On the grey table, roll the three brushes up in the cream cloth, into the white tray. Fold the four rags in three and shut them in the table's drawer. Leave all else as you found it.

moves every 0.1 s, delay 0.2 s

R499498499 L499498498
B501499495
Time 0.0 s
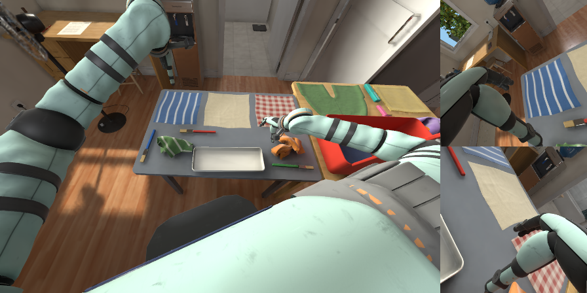C559 R555643351500600500463500593081t513490603i518589604m503590605e619577284 L456582366500600500537500407081t513510603i518411604m503411605e421561288 E478556

B504497483
B509494468
R501500500 B513491454
B515489442
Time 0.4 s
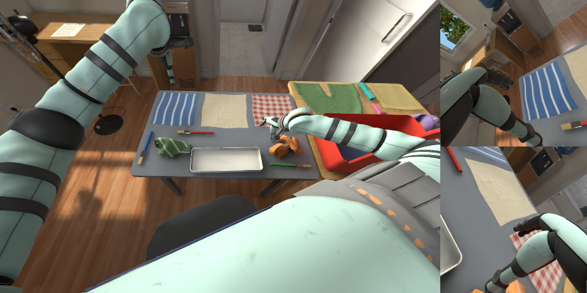C559 R555642351500600500463500593081t513490603i518589604m503590605e619577286 L457581367500600500537500407081t513510603i518411604m503411605e421561288 E478556

B517488435
L501498498 B518487433
B517488434
B515489440
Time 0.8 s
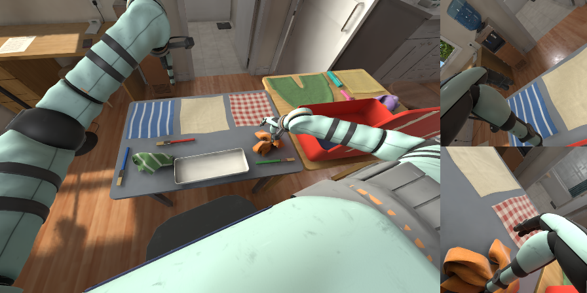C560 R555643351500600499463500593081t513490603i518589604m503590605e617577286 L457582367500600500537500407081t513510603i518411604m503411605e420561285 E478556

B513490450
B510493463
B506496478
hold
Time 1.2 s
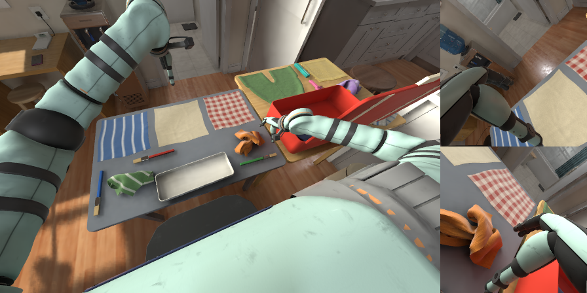C560 R555643350500600500463500593081t513490603i518589604m503590605e618577284 L456582366500600500537500407081t513510603i518411604m503411605e420561286 E478556

hold
hold
hold
hold
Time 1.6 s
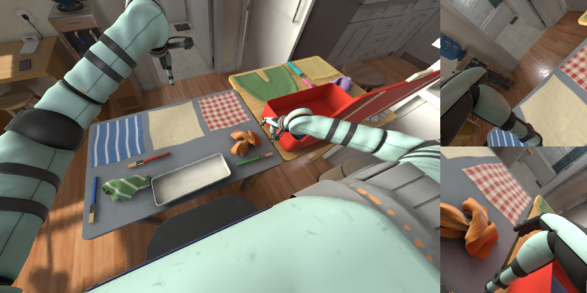C559 R555643350500600500463500593081t513490603i518589604m503590605e619577284 L456581366500600500537500407081t513510603i518411604m503411605e421561288 E478556

hold
hold
hold
hold
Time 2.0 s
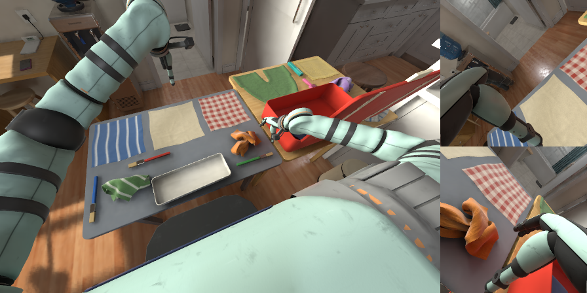C560 R555643351500600500463500593081t513490603i518589604m503590605e619577284 L456582366500600500537500407081t513510603i518411604m503411605e421561288 E478556

E506500
E526501
E554502
E575503
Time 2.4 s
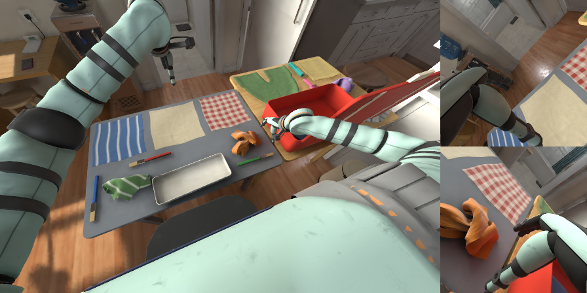C559 R557643350500600500464500593081t513490603i518589604m503590605e620577282 L458581367500600500535500406081t513510603i518411604m503411605e422561290 E479556

E576503
E555502
hold
hold
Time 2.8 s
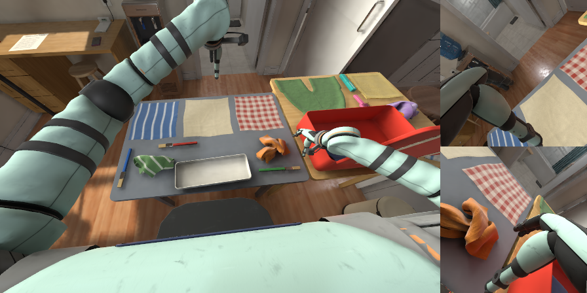C560 R589642328500600500493500600081t513490603i518589604m503590605e629577245 L499581373500600500507500400081t513510603i518411604m503411605e442561309 E496557

hold
hold
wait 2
R497498497t500501501i500499501m500498500 L492504497t500499501i500501501m500502500
R495499495t500507501i500493501m500493500 L485510495t500493501i500507501m500507500
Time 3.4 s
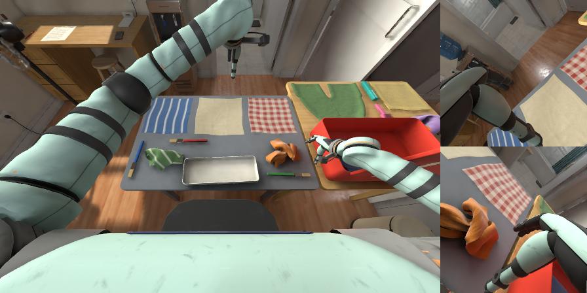C560 R595642322500600500500500600081t513490603i518589604m503590605e630577236 L509581373500600500500500400081t513510603i518411604m503411605e447561313 E500557

R493500493t500511501i500488501m500488500 L478516494t500489501i500512501m500512500
R491500492t500514501i500489500m500488500 L473521493t500486501i500511500m500512500
R490501490500501500500t500513500i500494499m500488500 L471525491t500487500i500506499m500512500
R490502489t500512500i500493499m500488500 L470528490t500488500i500507499m500512500
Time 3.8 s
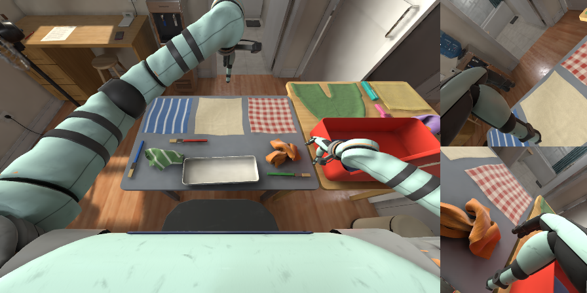C560 R593643320500600500500500600074t513496604i518582607m503583605e629578235 L503586371500600500500500400074t513504604i518418607m504417605e441566312 E500557

R490503490t500511500i500490500m500488500 L470530490500499500500t500489500i500510500m500512500
R490504490t500506500i500489500m500495500 L471530490t500494500i500511500m500505500
R491504490500501500500t500504500i500496500m500495500 L471531491t500496500i500504500m500505500
R491504490t500499500m500499500 L472532490t500501500m500501500
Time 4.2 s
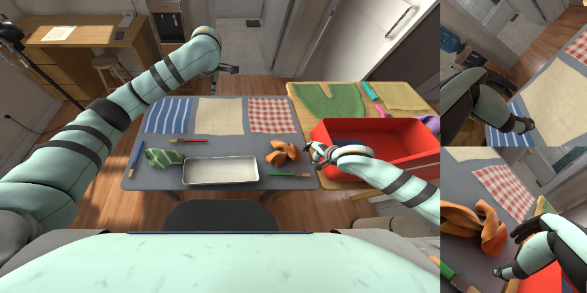C560 R589645316500600500501500600044t513512605i518569606m503567605e628581232 L489601367500600501501501400044t513488605i518431606m504433605e425579307 E500557

R490505491t501510499i500494499m500495499 L474533489t500490499i500506499m500505499
R491506491t500501500i500497500m500499500 L475533490t500499500i500503500m500501500
R491507491t500508499i500494499m500496499 L475533490t500492499i500506499m500504499
R492508492500501500500t499497500i500501500m500501500 L476534489t500503500i500499500m500499500
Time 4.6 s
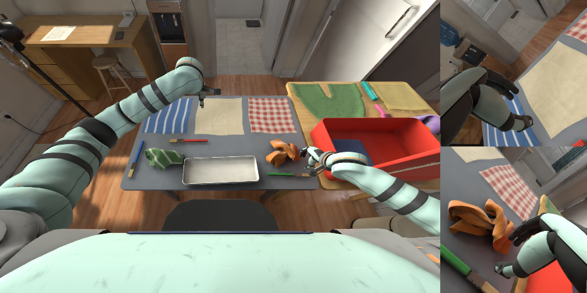C560 R585647312500600500502500600035t513516604i518564605m504564605e627585229 L477616363500600501501501400035t513484604i518436605m504437605e414587300 E500557

R493508492 L477535489
R493509493 L478536490
R494510494t500498500 L479536489t500502500e485510483
R495511494 L481536489
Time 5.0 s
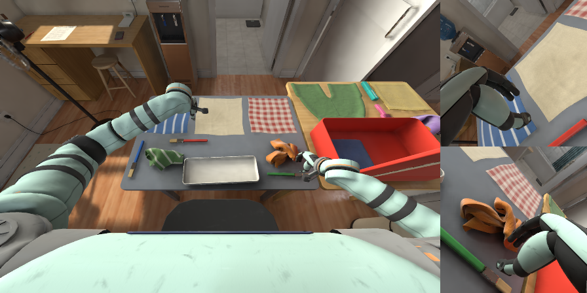C560 R583651309500600500502500600033t513517604i518562605m504563605e625589227 L468630359500600500501500400033t513483604i518438605m504437605e407593293 E500557

R495511495 L483538489
R496511496 L484537489
R498510496 L486533490
R498508497500501499500 L489528492
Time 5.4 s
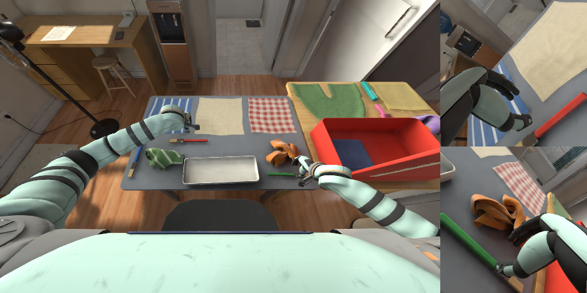C560 R580657307500600500502500600036t512515604i518563605m503564605e622594225 L459649354500600500501500400036t513485604i518437605m504436605e401599283 E500557

R499506498 L493520493
R500503499501500500500 L496512495
R499501499 L498505497
hold
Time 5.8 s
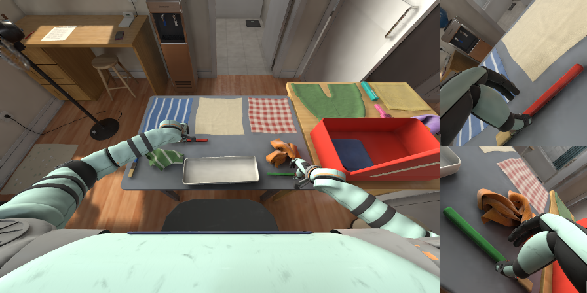C560 R580661306500600500503500600036t512515604i518563605m503564605e620596224 L455660352500600500501500400036t513485604i518437605m504436605e400602280 E500557

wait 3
R500498499
R499497498 L499498499
R499497498 L499497499
hold
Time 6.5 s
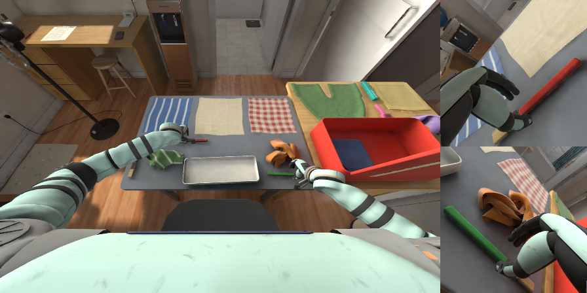C560 R580661306500600500503500600036t512515604i518563605m503564605e620596224 L455661351500600500501500400036t513485604i518437605m504436605e400602279 E500557

hold
hold
R500499500 L500500499
R500501500 L500502500
R499503499 L500503500
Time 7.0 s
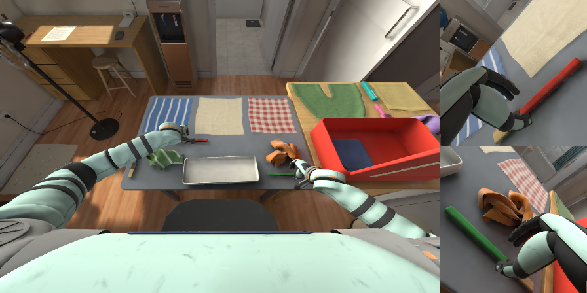C560 R579661306500600500503500600036t512515604i518563605m503564605e620596224 L455661351500600500501500400036t513485604i518437605m504436605e400602279 E500557

R499504499 L500503500
R500504499 L499504500
R500503500499500500500 L499504500500499500500
R500503500 L500503500
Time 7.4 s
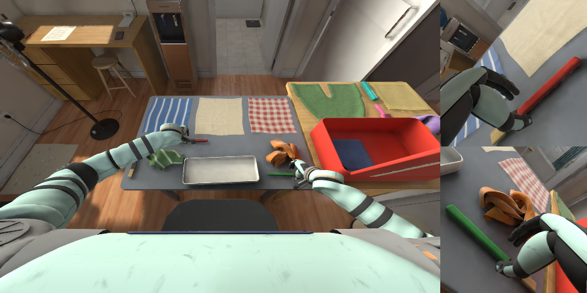C560 R579663306500600500503500600036t512515604i518563605m503564605e619597224 L455663351500600500501500400036t513485604i518437605m504436605e400603279 E500557

R500503499 L500503500
R500503499 L500504500
R500504499 L500504499e501498503
R499503500 L499503499e500498503
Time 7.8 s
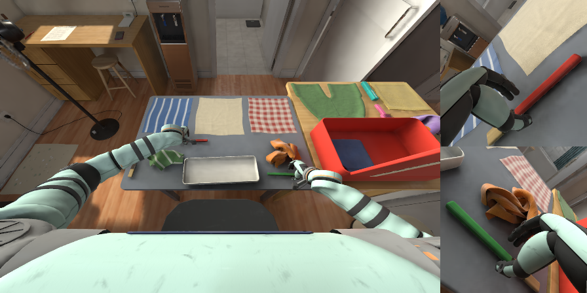C560 R580665306500600499503501600036t512515604i518563605m503564605e619598224 L455665352500600500502500400036t513485604i518437605m504436605e402604279 E500557

R499501500 L499501500e501500501
R500500499 L500500500
R500500499 L500500500
hold
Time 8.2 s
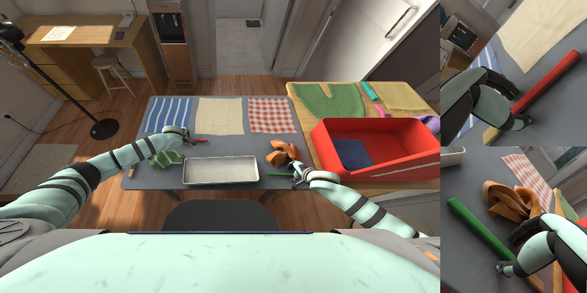C560 R579667306500600499503501600036t512515604i518563605m503564605e618599224 L455667352500600500502500400036t513485604i518437605m504436605e402603280 E500557

L500499499
hold
Li500499500
hold
Li501499501
Ri500501500 Lt500499501
Rt500501500i500500501
R500498499t500505500i500496500m500496500 Lt500495500i500505500m500504500
Ri500495500 L500499499t500494500i500507500
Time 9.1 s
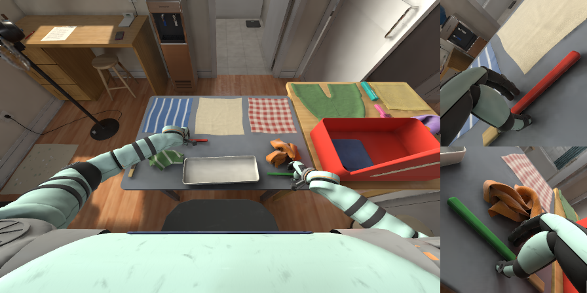C560 R580667306500600500503500600036t512515604i518563605m503564605e618599224 L455667352500600500502500400036t513485605i518437606m504436605e402604280 E500557

R499498499i500494499m500496500 Lm500504500
Rt500504500i500495500m500496500 Lt500495500i500507500m500504501
Ri500496500m500496500 Lt500495500i500507500m500504501
R500498499t500503500i500496500m500496500 Lt500495499i500508499m500505500
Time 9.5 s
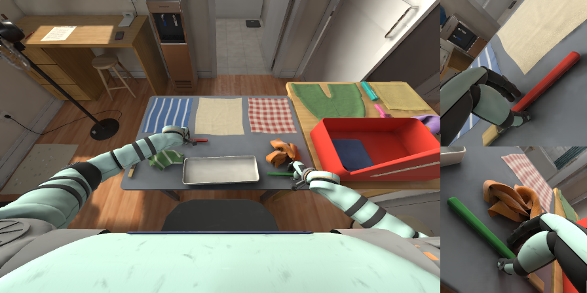C560 R579667306500600499503501600027t513519604i518558605m504560605e618599224 L455667352500600500502500400026t513480605i518442606m504440605e402604280 E500557

Rt500504500i500495500m500496500 L499499499t500495499i500508499m500506499
Rt500504500m500496500 Lt500495500i500507500m500506500
Rt500504500i500496500m500496500 Li500505500m500505500
Rt500504500i500495500m500496500 Lt500502500i499500500m500505500
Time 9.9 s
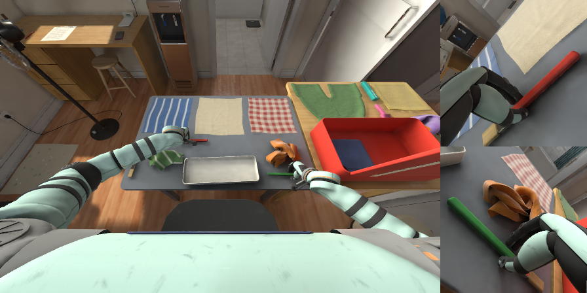C560 R580667306500600499503501600017t513524604i518552605m504555605e618599224 L455667352500600500502500400013t513474604i518451606m504447605e402604280 E500557

Rt500504500i500495500m500496500 Lm500505500
Rt500504500i500495500m500496500 Lm500505500
Rt500499500i500501500m500496500 Lm500503500
Rm500495500 Lt501487497i500509497m500502498
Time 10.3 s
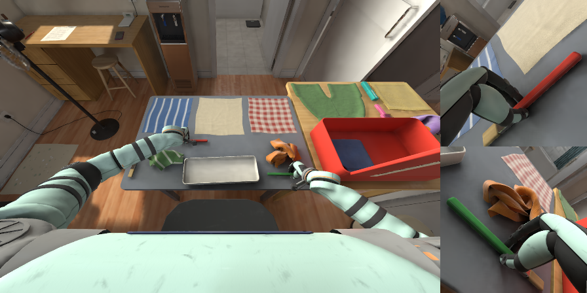C560 R580667306500600500503500600011t513526605i518549606m504550605e618599224 L455667352500600500502500400012t513476604i517451606m504452606e402604280 E500557

Rt501512497i499491497m500498499 Lt503471489i499518492m500506496
R499493499t503528488i499481492m500494496 L500496499t505461479i499525486m500511493
R499485499t505539478i498474486m501490493 L500492499i497525486m501513493
R499475500t506538477i499473485m501488493 L500488500t506463479
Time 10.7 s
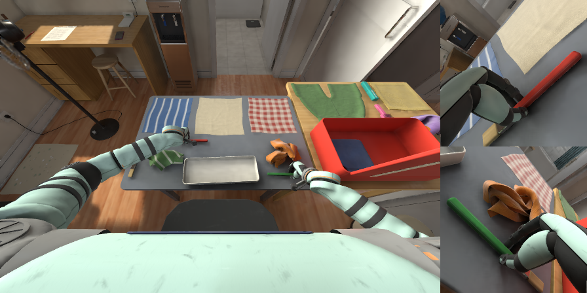C560 R580666306500600500503500600008t513527605i516548605m503548605e619598224 L455666352500600500502500400007t512473604i521454605m503452605e402603280 E500557

R498467501t505537478 L500485500m501514492
R493463505 L502483501
R488463511t505536479 L505483502
R481471518 L508484503
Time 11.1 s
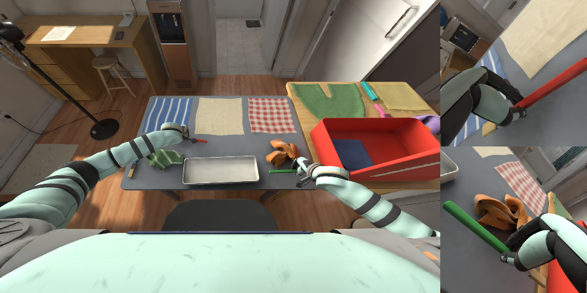C560 R579655307500600500503500600007t512529604i518548606m505549605e621594225 L455661352500600500502500400006t510472604i518455605m508452605e401602280 E500557

R474482524 L511486505t511463479m496515492
R471490527 L514488506
R469493528t508537478m498486493 L514490506t514463478m497516491
R468495527 L515492506500501499500
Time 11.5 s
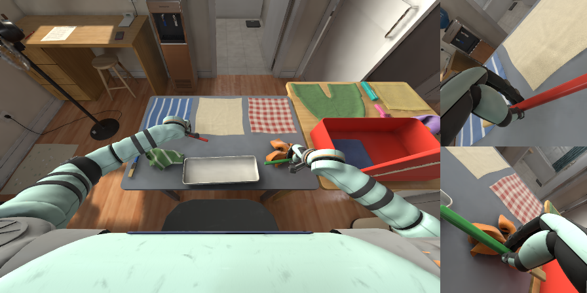C560 R568644317500600499503501600007t511529604i518547605m506549605e618600239 L461655355500600500502500400006t508473604i518456605m503452605e404601284 E500557

R468497526 L516493506m502513493
R471498524 L514494506500500500500
R475498521m504489494 L512496505e511497510
R481498515 L510497503e509497507
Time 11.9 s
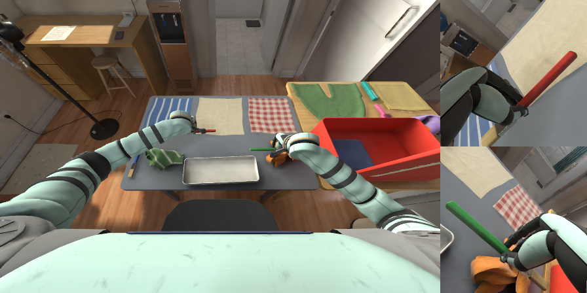C560 R554643329500600499503501600006t513529604i518547606m500548604e607609254 L467652358500600500501500400006t515473604i518454605m506454604e409601287 E500557

R487498509 L507497502t505463478i498526485m497512493
R493498504
R497498501 L501499499
hold
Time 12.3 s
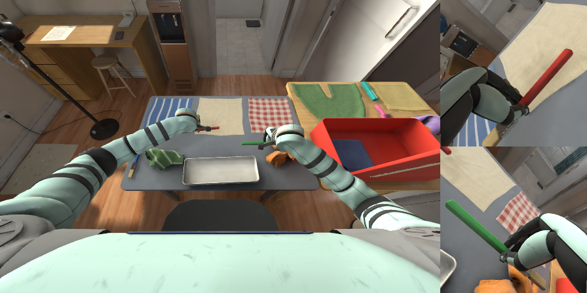C560 R549644334500600499503501600007t513529604i518547606m503548605e601611259 L471652359500600500501500400006t516473604i518454605m507454604e412600289 E500557

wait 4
R500499499
hold
R500499499 Lt503463479
hold
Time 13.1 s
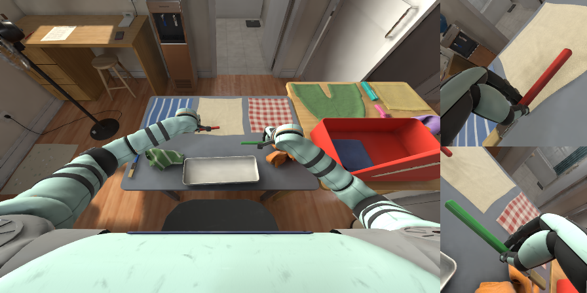C560 R548644335500600500503501600007t513529604i518547606m503548605e601611260 L471652359500600500501500400006t516473604i518454605m507454604e412601289 E500557

hold
R500498499
L500497499
Re502504504 Le498504503
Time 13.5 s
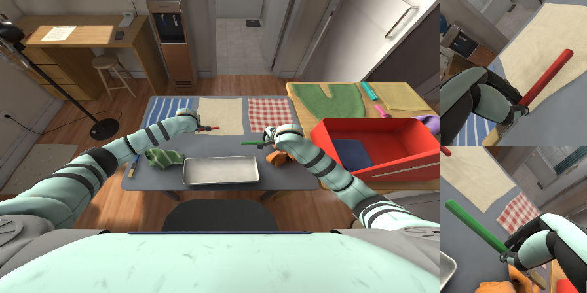C560 R548644335500600499503501600007t513529604i518547606m503548605e601611260 L471652359500600500501500400006t516473604i518454605m507454604e412601289 E500557

R500497499e502509506 Le496508504
Re501513507 Le496512505
Re501513507 Le496512505
Rt505537478i498473484m501488494e501515508 L499497500e496514506
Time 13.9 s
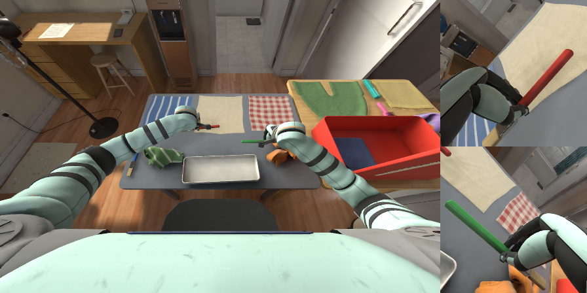C561 R549639333500600499503501600007t513529604i518547606m503548605e602610260 L471648358500600500501500400006t516473604i518454605m507454604e411599289 E500557

Re501517510 Le496515507
Re500518511 Le496517507
Re500518512 L500497499e496517508
Re500518513 Le497516508
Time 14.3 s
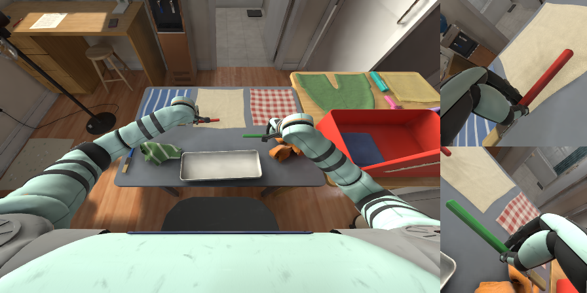C562 R549631330500600499503501600007t513529604i517547606m503548605e602607259 L471640355500600500501500400006t516473604i518454605m507454604e410596288 E500557

Re500518513 L500498499e497516508
R499498499e500515512 L500498499e498514508
Re500513511 Le499513507
R500499499e500511510 L500499499e499510506
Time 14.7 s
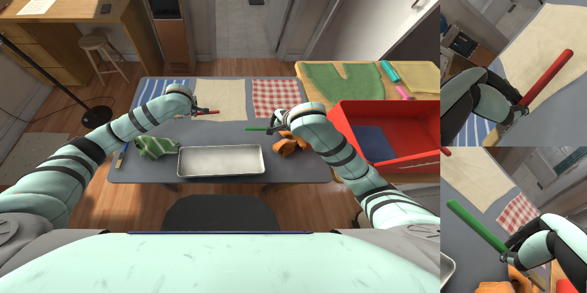C565 R549621325500600500503500600006t513529604i517547606m502548605e603606260 L471630350500600500501500400006t516473604i518454605m507454604e408594286 E500557

Re500508508 Le499508505
Rt504537479 L500499499
hold
R499499498
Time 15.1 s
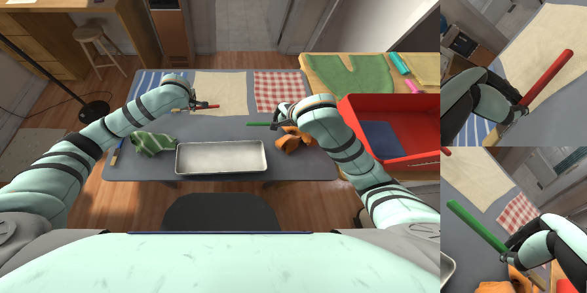C566 R549615322500600500503500600006t513529604i517547606m502548605e603605261 L471624347500600500501500400006t516473604i518454605m507454604e407593286 E500557

hold
hold
hold
L504499504500501500500
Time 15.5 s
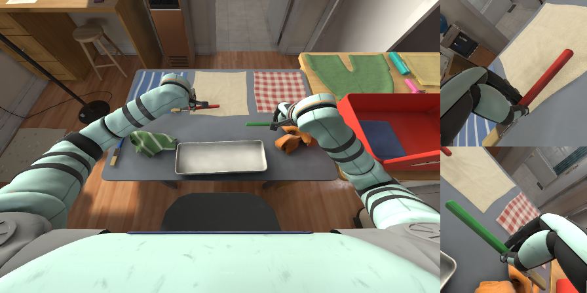C566 R548616322500600500503500600007t513529604i517547606m502548605e603605261 L471624347500600500501500400006t516473604i518454605m507454604e407593286 E500557

L509499509500503499500
L515500515500504498500
L518501519500504498500
L521503522500505498500
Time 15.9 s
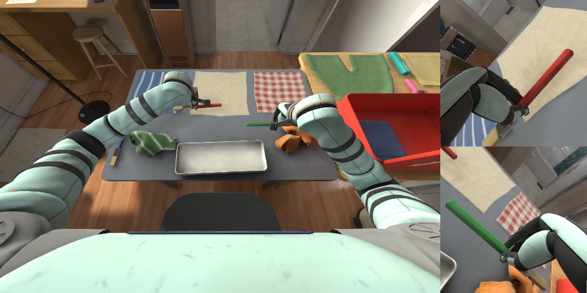C566 R548616322500600500503500600007t513529604i517547606m502548605e603605261 L475624351502600499498499400006t516473604i518454605m507454604e411593289 E500557

L523504523501506498500
L523505524501506498500t502463478m497513493
L522507524500506497500
L521510522500506497500t503463479i497526485m498512494
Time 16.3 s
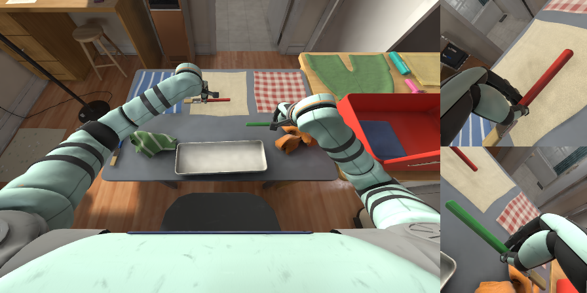C566 R548616322500600500503500600007t513529604i517547606m502548605e603605261 L483626361504600499491499400006t516473604i518454605m507454604e418591293 E500557

L520513520501505497500i498526484m501508496
L516516516501504498500
L511516512501503498500i497525485m499512494
L507513507500502499500
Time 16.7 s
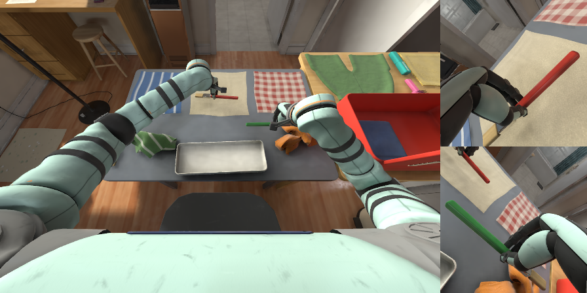C566 R548616322500600500503500600007t513529604i517547606m502548605e603605261 L494633371507600498482499402007t512472604i518454605m505452605e431588298 E500557

L504509504500501499500
L501503501501501499500
L499500499
L499499499
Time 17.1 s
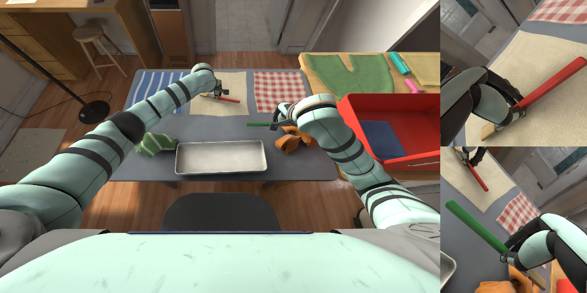C566 R548616322500600500503500600007t513529604i517547606m502548605e603605261 L496638374509600497480499402007t510472604i518454605m504452606e436588298 E500557

Rt504536479i498472483
Lt507471487i498519490m500510495
Lt502490497i499507497m500503498
L499500499t500501500i500499500m500499500
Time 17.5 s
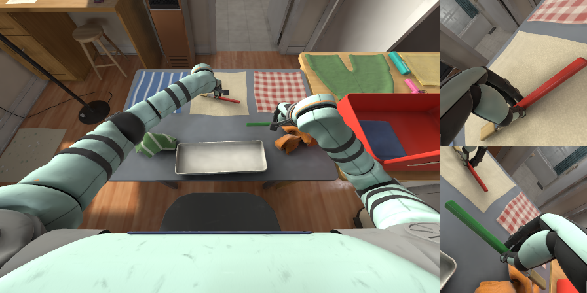C566 R548616322500600500503500600007t512529604i518547605m502548605e603605261 L496638374509600498479500402007t510472604i518454605m503452606e435588298 E500557

hold
Lt500501499i500498499m500498500
Lt500501500i500498500m500497500
Lt500504500i500493500m500494500
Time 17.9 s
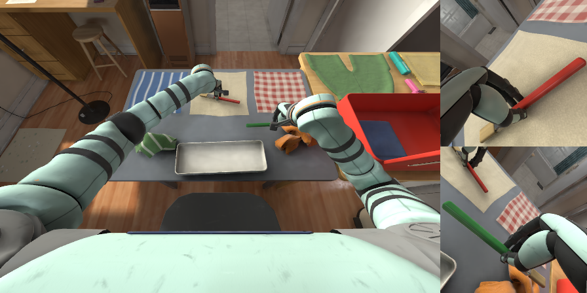C566 R548616322500600500503501600007t512529604i518547605m502548605e603605261 L496638374509600498479500402011t510475604i518452606m503450606e436589298 E500557

Lt501508500i500490500m500491500
Lt502505500m500493500
Li500495500
hold
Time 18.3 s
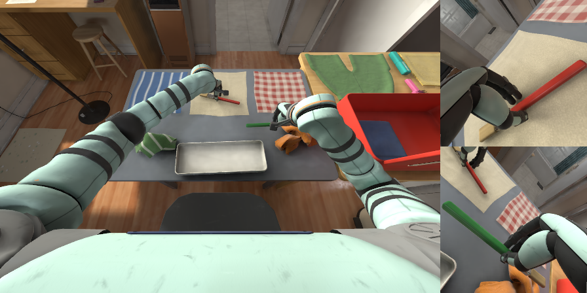C566 R548616322500600500503500600007t512529604i518547605m502549605e603605261 L496638374509600498479500402023t511479604i518444605m503443606e436589298 E500557

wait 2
L500498498500500501500t501496500i500505500m500506499
L500498498500500502500
L500499499501500504500t500496501m500506500
L500499499501500504500t500497501i500505500m500505500
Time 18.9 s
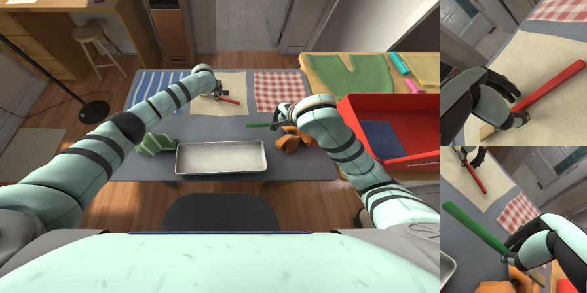C566 R548616322500600500503500600007t512529604i518547605m502549605e603605261 L496638374508600498479500402024t513479604i518443605m503443605e436588298 E500557

L500499498501500503500t500497500i500505500m500505500
L500499498501500503500t500495500i500505500m500505500
Lt500495500i500505500m500505500
Lt500501500i500505500m501500500
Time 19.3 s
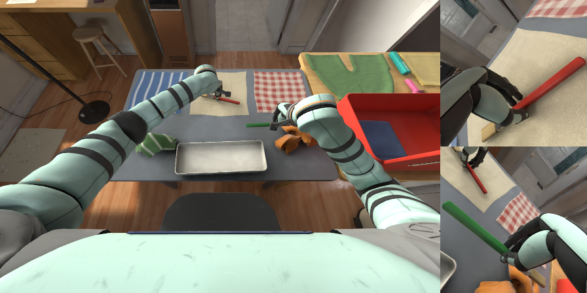C566 R548616322500600499503501600007t512529604i518547605m502549605e603605261 L496639374502600499479500402014t513475605i518449605m503450605e437588298 E500557

L499499499t500501500i500505500
Lt500493498i499503499m500503499
Lt501486496i499504497m500505498
Lt502482495i499507497m500506498
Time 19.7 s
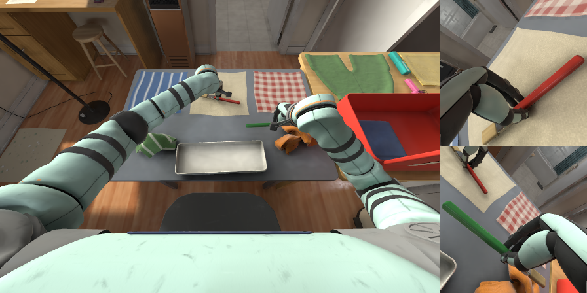C566 R548616322500600500503500600007t512529604i518547605m502549605e603605261 L496639374501600500479500402012t513476605i518453606m504451605e438588298 E500557

Lt502484495i499508496
Lt501486496
L499498499
Ri498472483m502487493
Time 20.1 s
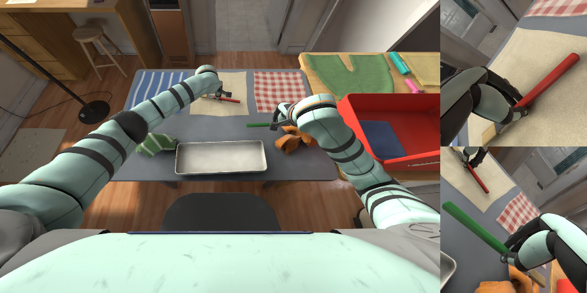C566 R548616322500600500503501600007t512529604i518547605m502549605e603605261 L496639374501600499479500402008t513472604i517452605m504451606e438588298 E500557

L499498499500499500500
L499497499500497500500
Rm499488494 L499496499500495501500
L499496498501493501500
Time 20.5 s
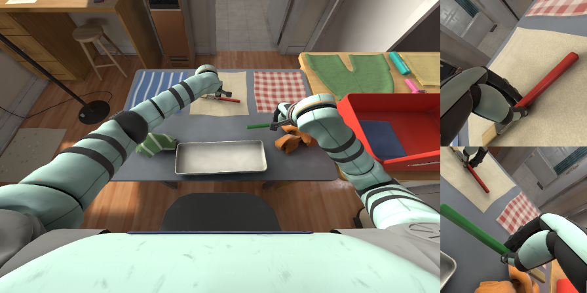C566 R548616322500600499503501600007t511529604i518546605m506549605e603605261 L496639374501600499481500402008t513473605i517452605m504452605e438588298 E500557

Rt511536480i498474484 L499497498501492500500
Ri499475484m499484492 L499499498500492500500
L499500499500493500500
Rt514536479m501484491 L500500499500494500500
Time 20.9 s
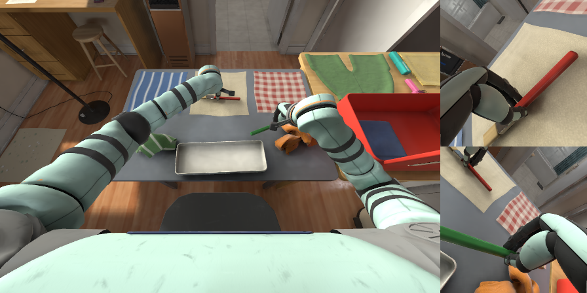C566 R548616322500600500503500600006t506529603i518545605m504551606e603605261 L496638374501600500491500400008t513473605i517452605m504452605e439588298 E500557

hold
L499499498500499500500
Rt508538478m498490495
hold
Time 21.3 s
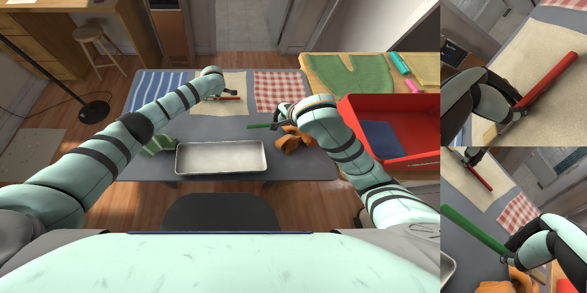C566 R548616322500600499503501600007t512527605i517546605m507547604e603605261 L496639374500600500498500400008t513473605i517452605m504452605e441589298 E500557

hold
hold
Lt500490497i500506498m500504498
Lt500497499i500502499m500502499
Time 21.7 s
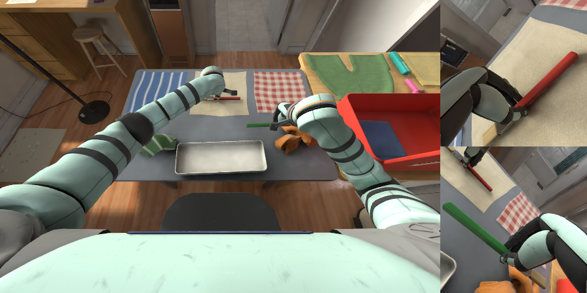C566 R548616322500600499503501600007t512527604i517546605m504548604e603605261 L496639374501600500499500400008t513473605i517452605m504452605e441589298 E500557

Lt500501500i500499500m500499500
Lt500501500i500499500
Lt500502500i500498500m500498500
Lt500502500i500498500m500497500
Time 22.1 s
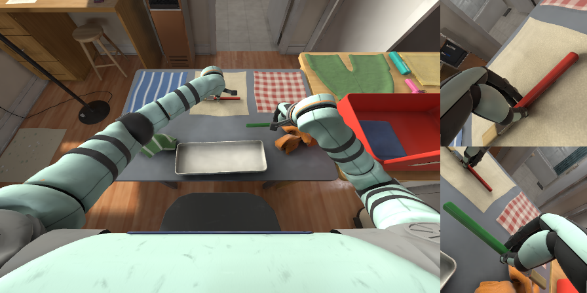C566 R548616322500600499503501600007t512527604i517546605m503548604e603605261 L496639374501600500499500400011t513474605i517451605m504451606e441589298 E500557

Lt500505500i500494500m500493500
Lt500509500i500489500m500489500
Lt500507500
hold
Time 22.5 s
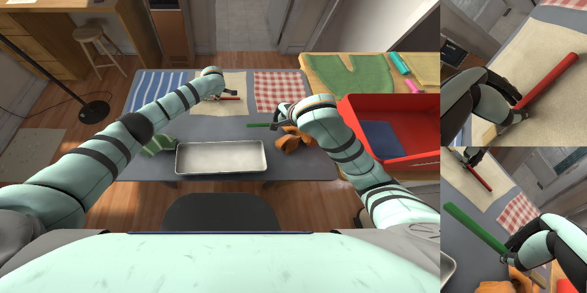C566 R548616322500600499503501600007t512527604i517546605m503548604e603605261 L496639374501600500499500400018t513477605i517447605m503446606e441589298 E500557

hold
hold
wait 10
R497498503 L499489498
R493498507 L498480498
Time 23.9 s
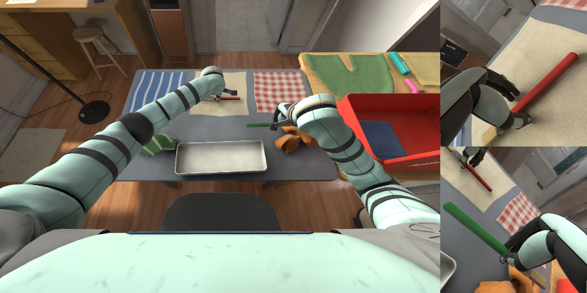C566 R548616322500600500503501600007t512527604i517546605m503548604e603605261 L496639374501600500499500400032t513483605i517439605m503439606e441589298 E500557

R490498510 L494473496500501500500e488494505
R488498513 L488468493500503500500e479494505
R486498515 L478470489500507500500
R485498516 L468474486500512500500
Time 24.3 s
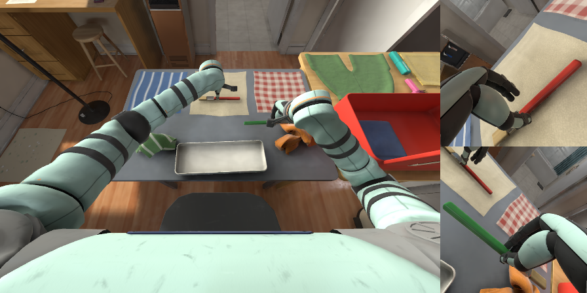C566 R545616326500600499503501600007t512527604i517546605m503548604e599605266 L494630372501600500497500400032t513483605i517439605m503439606e435587299 E500557

R484499516 L463479484500515500500
R484499516 L461483483499516500500
R485499517 L460486483499516500500
R486500517 L460488482500516500500
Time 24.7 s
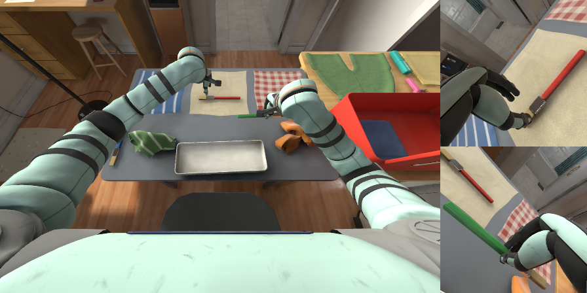C566 R540616332500600499503501600007t512527604i517546605m503548604e594605271 L483620367500600501482501402032t513483605i517439605m503438606e421586296 E500557

R486500516 L460490482500517500500
R486500516 L460492482499517500500
R486501516 L460493481499517500500
R486501516 L461494480499517500500
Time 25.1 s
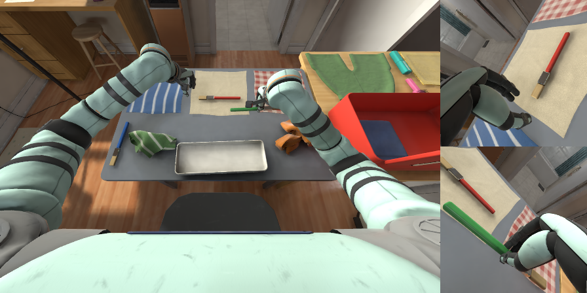C566 R533616341500600499503501600007t512527604i517546605m503548604e586603279 L463615359500600500455501411032t513483605i517439605m503438606e397583286 E500557

R486501516 L462496480499517500500
R486501516 L463498479500518500500
R486502516 L466499478500518500500
R486502516501499500500 L467499478499517500500
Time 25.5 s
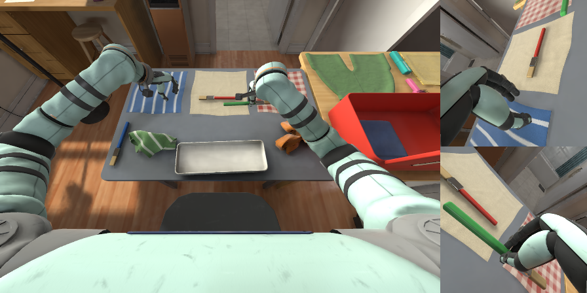C566 R526618349500600499503501600007t512527604i517546605m503548604e580601284 L446613350500600500434500425032t513483605i517439605m503438606e384579275 E500557

R486502516 L468499479499517500500
R486503516 L469499478500517500500
R487503516 L469499477500517500500
R486503515 L470499477500517500500
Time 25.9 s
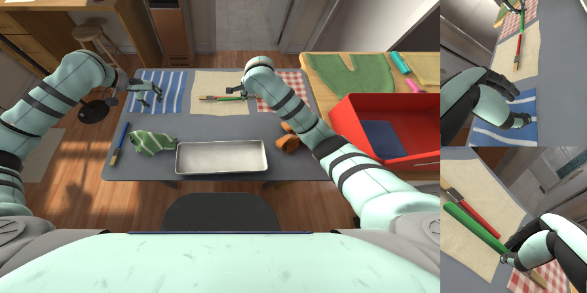C566 R521619356500600499502501600007t512527604i517546605m503548604e575599288 L434614342500600500418500443032t513483605i517439605m503438606e378577268 E500557

R486503515t508538477m501491496 L470500476499517500500
R486504515 L470501476499518501500
R486505514 L470501475500518501500
R487505514 L469501474500517500500
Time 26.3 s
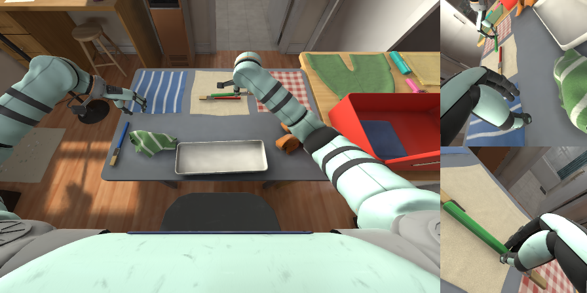C566 R514621364501600499502501600007t512528604i517546605m504548604e568596292 L420614332500600500406500466032t513483605i517439605m503438606e372573259 E500557

R487506514 L468502472499516500500
R487508513 L469505472499515500500
R487511511 L474516476500511500500
R488513510 L481527481500508501500e501514490
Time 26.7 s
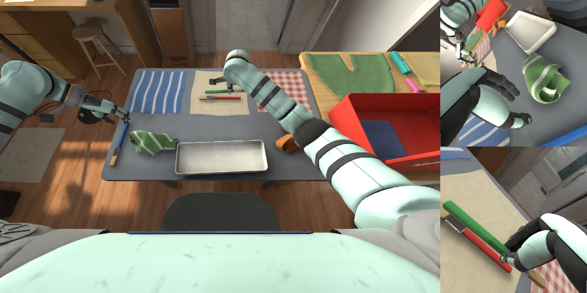C566 R507625371501600499502501600007t512528604i517547605m505548605e559591297 L405616319500600500400500494032t513483605i517439605m503438606e368569249 E500557

R491512508 L488530487
R492509507 L493528492500502500500
R495506504 L497520494
R497503502 L499513496
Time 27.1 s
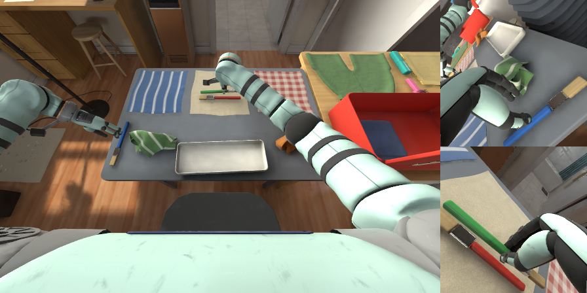C566 R502631376501600500502500600007t513528604i517547605m505548605e554589298 L398626313500600500400500504032t513483605i517439605m503438606e368573245 E500557

L500506497
R500499499 L500500498500500501500
hold
hold
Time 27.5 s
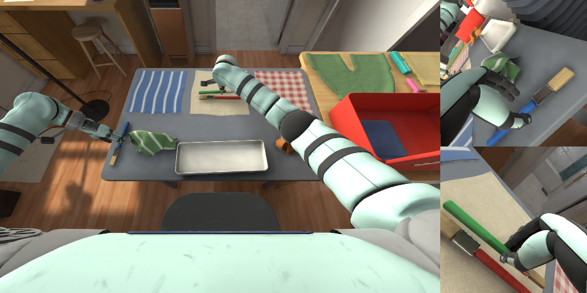C566 R500633377500600500502500600007t513528604i517547605m505548605e550587298 L396633311500600500400500505032t513483605i517439605m503438606e369577244 E500557

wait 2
R502498498 L502498500
hold
L502498499
hold
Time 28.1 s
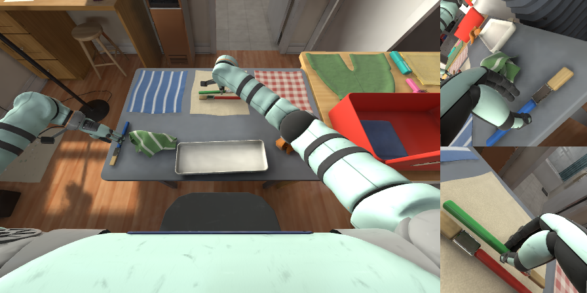C566 R500633377500600500502500600007t513528604i517547605m505548605e550587298 L396633311500600500400500505032t513483605i517439605m503438606e369577244 E500557

hold
L501500499
R501500498 L501502499
R501501498500500501500 L501504498
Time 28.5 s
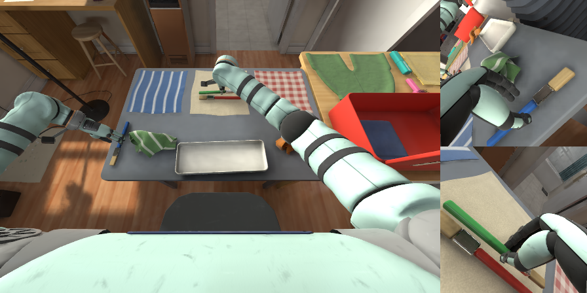C566 R500633377500600500502500600007t513528604i517547605m505548605e550588298 L397633311500600500400500505032t513483605i517439605m503438606e369577244 E500557

R501502498 L501506498500501500500
R502502498501499501500t509537478m499490495 L501506498
R502501498 L501506498
R501500498500500501500 L502505498
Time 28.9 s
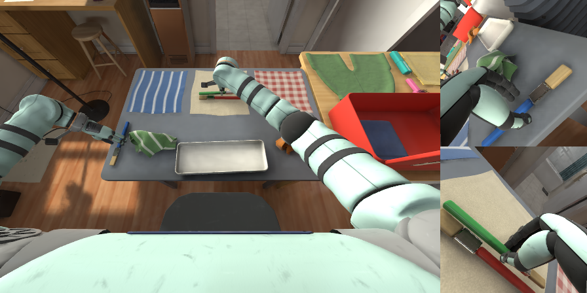C566 R500634377499600500502500600007t513528604i517547605m505548605e551588298 L397636311500600500400500506032t513483605i517439605m503438606e370579244 E500557

R501500498 L501503499
Rt505537478i499472483m500493497 L501500499
hold
hold
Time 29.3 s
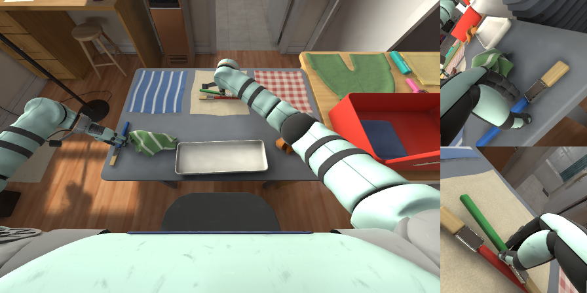C566 R500635377498600500501500600005t518528604i517547605m504545604e551589297 L397638311500600500400500506032t513483605i517439605m503438606e370581244 E500557

Rt501529487i499477488m500496498 Lt500496500i500502500m500503500
Rt500511497i500492497m500499499 Lt500494500i500504500m500506500
Rt500499500i500501500m500501500 Lt500494500
Lt500494500i500504500m500506500
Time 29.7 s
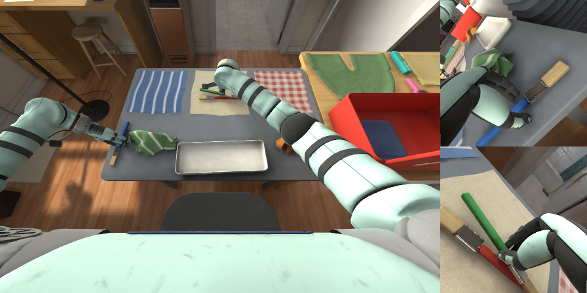C566 R500635377498600500501500600006t518528604i517547605m503545604e551589297 L397638311500600500400500506030t513482605i517439605m503440606e370581244 E500557

Rt500499500i499502500m500502500 Lt500495500i500504500m500506500
Rt500499500i499502500m500502500 Lt500495500i500504500m500506500
Rt499496499i499506499m500506500 Lt500495499i500504500m500506499
Rt497491499i500511499m500512500 Lt500495499i500504500m500506499
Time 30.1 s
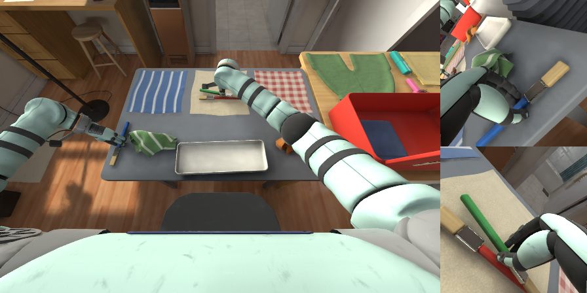C566 R500635377498600500501500600011t518525605i517550606m503547604e551589297 L397638311500600500400500506017t513475605i517444605m503447606e370581244 E500557

Rt496492500i501509500m500511501 Lt500499500i500504500m500501500
Rt496495500i501506500 Lt500501500i500505500
Lt500498499i500501499m500501499
Lt500490497i500504498m500504498
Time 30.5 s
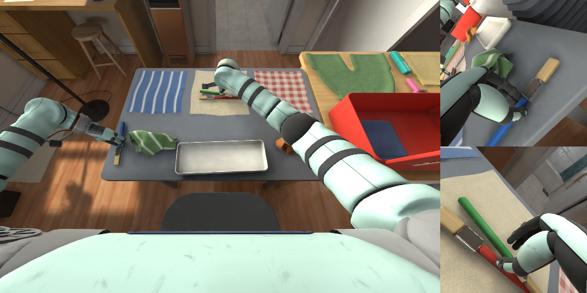C566 R500635377498600500501500600028t515518604i517560605m503558605e551589297 L397638311500600500400500506011t513473605i517448605m503451606e370581244 E500557

Rt499500500m500501500 Lt501484494i500507497m500506497
Lt501483494i500508497
Lt501485495
Li500509497
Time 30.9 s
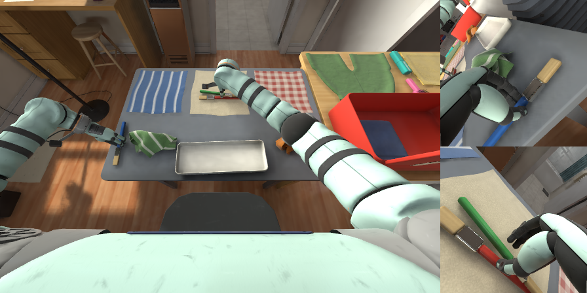C566 R500635377498600500501500600030t513518604i517561605m503560605e551589297 L397638311500600500400500506008t513471604i518449605m503451605e370580244 E500557

hold
Lm501506497
hold
hold
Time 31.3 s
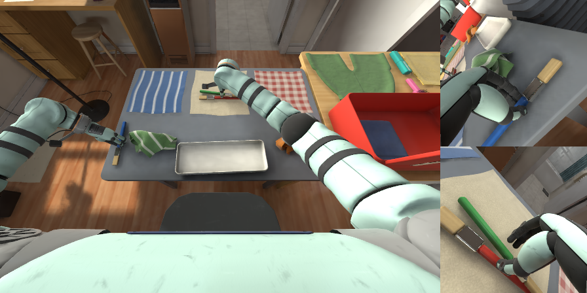C566 R500635377498600500501500600030t513518604i517561605m503561605e551589297 L397638311500600500400500506008t513471604i518450605m503451605e370581244 E500557

hold
hold
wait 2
R501495499t500497500i500503500m500503500 L501490499
R501491498 L501480499
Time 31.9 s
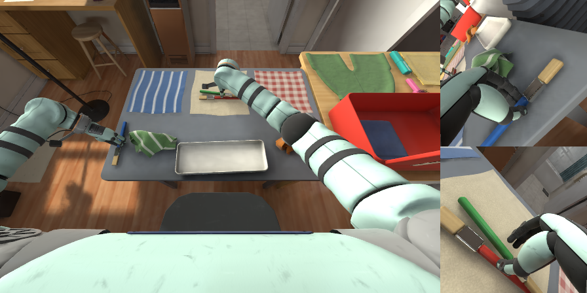C566 R500635377498600500501500600030t513518604i517561605m503561605e551589297 L397638311500600500400500506008t513471604i518450605m504451605e370581244 E500557

R502487498 L502471500
R503484498t500499500 L504465501500498500500
R505483496e507495503 L509463507500493500500
R507483495 L515465514500488500500
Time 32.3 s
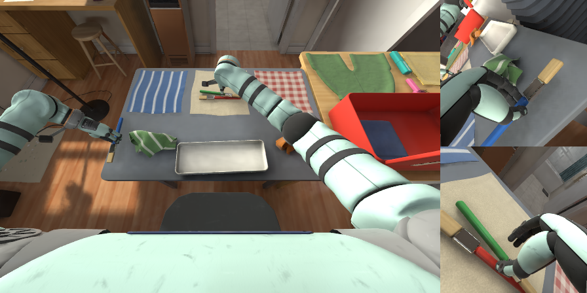C566 R501632377498600500501500600036t513515604i518563605m503563605e552589298 L397629311500600500400500505008t513471604i518450605m504451605e369576244 E500557

R511485494 L520472518500485499500
R513488493 L523481518500483499500
R515490492 L525490518500483500500
R516491492 L526496518501483500500
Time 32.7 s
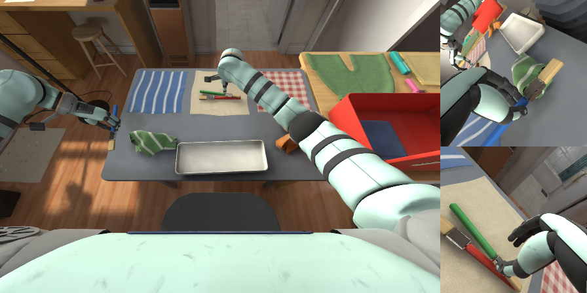C566 R504626375498600500501500600036t513515604i518564605m503563605e557588298 L404616318500600500401500486008t513471604i518450605m504451605e367569246 E500557

R517493492 L527498518501483500500t502485495m500506498
R516493492 L528499518500483500500
R517494492 L528500517501483499500
R517494492 L529500517501483500500
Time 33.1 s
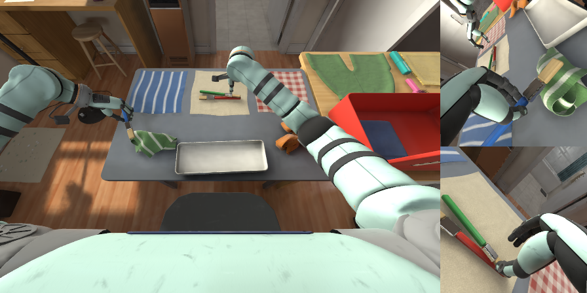C566 R511622372498600500501500600036t513515604i518564605m503563605e564591296 L415615327499600499408499461008t513471604i518450605m504451605e368571251 E500557

R517494491 L530499517501483500500
R517495492 L530499517501483500500
R517496492 L531500517500483500500e514514521
R517496492 L532500517500483500500
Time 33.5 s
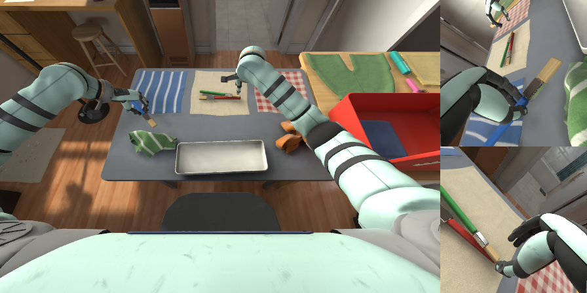C566 R519620368498600500501500600036t513515604i518564605m503563605e572594293 L429615336500600500424500436008t514471604i518450605m504451605e373574260 E500557

R517496491 L533500517501483500500
R517496491 L534500518501483500500
R517497491 L535501518501483500500
R517497491 L535501519500483500500
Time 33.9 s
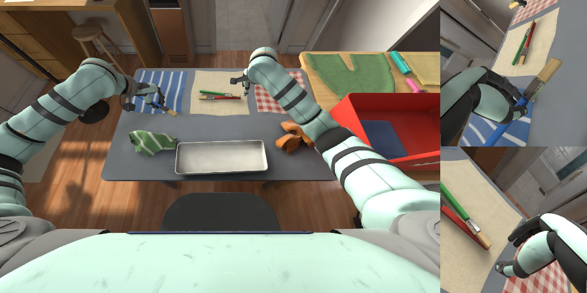C566 R525619365498600500501500600036t513515604i518564605m503563605e576595291 L442616343500600499440500420008t514471604i518450605m504451605e378578268 E500557

R516499490 L537501520500484500500
R516499490 L538502520501484501500
R516499490 L538502520501485501500
R515499490e515499493 L538502520500486500500
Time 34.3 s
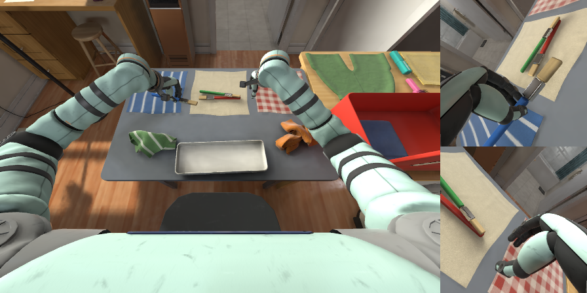C566 R533619361498600500501500600036t513515604i518564605m503563605e584597286 L459617353500600499465500406008t514471604i518450605m504451605e395584284 E500557

R516499490 L537503521500487500500
R516499489500499500500 L537504521501488500500
R515500489 L537507520501489500500
R514501489 L536511520500491500500
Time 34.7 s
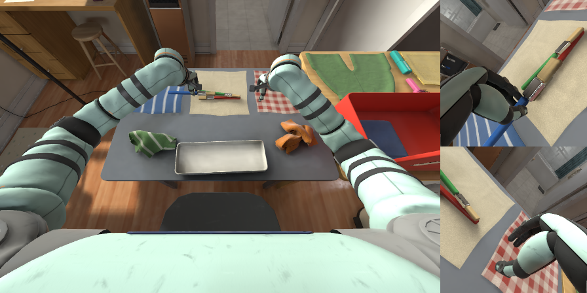C566 R540619356498600501501499600036t513515604i518564605m503563605e591597282 L476619363500600499485500401008t514471604i518450605m504451605e414586294 E500557

R514501489500500499500 L534515519500492500500m500507497
R514501489 L532517518501492501500
R512501490 L528515516501494500500
R510501491499499499500 L524513513501496500500
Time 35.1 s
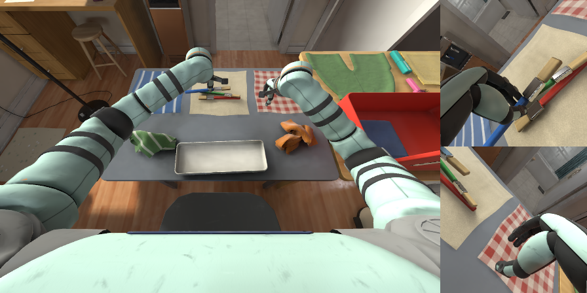C566 R546620352499600501500499600036t513515604i518564605m503563605e597598277 L491625372500600499498499400008t514471604i518450605m504451605e434585299 E500557

R507500494 L517510509501497500500
R504500496 L510506505500498500500
R501499497 L503503502
hold
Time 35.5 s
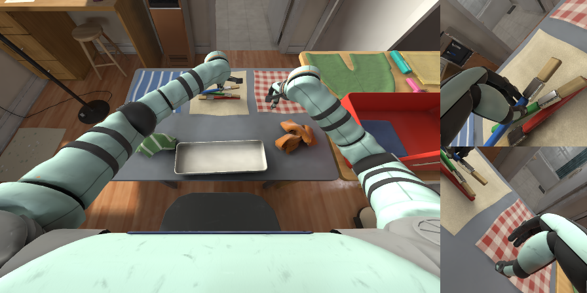C566 R550621350500600500499500600036t513515604i518564605m503563605e599598274 L499630377500600500503500400008t514471604i518450605m504451605e445583301 E500557

hold
hold
hold
R498499499
R497499500 L498499498
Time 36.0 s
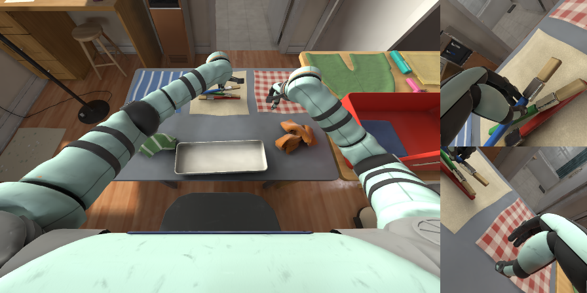C566 R550621349500600500500500600036t513515604i518564605m503563605e600598274 L500630378500600500504500400008t514471604i518450605m504451605e448582301 E500557

hold
R499498499 L498498498
hold
hold
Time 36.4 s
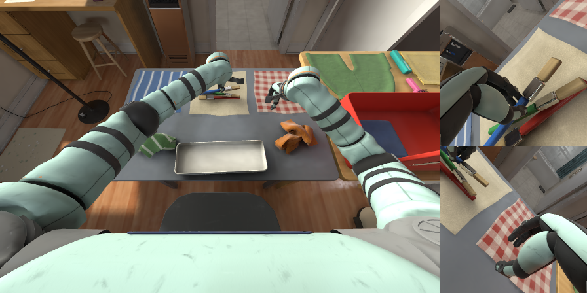C566 R550621349500600500499500600036t513515604i518564605m503563605e600598274 L499631377500600500503500400008t514471604i518450605m504451605e447582300 E500557

L499499500500501500500
R499498499 L499501500500503501500
L500502501501505502500
L500502501501505502500
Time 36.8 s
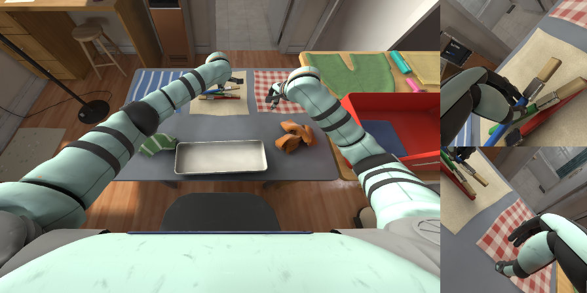C566 R550621349500600500500500600036t513515604i518564605m503563605e600598274 L499631378499600500501500400008t514471604i518450605m504451605e447582301 E500557

L499503501500505502500
L499503501500506502500
L500502501501505501500
L500501500500503501500
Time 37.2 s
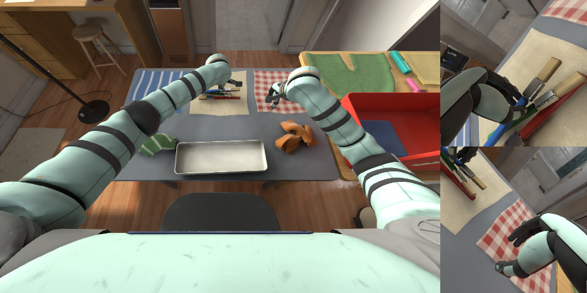C566 R549621349500600500500500600036t513515604i518564605m503563605e599598274 L499633379496600500493500400008t514471604i518450605m504451605e448581301 E500557

hold
hold
hold
Lt501493498i499504499m500504499
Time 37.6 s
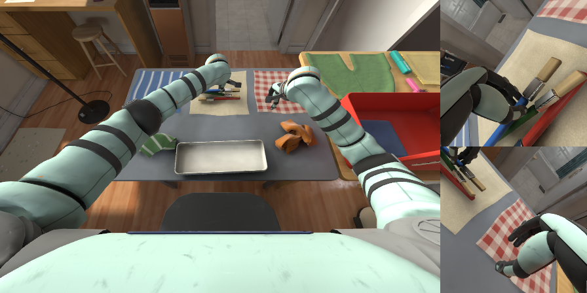C566 R549621349500600500499500600036t513515604i518564605m503563605e599598274 L500634380495600500490500400008t514471604i518450605m504451605e449581301 E500557

Lt500501500i500501500m500501500
Li500499500m500499500
Lt500502500i500499500m500498500
Lt500502500i500498500m500497500
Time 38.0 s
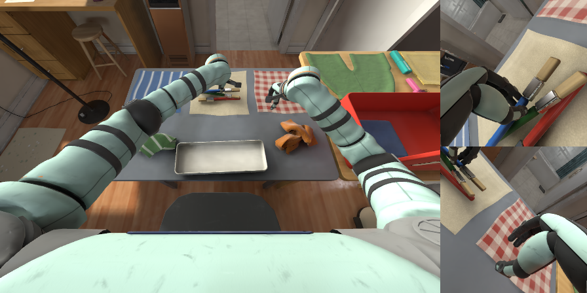C566 R549621349500600500499500600036t513515604i518564605m503563605e600598274 L500634380495600500490500400010t514472604i518449605m503451606e449581301 E500557

Lt500503500i500497500m500497500
Lt500510500i500491500m500490499
Lt499514500i500490500m500489499
Lt499514500i500493500
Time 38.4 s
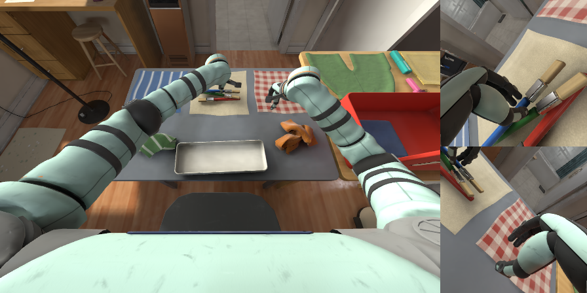C566 R549621349500600500500500600036t513515604i518564605m503563605e599598274 L500634380495600500490500400014t514474604i518446605m503448606e449581301 E500557

Lt499512500
Lt499508500
hold
L499499498t499502500
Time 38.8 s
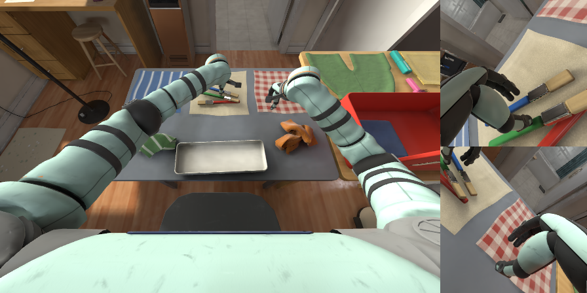C566 R549621349500600500500500600036t513515604i518564605m503563605e599598274 L500634380495600500490500400037t513487604i518438605m503437605e449581301 E500557

hold
Lt500499500
Lt500498501
Lt500498501
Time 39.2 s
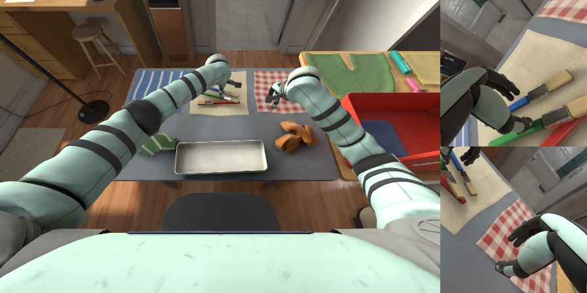C566 R549621349500600500500500600036t513515604i518564605m503563605e599598274 L500634379495600500490500400039t512489604i518438605m503437605e449581301 E500557

Lt500497501
hold
Lt500497500
hold
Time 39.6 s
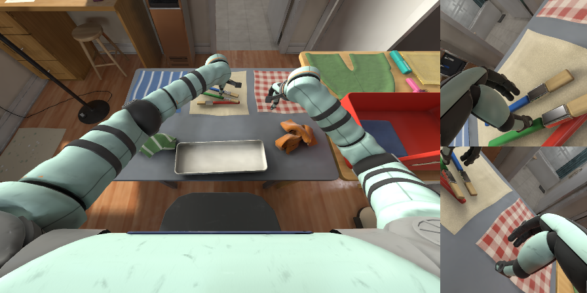C566 R549621349500600500500500600036t513515604i518564605m503563605e599598274 L500634379495600500490500400037t512487605i518438605m503437605e449581301 E500557

R498498499 L499497499t500499500i500499500m500499500
R493498499 L499490498
R488498499 L496483496
R482499500 L488480491501499499500
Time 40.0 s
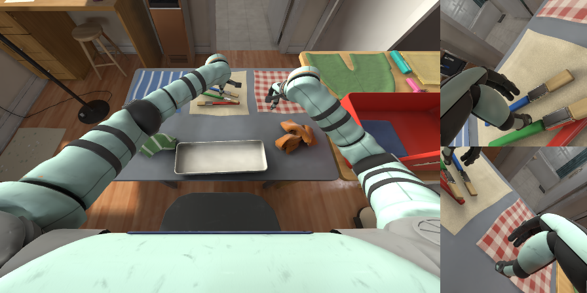C566 R549621349500600500500500600036t513515604i518564605m503563605e599598274 L500633379495600500490500400035t513485605i518437605m503437605e449581301 E500557

R478501501 L480480486500498498500
R474502501 L472486482500497498500
R474504501 L467491479500496498500e460511492
R474507502501501500500 L466494476500496497500e460510489
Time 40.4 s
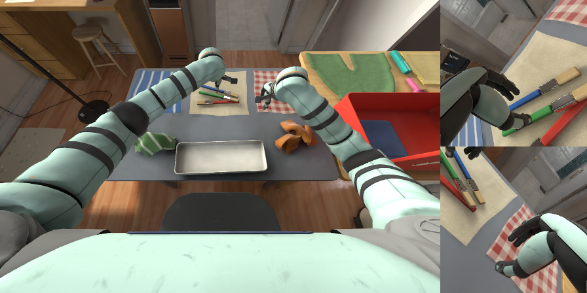C566 R541622350500600500500500600036t513515604i518564605m503563605e594599277 L494626375497600501492501400035t513484605i518437605m503436605e440583301 E500557

R475508502 L469498473499497498500
R476510501 L474503471499498499500
R478511501500501500500 L479509470
R481510501 L485514474
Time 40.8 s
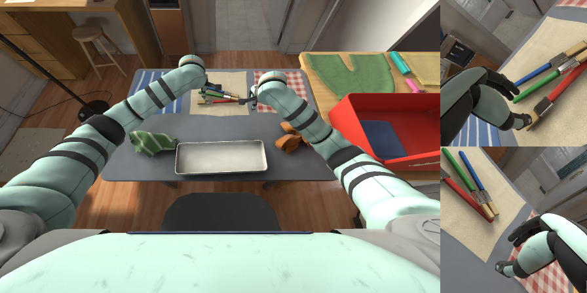C566 R530626351500600500500500600036t513515604i518564605m503563605e586602281 L480625365500600501497501400035t513484605i518437605m503436605e423589296 E500557

R485509501 L491517479
R490507500 L495514485
R494504500 L497508490
R497501499 L499503494
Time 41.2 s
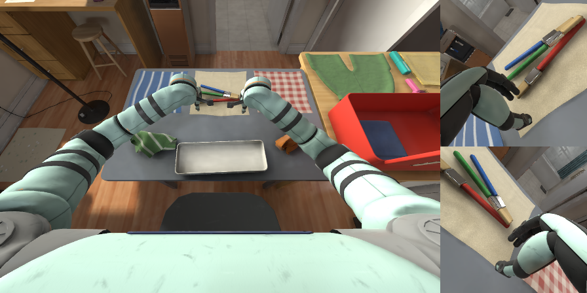C566 R522631352500600500501500600036t513515604i518564605m503563605e579603282 L475631354500600501498501400035t513484605i518437605m503436605e413595288 E500557

R499499499
hold
hold
hold
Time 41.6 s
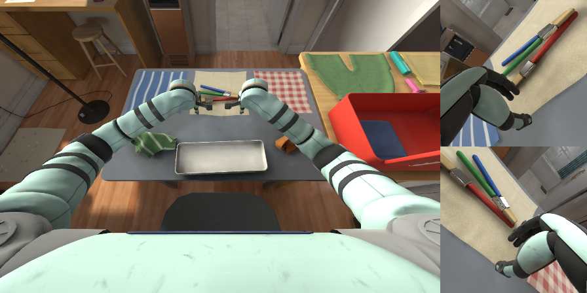C566 R521633352500600500501500600036t513515604i518564605m503563605e578604283 L474633353500600501498501400035t513484605i518437605m503436605e412596286 E500557

hold
L501498500
R501499499
hold
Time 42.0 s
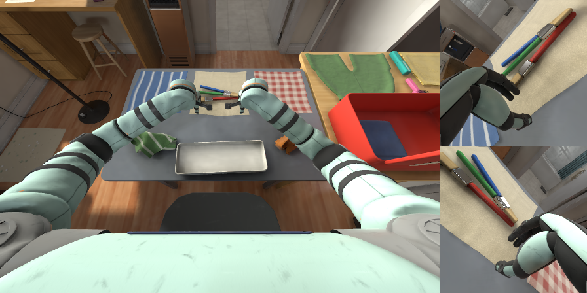C566 R521633352500600500501500600036t513515604i518564605m503563605e578604282 L474633353500600501498501400035t513484605i518437605m503436605e412596286 E500557

hold
hold
L502497502t500503500i500497500m500497500
L505495505t500509500i500491500m500492500
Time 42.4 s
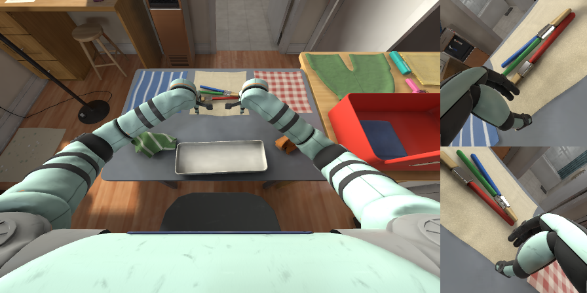C566 R521633352500600500501500600036t513515604i518564605m503563605e578604282 L474633353500600501498501400035t513484605i518437605m503436605e412596286 E500557

L507494508t500514500i500486500m500487500
L508493511t500518500i500483500m500483500
L509494513t500518498i500482499m500482500
L509495515t500514498m500486500
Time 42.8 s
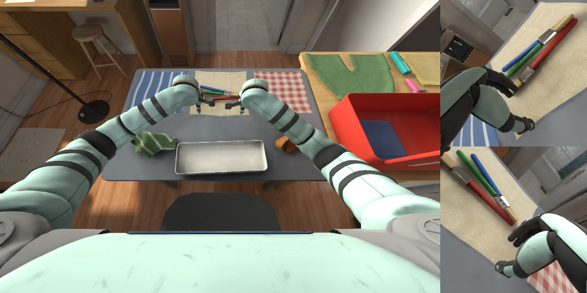C566 R521633352500600500501500600036t513515604i518564605m503563605e578604282 L477631357500600500498500400060t512497605i518424606m503424605e416595289 E500557

L509496515
L509497515
L509499515
L509500515
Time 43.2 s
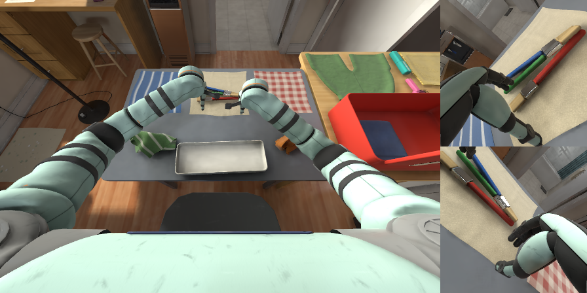C566 R521633352500600500501500600036t513515604i518564605m503563605e578604282 L481630363500600500498500400081t512510603i518411604m503411605e420592292 E500557

L509500515
L508500516
L508501516
L507502515
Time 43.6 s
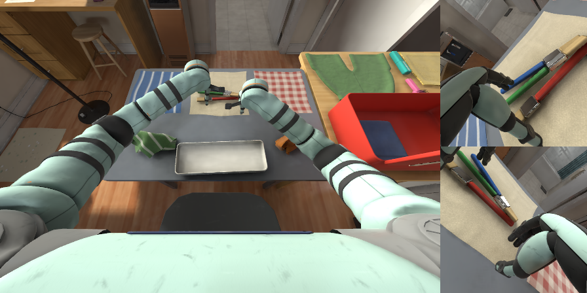C566 R521633352500600500501500600036t513515604i518564605m503563605e578604282 L485631371500600500498500400081t512511603i518411604m503410605e427590296 E500557

L505503513
L504504510500501500500
L502503506500502500500
L501502503
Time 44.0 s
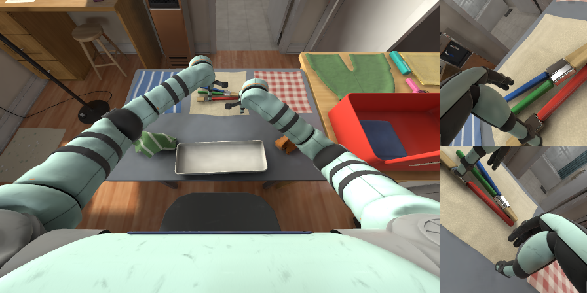C566 R521633352500600500501500600036t513515604i518564605m503563605e578604282 L488633378500600500497500400081t512511603i518411604m503410605e436586299 E500557

L500501501500501500500
hold
R500498499
hold
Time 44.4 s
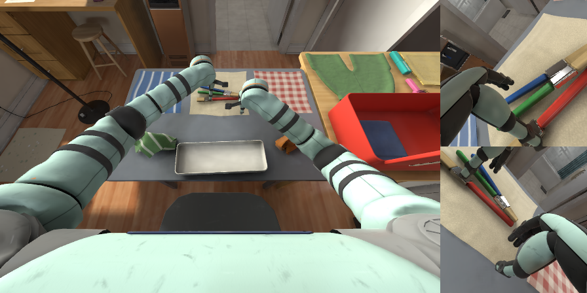C566 R521633352500600500501500600036t513515604i518564605m503563605e578604282 L488634379500600500495500400081t512511603i518411604m503410605e438585299 E500557

hold
hold
L499498498
hold
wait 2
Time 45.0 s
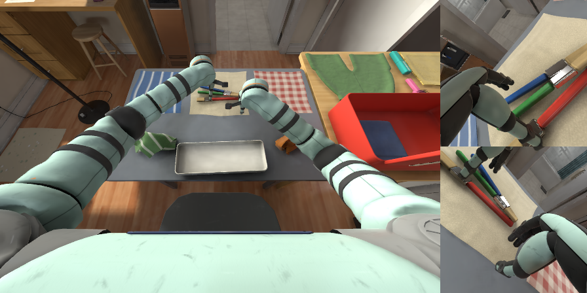C566 R521633352500600500501500600036t513515604i518564605m503563605e578604282 L488634379500600500495500400081t512511603i518411604m503410605e437585299 E500557

L500500498
L500503498
L500505498
L499505498501501499500
L499504499
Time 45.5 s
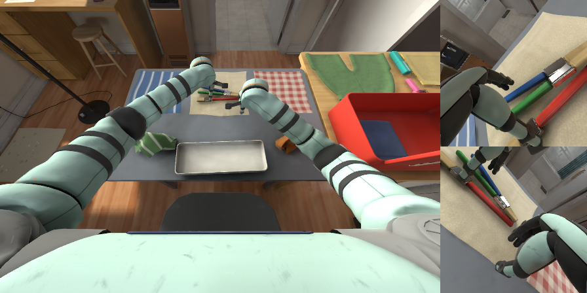C566 R521633352500600500501500600036t513515604i518564605m503563605e578604282 L488636379500600500495500400081t512511603i518411604m503410605e437586299 E500557

L500503499
hold
hold
hold
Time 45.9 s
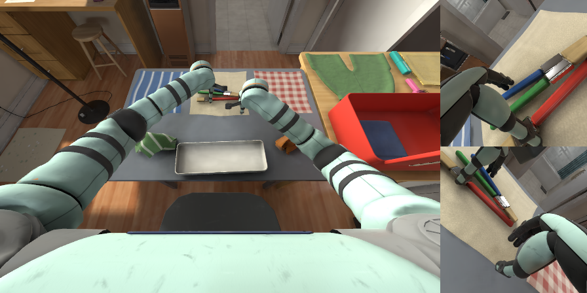C566 R521633352500600500501500600036t513515604i518564605m503563605e578604282 L488638379501600500495500400081t512511603i518411604m503410605e438587299 E500557

L499498498t500496501i499503501m500504500
Lt500491501i499509501m500509500
L499498498500499500500t500488501i500512501m500512500
L500498497t500486501i500511500m500512500
L500498497t500488500i500510499m500512500
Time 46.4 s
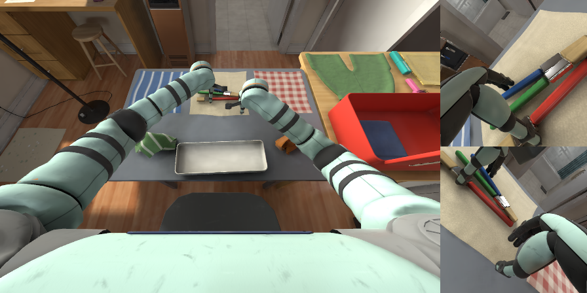C566 R521633352500600500501500600036t513515604i518564605m503563605e578604282 L488638379501600500495501400081t513507604i518415605m503414605e437587299 E500557

L499498497500499500500t500488500i500510500m500512500
L499498497t500488500i500512500m500512500
L500498497t500498500i500501500m500501500e500497502
L500498496t500494500i500502500m500500499
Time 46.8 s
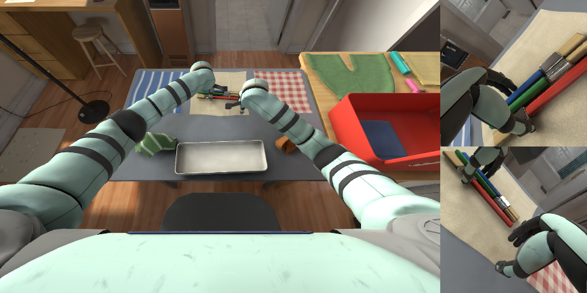C566 R521633352500600500501500600036t513515604i518564605m503563605e578604282 L488638378500600500496500400051t512493605i518429605m503429605e437587298 E500557

L499498497500499501500t500491499i500503499
L499498497m500502499
L500498497500499500500i500506500m500504500
L500498497
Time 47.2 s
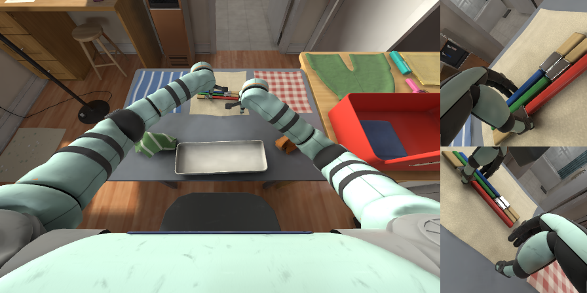C566 R521633352500600500501500600036t513515604i518564605m503563605e578604282 L488638377500600500497500400047t512490605i518431605m503430605e436587298 E500557

L500498497
L499498497500499500500t501492499
hold
hold
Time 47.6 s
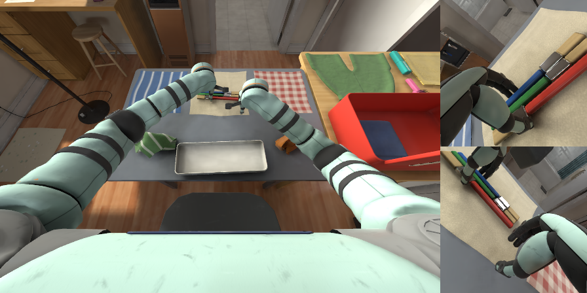C566 R521633352500600500501500600036t513515604i518564605m503563605e578604282 L488638376500600500498500400047t512490604i518431606m503431605e436587298 E500557

L500498498
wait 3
Lt500495500i500503500m500502500
Lt500499500i500501500m500501500
Lt500501500i500499500m500499500
Lt500502500i500498500m500498500
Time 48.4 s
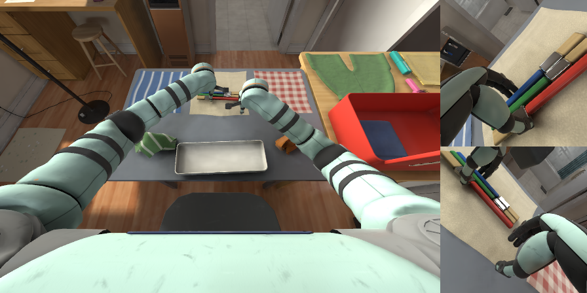C566 R521633352500600500501500600036t513515604i518564605m503563605e578604282 L488638376500600500499500400047t513490604i518431606m503431605e436588298 E500557

Lt500502500i500497500m500497500
Lt500503500i500497500m500497500
Lt500504500i500496500m500496500
hold
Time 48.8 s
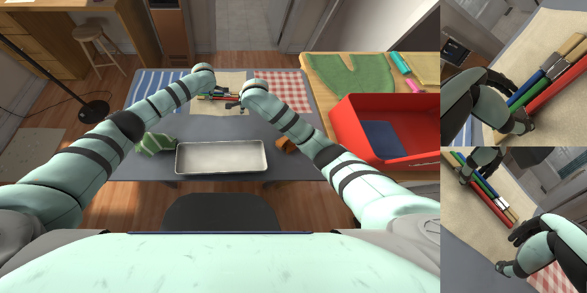C566 R521633352500600500501500600036t513515604i518564605m503563605e578604282 L488638376500600500499500400051t513493604i518429606m503428606e436588298 E500557

hold
hold
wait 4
R500499499 L499493498
R500500500 L499488497
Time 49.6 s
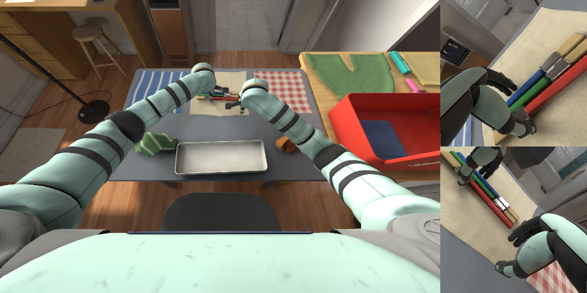C566 R521633352500600500501500600036t513515604i518564605m503563605e578604282 L488638376500600500499500400058t512496604i518426606m503425605e436588298 E500557

R499501501 L496485494
R499501501 L493485490
R500502501 L488489484
R500503501 L484494479t500496500i500501500m500503500
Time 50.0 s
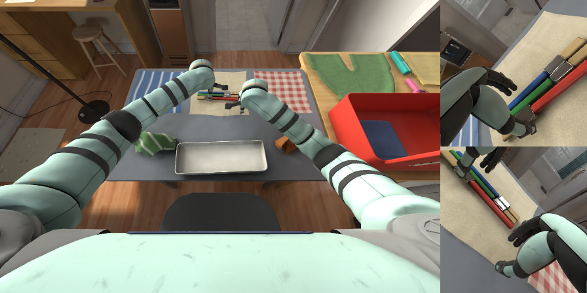C566 R521633353500600500501500600036t513515604i518564605m503563605e577604282 L487633374500600500499500400058t512496604i518426606m503425605e433587298 E500557

R499503501 L483497477t500494500i500507500m500508500
R499503501 L483499477i500510500m500511500
R500503500 L485502478t500495500i500509500m500505500
R501503500 L487505478t500495500i500504499m500505499e482506490
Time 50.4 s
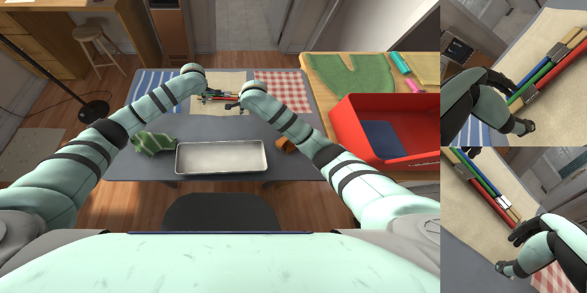C566 R521636354500600500501500600036t513515604i518564605m503563605e577604283 L479631364500600501499501400048t513492604i518431606m503432606e421592293 E500557

R500503500 L491510482i500502499
R500502500 L494513487t500496500i500501500m500502500
R500501499 L497510491t500498500i500503500
R501500499 L499507494i500501500
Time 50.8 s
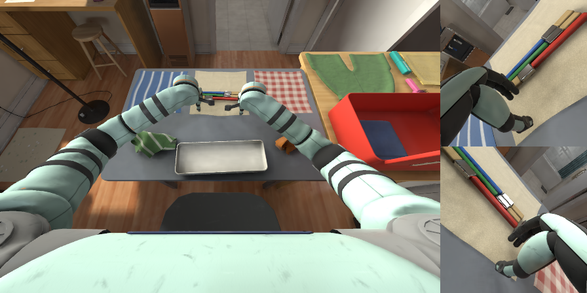C566 R521637354500600500501500600036t513515604i518564605m503563605e577604282 L475636357500600501499501400039t513487604i518436605m503436605e415595288 E500557

Lt500498500i500501500m500501500
R500499499 Lt500499500i500499500
L500498499
hold
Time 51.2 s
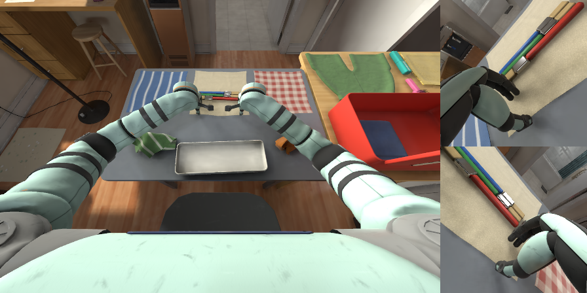C566 R521638354500600500501500600036t513515604i518564605m503563605e577604282 L474638356500600500499500400036t513485604i518437605m503437605e414597287 E500557

L500499499
R500499499 L500500499
L500500499
R500500499 L500500499m500499500
Rt500502500i500498500m500498500 L500500499t500498500i500502500m500501500
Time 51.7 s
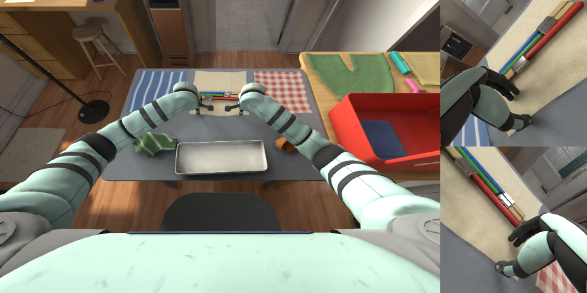C566 R521638354500600500501500600036t513515604i518564605m503563605e577604282 L474638356500600500499500400036t513485604i518436605m503437605e414597287 E500557

Rt501507499i500496499 L500500499t500493499i500504499m500502499
Rt500502500i500498500 Lt500498500i500502500m500501500
R501500500t500509499i500495500m500497500 L500501499t501492499i500505500m500503500
Rt499498501i500501501m500500501 Lt501485496i499510498m500505499
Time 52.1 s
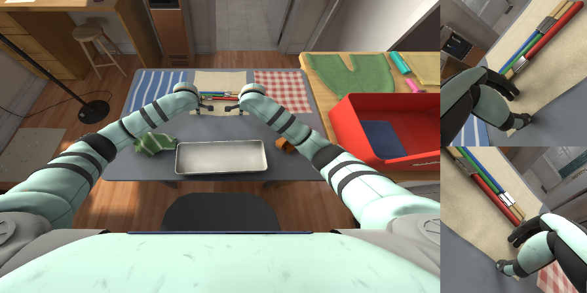C566 R521639354500600500501500600031t513518604i517561605m503562605e577604282 L474639356500600500499500400031t513482604i518438605m503438605e414597287 E500557

R500499499m500501500 Lt501482496i499512498m500506499
Rt500498501i501500500m500499500 Li500510498m500506499
R500500499i500499500 Lt500496500i500504500
Rt500503500i500497500m500497500 Lt499513504i501493502m500498502
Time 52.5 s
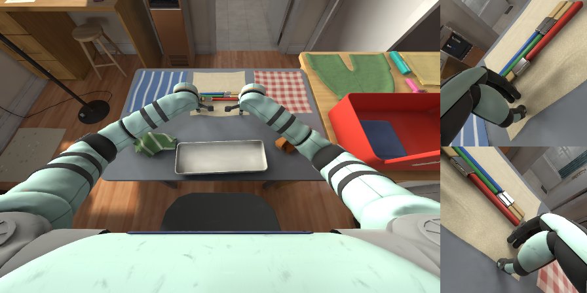C566 R521639355500600500501500600030t512519605i517561605m503561605e577604282 L474639356500600500499500400010t514468601i517448603m503443604e414597287 E500557

Rt501508498i500495499 Lt499514504i500491502m500496502
Rt502520494i500488497m500494498 L500500499i501490502
Rt503528490i499483494m500491497 Lt500508502i500492502m500496502
Rt502524490i499484494 Lt500504501i500498501m500499501
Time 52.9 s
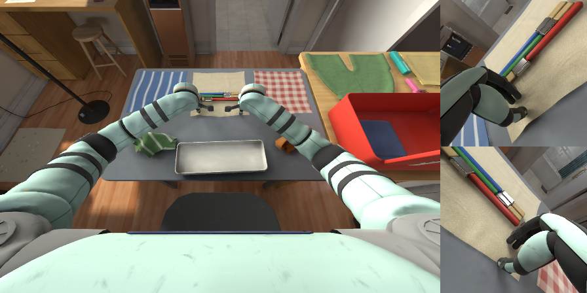C566 R521639355500600500501500600023t513522604i518557605m503558605e577604283 L475639356500600500499500400016t513473603i518445605m503444604e414597287 E500557

Rt502515493m500493498 Lt500504501m500500501
R500499499t501504499i500495499m500497500
R500500500t501498502i500497500m500500501 Lt500504501
Rt500495504i500499501m500502502 L499501499
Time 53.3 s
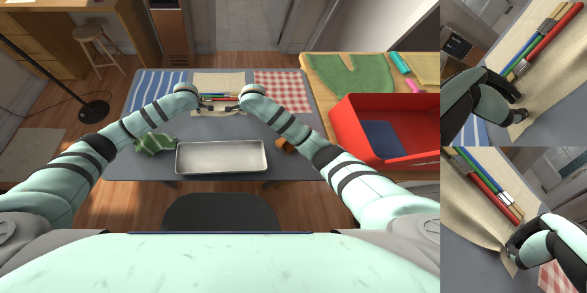C566 R521639355500600500501500600000t513542597i517547602m503549602e577604282 L475639356500600500499500400019t513475604i517444605m503444605e414597287 E500557

Rt500482506i501510503m500507503 Lt500504501i501499501
Ri501512503m500506502 L500499499
R500499500t500487503i501513503m500506502 Lt499505501m500499501
Rt500492501i500511502m500505501 L500499500
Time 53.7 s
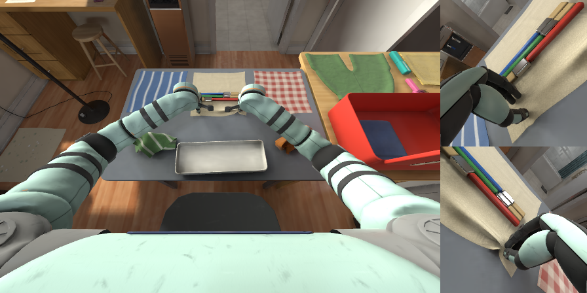C566 R521639355500600500501500600009t513530603i518551604m503553604e577604283 L474639356500600500499500400020t513477605i518444606m503444605e414597287 E500557

Rt500494501m500502501 Lm500500499
Rm500501500 Li500499500
hold
Lt500501500
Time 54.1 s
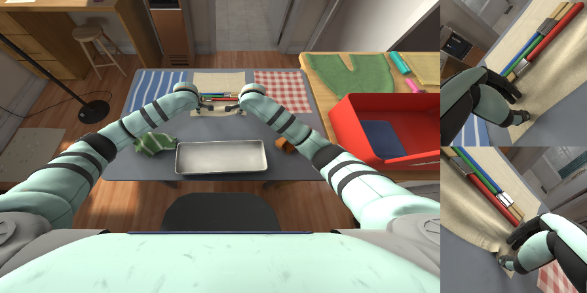C566 R521639355500600501501499600021t513523604i518558606m503556605e577604283 L475638356500600500499500400022t513479605i518444606m504444605e414597287 E500557

Ri501503501 Li499499500m500500501
R500501499501500500500m500499500 L500500499501500500500t500500499
R500501498502500500500t499497500i501502500 L500501499503500500500
R501501498503500500500 L500502499504500500500
R501502499504500500500i500501500 L500502499504500500500t500499500
Rt499497501i499497500 Li500503499m500502499
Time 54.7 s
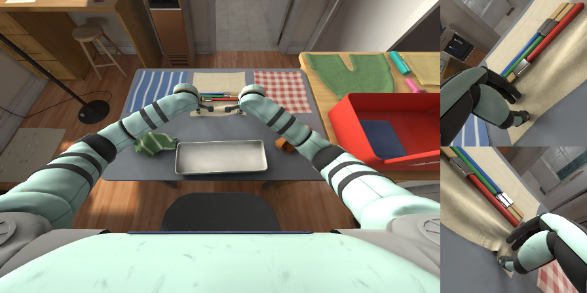C566 R521639355500600503501497600022t513523604i518559606m503556605e577605282 L474639356500600503499503400023t512479604i517444606m504444606e414597287 E500557

Lt501492498i500507498m500504498
R500502500i499496499 L500502500501500500500t502484496i500512497m500506498
Lt503474491i500517494m500509497
R500501499 Lt503474489i499517493m500509497
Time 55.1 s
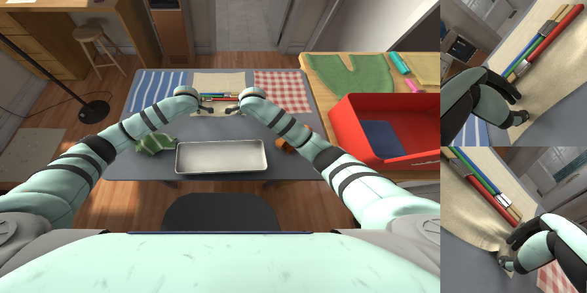C566 R521639355500600506501494600021t513523604i518557606m503555605e578605282 L475639356500600505499505400016t513476603i517448604m504447604e414598287 E500557

Rt499498501 Li499513494m500508497
L500500499t502486494i500511496m500504499
L500501499t502492498i502508498m500500501
R500501499 L500502500t502496500i502506499
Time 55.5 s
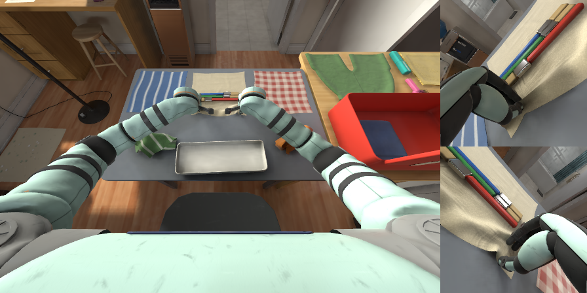C566 R521639355500600505501495600020t513523605i517555605m503555605e578605281 L475639356500600506499506400000t512464601i515453603m503455602e414598286 E500557

Lt500499500i500504499m500499501
Rt499497500 Lt500501501i500503500m500500502
Lt500502501i500502500m500499501
Lt500503501i500500501m500499501
Lt500504502m500499501
hold
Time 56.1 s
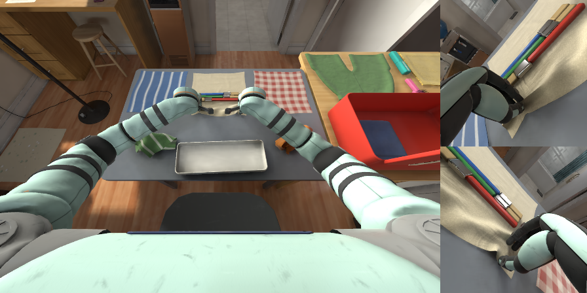C566 R521639355500600505501495600020t513523604i517555605m503555605e578605282 L474639357500600507499507400000t512466603i518455605m503454604e414598286 E500557

Lt500504502
hold
R500502500 L500502499
hold
R500501499
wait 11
Lt500505501
hold
hold
hold
hold
hold
hold
hold
hold
hold
Rt500497501
hold
hold
hold
hold
hold
hold
hold
hold
hold
Rt500499500i500501500
Rt500504500i500496500m500495500 Li500499501
Rt500505500 Li500497501m500497501
L500503499t500505502i500495501m500496501
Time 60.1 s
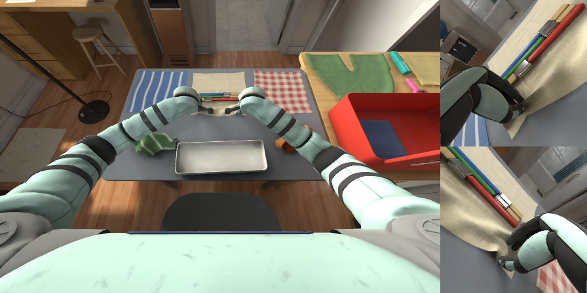C566 R521639355500600505501495600020t513523605i517556605m503555605e578605281 L474639357500600506499506400000t512467603i518455605m503454605e413598286 E500557

Rt500505499 L500503499m500496500
Rt501514496i500493498m500496499 Lt500506502i500494500m500496500
Rt502521492i500488496m500493497 Lt500506502i500497500m500499500
Rt503527487i499483493m500490496 L500502499t501501501i500502500m500501500
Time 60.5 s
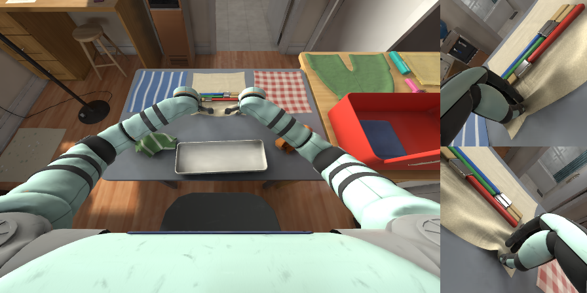C566 R521639355500600505501495600011t513527605i517552605m503551605e578605282 L474639357500600506499506400002t512467603i517453605m503452605e413598286 E500557

R500500500t503522488i499485493m500491496 Lt502492498i500510498m500505499
Rt504518490 Lt503482492i499516494m500508497
R500500499t504514492i500486494m501495498 Lt503479489i499516492m500508496
Rt500486506i498505503m500505503 L500501499t502485493i499512495m500505498
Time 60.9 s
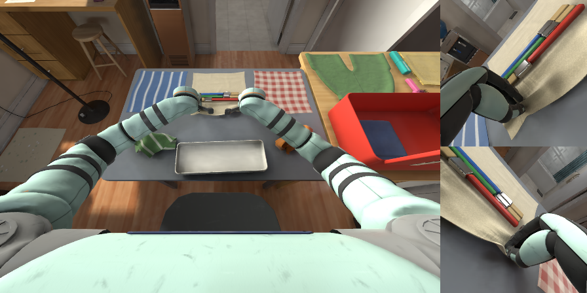C566 R521639355500600506501494600000t512542600i517546603m503544603e578605281 L474639356500600506499506400001t512466603i518453605m503452605e413598286 E500557

R500500499t500483508m500505503 Lt502491497i500509497m501501500
R500500499t499488507i498503504m500500503 L500501499t504483492i499514494m501504499
Rt500491506m500499502 L500502499t505476486i499519490m501507496
R501502500t501492505i499499501m500498502 Lt505475486i499520490m500508496
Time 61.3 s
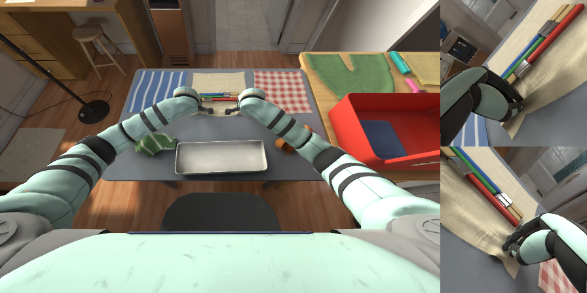C566 R521639355500600506501494600000t512546599i519542604m503543603e578605281 L474639356500600506499506400000t512463602i517455605m503455604e413598286 E500557

Rt501494504i499497499m500496501
R500502500t501496503
Ri499498499m501500500 L501503500t505475485i498520489m501508496
Rt502503499i499492497m501498499 L501503499t505474485
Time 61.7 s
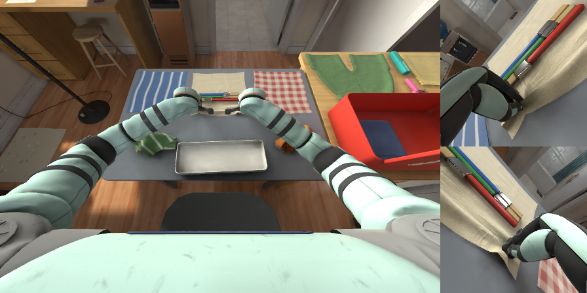C566 R521639355500600506501494600000t512544602i518542605m503540605e578605282 L474639357500600507499507400000t512463602i518456605m503456604e414598286 E500557

R501502499500500500500t503515493i497483492m501492496
Rt505525485i496476487m501488494 Lm501508496
Rt505526484i495475486m501487493
hold
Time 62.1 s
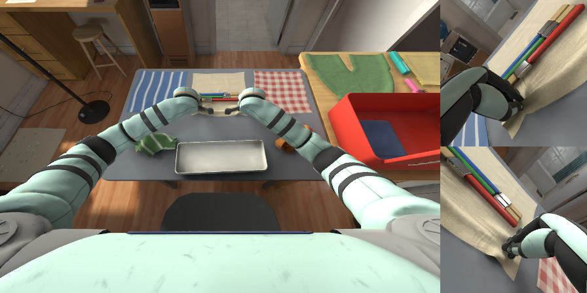C566 R521639355500600506501494600000t512545602i519542606m504539605e578605282 L474639357500600507499507400000t512463602i518456605m503456604e413598286 E500557

R500501499
Rm501495497
Ri496480487 L500504499
hold
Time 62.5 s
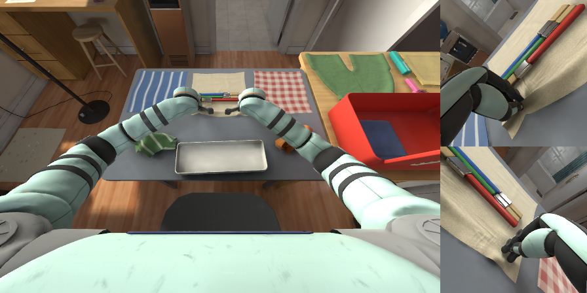C566 R521639355500600506501494600000t511548601i518538604m504532602e578605281 L474639356500600507499507400000t512463602i518456605m503456604e413598286 E500557

Rt506523486i496480488 L500503499
Ri496482489
hold
Ri496481488
hold
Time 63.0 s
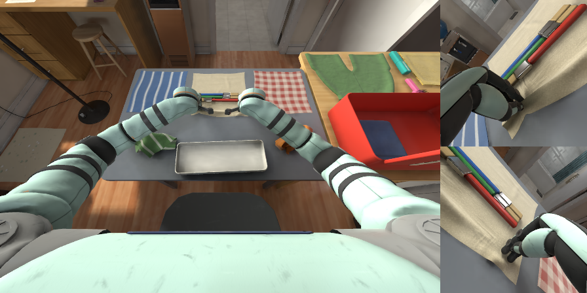C566 R521639355500600506501494600000t510549601i518536603m504533602e578605281 L474639357500600507499507400000t512463602i518456605m503456604e413598286 E500557

L500504499
hold
hold
L500503499
hold
hold
hold
L500504499
hold
L500503499
hold
hold
hold
L500504499
hold
L500503499
hold
hold
L500504499
hold
L500503499
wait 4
L500504499
hold
hold
L500503499
hold
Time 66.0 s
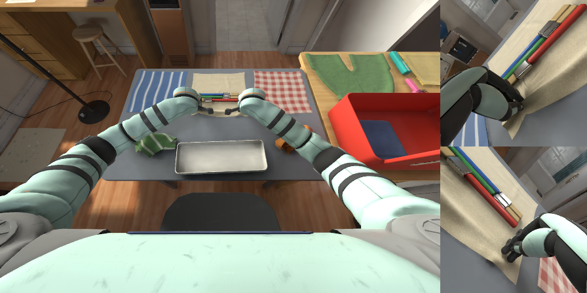C566 R521639355500600506501494600000t510549601i518536603m504533602e578605281 L474639357500600507499507400000t512463602i518457604m503456604e413598286 E500557

hold
hold
hold
L500504499
hold
hold
Ri496482489
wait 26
R500499500
R500498500t506521487
R500497500t504509494i498492495m500503500
R500496500t503484503i500511502m499520504
R500495500t502468504i501525502m498531504
R500495501t501462505i500525502m498530505
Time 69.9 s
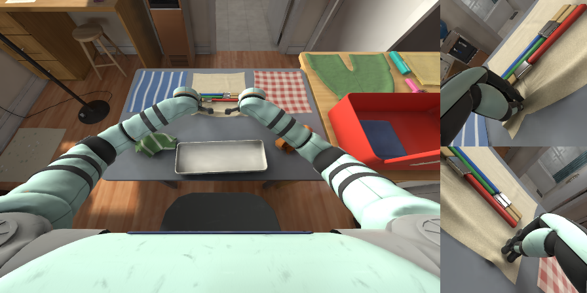C566 R521639355500600506501494600000t511550601i518537604m504533602e578605281 L474639357500600507499507400000t512463602i518457604m503456604e413598286 E500557

R500496502i501523502m499526506
R500497502t500463507i501524503
R500498502t499465507i501522504
R500499503i499509501m501510501
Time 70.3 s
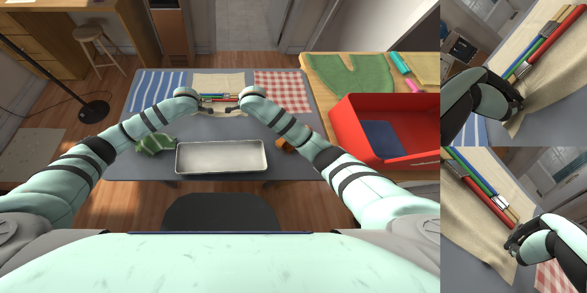C566 R521638356500600506501494600000t513545597i519546602m503542598e578605282 L474639357500600507499507400000t512463602i518457604m503456604e413598286 E500557

R501499504t500496500i498503500
R501499503
R501499503
hold
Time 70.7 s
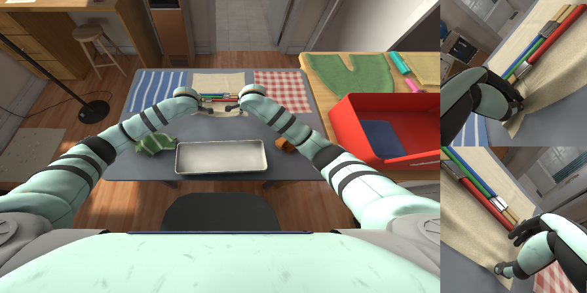C566 R521637357500600506501494600043t512511604i518568606m504567605e577604283 L474639356500600507499507400000t512463602i518457604m503456604e413598286 E500557

R500499501
R500499501
hold
hold
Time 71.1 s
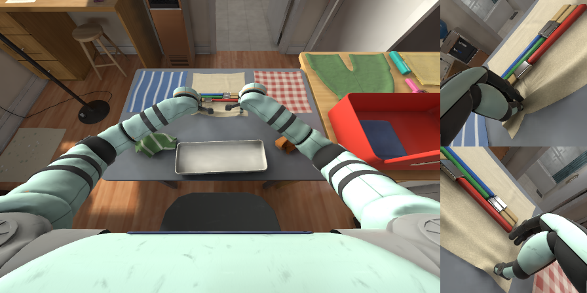C566 R521637358500600506501494600044t512511604i518568605m504567605e577604283 L474639356500600507499507400000t512463602i518457604m503456604e413598286 E500557

hold
hold
R500499500
hold
R500499500
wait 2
R500501500
R500502500
R500502499500501499500
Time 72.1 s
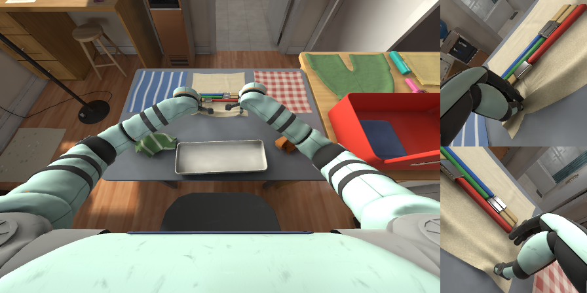C566 R521637358500600506501494600044t512511604i518568605m504567605e577604283 L474639356500600507499507400000t512463602i518457604m503456604e413598286 E500557

R500502499
R500501500500500500500
hold
Rt501499500
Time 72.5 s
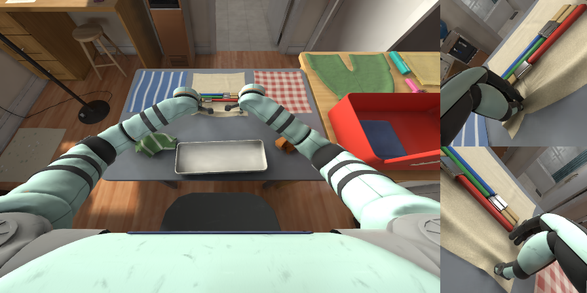C566 R521638359501600506502494600043t512512604i518568605m504567605e577604283 L474639357500600507499507400000t512463602i518457604m503456604e413598286 E500557

hold
hold
R500501499
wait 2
R500502500t501501500i500498500m500498500
Rt501506500i500496500
Rt500502500i500498500m500498500
Rt501505500i500497500m500498500
Rt501517497i500490498m500494498
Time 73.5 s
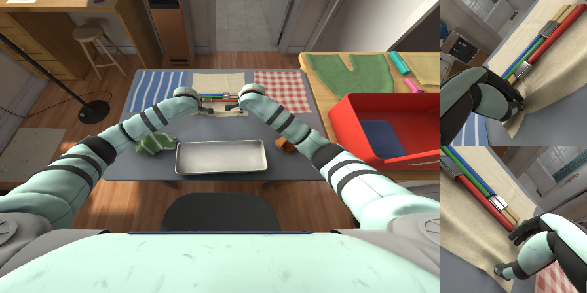C566 R521639359501600506502494600042t512511604i517566605m504566605e577604284 L474639357500600507499507400000t512463602i518457604m503456604e413598286 E500557

R501501500t501502500i500498500m500499500
Rt501511499i500493499m500495499
Rt500496501i500503501m500500501
R500501499t500498501i500499500m500498500
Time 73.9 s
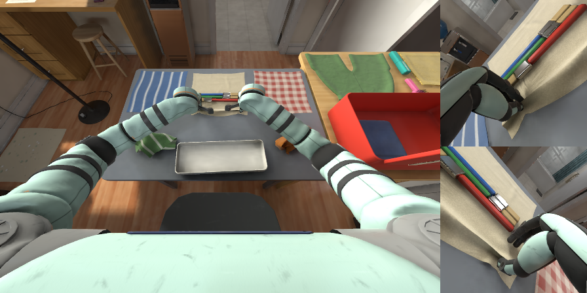C566 R521639359501600506502494600027t513521603i517559604m504562604e577604283 L474639357500600507499507400000t512463602i518457604m503456604e413598286 E500557

Rt500499500i500499500
Rt500507499i500494499m500497499
R500502499t500498501i500500501m500499500
Rt501509499i500494499m500497500
R500501500t500497502i500501501m500499501
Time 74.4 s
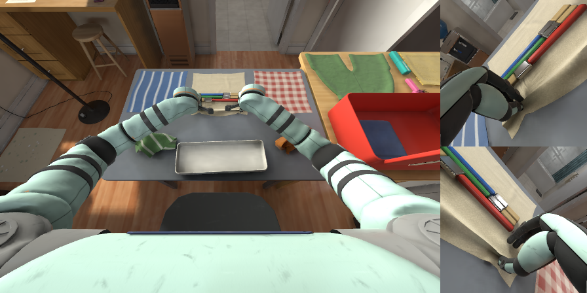C566 R522639359501600506502494600022t513523603i517557605m504560605e577604283 L474639357500600507499507400000t512463602i518457604m503456604e413598286 E500557

Rt500504500i500495499m500498500
Rt499494501i500503500m500499500
Ri500502500
Rt500493501
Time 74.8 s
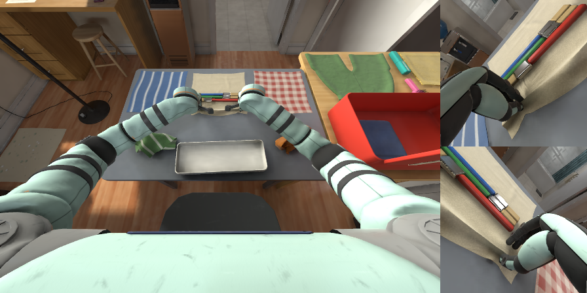C566 R521639359501600506502494600018t513526604i517555605m504558605e577604283 L474639357500600507499507400000t512463602i518457604m503456604e413598286 E500557

Rt500492501
Rt500497501i500498500m500498500
Rt500501500m500499500
Rt501512497i500492498m500496499
Rt502523492i500485495m500492497
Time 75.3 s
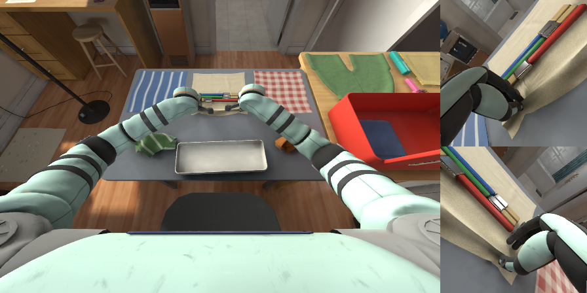C566 R521639359501600506502494600020t513524604i517556605m504557605e577604283 L474639357500600507499507400000t512463602i518457604m503456604e413598286 E500557

Rt500499501i500499500m500499500
Rt499490503i500506502
Rt499485505i500508503 Li498519490
Rt500496502i500502501m500501501
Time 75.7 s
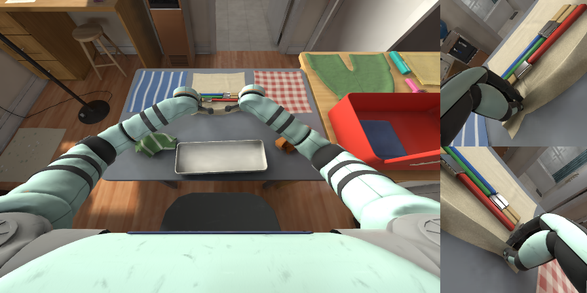C566 R521639358501600506502494600004t513534601i518549603m504552604e577604283 L474639356500600507499507400000t512463602i518457604m503456604e413598286 E500557

Rt501509497i500492497m500496499
Rt502521491i499484494m500492497 L500504499
Rt500496501i500500501m500499500 Lm501508496
hold
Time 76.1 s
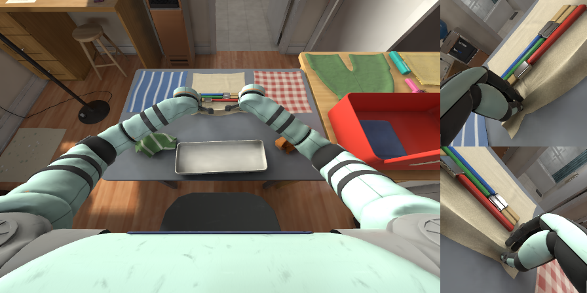C566 R521639359501600506502494600001t514536601i517547603m504551604e577604283 L474639357500600507499507400000t511463602i518457605m503457604e413598286 E500557

Rt500488504i501507502m500501502
Rt500500501i500499499
Rt501515495i500489496m500495498
Rt503525488i499481492m500491496
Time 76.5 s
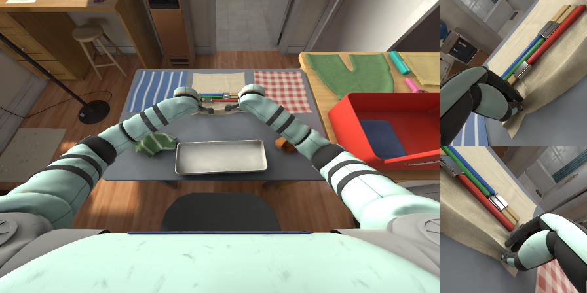C566 R521639359500600506502494600009t513530603i518553605m504552605e577604283 L475639357500600507499507400000t511463602i518457605m503457604e414598286 E500557

Rt503525487i499483493m500491496
Rt504522488i499484493m500493497
Rt504522488
Rt504522487i499483492m501493497
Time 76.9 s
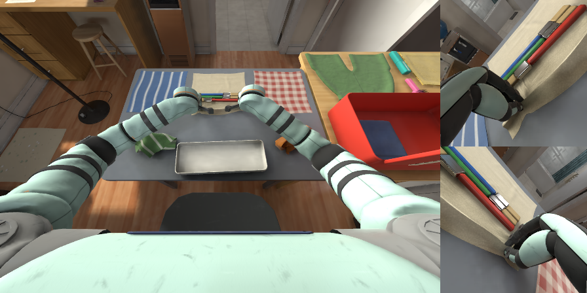C566 R521639358501600506502494600000t513538601i518546604m503546603e577604283 L475639357500600507499507400000t511463602i518457605m503457604e414598286 E500557

Rt505523487i502482491
hold
Ri498482491m500492497
Ri499482491
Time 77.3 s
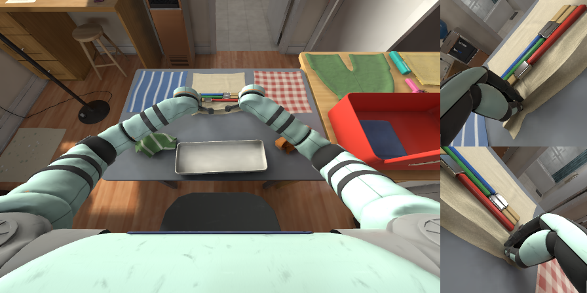C566 R521639359501600506502494600000t513539601i518547604m504546603e577604283 L475639357500600507499507400000t511463602i518457605m503457604e414598286 E500557

hold
Rm500491496
Rt505523487i499482491
Ri499482491
hold
Ri499481491
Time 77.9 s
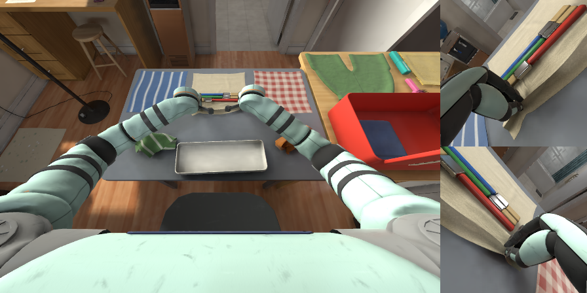C566 R521639359501600506502494600000t512539602i518546604m503546604e577604283 L475639357500600507499507400000t511463602i518457605m503457604e414598286 E500557

R500499500 L499503498
R500496499t505524486m501491495 L499500498
R500493498i498481490m501490495 L499497497i498520489
R500490496 L499494495
R500489493 L500491494
R500491491501500500500 L500490492
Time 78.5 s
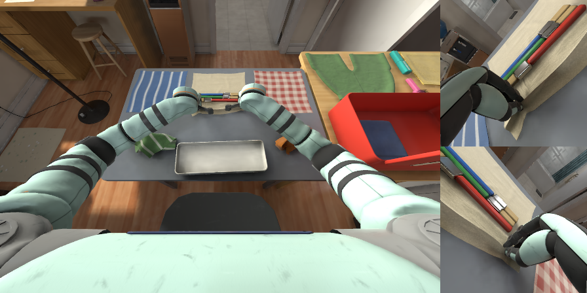C566 R522637357500600506502494600000t512539602i518545605m503546604e577604282 L474638355500600506499506400000t512463602i518457605m503457604e413598285 E500557

R500493490 L500492490t505473485
R500494490 L500495490
R500496490 L500496491m501509495
R500498492 L500496493
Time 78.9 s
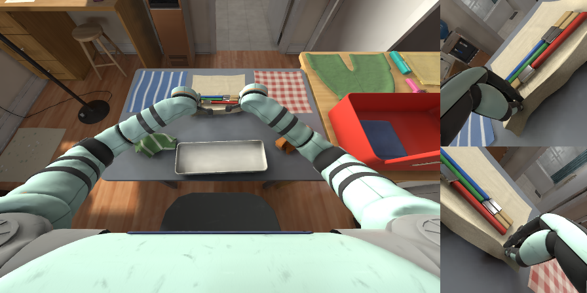C566 R522634354500600507502493600000t512539602i518545605m502546604e578605281 L474635352500600506499506400000t512463603i518457605m503456604e412599284 E500557

R500498494 L500497495
hold
hold
hold
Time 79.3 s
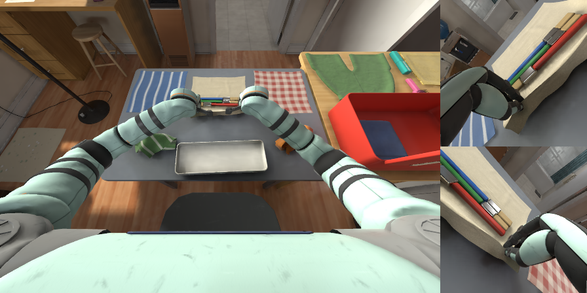C566 R522634351500600507502493600000t512539602i518545605m502546604e579606279 L474634350500600506499506400000t512463603i518457605m502456604e411599283 E500557

hold
R500500495 L501499495
R500501491 L501500490
R501501487 L501500486
R501501484 L502499483
R501500481 L502499481
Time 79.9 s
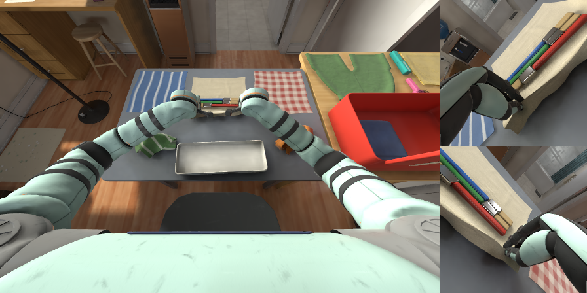C566 R522634349500600507502493600000t512539602i518545605m502546604e579608277 L475635347500600506499506400000t512462603i518457605m502456604e410601281 E500557

R501500480e506505490 L502499480
R501499480 L502498479
R501499480500500500500 L501498479e496504494
R501498480 L501497479e496503494
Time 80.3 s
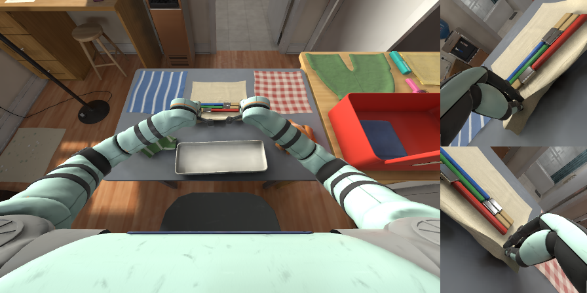C566 R522635341500600507502493600000t512539602i518545605m502546604e581611272 L475635339500600506499506400000t512462603i518457605m502456604e409604277 E500557

R501497481 L501495482
R501493488 L501490492
R501489497 L501487501
R501489504 L501487507
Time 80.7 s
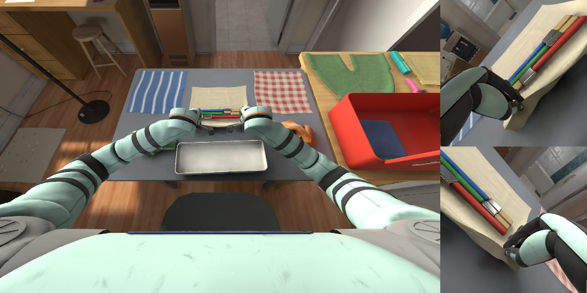C566 R522634334500600507502493600000t512539602i518545605m502546604e583613268 L476634332500600506499506400000t512462603i518457605m502456604e408605275 E500557

R501490508 L501490510501500500500
R500492507 L500492508
R500494504 L500494504
R500496502 L500496502
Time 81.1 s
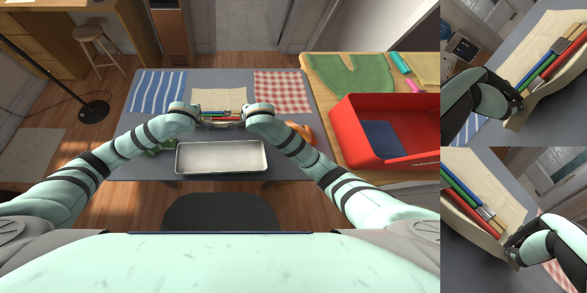C566 R523630335500600507502493600000t512539602i518545605m502546604e581612270 L476629335500600507499507400000t512462603i518457605m502456604e409604278 E500557

R500497500501500500500 L500498500
hold
R500499499
hold
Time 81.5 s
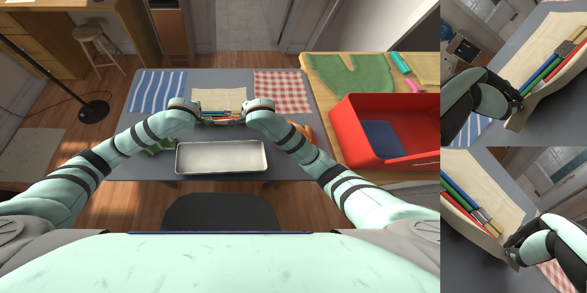C566 R523629336500600507502493600000t512539602i518545605m502546604e581612271 L476628336500600507499507400000t512462603i518457605m502456604e410603278 E500557

hold
R500497501 L500497501
R500496504 L500496504
R500496507 L501496508
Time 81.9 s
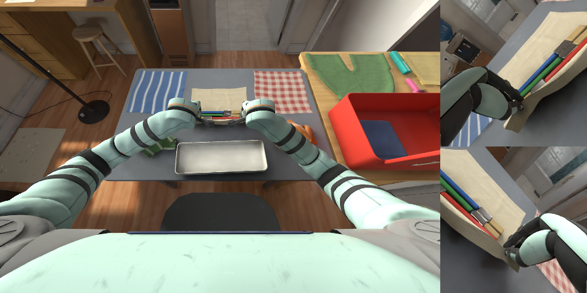C566 R523629337500600508502492600000t512539602i518545605m502546604e581612271 L476628336500600507499507400000t512462603i518457605m502456604e410603278 E500557

R500496509 L500495510
R500496510e501493510 L499496511
R500496511 L500497512
R500498512 L500498513
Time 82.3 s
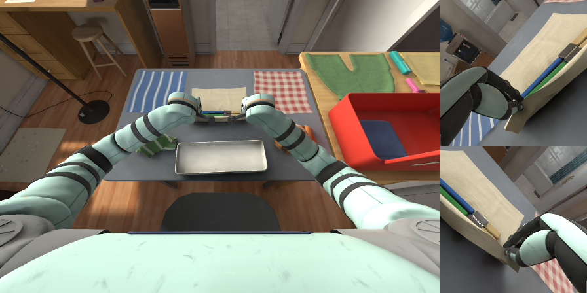C566 R523628340500600507502493600000t512539602i518545605m502546604e580611273 L476627340500600507499507400000t512462603i518457605m502456604e410602280 E500557

R500500512 L500500513
R500501511 L500501512
R500502511 L500502512
R500502511 L500504512
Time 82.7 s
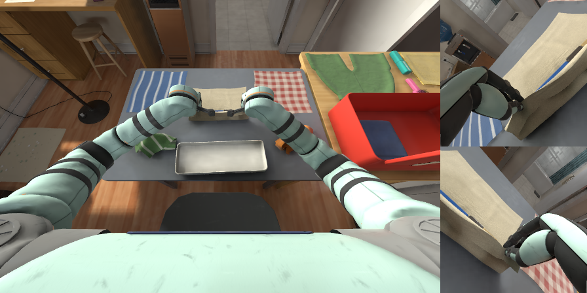C566 R523628346500600507502493600000t512539602i518545605m502546604e580608277 L476627346500600507499507400000t512462603i518457605m502456604e412600283 E500557

R500503510 L500505511501500500500
R500504509503499500500 L500505510503500500500
R500505509505499501500 L500505510505501500500
R500505507505500500500 L500505508506501500500e499498501
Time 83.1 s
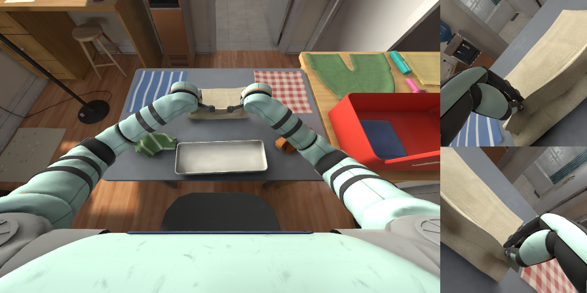C566 R523630351500600508502492600000t512539602i518545605m502546604e579606279 L476629351500600508499508400000t512462603i518457605m502456604e413599284 E500557

R500504505505500500500 L500504506506500500500e499498500
R500502504505500500500 L500503504504500500500
R501502502503500500500 L500502502503500500500
hold
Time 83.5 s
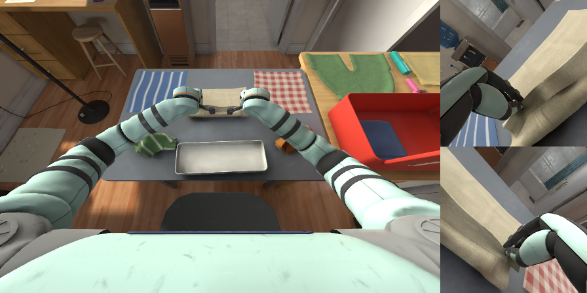C566 R523633355500599515501485599000t511539602i518545605m502546604e580606279 L476632356500599516498516401000t512463603i518457605m502456604e413599285 E500557

L500499499
hold
hold
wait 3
R500498499
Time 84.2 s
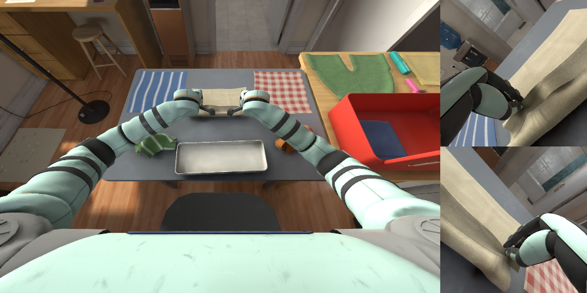C566 R523633355500599517501483599000t511539602i518545605m502546604e581606279 L476633356500598518498518402000t512463603i518457605m502456604e413599284 E500557

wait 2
R500498500 L500498501
R500498502 L500499503
R500499504 L500499504
R500500505 L500500504
R500501505 L499501504
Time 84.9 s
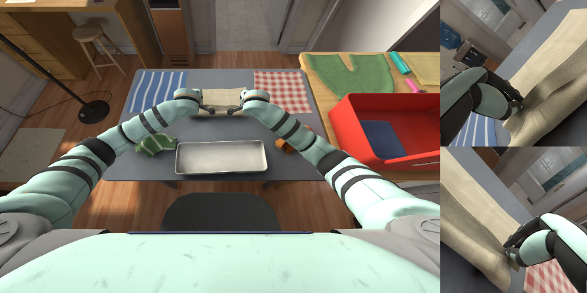C566 R523633356500599517501483599000t511539602i518545605m502546604e580606279 L476633357500598518498518402000t512463603i518457605m502456604e413599285 E500557

R500502504 L500502503
R500503502 L500503502
R500503501501501500500 L500504501500500499500
R500503500 L500504500
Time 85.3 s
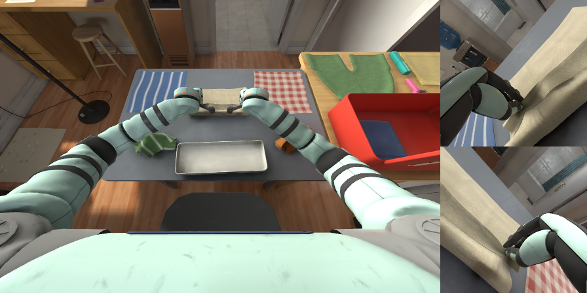C566 R523635359500599517501483599000t511539602i518545605m502546604e580605280 L476635359500598517498517402000t512463603i518457605m502456604e414598285 E500557

R500502500 L500502499
hold
R500499499 L500500499
hold
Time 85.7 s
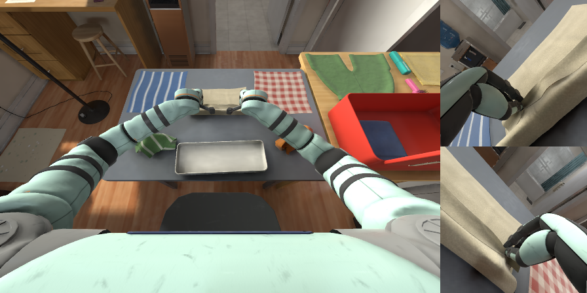C566 R523636359500598518502482598000t511539602i518545605m502546604e579605280 L476636360501598517498517402000t512462603i518456605m502456604e414599285 E500557

hold
R500498500 L500499500
R500497501t504514493i499489495m501497498 L500498501t504484491i498512494m501503498
R500496502t502494500i500505499m501508500 L500497501t502505500i499495500m501490501
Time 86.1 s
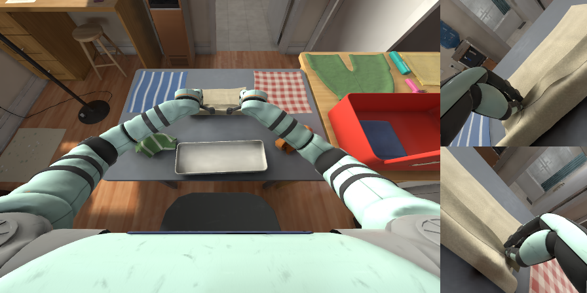C566 R523636359500598518502482598000t511539602i518545605m502546604e579605280 L476636360501598517498517402000t512462603i518456605m502456604e414599285 E500557

R500495503t501479503i500516501m501516501 L500496502t502520502i501483501m501485501
R500495503t501475503i499518501m501517501 L499495503t503522502i502481500m501483501
R500495502t501479502i499515501m500511501 L500495502t502520501i502483500m500487500
R500495501t500491500i500506500 L500496501i501493500m500493500
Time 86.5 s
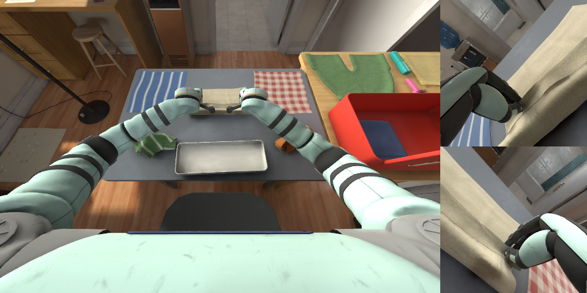C566 R523635360500598518502482598012t512529603i518553605m503556605e579605281 L476635361501598517498517402012t512471604i517448605m503446605e414598286 E500557

R500496501i500501500 L500496501t500506500m500498500
Lt500502500i500501500
Lt500499500
Lt500497500
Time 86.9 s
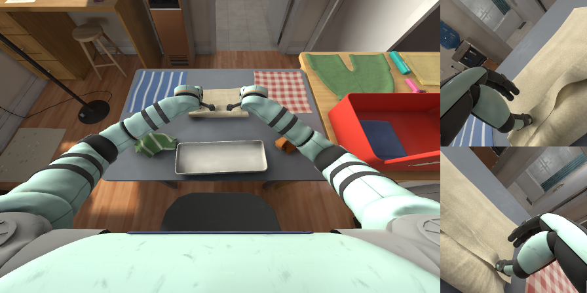C566 R523634361500598518502482598035t513516604i518563605m503563605e578604282 L476634362501598517498517402037t513486604i518436605m503437605e415598286 E500557

hold
Ri500501500m500501500 Lt499500500i500498500m500498500
R499496498t500494500i500506500m500506500 L500496498t499507500i500493500m500493500
R498492498t500488500i500512500m500512500 L501492497t500513500i500487500m500487500
R496487496t500483500i500516500m500516500 L502488496t500517500i500484500m500484500
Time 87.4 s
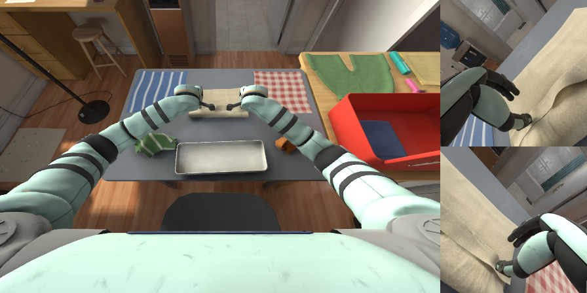C566 R523634361500598518502482598035t513516604i518563605m503563605e578604282 L476634362501598517498517402035t513484604i518437605m503437605e415597286 E500557

R492485494t500482500i500515500m500518500 L504484494t500517500i500483500m500483500
R490487493499499502500i500511500e496498505 L505486492499500498500t500512500
R489490492497499505500i500507500 L505490492497500495500
R490494493496499507500 L504494492496501493500e496498500
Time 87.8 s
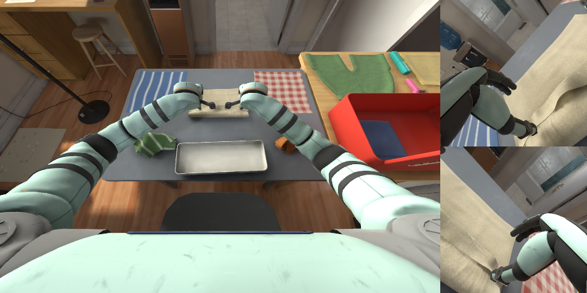C566 R521630360500598518502482598066t512500605i518578606m503579606e577604282 L477630360501598517498517402067t513500604i518420606m503421605e415597287 E500557

R492495494497499508500 L503496493496501492500e494497500
R494496495497499508500 L503497494496501492500
R496498495496499508500 L502498495496501493500
R497498496496499507500 L501498496496500493500
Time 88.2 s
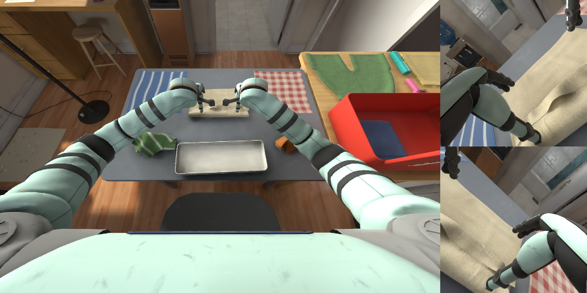C566 R516627357490599513502487599080t512493604i518586605m503586605e577604282 L479627357511599512499512401080t513507604i518414605m503415605e413597286 E500557

R497499497497499506500 L501498497497500494500
R498499497498499505500 L501498497498501495500
R498498498498500504500 L501498497498501497500
R499498498 L500499498499500498500
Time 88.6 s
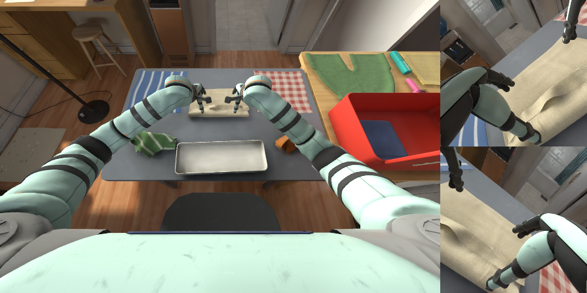C566 R514627355479597507501493600080t512493604i518585605m503586605e578605281 L480627355522597506499507400080t513507604i518414605m503415605e411597285 E500557

L500499499
hold
hold
R500499497 L500498496
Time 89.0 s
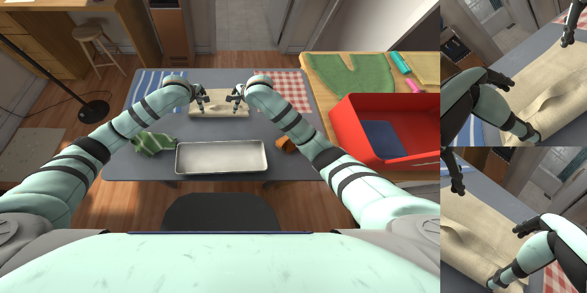C566 R513627355476597505501495600080t512493604i518585605m503586605e577605281 L480627355524597505499505400080t513507604i518414605m503415605e410597284 E500557

R500499493 L500498493
R500498490 L500499490
R500498488 L500499488
R500499486500499500500 L500499486
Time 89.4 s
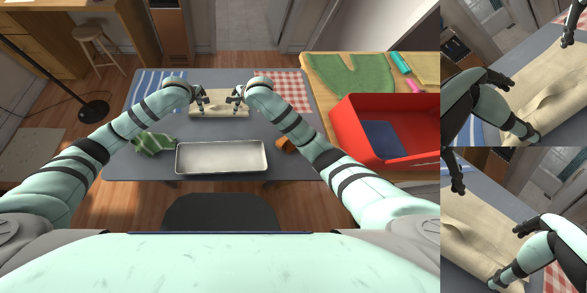C566 R513627353476597505502495600080t512493604i518585605m503586605e578606280 L480627353524597505499505400080t513507604i518414605m503415605e409598283 E500557

R501500485 L500500485
R501501485 L500500485
R500501485 L501500485
R500501485 L501501485500500501500
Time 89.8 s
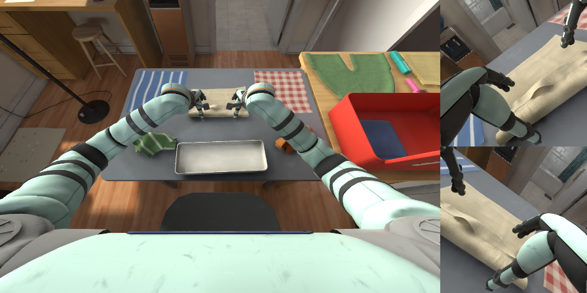C566 R513627347476597505501495600080t512493604i518585605m503586605e579608277 L480627347524597505499505400080t513507604i518414605m503415605e408599281 E500557

R500501485 L500502484
R500502485e505503493 L500502485
R500503486 L500502486
R500505486 L500504486
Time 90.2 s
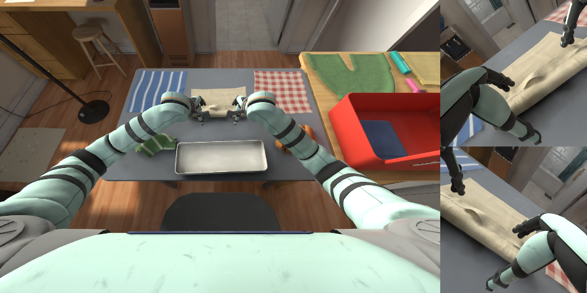C566 R513628340476597505501495600080t512493604i518585605m503586605e581611272 L480629340524597505499505400080t513507604i518414605m503415605e406602277 E500557

R500506487 L500506487
R500508489 L500508489
R500508493 L500509492
R500507501 L500507500
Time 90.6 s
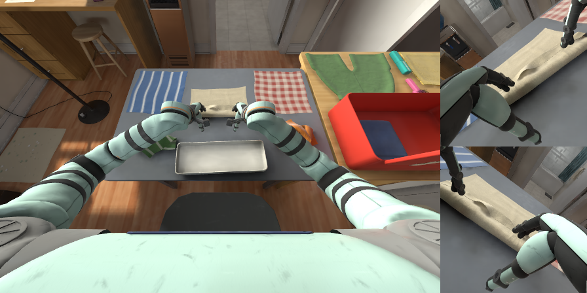C566 R513632335476597505501495600080t512493604i518585605m503586605e582613268 L480632335524597505499506400080t513507604i518414605m503415605e405605273 E500557

R500504509 L500504509
R500501513 L500501514e503494509
R500500514 L501500514e503494510
R500499514 L500500514e504495509
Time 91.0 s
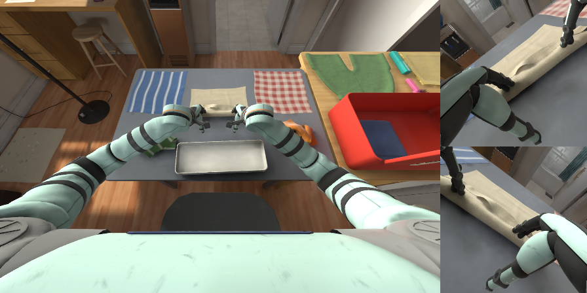C566 R513635338476597505501495600080t512493604i518585605m503586605e582612270 L480634338524597505499505400080t513507604i518414605m503414605e406604275 E500557

R500499513 L500499513
R500498513 L500499514
R500498513 L500499514
R500498512 L500499512
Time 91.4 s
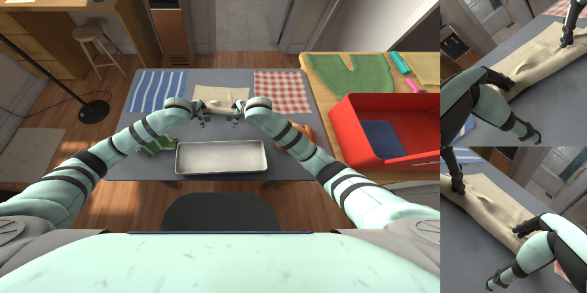C566 R513635345476597505501495600080t512493604i518585605m503586605e581610273 L480635345524597505499505400080t513507604i518414605m503414605e408602278 E500557

R500499510 L500499509
R500498507 L500499506
R500498504 L500499504
L500499502
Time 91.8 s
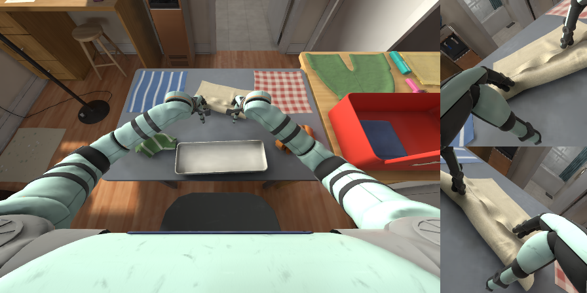C566 R513635349476597505501495600080t512493604i518585605m503586605e579609276 L480635349524597505499505400080t513507604i518414605m503414605e409601280 E500557

Li499501500
hold
hold
hold
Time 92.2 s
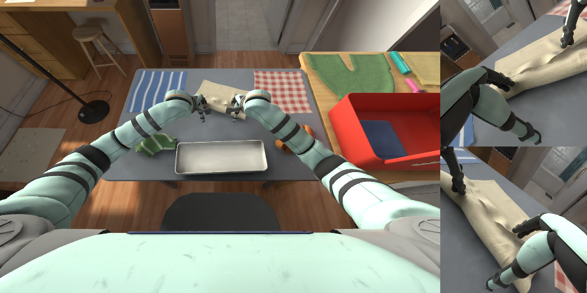C566 R513635350476597505501495600080t512493604i518585605m503586605e579609276 L480635350524597505499506400080t513507604i518415605m503414605e409601280 E500557

hold
L500499497
L500499494
L500500491
L500500489i501500500
L499499487
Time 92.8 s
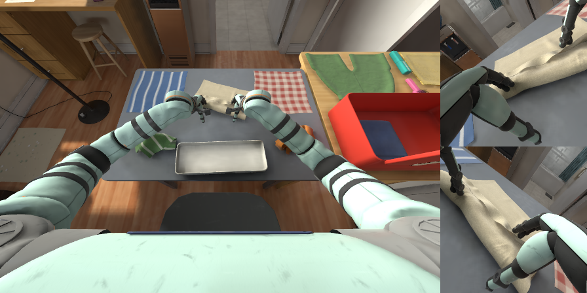C566 R513635350476597505501495600080t512493604i518585605m503586605e579609276 L480635348524597505499505400080t513507604i517415605m503414605e409602279 E500557

L499498486
L499498486
L499499487
L499499488
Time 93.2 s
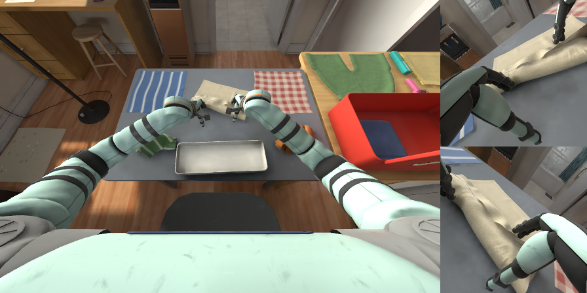C566 R513635350476597505501495600080t512493604i518585605m503586605e579609276 L480635343524597505499505400080t513507604i518415605m503414605e407604276 E500557

L499499489
L500498492
L500498495e498498501
hold
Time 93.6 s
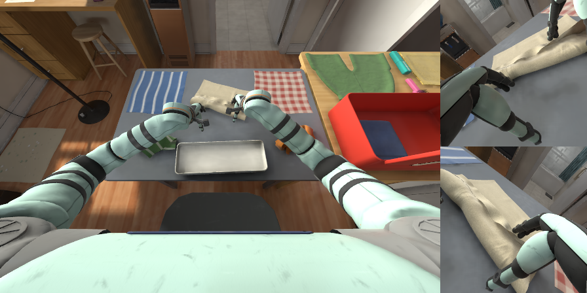C566 R513635350476597505501495600080t512493604i518585605m503586605e579609276 L480635338524597505499506400080t513507604i518415605m503414605e406605273 E500557

hold
hold
hold
R500496499t500497499i500503499m500503500 L500495500t500502500i500498500m500498500
R500493499t500496499i500504499m500504500 L500491502t500504499i500496499m500496500
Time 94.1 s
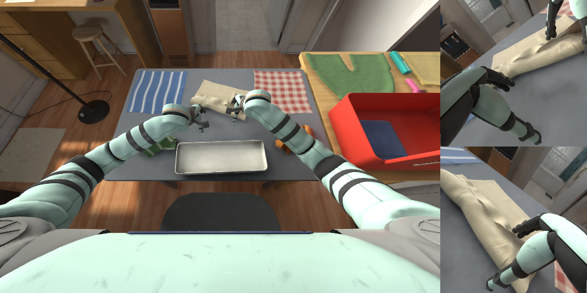C566 R513635350476597505501495600080t512493604i518585605m503586605e579609276 L480635337524597505499505400080t513507604i518415605m503414605e405604274 E500557

R500491500 L499488506
R500491501500501500500 L499488510500501500500
R499493502500504501500 L500491514500503500500
R499495502500507500500 L501494518500506500500
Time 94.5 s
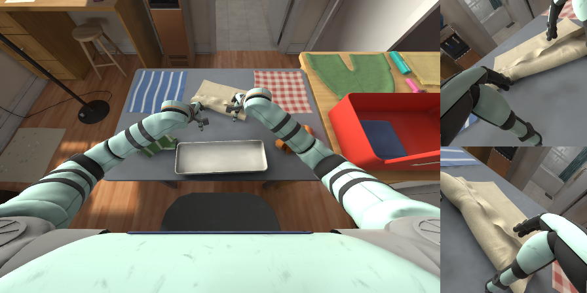C566 R513633350476597505501495600081t512490603i518589604m503589605e579608277 L479632339524597505499505400081t513510603i518412605m503411605e405603275 E500557

R499496503500508500500 L502496520500508500500
R498497503501509500500 L502497520500509500500
R498498503501509500500e490500504 L502497520500509500500
R498498504500509500500 L502497520501509499500
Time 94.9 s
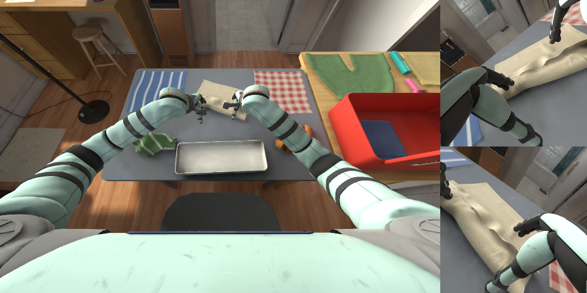C566 R513631352476597508511495599081t512489603i518589604m503590605e575609277 L480630348524597502489505401081t512511603i518412605m503411605e406597282 E500557

R499499505500509500500 L501498519501508499500
R498501505500508500500 L501498519500507500500
R498503504500507500500 L502500519500506500500
R499506504500506500500 L503503519501505499500
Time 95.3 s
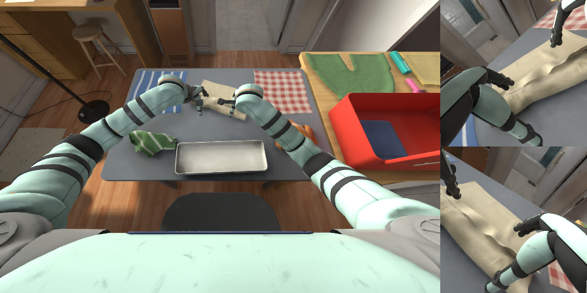C566 R512631354477597511525495597081t512489603i518589604m503590605e570609278 L480629357524597499476505403081t512511603i518412605m503411605e408593287 E500557

R500508502 L502507515501504499500
R500509500501501500500 L501511511500503500500
R500508499 L501513505
R500507499 L501512500
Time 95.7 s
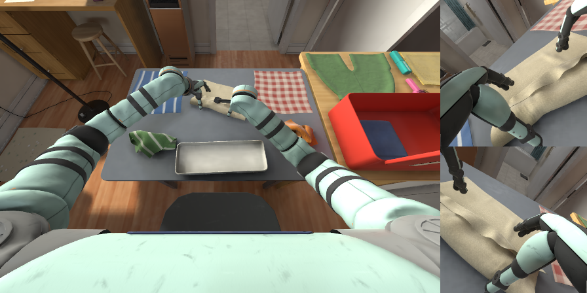C566 R511634356478597512532495595081t512489603i518589604m503590605e568610278 L481632364525597497469505405081t512511603i518412605m503411605e411591290 E500557

R500504499 L501509498
R500502499 L500506499
L500502499
R501499499
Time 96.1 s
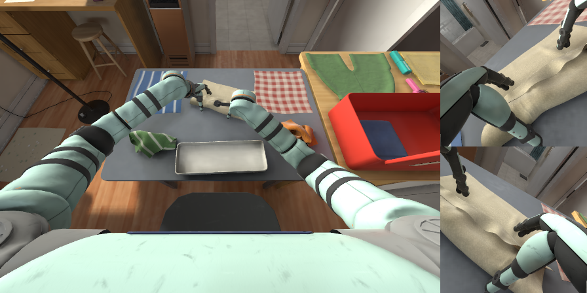C566 R511638356478597513532494595081t512489603i518589604m503590605e568610278 L482637366525597497468505405081t512511603i518412605m503411605e414593290 E500557

hold
hold
Rt500503501i500494501m500497500 Lt500497501i500503501m500503500
Rt500505501i500492501m500495500 Lt500495501i500505500m500505500
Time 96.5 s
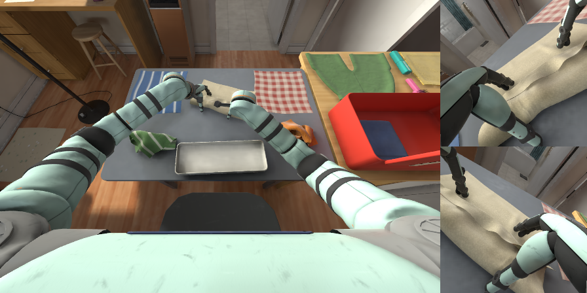C566 R511638356478597513532494595081t512489603i518589604m503590605e568611277 L482638366525597497468505405081t512511603i518412605m503411605e414593289 E500557

Ri500493501 Li500505500m500505500
Rt500505501i500495500m500495500 Lt500495501i500502500m500505500
Rt500506500i500495500m500495500 Lt500494500i500499499m500505500
Rt500506500i500495500m500495500 Lt500494500i500497498m500505500
Ri500495500m500495500 Li500492498m500505500
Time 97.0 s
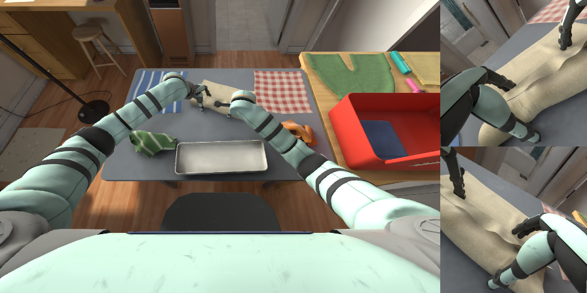C566 R511638356478597513532494595076t512494604i518581605m503585605e568611277 L482638366525597497468505405075t513506604i518420607m503416605e414593289 E500557

Rt500505500i500495500m500495500 Lt500495500m500505500
Rt500506500i500495500m500495500 Lt500494500m500505500
Ri500495500m500495500 Lt500494500m500505500
Rt500505500i500495500m500495500 Lt500494500m500505500
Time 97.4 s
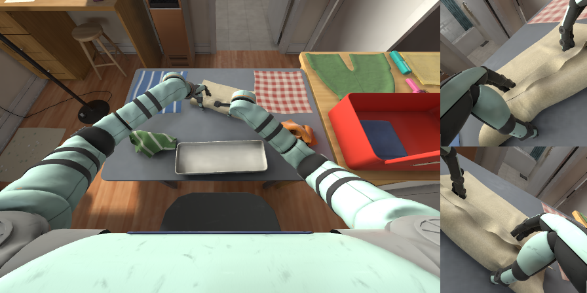C566 R511638356478597513532494595062t512501604i518574605m503578605e568611278 L482638366525597497468505405068t513499604i518414605m503423605e414593289 E500557

Rt500505500i500495500m500495500 Lt500494500m500505500
Rt500505500i500495500m500495500 Lt500494500m500505500
Rt500505500i500495500m500495500 Lm500505500
Rt500505500i500495500m500495500 Lt500495500m500505500
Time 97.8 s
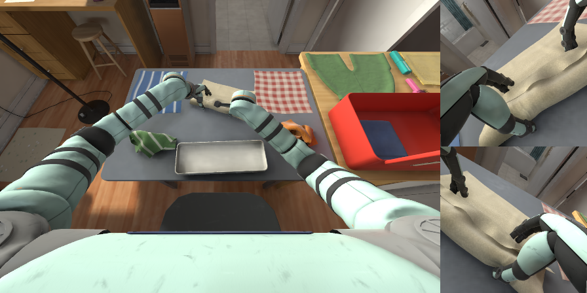C566 R511638356478597513532494595050t512507604i518568605m503572605e568611278 L482638366525597497468505405060t513493604i518413605m504428605e414593290 E500557

Rt500505500i500501500m500495500 Lt499495500m500505500
Ri500501500m500495500 Lm500505500
Rt500505500m500495500 Lm500505500
Rm500500499 Lt500497500m499500500
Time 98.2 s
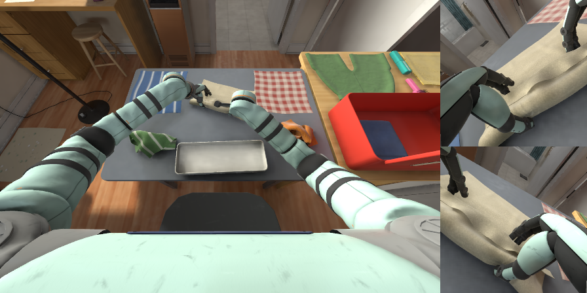C566 R511638356478597513532494595045t512509604i518566605m503567605e568611278 L482638366525597497468505405054t513489604i518413605m504433605e414593290 E500557

Rt500505500 Lm500499500
hold
Rt501505500 Lt500497500
Rm500500501 L500499500t500497500
Rt501505500 Lt500501500
Rt501503500i500498500m500499500 Lt500497500i500503501m500502500
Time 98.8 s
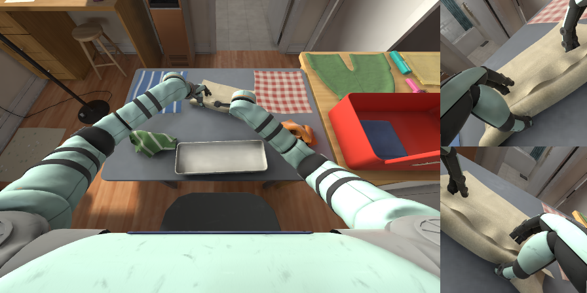C566 R511638356478597513532494595045t512511605i518568605m503568605e568611278 L482638366525597497468505405052t513488604i518413605m504433605e414593290 E500557

Rt501508499i500494499m500496499 Lt500491499i500507502m500504499
Rt501514498i500490499m500494499 Lt501487498i500509502m500505499
Rt501515498 Lt501487498i500508502m500506499
Ri500490499m500494499 Lt501489498i500505501m500506499
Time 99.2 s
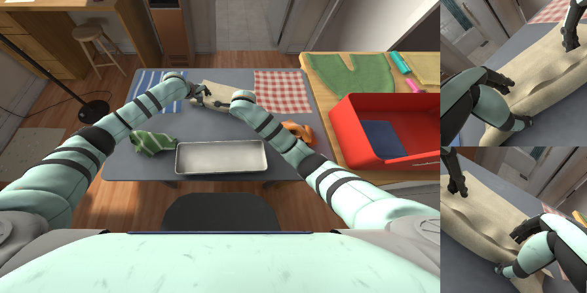C566 R511638356478597513532494595044t513512605i518568605m503568605e568611278 L481638366525597497468505405048t513485604i518417606m504434605e414593290 E500557

Lt501490498i500504500m500507499
hold
R500499500i499490499 L501499500
L501499501m500508499
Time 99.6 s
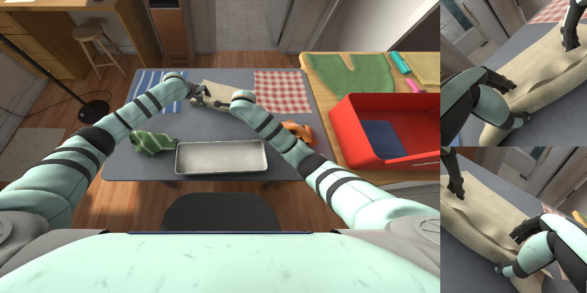C566 R511638356478597513532494595043t513512605i518568605m503568606e568611278 L481638366525597497468505405040t513481604i518424608m504434605e414593290 E500557

R501499500 Lt500490498
L501498500i500501500
L501499500m500508499
L501499500m500509498
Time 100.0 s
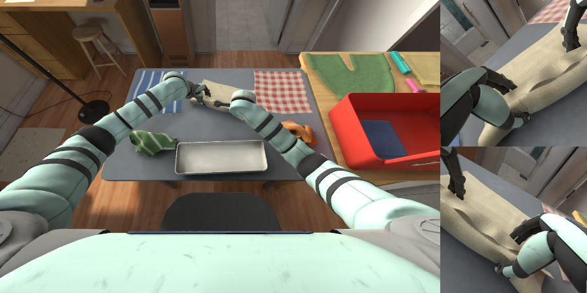C566 R511638357478597513532494595043t513512605i517568605m503568606e568610278 L482638367525597497468505405039t513481604i518425607m504434605e415593290 E500557

L501499500t501489498
hold
hold
hold
hold
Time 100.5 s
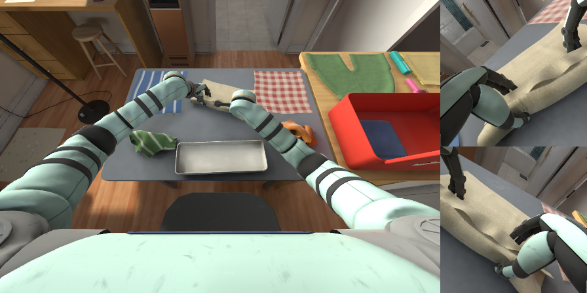C566 R512638357478597513532494595043t513512605i517568605m503568606e568610278 L482638367525597497468505405038t513482604i518427607m503434606e415593290 E500557

Li500501500
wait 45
R501498497500498500500 L500498495500498500500
R501498495500495500500 L499498490500495500500
R502498492500492500500 L499498486500493500500
R502497490499490500500 L499497482500492500500
R502497487498489500500 L500497479500491501500
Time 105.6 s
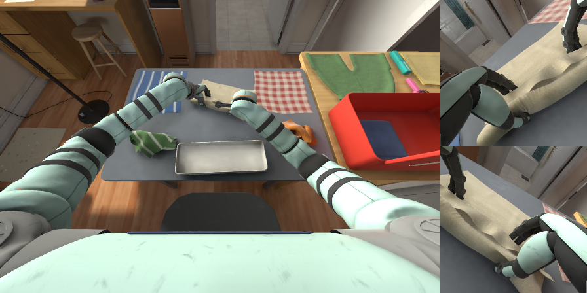C566 R512638355478597512529494596043t513512605i517568605m503568606e569610277 L482638365525597498471505404038t513481604i518427607m503434606e414594289 E500557

R502497485498488500500 L500498478499490501500m500509498
R502497484496489500500 L500498479498490500500
R502497484493491501500 L500497479497491500500
R501496488490493501500 L500497479495492501500
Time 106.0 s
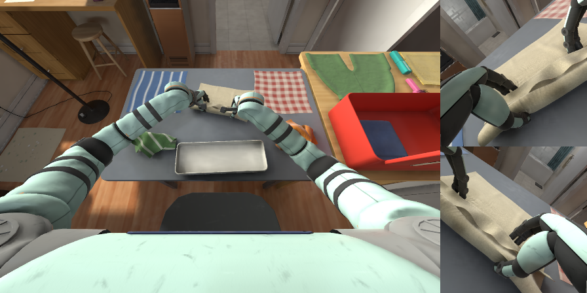C566 R513638350477597507513496599043t515512605i517568605m503568606e576610276 L481638356524597501484505401038t513481604i518427607m503434606e411599283 E500557

R501496491488495500500 L500497481492494501500
R501496494487497500500 L500496486489495500500
R500496495488498500500 L500496490487497500500
R500496496488499500500e497491512 L501496492487498501500
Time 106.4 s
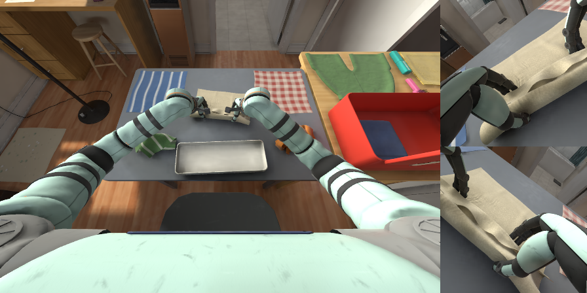C566 R513637345476597490502510599043t516513605i517568605m503568606e578609277 L481637348524597496496497400039t512482604i518427607m503434606e411602280 E500557

R500496496487499500500 L501496493487498501500
R501496496487499500500 L501495494486499500500
R500496496488500500500 L500495495486499500500
R500496496488500500500 L500496496487499500500
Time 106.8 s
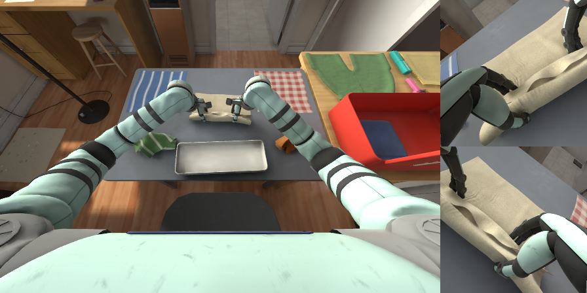C566 R513636342476593471500529596043t514513605i517568605m503568606e576605282 L482636343524595478500478403038t512481604i518427607m503434606e413600283 E500557

R500495497488500500500 L500496496487500500500
R500495497488500500500 L500495496486500500500
R500496497488500500500 L500495496486500500500
R500496497488500500500 L500495497487500500500
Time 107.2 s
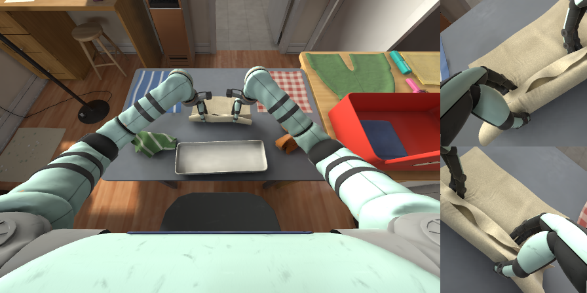C566 R513634341476586454500547588043t514513605i517568605m503568606e574602286 L482635341525588459500458409038t512481604i518427607m503434606e415596288 E500557

R500496497488500500500 L500495498487500501500
R500496497488500500500 L500496498487500501500
R500496498488500500500 L500496498487500500500
R501496498488500499500 L500496498487500500500
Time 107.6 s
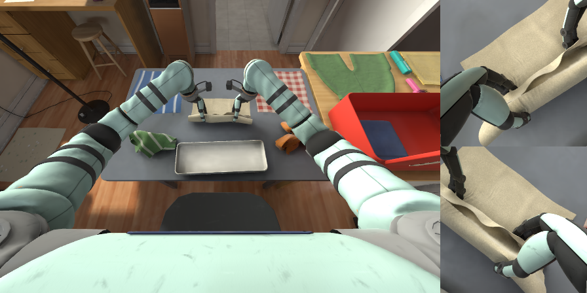C566 R513633339476575439500563578043t513513605i517568605m503568606e571597290 L482633339524577441500439420038t513481604i518427607m503434606e419592292 E500557

R501496498488500499500 L500496498487500500500
R500496498488500500500 L500496498487499500500
R500496498488500500500 L500496498487499500500
R500497498490500500500 L500496498488500500500
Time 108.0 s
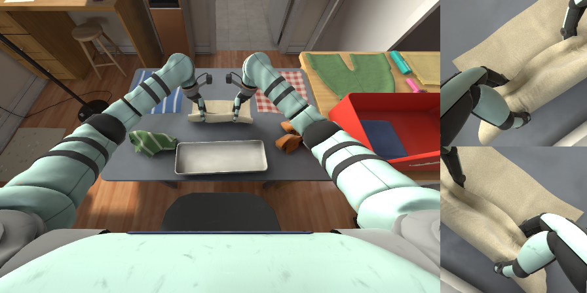C566 R513632338476562425500577564043t513513605i518568605m503568606e567592295 L482632338524564427500424434038t513481604i518427607m503434606e424588296 E500557

R500497499492500500500 L500497499490500501500
R500497499494500500500 L500498499493500501500
R500497498496500500500 L500497499496500500500
hold
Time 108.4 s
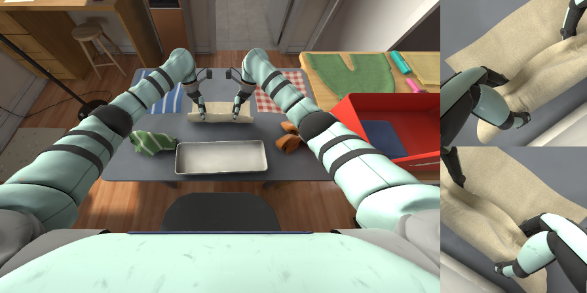C566 R513630338476548416500587549043t513513605i517568605m503568606e561587298 L482630338525548416500413451038t513481604i518427607m503434606e431583300 E500557

L500498498
hold
hold
hold
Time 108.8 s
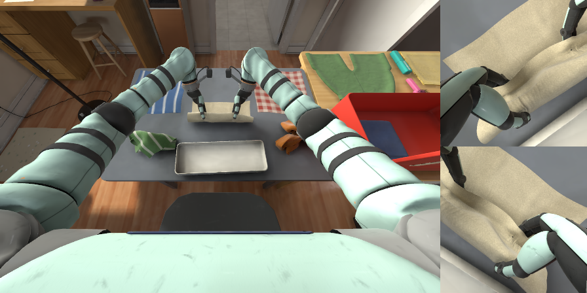C566 R513630338476546414500588547043t513513605i517568605m503568606e561586299 L482630337525546415500412453038t513481604i518427607m503434606e431583300 E500557

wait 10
L500497498t501493498m501507498
Lt500503500i500499499m500500499
L500497498t500513500i500499498m500493499
L500497498t500515500i500498498m500492499
Lt500513500m500493500
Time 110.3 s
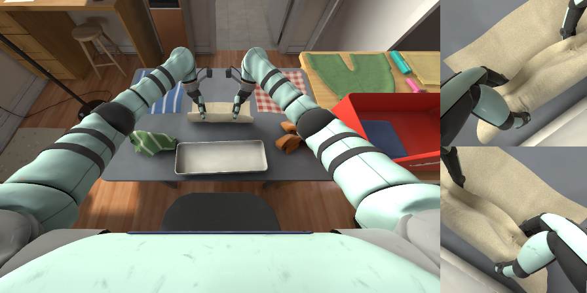C566 R513630338476546415500588547043t513513605i517568605m503568606e561586299 L482630337525546415500412453039t513482604i518427607m503433606e431583300 E500557

Rt501515498i500489499m501494499 L500498498t500506500
Rt500511498i500493499m501493499 Lm500499500
Rt500508498i500494499m500494499
Rt500506498i500494499m500494499
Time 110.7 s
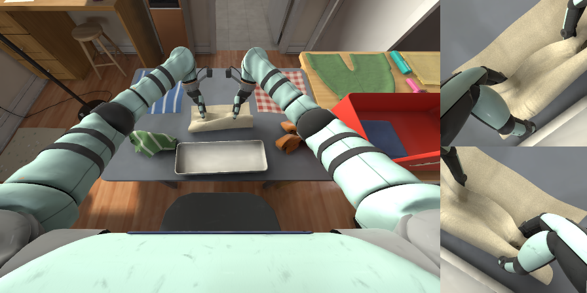C566 R513630338476546415500588547024t514524603i517559604m503563605e561586299 L482629337525546415500412453059t513496604i518425605m503425605e431583300 E500557

Rt500505498i500495499m500495499
Rt500504499m500496500 L500498501
Ri500497499 L500496506
Rt500503500i500497500m500498500 L500493511501500500500
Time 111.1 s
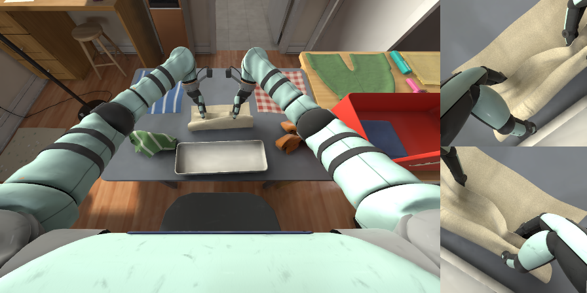C566 R513630338476546415500588547011t514531601i517552604m504556604e561586299 L482629337525546415500412453059t513496604i518425605m503425605e431583300 E500557

Rt500504500i500497500m500497500 L500490515502500500500
Rt500504499 L500487514506500501500
Rt500505498i500496499m500496499 L501483507512500501500
Rt500505498i500496499 L502482500516500500500
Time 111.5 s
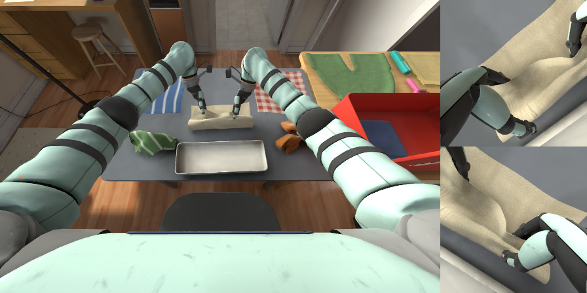C566 R513630338476546415500588547007t514532602i517550604m504554604e561586299 L482627342525547415500412452059t513496604i518425605m503425605e436579302 E500557

R500498498t500503500m500498500 L502484497517500500500
Rt500504499m500498500 L502487497516500500500
Ri500497499 L503490498516500499500
Rt501505498i500496499m500498499 L504491497517500499500
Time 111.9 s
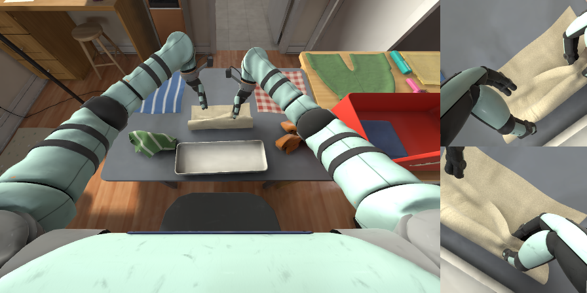C566 R513630338476546415500588547002t513534601i517548603m504551604e561586299 L483621345524564427501425434059t513496604i518425605m503425605e427579301 E500557

L505492494516500500500
Rm500498500 L506493491516500500500e490512491
L505494489517500500500
L506494488517500500500
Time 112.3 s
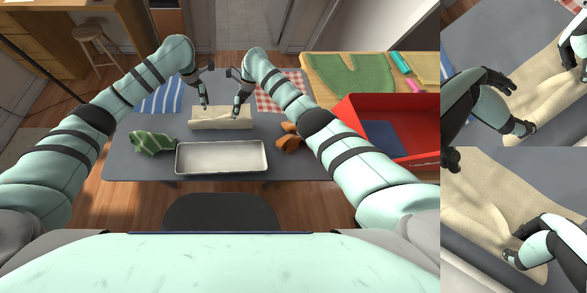C566 R513630338476546415500588547001t514535602i518548604m504550603e561586299 L484618344524581446500444417059t513496604i518425605m503425605e419582298 E500557

Rt500506499 L506495488516500500500
Rm500498499 L506496487516500500500t500498500i500502500
Rt500506498i500496499 L506497487516500500500t500494500i500505500m500502500
Rt501507498i500495499m500497500 L505498488516500500500t500497500i500503500
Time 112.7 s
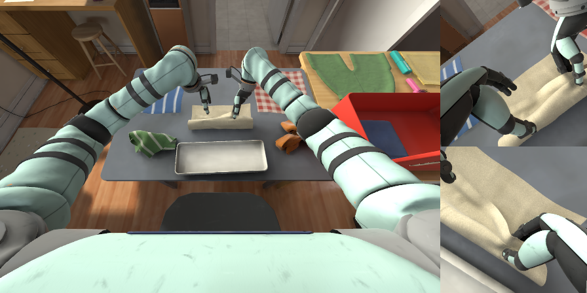C566 R513630338476546415500588547001t514535602i518547604m504549604e561586299 L487617340524593472500471404059t513496604i518425605m503425605e413589292 E500557

Rm500497500 L504498490517500500500t500496500i500503500
Ri499494498 L504499491517500500500t500501500i500500501m500502500
Rt500508497i499494498m500497499 L504502491516500500500
Ri499493498 L504504491516500500500t500501500i500499500
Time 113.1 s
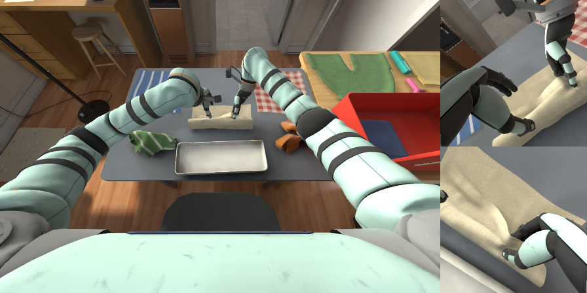C566 R513630338476546415500588547000t514535603i518547604m504548604e561586299 L489616337524597494501494400052t513493604i518429605m503427605e411593289 E500557

L504506491517500500500
Rt501509497m500497499 L503506492516501500500
L502506494514500500500
L502505495511500500500
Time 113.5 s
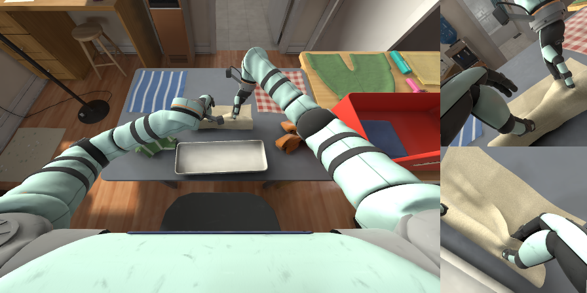C566 R513630338476546415500588547000t513535603i517547605m503548605e561586299 L491618334524595518501519402052t513493604i518429605m503428605e410599283 E500557

Rm500497499 L502504496508500500500
Rt501510496i500493497 L501502498505500500500
hold
hold
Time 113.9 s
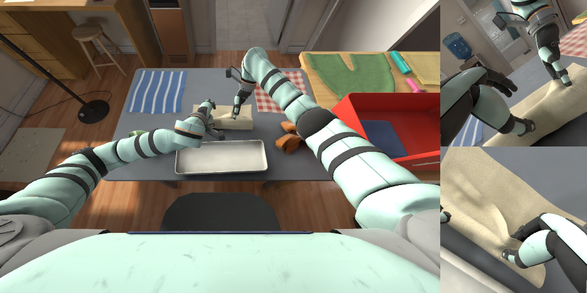C566 R513630338476546415500588547000t513534603i517547605m503547605e561586299 L492621332524590535500536407052t513493604i518428605m503428605e409603278 E500557

hold
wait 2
L500498500
hold
hold
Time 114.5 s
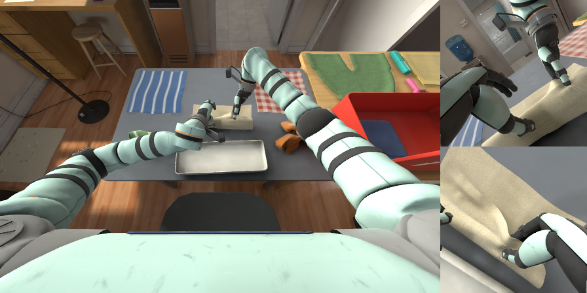C566 R513630338476546415500588547000t513535603i518547605m503547605e561586299 L492621332524590536500537407052t513493604i518428605m503428605e409603278 E500557

L500499499
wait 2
R500498498t500504499i500497499m500501500
R500497498t500491501i500508501m500509501
R501496497t499482502i500515501m500515501
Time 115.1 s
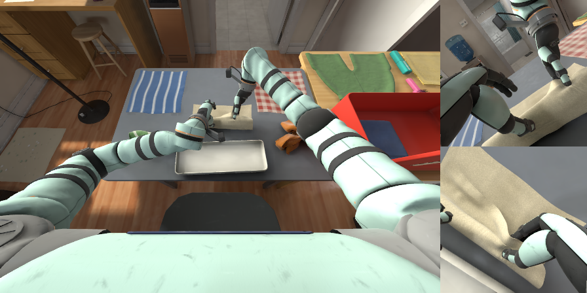C566 R513630338476546415500588547000t513535603i518547605m503547605e561586299 L491621333524590536500537407052t513493604i518428605m503428605e409603278 E500557

Rt499480501i500516500m500514500
R500497498t500486500i500511500
hold
Rt500498500
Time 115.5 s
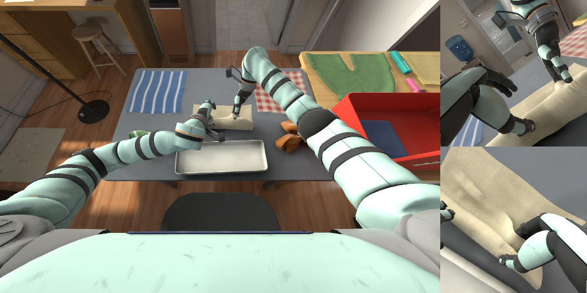C566 R513629337476546415500588547025t513521605i518559605m503560606e562587299 L491621333524590536500537407052t513493604i518428605m503428605e409603278 E500557

hold
hold
hold
R500497502 L499498501498500500500t500505500i500495500m500495500
R500496507 L497498502495500500500t500510500i500490500m500490500
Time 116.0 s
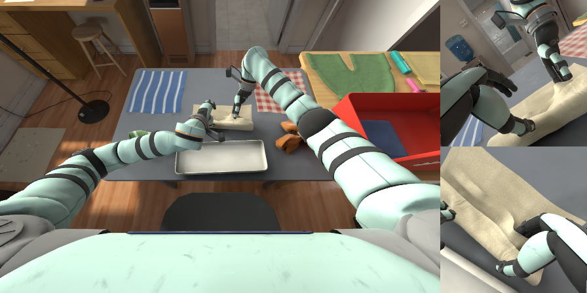C566 R513629337476546415500588547036t513515605i518564605m503563605e562586299 L491621333524590536500537407052t513493604i518428605m503428605e409603278 E500557

R500494512502500500500 L495497503491500501500t500513500i500487500m500487500
R500492514504500500500 L494497504488500501500t500510500i500491500
R500491511507500500500 L494497505487500500500e498488510
R501490506511500500500t500498500i500502500m500503500 L493497506487500500500i500499500
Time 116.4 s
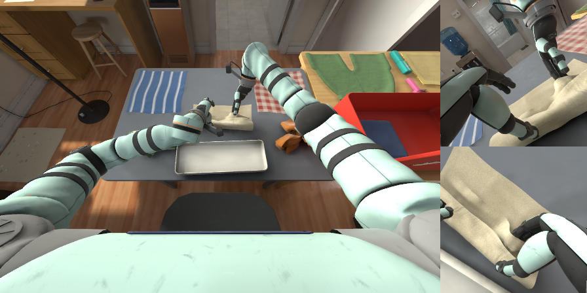C566 R513628342476547415500587549036t513515605i518564605m503563605e559584301 L490621334524594526500527404074t513504605i518417605m503418605e409601279 E500557

R501491502514500500500t500492500i500508500m500508500 L493497506486500500500
R501493498516500500500t500487500i500513500m500514500 L494498505485500500500
R500494496516500500500t500483500i500517500m500517500e516516489 L493499506486500500500
R500495496515500500500t500484499i500513500m500515500e513516489 L493500507486500500500
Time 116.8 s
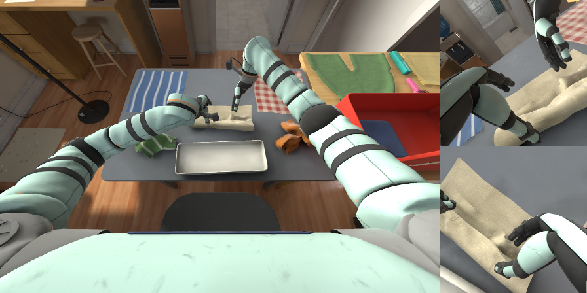C566 R513625345476562425500577564044t513511605i518568605m503568605e562584300 L487621336524597506500506400080t513507604i518414605m503415605e408597283 E500557

R501497496515500500500i500510500 L493501507486500500500
R500499494515500500500t500495500 L493504507486500500500
R500502492515500500500t500498500 L494507506486500500500
R500505490514500500500 L495509505487500500500
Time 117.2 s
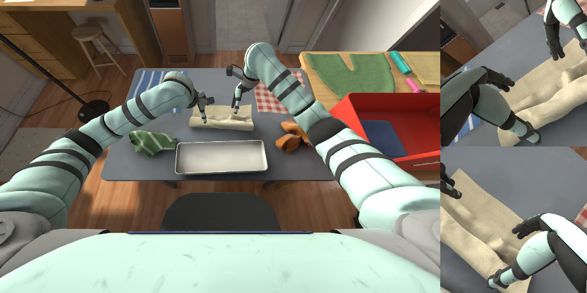C566 R513625344476578442500559581078t513494604i518585605m503584605e570591295 L484622339524596484500484401080t513507604i518414605m503415605e408592287 E500557

R500506490513500500500 L497511502491500500500
R500507491511500501500 L499512499495499500500
R500506492508500501500 L500509498
R500503494505499500500 L500506498
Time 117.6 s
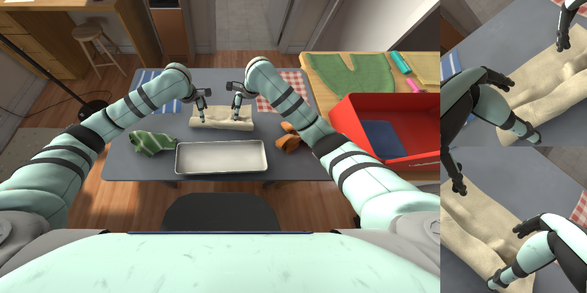C566 R513628341476589461500541591080t512493604i518586605m503585605e576598288 L482627340524592468500467406080t513507604i518414605m503415605e410590290 E500557

R500501497 L500503499500500500500
hold
R500499499 L500498499
hold
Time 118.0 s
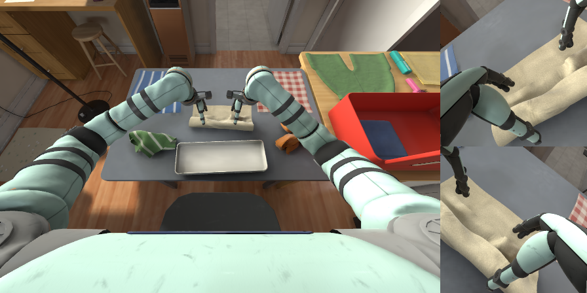C566 R513630340476591466499535594080t512493604i518586605m503585605e578602285 L482630340524591467501466406080t513507604i518414605m503415605e410592289 E500557

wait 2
R500500498 L500500498
R500502496 L500502497
R500504494 L500504495
R500504493 L500504494
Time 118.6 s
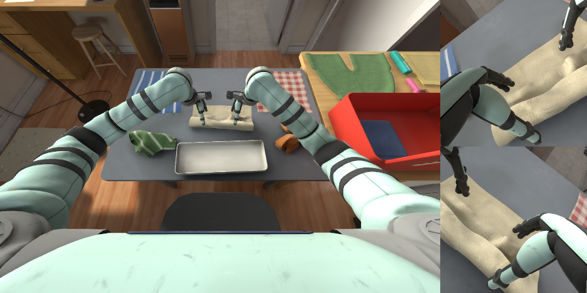C566 R513630339476591466499535594080t512493604i518586605m503585605e578602284 L482630340524591467500466406080t513507604i518414605m503415605e410592289 E500557

R500503491 L500504492
R500502489 L500503490
R500501489 L500501490
R500500489 L500500490
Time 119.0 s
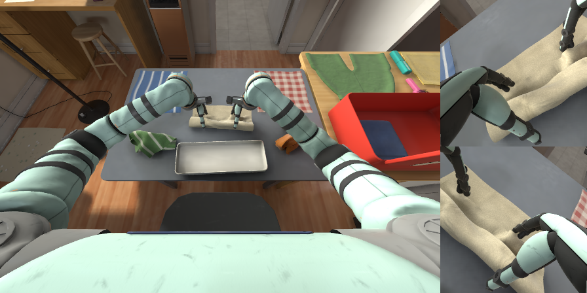C566 R513632336476591466499535594080t512493604i518586605m503585605e579603282 L482633337524591467500466406080t513507604i518414605m503415605e409593287 E500557

R500500488 L500499489
R501500488 L499499489
R501499489e500505494 L500499489
R500498489 L501498489
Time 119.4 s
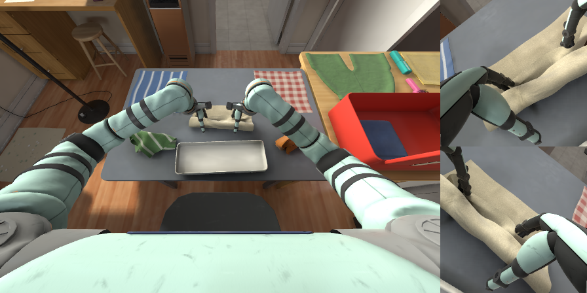C566 R513633331476591466499535594080t512493604i518586605m503585605e580605280 L482633333524591467500466406080t513507604i518414605m503415605e408594285 E500557

R500499488 L500498489
R500499488 L500499489
R500498490 L500499490
R500498492 L500499492
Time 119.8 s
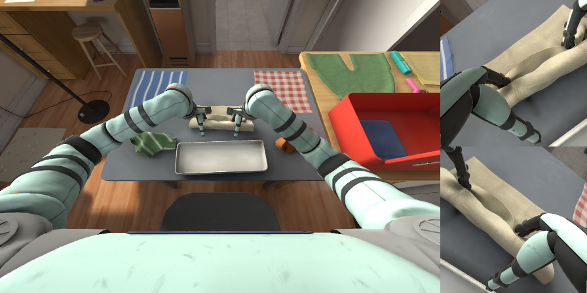C566 R513633327476591466499535594080t512493604i518586605m503585605e581607277 L482633328525591468501466406080t513507604i518414605m503415605e406595284 E500557

R500499494 L500499494
R500499495 L500498495
hold
hold
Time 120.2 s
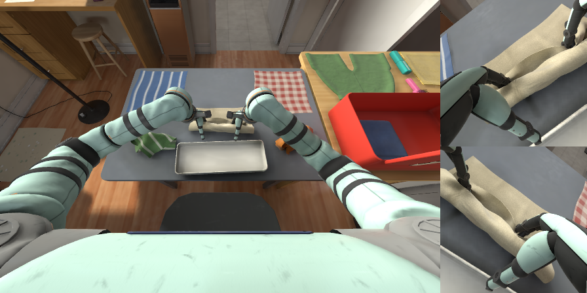C566 R513633324476591466499535594080t512493604i518586605m503585605e582608276 L482633325524591467501466406080t513507604i518414605m503415605e405596283 E500557

hold
L500496503
L501492506
L501489510
L501487513499500500500t500497500i500502500m500503500
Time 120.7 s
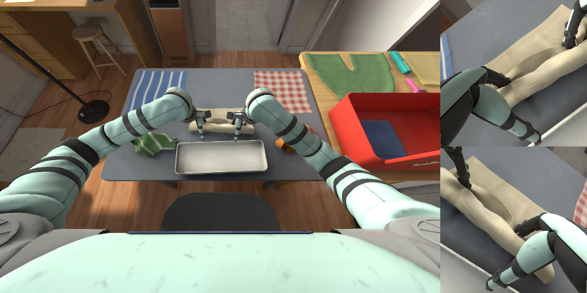C566 R513633324476591466499535594080t512493604i518586605m503585605e582608275 L482633326524591467500466406080t513507604i518414605m503415605e405595283 E500557

L502487516494500501500t500491500i500508500m500509500
L503488517489500500500t500488500i500511500m500513500
L504489516486500500500t500489500i500511500m500512500
L506491514484500500500t500490500i500511500m500507500
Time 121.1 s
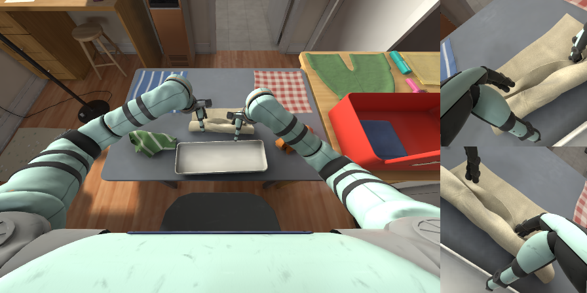C566 R513633324476591466499535594080t512493604i518586605m503585605e582608275 L482628331524590463501462407073t513504605i518417606m503418605e408591288 E500557

L506495513484500500500t500495500i500504500m500505500
L506497512484500500500t500496500i500504500m500504500
L508499511484500500500i500501500m500501500
L509501511485500500500t500493500i500504500m500502500
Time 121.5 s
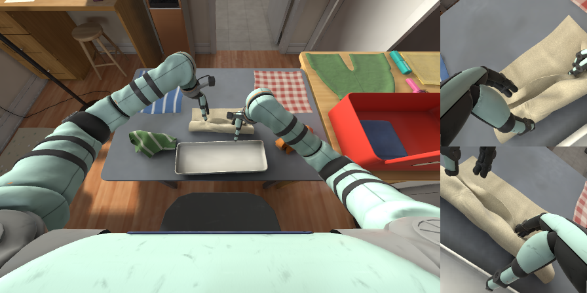C566 R513633323476591466499535594080t512493604i518586605m503585605e582608275 L484625338524579443500441419049t513491605i518430606m503429605e416584296 E500557

L508502509487500500500t500500499i500500499m500501500
L507502506489500500500t500495500i500504500m500503500
L505502503492500500500t500502500i500499500m500501500
L503501501495500500500
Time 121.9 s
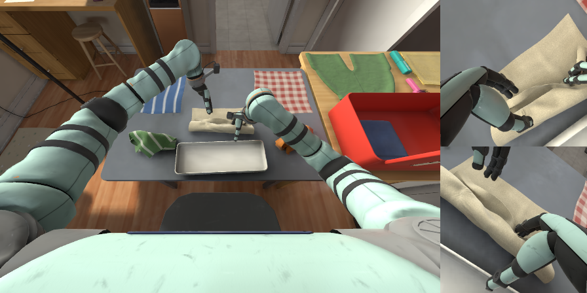C566 R513633323476591466499535594080t512493604i518586605m503585605e582608275 L488625342524563426500424436042t513487605i518433605m503432605e429579302 E500557

L502500500i500499500m500499500
hold
L499498499
hold
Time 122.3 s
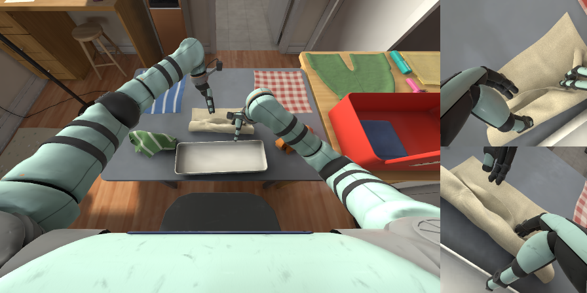C566 R513633323476591466499535594080t512493604i518586605m503585605e582608275 L490626343524555420500418443043t513488605i518432605m503433605e437577303 E500557

hold
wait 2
L499498498
hold
hold
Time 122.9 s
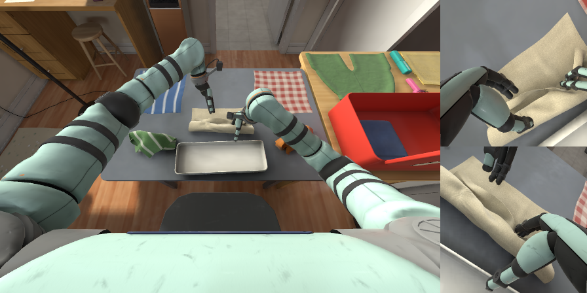C566 R513633323476591466499535594080t512493604i518586605m503585605e582608275 L490626343524556420500418443044t513489605i518432605m503432605e437577303 E500557

hold
L502499499t500495500i500505500m500505500
L505499499501499500500
L507500499502499500500t500495500i500505500m500505500
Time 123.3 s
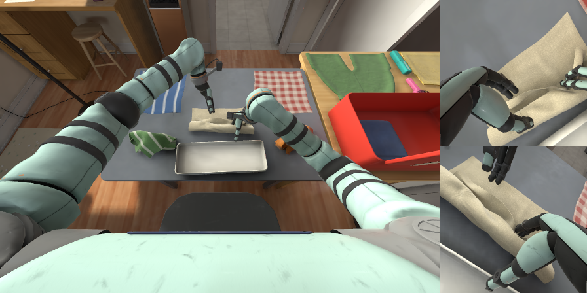C566 R513633323476591466499535594080t512493604i518586605m503585605e582608275 L490626343524556420500418443044t513489605i518432605m503432605e436577303 E500557

L509501499503500500500t500495500i500505500m500505500
L510502499503500500500t500496500i500505500m500505500
L511503499502500500500t500498500i500502500m500501500
L511504499t500493499i500505499m500502500
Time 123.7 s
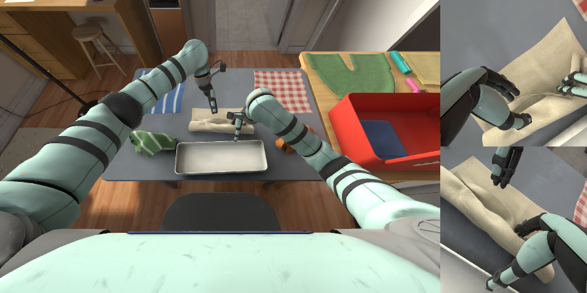C566 R513633323476591466499535594080t512493604i518586605m503585605e582608275 L494627344524558423500420440030t513482605i518440605m503440605e439578303 E500557

L510504497501500500500t500499500i500502500
L508505494t500494499i500504499m500503500
L507505491t500501500i500498500m500501500
L505505490i500498500
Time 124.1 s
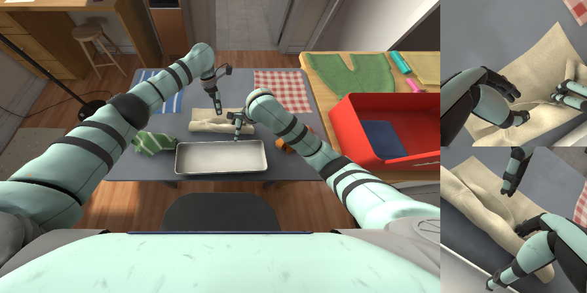C566 R513633323476591466499535594080t512493604i518586605m503585605e582608275 L498630343524559423500421439024t513479604i517443605m503441605e442578303 E500557

L503505489m500499500
L501505490
L500503492
L499502493
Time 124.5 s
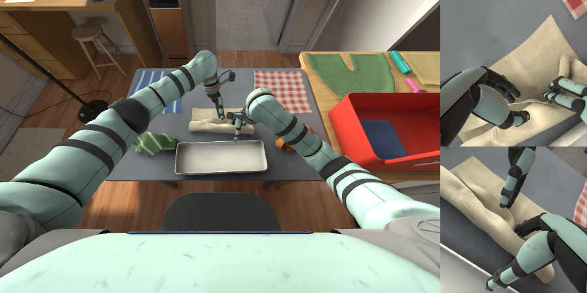C566 R513633323476591466499535594080t512493604i518586605m503585605e582608275 L500633339524560423500421439025t513479604i518442605m503442605e441582301 E500557

L499501495
hold
hold
L499500499t500499500i500501500m500501500
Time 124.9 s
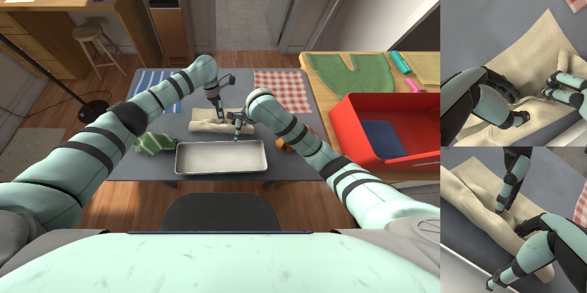C566 R513633323476591466499535594080t512493604i518586605m503585605e582608275 L500634338524560423500421439025t513480604i518441605m503442605e440583301 E500557

L499501500t500495500i500504500m500504500
L499502501
L500503501i500504500m500503501
L500502501t500496500i500504500m500503501
L499501500t500496500i500504500m500502501
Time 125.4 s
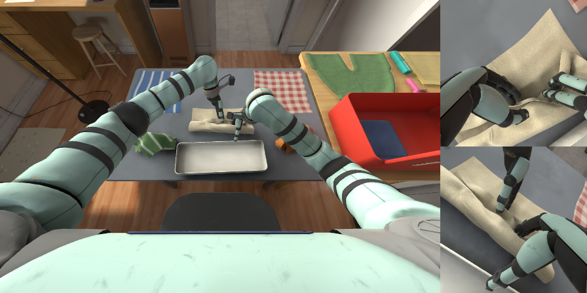C566 R513633323476591466499535594080t512493604i518586605m503585605e582608275 L500635338524560423500421439017t513476604i518445605m504448604e440583301 E500557

Li500504500m500503501
L500500498t500496500i500504500m500503501
Lt500496500i500505500m500503501
Lt500496500i500505500m500504500
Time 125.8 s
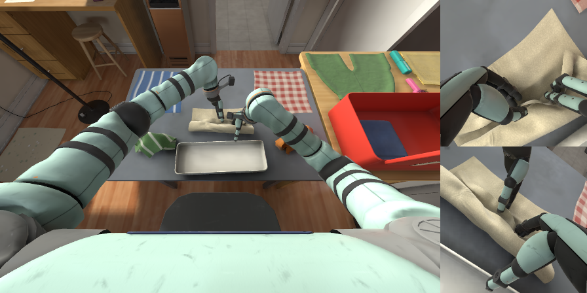C566 R513633323476591466499535594080t512493604i518586605m503585605e582608275 L500636339524560423500421439007t513471604i517450605m504454605e441583301 E500557

Lt500496500i500505500m500505500
Lt500496500i500505500m500505500
Lt500496500i500505500m500505500
Lt500495500i500506499
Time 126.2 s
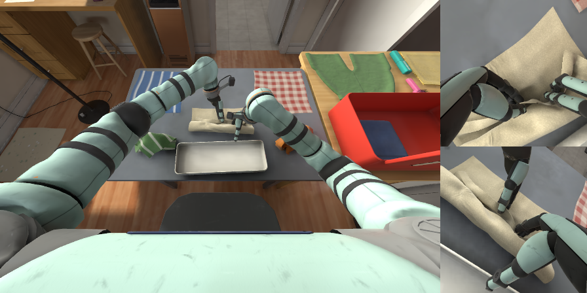C566 R513633323476591466499535594080t512493604i518586605m503585605e582608275 L500636339524559423500421439000t513468605i518455606m504458606e441583301 E500557

Lt500493499i500506498
Lt500493498m500503498
Lt501485494i499510496m500507496
Lt502477491i498515494m501509495
Lt502475489i498516493m501509495
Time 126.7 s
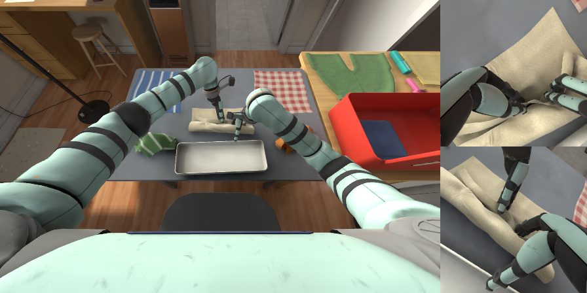C566 R513633323476591466499535594080t512493604i518586605m503585605e582608275 L500636339524559423500421439000t513468606i518457606m503459606e441583301 E500557

hold
hold
hold
hold
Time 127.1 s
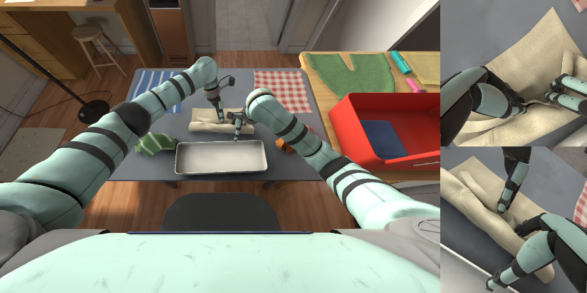C566 R513633323476591466499535594080t512493604i518586605m503585605e582608275 L500636339524559423500421439000t513468606i517457606m506461606e441583301 E500557

hold
hold
R500495503
R502490508501500500500
R506486511502500499500
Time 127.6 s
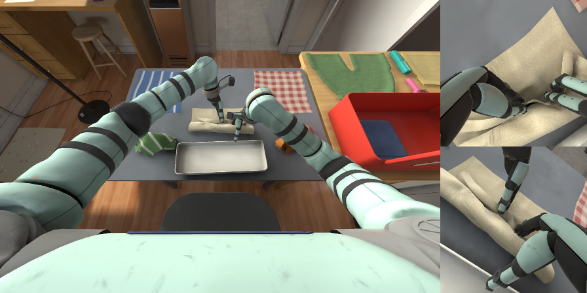C566 R513633323476591466499535594080t512493604i518586605m503585605e582608275 L500636339524559423500421439000t513468606i517457606m506461606e441583301 E500557

R510484511503500498500
R514484509506500497500
R515485505508499496500
R513488502508499496500
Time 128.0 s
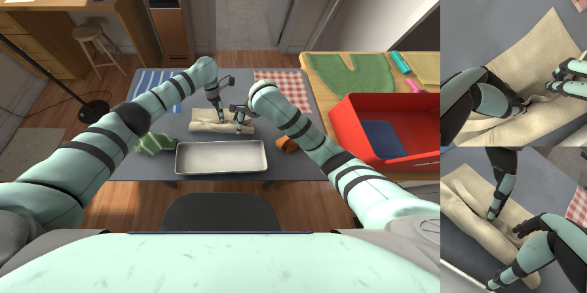C566 R517627329478593469500531595080t512493604i518586605m503585605e584604278 L500636339524559423500421439000t513468606i517457606m506461606e441583301 E500557

R510492500507500497500
R506496499 L499498499
R501498499
hold
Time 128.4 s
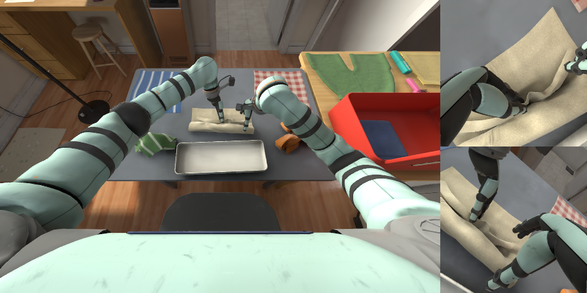C566 R522624330482596479500521598080t512493604i518586605m503585605e588603278 L500636339524559423500421439000t513468606i517457606m506461606e441583301 E500557

hold
hold
hold
R503497500502499499500t500507500i500495500m500494500 L500493498502499500500
R506496501503499498500t500512500i500490500m500489500 L500488498504499500500
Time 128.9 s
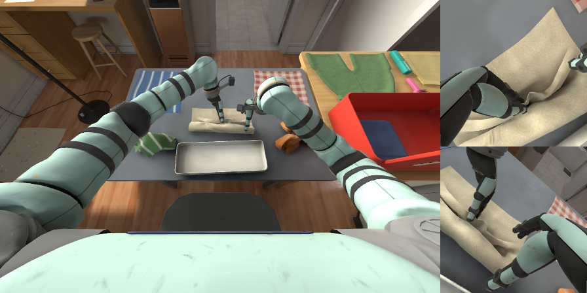C566 R522624330483596480501521598080t512493604i518586605m503585605e588603278 L500636339524559423500421439000t513468606i517457606m506461606e441583301 E500557

R509495502503499496500t500512500i500489500m500488500 L499483497507500500500
R512494504504499495500t500511500i500490500m500488500 L499478496509500500500
R513494505505499495500t500505500i500491500m500495500 L499476495511500500500
R514495506506499495500t500505500i500496500m500495500 L499475493513501500500
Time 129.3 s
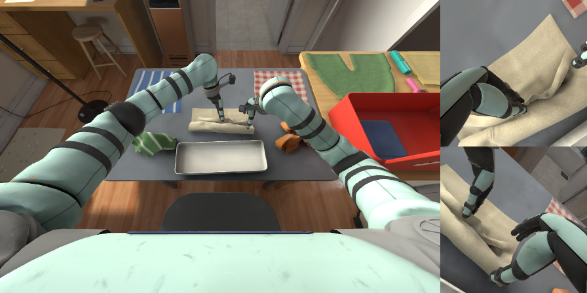C566 R526622332487598483500517599058t513504605i518575606m503574605e590602277 L500631338524566429501426432000t513468606i517457606m506461606e435582301 E500557

R514495507506500494500t500503500i500496500 L499474491514502500500e482498498
R513496508506500494500t500504500i500500499 L499475489515503500500
R512497510506500496500t500501500i500498500 L499478488516504500500
R511498512505499497500t500503500i500498500m500498500 L500480487516505501500
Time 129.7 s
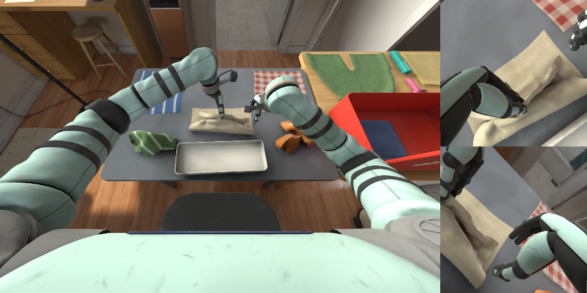C566 R532621335495600492500508600046t513510605i518569606m503569605e594600277 L500621336523579444500442418000t514468606i516457606m506461605e426581301 E500557

R509498514505499497500t500499500i500499500m500499500 L500483486515506501500
R507498515505500498500t500499500 L500486485515506501500
R504501515505500499500t500499500 L499488484515507500500
R503503514504500500500 L499490484515507500500
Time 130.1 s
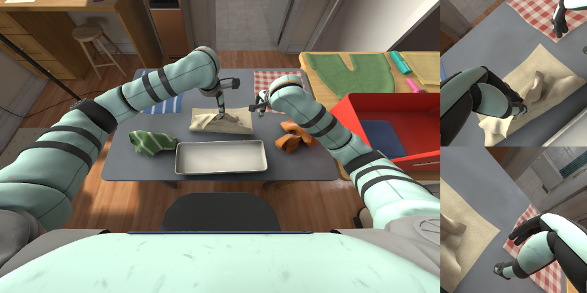C566 R537621342500600500499500600043t513512605i518567605m503567605e595599277 L500613331518591464493464407000t514468606i516457606m506461605e420579300 E500557

R502504513503500500500 L499493485513506500500
R501503511 L499495486510506500500
R500502507501500500500 L500497489508505500500
R499501504 L500498493505503500500
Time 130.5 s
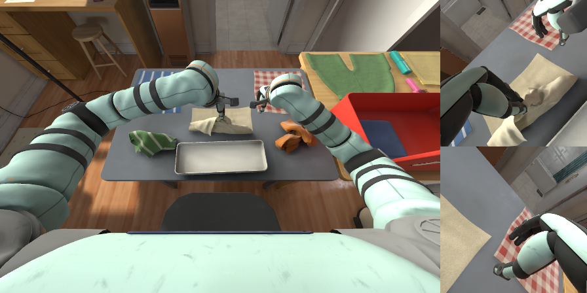C566 R538622348500600504499496600044t513511605i518567605m503567605e595599277 L500610326516597481485483403000t514468606i516457606m506461605e417581298 E500557

R499500502501500500500 L499498496
hold
hold
hold
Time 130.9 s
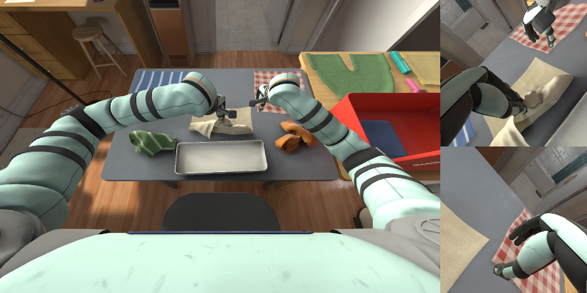C566 R538624351500600505499495600044t513511605i518567605m503567605e594599278 L500610323515598488480491402000t514468606i516457606m506461605e415582297 E500557

hold
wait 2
R499498499500497500500t500505500i500495500m500495500
R498498499501493500500
R497498498501490500500t500505500i500495500m500495500
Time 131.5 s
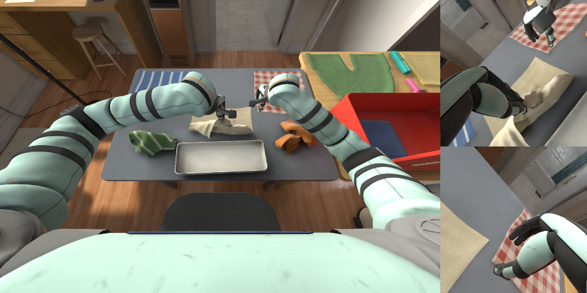C566 R538624351500600506498494600044t513511605i518567605m503567605e595598278 L499610323515598488480491402000t514468606i516457606m506461605e415582297 E500557

R497498498501487500500t500504500i500496500m500497500
R497497499501485500500t500504500i500498500
R496497499501484501500t500501500
R495498499501483501500t500503500i500498500m500499500
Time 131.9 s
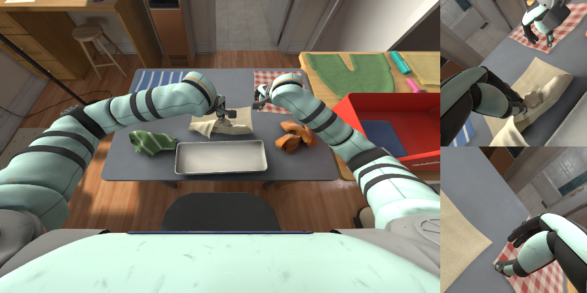C566 R537624350499600507484493599034t513516605i518562605m503562605e597597277 L499610323515598488480491402000t514468606i516457606m506461605e415582297 E500557

R496498499501483500500t500501500i500499500
R496497499500483500500
R496497499500483501500i500501500
R496498498501483501500t500499500
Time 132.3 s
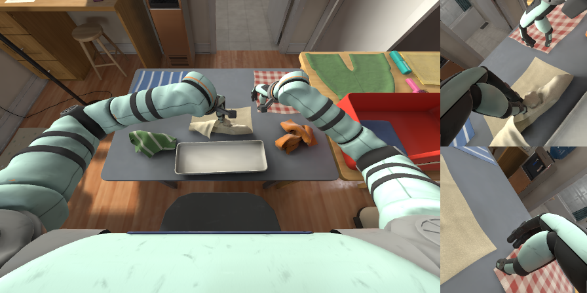C566 R535623350497600508457492590029t513519605i518560605m503560605e601593278 L499610323515598488480491402000t514468606i516457606m506461605e415582297 E500557

R496498498501484501500
R496498499501483501500
R496498499501483500500
R495497499500483500500
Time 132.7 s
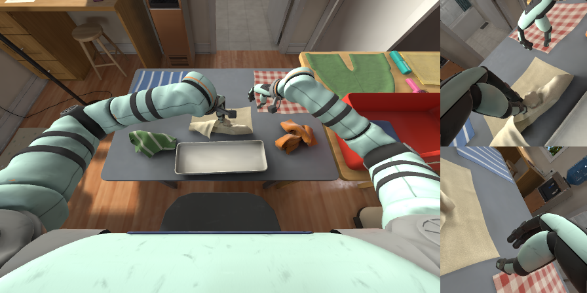C566 R533623350494600507438491578030t513518605i518561605m503560605e603591278 L499610323515598488480491402000t514468606i516457606m506461605e415582297 E500557

R495497499500483501500
R496498499501483501500
R496498498501484501500
R496497498500484500500
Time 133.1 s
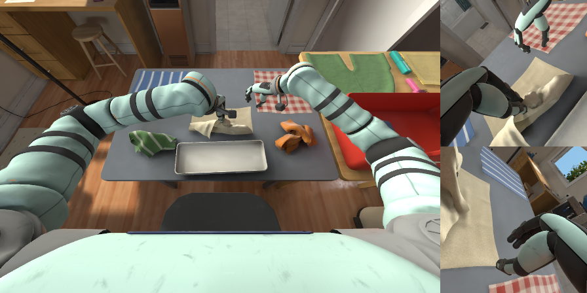C566 R531622350491599506420489558030t513518605i518561605m503560605e602588280 L499610323515598488480491402000t514468606i516457606m506461605e415582297 E500557

R495497499500483500500
R495498499500483501500
R496498499501483501500
R496498499501483501500
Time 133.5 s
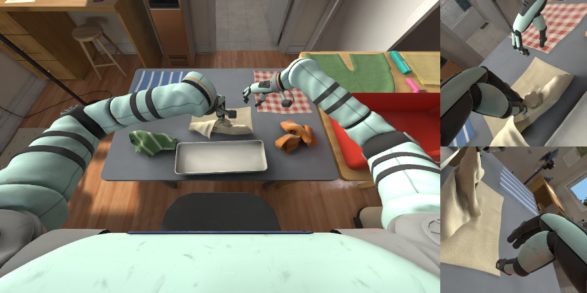C566 R530622350489599504407488536030t513518605i518561605m503560605e600587284 L499610323515598488480491402000t514468606i516457606m506461605e415582297 E500557

R495497499500483501500
R495498499500483500500
R496498499500484500500
R496498498500486500500
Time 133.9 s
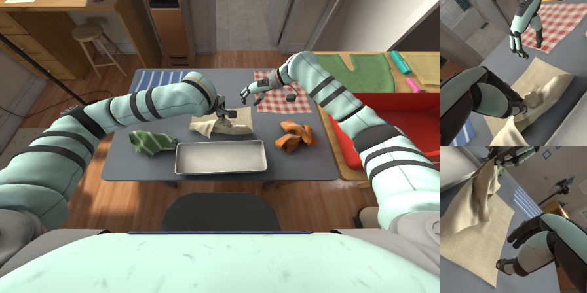C566 R528622350486599502401486510030t513518605i518561605m503560605e595586288 L499610323515598488480491402000t514468606i516457606m506461605e415582297 E500557

R497498499500488500500
R497498499500491500500
R498498499500494500500
hold
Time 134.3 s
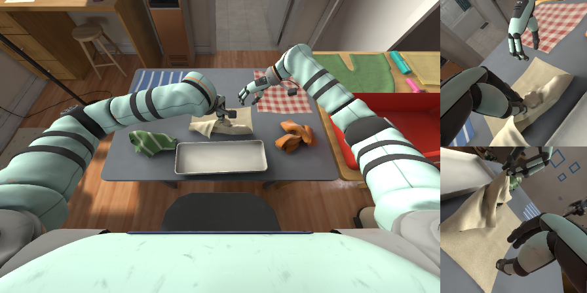C566 R526622350486599499402486488030t513518605i518561605m503560605e590584292 L499610323515598488480491402000t514468606i516457606m506461605e415582297 E500557

hold
R497499498499501497500
R494499498498501494500
R490500498498502491500
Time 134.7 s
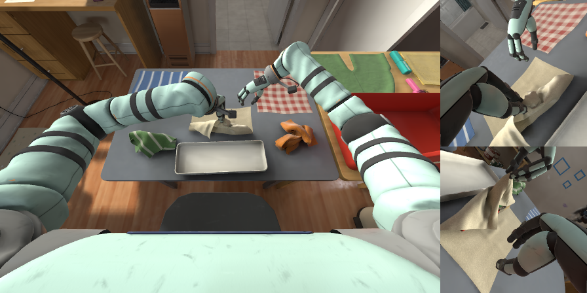C566 R526622350487599497402486483030t513518605i518561605m503560605e588583294 L499610323515598488480491402000t514468606i516457606m506461605e415582297 E500557

R487501498497503488500
R485503497496503486500
R483503496495503486500
R482504494495504487500
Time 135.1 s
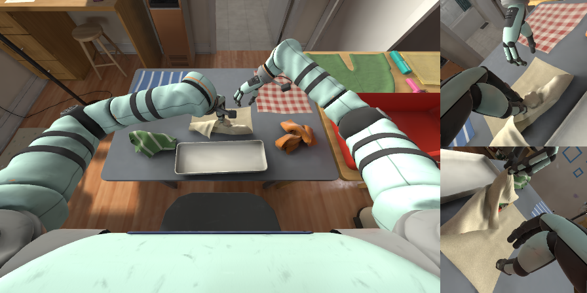C566 R522623349499600494401498486030t513518605i518561605m503560605e584581296 L499610323515598488480491402000t514468606i516457606m506461605e415582297 E500557

R480505493496504488500
R481506493497502492500
R482506492499501496500
R484507490
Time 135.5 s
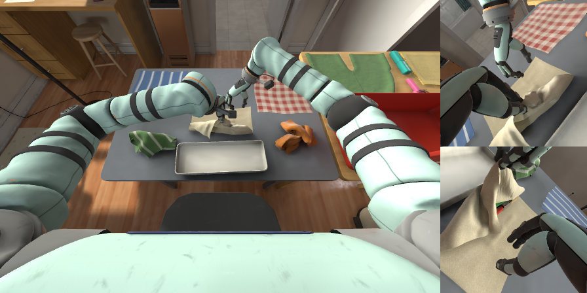C566 R515625347519597486402518491030t513518605i518561605m503560605e575577301 L500610323515598488480491402000t514468606i516457606m506461605e415582297 E500557

R485507489
R488509489
R491511488
R495512490
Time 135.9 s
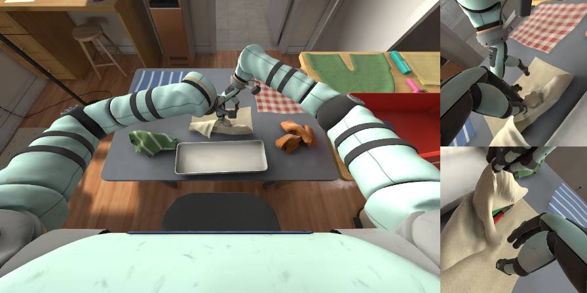C566 R508629343522596485403521492030t513518605i518561605m503560605e570579302 L500610323515598488480491402000t514468606i516457606m506461605e416582297 E500557

R499511492
R500508494
R500505497
R500502498
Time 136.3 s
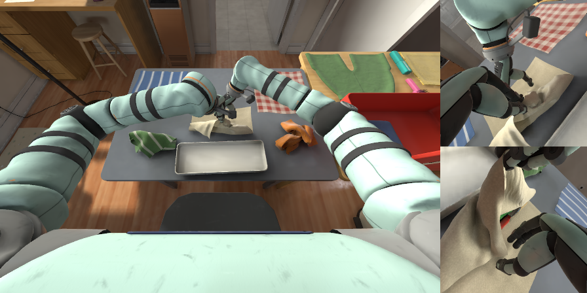C566 R505635339522596485403521491030t513518605i518561605m503560605e570583300 L500610323515598488480491402000t514468606i516457606m506461605e416582297 E500557

hold
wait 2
Rt500506500i500495500m500495500
hold
Rt500506500m500495500
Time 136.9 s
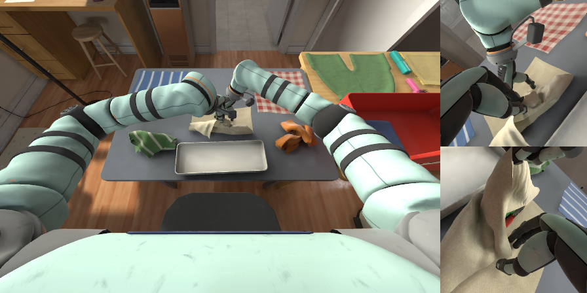C566 R505636339522596485403521491030t513518605i518561605m503560605e570583300 L500610323515598488480491402000t514468606i516457606m506461605e415582297 E500557

Rt500505500i500495500m500495500
Rt500504500i500495500m500495500
Rt500505500i500495500m500495500
Rt500505500i500495500m500495500
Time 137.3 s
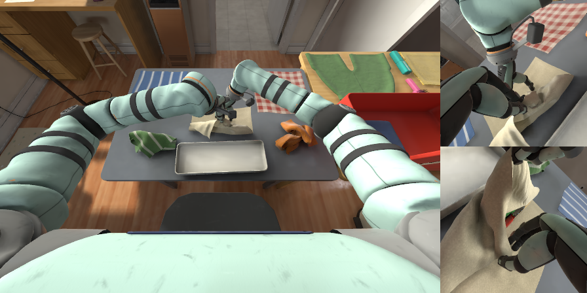C566 R505636339522596485403521491019t513524605i518556605m503555605e570583300 L500610323515598488480491402000t514468606i516457606m506461605e415582297 E500557

Rt500505500i500495500m500495500
Rt500505500i500495500m500495500
Rt500505500i500495500m500495500
Rt500506500i500495500m500495500
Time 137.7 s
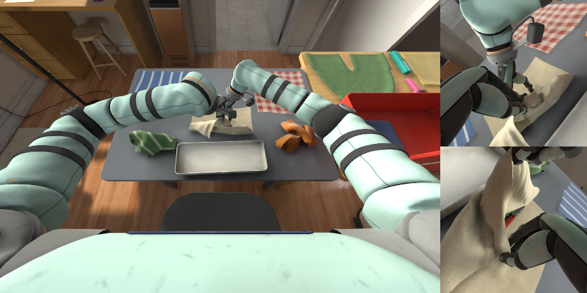C566 R505636339522596485403521491007t513529605i518550605m503549605e570583300 L500610323515598488480491402000t514468606i516457606m506461605e415582297 E500557

Rt500506500i500494500m500494500
Rt500506500i500494499m500494500
Rt500507499i500493498m500495500
Rt500508498i499495499m500498499
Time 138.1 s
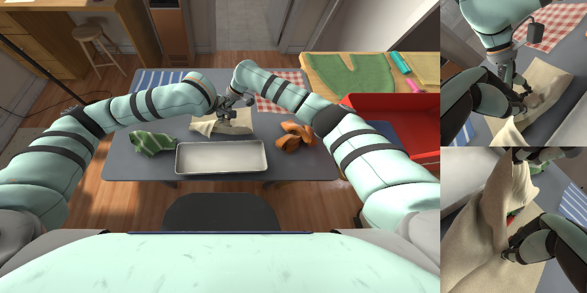C566 R505636339522596485403521491000t513534606i518545606m503542606e570583300 L500610323515598488480491402000t514468606i516457606m506461605e415582297 E500557

Rt501517494i499488495m501495497
Rt502525490i498483493m501492496
Rt503526489i497483492m501492496
Rt503526489
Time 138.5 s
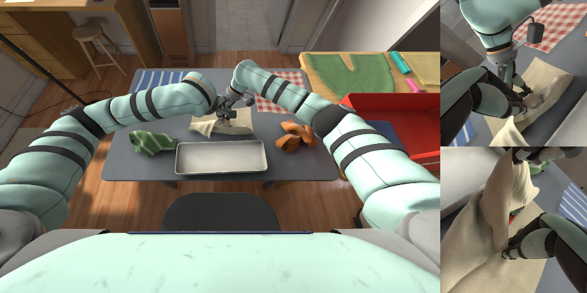C566 R505636339522596485403521491000t513536606i519542605m503539605e570583300 L500610323515598488480491402000t514468606i516457606m506461605e415582297 E500557

hold
hold
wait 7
R504496500500502501500
R508492501500504501500
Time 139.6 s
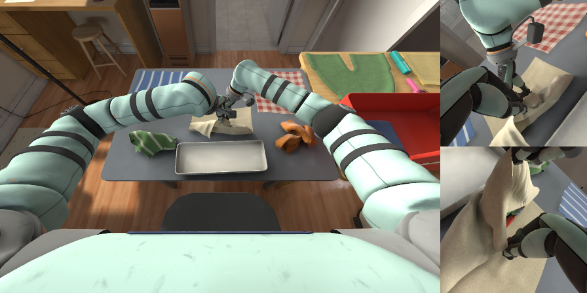C566 R505636339522596485403521491000t513538605i520542606m505537605e570583300 L500610323515598488480491402000t514468606i516457606m506461605e415582297 E500557

R511489502500507501500
R513486502499509502500
R515485501499512503500
R516485501500514502500
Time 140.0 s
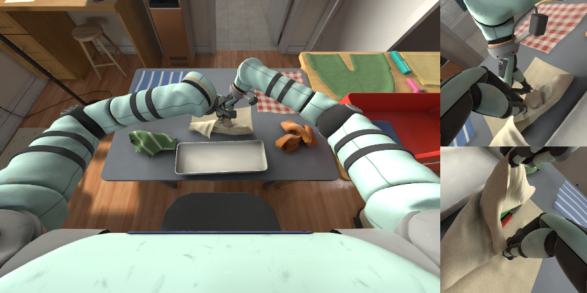C566 R509633340519597483402519499000t513538605i520542606m505537605e576582299 L500610323515598488480491402000t514468606i516457606m506461605e416582297 E500557

R515486499500515501500
R513486497500516501500
R511488497500516501500
R510489496500516501500
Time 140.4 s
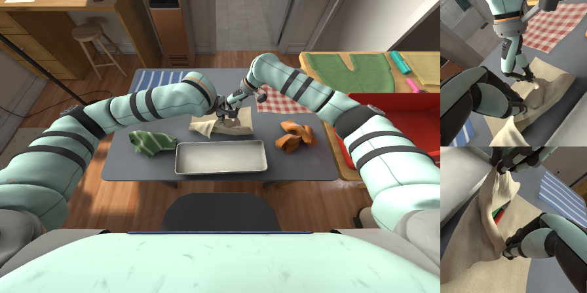C566 R514628340513597480403517518000t513538605i520542606m505537605e584581297 L499610323515598488480491402000t514468606i516457606m506461605e415582297 E500557

R509490495500516501500
R509490495500516501500
R508491494500516500500
R507491494500515500500
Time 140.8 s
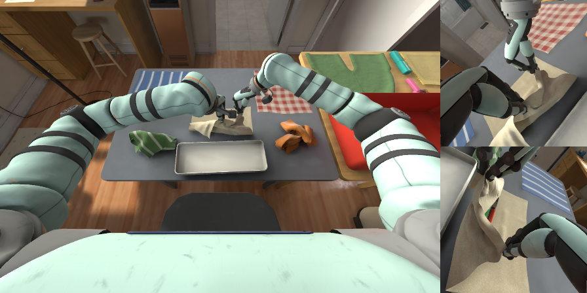C566 R519624339506597478410515541000t513538605i520542606m505537605e593579293 L499610323515598488480491402000t514468606i516457606m506461605e415582297 E500557

R507491494500515501500
R507491494500516501500
R507492493500516500500
R506492493501516500500
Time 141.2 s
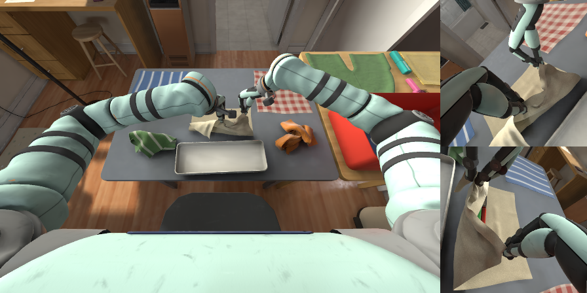C566 R522620337500597477423514562000t513538605i520542606m505537605e600576289 L499610323515598488480491402000t514468606i516457606m506461605e415582297 E500557

R506491493501516501500
R506491492500516502500
R505492491500516503500
R505493491500515503500
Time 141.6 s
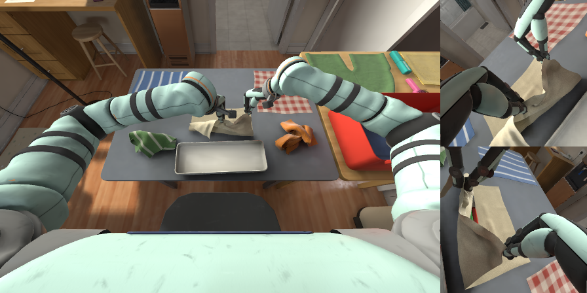C566 R525616334492597479443513581000t513538605i520542606m505537605e607574285 L499610323515598488480491402000t514468606i516457606m506461605e415582297 E500557

R505493490500515503500
R504492490500515503500
R505493491500514503500
R504495491500512503500
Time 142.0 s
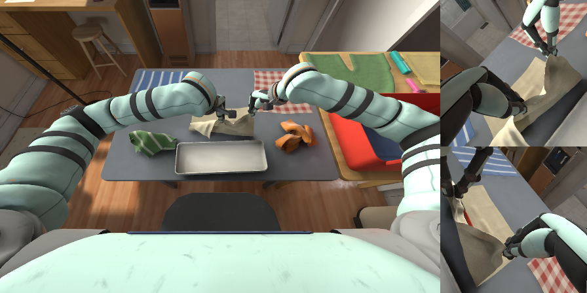C566 R528614330483597482463510592000t513538605i520542606m505537605e611573282 L500610323515598488480491402000t514468606i516457606m506461605e416582297 E500557

R503496493500508502500
R502498495500505501500 L501499499
hold
R501499499500501500500
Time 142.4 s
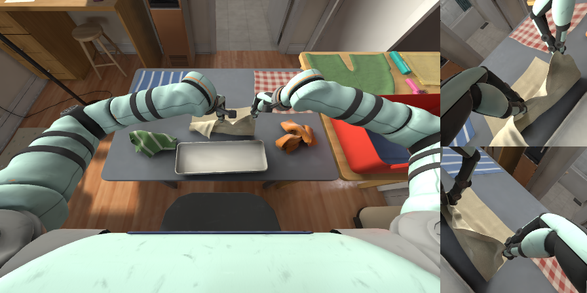C566 R529612327477596486477509597000t513538605i520542606m505537605e613572280 L500610323515598488480491402000t514468606i516457606m506461605e416582297 E500557

hold
hold
hold
hold
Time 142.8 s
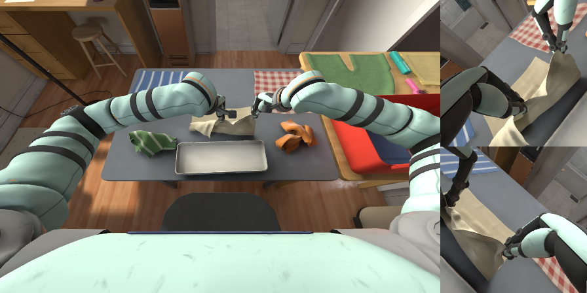C566 R529612327476596486480509598000t513538605i520542606m505537605e613572280 L500610323515598488480491402000t514468606i516457606m506461605e416582297 E500557

hold
hold
hold
hold
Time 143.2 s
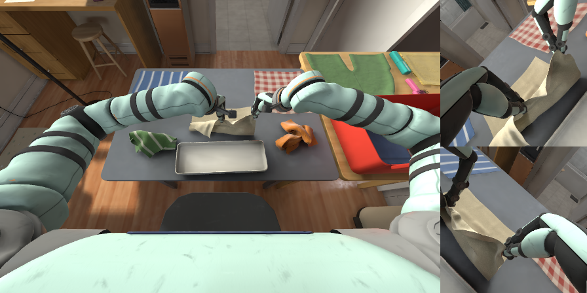C566 R529612327476596486480509598000t513538605i520542606m505537605e613572280 L500610323515598488480491402000t514468606i516457606m506461605e416582297 E500557

hold
R498499496501498500500 L498499496501503499500
R495499492501496500500 L494499494502505499500
R492500488502494501500 L490500491502507499500
R490501486503493501500 L488502488502509498500
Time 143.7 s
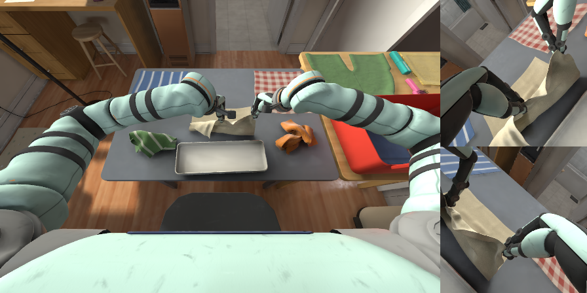C566 R528612327476596487479508597000t513538605i520542606m505537605e613573280 L499610322516598488478492403000t514468606i516457606m506461605e415582297 E500557

R489502485503492501500 L488503486503510497500
R488502484503492501500 L487504485504510497500
R488503482504492502500 L487506485504509498500
R488504482505492502500 L487507485503508498500
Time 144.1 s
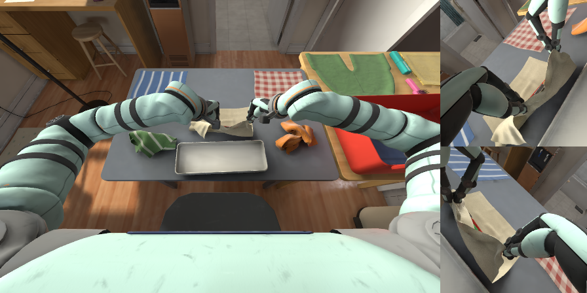C566 R524613321477597488469504595000t513538605i520542605m505537605e612575279 L494611318517598490466496406000t514468606i516457606m506461605e406585291 E500557

R490507483504493502500 L489508484503506498500
R492509484504494502500 L491510485504505498500e485512478
R494510486504495502500 L493510487504504498500
R496509489503496502500 L495508489503503499500
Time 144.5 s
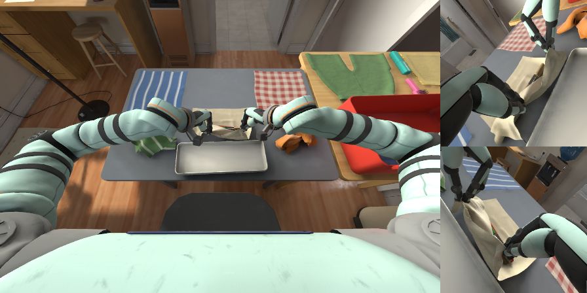C566 R519615314475597492459497591000t513538605i520542605m505537605e612580277 L488615312520598493455503411000t514468606i516457606m506461605e397588282 E500557

R498506492502497502500 L498506491502502500500
R500504494 L500504494501501500500
L501501497
hold
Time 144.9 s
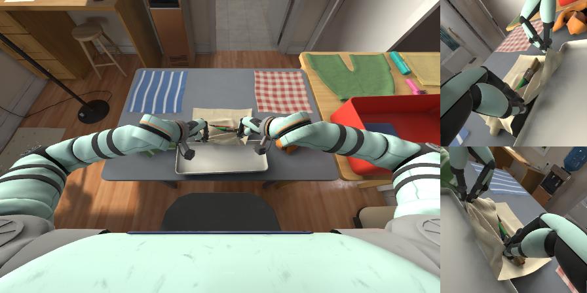C566 R516620310473596495453492588000t513538605i520542605m505537605e612586273 L485620307522598497450509414000t514468606i516457606m506461605e392593274 E500557

hold
R501499499
R501499499501500500500
hold
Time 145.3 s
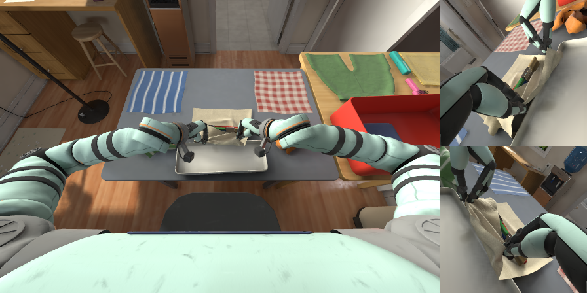C566 R516620309473596495453492588000t513538605i520542605m505537605e612586273 L485620307522598497450509414000t514468606i516457606m506461605e392593274 E500557

L503499499
hold
hold
L502498499
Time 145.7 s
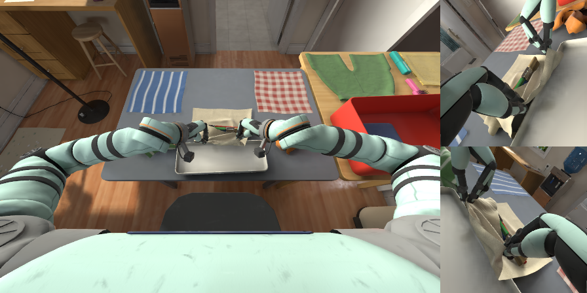C566 R516620309473596495453491588000t513538605i520542605m505537605e612586273 L485620307522598497450509414000t514468606i516457606m506461605e392593274 E500557

hold
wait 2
E492498
E470491
E438482
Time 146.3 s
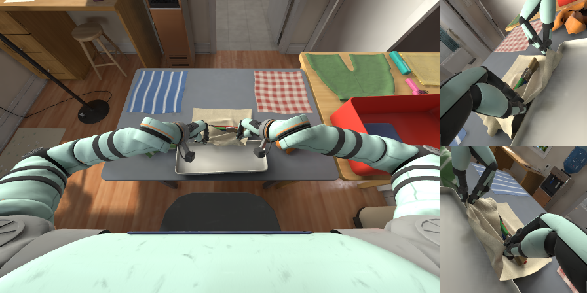C566 R516620309473596495453491588000t513538605i520542605m505537605e611586273 L486620307522598497450509414000t514468606i516457606m506461605e392593274 E500557

E405472
E382466
E373463
E381465
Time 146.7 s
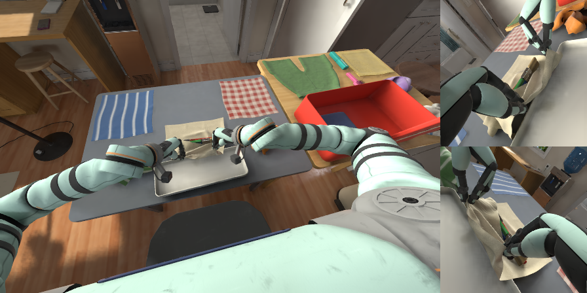C559 R488622309476596486425491566000t513538605i520542605m505537605e590588308 L460622297521598505483509402000t514468606i516457606m506461605e384595234 E479551

E404472
E439482
hold
hold
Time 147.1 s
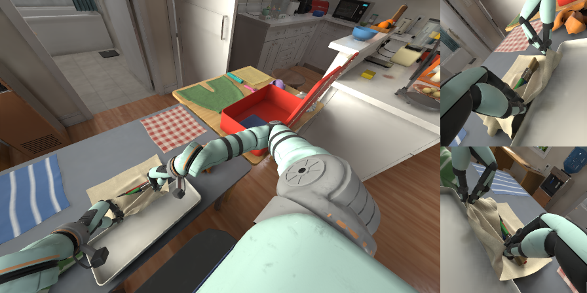C550 R457625297484596478405491530000t513538605i520542605m505537605e551591338 L437625275518598513525509404000t514468606i516457606m506461605e393598186 E455544

hold
hold
hold
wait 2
E513504
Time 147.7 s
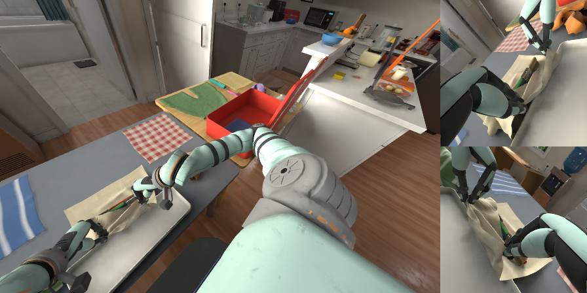C548 R453626294486596477403491523000t513538605i520542605m505537605e544592341 L434626270517598514531509405000t514468606i516457606m506461605e397598179 E451543

E540512
E573521
E603530
E622536
E626537
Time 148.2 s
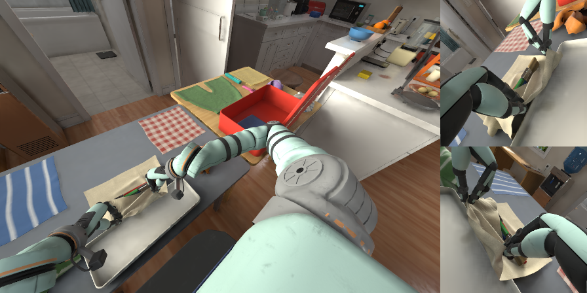C553 R466624302481596480410491542000t513538605i520542605m505537605e564590331 L443624282519598511512509401000t514468606i516457606m506461605e388597200 E463546

E614533
E587525
E551515
hold
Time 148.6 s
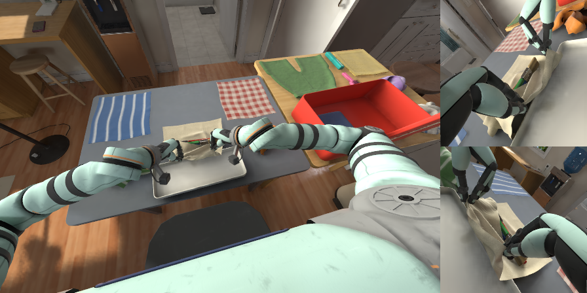C563 R502621310474596491438491578000t513538605i520542605m505537605e603587291 L473621303522598501466509406000t514468606i516457606m506461605e387594255 E490554

hold
hold
hold
hold
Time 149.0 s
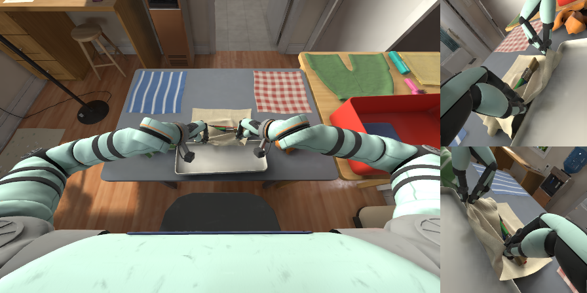C566 R516620309473596495453491588000t513538605i520542605m505537605e611586273 L485620307522598497450509414000t514468606i516457606m506461605e392593274 E500557

hold
R501499499499503499500 L503498497
R502499499499507497500 L505498494500499500500
R503499498500510496500 L507498492499498500500
R502499498500512495500 L509498490
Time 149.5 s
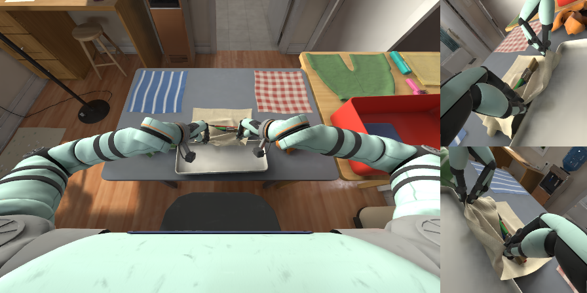C566 R516620309475597496457493590000t513538605i520542605m505537605e610587274 L486620306522598497451509413000t514468606i516457606m506461605e393594275 E500557

R502500497498514494500 L509499489498498499500
R503501496497515493500 L509499488498497499500
R505502496497515492500 L510499488498498500500
R506503495496515492500 L510500488497498500500
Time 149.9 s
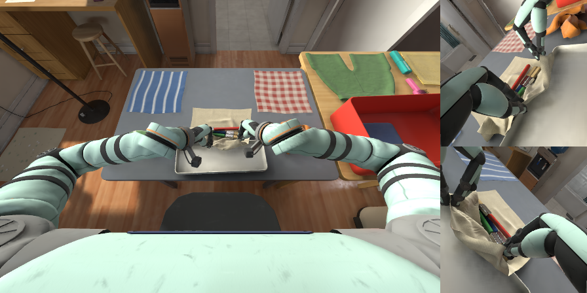C566 R518621308483598498476498597000t513538605i520542605m505537605e604591277 L490620302523597496454507411000t514468606i516457606m506461605e397597275 E500557

R509504494494514493500 L509503488497498500500
R511506492492513493500 L508507489498498499500
R512508490492510494500 L506509491498498499500
R512509489493508495500 L505511492
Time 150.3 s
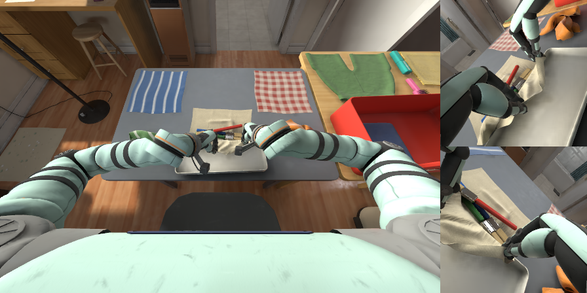C566 R521623306491599493495507600000t513539605i520542605m505537605e599593279 L494621298523597493456504410000t514468606i516457606m506461605e401600276 E500557

R512509489493506496500 L505512493498499499500
R512509490493504497500 L504512494498499499500
R511509490494503498500 L503511495499499499500
R509507491496502499500 L502509496
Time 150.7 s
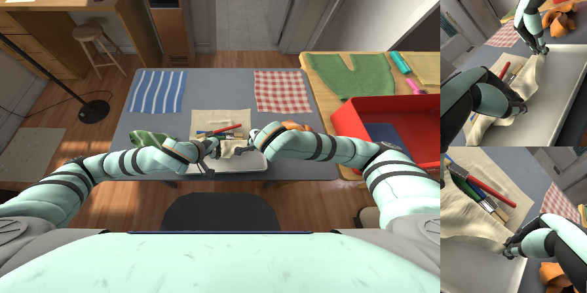C566 R527628301496598482507518598000t513539605i520542605m505537605e599594279 L496627295525596490458501409000t514468606i516457606m506461605e404604273 E500557

R506504494497501499500 L502506497499500500500
R504502496497500500500 L501504498499500500500
R502501497
hold
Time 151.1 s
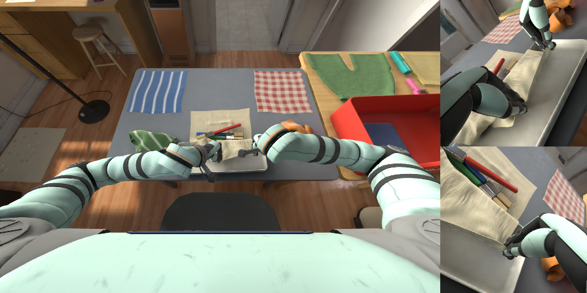C566 R530631298498597476510524597000t513539605i520542606m505537605e602594276 L497631293525596489459500409000t514468606i516457606m506461605e404607270 E500557

hold
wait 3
L498499498
hold
hold
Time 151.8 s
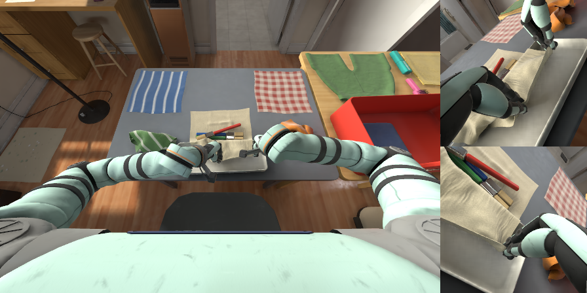C566 R530631298497597475510525596000t513539605i520542606m505537605e603594276 L497631293525596489459500409000t514468606i516457606m506461605e404607270 E500557

hold
Rt502520492i496487494m499495497 Lt501478491i500514494m498506497
Rt501506497i498496498m499504499 Lt500490496i501502499m498498499
Rt500489499i498509500m500517502 Lt499505499i501491500m499487501
Rt500480500i497515500m499518501 Lt499510499i501488499m499482500
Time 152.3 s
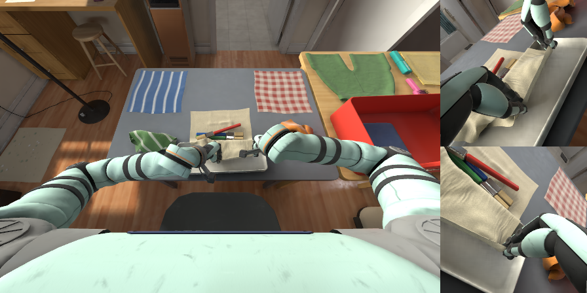C566 R530631298497597475510525596000t513539605i520542605m504537605e603594276 L497631293525596489459500409000t514468606i516457606m506461605e404607269 E500557

Rt501479500i498517500m500514501 Lt498513499i501486499m499482500
Ri498512499m500507499 Lt499509500i500491500m499490500
Rt500496500i499504500 Lt500504500i500496500m500497500
Ri500499500m500502500
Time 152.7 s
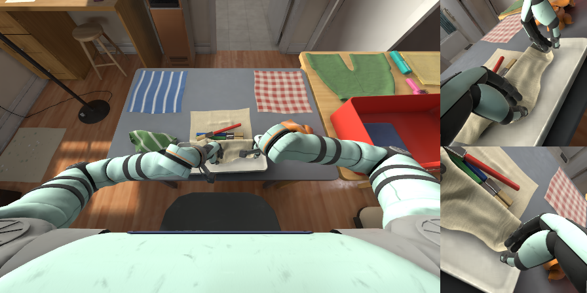C566 R530631298497597475510525596020t513523604i518556605m503554606e603594276 L497631293525596489459500409019t513476604i518445605m504444605e404607269 E500557

Rt500502500
Lt500499500
hold
hold
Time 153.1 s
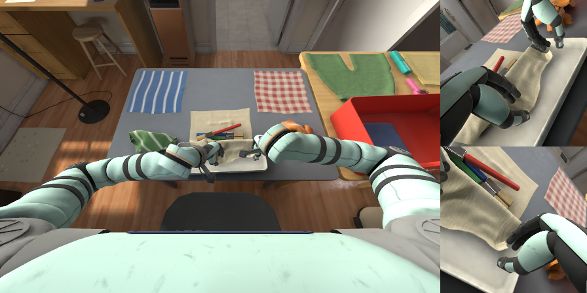C566 R530631298497597475510525596022t513522604i518557605m503557605e603594276 L497631293525596489459500409023t513478604i518443605m504443605e404607269 E500557

R498492499501500499500 L500492503498499501500
R497486500 L498484507496499502500
R497480503 L491480510496500503500
R496476508501500500500e495487515 L483479512498500504500
R490480515503497500500e490494514 L475481514500500504500
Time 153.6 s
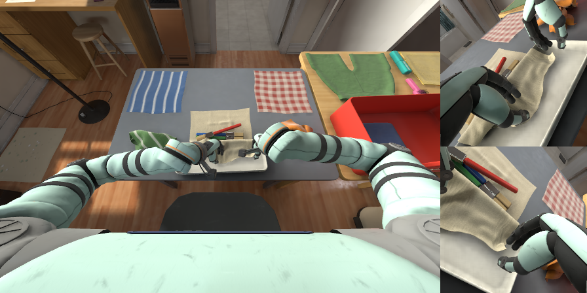C566 R530628298498597476510524597022t513522604i518557605m503557605e602592278 L496628295524596486460497408022t513478604i518443605m504443605e404605273 E500557

R483487520504492500500t500498500i500502500m500502500 L470484516501500504500t500504500i500497500m500497500
R480492522506489500500 L467487516502501503500t500509500i500492500m500491500
R479495521507488500500 L466489515503501503500t500511500i500490500m500489500
R477496520507488500500 L466492513503501504500
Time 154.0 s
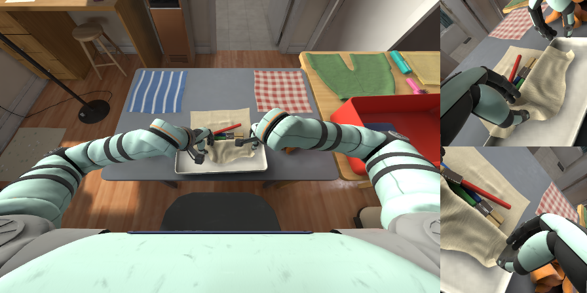C566 R526621305499598479504521598023t513522604i518557605m503557605e598589284 L486620301518597485460493409023t513478604i518443605m504443605e397596276 E500557

R476498519507488501500 L466493514503501503500
R475500517507488501500 L467495516503501503500m500499500
R474502516506489501500 L468497518503501503500
R473505515505489502500 L469499521503502502500
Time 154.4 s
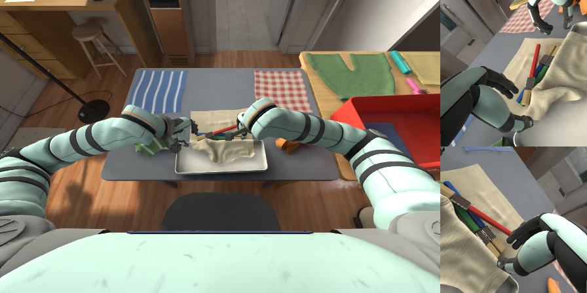C566 R516620315502599489486511598026t513520604i518559605m503559605e590592287 L471617308514598489459495409043t513488604i518433605m504432605e384586271 E500557

R473506513505489502500 L471500522504504502500
R476506510504491502500 L476501520504504502500
R480507507503493502500 L481501518503504502500
R486505504503495501500 L487501514502503501500
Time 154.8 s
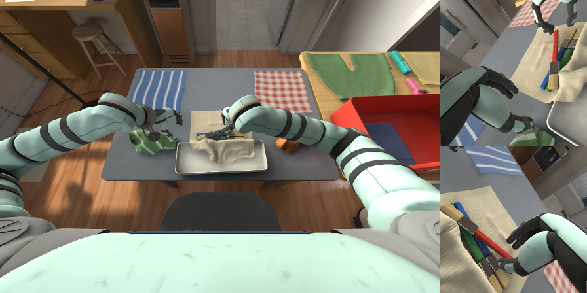C566 R503622322502600497468503595026t513520604i518559605m503559605e581594290 L456617318510599494454499411044t513489604i518433605m504432605e376577264 E500557

R492503502502497501500 L492501508501502501500
R496501500 L496500503
hold
R501498499 L501498499
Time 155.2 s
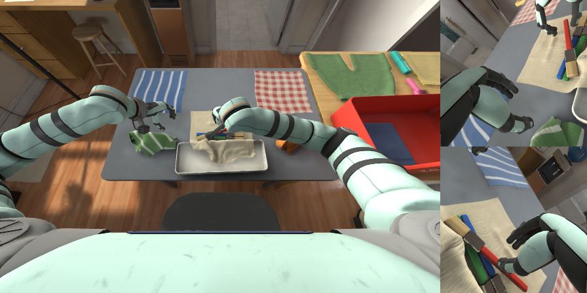C566 R497625325501600500462500593026t513520604i518559605m503559605e578595290 L450618324508600496451500413044t513489604i518433605m504432605e375576263 E500557

hold
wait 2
L502499499
R501499499
L502498499
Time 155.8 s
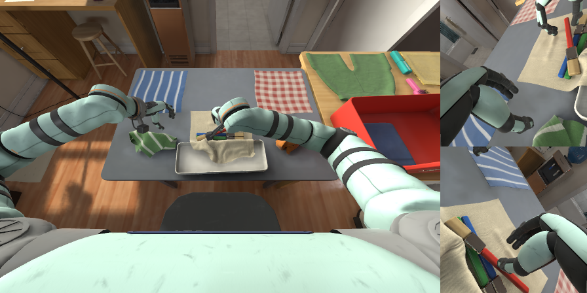C566 R497625325500600500462500593026t513520604i518559605m503559605e578595290 L450618324507600496451500413044t513489604i518433605m504432605e375576263 E500557

hold
hold
hold
R502501499
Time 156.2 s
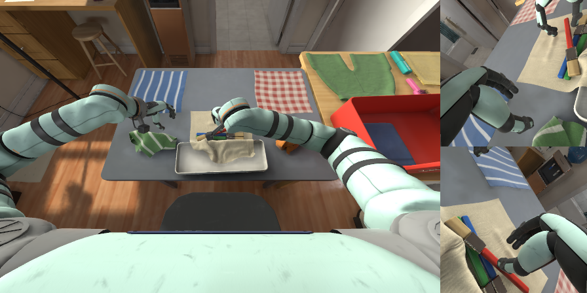C566 R497625325500600500462500593026t513520604i518559605m503559605e578595290 L450618324507600496451500413044t513489604i518433605m504432605e375576263 E500557

R502505499
R501508499
R501510499
R502510499
R502510499500501500500
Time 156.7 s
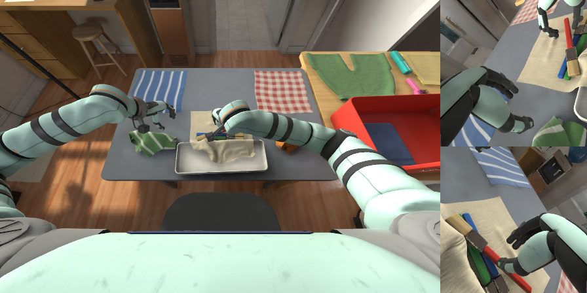C566 R497627325500600500462500593026t513520604i518559605m503559605e579596289 L450618324507600496451500413044t513489604i518433605m504432605e375576263 E500557

R502511499
R502510499
R502508500
R501505500
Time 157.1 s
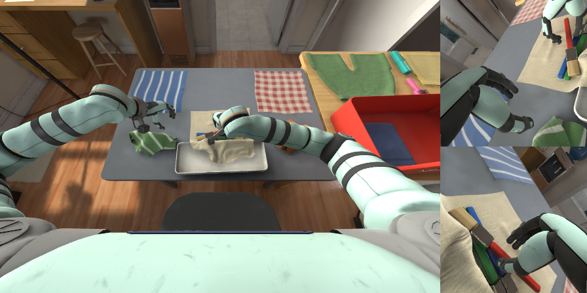C566 R497633325500600500463500593026t513520604i518559605m503559605e579598287 L450618324507600496451500413044t513489604i518433605m504432605e375576263 E500557

R501502499
hold
hold
Rt500503500i500497500m500497500
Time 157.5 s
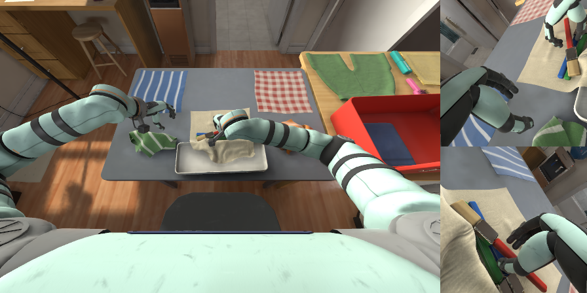C566 R498636325500600500463500593026t513520604i518559605m503559605e579599286 L450618324507600496451500413044t513489604i518433605m504432605e375576263 E500557

Rt500505500i500495500m500495500
Rm500495500
Rt500504500i500495500m500495500
Rt500504500i500495500m500495500
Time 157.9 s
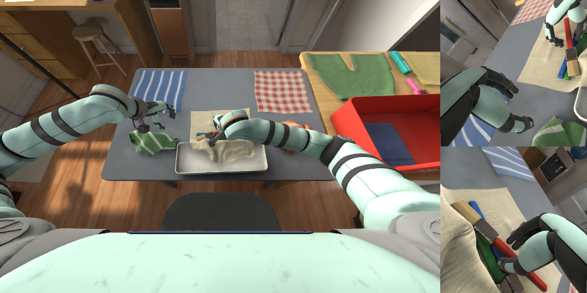C566 R498636325500600500463500593022t513522604i518557605m503556605e579599286 L450618324507600496451500413044t513489604i518433605m504432605e375576263 E500557

Ri500495500m500495500
Rt500504500i500495500m500494500
Rt500504500i500495500m500494500
Rt500501500i500497500m500499500
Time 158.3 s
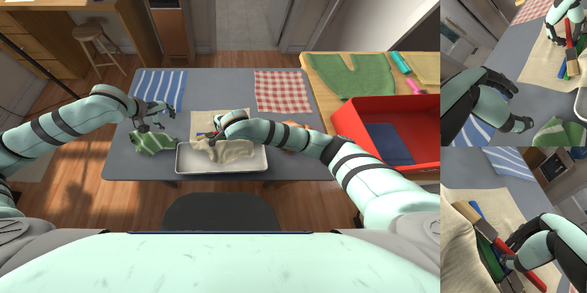C566 R498636325500600500463500593012t513526604i518550605m503550606e579599286 L450618324507600496451500413044t513489604i518433605m504432605e375576263 E500557

Rt500505499i500497499m500499499
Rt501510497i499496498m500498498
hold
Rt501511497i500494498m500496498
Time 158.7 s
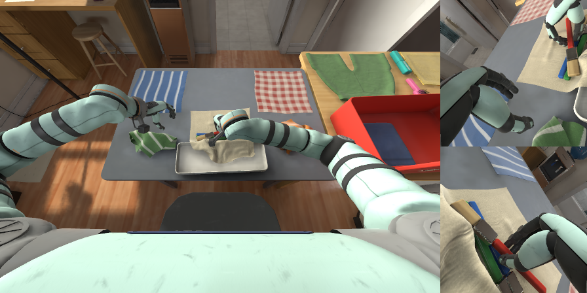C566 R498636325500600500463500593010t513525605i518548606m503548606e579599286 L450618324507600496451500413044t513489604i518433605m504432605e375576263 E500557

hold
hold
hold
hold
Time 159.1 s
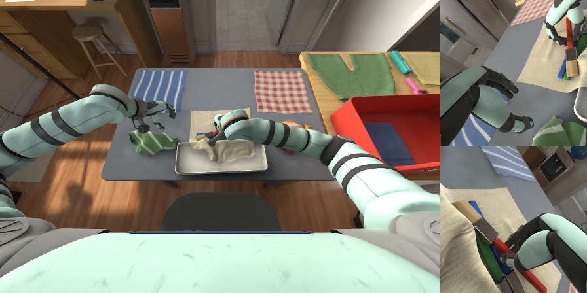C566 R498636325500600500463500593009t513527605i518548606m503548605e579599286 L450618324507600496451500413044t513489604i518433605m504432605e375576263 E500557

R501498500500502500500
R501497501500504501500
R500497501500506501500
R501497501500507500500
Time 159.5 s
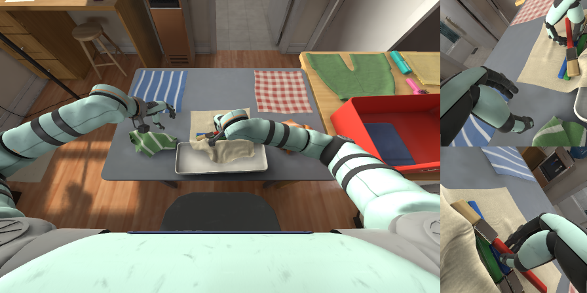C566 R498636325500600500465500594009t513527605i518548606m503548605e579600286 L450618324507600496451500413044t513489604i518433605m504432605e375576263 E500557

R501497502500507500500
R500497503500508500500
R501498503500509500500
R501499503500509500500
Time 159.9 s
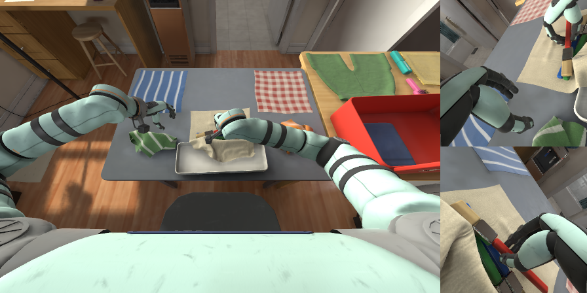C566 R498635326500600500475500597009t513527605i518548606m503548605e576601286 L450618324507600496451500413044t513489604i518433605m504432605e375576263 E500557

R501499504500508500500
R502499503501508500500e494500501
R502500503501509500500
R501501503500508500500
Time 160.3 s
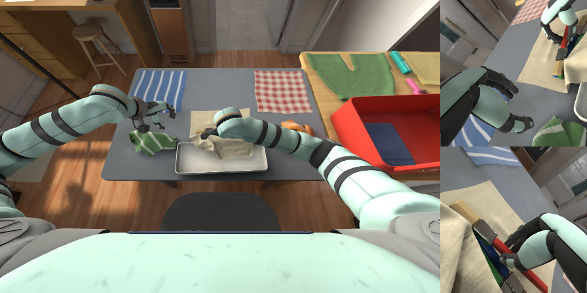C566 R498635328500600499486501599009t513527605i518548606m503548605e573603285 L450618324507600496451500413044t513489604i518433605m504432605e375576263 E500557

R501503502500505500500
R501505500500503500500
R501507500
R501508500
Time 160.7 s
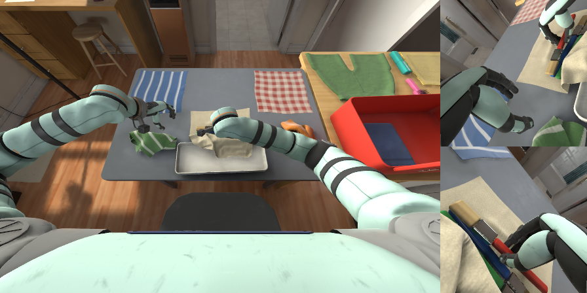C566 R498636330500600500498500600009t513527605i518548606m503548605e570604285 L450618325507600496451500413044t513489604i518433605m504432605e375576264 E500557

hold
hold
R501505500
R502503500
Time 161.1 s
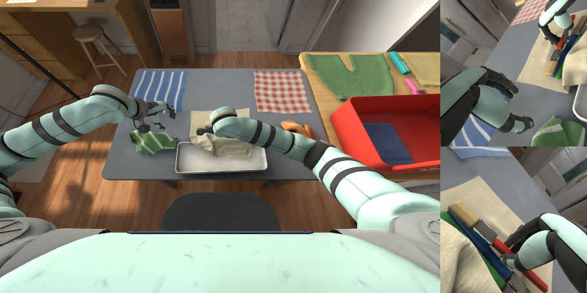C566 R498636331500600499499501600009t512527604i518548606m503548605e570604286 L450618325507600496451500413044t513489604i518433605m504432605e375577264 E500557

R502500500
R501497500501501500500
R501496503501504500500
R501498504501506500500
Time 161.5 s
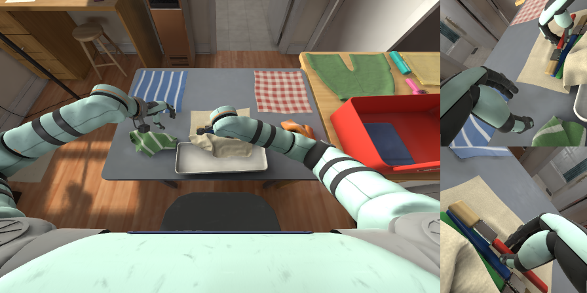C566 R498636330500600499499501600009t513527605i518548606m503548605e570604285 L450618325507600496451500413044t513489604i518433605m504432605e375576264 E500557

R500500503501505500500
R501501502501504500500
hold
hold
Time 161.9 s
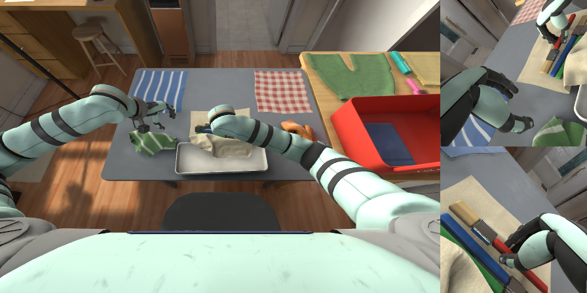C566 R498636332500600500506500600009t513527605i518548606m503548605e567605284 L450618324507600496451500413044t513489604i518433605m504432605e375576263 E500557

hold
Rt500509498i499494498
R500499499
hold
R501500499
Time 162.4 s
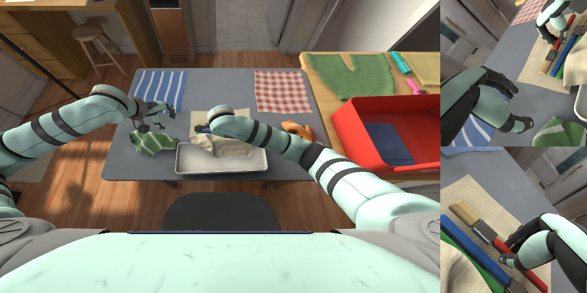C566 R498636332500600500508500600009t513527605i518548606m503548605e567605284 L450618324507600496451500413044t513489604i518433605m504432605e375576263 E500557

hold
R501500499
R501500499499499500500
R501500499
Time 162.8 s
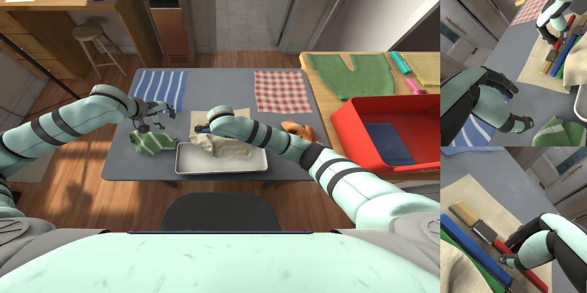C566 R498637332500600500508500600009t513527605i518548606m503548605e567605284 L450618324507600496451500413044t513489604i518433605m504432605e375576263 E500557

R501500499
R501500499
R501500499
R501500499
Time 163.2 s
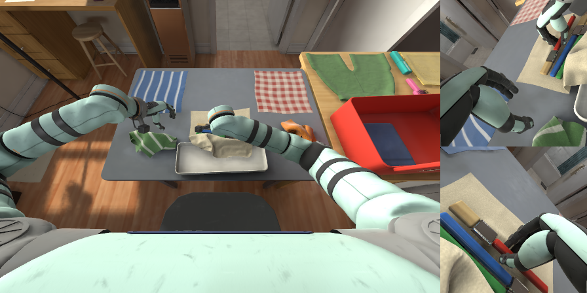C566 R498637332500600499507501600009t513527605i518548606m503548605e567605284 L450618324507600496451500413044t513489604i518433605m504432605e375576263 E500557

R501500499
R500500499t500510497
R500500499
hold
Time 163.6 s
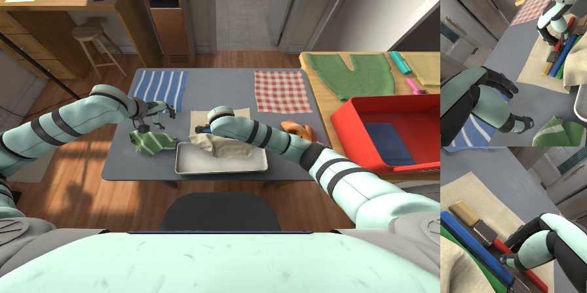C566 R498638332500600499507501600009t513527605i518548606m503548605e567605284 L450618324507600496451500413044t513489604i518433605m504432605e375576263 E500557

hold
R501498497500499500500
R501498496500497500500
R501498496501496500500
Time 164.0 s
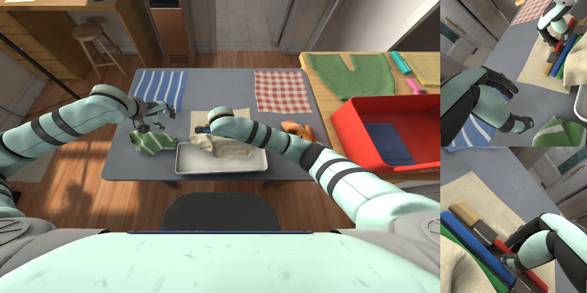C566 R498638332500600499507501600009t512527605i518548606m503548605e567605284 L450618324507600496451500413044t513489604i518433605m504432605e375576263 E500557

R501498496501495500500
R502498495500495500500
R501498495500496501500e507496503
R501499496500496500500
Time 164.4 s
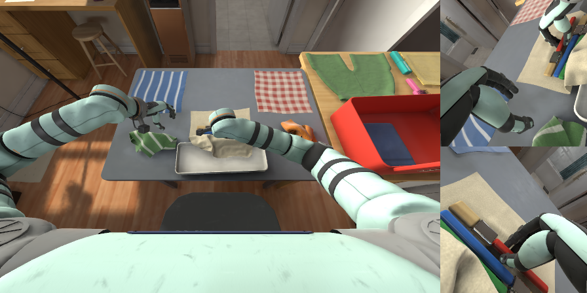C566 R498638331500600500501500600009t512527605i518548606m503548605e569605284 L450618324507600496451500413044t513489604i518433605m504432605e375576263 E500557

R501498497500497500500
hold
hold
hold
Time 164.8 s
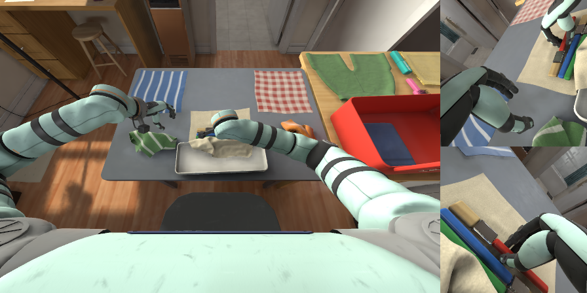C566 R498638329500600500495500600009t512527605i518548606m503548605e571604285 L450618324507600496451500413044t513489604i518433605m504432605e375576263 E500557

R501499499t500505499i500497499m500498500
Rt500499500i500499500m500499500
Ri500501500m500501500
Rt500498500i500502500m500502499
Rt500498500i500503500m500503500
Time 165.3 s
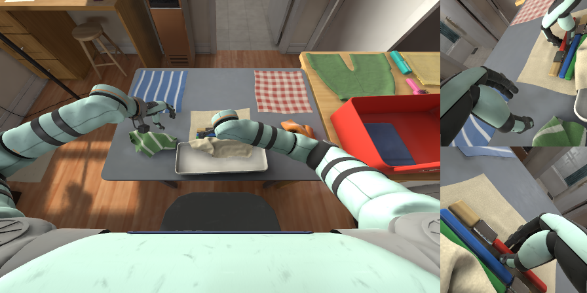C566 R498638329500600500495500600010t512526605i518548606m503549606e572604285 L450618324507600496451500413044t513489604i518433605m504432605e375576263 E500557

Rm500502500
hold
hold
hold
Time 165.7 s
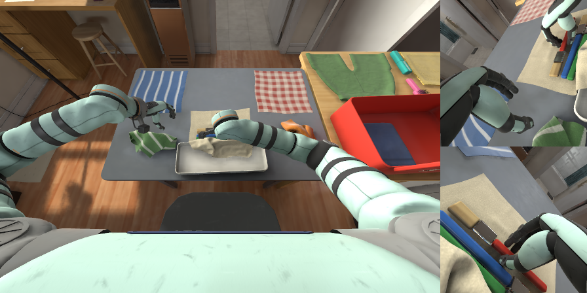C566 R499638329500600500495500600014t512524605i518551606m503551606e572604285 L450618324507600496451500413044t513489604i518433605m504432605e375576263 E500557

hold
R501493499 L503499502501498500500t500497500i500501500m500501500
R501487499 L506501506501495500500t500490499i500505500m500503500
R503482502t500501500i500501500m500501500 L509502510501492501500t500496500i500502500m500501500
R507480506501499500500t500502500 L512503514502490501500t501490499i500507500m500504500
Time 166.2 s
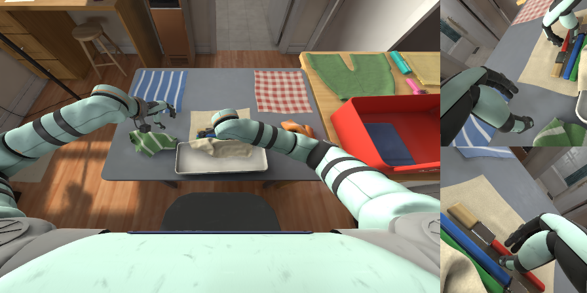C566 R499636329500600500495500600015t512523605i518552606m503551606e572604285 L451618325508600496453500412043t513488604i518433605m504433605e375577264 E500557

R515482510502500500500t500503500 L514505516503489501500t500504500i500499500m499500500
R521486512502500500500t500500499i500502500m501502500 L515507516503488502500m499500500
R523491514502500500500t500494499i500507499m501508499 L517507515502487502500m500499500
R523494515502500500500t500488500i500513500m500513500e520489502 L518508515502487502500
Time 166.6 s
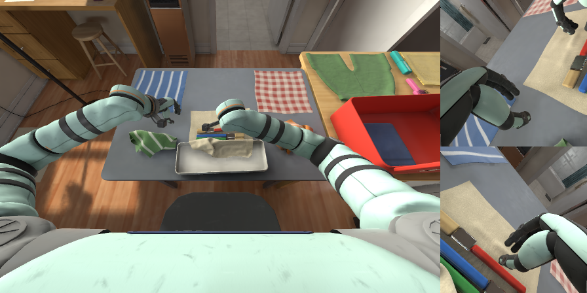C566 R503629333500600502495498600014t512525605i518552606m503552606e574601286 L456621332507600500467502406033t513482604i518437605m503435605e381583269 E500557

R524498516502500500500e520489501 L517509514502488502500
R523501516502500500500m500507500e519491499 L517510513502489502500
R522504516 L518511512502490502500
R522506515501500500500 L518511511502490501500
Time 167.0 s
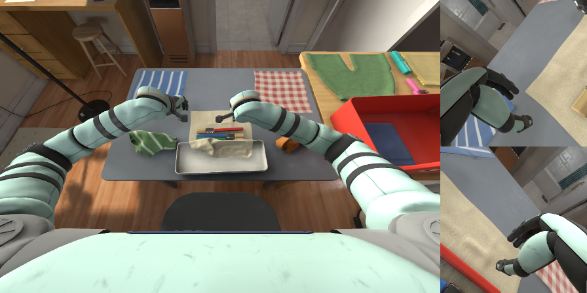C566 R513628340500600504494496600036t512515605i518564606m503564606e582597287 L463626339503600503486504401040t513487604i518435605m503435605e392591276 E500557

R519507513 L515510508502492501500
R515507511501500500500 L513509506501494501500
R510505507 L509506504501495501500
R507504504 L506503503
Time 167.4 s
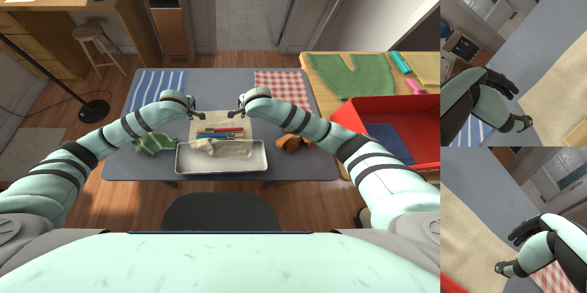C566 R522632347500600506494494600039t512514605i518565606m503565605e589595285 L471632345501600506500505400040t513487604i518435605m503435605e405598281 E500557

R503501502 L503501501501499500500
hold
hold
hold
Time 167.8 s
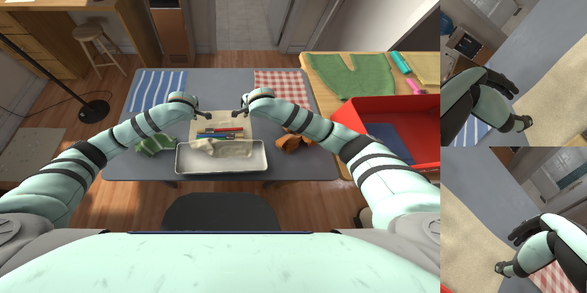C566 R524633349500600506494494600039t512514605i518565606m503565605e590594285 L472633346500600507503507400040t513487604i518435605m503435605e408599282 E500557

hold
hold
R499499499 L499498499
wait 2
R500498499
hold
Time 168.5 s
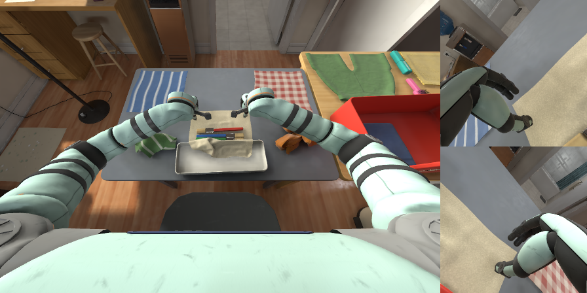C566 R524633349500600506494494600039t512514605i518565606m503565605e590595285 L472633346500600507503507400040t513487604i518435605m503435605e408599282 E500557

L500499499
R500500499 L500501499
R500502499 L500503500499500500500
R500505499 L500504500
R500506499 L500505500
R500506499500501500500 L500506500500499500500
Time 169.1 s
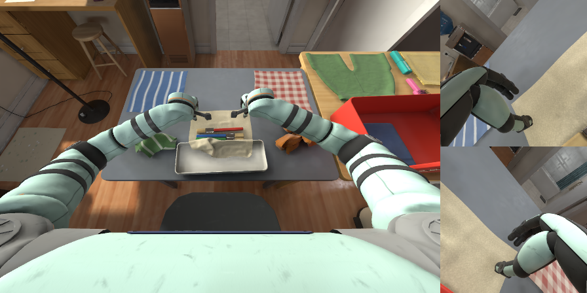C566 R524634349500600506494494600039t512514605i518565606m503565605e590595285 L472634346500600506503506400040t513487604i518435605m503435605e408599282 E500557

R500506499 L500506500
R500505499 L500505499499500500500
R500503500 L500503499
L500501499
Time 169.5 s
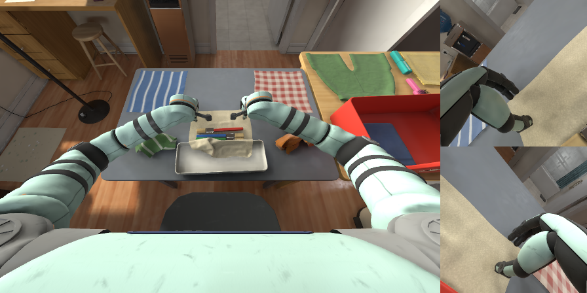C566 R524637349500600506495494600039t512514605i518565606m503565605e589596284 L472637346500600506504506400040t513487604i518435605m503435605e409600281 E500557

R500499499t501500500
hold
Lt500500501
Rt501499499
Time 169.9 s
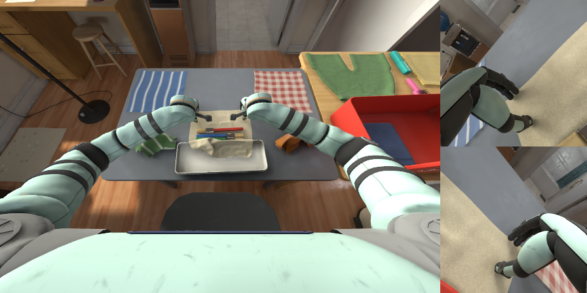C566 R524638349500600506495494600039t512513605i518565606m503565605e589596284 L472638346500600504504504400040t513487604i518435605m503435605e409600281 E500557

R500500499 L500501499
R500501499 Lt500501500
L499502499
R500501500t500502501i500497500m500497500 Lt500498500i500503500m500503500
Rt500504500i500496499m500498500 Lt501495500m500501500
R500502500t501515498i499489498m500495499 L500502500t501485498i500509499m500504499
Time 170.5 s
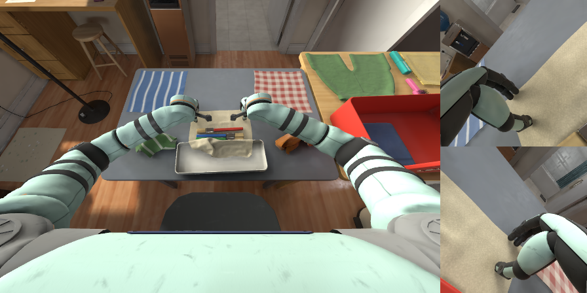C566 R524639349500600506495494600039t513513604i518565606m503565605e589597284 L472638347500600504504504400039t513486604i518435605m503435605e409600282 E500557

R500502500500500500500t502526494i499483496m500492498 L500503500t502473493i500516497m500508498
Rt502525494i499485496m500492498 Lt502473492i500516496m500509498
Rt502518495i500489497m500492499 Lt502483494m500508498
R500499499t499486504i501509503m500501502 Lt499515505i500491503m500499502
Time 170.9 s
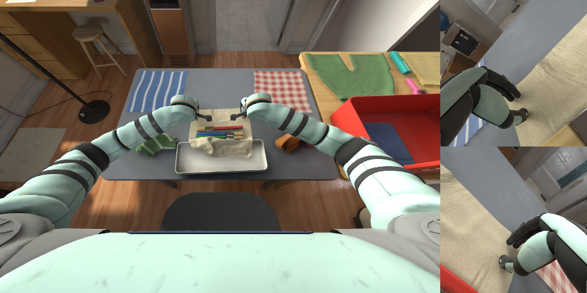C566 R524639349500600505495495600007t514533600i517549603m504557604e589597284 L472639347500600504504504400007t514465600i518449603m504442603e409600282 E500557

R500500498 L499500498t498519506i500489503m500496503
R500501498m500505503 L499501498i500489503m500495503
Rt499488503i500507501m500505502 Lt499513502i500492501m500496502
R500503500t499488503i500505501 Lt499513502i500495501m500496502
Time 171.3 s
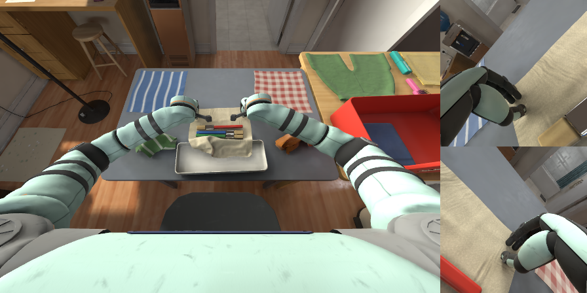C566 R524639350500600506495494600014t514529602i518555605m504556605e589597284 L472639347500600505504505400014t513470602i518444605m504443605e409600282 E500557

Rt499487502m500505501 L500504500t499514503
Rt499488503i500498500m500502501 Lt499508503i500500501m500499502
Rt499487503 Lt500501501i500502500m500501500
R500503499t499492502 L499504499t501493499i500508498m500504499
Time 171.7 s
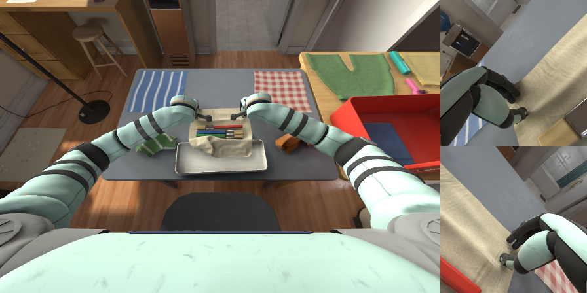C566 R524639350500600506495494600020t513527603i518560606m504559606e589597284 L472639347500600505504505400020t513474603i518440605m504443605e409600282 E500557

Rt500502500i500494499m500496499 L499503499t501487496i500512497m500506498
R500503498t501510497i499490497m500493497
Rt502519493i499485495m500490496 L500502500t502484494i499511497m500506498
R501502500t503521491i499486494m500491496 Lt501492497i500506498
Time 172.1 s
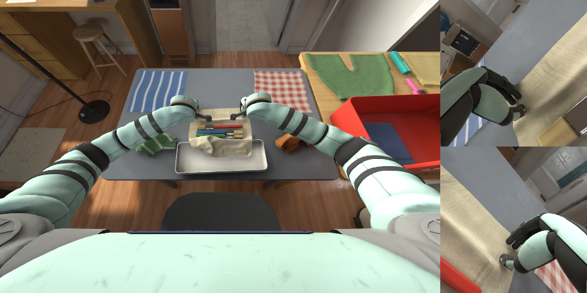C566 R524639350499600506495494600017t513527603i518555605m504558606e589597285 L472639347500600505504505400006t513466601i518448604m504448604e409600282 E500557

Rt502513495i500492498m500495499 Lt500498500i500502500m500501500
R500500499t499485505i501509503m500505503 L500502498t500501501i500500501m500499501
Ri501511504 Lt500504502i500499501
R500499499i501513503 L500499499500500500500m500499501
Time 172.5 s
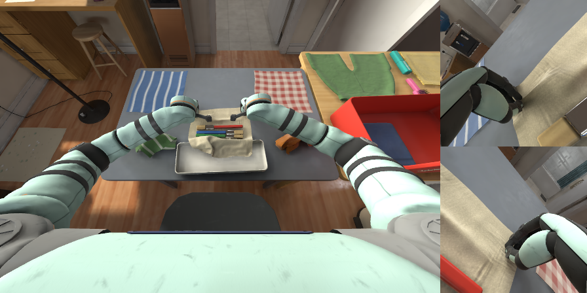C566 R524640349500600506495494600000t513539599i517546602m504548602e589597284 L472639347500600505504505400000t514462601i518451603m504451603e409600281 E500557

Rt499488503i501511503m500504502 L500499500m500500501
Rt499489503m500503501 Lt500501501
Rt499488503
Rt499488502i500504501
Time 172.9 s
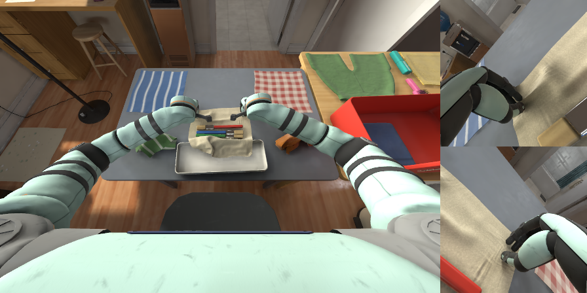C566 R524639349500600506495494600013t513530603i518556606m504554605e589597284 L472639347500600505504505400002t514465602i517451604m504451604e409600281 E500557

Rt499488502i500501500m500499500 Lt500501500
R500502499t499488502i499496499 Lt500502501i500499501
Rt500488502i499495499 Lt499503501
Lt499504502i500498501
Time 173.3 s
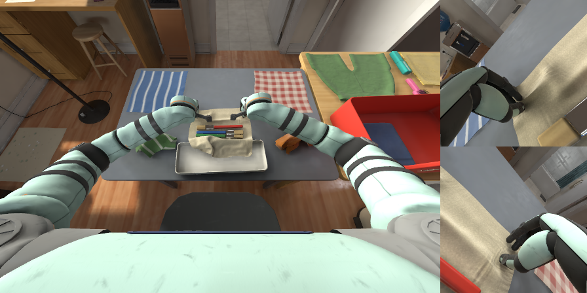C566 R524639350500600506495494600019t513526604i518560607m504556606e589597284 L472639347500600505504505400002t514465602i518450604m504451604e409600281 E500557

Rt500489501
hold
R500501498
R501499499499500500500t500486501i500504500m500505500 Lm500500501
R501497501t500481499i500510499m500511499
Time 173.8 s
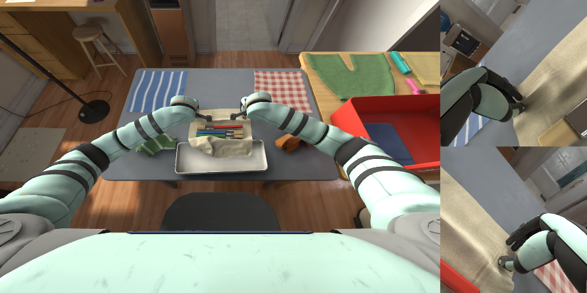C566 R524639350500600506495494600020t513523605i517555606m504555606e589596284 L472639347500600505504505400003t513466603i518449605m504451604e409600281 E500557

R500497502499499500500t500483499m500510500
R500497504498499500500t500494499i500507500
R500498504t500505500 Li500501500
R499500503499500500500t500509500m500501500
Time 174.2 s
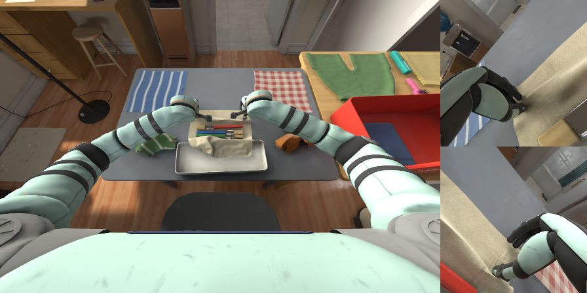C566 R524638350500600503494497600047t513504604i517564605m504564605e589595285 L472639347500600505504505400004t513466603i518448605m504451605e409600281 E500557

R499502501t500508500
R500502500
R500501500
hold
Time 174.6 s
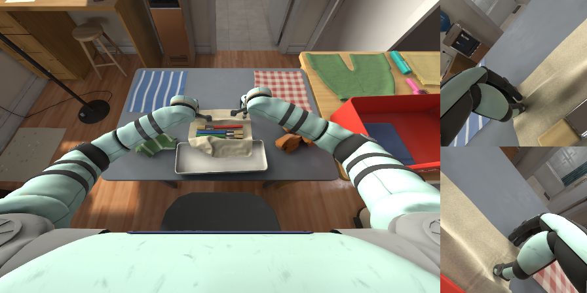C566 R524639352500600502494498600042t513511604i517566606m504565605e588595286 L472639347500600505504505400003t513466603i518449605m504451605e409600281 E500557

Rt500503500
R501501499
Rt501504500
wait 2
R500502500t500504500
hold
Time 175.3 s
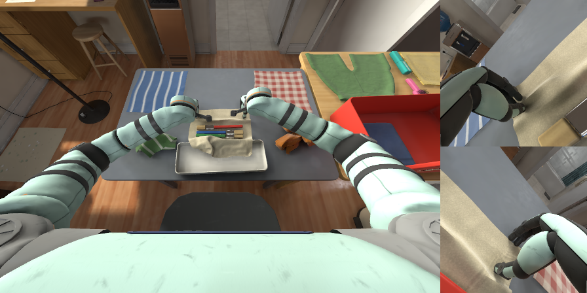C566 R524639352500600501494498600041t513512604i517566606m504566605e588595286 L472639347500600505504505400003t513466604i518449605m504451605e409600282 E500557

hold
Rt501504500
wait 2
R501501500 L499500499
R501500499500501499500t501504500 L499499499
R501499499t501504500 L499498500499500500500m500501500
R501498499 L500496500
R501497499 L500495499499500500500t500506501i500496501m500496501
R500496498t500501500 L500494499499500500500t500513501i500490501m500488501
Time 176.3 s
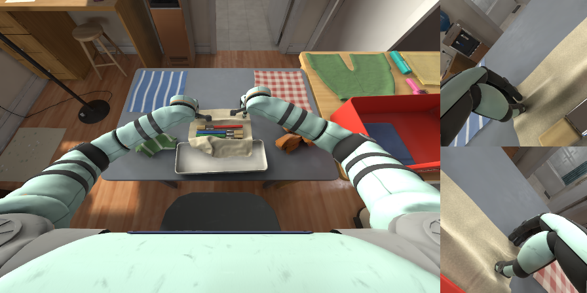C566 R524639352500600501495499600039t513515605i517566606m504566605e587595286 L472638347500600504504504400005t513467604i518449605m504451605e409600281 E500557

R500495497t500498500 L500495501499500500500t500518500i500486500m500484500
R500496497t499497500 L500496502499500500500i500488499m500486499
R500498497 L500497503499500500500
R500499496 L500498503499500500500i500497500
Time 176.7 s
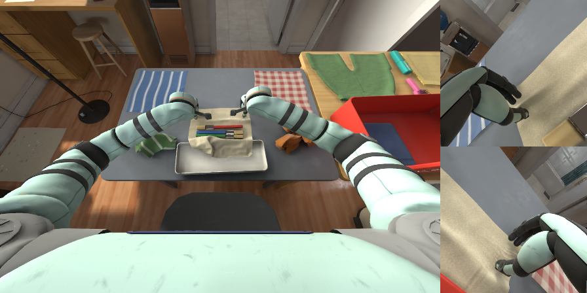C566 R524638351500600501495499600037t513516605i517566606m504566605e588595286 L472637347500600503504503400024t513478605i518441606m504442606e409599282 E500557

R500500496499500500500t500499500 L500500502t500502500
R500500497 L500502501499500500500
R500501498 L500503501
R500502499 L500502500
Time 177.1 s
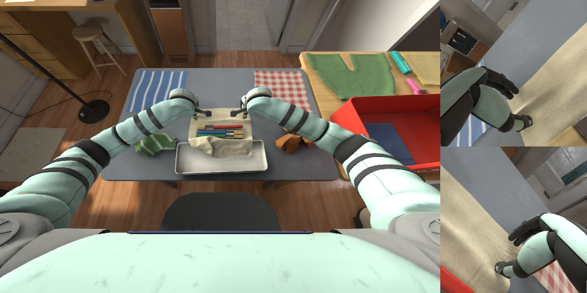C566 R524638350501600500495500600040t513514605i517566606m504566605e588595285 L472637348500600501504501400041t512487604i518434605m504434605e410599283 E500557

R500501499 L500502499
R500501499 L500502499
L500501499
R500502499
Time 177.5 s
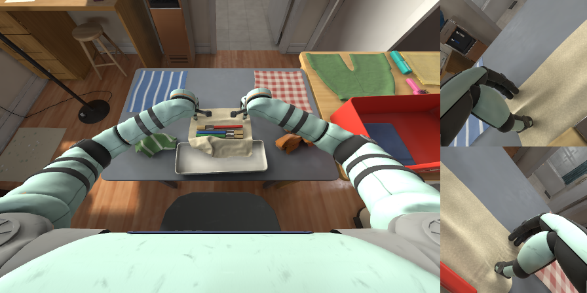C566 R524639350500600500495500600040t513513605i517566606m504566605e588596285 L472638349500600500504500400041t512488605i518434605m504434605e410599283 E500557

Rt500499500
hold
Ri501500499
hold
Lt501500500
R500501499 Lm500501501
R500500499 L500500499
R500498500i500500501 L500498499
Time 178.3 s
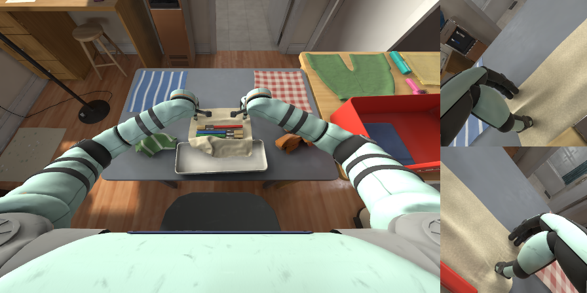C566 R524639350500600500495500600040t512513604i518566605m503566605e588596285 L472639349500600501504501400041t512488604i518434605m504434605e410599284 E500557

R500497500t501502500i500498501m500497500 L500497499t500497500i500503500m500503500
R500495501501500501500t500505500i499496500m500495500 L500496500t500495500i500505500m500506500
R500495501i500495500 L500495501i500505500
R500496502501500500500t500504500i500495500m500495500 L500495501t500495500i500505500m500505500
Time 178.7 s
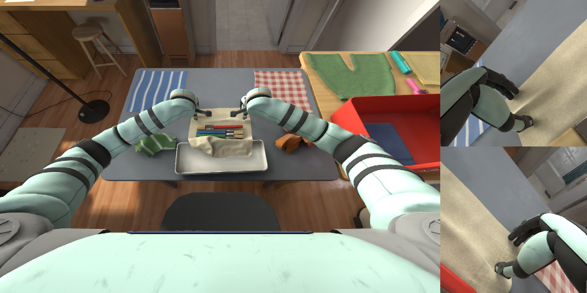C566 R524638350500600500495500600038t513514604i518565605m503564605e588596285 L472638349500600500504500400039t513487605i518435605m504435606e410599283 E500557

R500497503t500504500i500497500m500499500 L500496502501500500500t500499500i500501500m500501500
R500498504t501517496i499489498m500494499 L500498503t500488497i500508498m500505498
R501499504t500501500i500499500m500499500 L500499503t499499500i500501500m500501500
R500499503501500500500t501510498i500492499m500495499 L500500503t500493499i500505499m500503499
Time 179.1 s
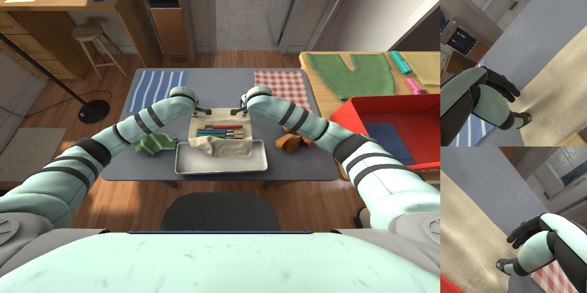C566 R524637352500600501495499600028t513519604i518560605m504560605e588595286 L472637350500600501504501400029t513482605i517440605m504440606e410598284 E500557

R500499503t500493502i500504501m500502501 L500500502501500500500t500503501i500498501m500499501
R500501502 L500501501m500499500
R500502501 L500502500
R500502500i500502500m500501500 L500502499
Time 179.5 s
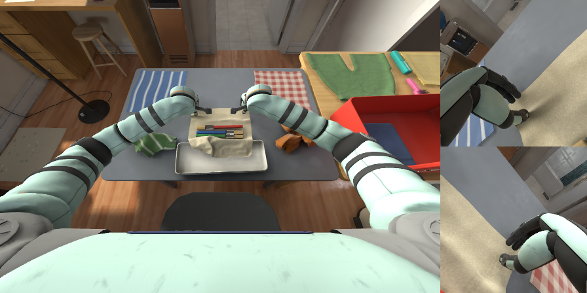C566 R524638354500600502495498600021t513523604i518557605m504558605e587595286 L472638352500600502504502400023t513478604i517443605m504442605e411598284 E500557

R500502499 L500502499i500499500
hold
R500502499 L500502499
hold
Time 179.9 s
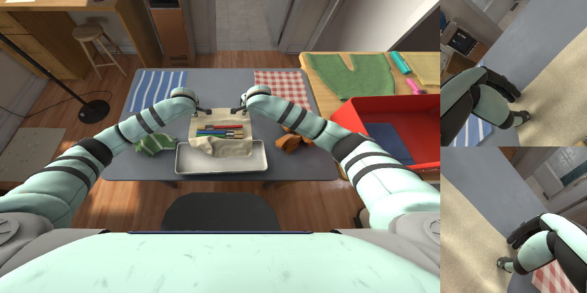C566 R524639354500600502495498600025t513521605i517558605m504559605e587595287 L472639352500600502504502400025t513479604i518442605m504441605e411598284 E500557

Rt500499500 Lt500502501
Rt500498500
hold
Rt499500500i500498500m500498500 Lt500501500
Rt500507498i500496499m500497499 Lt501494499i500505499m500502500
R500502499t501516496i500491498m500495498 Lt501487497i500509498m500504499
Rt502523492i500487496m500493497 L500503500t502483495i500511497m500505498
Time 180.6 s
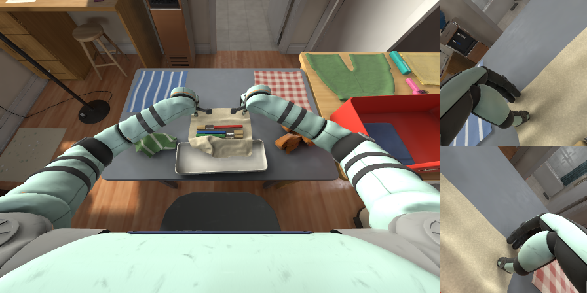C566 R524639354500600502495498600025t513521604i517558605m504558605e587595287 L472639352500600502503502400025t512479604i517441605m504441605e411598285 E500557

Rt502517494i500490497m500495498 Lt501488497i500507498m500504499
R500501499t501506499i500496499m500497500 Lt500497499i500502500
R500501499t500498502i500501501m500500501 L499502498t499504502i500498501m500500501
Rt500496503m500501502 Lt499506502
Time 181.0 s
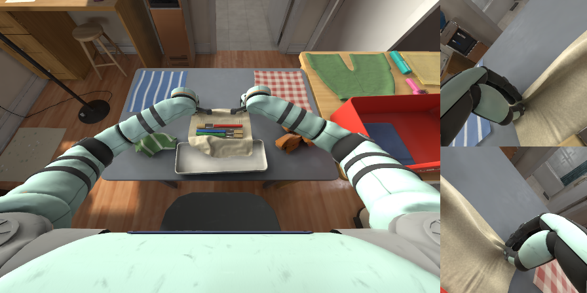C566 R524639354500600502495498600000t514537600i518548603m504552603e587595286 L472639352500600502504502400004t514465601i517451603m504446603e411598284 E500557

R500502499t500495502i500502501 Lt499505502i500497501
Rt500495502i500503502 Lt500505502m500499502
L500503499t500505502i500497502
Rt499494502i500504502 Lt500506502i500496502
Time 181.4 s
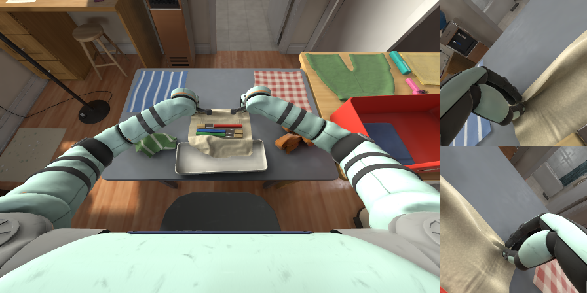C566 R524639355500600503495497600003t514534602i517548603m504551604e587596287 L472639353500600502503502400007t513468602i517450604m504447604e411599285 E500557

Rt499492502i500506501m500503501 Lt500508502i500495501m500497501
Rt499490502i500507501m500504501 Lt499508502
Rt499490502i500507501m500505501 Lt499509502i500494501m500497501
Rt499489502i500506501 Lt499510502m500497501
Rt499490502i501504501m500503501 L499503499i501497501m500498501
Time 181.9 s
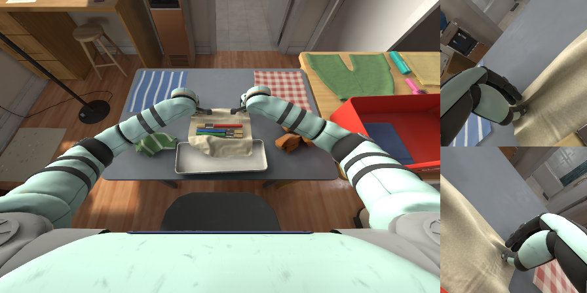C566 R524639355500600503495497600009t513531603i517552604m504553604e587595287 L472639353500600502503502400011t513470603i517447604m504446604e412599285 E500557

R501503499t499489502i501503501 Lt499510502i501497501
R501502499t500494502i500501501m500500501 Lt500505502i500500501m500501501
Rt500501500i500499500 L500503499t500498500i500502500m500501500
R500503499t501515495i499491497m500495498 L500502499t501487496i499508497m500504498
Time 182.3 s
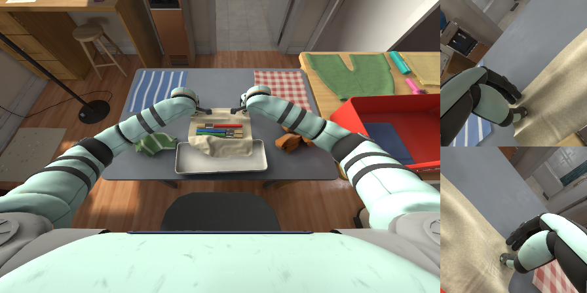C566 R524639355500600503495497600016t513527603i518555605m504556605e587595287 L472639353500600502504502400015t513473604i518445605m504445605e411598285 E500557

Rt503527488i499483493m500491496 Lt502478492i499514495m500508497
R500502499t503527487i499483493m500490496 Lt502480491i499513495
Rt503519490i500487495 L499501499t502485492i500510496m500506498
Lt502487494i500509497m500503499
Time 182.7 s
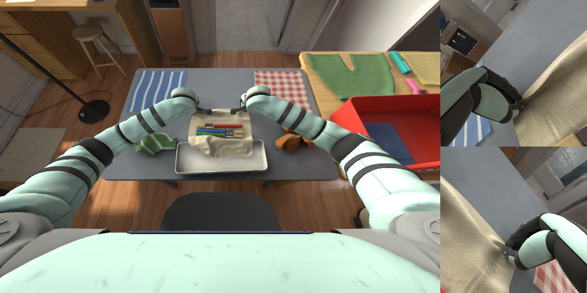C566 R524639354500600502495498600000t513538600i517548603m504548602e587595286 L472639352500600502503502400000t513463601i517452603m504452603e412599284 E500557

R501501499t503516493i500488496m500497500 Lt501491496i500507498m500501500
R500502499t502511495i499490497m500498500 L500502499t501495498i500505499m500499501
Rt501506498i498494498m500500501 Lt501498500i500503500
Rt501504499i499495499 Lt500499500i500502500m500499501
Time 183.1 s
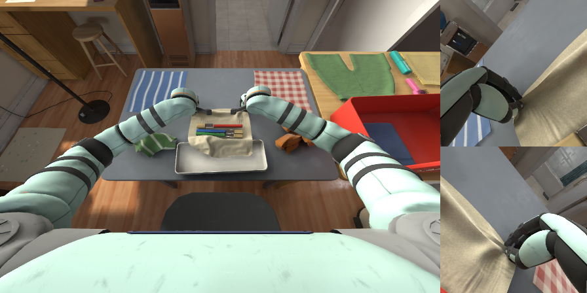C566 R524639354500600503495497600000t513539600i519548603m503547602e587595286 L472639352500600502503502400000t513462601i517452603m504453603e411599284 E500557

Rt501501500i499497499m500501501 Lt500501501i500501500m500498501
R501503499t501491504i500506502m500502503 Lt500508503i500495502m500498502
Rt501497502i500502501m500502502 Lt500501501i500499501m500499501
Rt502503500i500499500m500500501 Lt501493498i500504499m500501500
Rt501508498i500496499m500499500 Lt502487495i500508497m500504499
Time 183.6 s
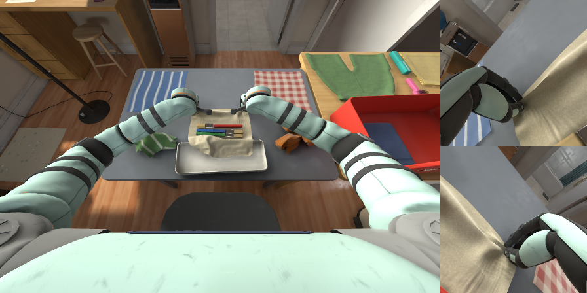C566 R524639355500600503495497600000t512537602i518548604m503547604e587596287 L472639353500600503504503400000t513464602i517452604m504452604e412599285 E500557

R500503500t501508497i500495498m500498499 L500502499t502486493i500509496m500504498
Rt501509496i499494498m500498499 L500502499t502484492i500511495m500505498
Rt502511495i499492497m500497499 Lt503481490i499513494m500505498
R501502499t503518491i499487495m501495498 Lt503477487i499516493m500506497
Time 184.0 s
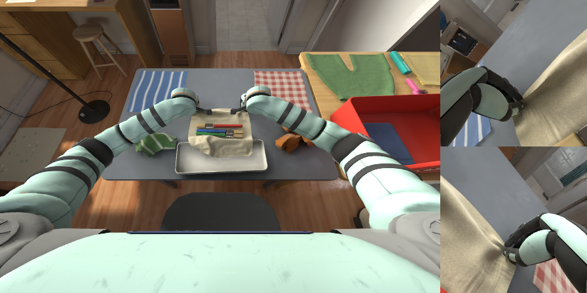C566 R524639355500600503495497600000t513538602i518548604m503547604e587595287 L472639352500600502504502400000t513462602i518453604m504454603e412599285 E500557

R501502499t504522487i499484493m501493497
Rt504524486i499483493 L499503499t504477486i500517492m501506497
Ri499483492m500493496 Lm501506497
R501503499t505525485 Lt506476486
Rm500492496 Li500517492
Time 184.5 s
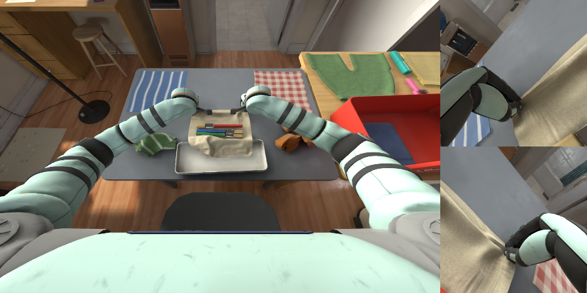C566 R524639355500600503495497600000t512539602i516548604m504546604e586596287 L472639352500600503503503400000t511462602i515452604m503455603e411599284 E500557

hold
Ri495485493 Lm500507497
hold
hold
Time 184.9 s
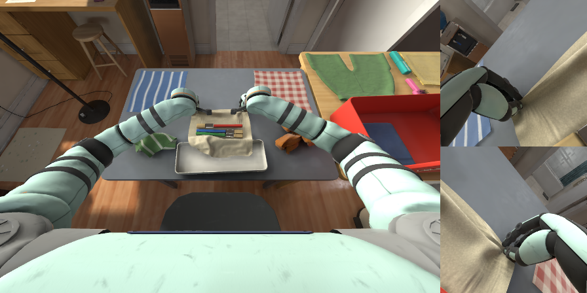C566 R524639355500600503495497600000t514539602i522546604m504545603e587596287 L472639352500600503504503400000t512461602i518453604m504454603e411599285 E500557

Ri497484492
hold
L500502499
R500501499 L500501499
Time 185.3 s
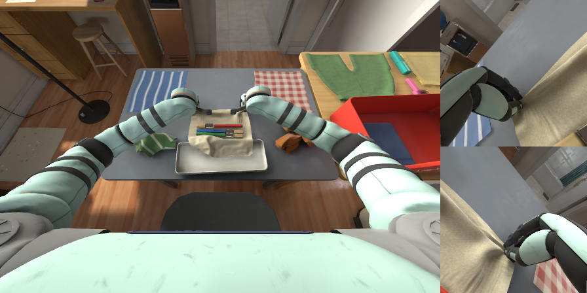C566 R524639355500600503495497600000t513539602i520546604m503545603e587596287 L472639353500600503504503400000t512461602i518454604m504454603e412599285 E500557

R500499499 L500499500
R500496500 L500496500i499517492
R500493501 L500493501
R500492503 L500493503
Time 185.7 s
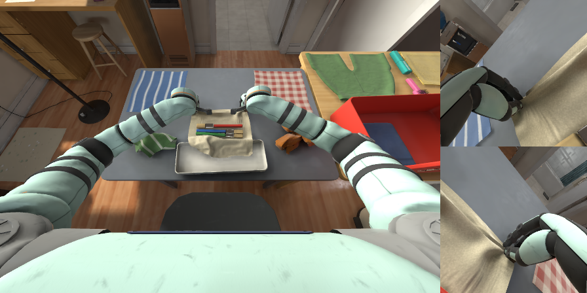C566 R524639354500600502495498600000t513539602i520546604m503545603e587595286 L472639352500600502504502400000t512461601i518454604m503455603e411599284 E500557

R500493505 L500494505501500500500t505477487m501507497
R500495506 L499495507i500519491
R500497507501500500500 L499497508
R500498508 L500498508501500500500m500508496
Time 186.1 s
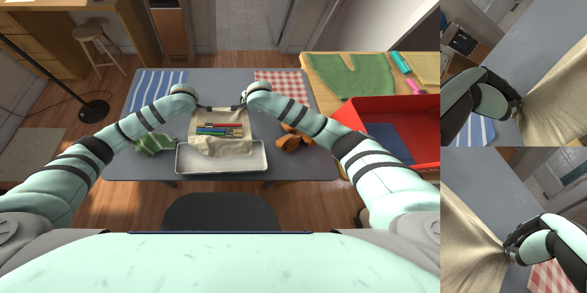C566 R524637356500600502495498600000t513539602i520546604m503545603e586594287 L472637354500600503503503400000t511460601i516453604m504455604e412598285 E500557

R500498508501500499500 L500498507t504477486
R500498508 L500498507501500500500
R500498507501500500500 L500498507
R500498506 L500498507501500500500
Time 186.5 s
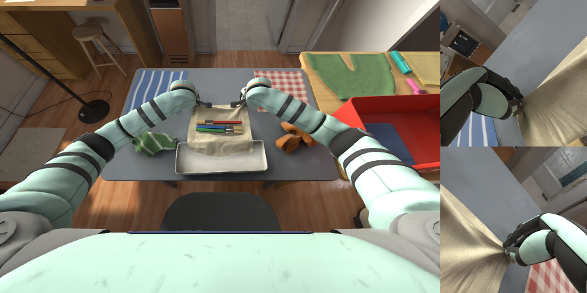C566 R524636360501600503495497600000t513539602i520546604m503545603e585593289 L472636358500600503503503400000t513459602i519453605m504455604e413596287 E500557

R500499506501500500500 L500498506
R500499504 L500499503
R500498502 L500499501
R500498500
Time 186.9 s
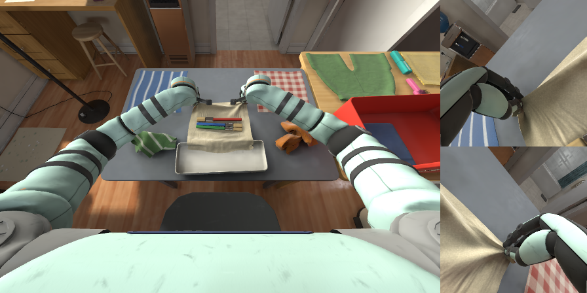C566 R524636363500600504495496600000t513539602i520546604m503545603e583592290 L472636361500600504504504400000t513459602i519453605m504455604e414595288 E500557

hold
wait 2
R500499502501500500500 L500499502501500500500
R500498505 L500498505
R500498507502500501500 L500498508502500501500
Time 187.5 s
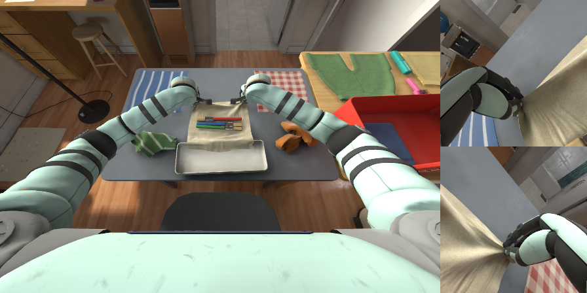C566 R524636364500600505495496600000t513539602i520546604m503545603e583592290 L472636362500600504504504400000t513459602i519453605m504455604e415595288 E500557

R500498509 L499498510
R500498511502500500500 L500498511502500500500
R500498512503500500500 L499498511503500500500
R500498512503499500500 L499498512503500500500
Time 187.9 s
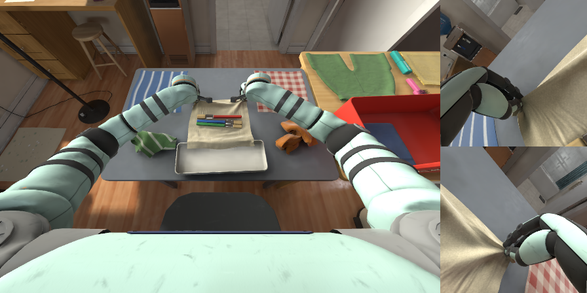C566 R524636367500600507495493600000t513539602i520546604m503545603e582592291 L472636365499600506503506400000t513459602i519453605m504455604e416594290 E500557

R500497512503500500500 L500497512503500500500
R500498512503500500500 L500497512503500500500
R500498512 L500498512503500500500
R501498512502500501500 L499498512503500500500
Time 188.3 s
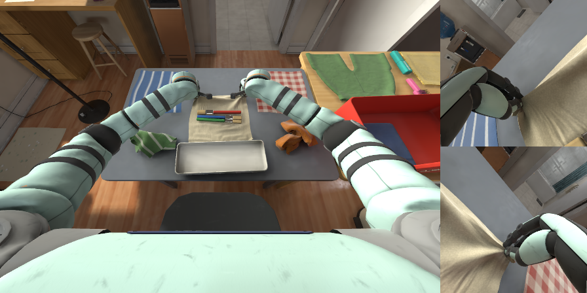C566 R524636373500599510495490599000t513539602i520546604m503545603e579590293 L472636371499599510503510401000t513459602i519453605m504455604e418593291 E500557

R500497512503500501500 L499497512503500500500
R500498511503500500500 L500498510
R500498509502500500500 L500498508502500500500
R500497506 L500498505
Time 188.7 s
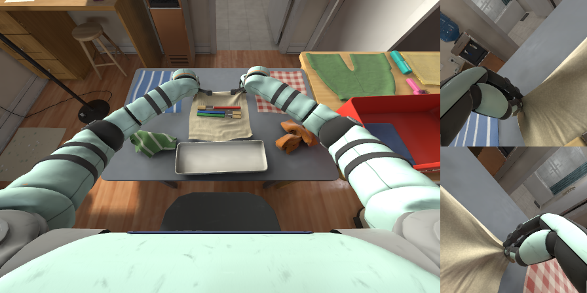C566 R524635379499599514494486599000t513539602i520546604m503545603e576589295 L471635377499599514503514401000t513459602i519453605m504455604e421591293 E500557

R500498503501500500500 L500498503
L500498501
R500498499501500500500
hold
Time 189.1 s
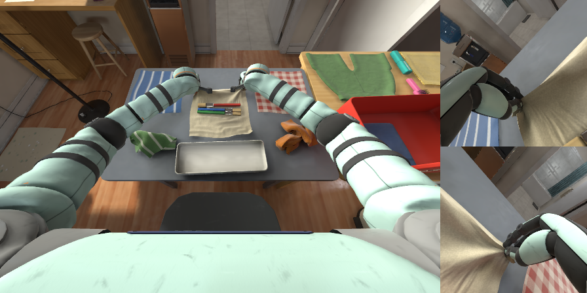C566 R524635383499599515494484599000t513539602i520546604m503545603e574588296 L471635380499599516503516401000t513459602i519453605m504455604e423590294 E500557

hold
R501496497 L499496497
R500493494 L499493495e496497501
R500490491e506497500 L500491493e495497501
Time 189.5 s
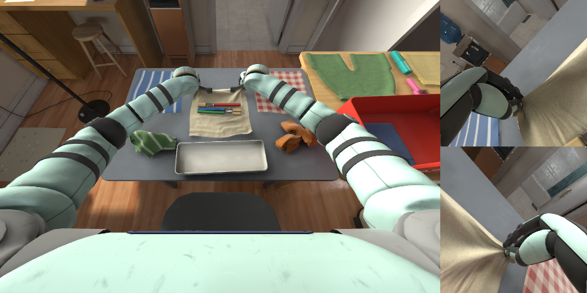C566 R524635383499599516494484599000t513539602i520546604m503545603e574588296 L471635381499599516503516401000t513459602i519453605m504455604e423590294 E500557

R500488489 L500489491
R500488487499500500500 L500489489
R501488485 L500489487
R500490484500501500500 L500490486
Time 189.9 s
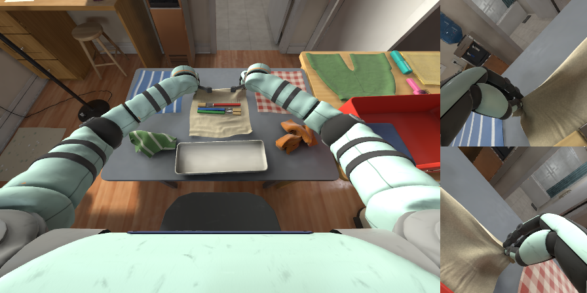C566 R524632380499599516494484598000t513539602i520546604m503545603e578588295 L471632378499599516503516401000t513459602i519453605m504455604e420590294 E500557

R500492484 L499492485
R500492483499501500500 L499493485
R499493482 L500493485499500500500
R500494482499502500500 L500494485499501500500
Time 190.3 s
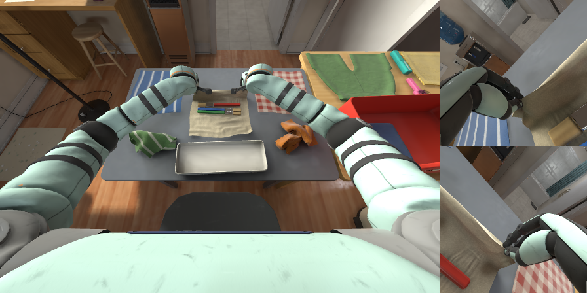C566 R524628373499599516495484599000t513539602i520546604m503545603e582589293 L471628372499599516503516401000t513459602i519453605m504455604e416591292 E500557

R500495483499502500500 L500495485499501500500
R500497482499501500500 L500497484
R500497482499501500500e505502496 L500498484499501500500
R500500482e504502496 L500500485
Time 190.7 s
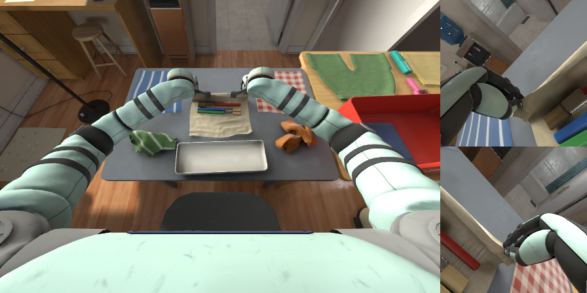C566 R524626365499599514498486599000t513539602i520546604m503545603e585592290 L471626365499599515503515401000t513459602i519453605m504455604e413594289 E500557

R500502482499501499500 L500502485499501500500
R500503482 L500503485e494502496
R499505483499501500500 L500505485
R500506484 L500506486499501500500
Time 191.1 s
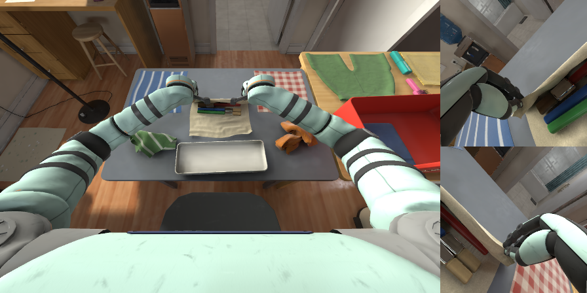C566 R524626358500599513499487599000t513539602i520546604m503545603e587593288 L471627360500599514501514401000t513459602i519453605m504455604e411595287 E500557

R500506484 L500505487
R500507484499500500500 L500506486499500500500
R500508484 L500507486498500500500
R500508485499500500500 L500508488
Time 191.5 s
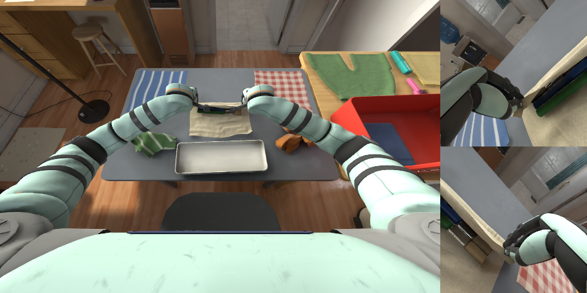C566 R524629351500599513500487599000t513539602i520546604m503545603e589596284 L471630353500599513500513401000t513459602i519453605m504455604e408597284 E500557

R500509486498500500500 L500509489499500500500
R500509489 L500509491
R500508491 L500508493
R500506494 L500505495
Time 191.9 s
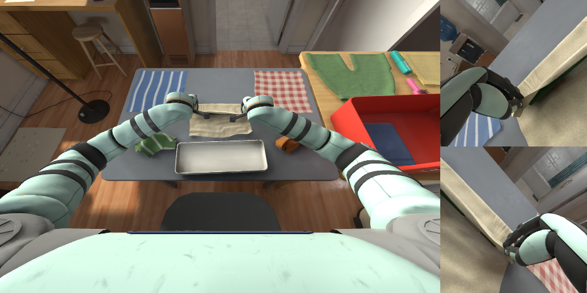C566 R524634345500599511500489599000t513540602i520546604m503545603e590599280 L471634348500599511500511401000t513459602i519453605m504455604e407600281 E500557

R500504496 L500504496
R500502498e501498502
hold
hold
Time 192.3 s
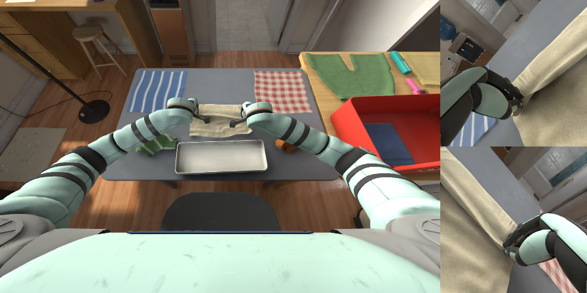C566 R524637343500599510500490599000t513540602i520546604m503545603e590601279 L471636347500599511500511401000t513459602i519453605m504455604e407601280 E500557

hold
hold
hold
hold
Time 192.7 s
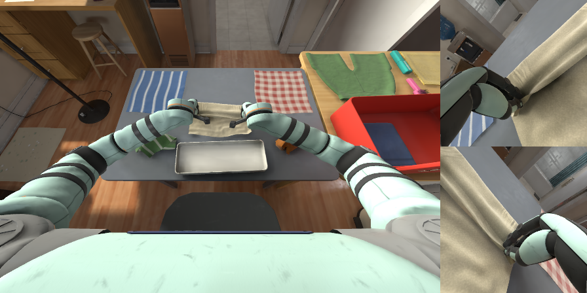C566 R524637342500599510500490599000t513539602i520546604m503545603e591600279 L471637346500599511500511401000t513459601i520453605m504455604e407601279 E500557

hold
hold
hold
hold
hold
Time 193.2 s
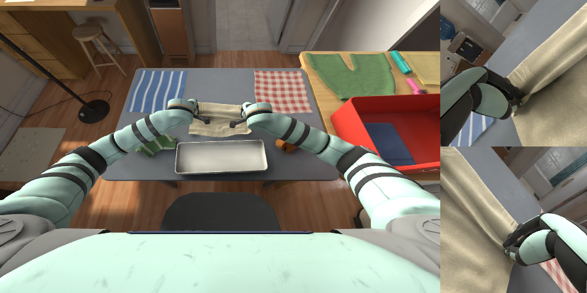C566 R524637342500599510500490599000t513540602i520546604m503545603e591600279 L471637346500599511500511401000t513459601i520453605m504455604e407601279 E500557

Rt504523487i496485493m501493497 Lt503479487i497518491
Rt502511494i497493497m500499499 Lt502490495i497510496m500502499
Rt500494501i497502500m500506501 Lt500508501i498498499m499494500
Rt499485502i495509501m499509501 Lt500517503i500493500m500491501
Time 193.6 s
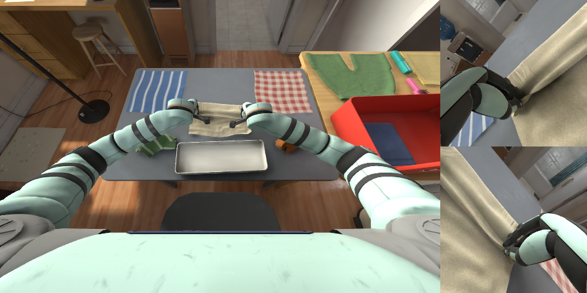C566 R524637342500599510500490599000t514539602i521546604m504545603e591600279 L471637346500599511500511401000t513459601i519453605m504455604e407601279 E500557

Rt500483503i497509502m500509502 Lt501519504i500492501m500491501
Rt500486502i499508501 Li500493501m500494501
Rt500494501i500503501m500502501 Lt500505501i500497501m500498501
Rt500499500
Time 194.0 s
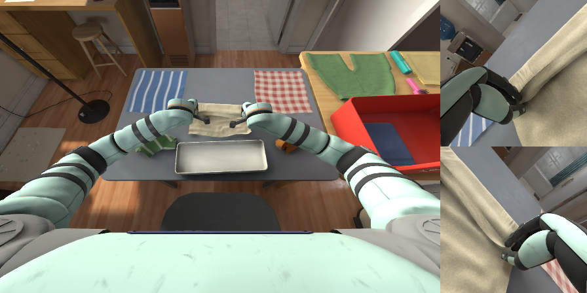C566 R524637342500599510500490599011t513529604i518552605m503553605e591600279 L471637346500599511500511401011t513471604i518448605m504447605e407601279 E500557

hold
hold
R500496499 L500495499
R500492499 L500491498499500500500
R499489498499500500500 L501487496498500500500
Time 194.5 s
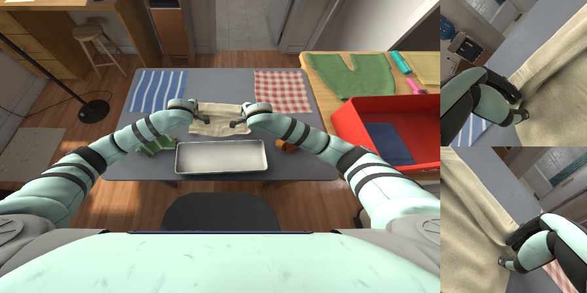C566 R524637342500599510500490599019t513524604i518555606m503555606e591600279 L471637346500599511500511401019t513477605i518445606m504445606e407601279 E500557

R499487496t500498500i500502500m500502500 L501485493498500500500t500501500i500499500m500498500
R499487493498500500500t500496500i500504500m500504500 L501486488498500500500t500503500i500496500m500496500e498496502
R499489490497500500500 L501489484497500500500
R498492487 L501493482
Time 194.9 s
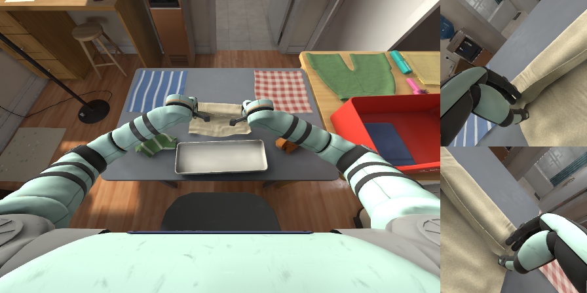C566 R524633341500600509500491600019t513524604i518555606m503555606e591600280 L471633345500600509500509400019t513477605i518445606m504445606e407600280 E500557

R497496485498500499500t500499500 L501496480498500500500
R497500485 L501501480498500500500
R498504486498500500500 L501504482498500500500
R499505488 L501506484
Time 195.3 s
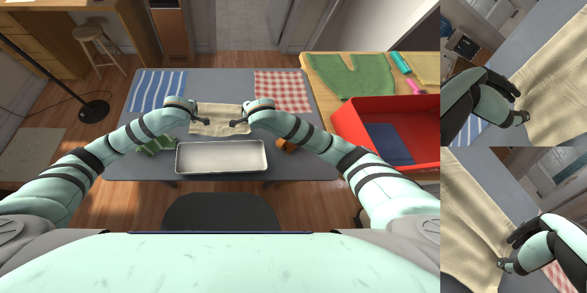C566 R523631336500600506500494600026t513520604i518559606m503559606e590601279 L472630337500600505500505400026t512479605i518441606m504441606e406601278 E500557

R499505491 L501507488
R499505494 L501506491
R499503496 L500503494
L500501497
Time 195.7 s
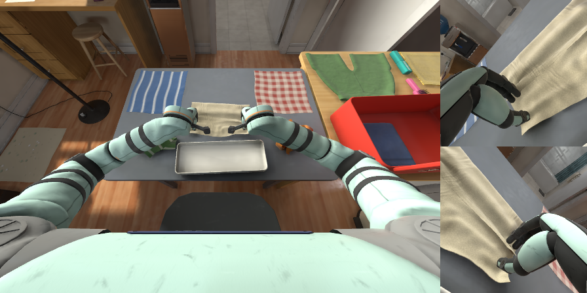C566 R522633331500600504500496600026t513520604i518559606m503559606e590603277 L472633331500600504500504400026t512479605i518441606m504441606e405604274 E500557

hold
hold
hold
R500500499 L500499501t500501500
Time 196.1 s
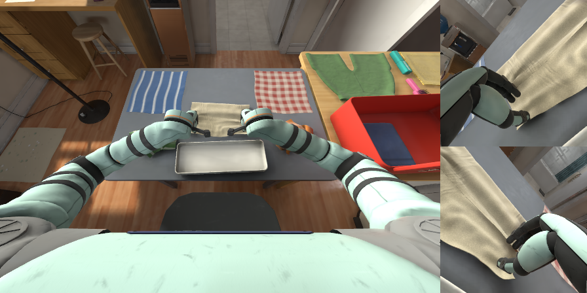C566 R522634331500600504500496600026t513520604i518559606m503559606e590604276 L473634329500600503500503400026t512479605i518441606m504441606e405605273 E500557

R501502498 L500501502500501501500
R501504498499500500500 L500503503500502501500
R500504499 L500503503500503500500
R500505499 L499504502
R500505499 L499505500
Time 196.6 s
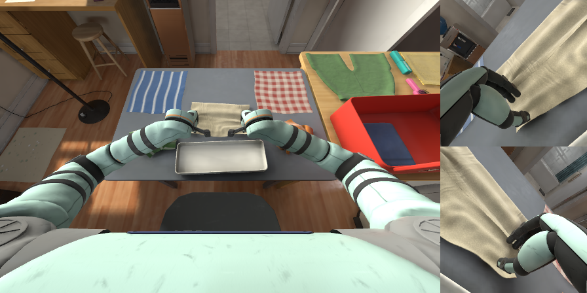C566 R522636330500600503500497600026t513520604i518559606m503559606e590604275 L472636331499600503498503400026t512480605i518441606m504441606e405604274 E500557

R500503499 L500504499499500500500
R500502499 L501502499
hold
L500499499
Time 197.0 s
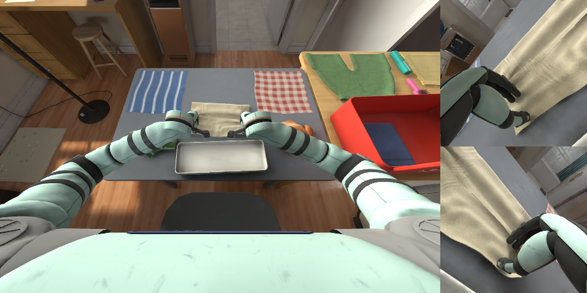C566 R522638330500600503500497600026t513520604i518559606m503559606e590604275 L472638331500600502497502400026t512480605i518441606m504441606e405604274 E500557

hold
Rt500499500 Lt501501500
Rt500502500i500498500m500498500 Lt501499500i500501500m500501500
R500500499t501508499i500493499m500497499 L500501500t501491498i500507499m500504499
Rt501516496i499488497m500494498 Lt502482495i500512497m500506498
Rt502521493i499485495m500492497 L500501499t502476492i499515495m500508497
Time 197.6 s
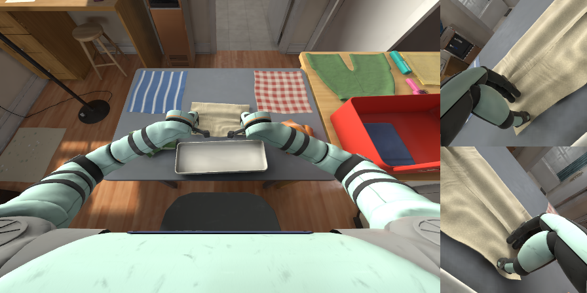C566 R522639330500600503500497600026t513520604i518559606m503559606e590604275 L472638331500600502497502400026t512480605i518441606m504441606e405604274 E500557

R500500500t501512496i500492497m500495498 L500501500t501485495i499509497
R500500500t500502500i500499500m500498500 L500501499t500497500i500502500m500502500
R500500499t499496502i500502501m500501501 L500501498t500502502i500499501
Rt499495502 L500502498t500504502i500498501
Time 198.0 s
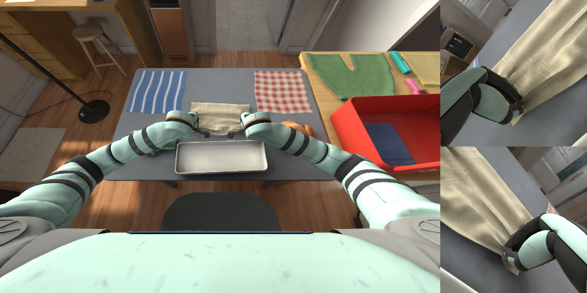C566 R522639330500600503500497600001t514535601i517546603m503551603e590604275 L472639331500600502497502400000t514464600i517453603m504449603e405604274 E500557

R500501499t499495502i500502501m500501501 L500503499i500498501m500500501
Rt500495502i500502501 Lt499505501
Rt500495502i500503501m500501501 Lt499506502i501497501m500499501
Rt500494502
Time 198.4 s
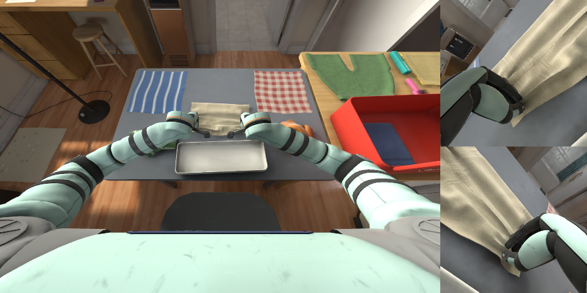C566 R522639331500600503500497600004t513533602i517548603m503552604e590605275 L472639332500600503497503400002t514465602i517452603m504449604e405604274 E500557

Li500496501
Ri501503501 Lt499506502i500496501m500498501
Rt500494502i501503501 L500502499t499507503i500496502
Rt499493502i500504501m500502501 Lt499508503i500496502
Rt499495502i500502501m500500501 Lt500506502i500498501m500500501
Rt500501500i500499500 Lt500499500i500501500
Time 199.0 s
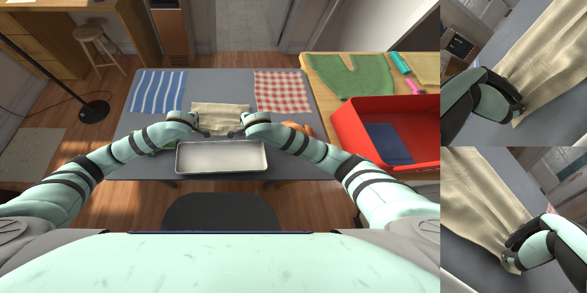C566 R522639331500600503500497600006t513532603i518550604m503552604e590605275 L472639332500600503497503400005t513467603i517450604m504448604e405604274 E500557

Rt501507498i500495499m500497500 Lt501492497i500505498m500503499
R500501499t501511496i500492497m500496498 Lm500503499
Rt501512495i500492497m500496498 Lt501492497i500505498m500503499
R500501499t501513494i499491496m500496498 Lt502487494i500508497m500504499
Ri499491497 Lt502485493i500509496m500504498
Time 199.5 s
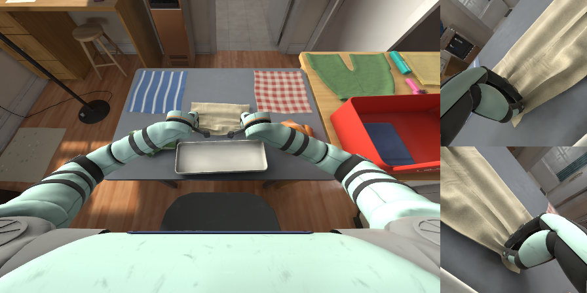C566 R522639331500600503500497600000t513536602i518547603m503548603e590605275 L472639332500600503497503400000t513464602i517453603m504451603e405604274 E500557

R500501499t502511495 Lm500504499
Rt503514494i500489496m500497500 Lt502483492i499512496m500503499
Rt504519491i499486494m501495499 Lt503479489i498515494m500504499
Rt504520489i499485493m501494498 Lt503478487i498516493m500504498
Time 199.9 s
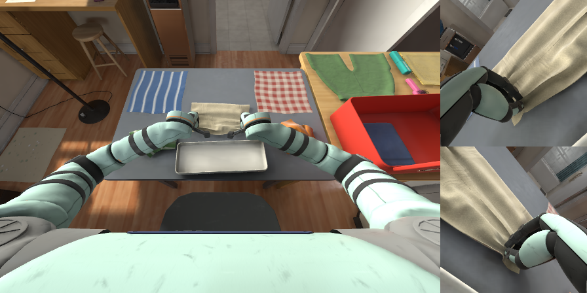C566 R522639331500600503500497600000t512537601i517547604m503547602e590605275 L472639332500600503497503400000t514463602i518452603m504454602e405604274 E500557

R500502499t504522488i499483492m501493497 Lt504476486i500517492m500505498
hold
hold
Rt505522487m500492496 Li501518492
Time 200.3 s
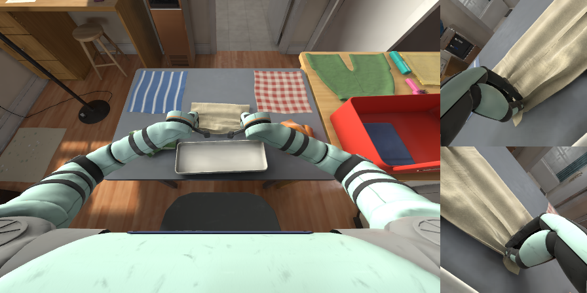C566 R522639331500600503500497600000t511539601i516546604m504547603e590605275 L473639332500600503497503400000t513462602i517453604m503456602e405604274 E500557

hold
Ri499483492
L499503499
Rt505523487
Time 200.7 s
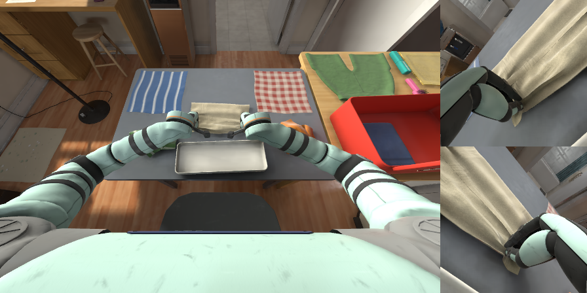C566 R522639331500600503500497600000t512539601i518545604m504547603e590605275 L473639332500600503497503400000t512463602i516453604m503457602e405604274 E500557

hold
Lm501504498
R500501499m500492497 L499502499
R500499500i498483491 L499500500
R500496501 L499496501500500500500
R500491502t505524486i498482491m500492496 L499491502t504475486
R500487503 L500486503501500500500
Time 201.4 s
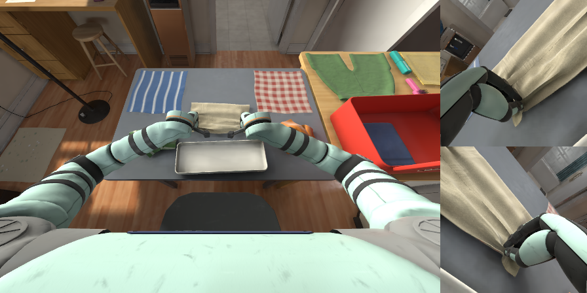C566 R522639331500600503500497600000t512539602i518545604m504545604e590605275 L472639332500600502497502400000t513463602i516453604m504456602e405604274 E500557

R500485504 L500484505
R500485505 L500484506501500500500m500505498
R500485507501501500500m501492496 L500485508i500519491
R500486508 L500485509501500500500
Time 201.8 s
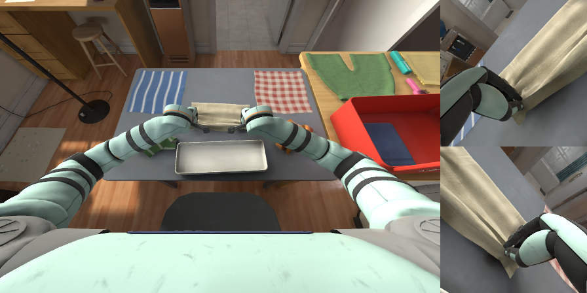C566 R523633333500600503500497600000t512539602i518545604m503545604e590603277 L472633334500600504497504400000t512462602i516452604m504456602e405603276 E500557

R500488509501501500500 L499487510t504475485
R500489511 L499489511501500500500i498519491m501506497
R501491512501501500500 L500490513t504475486
R501492512 L500491514501500500500
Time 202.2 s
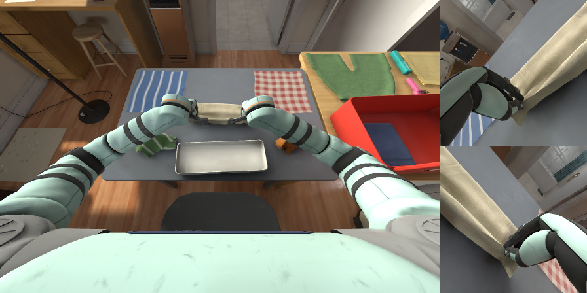C566 R523629337500600504501496600000t512539602i518545604m504545604e588602279 L472628338500600505497505400000t513461602i519453604m503456603e406601278 E500557

R501493513501501500500 L499492515
R501494514502501500500e498492509 L499494515501500500500i498520490
R500495514 L500496515t504475485
R500498514 L500497515501500500500e503492508
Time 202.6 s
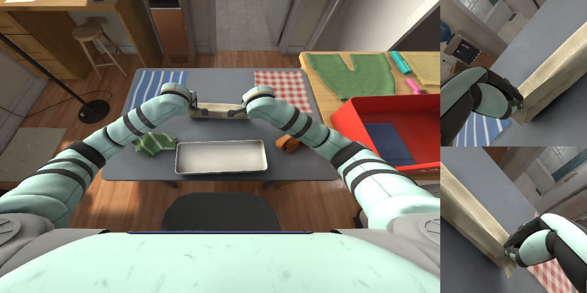C566 R523626343500600505503495600000t512539602i518545604m504545604e587599282 L472625345500600506497506400000t513460602i518453605m504455603e407598282 E500557

R501499514501500500500 L500500515e503493507
R501501513 L500502514502500500500e504496506
R500503513501500500500 L500504514
R500504513502500500500 L500505514
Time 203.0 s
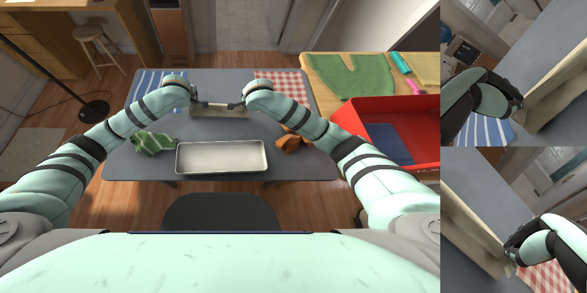C566 R523626350500600506503494600000t512539602i518545604m504545604e586597285 L472625352500600507497507400000t513460602i518453605m504455603e409595285 E500557

R500505512 L500507513501500500500
R500506511 L499508511502500500500
R500507509502500500500 L499507509
R500506506 L499507507
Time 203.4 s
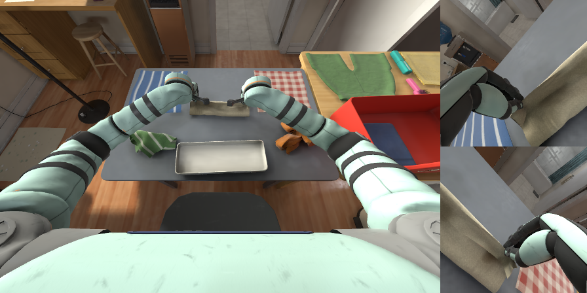C566 R523628356500600508503492600000t512539602i518545604m504545604e584596287 L472628359500600508497508400000t513460602i518453605m504455603e411595287 E500557

R500505503 L500505504501500500500
R500503502 L500503502
hold
hold
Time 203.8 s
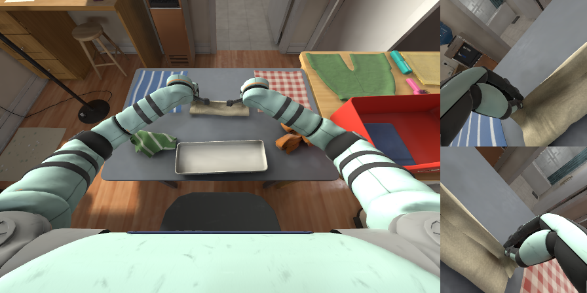C566 R523632359500600509503491600000t512539602i518545604m504545604e583596287 L472632362500600510497510401000t513460602i518453605m504455603e412595287 E500557

hold
R501498501 L500498501501500500500
R501498504501500500500 L500498504
R500498507 L500498507501500500500
R500498509501501500500 L500498508
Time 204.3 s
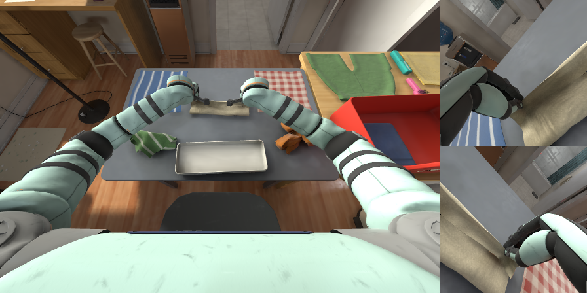C566 R523632360500600510503490599000t512539602i518545604m504545604e583595288 L472632363500599510497510401000t513460602i518453605m504455603e413595288 E500557

R501497510502501500500 L500497509501500500500
R500497510502500500500 L499497510502500500500
R500497510502500500500 L500497510
R500497510 L500497510501500500500
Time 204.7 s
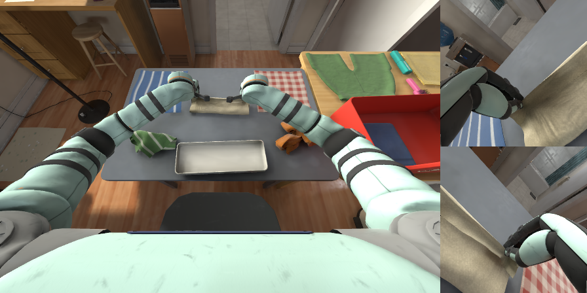C566 R523631365500599512504488599000t512539602i518545604m504545604e581594290 L472631368500599512497512401000t513460602i518453605m504455603e414594289 E500557

R501497509502500500500 L500497509501500500500
R501498508 L500498507502500500500
R500498506 L500498504
R500498503 L500497502
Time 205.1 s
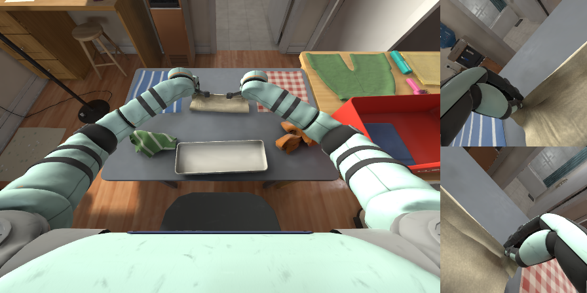C566 R523631369500599514504486599000t512539602i518545604m504545604e580593291 L472631372500599513497513401000t513460602i518453605m504455603e416592291 E500557

L499498501
R500498499
hold
L500498499
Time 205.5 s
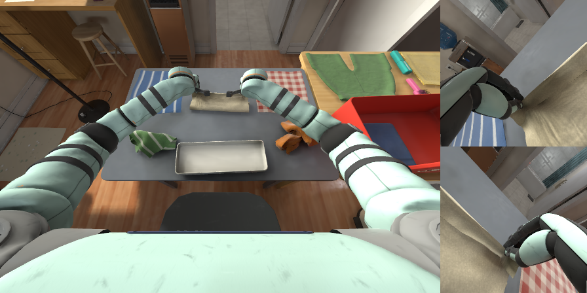C566 R523631371501599514504486599000t512539602i518545604m504545604e579593292 L472631373500599514497514401000t513460602i518453605m504455603e417592291 E500557

hold
R500499501 L500499501
R500499503501500500500 L500499503
R500500505 L500499504
R500500506 L500500505501500499500
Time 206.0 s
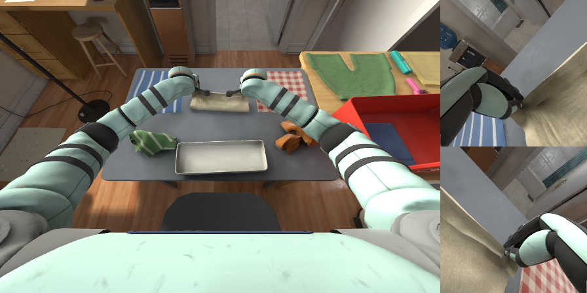C566 R523631371501599514504486599000t512539602i518545604m504545604e578592292 L472631374500599514497514401000t513460602i518453605m504455603e417592292 E500557

R500501507501500500500 L500501507
R500502508 L499502507
R501502507501500500500 L500502507501500500500
R501503507 L500503507
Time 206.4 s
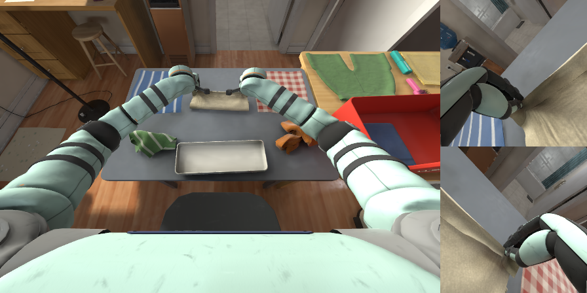C566 R523632375500599515504485599000t512539602i518545604m504545604e577592293 L472632377501599515497515401000t513460602i518453605m504455603e418591292 E500557

R500504506501500500500 L500504506501500500500
R500504505 L500504505
R500504505501500500500 L500504504501500500500
R500503504 L500503503
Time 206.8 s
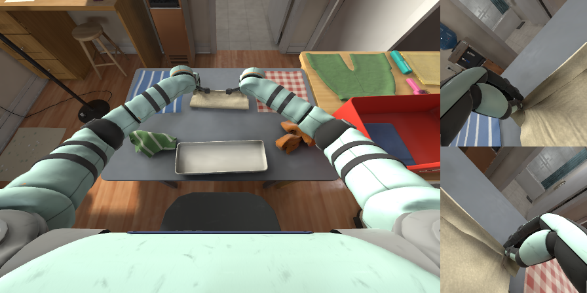C566 R523634378500599516504484599000t512539602i518545604m504545604e575591294 L472634380501599516497516401000t513460602i518453605m504455603e421591294 E500557

R500502502501500500500 L500502501501500500500
R500501500 L500501500
R500500499e500497502
hold
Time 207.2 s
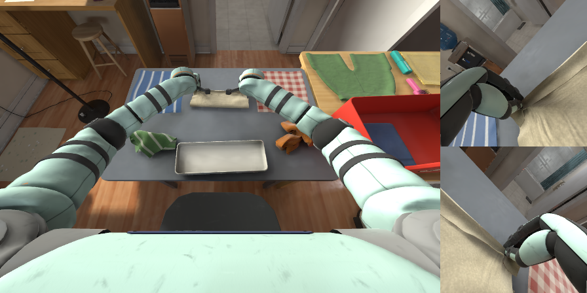C566 R523636380500599517504483598000t512539602i518545604m504545604e573591294 L472636382501599517497517401000t513460602i518453605m504455603e422591294 E500557

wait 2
Rt504521488i498484492m500493496 Lt504479487i498518491m500506497
Rt502508496i499494497m500500499 Lt502492496i499509496m499500500
Rt501492502i499505501m500507501 Lt500509501i499497499m499493501
Rt500486502i499510501m500509501 Lt500515502i499493500m499490502
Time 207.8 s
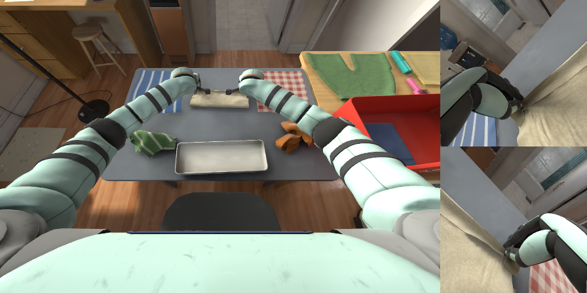C566 R523636380500599517504483598000t513539602i519545604m504545604e573590295 L472636382501599517497517402000t513461602i519453605m504455603e422591294 E500557

Rt501483502i499511501m500509501 Lt500517503i499492501m500490502
Rt500488502i500507501m500505501 Lm500495501
Rt500495501 L500498499t500505500i500498500
Rt500500501i500499500
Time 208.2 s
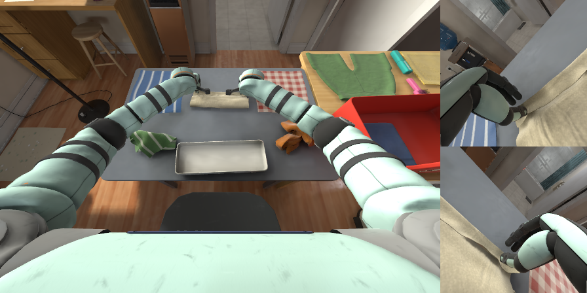C566 R523636380500599517504483598016t513526604i518554605m504554605e573590295 L472636382501599517497517402016t513474604i518446605m503445605e422591294 E500557

Ri500499500m500499500 Lt500499500
Rt500501500
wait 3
R500494501502500500500 L500494500502500500500
R500489502503499500500 L500490501504500500500
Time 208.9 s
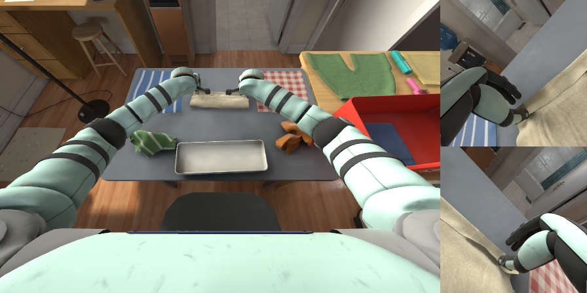C566 R523636380500599517504483598018t513524605i518555606m504554605e573590295 L472636382501599517497517402019t513476605i518445605m503445605e422591294 E500557

R500485500502499500500 L500485500e498494503
R500481497t500498500i500502500m500503500 L501481497500500499500t500503500i500497501m500497500
R498480492499500501500t500492500i500508500m500508500 L502480492498501496500t500509500i500491501m500492500
R497481487497500502500t500487500i500513500m500513500 L502481488496501495500t500514500i500486500m500487500
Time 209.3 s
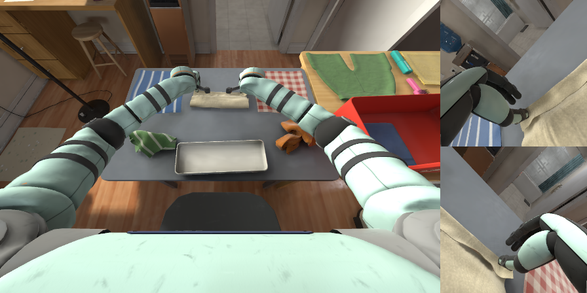C566 R523633381500598520503480598018t513524605i518555606m504554605e574590295 L472633382501598520497520402018t513476605i518445605m503445605e421590294 E500557

R497483483495500502500t500483500i500517500m500517500 L503484484495501495500t500517500i500483500m500483500
R497487481494500501500t500482500i500518500m500518500 L504487481494501495500t500519500i500482500m500482500
R495492479494500501500t500481500i500518500m500519500 L504491480494500496500t500519500i500482500m500481500
R494495479493500502500t500484499i500514499m500516500 L504495479493500496500t500515499i500488500m500485500
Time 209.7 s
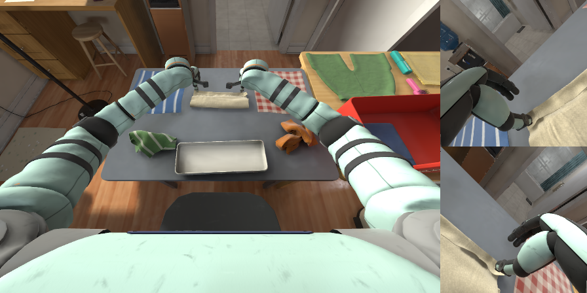C566 R522625376498599516503484599041t513513605i518567606m504566605e577589295 L473625378508599515496516401043t513488605i518433606m503433606e417589294 E500557

R494497481493500502500i500509499 L505497481493500496500i500492499
R494499484494499501500 L505499485494501496500t500504499
R496500489495500501500e499498502 L504500489495500497500
R497500492496500501500 L502500492496500498500
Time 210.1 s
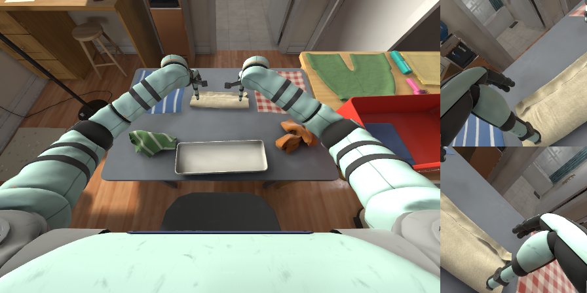C566 R519623366495600505503495600081t513492604i518586605m504587606e578591293 L476623368515599505497505400081t512508604i518414605m503413606e414590292 E500557

L501499495
hold
R500498499
hold
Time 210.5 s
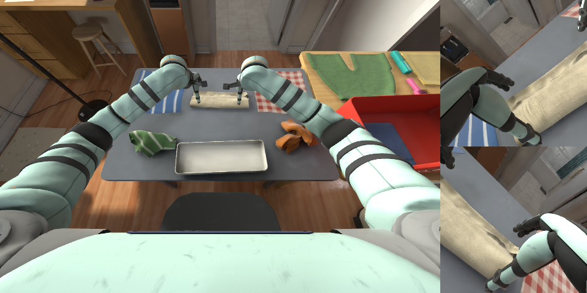C566 R518624364494600501503500600081t513491604i518588605m504588606e578590293 L476624365517598500497501400081t512509604i518413605m503412606e414591291 E500557

Rt500498500i500501500m500502500 L500499499t500501500i500498500m500498500
R500500498i500502499 L500500498t500502499i500498499
R499502497500500499500 L499501497500500501500
R499503496 L499502496
R499503496 L499503496500500501500
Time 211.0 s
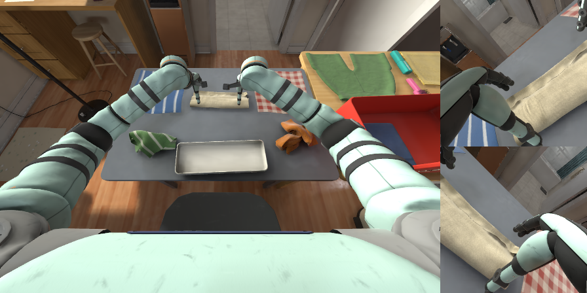C566 R518624363495600500503500600081t512490603i518587605m504590606e578590293 L476624365517599500497500400081t512511603i518412604m503411606e413591291 E500557

R499503497i500503499 L499503496500500502500
R499503497500501499500 L499503496
R499503497 L499503497
R500503497 L498503497
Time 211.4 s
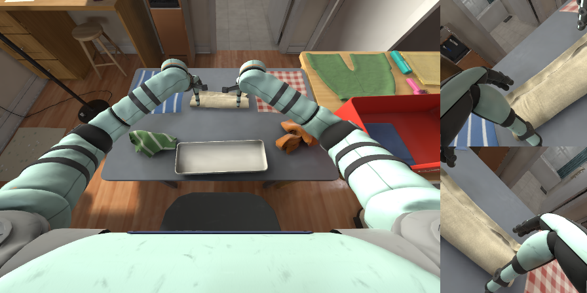C566 R517627362496600500503500600081t513490603i518587605m504590606e577591293 L476626364515599500497500400081t512511603i518411604m503411606e413592290 E500557

R500503497 L498504497499500501500
R500503498 L499504497
R500504498 L500503497
R500504498 L500503497e499499500
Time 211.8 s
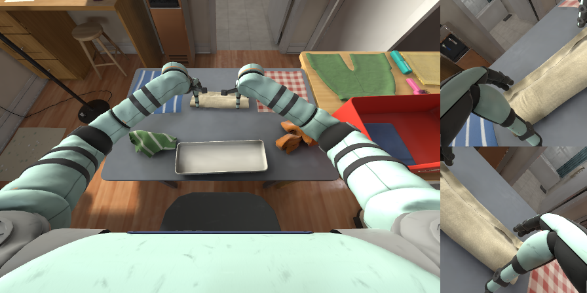C566 R517628361496600500504500600081t513490603i518588605m504590606e577592292 L475628363514599499497499400081t512511603i518411604m503411606e413592290 E500557

R500504498 L500504498
R500504498 L500504499
R500504498 L500504498
R500503498 L500503498
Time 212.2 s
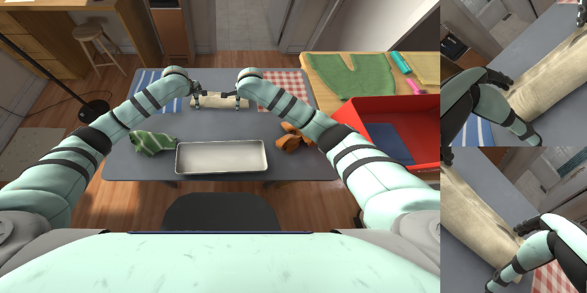C566 R517631361496600500504500600081t513490603i518588605m504590606e577593292 L475631363514599499497499400081t512511603i518411604m503411606e412593289 E500557

R500503498 L500503498
R500504499 L500504498
R500504499 L499504499
R500503498 L499504499
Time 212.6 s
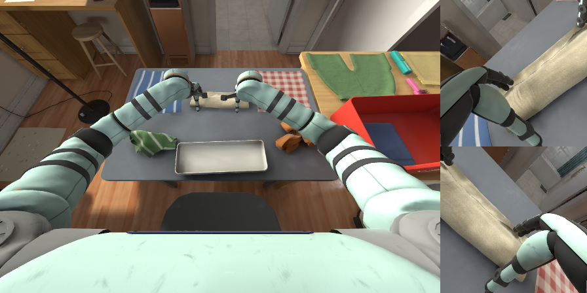C566 R517634361496600500504500600081t513490603i518588605m504590606e577594291 L475633362514599499497499400081t512511603i518411604m503411606e413594288 E500557

R500503499 L500504499
R500504499 L500504499
R500504499 L500504499
R500503500 L500503500
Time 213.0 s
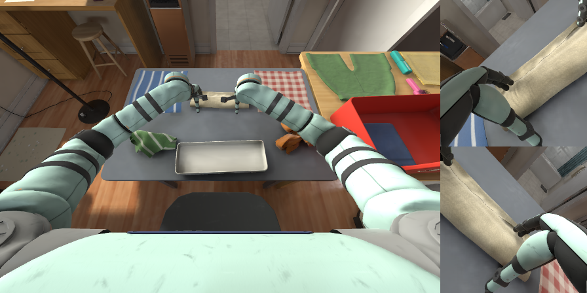C566 R517636361496600500504500600081t513490603i518588605m504590606e577595290 L475636362514599499497499400081t512511603i518411604m503411606e413595288 E500557

R500502502 L500501503
R501501503 L500500504
R501500504 L500500504
R500500504 L500499505
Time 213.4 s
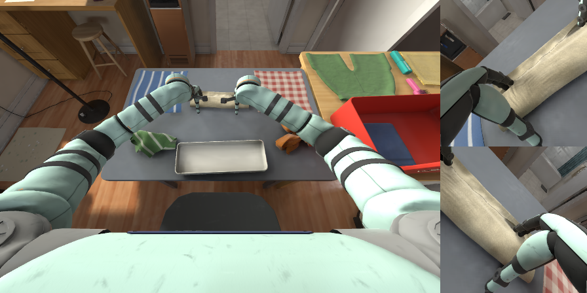C566 R517638362496600500504500600081t513490603i518588605m504590606e576595290 L475638363514599499497499400081t512511603i518411604m503411606e414595288 E500557

R500499504 L500499505
R500498504 L501498504
R500498505 L500498504
R500498505 L500498505
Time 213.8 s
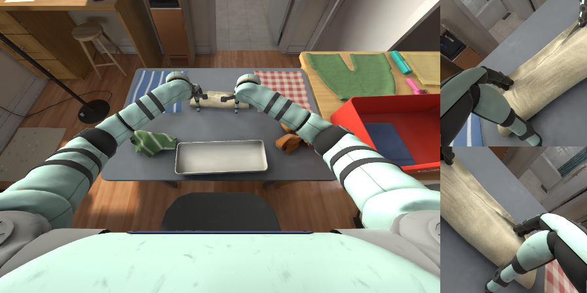C566 R517638364496600500504500600081t513490603i518588605m504590606e575595291 L475638366514599499497499400081t512511603i518411604m503411606e415594289 E500557

R500498504 L500498505
R500498504 L500499504
R500498504 L500499504
R501498504 L500498504
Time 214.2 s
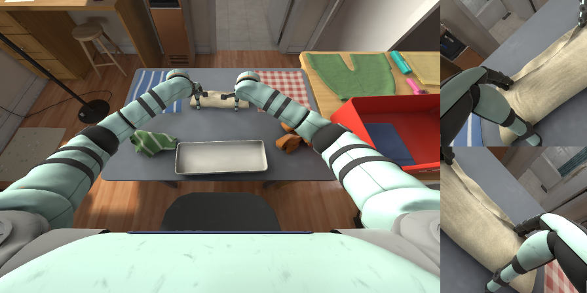C566 R517638367496600500504500600081t513490603i518588605m504590606e574593292 L475638368514599499497499400081t512511603i518411604m503411606e417593290 E500557

R500498504 L500498504
R500499503 L500499504
R500499502 L501499502
hold
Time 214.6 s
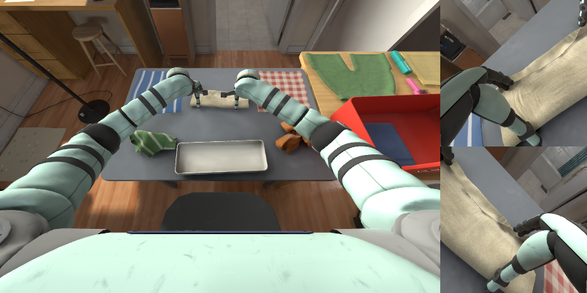C566 R517638369496600500504500600081t513490603i518588605m504590606e572593293 L474638371514599499497499400081t512511603i518411604m503411606e418593291 E500557

L500498499m500499499
hold
hold
hold
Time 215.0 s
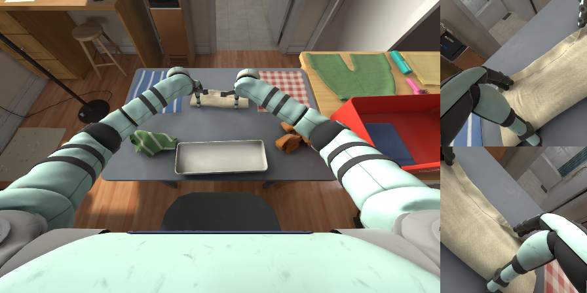C566 R517638369496600500504500600081t513489603i518588605m504590606e572592294 L475638371514599499497499400081t512511603i518411604m503410605e418592292 E500557

R501496499500500499500
R501494500 L501497498501501501500
R500492500 L502496497
R500491499 L502496496501501500500
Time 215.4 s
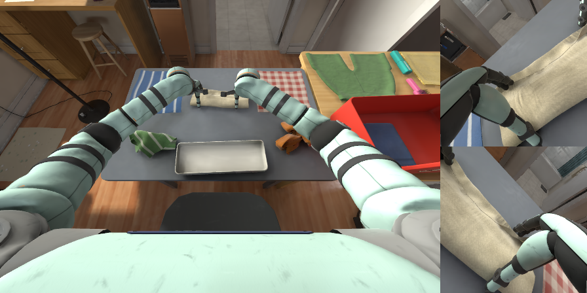C566 R517637369497600500504500600081t513490603i518588605m504590606e572592294 L475638371513599499496500400081t512511603i518411604m503410605e418592292 E500557

R500490496 L502497495
R500490493500499500500t500504502i500497501m500497500 L502498494t500495502i500504502m500504501
R501494491t500505502m500499500 L502498494500500499500t500494502i500507502m500503501
R501497490t500515503i500491502m500495500 L503498495t500484504i500513503m500506501
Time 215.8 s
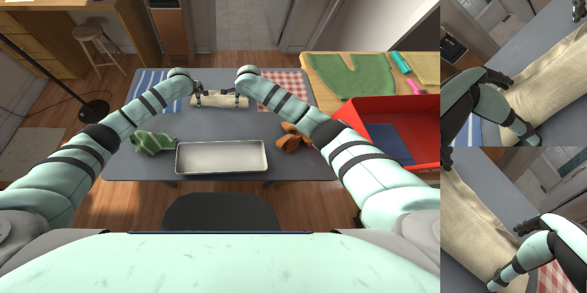C566 R517634368497600500503500600081t513490603i518588605m504589606e573592294 L476637369513599500495501400081t512510603i518412604m503410605e417593291 E500557

R500498490t500501500i500499500 L502498495t500499500i500501500m500501500
R501499492t500510502i500496501e503499499 L501498496500500499500t500489502i500506501m500505500
R501499494t500495499i500506499e502498500 L501498497t500506499i500495499m500501500
R500499495t500504501i500502500m500498500 L501499497
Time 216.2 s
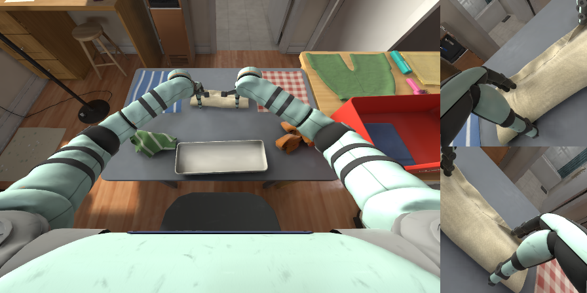C566 R517633365497600500503500600072t513498605i517580607m504585606e575593293 L476637368514599500495501400072t512501606i518419606m503414606e417594290 E500557

Rt500513501i500494501m500494500
Rt500496499i500502499m500501500
Rt500499500i500501500m500499500
Rt500488498i500508498m500503500
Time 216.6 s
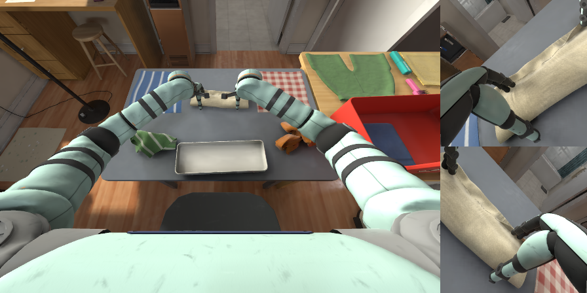C566 R517634364497600500503500600060t513506607i517577608m504581606e576593292 L477637367515599500495501400077t512505605i518416606m503416606e417594290 E500557

hold
R500499498
R499500497
R499502496500501501500 L500499498
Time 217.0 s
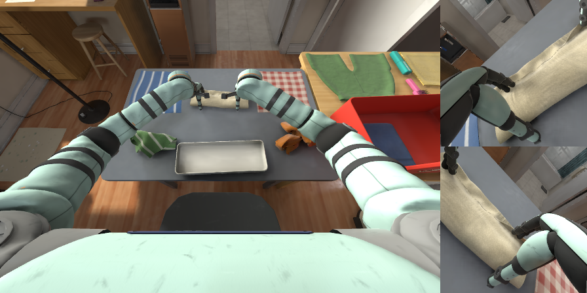C566 R517634364497600500503500600075t513495605i517582606m504584606e576593292 L477637367515599500495501400078t512506605i518416606m503416606e417594290 E500557

R500503496 L500499498499500500500
R500503497 L501499498
R500503499 L501499498
R500504499 L500500498
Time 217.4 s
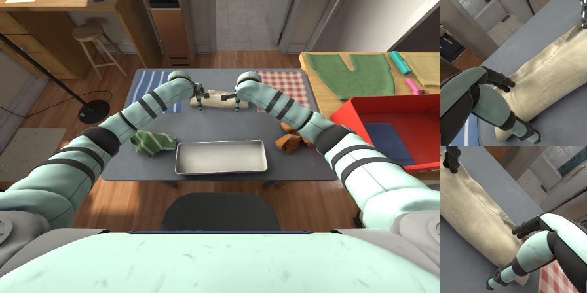C566 R517636363496600500504500600076t512494605i517582606m504584606e576594291 L477638367515599499495500400078t512506605i518416606m503416606e417594290 E500557

R500504499
R500502500 L501499499
R500501500
hold
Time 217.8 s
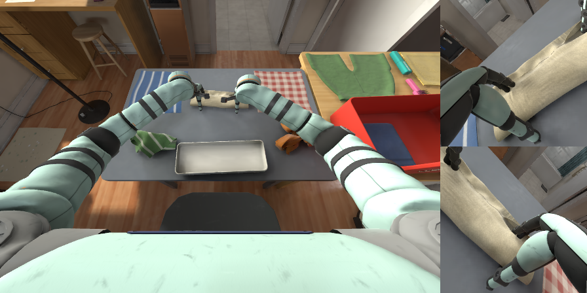C566 R517638363496600500504500600077t512494605i517583606m504584606e576595291 L477638367515599499495500400078t512506605i518416606m503416606e417594290 E500557

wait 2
Rt500503500m500497500 Lt500497500i500502500m500502500
R501498500t500504500i500497499m500496500 Lt500497501i500501500m500500499
R501499501t500504500i500495499m500496500 L500499499t500493502i500504501m500502500
R500499501t500503500i500492499m500496500 Lt500497500i500503500m500504500
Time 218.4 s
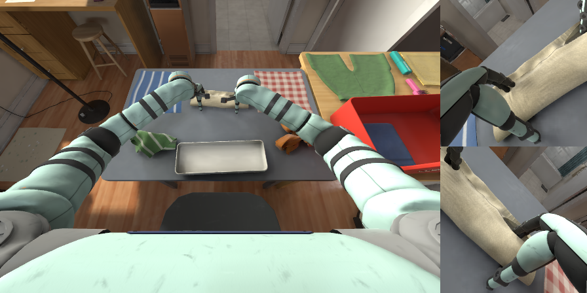C566 R517638363496600500504500600076t512495605i517583606m504584606e576595291 L477638367515599499495500400077t512505605i518416606m503416606e417594290 E500557

R500498501t500504500i500498500m500496500 L500499499500501499500t500495499m500505500
R501498501i500496500m500496500 Lt500494499i500504499m500507500
Rt500503500i500495500m500495500 L499499499500500500500t500493499i500508499
R500499500t500503500i500497500m500495500 Lt500497499i500503499m500505500
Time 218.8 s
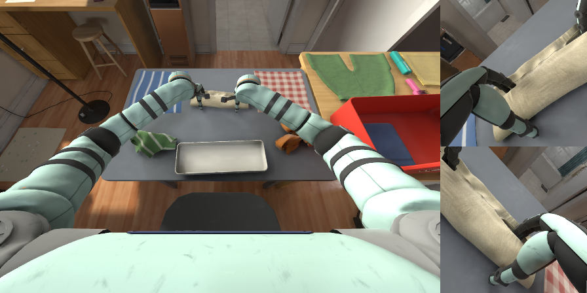C566 R517639364496600500504500600065t513499605i517577605m504579606e575595291 L477638367516599499495500400067t513500605i518420606m503419605e417594290 E500557

Rt500503500i500497500m500496500 Lt500497500i500504500m500505500
Rt500503500m500497500 Lt500499500i500502500m500505500
Rt500505500i500496500m500495500 Lt500496500i500504500m500501500
Rt500510500i501491500m500490500 Lt500492500i500506500m500502500
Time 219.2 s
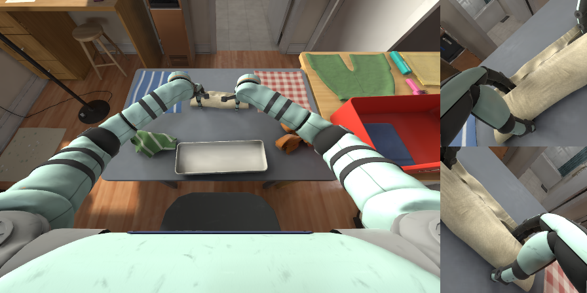C566 R517639364496600500504500600057t513503605i517573606m504573606e575594292 L477638367516599499495500400057t513494604i518426605m503424605e417595290 E500557

Rt500510500i501489500m500488500 Lt501488499i500508500m500503500
Rt500510500i500489500m500488500 Lt501489499i500508500m500504500
Rt500498500i500494500m500499500 Lt501489499i500509500m500504500
Rt500504499i500497499m500498498 Lm500504500
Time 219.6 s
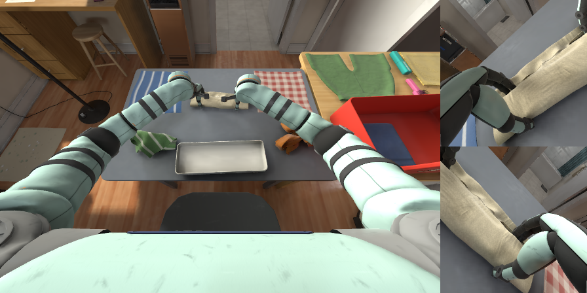C566 R517639364496600500504500600048t513507605i518568606m504568606e575594292 L477638367516599499495500400050t513490605i518429605m504427605e417595290 E500557

Rt501510499i500494498m500497498
Rt501515499i500493498m500496498 Li499509499
hold
R500498499 Lt501489499
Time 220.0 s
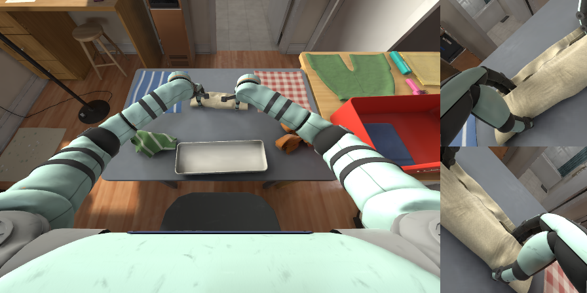C566 R517639364496600500504500600048t513505604i518565605m504565605e575594292 L477638367516599499495500400048t513490604i518429605m504429605e417594290 E500557

Lt501488499i500509500
hold
Lm500503500
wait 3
R500498499500500499500
hold
hold
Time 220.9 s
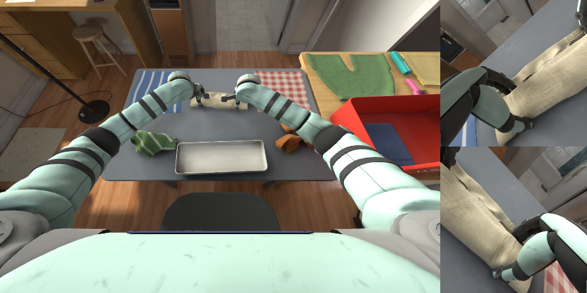C566 R517639364496600500504500600047t513506604i518566605m504565605e575594292 L477638367516599499494500400048t512490605i519430606m504429605e417594290 E500557

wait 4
R501497499 L500497499
R501494499 L500495499
R500491499 L500492498
R500490499 L500490498t501489499m500504499
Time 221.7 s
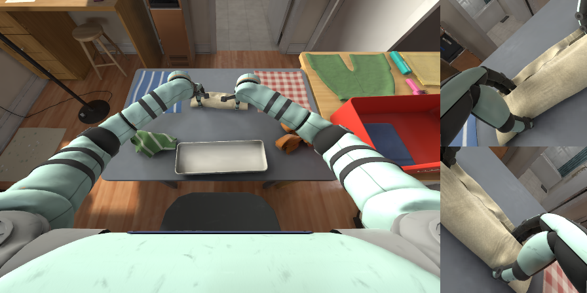C566 R517638364497600500504500600047t513506604i518566605m504565605e575594292 L477638367516599499494500400048t512490605i518430606m504429605e417594290 E500557

R500489499 L500490499t501491499i499505499m500505499
R500488499i499492499m500496500 L500489500i500503499m500505499
R500488498t500512499 L500488499t500496499i500504499m500505500
R500487497 L500487497t500495499i500504499m500504500
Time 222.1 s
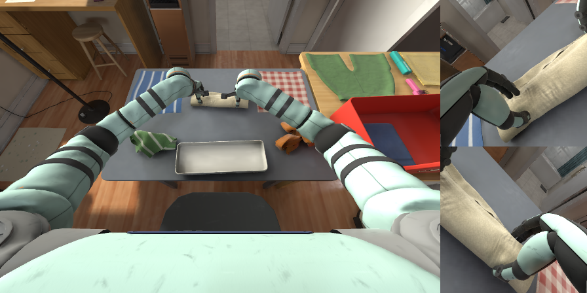C566 R517634364497600500504500600045t514507604i518565605m504565605e575593292 L477634367516599499494500400031t513479604i518439605m504433605e416593290 E500557

R500488497500499500500m500495499 L500488496t499503501i500500501m500500501
R500492498i500492499 L500492497t499500501i500502501m500504500
hold
Li500503500m500505500
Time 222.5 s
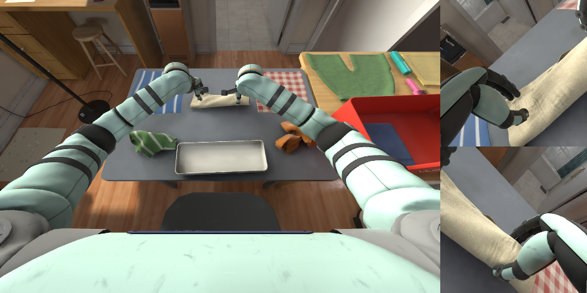C566 R517630364497600500503500600045t514507604i517565605m504565605e576592293 L477630366516599499495500400026t513477604i518442605m504436605e415592291 E500557

Lm500504500
Lm500504500
Lt500499500i500501500m500499500
Lt500501500m500500501
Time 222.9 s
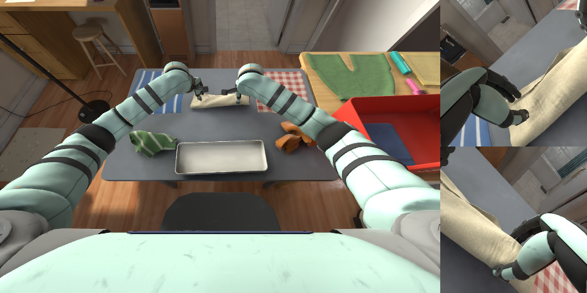C566 R517630364497600500503500600045t514507604i517565605m504565605e576592293 L477630366516599499495500400021t513477604i518444605m504442605e415592291 E500557

Lt500499500m499500500
Lt500495499i500503499m500503500
Lt500500501i500499500m500502500
Lt500501500i500499500m500502500
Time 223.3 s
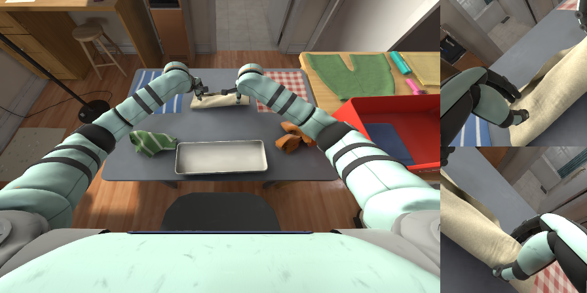C566 R517630364497600500503500600045t514507604i517565605m504565605e576592293 L477629366516599499495500400021t513477604i518445605m503442605e415592291 E500557

hold
hold
R500499499 L499498499500501501500t500502500i500498500m500499500
R500501498500499500500 L499498499500501502500t500507500i500493500m500493500
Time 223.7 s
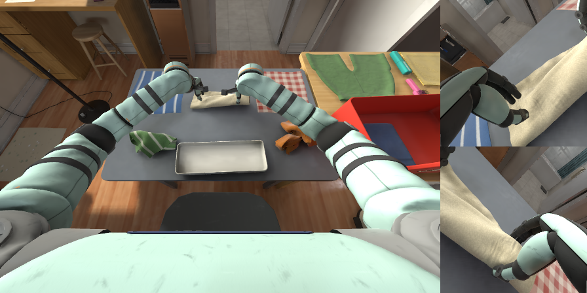C566 R517630364497600500503500600045t514507604i517565605m504565605e576592293 L477630366516599499495500400020t513476604i518445605m503444605e415592291 E500557

R500503498 L499499499501502503500t500513500i500488500m500487500
R500505497500498501500 L499499498501502504500t500517500i500484500m500483500
R500506497 L498499498500502504500t500519500i500482500m500482500
R500506497500499500500 L498499498500502504500t500519500i500481500m500482500
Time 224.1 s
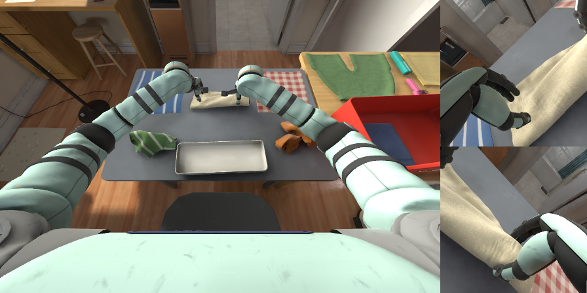C566 R517631363497600500502500600045t514507604i517565605m504565605e576592292 L476630366512599499492500400036t512485604i518436605m503436605e415592291 E500557

R500506496500499500500 L499500498501502504500t500516499i500485500m500485500
R500505495500498500500 L500501498501501504500
R500505495 L501501497500500503500
R500505495 L501500497500500502500i500499500
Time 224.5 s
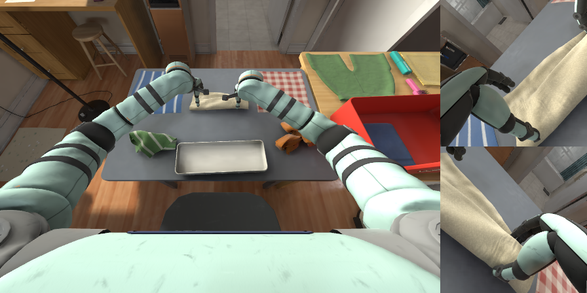C566 R517635362497600500499500600045t514507604i517565605m504565605e577594291 L476630366506600500489500401081t512507604i518413605m503414606e416591292 E500557

R500504496 L500500498
R500504497 L500500498
R500503498 L500500498
R500501498
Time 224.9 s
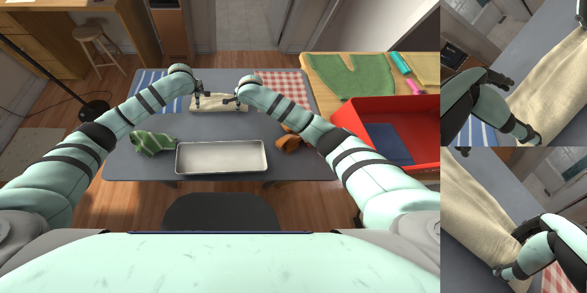C566 R517638361497600500499500600045t514507604i517565605m504565605e577596290 L476631365504600500489500401081t512509604i518413605m503413605e416591292 E500557

hold
hold
hold
hold
hold
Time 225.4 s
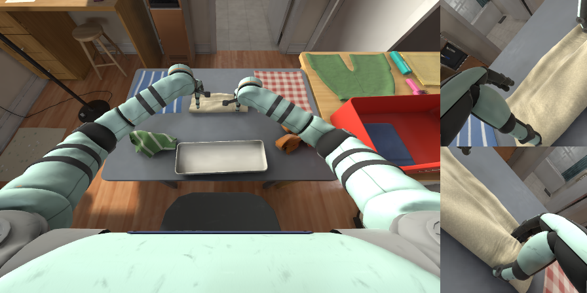C566 R517638361497600500499500600045t514507604i517565605m504565605e577596290 L476631365504600500489500401081t512509604i518413605m503413605e416591291 E500557

hold
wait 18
L500498497
L500498494501499500500
L500499492501498500500
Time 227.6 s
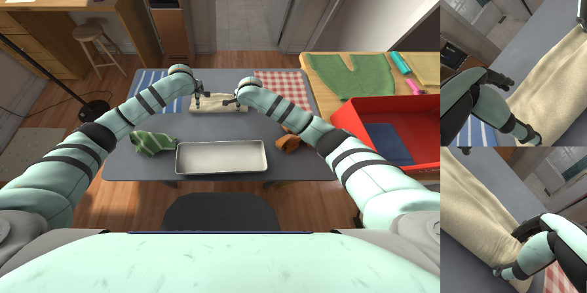C566 R517638361497600500499500600045t514507604i517565605m504565605e577596290 L476631365504600500489500401081t512509604i518413605m503413605e416591291 E500557

L500499491
L500499491501499499500
L500499490501498499500
L500500490
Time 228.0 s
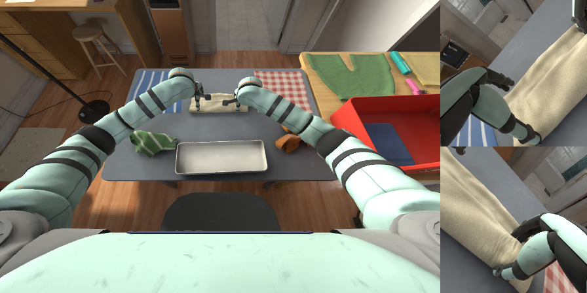C566 R517638361497600500499500600045t514507604i517565605m504564605e577596290 L476632362504600501491501400081t512509604i518413605m503413605e415593290 E500557

L501502491
L500505493
L500507495
L500508497
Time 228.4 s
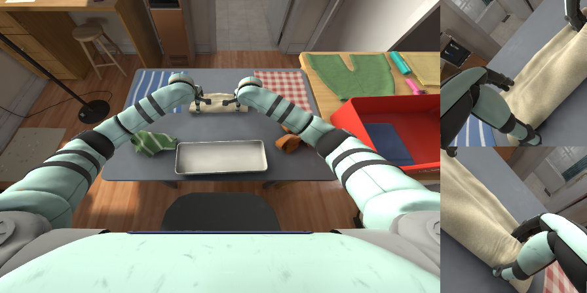C566 R517638361497600500499500600045t514507604i517565605m504564605e577596290 L476633358505600501493502400081t512509604i518413605m503413605e413595288 E500557

L500508498
L500507498
L500505498
L500503499
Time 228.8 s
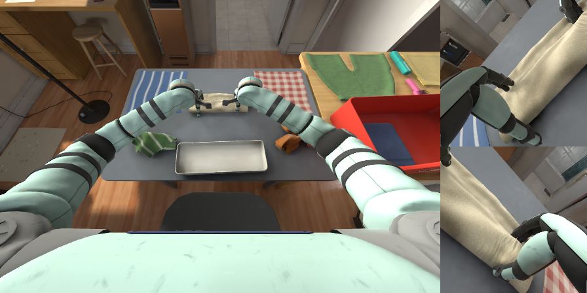C566 R517638361497600500499500600045t514507604i517565605m504565605e577596290 L476637357505600501493502400081t512509604i518413605m503413605e413597286 E500557

L500501500
L501500499
L501499499
hold
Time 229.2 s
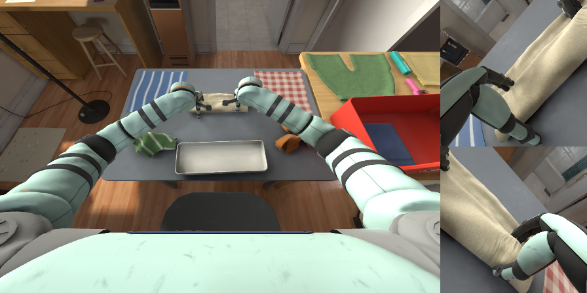C566 R517638361497600500499500600045t514507604i517565605m504565605e577596290 L476639357505600501493502400081t512509604i518413605m503413605e414597286 E500557

hold
L500499500t500495501i500503500m500503500
L500499501t500494501i500501500m500501500
L500499502t500490502i500504501m500502500
L500499502500500499500t500495500i500501499m500504500
L500499502t500496500i500506499m500505500
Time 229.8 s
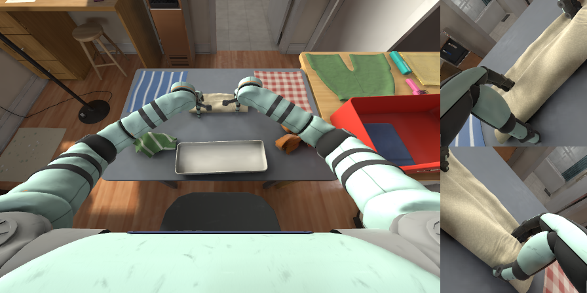C566 R517638361497600500499500600044t514507604i517564605m504565605e577596290 L476639358505600502493502400078t512506604i518416606m503414605e414597286 E500557

L499499502t500498500i500505499m500507500
L499499503t500496500
L500499502t500496500i500506499m500507500
L500499501i500502499
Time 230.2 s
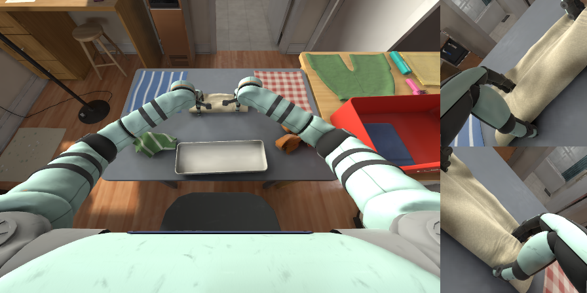C566 R517638361497600500499500600044t514507604i517564605m504565605e577596290 L476639359506600502493502400066t513500605i518424606m503420605e414597287 E500557

L500499501t500496500i500503500m500505501
Lt500496500i500502500m500505500
Lt500496500
Lt500493500i500505500m500506500
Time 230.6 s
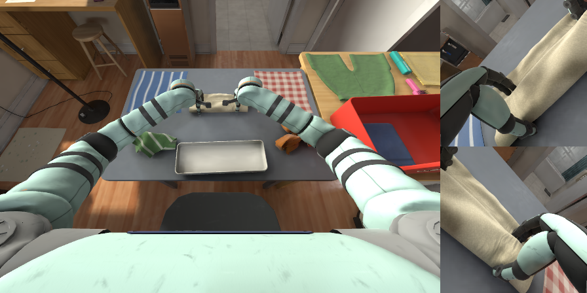C566 R517638361497600500499500600044t514507604i517564605m504564605e577596290 L476639360506600502493502400059t512497605i518427605m503425605e415597287 E500557

Lt500488500i500510500m500510500
Rt499513499i500492499 Li500512500m500512500
Lt500501500i500505500m500512500
Lt501498500i500501500m500501500
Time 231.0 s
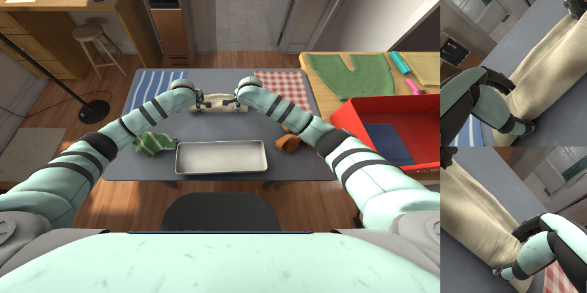C566 R517638361497600500499500600044t514507604i517564605m504564605e577596290 L476639360506600502493502400052t512494605i518430606m503430605e415597287 E500557

R501499499 L499500499499499500500t501491499i500503499m500501499
Lt501483499i500506499m500502499
Lt500483499i500508499m500504499
hold
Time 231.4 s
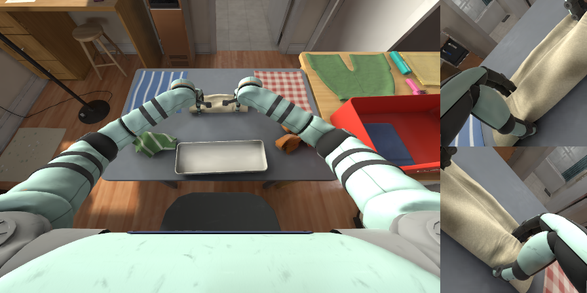C566 R517638361497600500498500600045t514507604i517564605m504565605e577596290 L476639360506600501493502400051t513497604i518432606m503433605e415597287 E500557

Lt500485499m500505499
R500498499 L500499499
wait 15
R500497499 L500498499
R500495499 L500496499
R500493499 L500493499
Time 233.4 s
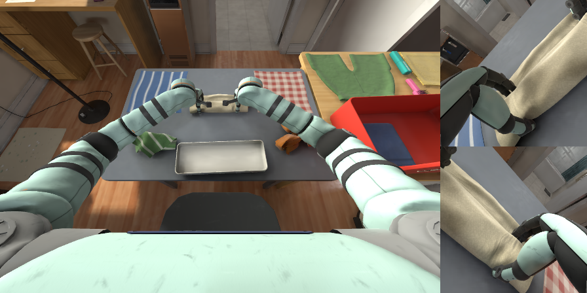C566 R517638361497600500499500600046t514506604i517564605m504565605e577596290 L476639360506600501494501400048t513493604i518433605m503433605e415597287 E500557

R500491498 L500491498
R500490498 L500490497
R500490497 L501490497
R500490497 L500490497
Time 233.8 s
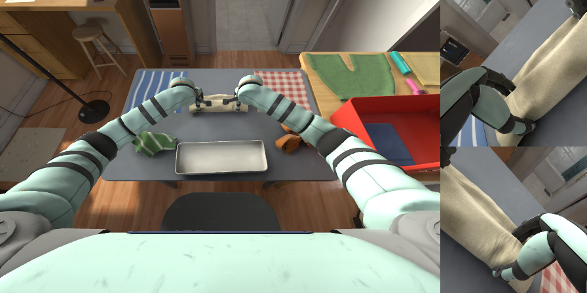C566 R517636360497600500499500600046t514506604i517564605m504565605e578595290 L476637360506600501494501400048t514493604i518433605m503433605e415596287 E500557

R500491497500499500500 L500490497
R500491496 L500491496
R500491495 L500491494
R500491494 L500491493e497496501
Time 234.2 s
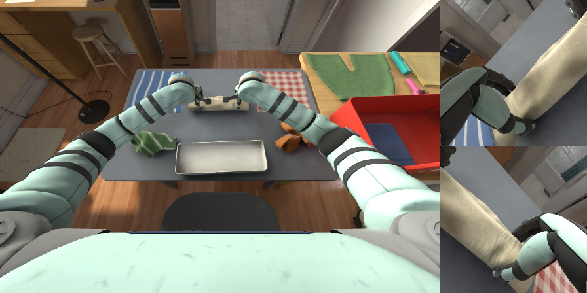C566 R517632359497600500498500600046t514506604i517565605m504565605e579594290 L476633359506600501494501400048t514493604i518433605m503433605e414595288 E500557

R500492493 L500492493e497496502
R500492493500499500500 L500492493
R500493494 L500493493
R500493494 L501493493500499500500
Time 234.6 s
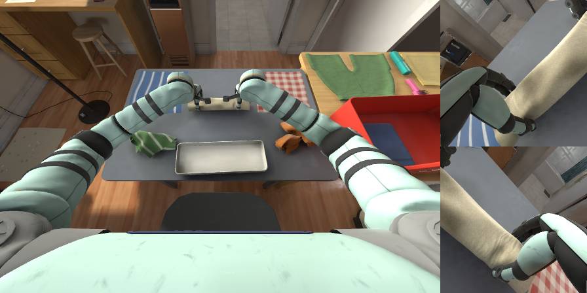C566 R517630357497600500498500600046t514506604i517565605m504565605e580594290 L476630357506600501494502400048t514493604i518433605m503433605e412594288 E500557

R500494495500499500500 L500494494
R500495496 L500496495
R500497497 L500497496
R500498498
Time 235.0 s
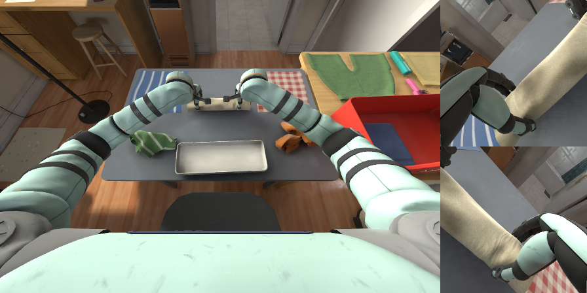C566 R517627355497600500497500600046t514506604i517565605m504565605e581594290 L476628354506600502495502400048t514493604i518433605m503433605e411595287 E500557

hold
hold
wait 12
R501495497 L501496497
R501492495 L501492495
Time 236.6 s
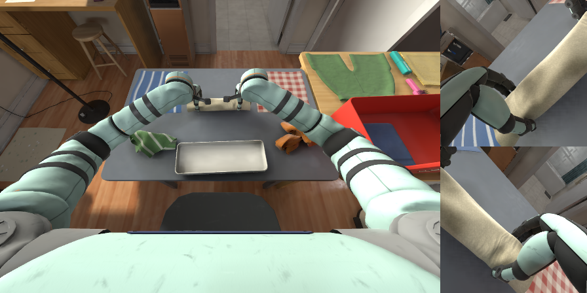C566 R517627355497600500496500600046t514506604i517565605m504565605e581594289 L476627354506600501495502400048t514493604i518433605m503433605e411595287 E500557

R501490493500499500500 L501489493500499500500
R501488492 L501488492
R501487492e505495502 L502488491
R501488493500499500500 L502488491
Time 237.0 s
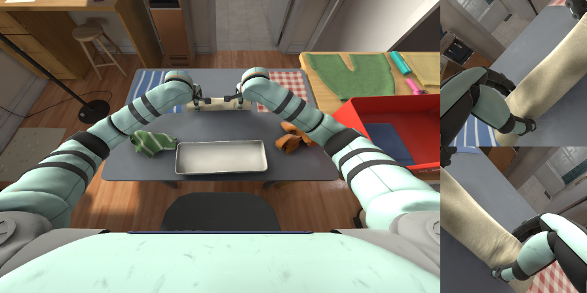C566 R518624353497600500496500600046t514506604i517565605m504565605e582594289 L476625352506600502496502400048t514493604i518433605m503433605e411594287 E500557

R501490494 L501490493
R501492495 L501492495
L501495497500499500500
hold
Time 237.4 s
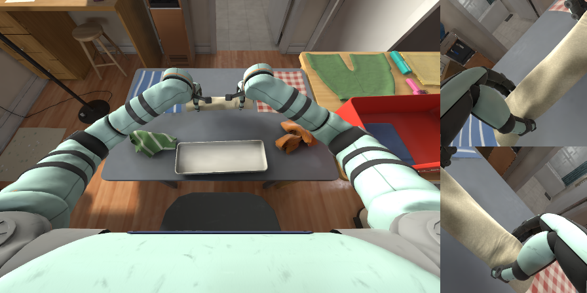C566 R518620350497600500495500600046t514506604i517565605m504565605e584592290 L477620349506600502496502400048t514493604i518433605m503433605e410594287 E500557

hold
hold
B499500500
B498500500
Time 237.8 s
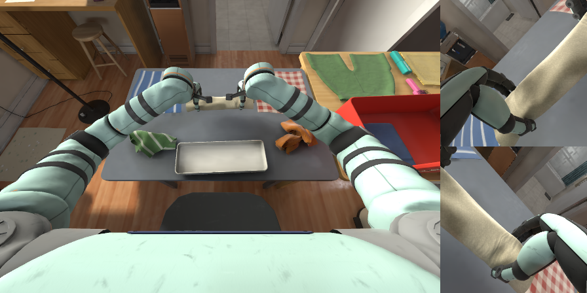C566 R518619350497600500495500600046t514506604i517565605m504565605e584592290 L477620348506600502497502400048t514493604i518433605m503433605e410594287 E500557

B497500500
B495500500
B493500500
B493500500
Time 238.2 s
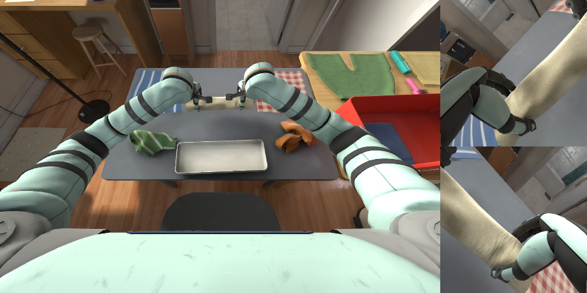C566 R518619350497600500495500600046t514506604i517565605m504565605e584592289 L477620348506600502497502400048t514493604i518433605m503433605e410594287 E500557

B492500500
B491500500
B490500500
B490500500
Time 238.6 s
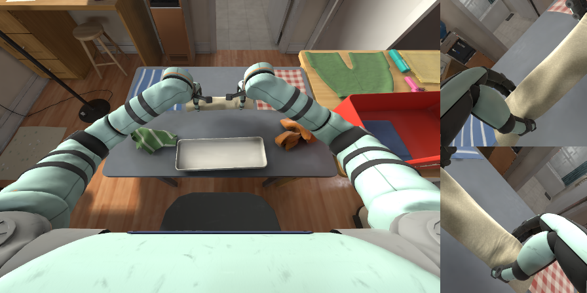C566 R518619350497600500495500600046t514506604i517565605m504565605e584592290 L477620348506600502497502400048t514493604i518433605m503433605e410594287 E500557

B490500500
B490500500
B490500500
B491500500
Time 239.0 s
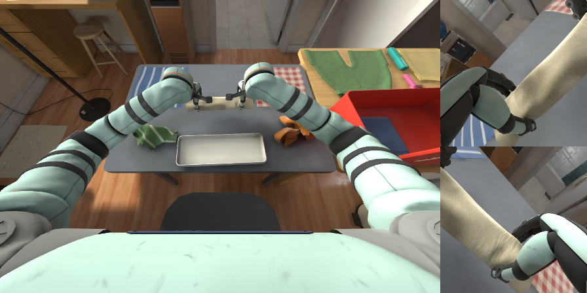C566 R518619350497600500495500600046t514506604i517565605m504565605e584592289 L477620348506600502497502400048t514493604i518433605m503433605e410594287 E500557

B492500500
B492500500
B493500500
B495500500
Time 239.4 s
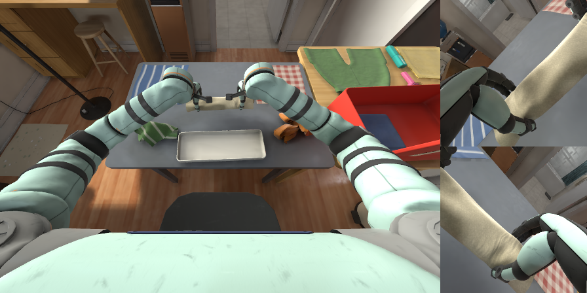C566 R518619350497600500495500600046t514506604i517565605m504565605e584592290 L477620348506600502497502400048t514493604i518433605m503433605e410594288 E500557

B496500500
B497500500
hold
hold
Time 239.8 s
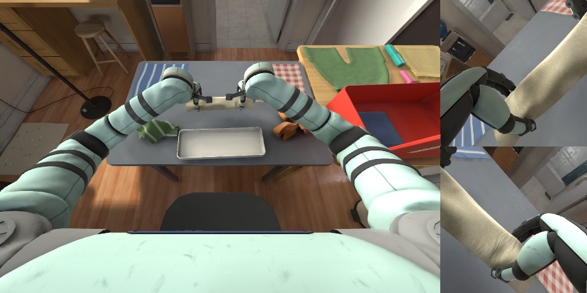C566 R518619350497600500495500600046t514506604i517565605m504565605e584592290 L477620348506600502497502400048t514493604i518433605m503433605e410594288 E500557

B498500500
B496500500
B495500500
B494500500
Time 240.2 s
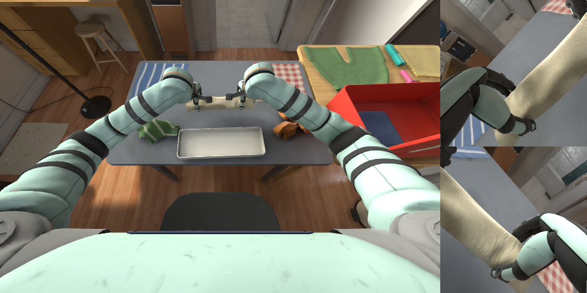C566 R518619350497600499495500600046t514506604i517565605m504565605e584592289 L477620348506600502497502400048t514493604i518433605m503433605e410594287 E500557

B493500500
B492500500
B491500500
B491500500
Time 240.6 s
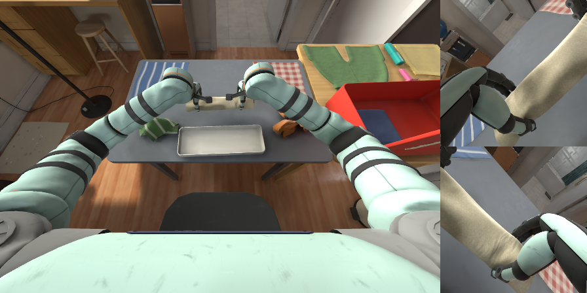C566 R518619350497600500495500600046t514506604i517565605m504565605e584592290 L477620348506600502497502400048t514493604i518433605m503433605e410594287 E500557

B491500500
B490500500
B490500500
B490500500
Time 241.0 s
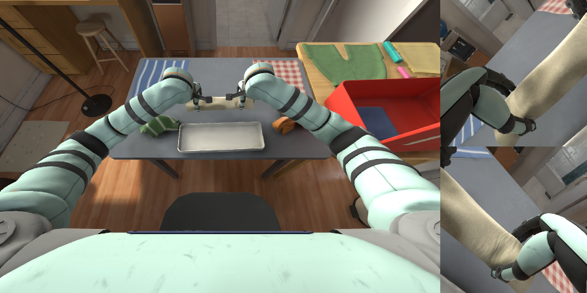C566 R518619350497600500495500600046t514506604i517565605m504565605e584592289 L477620348506600502497502400048t514493604i518433605m503433605e410594287 E500557

B491500500
B492500500
B493500500
B493500500
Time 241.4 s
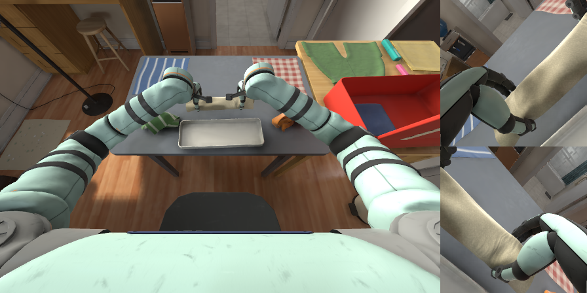C566 R518619350497600500495500600046t514506604i517565605m504565605e584592290 L477620348506600502497502400048t514493604i518433605m503433605e410594287 E500557

B495500500
B497500500
B498500500
hold
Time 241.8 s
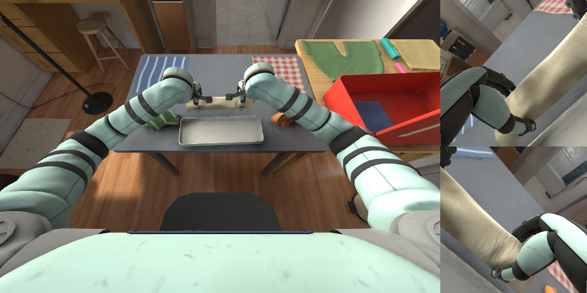C566 R518619350497600500495500600046t514506604i517565605m504565605e584592290 L477620348506600502497502400048t514493604i518433605m503433605e410594288 E500557

B499500500
B498500500
B496500500
B494500500
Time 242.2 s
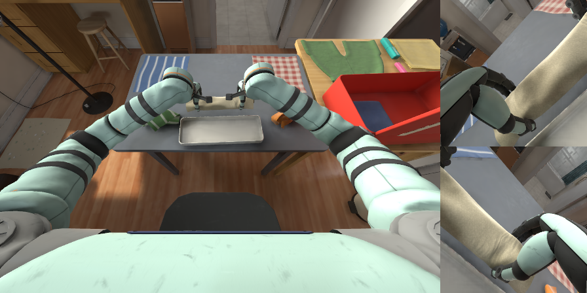C566 R518619350497600500495500600046t514506604i517565605m504565605e584592290 L477620348506600502497502400048t514493604i518433605m503433605e410594287 E500557

B493500500
B492500500
B492500500
B491500500
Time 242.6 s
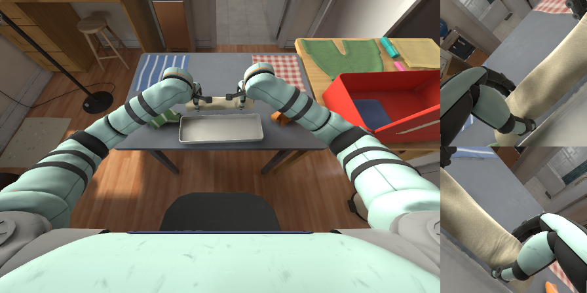C566 R518619350497600500495500600046t514506604i517565605m504565605e584592290 L477620348506600502497502400048t514493604i518433605m503433605e410594287 E500557

B490500500
B490500500
B490500500
B490500500
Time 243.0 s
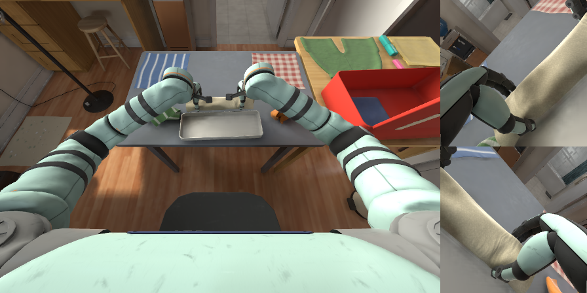C566 R518619350497600500495500600046t514506604i517565605m504565605e584592289 L477620348506600502497502400048t514493604i518433605m503433605e410594287 E500557

B491500500
B491500500
B492500500
B493500500
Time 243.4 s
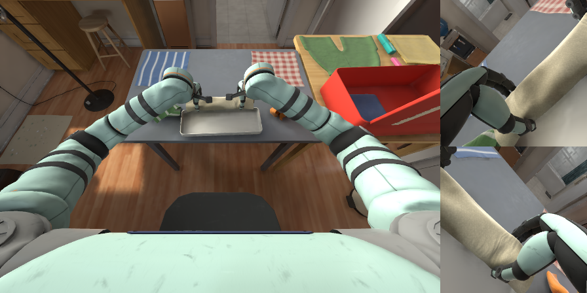C566 R518619350497600500495500600046t514506604i517565605m504565605e584592289 L477620348506600502497502400048t514493604i518433605m503433605e410594287 E500557

B494500500
B496500500
B498500500
hold
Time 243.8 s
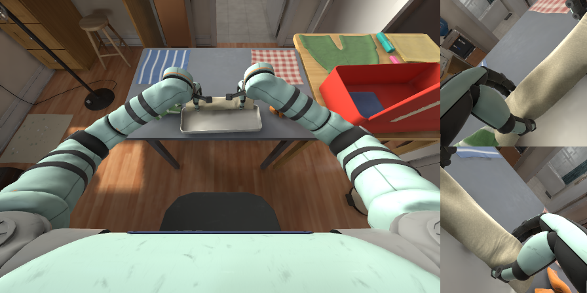C566 R518619350497600500495500600046t514506604i517565605m504565605e584592290 L477620348506600502497502400048t514493604i518433605m503433605e410594287 E500557

B498500500
B496500500
B494500500
B493500500
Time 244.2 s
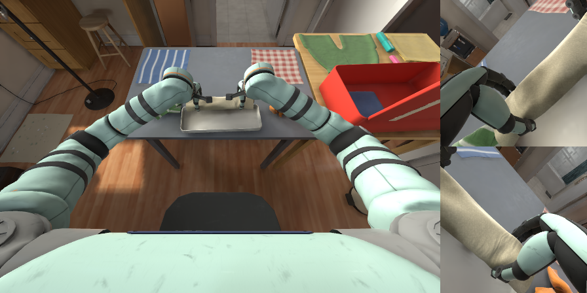C566 R518619350497600499495500600046t514506604i517565605m504565605e584592289 L477620348506600502497502400048t514493604i518433605m503433605e410594286 E500557

B492500500
B492500500
B494500500
hold
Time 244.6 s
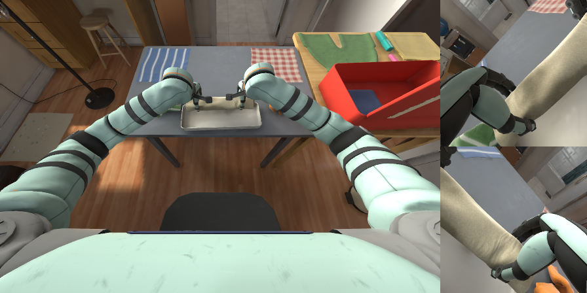C566 R518619350497600500495500600046t514506604i517565605m504565605e584592290 L477620348506600502497502400048t514493604i518433605m503433605e410594287 E500557

hold
hold
hold
hold
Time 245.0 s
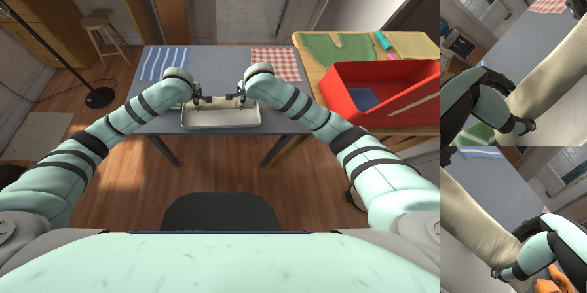C566 R518619350497600500495500600046t514506604i517565605m504565605e584592290 L477620349506600502497502400048t514493604i518433605m503433605e411594288 E500557

hold
hold
hold
hold
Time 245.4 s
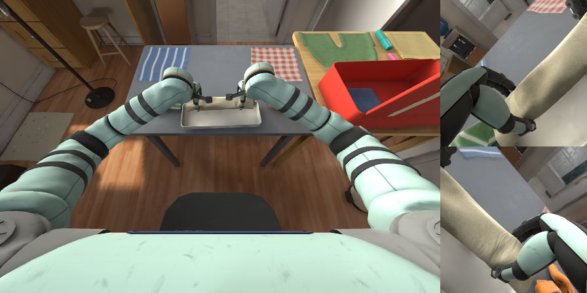C566 R518619350497600500495500600046t514506604i517565605m504565605e584592290 L477620348506600502497502400048t514493604i518433605m503433605e410594287 E500557

hold
hold
hold
hold
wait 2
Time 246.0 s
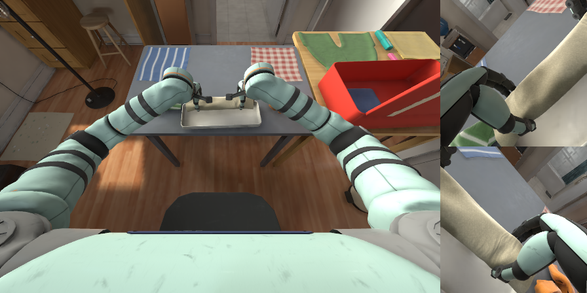C566 R518619350497600500495500600046t514506604i517565605m504565605e584592290 L477620348506600502497502400048t514493604i518433605m503433605e410594287 E500557

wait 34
R501498497499500500500 L501498497498500500500
R501499494497500500500 L501498494497500500500
R501499491495500500500 L501499491496500500500
R502499489494500500500 L502500489494500500500
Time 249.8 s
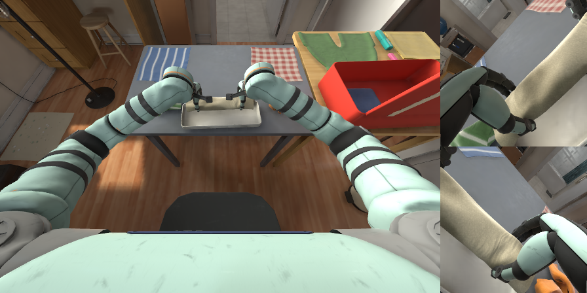C566 R518619349497600498495502600046t514506604i517565605m504565605e584592290 L477620348506600500497500400048t514493604i518433605m503433605e411594287 E500557

R502500488493500499500 L502500489493500500500t500488499i500508499m500506500
R502501488492500499500m500496500 L502500488492500500500t500492499i500507499m500506500
R501500490494499500500 L501501490493500500500t499501501i500502501m500502501
R500499495497500500500 L500500494t499500501i500501501m500503501
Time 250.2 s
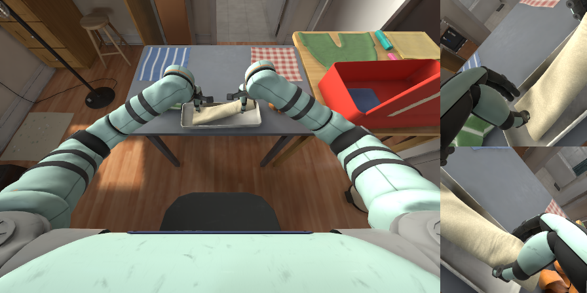C566 R519620345497599488495511599044t513508604i517564605m504563605e584592290 L478620343506599491497491400025t513478603i518442604m503440604e411594288 E500557

Lt500501501i500499501m500499501
L500498499t500502500
L500498499t500499500i500501500m500501500
Lt500495499i500504499m500503499
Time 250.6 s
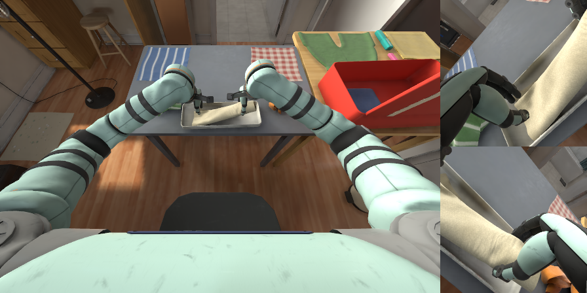C566 R519620343498599484495516599043t513508604i518564605m504563605e584592290 L478621341506599486497486401022t513477604i518444605m503442605e412594288 E500557

Lt500501500i500501500m500501500
Lt500497500i500502500m500501500
R500498499 L500499499500500499500t500504501i500496501m500496501
L501498500500500497500t500517503i500483503m500483502
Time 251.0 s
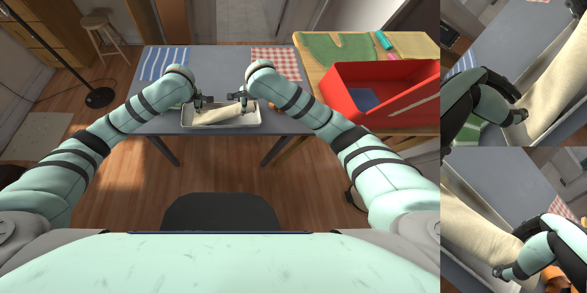C566 R519620343498599484495516599043t513508604i518564605m504563605e584592290 L478621341506599486497486401019t513476604i518446605m503443605e411594288 E500557

R500497500 L501498501500499495500t500530500i500473501m500477501
R500497500500500501500 L501498501500498494500t500529499i500472499m500475500
R500497500 L502498501500499493500i500482497m500482498
R500496501 L504498501500499492500i500491498
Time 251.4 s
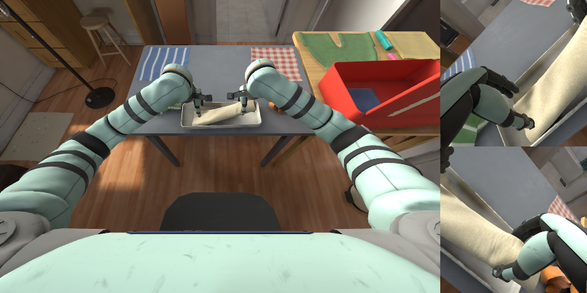C566 R519620343497599484495516599043t513508604i518564605m504563605e584591290 L478620341511598486498486401057t513495606i518426608m503426607e411594287 E500557

R500496501500501500500 L504498501500498492500
R500497500500501501500 L504499501500498492500
R499497500 L505500501500498492500
R500496501 L506502500500498492500
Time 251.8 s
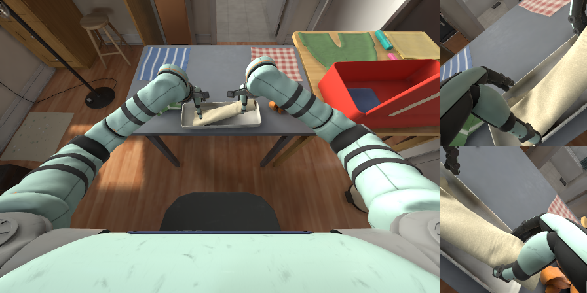C566 R519619344496599484496516599043t512508604i518564605m504562605e584591290 L480620342523596486498486401081t513508604i518413605m503412605e410596285 E500557

R500496501499500501500 L506503500500499493500
R500496501 L506504500500499494500
L506504500500498494500
R500497500 L506505500500498495500
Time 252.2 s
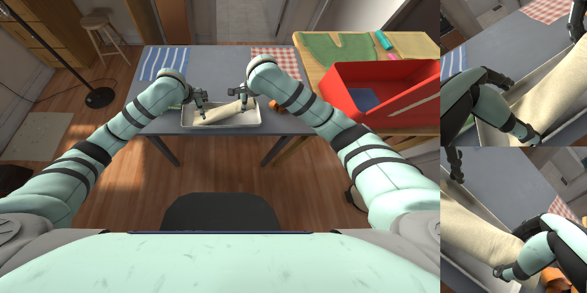C566 R519618344495598483496517598043t512508604i518564605m504562605e584591291 L483622343534593487499486401081t513508604i518413605m503412605e410599283 E500557

R499496500500501501500 L505505499500499496500
R499496500 L505505499501500497500
R500497501 L505505499501500498500
R500497501 L505506499500500498500
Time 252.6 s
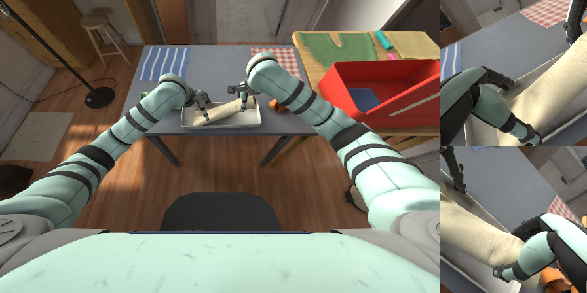C566 R519618345494598483496517599042t512508604i518564605m504562605e584590291 L486625343541590487500486401081t513509604i518413605m503412605e411602281 E500557

R500497500500500501500 L504506500
R500497500 L504506499500500499500
R500497500500501501500t502513499i500491499m500497499 L503505499
R500496500 L502504499500499499500
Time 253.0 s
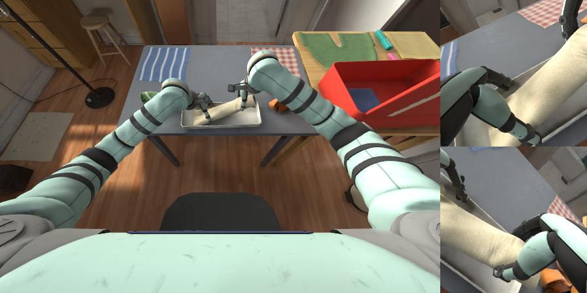C566 R519617346493598483496517598042t512508604i518564605m504562605e584590291 L488628344543589487500486401081t513509604i518413605m503412605e413604279 E500557

R500497500 L502503499
L501502499
L500501499
R500498499
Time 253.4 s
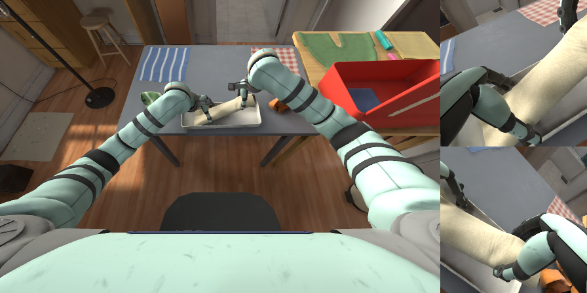C566 R519616346492598483497517598042t512509604i518565605m504561605e584590292 L489630344544589487500486401081t513509604i518413605m503412605e414605279 E500557

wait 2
L500499500t500493501i500504500m500504500
L501500500t500492500i500505500m500505500
L502501501500499500500t500493500i500505500m500505500
L502501501t500495500i500505500m500505500
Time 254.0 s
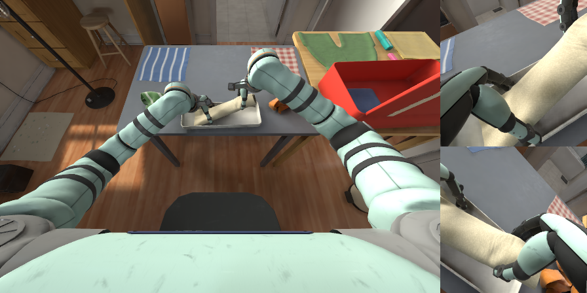C566 R519616346492598483497517598042t512509604i518565605m504561605e584590292 L489631344544589487500486401081t513507604i518414605m503413605e414605278 E500557

L502502501501499500500t500497500i500505500m500505500
L502503501501498500500t500495500i500506500m500505500
L502503501m500505500
L502503501m500501500
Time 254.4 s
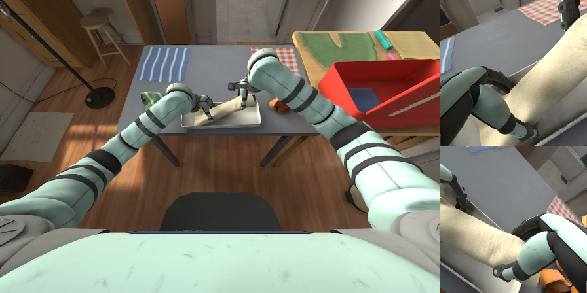C566 R519616346492598483497517599042t512509604i518565605m504561605e584590292 L490632345544589488501486401068t513500604i518421605m503419605e415605279 E500557

L503503500501500500500t500492500i500505500m500503500
L503503500503500500500t500487500i500508500m500504500
L502502499504500501500t501486500i500508500m500505500
L501501499504500500500t500498500i500502500m500502500
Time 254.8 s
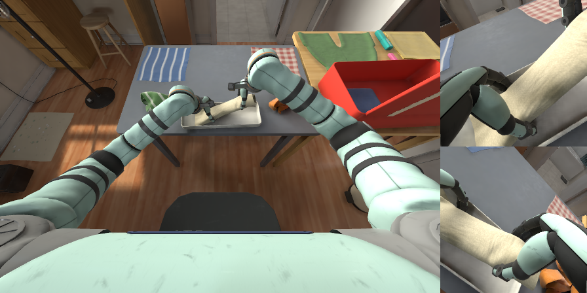C566 R519616346492598483497517599042t513509604i518565605m504561605e584590292 L491634345544589489503487401060t513497604i518425605m503423605e416606278 E500557

L501501499503500500500t500496500i500504500m500506500
L501500499502500500500t500497500i500505500m500510500
R500498499499499500500 Lm500507500
Lt500496500m500505500
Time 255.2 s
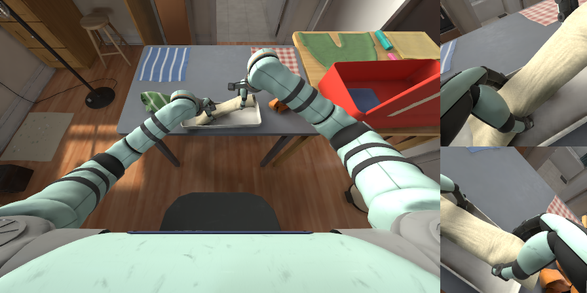C566 R519616346492598483497517599042t514509605i518565605m503561605e584590292 L492636345544590495503493400046t513489604i518433605m503429605e417608277 E500557

L500499499t500498500i500502500m500499500
Lt500493500i500505500m500501500
Lt501489499i500507499m500502499
Lt501488499i500508499
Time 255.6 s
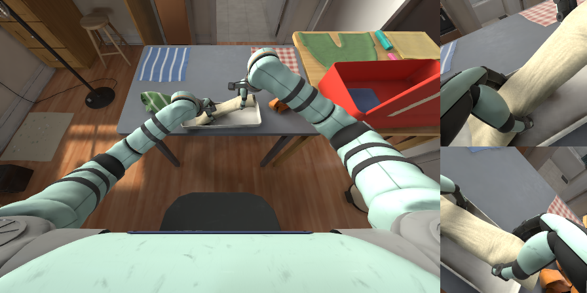C566 R519616346492598482497517598042t514509605i518565605m503561605e584589292 L492636345544590495503493400042t513489604i518434605m503435605e417608276 E500557

Lm500503500
Lt500489499i500508499m500502500
Lm500502500
Lt500490499m500502500
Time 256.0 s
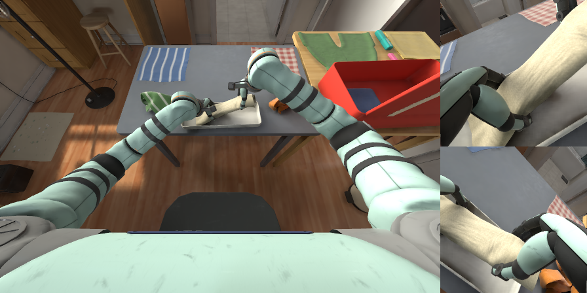C566 R519616346492598482497517598042t515509605i518565605m503561605e584589292 L492636345544590495503493400036t513485604i518436605m503437605e417608276 E500557

hold
Li499508500
Lt501490498i499509499m500502499
hold
Lm500501500
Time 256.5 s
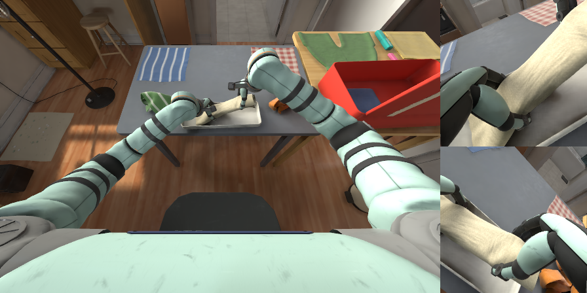C566 R519616346492598482497517598043t515508605i518566605m503561605e584589292 L492636345544590495503493400033t513483604i518437605m503439605e417608276 E500557

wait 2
R500499498 L499497498
R500500497499500500500 L497494496500500501500m500501500
R500502496498500500500 L495492494499500502500
R500503495498499500500 L494491493498500502500
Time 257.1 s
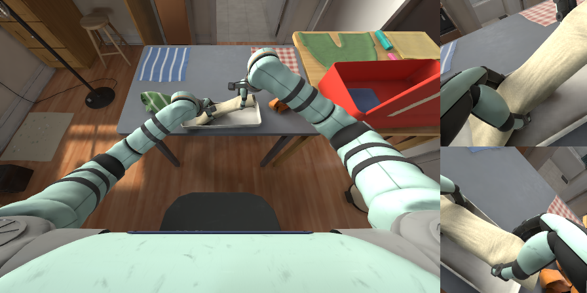C566 R519616346492598482497517598043t515508605i518566605m503561605e584590292 L492636345544590495503493400031t513483604i517438605m503440605e416608276 E500557

R500504493498499500500 L495490492498500502500
R500504492498500500500 L495489491498500502500
R500504490498500500500 L496489489498500501500
R500504489498500500500 L497491488498500502500
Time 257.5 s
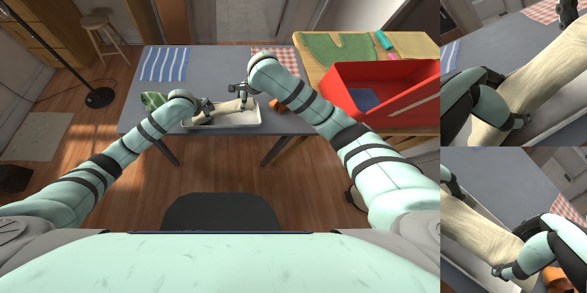C566 R519618344492598480496520598043t514508605i518566606m503562605e584590291 L489633343541591493504491400031t513482604i517437605m504441605e415607276 E500557

R500504488498500500500t500511499i499492499m500496500 L498492487498501502500t500492499i500507499m500501500
R500504487498500500500t500507499 L498492487498501502500
R500506489t500503500i500498500 L498494489t500492499
R500509493499500500500i500498500m500498500 L499497493t500491499i500505500m500501500
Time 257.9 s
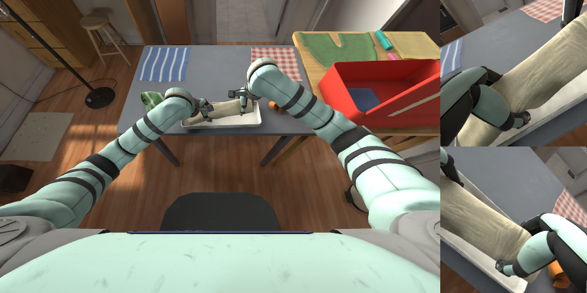C566 R519621339492597477496523597026t513518604i517556604m504557604e585592289 L488628337539592490504488401026t513480603i517442604m504441605e413607276 E500557

R500511497t500502500m500498500 L500502497499501500500
R499512500t500503499 L500507500m500501500
R500510504502500500500t500504499i500498500m500498500 L500507504500500501500t501490498i500506499m500501500
R500507507503500500500i500498500 L500505508502500501500m500501500
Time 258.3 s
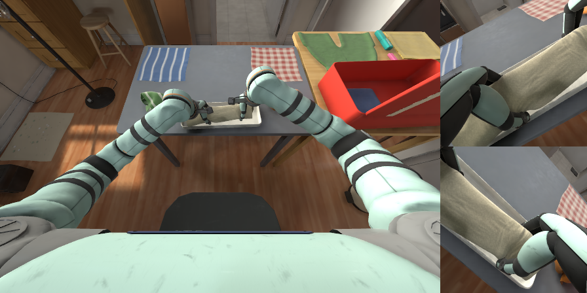C566 R518626337492597475496525597024t513518604i517554604m504555605e585595287 L487629335538592489503487401025t512480604i517443605m504442604e412607275 E500557

R500505510504500500500t500504500 L500503511504500501500m500501500
R500504511505500500500t500505500i500497500m500499500 L500502512504500501500
R500505511505500500500m500499500 L500503511504500501500
R500506510504500500500t500506499i500497500m500498500 L500504510504500500500
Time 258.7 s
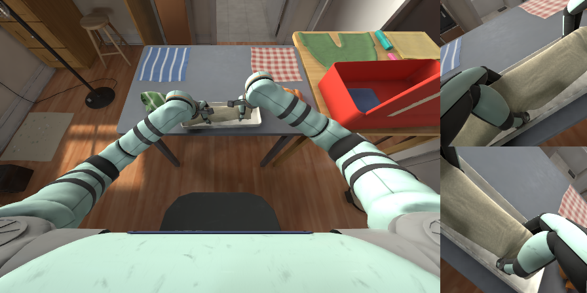C566 R518630340492597479497521598022t513518604i517553605m504553605e585596287 L487632338537593492504490401024t512480604i518444604m504443604e413607275 E500557

R500507509504500500500t500508499i500496500m500497500 L500505510504500500500
R500508509505500500500 L500505509504500500500
R500507507505500500500t500504499 L501504507504500500500
R500506504504500501500i500498500m500498500 L501503505503500500500
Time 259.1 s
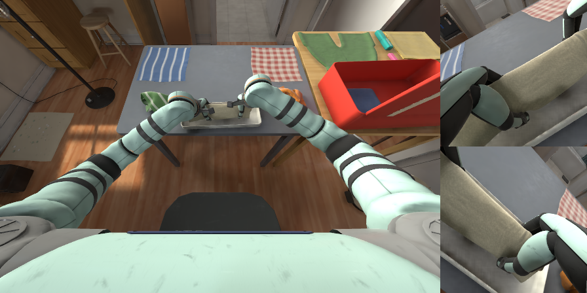C566 R518633346492598485497515599017t513522604i517551605m504551605e583597286 L487634344536593498504496400024t511480604i518444604m504444604e414607276 E500557

R500504502503500501500 L500502503503500500500
R500503501502500500500t500501500 L500501501
hold
Rt500501500
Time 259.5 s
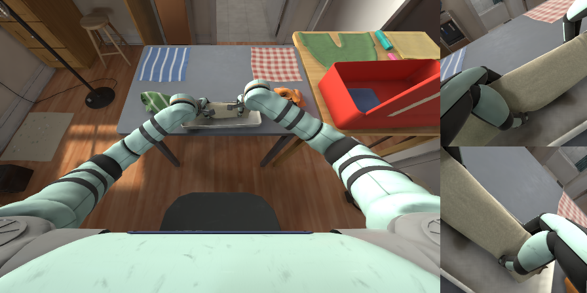C566 R518636348491599490496510599013t513524604i517549605m504550605e583598285 L487636347536593502503501400023t511479604i518445604m504444604e415608276 E500557

Lt502492499i500503500m500502500
hold
Rt500499500 Lt502494499
Lt502496500
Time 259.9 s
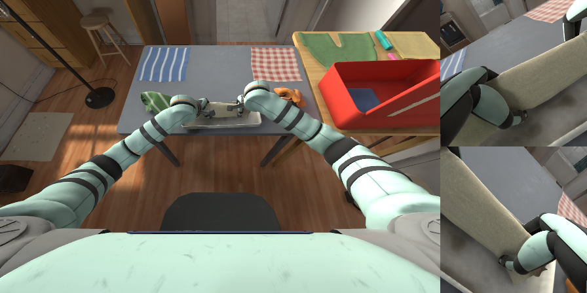C566 R518637349491599491496509600012t513524604i517549605m504549605e583599285 L487637347536593503503502400017t511475603i518448604m504444604e415608276 E500557

Lt502498500i500501500
Lt501499500i500500501
Li500499501
Lt501499500
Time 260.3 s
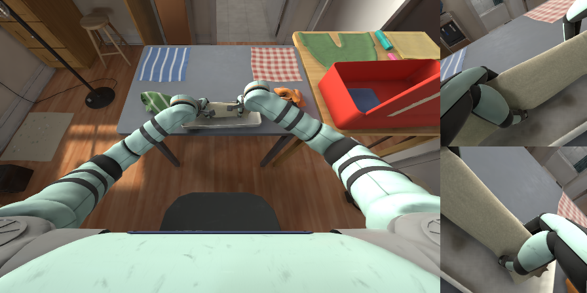C566 R518637349491599491496509600013t513524604i517548605m504549605e583599285 L487637347536593503503502400017t512476604i518448604m504446604e415608276 E500557

hold
Lm500500501
hold
Lt501499500
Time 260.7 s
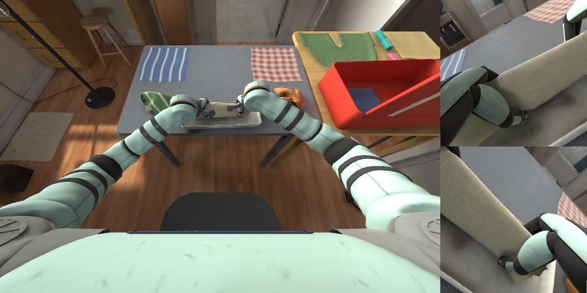C566 R518637349491599491496509600013t513523604i517548605m504549605e583599285 L487637347536593503503502400019t512477604i518447605m504446604e415608276 E500557

hold
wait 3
Rt500499501i500501501m500501501 Lt501500500i500499500
R501499499t500493501i501509501m500509501 Lt500506501i500493501m500493501
Rt500484501i501521501m500521501 L501498500501500500500t500516501i500483501m500483501
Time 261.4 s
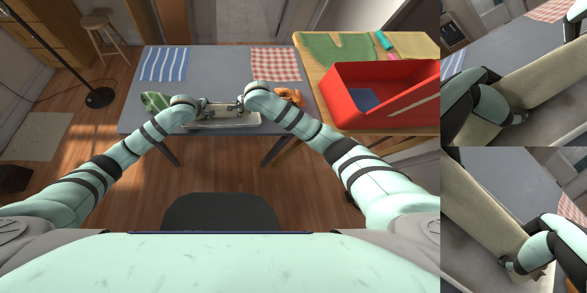C566 R518637349491599491496509600013t513523604i517548605m504549605e583599285 L487637347536593503503501400018t513477604i518447605m504445605e415608276 E500557

R501498499501500500500t500481500i500526500m500524500 Lt500520500i500478500m500479500
R501498500i500520499m500519499 L501499499t500517499m500482499
R502499500m500515499 L501499499m500489498
R502499499501500500500t500496500m500512499 L501499500m500496499
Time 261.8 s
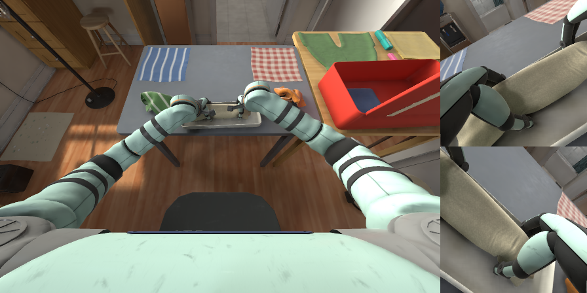C566 R519637349491599492496508600048t513508605i518570606m504568606e584599285 L488637347536593503503502400050t513491605i518429606m504429606e415608276 E500557

Rt500498500 L501498500m500500499
R501498500m500506499 L501498499m500501500
R501498500m500504500 L501498499
R501498500 L501499499
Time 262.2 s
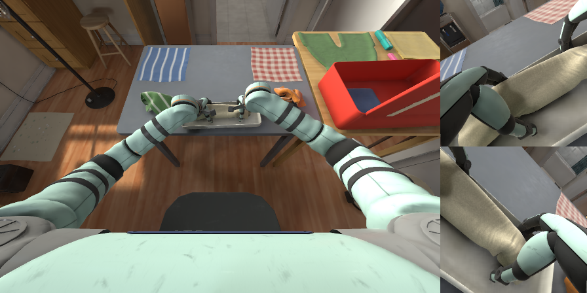C566 R519637349491599492496507600063t513502605i518576605m504579605e584599284 L488637348536593503503502400063t513498604i518424606m504423605e416608276 E500557

Rm499500500
Rm499499500
Rm500496501 L500498499
Rm500496501
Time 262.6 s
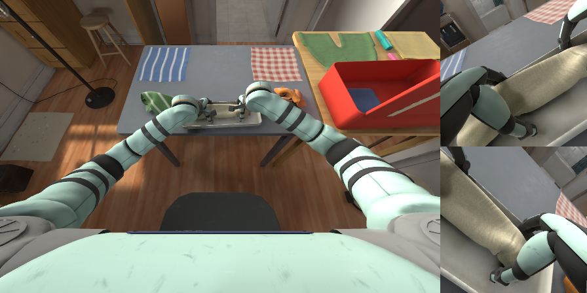C566 R520637349491599492496507600065t513502605i518576605m503582604e584599284 L489637347536593503503502400063t513498604i518423606m504423605e416608276 E500557

Rm500496501
R500497499t500497500i500504500m500501500 L500497500t500502501i500498500m500498501
R500491502t500491500i500508500m500508500 L500491503499500500500t500508501i500492500m500492501
R501483507499501500500i500508500 L499484507497500500500t500508500i500491500m500492500
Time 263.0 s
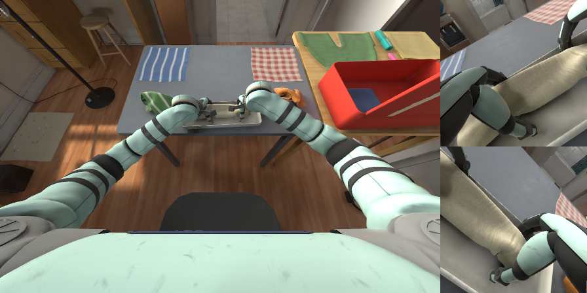C566 R520637349491599492496507600063t513501605i518577605m503578605e584599284 L489636348536593503503502400064t513499604i518423606m504423605e416608276 E500557

R502477512497501500500 L497477512496500501500
R503473515496500501500i500502500m500502500 L495473515496500502500
R505471513497500502500 L491471514497501502500
R507471510498501503500 L488471511497502502500e494479517
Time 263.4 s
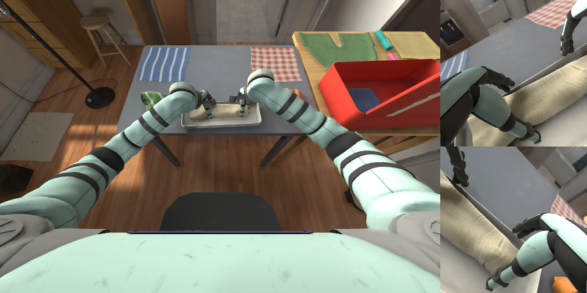C566 R520629353491599490497510599080t513493604i518585605m503586605e583596288 L488629352535594499503498400080t512507604i518414605m503415605e417605280 E500557

R506477506499500503500 L488476507497502502500
R505483502499500502500 L490483503498502502500
R503491500 L494491500
R501496500 L498496499500501501500
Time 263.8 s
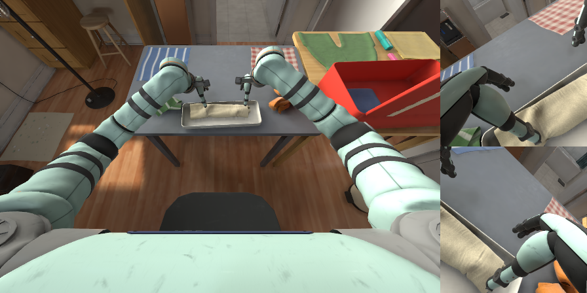C566 R523618357487598486497513599080t513493604i518586605m503586605e584589292 L482618356531595493501493400080t512507604i518414605m503415605e414596288 E500557

hold
hold
L496499495502502501500t500496500i500501500m500503500
L491499490504504502500t500491500i500507500m500509500
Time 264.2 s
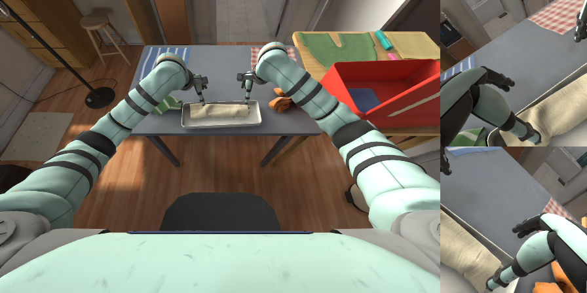C566 R523618358487598486497514599080t513493604i518586605m503586605e585589292 L482618356531595493500493400080t512507604i518414605m503415605e414595288 E500557

L487499484505506503500t500488500i500510500m500513500
L483498480506508504500t500489500i500511500m500512500
L481499477508509504500t500495500i500509500m500505500
L480501474509510504500t500496500i500504500m500503500
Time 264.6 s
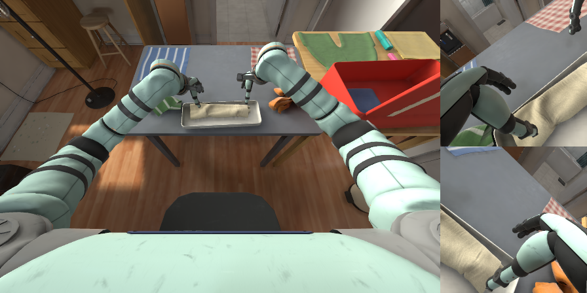C566 R523618358487598486497514599080t513493604i518586605m503586605e584589292 L477618351527596497493499400061t513497605i518423606m503424605e409596285 E500557

L480501473509510504500t500499500i500499500m500500501
L480501473509510503500t500495500i500500499m500502500
L481502473509510502500t500499500i500501500m500501500
L481502472509510502500t500497500
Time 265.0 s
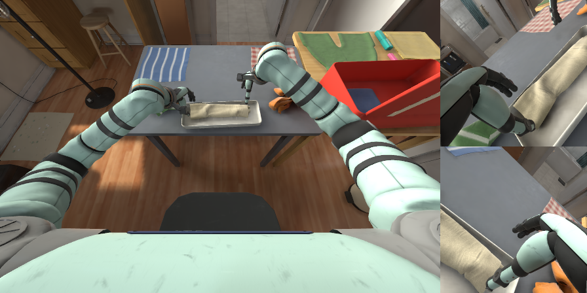C566 R523618358487598486497514599080t513493604i518586605m503586605e585589292 L468618341521597508478512403053t513493605i518427606m504428605e397598274 E500557

L481504472509510501500t500501500
L481506471510510500500i500501500
L482508471510510500500
L482511470509510499500
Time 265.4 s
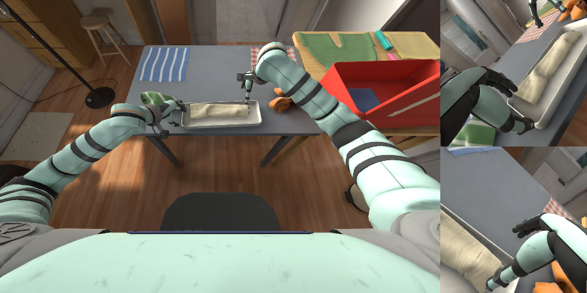C566 R523618358487598486497514599080t513493604i518586605m503586605e585589292 L459620329521596519463526411049t513491605i518429606m504429605e384597258 E500557

L482514470509510499500
L483516470510510498500
R501499499 L484517469510510497500
L485518469509510496500
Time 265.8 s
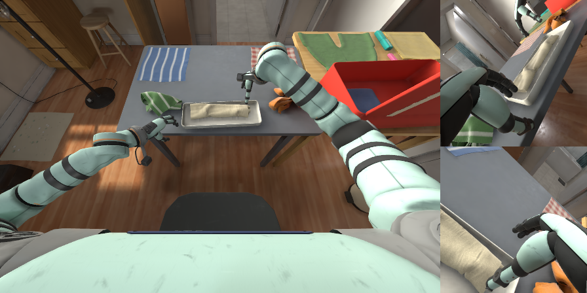C566 R523618358487598486497514599080t513493604i518586605m503586605e585589292 L451626316526592529450539422050t513492605i518429605m504429605e375592239 E500557

L487517472508509496500
L489514477506507497500
L492510484504505497500
L496506489503503498500
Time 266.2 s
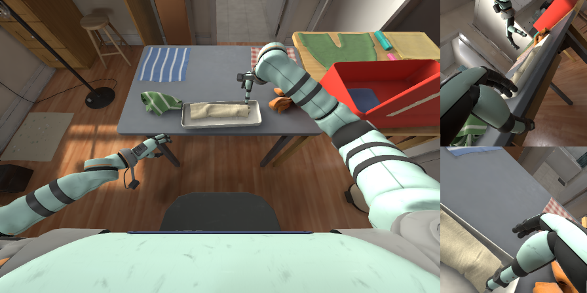C566 R524618358487598486497514599080t513493604i518586605m503586605e585589292 L445634304535586537442551436050t513492605i518429605m504429605e370584224 E500557

L498502494502502499500
L500500498
L501499499
hold
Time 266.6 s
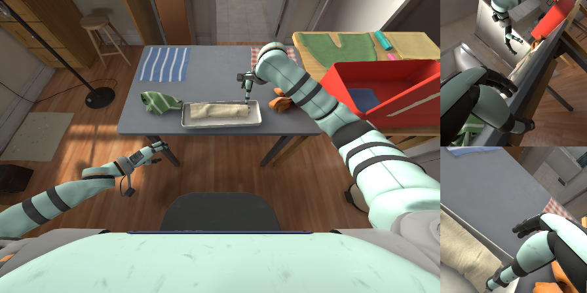C566 R524618358487598486497514599080t513493604i518586605m503586605e585589292 L443637300539583539441555441050t513492605i518429605m504429605e369581221 E500557

hold
hold
R509494498501501500500t500506500i500494500m500495500
R519490496502502499500t500512500i500489500m500489500
R528487494503503498500t500512500i500488500m500489500
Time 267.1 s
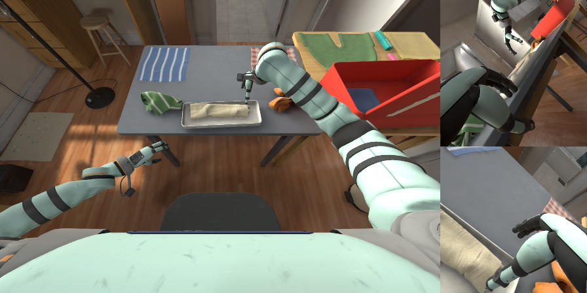C566 R525617358487598487498513599078t513494605i518584606m503585605e586588292 L443637300539583539441555441050t513492605i518429605m504429605e369581221 E500557

R535485493504504497500t500510500i500489500m500488500
R541486492504505497500t500511500i500489500m500488500
R545489491505505497500t500513500i500489500m500488500
R546493491505506496500t500502500i499500500m500499500
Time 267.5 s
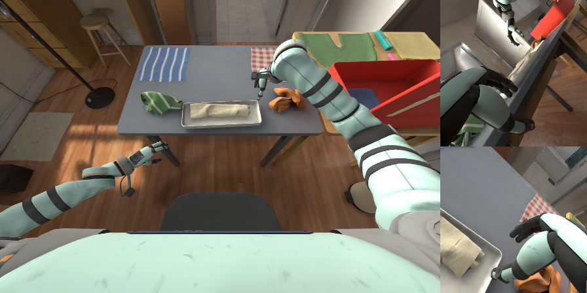C566 R537612356490599492503508600053t513506605i518571606m503573605e594587289 L443637300539583539441555441050t513492605i518429605m504429605e369581221 E500557

R546497490505507496500t500506499i500497499m500499499
R546500489505508496500t500501500i500496500m500495500
R545501488505508495500t500504500i500495500m500495500
R540502489504508495500t500503500i500497500m500495500
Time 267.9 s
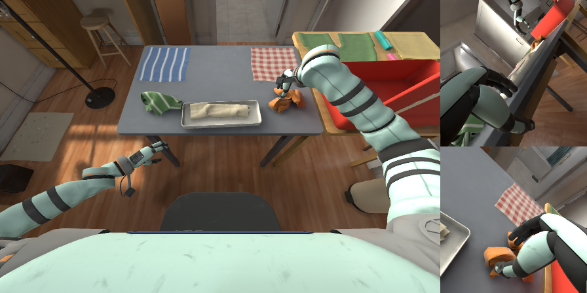C566 R560610352495600502515498599037t513515604i518564605m503566605e610584276 L443637300539583539441555441050t513492605i518429605m504429605e369581221 E500557

R533503491503507497500t500504500i500498500m500500499
R524504493502505498500t500508499i500495499m500498499
R515503495502503498500t500501500i500499500m500499500
R507501497501502498500t500499500
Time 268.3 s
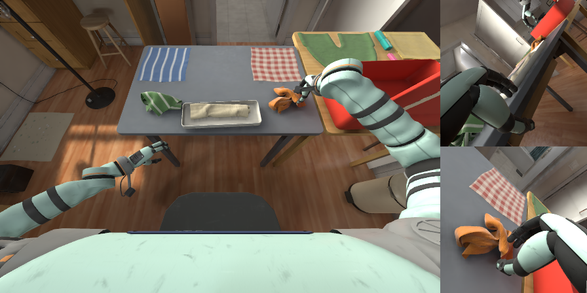C566 R574612349500600507524493597031t513518605i518561605m503562605e617583268 L443637300539584539441555441050t513492605i518429605m504429605e369581221 E500557

R502499499
hold
Ri500501500
Ri499500500
R504499502500498500500t500504500i500497500m500499500
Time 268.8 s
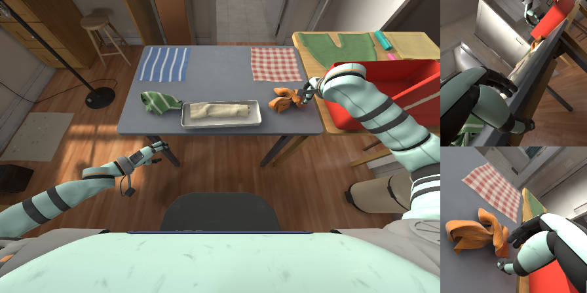C566 R577613348502600509526491596029t513519604i518560605m503561605e618583265 L443637300539584539441555441050t513492605i518429605m504429605e369581221 E500557

R509500506500495500500t500501500i500499500
R513502511499493501500t500504500i500498500
R516503514499491501500t500499500i500501500m500499500
R519505516499490500500
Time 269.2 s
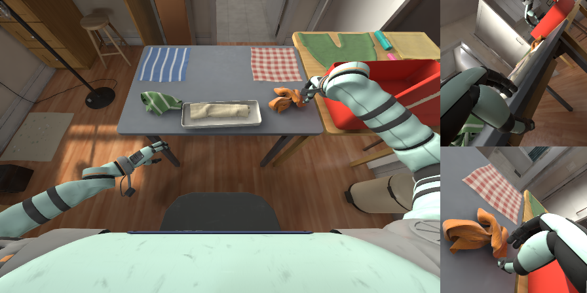C566 R581614351501600508520492598026t513521604i518559605m503560605e619582265 L443637300539584539441555441050t513492605i518429605m504429605e369581221 E500557

R519508517499489500500
R517511518499489500500
R515513517499489500500
R514516516499490500500
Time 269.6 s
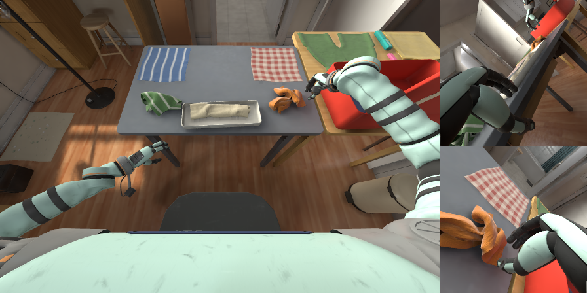C566 R588617358500600506505494600027t513520604i518559605m503559605e619580265 L443637300539584539441555441050t513492605i518429605m504429605e369581221 E500557

R512518515499491500500
R509521513499491500500
R507522510500492499500
R504520506500495499500
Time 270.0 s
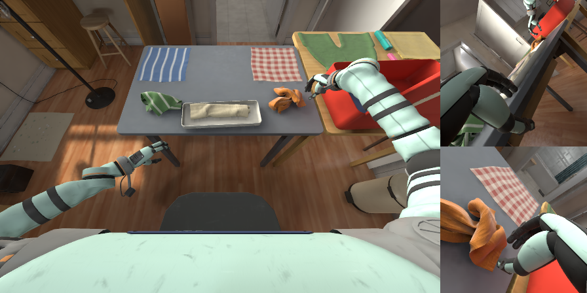C566 R594627366499600503488497599027t513520604i518559605m503559605e615583270 L443637300539584539441555441050t513492605i518429605m504429605e369581221 E500557

R501518502500497500500
R500513500
R500508500
R500503499
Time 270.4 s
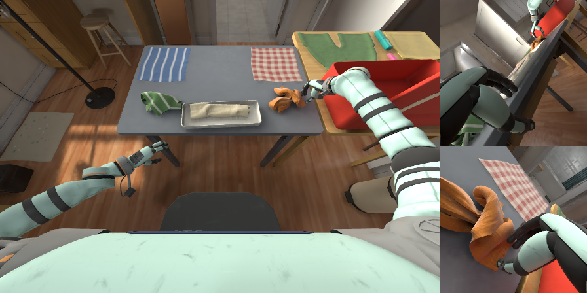C566 R595635368499600503483497598027t513520604i518559605m503559605e613585272 L443637300539584539441555441050t513492605i518429605m504429605e369581221 E500557

R500500499
hold
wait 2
R499501499
R499503500
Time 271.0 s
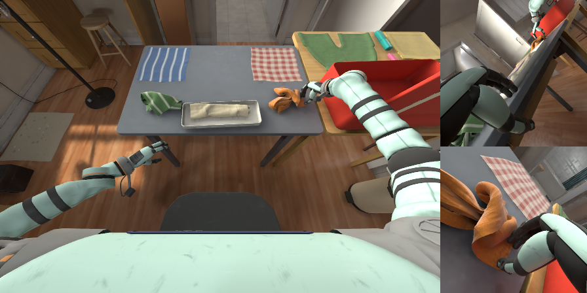C566 R595636368499600503483497598027t513520604i518559605m503559605e612586272 L443637300539584539441555441050t513492605i518429605m504429605e369581221 E500557

R499504501500500499500
R499503500
R500501500
hold
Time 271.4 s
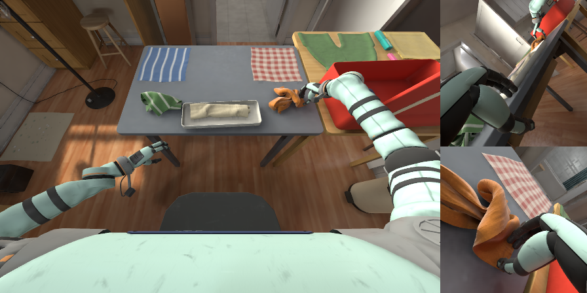C566 R594638368500600503483497598027t513520604i518559605m503559605e611587272 L443637300539584539441555441050t513492605i518429605m504429605e369581221 E500557

R500499499
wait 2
R500500499t501508499i500495499m500498500
R500501499t501516496i500490498m500495499
Rt502522493i500486496m500493498
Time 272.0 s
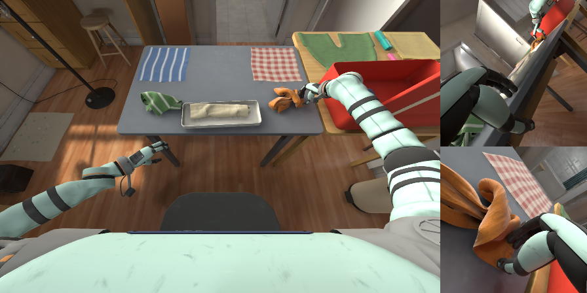C566 R594639369500600503483497598026t513520604i518559605m503559605e611587273 L443637300539584539441555441050t513492605i518429605m504429605e369581221 E500557

Rt501514496i500491498
R500500500t500503500i500497500m500497500
R500500499t499483505i500511503m500506502
R500498499i500512503m500508503
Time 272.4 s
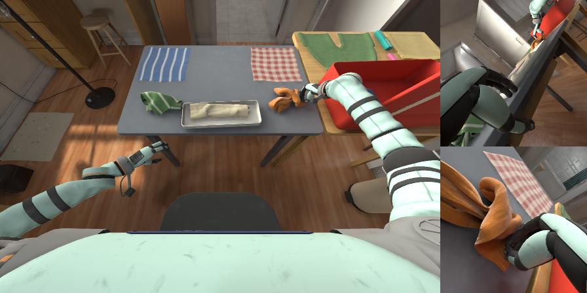C566 R594639369500600503483497598000t514538600i518547603m503553603e610588273 L443637300539584539441555441050t513492605i518429605m504429605e369581221 E500557

Rt499486503i500513503m500509503
Rt499489501i500509501
Rt499490501
Rt499490501i500505500
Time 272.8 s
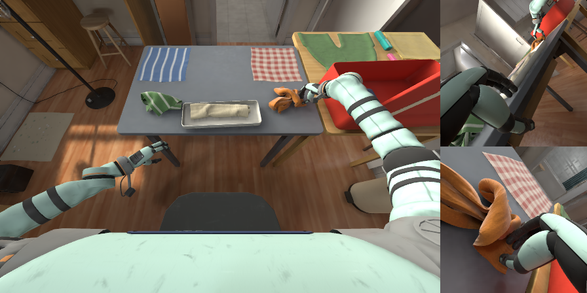C566 R594639369500600503483497598020t513526604i518558606m503558606e610588273 L443637300539584539441555441050t513492605i518429605m504429605e369581221 E500557

Rt499494501m500502500
Rt500499501i500499500m500499500
R500502499t501512498i500490498m500495498
Rt502524493i500482496m500490497
Rt504531487i499478493m500489496
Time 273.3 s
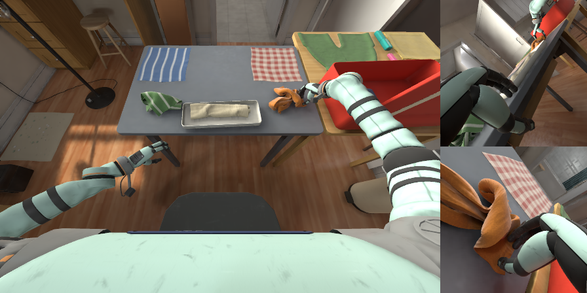C566 R594639369500600503483497598027t513521604i518562606m503559606e610588273 L443637300539584539441555441050t513492605i518429605m504429605e369581221 E500557

Rt503525488i499483493m501490496
R500501499t502513494i500490497m500494499
Rt501507498i500494499m500498501
Rt500502500i500497500m500500501
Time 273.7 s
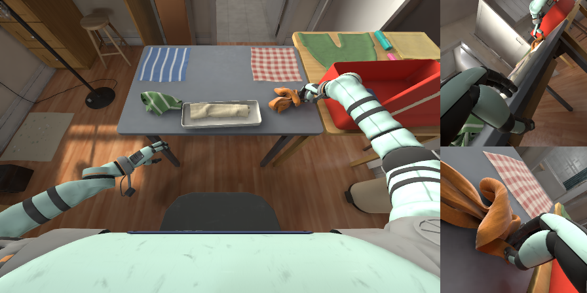C566 R594639369500600503483497598000t514538600i517549603m503548602e610588273 L443637300539584539441555441050t513492605i518429605m504429605e369581221 E500557

Rt500501501i500497500m500500501
R501502499t500499501i500498500
Rt500498501i500499500m500500501
Rt499492503i500504502m500502502
Rt499492503i500502502m500503502
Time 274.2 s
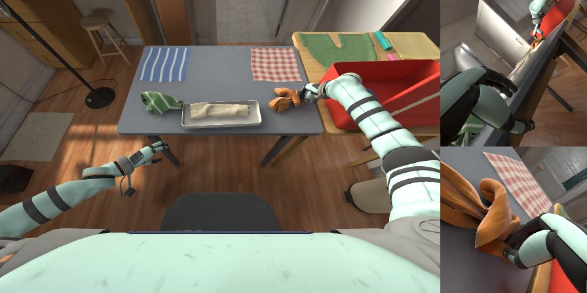C566 R595639369500600503483497598000t513536602i517549604m504548604e610588273 L443637301539583539441555441050t513492605i518429605m504429605e369581221 E500557

Rt499492503i501504502
Rt500496502i500502501m500501501
Rt501508497i500495498m500497499
Rt502516493i499489495m500493497
R500503499t502515494i500490496
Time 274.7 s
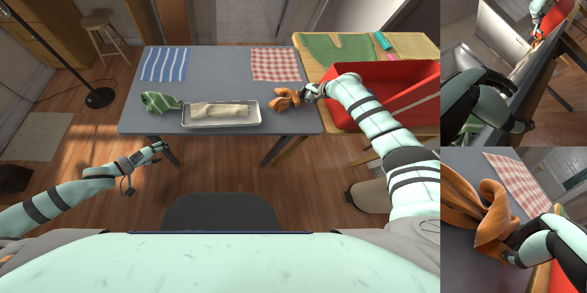C566 R595639369500600503483497598004t513533604i518549605m504549605e610588273 L443637301539583539441555441050t513492605i518429605m504429605e369581222 E500557

Rt503520490i499487494m500493497
Rt503524487i499484493m501492497
Rt504525486i499483492m501492496
Rt504525486
Rt504525486i497483492m500492496
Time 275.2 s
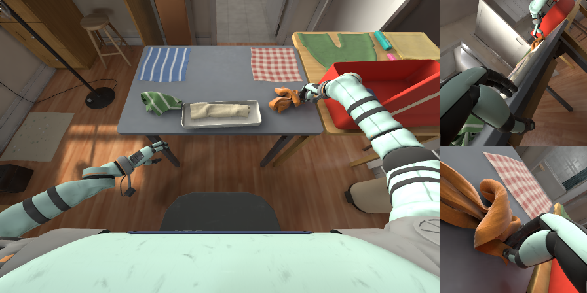C566 R594639369500600503483497598000t513536603i517547604m503545604e610588273 L443637301539583539441555441050t513492605i518429605m504429605e369581221 E500557

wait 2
Rt504526485
Rm500492496 Lt500501500i500499500m500499500
R501497498 Lt500505500i500495500m500495500
R501489497500501500500i498482491
R500477497501503500500m502491496
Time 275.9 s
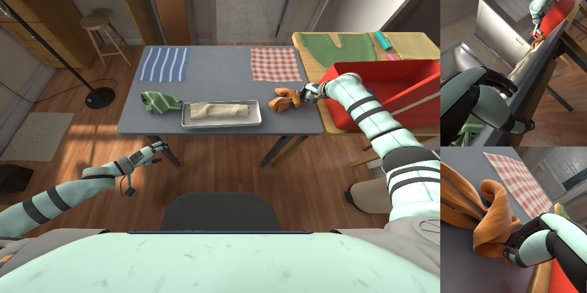C566 R594639369500600503483497598000t513537602i518546604m503545604e610588273 L443637301539583539441555441050t513492605i518429605m504429605e369581221 E500557

R499468495501504501500t505526485
R496462495503505502500 L500497499t500501500
R492459495506506503500 L501495501499499500500
R489459496508507503500 L502493503498499499500
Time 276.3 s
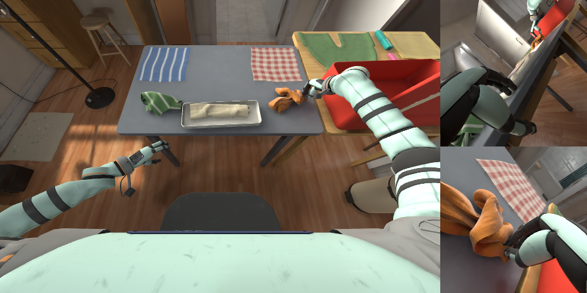C566 R594631367499600504487496599000t512537602i518546604m504544604e613584271 L443637300539584539441555441059t513496605i518425606m503425605e369581221 E500557

R487460496510507504500 L502492504498499499500
R485461496510505504500 L502491505497499499500
R484461496510502504500 L502490505497498499500
R484461496510500505500 L502490505497498499500
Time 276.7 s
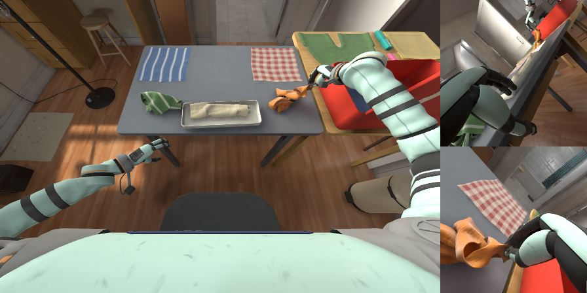C566 R589611366495598518498482598000t512537602i518546604m505544604e619580267 L444634302539584537442554439060t512497605i518425605m503424605e368580223 E500557

R484461496509499505500 L503489505497499498500
R483462496509498505500 L503487506496499498500
R483462496509498505500 L502486507495498498500
R482463496508497506500 L502485507495497497500
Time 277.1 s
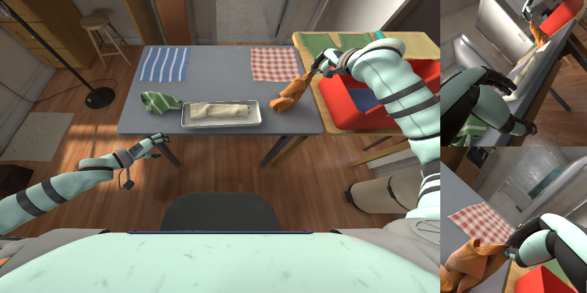C566 R581594365489594532500468595000t512537602i518546604m505544604e620578266 L445630305540585533445552434060t512497605i518425605m503424605e367578227 E500557

R480463496508497506500 L502484508495497496500
R479464496509497506500 L502484508495498496500
R478465497508497506500 L503484509495498495500
R478465497508497506500 L503484510494497495500
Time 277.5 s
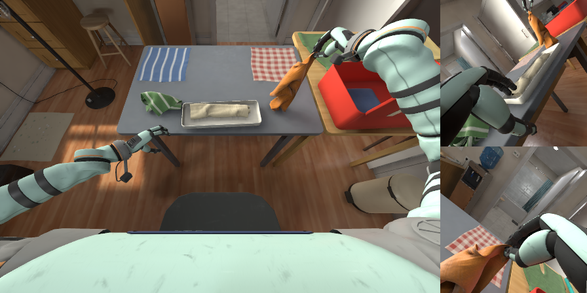C566 R574580364481589542500458591000t512537602i518546604m505544604e621576267 L446624308543586529449549429060t512497605i518425605m503424605e366576230 E500557

R477465496508496506500 L504483510494497495500
R476466496508496506500 L505483510494498494500
R475468496507496507500 L505483511494498493500
R474469496507495507500 L505483512494497492500
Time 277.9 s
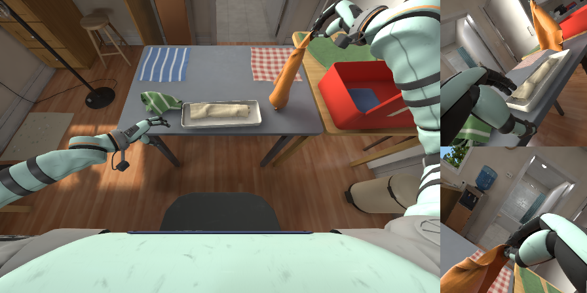C566 R562562363470580552500446584000t512537603i518546604m505544604e618575272 L448617313549584522457545422060t512497605i518425605m503424605e365571237 E500557

R472470496506495506500 L506483513494497491500
R469473496505496505500 L507484514494497491500
R465478496505497504500 L507485514493496491500
R463482495504497504500 L507487514493496491500
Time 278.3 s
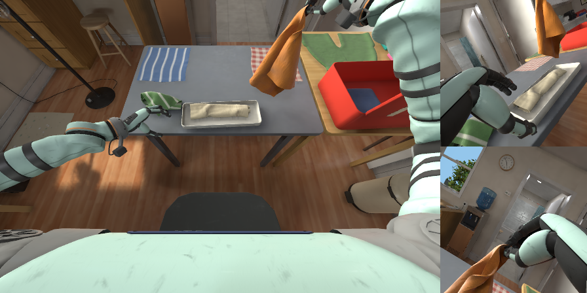C566 R551551362460572556500439579000t512537603i518546604m505544604e614574277 L450611318557580516464542417060t512497605i518425605m503424605e365568242 E500557

R462485495503497504500 L508489515494495490500
R465488496502497503500 L508491513495495491500
R469491496501498502500 L507493511496496493500
R476494496501499502500 L506494508497497494500
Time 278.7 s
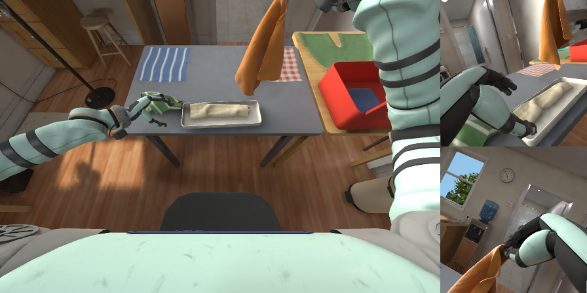C566 R535542361453566558500434575000t512537603i518546604m505544604e605574287 L454605325568573512476537411060t512497605i518425605m503424605e367570248 E500557

R484496497501499501500 L504496505498498496500
R491497498 L502497502499499498500
L501498500
hold
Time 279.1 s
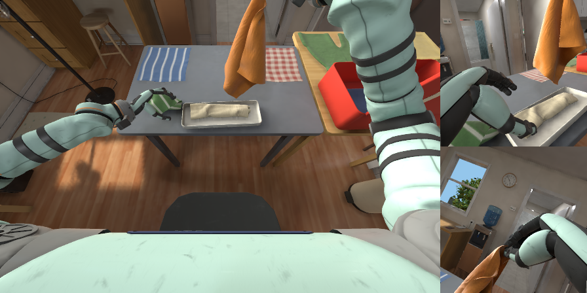C566 R523540360450565558500433575000t512537603i518546604m505544604e598575292 L457603329573567511483534408060t512497605i518425605m503424605e369575250 E500557

hold
hold
hold
hold
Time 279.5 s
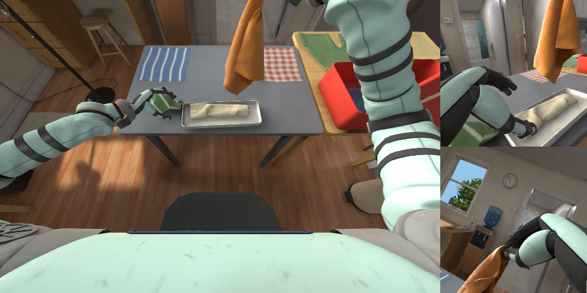C566 R523540360450565558500433574000t512537603i518546604m505544604e597574293 L457603329574566511484534407060t512497605i518425605m503424605e369575250 E500557

R501499499 L501498499
hold
hold
hold
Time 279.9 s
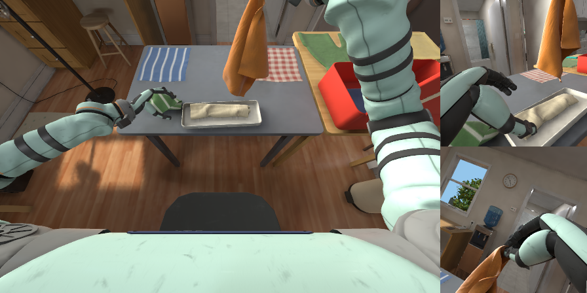C566 R523540360450565558500433574000t512537603i518546604m505544604e597574293 L457603329574566511484534407060t512497605i518425605m503424605e369575250 E500557

hold
hold
hold
hold
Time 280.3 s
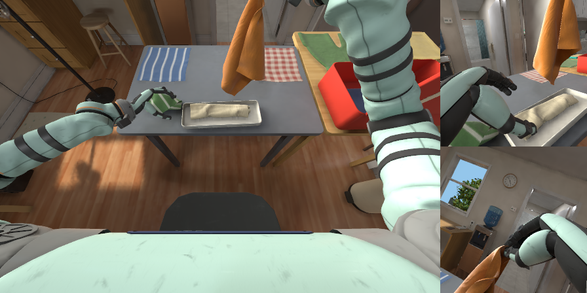C566 R523540360450565558500433574000t512537603i518546604m505544604e597575293 L457603329574566511484534407060t512497605i518425605m503424605e369575250 E500557

hold
hold
hold
hold
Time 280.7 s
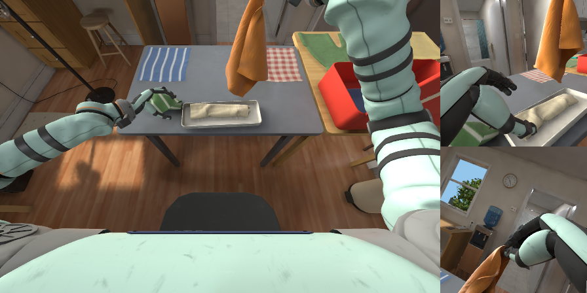C566 R523540360450565558500433574000t512537603i518546604m505544604e597575293 L457603329574567511484534407060t512497605i518425605m503424605e369575250 E500557

hold
hold
hold
hold
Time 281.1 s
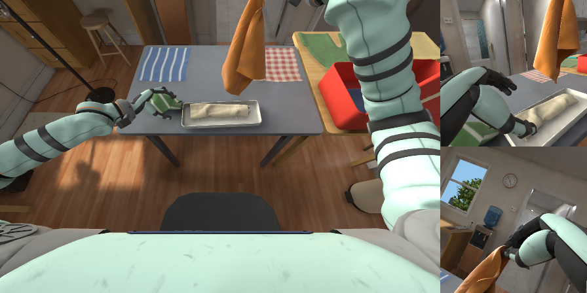C566 R523540360450565558500433574000t512537603i518546604m505544604e597575293 L457603329574567511484534407060t512497605i518425605m503424605e369575250 E500557

hold
hold
hold
hold
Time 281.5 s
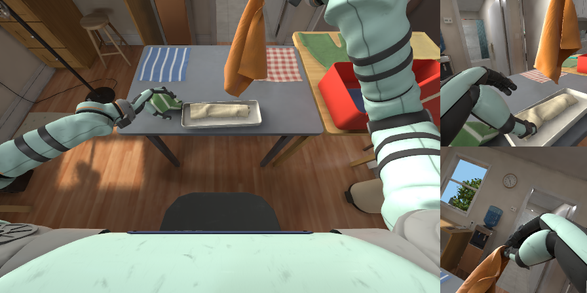C566 R523540360450565558500433574000t512537603i518546604m505544604e597575293 L457603329574567511484534407060t512497605i518425605m503424605e369575250 E500557

hold
hold
hold
hold
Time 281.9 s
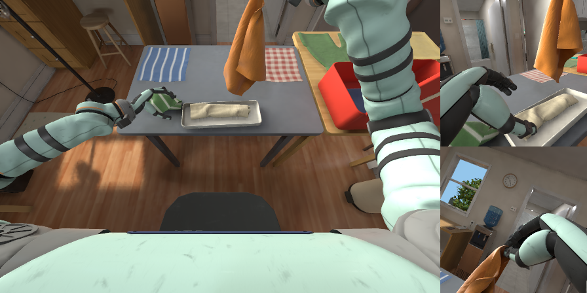C566 R523540360450565558500433574000t512537603i518546604m505544604e597575293 L457603329574567511484534407060t512497605i518425605m503424605e369575250 E500557

hold
hold
hold
hold
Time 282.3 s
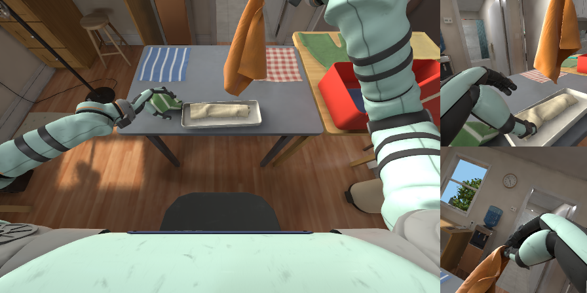C566 R523540360450565558500433574000t512537603i518546604m505544604e597575293 L457603329574567511484534407060t512497605i518425605m503424605e369575250 E500557

hold
hold
hold
hold
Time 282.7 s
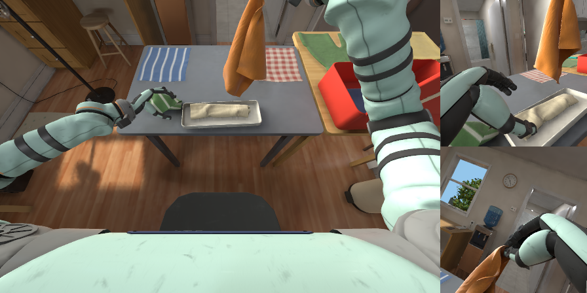C566 R523540360450565558500433574000t512537603i518546604m505544604e597575293 L457603329574567511484534407060t512497605i518425605m503424605e369575250 E500557

hold
hold
hold
hold
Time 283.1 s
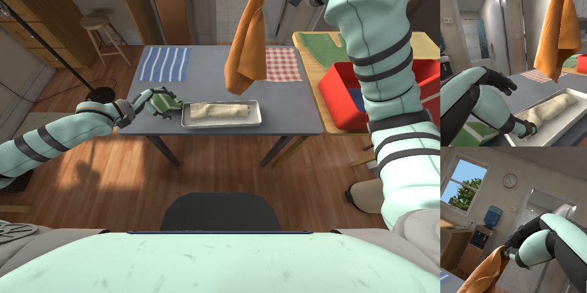C566 R523540360450565558500433574000t512537603i518546604m505544604e597575293 L457603329574567511484534407060t512497605i518425605m503424605e369575250 E500557

hold
hold
hold
hold
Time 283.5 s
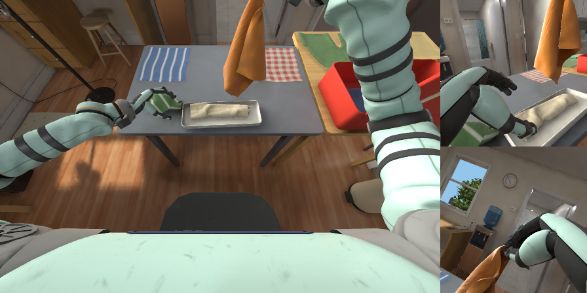C566 R523540360450565558500433574000t512537603i518546604m505544604e597575293 L457603329574567511484534407060t512497605i518425605m503424605e369575250 E500557

hold
hold
hold
hold
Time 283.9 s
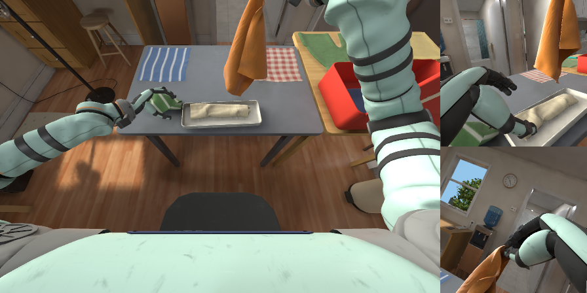C566 R523540360450565558500433574000t512537603i518546604m505544604e597575293 L457603329574567511484534407060t512497605i518425605m503424605e369575250 E500557

hold
hold
hold
hold
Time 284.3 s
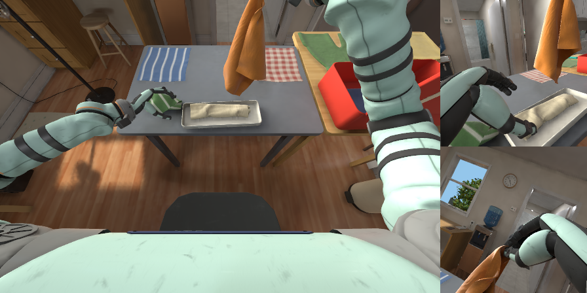C566 R523540360450565558500433574000t512537603i518546604m505544604e597575293 L457603329574567511484534407060t512497605i518425605m503424605e369575250 E500557

hold
hold
hold
hold
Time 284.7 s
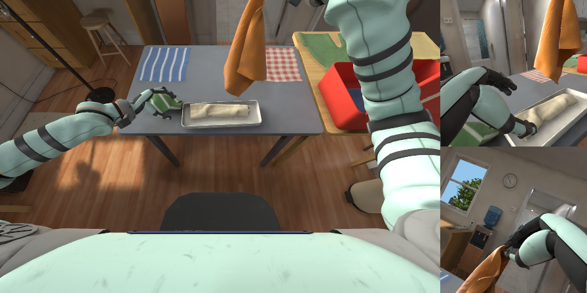C566 R523540360450565558500433574000t512537603i518546604m505544604e597575293 L457603329574567511484534407060t512497605i518425605m503424605e369575250 E500557

hold
hold
hold
hold
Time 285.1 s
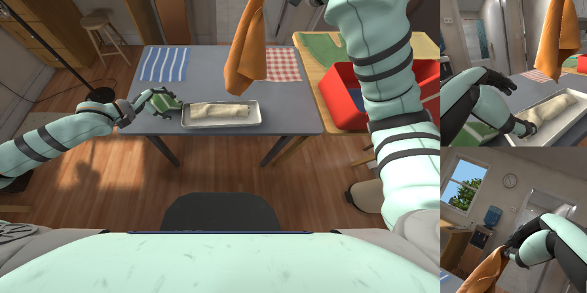C566 R523540360450565558500433574000t512537603i518546604m505544604e597575293 L457603329574567511484534407060t512497605i518425605m503424605e369575250 E500557

hold
L505493500499499499500t500498500i500501500m500502500
L510486502t500496500i500504500m500505500
L515480504498498498500t500496500
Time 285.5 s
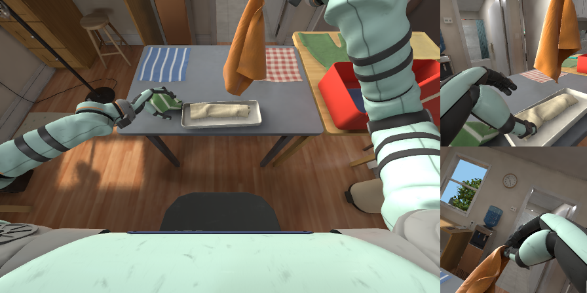C566 R523540360450565558500433574000t512537603i518546604m505544604e597575293 L458602329574566511484534407060t512497605i518425605m503425605e370576251 E500557

L519476506496497497500t500496500i500504500m500505500
L523474507496497496500t500496500i500504500m500505500
L526474509496497496500t500496500i500504500
L527475510496496496500t500496500i500504500
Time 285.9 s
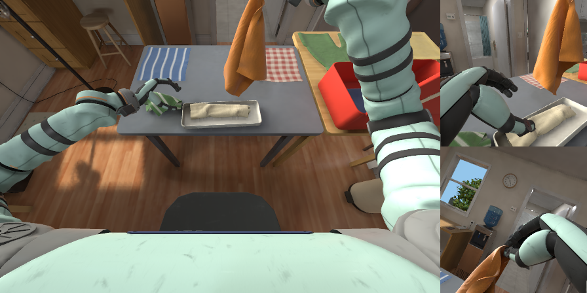C566 R523540360450565558500433574000t512537603i518546604m505544604e597575293 L464594332576564511488530405051t513493605i518429605m504430605e373580255 E500557

L529477510496496495500i500502500
L531480511496496494500t500493499i500504499m500503499
L532483512496495493500t500499500i500501500m500501500
L532487512497495493500
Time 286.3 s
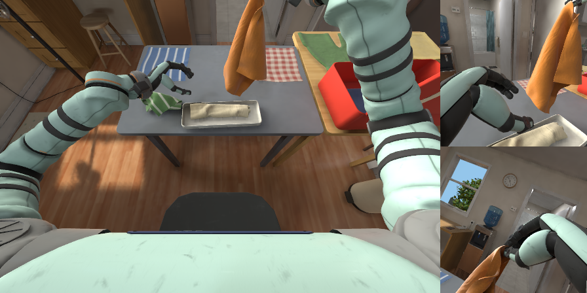C566 R523540360450565558500433574000t512537603i518546604m505544604e597574293 L477584337580559511495524403043t513489605i518433605m504433605e381586267 E500557

L533491513497495493500
L534495513497495493500m500499500
L534498513497495493500
L530501512498496494500
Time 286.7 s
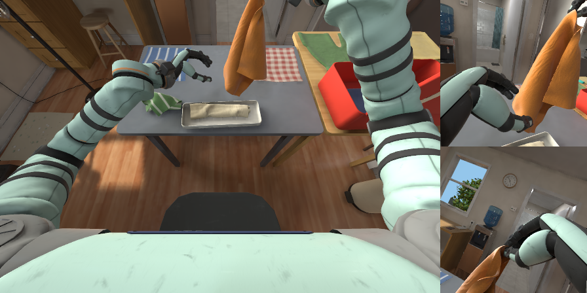C566 R523540360450565558500433574000t512537603i518546604m505544604e597574293 L493579344586550514506518402041t513488605i518434605m504434605e400595280 E500557

L524503510499496495500
R500498498 L517502507500497496500
L511501504500498497500
L505500501
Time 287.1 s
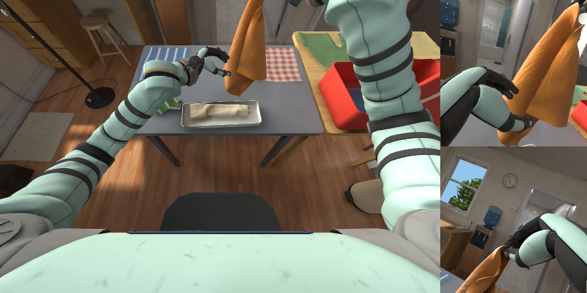C566 R523540360450565558500433574000t512537603i518546604m505544604e597574293 L504580349588544517512514402042t513488605i518434605m504433605e411600283 E500557

hold
hold
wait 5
L502500499
L505501500
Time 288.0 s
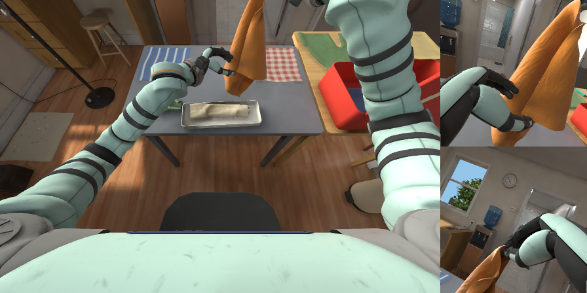C566 R523540360450565558500433574000t512537603i518546604m505544604e597574293 L506580350589542519514514402042t513488605i518434605m504433605e415602283 E500557

L507502501
L508503502
L509503501500500499500
L509502501
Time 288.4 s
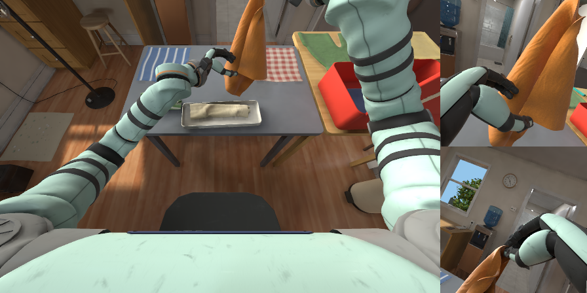C566 R523540360450565558500433574000t512537603i518546604m505544604e597574293 L508582350589542519514514402042t513488605i518434605m504433605e417602283 E500557

L509503502
L509503501
L507502500
L504501500
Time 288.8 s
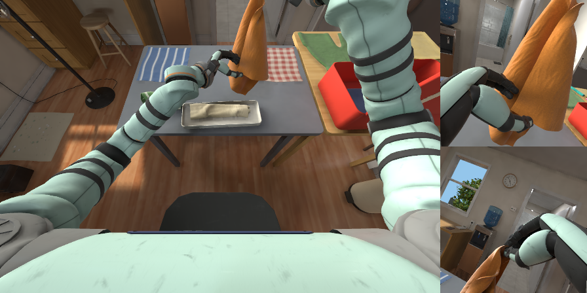C566 R523540360450565558500433574000t512537603i518546604m505544604e597574293 L513584352589542518514514402042t513488605i518434605m504433605e422603284 E500557

hold
L500499499
hold
hold
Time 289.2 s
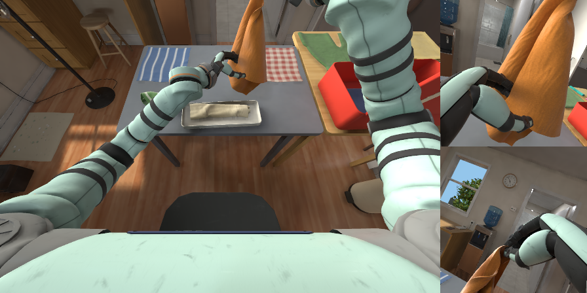C566 R523540360450565558500433574000t512537603i518546604m505544604e597574293 L514584352589541518514514402042t513488605i518434605m504433605e423604284 E500557

Lt500497500i500503500m500503500
Lt500495500i500505500m500505500
Li500505500
Lt500495500i500505500m500505500
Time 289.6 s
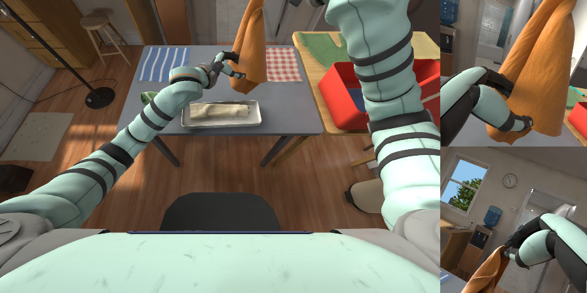C566 R523540360450565558500433574000t512537603i518546604m505544604e597574293 L514584352589542518514514402038t513486605i518436606m504435605e423604284 E500557

Lt500495500i500506500m500505500
Li500506500m500505500
Lt500495500i500506500m500505500
Lt500495500i500506500m500505500
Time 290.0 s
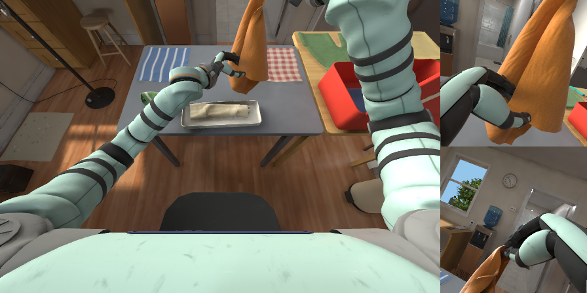C566 R523540360450565558500433574000t512537603i518546604m505544604e597574293 L514584352589542518514514402028t513481605i518441606m504441605e423604284 E500557

Lt500495500i500506500m500505500
Lt500495500i500506500m500505500
Lt500495500i500506500m500505500
Lt500495500i500506500m500505500
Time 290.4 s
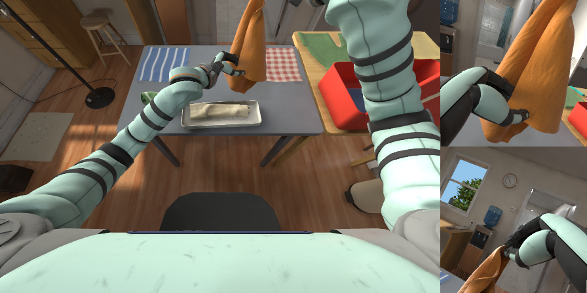C566 R523540360450565558500433574000t512537603i518546604m505544604e597574293 L514584352589542518514514402016t513476605i518449606m504446605e423604284 E500557

Lt500495500i500507500m500505500
Lt500495500i500507499m500505500
Lt500494500i500507499m500505500
Lt500494500i500506498m500505500
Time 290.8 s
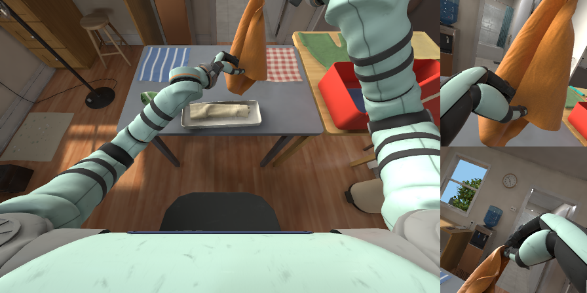C566 R523540360450565558500433574000t512537603i518546604m505544604e597574293 L514584352589542518514514402004t513470605i518455606m504452605e423604284 E500557

Lt500493500m500505500
Lt500496499i500503499m500505500
Lt500493498m500502500
Lt502483494i498509496m500504498
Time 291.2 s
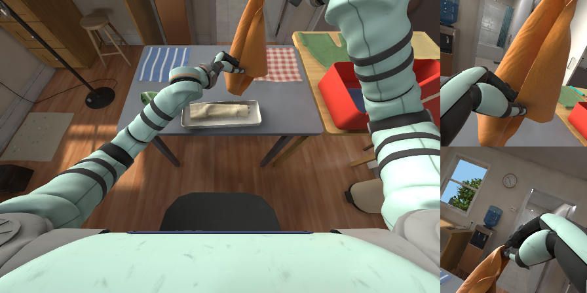C566 R523540360450565558500433574000t512537603i518546604m505544604e597574293 L514584352589542518514514402000t512469606i518458605m504458606e423604284 E500557

Lt503472489i497515493m500506496
Lt504466484i497520489m501509494
hold
Lm502508495
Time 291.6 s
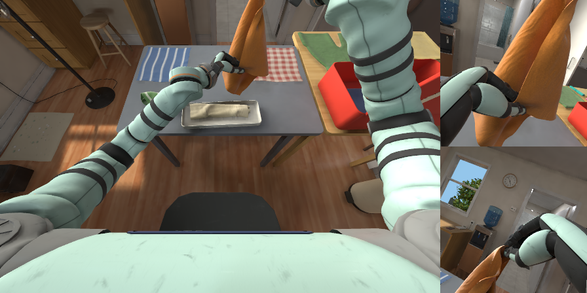C566 R523540360450565558500433574000t512537603i518546604m505544604e597574293 L514584352589542518514514402000t512467606i518458605m502460605e423604284 E500557

hold
hold
hold
hold
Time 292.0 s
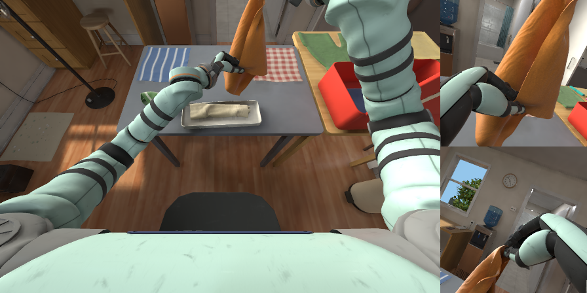C566 R523540360450565558500433574000t512537603i518546604m505544604e597574293 L514584352589542518514514402000t511467605i518458605m502460605e423604284 E500557

hold
hold
R499499499 L494497498500500502500
R500500499 L486495498501500505500e485491504
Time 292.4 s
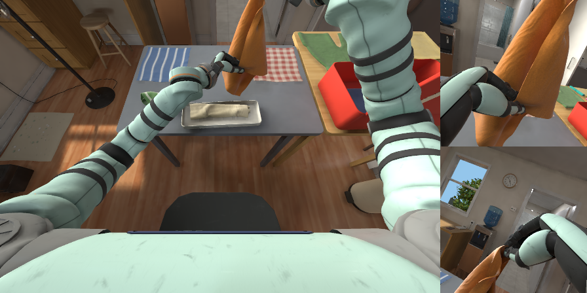C566 R523540360450565558500433574000t512537603i518546604m505544604e597574293 L514584352589542518514514402000t511467605i518458605m502460605e423604284 E500557

R500501499499501499500 L480493497502500507500e479487505
R499502499499502498500 L475491497502500509500
R499503499499502498500 L471489498503500512500
R500504499498502497500 L470488498504499513500
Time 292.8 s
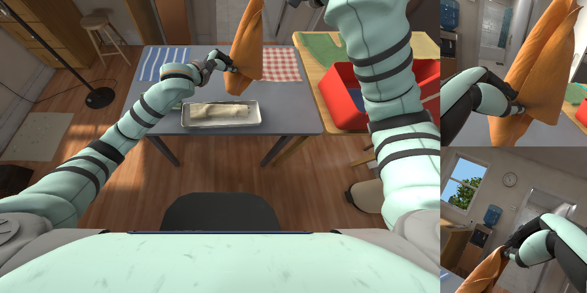C566 R523541360452566558500434575000t512537603i518546604m505544604e597575293 L506583351584550520512517402000t511466605i518458605m502460605e415599285 E500557

R500505500498503496500 L471486499504499514500
R500506500498504496500 L472485500504499514500
R500507500497504496500 L473485502505499514500
R500507500497504495500 L475484505505499515500
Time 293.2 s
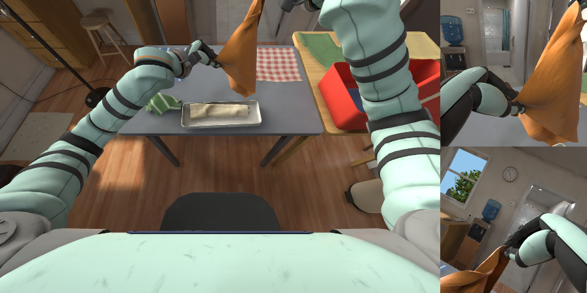C566 R523544361457569558500436577000t512537603i518546604m505544604e596574293 L494578351573564524510525404000t511466605i518458605m502460605e407592287 E500557

R500507501497504495500 L478483507505498515500
R500509501497504495500 L480482508506498514500
R501510501496504494500 L482481509506497514500
R501509501496504494500 L485481509506497514500
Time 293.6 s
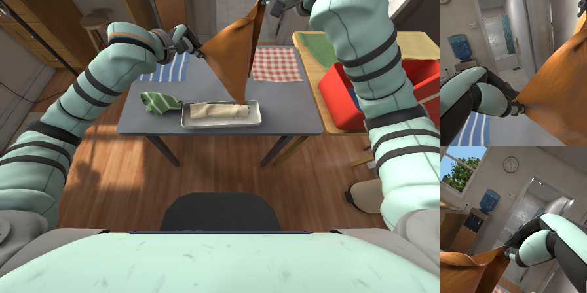C566 R524548361466575557500440580000t512537603i518546604m505544604e595573294 L483572354557576531505534406000t511466605i518458605m502460605e400582289 E500557

R500510501496504494500 L487481509506497514500
R500511502495504495500 L489480509506496513500
R500511502495503496500 L492481509506496511500
R500509501496502496500 L495484508505496509500
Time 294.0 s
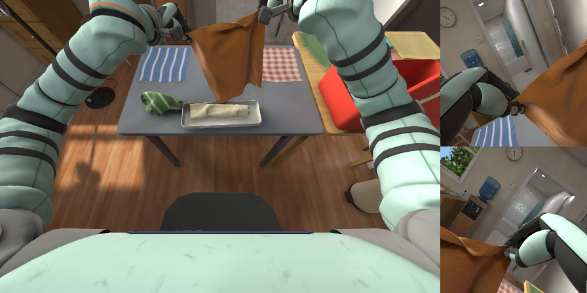C566 R524554362476581554500445583000t512537603i518546604m505544604e593573296 L476565359539583541501543410000t511466605i518458605m502460604e398573292 E500557

R500506500497502497500 L497488506503497507500
R501503500498501498500 L499491503502498505500
L500494501
R500499499
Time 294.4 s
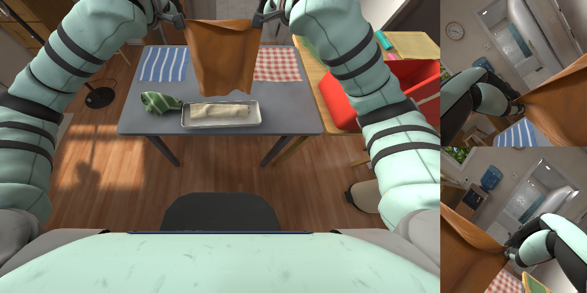C566 R524558363482585549500450587000t512537603i518546604m505544604e591573297 L473559363525584548500549413000t511466605i518458605m502460604e400566296 E500557

L500499499501500500500
hold
hold
L500498498
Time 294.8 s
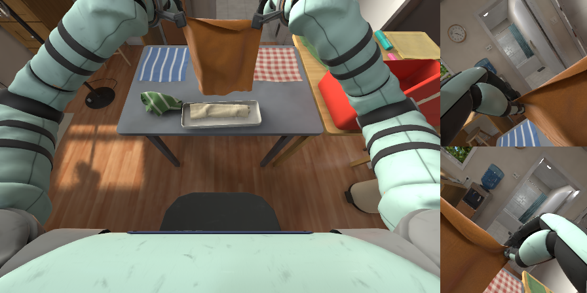C566 R524559363482585549500450587000t512537603i518546604m505544604e591573297 L473558364524584549500550413000t511466605i518458605m502460604e400566296 E500557

hold
R500498498
hold
hold
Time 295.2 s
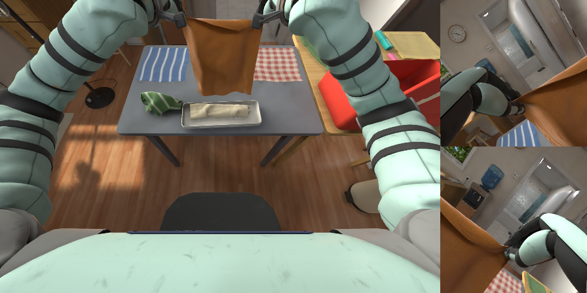C566 R524559363482585549500450587000t512537603i518546604m505544604e591573297 L473558364524584549500550413000t511466605i518458605m502460604e400566296 E500557

hold
hold
hold
hold
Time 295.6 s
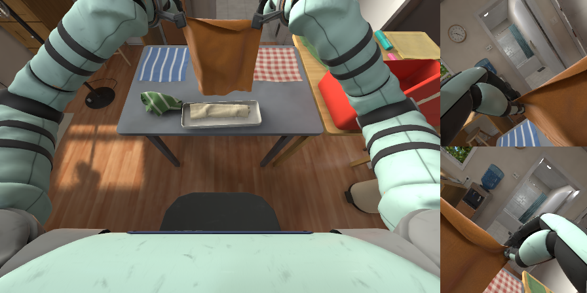C566 R524558363482585549500450587000t512537603i518546604m505544604e591573297 L473558364524584549500550413000t511466605i518458605m502460604e400566296 E500557

hold
hold
hold
B501500500
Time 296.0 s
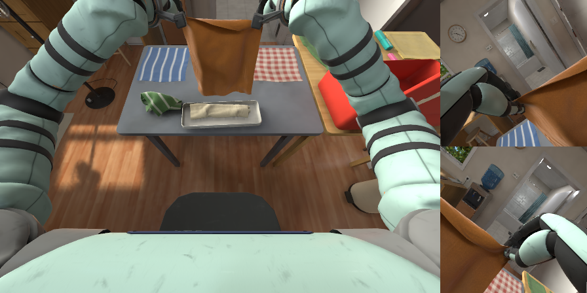C566 R524558363482585549500450587000t512537603i518546604m505544604e591573297 L473558364524584549500550413000t511466605i518458605m502460604e400566296 E500557

B508500500
B520500499
L500501503499500500500 B533500499
R500502506 B543500499
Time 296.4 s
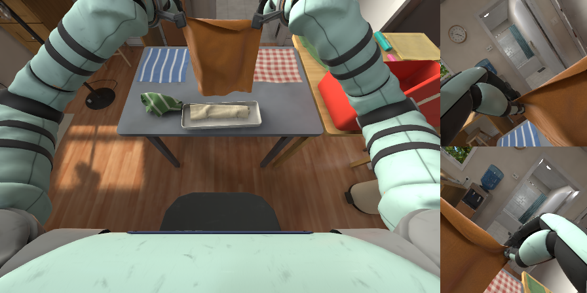C566 R524558364482585549500450586000t512537603i518546604m505544604e591573298 L473558364524584549500551414000t511466605i518458605m502460604e400566297 E500557

B550500498
B553500498
B552500499
B546500499
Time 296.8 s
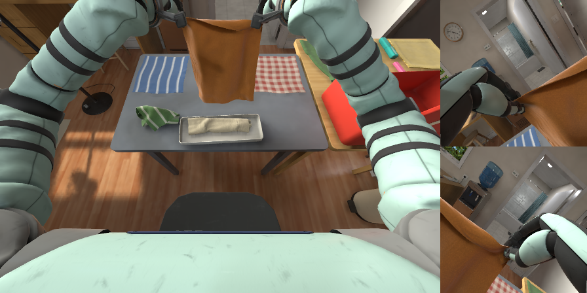C566 R524559364482586549500451587000t512537603i518546604m505544604e590573294 L473559364524584548500549413000t511466605i518458605m502460604e400566293 E500557

B538500498
B528500499
B515500500
hold
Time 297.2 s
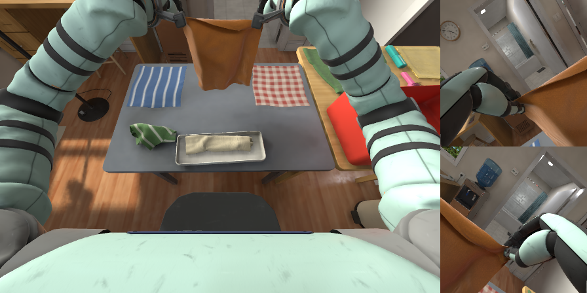C566 R524559362482585549500450587000t512537603i518546604m505544604e591572294 L473559363524584548500549413000t511466605i518458605m502460604e400566292 E500557

hold
hold
hold
hold
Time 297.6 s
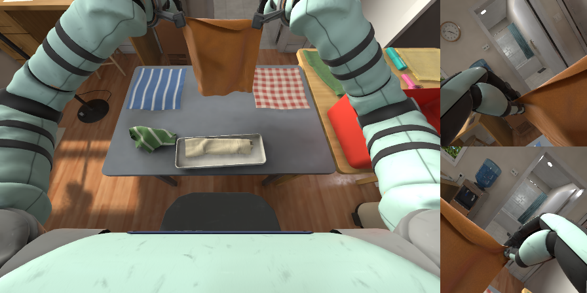C566 R524558363482585549500450587000t512537603i518546604m505544604e591572297 L473558363524584548500550413000t511466605i518458605m502460604e400566296 E500557

hold
hold
hold
hold
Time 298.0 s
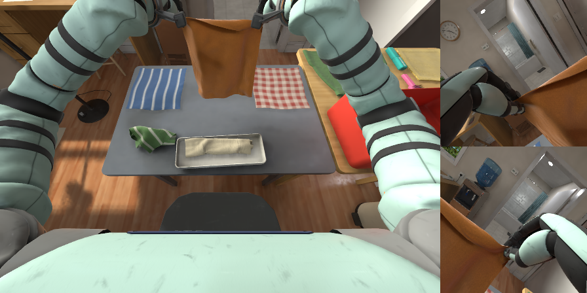C566 R524559363482585549500450587000t512537603i518546604m505544604e591572297 L473559363524584548500549413000t511466605i518458605m502460604e400566295 E500557

hold
hold
hold
hold
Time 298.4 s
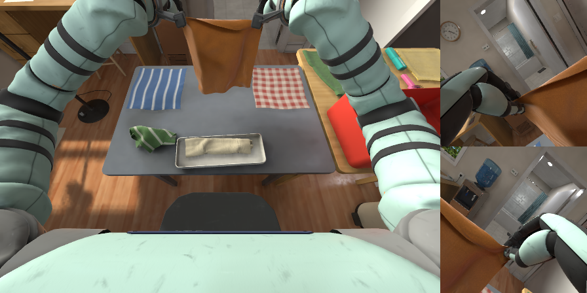C566 R524558363482585549500450587000t512537603i518546604m505544604e591573297 L473558364524584548500550413000t511466605i518458605m502460604e400566296 E500557

hold
hold
hold
hold
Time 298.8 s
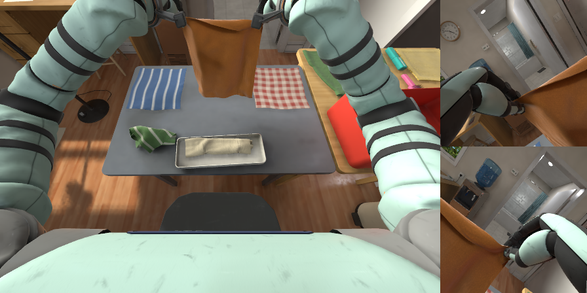C566 R524558363482585549500450587000t512537603i518546604m505544604e591573297 L473558364524584548500550413000t511466605i518458605m502460604e400566296 E500557

hold
hold
hold
hold
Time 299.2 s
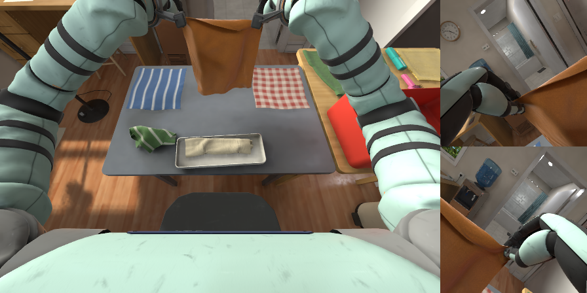C566 R524558363482585549500450587000t512537603i518546604m505544604e591572297 L473559364524584548500550413000t511466605i518458605m502460604e400566296 E500557

hold
hold
hold
hold
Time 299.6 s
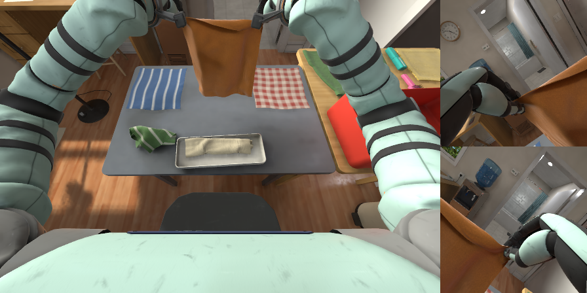C566 R524558363482585549500450587000t512537603i518546604m505544604e591572297 L473558364524584548500550413000t511466605i518458605m502460604e400566296 E500557

hold
hold
hold
hold
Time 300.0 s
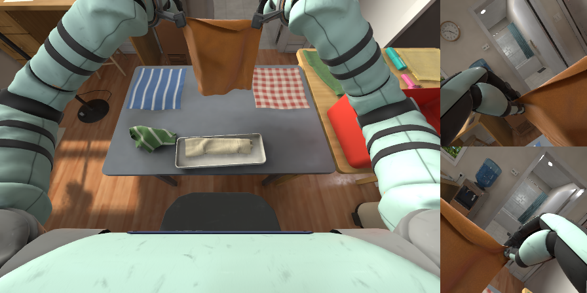C566 R524558363482585549500450587000t512537603i518546604m505544604e591572297 L473558364524584548500550413000t511466605i518458605m502460604e400566296 E500557

hold
hold
hold
hold
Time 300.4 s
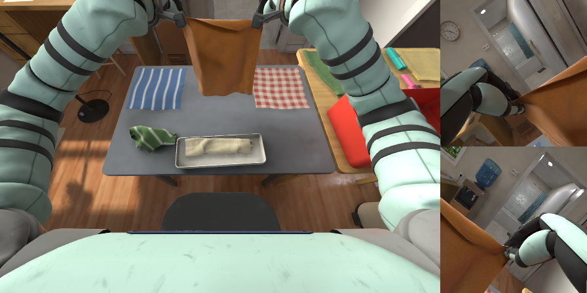C566 R524558363482585549500450587000t512537603i518546604m505544604e591572297 L473558364524584548500550413000t511466605i518458605m502460604e400566296 E500557

hold
hold
hold
hold
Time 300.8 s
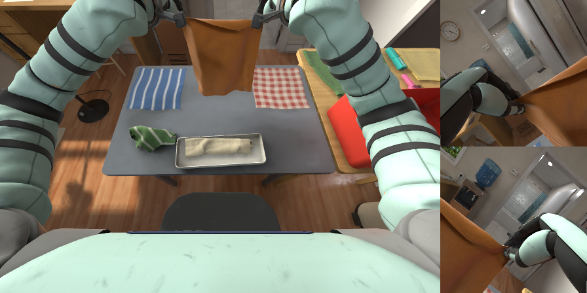C566 R524558363482585549500450587000t512537603i518546604m505544604e591572297 L473558364524584548500550413000t511466605i518458605m502460604e400566296 E500557

R501498505501500501500 L499498504501500500500
R502499511502499501500 L499499511502500500500
R502499518503498502500 L498500518503500500500
R503500523504498503500 L498499522504500499500
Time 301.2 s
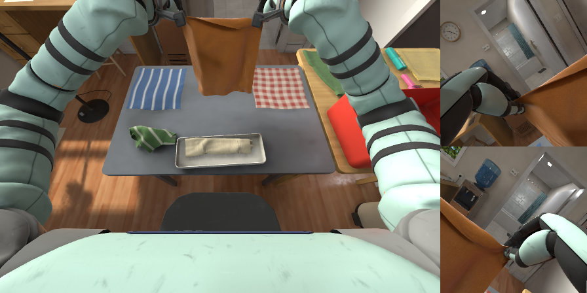C566 R525558366481585550500449586000t512537603i518546604m505544604e591573297 L473559366524584549500551414000t511466605i518458605m502460604e401566296 E500557

R503500526505499503500 L498500525505500499500
R503500528505499502500 L497500527505500499500t505469485
R503500529505498502500 L497500528505500499500
R503501529505498503500 L498501529505500499500
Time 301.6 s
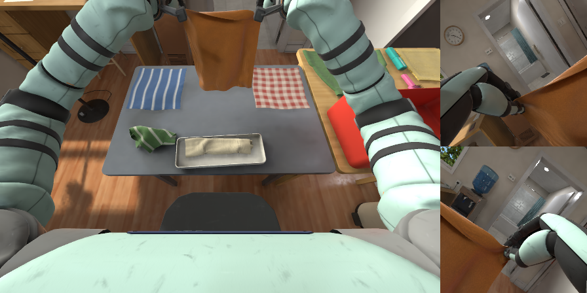C566 R525559378477581554500444583000t512537603i518546604m505544604e589573297 L472559378526580554500556417000t511466605i518458605m502460604e403567297 E500557

R503502529505499503500 L498501529505501499500
R502502529505499502500 L498501529505501499500
R502502529505499501500 L497502529505500499500
R502503529504499501500 L498503529504501499500
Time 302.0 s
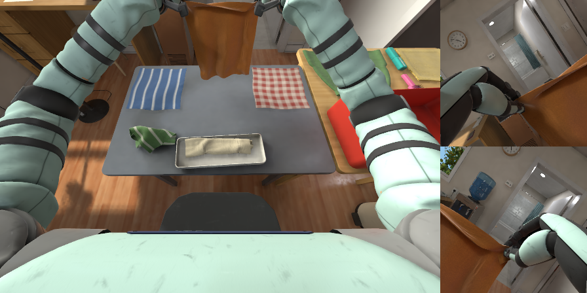C566 R526560390472577558500440580000t512537603i518546604m505544604e587573298 L471560390527577558500561420000t511465605i519458606m502460604e407568299 E500557

R502504529504499502500 L498503528504501499500e514494507
R502505528504499502500 L498505528504501499500e516494508
R501510526503499501500 L498509526503501499500e519496507
R501515523502500500500 L498514523503500499500e519499506
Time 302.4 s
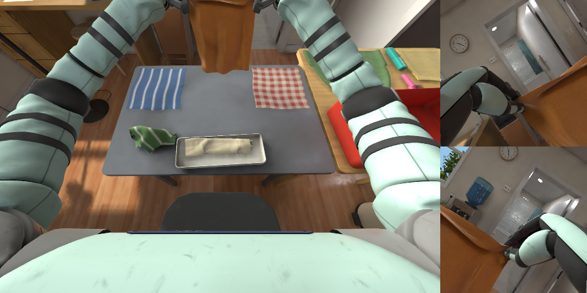C566 R526562404469573562500435576000t512537603i518546604m505544604e581571301 L471562403529573562500565424000t511465605i519458606m502460604e413566302 E500557

R502520515 L499520514
R501526505 L498526505
R501524493 L498525493
R501522482 L499522482499499500500
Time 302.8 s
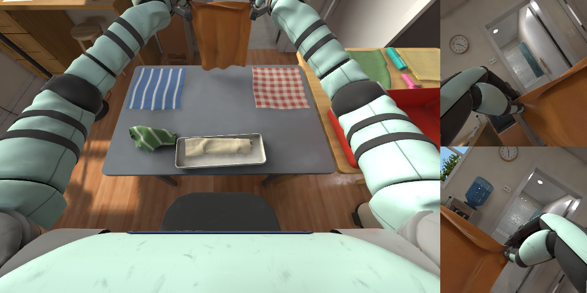C566 R526572413469571563499434575000t512537603i518546604m505544604e574571303 L471572412531571564500567426000t511465605i519458606m502460604e420568303 E500557

R502519475498501499500 L499518475497499501500
R502515472496501499500e514517488 L499515473496499501500
R501516473496501499500e513515488 L499516473496499501500
R501519475497501499500 L499518474497499501500
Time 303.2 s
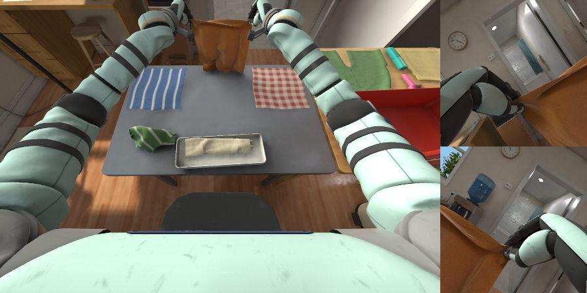C566 R526581404470573561500436576000t512537603i518546604m505544604e579581298 L471581403529573562501565424000t511465605i519458606m502460604e416578299 E500557

R502520476497501499500 L499520476497499501500
R501520476496501499500 L499520477497500501500
R501520476497501499500 L499520476497500501500
R501521477497500499500 L499521476497499501500e492513488
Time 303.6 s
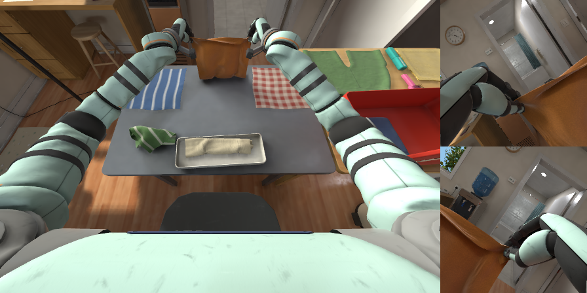C566 R526589395471576559500439579000t512537603i518546604m505544604e582587294 L471589394528576559501562421000t511465605i519458606m502460604e412584295 E500557

R502522478497500499500 L499521477497499501500
R502522478497501499500 L499522478496500500500
R501521477497501499500 L499522478496500500500
R501521477497500499500 L499521478497499501500
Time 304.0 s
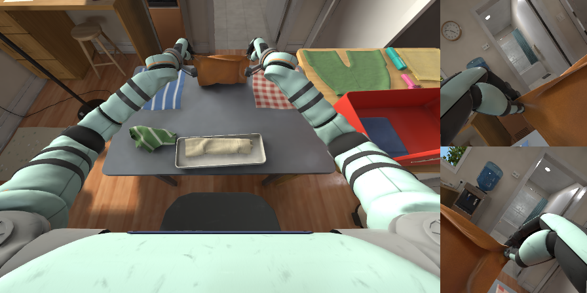C566 R526599385473578556500442581000t512537603i518546604m505544604e585595287 L471599385526578556501558419000t511465605i519457606m502460604e409591289 E500557

R502522477496500499500e506511486 L499521477497499501500
R502521477496501499500e506510486 L499521477496500501500
R501521477496501499500 L499521477496500501500
R501521477496500499500 L499521477496500501500
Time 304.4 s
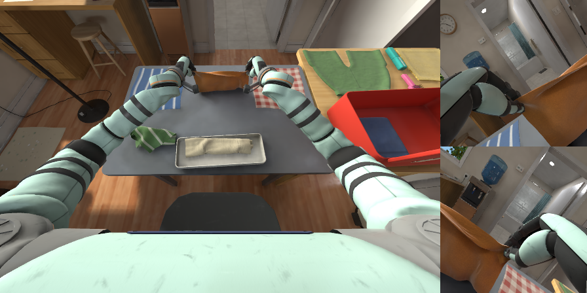C566 R526611374474582551500447585000t512537603i518546604m505544604e587603279 L471611374525582552500553415000t511465605i519457606m502460604e407599281 E500557

R501521478497500500500 L499521477496500500500
R501521477497501500500 L499521477497499500500
R501520477496501499500 L499520477497499501500e496509485
R501520476496500499500 L499520476496500501500
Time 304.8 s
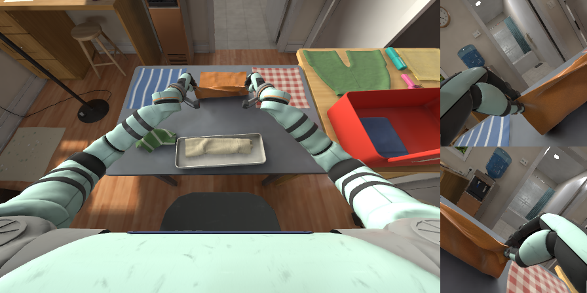C566 R526621365475584547500451587000t512537603i518546604m505544604e588608271 L471621365525584548501549413000t511465605i519457606m502460604e406605274 E500557

R501519476497500500500 L499519476496500500500
R501518476497500500500 L499518476497500500500
R502516477497500499500e505506485 L499516477498500500500
R501513480e505504487 L499512480498500500500
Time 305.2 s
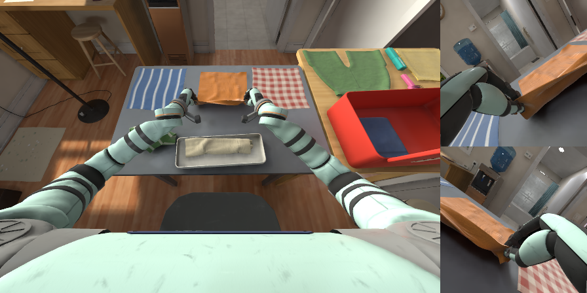C566 R526630355475587543499455589000t512537603i518546604m505544604e589613263 L471630355524587543500545411000t511465605i519457606m502460605e404609267 E500557

R501509485498500500500 L499508486
R501504490 L499505490499500500500
R502502495 L499502494
hold
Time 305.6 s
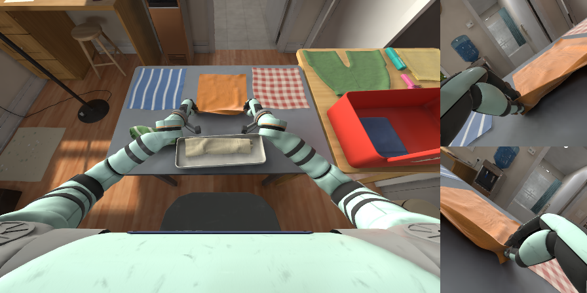C566 R526635349475588541499458591000t512537603i518546604m505544604e591614258 L471635349524588542500543410000t511465605i519457606m502460605e403611262 E500557

hold
hold
R500498499 L500498499
hold
hold
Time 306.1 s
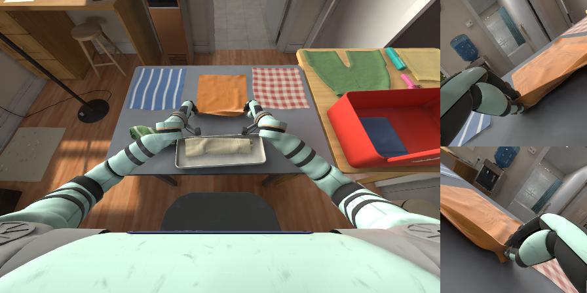C566 R526635348475588541499458591000t512537603i518546604m505544604e591615258 L472635348524588542500543410000t511465605i519457606m502460605e403611261 E500557

hold
R500498499 L500498499
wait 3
Li496521490
Rt503517491i499488494m499496497 Lt504480491i498513494m502503498
Rt501501499i499498499m499503500 Lt502496497i499500498m501495500
Rt500491502i500505501m499507501 Lt502507499i500492499m501490500
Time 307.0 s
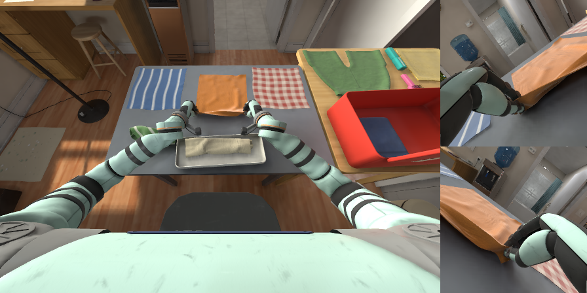C566 R526635348475588541499458591000t512537603i518546604m505544604e590615258 L472635348524588541500543410000t511465605i518457606m502460605e403611261 E500557

Rt500489502i500505501m499507501 Lt502509499i502492499m501489500
Rt500489502i500505501m499506501 Lt501510500i501492499m501490501
R500499499t500495501i500502500m499502500 Lt500505501i500496501m500496501
hold
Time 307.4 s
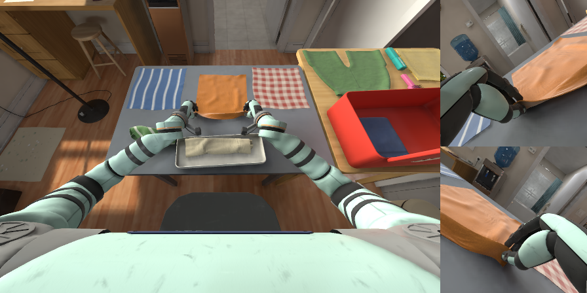C566 R526635348476588541499458591009t512530604i518551605m504551605e590615258 L472635348524588541500543410008t513470604i518450605m503450604e403611261 E500557

Rt500501500m500499500 Lt500499500m500501500
Li500501500m500501500
Rt500497500i500503500m500503500 Lt500502500i500498500m500498500
Rt500494500i500506500m500506500 Lt500506500i500495500m500495500
hold
L500499499
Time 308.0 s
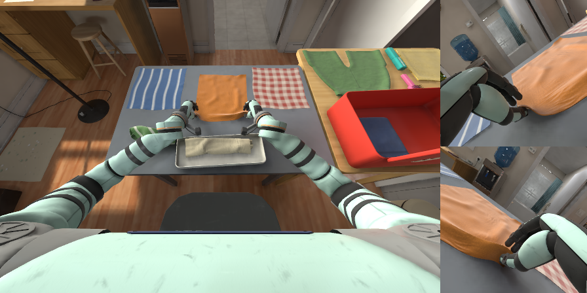C566 R526635348475588541499458591013t512526605i518552605m503552605e590615258 L472635348524588541500543410013t513473604i518448606m503448605e403611261 E500557

hold
Lm500499500
R500497499 L500498498
R502493499 L498495494
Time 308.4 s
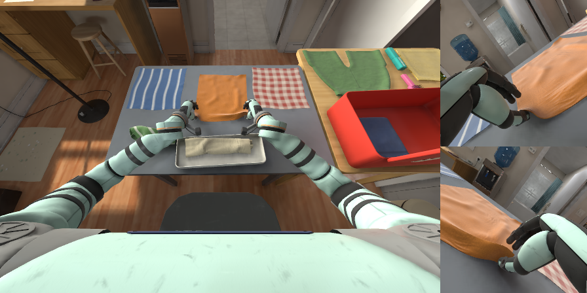C566 R526635348475588541499458591024t512521605i518557605m503558605e590615258 L472635348524588541500543410023t513479604i518443606m503443605e403611261 E500557

R503489499500501500500 L496491490499499501500
R503482497 L496484488
R503476495501500500500 L496478489501500500500
R504473494502500500500 L496475491502500500500
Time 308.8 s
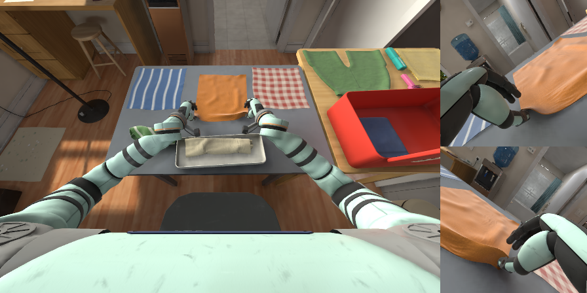C566 R527632348476588541500458591024t512521605i518557605m503558605e591614258 L471632345523588541501542409024t513479604i518443606m503442605e402611260 E500557

R505471493502500500500t500497500i500503500m500503500 L495473492502500500500t500503500i500497500m500497500
R505471492502500500500t500494500i500506500m500506500e508494504 L494472494502500500500t500506500i500494500m500494500e491492504
R507472493502500500500 L493472496502500500500
R508473493502500500500 L491471497502500500500
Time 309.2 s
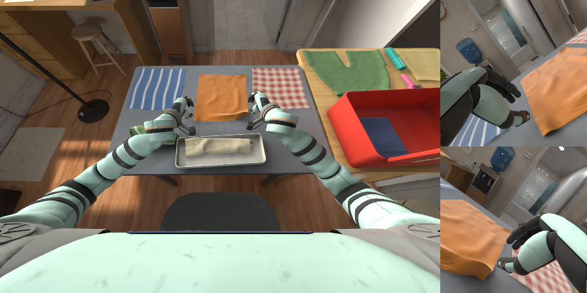C566 R529618345476587543500455589028t512519605i518560605m503560605e594612259 L468620342524587543501544410028t513481604i518440606m503440605e398609259 E500557

R509473493502500500500 L489472496502500500500
R511474492502500500500 L488472497502500500500
R511476492502500500500 L488473498502500500500
R510479494502500500500 L489477498502500500500
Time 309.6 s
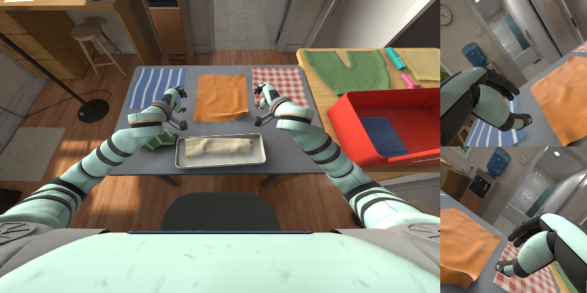C566 R533608343476586546500453588035t512515605i518563605m503563605e597610259 L464609340524586545501547411035t513484604i518437606m503436605e395606260 E500557

R509483495502500500500 L490482498502500500500e490489502
R507488496 L492487499
R504492497501500500500 L495491499501500500500
R502495498 L498494499
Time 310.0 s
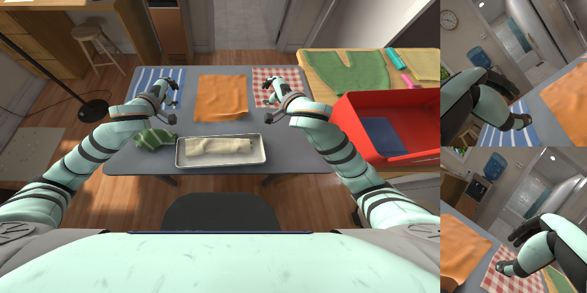C566 R537600341476584548500451587036t512515605i518563605m503564605e602607259 L459600340524585548501549413036t513485604i518437606m503436605e390601261 E500557

R501497499
hold
L500499499
L499500498
L494502495501500501500
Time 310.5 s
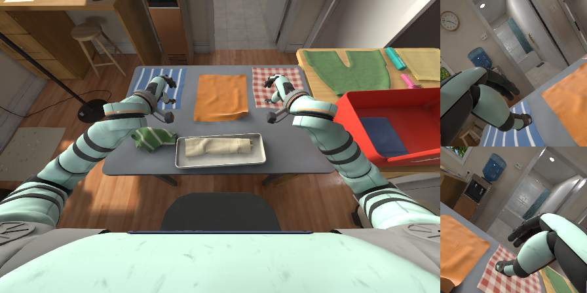C566 R538599340476584548500450587036t512515605i518563605m503564605e602607259 L459599340524584548501549413036t513485604i518437606m503436605e389601261 E500557

L489506491502500501500
L484510487502499500500
L479512483502499500500
L477514480503500501500
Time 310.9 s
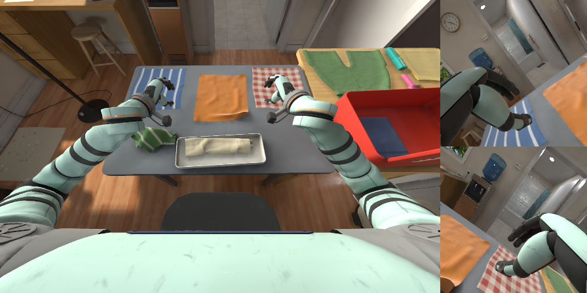C566 R538599340476584548500450587036t512515605i518563605m503564605e602607258 L455601338523584550500551414036t513485604i518437606m503436605e385601254 E500557

L476515478503500501500
L477514476503499501500e485490461
L478514475502499502500
L479514474502499502500
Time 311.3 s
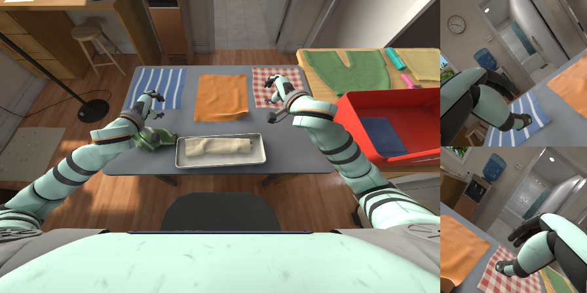C566 R538599340476584548500450587036t512515605i518563605m503564605e602607259 L446607330522582553500554416036t513485604i518437606m503436605e380598241 E500557

L479513474502498502500
L479512473502498502500
L480510471502498502500
L482510470502498502500
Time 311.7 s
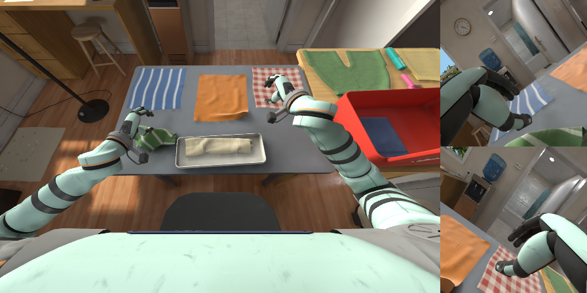C566 R538599341476584548500450587036t512515605i518563605m503564605e602607259 L435614318519581556500557418036t513485604i518437606m503436605e375592218 E500557

L485512470501498503500e508491459
L489514470501498503500e512493461
L493516470500498503500
L495516474500498502500
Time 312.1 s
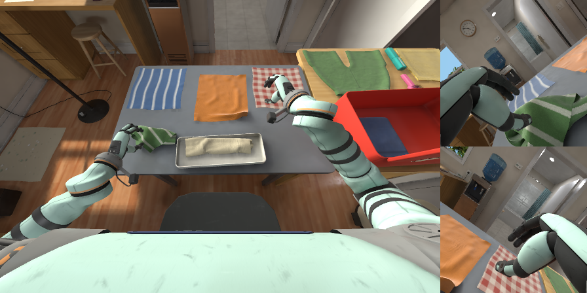C566 R538599341476584548500450587036t512515605i518563605m503564605e602607259 L428619307515580558500559419036t513485604i518437606m503436605e377589203 E500557

L498515480500499502500
L500511485
L500507490500499501500
hold
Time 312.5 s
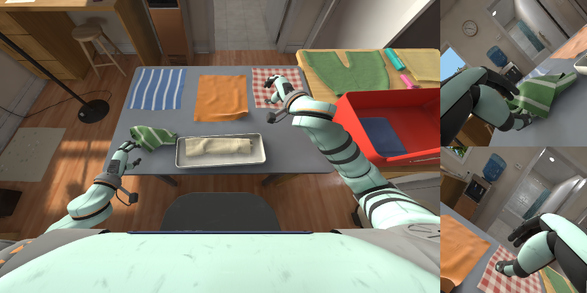C566 R538599341476584548500450587036t512515605i518563605m503564605e602607259 L425627296511580559500559419036t513485604i518437606m503436605e385589188 E500557

hold
L500499499
L498499500500503500500
L495499502501506500500
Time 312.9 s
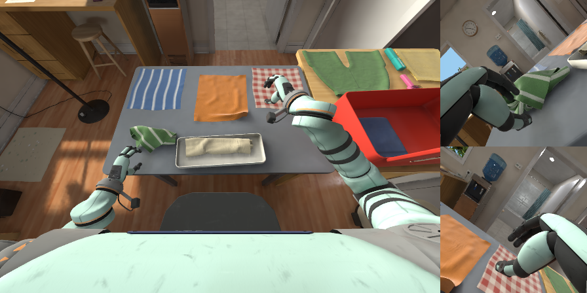C566 R538599341476584548500450587036t512515605i518563605m503564605e602607259 L425629293509580559500559419036t513485604i518437606m503436605e389590185 E500557

L493500503501508500500
L493502504501511501500
L493502506502513501500
L494502507503514501500
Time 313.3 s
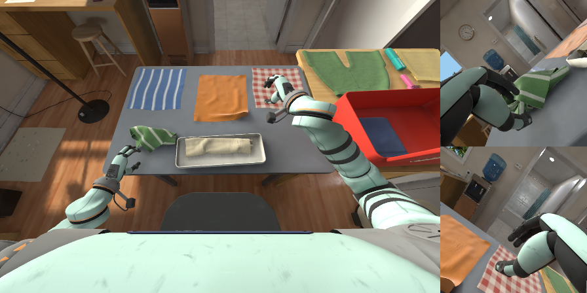C566 R538599341476584548500450587036t512515605i518563605m503564605e602607259 L423630294514580558494560420036t513485604i518437606m503436605e386588186 E500557

L495502507502514501500
L496502507502514501500
L498503507503514500500
L499504507503514500500
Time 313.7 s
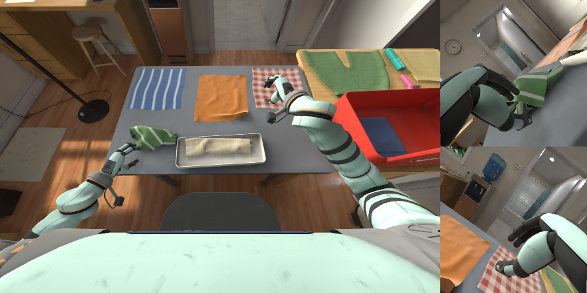C566 R538599341476584548500450587036t512515605i518563605m503564605e602607259 L421631298526578556474562426036t513485604i518437606m503436605e383588191 E500557

L501503508503514501500
L503503508503514501500e498511517
L505504507503512500500e499511517
L507503507502510500500e498509517
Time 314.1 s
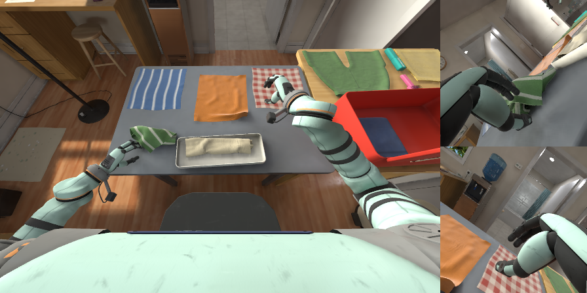C566 R538599341476584548500450587036t512515605i518563605m503564605e602607259 L421633301536576554460565435036t513485604i518437606m503436605e382592196 E500557

L509501507501507500500e498506515
L509500508501503500500e498504513
L509499508
L508499508
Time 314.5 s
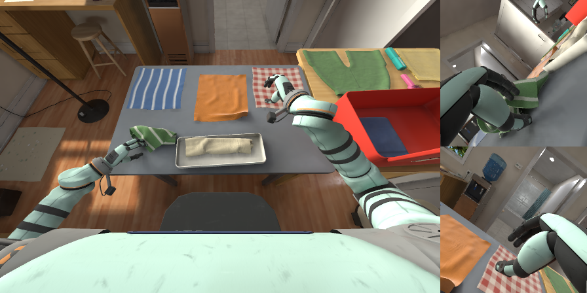C566 R538599341476584548500450587036t512515605i518563605m503564605e602607259 L424635304544575550451567444036t513485604i518437606m503436605e382596203 E500557

L508499507
L506499506
L505499504t500501500
L503499502
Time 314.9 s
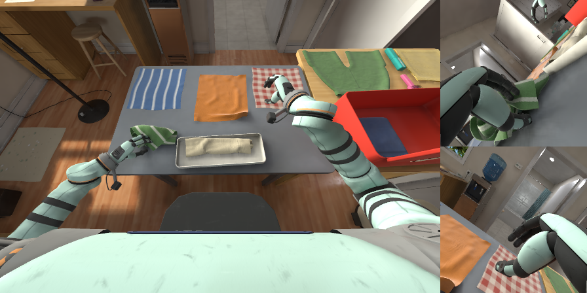C566 R538599341476584548500450587036t512515605i518563605m503564605e602607259 L427635308545574550451567444035t513484604i518437606m503436605e381597207 E500557

L502499501
hold
Lt500502501
hold
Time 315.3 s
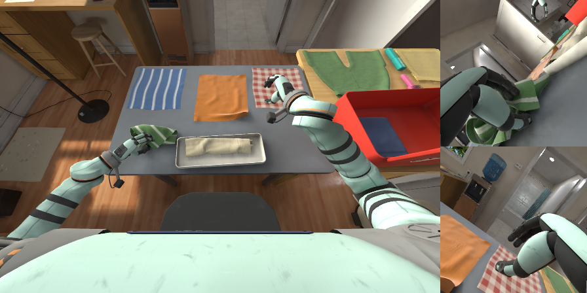C566 R538599341476584548500450587036t512515605i518563605m503564605e602607259 L429635310545574550451567444035t513484604i518437606m503436605e381598209 E500557

hold
L501499499501502501500t500503500
L501499499502504503500
L502499498503507505500
L503498497504509507500
L503498497505509507500t499504500
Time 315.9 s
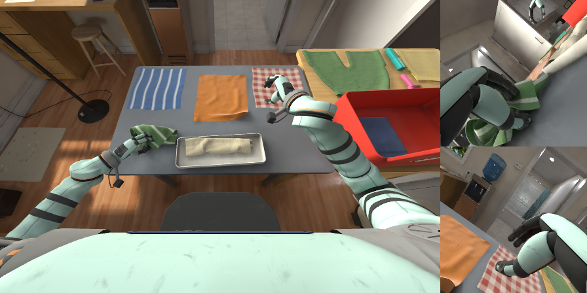C566 R538599341476584548500450587036t512515605i518563605m503564605e602607259 L429635310544575550448566447035t513484605i518437606m503436605e381597210 E500557

L502499498505510507500
L502499498505511508500
L503499499505511508500
L503499500505511507500
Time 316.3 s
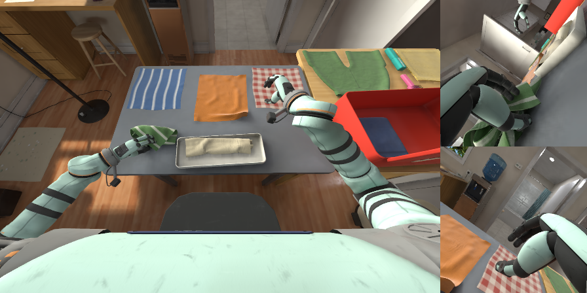C566 R538599341476584548500450587036t512515605i518563605m503564605e602607259 L430635309543576548434563460036t513485604i518437606m503436605e378595213 E500557

L503499500504511507500t500502500
L503499499504511507500
L503499499505511507500
L504499500505511508500
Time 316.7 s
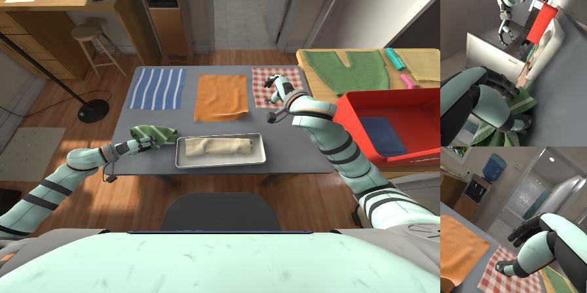C566 R538599341476584548500450587036t512515605i518563605m503564605e602607259 L431635309542578547421557477037t512486604i518437606m503436605e375592218 E500557

L505499500504510507500t500500501
L505499502504509506500t500499500
L505499503504508505500t500498500
L504499502503506504500
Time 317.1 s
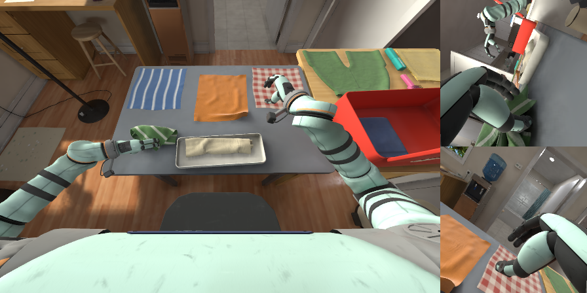C566 R538599341476584548500450587036t512515605i518563605m503564605e602607259 L433636309541579546413549494038t512487604i518437606m503436605e373590224 E500557

L503498501501504503500
hold
hold
L500499499
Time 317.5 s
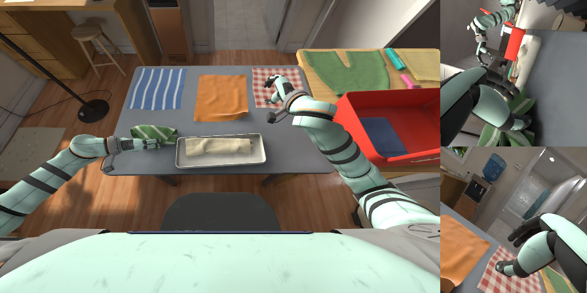C566 R538599341476584548500450587036t512515605i518563605m503564605e602607259 L434636310540580545410543505037t512486605i518437606m503436605e372589229 E500557

hold
Lt500498500i500503500m500503500
Lt501495499i500504499m500502499
Lt501484497i500511498m500505499
Lt502475493i499516495m500508497
Lt502476493i499516496m500509498
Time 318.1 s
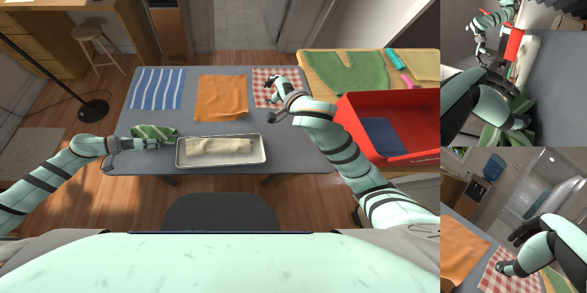C566 R538599341476584548500450587036t512515605i518563605m503564605e602607259 L434636310540580545410543505031t513483604i518440605m503438605e372589229 E500557

Lt502482494i499512496m500508498
L500499499t501491497i500507498m500506499
Lt501491496i500509497m500505499
L499499500t501493497i500508498m500504500
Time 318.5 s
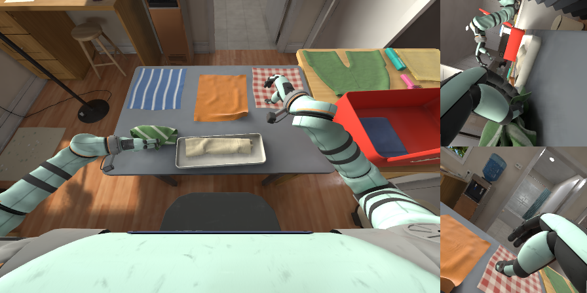C566 R538599341476584548500450587036t512515605i518563605m503564605e602607259 L434636310540580545410543505000t514463600i517452602m503448602e372589229 E500557

hold
Lt501488495i500512496m500504500
hold
L500499499t501486494i499513495m500505499
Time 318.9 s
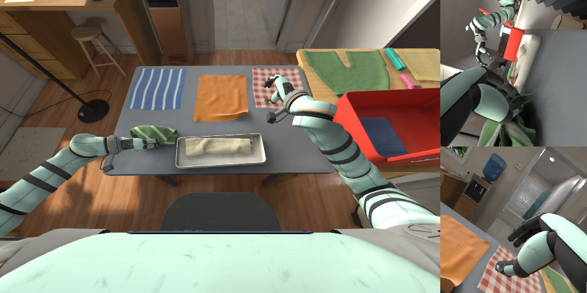C566 R538599341476584548500450587036t512515605i518563605m503564605e602607259 L434636310540580545410543505000t514463600i517453603m503451603e372589229 E500557

Lt501485494i498513495m501505499
Lt501485493
Lt502484492i500514494m501505498
Lt503484492i502515493m500505498
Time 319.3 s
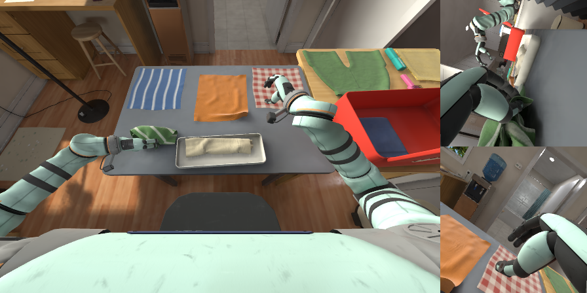C566 R538599341476584548500450587036t512515605i518563605m503564605e602607259 L434636310540580545410543505000t513462601i516454604m503454603e372589229 E500557

hold
Li503515494
hold
L500498499t503483492
L500493499i501516493m500505498
L499486499500499501500
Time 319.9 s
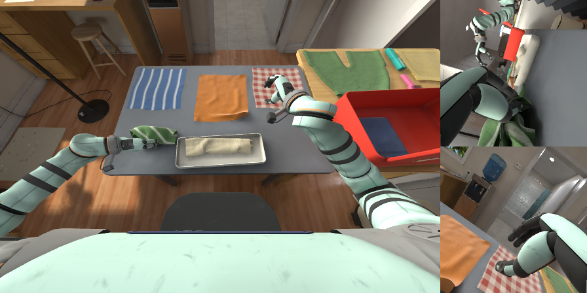C566 R538599341476584548500450587036t512515605i518563605m503564605e602607259 L434636310540580545410543505000t513462601i515454604m504456603e372589229 E500557

L499480500499498501500t502482491
L499474500498498500500m501506497e494488499
L498470501498497500500t501482491
L497468502497496500500
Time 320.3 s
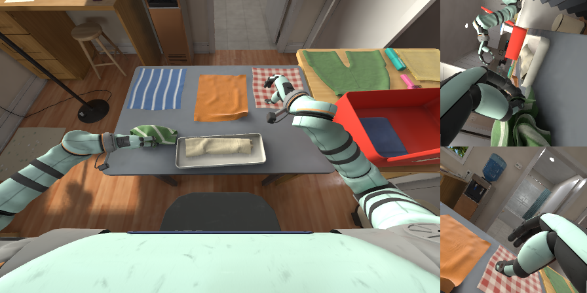C566 R538599341476584548500450587036t512515605i518563605m503564605e602607259 L433630310539581544409542502000t515462602i521456604m503455604e370585229 E500557

L497467502495495499500
L497467502494493499500
L497468503492493498500m500507497
L497468503491493497500
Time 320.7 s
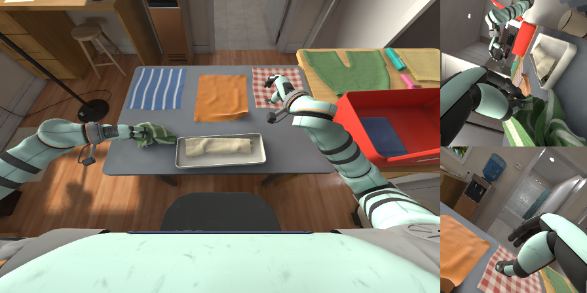C566 R538599341476584548500450587036t512515605i518563605m503564605e602607259 L431616311536583542410542493000t515461602i521456604m504455604e367576228 E500557

L497467504491492496500
L497467505491491496500
L498467505490491496500
L499468505490491495500
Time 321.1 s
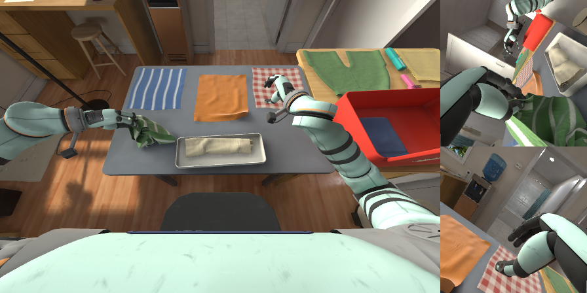C566 R538599341476584548500450587036t512515605i518563605m503564605e602607259 L429600313535588533414544474000t515462602i521456604m504455604e363561230 E500557

L499468506491492494500
L500468506492492494500e499485504
L500468508491491494500
L500469509491491493500
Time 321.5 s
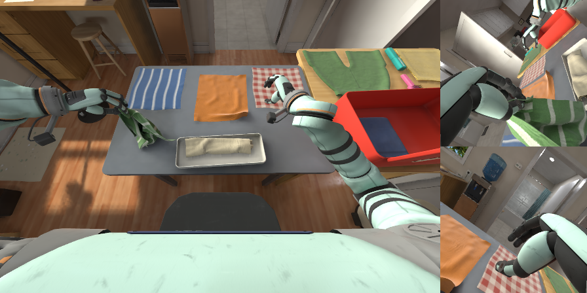C566 R538599341476584548500450587036t512515605i518563605m503564605e602607259 L429588316538589525421545459000t515462602i521456604m504455604e363553231 E500557

L500469510492491493500
L500470510492491493500
L500470511492491492500
L500470511493491491500
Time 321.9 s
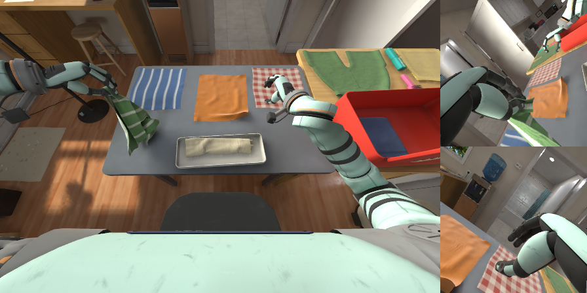C566 R538599341476584548500450587036t512515605i518563605m503564605e602607259 L429575320544588519433546442000t515462602i521457604m504456604e363545234 E500557

L500471512494491491500
L500471512494491491500
L500471512495491491500
L501471511496491491500
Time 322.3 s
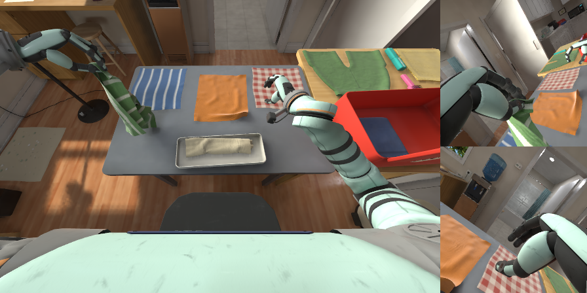C566 R538599341476584548500450587036t512515605i518563605m503564605e602607259 L429562326553583515448547428000t515462602i521457604m504456604e365538236 E500557

L504471512497491491500
L508472512498491491500
L511473511498492491500
L513474511499492492500
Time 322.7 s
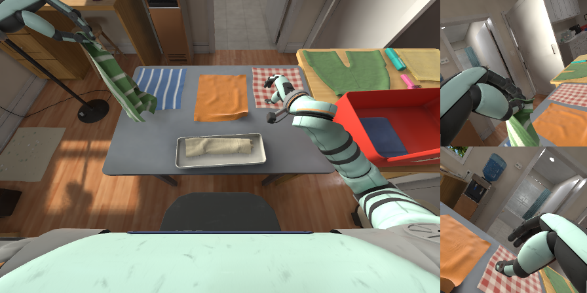C566 R538599341476584548500450587036t512515605i518563605m503564605e602607259 L431548333563575519467548419000t515462602i521457604m504456604e368528239 E500557

L513478510500492493500
L512482508500494494500
L508486506500496496500
L505490503501497497500
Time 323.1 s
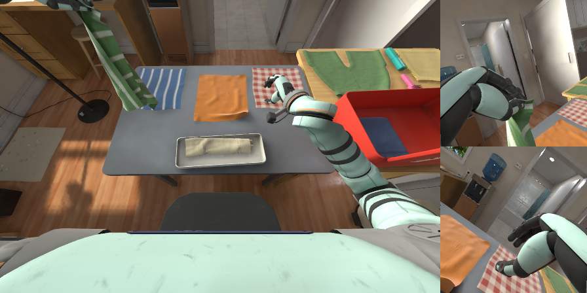C566 R538599341476584548500450587036t512515605i518563605m503564605e602607259 L435540338568569524480549415000t515462602i521457604m504456604e372518241 E500557

L503494500
hold
hold
hold
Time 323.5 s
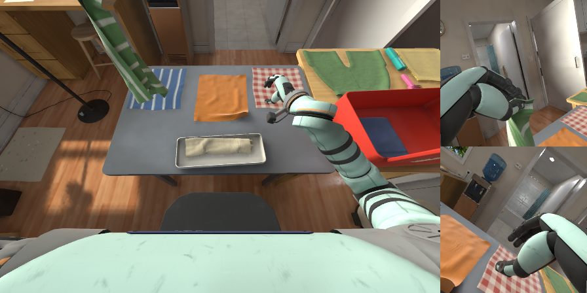C566 R538599341476584548500450587036t512515605i518563605m503564605e602607259 L437537340570566527485550415000t515462602i521457604m504456604e374515242 E500557

hold
hold
L501498497
hold
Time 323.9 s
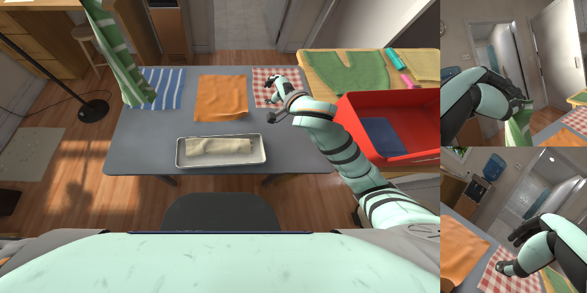C566 R538599341476584548500450587036t512515605i518563605m503564605e602607259 L437537340570566527485550415000t515462602i521457604m504456604e374515242 E500557

hold
hold
hold
hold
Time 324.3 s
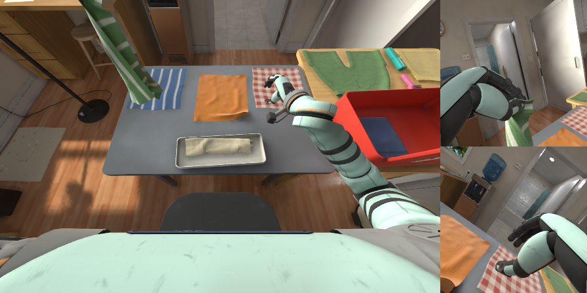C566 R538599341476584548500450587036t512515605i518563605m503564605e602607259 L438537340570566527485550415000t515462602i521457604m504456604e374515242 E500557

L500498498
hold
hold
hold
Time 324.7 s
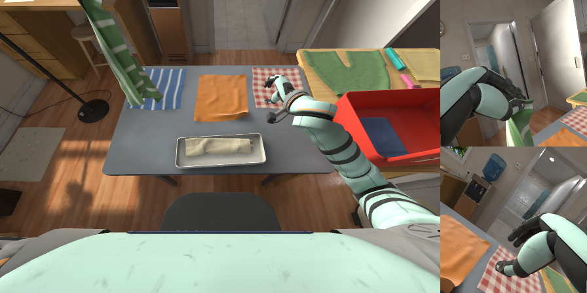C566 R538599341476584548500450587036t512515605i518563605m503564605e602607259 L437537340570566527485550415000t515462602i521457604m504456604e374515242 E500557

hold
hold
hold
hold
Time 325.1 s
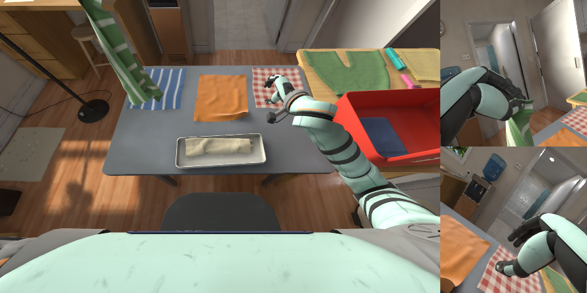C566 R538599341476584548500450587036t512515605i518563605m503564605e602607259 L437537340570566527485550415000t515462602i521457604m504456604e374515242 E500557

hold
hold
hold
hold
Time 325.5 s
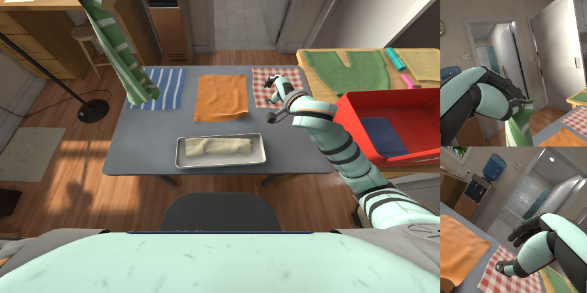C566 R538599341476584548500450587036t512515605i518563605m503564605e602607259 L437537340570566527485550415000t515462602i521457604m504456604e374515242 E500557

hold
hold
hold
hold
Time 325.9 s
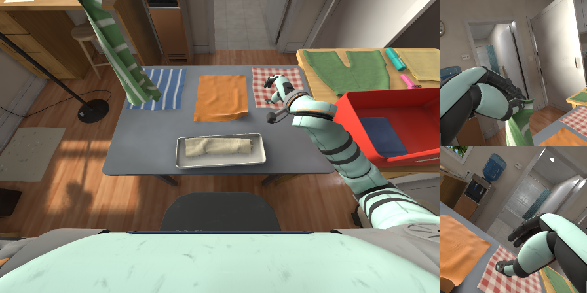C566 R538599341476584548500450587036t512515605i518563605m503564605e602607259 L437537340570566527485550415000t515462602i521457604m504456604e374515242 E500557

hold
hold
hold
hold
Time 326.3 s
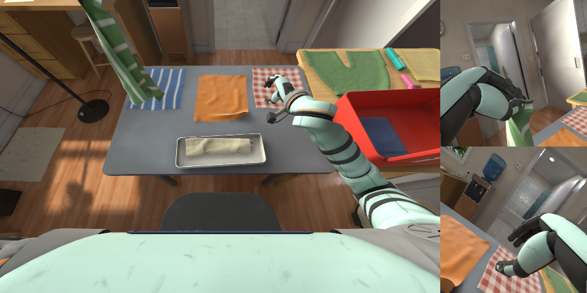C566 R538599341476584548500450587036t512515605i518563605m503564605e602607259 L437537340570566527485550415000t515462602i521457604m504456604e374515242 E500557

hold
hold
hold
hold
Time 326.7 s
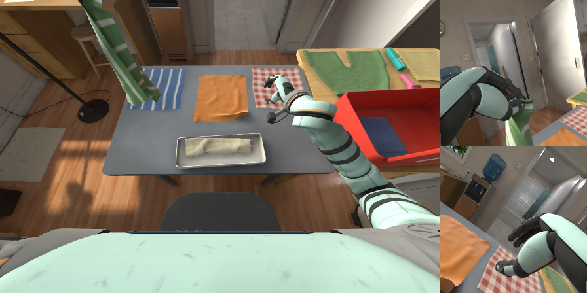C566 R538599341476584548500450587036t512515605i518563605m503564605e602607259 L437537340570566527485550415000t515462602i521457604m504456604e374515242 E500557

hold
hold
hold
hold
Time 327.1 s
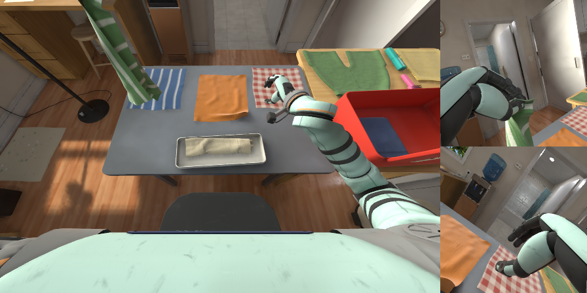C566 R538599341476584548500450587036t512515605i518563605m503564605e602607259 L437537340570566527485550415000t515462602i521457604m504456604e374515242 E500557

hold
hold
B500502500
B499507499
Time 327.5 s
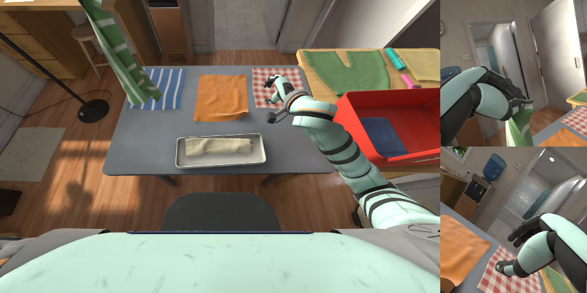C566 R538599341476584548500450587036t512515605i518563605m503564605e602607259 L437537340570566527485550415000t515462602i521457604m504456604e374515242 E500557

B499516497
B498526496
B498534495
B497541494
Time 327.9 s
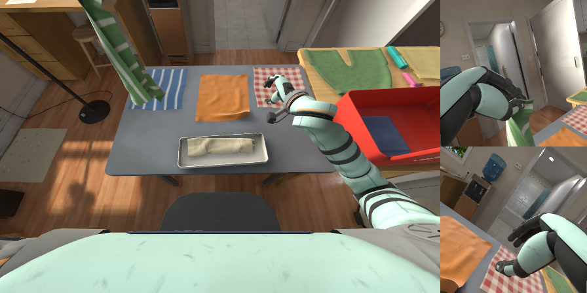C566 R537599341475584548500450587036t512515605i518563605m503564605e602607259 L437536340569567527485550415000t515462602i521457604m504456604e373515242 E500557

B496548493
B496555492
B496560491
B496563490
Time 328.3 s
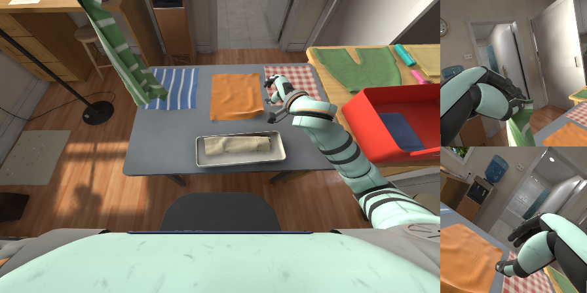C566 R538599341475584548500450587036t512515605i518563605m503564605e601607259 L437537340570566527485550415000t515462602i521457604m504456604e373515242 E500557

B496565490
B496568490
B495568489
B495567489
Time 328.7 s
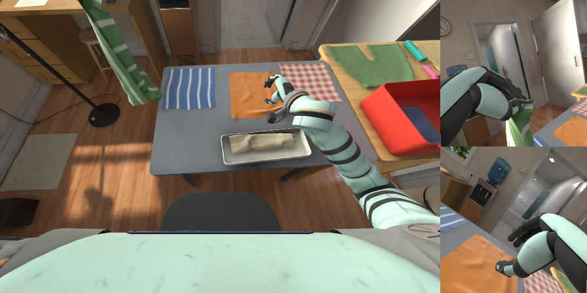C566 R538599341476584548500450587036t512515605i518563605m503564605e602607259 L437537340570566527485550415000t515462602i521457604m504456604e373515242 E500557

B496565490
B496561491
B496556492
B496551492
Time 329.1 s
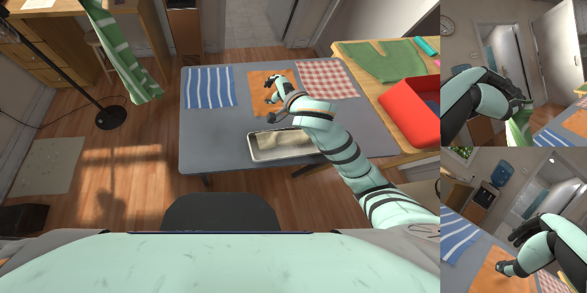C566 R538599341476584548500450587036t512515605i518563605m503564605e603607259 L438537340570566527485551415000t515462602i521457604m504456604e374515242 E500557

B497545493
B498537494
B498529496
B498520497
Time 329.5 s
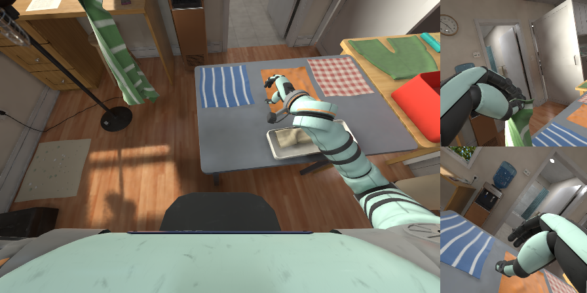C566 R538599341476584548500450587036t512515605i518563605m503564605e605607259 L438537340570566527485551415000t515462602i521457604m504456604e377515242 E500557

B499511498
hold
hold
hold
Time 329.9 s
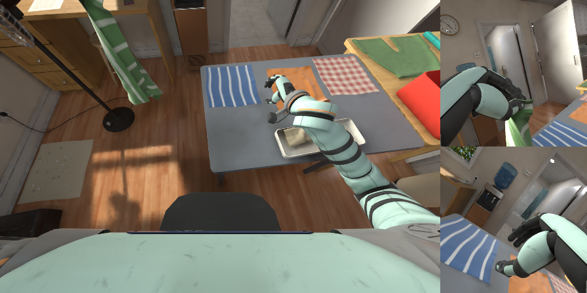C566 R539599341476584548500450587036t512515605i518563605m503564605e604607258 L438537340570566527485551415000t515462602i521457604m504456604e375515242 E500557

hold
hold
hold
hold
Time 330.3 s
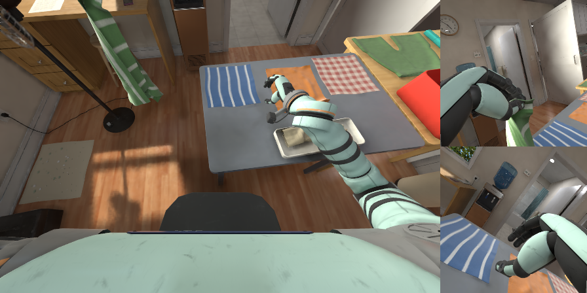C566 R538599341476584548500450587036t512515605i518563605m503564605e602607259 L437537340570566527485550415000t515462602i521457604m504456604e374515242 E500557

hold
hold
B500502497
B500508491
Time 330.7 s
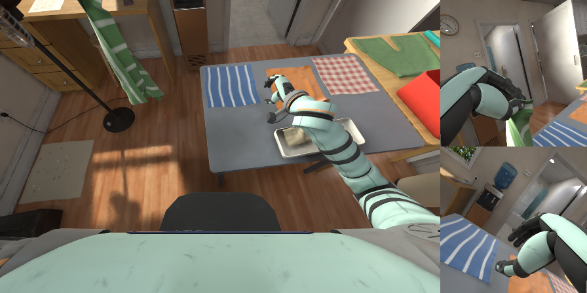C566 R538599341476584548500450587036t512515605i518563605m503564605e602607259 L437537340570566527485550415000t515462602i521457604m504456604e374515242 E500557

B501515482
B502523472
B502530463
B503537455
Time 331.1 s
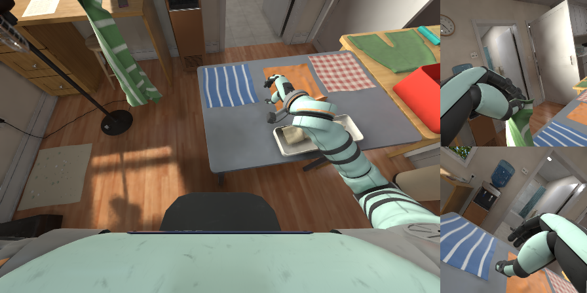C566 R537599341475584548500450587036t512515605i518563605m503564605e601607259 L437536340570567527485550415000t514462602i521457604m504456604e372515242 E500557

B504543448
B505549441
B505553435
Li495513494 B506557430
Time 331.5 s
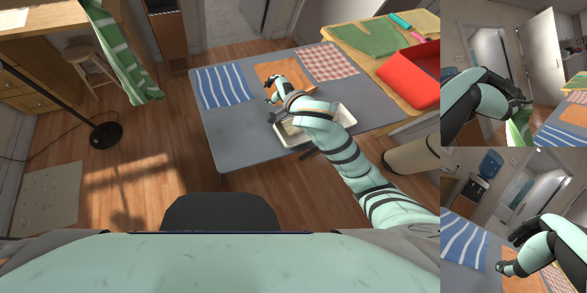C566 R538599341476584548500450587036t512515605i518563605m503564605e603607261 L437537340570566527485550415000t514462602i521457604m504456604e375515239 E500557

Lt502482491 B506560427
B507563424
Lt502481490i496514493 B507565421
Lm500507497 B508565420
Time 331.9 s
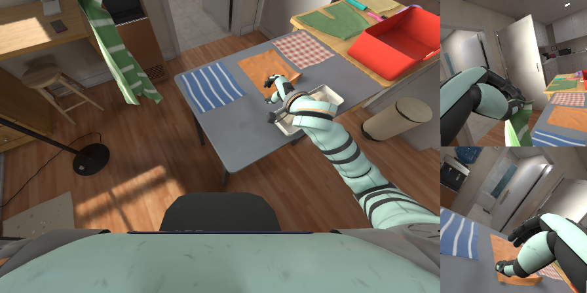C566 R538599341476584548500450587036t512515605i518563605m503564605e604607262 L437537340570566527485550415000t514461602i520458604m504456604e376515239 E500557

B508564421
B507563423
Li498515492 B506561425
B506559429
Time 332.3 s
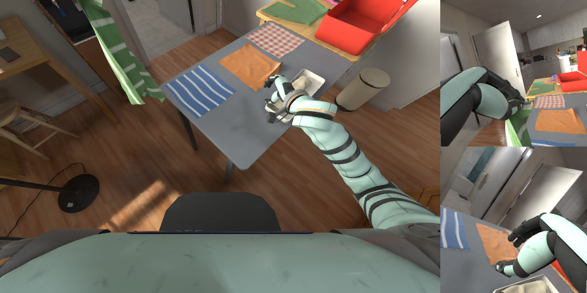C566 R538599341476584548500450587036t512515605i518563605m503564605e603607259 L437537340570566527485550415000t512461602i518457604m504456604e374515242 E500557

B506555434
B505550439
B504545445
B504539453
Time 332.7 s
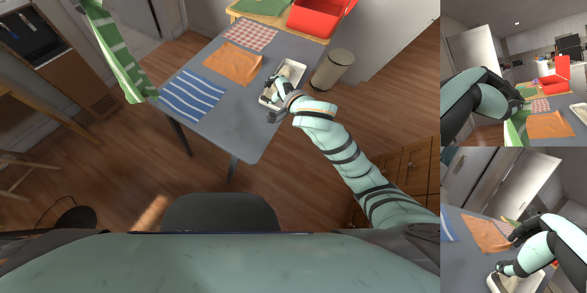C566 R538599341476584548500450587036t512515605i518563605m503564605e605607262 L438537340570566527485550415000t512461602i518457604m504456604e377515239 E500557

B503532461
B502525469
B501518478
B501510487
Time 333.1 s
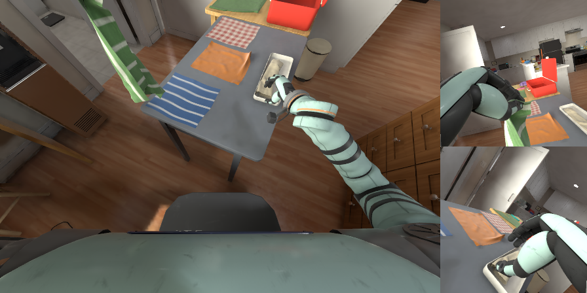C566 R538599341476584548500450587036t512515605i518563605m503564605e604607259 L438537340570566527485550415000t512461602i518457604m504456604e376515240 E500557

B500504494
B500505495
B500512490
B500521483
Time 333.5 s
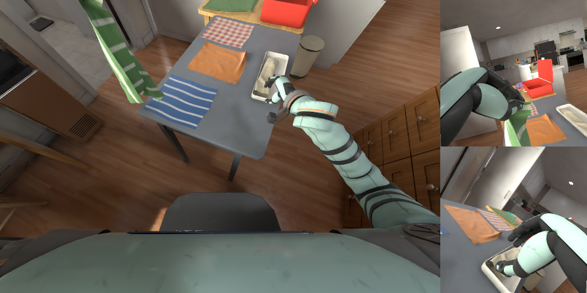C566 R538599340476584548500450587036t512515605i518563605m503564605e602607258 L438537340570566527485550415000t512461602i518457604m504456604e373515242 E500557

B501528477
B501535471
B502542465
B502548459
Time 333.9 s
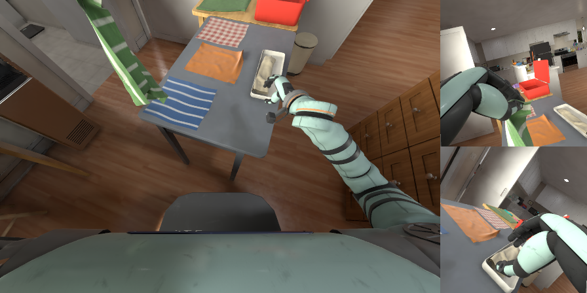C566 R537599341476584548500450587036t512515605i518563605m503564605e603607260 L437537340570566527485550415000t512461602i518457604m504456604e374516241 E500557

B503553455
B503558451
B503562448
B504565445
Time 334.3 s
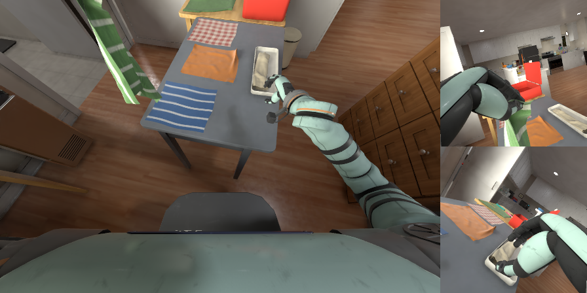C566 R538599341476584548500450587036t512515605i518563605m503564605e601607259 L437536340570566527485550415000t512461602i518458604m504456605e373515242 E500557

B504567443
B504568442
B504569441
B504569442
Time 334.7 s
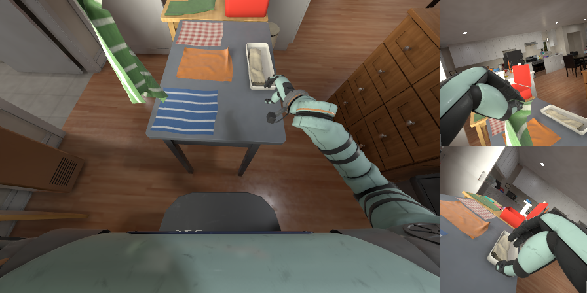C566 R538599341476584548500450587036t512515605i518563605m503564605e602607259 L437537340570566527485550415000t512461602i518458604m504456605e374515242 E500557

Lm500507496 B504568442
B504566444
B504563447
B504559450
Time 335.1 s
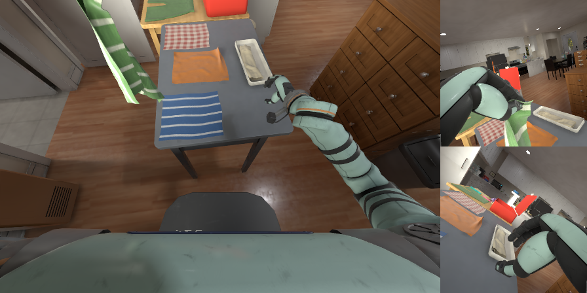C566 R538599341476584548500450587036t512515605i518563605m503564605e605607261 L437537340570566527485550415000t512461602i518458604m504456605e377515240 E500557

B503554454
B502549459
B502543464
B501536469
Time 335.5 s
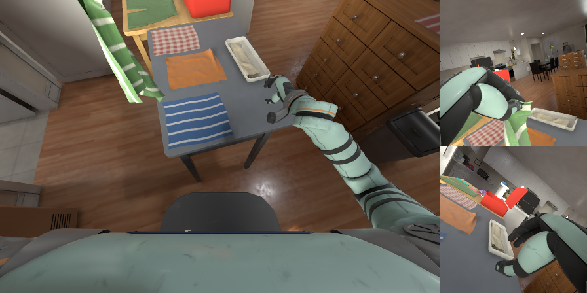C566 R538599341476584548500450587036t512515605i518563605m503564605e605607260 L438537340570566527485550415000t512461602i518458604m504455605e377515240 E500557

B501530475
B501523481
B500515487
B500507494
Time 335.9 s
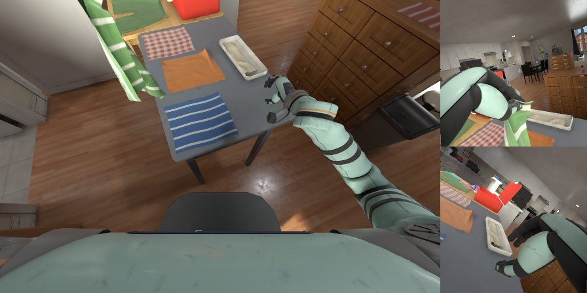C566 R538599341476584548500450587036t512515605i518563605m503564605e603607258 L438537340570566527485550415000t511461602i518458604m504455605e375515242 E500557

B500505495
B498512487
B496524474
B496536462
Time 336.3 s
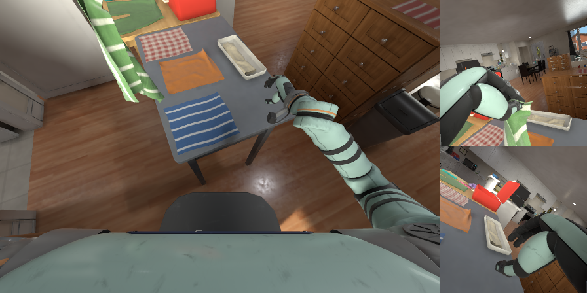C566 R538599340476584548500450587036t512515605i518563605m503564605e602607259 L438537340570567527485550415000t511461602i518458604m504455605e374515241 E500557

B495545453
B494553445
Li498514493 B494559438
B494562435
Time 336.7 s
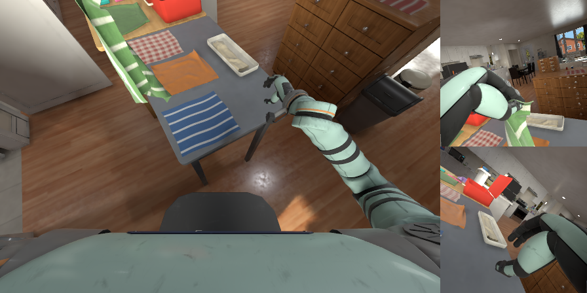C566 R537599341476584548500450587036t512515605i518563605m503564605e602607259 L437537340570566527485551415000t511460602i518458604m504455605e373516242 E500557

B494563434
B495562434
B495559437
B494554443
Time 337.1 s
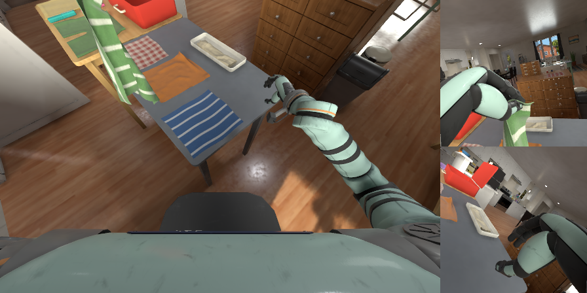C566 R538599341476584548500450587036t512515605i518563605m503564605e604607262 L437537340570566527485550415000t512461602i519458604m504455605e376515240 E500557

B495547452
B496537461
B497527472
B498515484
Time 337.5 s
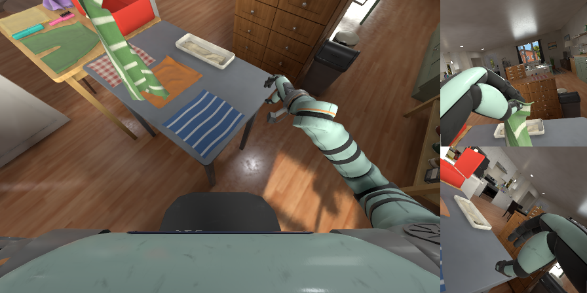C566 R539599341476584548500450587036t512515605i518563605m503564605e605607261 L438537340570566527485551415000t512461602i518459604m504455605e377515241 E500557

hold
hold
hold
hold
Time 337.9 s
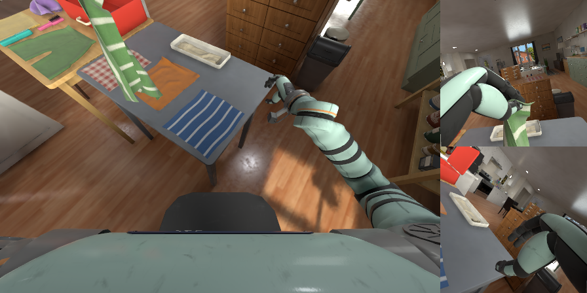C566 R539599341476584548500450587036t512515605i518563605m503564605e604607258 L438537340570566527485550415000t512461602i518459604m504455605e375515242 E500557

hold
hold
hold
hold
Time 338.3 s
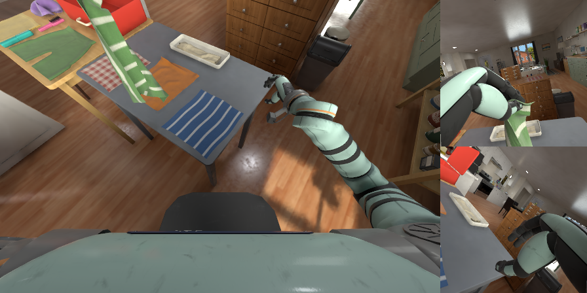C566 R538599341476584548500450587036t512515605i518563605m503564605e602607259 L437537340570566527485550415000t512461602i518459604m504455605e374515242 E500557

hold
hold
hold
hold
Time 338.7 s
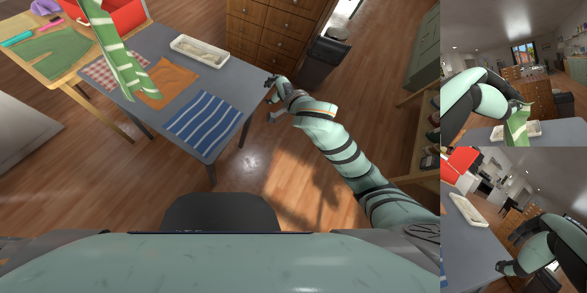C566 R538599341476584548500450587036t512515605i518563605m503564605e602607259 L437537340570566527485550415000t512461602i518459604m504455605e373515242 E500557

hold
hold
hold
hold
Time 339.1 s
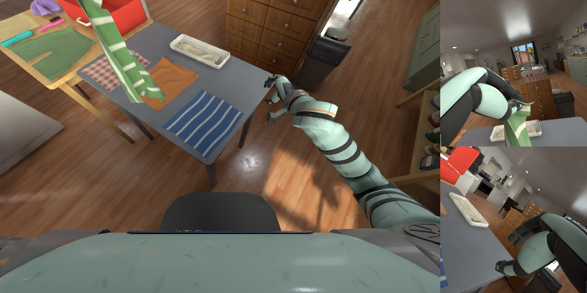C566 R538599341476584548500450587036t512515605i518563605m503564605e602607259 L437537340570566527485550415000t512461602i518459604m504455605e374515242 E500557

hold
hold
hold
hold
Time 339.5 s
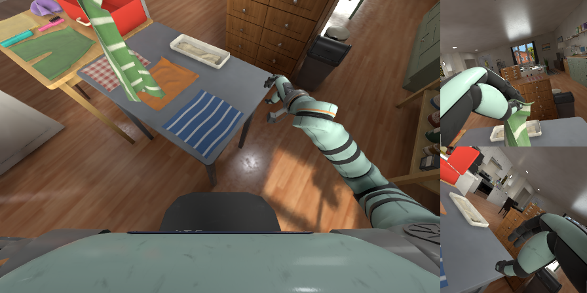C566 R538599341476584548500450587036t512515605i518563605m503564605e602607259 L437537340570566527485550415000t512461602i518459604m504455605e374515242 E500557

hold
hold
hold
hold
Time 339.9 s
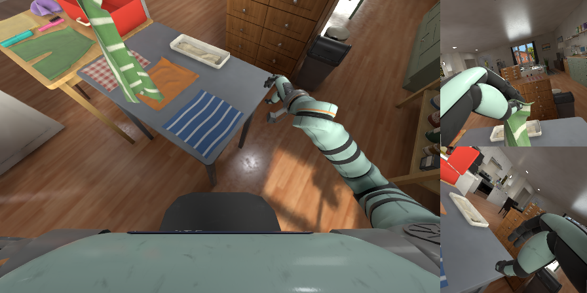C566 R538599341476584548500450587036t512515605i518563605m503564605e602607259 L437537340570566527485550415000t512461602i518459604m504455605e374515242 E500557

hold
hold
hold
hold
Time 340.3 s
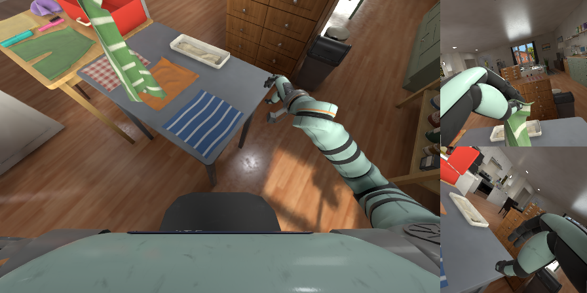C566 R538599341476584548500450587036t512515605i518563605m503564605e602607259 L437537340570566527485550415000t512461602i518459604m504455605e374515242 E500557

hold
hold
hold
hold
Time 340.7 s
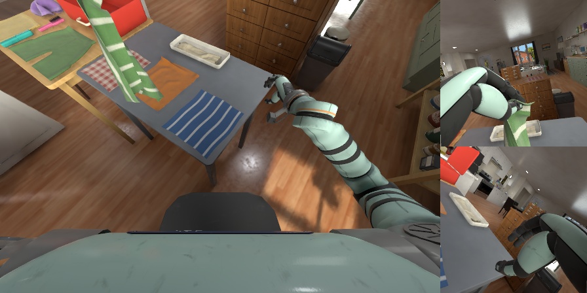C566 R538599341476584548500450587036t512515605i518563605m503564605e602607259 L437537340570566527485550415000t512461602i518459604m504455605e374515242 E500557

hold
hold
hold
hold
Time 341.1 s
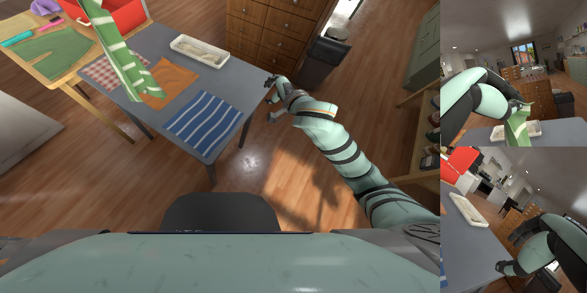C566 R538599341476584548500450587036t512515605i518563605m503564605e602607259 L437537340570566527485550415000t512461602i518459604m504455605e374515242 E500557

hold
hold
hold
hold
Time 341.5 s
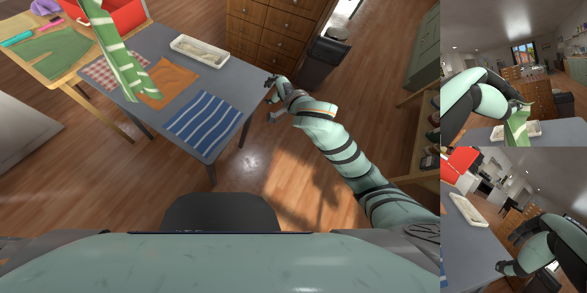C566 R538599341476584548500450587036t512515605i518563605m503564605e602607259 L437537340570566527485550415000t512461602i518459604m504455605e374515242 E500557

hold
hold
hold
hold
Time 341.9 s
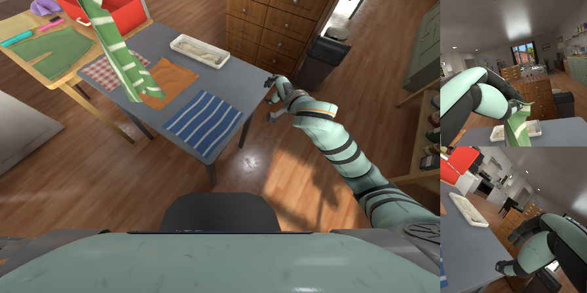C566 R538599341476584548500450587036t512515605i518563605m503564605e602607259 L437537340570566527485550415000t512461602i518459604m504455605e374515242 E500557

hold
hold
hold
hold
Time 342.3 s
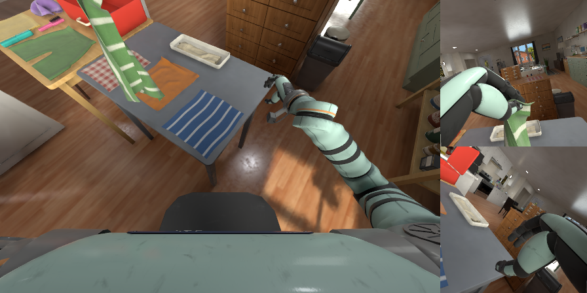C566 R538599341476584548500450587036t512515605i518563605m503564605e602607259 L437537340570566527485550415000t512461602i518459604m504455605e374515242 E500557

hold
hold
hold
hold
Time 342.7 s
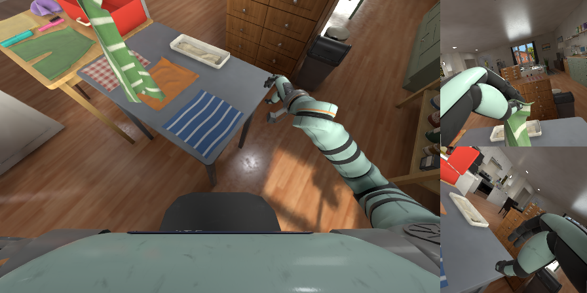C566 R538599341476584548500450587036t512515605i518563605m503564605e602607259 L437537340570566527485550415000t512461602i518459604m504455605e374515242 E500557

hold
hold
hold
hold
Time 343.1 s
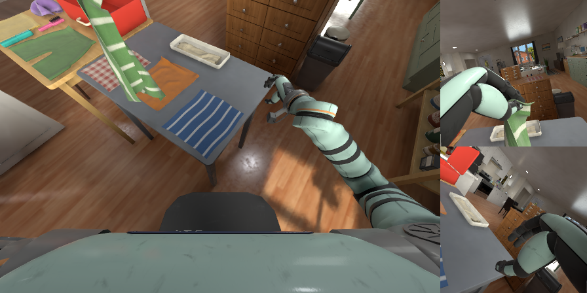C566 R538599341476584548500450587036t512515605i518563605m503564605e602607259 L437537340570566527485550415000t512461602i518459604m504455605e374515242 E500557

hold
hold
hold
hold
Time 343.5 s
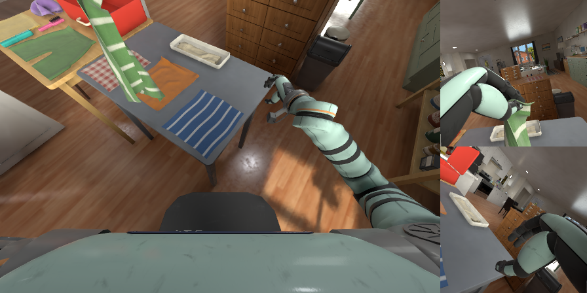C566 R538599341476584548500450587036t512515605i518563605m503564605e602607259 L437537340570566527485550415000t512461602i518459604m504455605e374515242 E500557

hold
hold
hold
hold
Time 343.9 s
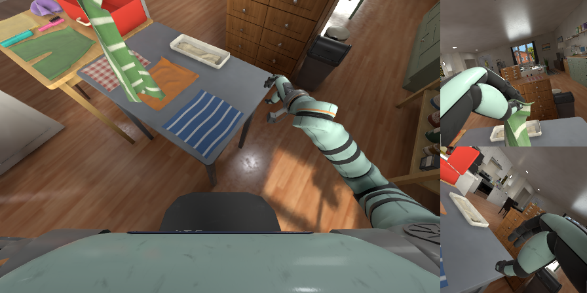C566 R538599341476584548500450587036t512515605i518563605m503564605e602607259 L437537340570566527485550415000t512461602i518459604m504455605e374515242 E500557

hold
hold
hold
hold
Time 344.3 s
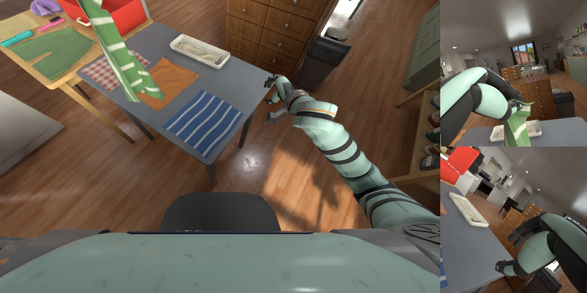C566 R538599341476584548500450587036t512515605i518563605m503564605e602607259 L437537340570566527485550415000t512461602i518459604m504455605e374515242 E500557

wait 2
B500502499
B500506497
B499512494
B499519492
B499525489
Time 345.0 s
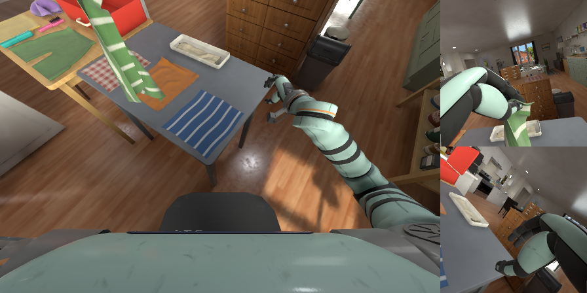C566 R538599341476584548500450587036t512515605i518563605m503564605e601607259 L437537340570566527485550415000t512461602i518459604m504455605e373515242 E500557

B499530486
B499536483
B499541481
B499546478
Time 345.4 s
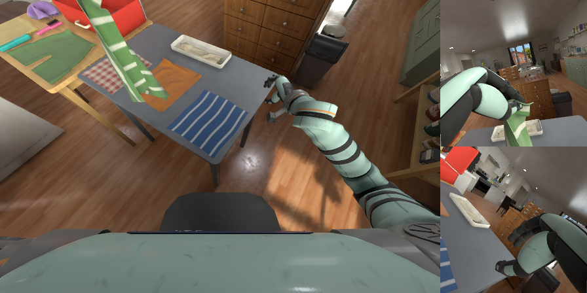C566 R538599341476584548500450587036t512515605i518563605m503564605e602607259 L437537340570566527485550415000t512461602i518459604m504455605e373515242 E500557

B499550476
B499555475
B498558473
B498562471
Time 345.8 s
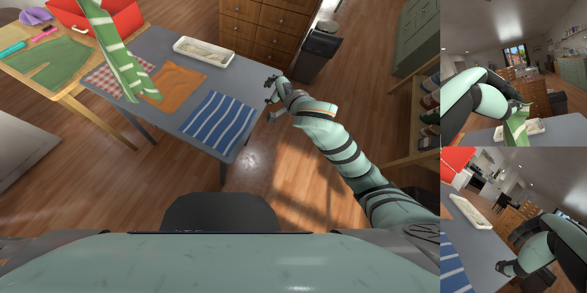C566 R538599341476584548500450587036t512515605i518563605m503564605e602607259 L437537340570566527485550415000t512461602i518459604m504455605e373515242 E500557

B499565470
B499567469
B499569468
B499570467
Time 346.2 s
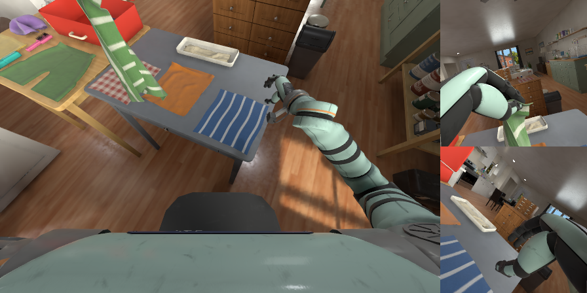C566 R538599341476584548500450587036t512515605i518563605m503564605e602607259 L437536340570566527485551415000t512461602i518459604m504455605e373515242 E500557

B499571466
B499572466
B499571467
B499571467
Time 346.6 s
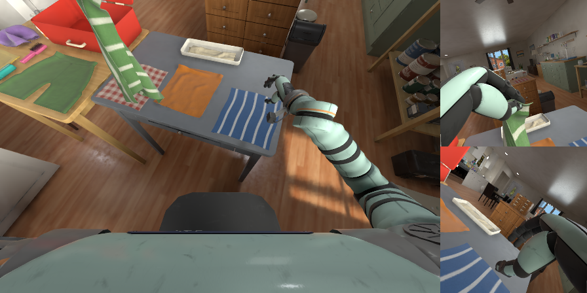C566 R538599341476584548500450587036t512515605i518563605m503564605e602607259 L437537340570566527485550415000t512461602i518459604m504455605e374515242 E500557

B499570468
B499568469
B499565469
B498562470
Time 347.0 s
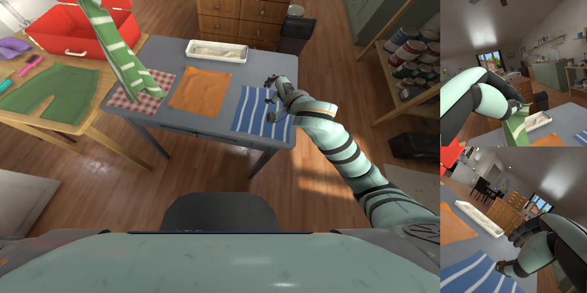C566 R538599341476584548500450587036t512515605i518563605m503564605e599607257 L437537340570566527485550415000t512461602i518459604m504455605e371515244 E500557

B498559472
B499555475
B499551476
B499547478
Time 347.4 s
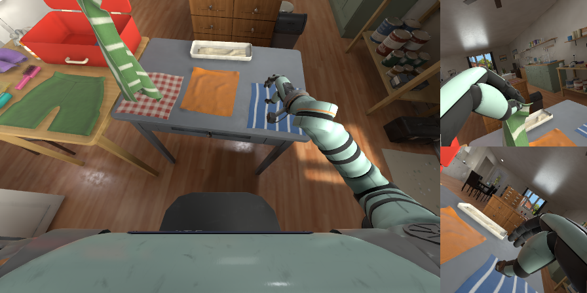C566 R538599341476584548500450587036t512515605i518563605m503564605e600607258 L438537340570566527485550415000t511461602i518459604m504455605e371515243 E500557

B499542480
B499537483
B499532485
B499526488
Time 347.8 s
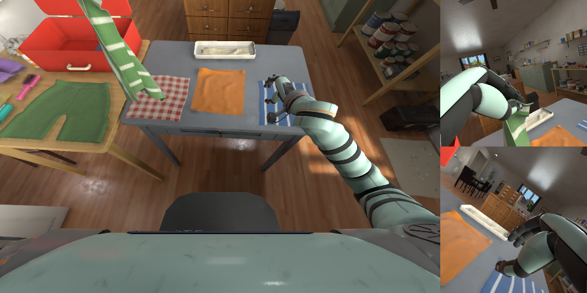C566 R538599341476584548500450587036t512515605i518563605m503564605e603607259 L438537340570566527485550415000t511461602i518459604m504455605e375515242 E500557

B499520491
B499514494
B500508496
hold
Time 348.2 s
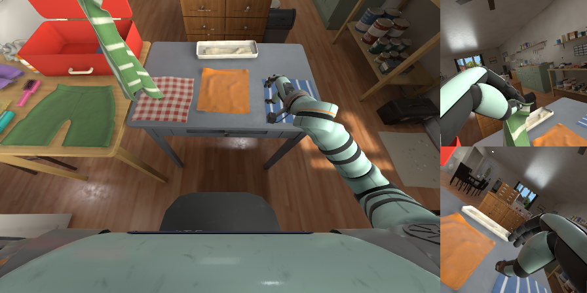C566 R538599341476584548500450587036t512515605i518563605m503564605e603607258 L438537340570566527485550415000t511461602i518459604m504455605e375515242 E500557

hold
hold
hold
hold
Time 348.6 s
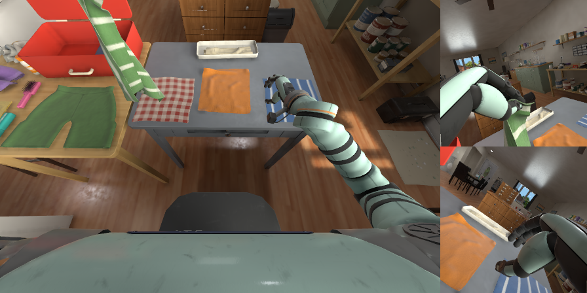C566 R538599341476584548500450587036t512515605i518563605m503564605e602607258 L438537340570566527485550415000t511461602i518459604m504455605e374515242 E500557

hold
hold
hold
hold
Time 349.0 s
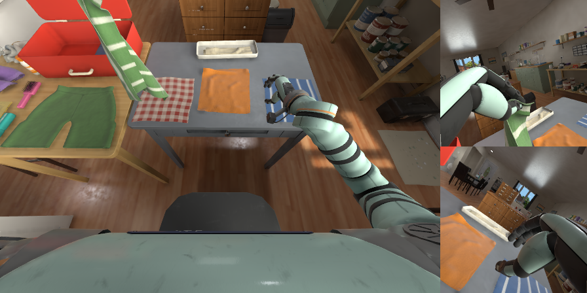C566 R538599341476584548500450587036t512515605i518563605m503564605e602607259 L437537340570566527485550415000t511461602i518459604m504455605e374515242 E500557

hold
hold
hold
hold
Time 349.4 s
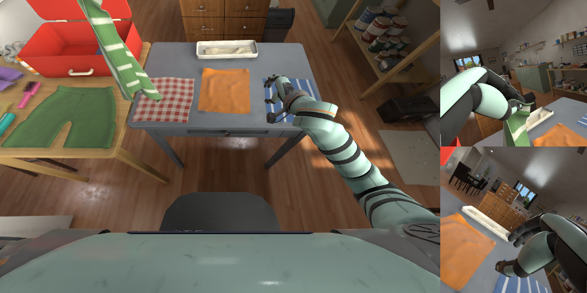C566 R538599341476584548500450587036t512515605i518563605m503564605e602607259 L437537340570566527485550415000t511461602i518459604m504455605e374515242 E500557

hold
hold
hold
hold
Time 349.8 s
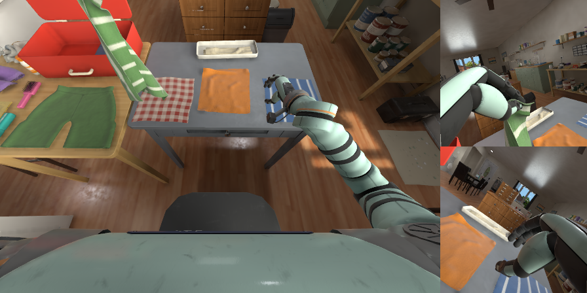C566 R538599341476584548500450587036t512515605i518563605m503564605e602607259 L437537340570566527485550415000t511461602i518459604m504455605e374515242 E500557

hold
hold
hold
hold
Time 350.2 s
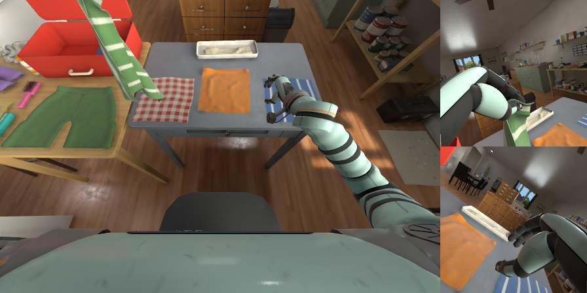C566 R538599341476584548500450587036t512515605i518563605m503564605e602607259 L437537340570566527485550415000t511461602i518459604m504455605e374515242 E500557

hold
hold
hold
hold
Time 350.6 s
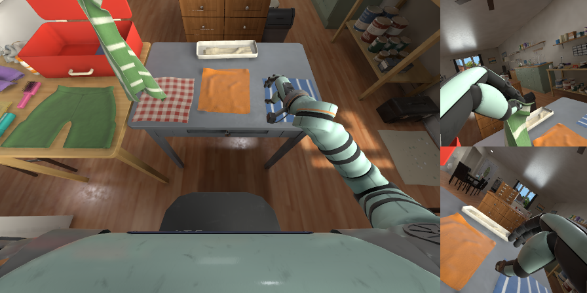C566 R538599341476584548500450587036t512515605i518563605m503564605e602607259 L437537340570566527485550415000t511461602i518459604m504455605e374515242 E500557

hold
hold
hold
hold
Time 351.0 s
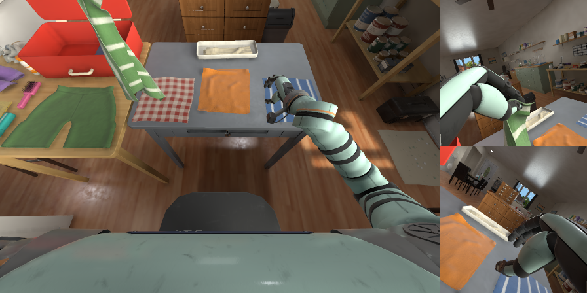C566 R538599341476584548500450587036t512515605i518563605m503564605e602607259 L437537340570566527485550415000t511461602i518459604m504455605e374515242 E500557

hold
hold
hold
hold
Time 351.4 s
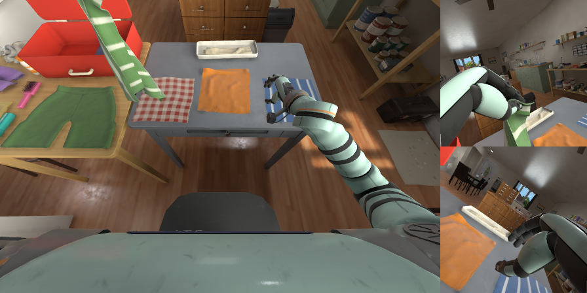C566 R538599341476584548500450587036t512515605i518563605m503564605e602607259 L437537340570566527485550415000t511461602i518459604m504455605e374515242 E500557

hold
hold
hold
hold
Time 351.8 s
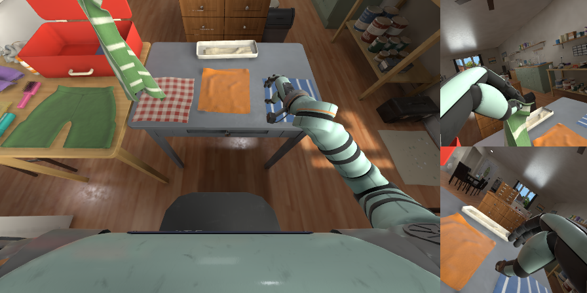C566 R538599341476584548500450587036t512515605i518563605m503564605e602607259 L437537340570566527485550415000t511461602i518459604m504455605e374515242 E500557

hold
hold
hold
hold
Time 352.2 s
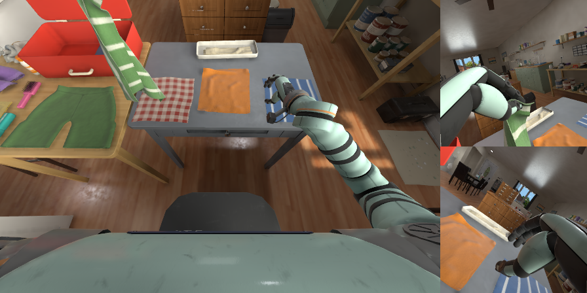C566 R538599341476584548500450587036t512515605i518563605m503564605e602607259 L437537340570566527485550415000t511461602i518459604m504455605e374515242 E500557

hold
hold
hold
hold
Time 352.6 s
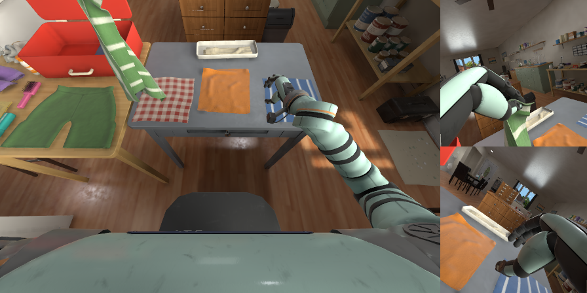C566 R538599341476584548500450587036t512515605i518563605m503564605e602607259 L437537340570566527485550415000t511461602i518459604m504455605e374515242 E500557

hold
hold
hold
hold
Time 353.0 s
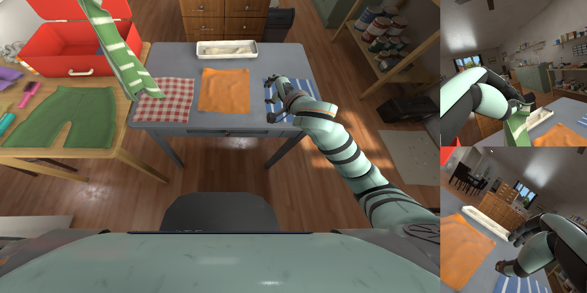C566 R538599341476584548500450587036t512515605i518563605m503564605e602607259 L437537340570566527485550415000t511461602i518459604m504455605e374515242 E500557

B495499500
B482496499
B468493497
B460492496
B461492497
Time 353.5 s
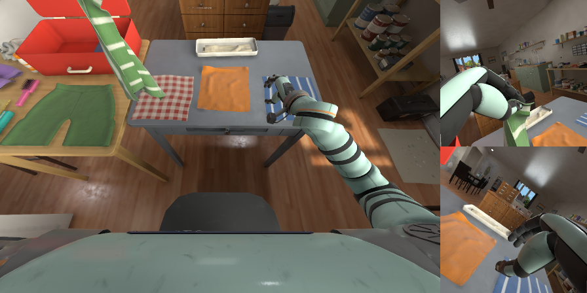C567 R538600339476585548500451587036t512515605i518563605m503564605e603606257 L438538339570566526485550415000t511461602i518459604m504455605e374515240 E500557

B471494498
B487497499
hold
hold
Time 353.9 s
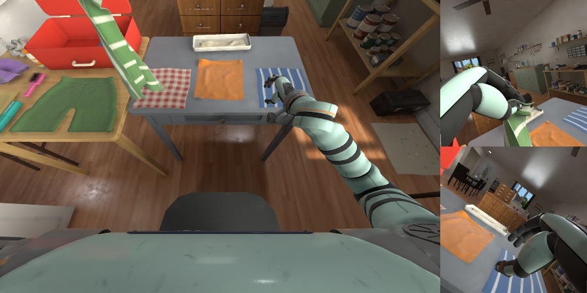C565 R538598342476583549500449586036t512515605i518563605m503564605e601607263 L437535340570566528485552416000t511461602i518459604m504455605e373516247 E500557

hold
hold
hold
hold
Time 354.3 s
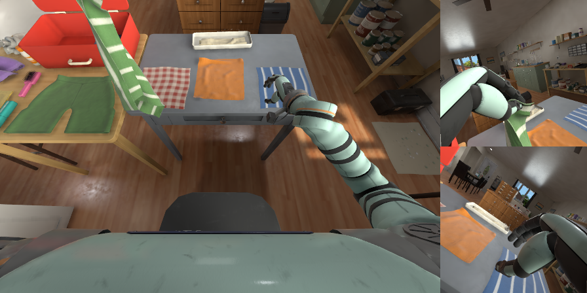C566 R538599340476584548500451587036t512515605i518563605m503564605e603607257 L437537340570566527485550415000t511461602i518459604m504455605e374515240 E500557

hold
hold
hold
hold
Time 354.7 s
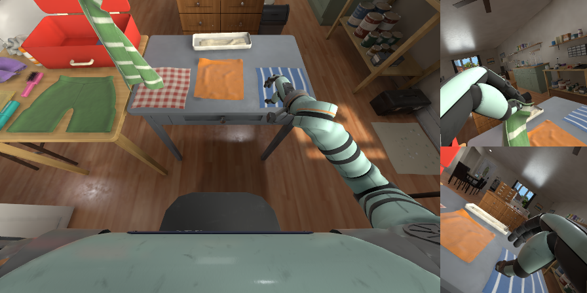C566 R538599341476584548500450587036t512515605i518563605m503564605e602607259 L437537340570566527485550415000t511461602i518459604m504455605e374515242 E500557

R501500498e494508498 L501496496
R501505498e488518496 Le501504500
R500510499e485525496 L500497498e501508500
R500514500e484529498 Le501510499
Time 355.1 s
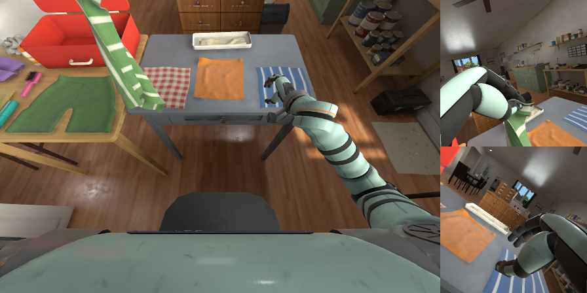C566 R538599340476584548500450587036t512515605i518563605m503564605e601607258 L437536339570566527485550415000t511461602i518459604m504455605e374515242 E500557

R501515500500500500500e485531499 Le503511499
R501516500e485532500 L501497498e504512499
R501517499e485532501 Le504512498
R500516498e485531501 L501497497e505511499
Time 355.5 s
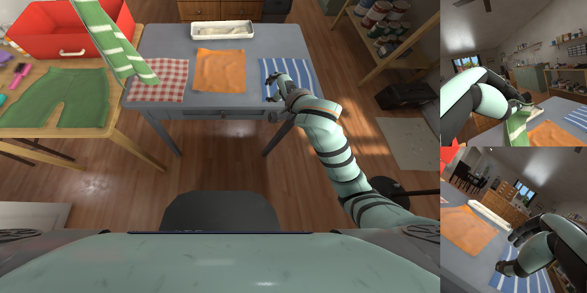C568 R538598336476584548500451587036t512515605i518563605m503564605e595612252 L437528335570566527485550415000t511461602i518459604m504455605e374511237 E500557

R500514498e486528501 Le505510499
R500511499e486524501 L501498498e505509500
R501508499e486520501 L501499498e503508501
R501504499e487514500 L501499498e502506501
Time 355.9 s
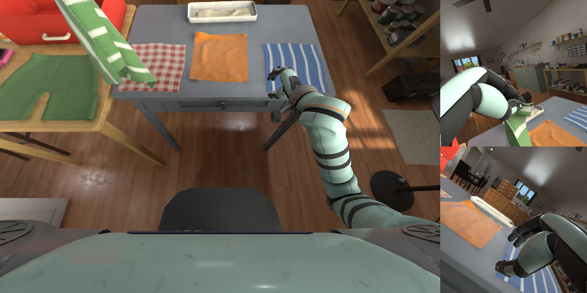C571 R538596330476584548500451587036t512515605i518563605m503564605e589616246 L437518329570566527485550415000t511461602i518459604m504455605e377506230 E500557

R500500498e489508499 L500499498
Re493503499
hold
hold
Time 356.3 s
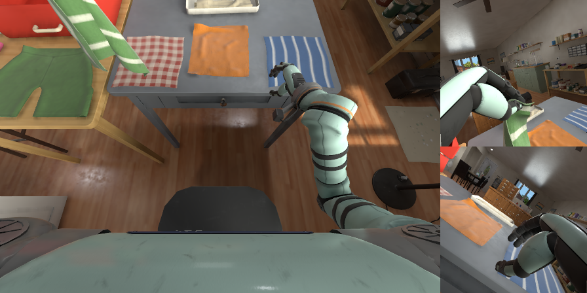C572 R538594328476584548500450587036t512515605i518563605m503564605e583619244 L437514327570566527485550415000t511461602i518459604m504455605e378505228 E500557

hold
hold
hold
R501499499
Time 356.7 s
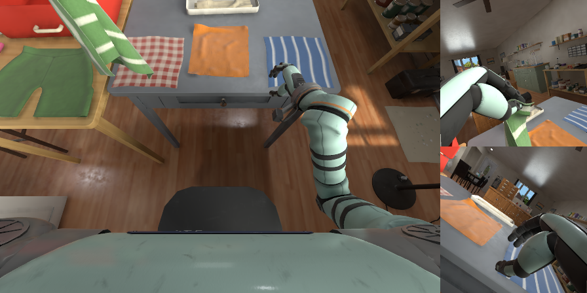C572 R538594328476584548500450587036t512515605i518563605m503564605e582619244 L437514328570566527485550415000t511461602i518459604m504455605e378505228 E500557

hold
hold
hold
hold
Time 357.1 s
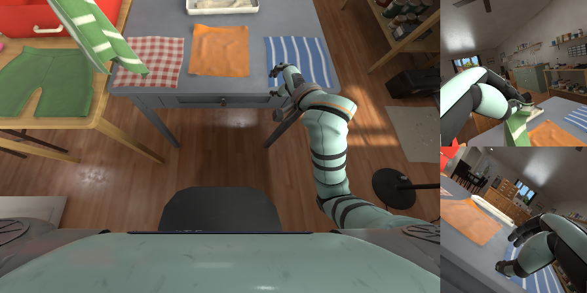C572 R538594328476584548500450587036t512515605i518563605m503564605e583619244 L437514328570566527485550415000t511461602i518459604m504455605e378505228 E500557

hold
hold
hold
hold
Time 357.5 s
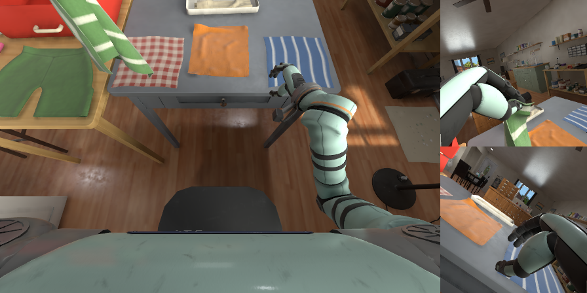C572 R538594328476584548500450587036t512515605i518563605m503564605e583619244 L437514328570566527485550415000t511461602i518459604m504455605e378505228 E500557

hold
hold
hold
hold
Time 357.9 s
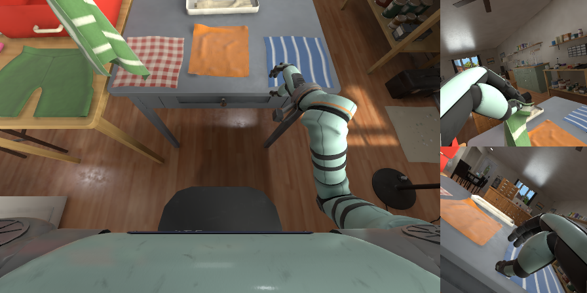C572 R538594328476584548500450587036t512515605i518563605m503564605e583619244 L437515328570566527485550415000t511461602i518459604m504455605e378505228 E500557

hold
hold
hold
hold
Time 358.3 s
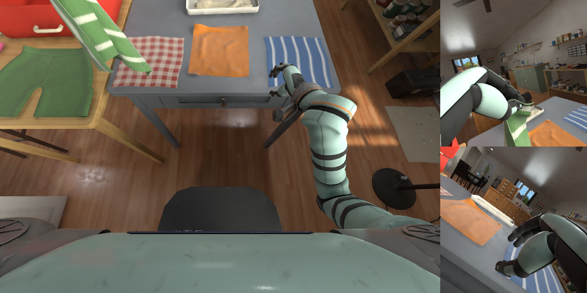C572 R538594328476584548500450587036t512515605i518563605m503564605e583619244 L437515328570566527485550415000t511461602i518459604m504455605e378505228 E500557

hold
hold
hold
hold
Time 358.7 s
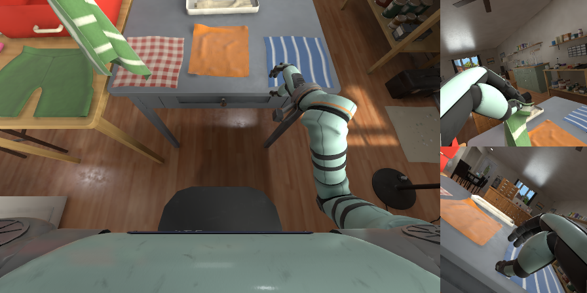C572 R538594328476584548500450587036t512515605i518563605m503564605e583619244 L437515328570566527485550415000t511461602i518459604m504455605e378505228 E500557

hold
hold
hold
hold
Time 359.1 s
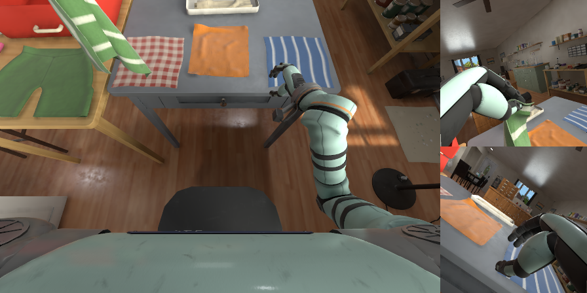C572 R538594328476584548500450587036t512515605i518563605m503564605e583619244 L437515328570566527485550415000t511461602i518459604m504455605e378505228 E500557

hold
hold
hold
hold
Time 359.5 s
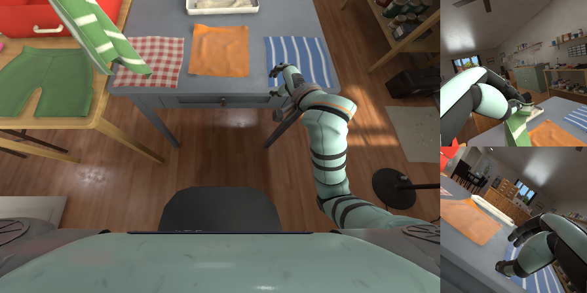C572 R538594328476584548500450587036t512515605i518563605m503564605e583619244 L437515328570566527485550415000t511461602i518459604m504455605e378505228 E500557

hold
hold
hold
hold
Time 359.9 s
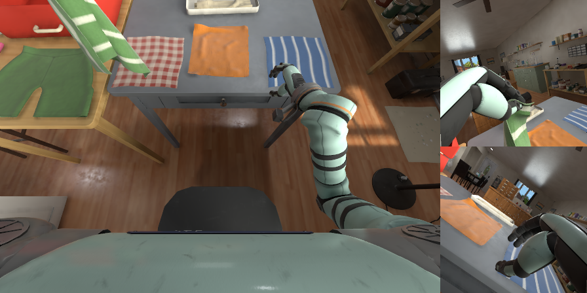C572 R538594328476584548500450587036t512515605i518563605m503564605e583619244 L437515328570566527485550415000t511461602i518459604m504455605e378505228 E500557

hold
R499501499500498498500t501496500i500504500m500504500
R496504499500495495500t501495500i500505500m500505500
R494506498499493493500
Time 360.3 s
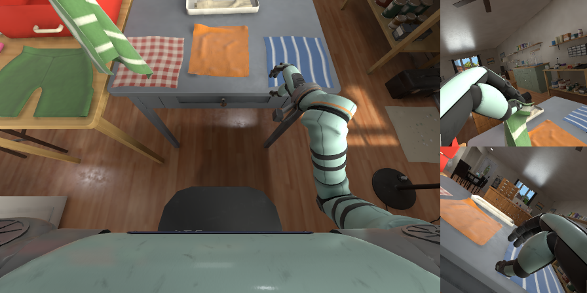C572 R538595328476584548499450587036t512515605i518563605m503564605e583619244 L437515328570566527485550415000t511461602i518459604m504455605e378505228 E500557

R492508498499491491500t500497500
R490510498500490489500
R491510498500489488500
R490510498500489488500
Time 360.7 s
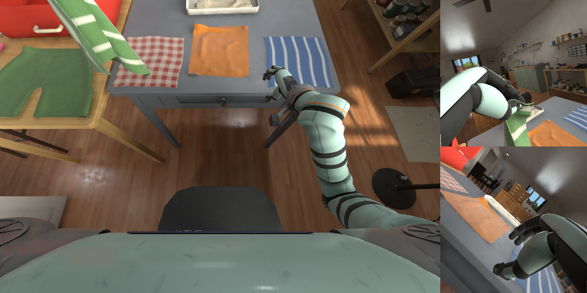C572 R534599328483588544480453586045t513510605i518568605m503568605e587617246 L437515328570566527485550415000t511461602i518459604m504455605e378505228 E500557

R490511498501489489500
R490511498502488489500
R490510498502488488500
R490510498502489488500
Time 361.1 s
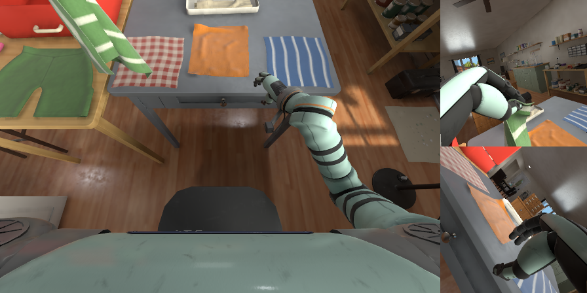C572 R530604327490590543460457581046t513510605i518568605m503568605e590615248 L437515328570566527485550415000t511461602i518459604m504455605e378505228 E500557

R490511499503489489500
R490511499504488490500
R490511498504488489500
R490511498505489489500
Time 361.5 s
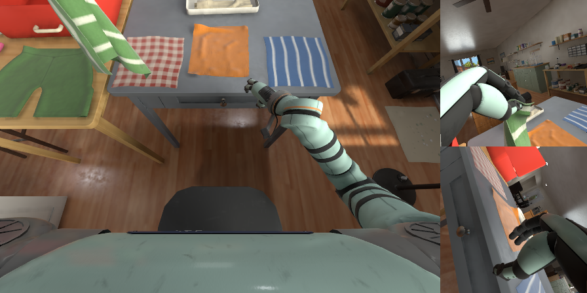C572 R525610327499588547437463568046t513510605i518568605m503568605e595611252 L437515328570566527485550415000t511461602i518459604m504455605e378505228 E500557

R490511499505489490500
R490511499505489490500
R490510499505489489500
R491510499505489489500
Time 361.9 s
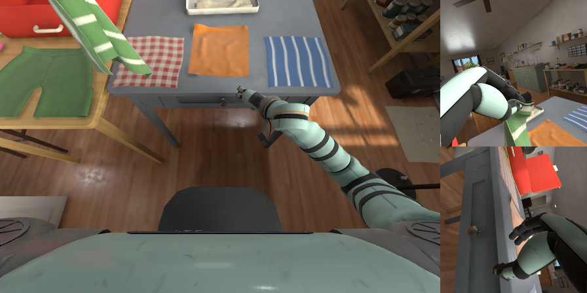C572 R521615327505585553422469555046t513510605i518568605m503568605e596609254 L437515327570566527485550415000t511461602i518459604m504455605e378505228 E500557

R491510500506489490500
R491511500507489490500
R491510500507489490500
R491510500507489491500
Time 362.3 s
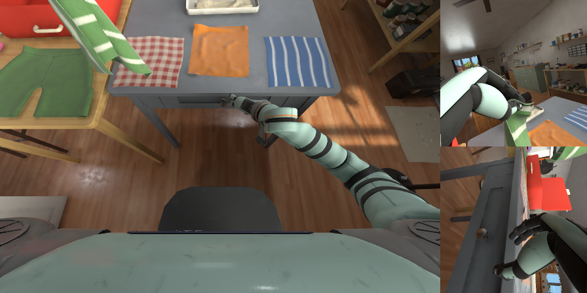C572 R517620328509578562410479539046t513510605i518568605m503568605e597607258 L437515327570566527485550415000t511461602i518459604m504455605e378505228 E500557

R492510500507489491500
R492510501507488491500
R492510501507488491500
R492510501508489492500
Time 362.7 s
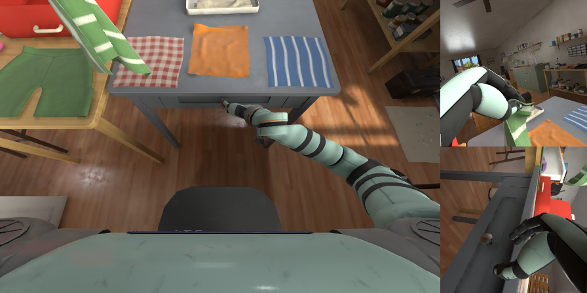C572 R513625328509569572403490521046t513510605i518568605m503568605e597605261 L437515327570566527485550415000t511461602i518459604m504455605e378505228 E500557

R493510502508489493500
R493509502509488493500
R493510502509487493500
R493510503509487494500
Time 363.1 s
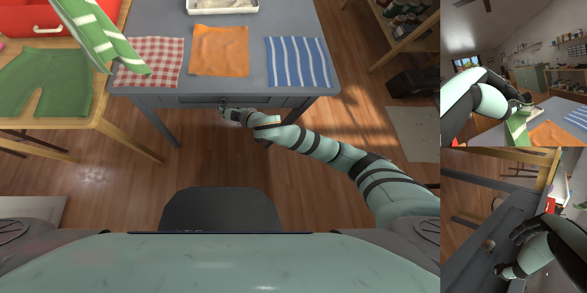C572 R509630330503559581400501503046t513510605i518568605m503568605e597602265 L437515327570566527485550415000t511461602i518459604m504455605e378505228 E500557

R494509503508488495500
R495508505507489496500
R496506507507490496500
R497504507505493497500
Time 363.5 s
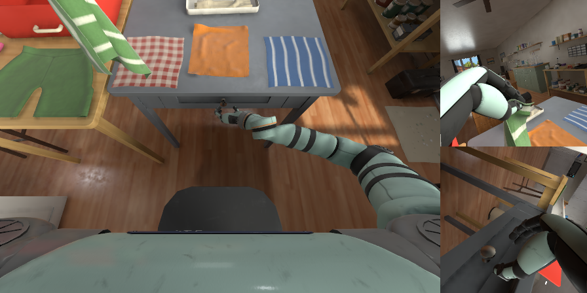C572 R505635332492548588402511485046t513510605i518568605m503568605e597599268 L437515327570566527485550415000t511461602i518459604m504455605e378505228 E500557

R498502505503496499500
R499501502501498500500
R500498500500499500500
R501498499
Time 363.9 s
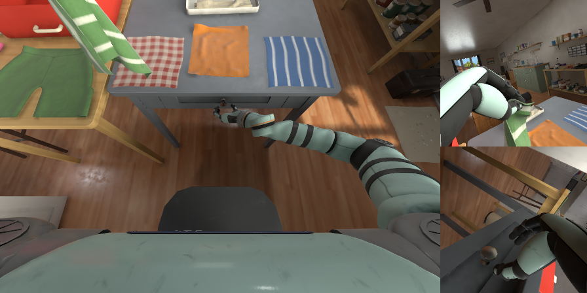C572 R504637335485542589404516476046t513510605i518568605m503568605e596596272 L437515327570566527485550415000t511461602i518459604m504455605e378505228 E500557

hold
hold
hold
R499500501500503502500
R498502503500505504500
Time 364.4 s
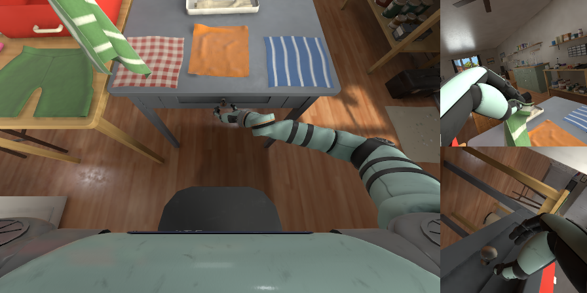C572 R504637335485542589404516476046t513510605i518568605m503568605e597596272 L437515327570566527485550415000t511461602i518459604m504455605e378505228 E500557

R498504505500508505500
R497506507499510506500
R497507509499509506500
R497507510500508505500
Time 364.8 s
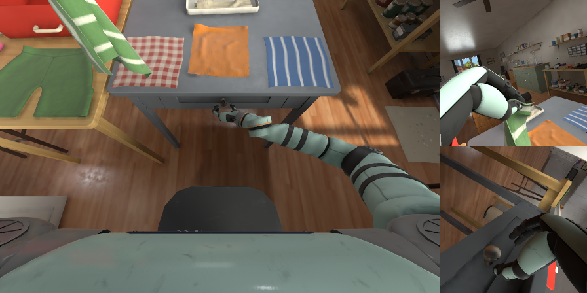C572 R503639337491542590402510485046t513510605i518568605m503568605e594601269 L437515327570566527485550415000t511461602i518459604m504455605e378505228 E500557

R498507511500506503500
R500505512
R500503511501501501500
R500502509
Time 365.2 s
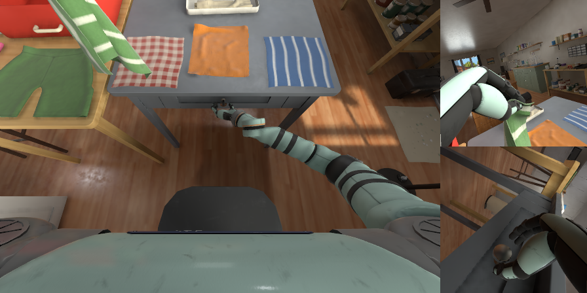C572 R502643343497543590400504495046t513510605i518568605m503568605e586609265 L437515327570566527485550415000t511461602i518459604m504455605e378505228 E500557

R501501507500500500500
R501500504
R501499502
hold
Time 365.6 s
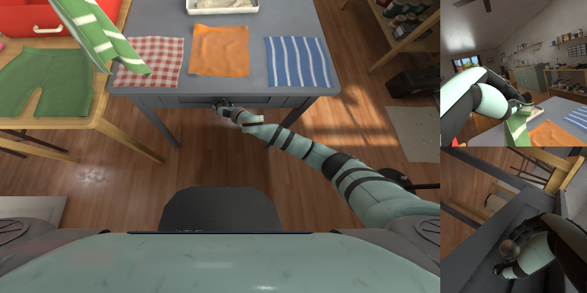C572 R502644346497542591400503496046t513510605i518568605m503568605e584608267 L437515327570566527485550415000t511461602i518459604m504455605e378505228 E500557

hold
Rt500503500i500497500m500497500
Rt500506500i500495500m500495500
Ri500495500
Rt500505500i500495500m500495500
Rt500504500i500496500m500495500
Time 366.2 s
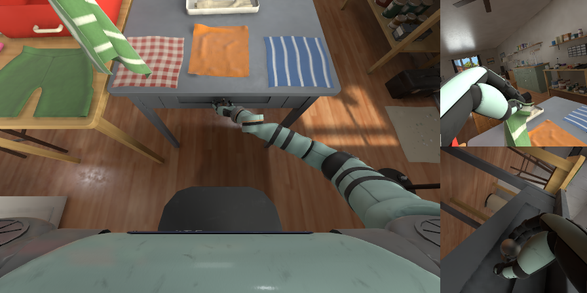C572 R502644347497542591400503495040t513513605i518565605m503565605e584608267 L437515327570566527485550415000t511461602i518459604m504455605e378505228 E500557

Rt500504500i500496500m500495500
Rt500504500i500496500m500495500
Rt500504500i500496500m500495500
Rt500505500i500496500m500495500
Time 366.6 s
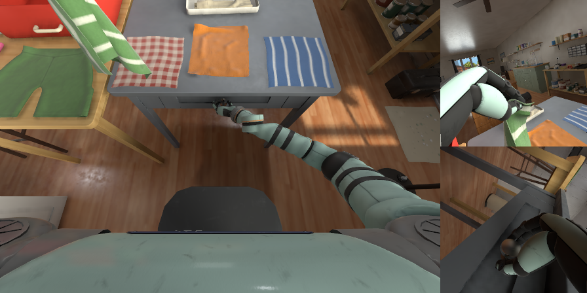C572 R502644347497542591400503495030t513518605i518560605m503560605e584608267 L437515327570566527485550415000t511461602i518459604m504455605e378505228 E500557

Rt500505500i500496500m500495500
Rt500503500i500496500m500495500
Rt500500499i500496500m500495500
Ri500501500m500495500
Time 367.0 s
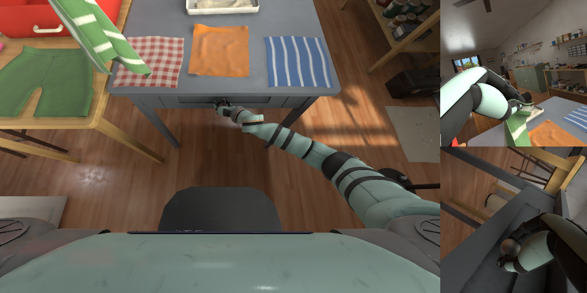C572 R502644347497542591400503495022t513521605i518556605m503555605e584608267 L437515327570566527485550415000t511461602i518459604m504455605e378505228 E500557

Rm500495500
Rm500495500
Rm500495500
Rt500500501m500495500
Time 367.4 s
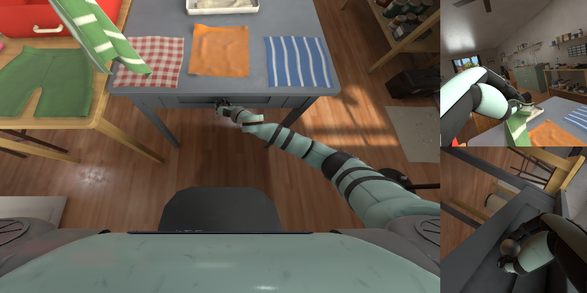C572 R502644347497542591400503495020t513521604i518556605m503550605e584608267 L437515327570566527485550415000t511461602i518459604m504455605e378505228 E500557

hold
Rt501515496i499491497m500496497
Rt503531488i499481493m501492494
Rt504534484i499479491m501490493
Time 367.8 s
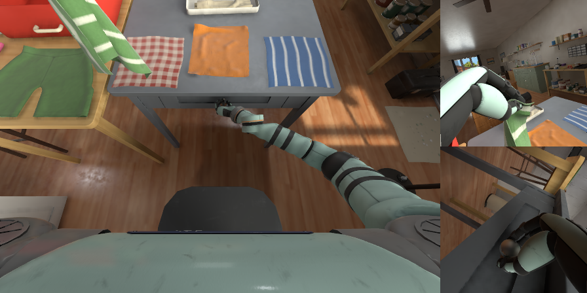C572 R502644347497542591400503495018t513520605i518556605m503545606e584608267 L437515327570566527485550415000t511461602i518459604m504455605e378505228 E500557

Rt504527489i500484494m501491495
Rt505528487i500483493m500489495
Rt506531485i500481492m500488495
Rt507533483i499480491m500487494
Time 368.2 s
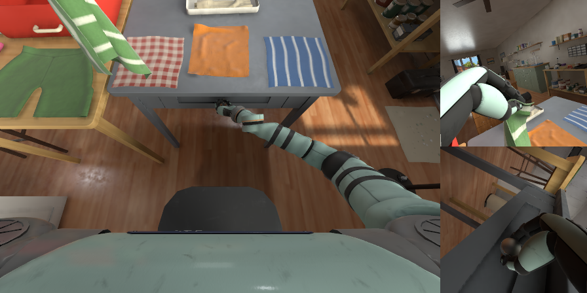C572 R502644347497542591400503495010t511526603i517552604m504545603e584608267 L437515327570566527485550415000t511461602i518459604m504455605e378505228 E500557

Rm501488495
Rm501490496
Rt506533483i501480491m500489495
R501501495
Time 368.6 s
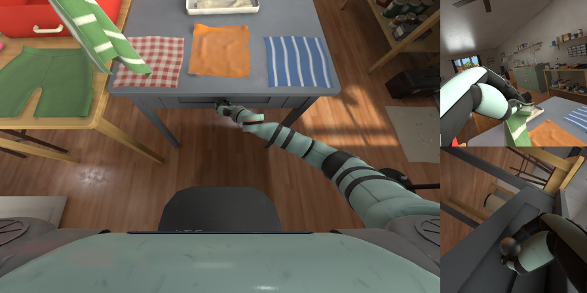C572 R502644347496542591400503495009t511526603i515550603m505545603e584608267 L437515327570566527485550415000t511461602i518459604m504455605e378505228 E500557

R501500493
R501502491
R501502492
R501502491
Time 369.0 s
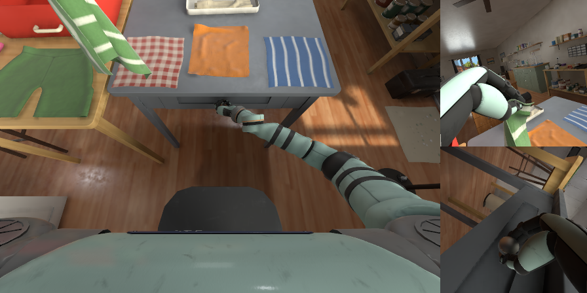C572 R501643346496541591400502495008t512526603i521550604m507545603e584608266 L437515327570566527485550415000t511461602i518459604m504455605e378505228 E500557

R501502489
R501501487498501499500
R501501486
R501501484
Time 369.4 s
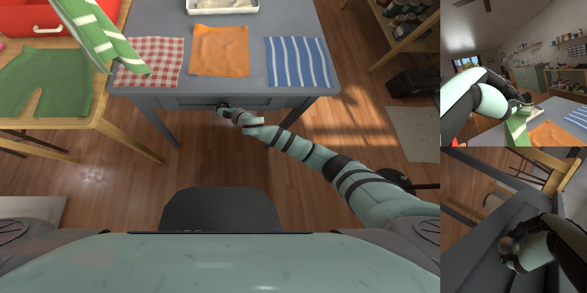C572 R501643344496542591400502495008t512526603i521550604m507545603e585609265 L437515327570566527485550415000t511461602i518459604m504455605e378505228 E500557

R501501482
R501501479
R501501477
R500500475498501499500
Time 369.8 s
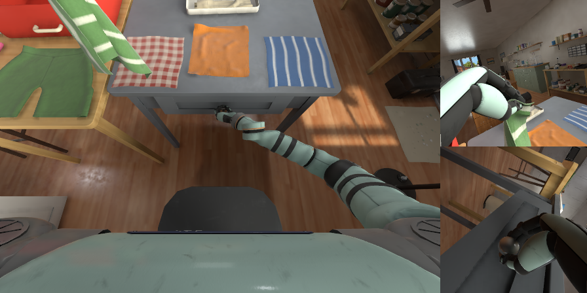C572 R501643338497542591400502495009t512526603i521550604m507545603e586611261 L437515327570566527485550415000t511461602i518459604m504455605e378505228 E500557

R500500473
R500500472
R500500473
R500500473
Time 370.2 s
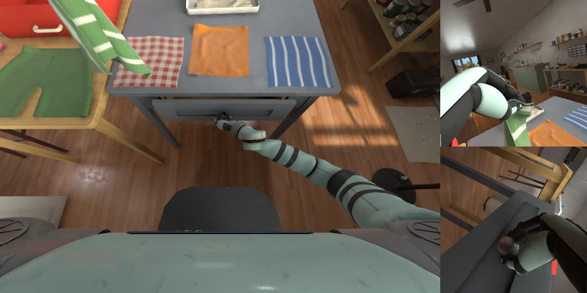C572 R501643329497543590400502495009t512526603i521550604m507545603e588613255 L437515327570566527485550415000t511461602i518459604m504455605e378505227 E500557

R500500472
R500500472
R499500473
R499500473
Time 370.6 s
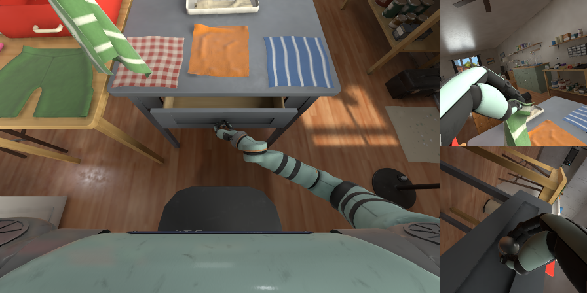C572 R501643319497543590400502495009t512526603i521550604m507545603e589615247 L437515327570566527485550415000t511461602i518459604m504455605e378505228 E500557

R499499473
R499499473
R499499475
R499499477
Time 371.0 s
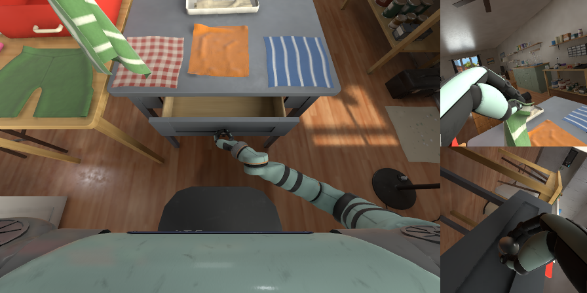C572 R501643308497543590400502495009t512526603i521550604m507545603e590618236 L437515327570566527485550415000t511461602i518459604m504455605e378505228 E500557

R499499478
R499499481
R499499483
R498499486
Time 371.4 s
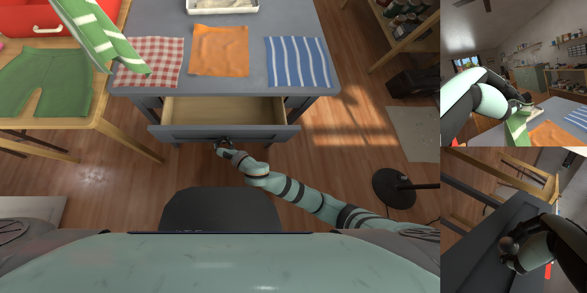C572 R501643301497543590400502495009t512526603i521550604m507545603e590618231 L437515327570566527485550415000t511461602i518459604m504455605e378505228 E500557

R498499488
R499499491
hold
hold
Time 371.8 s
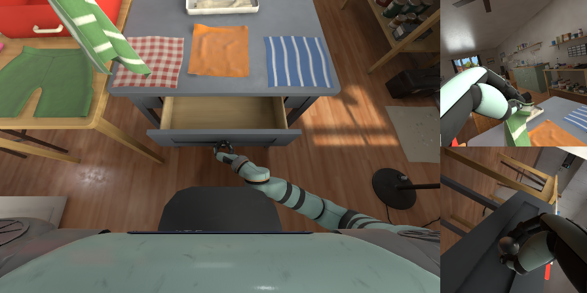C572 R501643298497543590400502495009t512526603i521550604m507545603e590618227 L437515327570566527485550415000t511461602i518459604m504455605e377505228 E500557

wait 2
R499499493499500499500
R499499491499499498500
R498499489
R498499489500499498500
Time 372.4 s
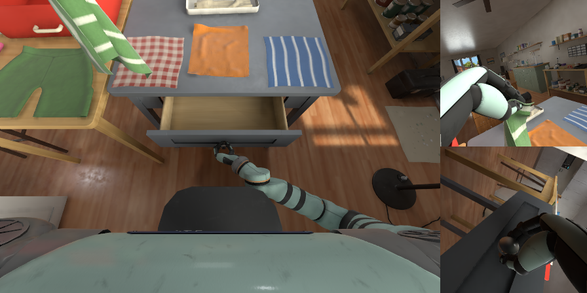C572 R501643297497543590400503495009t512526603i521550604m507545603e591618227 L437515327570566527485550415000t511461602i518459604m504455605e378505228 E500557

R499499489
R499499490499499498500
R498499490
R498499490499498498500
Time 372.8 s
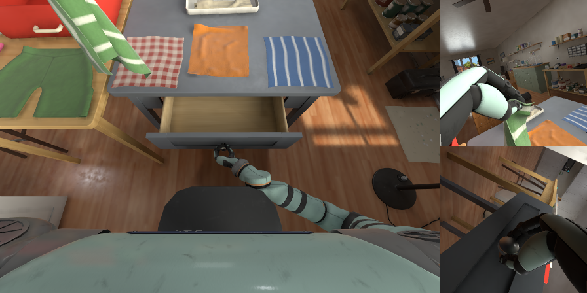C572 R501643294496543590400504493009t513526603i521550604m507544603e591618225 L437515327570566527485550415000t511461602i518459604m504455605e377505228 E500557

R499500489
R499500490499498499500
R498500490499498498500
R498500490
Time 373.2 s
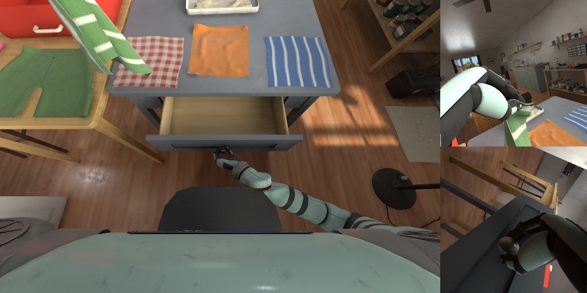C572 R501643292495543590401506491008t513526603i521550604m507544603e592617225 L437515327570566527485550415000t511461602i518459604m504455605e377505228 E500557

R498500489499499498500
R498500489499498498500
R498500490
R498500490499498498500
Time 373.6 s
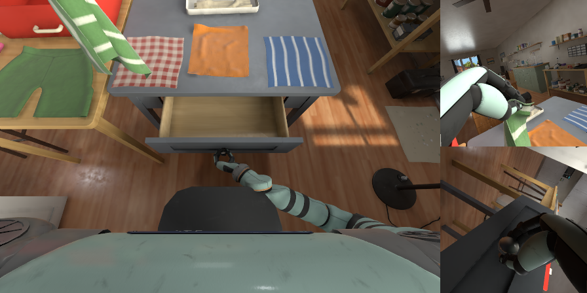C572 R501643290494543590401508489008t513526603i521550604m507543603e593617224 L437515328570566527485550415000t511461602i518459604m504455605e377505228 E500557

R498500489499498498500
R498500489499498499500
R498500490499498499500
R498500490499498498500
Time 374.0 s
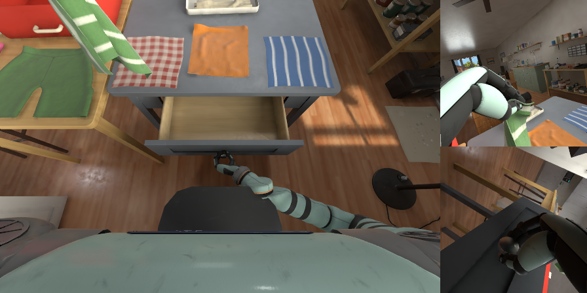C572 R501643287492543590401509487008t514526603i521551604m507543603e594617224 L437515328570566527485550415000t511461602i518459604m504455605e377505228 E500557

R498500489499498498500t502532483m497492496
R498500489499498498500
R498500490499498498500
R498499489499497499500
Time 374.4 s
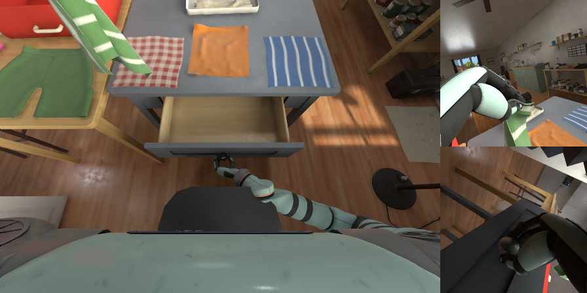C572 R501643285491544590402511485008t513526603i522551605m505542602e595616223 L437515328570566527485550415000t511461602i518459604m504455605e377505228 E500557

R497499489499497499500t502529485i495479489m500498499
R497499489499498498500
R497499489499498498500
R496498490t502529486i498477489
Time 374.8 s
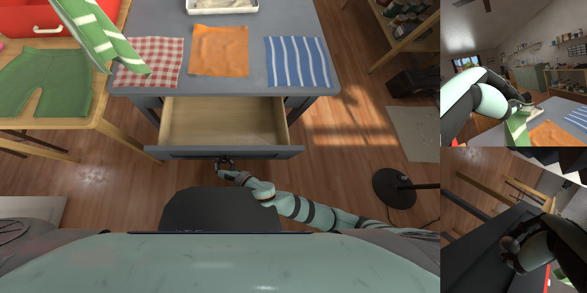C572 R501643282490544589402512482002t513528602i519552604m504535599e596615223 L437514327570566527485550415000t511461602i518459604m504455605e377505228 E500557

R496498490500498499500
R496498489500497499500
R496498489499497499500
R496498489
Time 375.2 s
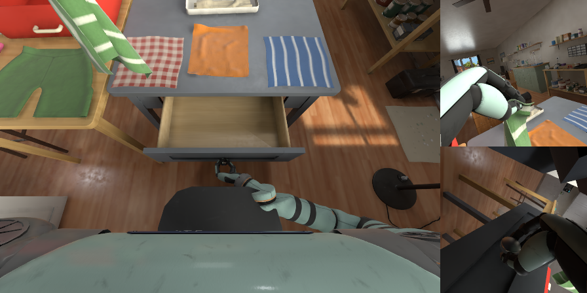C572 R501644280489544589403514481003t512528602i517552604m504535599e596615223 L437514327570566527485550415000t511461602i518459604m504455605e377505228 E500557

R496498489500498499500
R496498489500497499500
R496498490
R496498490499497500500t501528486i500476488
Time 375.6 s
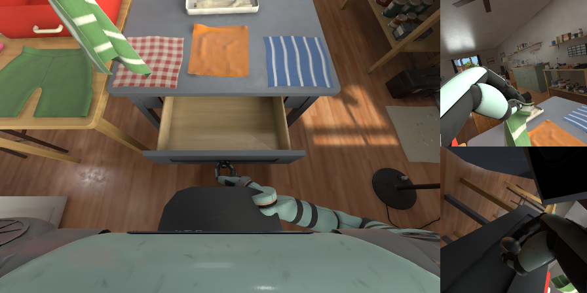C572 R501644277487545589404516478003t513528602i517553605m504535599e597614222 L437514327570566527485550415000t511461602i518459604m504455605e377505228 E500557

R496498489499497499500
R496498489499497499500
R496498489500497499500
R496498490500497499500
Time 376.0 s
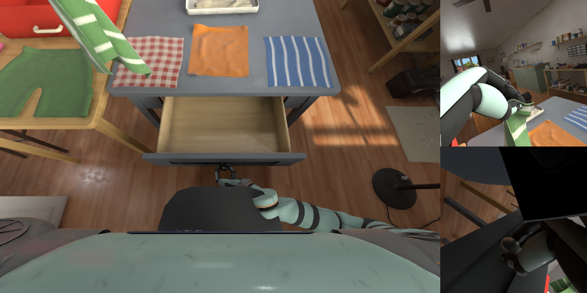C572 R501644275485545588404517476003t513528602i516553605m504535599e598614222 L437514327570566527485550415000t511461602i518459604m504455605e377505228 E500557

R496497489
R496497489499497500500
R496498489499496500500t499528487i500475487m501500500
R496498489499497499500
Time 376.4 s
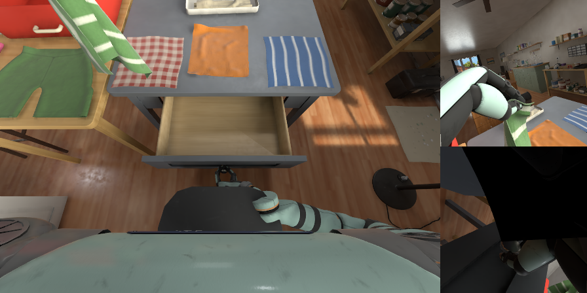C572 R501644272485545588405518474003t513528602i516553605m504535599e599614221 L437514327570566527485550415000t511461602i518459604m504455605e377505228 E500557

R496498489499497499500
R496499490i498477488m500496497
R497500492
R497500494500497500500
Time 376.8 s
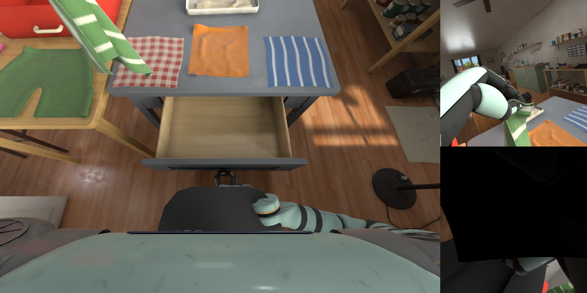C572 R501643270483546587406519472004t515528602i519553605m505537600e599613221 L437515328570566527485550415000t511461602i518459604m504455605e377505228 E500557

Rt496529486i497478489m500498499
hold
R499499499500500500500t496529486m500499500
hold
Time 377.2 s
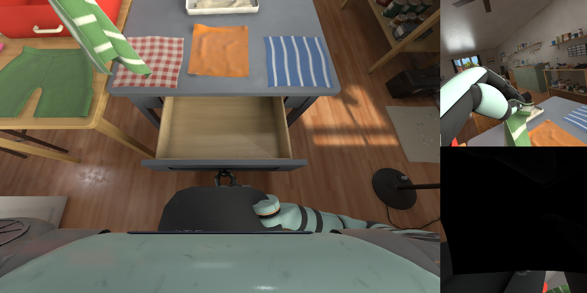C572 R501643270483545588406519472004t515528602i519553605m504535599e599613221 L437515328570566527485550415000t511461602i518459604m504455605e377505228 E500557

Rt495527487m500498498
hold
R500499500500500500500i497476488m500500499
hold
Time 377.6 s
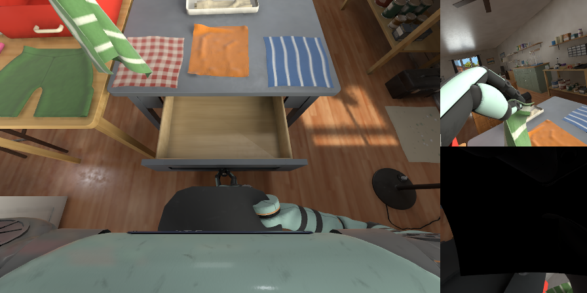C571 R501643270484545588406519473003t514529602i519554605m504535599e599613220 L437514328570566527485550415000t511461602i518459604m504455605e377505228 E500557

Rt495524489m500500501
hold
R500499500500500500500
Rt494524489m501499499
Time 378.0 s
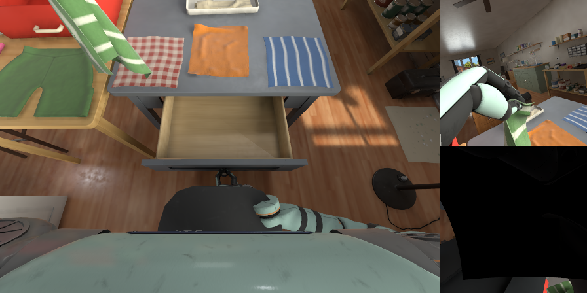C571 R502643270485545588405519474002t514530601i519554605m504536599e599613219 L437515328570566527485550415000t511461602i518459604m504455605e378505228 E500557

hold
Rt494523489m500498498
Rm500495497
R501501499
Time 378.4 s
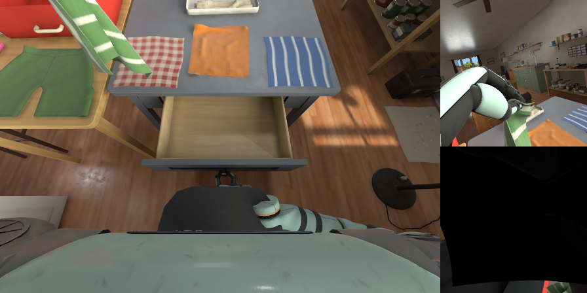C571 R502643271486545588405518476002t515530601i520554605m505537599e599614219 L437515328570566527485550415000t511461602i518459604m504455605e378505229 E500557

hold
Rm500497499
Rt495519492i498478490m500498499
Rt497508497i499490497m500499499
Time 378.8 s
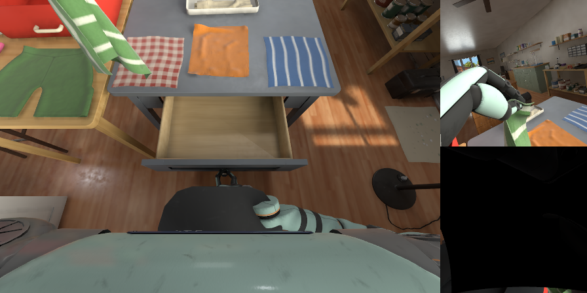C571 R502643270486545588405518476002t513531601i519554605m504535599e599613218 L437515328570566527485550415000t511461602i518459604m504455605e378505228 E500557

Rt499500500i501500500m500499499
Rt499499500i503502501m499500500
Rt499498500i501502500m500502500
Rt499497500i501502500m499502500
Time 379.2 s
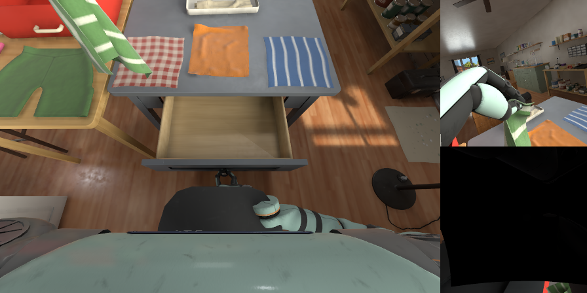C571 R502643270486545588405519475004t514530601i518556605m504536599e599613219 L437515328570566527485550415000t511461602i518459604m504455605e378505228 E500557

Rt499495501i501504500m499506501
Rt499485503i501511500m499518503
Rt499477503i500513500m499531504
Rt499474503i499509500m500524504
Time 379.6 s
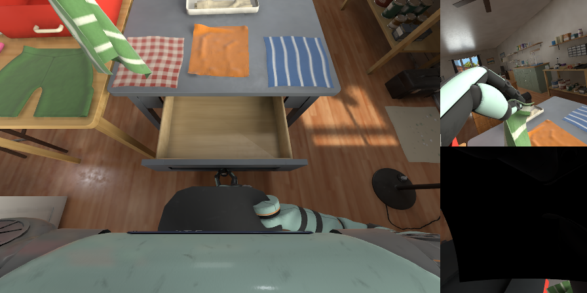C571 R502643270485545588405519474012t514527601i519561605m503543600e600613219 L437515328570566527485550415000t511461602i518459604m504455605e378505228 E500557

Rt498473501i499502500
Rt497474500i499498500m501504501
Rt496477499m501501501
Rt496481498
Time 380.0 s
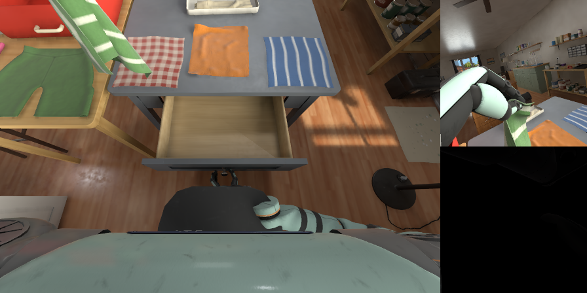C571 R502643270485545588405519474042t516513604i518569605m503567604e600613219 L437515328570566527485551415000t511461602i518459604m504455605e378505229 E500557

Rt495485498
Rt494489498
Rt493492499
Rt493494499
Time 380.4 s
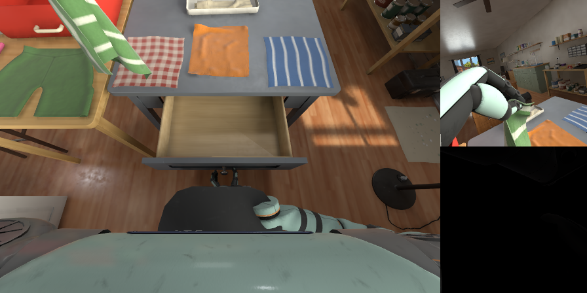C571 R502643270485545588405519475053t516502604i518568605m504567605e599613219 L437515328570566527485550415000t511461602i518459604m504455605e378505229 E500557

Rt492496499
Rt492498499
R500497501501499501500t492499499
R497493497503498503500t492501499 L502499500
R495488494504497506500t493503499 L504499500
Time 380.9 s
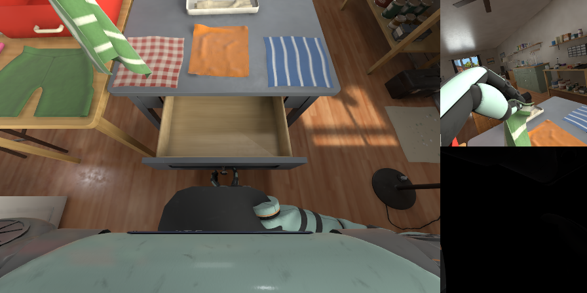C571 R502643270486545588405518475053t515502604i518568605m504567605e599613219 L437515328570566527485550415000t511461602i518459604m504455605e378505229 E500557

R496483493505496509500t498505500 L505499499e504495501
R498481495505496512500t504508501 L505499498e505494500
R499480497504496515500t505507501 L506500498e503496501
R498480498503496516500 L506500498e501498502
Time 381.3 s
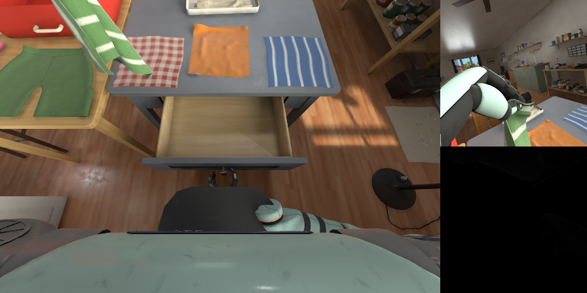C572 R500638267477538590405510472050t508505603i518568605m504567605e601612215 L439515328570566527485550415000t511461602i518459604m504455605e379504229 E500557

R496482500502496516500 L505500498e501499502
R496484500500497517500 L504501499500499501500e501500502
R496484500499497517500 L504502499e501499501
R496484499498498516500 L506501497
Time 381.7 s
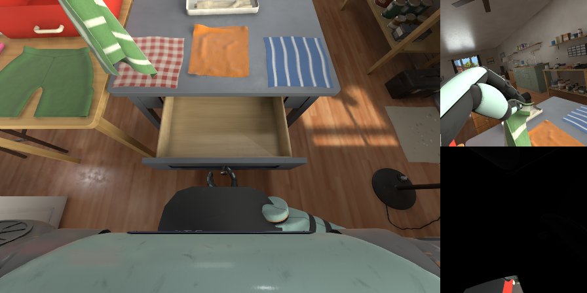C571 R498630267464528589407487466044t512510604i518568605m504567605e602610210 L441516328570566527485550415000t511461602i518459604m504455605e379503229 E500557

R498484499497498516500 L507501497
R499483501495499516500 L507502498
R500482506493501515500 L508503498499499500500
R502483510492503514500 L509503498
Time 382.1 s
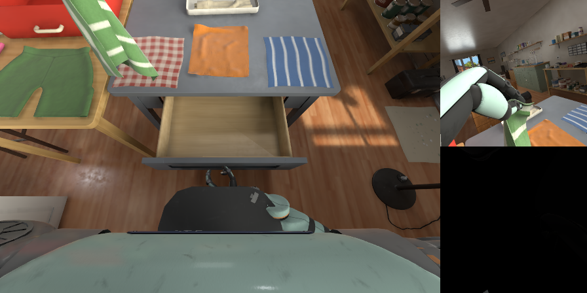C571 R496622268454522586415460465044t512511604i518568605m504567605e597610200 L443517328569567528485550415000t511461602i518459604m504455605e380502230 E500557

R503484515490504513500 L510503498
R503484520489504512500 L511504497500499500500
R504485523488504511500 L512504497
R505485525488505511500 L512504498500499501500
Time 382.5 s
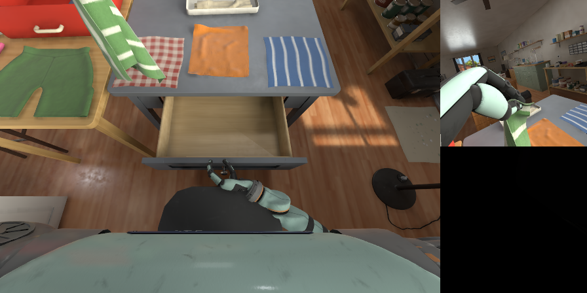C571 R497615275454525585424439477044t512511604i518568605m504567605e594612200 L448520327569567528487549414000t511461602i518459604m504455605e382500230 E500557

R505485528488505511500 L512504498
R506485530488505510500 L512504497
R507486531488506509500 L513504497500499500500
R507486530488506507500 L513505497
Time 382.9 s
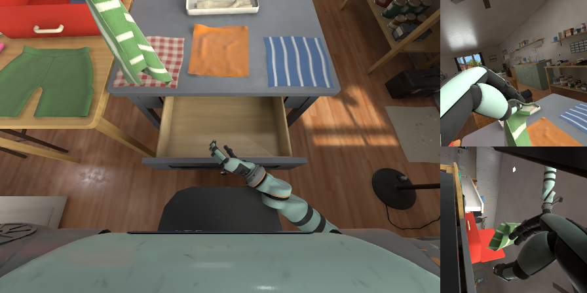C571 R499609287455534582434425495044t512511604i518568605m504567605e591616207 L453522327568568529487549414000t511461602i518459604m504455605e383499232 E500557

R508486527487507504500 L513505497499499500500
R508488525486508502500 L512504497
R507489522486509502500 L511503497
R507490519487510501500 L509503498500500501500
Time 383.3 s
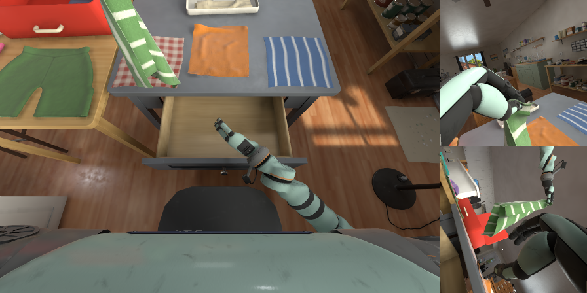C571 R502605299459546579440421515044t512511604i518568605m504567605e589618214 L458525326567568529489548413000t511461602i518459604m504455605e385497233 E500557

R507491516487510502500 L507502498
R507492515486509503500 L507501497500499500500
R507493514486509503500 L507501498
R507494513487509504500 L507501498
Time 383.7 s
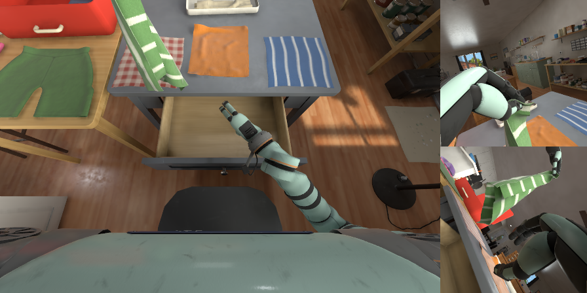C571 R505602308469563571448426542044t512511604i518568605m504567605e580622222 L462527326566569530489548413000t512461602i518459604m504455605e387495235 E500557

R507494512487509506500e478505511 L506502498e500502505
R508494511487509507500e484503515 L506501498e499502505
R508494510488508507500e490501518 L505501498500499500500e500501505
R509494510488507508500e495499519 L506501498e501500505
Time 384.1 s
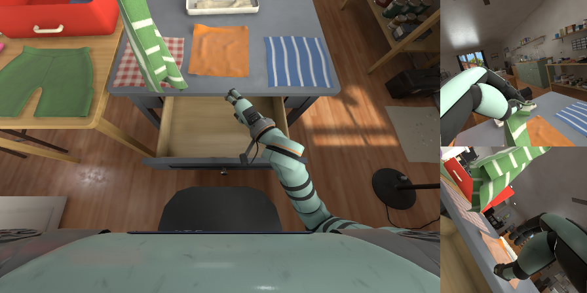C572 R508600313472573562459432561044t512511604i518568605m504567605e573624226 L464528326566569530490548413000t512461602i518459604m504455605e388495236 E500557

R510494509488506510500e499498518 L507501498e501501506
R510495508488505511500e504497517 L507501498e501501506
R511495508489503511500e508497516 L506502498500500501500e501501506
R512496508489502512500e507497512 L507502498e501501506
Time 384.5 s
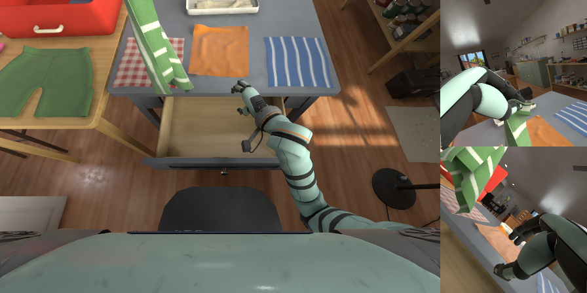C571 R512598318465580549476442578044t512511604i518568605m504567605e571624236 L467529325566569531490548413000t512461602i518459604m504455605e388495238 E500557

R514496507489500512500 L507501498500499500500e501502507
R515496505490498512500 L507501497e500502507
R516496504490498513500 L507502497e501502508
R517496504489498513500 L507502498499500500500e501502508
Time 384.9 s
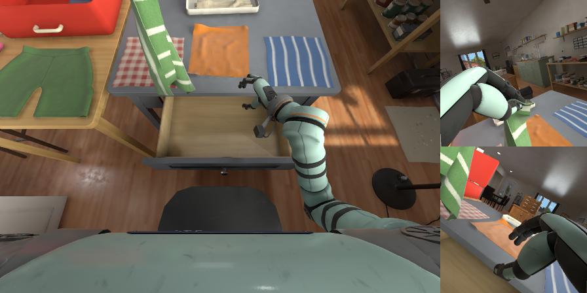C572 R517597320453580537485452586044t512511604i518568605m504567605e574623239 L469531325565569531491548413000t512461602i518459604m504455605e388495240 E500557

R519497504488498512500 L507502498e502502508
R519497503489498511500 L507501498500499501500e502501507
R518498502490498510500 L506501498e502501507
R515498501492498508500 L505501498e502501506
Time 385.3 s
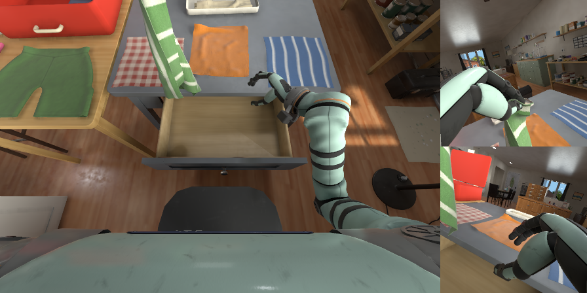C572 R524596322437574521491465593044t512511604i518568605m504567605e581620242 L472532325565569531491547412000t511461602i519459604m504455605e389496242 E500557

R510498500495499505500 L503500498e501501505
R506498499497499503500 L502499498e500501504
R503499499498500502500 Le500501503
hold
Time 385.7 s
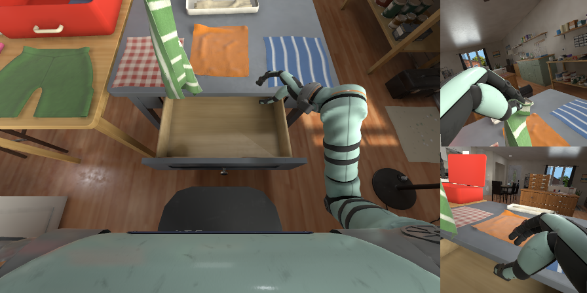C571 R529596322429569512491474596044t512511604i518568605m504567605e587618242 L474534324564570531492547412000t511461602i519459604m504455605e389497244 E500557

R500498499500500500500
hold
hold
hold
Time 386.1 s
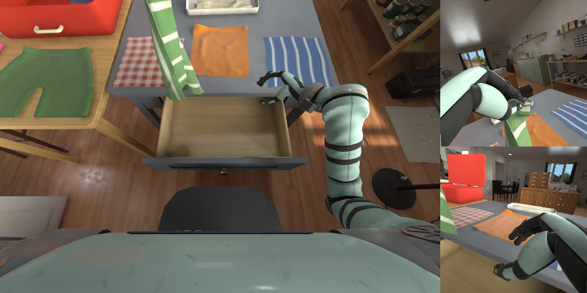C571 R530596322428568511492476597044t512511604i518568605m504567605e588617242 L474534324565570531492547412000t511461602i519459604m504455605e389497245 E500557

R495499499499499502500t500504500i500496500m500496500
R489499498498499504500t500505500i500495500m500495500
R484498497498499506500m500496500
R480497496497498507500t501505500i500497500
R477497496497498508500t501516497i500490498m500495499
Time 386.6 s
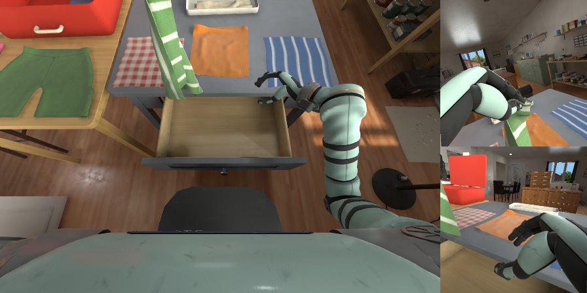C571 R527596322426566509492477597039t512513604i518565605m504564605e587618242 L474534324565570531492547412000t511461602i519459604m504455605e389497245 E500557

R475498496497498508500t500502500i500498500m500499500e479508502
R475497496497499508500t500497500i500502500m500501500e477507502
R475497496497499507500e479505501
R475497496498499507500e481504501
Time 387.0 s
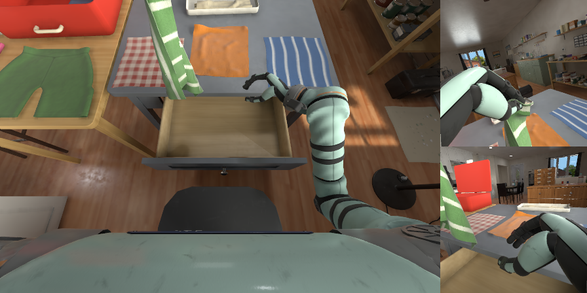C572 R517595320418558504491480598023t513524603i518557605m504560605e580620243 L474533324565570531492547412000t511461602i519459604m504455605e389497245 E500557

R475497496498499506500e488502502
R475497496498499505500e494500505
R476497496498499505500e497499506
R478498496498499505500e499499506
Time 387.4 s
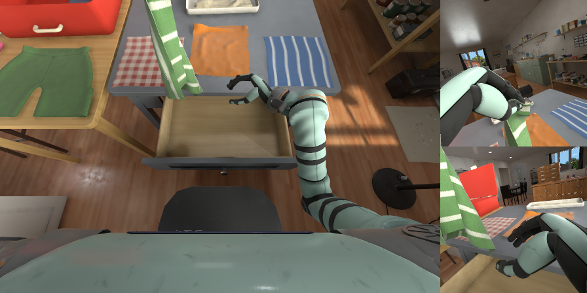C572 R505594319413549501492484598034t513516604i518563605m504563605e572622243 L474533324565570531492547412000t511461602i519459604m504455605e389497245 E500557

R482497496e496499505
R487497497500500502500e496499504
R492498498500500502500e500499503
R497499499
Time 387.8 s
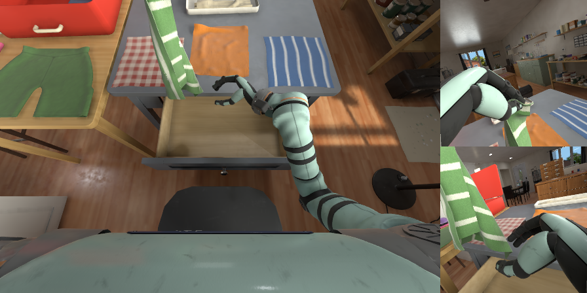C572 R495593318410544498491486599034t513516604i518563605m504563605e570622245 L474533324565570531492547412000t511461602i519459604m504455605e389497245 E500557

hold
R500498499
hold
Rt500502500i500498500m500498500
R498498498499500502500t500504500i500495500m500495500e501500501
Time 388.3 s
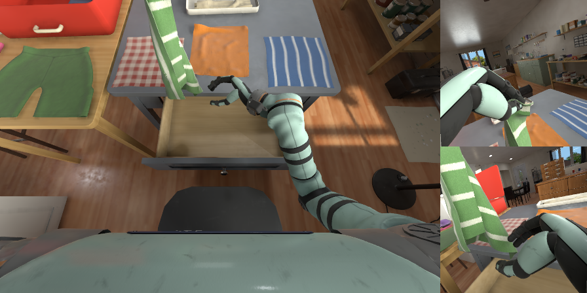C572 R493593317409542498492486599034t513516604i518563605m504563605e570622246 L474533324565570531492547412000t511461602i519459604m504455605e389497245 E500557

R495497497498501503500e500500500
R492497496498502505500t500504500i500496500m500496500e496501497
R489497494497503506500t500503500m500499500e493503495
R487496494497503507500t501515496i500490497m500495498e493503496
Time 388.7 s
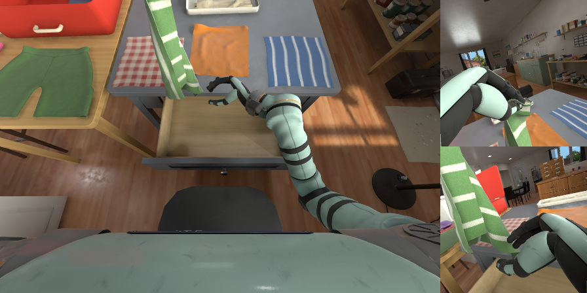C572 R492593317408540498493487599028t513519604i518559605m504559605e570622246 L474533324565570531492547412000t511461602i519459604m504455605e389497245 E500557

R486496495497503507500t500499500i500499500m499500500e494501498
R485497495498502506500t501510497i500492498m500495499e496500500
R485497495498501506500t499494502i500505501m500502501e497500502
R485497497498501506500i500504501e498499505
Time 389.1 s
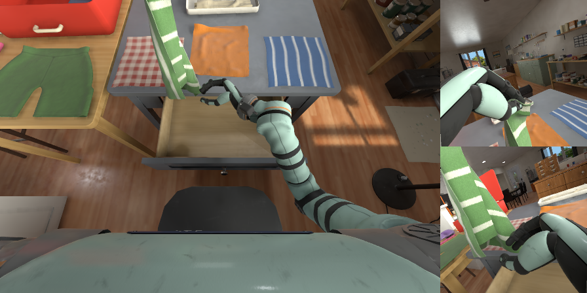C572 R486591315405530501498491600014t513528602i518552604m503556604e567623244 L474533324565570531492547412000t511461602i519459604m504455605e389497245 E500557

R485497497499500505500e498498507
R485498497499500504500e498498508
R485498498499500503500e498498508
R487498498500500503500e497498507
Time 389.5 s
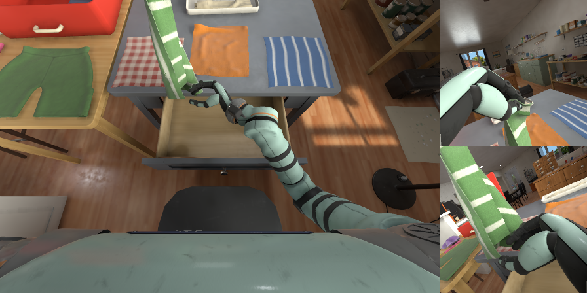C572 R478590314402522501500494600022t513522604i518557605m503557605e565622246 L474533324565570531492547412000t511461602i519459604m504455605e389497245 E500557

R489498498500500502500e497499506
R493498498e498499506
R496499499500500501500e501498505 L501498499
R498499499
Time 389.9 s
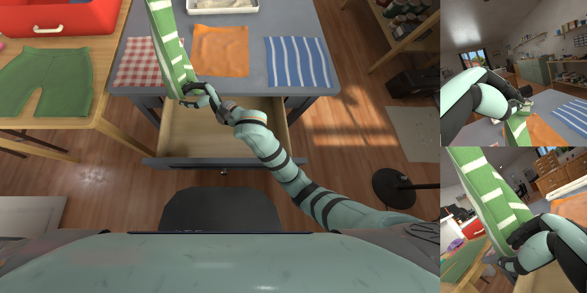C572 R472590313402518501500495600023t512522604i518557605m503557605e564622248 L474533324565570531492547412000t511461602i519459604m504455605e389497245 E500557

hold
hold
hold
hold
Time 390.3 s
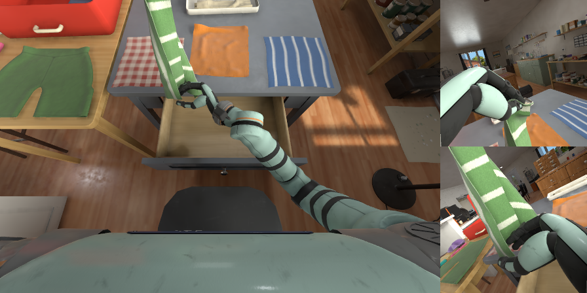C572 R471590313402517501500495600023t512522604i518557605m503557605e564621249 L474533324565570531492547412000t511461602i519459604m504455605e389497245 E500557

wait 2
R500498500t500501500
R500498501t501507499i500496499m500498500e505497508
Rt500503500i500498500e507496510
R500497500t500504500i500496500m500495500
Ri500497500
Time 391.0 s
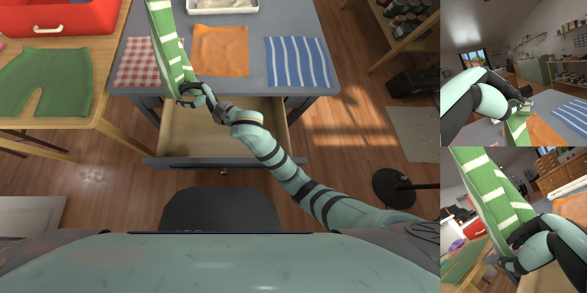C572 R471590314402518501500495600021t513523604i518556605m503557605e565621251 L474533324565570531492547412000t511461602i519459604m504455605e389497245 E500557

Rt500502500i500498500m500499500
Rt501511497i500493498m500497499
Rt500503500i500496500m500496500
R501498500t500502500
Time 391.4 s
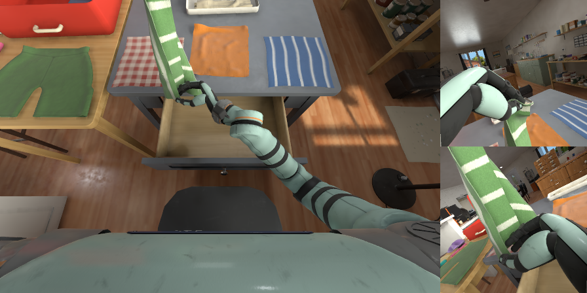C572 R470590314402518501500495600013t513527604i518552605m503553605e565620252 L474533324565570531492547412000t511461602i519459604m504455605e389497245 E500557

Rt500497501i500502501m500501500
Rt501509497i499495498m500498499
R500499499t500500501i500499500m500498500
Rt500505499i500496499m500498500
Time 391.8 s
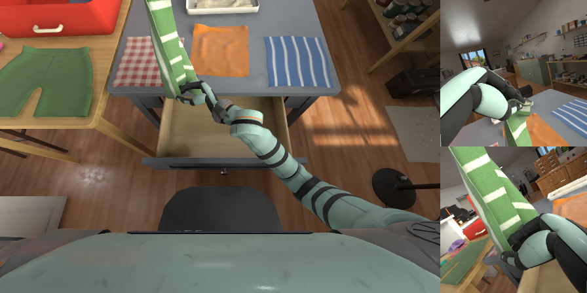C572 R471589314402517501500495600006t513531604i518549605m503550605e565620252 L474533324565570531492547412000t511461602i519459604m504455605e389497245 E500557

Rt501512495i500491497m500495498
R501498499t503523489i499484493m500492496
hold
hold
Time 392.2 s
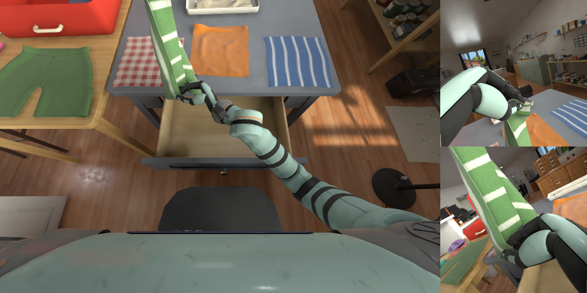C572 R470590314402518501500495600000t513535603i518546604m503547604e565620252 L474533324565570531492547412000t511461602i519459604m504455605e389497245 E500557

Rm501497499
Rm501496499
Ri499484493
Rt502520490
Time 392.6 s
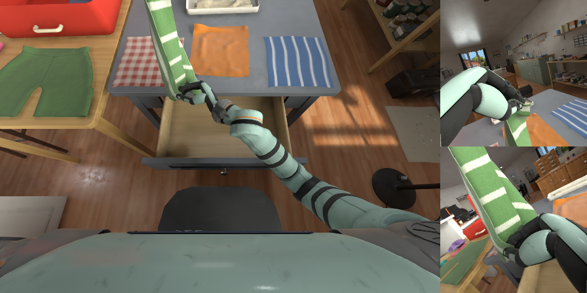C572 R470589314402517501500495600000t514537603i518546604m504543602e565620252 L474533324565570531492547412000t511461602i519459604m504455605e389497245 E500557

hold
hold
Rm500496498
hold
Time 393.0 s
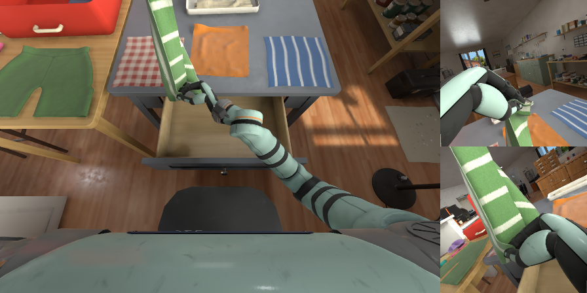C572 R470589314402517501500495600000t511537603i514546604m504542603e565620252 L474533324565570531492547412000t511461602i519459604m504455605e389497245 E500557

Rt505521489
R506498499500500498500 L499499499500499500500
R511498500500500496500 L498500500499499501500
R516498501501500494500e518493510 L497500500498499502500
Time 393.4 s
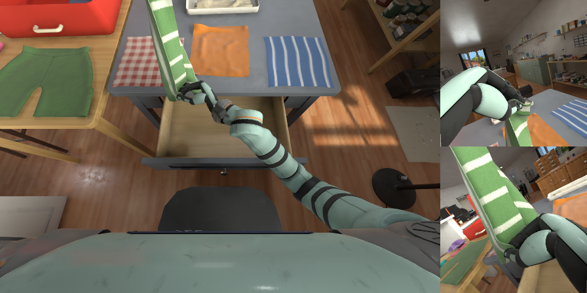C572 R471589314402518501500495600000t511537603i514546604m504542603e566620252 L474533324565570531492547412000t511461602i519459604m504455605e389497244 E500557

R521497501502500492500 L497502501498498502500
R524497502502501491500 L497503501498498503500e503497501
R525496503501501490500 L496505501497498503500
R526495503501501490500i502483492 L496505501497497503500
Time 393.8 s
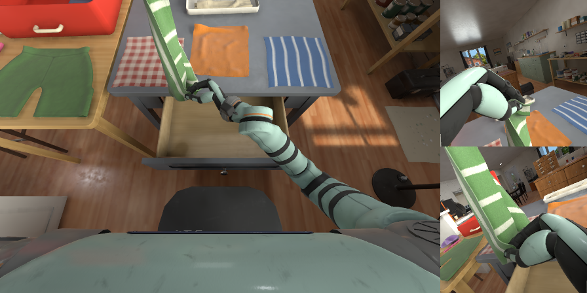C572 R477589315404526502500493600000t511537603i514546605m504542603e573618255 L473535325563572531492545411000t511461602i519458604m504455605e390495244 E500557

R525495503502501490500 L496506501498497503500e504497501
R525493503502501489500 L497507500498498503500e502500503
R524491503502500489500 L497509500497498503500e503499504
R524490504502500489500 L498509500497498503500e504499505
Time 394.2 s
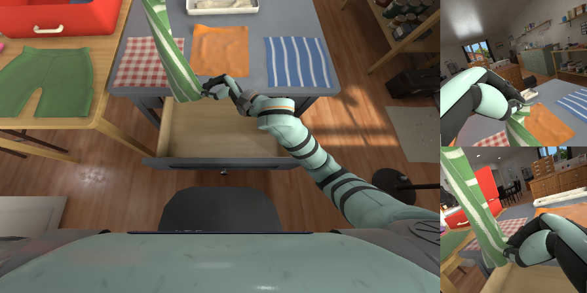C572 R488589316409541504501491600000t513537603i518546605m504542603e582613259 L471538326558576530494541409000t512461602i519458604m504455605e392494244 E500557

R524490504501501489500i496485493 L499510500497498504500e504499506
R524490504501502489500 L499511500497498504500
R524490504502502489500 L499511500497498503500
R523489504502501489500m500495498 L499512500497498503500e502502510
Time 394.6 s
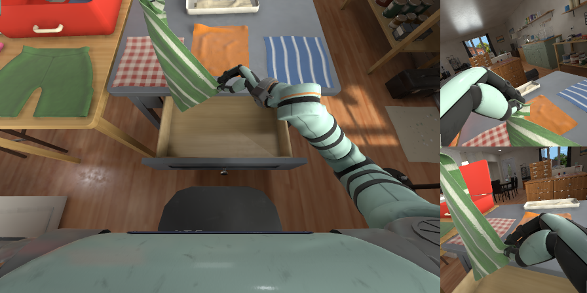C572 R501585319418557507500489599000t513539602i521544605m504542603e594603266 L469543326553580528495536407000t512460602i519458604m504455605e393493245 E500557

R522487504502501488500t503519490 L500513500497498503500e500505512
R521487504502502488500 L501515500497497503500e502505513
R521486505502502488500i495486493 L502516500497497504500e503505514
R521484506502502487500 L504516499497498504500m500508496e504505515
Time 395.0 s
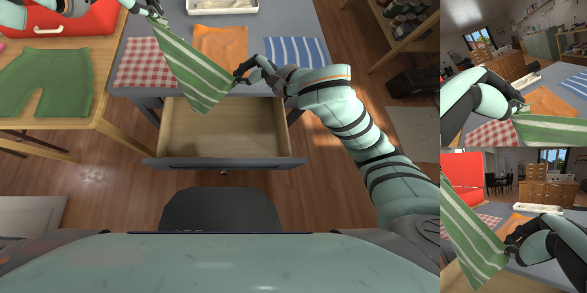C571 R510582321428569510500486599000t513540602i521543605m504543603e600595270 L469549327549583526496532405000t512460602i519458604m504455605e393495249 E500557

R520484505502502487500 L505518499497498503500e506505516
R518484505502502487500 L507519499496498503500e508506518
R517483506502502487500i497485492 L508519499496498504500e509506519
R514483506502502488500 L508517499497498504500e509506519
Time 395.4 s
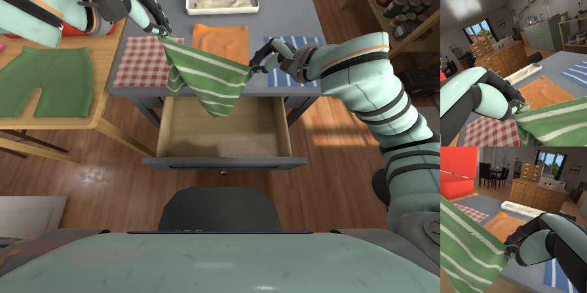C572 R520576324443581514500483598000t512540602i519544605m503543603e607582275 L470557327544587524498527404000t512461602i519458604m504455605e395497255 E500557

R511486504501502490500i497484492 L508515499498499503500e508507517
R508489502501501493500 L506510499498499502500e505507513
R505492501501501496500 L503506499e501508509
R502495500500501498500 L501502499e499505505
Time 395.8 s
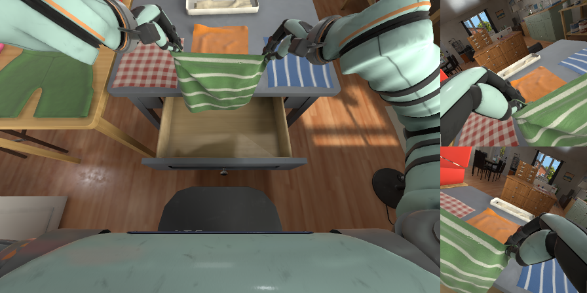C572 R526570327459589518500480598000t512540602i518544605m503543603e609570279 L474566327538590520499522402000t512460602i519458605m504455605e399500263 E500557

R500498500500500499500
hold
R500499498
hold
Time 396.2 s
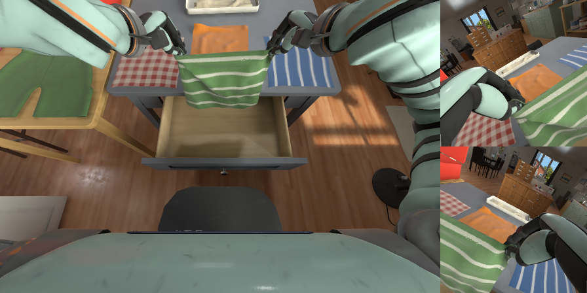C572 R528568327463591519500480598000t512540602i519544605m503543603e609567280 L475568327538591519500521402000t512460601i519458605m504455605e399501265 E500557

hold
hold
hold
hold
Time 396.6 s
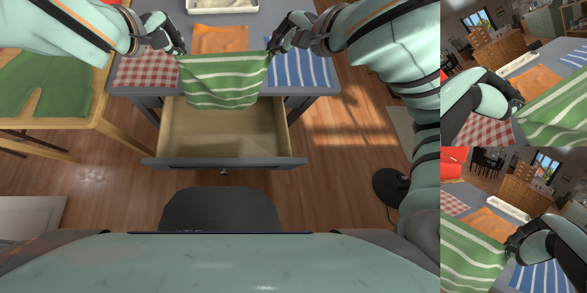C572 R528568327463591519500479598000t512540602i519544605m503543603e609567280 L475568327538591519500521402000t512460601i519458605m504455605e399502265 E500557

hold
R500499499
hold
hold
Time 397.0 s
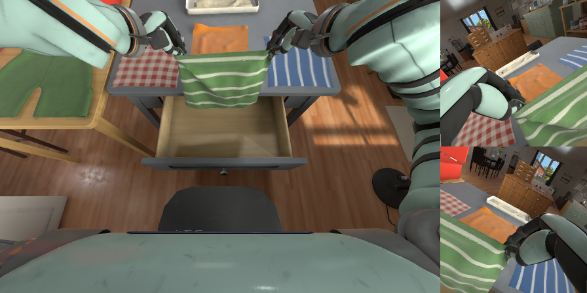C572 R528568327463591519500480598000t512540602i519544605m503543603e609567280 L475568327538591519500521402000t512460601i519458605m504455605e399502265 E500557

hold
hold
hold
hold
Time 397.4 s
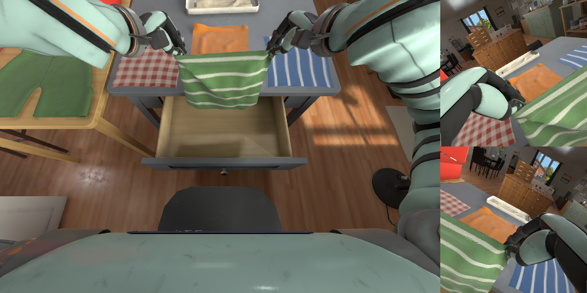C572 R528568327463591519500480598000t512540602i519544605m503543603e609567280 L475568327538591519500521402000t512460601i519458605m504455605e399502265 E500557

hold
hold
hold
hold
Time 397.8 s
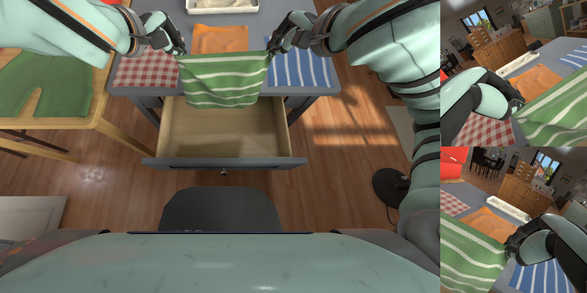C572 R528568327463591519500480598000t512540602i519544605m503543603e609567280 L475568327538591519500521402000t512460601i519458605m504455605e399502265 E500557

hold
hold
hold
hold
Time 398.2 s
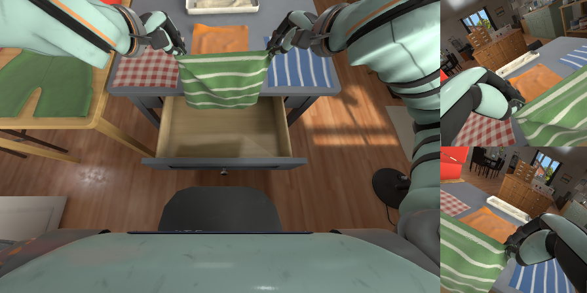C572 R528568327463591519500480598000t512540602i519544605m503543603e609567280 L475568327538591519500521402000t512460601i519458605m504455605e399502265 E500557

hold
hold
hold
hold
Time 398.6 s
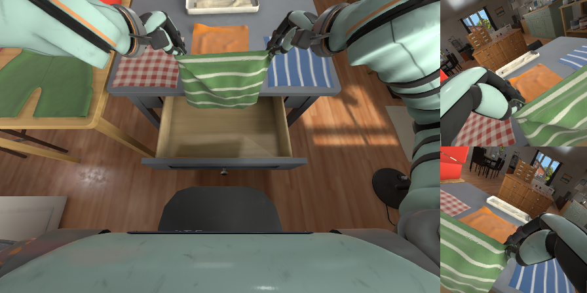C572 R528568327463591519500480598000t512540602i519544605m503543603e609567280 L475568327538591519500521402000t512460601i519458605m504455605e399502265 E500557

hold
hold
hold
R495498497 L494498497500500499500
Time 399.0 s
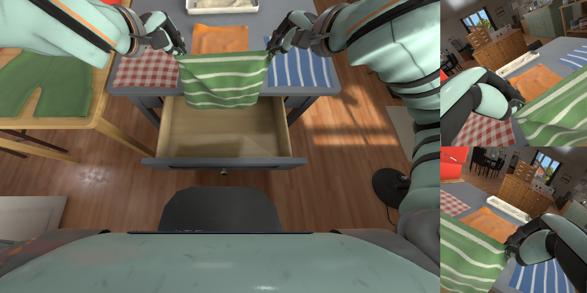C572 R528568327463591519500480598000t512540602i519544605m503543603e609567280 L475568327538591519500521402000t512460601i519458605m504455605e399502265 E500557

R489497495 L488497496499501498500e484509494
R482497494 L482496494499501497500
R477496493 L477496493500501496500
R475495491 L475496492500501495500
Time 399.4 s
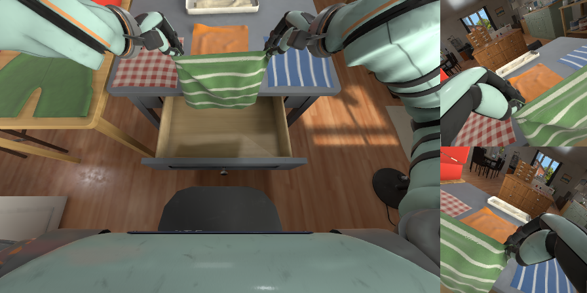C572 R526568326463591519500479598000t512540602i519544605m503543603e607566282 L473568326539590519500520402000t512460601i519458605m504455605e395503263 E500557

R473495490 L474495492499501494500
R473496490 L473495491499501494500
R473496490 L473495491499502495500
R473495490500500501500 L474495492499502495500
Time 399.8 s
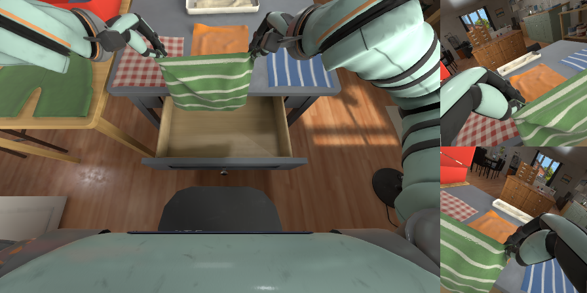C572 R514566323463591519500479598000t512541602i519544605m503543603e597562291 L462566323547587517500519402000t512460602i519458605m504455605e381511252 E500557

R473495491 L475496492499501495500
R473495490e471495514 L475496491499501495500
R473496490 L476495491499501494500
R476496491 L479496492500501495500
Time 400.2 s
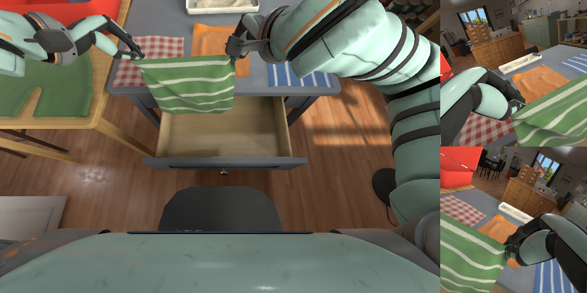C572 R502565320463591519500479598000t512541602i519544605m503543603e585558298 L451565319554583515500518402000t512460602i519458604m504455605e371520240 E500557

R481496492 L482496494500501496500
R487497494 L488497495
R493497496 L493497496500501499500
R497498497 L497498498500501499500
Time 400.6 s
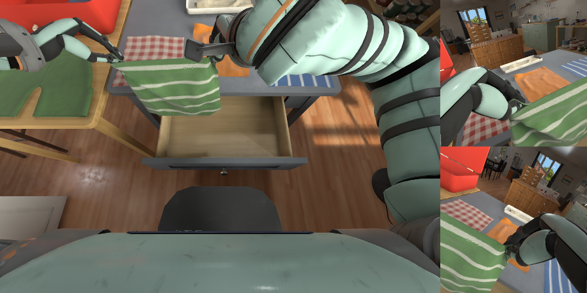C572 R493564317463591519500479598000t512541602i519544605m503543603e578555301 L442564317560579514500518402000t512460602i519458604m504455605e367528232 E500557

L500498499
hold
hold
R501498499
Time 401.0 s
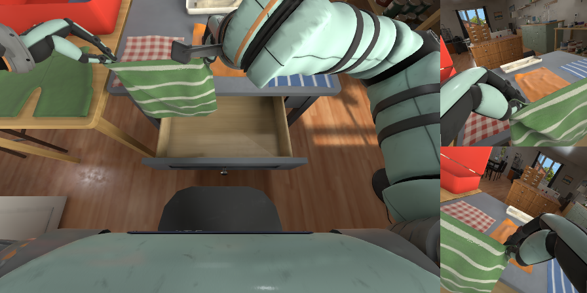C572 R491563316462591519500479598000t512541602i519544605m503543603e575554302 L440564316562578513499517402000t512460602i519458604m504455605e366530230 E500557

hold
R502498499
hold
L501498500
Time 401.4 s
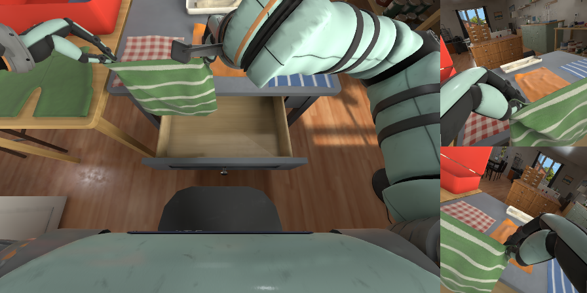C572 R491563316462591519500479598000t512541602i519544605m503543603e575554302 L440563316562578513499517402000t512460602i519458604m504455605e366530230 E500557

hold
hold
hold
hold
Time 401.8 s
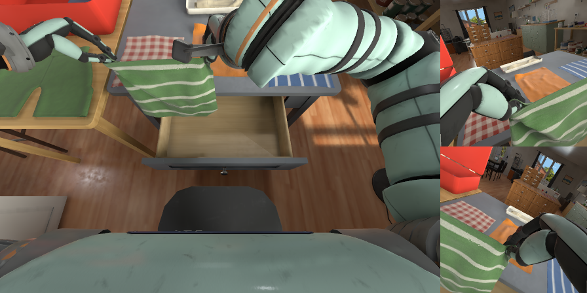C572 R491563316462591519500479598000t512541602i519544605m503543603e576554302 L440563317562578513499517402000t512460602i519458604m504455605e366530230 E500557

hold
hold
hold
hold
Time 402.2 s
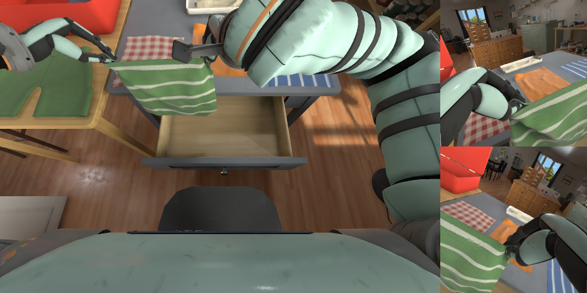C572 R491563316462591519500479598000t512541602i519544605m503543603e576554302 L440563317562578513499517402000t512460602i519458604m504455605e366530230 E500557

hold
hold
hold
hold
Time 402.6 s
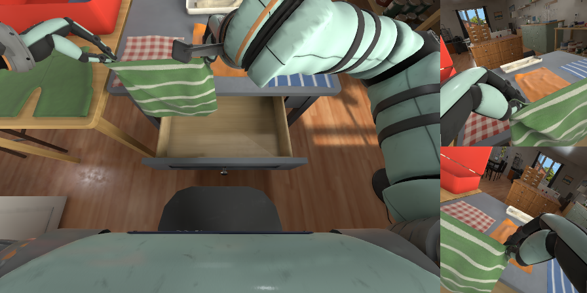C572 R491563316462591519500479598000t512541602i519544605m503543603e576554302 L440563317562578513499517402000t512460602i519458604m504455605e366530230 E500557

Le498507503
Le497513504
Le497516505
Le496519504
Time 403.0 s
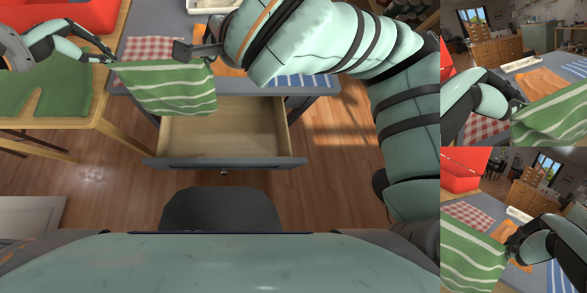C572 R491563316462591519500479598000t512541602i519544605m503543603e575554302 L440564317562578513499517402000t512460602i519458604m504455605e366532231 E500557

R501498499 L501498498e497527507
Le497533508
Le499537509
Le501532509
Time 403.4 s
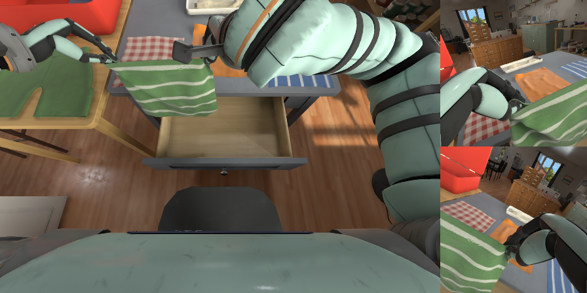C572 R491564316462591519500479598000t512541602i519544605m503543603e576554302 L440564317562578513499517402000t512460602i519458604m504455605e364542232 E500557

Le502518507
hold
hold
hold
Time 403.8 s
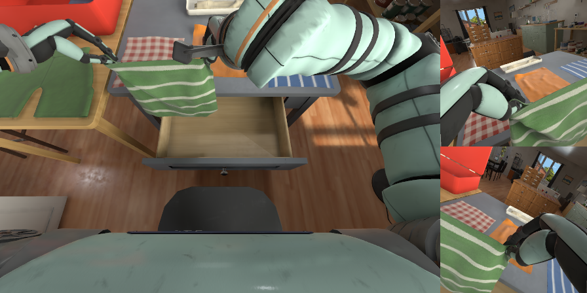C572 R491564316462591519500480598000t512541602i519544605m503543603e576554302 L440564317562578513499517402000t512460602i519458604m504455605e364555236 E500557

hold
hold
R505499499500500501500 L505499499500499501500
R510499500 L510499500500499502500
R515499502501500502500 L515498501501500504500
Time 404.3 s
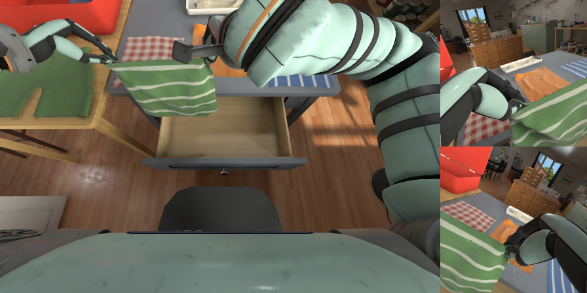C572 R491564316462591519500479598000t512541602i519544605m503543603e576554302 L440564317562578513499517402000t512460602i519458604m504455605e364555236 E500557

R519500503501500503500 L519499502501499505500
R521501503500500503500 L520500503501499505500
R522502504500500502500 L520500503502499505500
R521502504e521517488 L520501504502498505500
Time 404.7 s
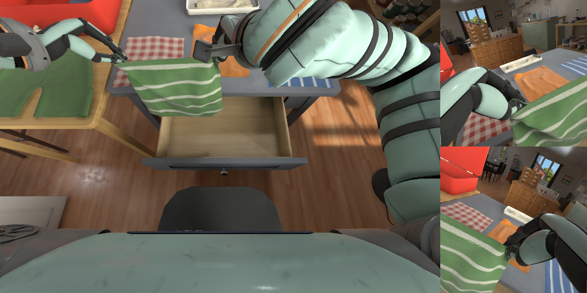C572 R497564317459589520501479598000t512540602i519544605m503543603e582557300 L446564318557581514500518402000t512460602i519458604m504455605e365547241 E500557

R521503505500500501500e520517486 L521502504501499505500
R521504505e521514486 L521503505501499505500
R521505505500500501500e521512485 L520503505501499505500
R520505506 L520504505500499505500
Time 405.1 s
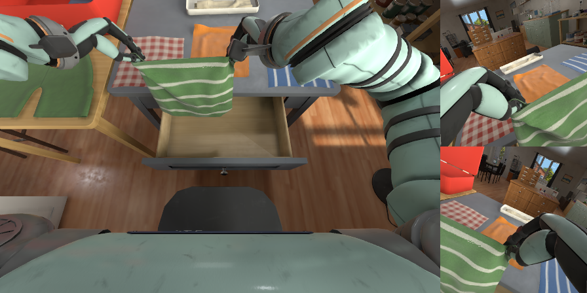C572 R506566320457588519501479598000t512540602i519544605m503543603e592564294 L454566320551585517500520402000t512460602i519458604m504455605e368549254 E500557

R520505506 L519505506500499504500
R519506506 L518506506500499504500
R518507506501500498500 L518507506501500504500
R517509507500501497500 L517509506501500503500
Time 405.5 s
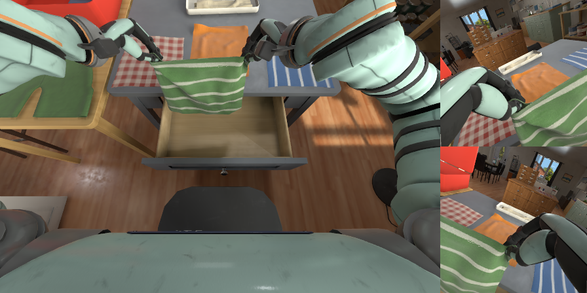C572 R515569323456588519501479598000t512540602i519544605m503543603e602569286 L464569323544588518500520402000t512460602i519458605m504455605e377555271 E500557

R516509507500501497500 L515510507500499502500
R515510507500501497500 L514511507500499502500
R514512507500501497500 L513512507500500503500
R512514507500501497500 L510515507
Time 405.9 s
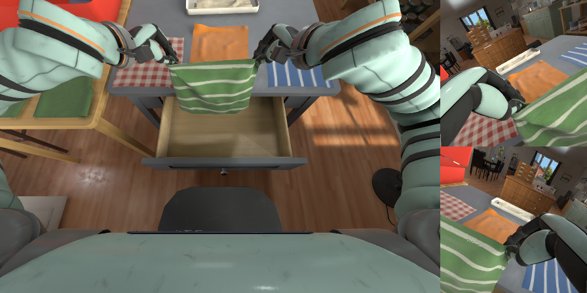C572 R523574327460590520501479598000t512540602i519544605m503543603e607571280 L471574327540590519500520402000t512460601i519458605m504455605e384560279 E500557

R509515506500500497500 L507517506500499502500
R504516505 L503518505
R501518505501501499500 L501519504500500501500
R500519504501501499500 L499520504500500501500
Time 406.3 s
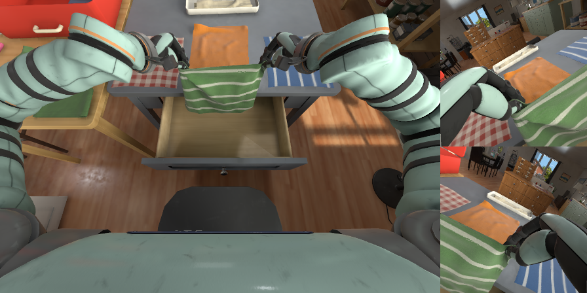C572 R527580330464591520501479598000t512540602i519544605m503543603e609574277 L475580330536591519500520402000t512460601i519458605m504455605e388564282 E500557

R500518503500500499500 L498519503
R500516502500500499500 L499517502501500501500
R500513501 L499515501
R500510500 L499510500500500500500
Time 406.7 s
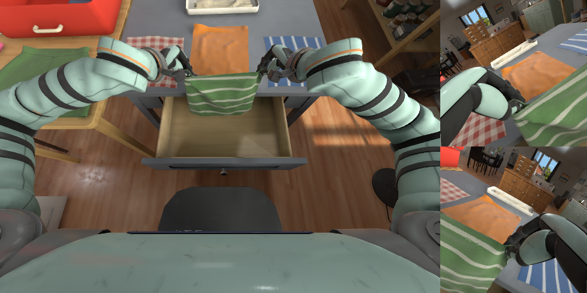C572 R528589332465591520501479598000t512541602i519544605m503543603e608580275 L475589332535592519500520402000t512460601i519458605m504455605e390570281 E500557

R499506499 L499506499
L499502499
hold
hold
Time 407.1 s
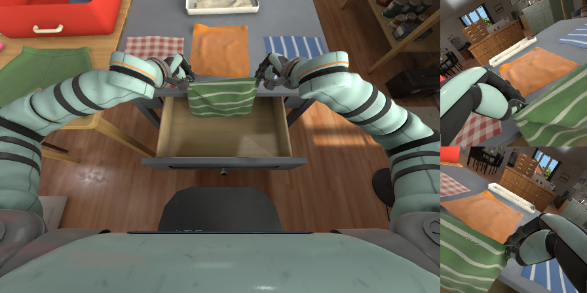C572 R527594333466592520501479598000t512541602i519544605m503543603e608583273 L475595333535592519500521402000t512460601i519458605m504455605e390574279 E500557

hold
L499499499
hold
hold
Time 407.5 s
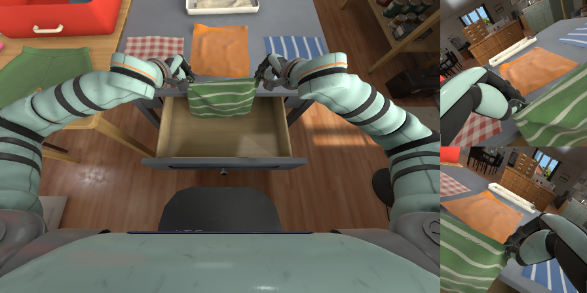C572 R527594333466592520501479598000t512541602i519544605m503543603e608583273 L475595333535592519500521402000t512460601i519458605m504455605e390574279 E500557

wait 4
R501501499 L499501499
R501504499 L499504498
R500507498 L498508497
R500509496499500499500 L498510496500500501500
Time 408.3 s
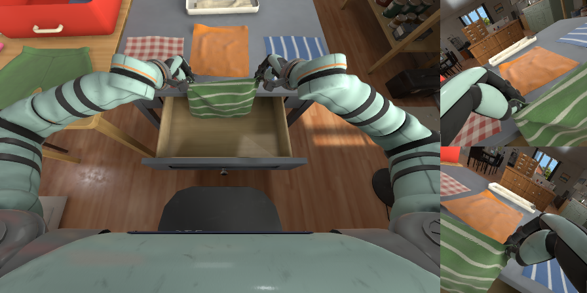C572 R527595333466592520501479598000t512541602i519544605m503543603e608583273 L475596333535592519500521402000t512460601i519458605m504455605e390575279 E500557

R500508492 L498508492
R501506488499500500500 L499506488499500500500
R501505486498500500500 L500505486498500500500
R501506486497500500500 L499505485498500500500
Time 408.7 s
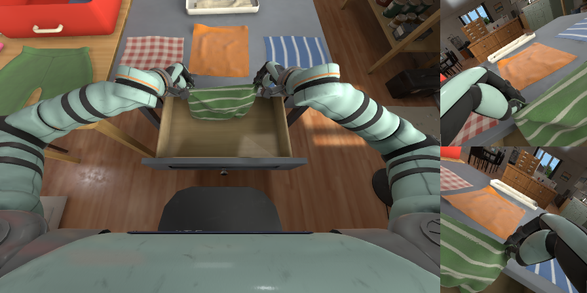C572 R527599330466592519501480598000t512541602i519544605m503543603e608585271 L475600330534592519500520402000t512460601i519458605m504455605e389577277 E500557

R500507487497500500500 L499507486498501500500
R500508487497500500500 L499509488497501500500
R501509488497500500500 L499509488497500500500
R501509488498500500500 L500509488497500501500
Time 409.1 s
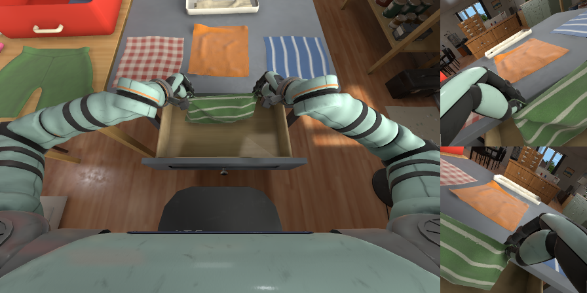C572 R527603325466593516501484599000t512541602i519544605m503543603e609587268 L475604325534593516500517401000t512460601i519458605m504455605e388579275 E500557

R501509488498500500500 L500509488497500501500
R501509488497500500500 L499509488497500500500
R500509488497500500500 L499509488
R500510488 L499510488498500500500
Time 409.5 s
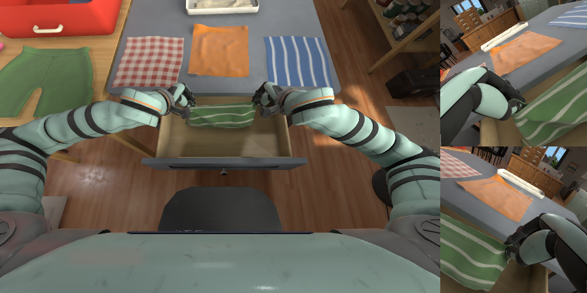C572 R527608319466593511501488599000t512541602i519545605m503543603e610590265 L474609319534593511500512401000t512460601i519458605m504455605e388582272 E500557

R501510488498499499500 L499510488497500500500
R501509488497499499500 L500509488
R501508490498500500500 L500508490498500500500
R501507492 L499507492e498500498
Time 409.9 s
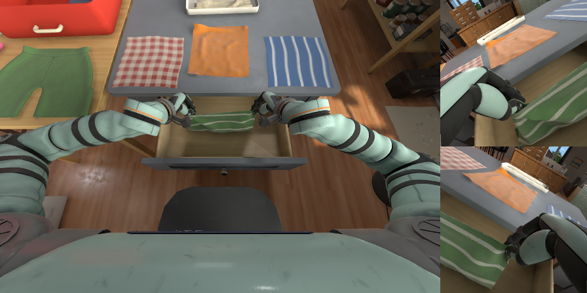C572 R527613314466594508500492600000t512541602i519545605m503543603e610592261 L475614314534594508500509400000t512460601i519458605m504455605e387585269 E500557

R500504494499500500500 L499505493e498499499
R500502495 L499503495499500500500e499500498
Le500500499
hold
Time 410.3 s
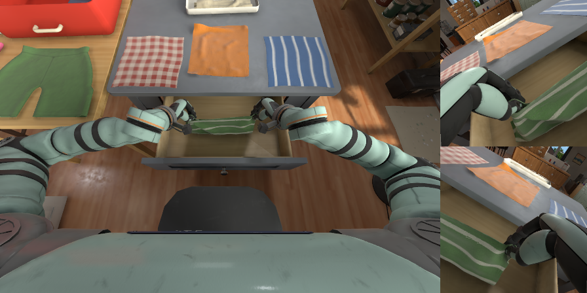C572 R527615312466594507500493600000t512541601i519545605m503543603e610593259 L475617312534594507500507400000t512460601i519458605m504455605e387586268 E500557

hold
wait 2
R501501501 L500500500501501501500
R501503503501500499500 L500502502
R500504505503500499500 L499504505502500501500
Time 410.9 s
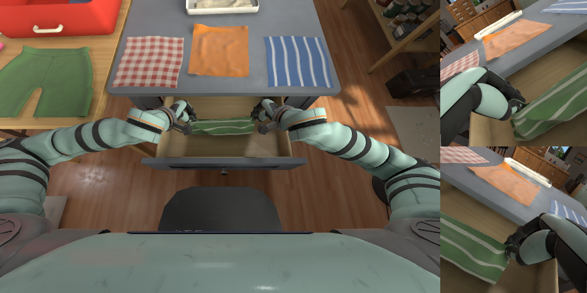C572 R527616311466594507500493600000t512541601i519545605m503543603e610593259 L474617312534594507500507400000t512460601i519458605m504455605e387586268 E500557

R500505506503500499500 L499505507503500501500
R500507507503500499500 L500506507504500501500
R500508508504500499500 L500507507504500501500
R501508508504500499500 L500507508504500501500
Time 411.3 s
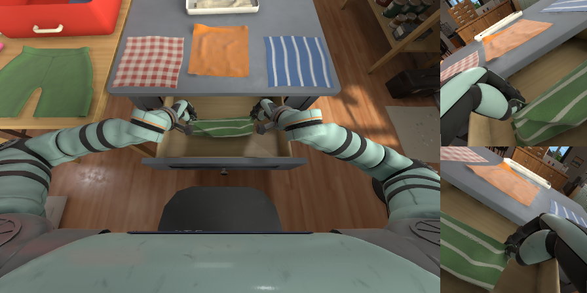C572 R527619314467594510500490599000t512541601i519545605m503543603e609595258 L475620315533594510499510401000t512460601i519458605m504455605e388588268 E500557

R501507508504500499500 L500507508504500501500
R500508509505500499500 L500508508504500501500
R500508508505500499500 L500508508505500501500
R501508508505500499500 L499508509505500501500
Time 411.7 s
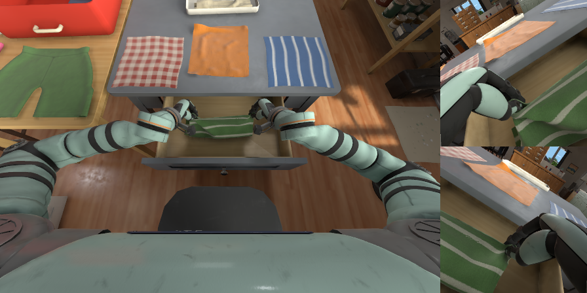C572 R527622318468594514500485599000t512541601i519545605m503543603e609596257 L475623318532594514499515401000t512460601i519458605m504455605e389589267 E500557

R501508508505500499500 L499507509505500501500
R500508509505501499500 L500507508505500501500
R500508509505501499500 L500508508505500501500
R500507508505500499500 L500508508505500501500
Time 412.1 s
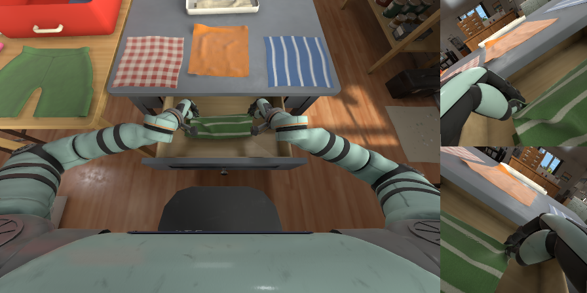C572 R527627323470593522500477597000t512541602i519545605m503543603e607599256 L475628323530593522499523403000t512460601i519458605m504455605e391593266 E500557

R500507508505500499500 L500508508505500501500
R501508508505500499500 L499508509505500501500
R501508508505500499500 L499508508505500501500
R500507507505501499500 L500507507505499500500
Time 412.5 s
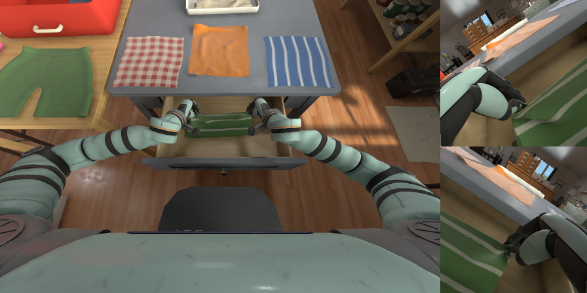C572 R527630327471592528500471596000t512541602i519544605m503543603e605601255 L475632327529592527499529404000t512460601i519458605m504455605e392594265 E500557

R500506506505501499500 L500505506505499500500
R500503504 L499503504504500501500
R500501502502500500500 L500502502
R501500501 L500501501501500500500
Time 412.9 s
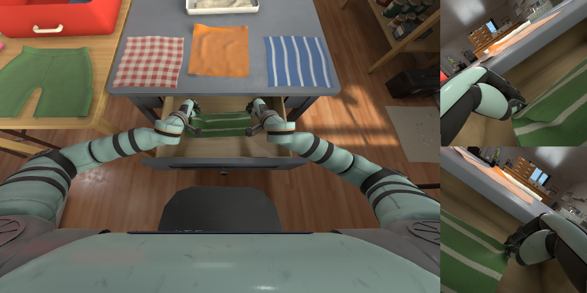C572 R527634330473590534500464593000t512540602i519544605m503543603e603603254 L475635330528590534499536407000t512460602i519458605m504455605e394597264 E500557

L499499500
L499498499
hold
R500499499
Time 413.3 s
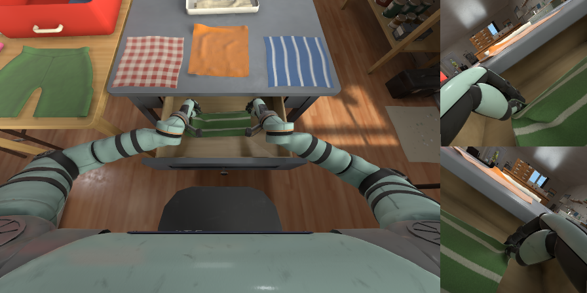C572 R527635331473589536500463593000t512540602i519544605m503543603e603604254 L475636331528589536499537407000t512460602i519458604m504455605e394598264 E500557

R500500498499500500500 L499500498499500500500e499497503
R500502496498500500500 L499502496498500500500e499497503
R500503494497500500500 L499504495496500501500
R501505493495500499500 L500505493495500501500
R501506492494500499500 L500506492495500500500
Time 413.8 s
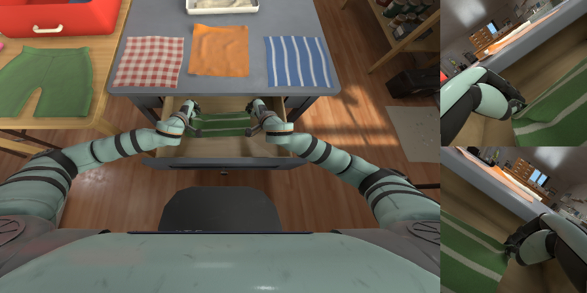C572 R527636330473590534501465594000t512540602i519544605m503543603e603604254 L475637330527590533499535406000t512460602i519458605m504455605e394597265 E500557

R500507492494500500500 L499506492494500500500
R500507492493500499500 L499506492493499501500
R500507491493500499500e501496504 L499506491493499501500
R500506491493500499500 L500506491493500501500
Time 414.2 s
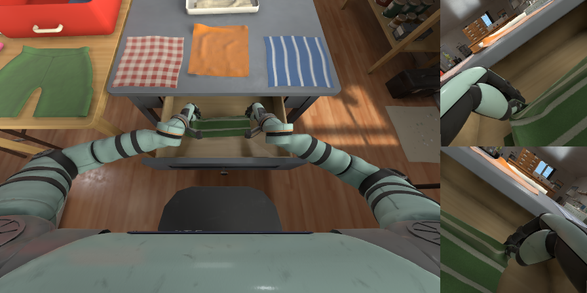C572 R527639327473592527500472596000t512541602i519544605m503543603e603604254 L475640327527592527499528404000t512460601i519458605m504455605e394597265 E500557

R501506491493500499500 L500506491493500501500
R500507491493500499500 L499506491493500501500
R500507491493500499500 L499506491493500501500
R500506491493500499500 L499505492493500501500
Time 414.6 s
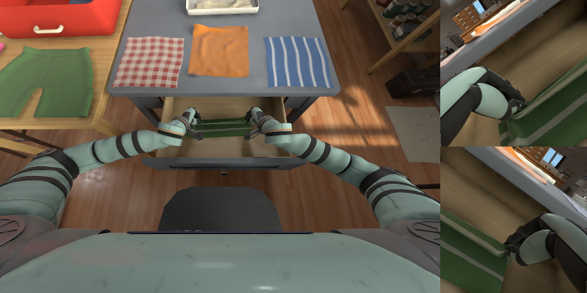C572 R527644323475595516500484599000t512541601i519545605m503543603e603603255 L475644323525595516500516401000t512460601i519458605m504455605e395597265 E500557

R501505491492500499500 L500505491493500501500
R501505491492500500500 L500504490493500501500
R500505491493500500500 L499504491493500501500i497515492
R500504491494500500500 L499503492493500500500e499495505
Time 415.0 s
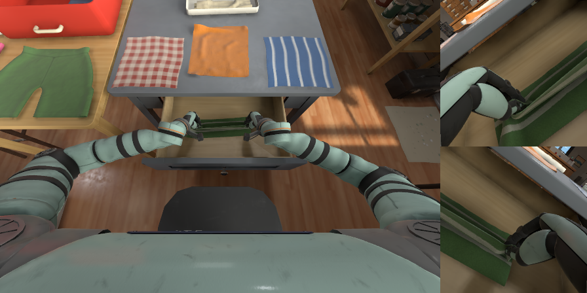C572 R527647319476597506500493600000t512541601i519545605m503543603e603603255 L475647320524597507500507400000t512460601i519458605m504455605e395597265 E500557

R500503492495500500500 L500502493495500500500
R501502494496500500500 L500500495497500500500
R501500496 L499500496497500500500
R500500498
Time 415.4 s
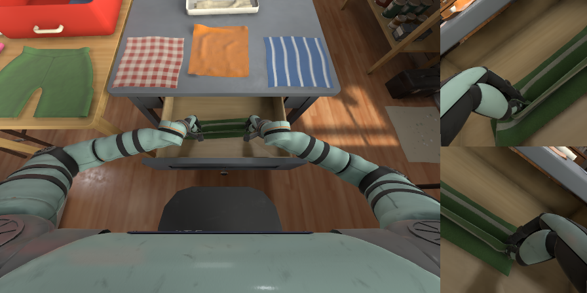C572 R527649316475597497500503600000t513541601i519545605m503543603e603603256 L475649316524597498500498400000t512460601i519458605m504455605e395597266 E500557

R500500499
L500498499
hold
hold
R501500498499500500500t503517491 L499499499
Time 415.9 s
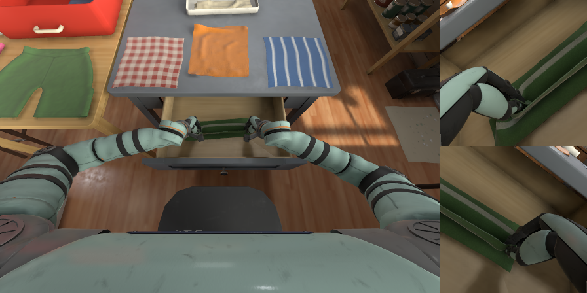C571 R527649315475597496500505600000t513541601i519545605m503543603e603603256 L475650315524597495500495400000t512460601i519458605m504455605e395596267 E500557

Rt502510495i498489494m500497498 L499499498499501500500t503489495i498510495m500504497
R500499498499500499500t501496501i498499498m500504501 L500498497t501503501i499500499m500498500
R500499497499500499500t500490503i499503500m500505502 L500498497t501509503i499496500m500497500
R501499497499500500500t500482504i498509500m501511502 L500498497499500500500t501517503i499489500m500491500
R501498497499500500500t501480502i499511499m501514501 L500497497t501520502i498486500m500488500
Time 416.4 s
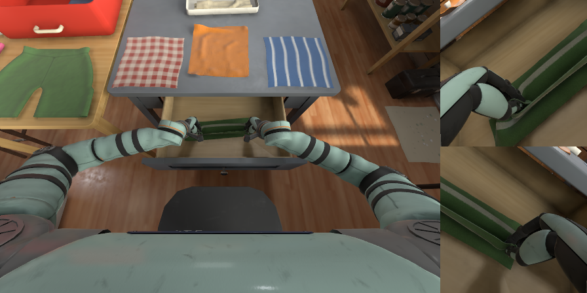C571 R527650314476597494500506600000t512541601i519546605m503544603e603603256 L475649314524597494499494400000t512460601i519457605m503454605e394596267 E500557

R500496495498500500500t500487501i499510500 L500496495499500500500t500514501i499488500m500490500
R501494493498500500500t500495500i500504500m500504500 L499494493498500500500t500505500i500495500m500496500
R502489494 L498489493
R502484495 L498484495t500498500
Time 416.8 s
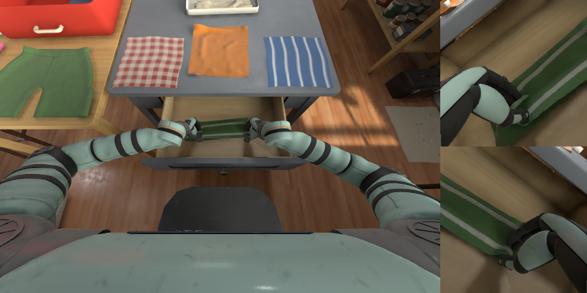C572 R527649313476597492500508600023t513522605i517556605m504557605e603603255 L475649313524597493499493400023t513479604i517443605m503444605e394596266 E500557

R501480498500500499500t500501500e504493508 L498481498
R500479500m500499500 L500479500500500501500
R500479501501500498500 L501478502501501502500
R500478503502500496500 L501478503502501503500
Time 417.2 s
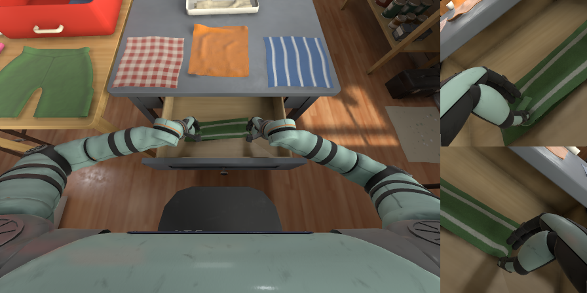C572 R528643311477597492500509600023t513521605i517557605m504557605e605601256 L474643311524597492499491400023t513478604i518443605m503443605e392594267 E500557

R499479503502499496500 L500479502502500504500e503491512
R499479503502499497500t500497500i500503500m500503500 L500479503502500504500t500503500i500498500m500497500e504490513
R499479504502500497500 L501479504502500503500
R499479505501500497500 L501479505502500503500
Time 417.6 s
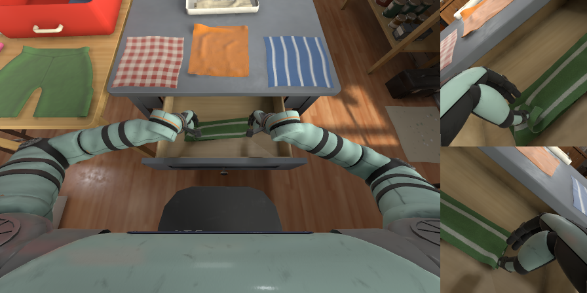C572 R528634312481598494500507600022t513522605i517557605m504557605e605598260 L474634312519598494499494400023t513478605i518443605m503443605e393590271 E500557

R499479505501500497500 L501479506502500503500
R499480506502500497500 L501480506502500503500
R499480507502500498500 L501480506
R499480507502500498500 L501480507501500502500
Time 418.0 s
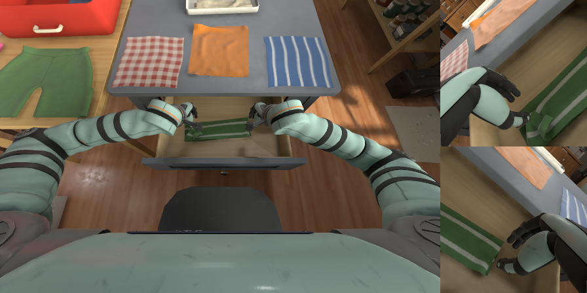C572 R528624315486599496500504600028t513519605i518560605m504559605e602595267 L474624315514599497499497400028t513481605i518441605m503440605e395586276 E500557

R499483507502500498500 L501483507502500502500
R499486506501500498500 L501486505502500502500
R499489504 L501489503
R500492502501500499500 L501492502
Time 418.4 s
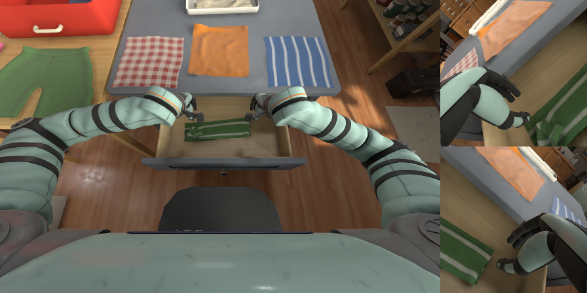C572 R528618318489599499500501600028t512519605i518560605m504560605e601593271 L474617318512599499499499400028t513481605i518441605m503440605e396583280 E500557

L500495501
hold
hold
hold
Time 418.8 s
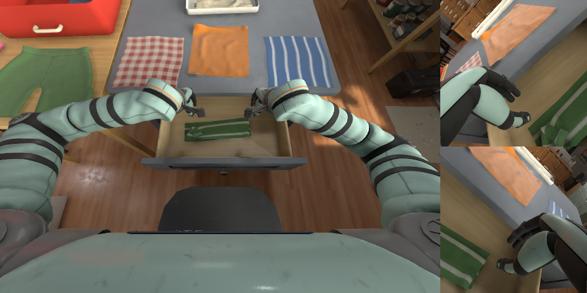C572 R528615320490600500500501600028t512519605i518560605m504560605e600592273 L474614319511599499499499400028t513481605i518441605m503440605e397581281 E500557

hold
R499499499
hold
L499499500
R499498499
hold
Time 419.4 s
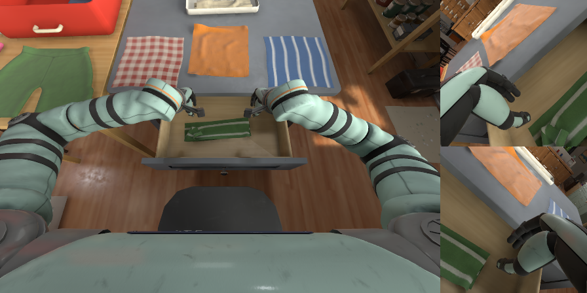C572 R528615320490600500500500600028t512519605i518560605m504560605e600592273 L474614320511599499499500400028t513481605i518441605m503440605e397581281 E500557

hold
L502502496500499501500
L503506493499498501500
L504511491497498501500
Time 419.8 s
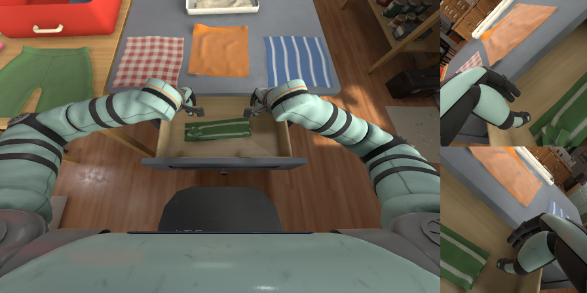C572 R527615320490600500500500600028t512519605i518560605m504560605e600592273 L474615320510599499500500400028t513481605i518441605m503440605e397581281 E500557

L504515490496497502500
L504518489496496502500
L504520489497496502500
L504521491498497502500
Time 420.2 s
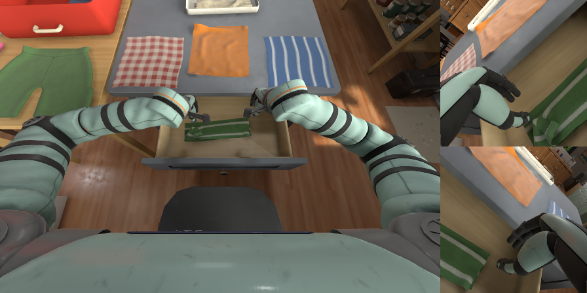C572 R527615320490600500500501600028t512519605i518560605m504560605e600592273 L476621316508600495504495400028t513481605i518441605m503440605e399585281 E500557

L503522492498497503500e508509498
L502522493498497503500
L502522495498497502500
L502519496499498502500
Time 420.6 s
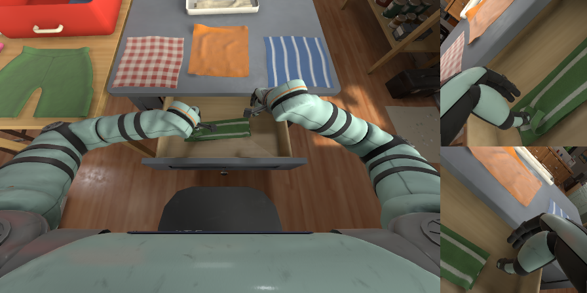C572 R527615320490600500500500600028t512519605i518560605m504560605e600592273 L477633312504600491510491401028t513481605i518441605m503440605e404591280 E500557

L500515497500498502500
L500511498
L500507499500500501500
L500503499
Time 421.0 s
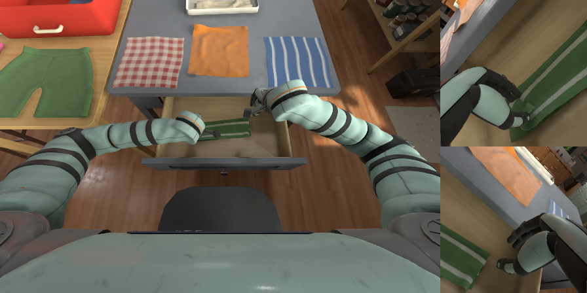C572 R527615320490600500500501600028t512519605i518560605m504560605e600592273 L478640311502600490513490401028t513481605i518441605m503440605e406594278 E500557

hold
hold
L500501499500499500500
L499504499
L499506500500499500500
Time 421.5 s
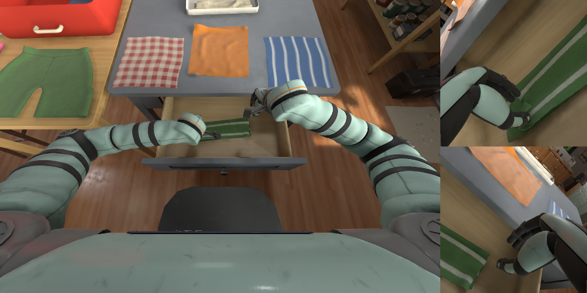C572 R527615320490600500500500600028t512519605i518560605m504560605e600592273 L478642311501600490513490401028t513481605i518441605m503440605e406595278 E500557

L499508500501498500500
L499509499501498500500
L499508499
L499506500500499500500
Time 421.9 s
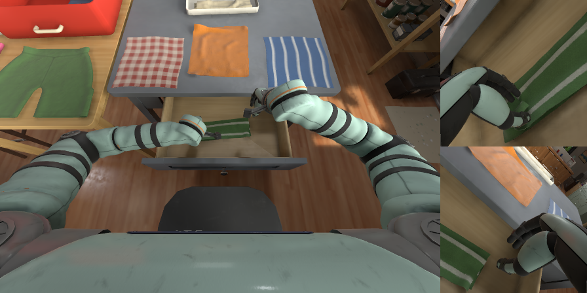C572 R527615320490600500500501600028t512519605i518560605m504560605e600592273 L477646311501600491516491402028t513481605i518441605m503440605e407597276 E500557

L500504499
L500502499501499500500
hold
hold
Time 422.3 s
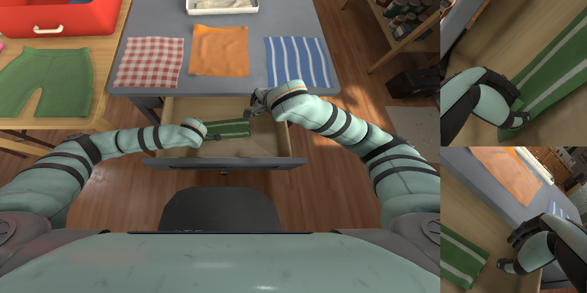C572 R527615320490600500500501600028t512519605i518560605m504560605e600592273 L477648311501600491517491402028t513481605i518441605m503440605e407598276 E500557

Lt500496500i500501500m500502500
Lt500494500i500503500m500504500
hold
Lt500495500i500503501m500504501
Lt500496500i500503500m500504500
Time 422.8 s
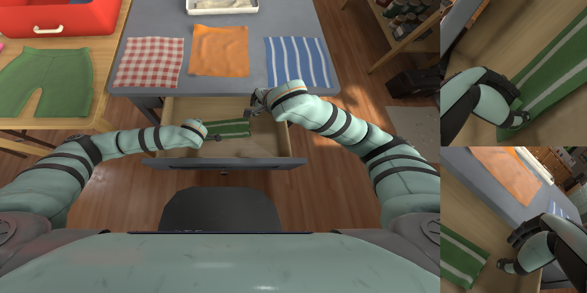C572 R527615320490600500500501600028t512519605i518560605m504560605e600592273 L477649311501600492517491402024t513478605i518442605m503442605e407598275 E500557

Lt500496500i500504500m500505500
Lt500496500i500505500m500506500
Lt500495500i500504500m500505500
Lt500495500i500505500m500505500
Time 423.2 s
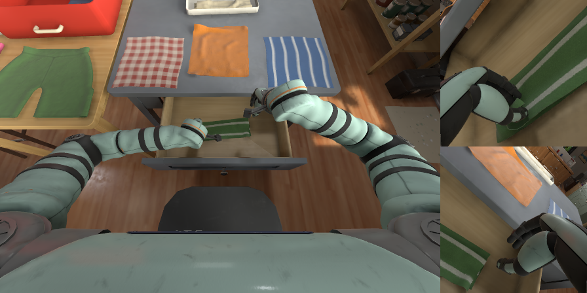C572 R527615320490600500500501600028t512519605i518560605m504560605e600592273 L477649311501600492517491402013t513473605i518446605m503448605e407598275 E500557

Lt500495500i500505500m500505500
Lt500495500i500505500m500505500
Lt500495500i500505500m500505500
Lt500494500i500506500m500506500
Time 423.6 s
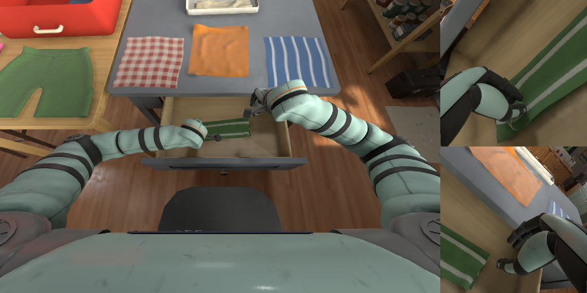C572 R527615320490600500500501600028t512519605i518560605m504560605e600592273 L477649311501600492517491402002t513467605i518452605m503453606e407598275 E500557

Lt500493499i500507499m500507499
Lt500495499i499508498m500507499
Lt500490497m500505498
Lt501480493i498512495m501507495
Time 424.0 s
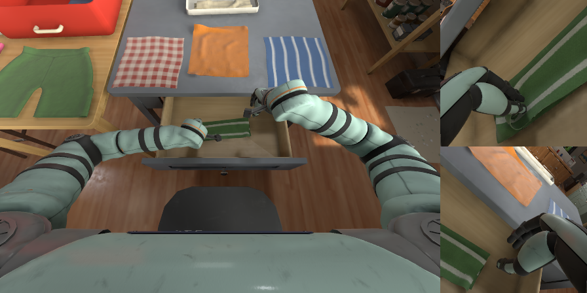C572 R527615320490600500500501600028t512519605i518560605m504560605e600592273 L477649311501600492517491402000t513467606i519454607m503457607e407598275 E500557

Lt502471488i498518492m501510493
Lt503469486i498519491m502511493
Li498520491
hold
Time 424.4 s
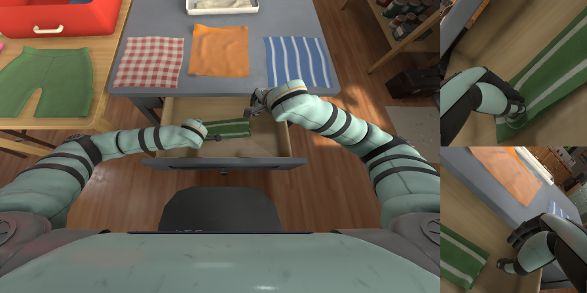C572 R527615320490600500500501600028t512519605i518560605m504560605e600592273 L477649311501600492517491402000t512466606i517455606m501458606e407598275 E500557

hold
L498496499500498500500
L497494499500497500500
L496493499500495500500e499499501
L494491498501493500500e499500501
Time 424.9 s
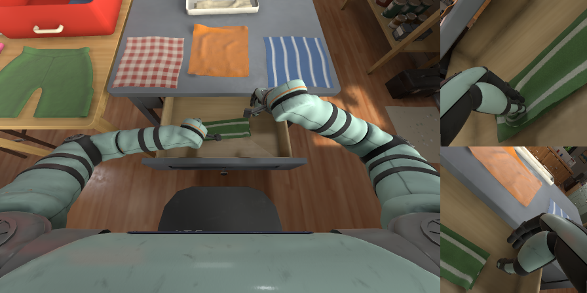C572 R527615320490600500500501600028t512519605i518560605m504560605e600592273 L477648311502600491520491402000t513466606i518455606m501458606e407598275 E500557

L493490498501491500500
L492491498501490500500
L491494497501489500500m503510495
L490497497501488500500
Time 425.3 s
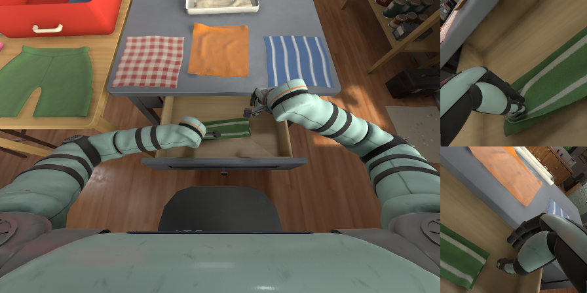C572 R527615319490600499500501600028t512519605i518560605m504560605e600592273 L474644311503600492530492405000t513466606i518455606m501458606e407598274 E500557

L490498497501487499500
L490499497501487499500
L490499497502488499500
L491499497502488499500
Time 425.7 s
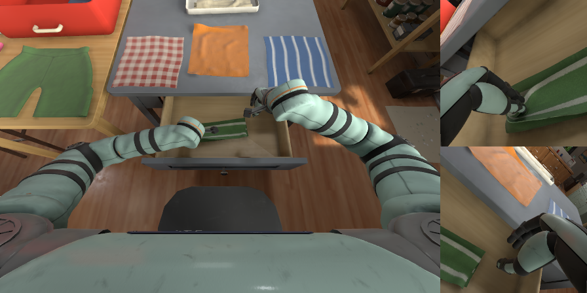C572 R527615319490600500500501600028t512519605i518560605m504560605e600592273 L469644310506600495550493413000t513466606i518455606m501458606e407603270 E500557

L492499497502488499500
L492499497502488499500e508516481
L492500497501488500500e515522475
L492502497501487501500e519522475
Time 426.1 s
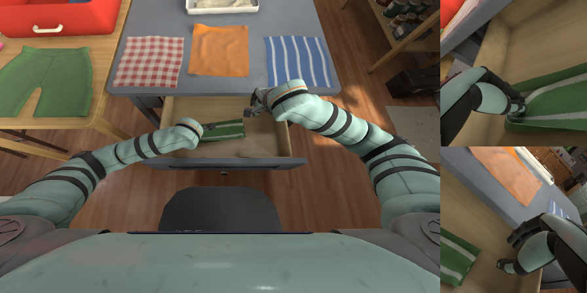C572 R527615320490600500500501600028t512519605i518560605m504560605e600592273 L465644309508600499565494424000t514466606i518455606m501459606e408608263 E500557

L494504497501487501500e521520476
L494505497501488501500e521517478
L495506497501489501500e518513483
L496505497501491501500e515509487
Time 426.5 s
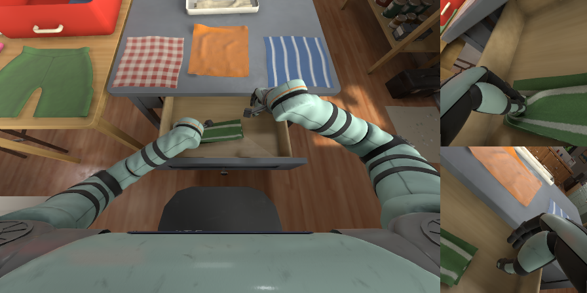C572 R527615320490600500500500600028t512519605i518560605m504560605e600592273 L463646308508600501577495436000t514466606i518455606m501459606e415615255 E500557

L497503497500494501500e511505491
L499502498500496501500
L499500499
L500499499501499500500
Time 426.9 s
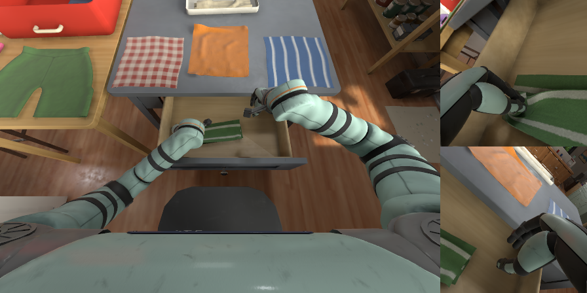C572 R527615320490600500500500600028t512519605i518560605m504560605e600592273 L461648308506600502584496446000t514466606i518455606m501459606e421620248 E500557

hold
hold
R498503498
R496508497
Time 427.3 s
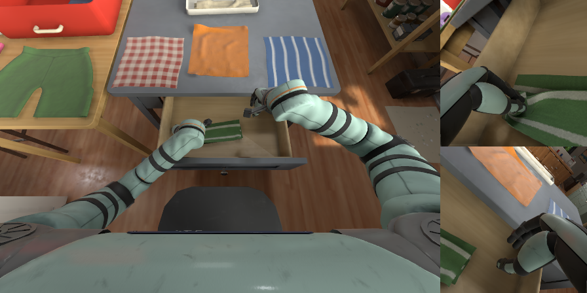C572 R527615320490600500500501600028t512519605i518560605m504560605e600592273 L461648308506600503585496447000t514466606i518455606m501459606e422620247 E500557

R495513496501500499500
R493517495
R492519494501500499500
R491521495501500499500
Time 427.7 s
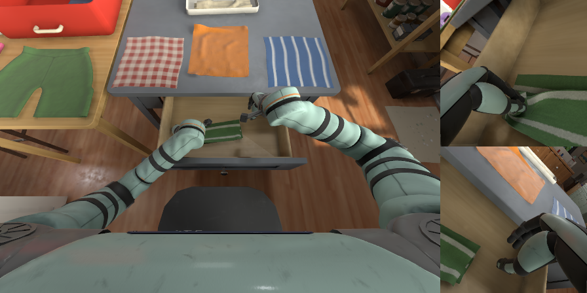C572 R525621318491600500500500600028t512519605i518560605m504560605e598595271 L461648308506600503585496447000t514466606i518455606m501459606e422620247 E500557

R491522495501500499500e494509496
R491521495501500499500e494508497
R491521496e493508497
R491521496
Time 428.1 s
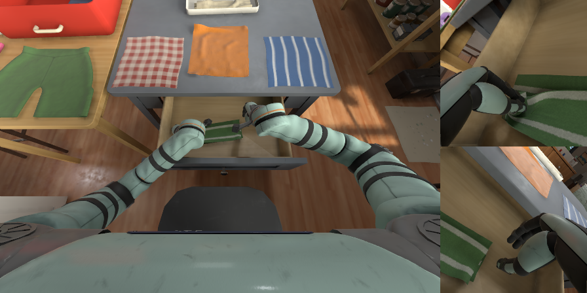C572 R521631317493600502500498600028t512519605i518560605m504560605e595600269 L461648308506600503585496447000t514466606i518455606m501459606e422620247 E500557

R490521496500500499500
R491521496
R492518497
R493515498501500500500
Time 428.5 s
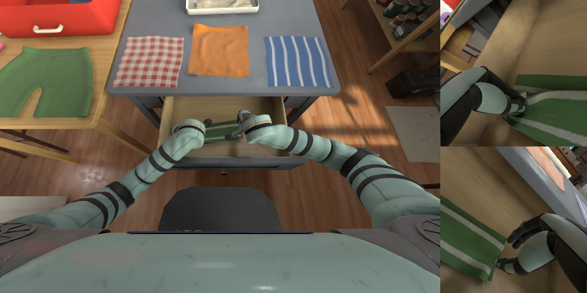C572 R518640315494600502500499600028t513519605i518560605m504560605e592603268 L461648308506600503585496447000t514466606i518455606m501459606e422620247 E500557

R495511498
R496506498
R498502499
hold
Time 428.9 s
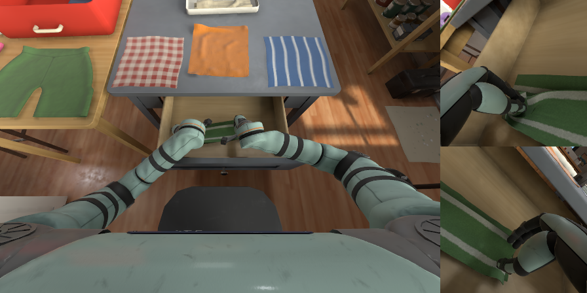C572 R515647315494600502500498600028t513519605i518560605m504560605e589606266 L461648308506600503585496447000t514466606i518455606m501459606e422620247 E500557

hold
hold
R500500499
R500502499
R500502499
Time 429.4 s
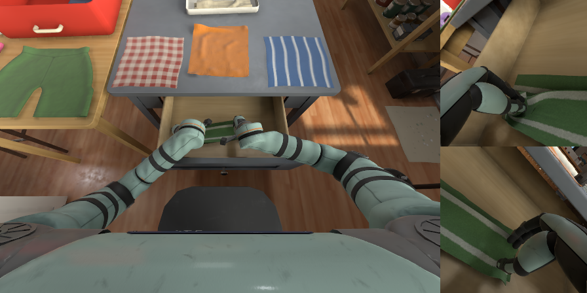C572 R515647315494600502500498600028t513519605i518560605m504560605e589606266 L461648308506600503585496447000t514466606i518455606m501459606e422620247 E500557

R500502499
R500502499e500498503
R500502499
R500501500
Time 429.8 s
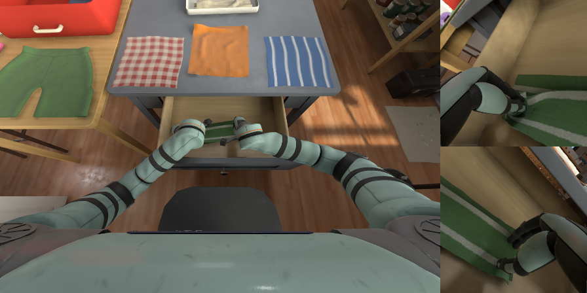C572 R515649315494600502500498600028t513519605i518560605m504560605e589606266 L461648308506600503585496447000t514466606i518455606m501459606e422620247 E500557

R500501500
R500502499
R500502499
R500502499
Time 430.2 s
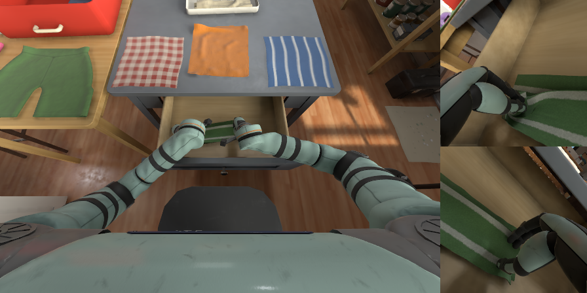C572 R515651315494600502500498600028t513519605i518560605m504560605e589606266 L461648307506600503585496447000t514466606i518455606m501459606e422620247 E500557

R500502499
R500499499
hold
hold
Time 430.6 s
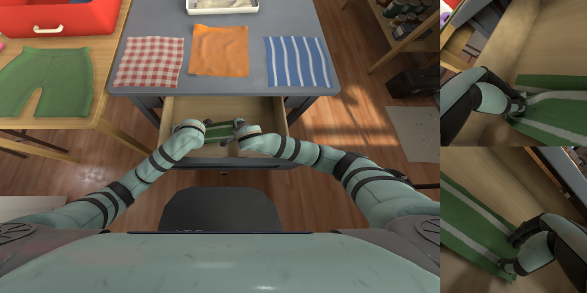C572 R515651315494600502500498600028t512519605i518560605m504560605e589606267 L461648308506600503585496447000t514466606i518455606m501459606e422620247 E500557

Rm499500501
R500499499
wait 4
R500500499
hold
R501500499m500501500
R502500499
R504500499m501501500
R505500500
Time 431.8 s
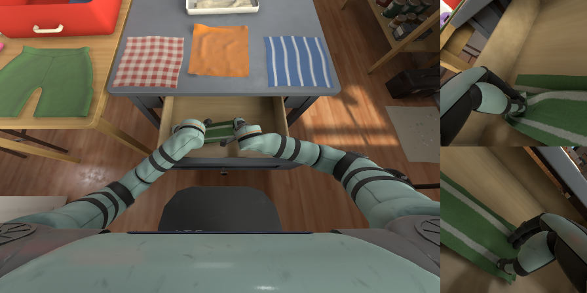C572 R515651315494600503500497600028t513519605i518560605m503559605e589606266 L461648308506600503585496447000t514466606i518455606m501459606e422620247 E500557

R506500500
R507500501
R508500501t500501500
R508501501m499501500
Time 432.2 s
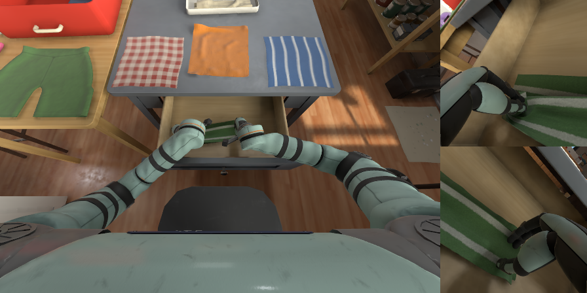C572 R517651315494600502500498600028t513519605i518560605m504560605e590605266 L461648308506600503585496447000t514466606i518455606m501459606e422620247 E500557

R508501501
R508501501m499501501
R507501501
R507501500t498500500
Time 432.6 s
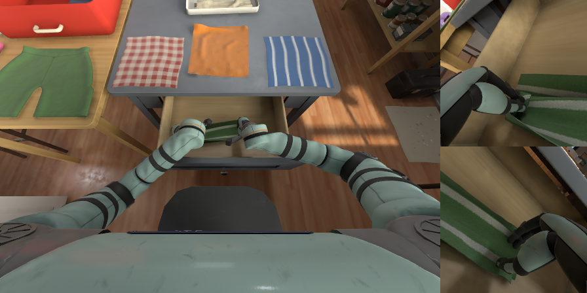C572 R520651316494600502500498600027t514519605i518560605m504559605e594604265 L461648308506600503585496447000t514466606i518455606m501459606e422620247 E500557

R506501500
R505501500m499502501
R504501500
hold
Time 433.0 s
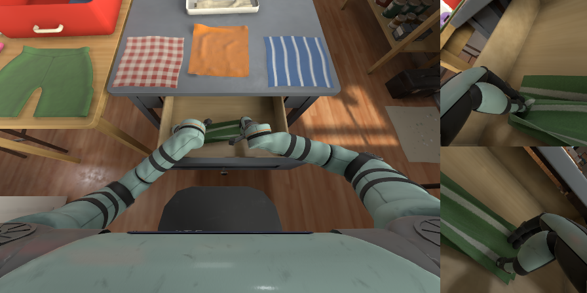C572 R522651316494600502500498600027t514520605i518560605m504559605e595603265 L461648308506600503585496447000t514466606i518455606m501459606e422620247 E500557

Rt497499499
Rm500503501
hold
Rt497499500 Lt501475490i498516493m502506496
Rt499501500i500499500m500501501 Lt500492496i499504497m502497498
Rt501508499i500495499m500498500 Lt499507498i499492499m501488499
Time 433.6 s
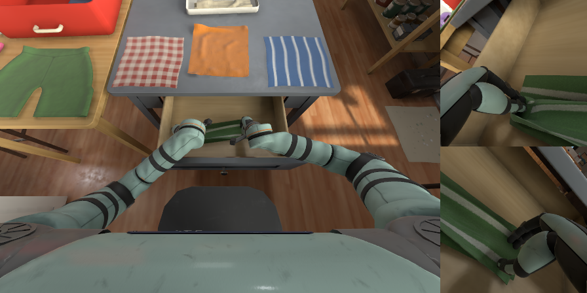C572 R523651316494600502500498600028t512519604i518560605m503559605e595603265 L461648308506600503585496447000t514466606i518455606m501459606e422620247 E500557

Rt502514497i500491498m500496499 Lt498511499i499488500m501487500
Rt502515497i500491498m500495499 Lt498513499i499489499m502488500
Rt501508498i500495499 Lt499509500i500494500m501494500
Rt500500501i500499500m500498500 Lt499503500
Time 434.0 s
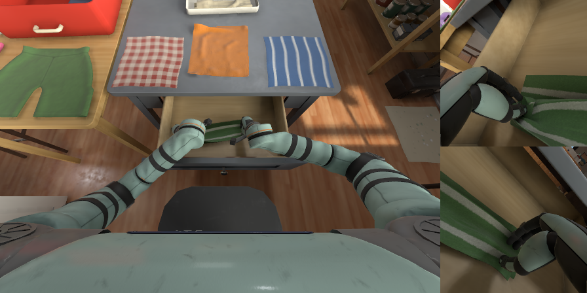C572 R523651316494600502500498600013t513529602i518553604m503556604e595603265 L461648308506600503585496447016t513474605i518445606m503446606e422620247 E500557

Rt499496502i500502501m500499501 Li500501500
Rt499495502 L500496499500501500500m500501500
Rt499495501i500502501 L500492499
Rm500499501 L500488500500503500500e507503495
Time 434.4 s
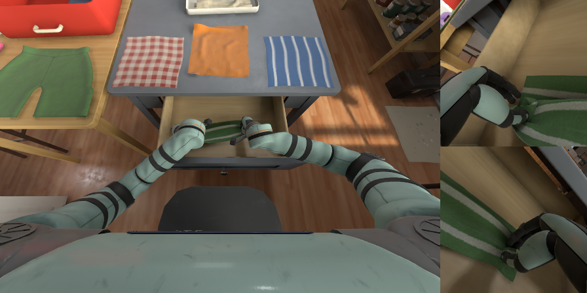C572 R523651316494600503500498600012t513529603i518552604m503554604e595603265 L461648308506600503584496447021t512477605i518444605m504444605e422620247 E500557

R500500499t500497501 L500485500500506500500e507503495
Rt500497501m500500501 L501483500500509500500e503501498
L501482501500511500500e499499501
Ri500501501 L502483501500513500500e496498503
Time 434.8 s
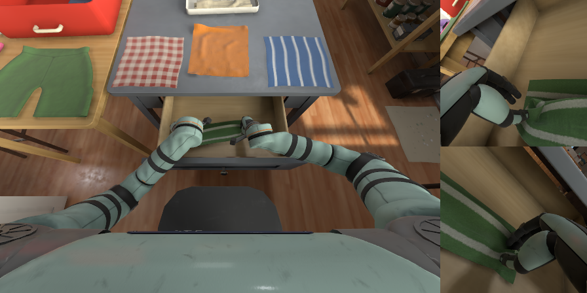C572 R523651316494600503500497600014t513527603i518553605m504553604e595603265 L461642308506600502579496439020t512477605i518444605m504445605e425622245 E500557

L502484501500514500500e493498505
L503486502499514499500e492497505
L503487502499515499500e490495507
L503488502500515500500e485493511
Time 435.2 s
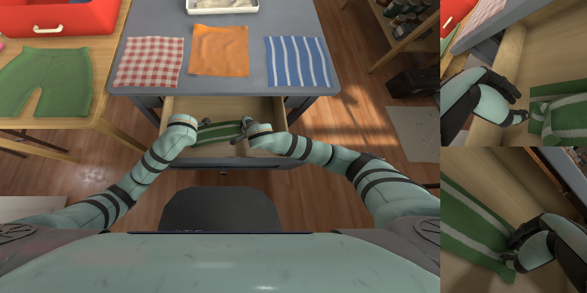C572 R523651316494600502500498600015t513526604i518554605m504553605e595603265 L462636308507600500567496426020t512477605i518444605m504445605e423621246 E500557

L503490501500514500500e482491513
L503491502500514500500
L503491502500514500500
L503492501500514499500
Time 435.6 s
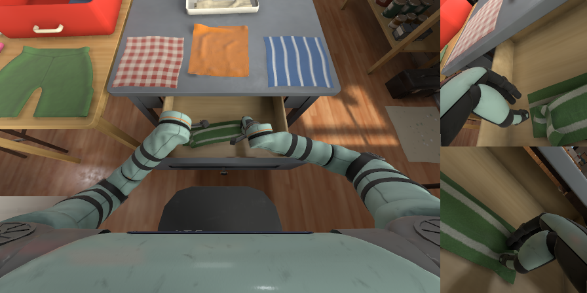C572 R523651316494600502500498600015t513526604i518554606m504553605e595603265 L464631310507600498546495412020t512477605i518444605m504445605e415617251 E500557

L504493501500514499500
L503494502500513500500
L503495501500511500500
L503496501500509500500
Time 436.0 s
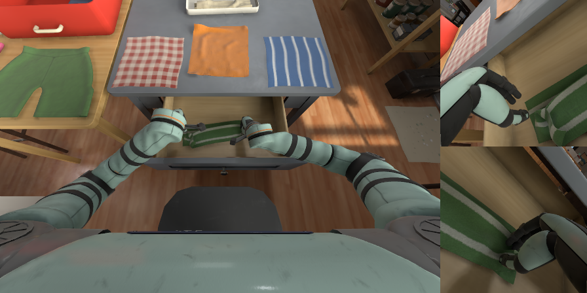C572 R523651316494600503500498600015t513526604i518554606m504553605e596603265 L465629311506600497527495404020t512477605i518444605m504445605e408612256 E500557

L502497501500506500500e491492507
L500498500500503499500
hold
hold
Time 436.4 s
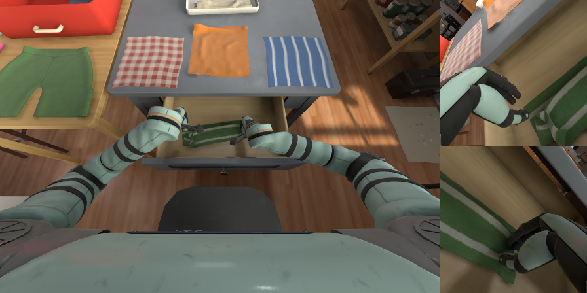C572 R523651316494600502500498600015t513526604i518554605m504553605e596603265 L466628311506600496517495402020t512477605i518444605m504445605e404609258 E500557

L501499499500503500500t500501500i500499500m500499500
L501499498500507500500t500506500i500494500m500493500
L500499498500511500500t500507500i500493500
L501499498500514500500
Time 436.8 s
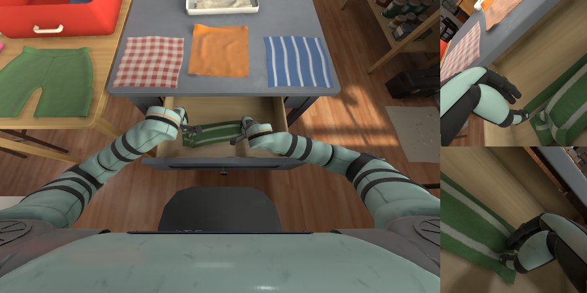C572 R523651316494600502500498600015t513526604i518554606m504553605e595603265 L466628311506600496513495401021t512477605i518444605m504444605e404609258 E500557

L501499498500515500500
L501499498500516500500
L501499497500517500500
L501500497500517500500
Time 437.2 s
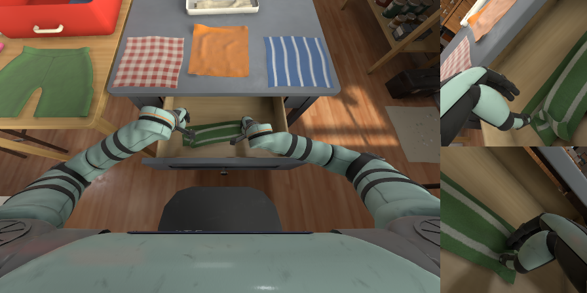C572 R523651316494600502500498600015t513526604i518554605m504553605e596603265 L466628310504600495489495401034t512484605i518437605m504438605e396603259 E500557

L501500497500517500500
L501500497500517500500
L501501497501517500500
L501501496501517500500
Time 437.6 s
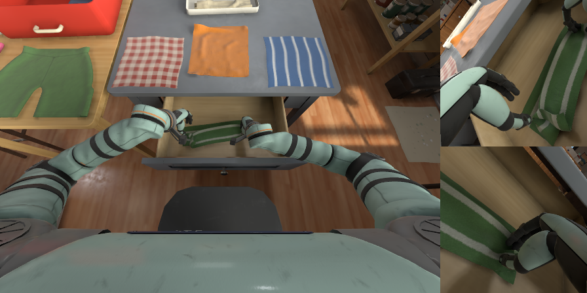C572 R523651316494600502500498600015t513526604i518554605m504553605e596603265 L467629309503600494466495406034t512484605i518437605m504438605e392599259 E500557

L501501496500517500500
L502501496500517500500
L502501496500517500500
L501501496501517500500
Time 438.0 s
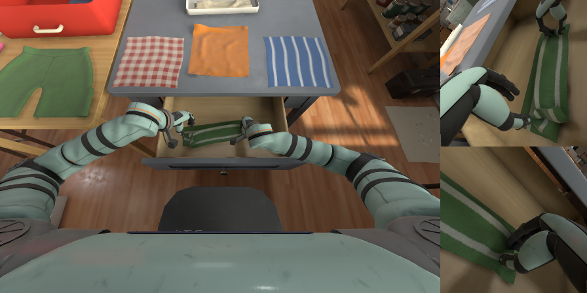C572 R523651316494600503500498600015t513526604i518554606m504553605e596603265 L467630308501600494443496418034t512484605i518437605m504438605e388595259 E500557

L501501496501517499500
L501502496501517500500
L502502496501517500500
L502503496501517500500
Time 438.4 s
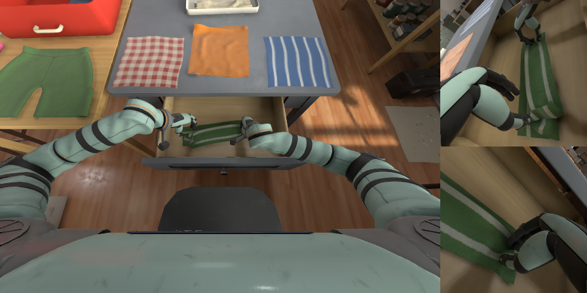C572 R523651316494600502500498600015t513526604i518554605m504553605e596603265 L468631306500600496423497436034t512484605i518437605m504438605e385591259 E500557

L501503495501518499500
L501504495501518499500
L501505495501517499500
L501506494501516499500
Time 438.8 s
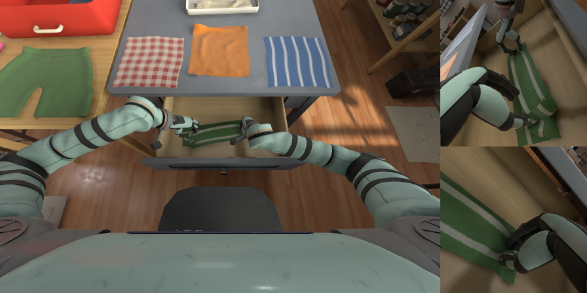C572 R523651316494600502500498600015t513526604i518554606m504553605e596603265 L468633305499600497409498459034t512484605i518437605m504438605e384589261 E500557

L502508494501517500500
L503510494501517500500
L503512494501513500500
L502513494500509500500
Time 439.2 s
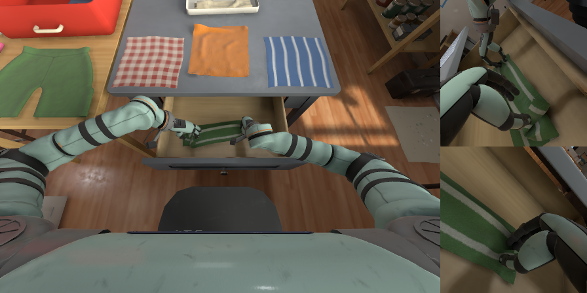C572 R523651316494600503500498600015t513526604i518554606m503553605e596603265 L469637302499600499401499484034t512484605i518437605m504438605e384588263 E500557

L501511496500505500500
L501507498500502500500
L501503498500501500500
hold
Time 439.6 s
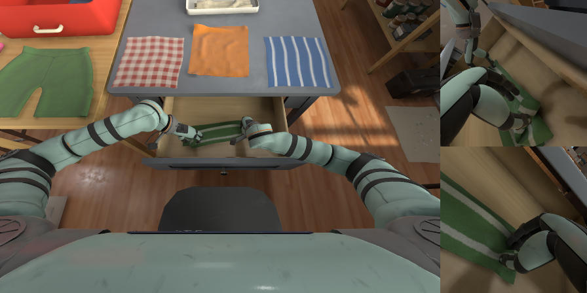C572 R523651316494600502500498600015t513526604i518554605m503553605e596603265 L470643301500600500400500496034t512484605i518437605m504438605e386590263 E500557

hold
hold
L501501499
L502504499
L501505499
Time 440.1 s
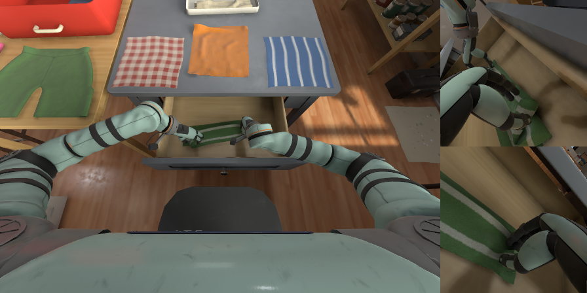C572 R523651316494600502500498600015t513526604i518554606m503553605e596603265 L470643300500600500400500497034t512484605i518437605m504438605e386591263 E500557

L500506499
L501505499
L501503499t501497500i500503500m500503500
L500501499t501493499i500504499m500502499
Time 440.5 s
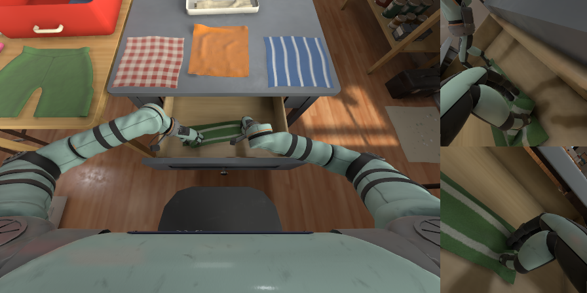C572 R523651316494600502500498600015t513526604i518554605m503553605e596603265 L470646300500600499400500497034t512484605i518437605m504438605e387592262 E500557

L499499499t500497500i500502500m500502500
L499498499t500499500
L499498499t500495499i500504500m500502500
L499497499t500499500i500502500
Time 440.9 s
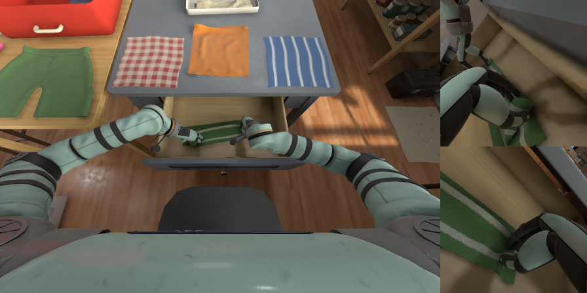C572 R523651316494600502500498600015t513526604i518554605m503553605e596603265 L470647300500600500400500497028t513480604i518440605m504440605e387592262 E500557

L499496499t500496500i500505500m500505500
Li500504500
L500497500t500497500i500505500m500504500
L500497500t500497500i500505500m500505500
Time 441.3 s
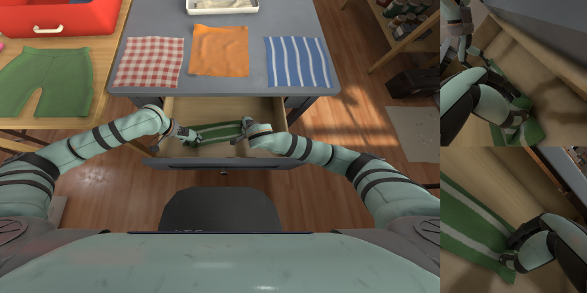C572 R523651316494600502500498600015t513526604i518554606m503553605e596603265 L470647300500600500400500497022t513477604i518443605m504443605e387592262 E500557

L500497499t500497500i500505500
Lt500497500i500505500m500504500
Lt500496500i500504500m500505500
Lt500496500i500505500
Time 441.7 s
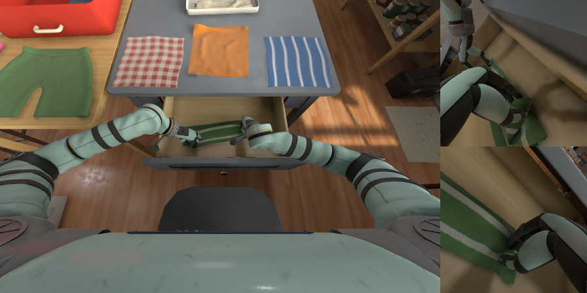C572 R523651316494600502500498600015t513526604i518554605m503553605e596603265 L470646300500600500400500497012t513474604i518450605m504449605e387592262 E500557

Lt500496500i500505500m500505500
Lt500496500i500506500m500505500
Lt500496500i500506499m500505500
Lt500496500i500506498m500505500
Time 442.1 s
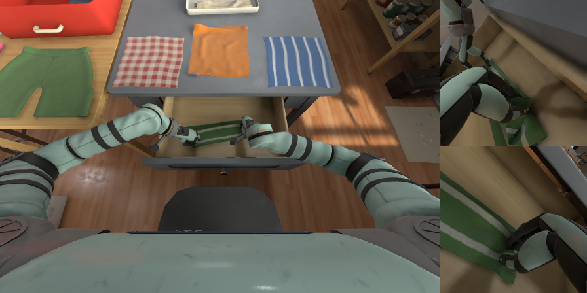C572 R523651316494600502500498600015t513526604i518554605m503553605e596603265 L469646300500600500400500497003t513470604i518454606m504453605e387592262 E500557

Lt500495500i500505498m500505500
Lt500494500m500505500
Lt500493500
Lt501489496i499506498m500504498
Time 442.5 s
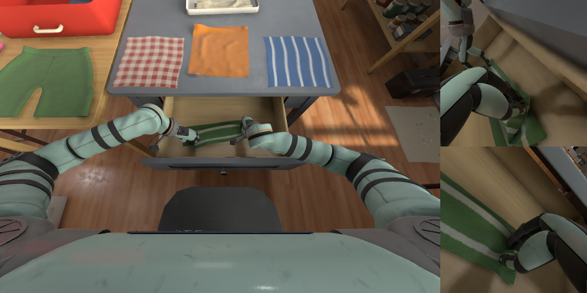C572 R523651316494600502500498600015t513526604i518554605m503553605e596603265 L470646300500600500400500497000t513468605i518458605m504459606e387592262 E500557

Lt502478491i498513495m501508496
Lt503470486i497519491m501512494
Lm501511494
hold
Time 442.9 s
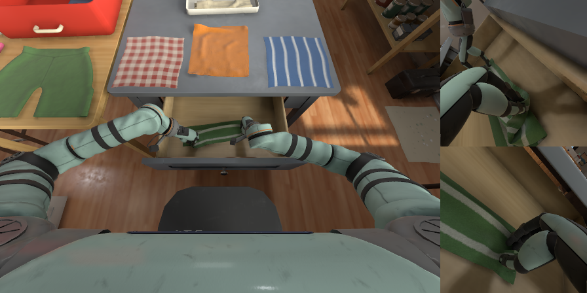C572 R523651316494600502500498600015t513526604i518554605m503553605e596603265 L470646300500600500400500497000t513467606i518459605m505459606e387592262 E500557

hold
hold
L500496501500499500500
L499493502500498500500
L497491503500496500500
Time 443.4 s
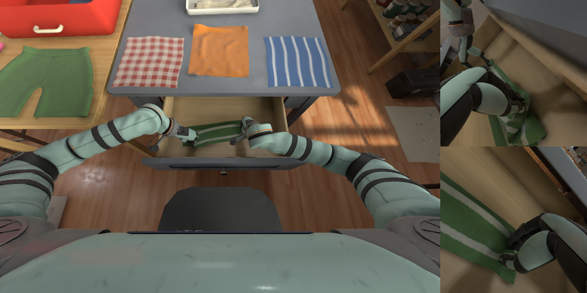C572 R523651316494600502500498600015t513526604i518554605m503553605e596603265 L469646300500600499400500496000t513466606i518459605m503463605e386591262 E500557

L496489504499494499500
L497487505498492499500
L498486507498491500500
L499486507497490499500
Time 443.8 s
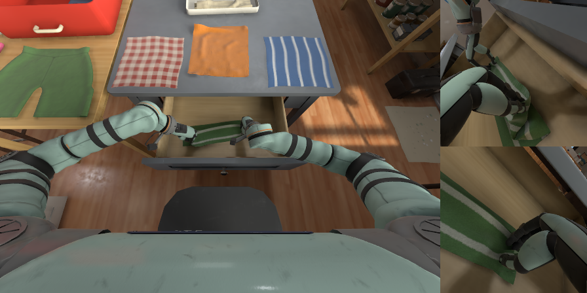C572 R523651316494600502500498600015t513526604i518554605m503553605e596603265 L468643302500600499400500491000t513466606i518459605m503463605e385590262 E500557

L499487507497488498500
L499487508497487498500
L500488507496488498500
L500489506496488497500
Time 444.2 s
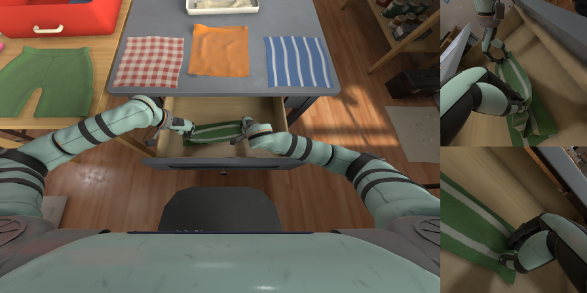C572 R523651316494600502500498600015t513526604i518554605m503553605e596603265 L468637305503600495403501475000t513466605i518459605m503463605e384587262 E500557

L500490507496487497500
L500490507496487497500
L500491506497488496500
L500491506497488496500e500504496
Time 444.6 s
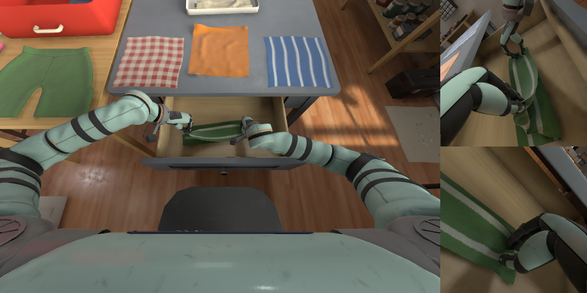C572 R523651316494600502500498600015t513526604i518554605m503553605e596603265 L468633308508599489410503456000t513465605i518459605m503463605e383586262 E500557

L500491506496488496500
L500492505496488496500
L501492505497487496500
L502492505497487495500
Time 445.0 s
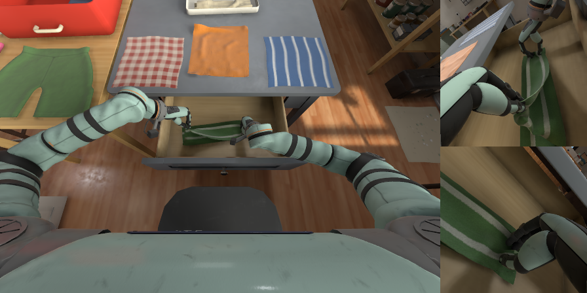C572 R523651316494600502500498600015t513526604i518554605m503553605e596603265 L468628311518597485422505438000t513465605i518459605m503463605e382586261 E500557

L502492505497488495500
L501493504498490496500
L501495503499491497500
L501496502499493497500
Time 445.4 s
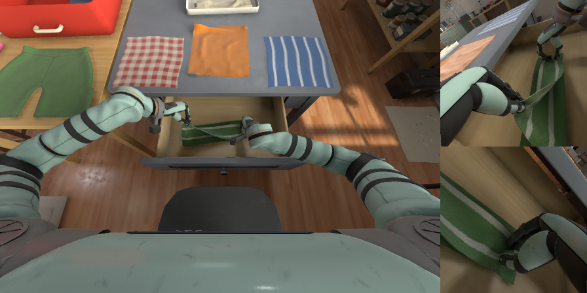C572 R523651316494600502500498600015t513526604i518554605m503553605e596603265 L469625314527595485435507424000t513465605i518459605m503463605e382587259 E500557

L501497501499496498500
hold
hold
hold
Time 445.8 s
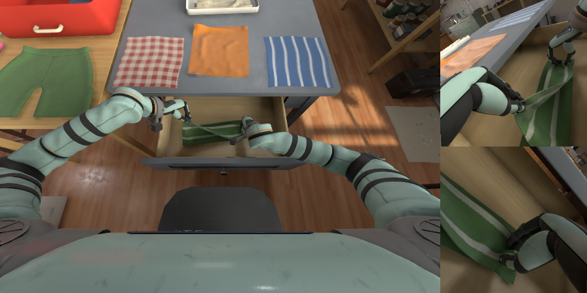C572 R523651316494600502500498600015t513526604i518554605m503553605e596603265 L469624315532594486442508419000t513465605i518459605m503463605e382588258 E500557

L499500501500498499500
L498501503499495499500
L498503505499493498500
L497505507500492498500
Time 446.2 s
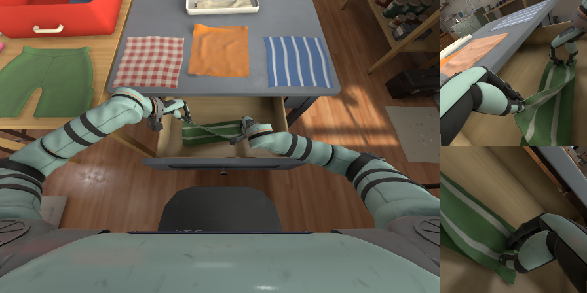C572 R523651316494600502500498600015t513526604i518554605m503553605e596603265 L469625316533593486444508417000t513465605i518459605m503463605e382589258 E500557

L497506508500491499500
L497507507500491499500
L496508507500490499500
L497509506501490500500
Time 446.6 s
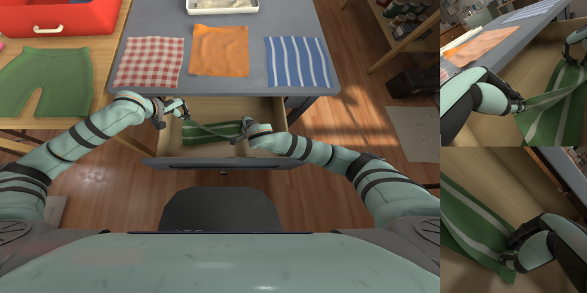C572 R523651316494600502500498600015t513526604i518554605m503553605e596603265 L467628319537592491456508410000t513465605i518459605m503463605e384593255 E500557

L497509505501491501500
L497509505501491502500
L497510504501491503500
L498510501501492503500
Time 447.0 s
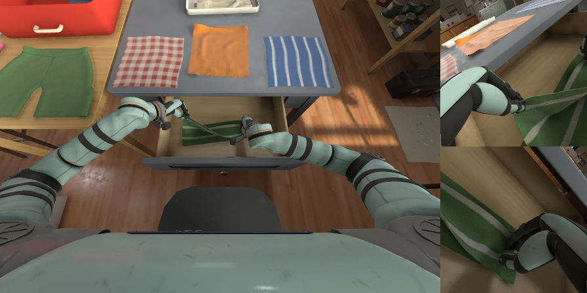C572 R523651316494600502500498600015t513526604i518554605m503553605e596603265 L465633323537593497470509405000t513464605i518459605m503463605e387598252 E500557

L498509497500494503500
L497508494499496503500
L497508492498497503500
L498507490497497504500
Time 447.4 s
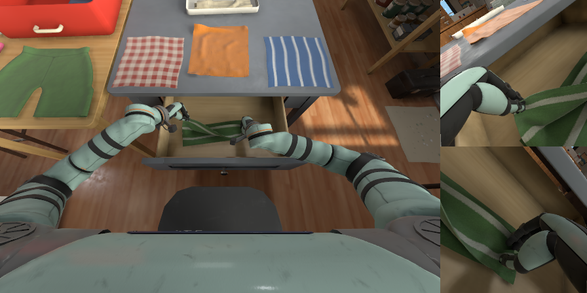C572 R523651316494600502500498600015t513526604i518554605m503553605e596603265 L464638322533594500479507403000t513464605i518459605m503463605e389602249 E500557

L499506489496498504500
L498505489497498503500
L498506489497498503500
L498506490497498503500
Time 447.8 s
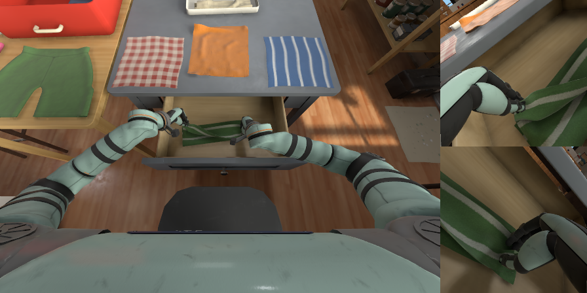C572 R523651316494600502500498600015t513526604i518554605m503553605e596603265 L463641318528596496482502402000t513464605i518459605m503463605e390604247 E500557

L499506490497498503500
L499506489497498503500
L499506489497499503500
L499505489497499503500
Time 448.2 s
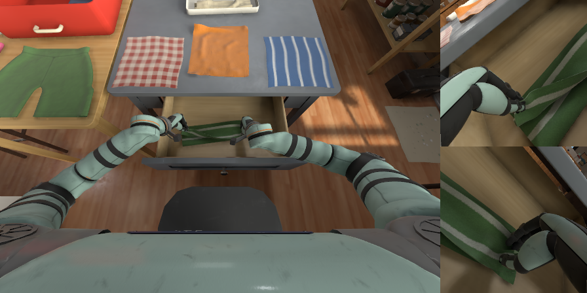C572 R523651316494600502500498600015t513526604i518554605m503553605e596603265 L462644314525597493485497401000t513464605i518459605m503463605e390604246 E500557

L499505489497499503500
L499504488496500503500
L499503489496501503500
L499502491496500503500
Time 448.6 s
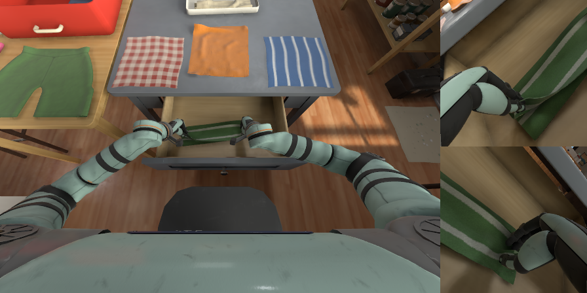C572 R523651316494600502500498600015t513526604i518554605m503553605e596603265 L461647308520597488486491401000t513464605i518458605m503463605e391606244 E500557

L500501494497500502500
L500500496
hold
hold
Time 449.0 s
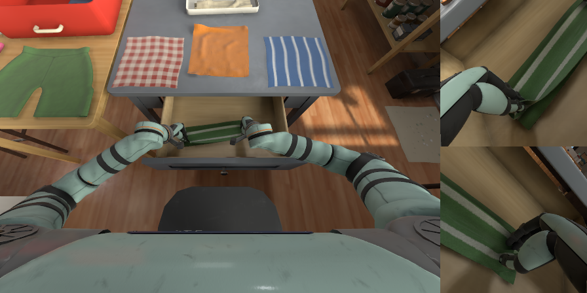C572 R523651316494600502500498600015t513526604i518554606m503553605e596603265 L461648305517597484486486402000t513464605i518458605m503463605e391606244 E500557

L500499499
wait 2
Rt500497501i500501500m500501501 L500499498500499502500t502482492i498512495m501502498
Rt500495501i500503500m500504501 L500499497t500497498i500499499m501492500
Rt500494501i500505500m500506501 L500499497500499502500t500508500i500489501m500487501
Rt499494501 L499499497t500501500i500498500m500495501
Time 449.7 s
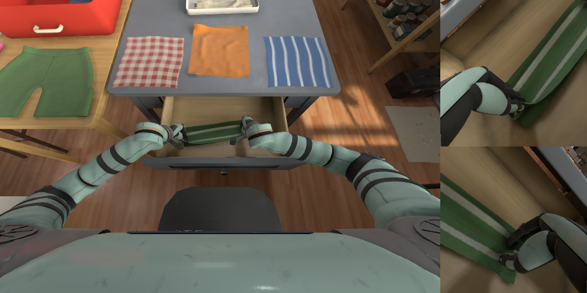C572 R523651316494600502500498600016t513526604i518554605m503553605e596603265 L461648305516597484487486402000t513464605i518458605m503463605e391606243 E500557

Rt499493501m500506501 L499499497500500500500t501505500i499493500m500492501
Rm500506501 L499498497t500508500i500488500m500492500
Rt499493500 L499497497t500513499i499485498m500488500
Rt499493500m500505501 L499496496t500510500i500489499m500491500
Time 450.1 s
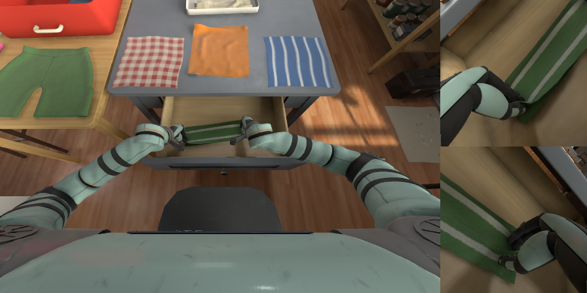C572 R523651316494600502500498600022t513523604i518559605m504557605e596603265 L461648304515598484488486402002t513468605i518454606m503453606e391606243 E500557

Rt500493500 L499493496
L499490497t500502500i500499501
Rt500495501 L500488498
Rt500498501i500498500 L501486500i500501500
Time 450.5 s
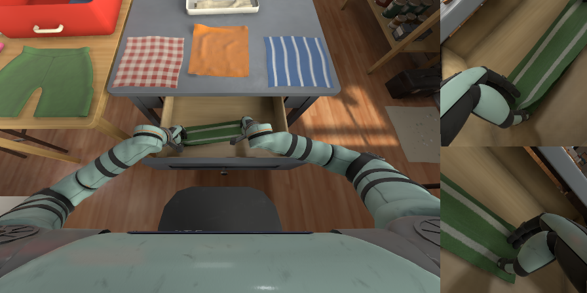C572 R523651316494600502500498600027t512519604i518559606m504559605e596603265 L460647302515598484488486402024t513479605i517442605m503443605e390606242 E500557

Rt501507499i500494499m500499500 L503484503503498503500
Rt501514497i500490497m500496499 L506485506506497505500
Rt501516496i500490497m500495499 L508489507507497506500
Rt501509498i500495499m500496500 L508492507507496506500
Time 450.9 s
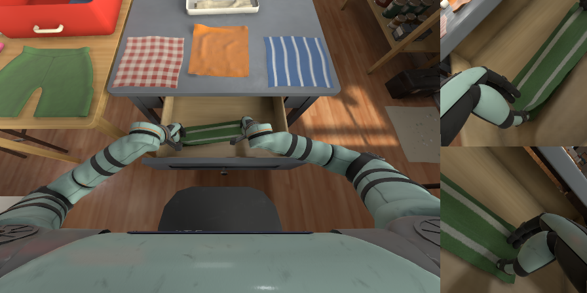C571 R523651316494600502500498600025t513520604i518556605m504559605e596603265 L461641303513598488490489401024t513479605i517443605m503442605e392606245 E500557

Rt500501500i500500501 L505495503505497504500
Rt500497501i500502501
Rt499496502i500502501
L500499500
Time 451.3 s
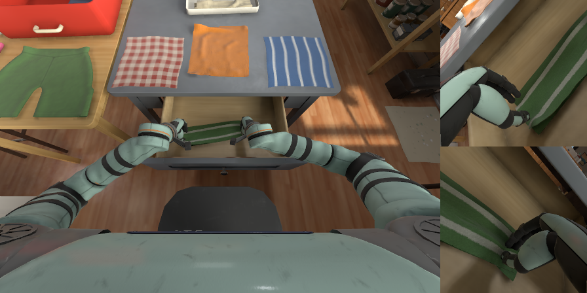C572 R523651316494600502500498600010t514530602i518550604m504556604e595603265 L463638306506600496495496400024t513479605i517443605m503442605e396609246 E500557

Rt499497502i500501501
Rt500498501m500499501
hold
hold
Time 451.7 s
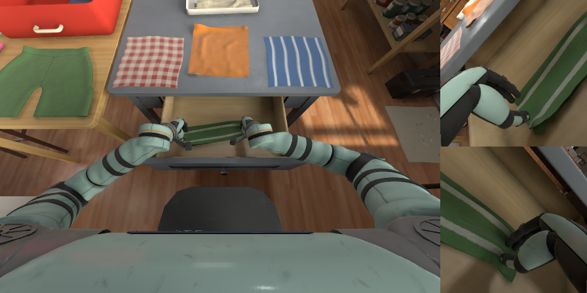C572 R523651316494600502500498600014t513527604i518551605m504555604e596603265 L463638306506600496495496400024t513479605i517443605m503442605e396609246 E500557

Rm500499500 L501502500501500500500
L502506502502499501500
L502510503503499501500
L503512503503498501500
L502512503503498501500
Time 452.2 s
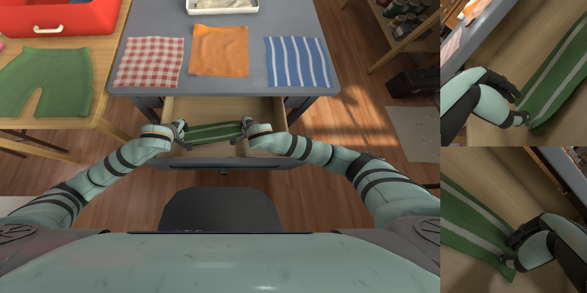C572 R523651316494600503500497600014t513526604i518552605m504555605e596603265 L463640307506600498495498400024t513479605i517443605m503442605e397609246 E500557

L502512504504498501500
L502509503504498501500
L502506502
hold
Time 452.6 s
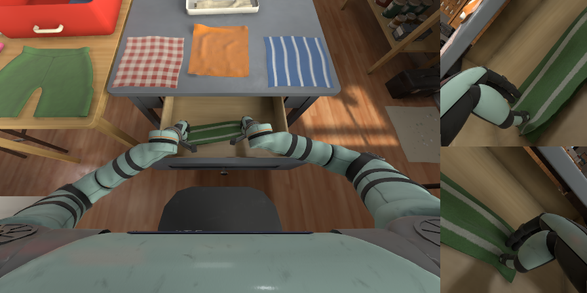C572 R523651316494600502500498600014t513526604i518552605m504555605e596603265 L464646309504600503498503400024t513479605i517443605m503442605e398611245 E500557

L500500500
hold
hold
hold
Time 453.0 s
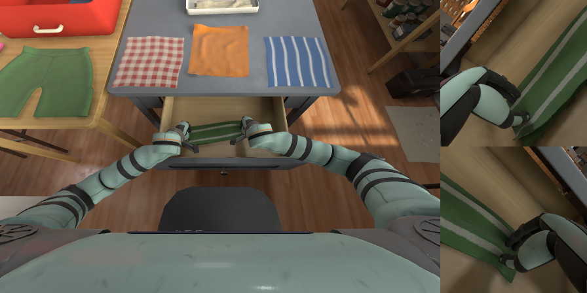C572 R523651316494600502500498600014t513526604i518552605m504555605e596603265 L465648309504600505499505400024t513479605i517443605m503442605e399612244 E500557

L500499499
L500501499
L500502499
L500501500501500500500
L500501500
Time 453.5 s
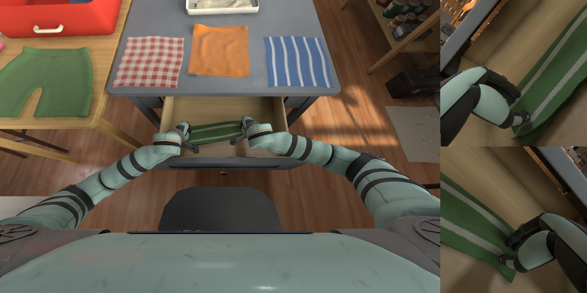C572 R523651316494600502500498600014t513526604i518552605m504555605e596603265 L464649309504600504499505400024t513479605i517443605m503442605e399612244 E500557

L500502499
L500502499
L500501499
L500501499
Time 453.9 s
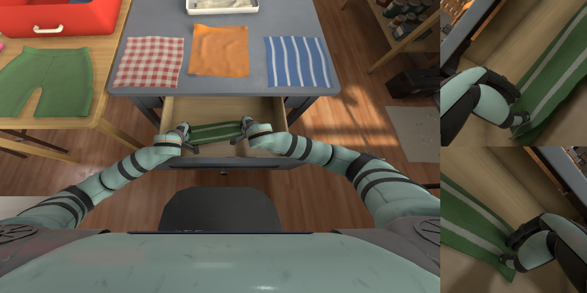C572 R523651316494600502500498600014t513526604i518552605m504555605e596603265 L464650309504600505499505400024t513479605i517443605m503442605e399612244 E500557

L500502499e500499503
L500502499500499501500e500499503
L500502499e501500502
R500499500 L500499500500500500500
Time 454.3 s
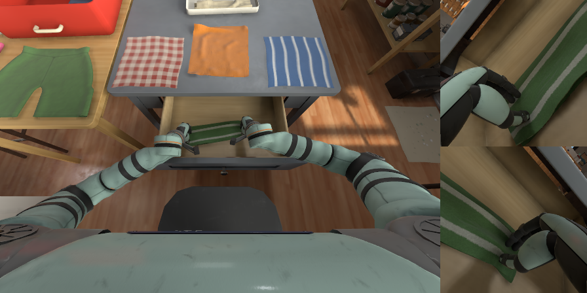C572 R523651316494600503500498600014t513526604i518552605m504555605e596603265 L464651309504600505499505400024t513479604i517443605m503442605e399612244 E500557

hold
L500499500
R500499499
hold
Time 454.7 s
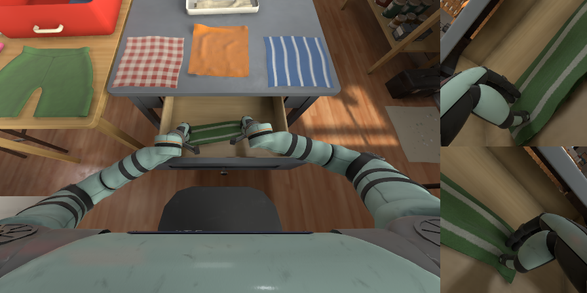C572 R523651316494600502500498600015t513526604i518552605m504554605e595603265 L464651309503600505500505400024t513479604i517443605m503442605e399611244 E500557

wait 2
Le491488516
Le484477531
L500499500e485473534
Le489473534
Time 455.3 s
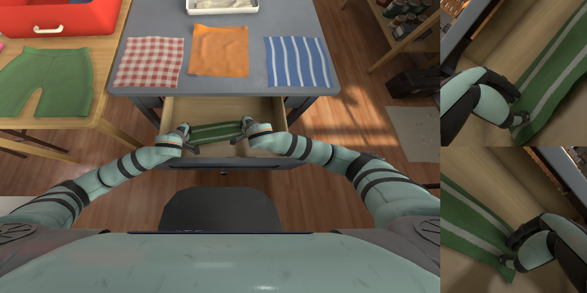C571 R523651317494600502500498600015t513526604i518552605m504554605e595603265 L464651309503600505500505400024t512479604i517443605m503442605e397610247 E500557

Le492476529
Lt501500500
hold
L500499499
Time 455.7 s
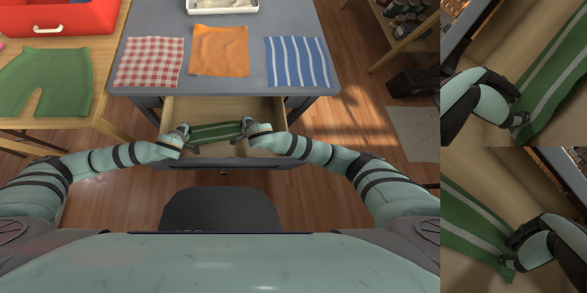C572 R523651316494600502500498600015t513525604i518552605m504554605e595603265 L464651309503600506500506400024t512479604i517443605m503442605e392598261 E500557

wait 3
R500500499 L500500499
L500501499
R500501499 L500502500
R500501500 L501502501
R501500502501500500500 L501502503
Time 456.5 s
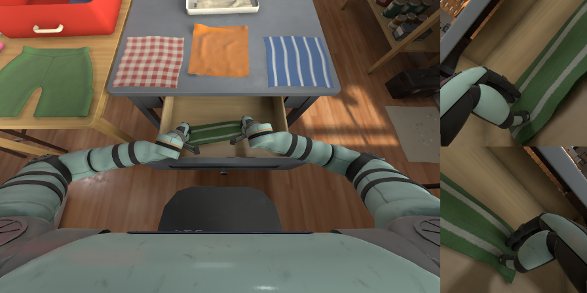C571 R523651317494600502500498600015t513526604i518552605m504554605e595603265 L464651309504600505500505400024t513479604i517443605m503442605e392598261 E500557

R501501504 L501501505501500500500
R502501506501500500500 L501501507
R502501507502500500500 L501501509502500499500
R502500508503500500500 L501500510
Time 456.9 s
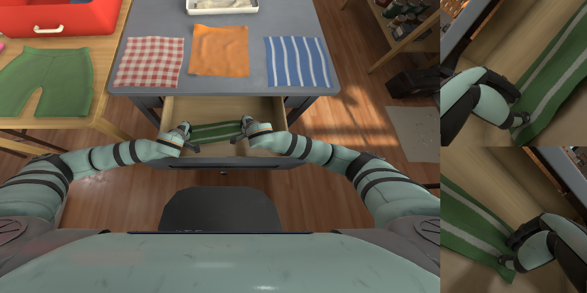C571 R523651318494600503500497600016t513524604i518552605m504554604e595603265 L465651311504600505500505400026t512480604i517443605m503442605e392598262 E500557

R503500508503500500500 L501500511502500499500
R503501508503500501500 L502500511503500499500t501498500
R503500508504500501500 L502500510503500500500
R503500507504500500500 L501499510503500500500t501497500
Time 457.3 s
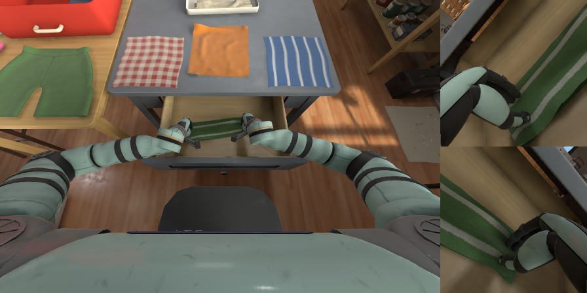C572 R524651321494600507500493600016t513524604i518552605m504554605e596602266 L465651316505600507500507400026t513480604i517443605m503442605e393597264 E500557

R503500507504500500500 L502499510504500499500
R502500508504500500500 L502499510505500499500
R502500508505500500500 L502499510505500499500
R503500507505500501500t499498500i500505500m500502500 L502499510505500499500t500499500
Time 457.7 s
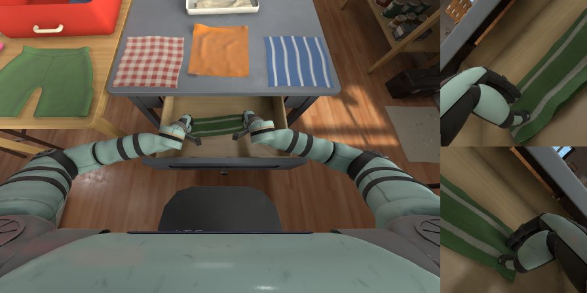C572 R525651325493599512500488599016t513525604i518552605m504554605e596602266 L466650320506599512500512401024t513478604i517443605m503442605e394597265 E500557

R503500507505500501500t499494500i500507500m500505500 L501499510505500500500
R503500507505500500500t499493500i500507500 L501498510505500500500t499500501
R503500507505500500500t499493500 L502498510505500499500
R503500507505500501500t499495500 L502499510505500499500t499501500
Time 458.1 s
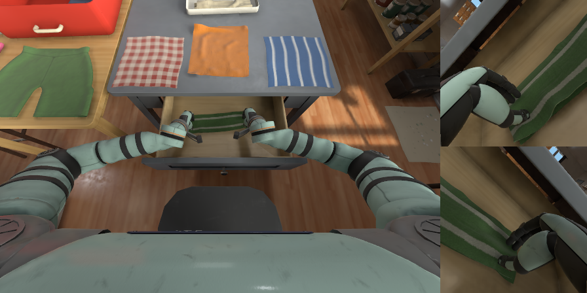C572 R526650328492598519500481598022t513522604i518556605m504557605e597602266 L467650325507598519499519402023t513478604i517443605m503442605e395598265 E500557

R503500507504500501500 L502499509505500499500
R503500508504500500500 L502499509504500499500
R502499508505500500500 L501499510504500500500t500501500
R502499507505500500500t499499501 L502498510505501500500
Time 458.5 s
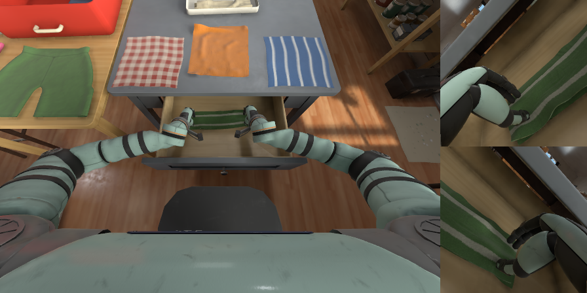C572 R527650332491596525500475597029t513517604i518559605m504559605e597601266 L468650330508596526500526403023t512478605i517443605m503442605e397599266 E500557

R503499507504500500500t499500501 L502498509505501499500
R503499507504500501500t499501501 L502498509504500499500
R502499507505500501500 L501498509504500499500
R502498507504499500500t499501500 L502498509504500499500
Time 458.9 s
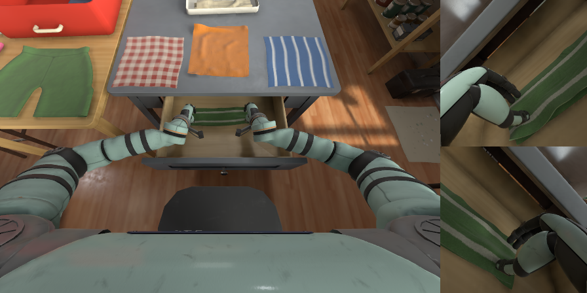C572 R528649335491595530501470595029t513517605i518559605m504559605e597601266 L469649334509595531499531405024t512479605i517443605m503442605e398599267 E500557

R502498507504499500500t499501500 L502498509503500500500
R502499506503500501500 L501499508502500500500t501501500
R502498504502500501500t500501500 L501500506502500499500
R501498502502500500500 L501500504502500499500
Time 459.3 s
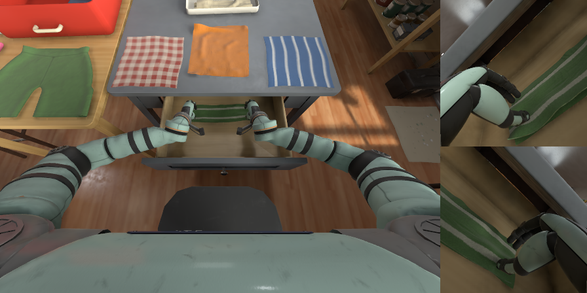C572 R528649338490593536500464593028t512519605i518559605m504559605e597601265 L469649338510593535499536407024t512479605i517443605m503442605e399599267 E500557

R501499501 L501500502
hold
Lt500501500
Rt501500499
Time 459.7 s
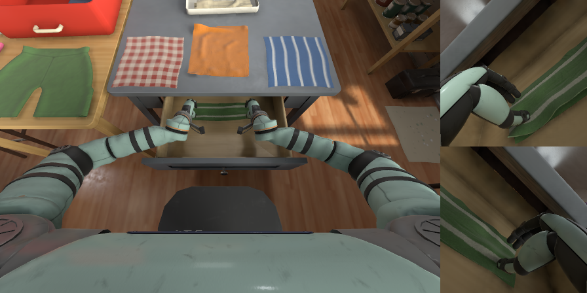C572 R529649340490592537500463593027t512519605i518559605m504559605e597601266 L470649340511592537500537407024t513479604i517443605m503442605e400600268 E500557

hold
R500497498502500500500 L500498498502500500500
R500494495504500500500 L500495495504500500500
R499491488 L500492488504500501500
R498490479500500500500 L500490478500500501500
R498488474496501499500 L501487474496500501500e493499493
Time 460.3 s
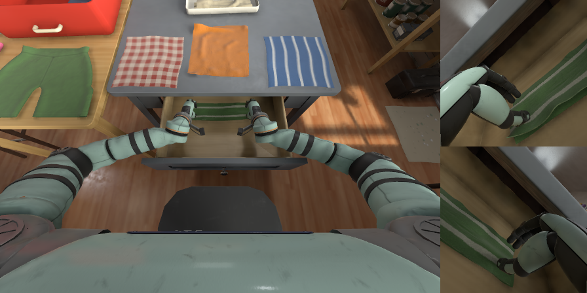C572 R529647337490591540500459591027t513519604i518559605m504559605e598602263 L470648337510591541499541409025t513479604i517443605m503442605e399601265 E500557

R497484474493501498500 L502483474493500502500t500499500e494497497
R497478480493501498500e502498500 L502478479493499502500e496497500
R497472487495501499500e500497505 L501471486495500502500
R497467492497501499500e497498507 L501467492496500502500
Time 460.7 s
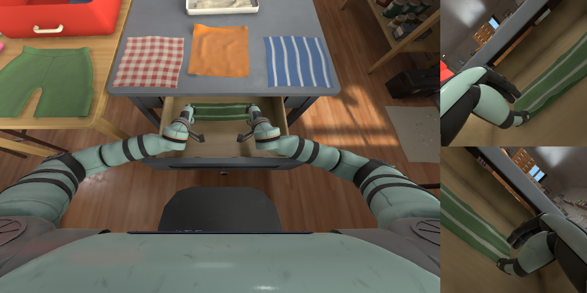C572 R528642328492594534501466594027t513519604i518559605m504559605e600603260 L470642328509594534499535406024t513479604i517443605m503442605e397601263 E500557

R497465495497501498500e494500508 L501466495497500501500
R496465497497501498500e491500510 L501465498497501501500
R496465500497502498500e489499512 L501465501497500502500
R497465505497502498500e486498516 L501465505497500502500t500502500i500498500m500499500
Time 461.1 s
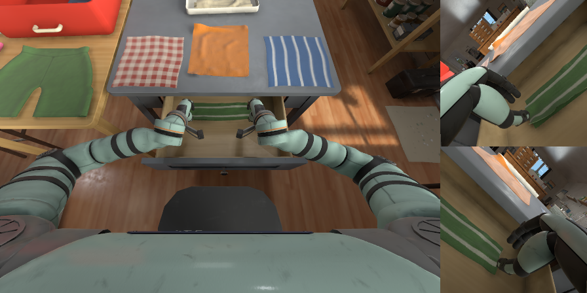C572 R527627324494596529501471596027t513519604i518559605m504559605e599602262 L470628324507595529498529404024t513479604i517443605m503442605e396598265 E500557

R497468510497501499500 L501467511498500502500
R497470516498501499500 L501470517498500502500
R497472520498501498500 L501472521497501501500
R497478523497501498500 L501478525497501501500
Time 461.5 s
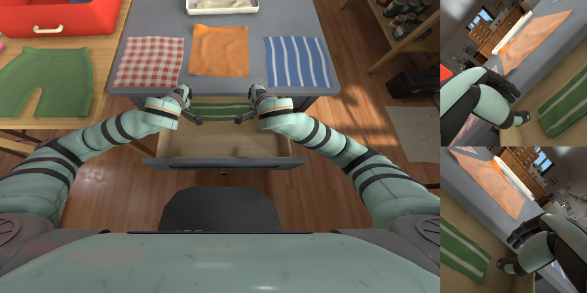C572 R525613328497597525503476597027t513519604i518559605m504559605e594601269 L471614328504597525497525403026t513480604i517441605m503441605e398594272 E500557

R497485527496502499500e488486523 L501485529497500502500
R497492530496501500500 L501492532496500501500
R497495532496501500500 L501495533496501501500
R498496532496501499500 L501496533496501501500
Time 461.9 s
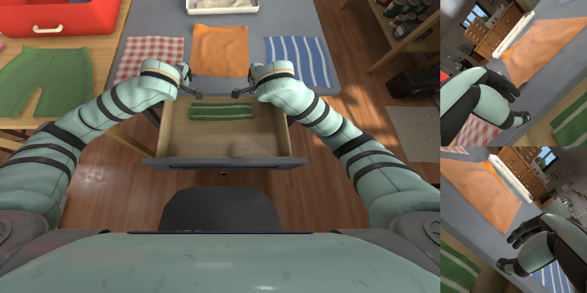C572 R524606339499598519504481598027t513519604i518559605m504559605e587597278 L471606340502598519496519402027t513480604i517441605m503441605e402588280 E500557

R498497532496501500500 L500497534496500501500
R498498531497500500500 L500498534497500500500
R499498531497500500500 L501498533497500500500
R499498532497501500500 L500498533497500500500e517486515
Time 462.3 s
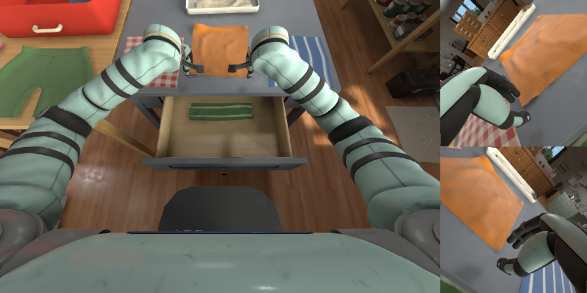C572 R523605355500599511505489599027t513519604i518559605m504559605e580589287 L471605357501599511494511401027t513480604i517441605m503441605e409582288 E500557

R498499532498500500500 L500499533497500501500e519485514
R499502531498500500500 L500502533498500500500e522488513
R499506531498500500500 L500506532498500500500
R500509528499500500500 L500509529
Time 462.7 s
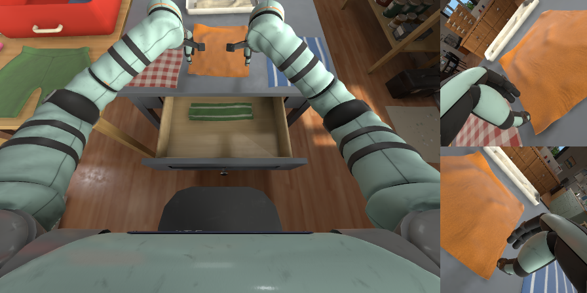C572 R522605367500600506506494600027t513519604i518559605m504559605e575584292 L471605370500600506494506400027t513480604i517441605m503441605e415577293 E500557

R500510523499500501500 L500511524500500501500
R500509518 L500509518500500500500
R500506512 L499506511500500500500
R501503506 L499503506
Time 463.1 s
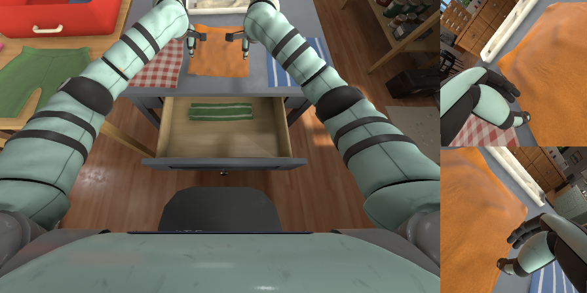C572 R521610380500600502506498600027t513519604i518559605m504559605e566577297 L472610383500600503494503400027t513480604i517441605m503441605e426573298 E500557

hold
hold
hold
R500500499 L500500498
R501502499 L500502498
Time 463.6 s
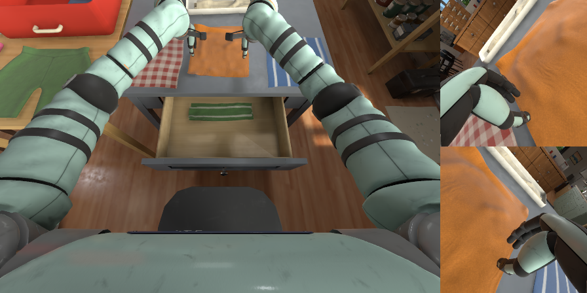C572 R522611382500600503506497600027t513519604i518559605m504559605e565577297 L471612385500600503494503400027t513480604i517441605m503441605e428572299 E500557

R501503499499500499500 L501503498
R501504499 L501503499
R501503499500500500500 L500503499
R502503499 L500503498
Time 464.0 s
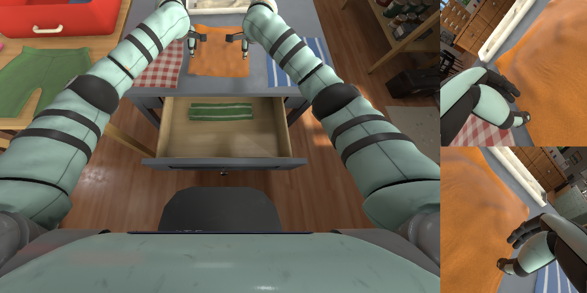C572 R522613382500600502506498600027t513519604i518559605m504559605e564577297 L472613385500600503494503400027t513480604i517441605m503441605e428573298 E500557

R502503498 L500502498
R501502498 L500501498
L500500498
R500500499 L500500498
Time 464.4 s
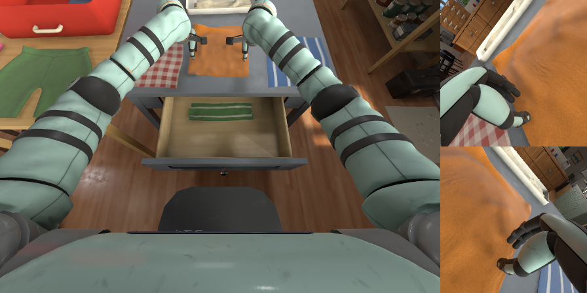C572 R522615382500600502506498600027t513519604i518559605m504559605e565578297 L472615385500600503494503400027t513480604i517441605m503441605e429574298 E500557

R501501499 L500500498499500500500
L500501498
R501500498
R500499498
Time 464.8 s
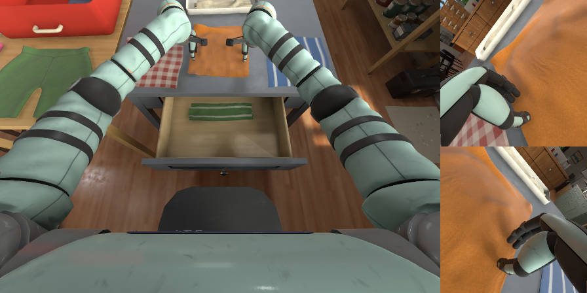C572 R523616383500600502506498600027t513519604i518559605m504559605e565578297 L472616385500600502494502400027t513480604i517441605m503441605e429574298 E500557

hold
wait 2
R500499499 L500499499t500496500i500502500m500501500
R500500499 L500501499t501489498i500506499m500504499
R500500498 L500503498t501482495i500511497m500506498
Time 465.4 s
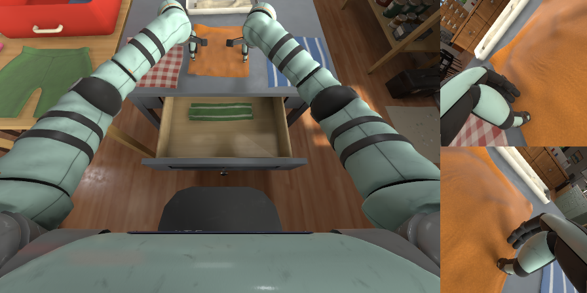C572 R523616383500600502506498600027t513519604i518559605m504559605e565578297 L472616385500600502494502400027t513480604i517441605m503441605e429574298 E500557

R500501498 L499504498m500506498
Lt501493498i500504499m500503499
R501501500i500499500 Lt500502501i500499501m500501501
R501502500t501508499i500494499m500498500 L500502499t499506503i500497502
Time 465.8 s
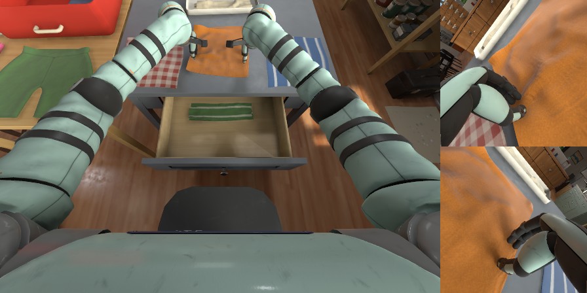C572 R522617383500600502506498600027t513520604i518559605m504559605e564579297 L471617386500600502494502400005t514466601i517450603m503447603e429575298 E500557

Rt501516497i500490498m500495499 Lt499506503
Rt502521494i500487496m500493498 L500503499
Rt501513497i500492498 L500504499t500505502
R500501499t500504499i500496499m500497500
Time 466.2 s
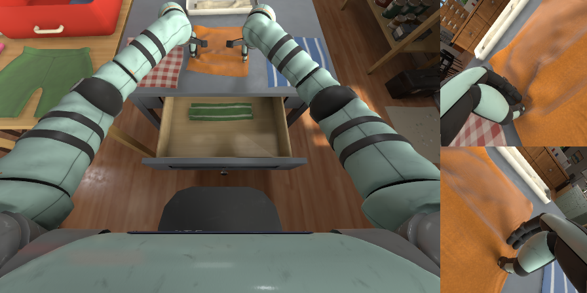C571 R523617383500600502506498600019t513524603i518555604m504557605e564579298 L472617386500600503494503400006t513467602i517450604m503448604e430574299 E500557

R500501499t498485505i500510503m500505503 Lt500507502i500496501m500498501
Ri500511503m500507503 Lt500509502i500495501m500496501
R500502499t499486503i500512503m500509503 L500503499t500510502
Rt499487503i500510502m500508503 Lt500512502i501495501m500496501
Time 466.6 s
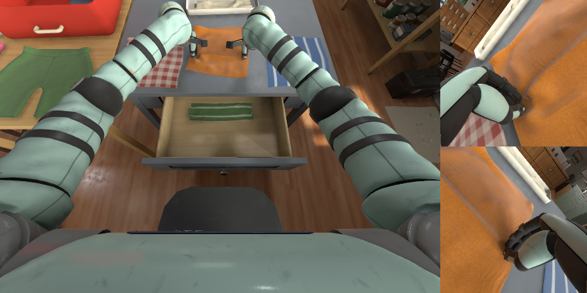C571 R523618383500600503506497600003t514534601i518548603m504552603e564579298 L472617386500600503494503400006t513467602i517449604m503448604e430574299 E500557

Rt499486503i500510502m500508503 L500504499t500512502i501495501m500496501
R501503500t499485503i500510502 Lt500513502i501495501
R501503500t499485502 Lt500513502m500496501
R501503499t499487502i500504501m499505502 Lt500504501i500499500m500499500
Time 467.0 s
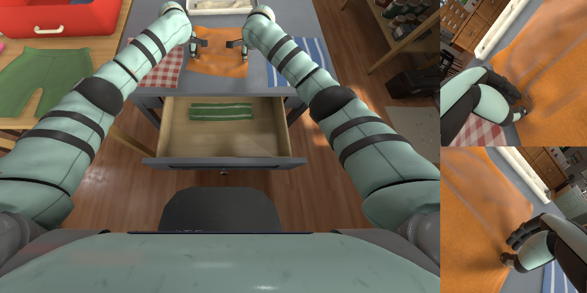C571 R522617383500600503506497600016t513528603i517556605m504556605e564579298 L472617386500600503494503400013t513471603i518446605m503445605e430574299 E500557

Rt499487502i500501501 Lt501496500i500504499m500502500
R501503499i501500500 Lt501488497i499509498m500505499
Rt499487501i501499500m500504501 L499503498t503480493i499514496m500507498
R501503499t501500500i500494499m500499500 Lt503477490i499515494m500508497
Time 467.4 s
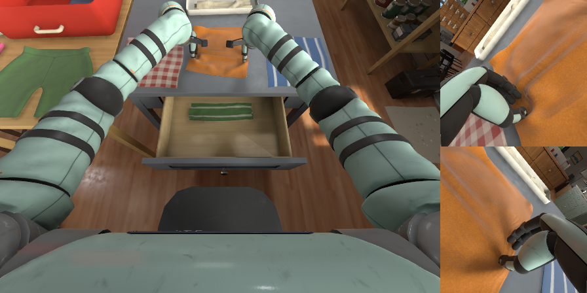C571 R523617384500600503506497600022t513524604i517560606m503558606e564579298 L472617386500600502494502400013t513472603i518447604m503445604e430574299 E500557

Rt501511497i499488497m500495498 L500502499t502485493i500510496
R501502498t502521493i499483495m500492497 L500502499t501495498i500505498m500502500
Rt503528489i499481493m501490496 L500503499t500516505i501490503m500494503
Rt503523489i500485494m501491497 Lt500515506i500490504m500495504
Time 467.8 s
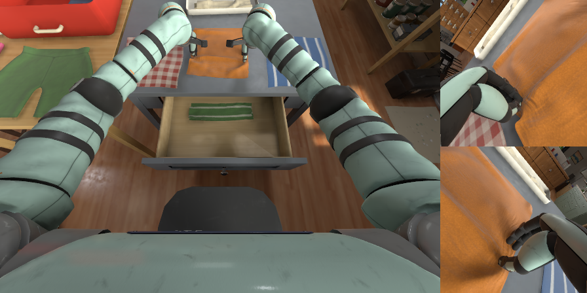C572 R523617383500600502506498600019t513524604i518555605m503556605e564578298 L472617386500600502494502400000t512458599i517454602m503452602e430575299 E500557

R500500499t502516492i500488495 Li500489504m500495503
R500501499t503509496i499491496m500498500 Lt501510503i500489504m500495503
R500501500t500483506i499509503m499506503 Lt501509502
R500502500t500484506i500508503m499505503 Lt501509502m500497502
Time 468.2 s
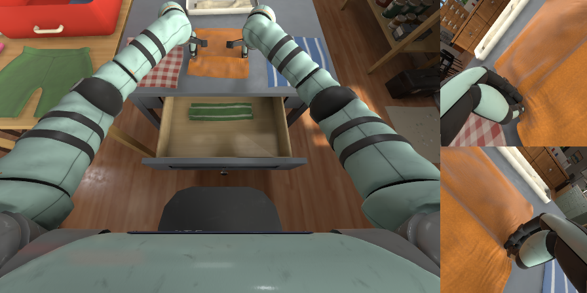C571 R523618383500600503506497600000t512543598i519545602m504547602e564579297 L472617386500600503494503400004t512467603i518451604m503450604e430574299 E500557

Ri500509504 Lt501507502i501493502
Rt501497502i500505502 Lt500499500i500502500m500501500
R500504500t502506499i500498499m500499500 Lt501488496i500510497m500504498
Rt502515495i499493497m500496499 Lt502479492i499515494m500508497
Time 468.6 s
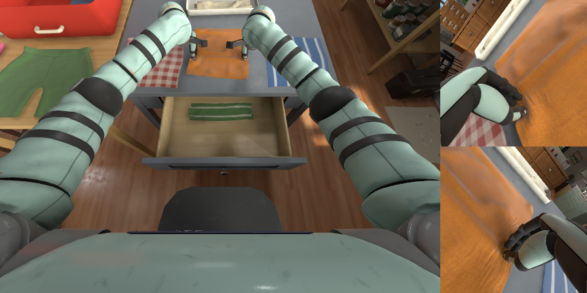C571 R523617384500600503506497600004t512532603i518548604m503550604e564579298 L472617386500600503494503400011t513472604i518448606m504449605e430574299 E500557

Rt503516494i499491496 L500505499t502480492i499514494m500507497
Rt503520490i499488495m501493498 Lt503480490i499513493m500507497
R501502499i500488495 Li500513494
Rt505520489i500486494m501495498 Lt505481489i499514493m501506497
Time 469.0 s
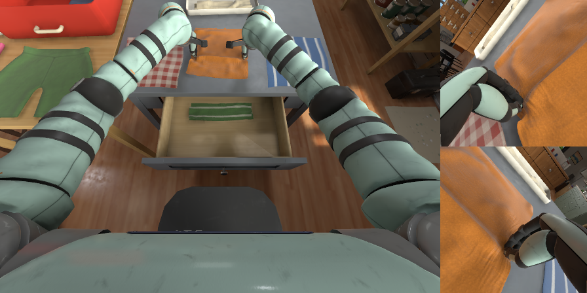C571 R523618383500600503506497600000t513539601i517545603m503547603e564579298 L472617386500600503494503400000t512461601i517456603m504455603e430574299 E500557

R500499499500500500500t505520488m500494497 L500499499500500500500t501510505i499495503m500497503
R500499499t505519489i499486493 Lt503502502i501498501m500499502
Ri501485492 Lt505490496i500507497m500503499
Ri502484492 Lt506476486i499516491m501509496
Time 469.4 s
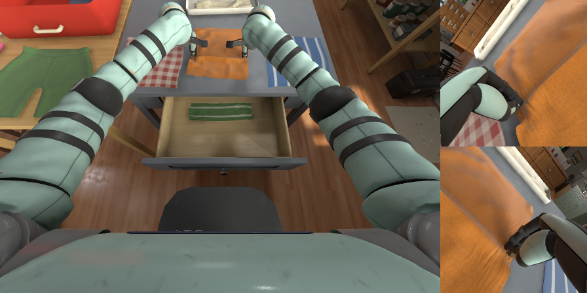C572 R522617383500600503506497600000t511542600i516545603m504546603e564579297 L472617386500600503494503400000t510459600i516458603m504455603e429574299 E500557

Rm501493497
Ri500485493 Lt502510504i501496502m500498502
Rt502491504i501504502m500503502 L500501498
R500501499t502489504i501503502m500502502
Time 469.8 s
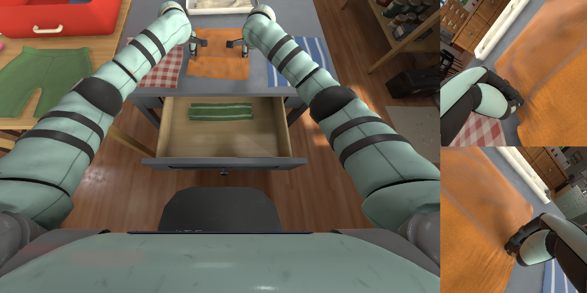C572 R523617383500600503506497600000t511543600i516544603m504546603e564579297 L471617386500600503494503400000t511458601i518460602m505455604e429574298 E500557

R500502499t502491504i501504502m500503502 L500503499t502500502i500502501m499503501
R500503499t501494502i501501501m500500501 L500504499
Rt502500500i500501500m500501500 L500505499i500504500m500504500
Rt502506498i500497499m500499500 Lt501496500i500506499m500505500
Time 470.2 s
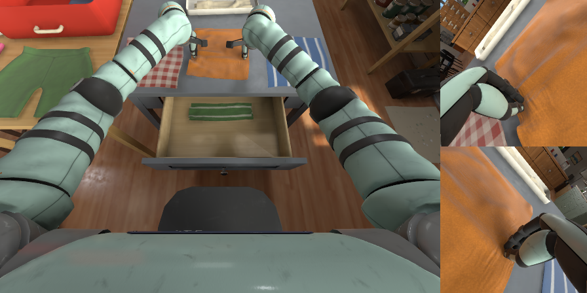C571 R523617384500600503506497600000t512536603i517546604m504546604e564579298 L472617386500600503494503400000t511464604i518455605m503455605e430574299 E500557

R500504500t502510497i499495498m500498499 Li499504499m500502500
Rt502511496i500493497m500497499 Lt503486495i498510496m500504498
Rt502511496m500497499 L499505499t505472487i497518491m501510495
Rt502508497i500494498 Lt507464480i497524487m502512493
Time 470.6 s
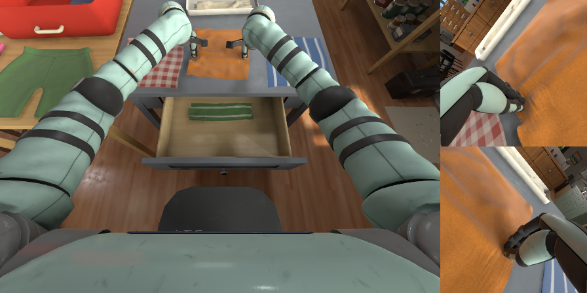C571 R523617384500600503506497600000t512538603i517545604m504546604e564579298 L472617387500600503494503400000t511463605i519458606m503459606e430574299 E500557

Rt503515492i499490495m500496498
Rt505524486i498484492m500492497 L500503499m501511494
R500502499t505525485i498483491m500492496 Li497520488
L499503499
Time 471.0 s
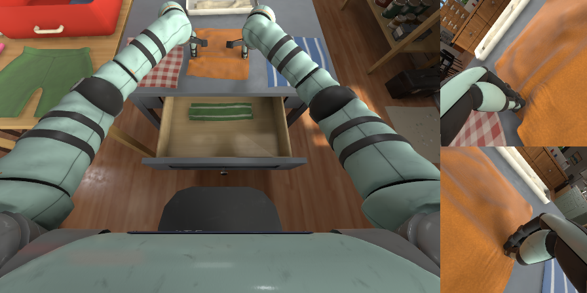C571 R523617384500600503506497600000t512540602i518544604m504545604e564579298 L472617386500600503494503400000t511458604i518461604m503460604e430574299 E500557

R500502499t505521487
R500499499i498487493 L500499499
Ri498487493
hold
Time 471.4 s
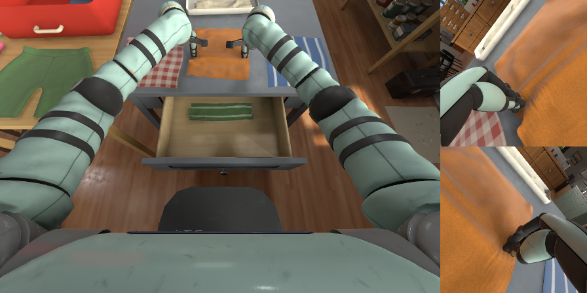C572 R523617383501600503506497600000t511544601i518541602m503544603e564579297 L472617386500600503494503400000t511458604i518462604m503461604e430574299 E500557

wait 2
Rt506520487
R500500499 L500500499
R500501499 L500502499
R501502499 L500503498
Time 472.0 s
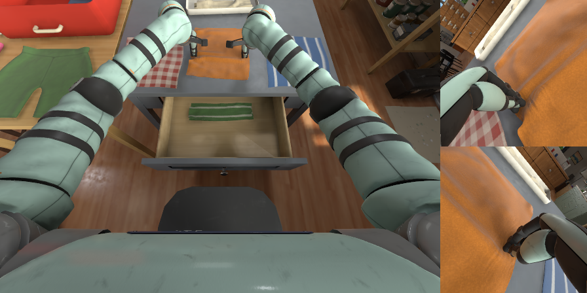C572 R523617383500600503506497600000t511544601i518541602m503544603e564579297 L472617386500600503494503400000t511457603i518461604m503461604e430574298 E500557

L500504498
R500502499
hold
hold
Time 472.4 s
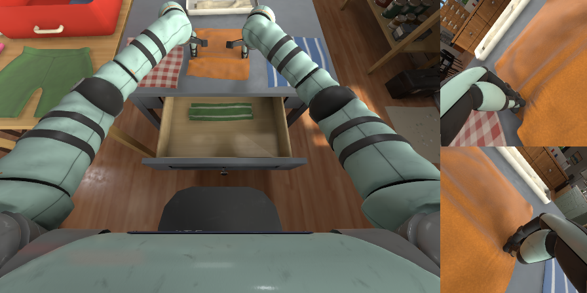C571 R523618384500600503506497600000t511545600i518540602m503544603e564579298 L472617386500600503494503400000t511457603i518461604m503462604e430574299 E500557

R500501499 L500503499
R500500499t506519488 L500502499t506471483
R500499499t504509494i499495497m501498499 L500501498t504483491i498510495m501502498
R500497499t502488502i501510502m500509502 L500500498t502507500i501492501m500487501
R500495499t502473504i501520503m500514502 L500498498t501525501i501476502m499477502
R501494498t502472504i501520502m500517502 L500496498t501524502i499476501m499476502
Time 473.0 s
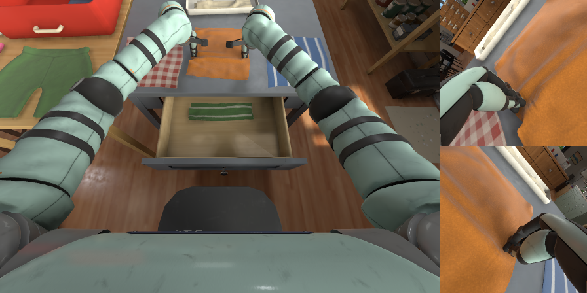C572 R523617383501600503506497600000t511543600i518543603m503545603e564579297 L472617386500600503494503400000t512457603i519460604m503460604e430574298 E500557

R501493497t501479503i499515501m501513501 L500495498t501526503i498477500m500483502
R500494496 L500495496t501515500i497485498m501492500
R500496495i499502500 L500496495i499495499m501498499
R501497494 L499497494501500500500t500503499i500501500
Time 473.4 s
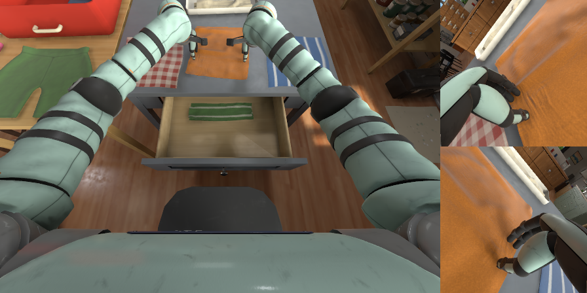C572 R523615383500600503506497600031t513518604i518562605m503562605e565578297 L472616385500600503494503400030t513480605i518437605m502438606e429574298 E500557

R501497494501500500500 L500497494t500501500i501504501
R500498495 L500499494
R501500495 L500500494
R500501496 L499501495
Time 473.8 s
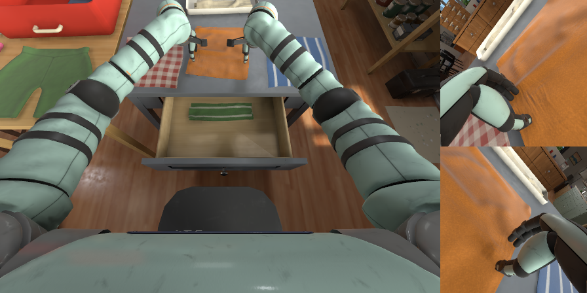C572 R523615381500600504506496600035t513516605i518563605m504563605e566579296 L472615384500600504494504400036t513485604i517436605m503437605e427575297 E500557

R500502497 L500502497
R500502497 L500502498
R500501498 L500501498
hold
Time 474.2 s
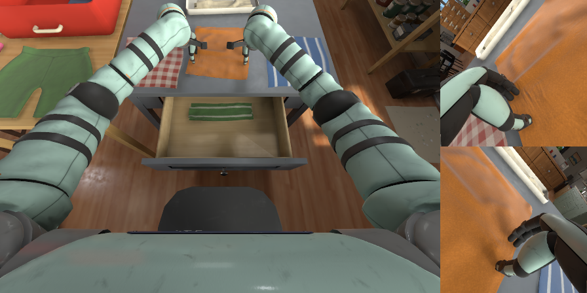C572 R523616380500600504506496600035t513516605i518563605m504563605e567581295 L472616382500600503494503400036t513485604i518437605m503437605e426576297 E500557

R500500499
hold
hold
hold
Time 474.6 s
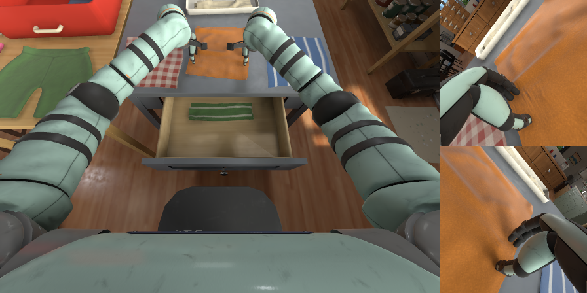C572 R523617380500600504506496600035t513516605i518563605m504563605e567581296 L472617382500600503494503400035t513485604i518437605m503437605e426576297 E500557

L500501499
R500500499
R500501499 L499502498
hold
R500501499 L500502499
R500502499
L500503499
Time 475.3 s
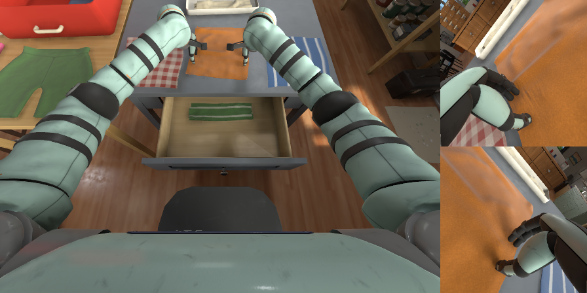C571 R523617380500600504506496600035t513516605i518563605m504563605e567581296 L472617383500600503494503400034t513484604i518437605m503437605e426576297 E500557

hold
Rt501499500 Lt500501501
L500502500
hold
Rt501498500
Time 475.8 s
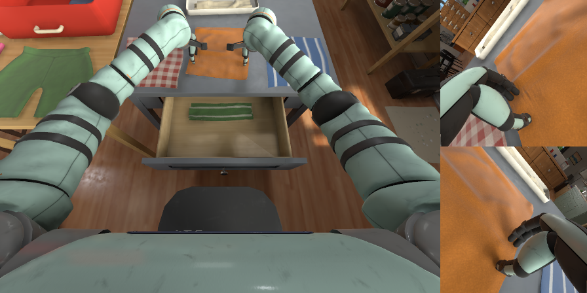C571 R523617380500600503506497600034t512516604i518563605m504563605e567581296 L472617383500600503494503400034t513484604i518437605m503437605e426576298 E500557

Lt500502500
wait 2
Rt500503500i500498500m500498500 Lt500496500i500502500m500501500
Rt501512498i500492499m500495499 Lt501487498i500508499m500504500
Rt502521495i500487497m500493498 Lt502478494i500514497m500507498
Rt502521495i500487497m500493498 Lt502477493i499514496m500507498
R500501500i500491498m500494499 L500502499t501485496i499509498m500506499
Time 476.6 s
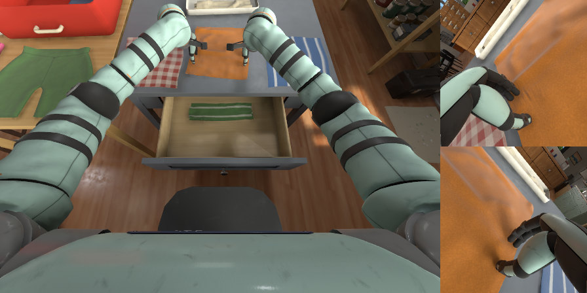C571 R523617380500600503506497600026t513520603i518559605m504560605e567581296 L472617383500600503494503400027t513479604i518441605m503439605e427576298 E500557

Rt500503500i500497500 Lt500498500i500502500
R500500498t499496502i500500501m500499501 L500501498t499504503i500499502m500501502
R500501498t499494503i500501501 Lt499506503i500498501
Rt499494503i500502501m500500501 Lt499506502i500498501
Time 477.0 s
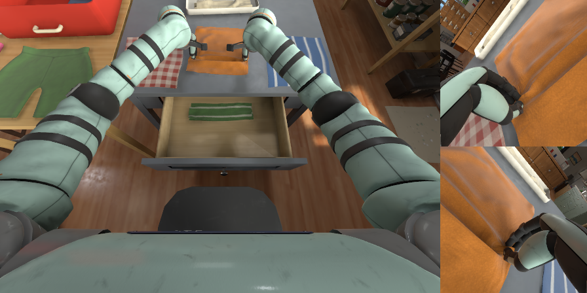C572 R523617380500600504506496600004t514536600i518550603m504554603e567581295 L472617382500600503494503400004t514464600i517450603m503445603e426577297 E500557

R501502499t499495502 L500503499t500504502
Rt499495502 L500504499t500504502i501498501
Rt499494502 Lt499505502
Ri500502501m500500501
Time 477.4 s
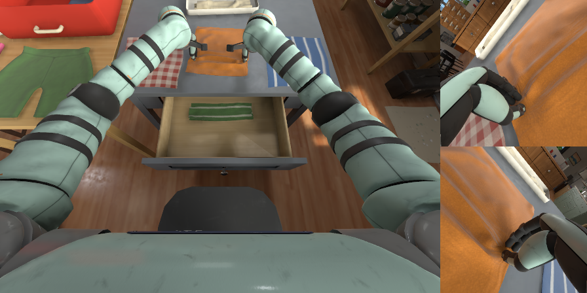C571 R523617380500600504506496600007t514532602i518551604m504553604e567581296 L472617383500600504494504400008t513468602i517449604m503446604e426577297 E500557

Rt499494502 L500505499
Rt499493502i500502501m500501501 Lt499506502i500498501
Rt499492502i500504501m500503501 Lt499509502i500496501m500498501
Rt499490502i500506501m500505501 Lt499511502i500494501m500496501
R500502499t499489502 L499504499t499512502i500493501
Rt499488501i500506500m500505500 Lt499513502i500493501m500495501
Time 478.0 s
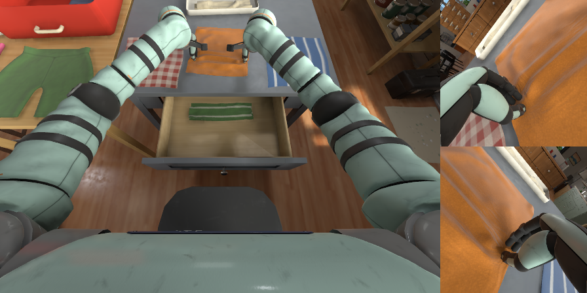C571 R523617381500600504506496600012t514530603i518554605m504555605e567581296 L472617383500600504494504400010t513469603i518447605m503445604e427577298 E500557

Rt499488501i500504500m500504500 Lt499513502i500494501
Rt499488501i500503500 Lt499514502m500497501
Rt499488502 Lt500514502m500497501
R500502499t500499501i500498500m500499500 L500504498i500498501m500499501
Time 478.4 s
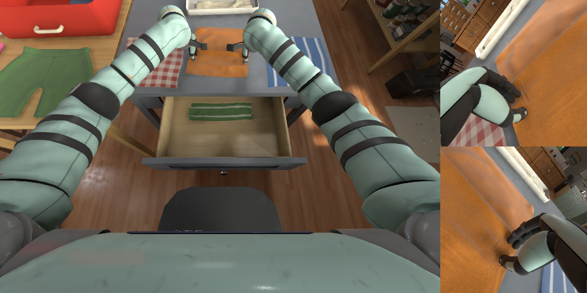C571 R523617380500600504506496600023t513524603i518559605m504559605e567581296 L471617383500600504494504400019t513474603i518442605m503442605e427577298 E500557

Rt501510498i500492498m500496499 Li500499500m500500501
Rt502520494i500486496m500493498 Lt500506501i500501500
Rt503522493i500486496m500493498 Lt500496500i500506499m500503499
R500500500t502515495m500494498 L500504499t501488497i500509497m500504498
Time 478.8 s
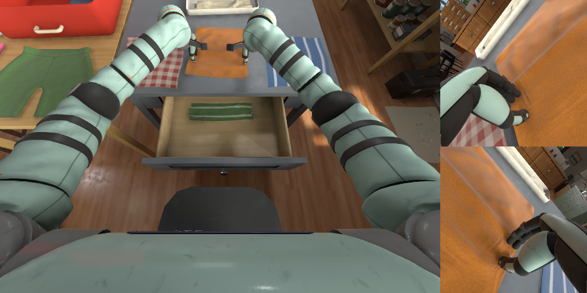C571 R523617380500600503506497600019t513525603i518555604m504558605e567581296 L472617383500600504494504400024t513478604i518441606m503441606e427577298 E500557

R500500500t500504500i500497500m500498500 Lt501484496i500511497m500506498
R500501500t499499502i499499501m500500501 Lt501487497
R500502499t499497502i499500501 Lt500497500i500502500m500501500
Rt499495502 Lt500502501i500499501
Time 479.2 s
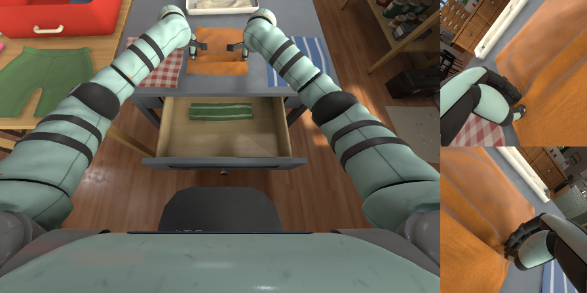C572 R523617380500600504506496600000t514537600i518550603m504551603e567581296 L472617383500600503494503400006t514467601i518450603m503446603e427577297 E500557

Ri500501501m500500501 Lt499504501i500498501m500499501
Rt499495502 L500503499t499505502i500497501
Rt499495502i500502501 Lt499505502m500499501
Rt499495502 Lt499506502
L500504499i500497501
Rt500495502i500502501m500501501 Lm500499501
Rt500493502i500504501m500502501 Lt499508502i500496501m500498501
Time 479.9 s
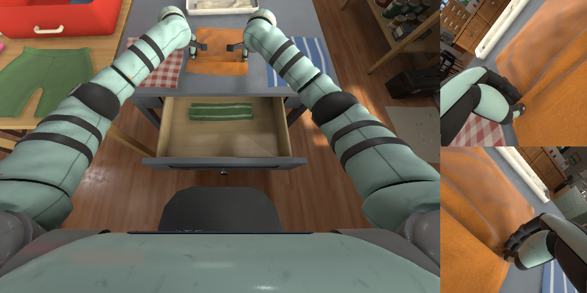C571 R523617380500600504506496600005t513534603i517550605m504552604e567581296 L472617383500600504494504400006t513467602i518450604m503447604e427577298 E500557

Rt499490502i501505501m500503501 Lt499509502i500495501
Rt499490502i501505501m500504501 Lt499509502m500497501
Rt499489502i501505501 L500503499t499510503i500495502m500497502
Rt499489501i500504500m500503500 Lt499511503
R500503499t499488502i500504500m500503500 L500504499t500512503i500496502
Rt499488502i500504500 Lt500511502i500497501m500498501
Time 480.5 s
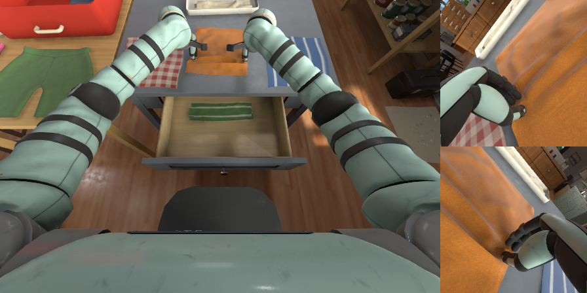C571 R523617381500600504506496600011t513530603i518553605m504554605e567581296 L472617383500600504494504400012t513470603i518446604m503446604e427577298 E500557

R500502499t500494501i499500500m500501500 Lt500506501i500501500m500501500
Rt501507498i499492498m500496499 L499504499t500506501m500501500
Rt502517495i499486496m500493498
Rt502522492i500485495m500492497 Lt500506502m500501500
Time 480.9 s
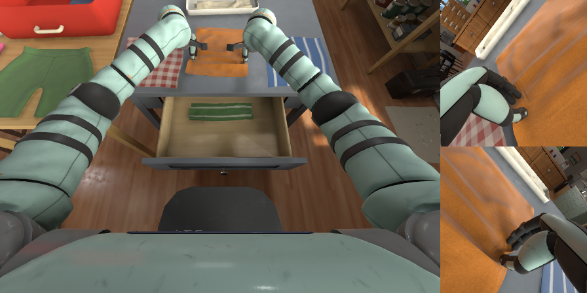C571 R523617380500600504506496600019t513525604i518557605m504557605e567581296 L472617383500600504494504400017t513474604i518444606m503445605e427577298 E500557

Rt502516494m500494498 Li500501500
Rt501507498i500495499 Lt500506502
Rt500500501i500499500m500499501 L500504498
R500500500t500497502i500500501m500501501
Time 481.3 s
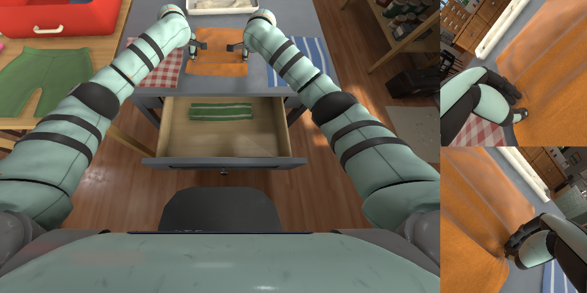C572 R523618380500600504506496600000t514540599i517545602m504550603e567581296 L471617383500600504494504400016t513474604i518445606m503446605e426576297 E500557

Rt500496503i500500501m500501502 Lt500508501
Rt500495502i500501501
Rt500495502i500502501
Rt500495502 Lt500509502
Rt500495502i500502501
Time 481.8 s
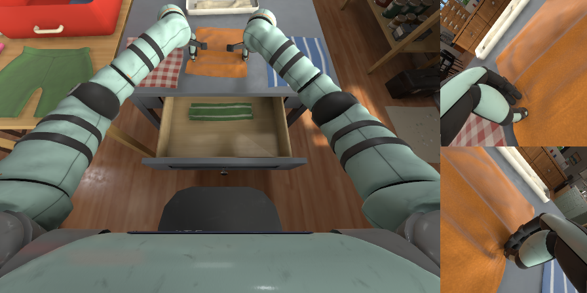C571 R523617380500600504506496600000t513536602i517547604m504548604e567581296 L472617383500600503494503400016t513474604i518446606m503446605e427577297 E500557

Rt500495502
Ri500502501
Rt500495502
Lt500509501
R500501499t500494502
R500500499m500501501 L500503498t499510501i500499500m500499500
R500498499t500490502i500507501m500506501 L500502498t500517501i500494500m500494500
R500497499t500479503i501518502m500516502 L499500499t500523499i500488500m500488500
R500495499t500472501i500525501m500519501 L499499498501500500500t500530498i500484500m500484500
R500494499501500500500t500474500i500522500m500520500 L500498498t501530496i500484500m500483500
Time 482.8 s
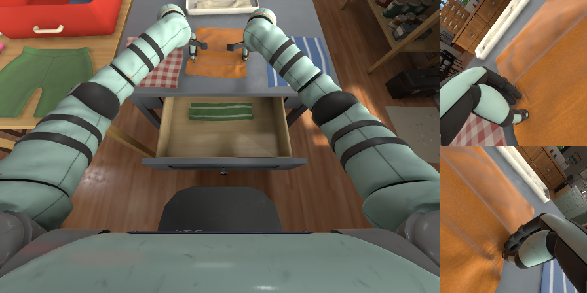C572 R523617380500600504506496600004t513533603i517549605m504550605e567581296 L472617383500600503494503400020t512478605i518445606m503445605e426576297 E500557

R499494498t500480498m500514499 L500496498t501522495
R499494498501500500500t500492499 L500494498502500500500t500505499
R498494498t500498500 L500494498t500490502m500498500
R497495498502500500500 L500496499501500500500t500486503
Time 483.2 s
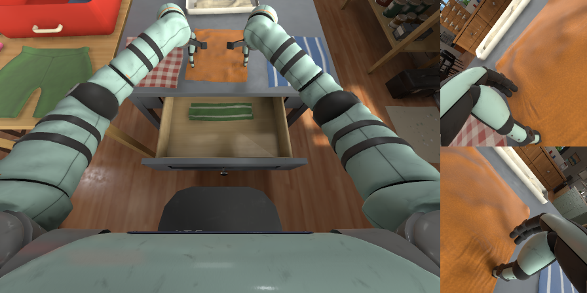C572 R523615380500600505506495600058t513503604i518574606m504574606e567581295 L472616382500600504494504400074t513512601i518426606m503425605e425576296 E500557

R496496499 L500497500501500500500t500488502
R496497499501500500500 L500497499502501500500
R496497499501501500500 L499497499
R496497499502501500500 L499497499501500500500
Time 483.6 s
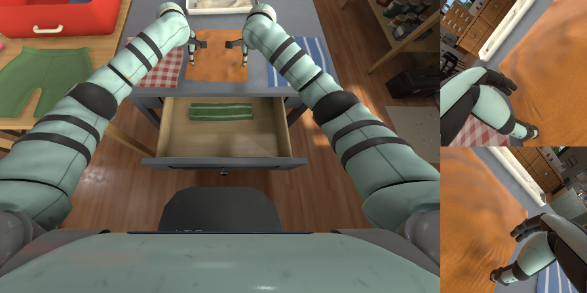C572 R521613380500600507506493600060t513503605i518575606m504576605e567581295 L472614383500600507494507400062t513499604i518425606m503424605e425576296 E500557

R495498499 L500497500502500500500
R495498498502500500500 L500498499502500500500
R496499498503500500500 L500500499503500500500
R498502498 L500501499503500500500
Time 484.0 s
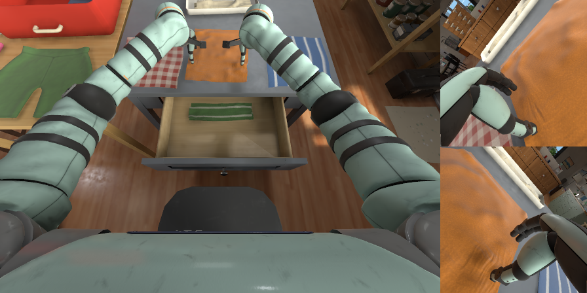C572 R520613380500600509507491599060t513503605i518575606m504576605e566581296 L471614383500600509494509401060t513497604i518425606m503424605e424577296 E500557

R499503498502500500500 L500501498502500500500
R499502499502500500500 L500502498502500500500
R500501499
R500500499501500500500 L500500499
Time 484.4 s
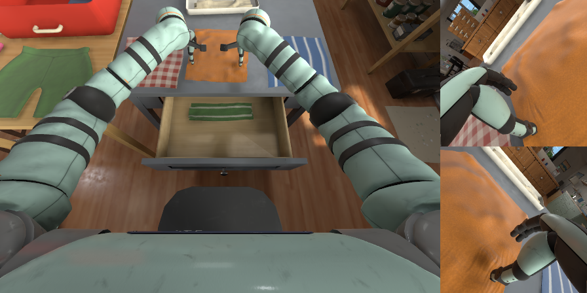C572 R518614380501599512507488599060t513503605i518575606m504576605e566582295 L471614383500599512494512401060t513497604i518425606m503424605e423578295 E500557

hold
R500499498 L500499498
hold
hold
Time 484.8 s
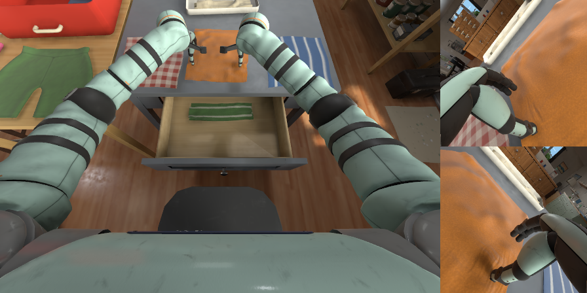C572 R518615380501599513507487599060t513503605i518575606m504576605e566583295 L471615383500599514494513401060t513497604i518425606m503424605e423578295 E500557

R501498498499500500500 L500497498
R501498498498500500500 L500496498499500500500
R500497497498500500500 L500496497497500500500
R500497496497500500500 L500497496496500500500
R501498495496500500500 L501497495496500500500
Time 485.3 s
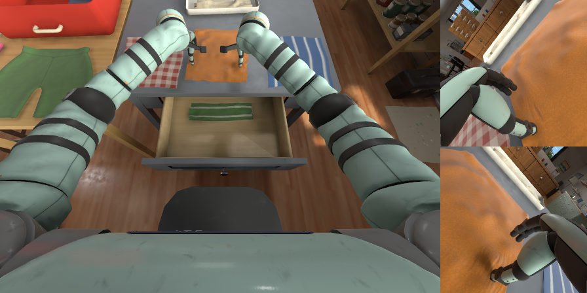C572 R518614379501599511506489599060t513503605i518575606m504576605e566582295 L471615383500599511494511401060t513497604i518425606m503424605e423578295 E500557

R501498494496499500500 L502498494497500500500
R501498494496499500500 L502499493497500500500
R502499494497500500500 L502498493496500500500
R502500494497500500500 L502499493496500500500
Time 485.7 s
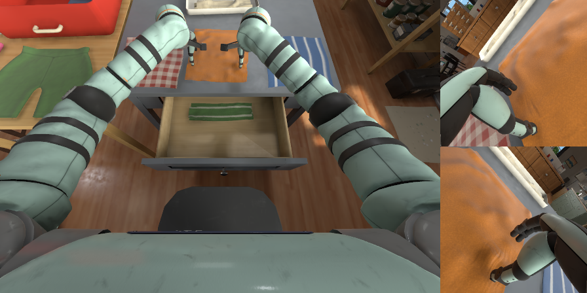C572 R518614377500600505506495600060t513503605i518575606m504576605e565582295 L472614380500600506494506400060t513497604i518425606m503424605e424577296 E500557

R501501494 L502500494
R500502495498500500500 L501501496499500500500
R500502497 L500502497
R500501498 L500502497
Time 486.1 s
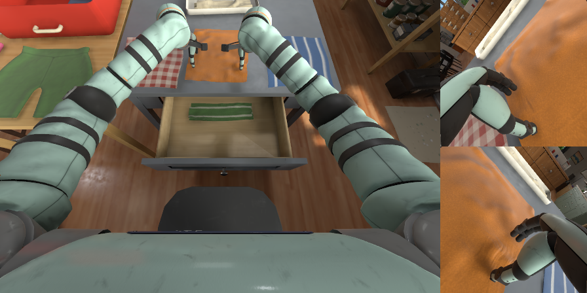C572 R519615376500600502506498600060t513503605i518575606m504576605e566582295 L472615379500600502494502400060t513497604i518425606m503424605e424578296 E500557

R501501498 L500501498
hold
hold
hold
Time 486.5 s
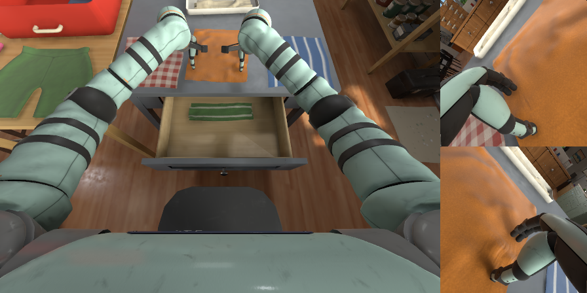C572 R519616375500600501506499600060t513503605i518575606m504576605e566583294 L472616378500600502494502400060t513497604i518425606m503424605e424578295 E500557

R500499499 L500499498
R500500499 L500501498
R500500499 L500502499
R500500498 L500503499
R500501499
hold
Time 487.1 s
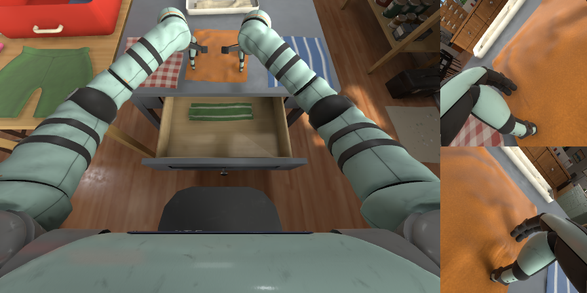C572 R519617375500600501506499600060t513503605i518575606m504576605e566583295 L472617378500600502494502400060t513497604i518425606m503424605e424578295 E500557

R500502499
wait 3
Rt500505500i500498500m500498500 Lt500495501i500501500m500501500
Rt501515500i500492500m500495500 Lt500485500i500507500m500505500
Rt501524498i500486500m500492500 Lt501476498i500513499m500508499
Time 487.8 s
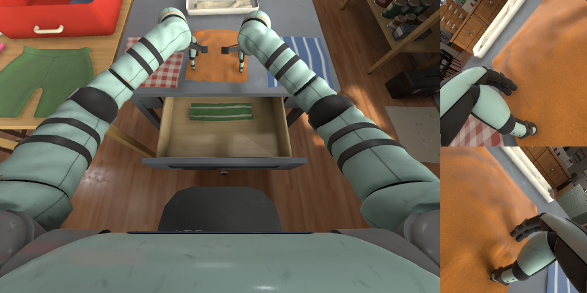C571 R519617376500600501506499600060t513503604i518575606m504576605e565583295 L472617379500600502494502400060t513497604i518425606m503424605e424578296 E500557

Rt501524497i500486499m500491499 Lt502472496i500515499m500509499
Ri500489498m500491499 Lt502476495i500514498m500510499
Ri500492498m500491499 Lt501487497m500510499
R500501499t500501500i500495499m500495500 Lt500498500i500505499m500506500
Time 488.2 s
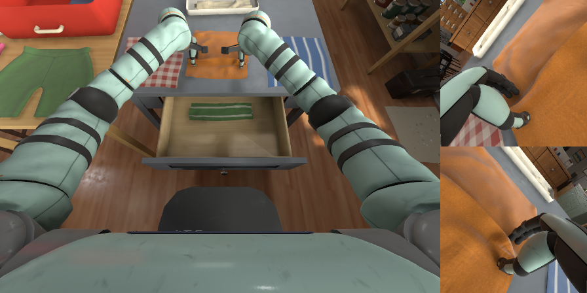C571 R519617376500600501506499600030t513523603i518564605m504568604e565583295 L472617379500600502494502400029t513476603i518437605m503432604e424579296 E500557

Rt500492502i500503501m500501501 Lt499510503i500496501m500499501
Rt499483503i500510502m500507502 Lt499520504i500489502m500492502
Rt499482502i500512501m500509501 Lt499521502i500487501m500491501
Rt499482501i500511500m500508500 Lt499520502i500487501m500491501
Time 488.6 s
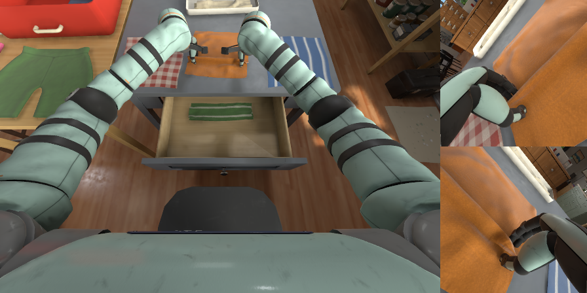C572 R519617376501600501506498600024t513525603i518560604m504563604e566583295 L472617379500600502494502400020t513473602i518442604m503438604e424579296 E500557

Rt500485500i500506500m500506500 Lt500518500m500493500
Rt500488500i500502500m500504500 Lt500516500i500498500
Rt500490500m500501500 Lt500513499
Rt500501500i500498500 Lt500502500i500500499
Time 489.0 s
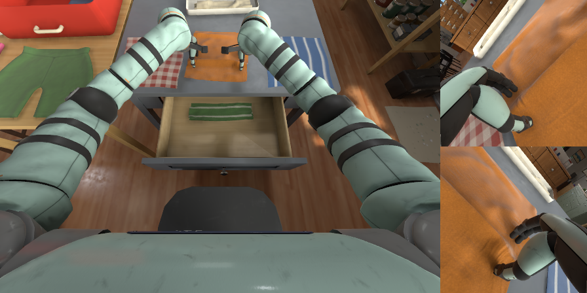C571 R519617376500600501506499600052t512507604i518572605m504572605e565583295 L472617379500600502494502400051t512492604i518428606m503428605e424578296 E500557

R500502499t501516499i500492500m500496500 Lt501483500i500506500m500505500
Rt502528497i500486499m500492500 Lt502471497i500513499m500509499
R500503499t503533494i500483498m500491499 Lt503467494i500516498m500510498
Rt502526493i500485497m500490498 L499504500t503472492i500515497m500510498
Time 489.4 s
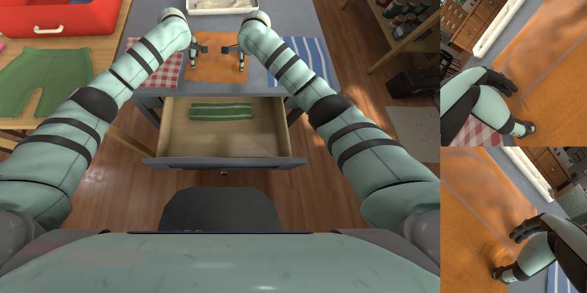C571 R519617376500600501506499600048t512509604i518568605m504570605e565583295 L472617379500600502494502400049t512492604i518431605m503429605e424579296 E500557

Rt501511497i500491498m500493499 Lt501488497i500508499m500508500
Rt499499502i500497500 L500502498t499501502i500502501
R500502498t499493504i500500501m500498501 L500502498t499507504
Rt499493503i500502501 L500503498t499507504i500498501m500502501
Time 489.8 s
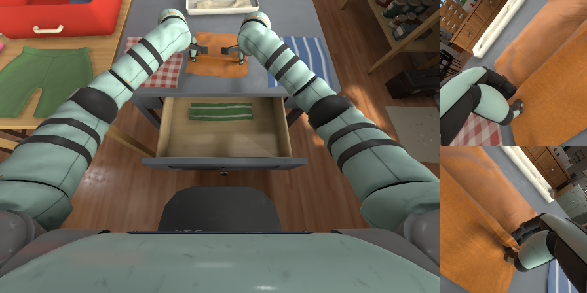C572 R519618376500600501506499600007t515536599i518554603m504559603e565583295 L472617379500600502494502400006t515462599i518446603m503441603e424579296 E500557

Rt499494502i500502501m500499501 Lt499506502
R500503499t499495502i500502501m500499501 L500504499t499504502i500498501
Rt499495502m500500501 Lt499504502m500501501
R500504499t500494502i500503501 Lt499505502i500497501m500500501
Rt500490502i500506501m500504501 Lt499511502i500494501m500496501
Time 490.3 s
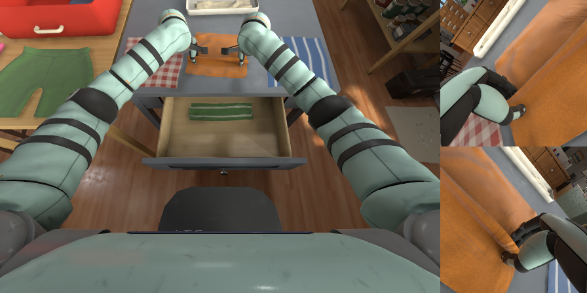C571 R519617376500600502506498600013t513530603i518555604m504558604e565583295 L472617379500600503494503400011t513468603i517446604m503443604e424579296 E500557

Rt499485502i500510501m500507501 Lt499516502i500491501m500493501
R500504499t499483502i500510501m500507501 L499504499t499518502i500490501m500492501
Rt499483502i500509501m500507501 L499504500t500518502i500491501m500492501
R501504499t500483501i500507501m500505501 Lt500517501i500493500m500493501
R501504499t500484501m500504501 L500504499t500517501
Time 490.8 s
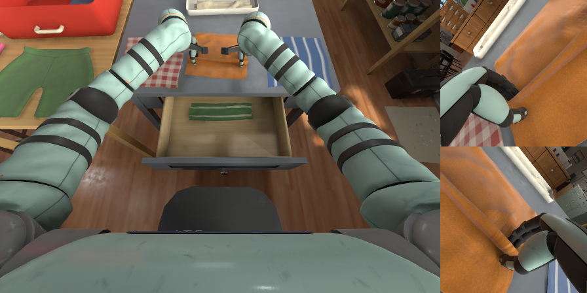C571 R519617376500600502506498600025t513524603i518561605m504562605e565583296 L472617379501600502494503400024t513475603i517439605m503439605e424579296 E500557

R500504499t500486500 Lt500516500i500499500
Rt500489500 Lt500513500i500501500
R500503499 L499504499t501510500i500502500m501499500
Rt501501500i500500499m500501500 Lt501501500i500501500
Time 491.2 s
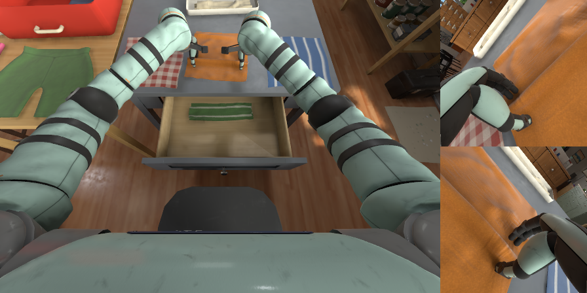C571 R519617376500600501506499600042t512512604i517567606m504566605e565583296 L472617379500600502494502400042t512487604i517432605m503433605e425579297 E500557

Rt501515499i500493499m500496499 Lt501487499i500506499m500504499
Rt502526496i500486497m500493498 Lt502476497i500512498m500507499
Rt503532494i500482497m500491498 Lt502469493i500517496m500510498
R500503500t502526493i500485496m500491498 Lt502473493i500514497m500509498
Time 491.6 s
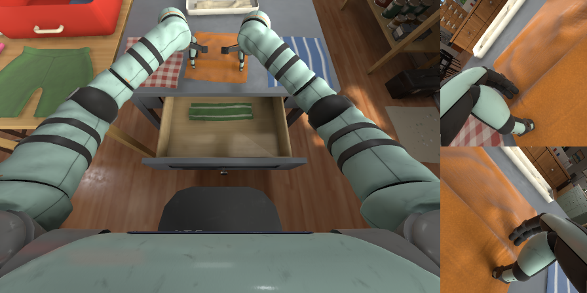C571 R519617376500600501506499600041t512510604i517564605m504565605e565583295 L472617379500600502494502400041t512489604i517436605m504434605e424579296 E500557

Rt501511498i500493499m500494500 Lt501488497i500508499m500507499
R500501498t499499502i500499501m500496501 Lt500501502i500501501m500504501
Rt499494504i500501502m500499502 Lt499506504i500498502m500502502
Rt499494503m500499502 L500501498t499507503
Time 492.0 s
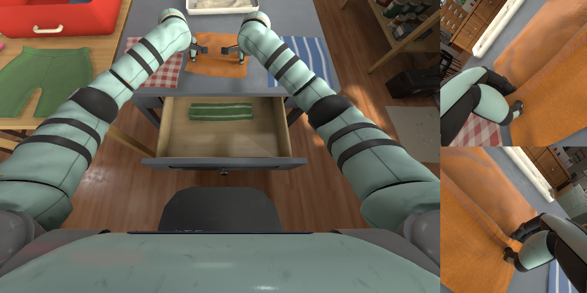C572 R519618376501600501506499600004t514536599i518550602m504555602e565583294 L472617379500600502494502400003t514463599i517450602m504444602e424579295 E500557

Rt499495502m500499501 Lt499506502m500501501
Ri500501501 Lm500501501
Rt500496501m500499501 Lt500504502i500498501
Rt500495501i500502501 Lt500504502i500497501
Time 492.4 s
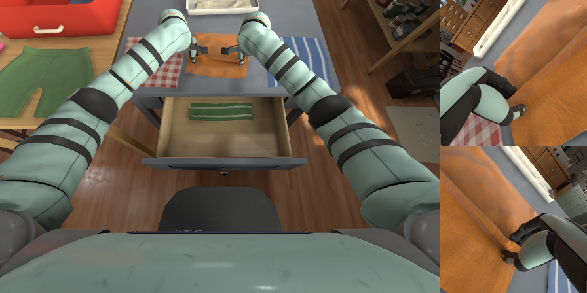C571 R519617376501600502506498600008t513532602i517550604m504553604e566583295 L472617379500600502494502400009t513469602i517450604m504446604e424579296 E500557

Lt500504502
Lm500500501
hold
Rt500497501i500502501 Lt500505501
Rt499495502i500504501m500502501 Lt500506501i500497501m500498501
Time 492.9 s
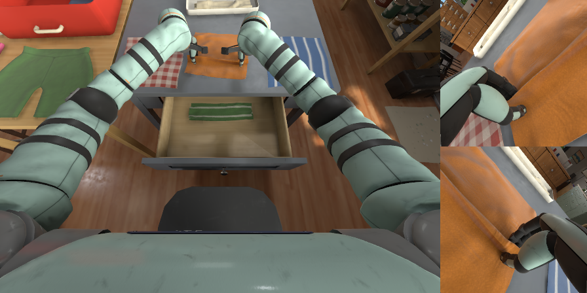C571 R519617376501600502506498600010t513529603i517550604m504552604e565583295 L472617379500600502494502400011t513470603i517447604m504447605e424579296 E500557

R500502499t499493502i500506501m500504501 Lt500508501i500496501m500496501
Ri500507501m500505501 L500502499t500508502i500495501
Rt500492501i500506501m500505501 Lt500508502m500495501
Rt500491501i500505501m500504501 Lt500508501i500495500
Rt500491501m500504500 Lt500509501m500496500
R500502498t500492501i501504500
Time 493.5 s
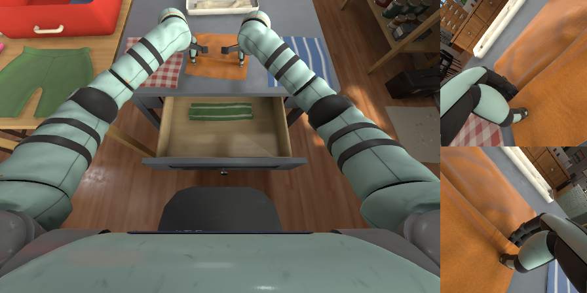C571 R519617376501600501506499600018t513525604i517556605m504556605e565583295 L472617379500600502494502400018t513474604i517443605m504443605e424579296 E500557

Rt500502501i500497500m500496500 Lt500499501i500504500m500504500
Rt501509498i500493498m500496499 Li500504500m500504500
Rt502519494i499486496m500493498 Lt500497500
R501502500t503527489i499483494m500491497 L499503499t500501500i501500500m499500500
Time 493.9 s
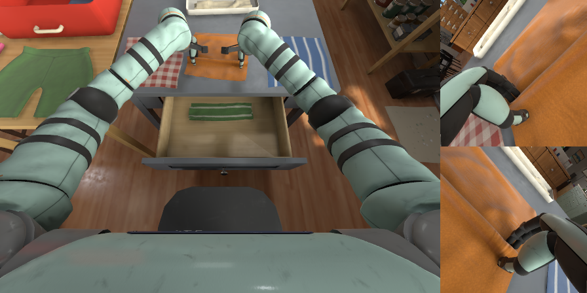C571 R519617376500600501506499600024t513522604i518558605m504559605e565583295 L472617379500600502494502400023t513477604i517441605m504442605e424579296 E500557

Rt502521491 Lt501491497i500505498m500503499
Rt501514494 Lt502481494i500512497m500506498
R500501499t502514494i500489496m500497499 Lt503474490i499516495m501508497
Rt501512496i500490497 Lt502481492
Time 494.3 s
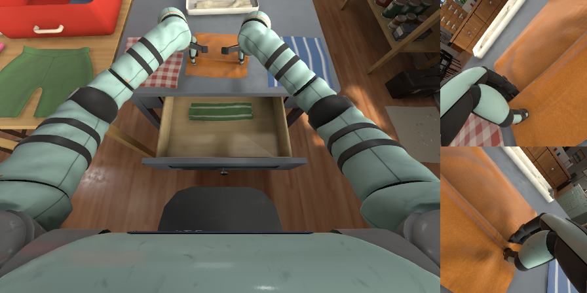C572 R519617376500600501506499600000t514536600i517548603m504549603e565583295 L472617379500600502494502400014t513473603i518447604m503446604e424579296 E500557

Rt501508497i501492498m500499500 Lm500505499
Rt500504499i501494499m500500501 L500502499t501489495i500509497m500503499
Rt500501500i500496499 Lt501492497i500507498m500502500
R500502499t500499501i500498500m500501501 Lt500496499i500504499m500501500
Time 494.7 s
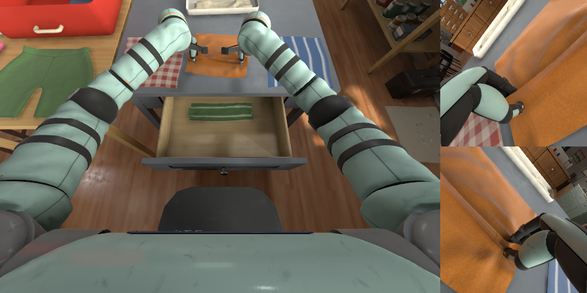C571 R519617376501600501506499600000t514536601i517548604m504549603e566583295 L472617379501600502494502400000t514464601i517451604m504451603e424579296 E500557

Rt501506499i499494499m500498500 Lt501490496i499508497m500503499
Rt502515494i499489496m500495498 Lt502483492i499513495m500506498
Rt502520491i499486494m500493498
R500502499t503520490i500485493m500493497
Lt502482492i499514495m500505498
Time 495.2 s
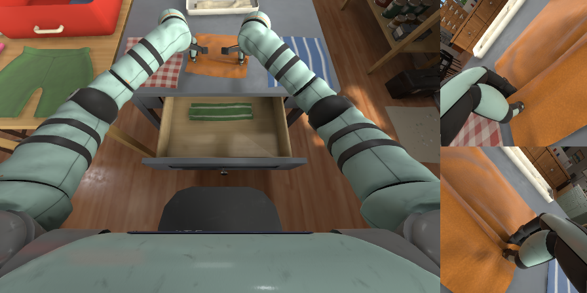C571 R519617376500600502506498600000t513536602i517547605m504547604e566584295 L473617379501600502494502400000t514464602i517451604m504452603e424579296 E500557

Rt503520490i499484493 Li499514494
R500501500i495487494 Lm500505498
Ri494489495 L498503500499499500500t503481491i501515494m500506498
Rm501493497
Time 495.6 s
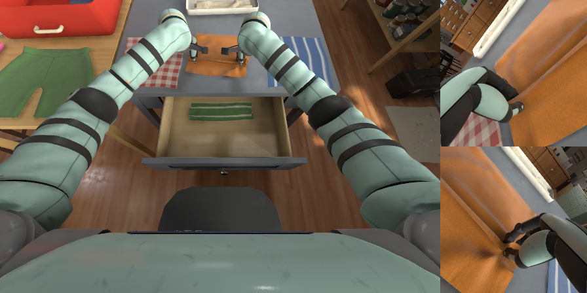C571 R519617376500600501506499600000t513537602i523544604m503547604e565584295 L473617379501600502494502400000t513464602i516451604m504453604e424579296 E500557

Ri495488494
L500503499i498516493
Lt501480490m501506497
R501500499 L500502499
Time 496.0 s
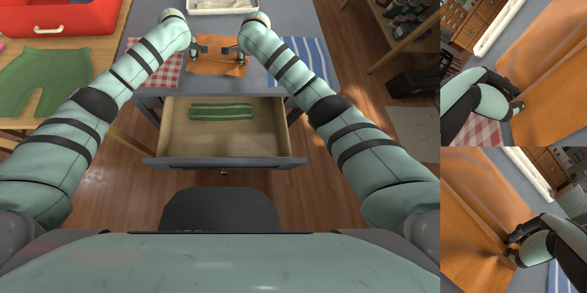C571 R519617376501600501506499600000t512537602i521544604m504547604e566583295 L472617379501600502494502400000t515464602i519451605m503454604e425579296 E500557

R501496499 L498498499
R500490499 L498492499
R500483498 L499484498
R501478496 L499478495
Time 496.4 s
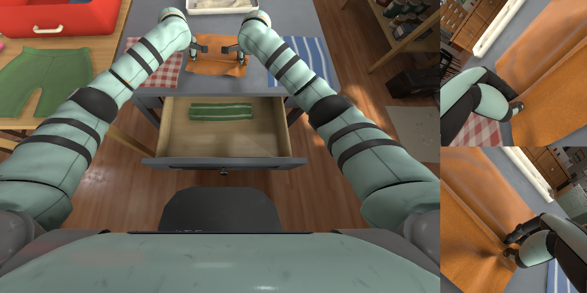C572 R519616375500600501506499600000t513537602i521544604m504547604e565583294 L472617378501600501494502400000t513464602i514451604m504454604e424578295 E500557

R501476494501500500500 L500475493501500500500
R501476493 L500475492
R501476491501499500500 L500477490501499501500
R502477490502499500500 L500478488502499501500
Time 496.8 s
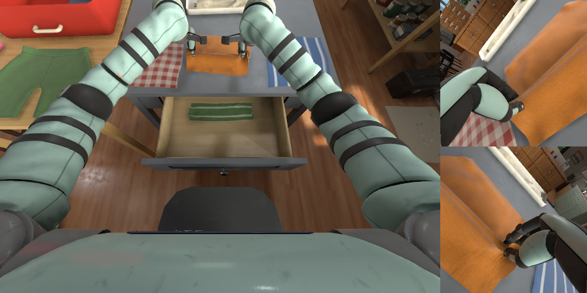C572 R519607374500600502506498600000t513537602i521544604m504547604e566581295 L472608376501600502494502400000t513463602i514451604m504454604e422576296 E500557

R503478488503499500500 L500477486502499501500
R503479486503499500500 L501478485502499500500
R502480484502499500500 L501479484502499500500
R502481484502500500500 L500480483502499500500
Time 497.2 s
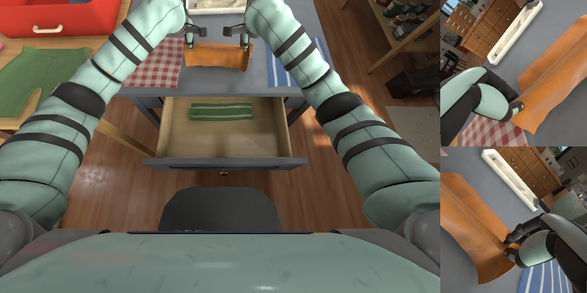C572 R520596369500600506504494600000t513537602i521544604m504547604e570581295 L473597371500600506496506400000t513463602i514451604m504454604e419574296 E500557

R502481484502500500500e506498500 L500481483502499500500
R502482483t503519490 L501482482
R502483482501499500500 L501483480501500500500
R503484481502499500500 L501484479502500500500
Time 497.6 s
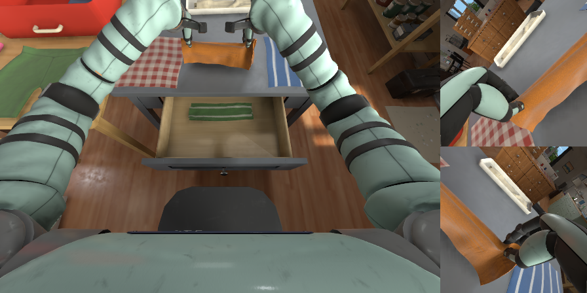C572 R520589363500600509503491600000t513537602i521544604m504547604e572581294 L473590364500600509497509400000t513463602i514451604m504454604e416574295 E500557

R503486480502500499500 L501485479502499500500
R502488479502500499500 L501487478502499501500
R503491478 L502491476e494497499
R503494477501499500500 L502494475501499500500
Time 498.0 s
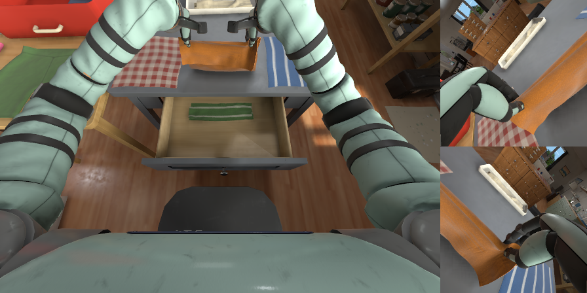C572 R521583355500599513503487599000t512537602i521544604m504547604e574582293 L474584356500599512497512401000t513463602i514451604m504454604e414573294 E500557

R502498475501499500500 L501497475502499500500
R502501475501499500500 L501501475502499500500
R502504475501499500500 L501504475501499500500
R502506475501499500500 L501506476501499500500
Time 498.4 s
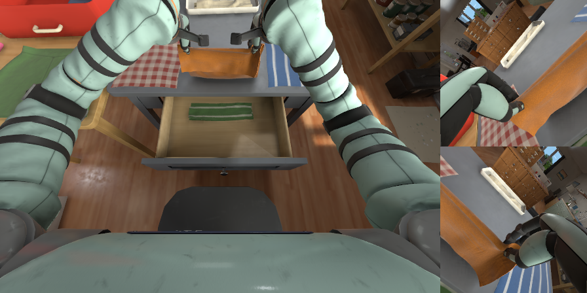C572 R522582344500599515501485599000t512537602i521544604m504546604e577586290 L475582344500599516498516401000t513463602i514451604m504454604e410573293 E500557

R502509477501500500500 L501509477
R502513480 L501512480500499500500
R502517485 L501517485
R501521490 L501521490
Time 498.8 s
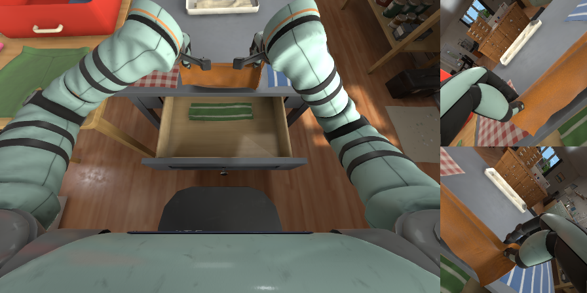C572 R523585335499598518501482598000t512537602i521544604m504546604e579590287 L476586336500599517499517401000t513463602i514451604m504454604e408575292 E500557

R501523493500499499500 L500523494
R501523495 L499523496
R500520497500500500500 L500520497
R500516498 L500516498
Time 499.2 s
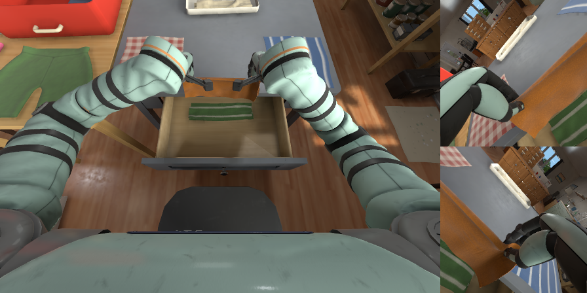C572 R523595332500598518500482598000t512537602i521544604m504546604e582596282 L476595332500599517500517401000t513463602i514451604m504454604e407581288 E500557

R501512498 L499512498
R501508499 L499508498
hold
hold
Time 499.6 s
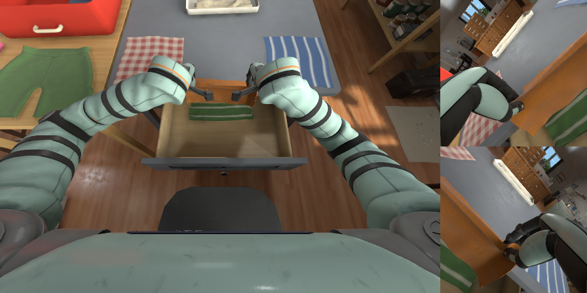C572 R523602331500598518500482598000t512537602i521544604m504546604e584598278 L476602331500599517500517401000t514463602i514451604m504454604e406585285 E500557

hold
hold
hold
hold
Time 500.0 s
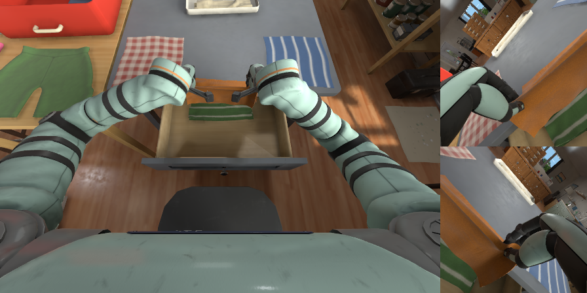C572 R523602331500598518500482598000t512537602i521544604m504546604e585598278 L476603331500599517500517401000t514463602i514451604m504454604e406585285 E500557

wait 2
R500496496499500500500 L499496497
R500493493 L499492494
R500489491499500501500 L500488491
R500486489e496499503 L500485489499500500500
R500484488499500500500e494498504 L500483488
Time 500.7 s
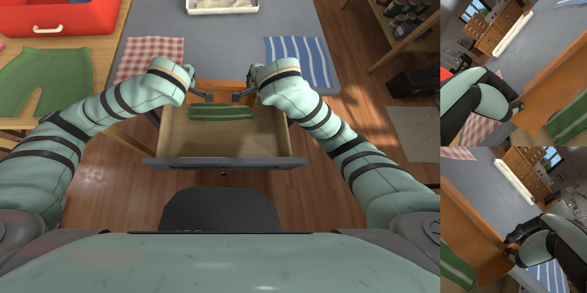C572 R523600330500599517500483599000t512537602i521544604m504546604e584599278 L476601330500599517500517401000t514463602i514451604m504454604e406585285 E500557

R500482488498500500500e492498505 L500481488499500499500
R500480489498500501500e497491510 L499480490499500499500
R500479490e506481515 L499479491498500499500
R500479492499500500500e512471519 L500478492
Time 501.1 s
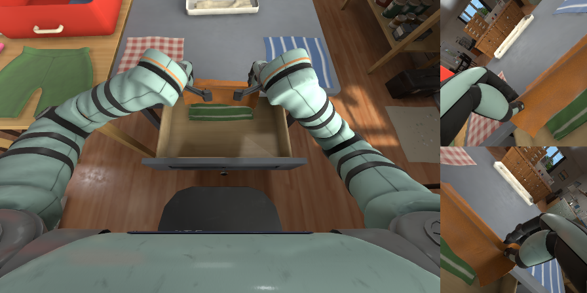C572 R523594325498599515500485599000t512537602i521544604m504546604e581599279 L476594325501599515500515401000t513463602i514451604m504454604e407583287 E500557

R501478494498500501500e516462520 L500477494
R501477494e517458519 L500477495499500500500e496473510
R501477495e515458516 L500477495499500499500e494467509
R500477495499500501500e513460512 L500477495
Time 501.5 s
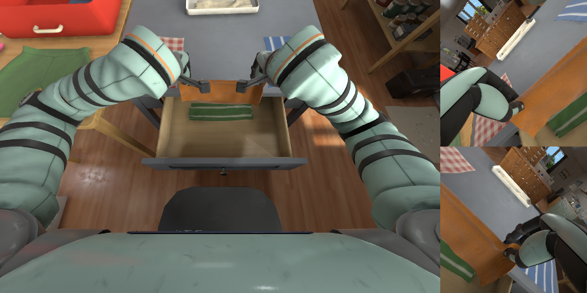C572 R523584322497599513501487599000t512537602i521544604m504546604e588581289 L476584322502599514499514401000t513463602i514451604m504454604e406571292 E500557

R500479496e510465508 L499478496
R500488499e505482503 L499488500
R500499504e502501499 L500500504
R500509507e501513496 L500509507
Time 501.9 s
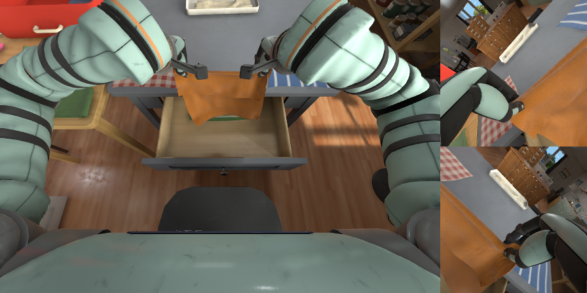C571 R523576321497599513501487599000t512537602i521544604m504546604e592567293 L476576322503599513500513401000t514463602i514451604m504454604e405562294 E500557

R500515509500500500500e499522493 L500515509501500499500
R500518508501500500500e497528491 L499518508
R500519505e497529490 L499519505501500500500
R500519504502500500500 L500519504
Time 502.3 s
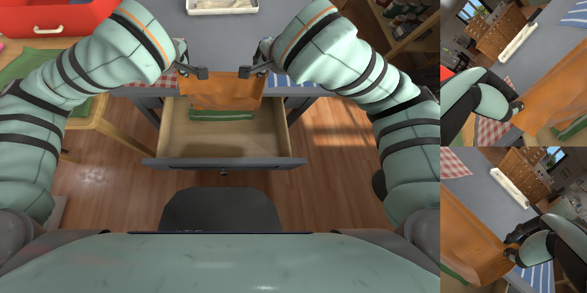C572 R523582325497599513501487599000t512537602i521544604m504546604e592571291 L476582325504599514499514401000t514463602i514451604m504454604e406569293 E500557

R500519503 L500519504502500500500
R501520503 L500519503
R500521502501500500500 L500520502
R500521502 L499520502501500500500
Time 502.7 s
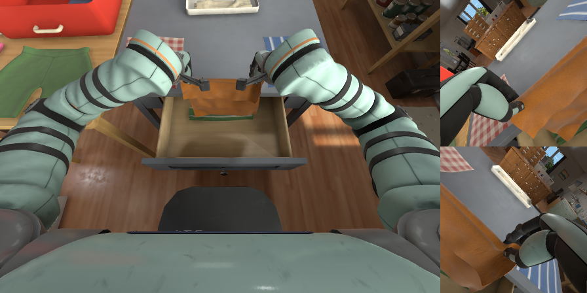C572 R523590327497599515500485599000t512537602i521544604m504546604e591581287 L476590327503599515499515401000t514463602i514451604m504454604e406578289 E500557

R500520501501500500500e499520486 L499520502e500519488
R500517500e499518487 L499518501501500500500
R500515500501500500500e502511491 L499514500
R501511500 L500510499501500500500
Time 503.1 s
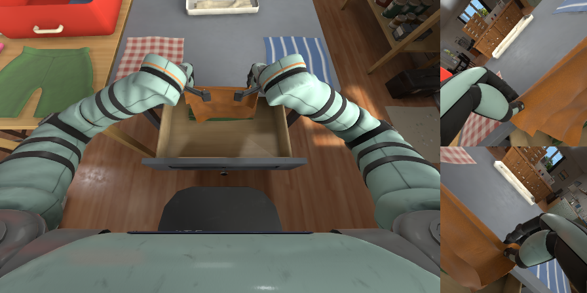C572 R523601328496599516501484599000t512537602i521544604m504546604e591591281 L476601329503599516499516401000t514463602i514451604m504454604e406587283 E500557

R501507499501500500500 L500507499
R500503499 L500503499
hold
hold
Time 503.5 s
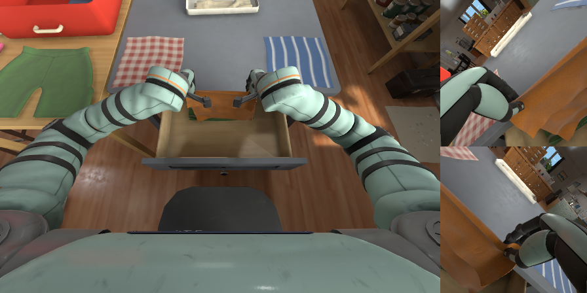C572 R523604328497598517501483599000t512537602i521544604m504546604e591592279 L476604329503598517499517401000t514463602i514451604m504454604e405589282 E500557

hold
hold
hold
hold
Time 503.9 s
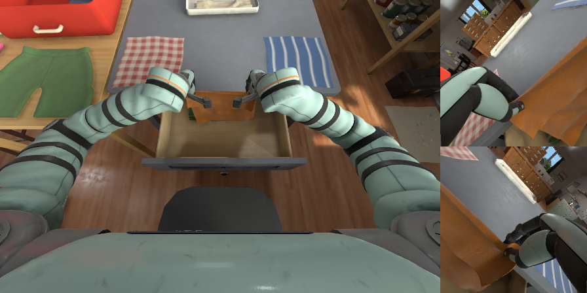C572 R523604328496598517501483599000t512537602i521544604m504546604e591593279 L476604329503598517499517402000t514463602i514451604m504454604e405589282 E500557

hold
hold
hold
hold
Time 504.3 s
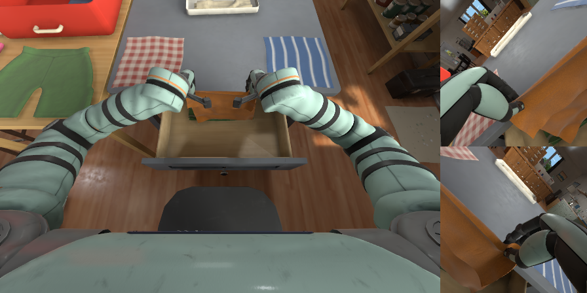C572 R523604328496598517501483599000t512537602i521544604m504546604e591593279 L476604329503598517499517402000t514463602i514451604m504454604e405589282 E500557

hold
hold
hold
hold
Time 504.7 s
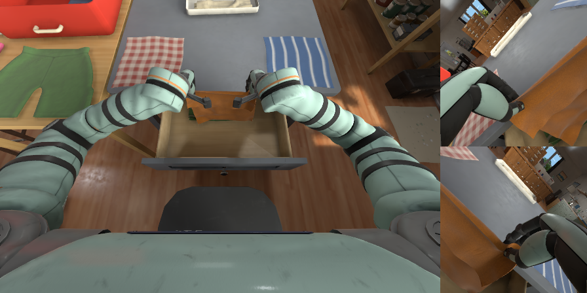C572 R523604328496598517501483599000t512537602i521544604m504546604e591593279 L476604329503598517499517402000t514463602i514451604m504454604e405589282 E500557

hold
hold
hold
hold
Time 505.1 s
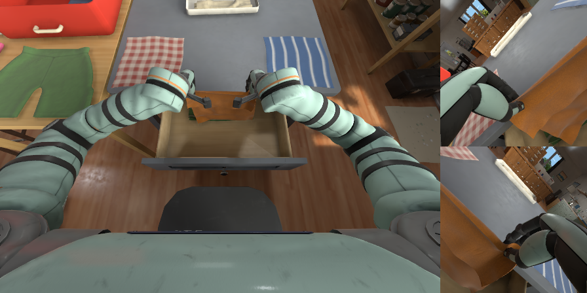C572 R523604328496598517501483599000t512537602i521544604m504546604e591593279 L476604329503598517499517402000t514463602i514451604m504454604e405589282 E500557

hold
hold
hold
hold
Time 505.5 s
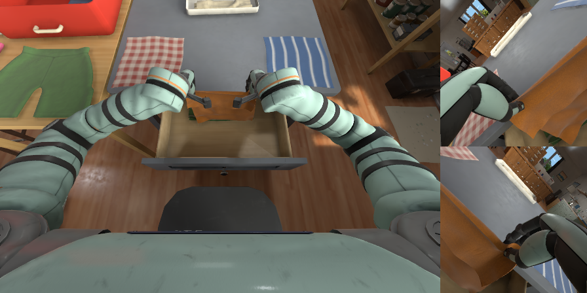C572 R523604328496598517501483599000t512537602i521544604m504546604e591593279 L476604329503598517499517402000t514463602i514451604m504454604e405589282 E500557

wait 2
R501502499 L499500499
R501505499 L499503499500499500500
R500508498499500500500 L500505498
R500510496 L500506496499500500500
R501509493498500500500 L500507494498500500500
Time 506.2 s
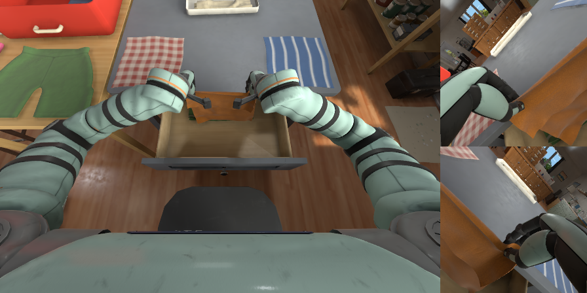C572 R523605328497598517500483599000t512537602i521544604m504546604e592593279 L476605328504598517500517402000t514463602i514451604m504454604e405590281 E500557

R501508490497500500500 L500507491497500500500
R501508489497500500500 L500506489497500500500
R501507488497500500500 L500505488497500500500
R501507488496499500500 L500506487496500500500
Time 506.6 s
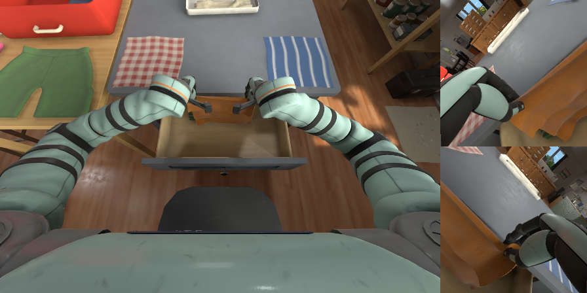C572 R523610325496599513501487599000t512537602i521544604m504546604e592596276 L476609326504599514500514401000t514464602i514451604m504454604e405592279 E500557

R501509488496499500500 L500507488
R501510489497500500500 L500509489497499500500
R500509490498500499500 L499509490497499500500
R500509490498500499500 L499509491497500501500
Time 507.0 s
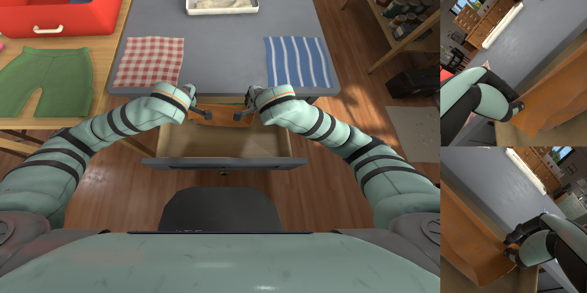C572 R523614320496600508500492600000t512537602i521544604m504546604e593598273 L477612320504599510500510400000t514464602i514451604m504454604e405594277 E500557

R501509490497500500500 L500510491
R501509492 L500509491498500500500
R501508493499500500500 L500507493
R501505495499500500500 L500505495499500500500
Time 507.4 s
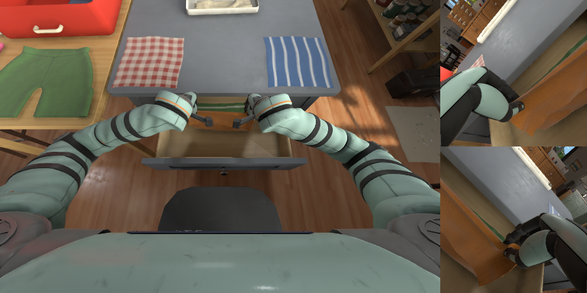C572 R523619316496600505500495600000t512537602i521544604m504546604e593600271 L477617317503600506500506400000t514464602i514451604m504454604e405597275 E500557

R500503497499500500500 L499503497499500500500
R500501498 L499501498
hold
hold
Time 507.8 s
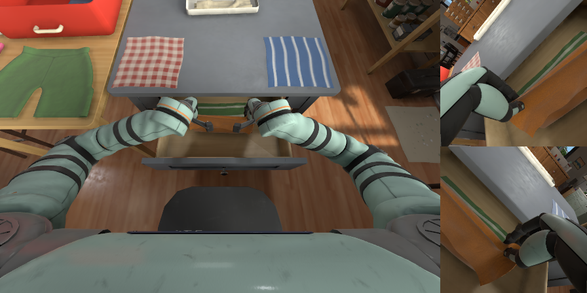C572 R523621315496600504500496600000t512537602i521544604m504546604e594601270 L476619315503600504500504400000t514464602i514451604m504454604e405598274 E500557

hold
hold
hold
hold
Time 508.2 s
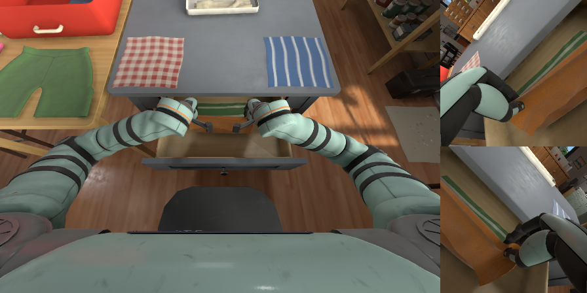C572 R523621315496600503500497600000t512537602i521544604m504546604e594601270 L476619315503600504500504400000t514464602i514451604m504454604e405598274 E500557

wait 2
R501500497499500500500 L500500497499500500500
R501502494498500500500 L500502495498500500500
R500504492498500500500e502500499 L500504492497500500500
R500505491497500500500 L499505490496500500500
R501506490496500500500 L499506490496500500500e498500498
R501508489496500500500 L500508490496500500500
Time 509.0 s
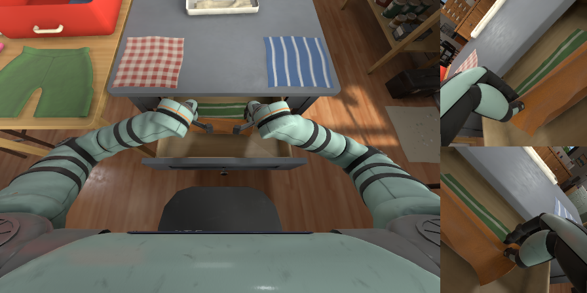C572 R523622313496600501500499600000t512537602i521544604m504546604e594601269 L477621313503600501500501400000t514464602i514451604m504454604e405598273 E500557

R500509490496500499500i495487494 L500509490496500500500
R500510491496500499500 L500510490496500500500
R501511492496500500500 L500511492496500500500
R501512493497500500500i499485493 L500511494497500500500
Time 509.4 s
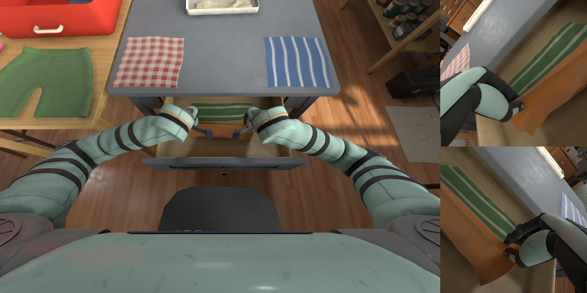C572 R523626308497600495500505600000t512537602i519545604m504546604e594603267 L477625308504600495500495400000t514464602i514451604m504454604e404600271 E500557

R501512495498500500500 L500512495497500500500
R502513496498500500500 L500512496
R502513499 L500512499499500500500
R501511502t503520490 L501512502
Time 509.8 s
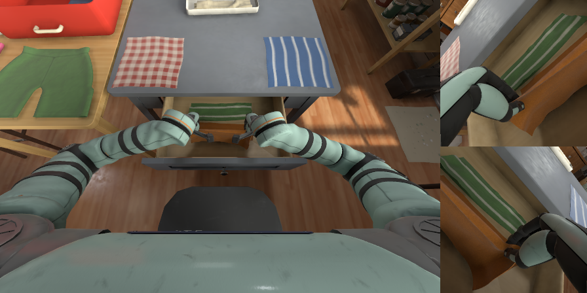C572 R524631306497600491501509600000t512537602i519546605m504546604e594604265 L477630306504599490500490400000t514464602i514451604m504454604e404601270 E500557

R501510505 L501510506
R501509508 L500509509
R501508509 L500508510
R500508509 L500508510
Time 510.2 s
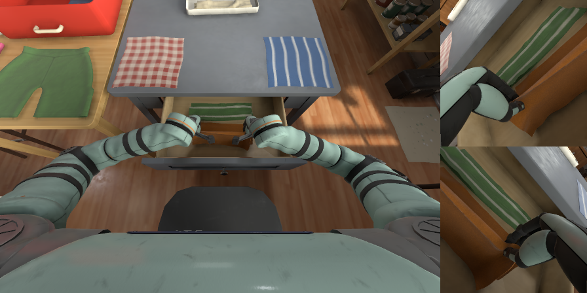C572 R524637307497599490501510599000t513537602i520546605m504546604e595604263 L477635307503599489500489401000t514464602i514451604m504454604e404602269 E500557

R500508508 L500508509
R501508508 L500508509
R501508508 L500508510
R501508509 L500509510501500501500
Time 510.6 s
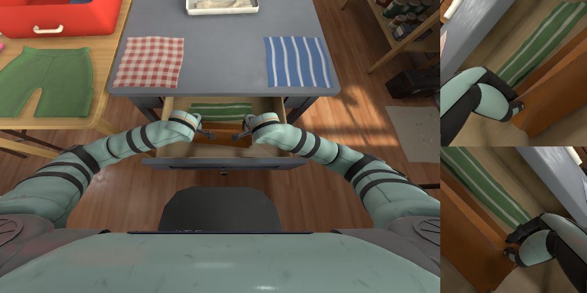C572 R524641311497599490501510599000t513537602i520546605m504546604e595604264 L477640312503599489499489401000t514464602i514451604m504454604e405602270 E500557

R500507509 L500509510
R500507509501500499500 L500508509
R500507509 L500508509
R500507509 L500508510501500500500e502497506
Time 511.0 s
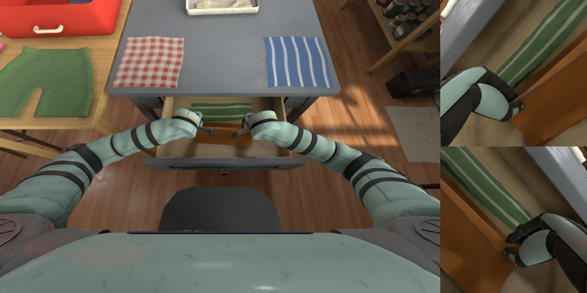C572 R524644315497599490501510599000t513537602i520546605m504546604e594603265 L478644316503599490500490401000t514464602i514451604m504454604e406602270 E500557

R500506508 L500506509
R500505507501499500500 L499505507501500501500
R500503504 L500503505
R500501502 L500501503
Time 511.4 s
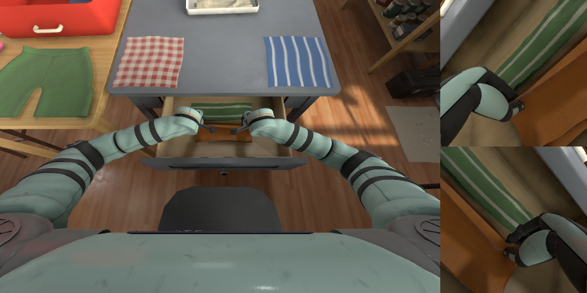C572 R524648319498600491501509600000t513537602i520546605m504546604e593603267 L478648321502600491500491400000t514463602i514451604m504454604e407601272 E500557

R501500501
L499499500
hold
hold
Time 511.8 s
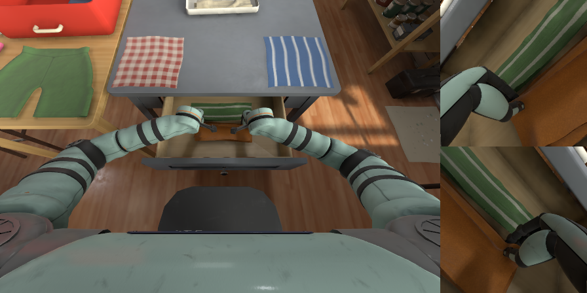C572 R524649321498600491500509600000t513537602i520546605m504546604e593603267 L478649322502600491500491400000t514463602i514451604m504454604e408601273 E500557

R500499501502500499500e500498503 L500499501502500500500
R500499502503500499500t502514493i497489495m500496498 L500499502503500500500t501486494i503513495m500502499
R500498502503500500500t500499499i498499498m500504500 L499498502503500500500t500500499i503503499m499495501
R500498502504500500500t500486502i499509500m500510501 L499498502504500500500t499513502i503494501m499489502
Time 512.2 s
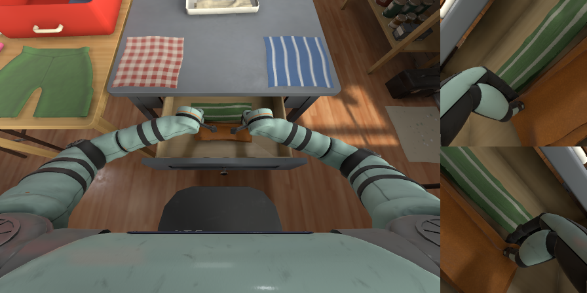C572 R525649321499600493500507600000t513537602i520546605m504546604e593603268 L478649323502600493499493400000t514463602i515451604m504454604e408601273 E500557

R500498502504500500500t500483502i499511500m500511501 L500498502504500500500t497516502i501491501m499489501
R500498502504500500500t500483502i498512501m500509501 L500498502503500500500t498516502i501490501m500492501
R500497502504500500500t500492501i499506501 L500497502503500500500t499508501i500495500
R500497502503500500500m500501500 L500497502504500500500
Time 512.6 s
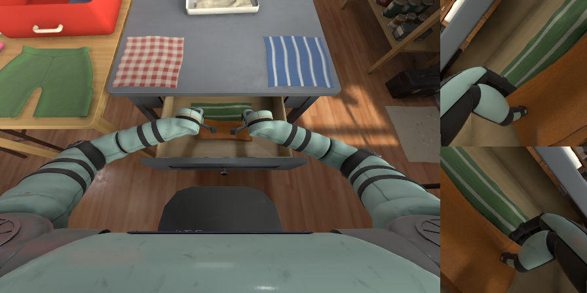C572 R525649323498600498500502600017t513525604i519554605m504555605e593603267 L478649324502600498499498400017t513474604i517445605m503444605e408601272 E500557

R500497502503500500500i500499500 L500497502504500500500
R500497502504500500500t500501500i500499500 L500497502503500500500t500499500
R500496502504500500500 L500496502503500500500
R500496502503500500500 L500496501503500500500
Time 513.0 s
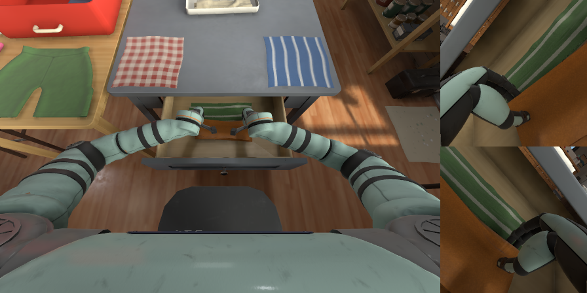C572 R525648324499600503500497600025t513520604i518558605m504558605e593603267 L477648326502600503500503400025t513480605i517442605m503442605e407601272 E500557

R500496501502500500500 L500496501503500500500
R500495501502500500500 L500496501503500500500
R500495501503500500500 L500495501503500500500
R499495501503500500500 L500494501503500500500
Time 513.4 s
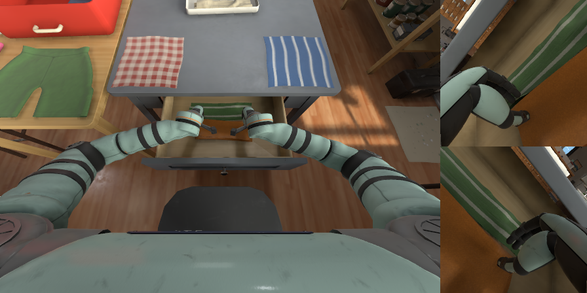C572 R525647325499600507500493600024t513521604i518558605m504558605e593603266 L477647327501600508500508400024t513479604i517442605m503442606e407601271 E500557

R499493500504500500500 L500493500503500500500
R500490499505500500500 L500490499504500500500
R501487498505500500500 L500486498505500500500
R500483497504500500500e503497501 L500483497505500500500
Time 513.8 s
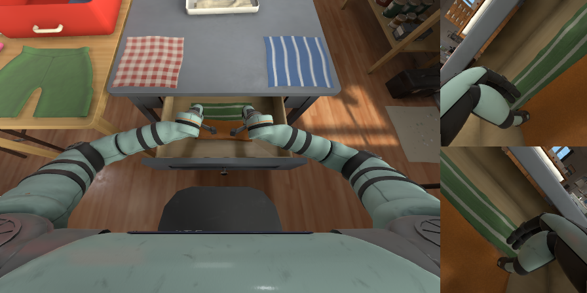C572 R524645326499599513500487599024t513521604i518558605m504558605e593603266 L477645328501599512500512401024t513479604i517442605m503442606e407602271 E500557

R500481496503500500500e502496502 L500481496
R500480496502500500500e501498501 L500480496502500500500
R499479496e500499502 L500480496e498496503
R499479495e499498503 L500480496e499496504
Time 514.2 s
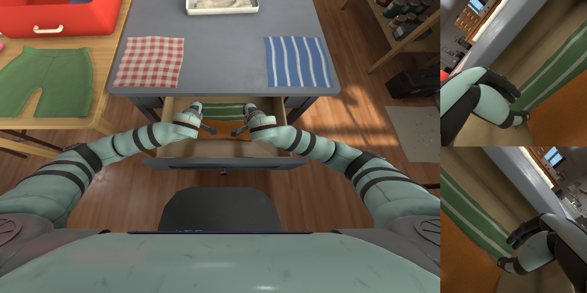C572 R525637325498598519500481598024t513521604i518558605m504558605e595603266 L477637327502598518500518402024t513479604i517442605m503442606e406601271 E500557

R500479496e499498504 L500479497e500497504
R500480498e498498504 L500479498e501497504
R500482499e497498505 L500481498499500500500e502498504
R500484498499500500500 L500484498e502498504
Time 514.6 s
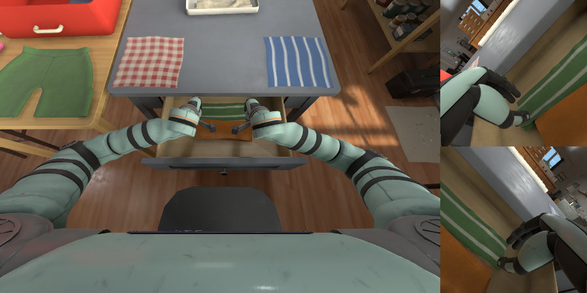C572 R524628324498598519500481598024t513521604i518558605m504558605e595602267 L477628326502598519499519402024t513479604i517442605m503442606e406600272 E500557

R500488499 L500489499
R499492499 L500492499
R499495499 L500495499
L500497499499500500500
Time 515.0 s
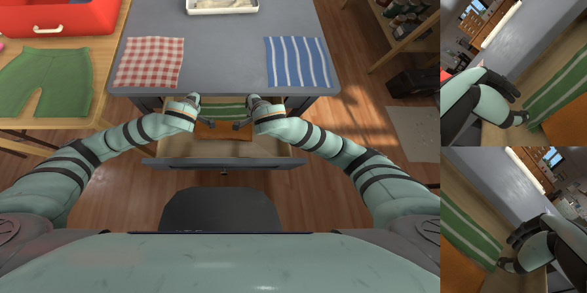C572 R524623324498598518500482598024t513521604i518558605m504558605e594602268 L477623325502598518500518402024t513479604i517442605m503442606e406599273 E500557

hold
hold
R501492500 L501492500
R502485501499500499500 L501485501
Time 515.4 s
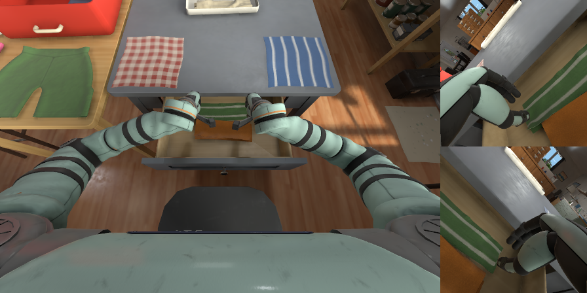C572 R524623324498598518500482598024t513521604i518558605m504558605e594602268 L477623325502599517499517401024t513479604i517442605m503442606e406599273 E500557

R502478502 L502479502500500501500
R503474505499501499500t500497500i500503500m500503500 L504474505t500503500i500497500m500497500
R507473512498501499500t500491500i500509500m500509500 L507473511499499501500t500509500i500492500m500492500e514491517
R511475518498500499500t500486500i500514500m500514500 L509475518498499501500t500514500i500487500m500487500
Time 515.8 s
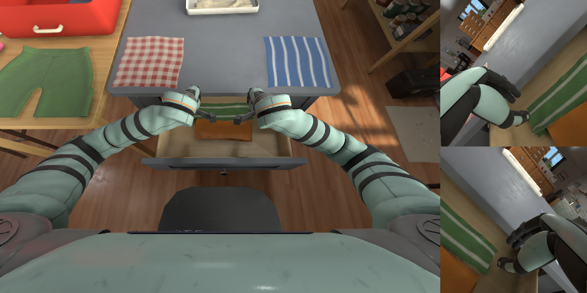C572 R525616325499599517500483599024t513521604i518558605m504558605e593601270 L478616326501599517499517401024t513479604i517442605m503442606e408599275 E500557

R513480523498500499500t500485500i500515500m500515500 L511481523498500501500t500516500i500485500m500485500
R514486526498500500500t500489500e507482513 L513486525498500500500
R515490528498500500500e507482511 L514489527498500500500
R515493528497500500500 L514492528498500500500
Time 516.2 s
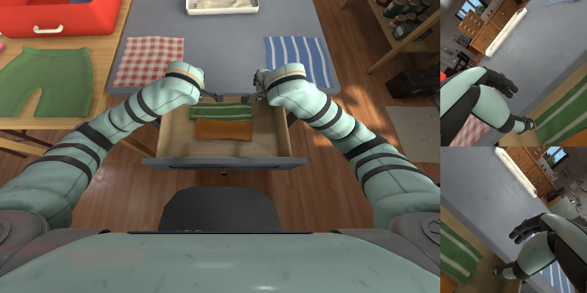C572 R530607334500599513500487599052t513507605i518572606m504572605e593596275 L482607335500599514500514401052t513493605i517428605m503428606e415594283 E500557

R515495528498500500500 L514495528498500499500
R515498528498500500500 L513498528498500499500
R515499529498501500500 L513499529498501500500
R515500529498501500500 L514500529497501500500
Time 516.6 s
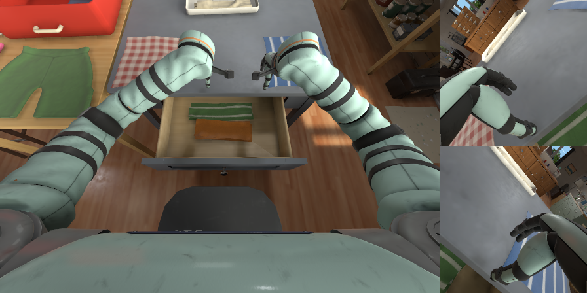C572 R538605348500600508500492600060t513503604i518575605m504575605e595588280 L490605350500600509500509400060t513497604i517425605m503425606e425587291 E500557

R514501529498501500500 L514502529
R514502528498501500500 L513503528498501500500
R512502524498500500500 L511503525
R510502520498500500500 L509503520499501499500
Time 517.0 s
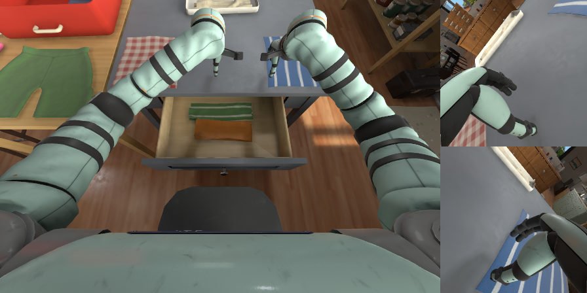C572 R543606360500600504502496600060t513503604i518575605m504575605e594585283 L495606361500600504499504400060t513497604i517425605m503425606e432582295 E500557

R507503514 L506502514
R503501509500501500500 L504501509500500500500
R501500503 L501500504
hold
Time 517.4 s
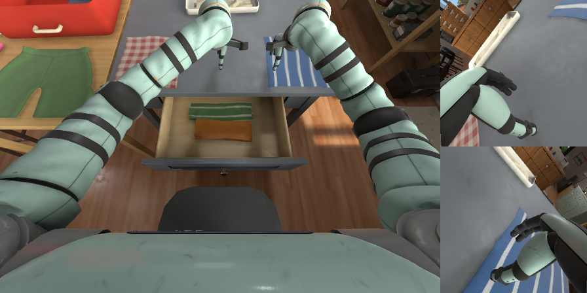C572 R548608368500600501502499600060t513503604i518575605m504575605e591582286 L499608369500600502498502400060t513497604i517425605m503425606e440577298 E500557

hold
hold
B500499500
B500492500
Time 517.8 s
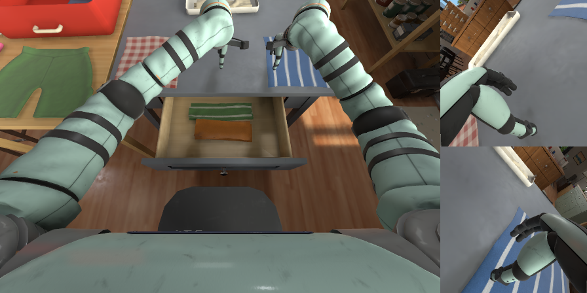C572 R548608369500600501502499600060t513503604i518575605m504575605e591582286 L499608370500600502498502400060t513497604i517425605m503425606e442576298 E500557

B500480500
B500466500
B500454500
R505499499 B500446500
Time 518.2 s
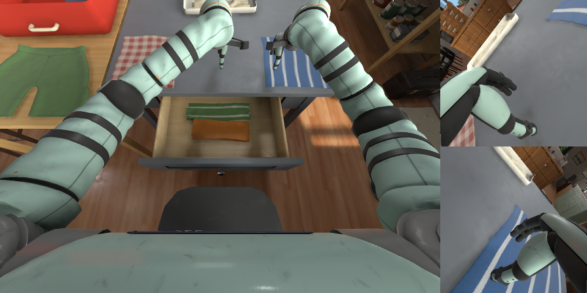C572 R549608369501600501502499600060t513503604i518575605m504575605e591582286 L500608370500600502498502400060t513497604i517425605m503425606e442576298 E500557

B500442500
B500442500
B500445500
B500452500
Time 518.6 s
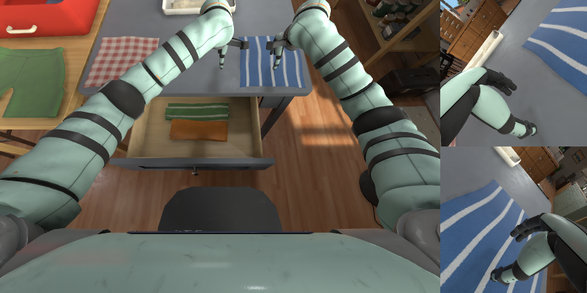C572 R548608369500600501502499600060t513503604i518575605m504575605e587582286 L499608370500600502498502400060t513497604i517425605m503425606e438576298 E500557

B500463500
B500476500
B500489500
hold
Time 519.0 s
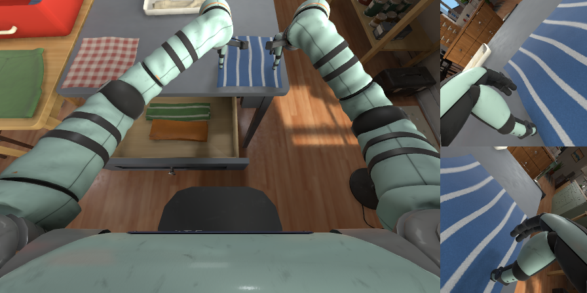C572 R547609369500600501502499600060t513503604i518575605m504575605e588582287 L498608370499600502498502400060t513497604i517425605m503425606e439576298 E500557

hold
hold
hold
hold
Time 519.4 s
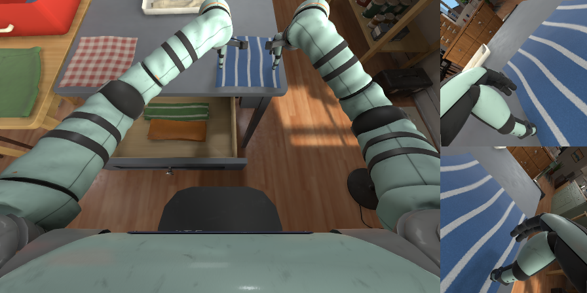C572 R548608369500600501502499600060t513503604i518575605m504575605e591582287 L499608370500600502498502400060t513497604i517425605m503425606e442576298 E500557

hold
hold
hold
R500499498 L499500498
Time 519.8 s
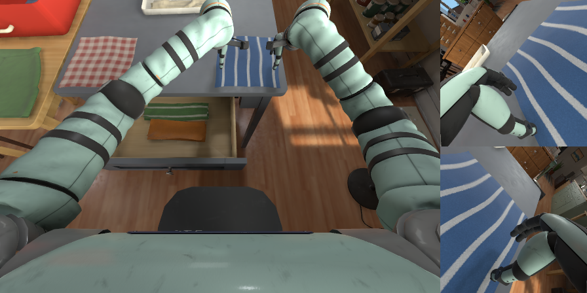C572 R548608369500600501502499600060t513503604i518575605m504575605e591582287 L499608370500600502498502400060t513497604i517425605m503425606e442576298 E500557

R500501498 L501501498
R501503498 L502503498
R501505498 L501505498
R500506498 L500506497
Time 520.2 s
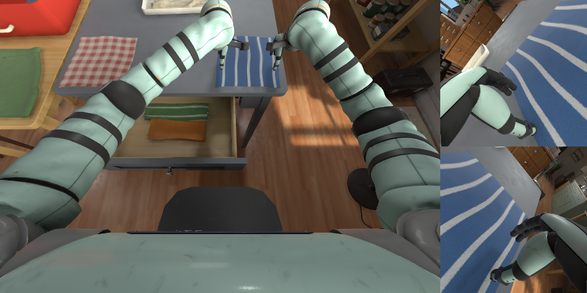C572 R548609369500600501502499600060t513503604i518575605m504575605e591583286 L500609370500600502498502400060t513497604i517425605m503425606e442576298 E500557

R500506498 L501506497
R500506498 L501507498
R500506499 L500507498
R500505499 L499505498
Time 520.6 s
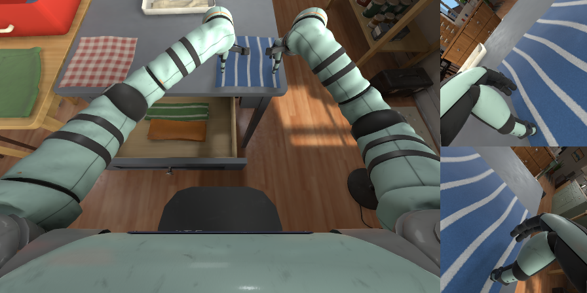C572 R549613368500600501502499600060t513503604i518575605m504575605e591584285 L501612370500600502498502400060t513497604i517425605m503425606e443578297 E500557

R499504498 L499504499500500499500
R499503499 L499503499
R499501499 L499501499
hold
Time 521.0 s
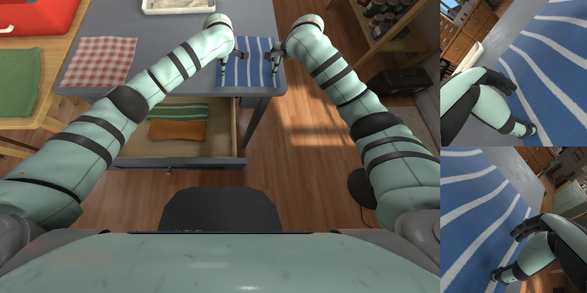C572 R549616368500600501502499600060t513503604i518575605m504575605e591585284 L501616370500600502498502400060t513497604i517425605m503425606e443579297 E500557

hold
R500498499
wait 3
R499499499 L499499498
R499500499 L499501498
R499501499 L499503499
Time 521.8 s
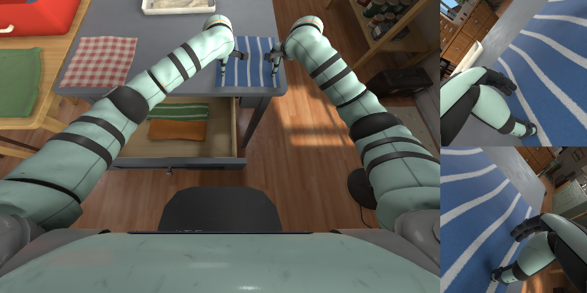C572 R549616368500600501502499600060t513503604i518575605m504575605e591585284 L501616370500600502498502400060t513497604i517425605m503425606e443579297 E500557

R499501499 L499503499
R499501499 L499504499t500499500
R499502499
L499503499
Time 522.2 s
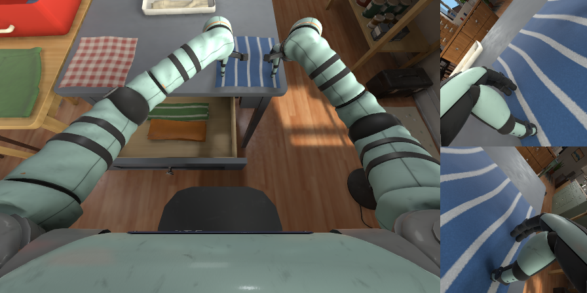C572 R549617369500600501503499600060t513503604i518575605m504576605e591586285 L501617370500600502498502400061t512498604i517425605m503425605e443579297 E500557

Rt500499500
hold
Lt501499500
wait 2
Rt500505500i500498500m500498500 Lt501494500i500503500m500502500
Rt501515500i500491500m500495500 Lt501485500i500509500m500505500
Rt502525497i499485499m500491499 Lt501476498i500515499m500508499
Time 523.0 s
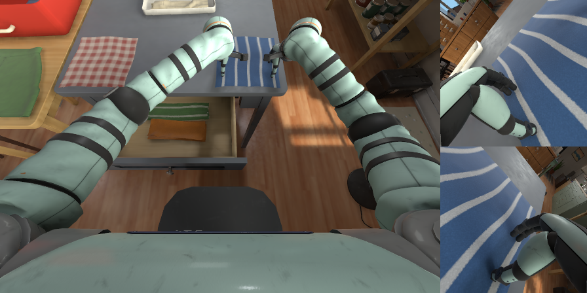C571 R549617369500600501503499600060t512503604i518575605m504576605e591586285 L501617370501600502498502400060t512497604i517425605m503424605e443579297 E500557

Rt502526497i499485499m500491500 Lm500508499
Ri500488498m500491499 L499502500i500509499m500508499
R500501500t500508499m500492500 Lt501493499i500505500m500507500
Rt499500500i500496500m500495500 Lt500499500i500502500m500505500
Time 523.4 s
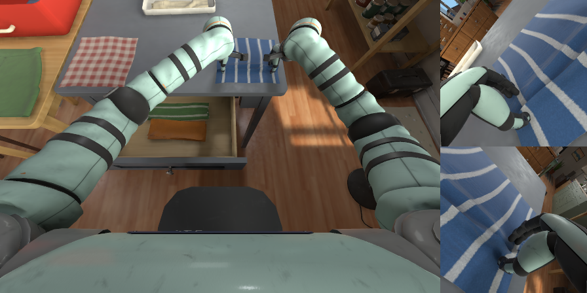C572 R549617369500600501503499600023t514527602i517561604m504566604e591586285 L501617370501600501498501400028t513477603i517439604m503432604e443579297 E500557

Rt499491502i500504501m500501501 Lt500507502i500497501m500500501
Rt499482502i500511501m500507501 Lt499514502i500491501m500495501
Rt499481502i500512501m500508501 Lt499516502i500490501m500494501
Rt499482502i500511501m500508501 L499502499t499516501i500490500m500494501
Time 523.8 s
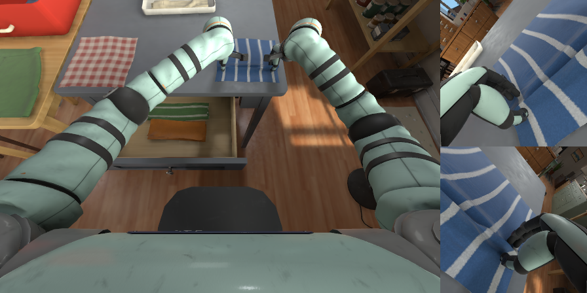C572 R549617369500600502502498600022t513526603i517558604m504562604e591586285 L501617370501600502498502400026t513476603i517440605m503436604e443580297 E500557

Rt500485501 Lt500514500i500495500m500496500
Rt500487500i500502500m500504500 Lt500513500i500498500m500497500
Ri500499500
Rt501500500i500499500m500501500 Lt501505500i500503500m500500501
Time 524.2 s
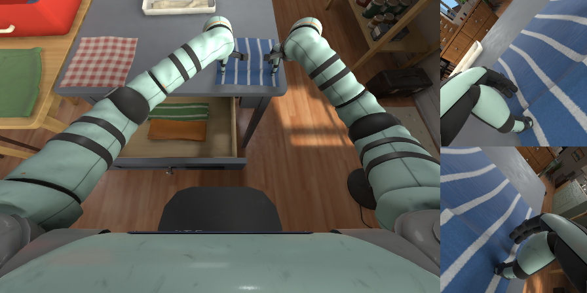C572 R549617369500600501503499600050t512508605i517571606m504571605e591586285 L501617370501600502498502400049t512491604i517429605m503430605e443579297 E500557

Rt501516499i500494500m500496500 Lt501491500i500505500m500502500
Rt502528496i500487498m500492499 Lt502478498i500511499m500506499
Rt503533493i500483497m500490498 Lt502468494i500516497m500509498
Rt502526493i500485497m500490498 Lt502470493i500515497m500510498
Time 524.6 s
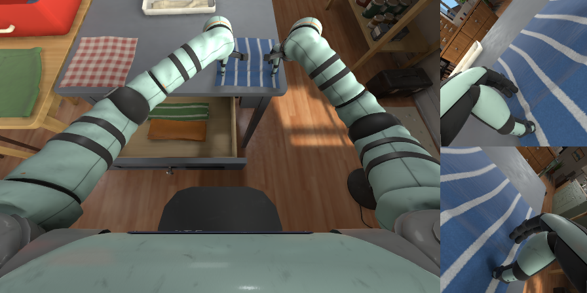C571 R549617369500600501503499600039t513515604i517566605m504568605e591586285 L501617370501600502498502400045t512490604i517434605m503431605e443579297 E500557

Rt501510498i500492499m500493500 Lt501483496m500508499
R499501498t499498502i500498501 L499501499t500498501i500504500m500505501
R499501498t499493504i500501501 L499501498t499505503i500500501m500503501
Rt499493503i500501501m500498501 L499502498t499507503i500499501m500502501
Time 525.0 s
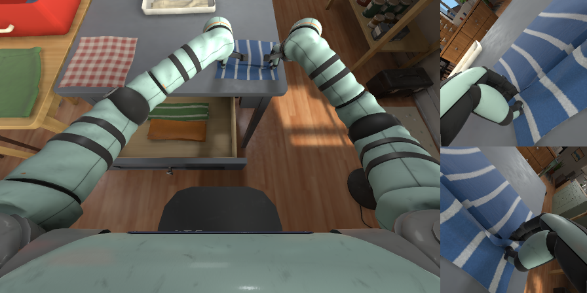C572 R549617369500600501503499600006t515537599i517554603m504559603e591586284 L501617370501600502498502400007t514463599i517447603m504441603e443580297 E500557

Rt499494503i500502501m500499501 Lt499506502i500498501
L499503499t500505502m500501501
Rt500496502 Lt500505502i500497501
L499504499t500506502
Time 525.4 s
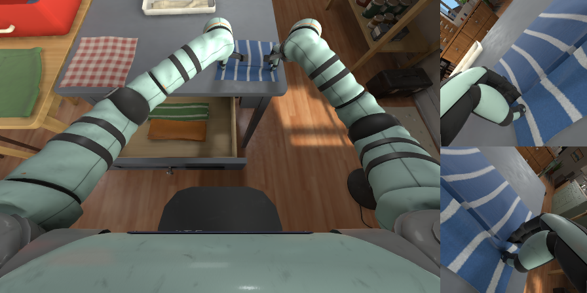C571 R549617369500600502503498600013t513530603i517555604m504557604e591586285 L501617370501600502498502400011t513469602i517447604m504443604e443580297 E500557

Rm500499501 Li500497501m500500501
Rt499495501i500502501m500500501 Lt500506502i500497501m500499501
Rt499490502i500505501m500503501 Lt499510502i500494501m500496501
Rt499486501i500508500m500507500 L499503499t499514502i500491501m500493501
Rt500485501i500509500m500508500 Lt499516502i500490501m500492501
Rt500485500i500508500m500507500 L499504499t500516501i500492501m500493501
R499502499t500486501m500505501 Lt500515501i501494501m500494501
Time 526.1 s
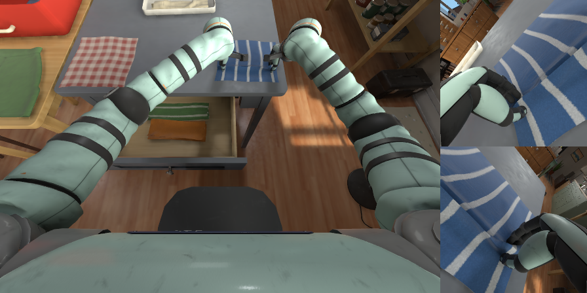C571 R549617369500600502503498600019t513526604i517558605m504559605e591586285 L501617371501600502498502400018t513473603i517442605m504441604e443580297 E500557

Rt500487501i501503501m500504501 Lt500515501i501495500
Rt500490501 L499503499t500513501
R500502499i501500500
Ri500499500m499501500 Li500501500
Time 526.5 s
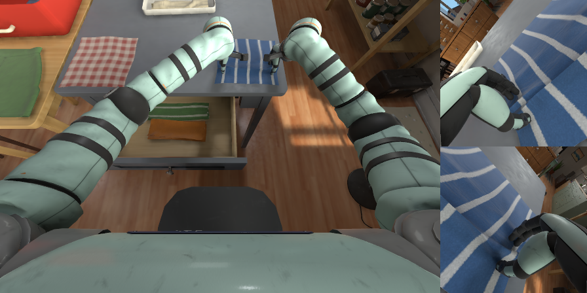C571 R549617369500600501503499600038t512514604i517566605m504565605e591586285 L501617370501600502498502400037t512484604i518435606m504435605e443580297 E500557

Rt501505500i499496500m500499500 Lt501495500i499504500m500501500
R499502499t501516498i499491499m500495499 Lt501483498i499510499m500504499
Rt502526495i499486497m500492498 Lt502473494i499515497m500508498
Rt502527493i500485496m500491498 Lt503471493i500515497m500509498
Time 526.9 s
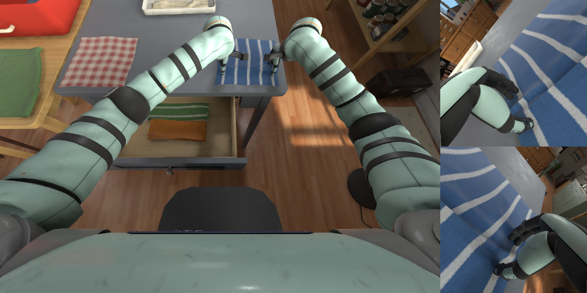C571 R549617369500600501503499600043t512511604i518565606m503566605e591586285 L501617370501600501498501400043t512489604i518434605m504434605e443579297 E500557

Rt501514496i500492498 Lt502484496i500509498m500507499
Rt500501500i500498500m500497500 Lt500498500i500502500
Rt499494503i500501501m500499501 Lt499505503i500498501m500502501
Rt499492504i500502502m500500502 Lt499506503
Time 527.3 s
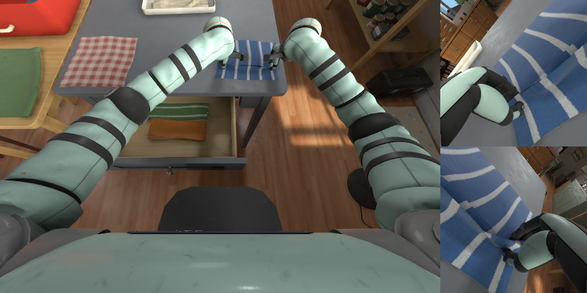C572 R549617369500600501503499600005t514536599i517551603m504557603e591586284 L501617370501600502498502400006t515464599i517449603m504443603e443579297 E500557

Lt499506502i500497501m500501501
Rt500495502i500502501 Lt499505502
Rt500497501m500499501 Li500498501m500500501
Rt500497501 Lt499505501i500498501
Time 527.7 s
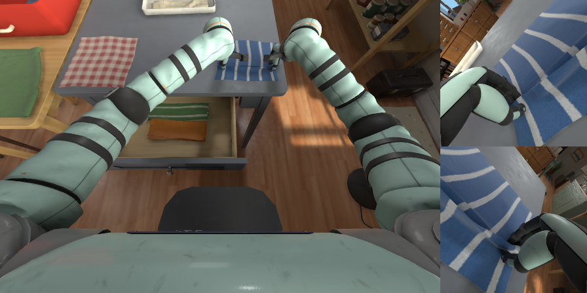C572 R549617369500600501503499600012t513530603i517552604m504556604e591586285 L501617370501600502498502400010t514468602i517447603m504444604e443580297 E500557

Rt500497501 Lt499505501i500498501m500500501
Rt500496501
Ri500501501
Lt500504502
hold
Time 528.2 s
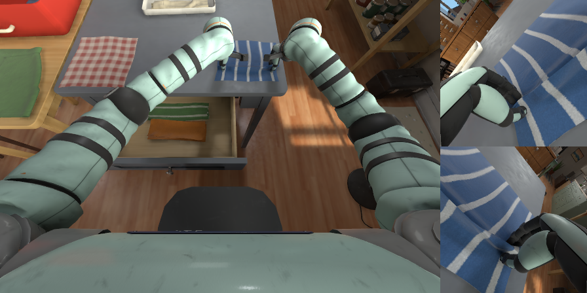C572 R549617369500600501503499600014t513528603i517554605m504555605e591586285 L501617370501600502498502400014t513472603i517446604m504445604e443580297 E500557

Li500498501
Lt500504501
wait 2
Lt500503501i500499500
Rt500497501i500501500m500501500 Lt500504501
R500501499t500495501i500503500m500502500 Lt500506501i500498500m500499500
R500500499t500494501 L498502499t500507501m500498501
Rt499494501i500503500m500502500 Lt500508501
R499501499t499494501i501503500m500502500 Lt499508501i500498501m500498501
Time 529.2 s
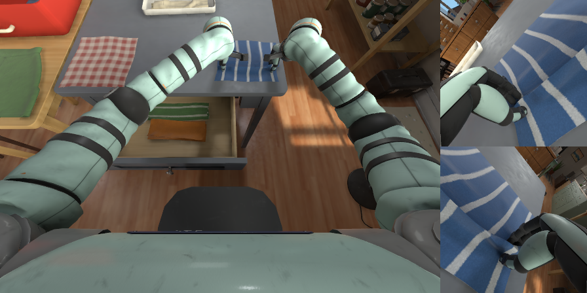C572 R549617369500600501503499600016t513526604i517555605m504556605e591586285 L501617370501600502498502400015t513472603i517444605m504444605e443580297 E500557

Rt499500501i500498501m500498501 Lt499501501i500501501m500501501
R499500499t500503500i500498500m500499500 Lt500498500i500502500m500501500
Rt501513497i500491498m500495499 L499503499t501487496i500509497m500504498
Rt502524491i499484494m500491497 L499503499t502477492i500515495m500508497
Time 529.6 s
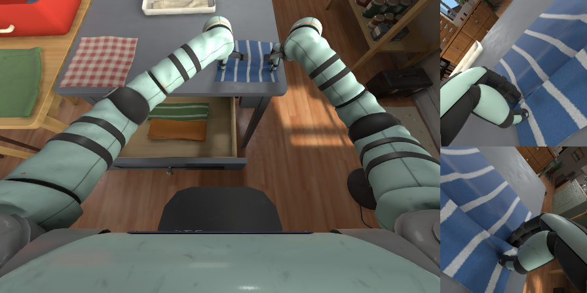C572 R549617369500600501503499600019t513525604i518557606m504557605e591586285 L501617370501600502498502400019t513476604i517444606m504444605e443580297 E500557

Rt503524490i499484494m500491497 Lt503476490i500515494m500509497
Lt502483493
R499499498i500488496m500495499 Li499510496
Rt502516493m500496499 Lt501484493i499511496m500505499
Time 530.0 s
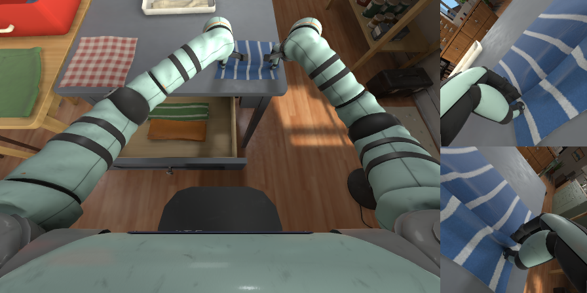C572 R549617369500600501502499600000t513536601i517549603m503549603e591586284 L501617370501600502498502400001t514465601i518451603m504450603e443580297 E500557

R500500499t502516492i500487495
Rt502517492i500486495m500495498 L499502499t502484492i500513495m500506498
Rt502518491 Lt502483492m500507498
hold
Ri498486494m501494498 Li499514495
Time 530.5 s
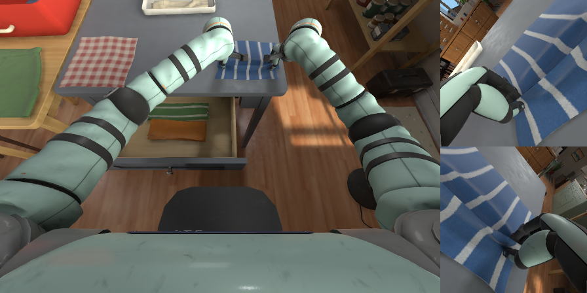C572 R549617369500600501502499600000t514537602i518549604m503548603e591586285 L501617370501600502498502400001t514464602i518451604m503450604e443580297 E500557

Lt501482492
Ri498485494
Rt502519491 Lt501481491i498514494m501507497
hold
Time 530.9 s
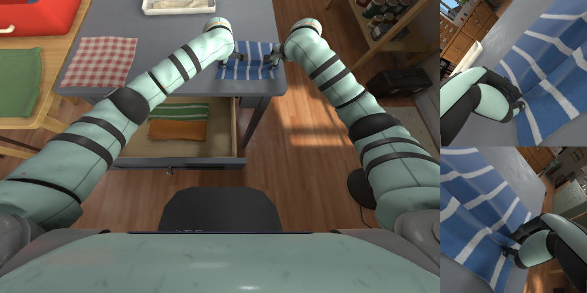C571 R549617369500600501502499600000t514537602i518549604m504547604e591586285 L501617370501600502498502400000t515464602i519451604m503452604e443580297 E500557

Li498515494
Rt501520490m500494497
R499500500i497485493 L499502499
R499495499 L499497498t501480490
R499489499 L499491498
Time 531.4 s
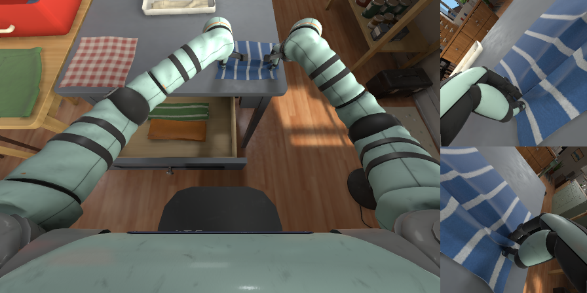C571 R549617369500600501503499600000t515536602i520548605m504547604e591586285 L501617370501600502498502400000t515464602i519451604m504452604e443580297 E500557

R499481499 L499482498m500507497
R499474497i498484493 L499474496
R499471495501499500500 L498471494
R498470494 L497470494
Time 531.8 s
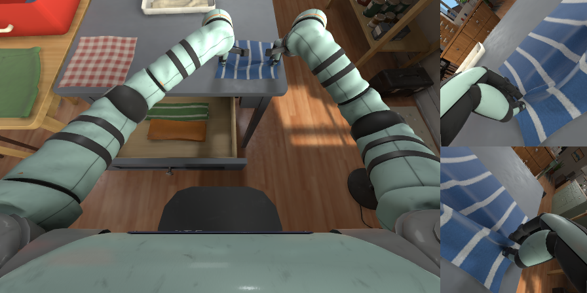C572 R549610368500600501503499600000t514537602i519549605m504547604e592583285 L501610369501600502498502400000t515465602i519451605m504453604e442578297 E500557

R496470493500499500500 L497471493
R496471493 L495471492499499501500
R495471491 L494472490
R493472489500499500500 L493472489m500507497
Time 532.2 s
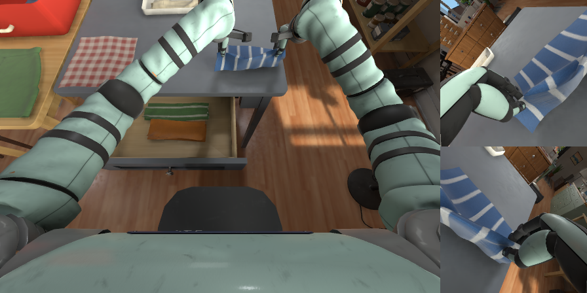C572 R548599366500600502501498600000t515537602i519549605m504547604e593580287 L500599367500600502498502400000t515465602i519451605m504453604e441576298 E500557

R491473487 L491473487e492492503
R490475486 L490475485i497516493
R488477485499500500500 L488477484t501479490
R487479483499500501500 L486479483499500499500
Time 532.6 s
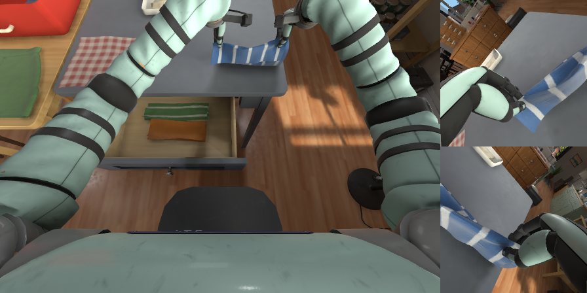C572 R544586361500600502500498600000t515537602i519549605m504547604e593574289 L496586361500600501499501400000t515465603i519451605m504453604e438572300 E500557

R485480482499500501500 L484481482
R483483481 L483483481
R482486480499500501500 L482486480498500500500
R481490480 L481491479
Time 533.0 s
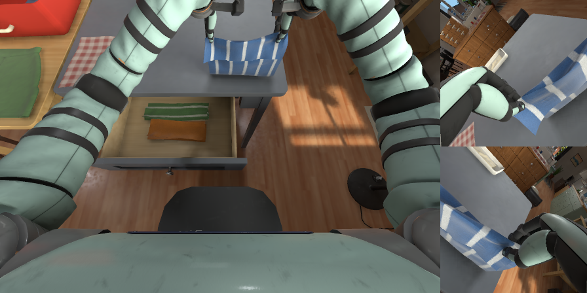C572 R539579354499600501500499600000t515537602i519549605m504547604e593570291 L490579355501600501499501400000t514464603i515451605m504454604e433572299 E500557

R480494480498500500500 L479495479
R479498479 L478497479498499499500
R478499479499500501500 L478498479e469492495
R477498480498500501500 L478499480498500500500e466489494
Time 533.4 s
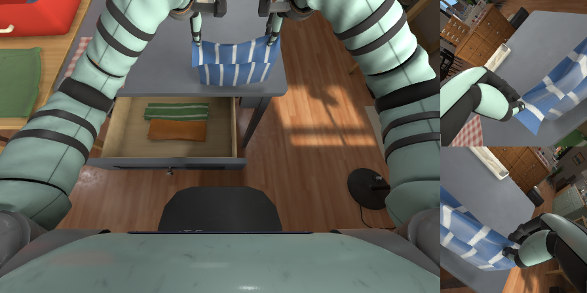C572 R529576344498600500500500600000t515537602i519549605m504547604e591565294 L481576345502600499499499400000t514464603i515451605m504454604e422572297 E500557

R477499480 L477499480498500500500
R478499481498500501500 L477499481497500499500
R478498481 L477499481
R477498481498499501500 L477499481498500500500
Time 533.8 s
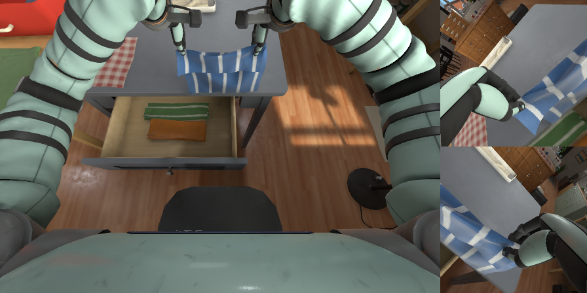C572 R521576337498600498501502600000t515537602i519549605m504547604e588562296 L472576337502600498499498400000t514464603i515451605m504454604e411569295 E500557

R477499481e484494507 L476499481497500500500e477499486
R477499481498500500500e482493507 L477499482e479500485
R477499481498500500500 L477499482498500500500e479499485
R477499482498500501500 L477499482497500500500e479499484
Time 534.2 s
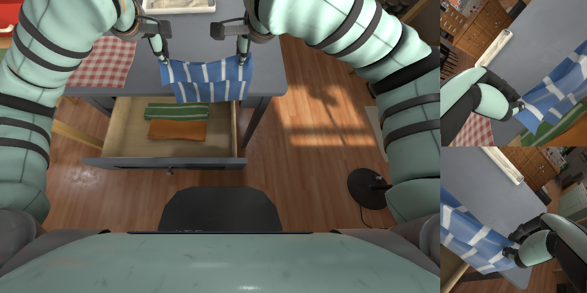C572 R511576329497600496500504600000t515537602i519549605m504547604e583557299 L462576329503600495499495400000t514464603i515451605m504454604e399567289 E500557

R477501483498500501500 L477501483e480501482
R478504483498500500500 L477503484498500501500e481504480
R478507483498500500500 L478507484497499501500
R478509484497500500500 L479510484
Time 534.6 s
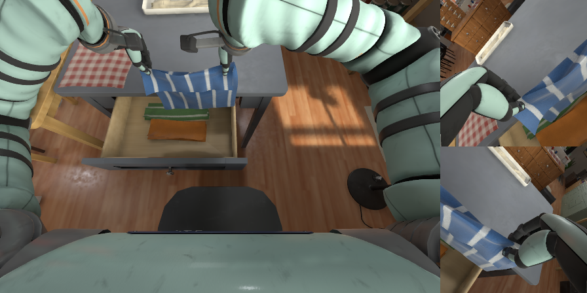C572 R500577321497600493500507600000t515536602i519549605m504547604e575552302 L451577322503600492499492400000t514464603i515451605m504454604e389567281 E500557

R479512485 L479512485498500500500
R481514486498500501500 L480514486497500500500e489518476
R482516487498500501500 L482516487e493521477
R484519487498500500500 L484518488498500501500e495522477
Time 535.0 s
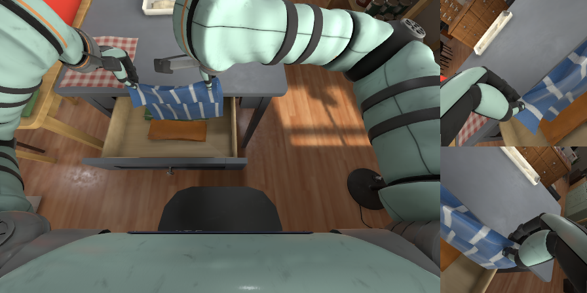C572 R491583315497599489501511599000t515536602i519548605m504547604e566551304 L441582315503599489499489401000t514464603i515451605m504454604e381571271 E500557

R488522489498500500500 L487521489497500501500
R491523491498500501500e491526496 L491523491
R493525492498500501500e493529495 L494525492498500500500
R495526493498500500500e495527494 L495526493498500500500
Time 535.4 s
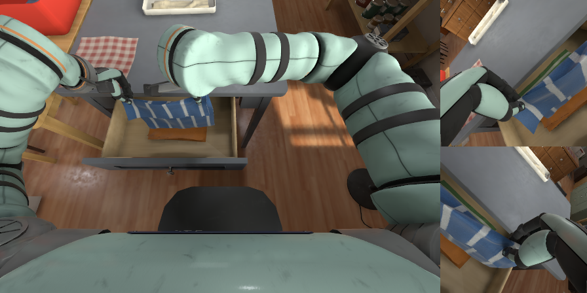C571 R484592310497599486501514599000t515536602i519548605m504547604e559556304 L435592311503599485499485401000t514464603i515451605m504454604e378580260 E500557

R498523495 L496523495
R499519496499499500500 L498519497499500501500
R500514498 L500514498
R501509499 L501509498e507512496
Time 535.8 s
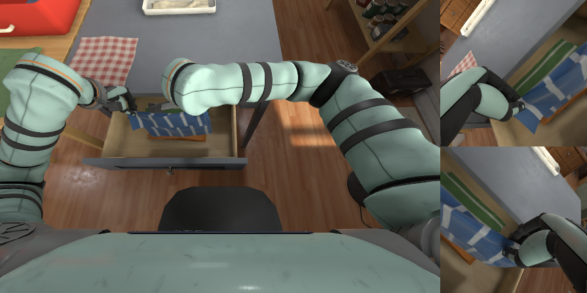C571 R481605308497599483500517599000t515536602i519548605m504547604e556569301 L432604308503598483499483402000t514464603i515451605m504454604e382593250 E500557

Le505508499
hold
L501498499
hold
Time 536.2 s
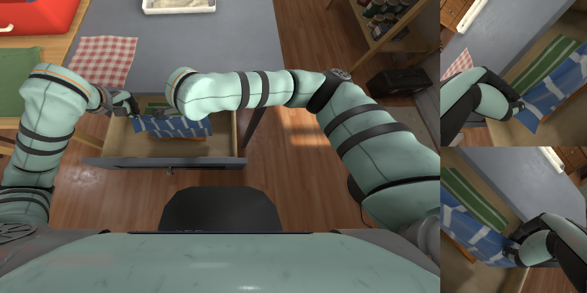C572 R481607307497598483500517599000t515536602i519548605m504547604e556571301 L432607308503598482499482402000t514464603i515451605m504454604e383596248 E500557

hold
R501499499
L502498500
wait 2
L501498499
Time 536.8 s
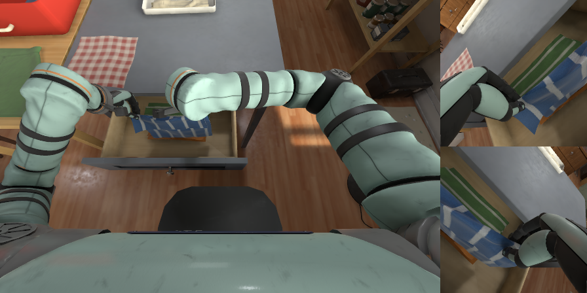C572 R481607307497598483500517599000t515536602i519548605m504547604e556571301 L432607308503598482499482402000t514464603i515451605m504454604e384596249 E500557

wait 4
R501499496499501501500 L501499496499500500500
R501500494 L501500493
R501502492498500500500 L501501491499500500500
R500504489497500500500 L501502489498499499500
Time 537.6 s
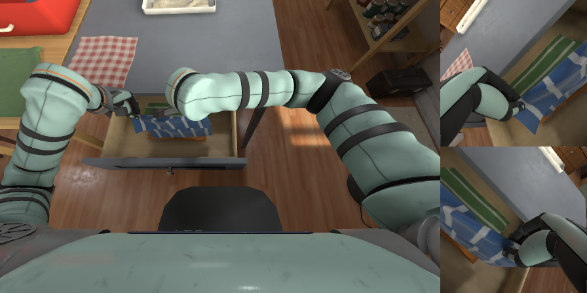C572 R481607307496598482500518598000t515536602i519548605m504547604e556571300 L432607307503598482499482402000t514464603i515451605m504454604e383595248 E500557

R500505488 L501503488497499499500
R501506488498500500500 L501505488497500500500
R501507489497500500500 L501506488e502506491
R501508489497500500500e499511495 L501507489498500500500e504508490
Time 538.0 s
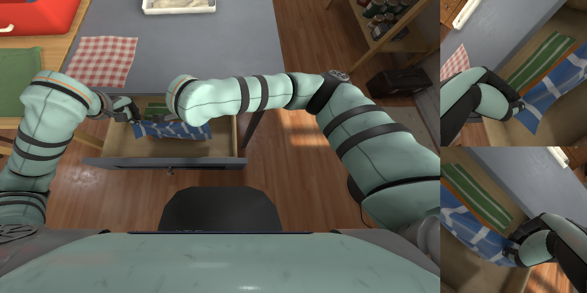C572 R481610303496598480501521598000t515536602i519548605m504547604e556572300 L432608303504598479500479402000t514464603i515451605m504454604e382595245 E500557

R501509490497500500500 L501508490497500500500
R501509490 L501509490
R500510491498500500500 L501510491498500500500
R500510492 L501510492
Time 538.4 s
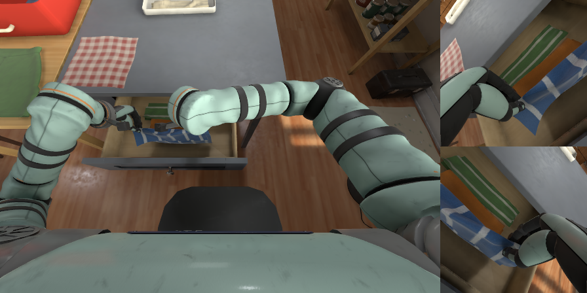C572 R481614298496597475501525597000t515536602i519548605m504547604e556576299 L433613299504597475500475403000t514464603i515451605m504454604e382597241 E500557

R501509493499500500500 L500509493499500501500
R501507494499500500500 L501507494499500501500
R501504495 L501505496499500500500
R501502497 L501503498
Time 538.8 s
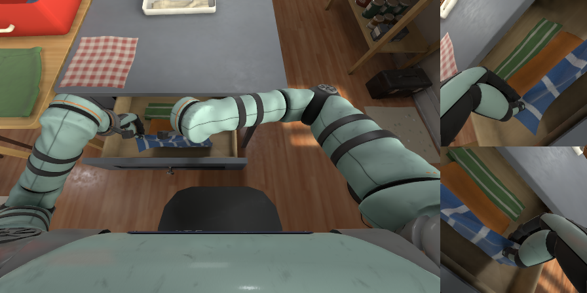C572 R481619295496596473501527596000t515536602i519548605m504547604e556579298 L432618295503596473500473404000t514464603i515451605m504454604e384600236 E500557

R501501498 Le504505499
hold
hold
hold
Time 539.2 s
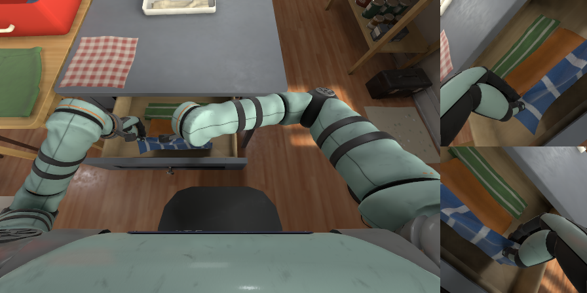C572 R481621294496596472501528596000t515536602i519548605m504547604e556580297 L433620294504596472500472404000t514464603i515451605m504454604e385602235 E500557

hold
hold
R501498500
R502498500
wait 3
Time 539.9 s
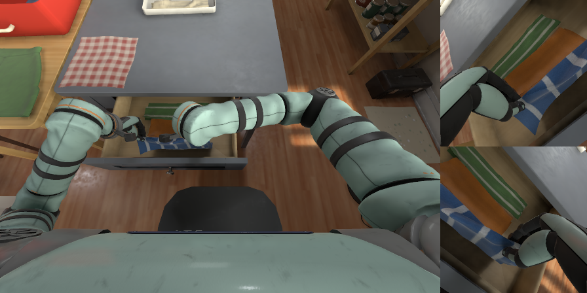C572 R481621294496596472501528596000t515536602i519548605m504547604e556580297 L433620294504596472500472404000t514464603i515451605m504454604e385602235 E500557

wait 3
R500495501 L501495501
R500492503 L500492503
R501489506501500501500 L500489506502500500500
R501487508502500501500 L500487508
R500486510503500500500e499495503 L500485510503500500500i502517493
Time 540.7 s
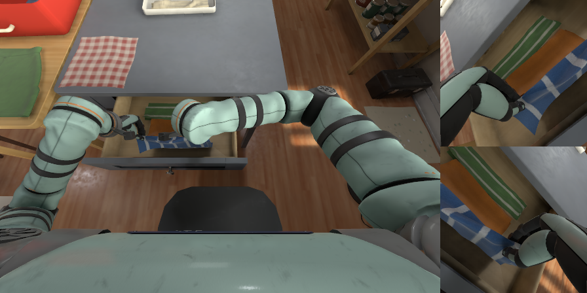C572 R481619295496596473501527596000t515536602i519548605m504547604e556578298 L432618296504596473500473404000t514464603i515451605m504454604e384600237 E500557

R499485511504500500500e498494503 L499484511503500500500
R499485511504500500500e498492503 L499485511503500500500
R499485512504500500500 L499485512504500500500t500479489m500507497
R499485511504500500500 L498485512504500501500
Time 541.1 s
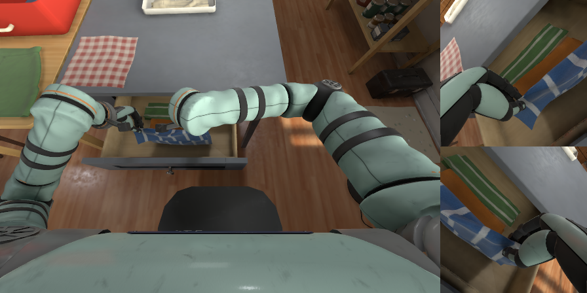C572 R481614300496597476501524597000t515536602i519548605m504547604e556576299 L432612300504597476499476403000t516464603i519451605m504454604e382597241 E500557

R498484511504500500500 L498484511505500501500e502499510
R497485512505500500500 L497485511505500500500
R497486512505500500500 L496486512505500500500t499479489
R496488513506500500500 L496488513506500500500
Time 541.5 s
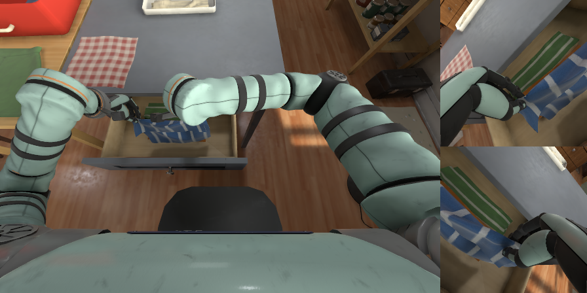C572 R480608305496598482501518598000t515536602i519548605m504547604e555571301 L431606306503598482500482402000t517463603i521452605m504457603e382595246 E500557

R496491514506500500500 L496491514506500500500
R496495515506500500500 L496495515506500500500e513513504
R496498516507500501500 L497498516507500500500
R497499516507500501500 L497498517507500500500
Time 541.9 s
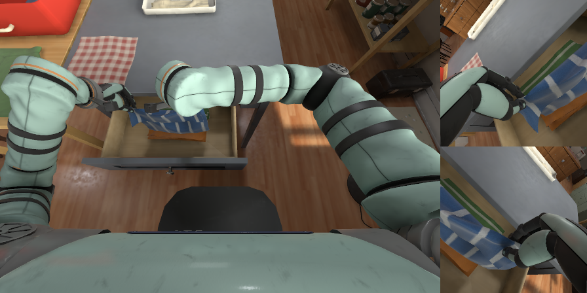C572 R478603312496599490501510600000t515537602i519549605m504547604e553568301 L429602312504599490500490400000t517463603i521452605m504457603e384596248 E500557

R497499516506500500500e497508497 L497498517506500501500
R497499516506500500500 L497499516507500500500
R497500516507500500500 L497500516507500500500
R497500514506500500500 L498500514506500500500
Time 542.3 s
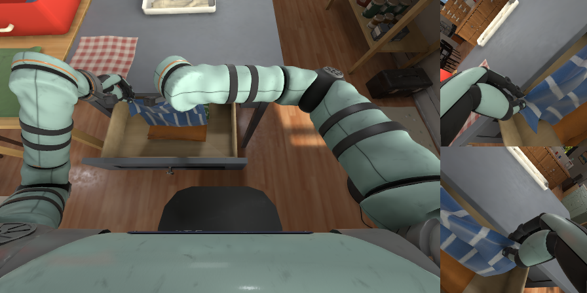C572 R476603320496600500501501600000t515537602i519549605m504547604e551571300 L427602320503600499499499400000t517463603i521452605m504457603e389602250 E500557

R498500511505500500500 L498500511505500501500
R499499508504500501500 L499499508504500501500
R500499505503500501500 L500499505e507504502
hold
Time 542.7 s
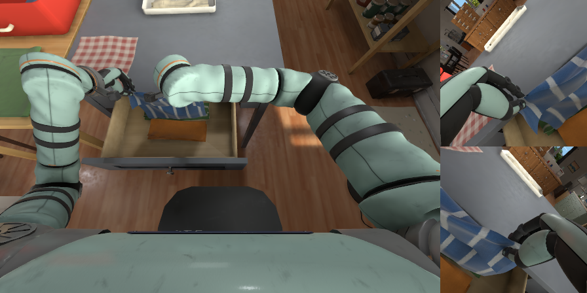C572 R474604327497600508501492600000t515537602i519549605m504547604e550572300 L425602327503600508499508400000t517463603i521451605m504457603e393605250 E500557

L501498500501500500500
R501498499
hold
hold
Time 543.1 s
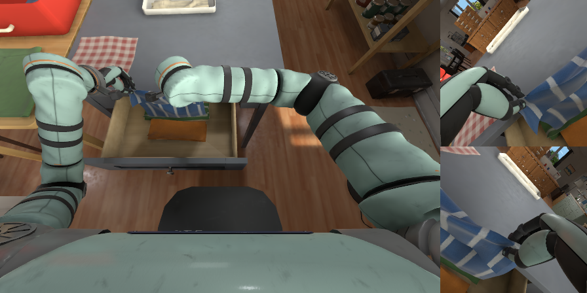C572 R474604329496599510501490599000t515537602i519549605m504547604e550572300 L425603329503599510499510401000t517463603i521451605m504457603e395606250 E500557

hold
hold
hold
hold
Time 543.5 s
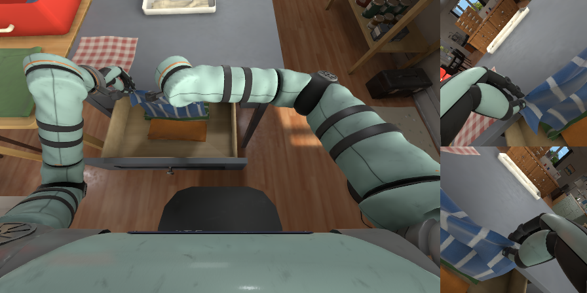C572 R474604329496599510501490599000t515537602i519549605m504547604e550572300 L425603329503599511499511401000t517463603i521451605m504457603e395606250 E500557

hold
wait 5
R500501499 L501500499
R500504499 L501502498
R500507498500500499500 L501505498
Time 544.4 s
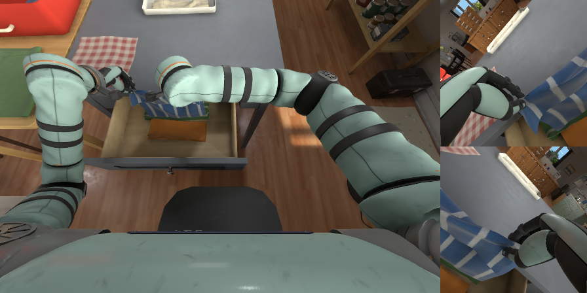C572 R474604329496599510501490599000t515537602i519549605m504547604e550572300 L425603329503599511499511401000t517463603i521451605m504457603e395606250 E500557

R500509497 L501507497
R500511496 L500508496
R500511494 L501508494499500500500
R500509491498500500500 L501507491498500500500
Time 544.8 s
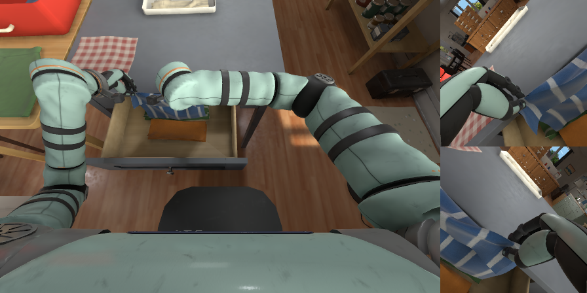C572 R473608329497599510501490599000t515537602i519549605m504547604e550574299 L425606329503599511499511401000t517463603i521451605m504457603e396608247 E500557

R500507489497500500500 L501506489497500500500
R501507488497500500500 L500506488496500500500
R501507488497500500500 L500506488496500500500
R501507489497500500500 L501507490497500500500
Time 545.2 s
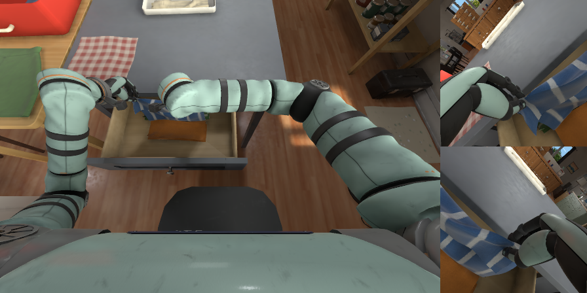C572 R473613325497600508501492600000t515537602i519549605m504547604e549576298 L425610325504600508499508400000t517463603i521451605m504457603e395609244 E500557

R501508490497500500500 L501508490498500500500
R501509490 L501508490498500500500
R501509490498500501500 L501509490498500500500
R501509490498500501500 L501509491498500500500
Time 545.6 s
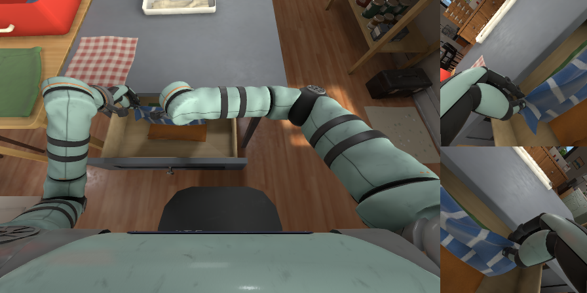C572 R473617320497600503501497600000t515537602i519549605m504547604e549580296 L425614320504600503499503400000t517463603i521451605m504457603e395610239 E500557

R501509491498500500500 L501509491498500500500
R500509490498500500500 L501509490498500500500e504505491
R500508489497500500500 L501509489497500500500
R501508489497500500500 L501508489497500500500
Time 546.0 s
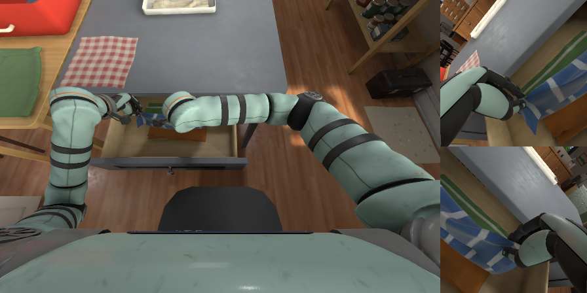C572 R473622317497600500501500600000t515537602i519549605m504547604e550582295 L425619317504600500499500400000t517463603i521451605m504457603e395611235 E500557

R501508490497500500500 L500507489497500500500
R501508490497500500500 L501507490497500500500
R501508490497500500500 L501508490497500500500
R501510491497500500500 L501510491497500501500
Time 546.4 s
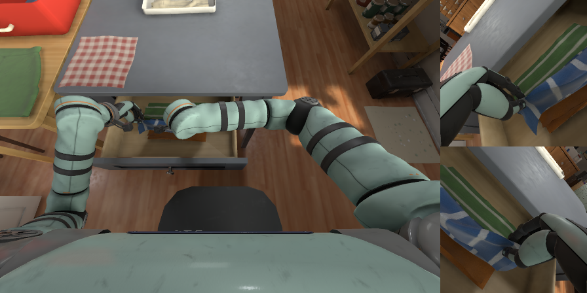C572 R473626312497600495501505600000t515537602i519549605m504547604e549586293 L425623312504600495499495400000t517463603i521451605m504457603e396612230 E500557

R501511492497500500500e501502498 L501510493497500501500
R501511494497500500500 L501511495498500500500
R501511497 L501512497498500500500
R501510500 L501511501
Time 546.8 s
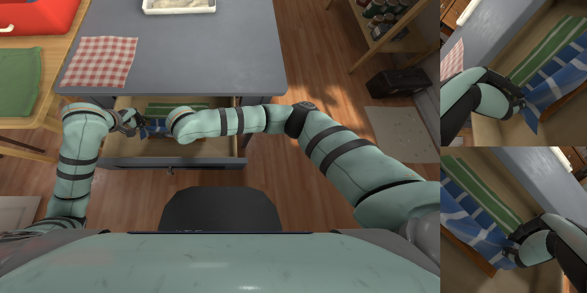C572 R473632308497600491501509600000t515537602i519549605m504547604e549588292 L425629308503599491500491400000t517463603i521452605m504457603e397613227 E500557

R501509503 L501510505
R502507505 L501508508
R502506507 L502507510
R502505507 L502507510
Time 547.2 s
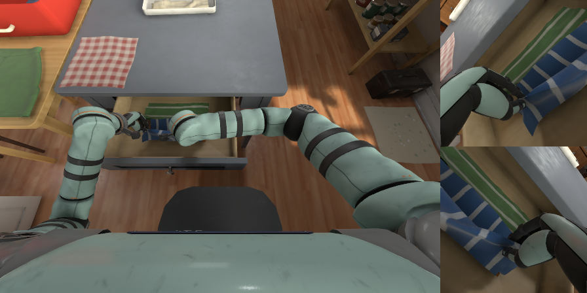C571 R473637309497599490501510599000t515537602i519549605m504547604e550589292 L425634309503599489499489401000t517463603i521452605m504457603e398613227 E500557

R502505507 L502507510
R502505507 L502507510501500500500
R501505507501500500500 L501507510
R501505508502500500500 L501506510502500500500
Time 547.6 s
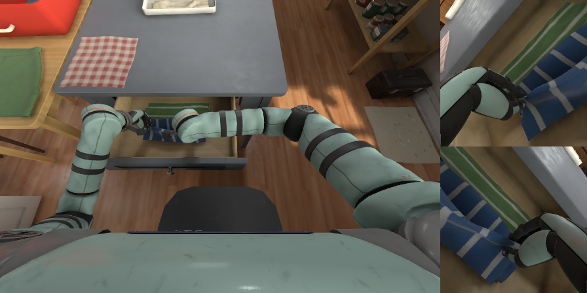C572 R474640312497599489501511599000t515537602i519549605m504547604e550589291 L426638314503599489499489401000t517463603i521452605m504457603e399614230 E500557

R501504508 L501506510
R501504508502500500500 L502506510502500501500
R501504508 L501506510502500501500
R501503507502500500500 L501505509502500501500
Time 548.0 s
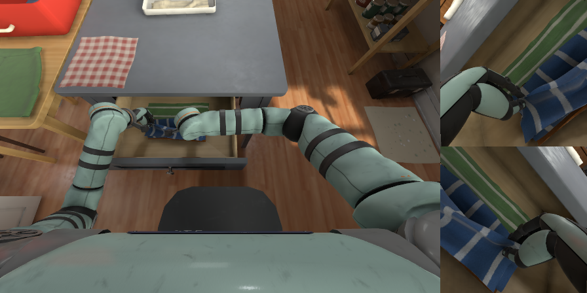C572 R474643316497600491501509600000t515537602i519549605m504547604e550589291 L426642319503599491499491400000t517463603i521452605m504457603e401615232 E500557

R501501506502499499500 L502503508502500501500
R501500504 L501502505502500500500
R501500503501500500500 L501501503
hold
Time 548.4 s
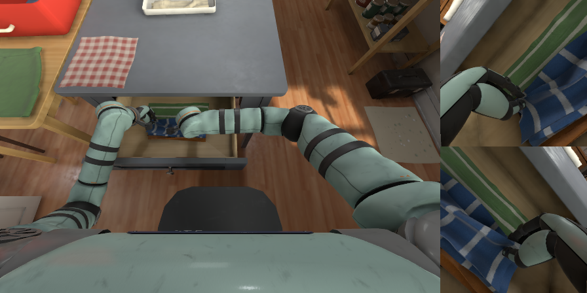C572 R474645320498600494500506600000t515537602i519549605m504547604e549589291 L426645324502600493499493400000t517463603i521452605m504457603e402615235 E500557

hold
hold
L500498500503500501500
R501499500 L499498502505500501500
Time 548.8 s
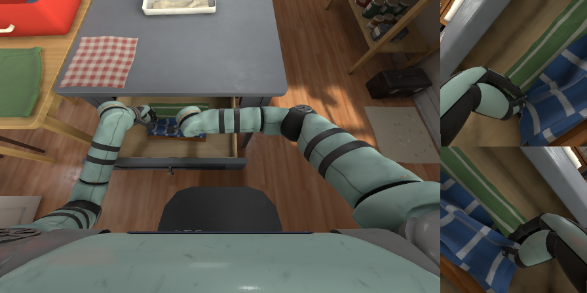C572 R474645321499600495500505600000t515537602i519549605m504547604e549589291 L426645325502600494499494400000t517463603i521452605m504457603e402615235 E500557

R501499500501500500500t500512495i498490496m500498499 L500498502505500500500
R501498501t499497500i498500499m500504501 L500498502505500500500
R501498501501500500500t498487502i499507500m500509501 L500498502505500500500t498487494i496512495m500500499
R502498502502500500500t499484502i499508500m500509501 L500498502505500500500t497503500i497502499m500492502
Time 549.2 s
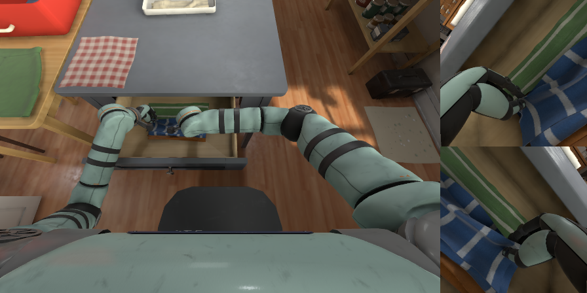C572 R474645321499600495500505600000t514536602i519549605m504547604e549589291 L426645326502600501500501400000t517463603i521451605m504457603e402616233 E500557

R502498502502500500500i500508501 L500498501505500500500t496514502i497493500m500487502
R501498502502500500500t500494501i500504501 L500498501504500500500t497516502i498492500m500487503
R501498503503500500500 L500498501503500500500t498515501i498491500m500490501
R501498503503500500500 L500498500503500500500t499506500i499496500m500496500
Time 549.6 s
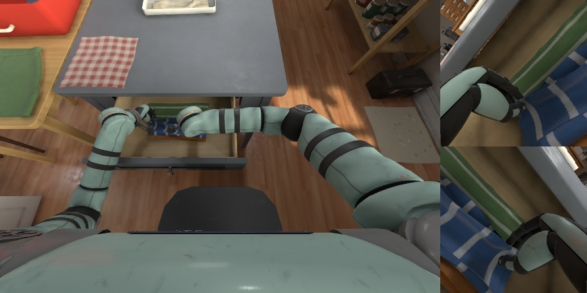C572 R475645322499600498500502600022t513522604i517556605m504557605e549589291 L426645327502600508499508400008t514469604i519449605m503449604e402616231 E500557

R501498502503500501500i500499500 L500498500504500500500m500499500
R501497502504500501500 L501497500504500500500m500501500
R501497502504500500500 L501497500503500500500
R501496502504500500500 L501497500503500500500
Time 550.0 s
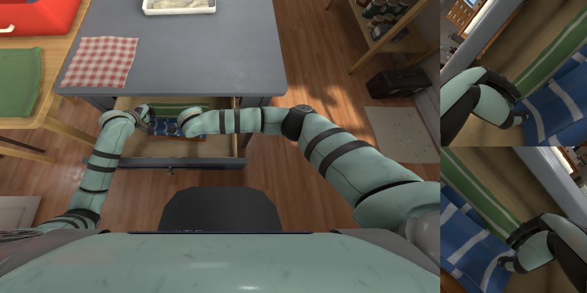C572 R475645324498600503500497600023t513522605i518557606m504557605e549589291 L425645328502599514499514401023t512479604i517443605m503443605e403616229 E500557

R500496502504500500500 L501496500503500500500
R501496502505500500500 L500496500503500500500
R501496501505500500500e499497502 L500496500503500500500
R501496501505500500500 L501496499503500500500
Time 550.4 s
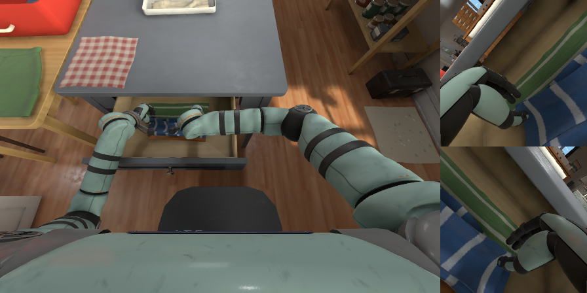C572 R475644326498600510500490600022t513522605i518556606m504557605e549589291 L425644328502598518499518402023t512478604i517443605m503443605e403616228 E500557

R501494501505500500500 L501494498503500500500
R501491499505500500500 L501491497503500500500
R501487498504500500500 L501487496
R501485498504500500500 L501483496502500500500
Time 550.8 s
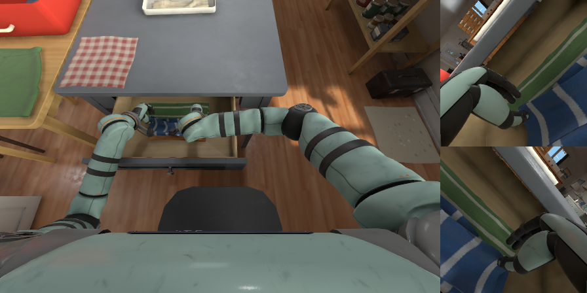C572 R475642327499598517500483599022t513522605i518556606m504557605e549588292 L425642328502597522500522402023t512478604i517443605m503443605e403616226 E500557

R501483498 L501482496
R501481497 L500481495500500501500
R500480496e500495504 L500480496499500501500
R500480496e500494504 L501479496498500500500
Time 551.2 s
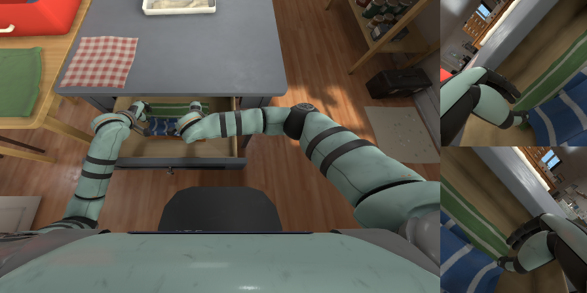C572 R475636326498598520500480598022t513522605i518556606m504557605e550588292 L425636327502597524500524403023t512478604i517443605m503443605e402616225 E500557

R501480497e500495503 L501479497
R501480497e500496502 L501480498498500500500
R501482498499500500500e500496502 L501482498
R501485498e499496502 L501485498499500500500
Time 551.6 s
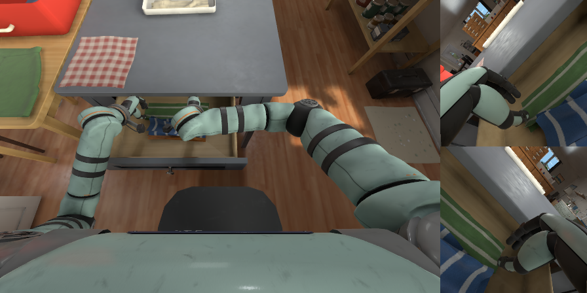C572 R475627325499598521500479598022t513522605i518556606m504557605e551586293 L425627325502598522499522402023t512478604i517443605m503443605e400615228 E500557

R501489498 L501488498499500500500
R500492499499500500500 L501492499499500500500e502501507
L501495500
hold
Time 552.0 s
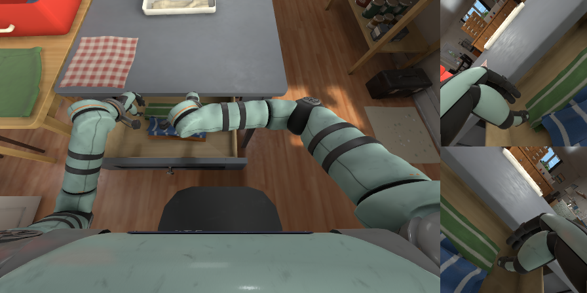C572 R475622324499598519500481598022t513522605i518556606m504557605e551585294 L425622325502598519499519402023t512478604i517443605m503443605e399614231 E500557

R501498499
hold
R501497499 L501497499
R502492500 L501492500499500500500
R502486501499501500500 L502486502498500501500
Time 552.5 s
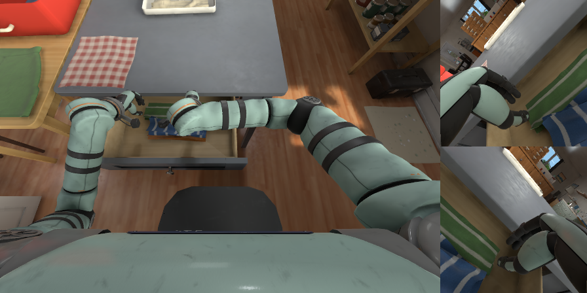C572 R475621325499598519500481598022t513522605i518556606m504557605e550585294 L425621325502598519499519402023t512478604i517443605m503443605e399614232 E500557

R503480503498501499500 L504479504497500502500
R505476506497500499500t500498500i500503500m500502500 L506475507497500501500t500504500i500496500m500496500
R508476512497500500500t500492500i500509500m500508500e505485508 L509475513497500501500t500509500i500491500m500490500
R511478518497501500500t500487500i500514500m500513500 L511478519497500501500t500514500i500486500m500485500
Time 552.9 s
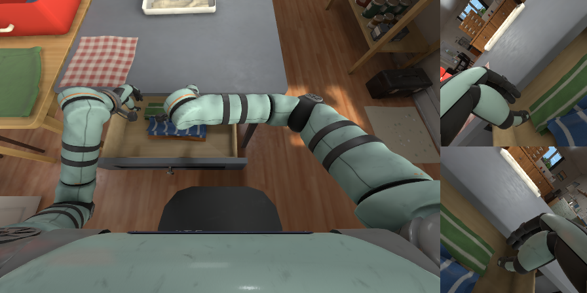C572 R476615326500599516501484599022t513522605i518556606m504557605e550583295 L426615326501599516499516401023t512478604i517443605m503443605e399613237 E500557

R514482523t500483500i500516500m500516500 L514482523t500516500i500485500m500485500
R515487525499500500500m500512500 L515487525499500500500
R515491525499500500500 L516491526498500500500
R516493526498500500500 L516493527m500498500
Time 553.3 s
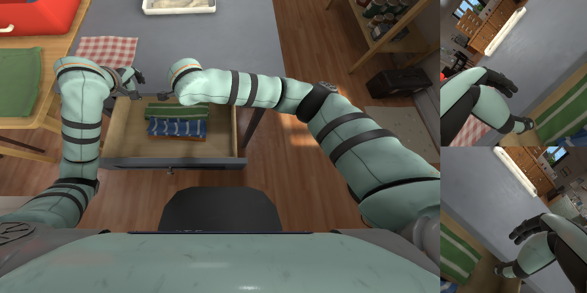C572 R480607335500599513501487599050t513508605i518571606m504571605e554577298 L431607335500599512499512401052t512493604i517428605m503428605e401609253 E500557

R516495527 L516495527499500500500
R516498527498500500500i500501500 L516498527498500500500
R516499527498499500500 L516499527498499500500
R516500527498499501500 L516500527498499500500
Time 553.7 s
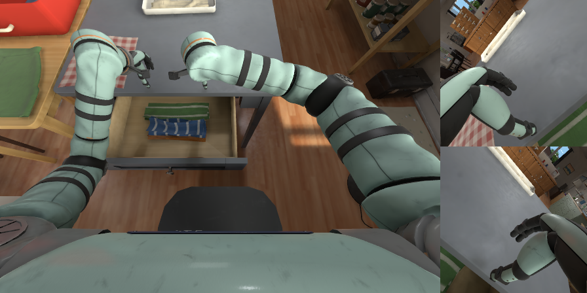C572 R487605347500600509501491600060t513503605i518575606m504575605e558573300 L438605348500600509499509400060t512497604i517425605m503425605e406605266 E500557

R516501527497500501500e505491503 L515501527498500500500
R515502526497500500500 L515502526498500500500
R514502523498499500500 L513503523498499500500
R512503519499499500500 L511503519498499500500
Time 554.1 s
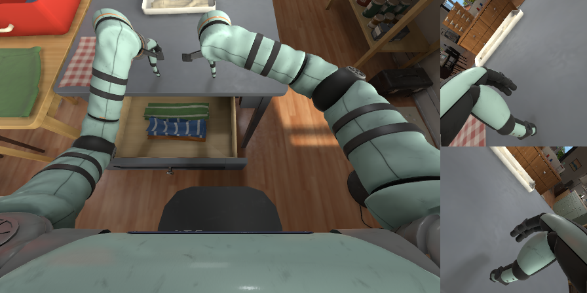C572 R494606361500600504500496600060t513503605i518576606m504575605e561569301 L445606362500600503500503400060t512497604i517425605m503425605e415598279 E500557

R509502513499500500500 L508502513
R505501508 L506501508500500500500
R502500503 L503500503
hold
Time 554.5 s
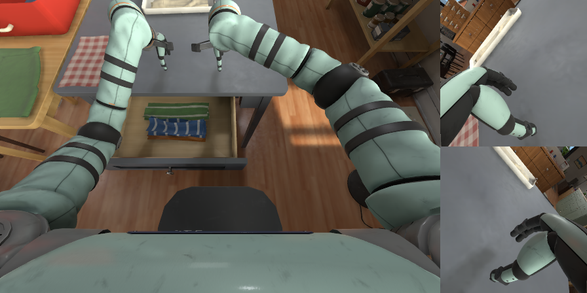C572 R498608367500600502500498600060t513503605i518576606m504575605e561568301 L449608368500600501501501400060t512497604i517425605m503425605e419595283 E500557

hold
hold
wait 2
B500502500
B500509500
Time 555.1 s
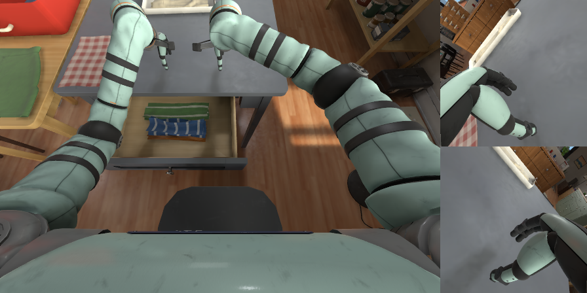C572 R498608368500600502500498600060t513503605i518576606m504575605e561568301 L449608369500600501501501400060t512497604i517425605m503425605e420595284 E500557

B500519500
B500529499
B500538499
B500546499
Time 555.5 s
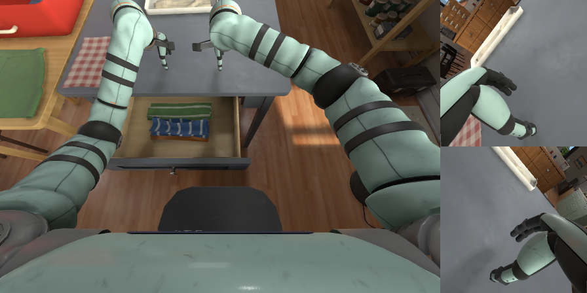C572 R497608368499600502500498600060t513503605i518576606m504575605e559568301 L448608369499600501501501400060t512497604i517425605m503425605e418595284 E500557

B500553499
L500498499 B500558499
B500562500
B500565500
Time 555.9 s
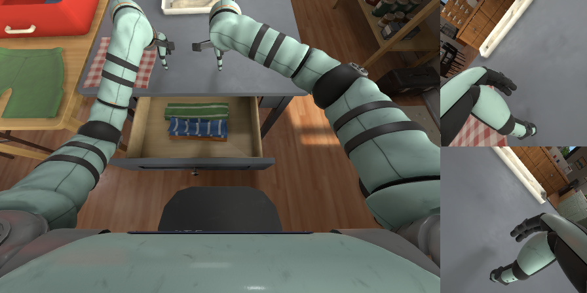C572 R498608368500600502500498600060t513503605i518576606m504575605e563568301 L449608369500600501501501400060t512497604i517425605m503425605e422595284 E500557

B500567499
B500567499
B500565499
B500561499
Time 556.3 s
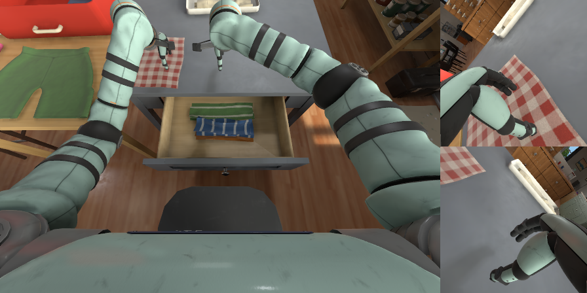C572 R498608368500600502500498600060t513503605i518576606m504575605e565568301 L449608369500600501501501400060t512497604i517425605m503425605e423595284 E500557

B500556499
B500551499
B500544500
B500536500
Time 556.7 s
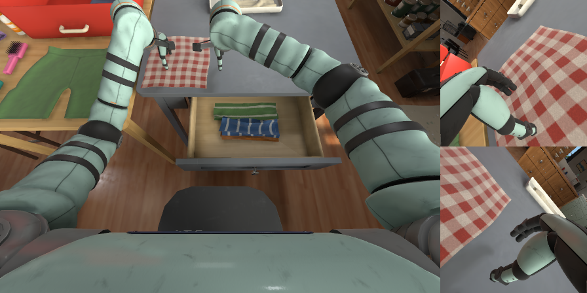C572 R498608368500600502500498600060t513503605i518576606m504575605e562568301 L450608369500600501501501400060t512497604i517425605m503425605e420595284 E500557

B500526500
B500517499
hold
hold
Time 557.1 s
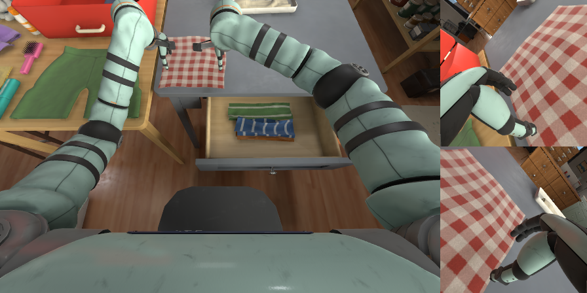C572 R499608368500600502500498600060t513503605i518576606m504575605e563568301 L450608369500600501501501400060t512497604i517425605m503425605e422595284 E500557

hold
hold
hold
R498500499 L498500499i500499500m500499500
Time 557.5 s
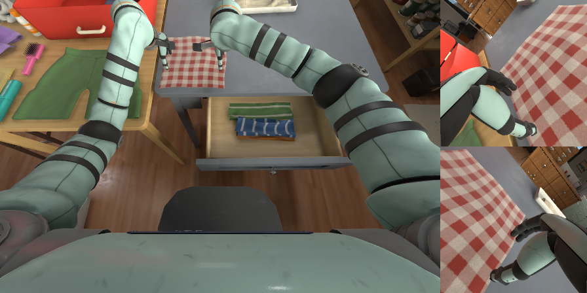C572 R498608368500600502500498600060t513503605i518576606m504575605e560568301 L449608369500600501501501400060t512497604i517425605m503425605e419595284 E500557

R499501499 L499501499
R499503500 L500503500
R498505500 L499504500
R497506500 L498505499
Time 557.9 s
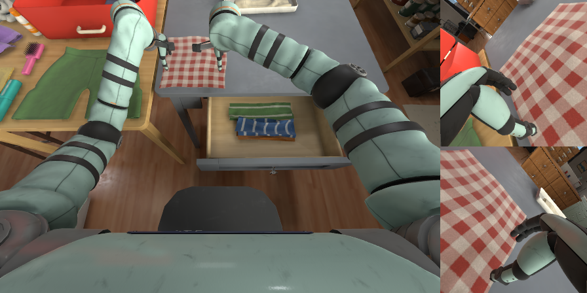C572 R497609368500600502500498600060t513503605i518576606m504575605e560569301 L449609369500600501501501400061t512498604i518424605m503424605e419595284 E500557

R497506500500499500500 L498506499
R498506499 L499507500
R500506499 L500507500
R501506499500500500500 L500506499
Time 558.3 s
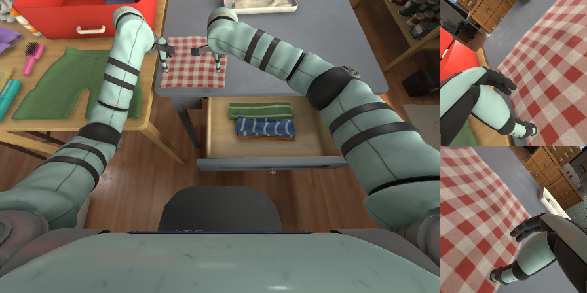C572 R496612368500600502499498600060t513503605i518576606m504575605e559570301 L448612369500600501501501400061t512498604i518424605m503424605e419596283 E500557

R501505499 L500504498
R500503499 L500503498
R500501499 L501501499
L501500499
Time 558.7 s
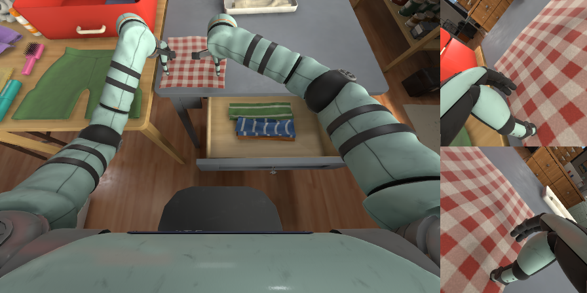C572 R496616369500600502499498600060t513503605i518576606m504575605e558571300 L448616369500600501501501400061t512498604i518424605m503424605e419597282 E500557

hold
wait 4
L500497499
hold
hold
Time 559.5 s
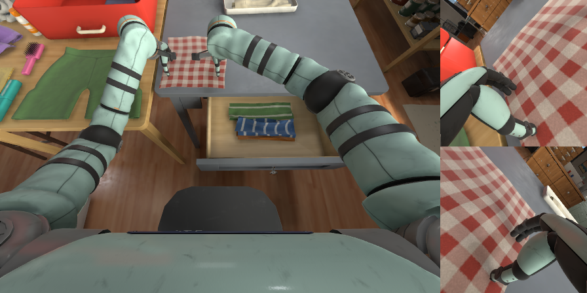C572 R496616369500600502499498600060t513503605i518576606m504575605e557571300 L448616369500600501501501400061t512498604i518424605m503424605e419597282 E500557

hold
R501499498 L500499498
R501500498 L500501498
R501501499 L501502499
L501503499
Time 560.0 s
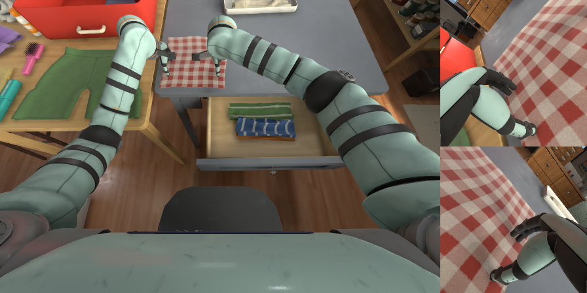C572 R496616368500600502499498600060t513503605i518576606m504575605e558572300 L447616369500600501501501400061t512498604i518424605m503424605e418597281 E500557

R501500499 L501504499
R500501499
R500502500 Lt501500501
Lt502500501
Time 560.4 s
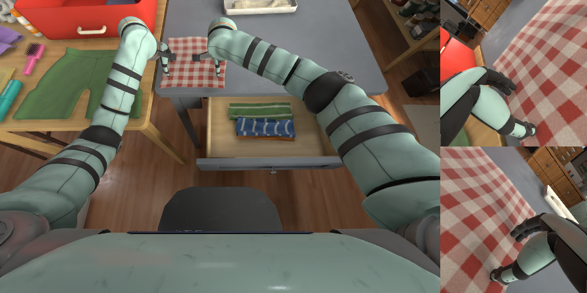C572 R496617369500600502499498600060t513503605i518576606m504575605e557572301 L447617370500600502501502400061t512498604i518424605m503424605e418597282 E500557

Lm501500501
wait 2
Rt500504500i500498500m500499500 Lt501497500i500503500m500502500
Rt501514500i500492500m500495500 L500504499t501486500i500510500m500505500
Rt501523498i500486499m500492499 L500503499t502476498i500516499m500509499
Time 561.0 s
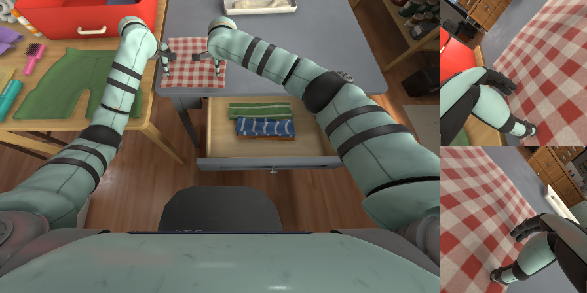C571 R496617369500600501499499600060t513503605i518576606m504575605e557572301 L447617370500600501501501400061t512498605i518424605m503424605e419597283 E500557

Rt501524497i500486499m500491499 Lt502473497i500516499m500510499
Rt501519497i500489499m500491499 Li500512498m500510499
Rt500486501i500509501m500504501 Lt501488498i500508499m500509500
R500499500t499479502i500513500m500507501 L500499500t500498500m500508500
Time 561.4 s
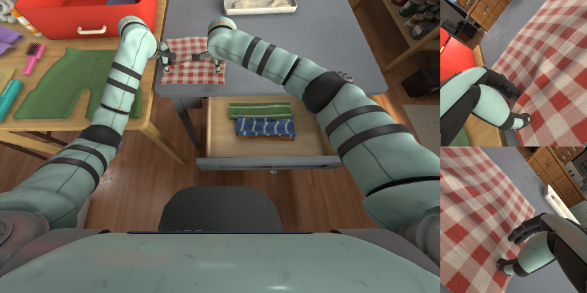C571 R496617369500600501499499600031t513522603i518562605m504567604e557572301 L447617370500600501501501400030t513479603i517440604m503433604e419597283 E500557

Rt499480501i500517500m500508501 Lt500500501i500504500m500507500
Rt500486500i500508499 Lt500499500i500504500m500506500
R501500498t500491499i500501500m500501500 Lt500497499i500504500m500505500
Rt500492499i500497500 Lt500496499i500504500m500504500
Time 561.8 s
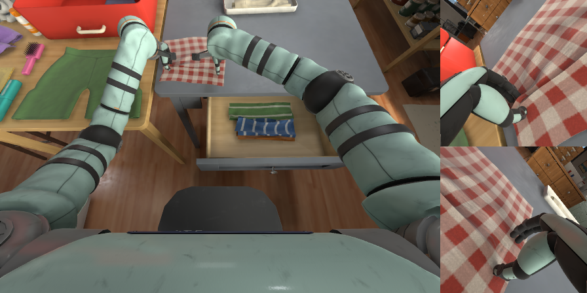C572 R496617369500600501499499600053t512508604i518575605m504572605e557572300 L448617370500600501501501400016t513472603i517446604m503441604e419597282 E500557

Lm500503500
Rt500496500 Lt500501500i500501500
Rt500499500 Lt499503502i500499501m500501501
Rt500501500 Lt499504502i500498501
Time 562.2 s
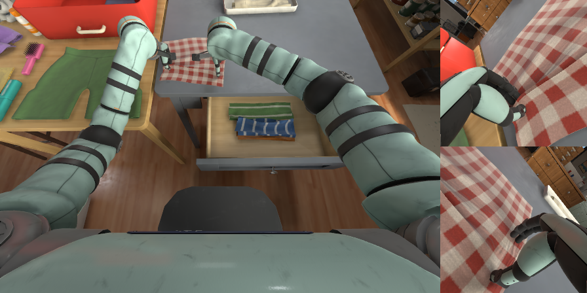C572 R496617369500600502499498600059t513501604i518573605m504573605e557572300 L447617370500600501501501400009t514470602i517450604m503446604e419597282 E500557

Rt500502500
Rt500502501 Lm500501500
Rt500503501 Lm500502500
Rt500504501i500498501m499498501 Lt500502500
R501500499t500505500i500496500m500499500 Lt500503500i500499500m500500501
R501501499t500514500i500491500m500496500 Lt500505501i500496501m500497501
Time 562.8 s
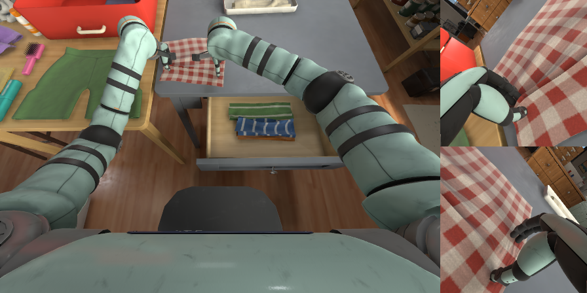C572 R496617369500600501499499600058t513502604i518573605m504573605e557572300 L447617370500600501501501400012t513472604i517449605m503447605e419597282 E500557

Rt501521499i500487499m500494499 Lt500506501i500494501m500496500
Rt501524497i500486498m500491499 Lm500495500
Rt501517497m500492499 Lt500505501i500496500
Rt500493501i500507501m500500501 L501501499i500497500m500497501
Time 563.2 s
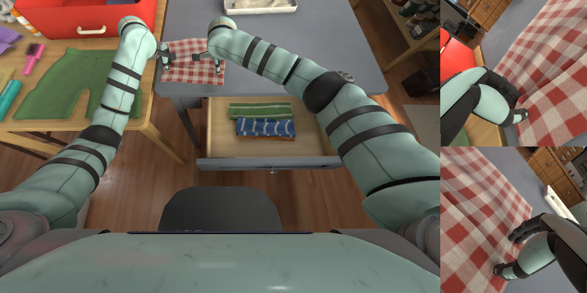C572 R496617369500600501499499600039t513514605i518562605m503568605e557572301 L447617370500600501501501400019t513476604i517445605m503445605e419597282 E500557

R500501499t499481502i500514502m500507501 Lt500504501
R501499499t499477501m500509501 L500498499t500505500i500498500
Rt500479500i500508500m500508500 Li500499500
R501500499t500484499i500502500m500503500 Lt500503500i500501500m500499500
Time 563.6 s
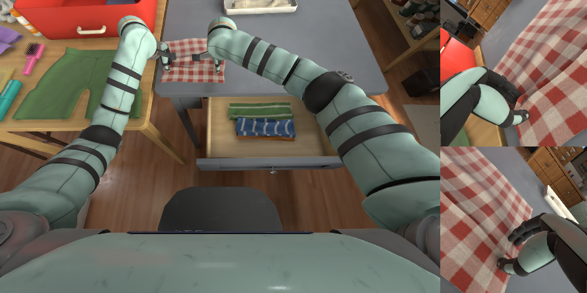C572 R496617369500600502499498600038t513516604i518567606m503568605e557572300 L447616370500600501501501400024t513478604i517442605m503442605e419597282 E500557

Rm500499500 Lt500499500
Rt500495499m500499500 Lm500499500
Rt500498500 Lt500497500i500501500m500501500
Rt500501500 Lt501491498i500505499m500504499
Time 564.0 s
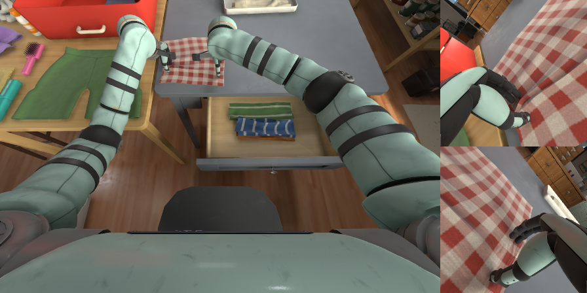C572 R496617369500600501499499600059t513499604i518570606m503571605e557572300 L447616370500600501501501400026t513481604i517442605m503441605e419597282 E500557

Rt500503500 Lt501486497i500509498m500506499
R500500499t500505500 L501500499t501490498i500507499
Rt500506500i500500499 L501501499t500497499i500503499
Rt500506500 L500501499t499509502i500493501m500496501
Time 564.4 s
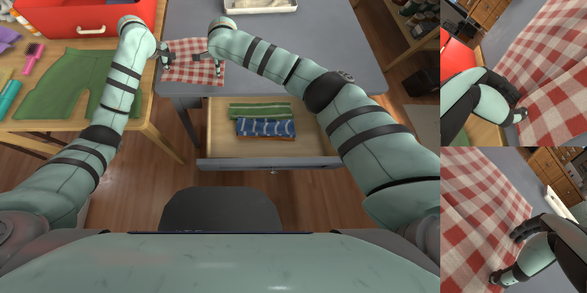C572 R496617369500600502499498600058t513500604i518571606m503571605e557572300 L447616370500600501501501400012t514471603i517448604m503446605e419597282 E500557

Rt500506501 L500502499m500494501
R501499499t500506501m500499501 L501498499t499508502
Rt500506501 Lt499507501i500495501m500494501
R500499500 L500499500t499506501i500498501
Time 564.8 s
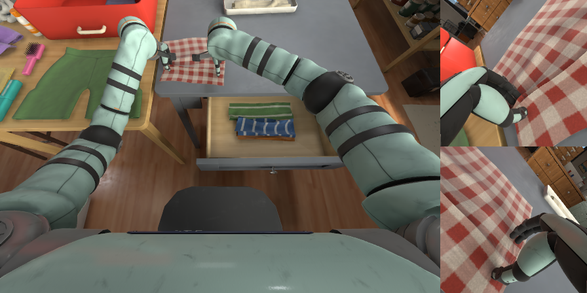C572 R496617369500600501499499600052t513506604i518571605m503571605e557572300 L448617370500600501501501400020t513476604i517444605m503443605e419597282 E500557

Ri500500501 Lm500498501
Lt500504501
Rm500501499 L500500499m500500501
R501500499 L500502499m500501500
L500503499
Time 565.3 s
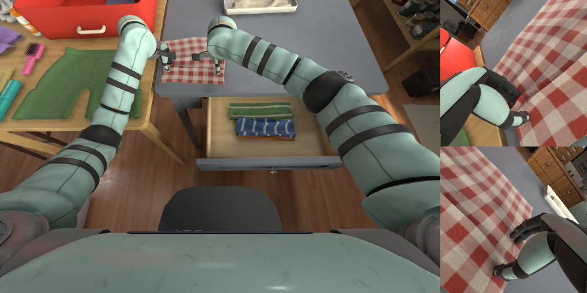C572 R496617369500600501499499600049t512509605i518571606m503570606e557572300 L447616370500600501501501400027t512481605i517442606m503440606e419597282 E500557

Lt501501500
Rt500501499 Lm500501500
Lt501500500
Rt500500499
R500500500 Lm500501500
Lt501499500i500500499m500502500
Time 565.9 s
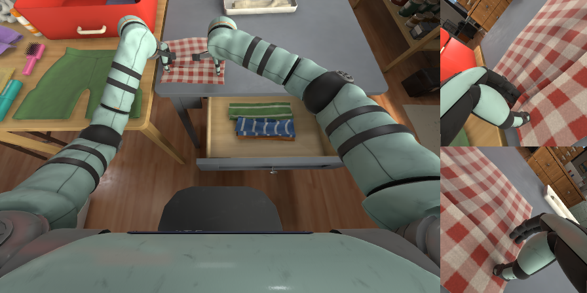C572 R496617369500600501499499600049t513509604i518571606m503571605e557572301 L447616370500600501501501400027t512481605i517442606m503441605e419597282 E500557

hold
Rt500500501 Lt501498500
R500501499
hold
Li500500501
R501501500t501499500 Lt501498500m500499500
Rt501498500
Lt501497500
R500500499
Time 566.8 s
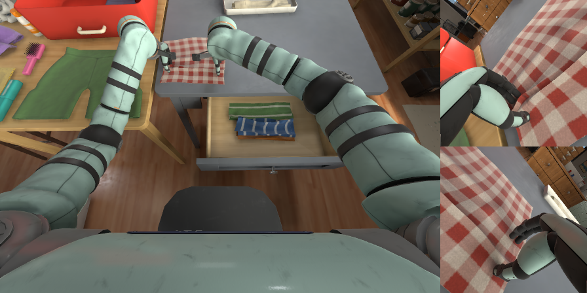C572 R496617369500600501499499600049t513509604i518571606m503571605e557572301 L447616370500600501501501400025t512480605i517442606m503443605e419597282 E500557

hold
Rt500498500
R500501500 Li501500499
hold
Lm500499500
hold
R501500499 Li499500501
Lt502497500
R500501499t500498501
hold
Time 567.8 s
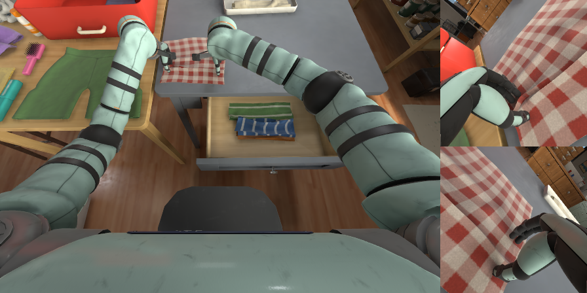C572 R496617369500600501499499600050t513508604i518571606m503571605e557572301 L447616370500600501501501400025t513479605i518442605m503442605e419597282 E500557

hold
Lt501498500
hold
R501501500 Li501500499
Rt501497499
hold
R500501499 Lt501499499
hold
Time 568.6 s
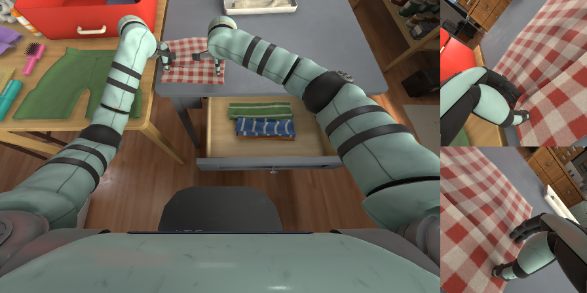C572 R496617369500600501499499600051t513508605i518571606m503571605e557572301 L447616370500600501501501400024t513478605i518443605m503442605e419597282 E500557

hold
Rt500499500 Lt501499500
Li499500501
Lm500500501
L501503499
R500501499
Rt500500501 L500503499
Lt501500501
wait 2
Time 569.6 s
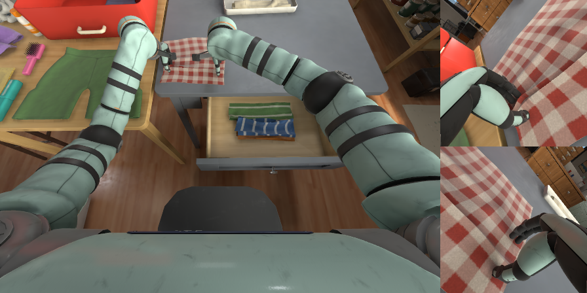C572 R496617369500600501499499600051t513508605i518571606m503571605e557572301 L447617370500600502501502400023t513478604i517443606m503443605e419597282 E500557

Lm500499500
Rt500500499
R501501500 L500503499t500501500
hold
Lt500502500
hold
L500502499
Rt500501500
R500501499i500500499 L500503499i501500499
hold
Rt500502501 Lt500502501
Lt500503501
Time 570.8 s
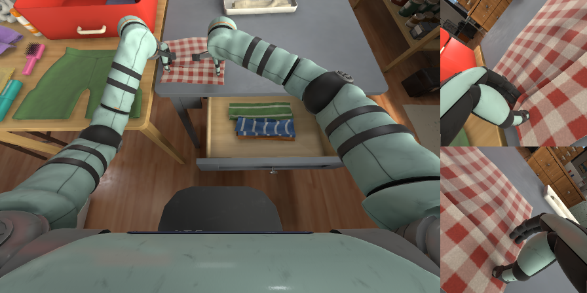C572 R496617369500600501499499600051t513507604i518570605m503571605e557572301 L447617370500600501501501400023t513478604i518443605m503442605e419597282 E500557

Li499500501
R501501500i500500501
hold
Lt500504501
Rt500502500
hold
R500500499 Lt500504500i501500499
L500503499
Lt500505500
R501500500 L500502499
Li500500501
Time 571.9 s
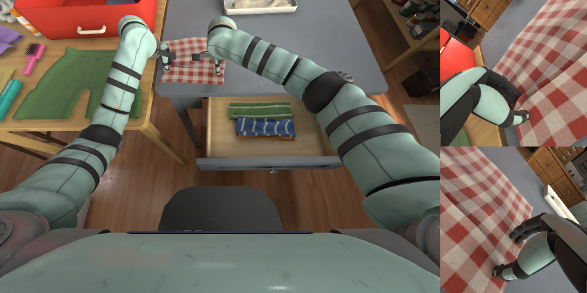C572 R496617369500600501499499600050t513508605i518570606m503571605e557572300 L448616370500600501501501400024t513479604i518443605m503443605e419597282 E500557

L500503499
hold
Lt500503501m501499501
Li499499500
hold
Lm500499501
hold
Rt500502499
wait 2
Lm499499500
Lt499502501
R500501499
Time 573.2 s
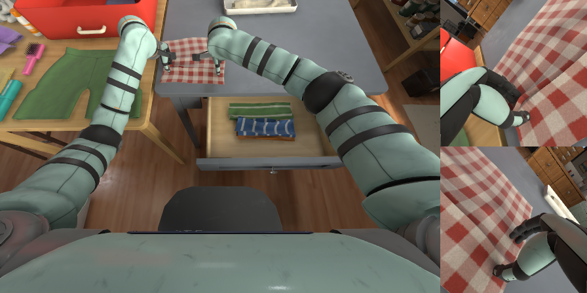C572 R496617369500600501499499600049t513509604i518570606m503571605e557572300 L447616370500600501501501400025t513479604i517442606m503442605e419597282 E500557

Rt499500501
Ri500500499
Rt499499501
R500501500
Rt500498500 L500503499
Lt500503500
hold
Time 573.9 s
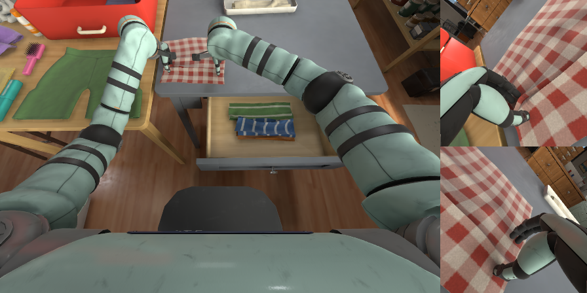C572 R496617369500600501499499600049t512509605i518570605m503571605e557572301 L448616370500600501501501400024t512479605i517442606m503442605e419597283 E500557

R501500499t500498500
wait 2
Li501500500m501499501
R500501499
Rt500498500 L500504499
L500503499
R500500499 Lm500499500
Rt500497500
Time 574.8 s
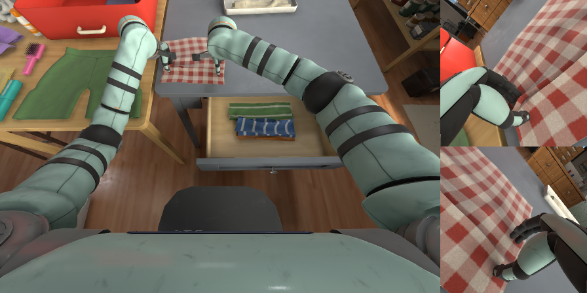C572 R496617369500600501499499600050t512509604i518570605m503571605e557572301 L448616370500600501501501400025t513479604i518442606m504442605e419597282 E500557

hold
Lt501502501
Li499500500
Ri500500501
hold
Lt501502500m499500500
Rt501499501
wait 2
Rt501500500 Lt501501501i501500500
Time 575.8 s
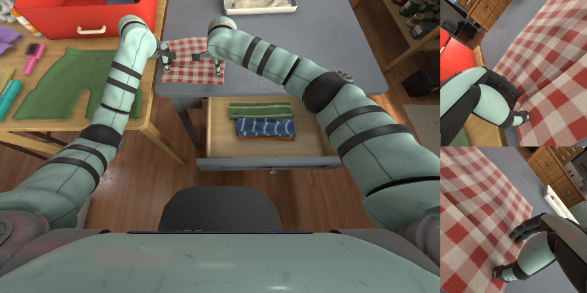C572 R496617369500600501499499600051t512507605i518570606m503571605e557572300 L448616370500600501501501400025t513479604i517442605m503442605e419597282 E500557

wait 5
Rt501500499 Lt501501500
hold
R500498500
R500497500 Lm501500500
R500496500t500497500i500504499m500503500 Lt501501500
R500495501t500496501i500504500
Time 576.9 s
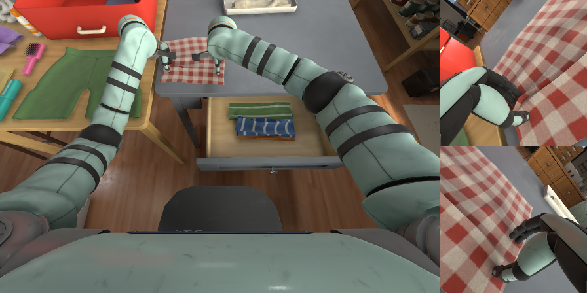C572 R496616369500600501499499600050t513508604i518570606m503571605e557572300 L448616370500600501501501400025t513479605i518442605m503442605e419597282 E500557

R501495502
R501497503t500498500
R500498503 Li499500500
R500500502
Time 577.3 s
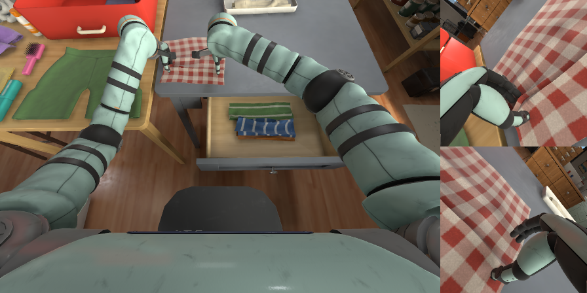C572 R496615370500600502499498600058t513504605i518574606m503574605e557571301 L448616370500600501501501400025t513479604i518442605m504442605e419597282 E500557

R500501501
R500501501
R500501500
Lm499500501
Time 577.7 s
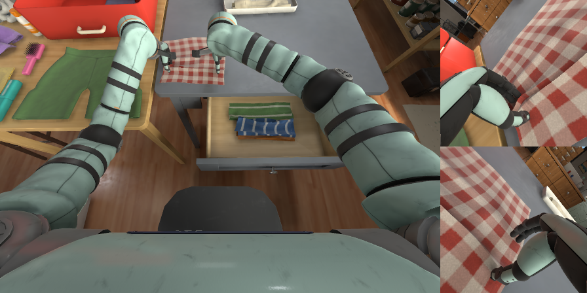C572 R496616371500600502499498600058t513504604i518574606m503574605e556571301 L448616370500600501501501400025t513479604i517442605m504442605e419597282 E500557

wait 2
Lt501500501
R501500499
hold
R500500500 Lt501500500
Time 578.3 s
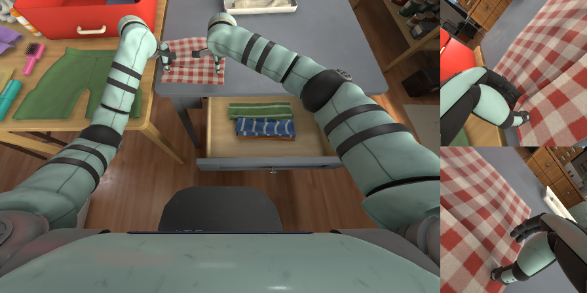C572 R496616371500600502499498600058t513504604i518574606m503574605e555571301 L448616370500600501501501400024t513479605i517443605m503443605e419597282 E500557

R500500500
R500500499 Lm501500500
R501500499
hold
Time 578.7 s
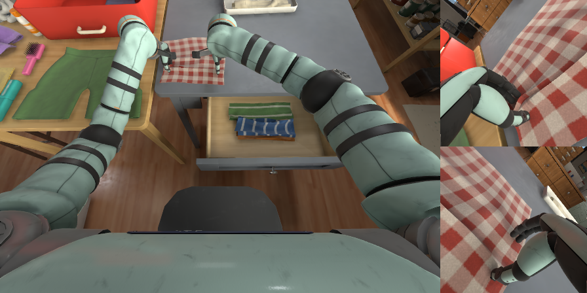C572 R496617371500600502499498600058t513504604i518574606m503574605e555571301 L448616370500600501501501400024t513479605i517442605m503443606e419597282 E500557

Lm500499500
hold
hold
R500500499t499500501 Lm500499500
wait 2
R501501500t499500500
Rt500501500i500498500m500497501
Ri500497500m500496501
Rt500503499m500496500
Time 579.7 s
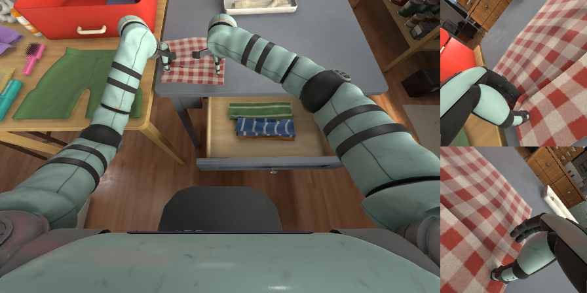C572 R496617372500600501499499600058t513504605i518574606m503574605e555571301 L448616370500600501501501400024t513479604i517442605m504442605e419597282 E500557

Ri500497500
Rt500503500
R501501499t500507500i500496500m500497500 L500503499m499500500
Rt501521498i500488498m500492499
Rt502533494i500480497m500488498
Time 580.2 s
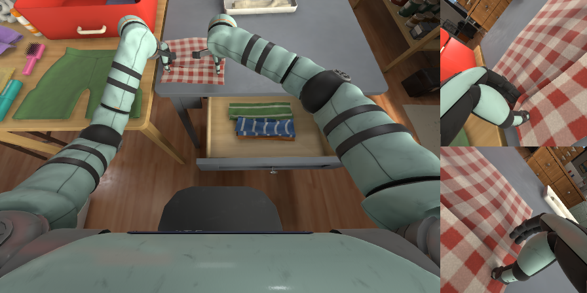C572 R496617372500600501499499600053t513505604i518571606m503570605e555571301 L448616370500600501501501400024t513479604i517442605m504442605e419597282 E500557

Rt503534491i500479495m500487497
R500501500t502523493i500485496m500488498 Li501500500
Rt500505499i500494499m500492500
R500500499t499496503i500499501 Lm501500501
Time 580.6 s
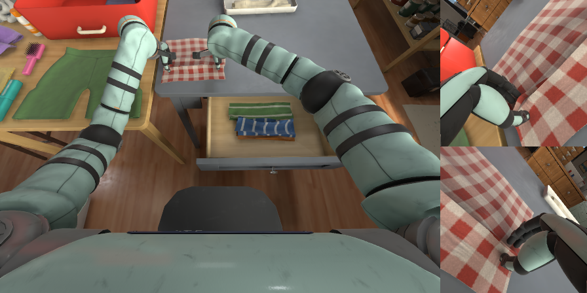C572 R496617371500600501499499600005t515536599i518550602m503558603e555572301 L448616370500600501501501400024t513479604i517442605m503442605e419597282 E500557

Rt499494503i500500501m500498501
R501501499t499493503i500501501
Ri500501501m500499501
Rt499495502i500502502 Lm500499500
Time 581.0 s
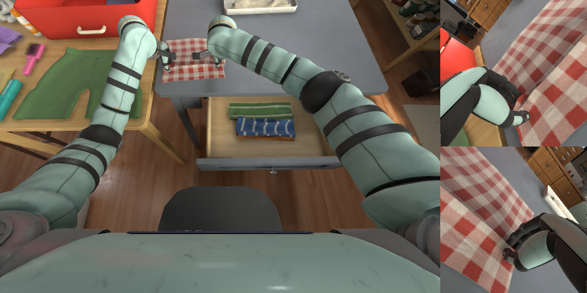C572 R496617372500600502499498600004t514534601i518550603m503552603e555572301 L448616370500600501501501400024t513479604i518443605m503443605e419597282 E500557

Rt499495502
Rt499493502i500505502m500503502
Rt499490501i500509501m500508501
Rt499488502i500511501m500510501 Lt500501500
Rt500488502i500511501m500510501
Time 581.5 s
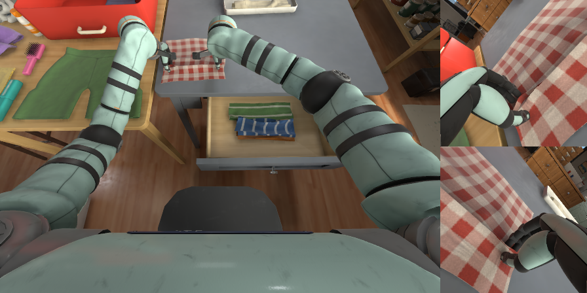C572 R496617372500600502499498600009t513529603i518551604m503552604e555572301 L447617370500600501501501400024t513479604i518443605m504442605e419597283 E500557

Rt500489502i500509501m500508501
R500502500t500489501i500507500m500506500
Rt500489501 Li499500500
R501502499t500490500i500501500m500502500
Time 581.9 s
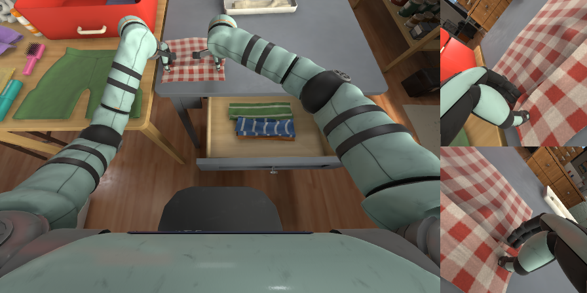C572 R496617372500600502499498600028t513522604i518562605m503562605e555571301 L447617370500600501501501400024t513479604i518443605m504442605e419597283 E500557

Rt501491500i500498500m500499500
Rt501500500i500499500m500500501
Rt501514498i500493499m500497499
Rt502527494i500486497m500493498
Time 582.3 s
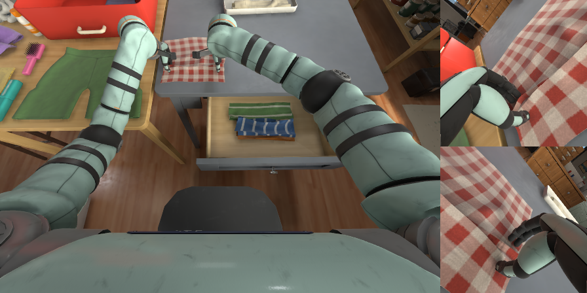C572 R496617372500600501499499600037t513514604i518564605m503564605e555571301 L448617370500600501501501400024t513479604i517443605m504442605e419597282 E500557

Rt503535488i499480495m500489497 Lt500501501
Rt502523491i499486496
Rt500506499i500495499m500496500 Li501499500
Rt500499501i500499500m500499501 Li501500500
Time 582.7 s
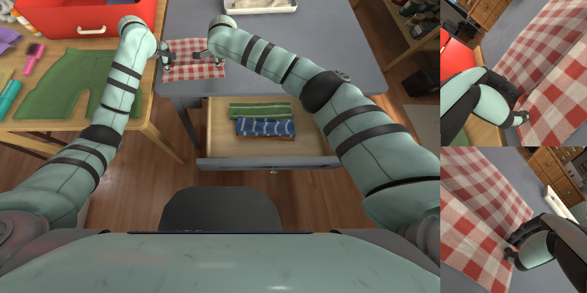C572 R496617372500600502499498600002t514539599i517551603m503556603e555572301 L448616370500600501501501400024t513479604i517443605m504442605e419597282 E500557

Rt500496503i500500501
Rt500495503i500501501m500500501
Rt499494503i500502501
Rm500500501
Rt499496501
Ri500502501
Rt500498501i500501501 Lt500497500i500503500m500503500
Rt501506498i500496499m500498500 Lt500495500i500505500m500505500
Rt502515494i500491497m500495499
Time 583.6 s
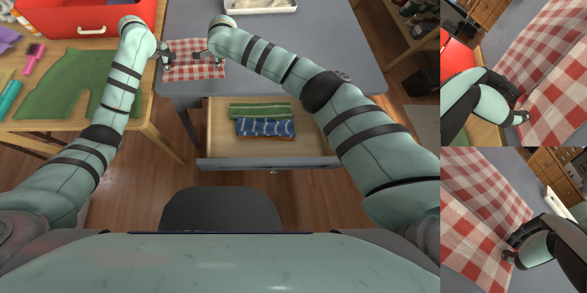C572 R496617372500600502499498600008t513533603i517552604m503554604e555572301 L448616370500600501501501400024t513479605i518442605m504442605e419597282 E500557

Rt502517492i500488496m500494498 L500502499t501493498i499504499m500502499
R500500499t501512495i500492497 Lt502482495i499510497m500505498
R500500499t501510496i500493498m500497499 L500502500t503474490i499515494m500508497
Rt501512495i500492497m500496499 Lt502477490i499514494
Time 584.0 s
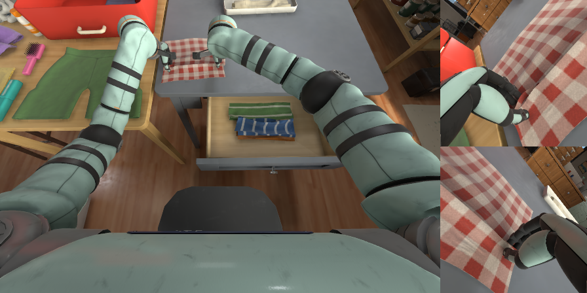C572 R496617372500600502499498600002t514536602i517550604m503552604e555572301 L448616370500600501501501400017t513476605i518447605m504446605e419597282 E500557

Rt502517492i499489496m501494499 Li499511495m500506498
Rt502518491i499488495m501494498 L500501499t502482491i499512495m500504498
Li500513495
Rt502519491i500487495m500494498 Lm501505499
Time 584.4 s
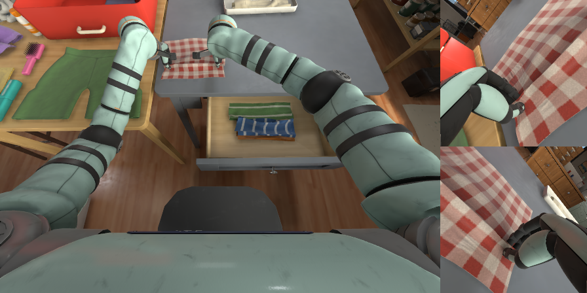C572 R496617371500600502499498600001t514537602i517550604m504551604e555572300 L448617370500600501501501400001t513465602i516452603m503452603e419597282 E500557

L500502499t502481491i501514494
L500502499
R500501499i499486494m500493497 Lm500505498
Rt502519490 Lm500506498
Lt501480491i497514495
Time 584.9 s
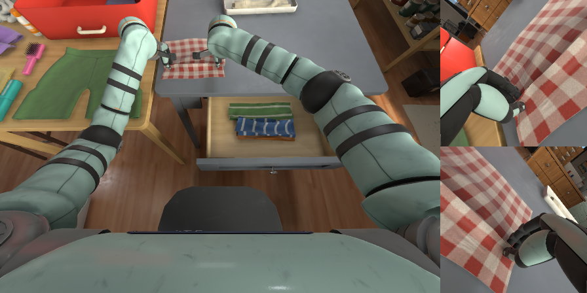C572 R496617372500600502499498600001t514537602i517550604m504550604e555572301 L447617370500600502501502400000t515465602i520453604m504452604e419597282 E500557

hold
Li497514494
Lt501479490i497515494m500507497
Lt501478490
hold
R501500499 L500502499t501478489i497515493
R501495499 L500497499t501477489i497516493m500508497
R501489499 L500491498
R500480498 L501482497
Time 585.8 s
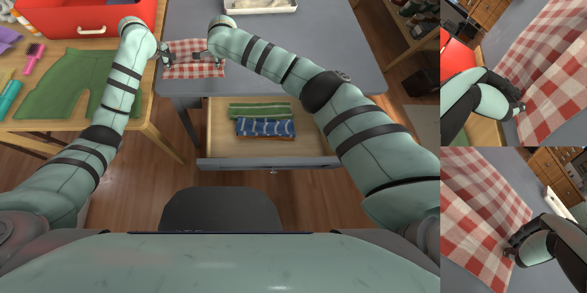C572 R496617372500600502499498600001t513537602i516550604m504550604e555572301 L447617370500600502501502400000t515466603i520453605m504453605e419597282 E500557

R500474496 L501474496i498517492m500507496
R501472494 L501471495t502476488
R502470494 L502471495
R503471494500501500500 L503471495
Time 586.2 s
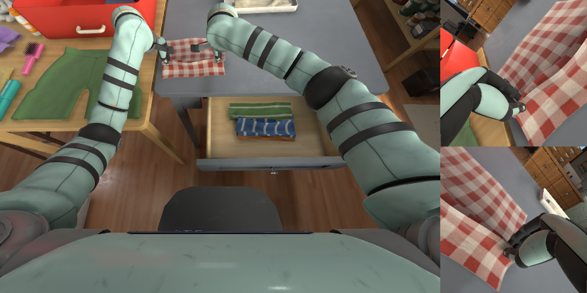C572 R496608370500600502499498600000t513537602i516550604m504550604e557568301 L448608369500600501501501400000t514466604i519453605m503454605e419595283 E500557

R504471494 L504471495500501500500
R505471493 L505471493
R505471491 L505472491
R508473489e509487502 L508473490
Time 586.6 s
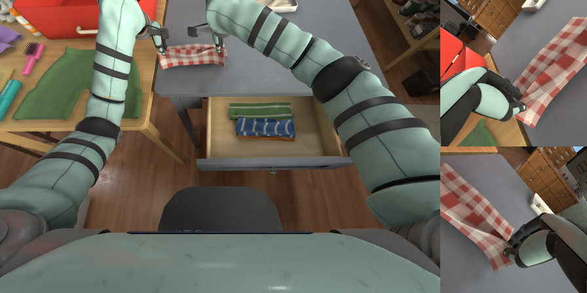C572 R497596368500600502500498600000t513537602i516550604m504550604e560563302 L449596367500600501500501400000t515466604i520453605m503454604e421591287 E500557

R511475487 L511474489
R513476486 L513476487
R515478485500500501500 L515478486500500500500
R517480485 L517480486501500499500
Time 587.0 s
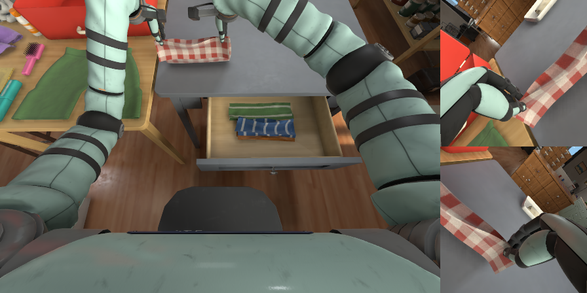C572 R500586364500600502500498600000t513537602i516550604m504550604e564559303 L452586363500600502500502400000t515466604i520453605m503454604e423589289 E500557

R519483484 L519483485
R520487483500500501500 L520486484
R522490482 L522489484500500499500
R523494483501500500500 L524493483501500499500
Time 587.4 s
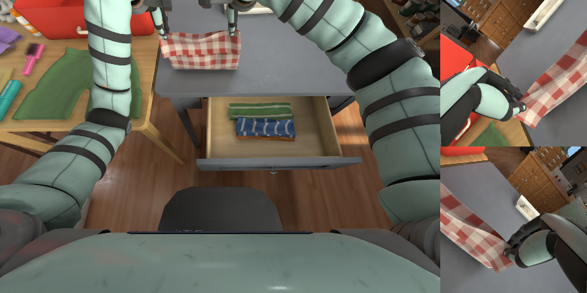C572 R507577358499600503499497600000t513537602i516550604m504550604e573556302 L459578358501600503500503400000t515466604i520453605m503454604e430588291 E500557

R524496483 L524496483e514503499
R525497483 L524497483e506500501
R524498484500500501500 L524497484500500499500e497495503
R524498485 L524497484501500499500e492491505
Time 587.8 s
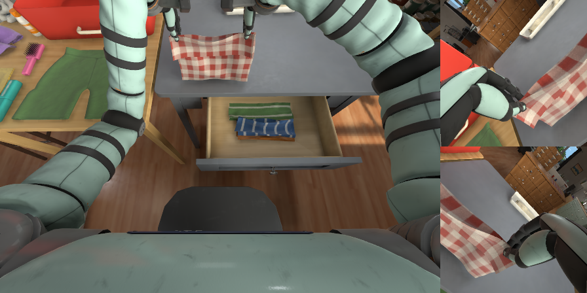C572 R519575350498600505499495600000t513537602i516550604m504550604e587556297 L470575350502600504500504400000t515466604i520453605m503454604e438589291 E500557

R524498485 L524497484e490488507
R525498485500501500500 L525498484e490484509
R525498486501500500500 L525497485500500499500e491481510
R525498487 L525497485e493478510
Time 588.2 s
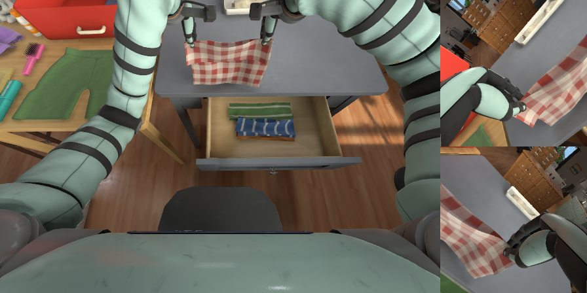C572 R528574344497600505499495600000t513537602i516550604m504550604e596556293 L480575345502600505500505400000t515466604i520453605m503454604e435586293 E500557

R526498487500500500500 L525498486500501499500e496477511
R526498488 L526498487e500476510
R526499489500500500500 L526498488501500499500e504475510
R526500489 L526499489e507476508
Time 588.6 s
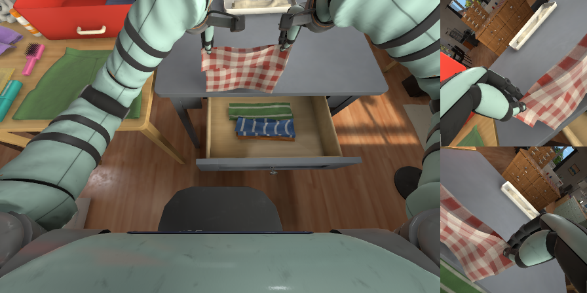C572 R540574339496600506500494600000t513537602i516550604m504550604e607556285 L492575339503600506500506400000t515466604i520453605m503454604e432576298 E500557

R526503490 L526502489e510479507
R526505491501500500500 L525504490e515489504
R525508491 L525507491
R524510492 L525510492
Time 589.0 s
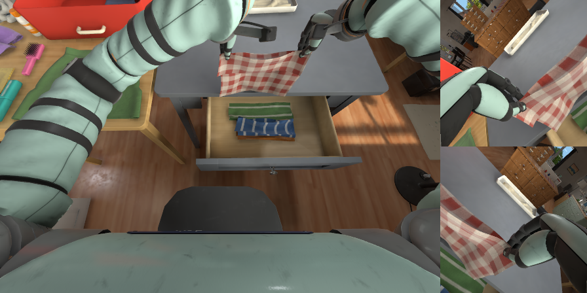C572 R552575334496600507499493600000t513537602i516550604m504550604e617555274 L504576334503600507500507400000t515466604i520453605m503454604e434564302 E500557

R523512493500501499500 L523512493501500500500
R520516495501501499500 L519516494502500500500
R517519496 L516519495
R513522497501500500500 L512523497
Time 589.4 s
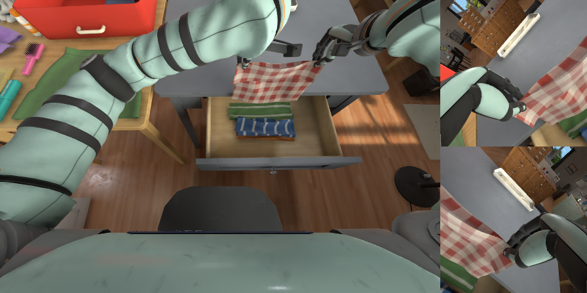C572 R563580331496600508500492600000t513537602i516550604m504550604e624555262 L515581331503600507500507400000t515466604i520453605m503454604e443565302 E500557

R509524498 L509524497501500499500
R505523499501500499500 L505522498
R503519499 L502519498
R501513499501500500500 L501513498501500500500
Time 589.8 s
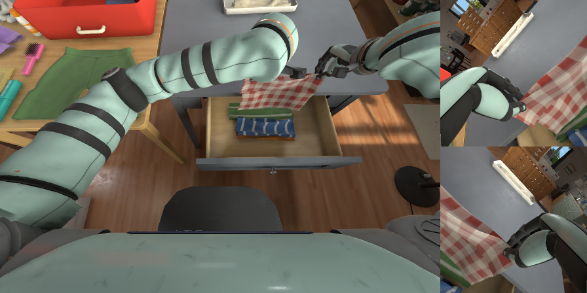C572 R570590330496600509500491600000t513537602i516550604m504550604e627559254 L521591330503600509500509400000t515466604i520453605m503454604e448571300 E500557

R500508498 L500508499
R499503498 L499503499
R499500499
hold
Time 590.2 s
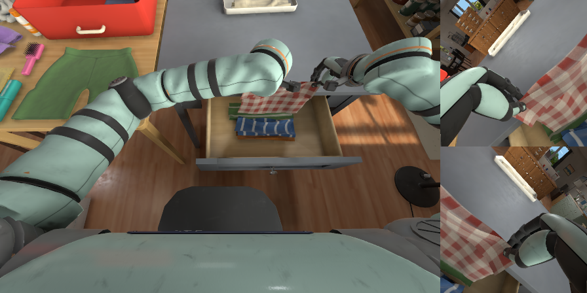C572 R571598330497599510500490599000t513537602i516550604m504550604e627563252 L522598330503599510500510401000t515466604i520453605m503454604e448575298 E500557

hold
hold
hold
R498498499 L498499499
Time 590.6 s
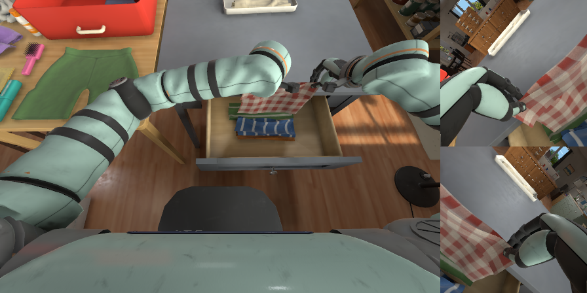C572 R571598330497599510500490599000t513537602i516550604m504550604e627563252 L522598330503599510500510401000t515466604i520453605m503454604e448575298 E500557

R497498499
hold
hold
L499498498
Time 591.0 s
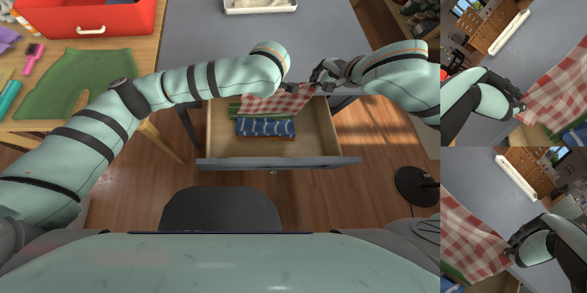C572 R570598330497599510500490599000t513537602i516550604m504550604e627564252 L522599330503599510500510401000t515466604i520453605m503454604e448575298 E500557

hold
hold
hold
hold
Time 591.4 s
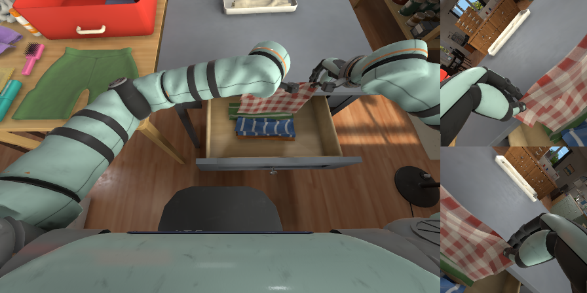C572 R570598330497599510500490599000t513537602i516550604m504550604e627564253 L522599330503599510500510401000t515466604i520453605m503454604e448575298 E500557

hold
hold
hold
hold
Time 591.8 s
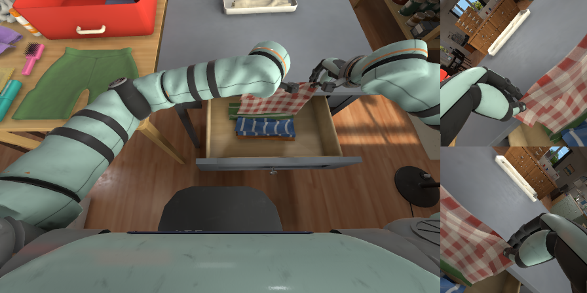C572 R570598330497599510500490599000t513537602i516550604m504550604e627564252 L522599330503599510500510401000t515466604i520453605m503454604e448575298 E500557

hold
R499501499 L499501499
R500504498 L499503498
R500507497 L500506497
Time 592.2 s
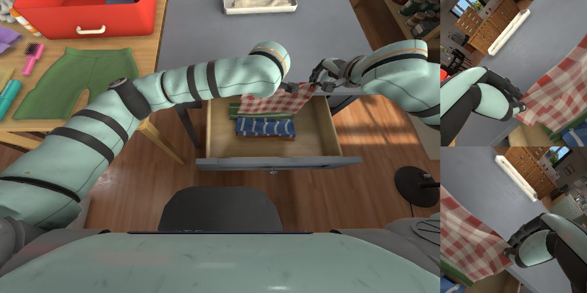C572 R570598330497599510500490599000t513537602i516550604m504550604e627564252 L522599330503599510500510401000t515466604i520453605m503454604e448575298 E500557

R499509496 L500508496
R499509494 L499509494
R499509492499500500500 L499508492499500499500
R500508490498500500500 L499507490498500499500
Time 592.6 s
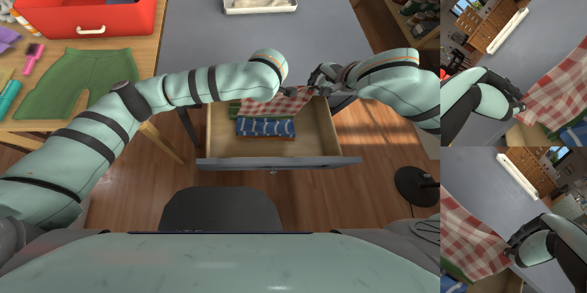C572 R570602330497599510500490599000t513537602i516550604m504550604e627566251 L522602330503599510500510401000t515466604i520453605m503454604e447577298 E500557

R500506488496500500500 L499506488497501500500
R499506488496500500500 L500506487496501500500
R499507488497500500500 L499507488496500500500
R499507489497500500500 L499508489
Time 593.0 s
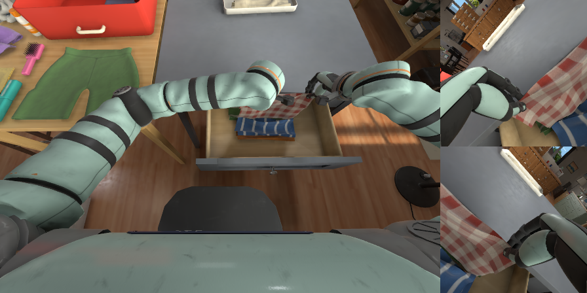C572 R571606325496600506500494600000t513537602i516550604m504550604e628566249 L522606325504600506500506400000t515466604i520453605m503454604e447580296 E500557

R499508489 L499508489498500500500
R500509489498500500500 L499508489498500500500
R499508490498500500500 L499509489498500500500
R499508490498500500500 L499509490497500500500
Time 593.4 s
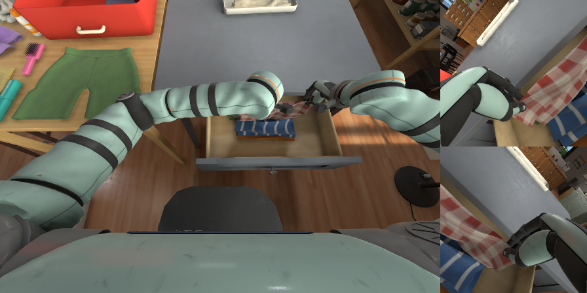C572 R570610321496600503500497600000t513537602i516550604m504550604e628566247 L522610321504600503500503400000t515466604i520453605m503454604e447583295 E500557

R499508490497500500500 L499508490497500500500
R499508489497500500500e499506496 L499508489498500500500
R499508488497500500500 L499508488497500500500
R499507489497500500500 L499507488497500500500
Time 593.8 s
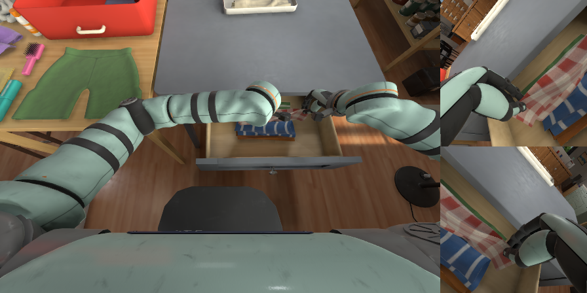C572 R570615316496600498500502600000t513537602i516550604m504550604e629568244 L522615316504600499500499400000t515466604i520453605m503454604e447586293 E500557

R499507489497500500500 L499508489497500500500
R499508489497500500500 L500508489497500500500
R500509490497500500500 L500508489497500500500
R500509490 L499509490
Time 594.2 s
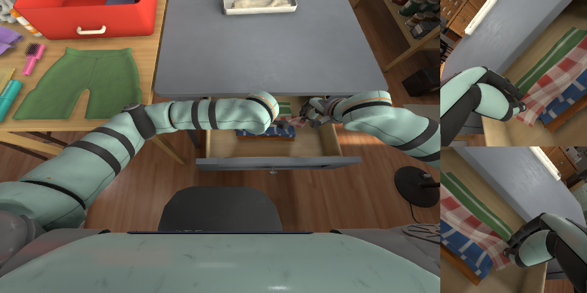C572 R570619311496600494500506600000t513537602i516550604m504550604e629568242 L522620311503600494500494400000t515466604i520453605m503454604e447589291 E500557

R499510491499500499500 L499510492499500500500
R499511493 L499510493
R499511495 L499511494
R499511498 L499511499
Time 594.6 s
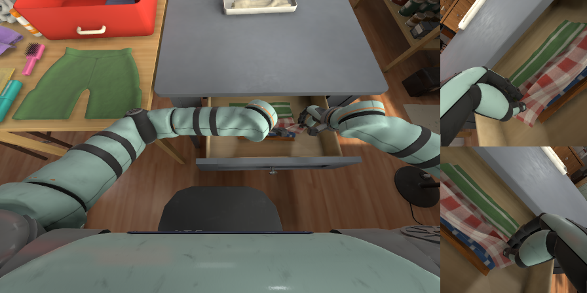C572 R570624308496600491500509600000t513537602i516550604m504550604e629570240 L522624308503600492500492400000t515466604i520453605m503454604e447591290 E500557

R499511502 L499511503
R499509507501500500500 L499509507501500500500
R499506510502500500500 L499507509502500499500
R500506510502500500500 L499506510502500499500
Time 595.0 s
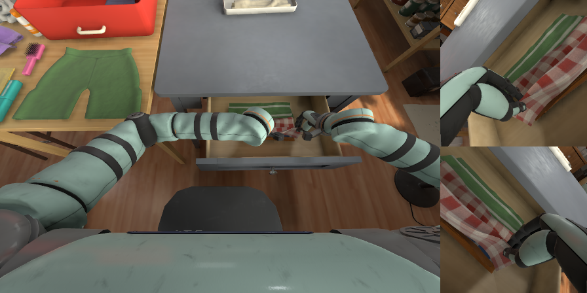C572 R570630307497600491500509600000t513537602i516550604m504550604e628574239 L522630307503600491500491400000t515466604i520453605m503454604e446593288 E500557

R500507510502500500500 L499507510502500500500
R499506510503500500500 L499507510503500500500
R498506510503500500500 L499506510503500500500
R499506511504500499500 L499506511503500500500
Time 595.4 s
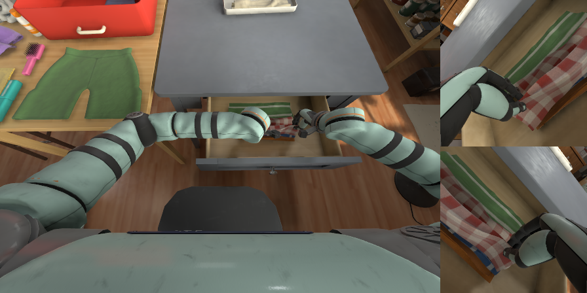C572 R571634312496600494500506600000t513537602i516550604m504550604e626578240 L522634312503600494500494400000t515466604i520453605m503454604e446593289 E500557

R499506511504500499500 L500505511504500500500
R500505510504500499500 L499505510504500501500
R499505510505500500500 L499505510504500501500e502495503
R499504509505500500500 L499504509505500500500
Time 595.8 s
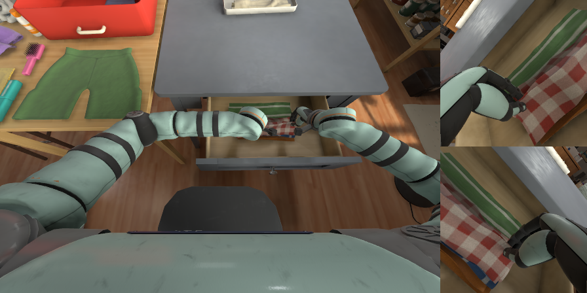C572 R570637318497600499500501600000t513537602i516550604m504550604e624583242 L522637317503600499500499400000t515466604i520453605m503454604e446592289 E500557

R499503508504500499500 L499503508504500500500
R499501505 L499501506503500500500
R499500503502500500500 L499500503
R499499502 L500500501501500500500
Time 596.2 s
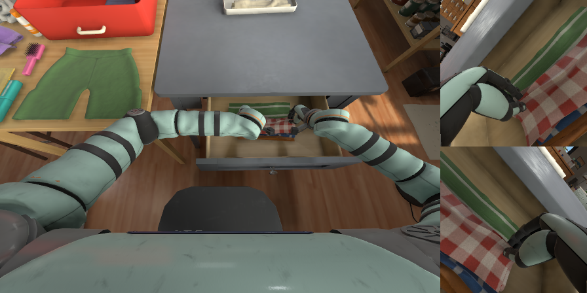C572 R570640323498600505499495600000t513537602i516550604m504550604e621587242 L522640323502600505500505400000t515466604i520453605m503454604e446591290 E500557

hold
L499498499
hold
hold
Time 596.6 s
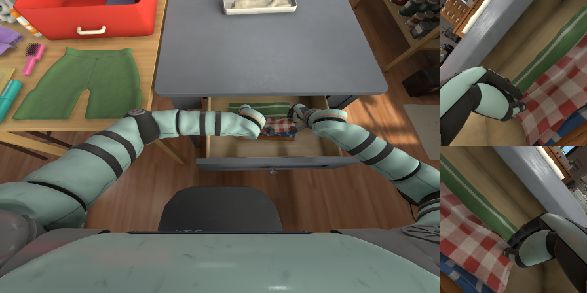C572 R570640324498600507499493600000t513537602i516550604m504550604e621588242 L522640323502600507500507400000t515466604i520453605m503454604e447591290 E500557

R500498500502500499500 L499499500502500500500
R500499501504500500500i501486495 L499499501504500500500t501477488
R500499501504500500500t501511495i501490497m500497499 L499499501504500500500t500485493i497511495m501503498
R500499501504500500500t500496500i501500500m500503500 L499498502504500500500t499500499i498499499m501495500
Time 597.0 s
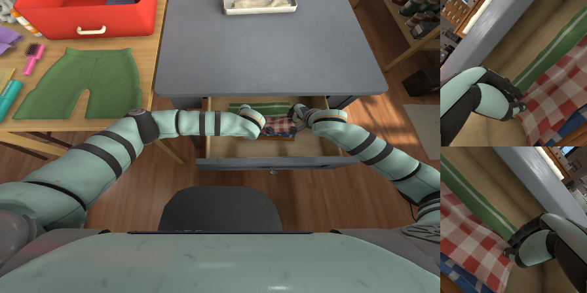C572 R570640324498600509499491600000t513537602i516550604m504550604e621588241 L522640324502600509500509400000t515466604i520453605m503454604e447591290 E500557

R499498502504500500500t499485502i501507501m500507501 L499498502504500500500t498511501i499491500m500490501
R499498501504500500500t499483502i501508501m500508501 L499499501504500499500t498513501i499490500m500490501
R500499501504500500500 L498499501504500499500t498513501i499490501m500492501
R500498501504500500500t500494501m500502501 L498498501504500500500t499506500i499496500m500497500
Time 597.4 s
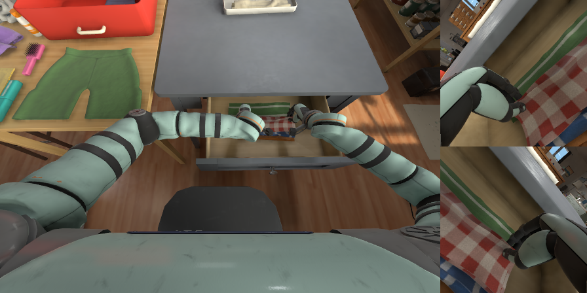C572 R571640325498599515499485599011t513530603i517553605m504554604e620590239 L522640325502599515500515401009t514470604i518449605m504448605e446592289 E500557

R500498501505500500500 L499498501504500500500t500502500i500499500
R500498501505500500500 L499498501504500500500
R499498501504500500500 L499498500504500500500
R499498501504500499500 L499498500505500500500
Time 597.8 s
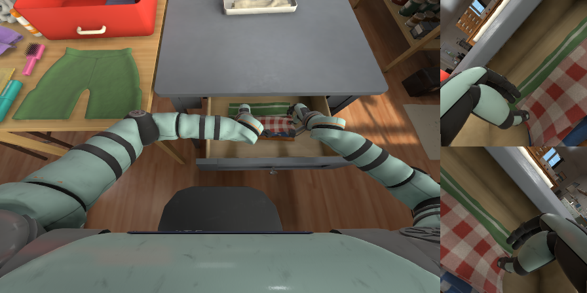C572 R571640326498598521499479598025t513521605i518558605m504558606e620592237 L522640326502598521500521402023t512478604i518443605m503443605e446592289 E500557

R499497501504500500500 L499498501505500500500
R499497501504500500500 L499497501504500500500e502497502
R500496501504500500500 L499496501504500500500
R500496501504500500500 L499496501504500500500
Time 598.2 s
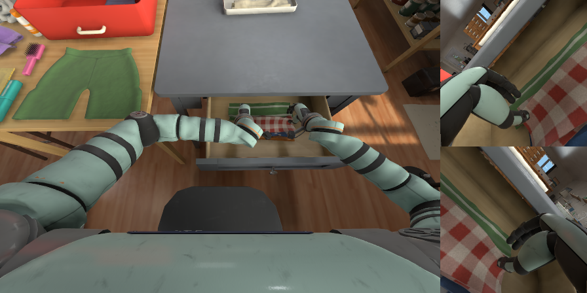C572 R571640327498596526499474597024t513521605i518558605m504558606e619593236 L522640327502596527500527404023t513478604i518443605m503443605e446593289 E500557

R499496501504501500500 L499496501504500500500
R499495500504501500500 L500495501504500500500
R499493499503500500500 L500493500
R499491499502500500500 L499491499502500500500
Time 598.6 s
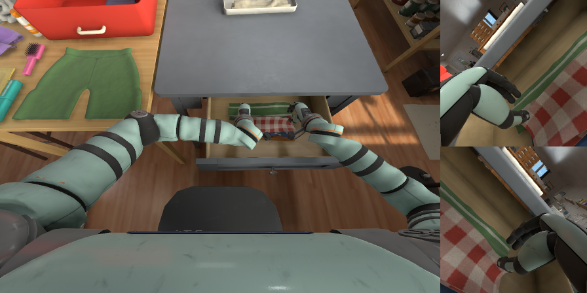C572 R571639328498595533500467595024t513521605i518558605m504558606e618595234 L522639328502594533500533406023t513478604i518443605m503443605e447592289 E500557

R499488498502500500500 L499488498
R499485498 L499486497
R499483497500500499500 L499484496
R499482496498500499500e508488506 L499482497499499500500e499496503
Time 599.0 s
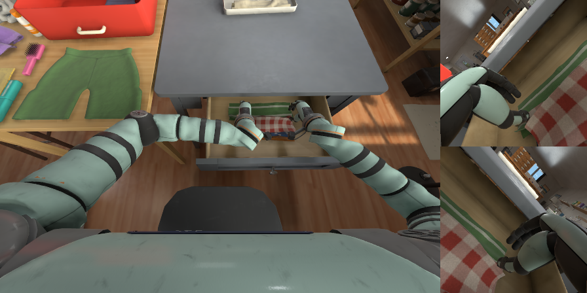C572 R571635328497593535500465593024t513521605i518558605m504558606e619594233 L522635328502594535500535406023t513478604i518443605m503443605e446592289 E500557

R499482496497500500500e509486507 L499482496498500500500e500495504
R499482496497500500500e507487507 L500482496497500500500e499496503
R499482496497500500500 L499482495496500500500
R499482496496500500500 L499482495496500500500
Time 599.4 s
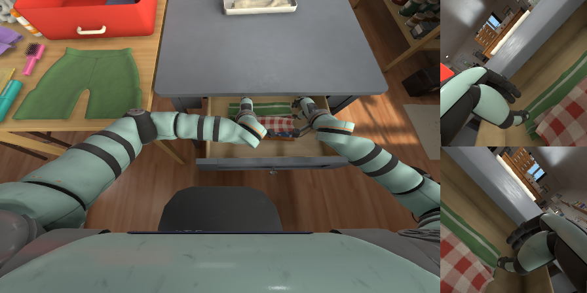C572 R571628327498595533500467595024t513521605i518558605m504558606e622588235 L522628326502594533500533406023t513478604i518443605m503443605e446591290 E500557

R499484496496500500500 L499484496497500500500
R500486496497500500500 L499487497498500500500
R499489497 L500490497498500500500
R499493498499500500500 L500493498
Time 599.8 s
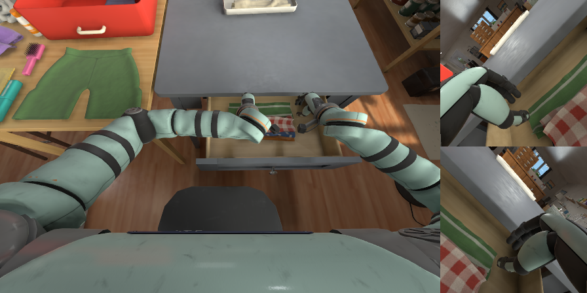C572 R571622325498596528500472596024t513521605i518558605m504558606e624584237 L522622325502596528500528404023t513478604i518443605m503443605e446591290 E500557

R499496499 L499496499499500500500
hold
L499498499
hold
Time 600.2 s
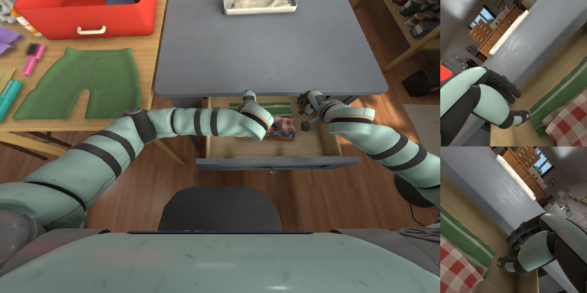C572 R571619324498597526500474597024t513521605i518558605m504558606e625582238 L522619324502597526500526403023t513478604i518443605m503443605e446591290 E500557

L499498499
R500497498500499500500 L496495499
R501496497t500505500i500497500m500496500 L492491499
R502496496499498500500t500507500i500495500m500494500 L487488498500501500500e489496504
R503496495499498500500i500495500 L484486498499501501500e486495504
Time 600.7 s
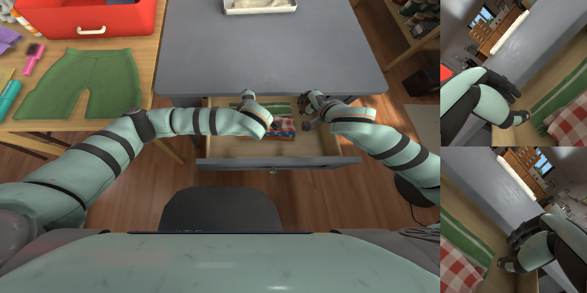C572 R571619324497597526499474597024t513521605i518558605m504557606e625581238 L521618324502597526500526403023t513478604i518443605m503443605e445591290 E500557

R504495494499498501500t500506500i500495500m500494500 L482485499499501501500
R505495494499497501500t500505500i500495500m500494500 L480484499499501501500
R504496494500497501500t500505500i500495500m500494500 L478485499499502501500
R504496493500497501500t500505500i500494500m500494500 L477487499499502501500
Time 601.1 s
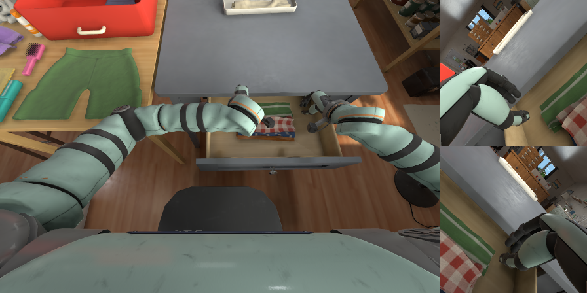C572 R573618322496597524496476597011t513528605i518552605m504551606e627577236 L514612324501597525498525403023t513478604i518443605m503443605e440590291 E500557

R505496493499496501500t500505500i500494500m500494500 L476488499499502500500e478494502
R505497493499496502500t500505500i500494500 L476489499498502500500e476493502
R505497493499496502500t500504499i500497499m500497499 L476491500498502501500e477493500
R505496492499496502500t501513495i499491496m500495497 L476491500499502501500e476493499
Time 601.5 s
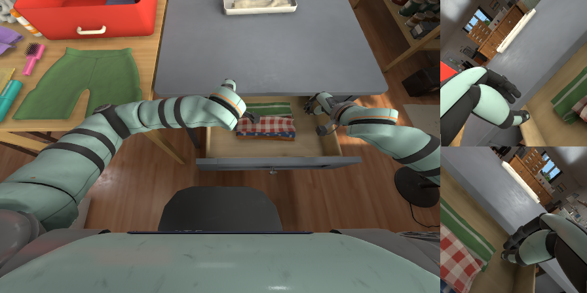C572 R575616319492597523491476597000t513534605i518545606m504543606e631569232 L502606324502597522494522403023t513478604i518443605m503443605e427588292 E500557

R505497492499496502500t501514495i499490496 L475491500499502500500e475493498
R505497493500496502500t501515494i499491496 L475492500498502500500e474493496
R505497493500496502500t502510497i499495498m500498499 L475493501498502500500e474491495
R505498492499496502500t501503499i500501500m501500500 L475494501499502500500
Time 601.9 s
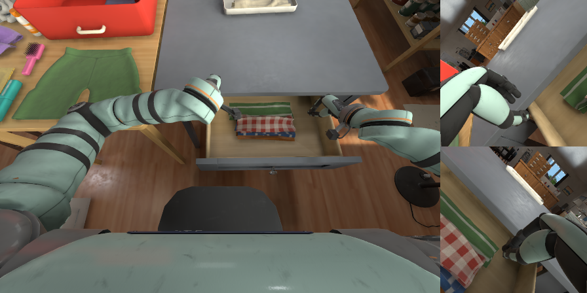C572 R577616317488597521486477596000t512536604i518541605m503541605e632563229 L493603324502598520491521403023t513478604i518443605m503443605e419585291 E500557

R504498493499496502500t501502499i500502500m500501500 L478496500499502500500
R503497494499497502500t501502499i501502500 L482497501
R502497495500498501500 L486498501499501501500
R501499496500498501500t501504499i501500500m500499500 L490498500
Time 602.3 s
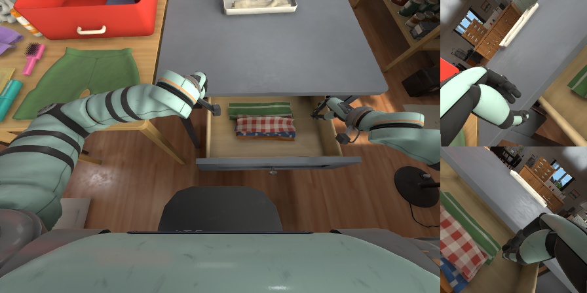C572 R580616314483597519481478596000t512535605i518541605m503542605e633555227 L483602325503598518488519402023t513478604i518443605m503443605e408582288 E500557

hold
R500498499
Rt500502499i500501500
hold
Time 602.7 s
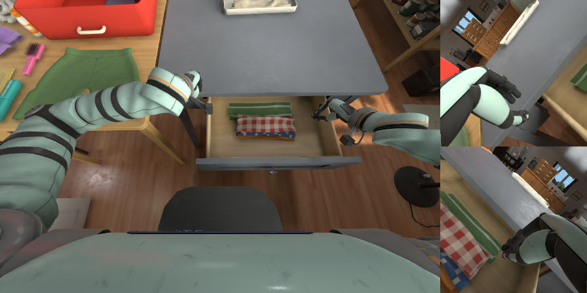C572 R580616313482597519479478595000t512535605i519541605m503541605e634552226 L480602325502598518487518402023t513478604i518443605m503443605e403581286 E500557

hold
Rt500503499
Rt500504499
hold
hold
hold
hold
hold
hold
hold
hold
hold
hold
hold
hold
Rt500503499
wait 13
R499498493500498501500
R499499487500496502500t501504499
R498500482499494503500
R498500478499492504500
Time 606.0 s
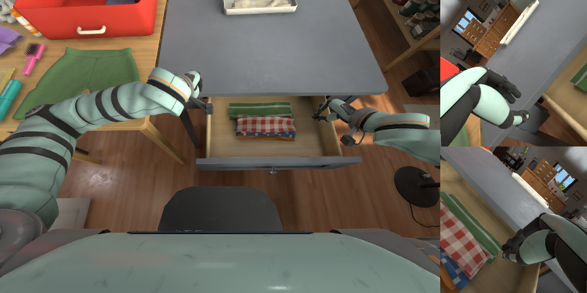C572 R580615312481596518478478595000t512535604i519542605m503541605e634551226 L480602325502598517487518402023t513478604i518443605m503443605e404581286 E500557

R498500474499492504500
R498500473499492504500t500503499
R499501472499492504500
R499501472499492504500
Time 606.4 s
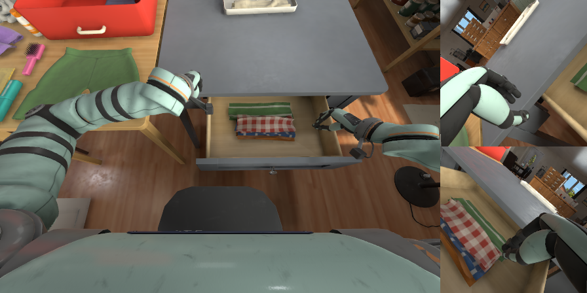C572 R579616303474595515470477592000t512535604i519542605m503541605e633543222 L480602325502598518487518402023t513478604i518443605m503443605e403581286 E500557

R499501473499493504500
R500501472499494504500
R501501472499494504500e498490491
R502501472499495503500e499497483
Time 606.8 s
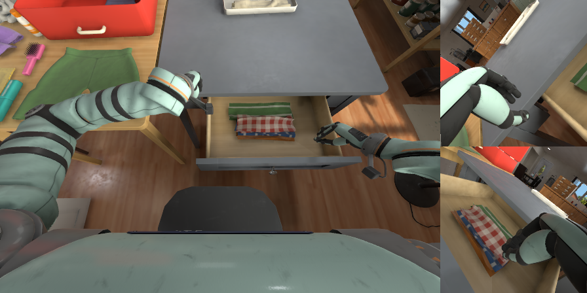C572 R579617290466593510460476588000t512535604i519542606m503541605e632533218 L480602325502598518487518402023t513478604i518443605m503443605e404581287 E500557

R504501473500495503500e499504477
R504501473501495503500e498507474
R504503472502496503500e497508473
R503504473503497504500i499499500e496511473
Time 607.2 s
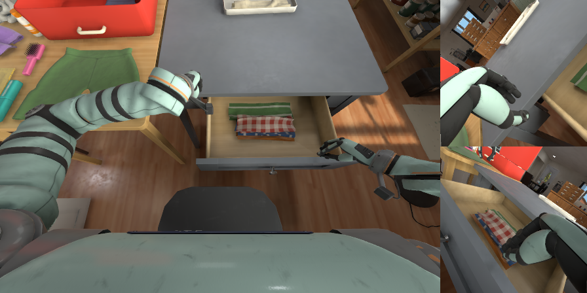C572 R580618278460591507454473585000t512535604i519542606m503541605e631534208 L480602325502598517487518402023t513478604i518443605m503443605e404581287 E500557

R498510478505498504500e496522472
R492516483508499505500t501504499e495533474
R488519487509500505500t501505499i500498499
R486520491508500505500i500497499
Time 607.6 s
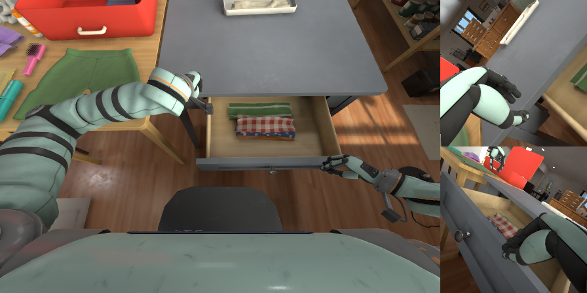C571 R581622268455589510453467582000t512535604i518543606m503541605e629540198 L480602325502598517487518402023t513478604i518443605m503443605e404581287 E500557

R485520493507500504500
R484520495507500504500t501504499i500498499
R485521496507500503500t500503499
R486521498507502502500
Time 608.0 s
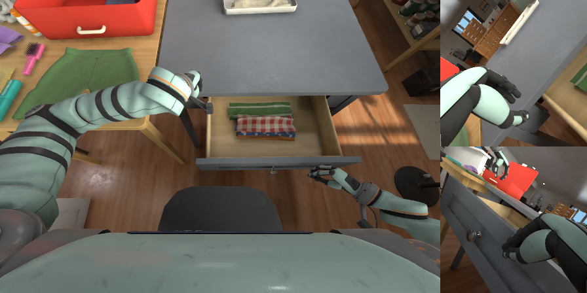C572 R574632264448582523456451576000t512536605i519543606m503542605e625560188 L480602325502598518487518402023t513478604i518443605m503443605e403581287 E500557

R486521499507505501500
R486521500507507500500i499497499
R486522501507507499500
R486521503507507499500t501504499
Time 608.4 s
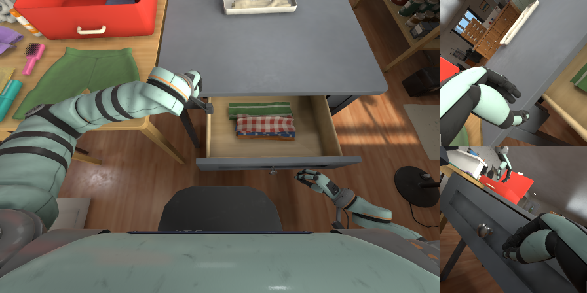C572 R568641264446578533461443572000t512536604i519543606m503542605e619572183 L480602325502598517487518402023t513478604i518443605m503443605e404581287 E500557

R488518505505504500500
R491514506503501501500
R495509507503500500500t501503499
R497505505502500500500
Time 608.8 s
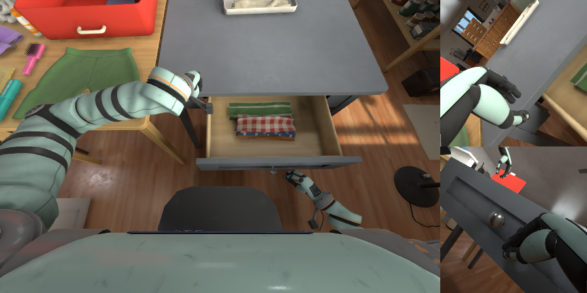C572 R562651267450573546468435569000t512536605i518543606m503542605e607588180 L480602325502598518487518402023t513478604i518443605m503443605e404581287 E500557

R499501502
hold
hold
hold
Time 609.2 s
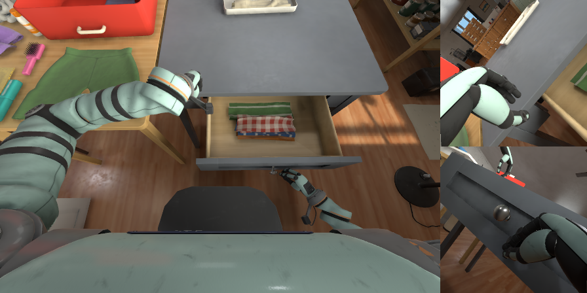C572 R561654268449572547468433567000t512536605i518543606m503542605e606590181 L480602325502598518487518402023t513478604i518443605m503443605e404581287 E500557

hold
hold
R500499500
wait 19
Ri500498499
hold
hold
hold
Ri499497499
hold
hold
hold
Ri500497499
hold
hold
hold
hold
hold
hold
hold
hold
hold
hold
hold
hold
hold
hold
hold
hold
hold
hold
R499499501501502500500
R499500502502503499500
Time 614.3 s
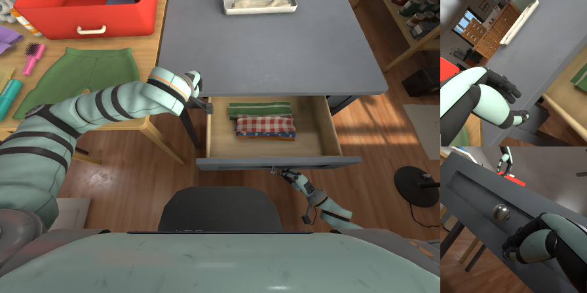C572 R561654269449572547468433567000t512536604i519543606m503542605e606591181 L480602325502598518487518402023t513478604i518443605m503443605e404581287 E500557

R499500503502503499500
R499499504502504499500
R499499504502504499500
R499500506502505499500
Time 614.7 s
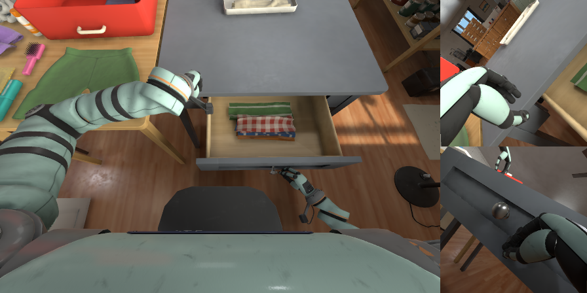C572 R561654270453571552471432567000t512536605i519543605m503540605e603593179 L480602325502598518487518402023t513478604i518443605m503443605e404581287 E500557

R499500509502506499500
R499500513503506499500
R499500516503507498500
R499500518503509498500
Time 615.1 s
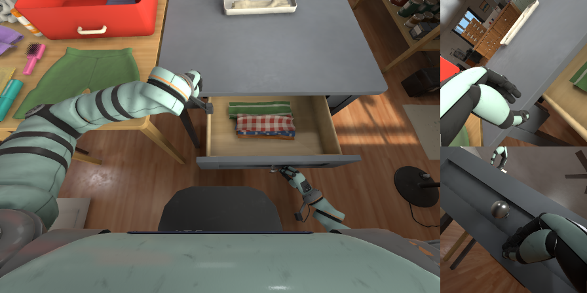C571 R561654273457570557475430567000t513536605i519543605m504537603e599595178 L480602326502598518487518402023t513478604i518443605m503443605e404581287 E500557

R499500520504510498500
R499500523504510498500
R499500525504509498500t500504498
R499500527503508498500
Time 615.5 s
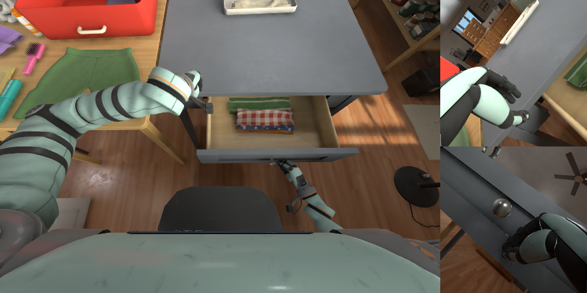C571 R561654282469567568482426565000t513535605i519543605m504536603e587603178 L480602326502598518487518402023t513478604i518443605m503443605e404581287 E500557

R500499528502507499500
R500499528502506499500t500505498i499497499
R500499528502505499500
R501499527502505499500
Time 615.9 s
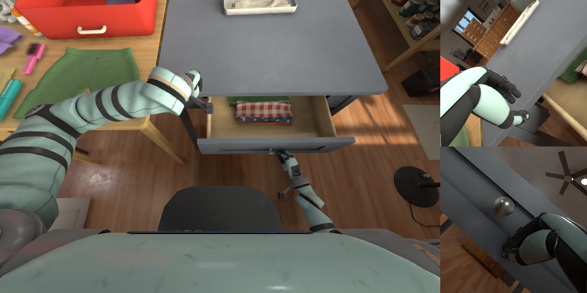C571 R560654292477565573488424564000t513535604i519543605m504536603e581609181 L480602325502598518487518402023t513478604i518443605m503443605e404581287 E500557

R501499527502504499500
R500499528501503499500t500505498
R500499528501503499500i500499500
R500498528501503500500t500505498
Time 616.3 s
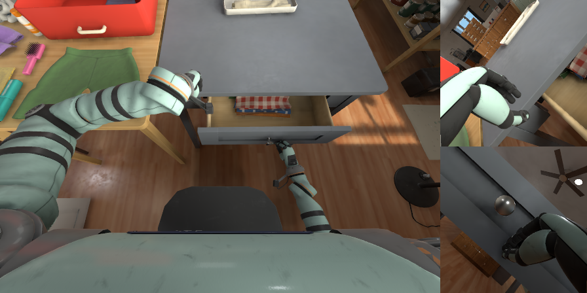C571 R560655304483563576491422562000t513535604i518542605m504536603e575616191 L480602325502598518487518402023t513478604i518443605m503443605e404581287 E500557

R501498528501503500500
R501498528501503499500t500505498m499505502
R500499528501503499500t500505498i500501500
R500499528
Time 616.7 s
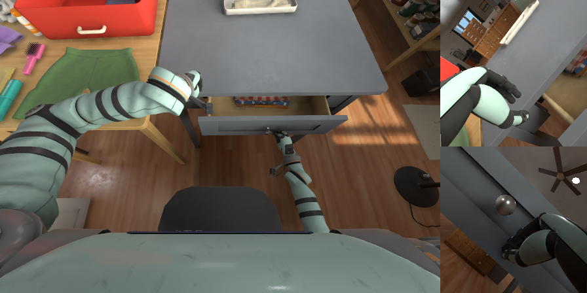C572 R560655314487562577493422562000t512534604i518540605m504537603e573619198 L480602325502598518487518402023t513478604i518443605m503443605e404581287 E500557

R500499528501502499500
R501499528502503499500t500504498
R501498528i501501500
R501498528501502499500
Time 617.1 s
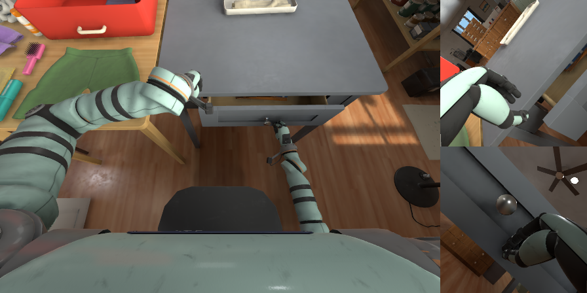C571 R560655326490561579494421561000t512534604i518541605m503537603e570623207 L480602325502598518487518402023t513478604i518443605m503443605e404581287 E500557

R501498525
R500498522501501500500i500502501
R500498520501501500500i500502501
R500498517t500503499
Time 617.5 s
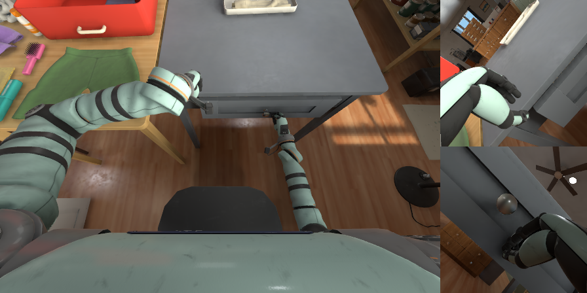C572 R560655336493560580495420560000t512534603i519540604m504537603e568625217 L480602325502598518487518402023t513478604i518443605m503443605e404581287 E500557

R501498513500501500500
R501498511
R501498509501501499500
R501498507i501503501
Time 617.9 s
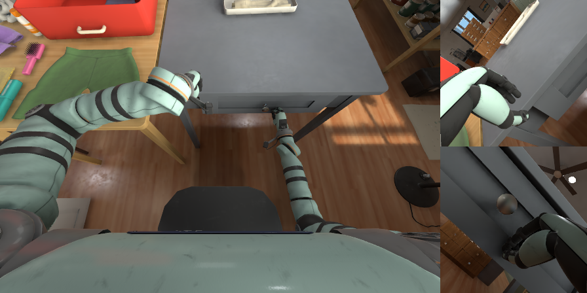C572 R560655342494559580496420559000t512534603i518540604m503537603e566625223 L480602325502598518487518402023t513478604i518443605m503443605e404581287 E500557

Rt499503499
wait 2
R500499503
R500499505
R501499507
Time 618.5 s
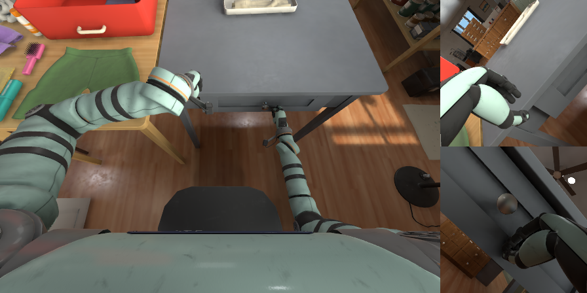C572 R560654343495559581496419559000t512534603i519540604m503537603e565625225 L480602325502598518487518402023t513478604i518443605m503443605e404581287 E500557

R501498507
R500498507m499504502
R500498506
R501499506 L500498499
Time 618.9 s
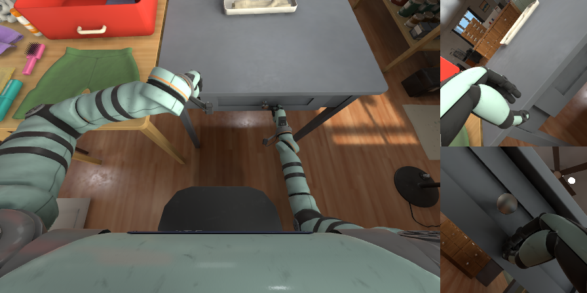C572 R560655345495559581496419559000t512534603i519540604m503538603e565625227 L480602325502598518487518402023t513478604i518443605m503443605e404581287 E500557

R501499505
R501498505
R501498505
R500498505
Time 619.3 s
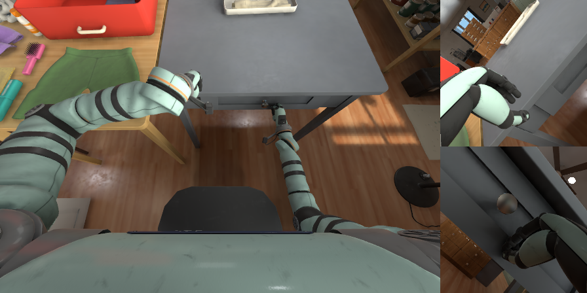C572 R560655347495559581496419559000t512534603i519540604m503538603e565625229 L480602325502598518487518402023t513478604i518443605m503443605e404581287 E500557

R500498505
R501498505
R501498505i501504501
Rm499505502
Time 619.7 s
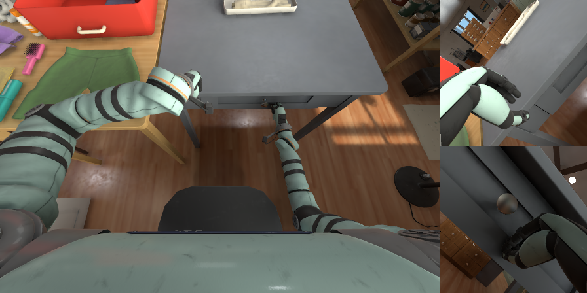C572 R560654348495559581496419559000t512534603i519540604m503538603e565625230 L480602325502598518487518402023t513478604i518443605m503443605e404581287 E500557

R500498504
R500498505t499502498
hold
R501498505
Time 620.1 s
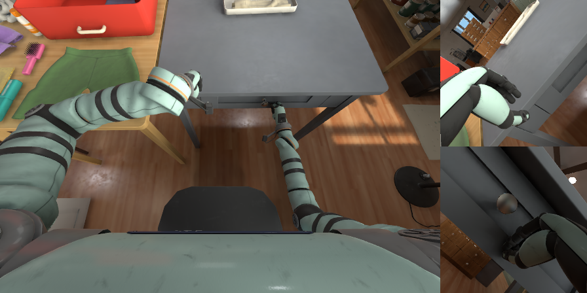C572 R560654349495559581496419559000t512534603i519540604m503537602e565625231 L480602325502598518487518402023t513478604i518443605m503443605e404581287 E500557

R501498506
R501499507
R500499507t500503499
R500499500t500503499m498507504
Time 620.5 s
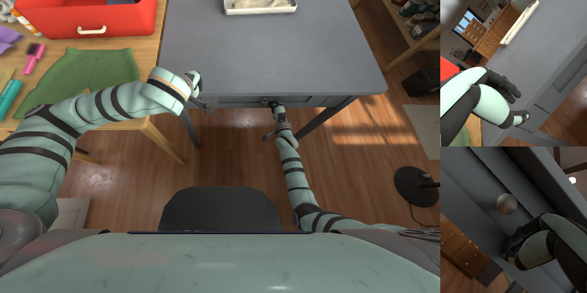C571 R560654349495559581496419559000t512533603i519540603m503536602e565625232 L480602325502598518487518402023t513478604i518443605m503443605e404581287 E500557

hold
hold
hold
hold
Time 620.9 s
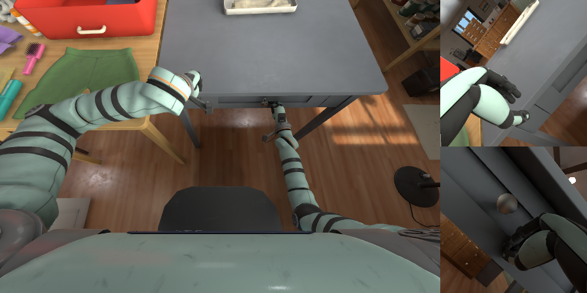C572 R560654349495559581496419559000t512533602i519541604m503537602e565625231 L480602325502598517487518402023t513478604i518443605m503443605e404581287 E500557

hold
Lt500501500i500499500m500499500
R501499499 Lt500507500i500493500m500494500
R501498495 L499498498t500512500i500488500m500488500
R501498490i500502501 L499498497t500517500i500484500m500484500
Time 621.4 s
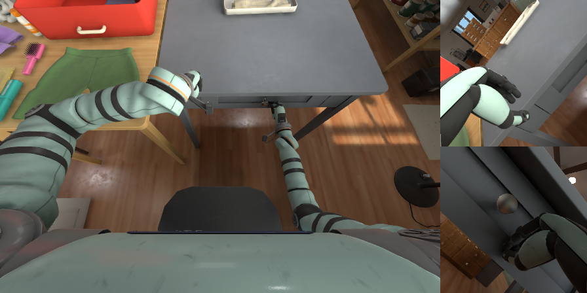C572 R560654349495559581496419559000t512534602i519541604m503538603e565625231 L480602325502598518487518402024t513479604i518443605m503442605e404581287 E500557

R501498486t500506499i499497499m500499500 L499497496t500518500i500482500m500482500
R501497484499499501500t502516495i498489496m501495498 L499497495t500519500i500482500m500482500
R501497483t502519492i498487494m501494496 L498497496t500517499i500486500m500483500
R501497483t501502500i499501501m500505501 L498498496i500491499
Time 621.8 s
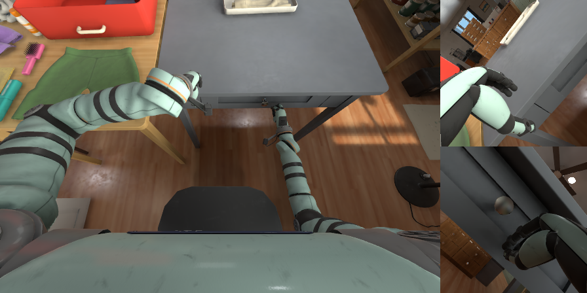C572 R561654344495559580496419559000t512537602i519543605m502542605e565625226 L480601324502598517487518402060t512497605i518424605m503424605e403581286 E500557

R501497483499500500500t499467506i499527505m499528505 L498498496i500496499
R502497483t497446505i500547503m500547503 L498498496
R502497483499499500500t499449502i500545499m500539501 L499497496
R503496483t501467496i499530495m503522498 L499497496
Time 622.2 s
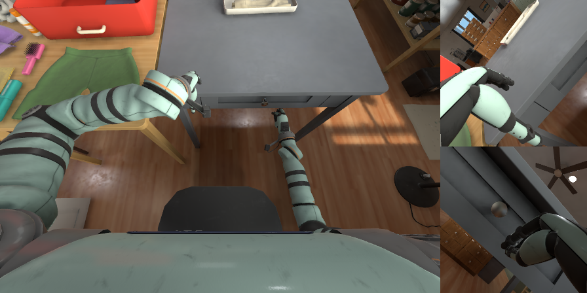C572 R561654336494561579496420560010t511531605i521552608m501554608e567625219 L479601322502598518487518402081t512510603i518412605m503411605e403581286 E500557

R503495483499499500500i497513496m502512497 L499497496
R503494484498498500500t502494498 L499498495
R504493484498498501500 L498498495
R505492484498498501500t501500500i499500500 L498498496
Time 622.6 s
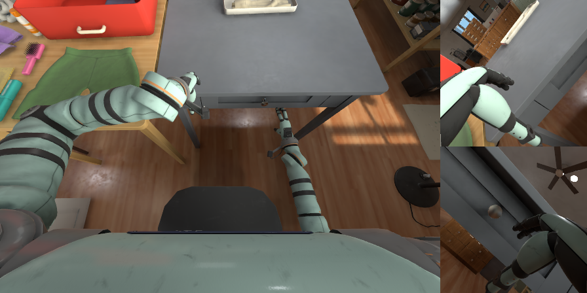C572 R563652328492563578495422562081t512488603i519589604m503588606e571623210 L478601321502598518487518402081t512510603i518411604m503410605e402581285 E500557

R504492485498498500500 L499497496
R505491486497498500500 L499497496
R506491486497497500500t500501500 L499498496
R505490486497497501500t500501501 L499498496
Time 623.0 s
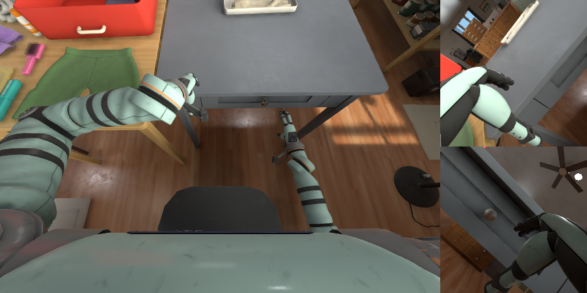C572 R564650322490565575494424565081t513488603i518590604m503590605e576621205 L478600320502598518487518402081t512510603i518411604m503410605e401581285 E500557

R505490486497497501500 L499498496
R506490486497497500500 L498498496
R507489487497497500500 L498498496
R507488488497497501500 L499498496
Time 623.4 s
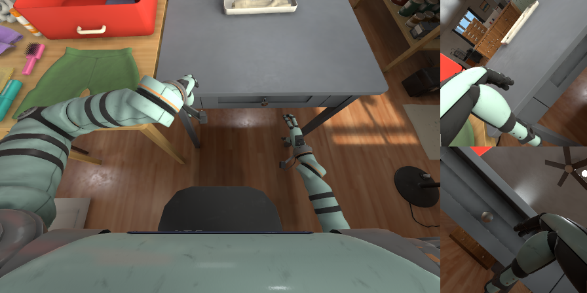C572 R567646316486569571491428568081t513489603i518590604m503590605e585616200 L477600318502598518487518402081t512510603i518411604m503410605e401581285 E500557

R506489488497497501500 L499498496
R505490490497497500500 L499498496
R505491492497498500500 L499498497
R504493494498498500500 L499499497
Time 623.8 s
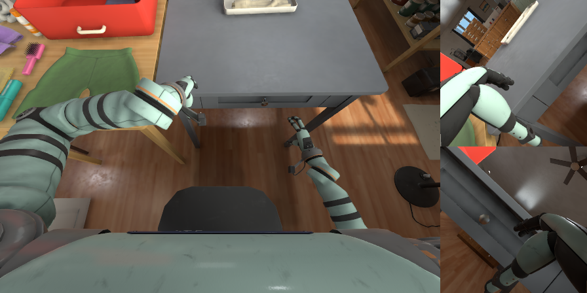C572 R569642311482572567489431572081t513489603i518590604m503590605e594610196 L477600317502598518487518402081t512510603i518411604m503410605e400581285 E500557

R502495495
R500496497
R500497499500500500500 L499498499
hold
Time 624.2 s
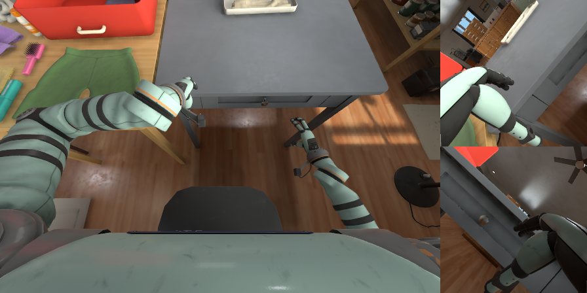C572 R571639309481574564487433573081t513489603i518590604m503590605e600606195 L476600316502598518487518402081t512510603i518411604m503410605e400581284 E500557

hold
hold
hold
hold
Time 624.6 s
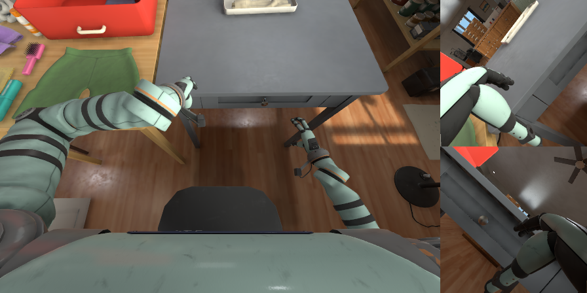C572 R571639309481574564487433573081t513489603i518590604m503590605e600606195 L476600316502598518487518402081t512510603i518411604m503410605e400581284 E500557

hold
hold
hold
hold
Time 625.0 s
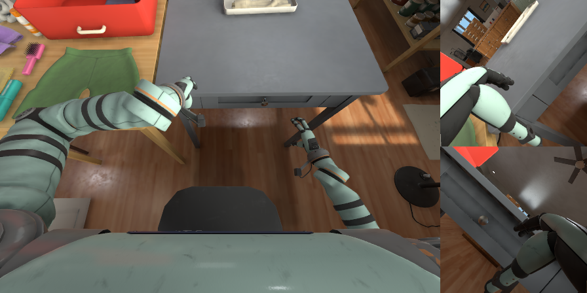C572 R571639309481574564487433573081t513489603i518590604m503590605e600606195 L476600316502598518487518402081t512510603i518411604m503410605e400581284 E500557

hold
hold
hold
hold
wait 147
done
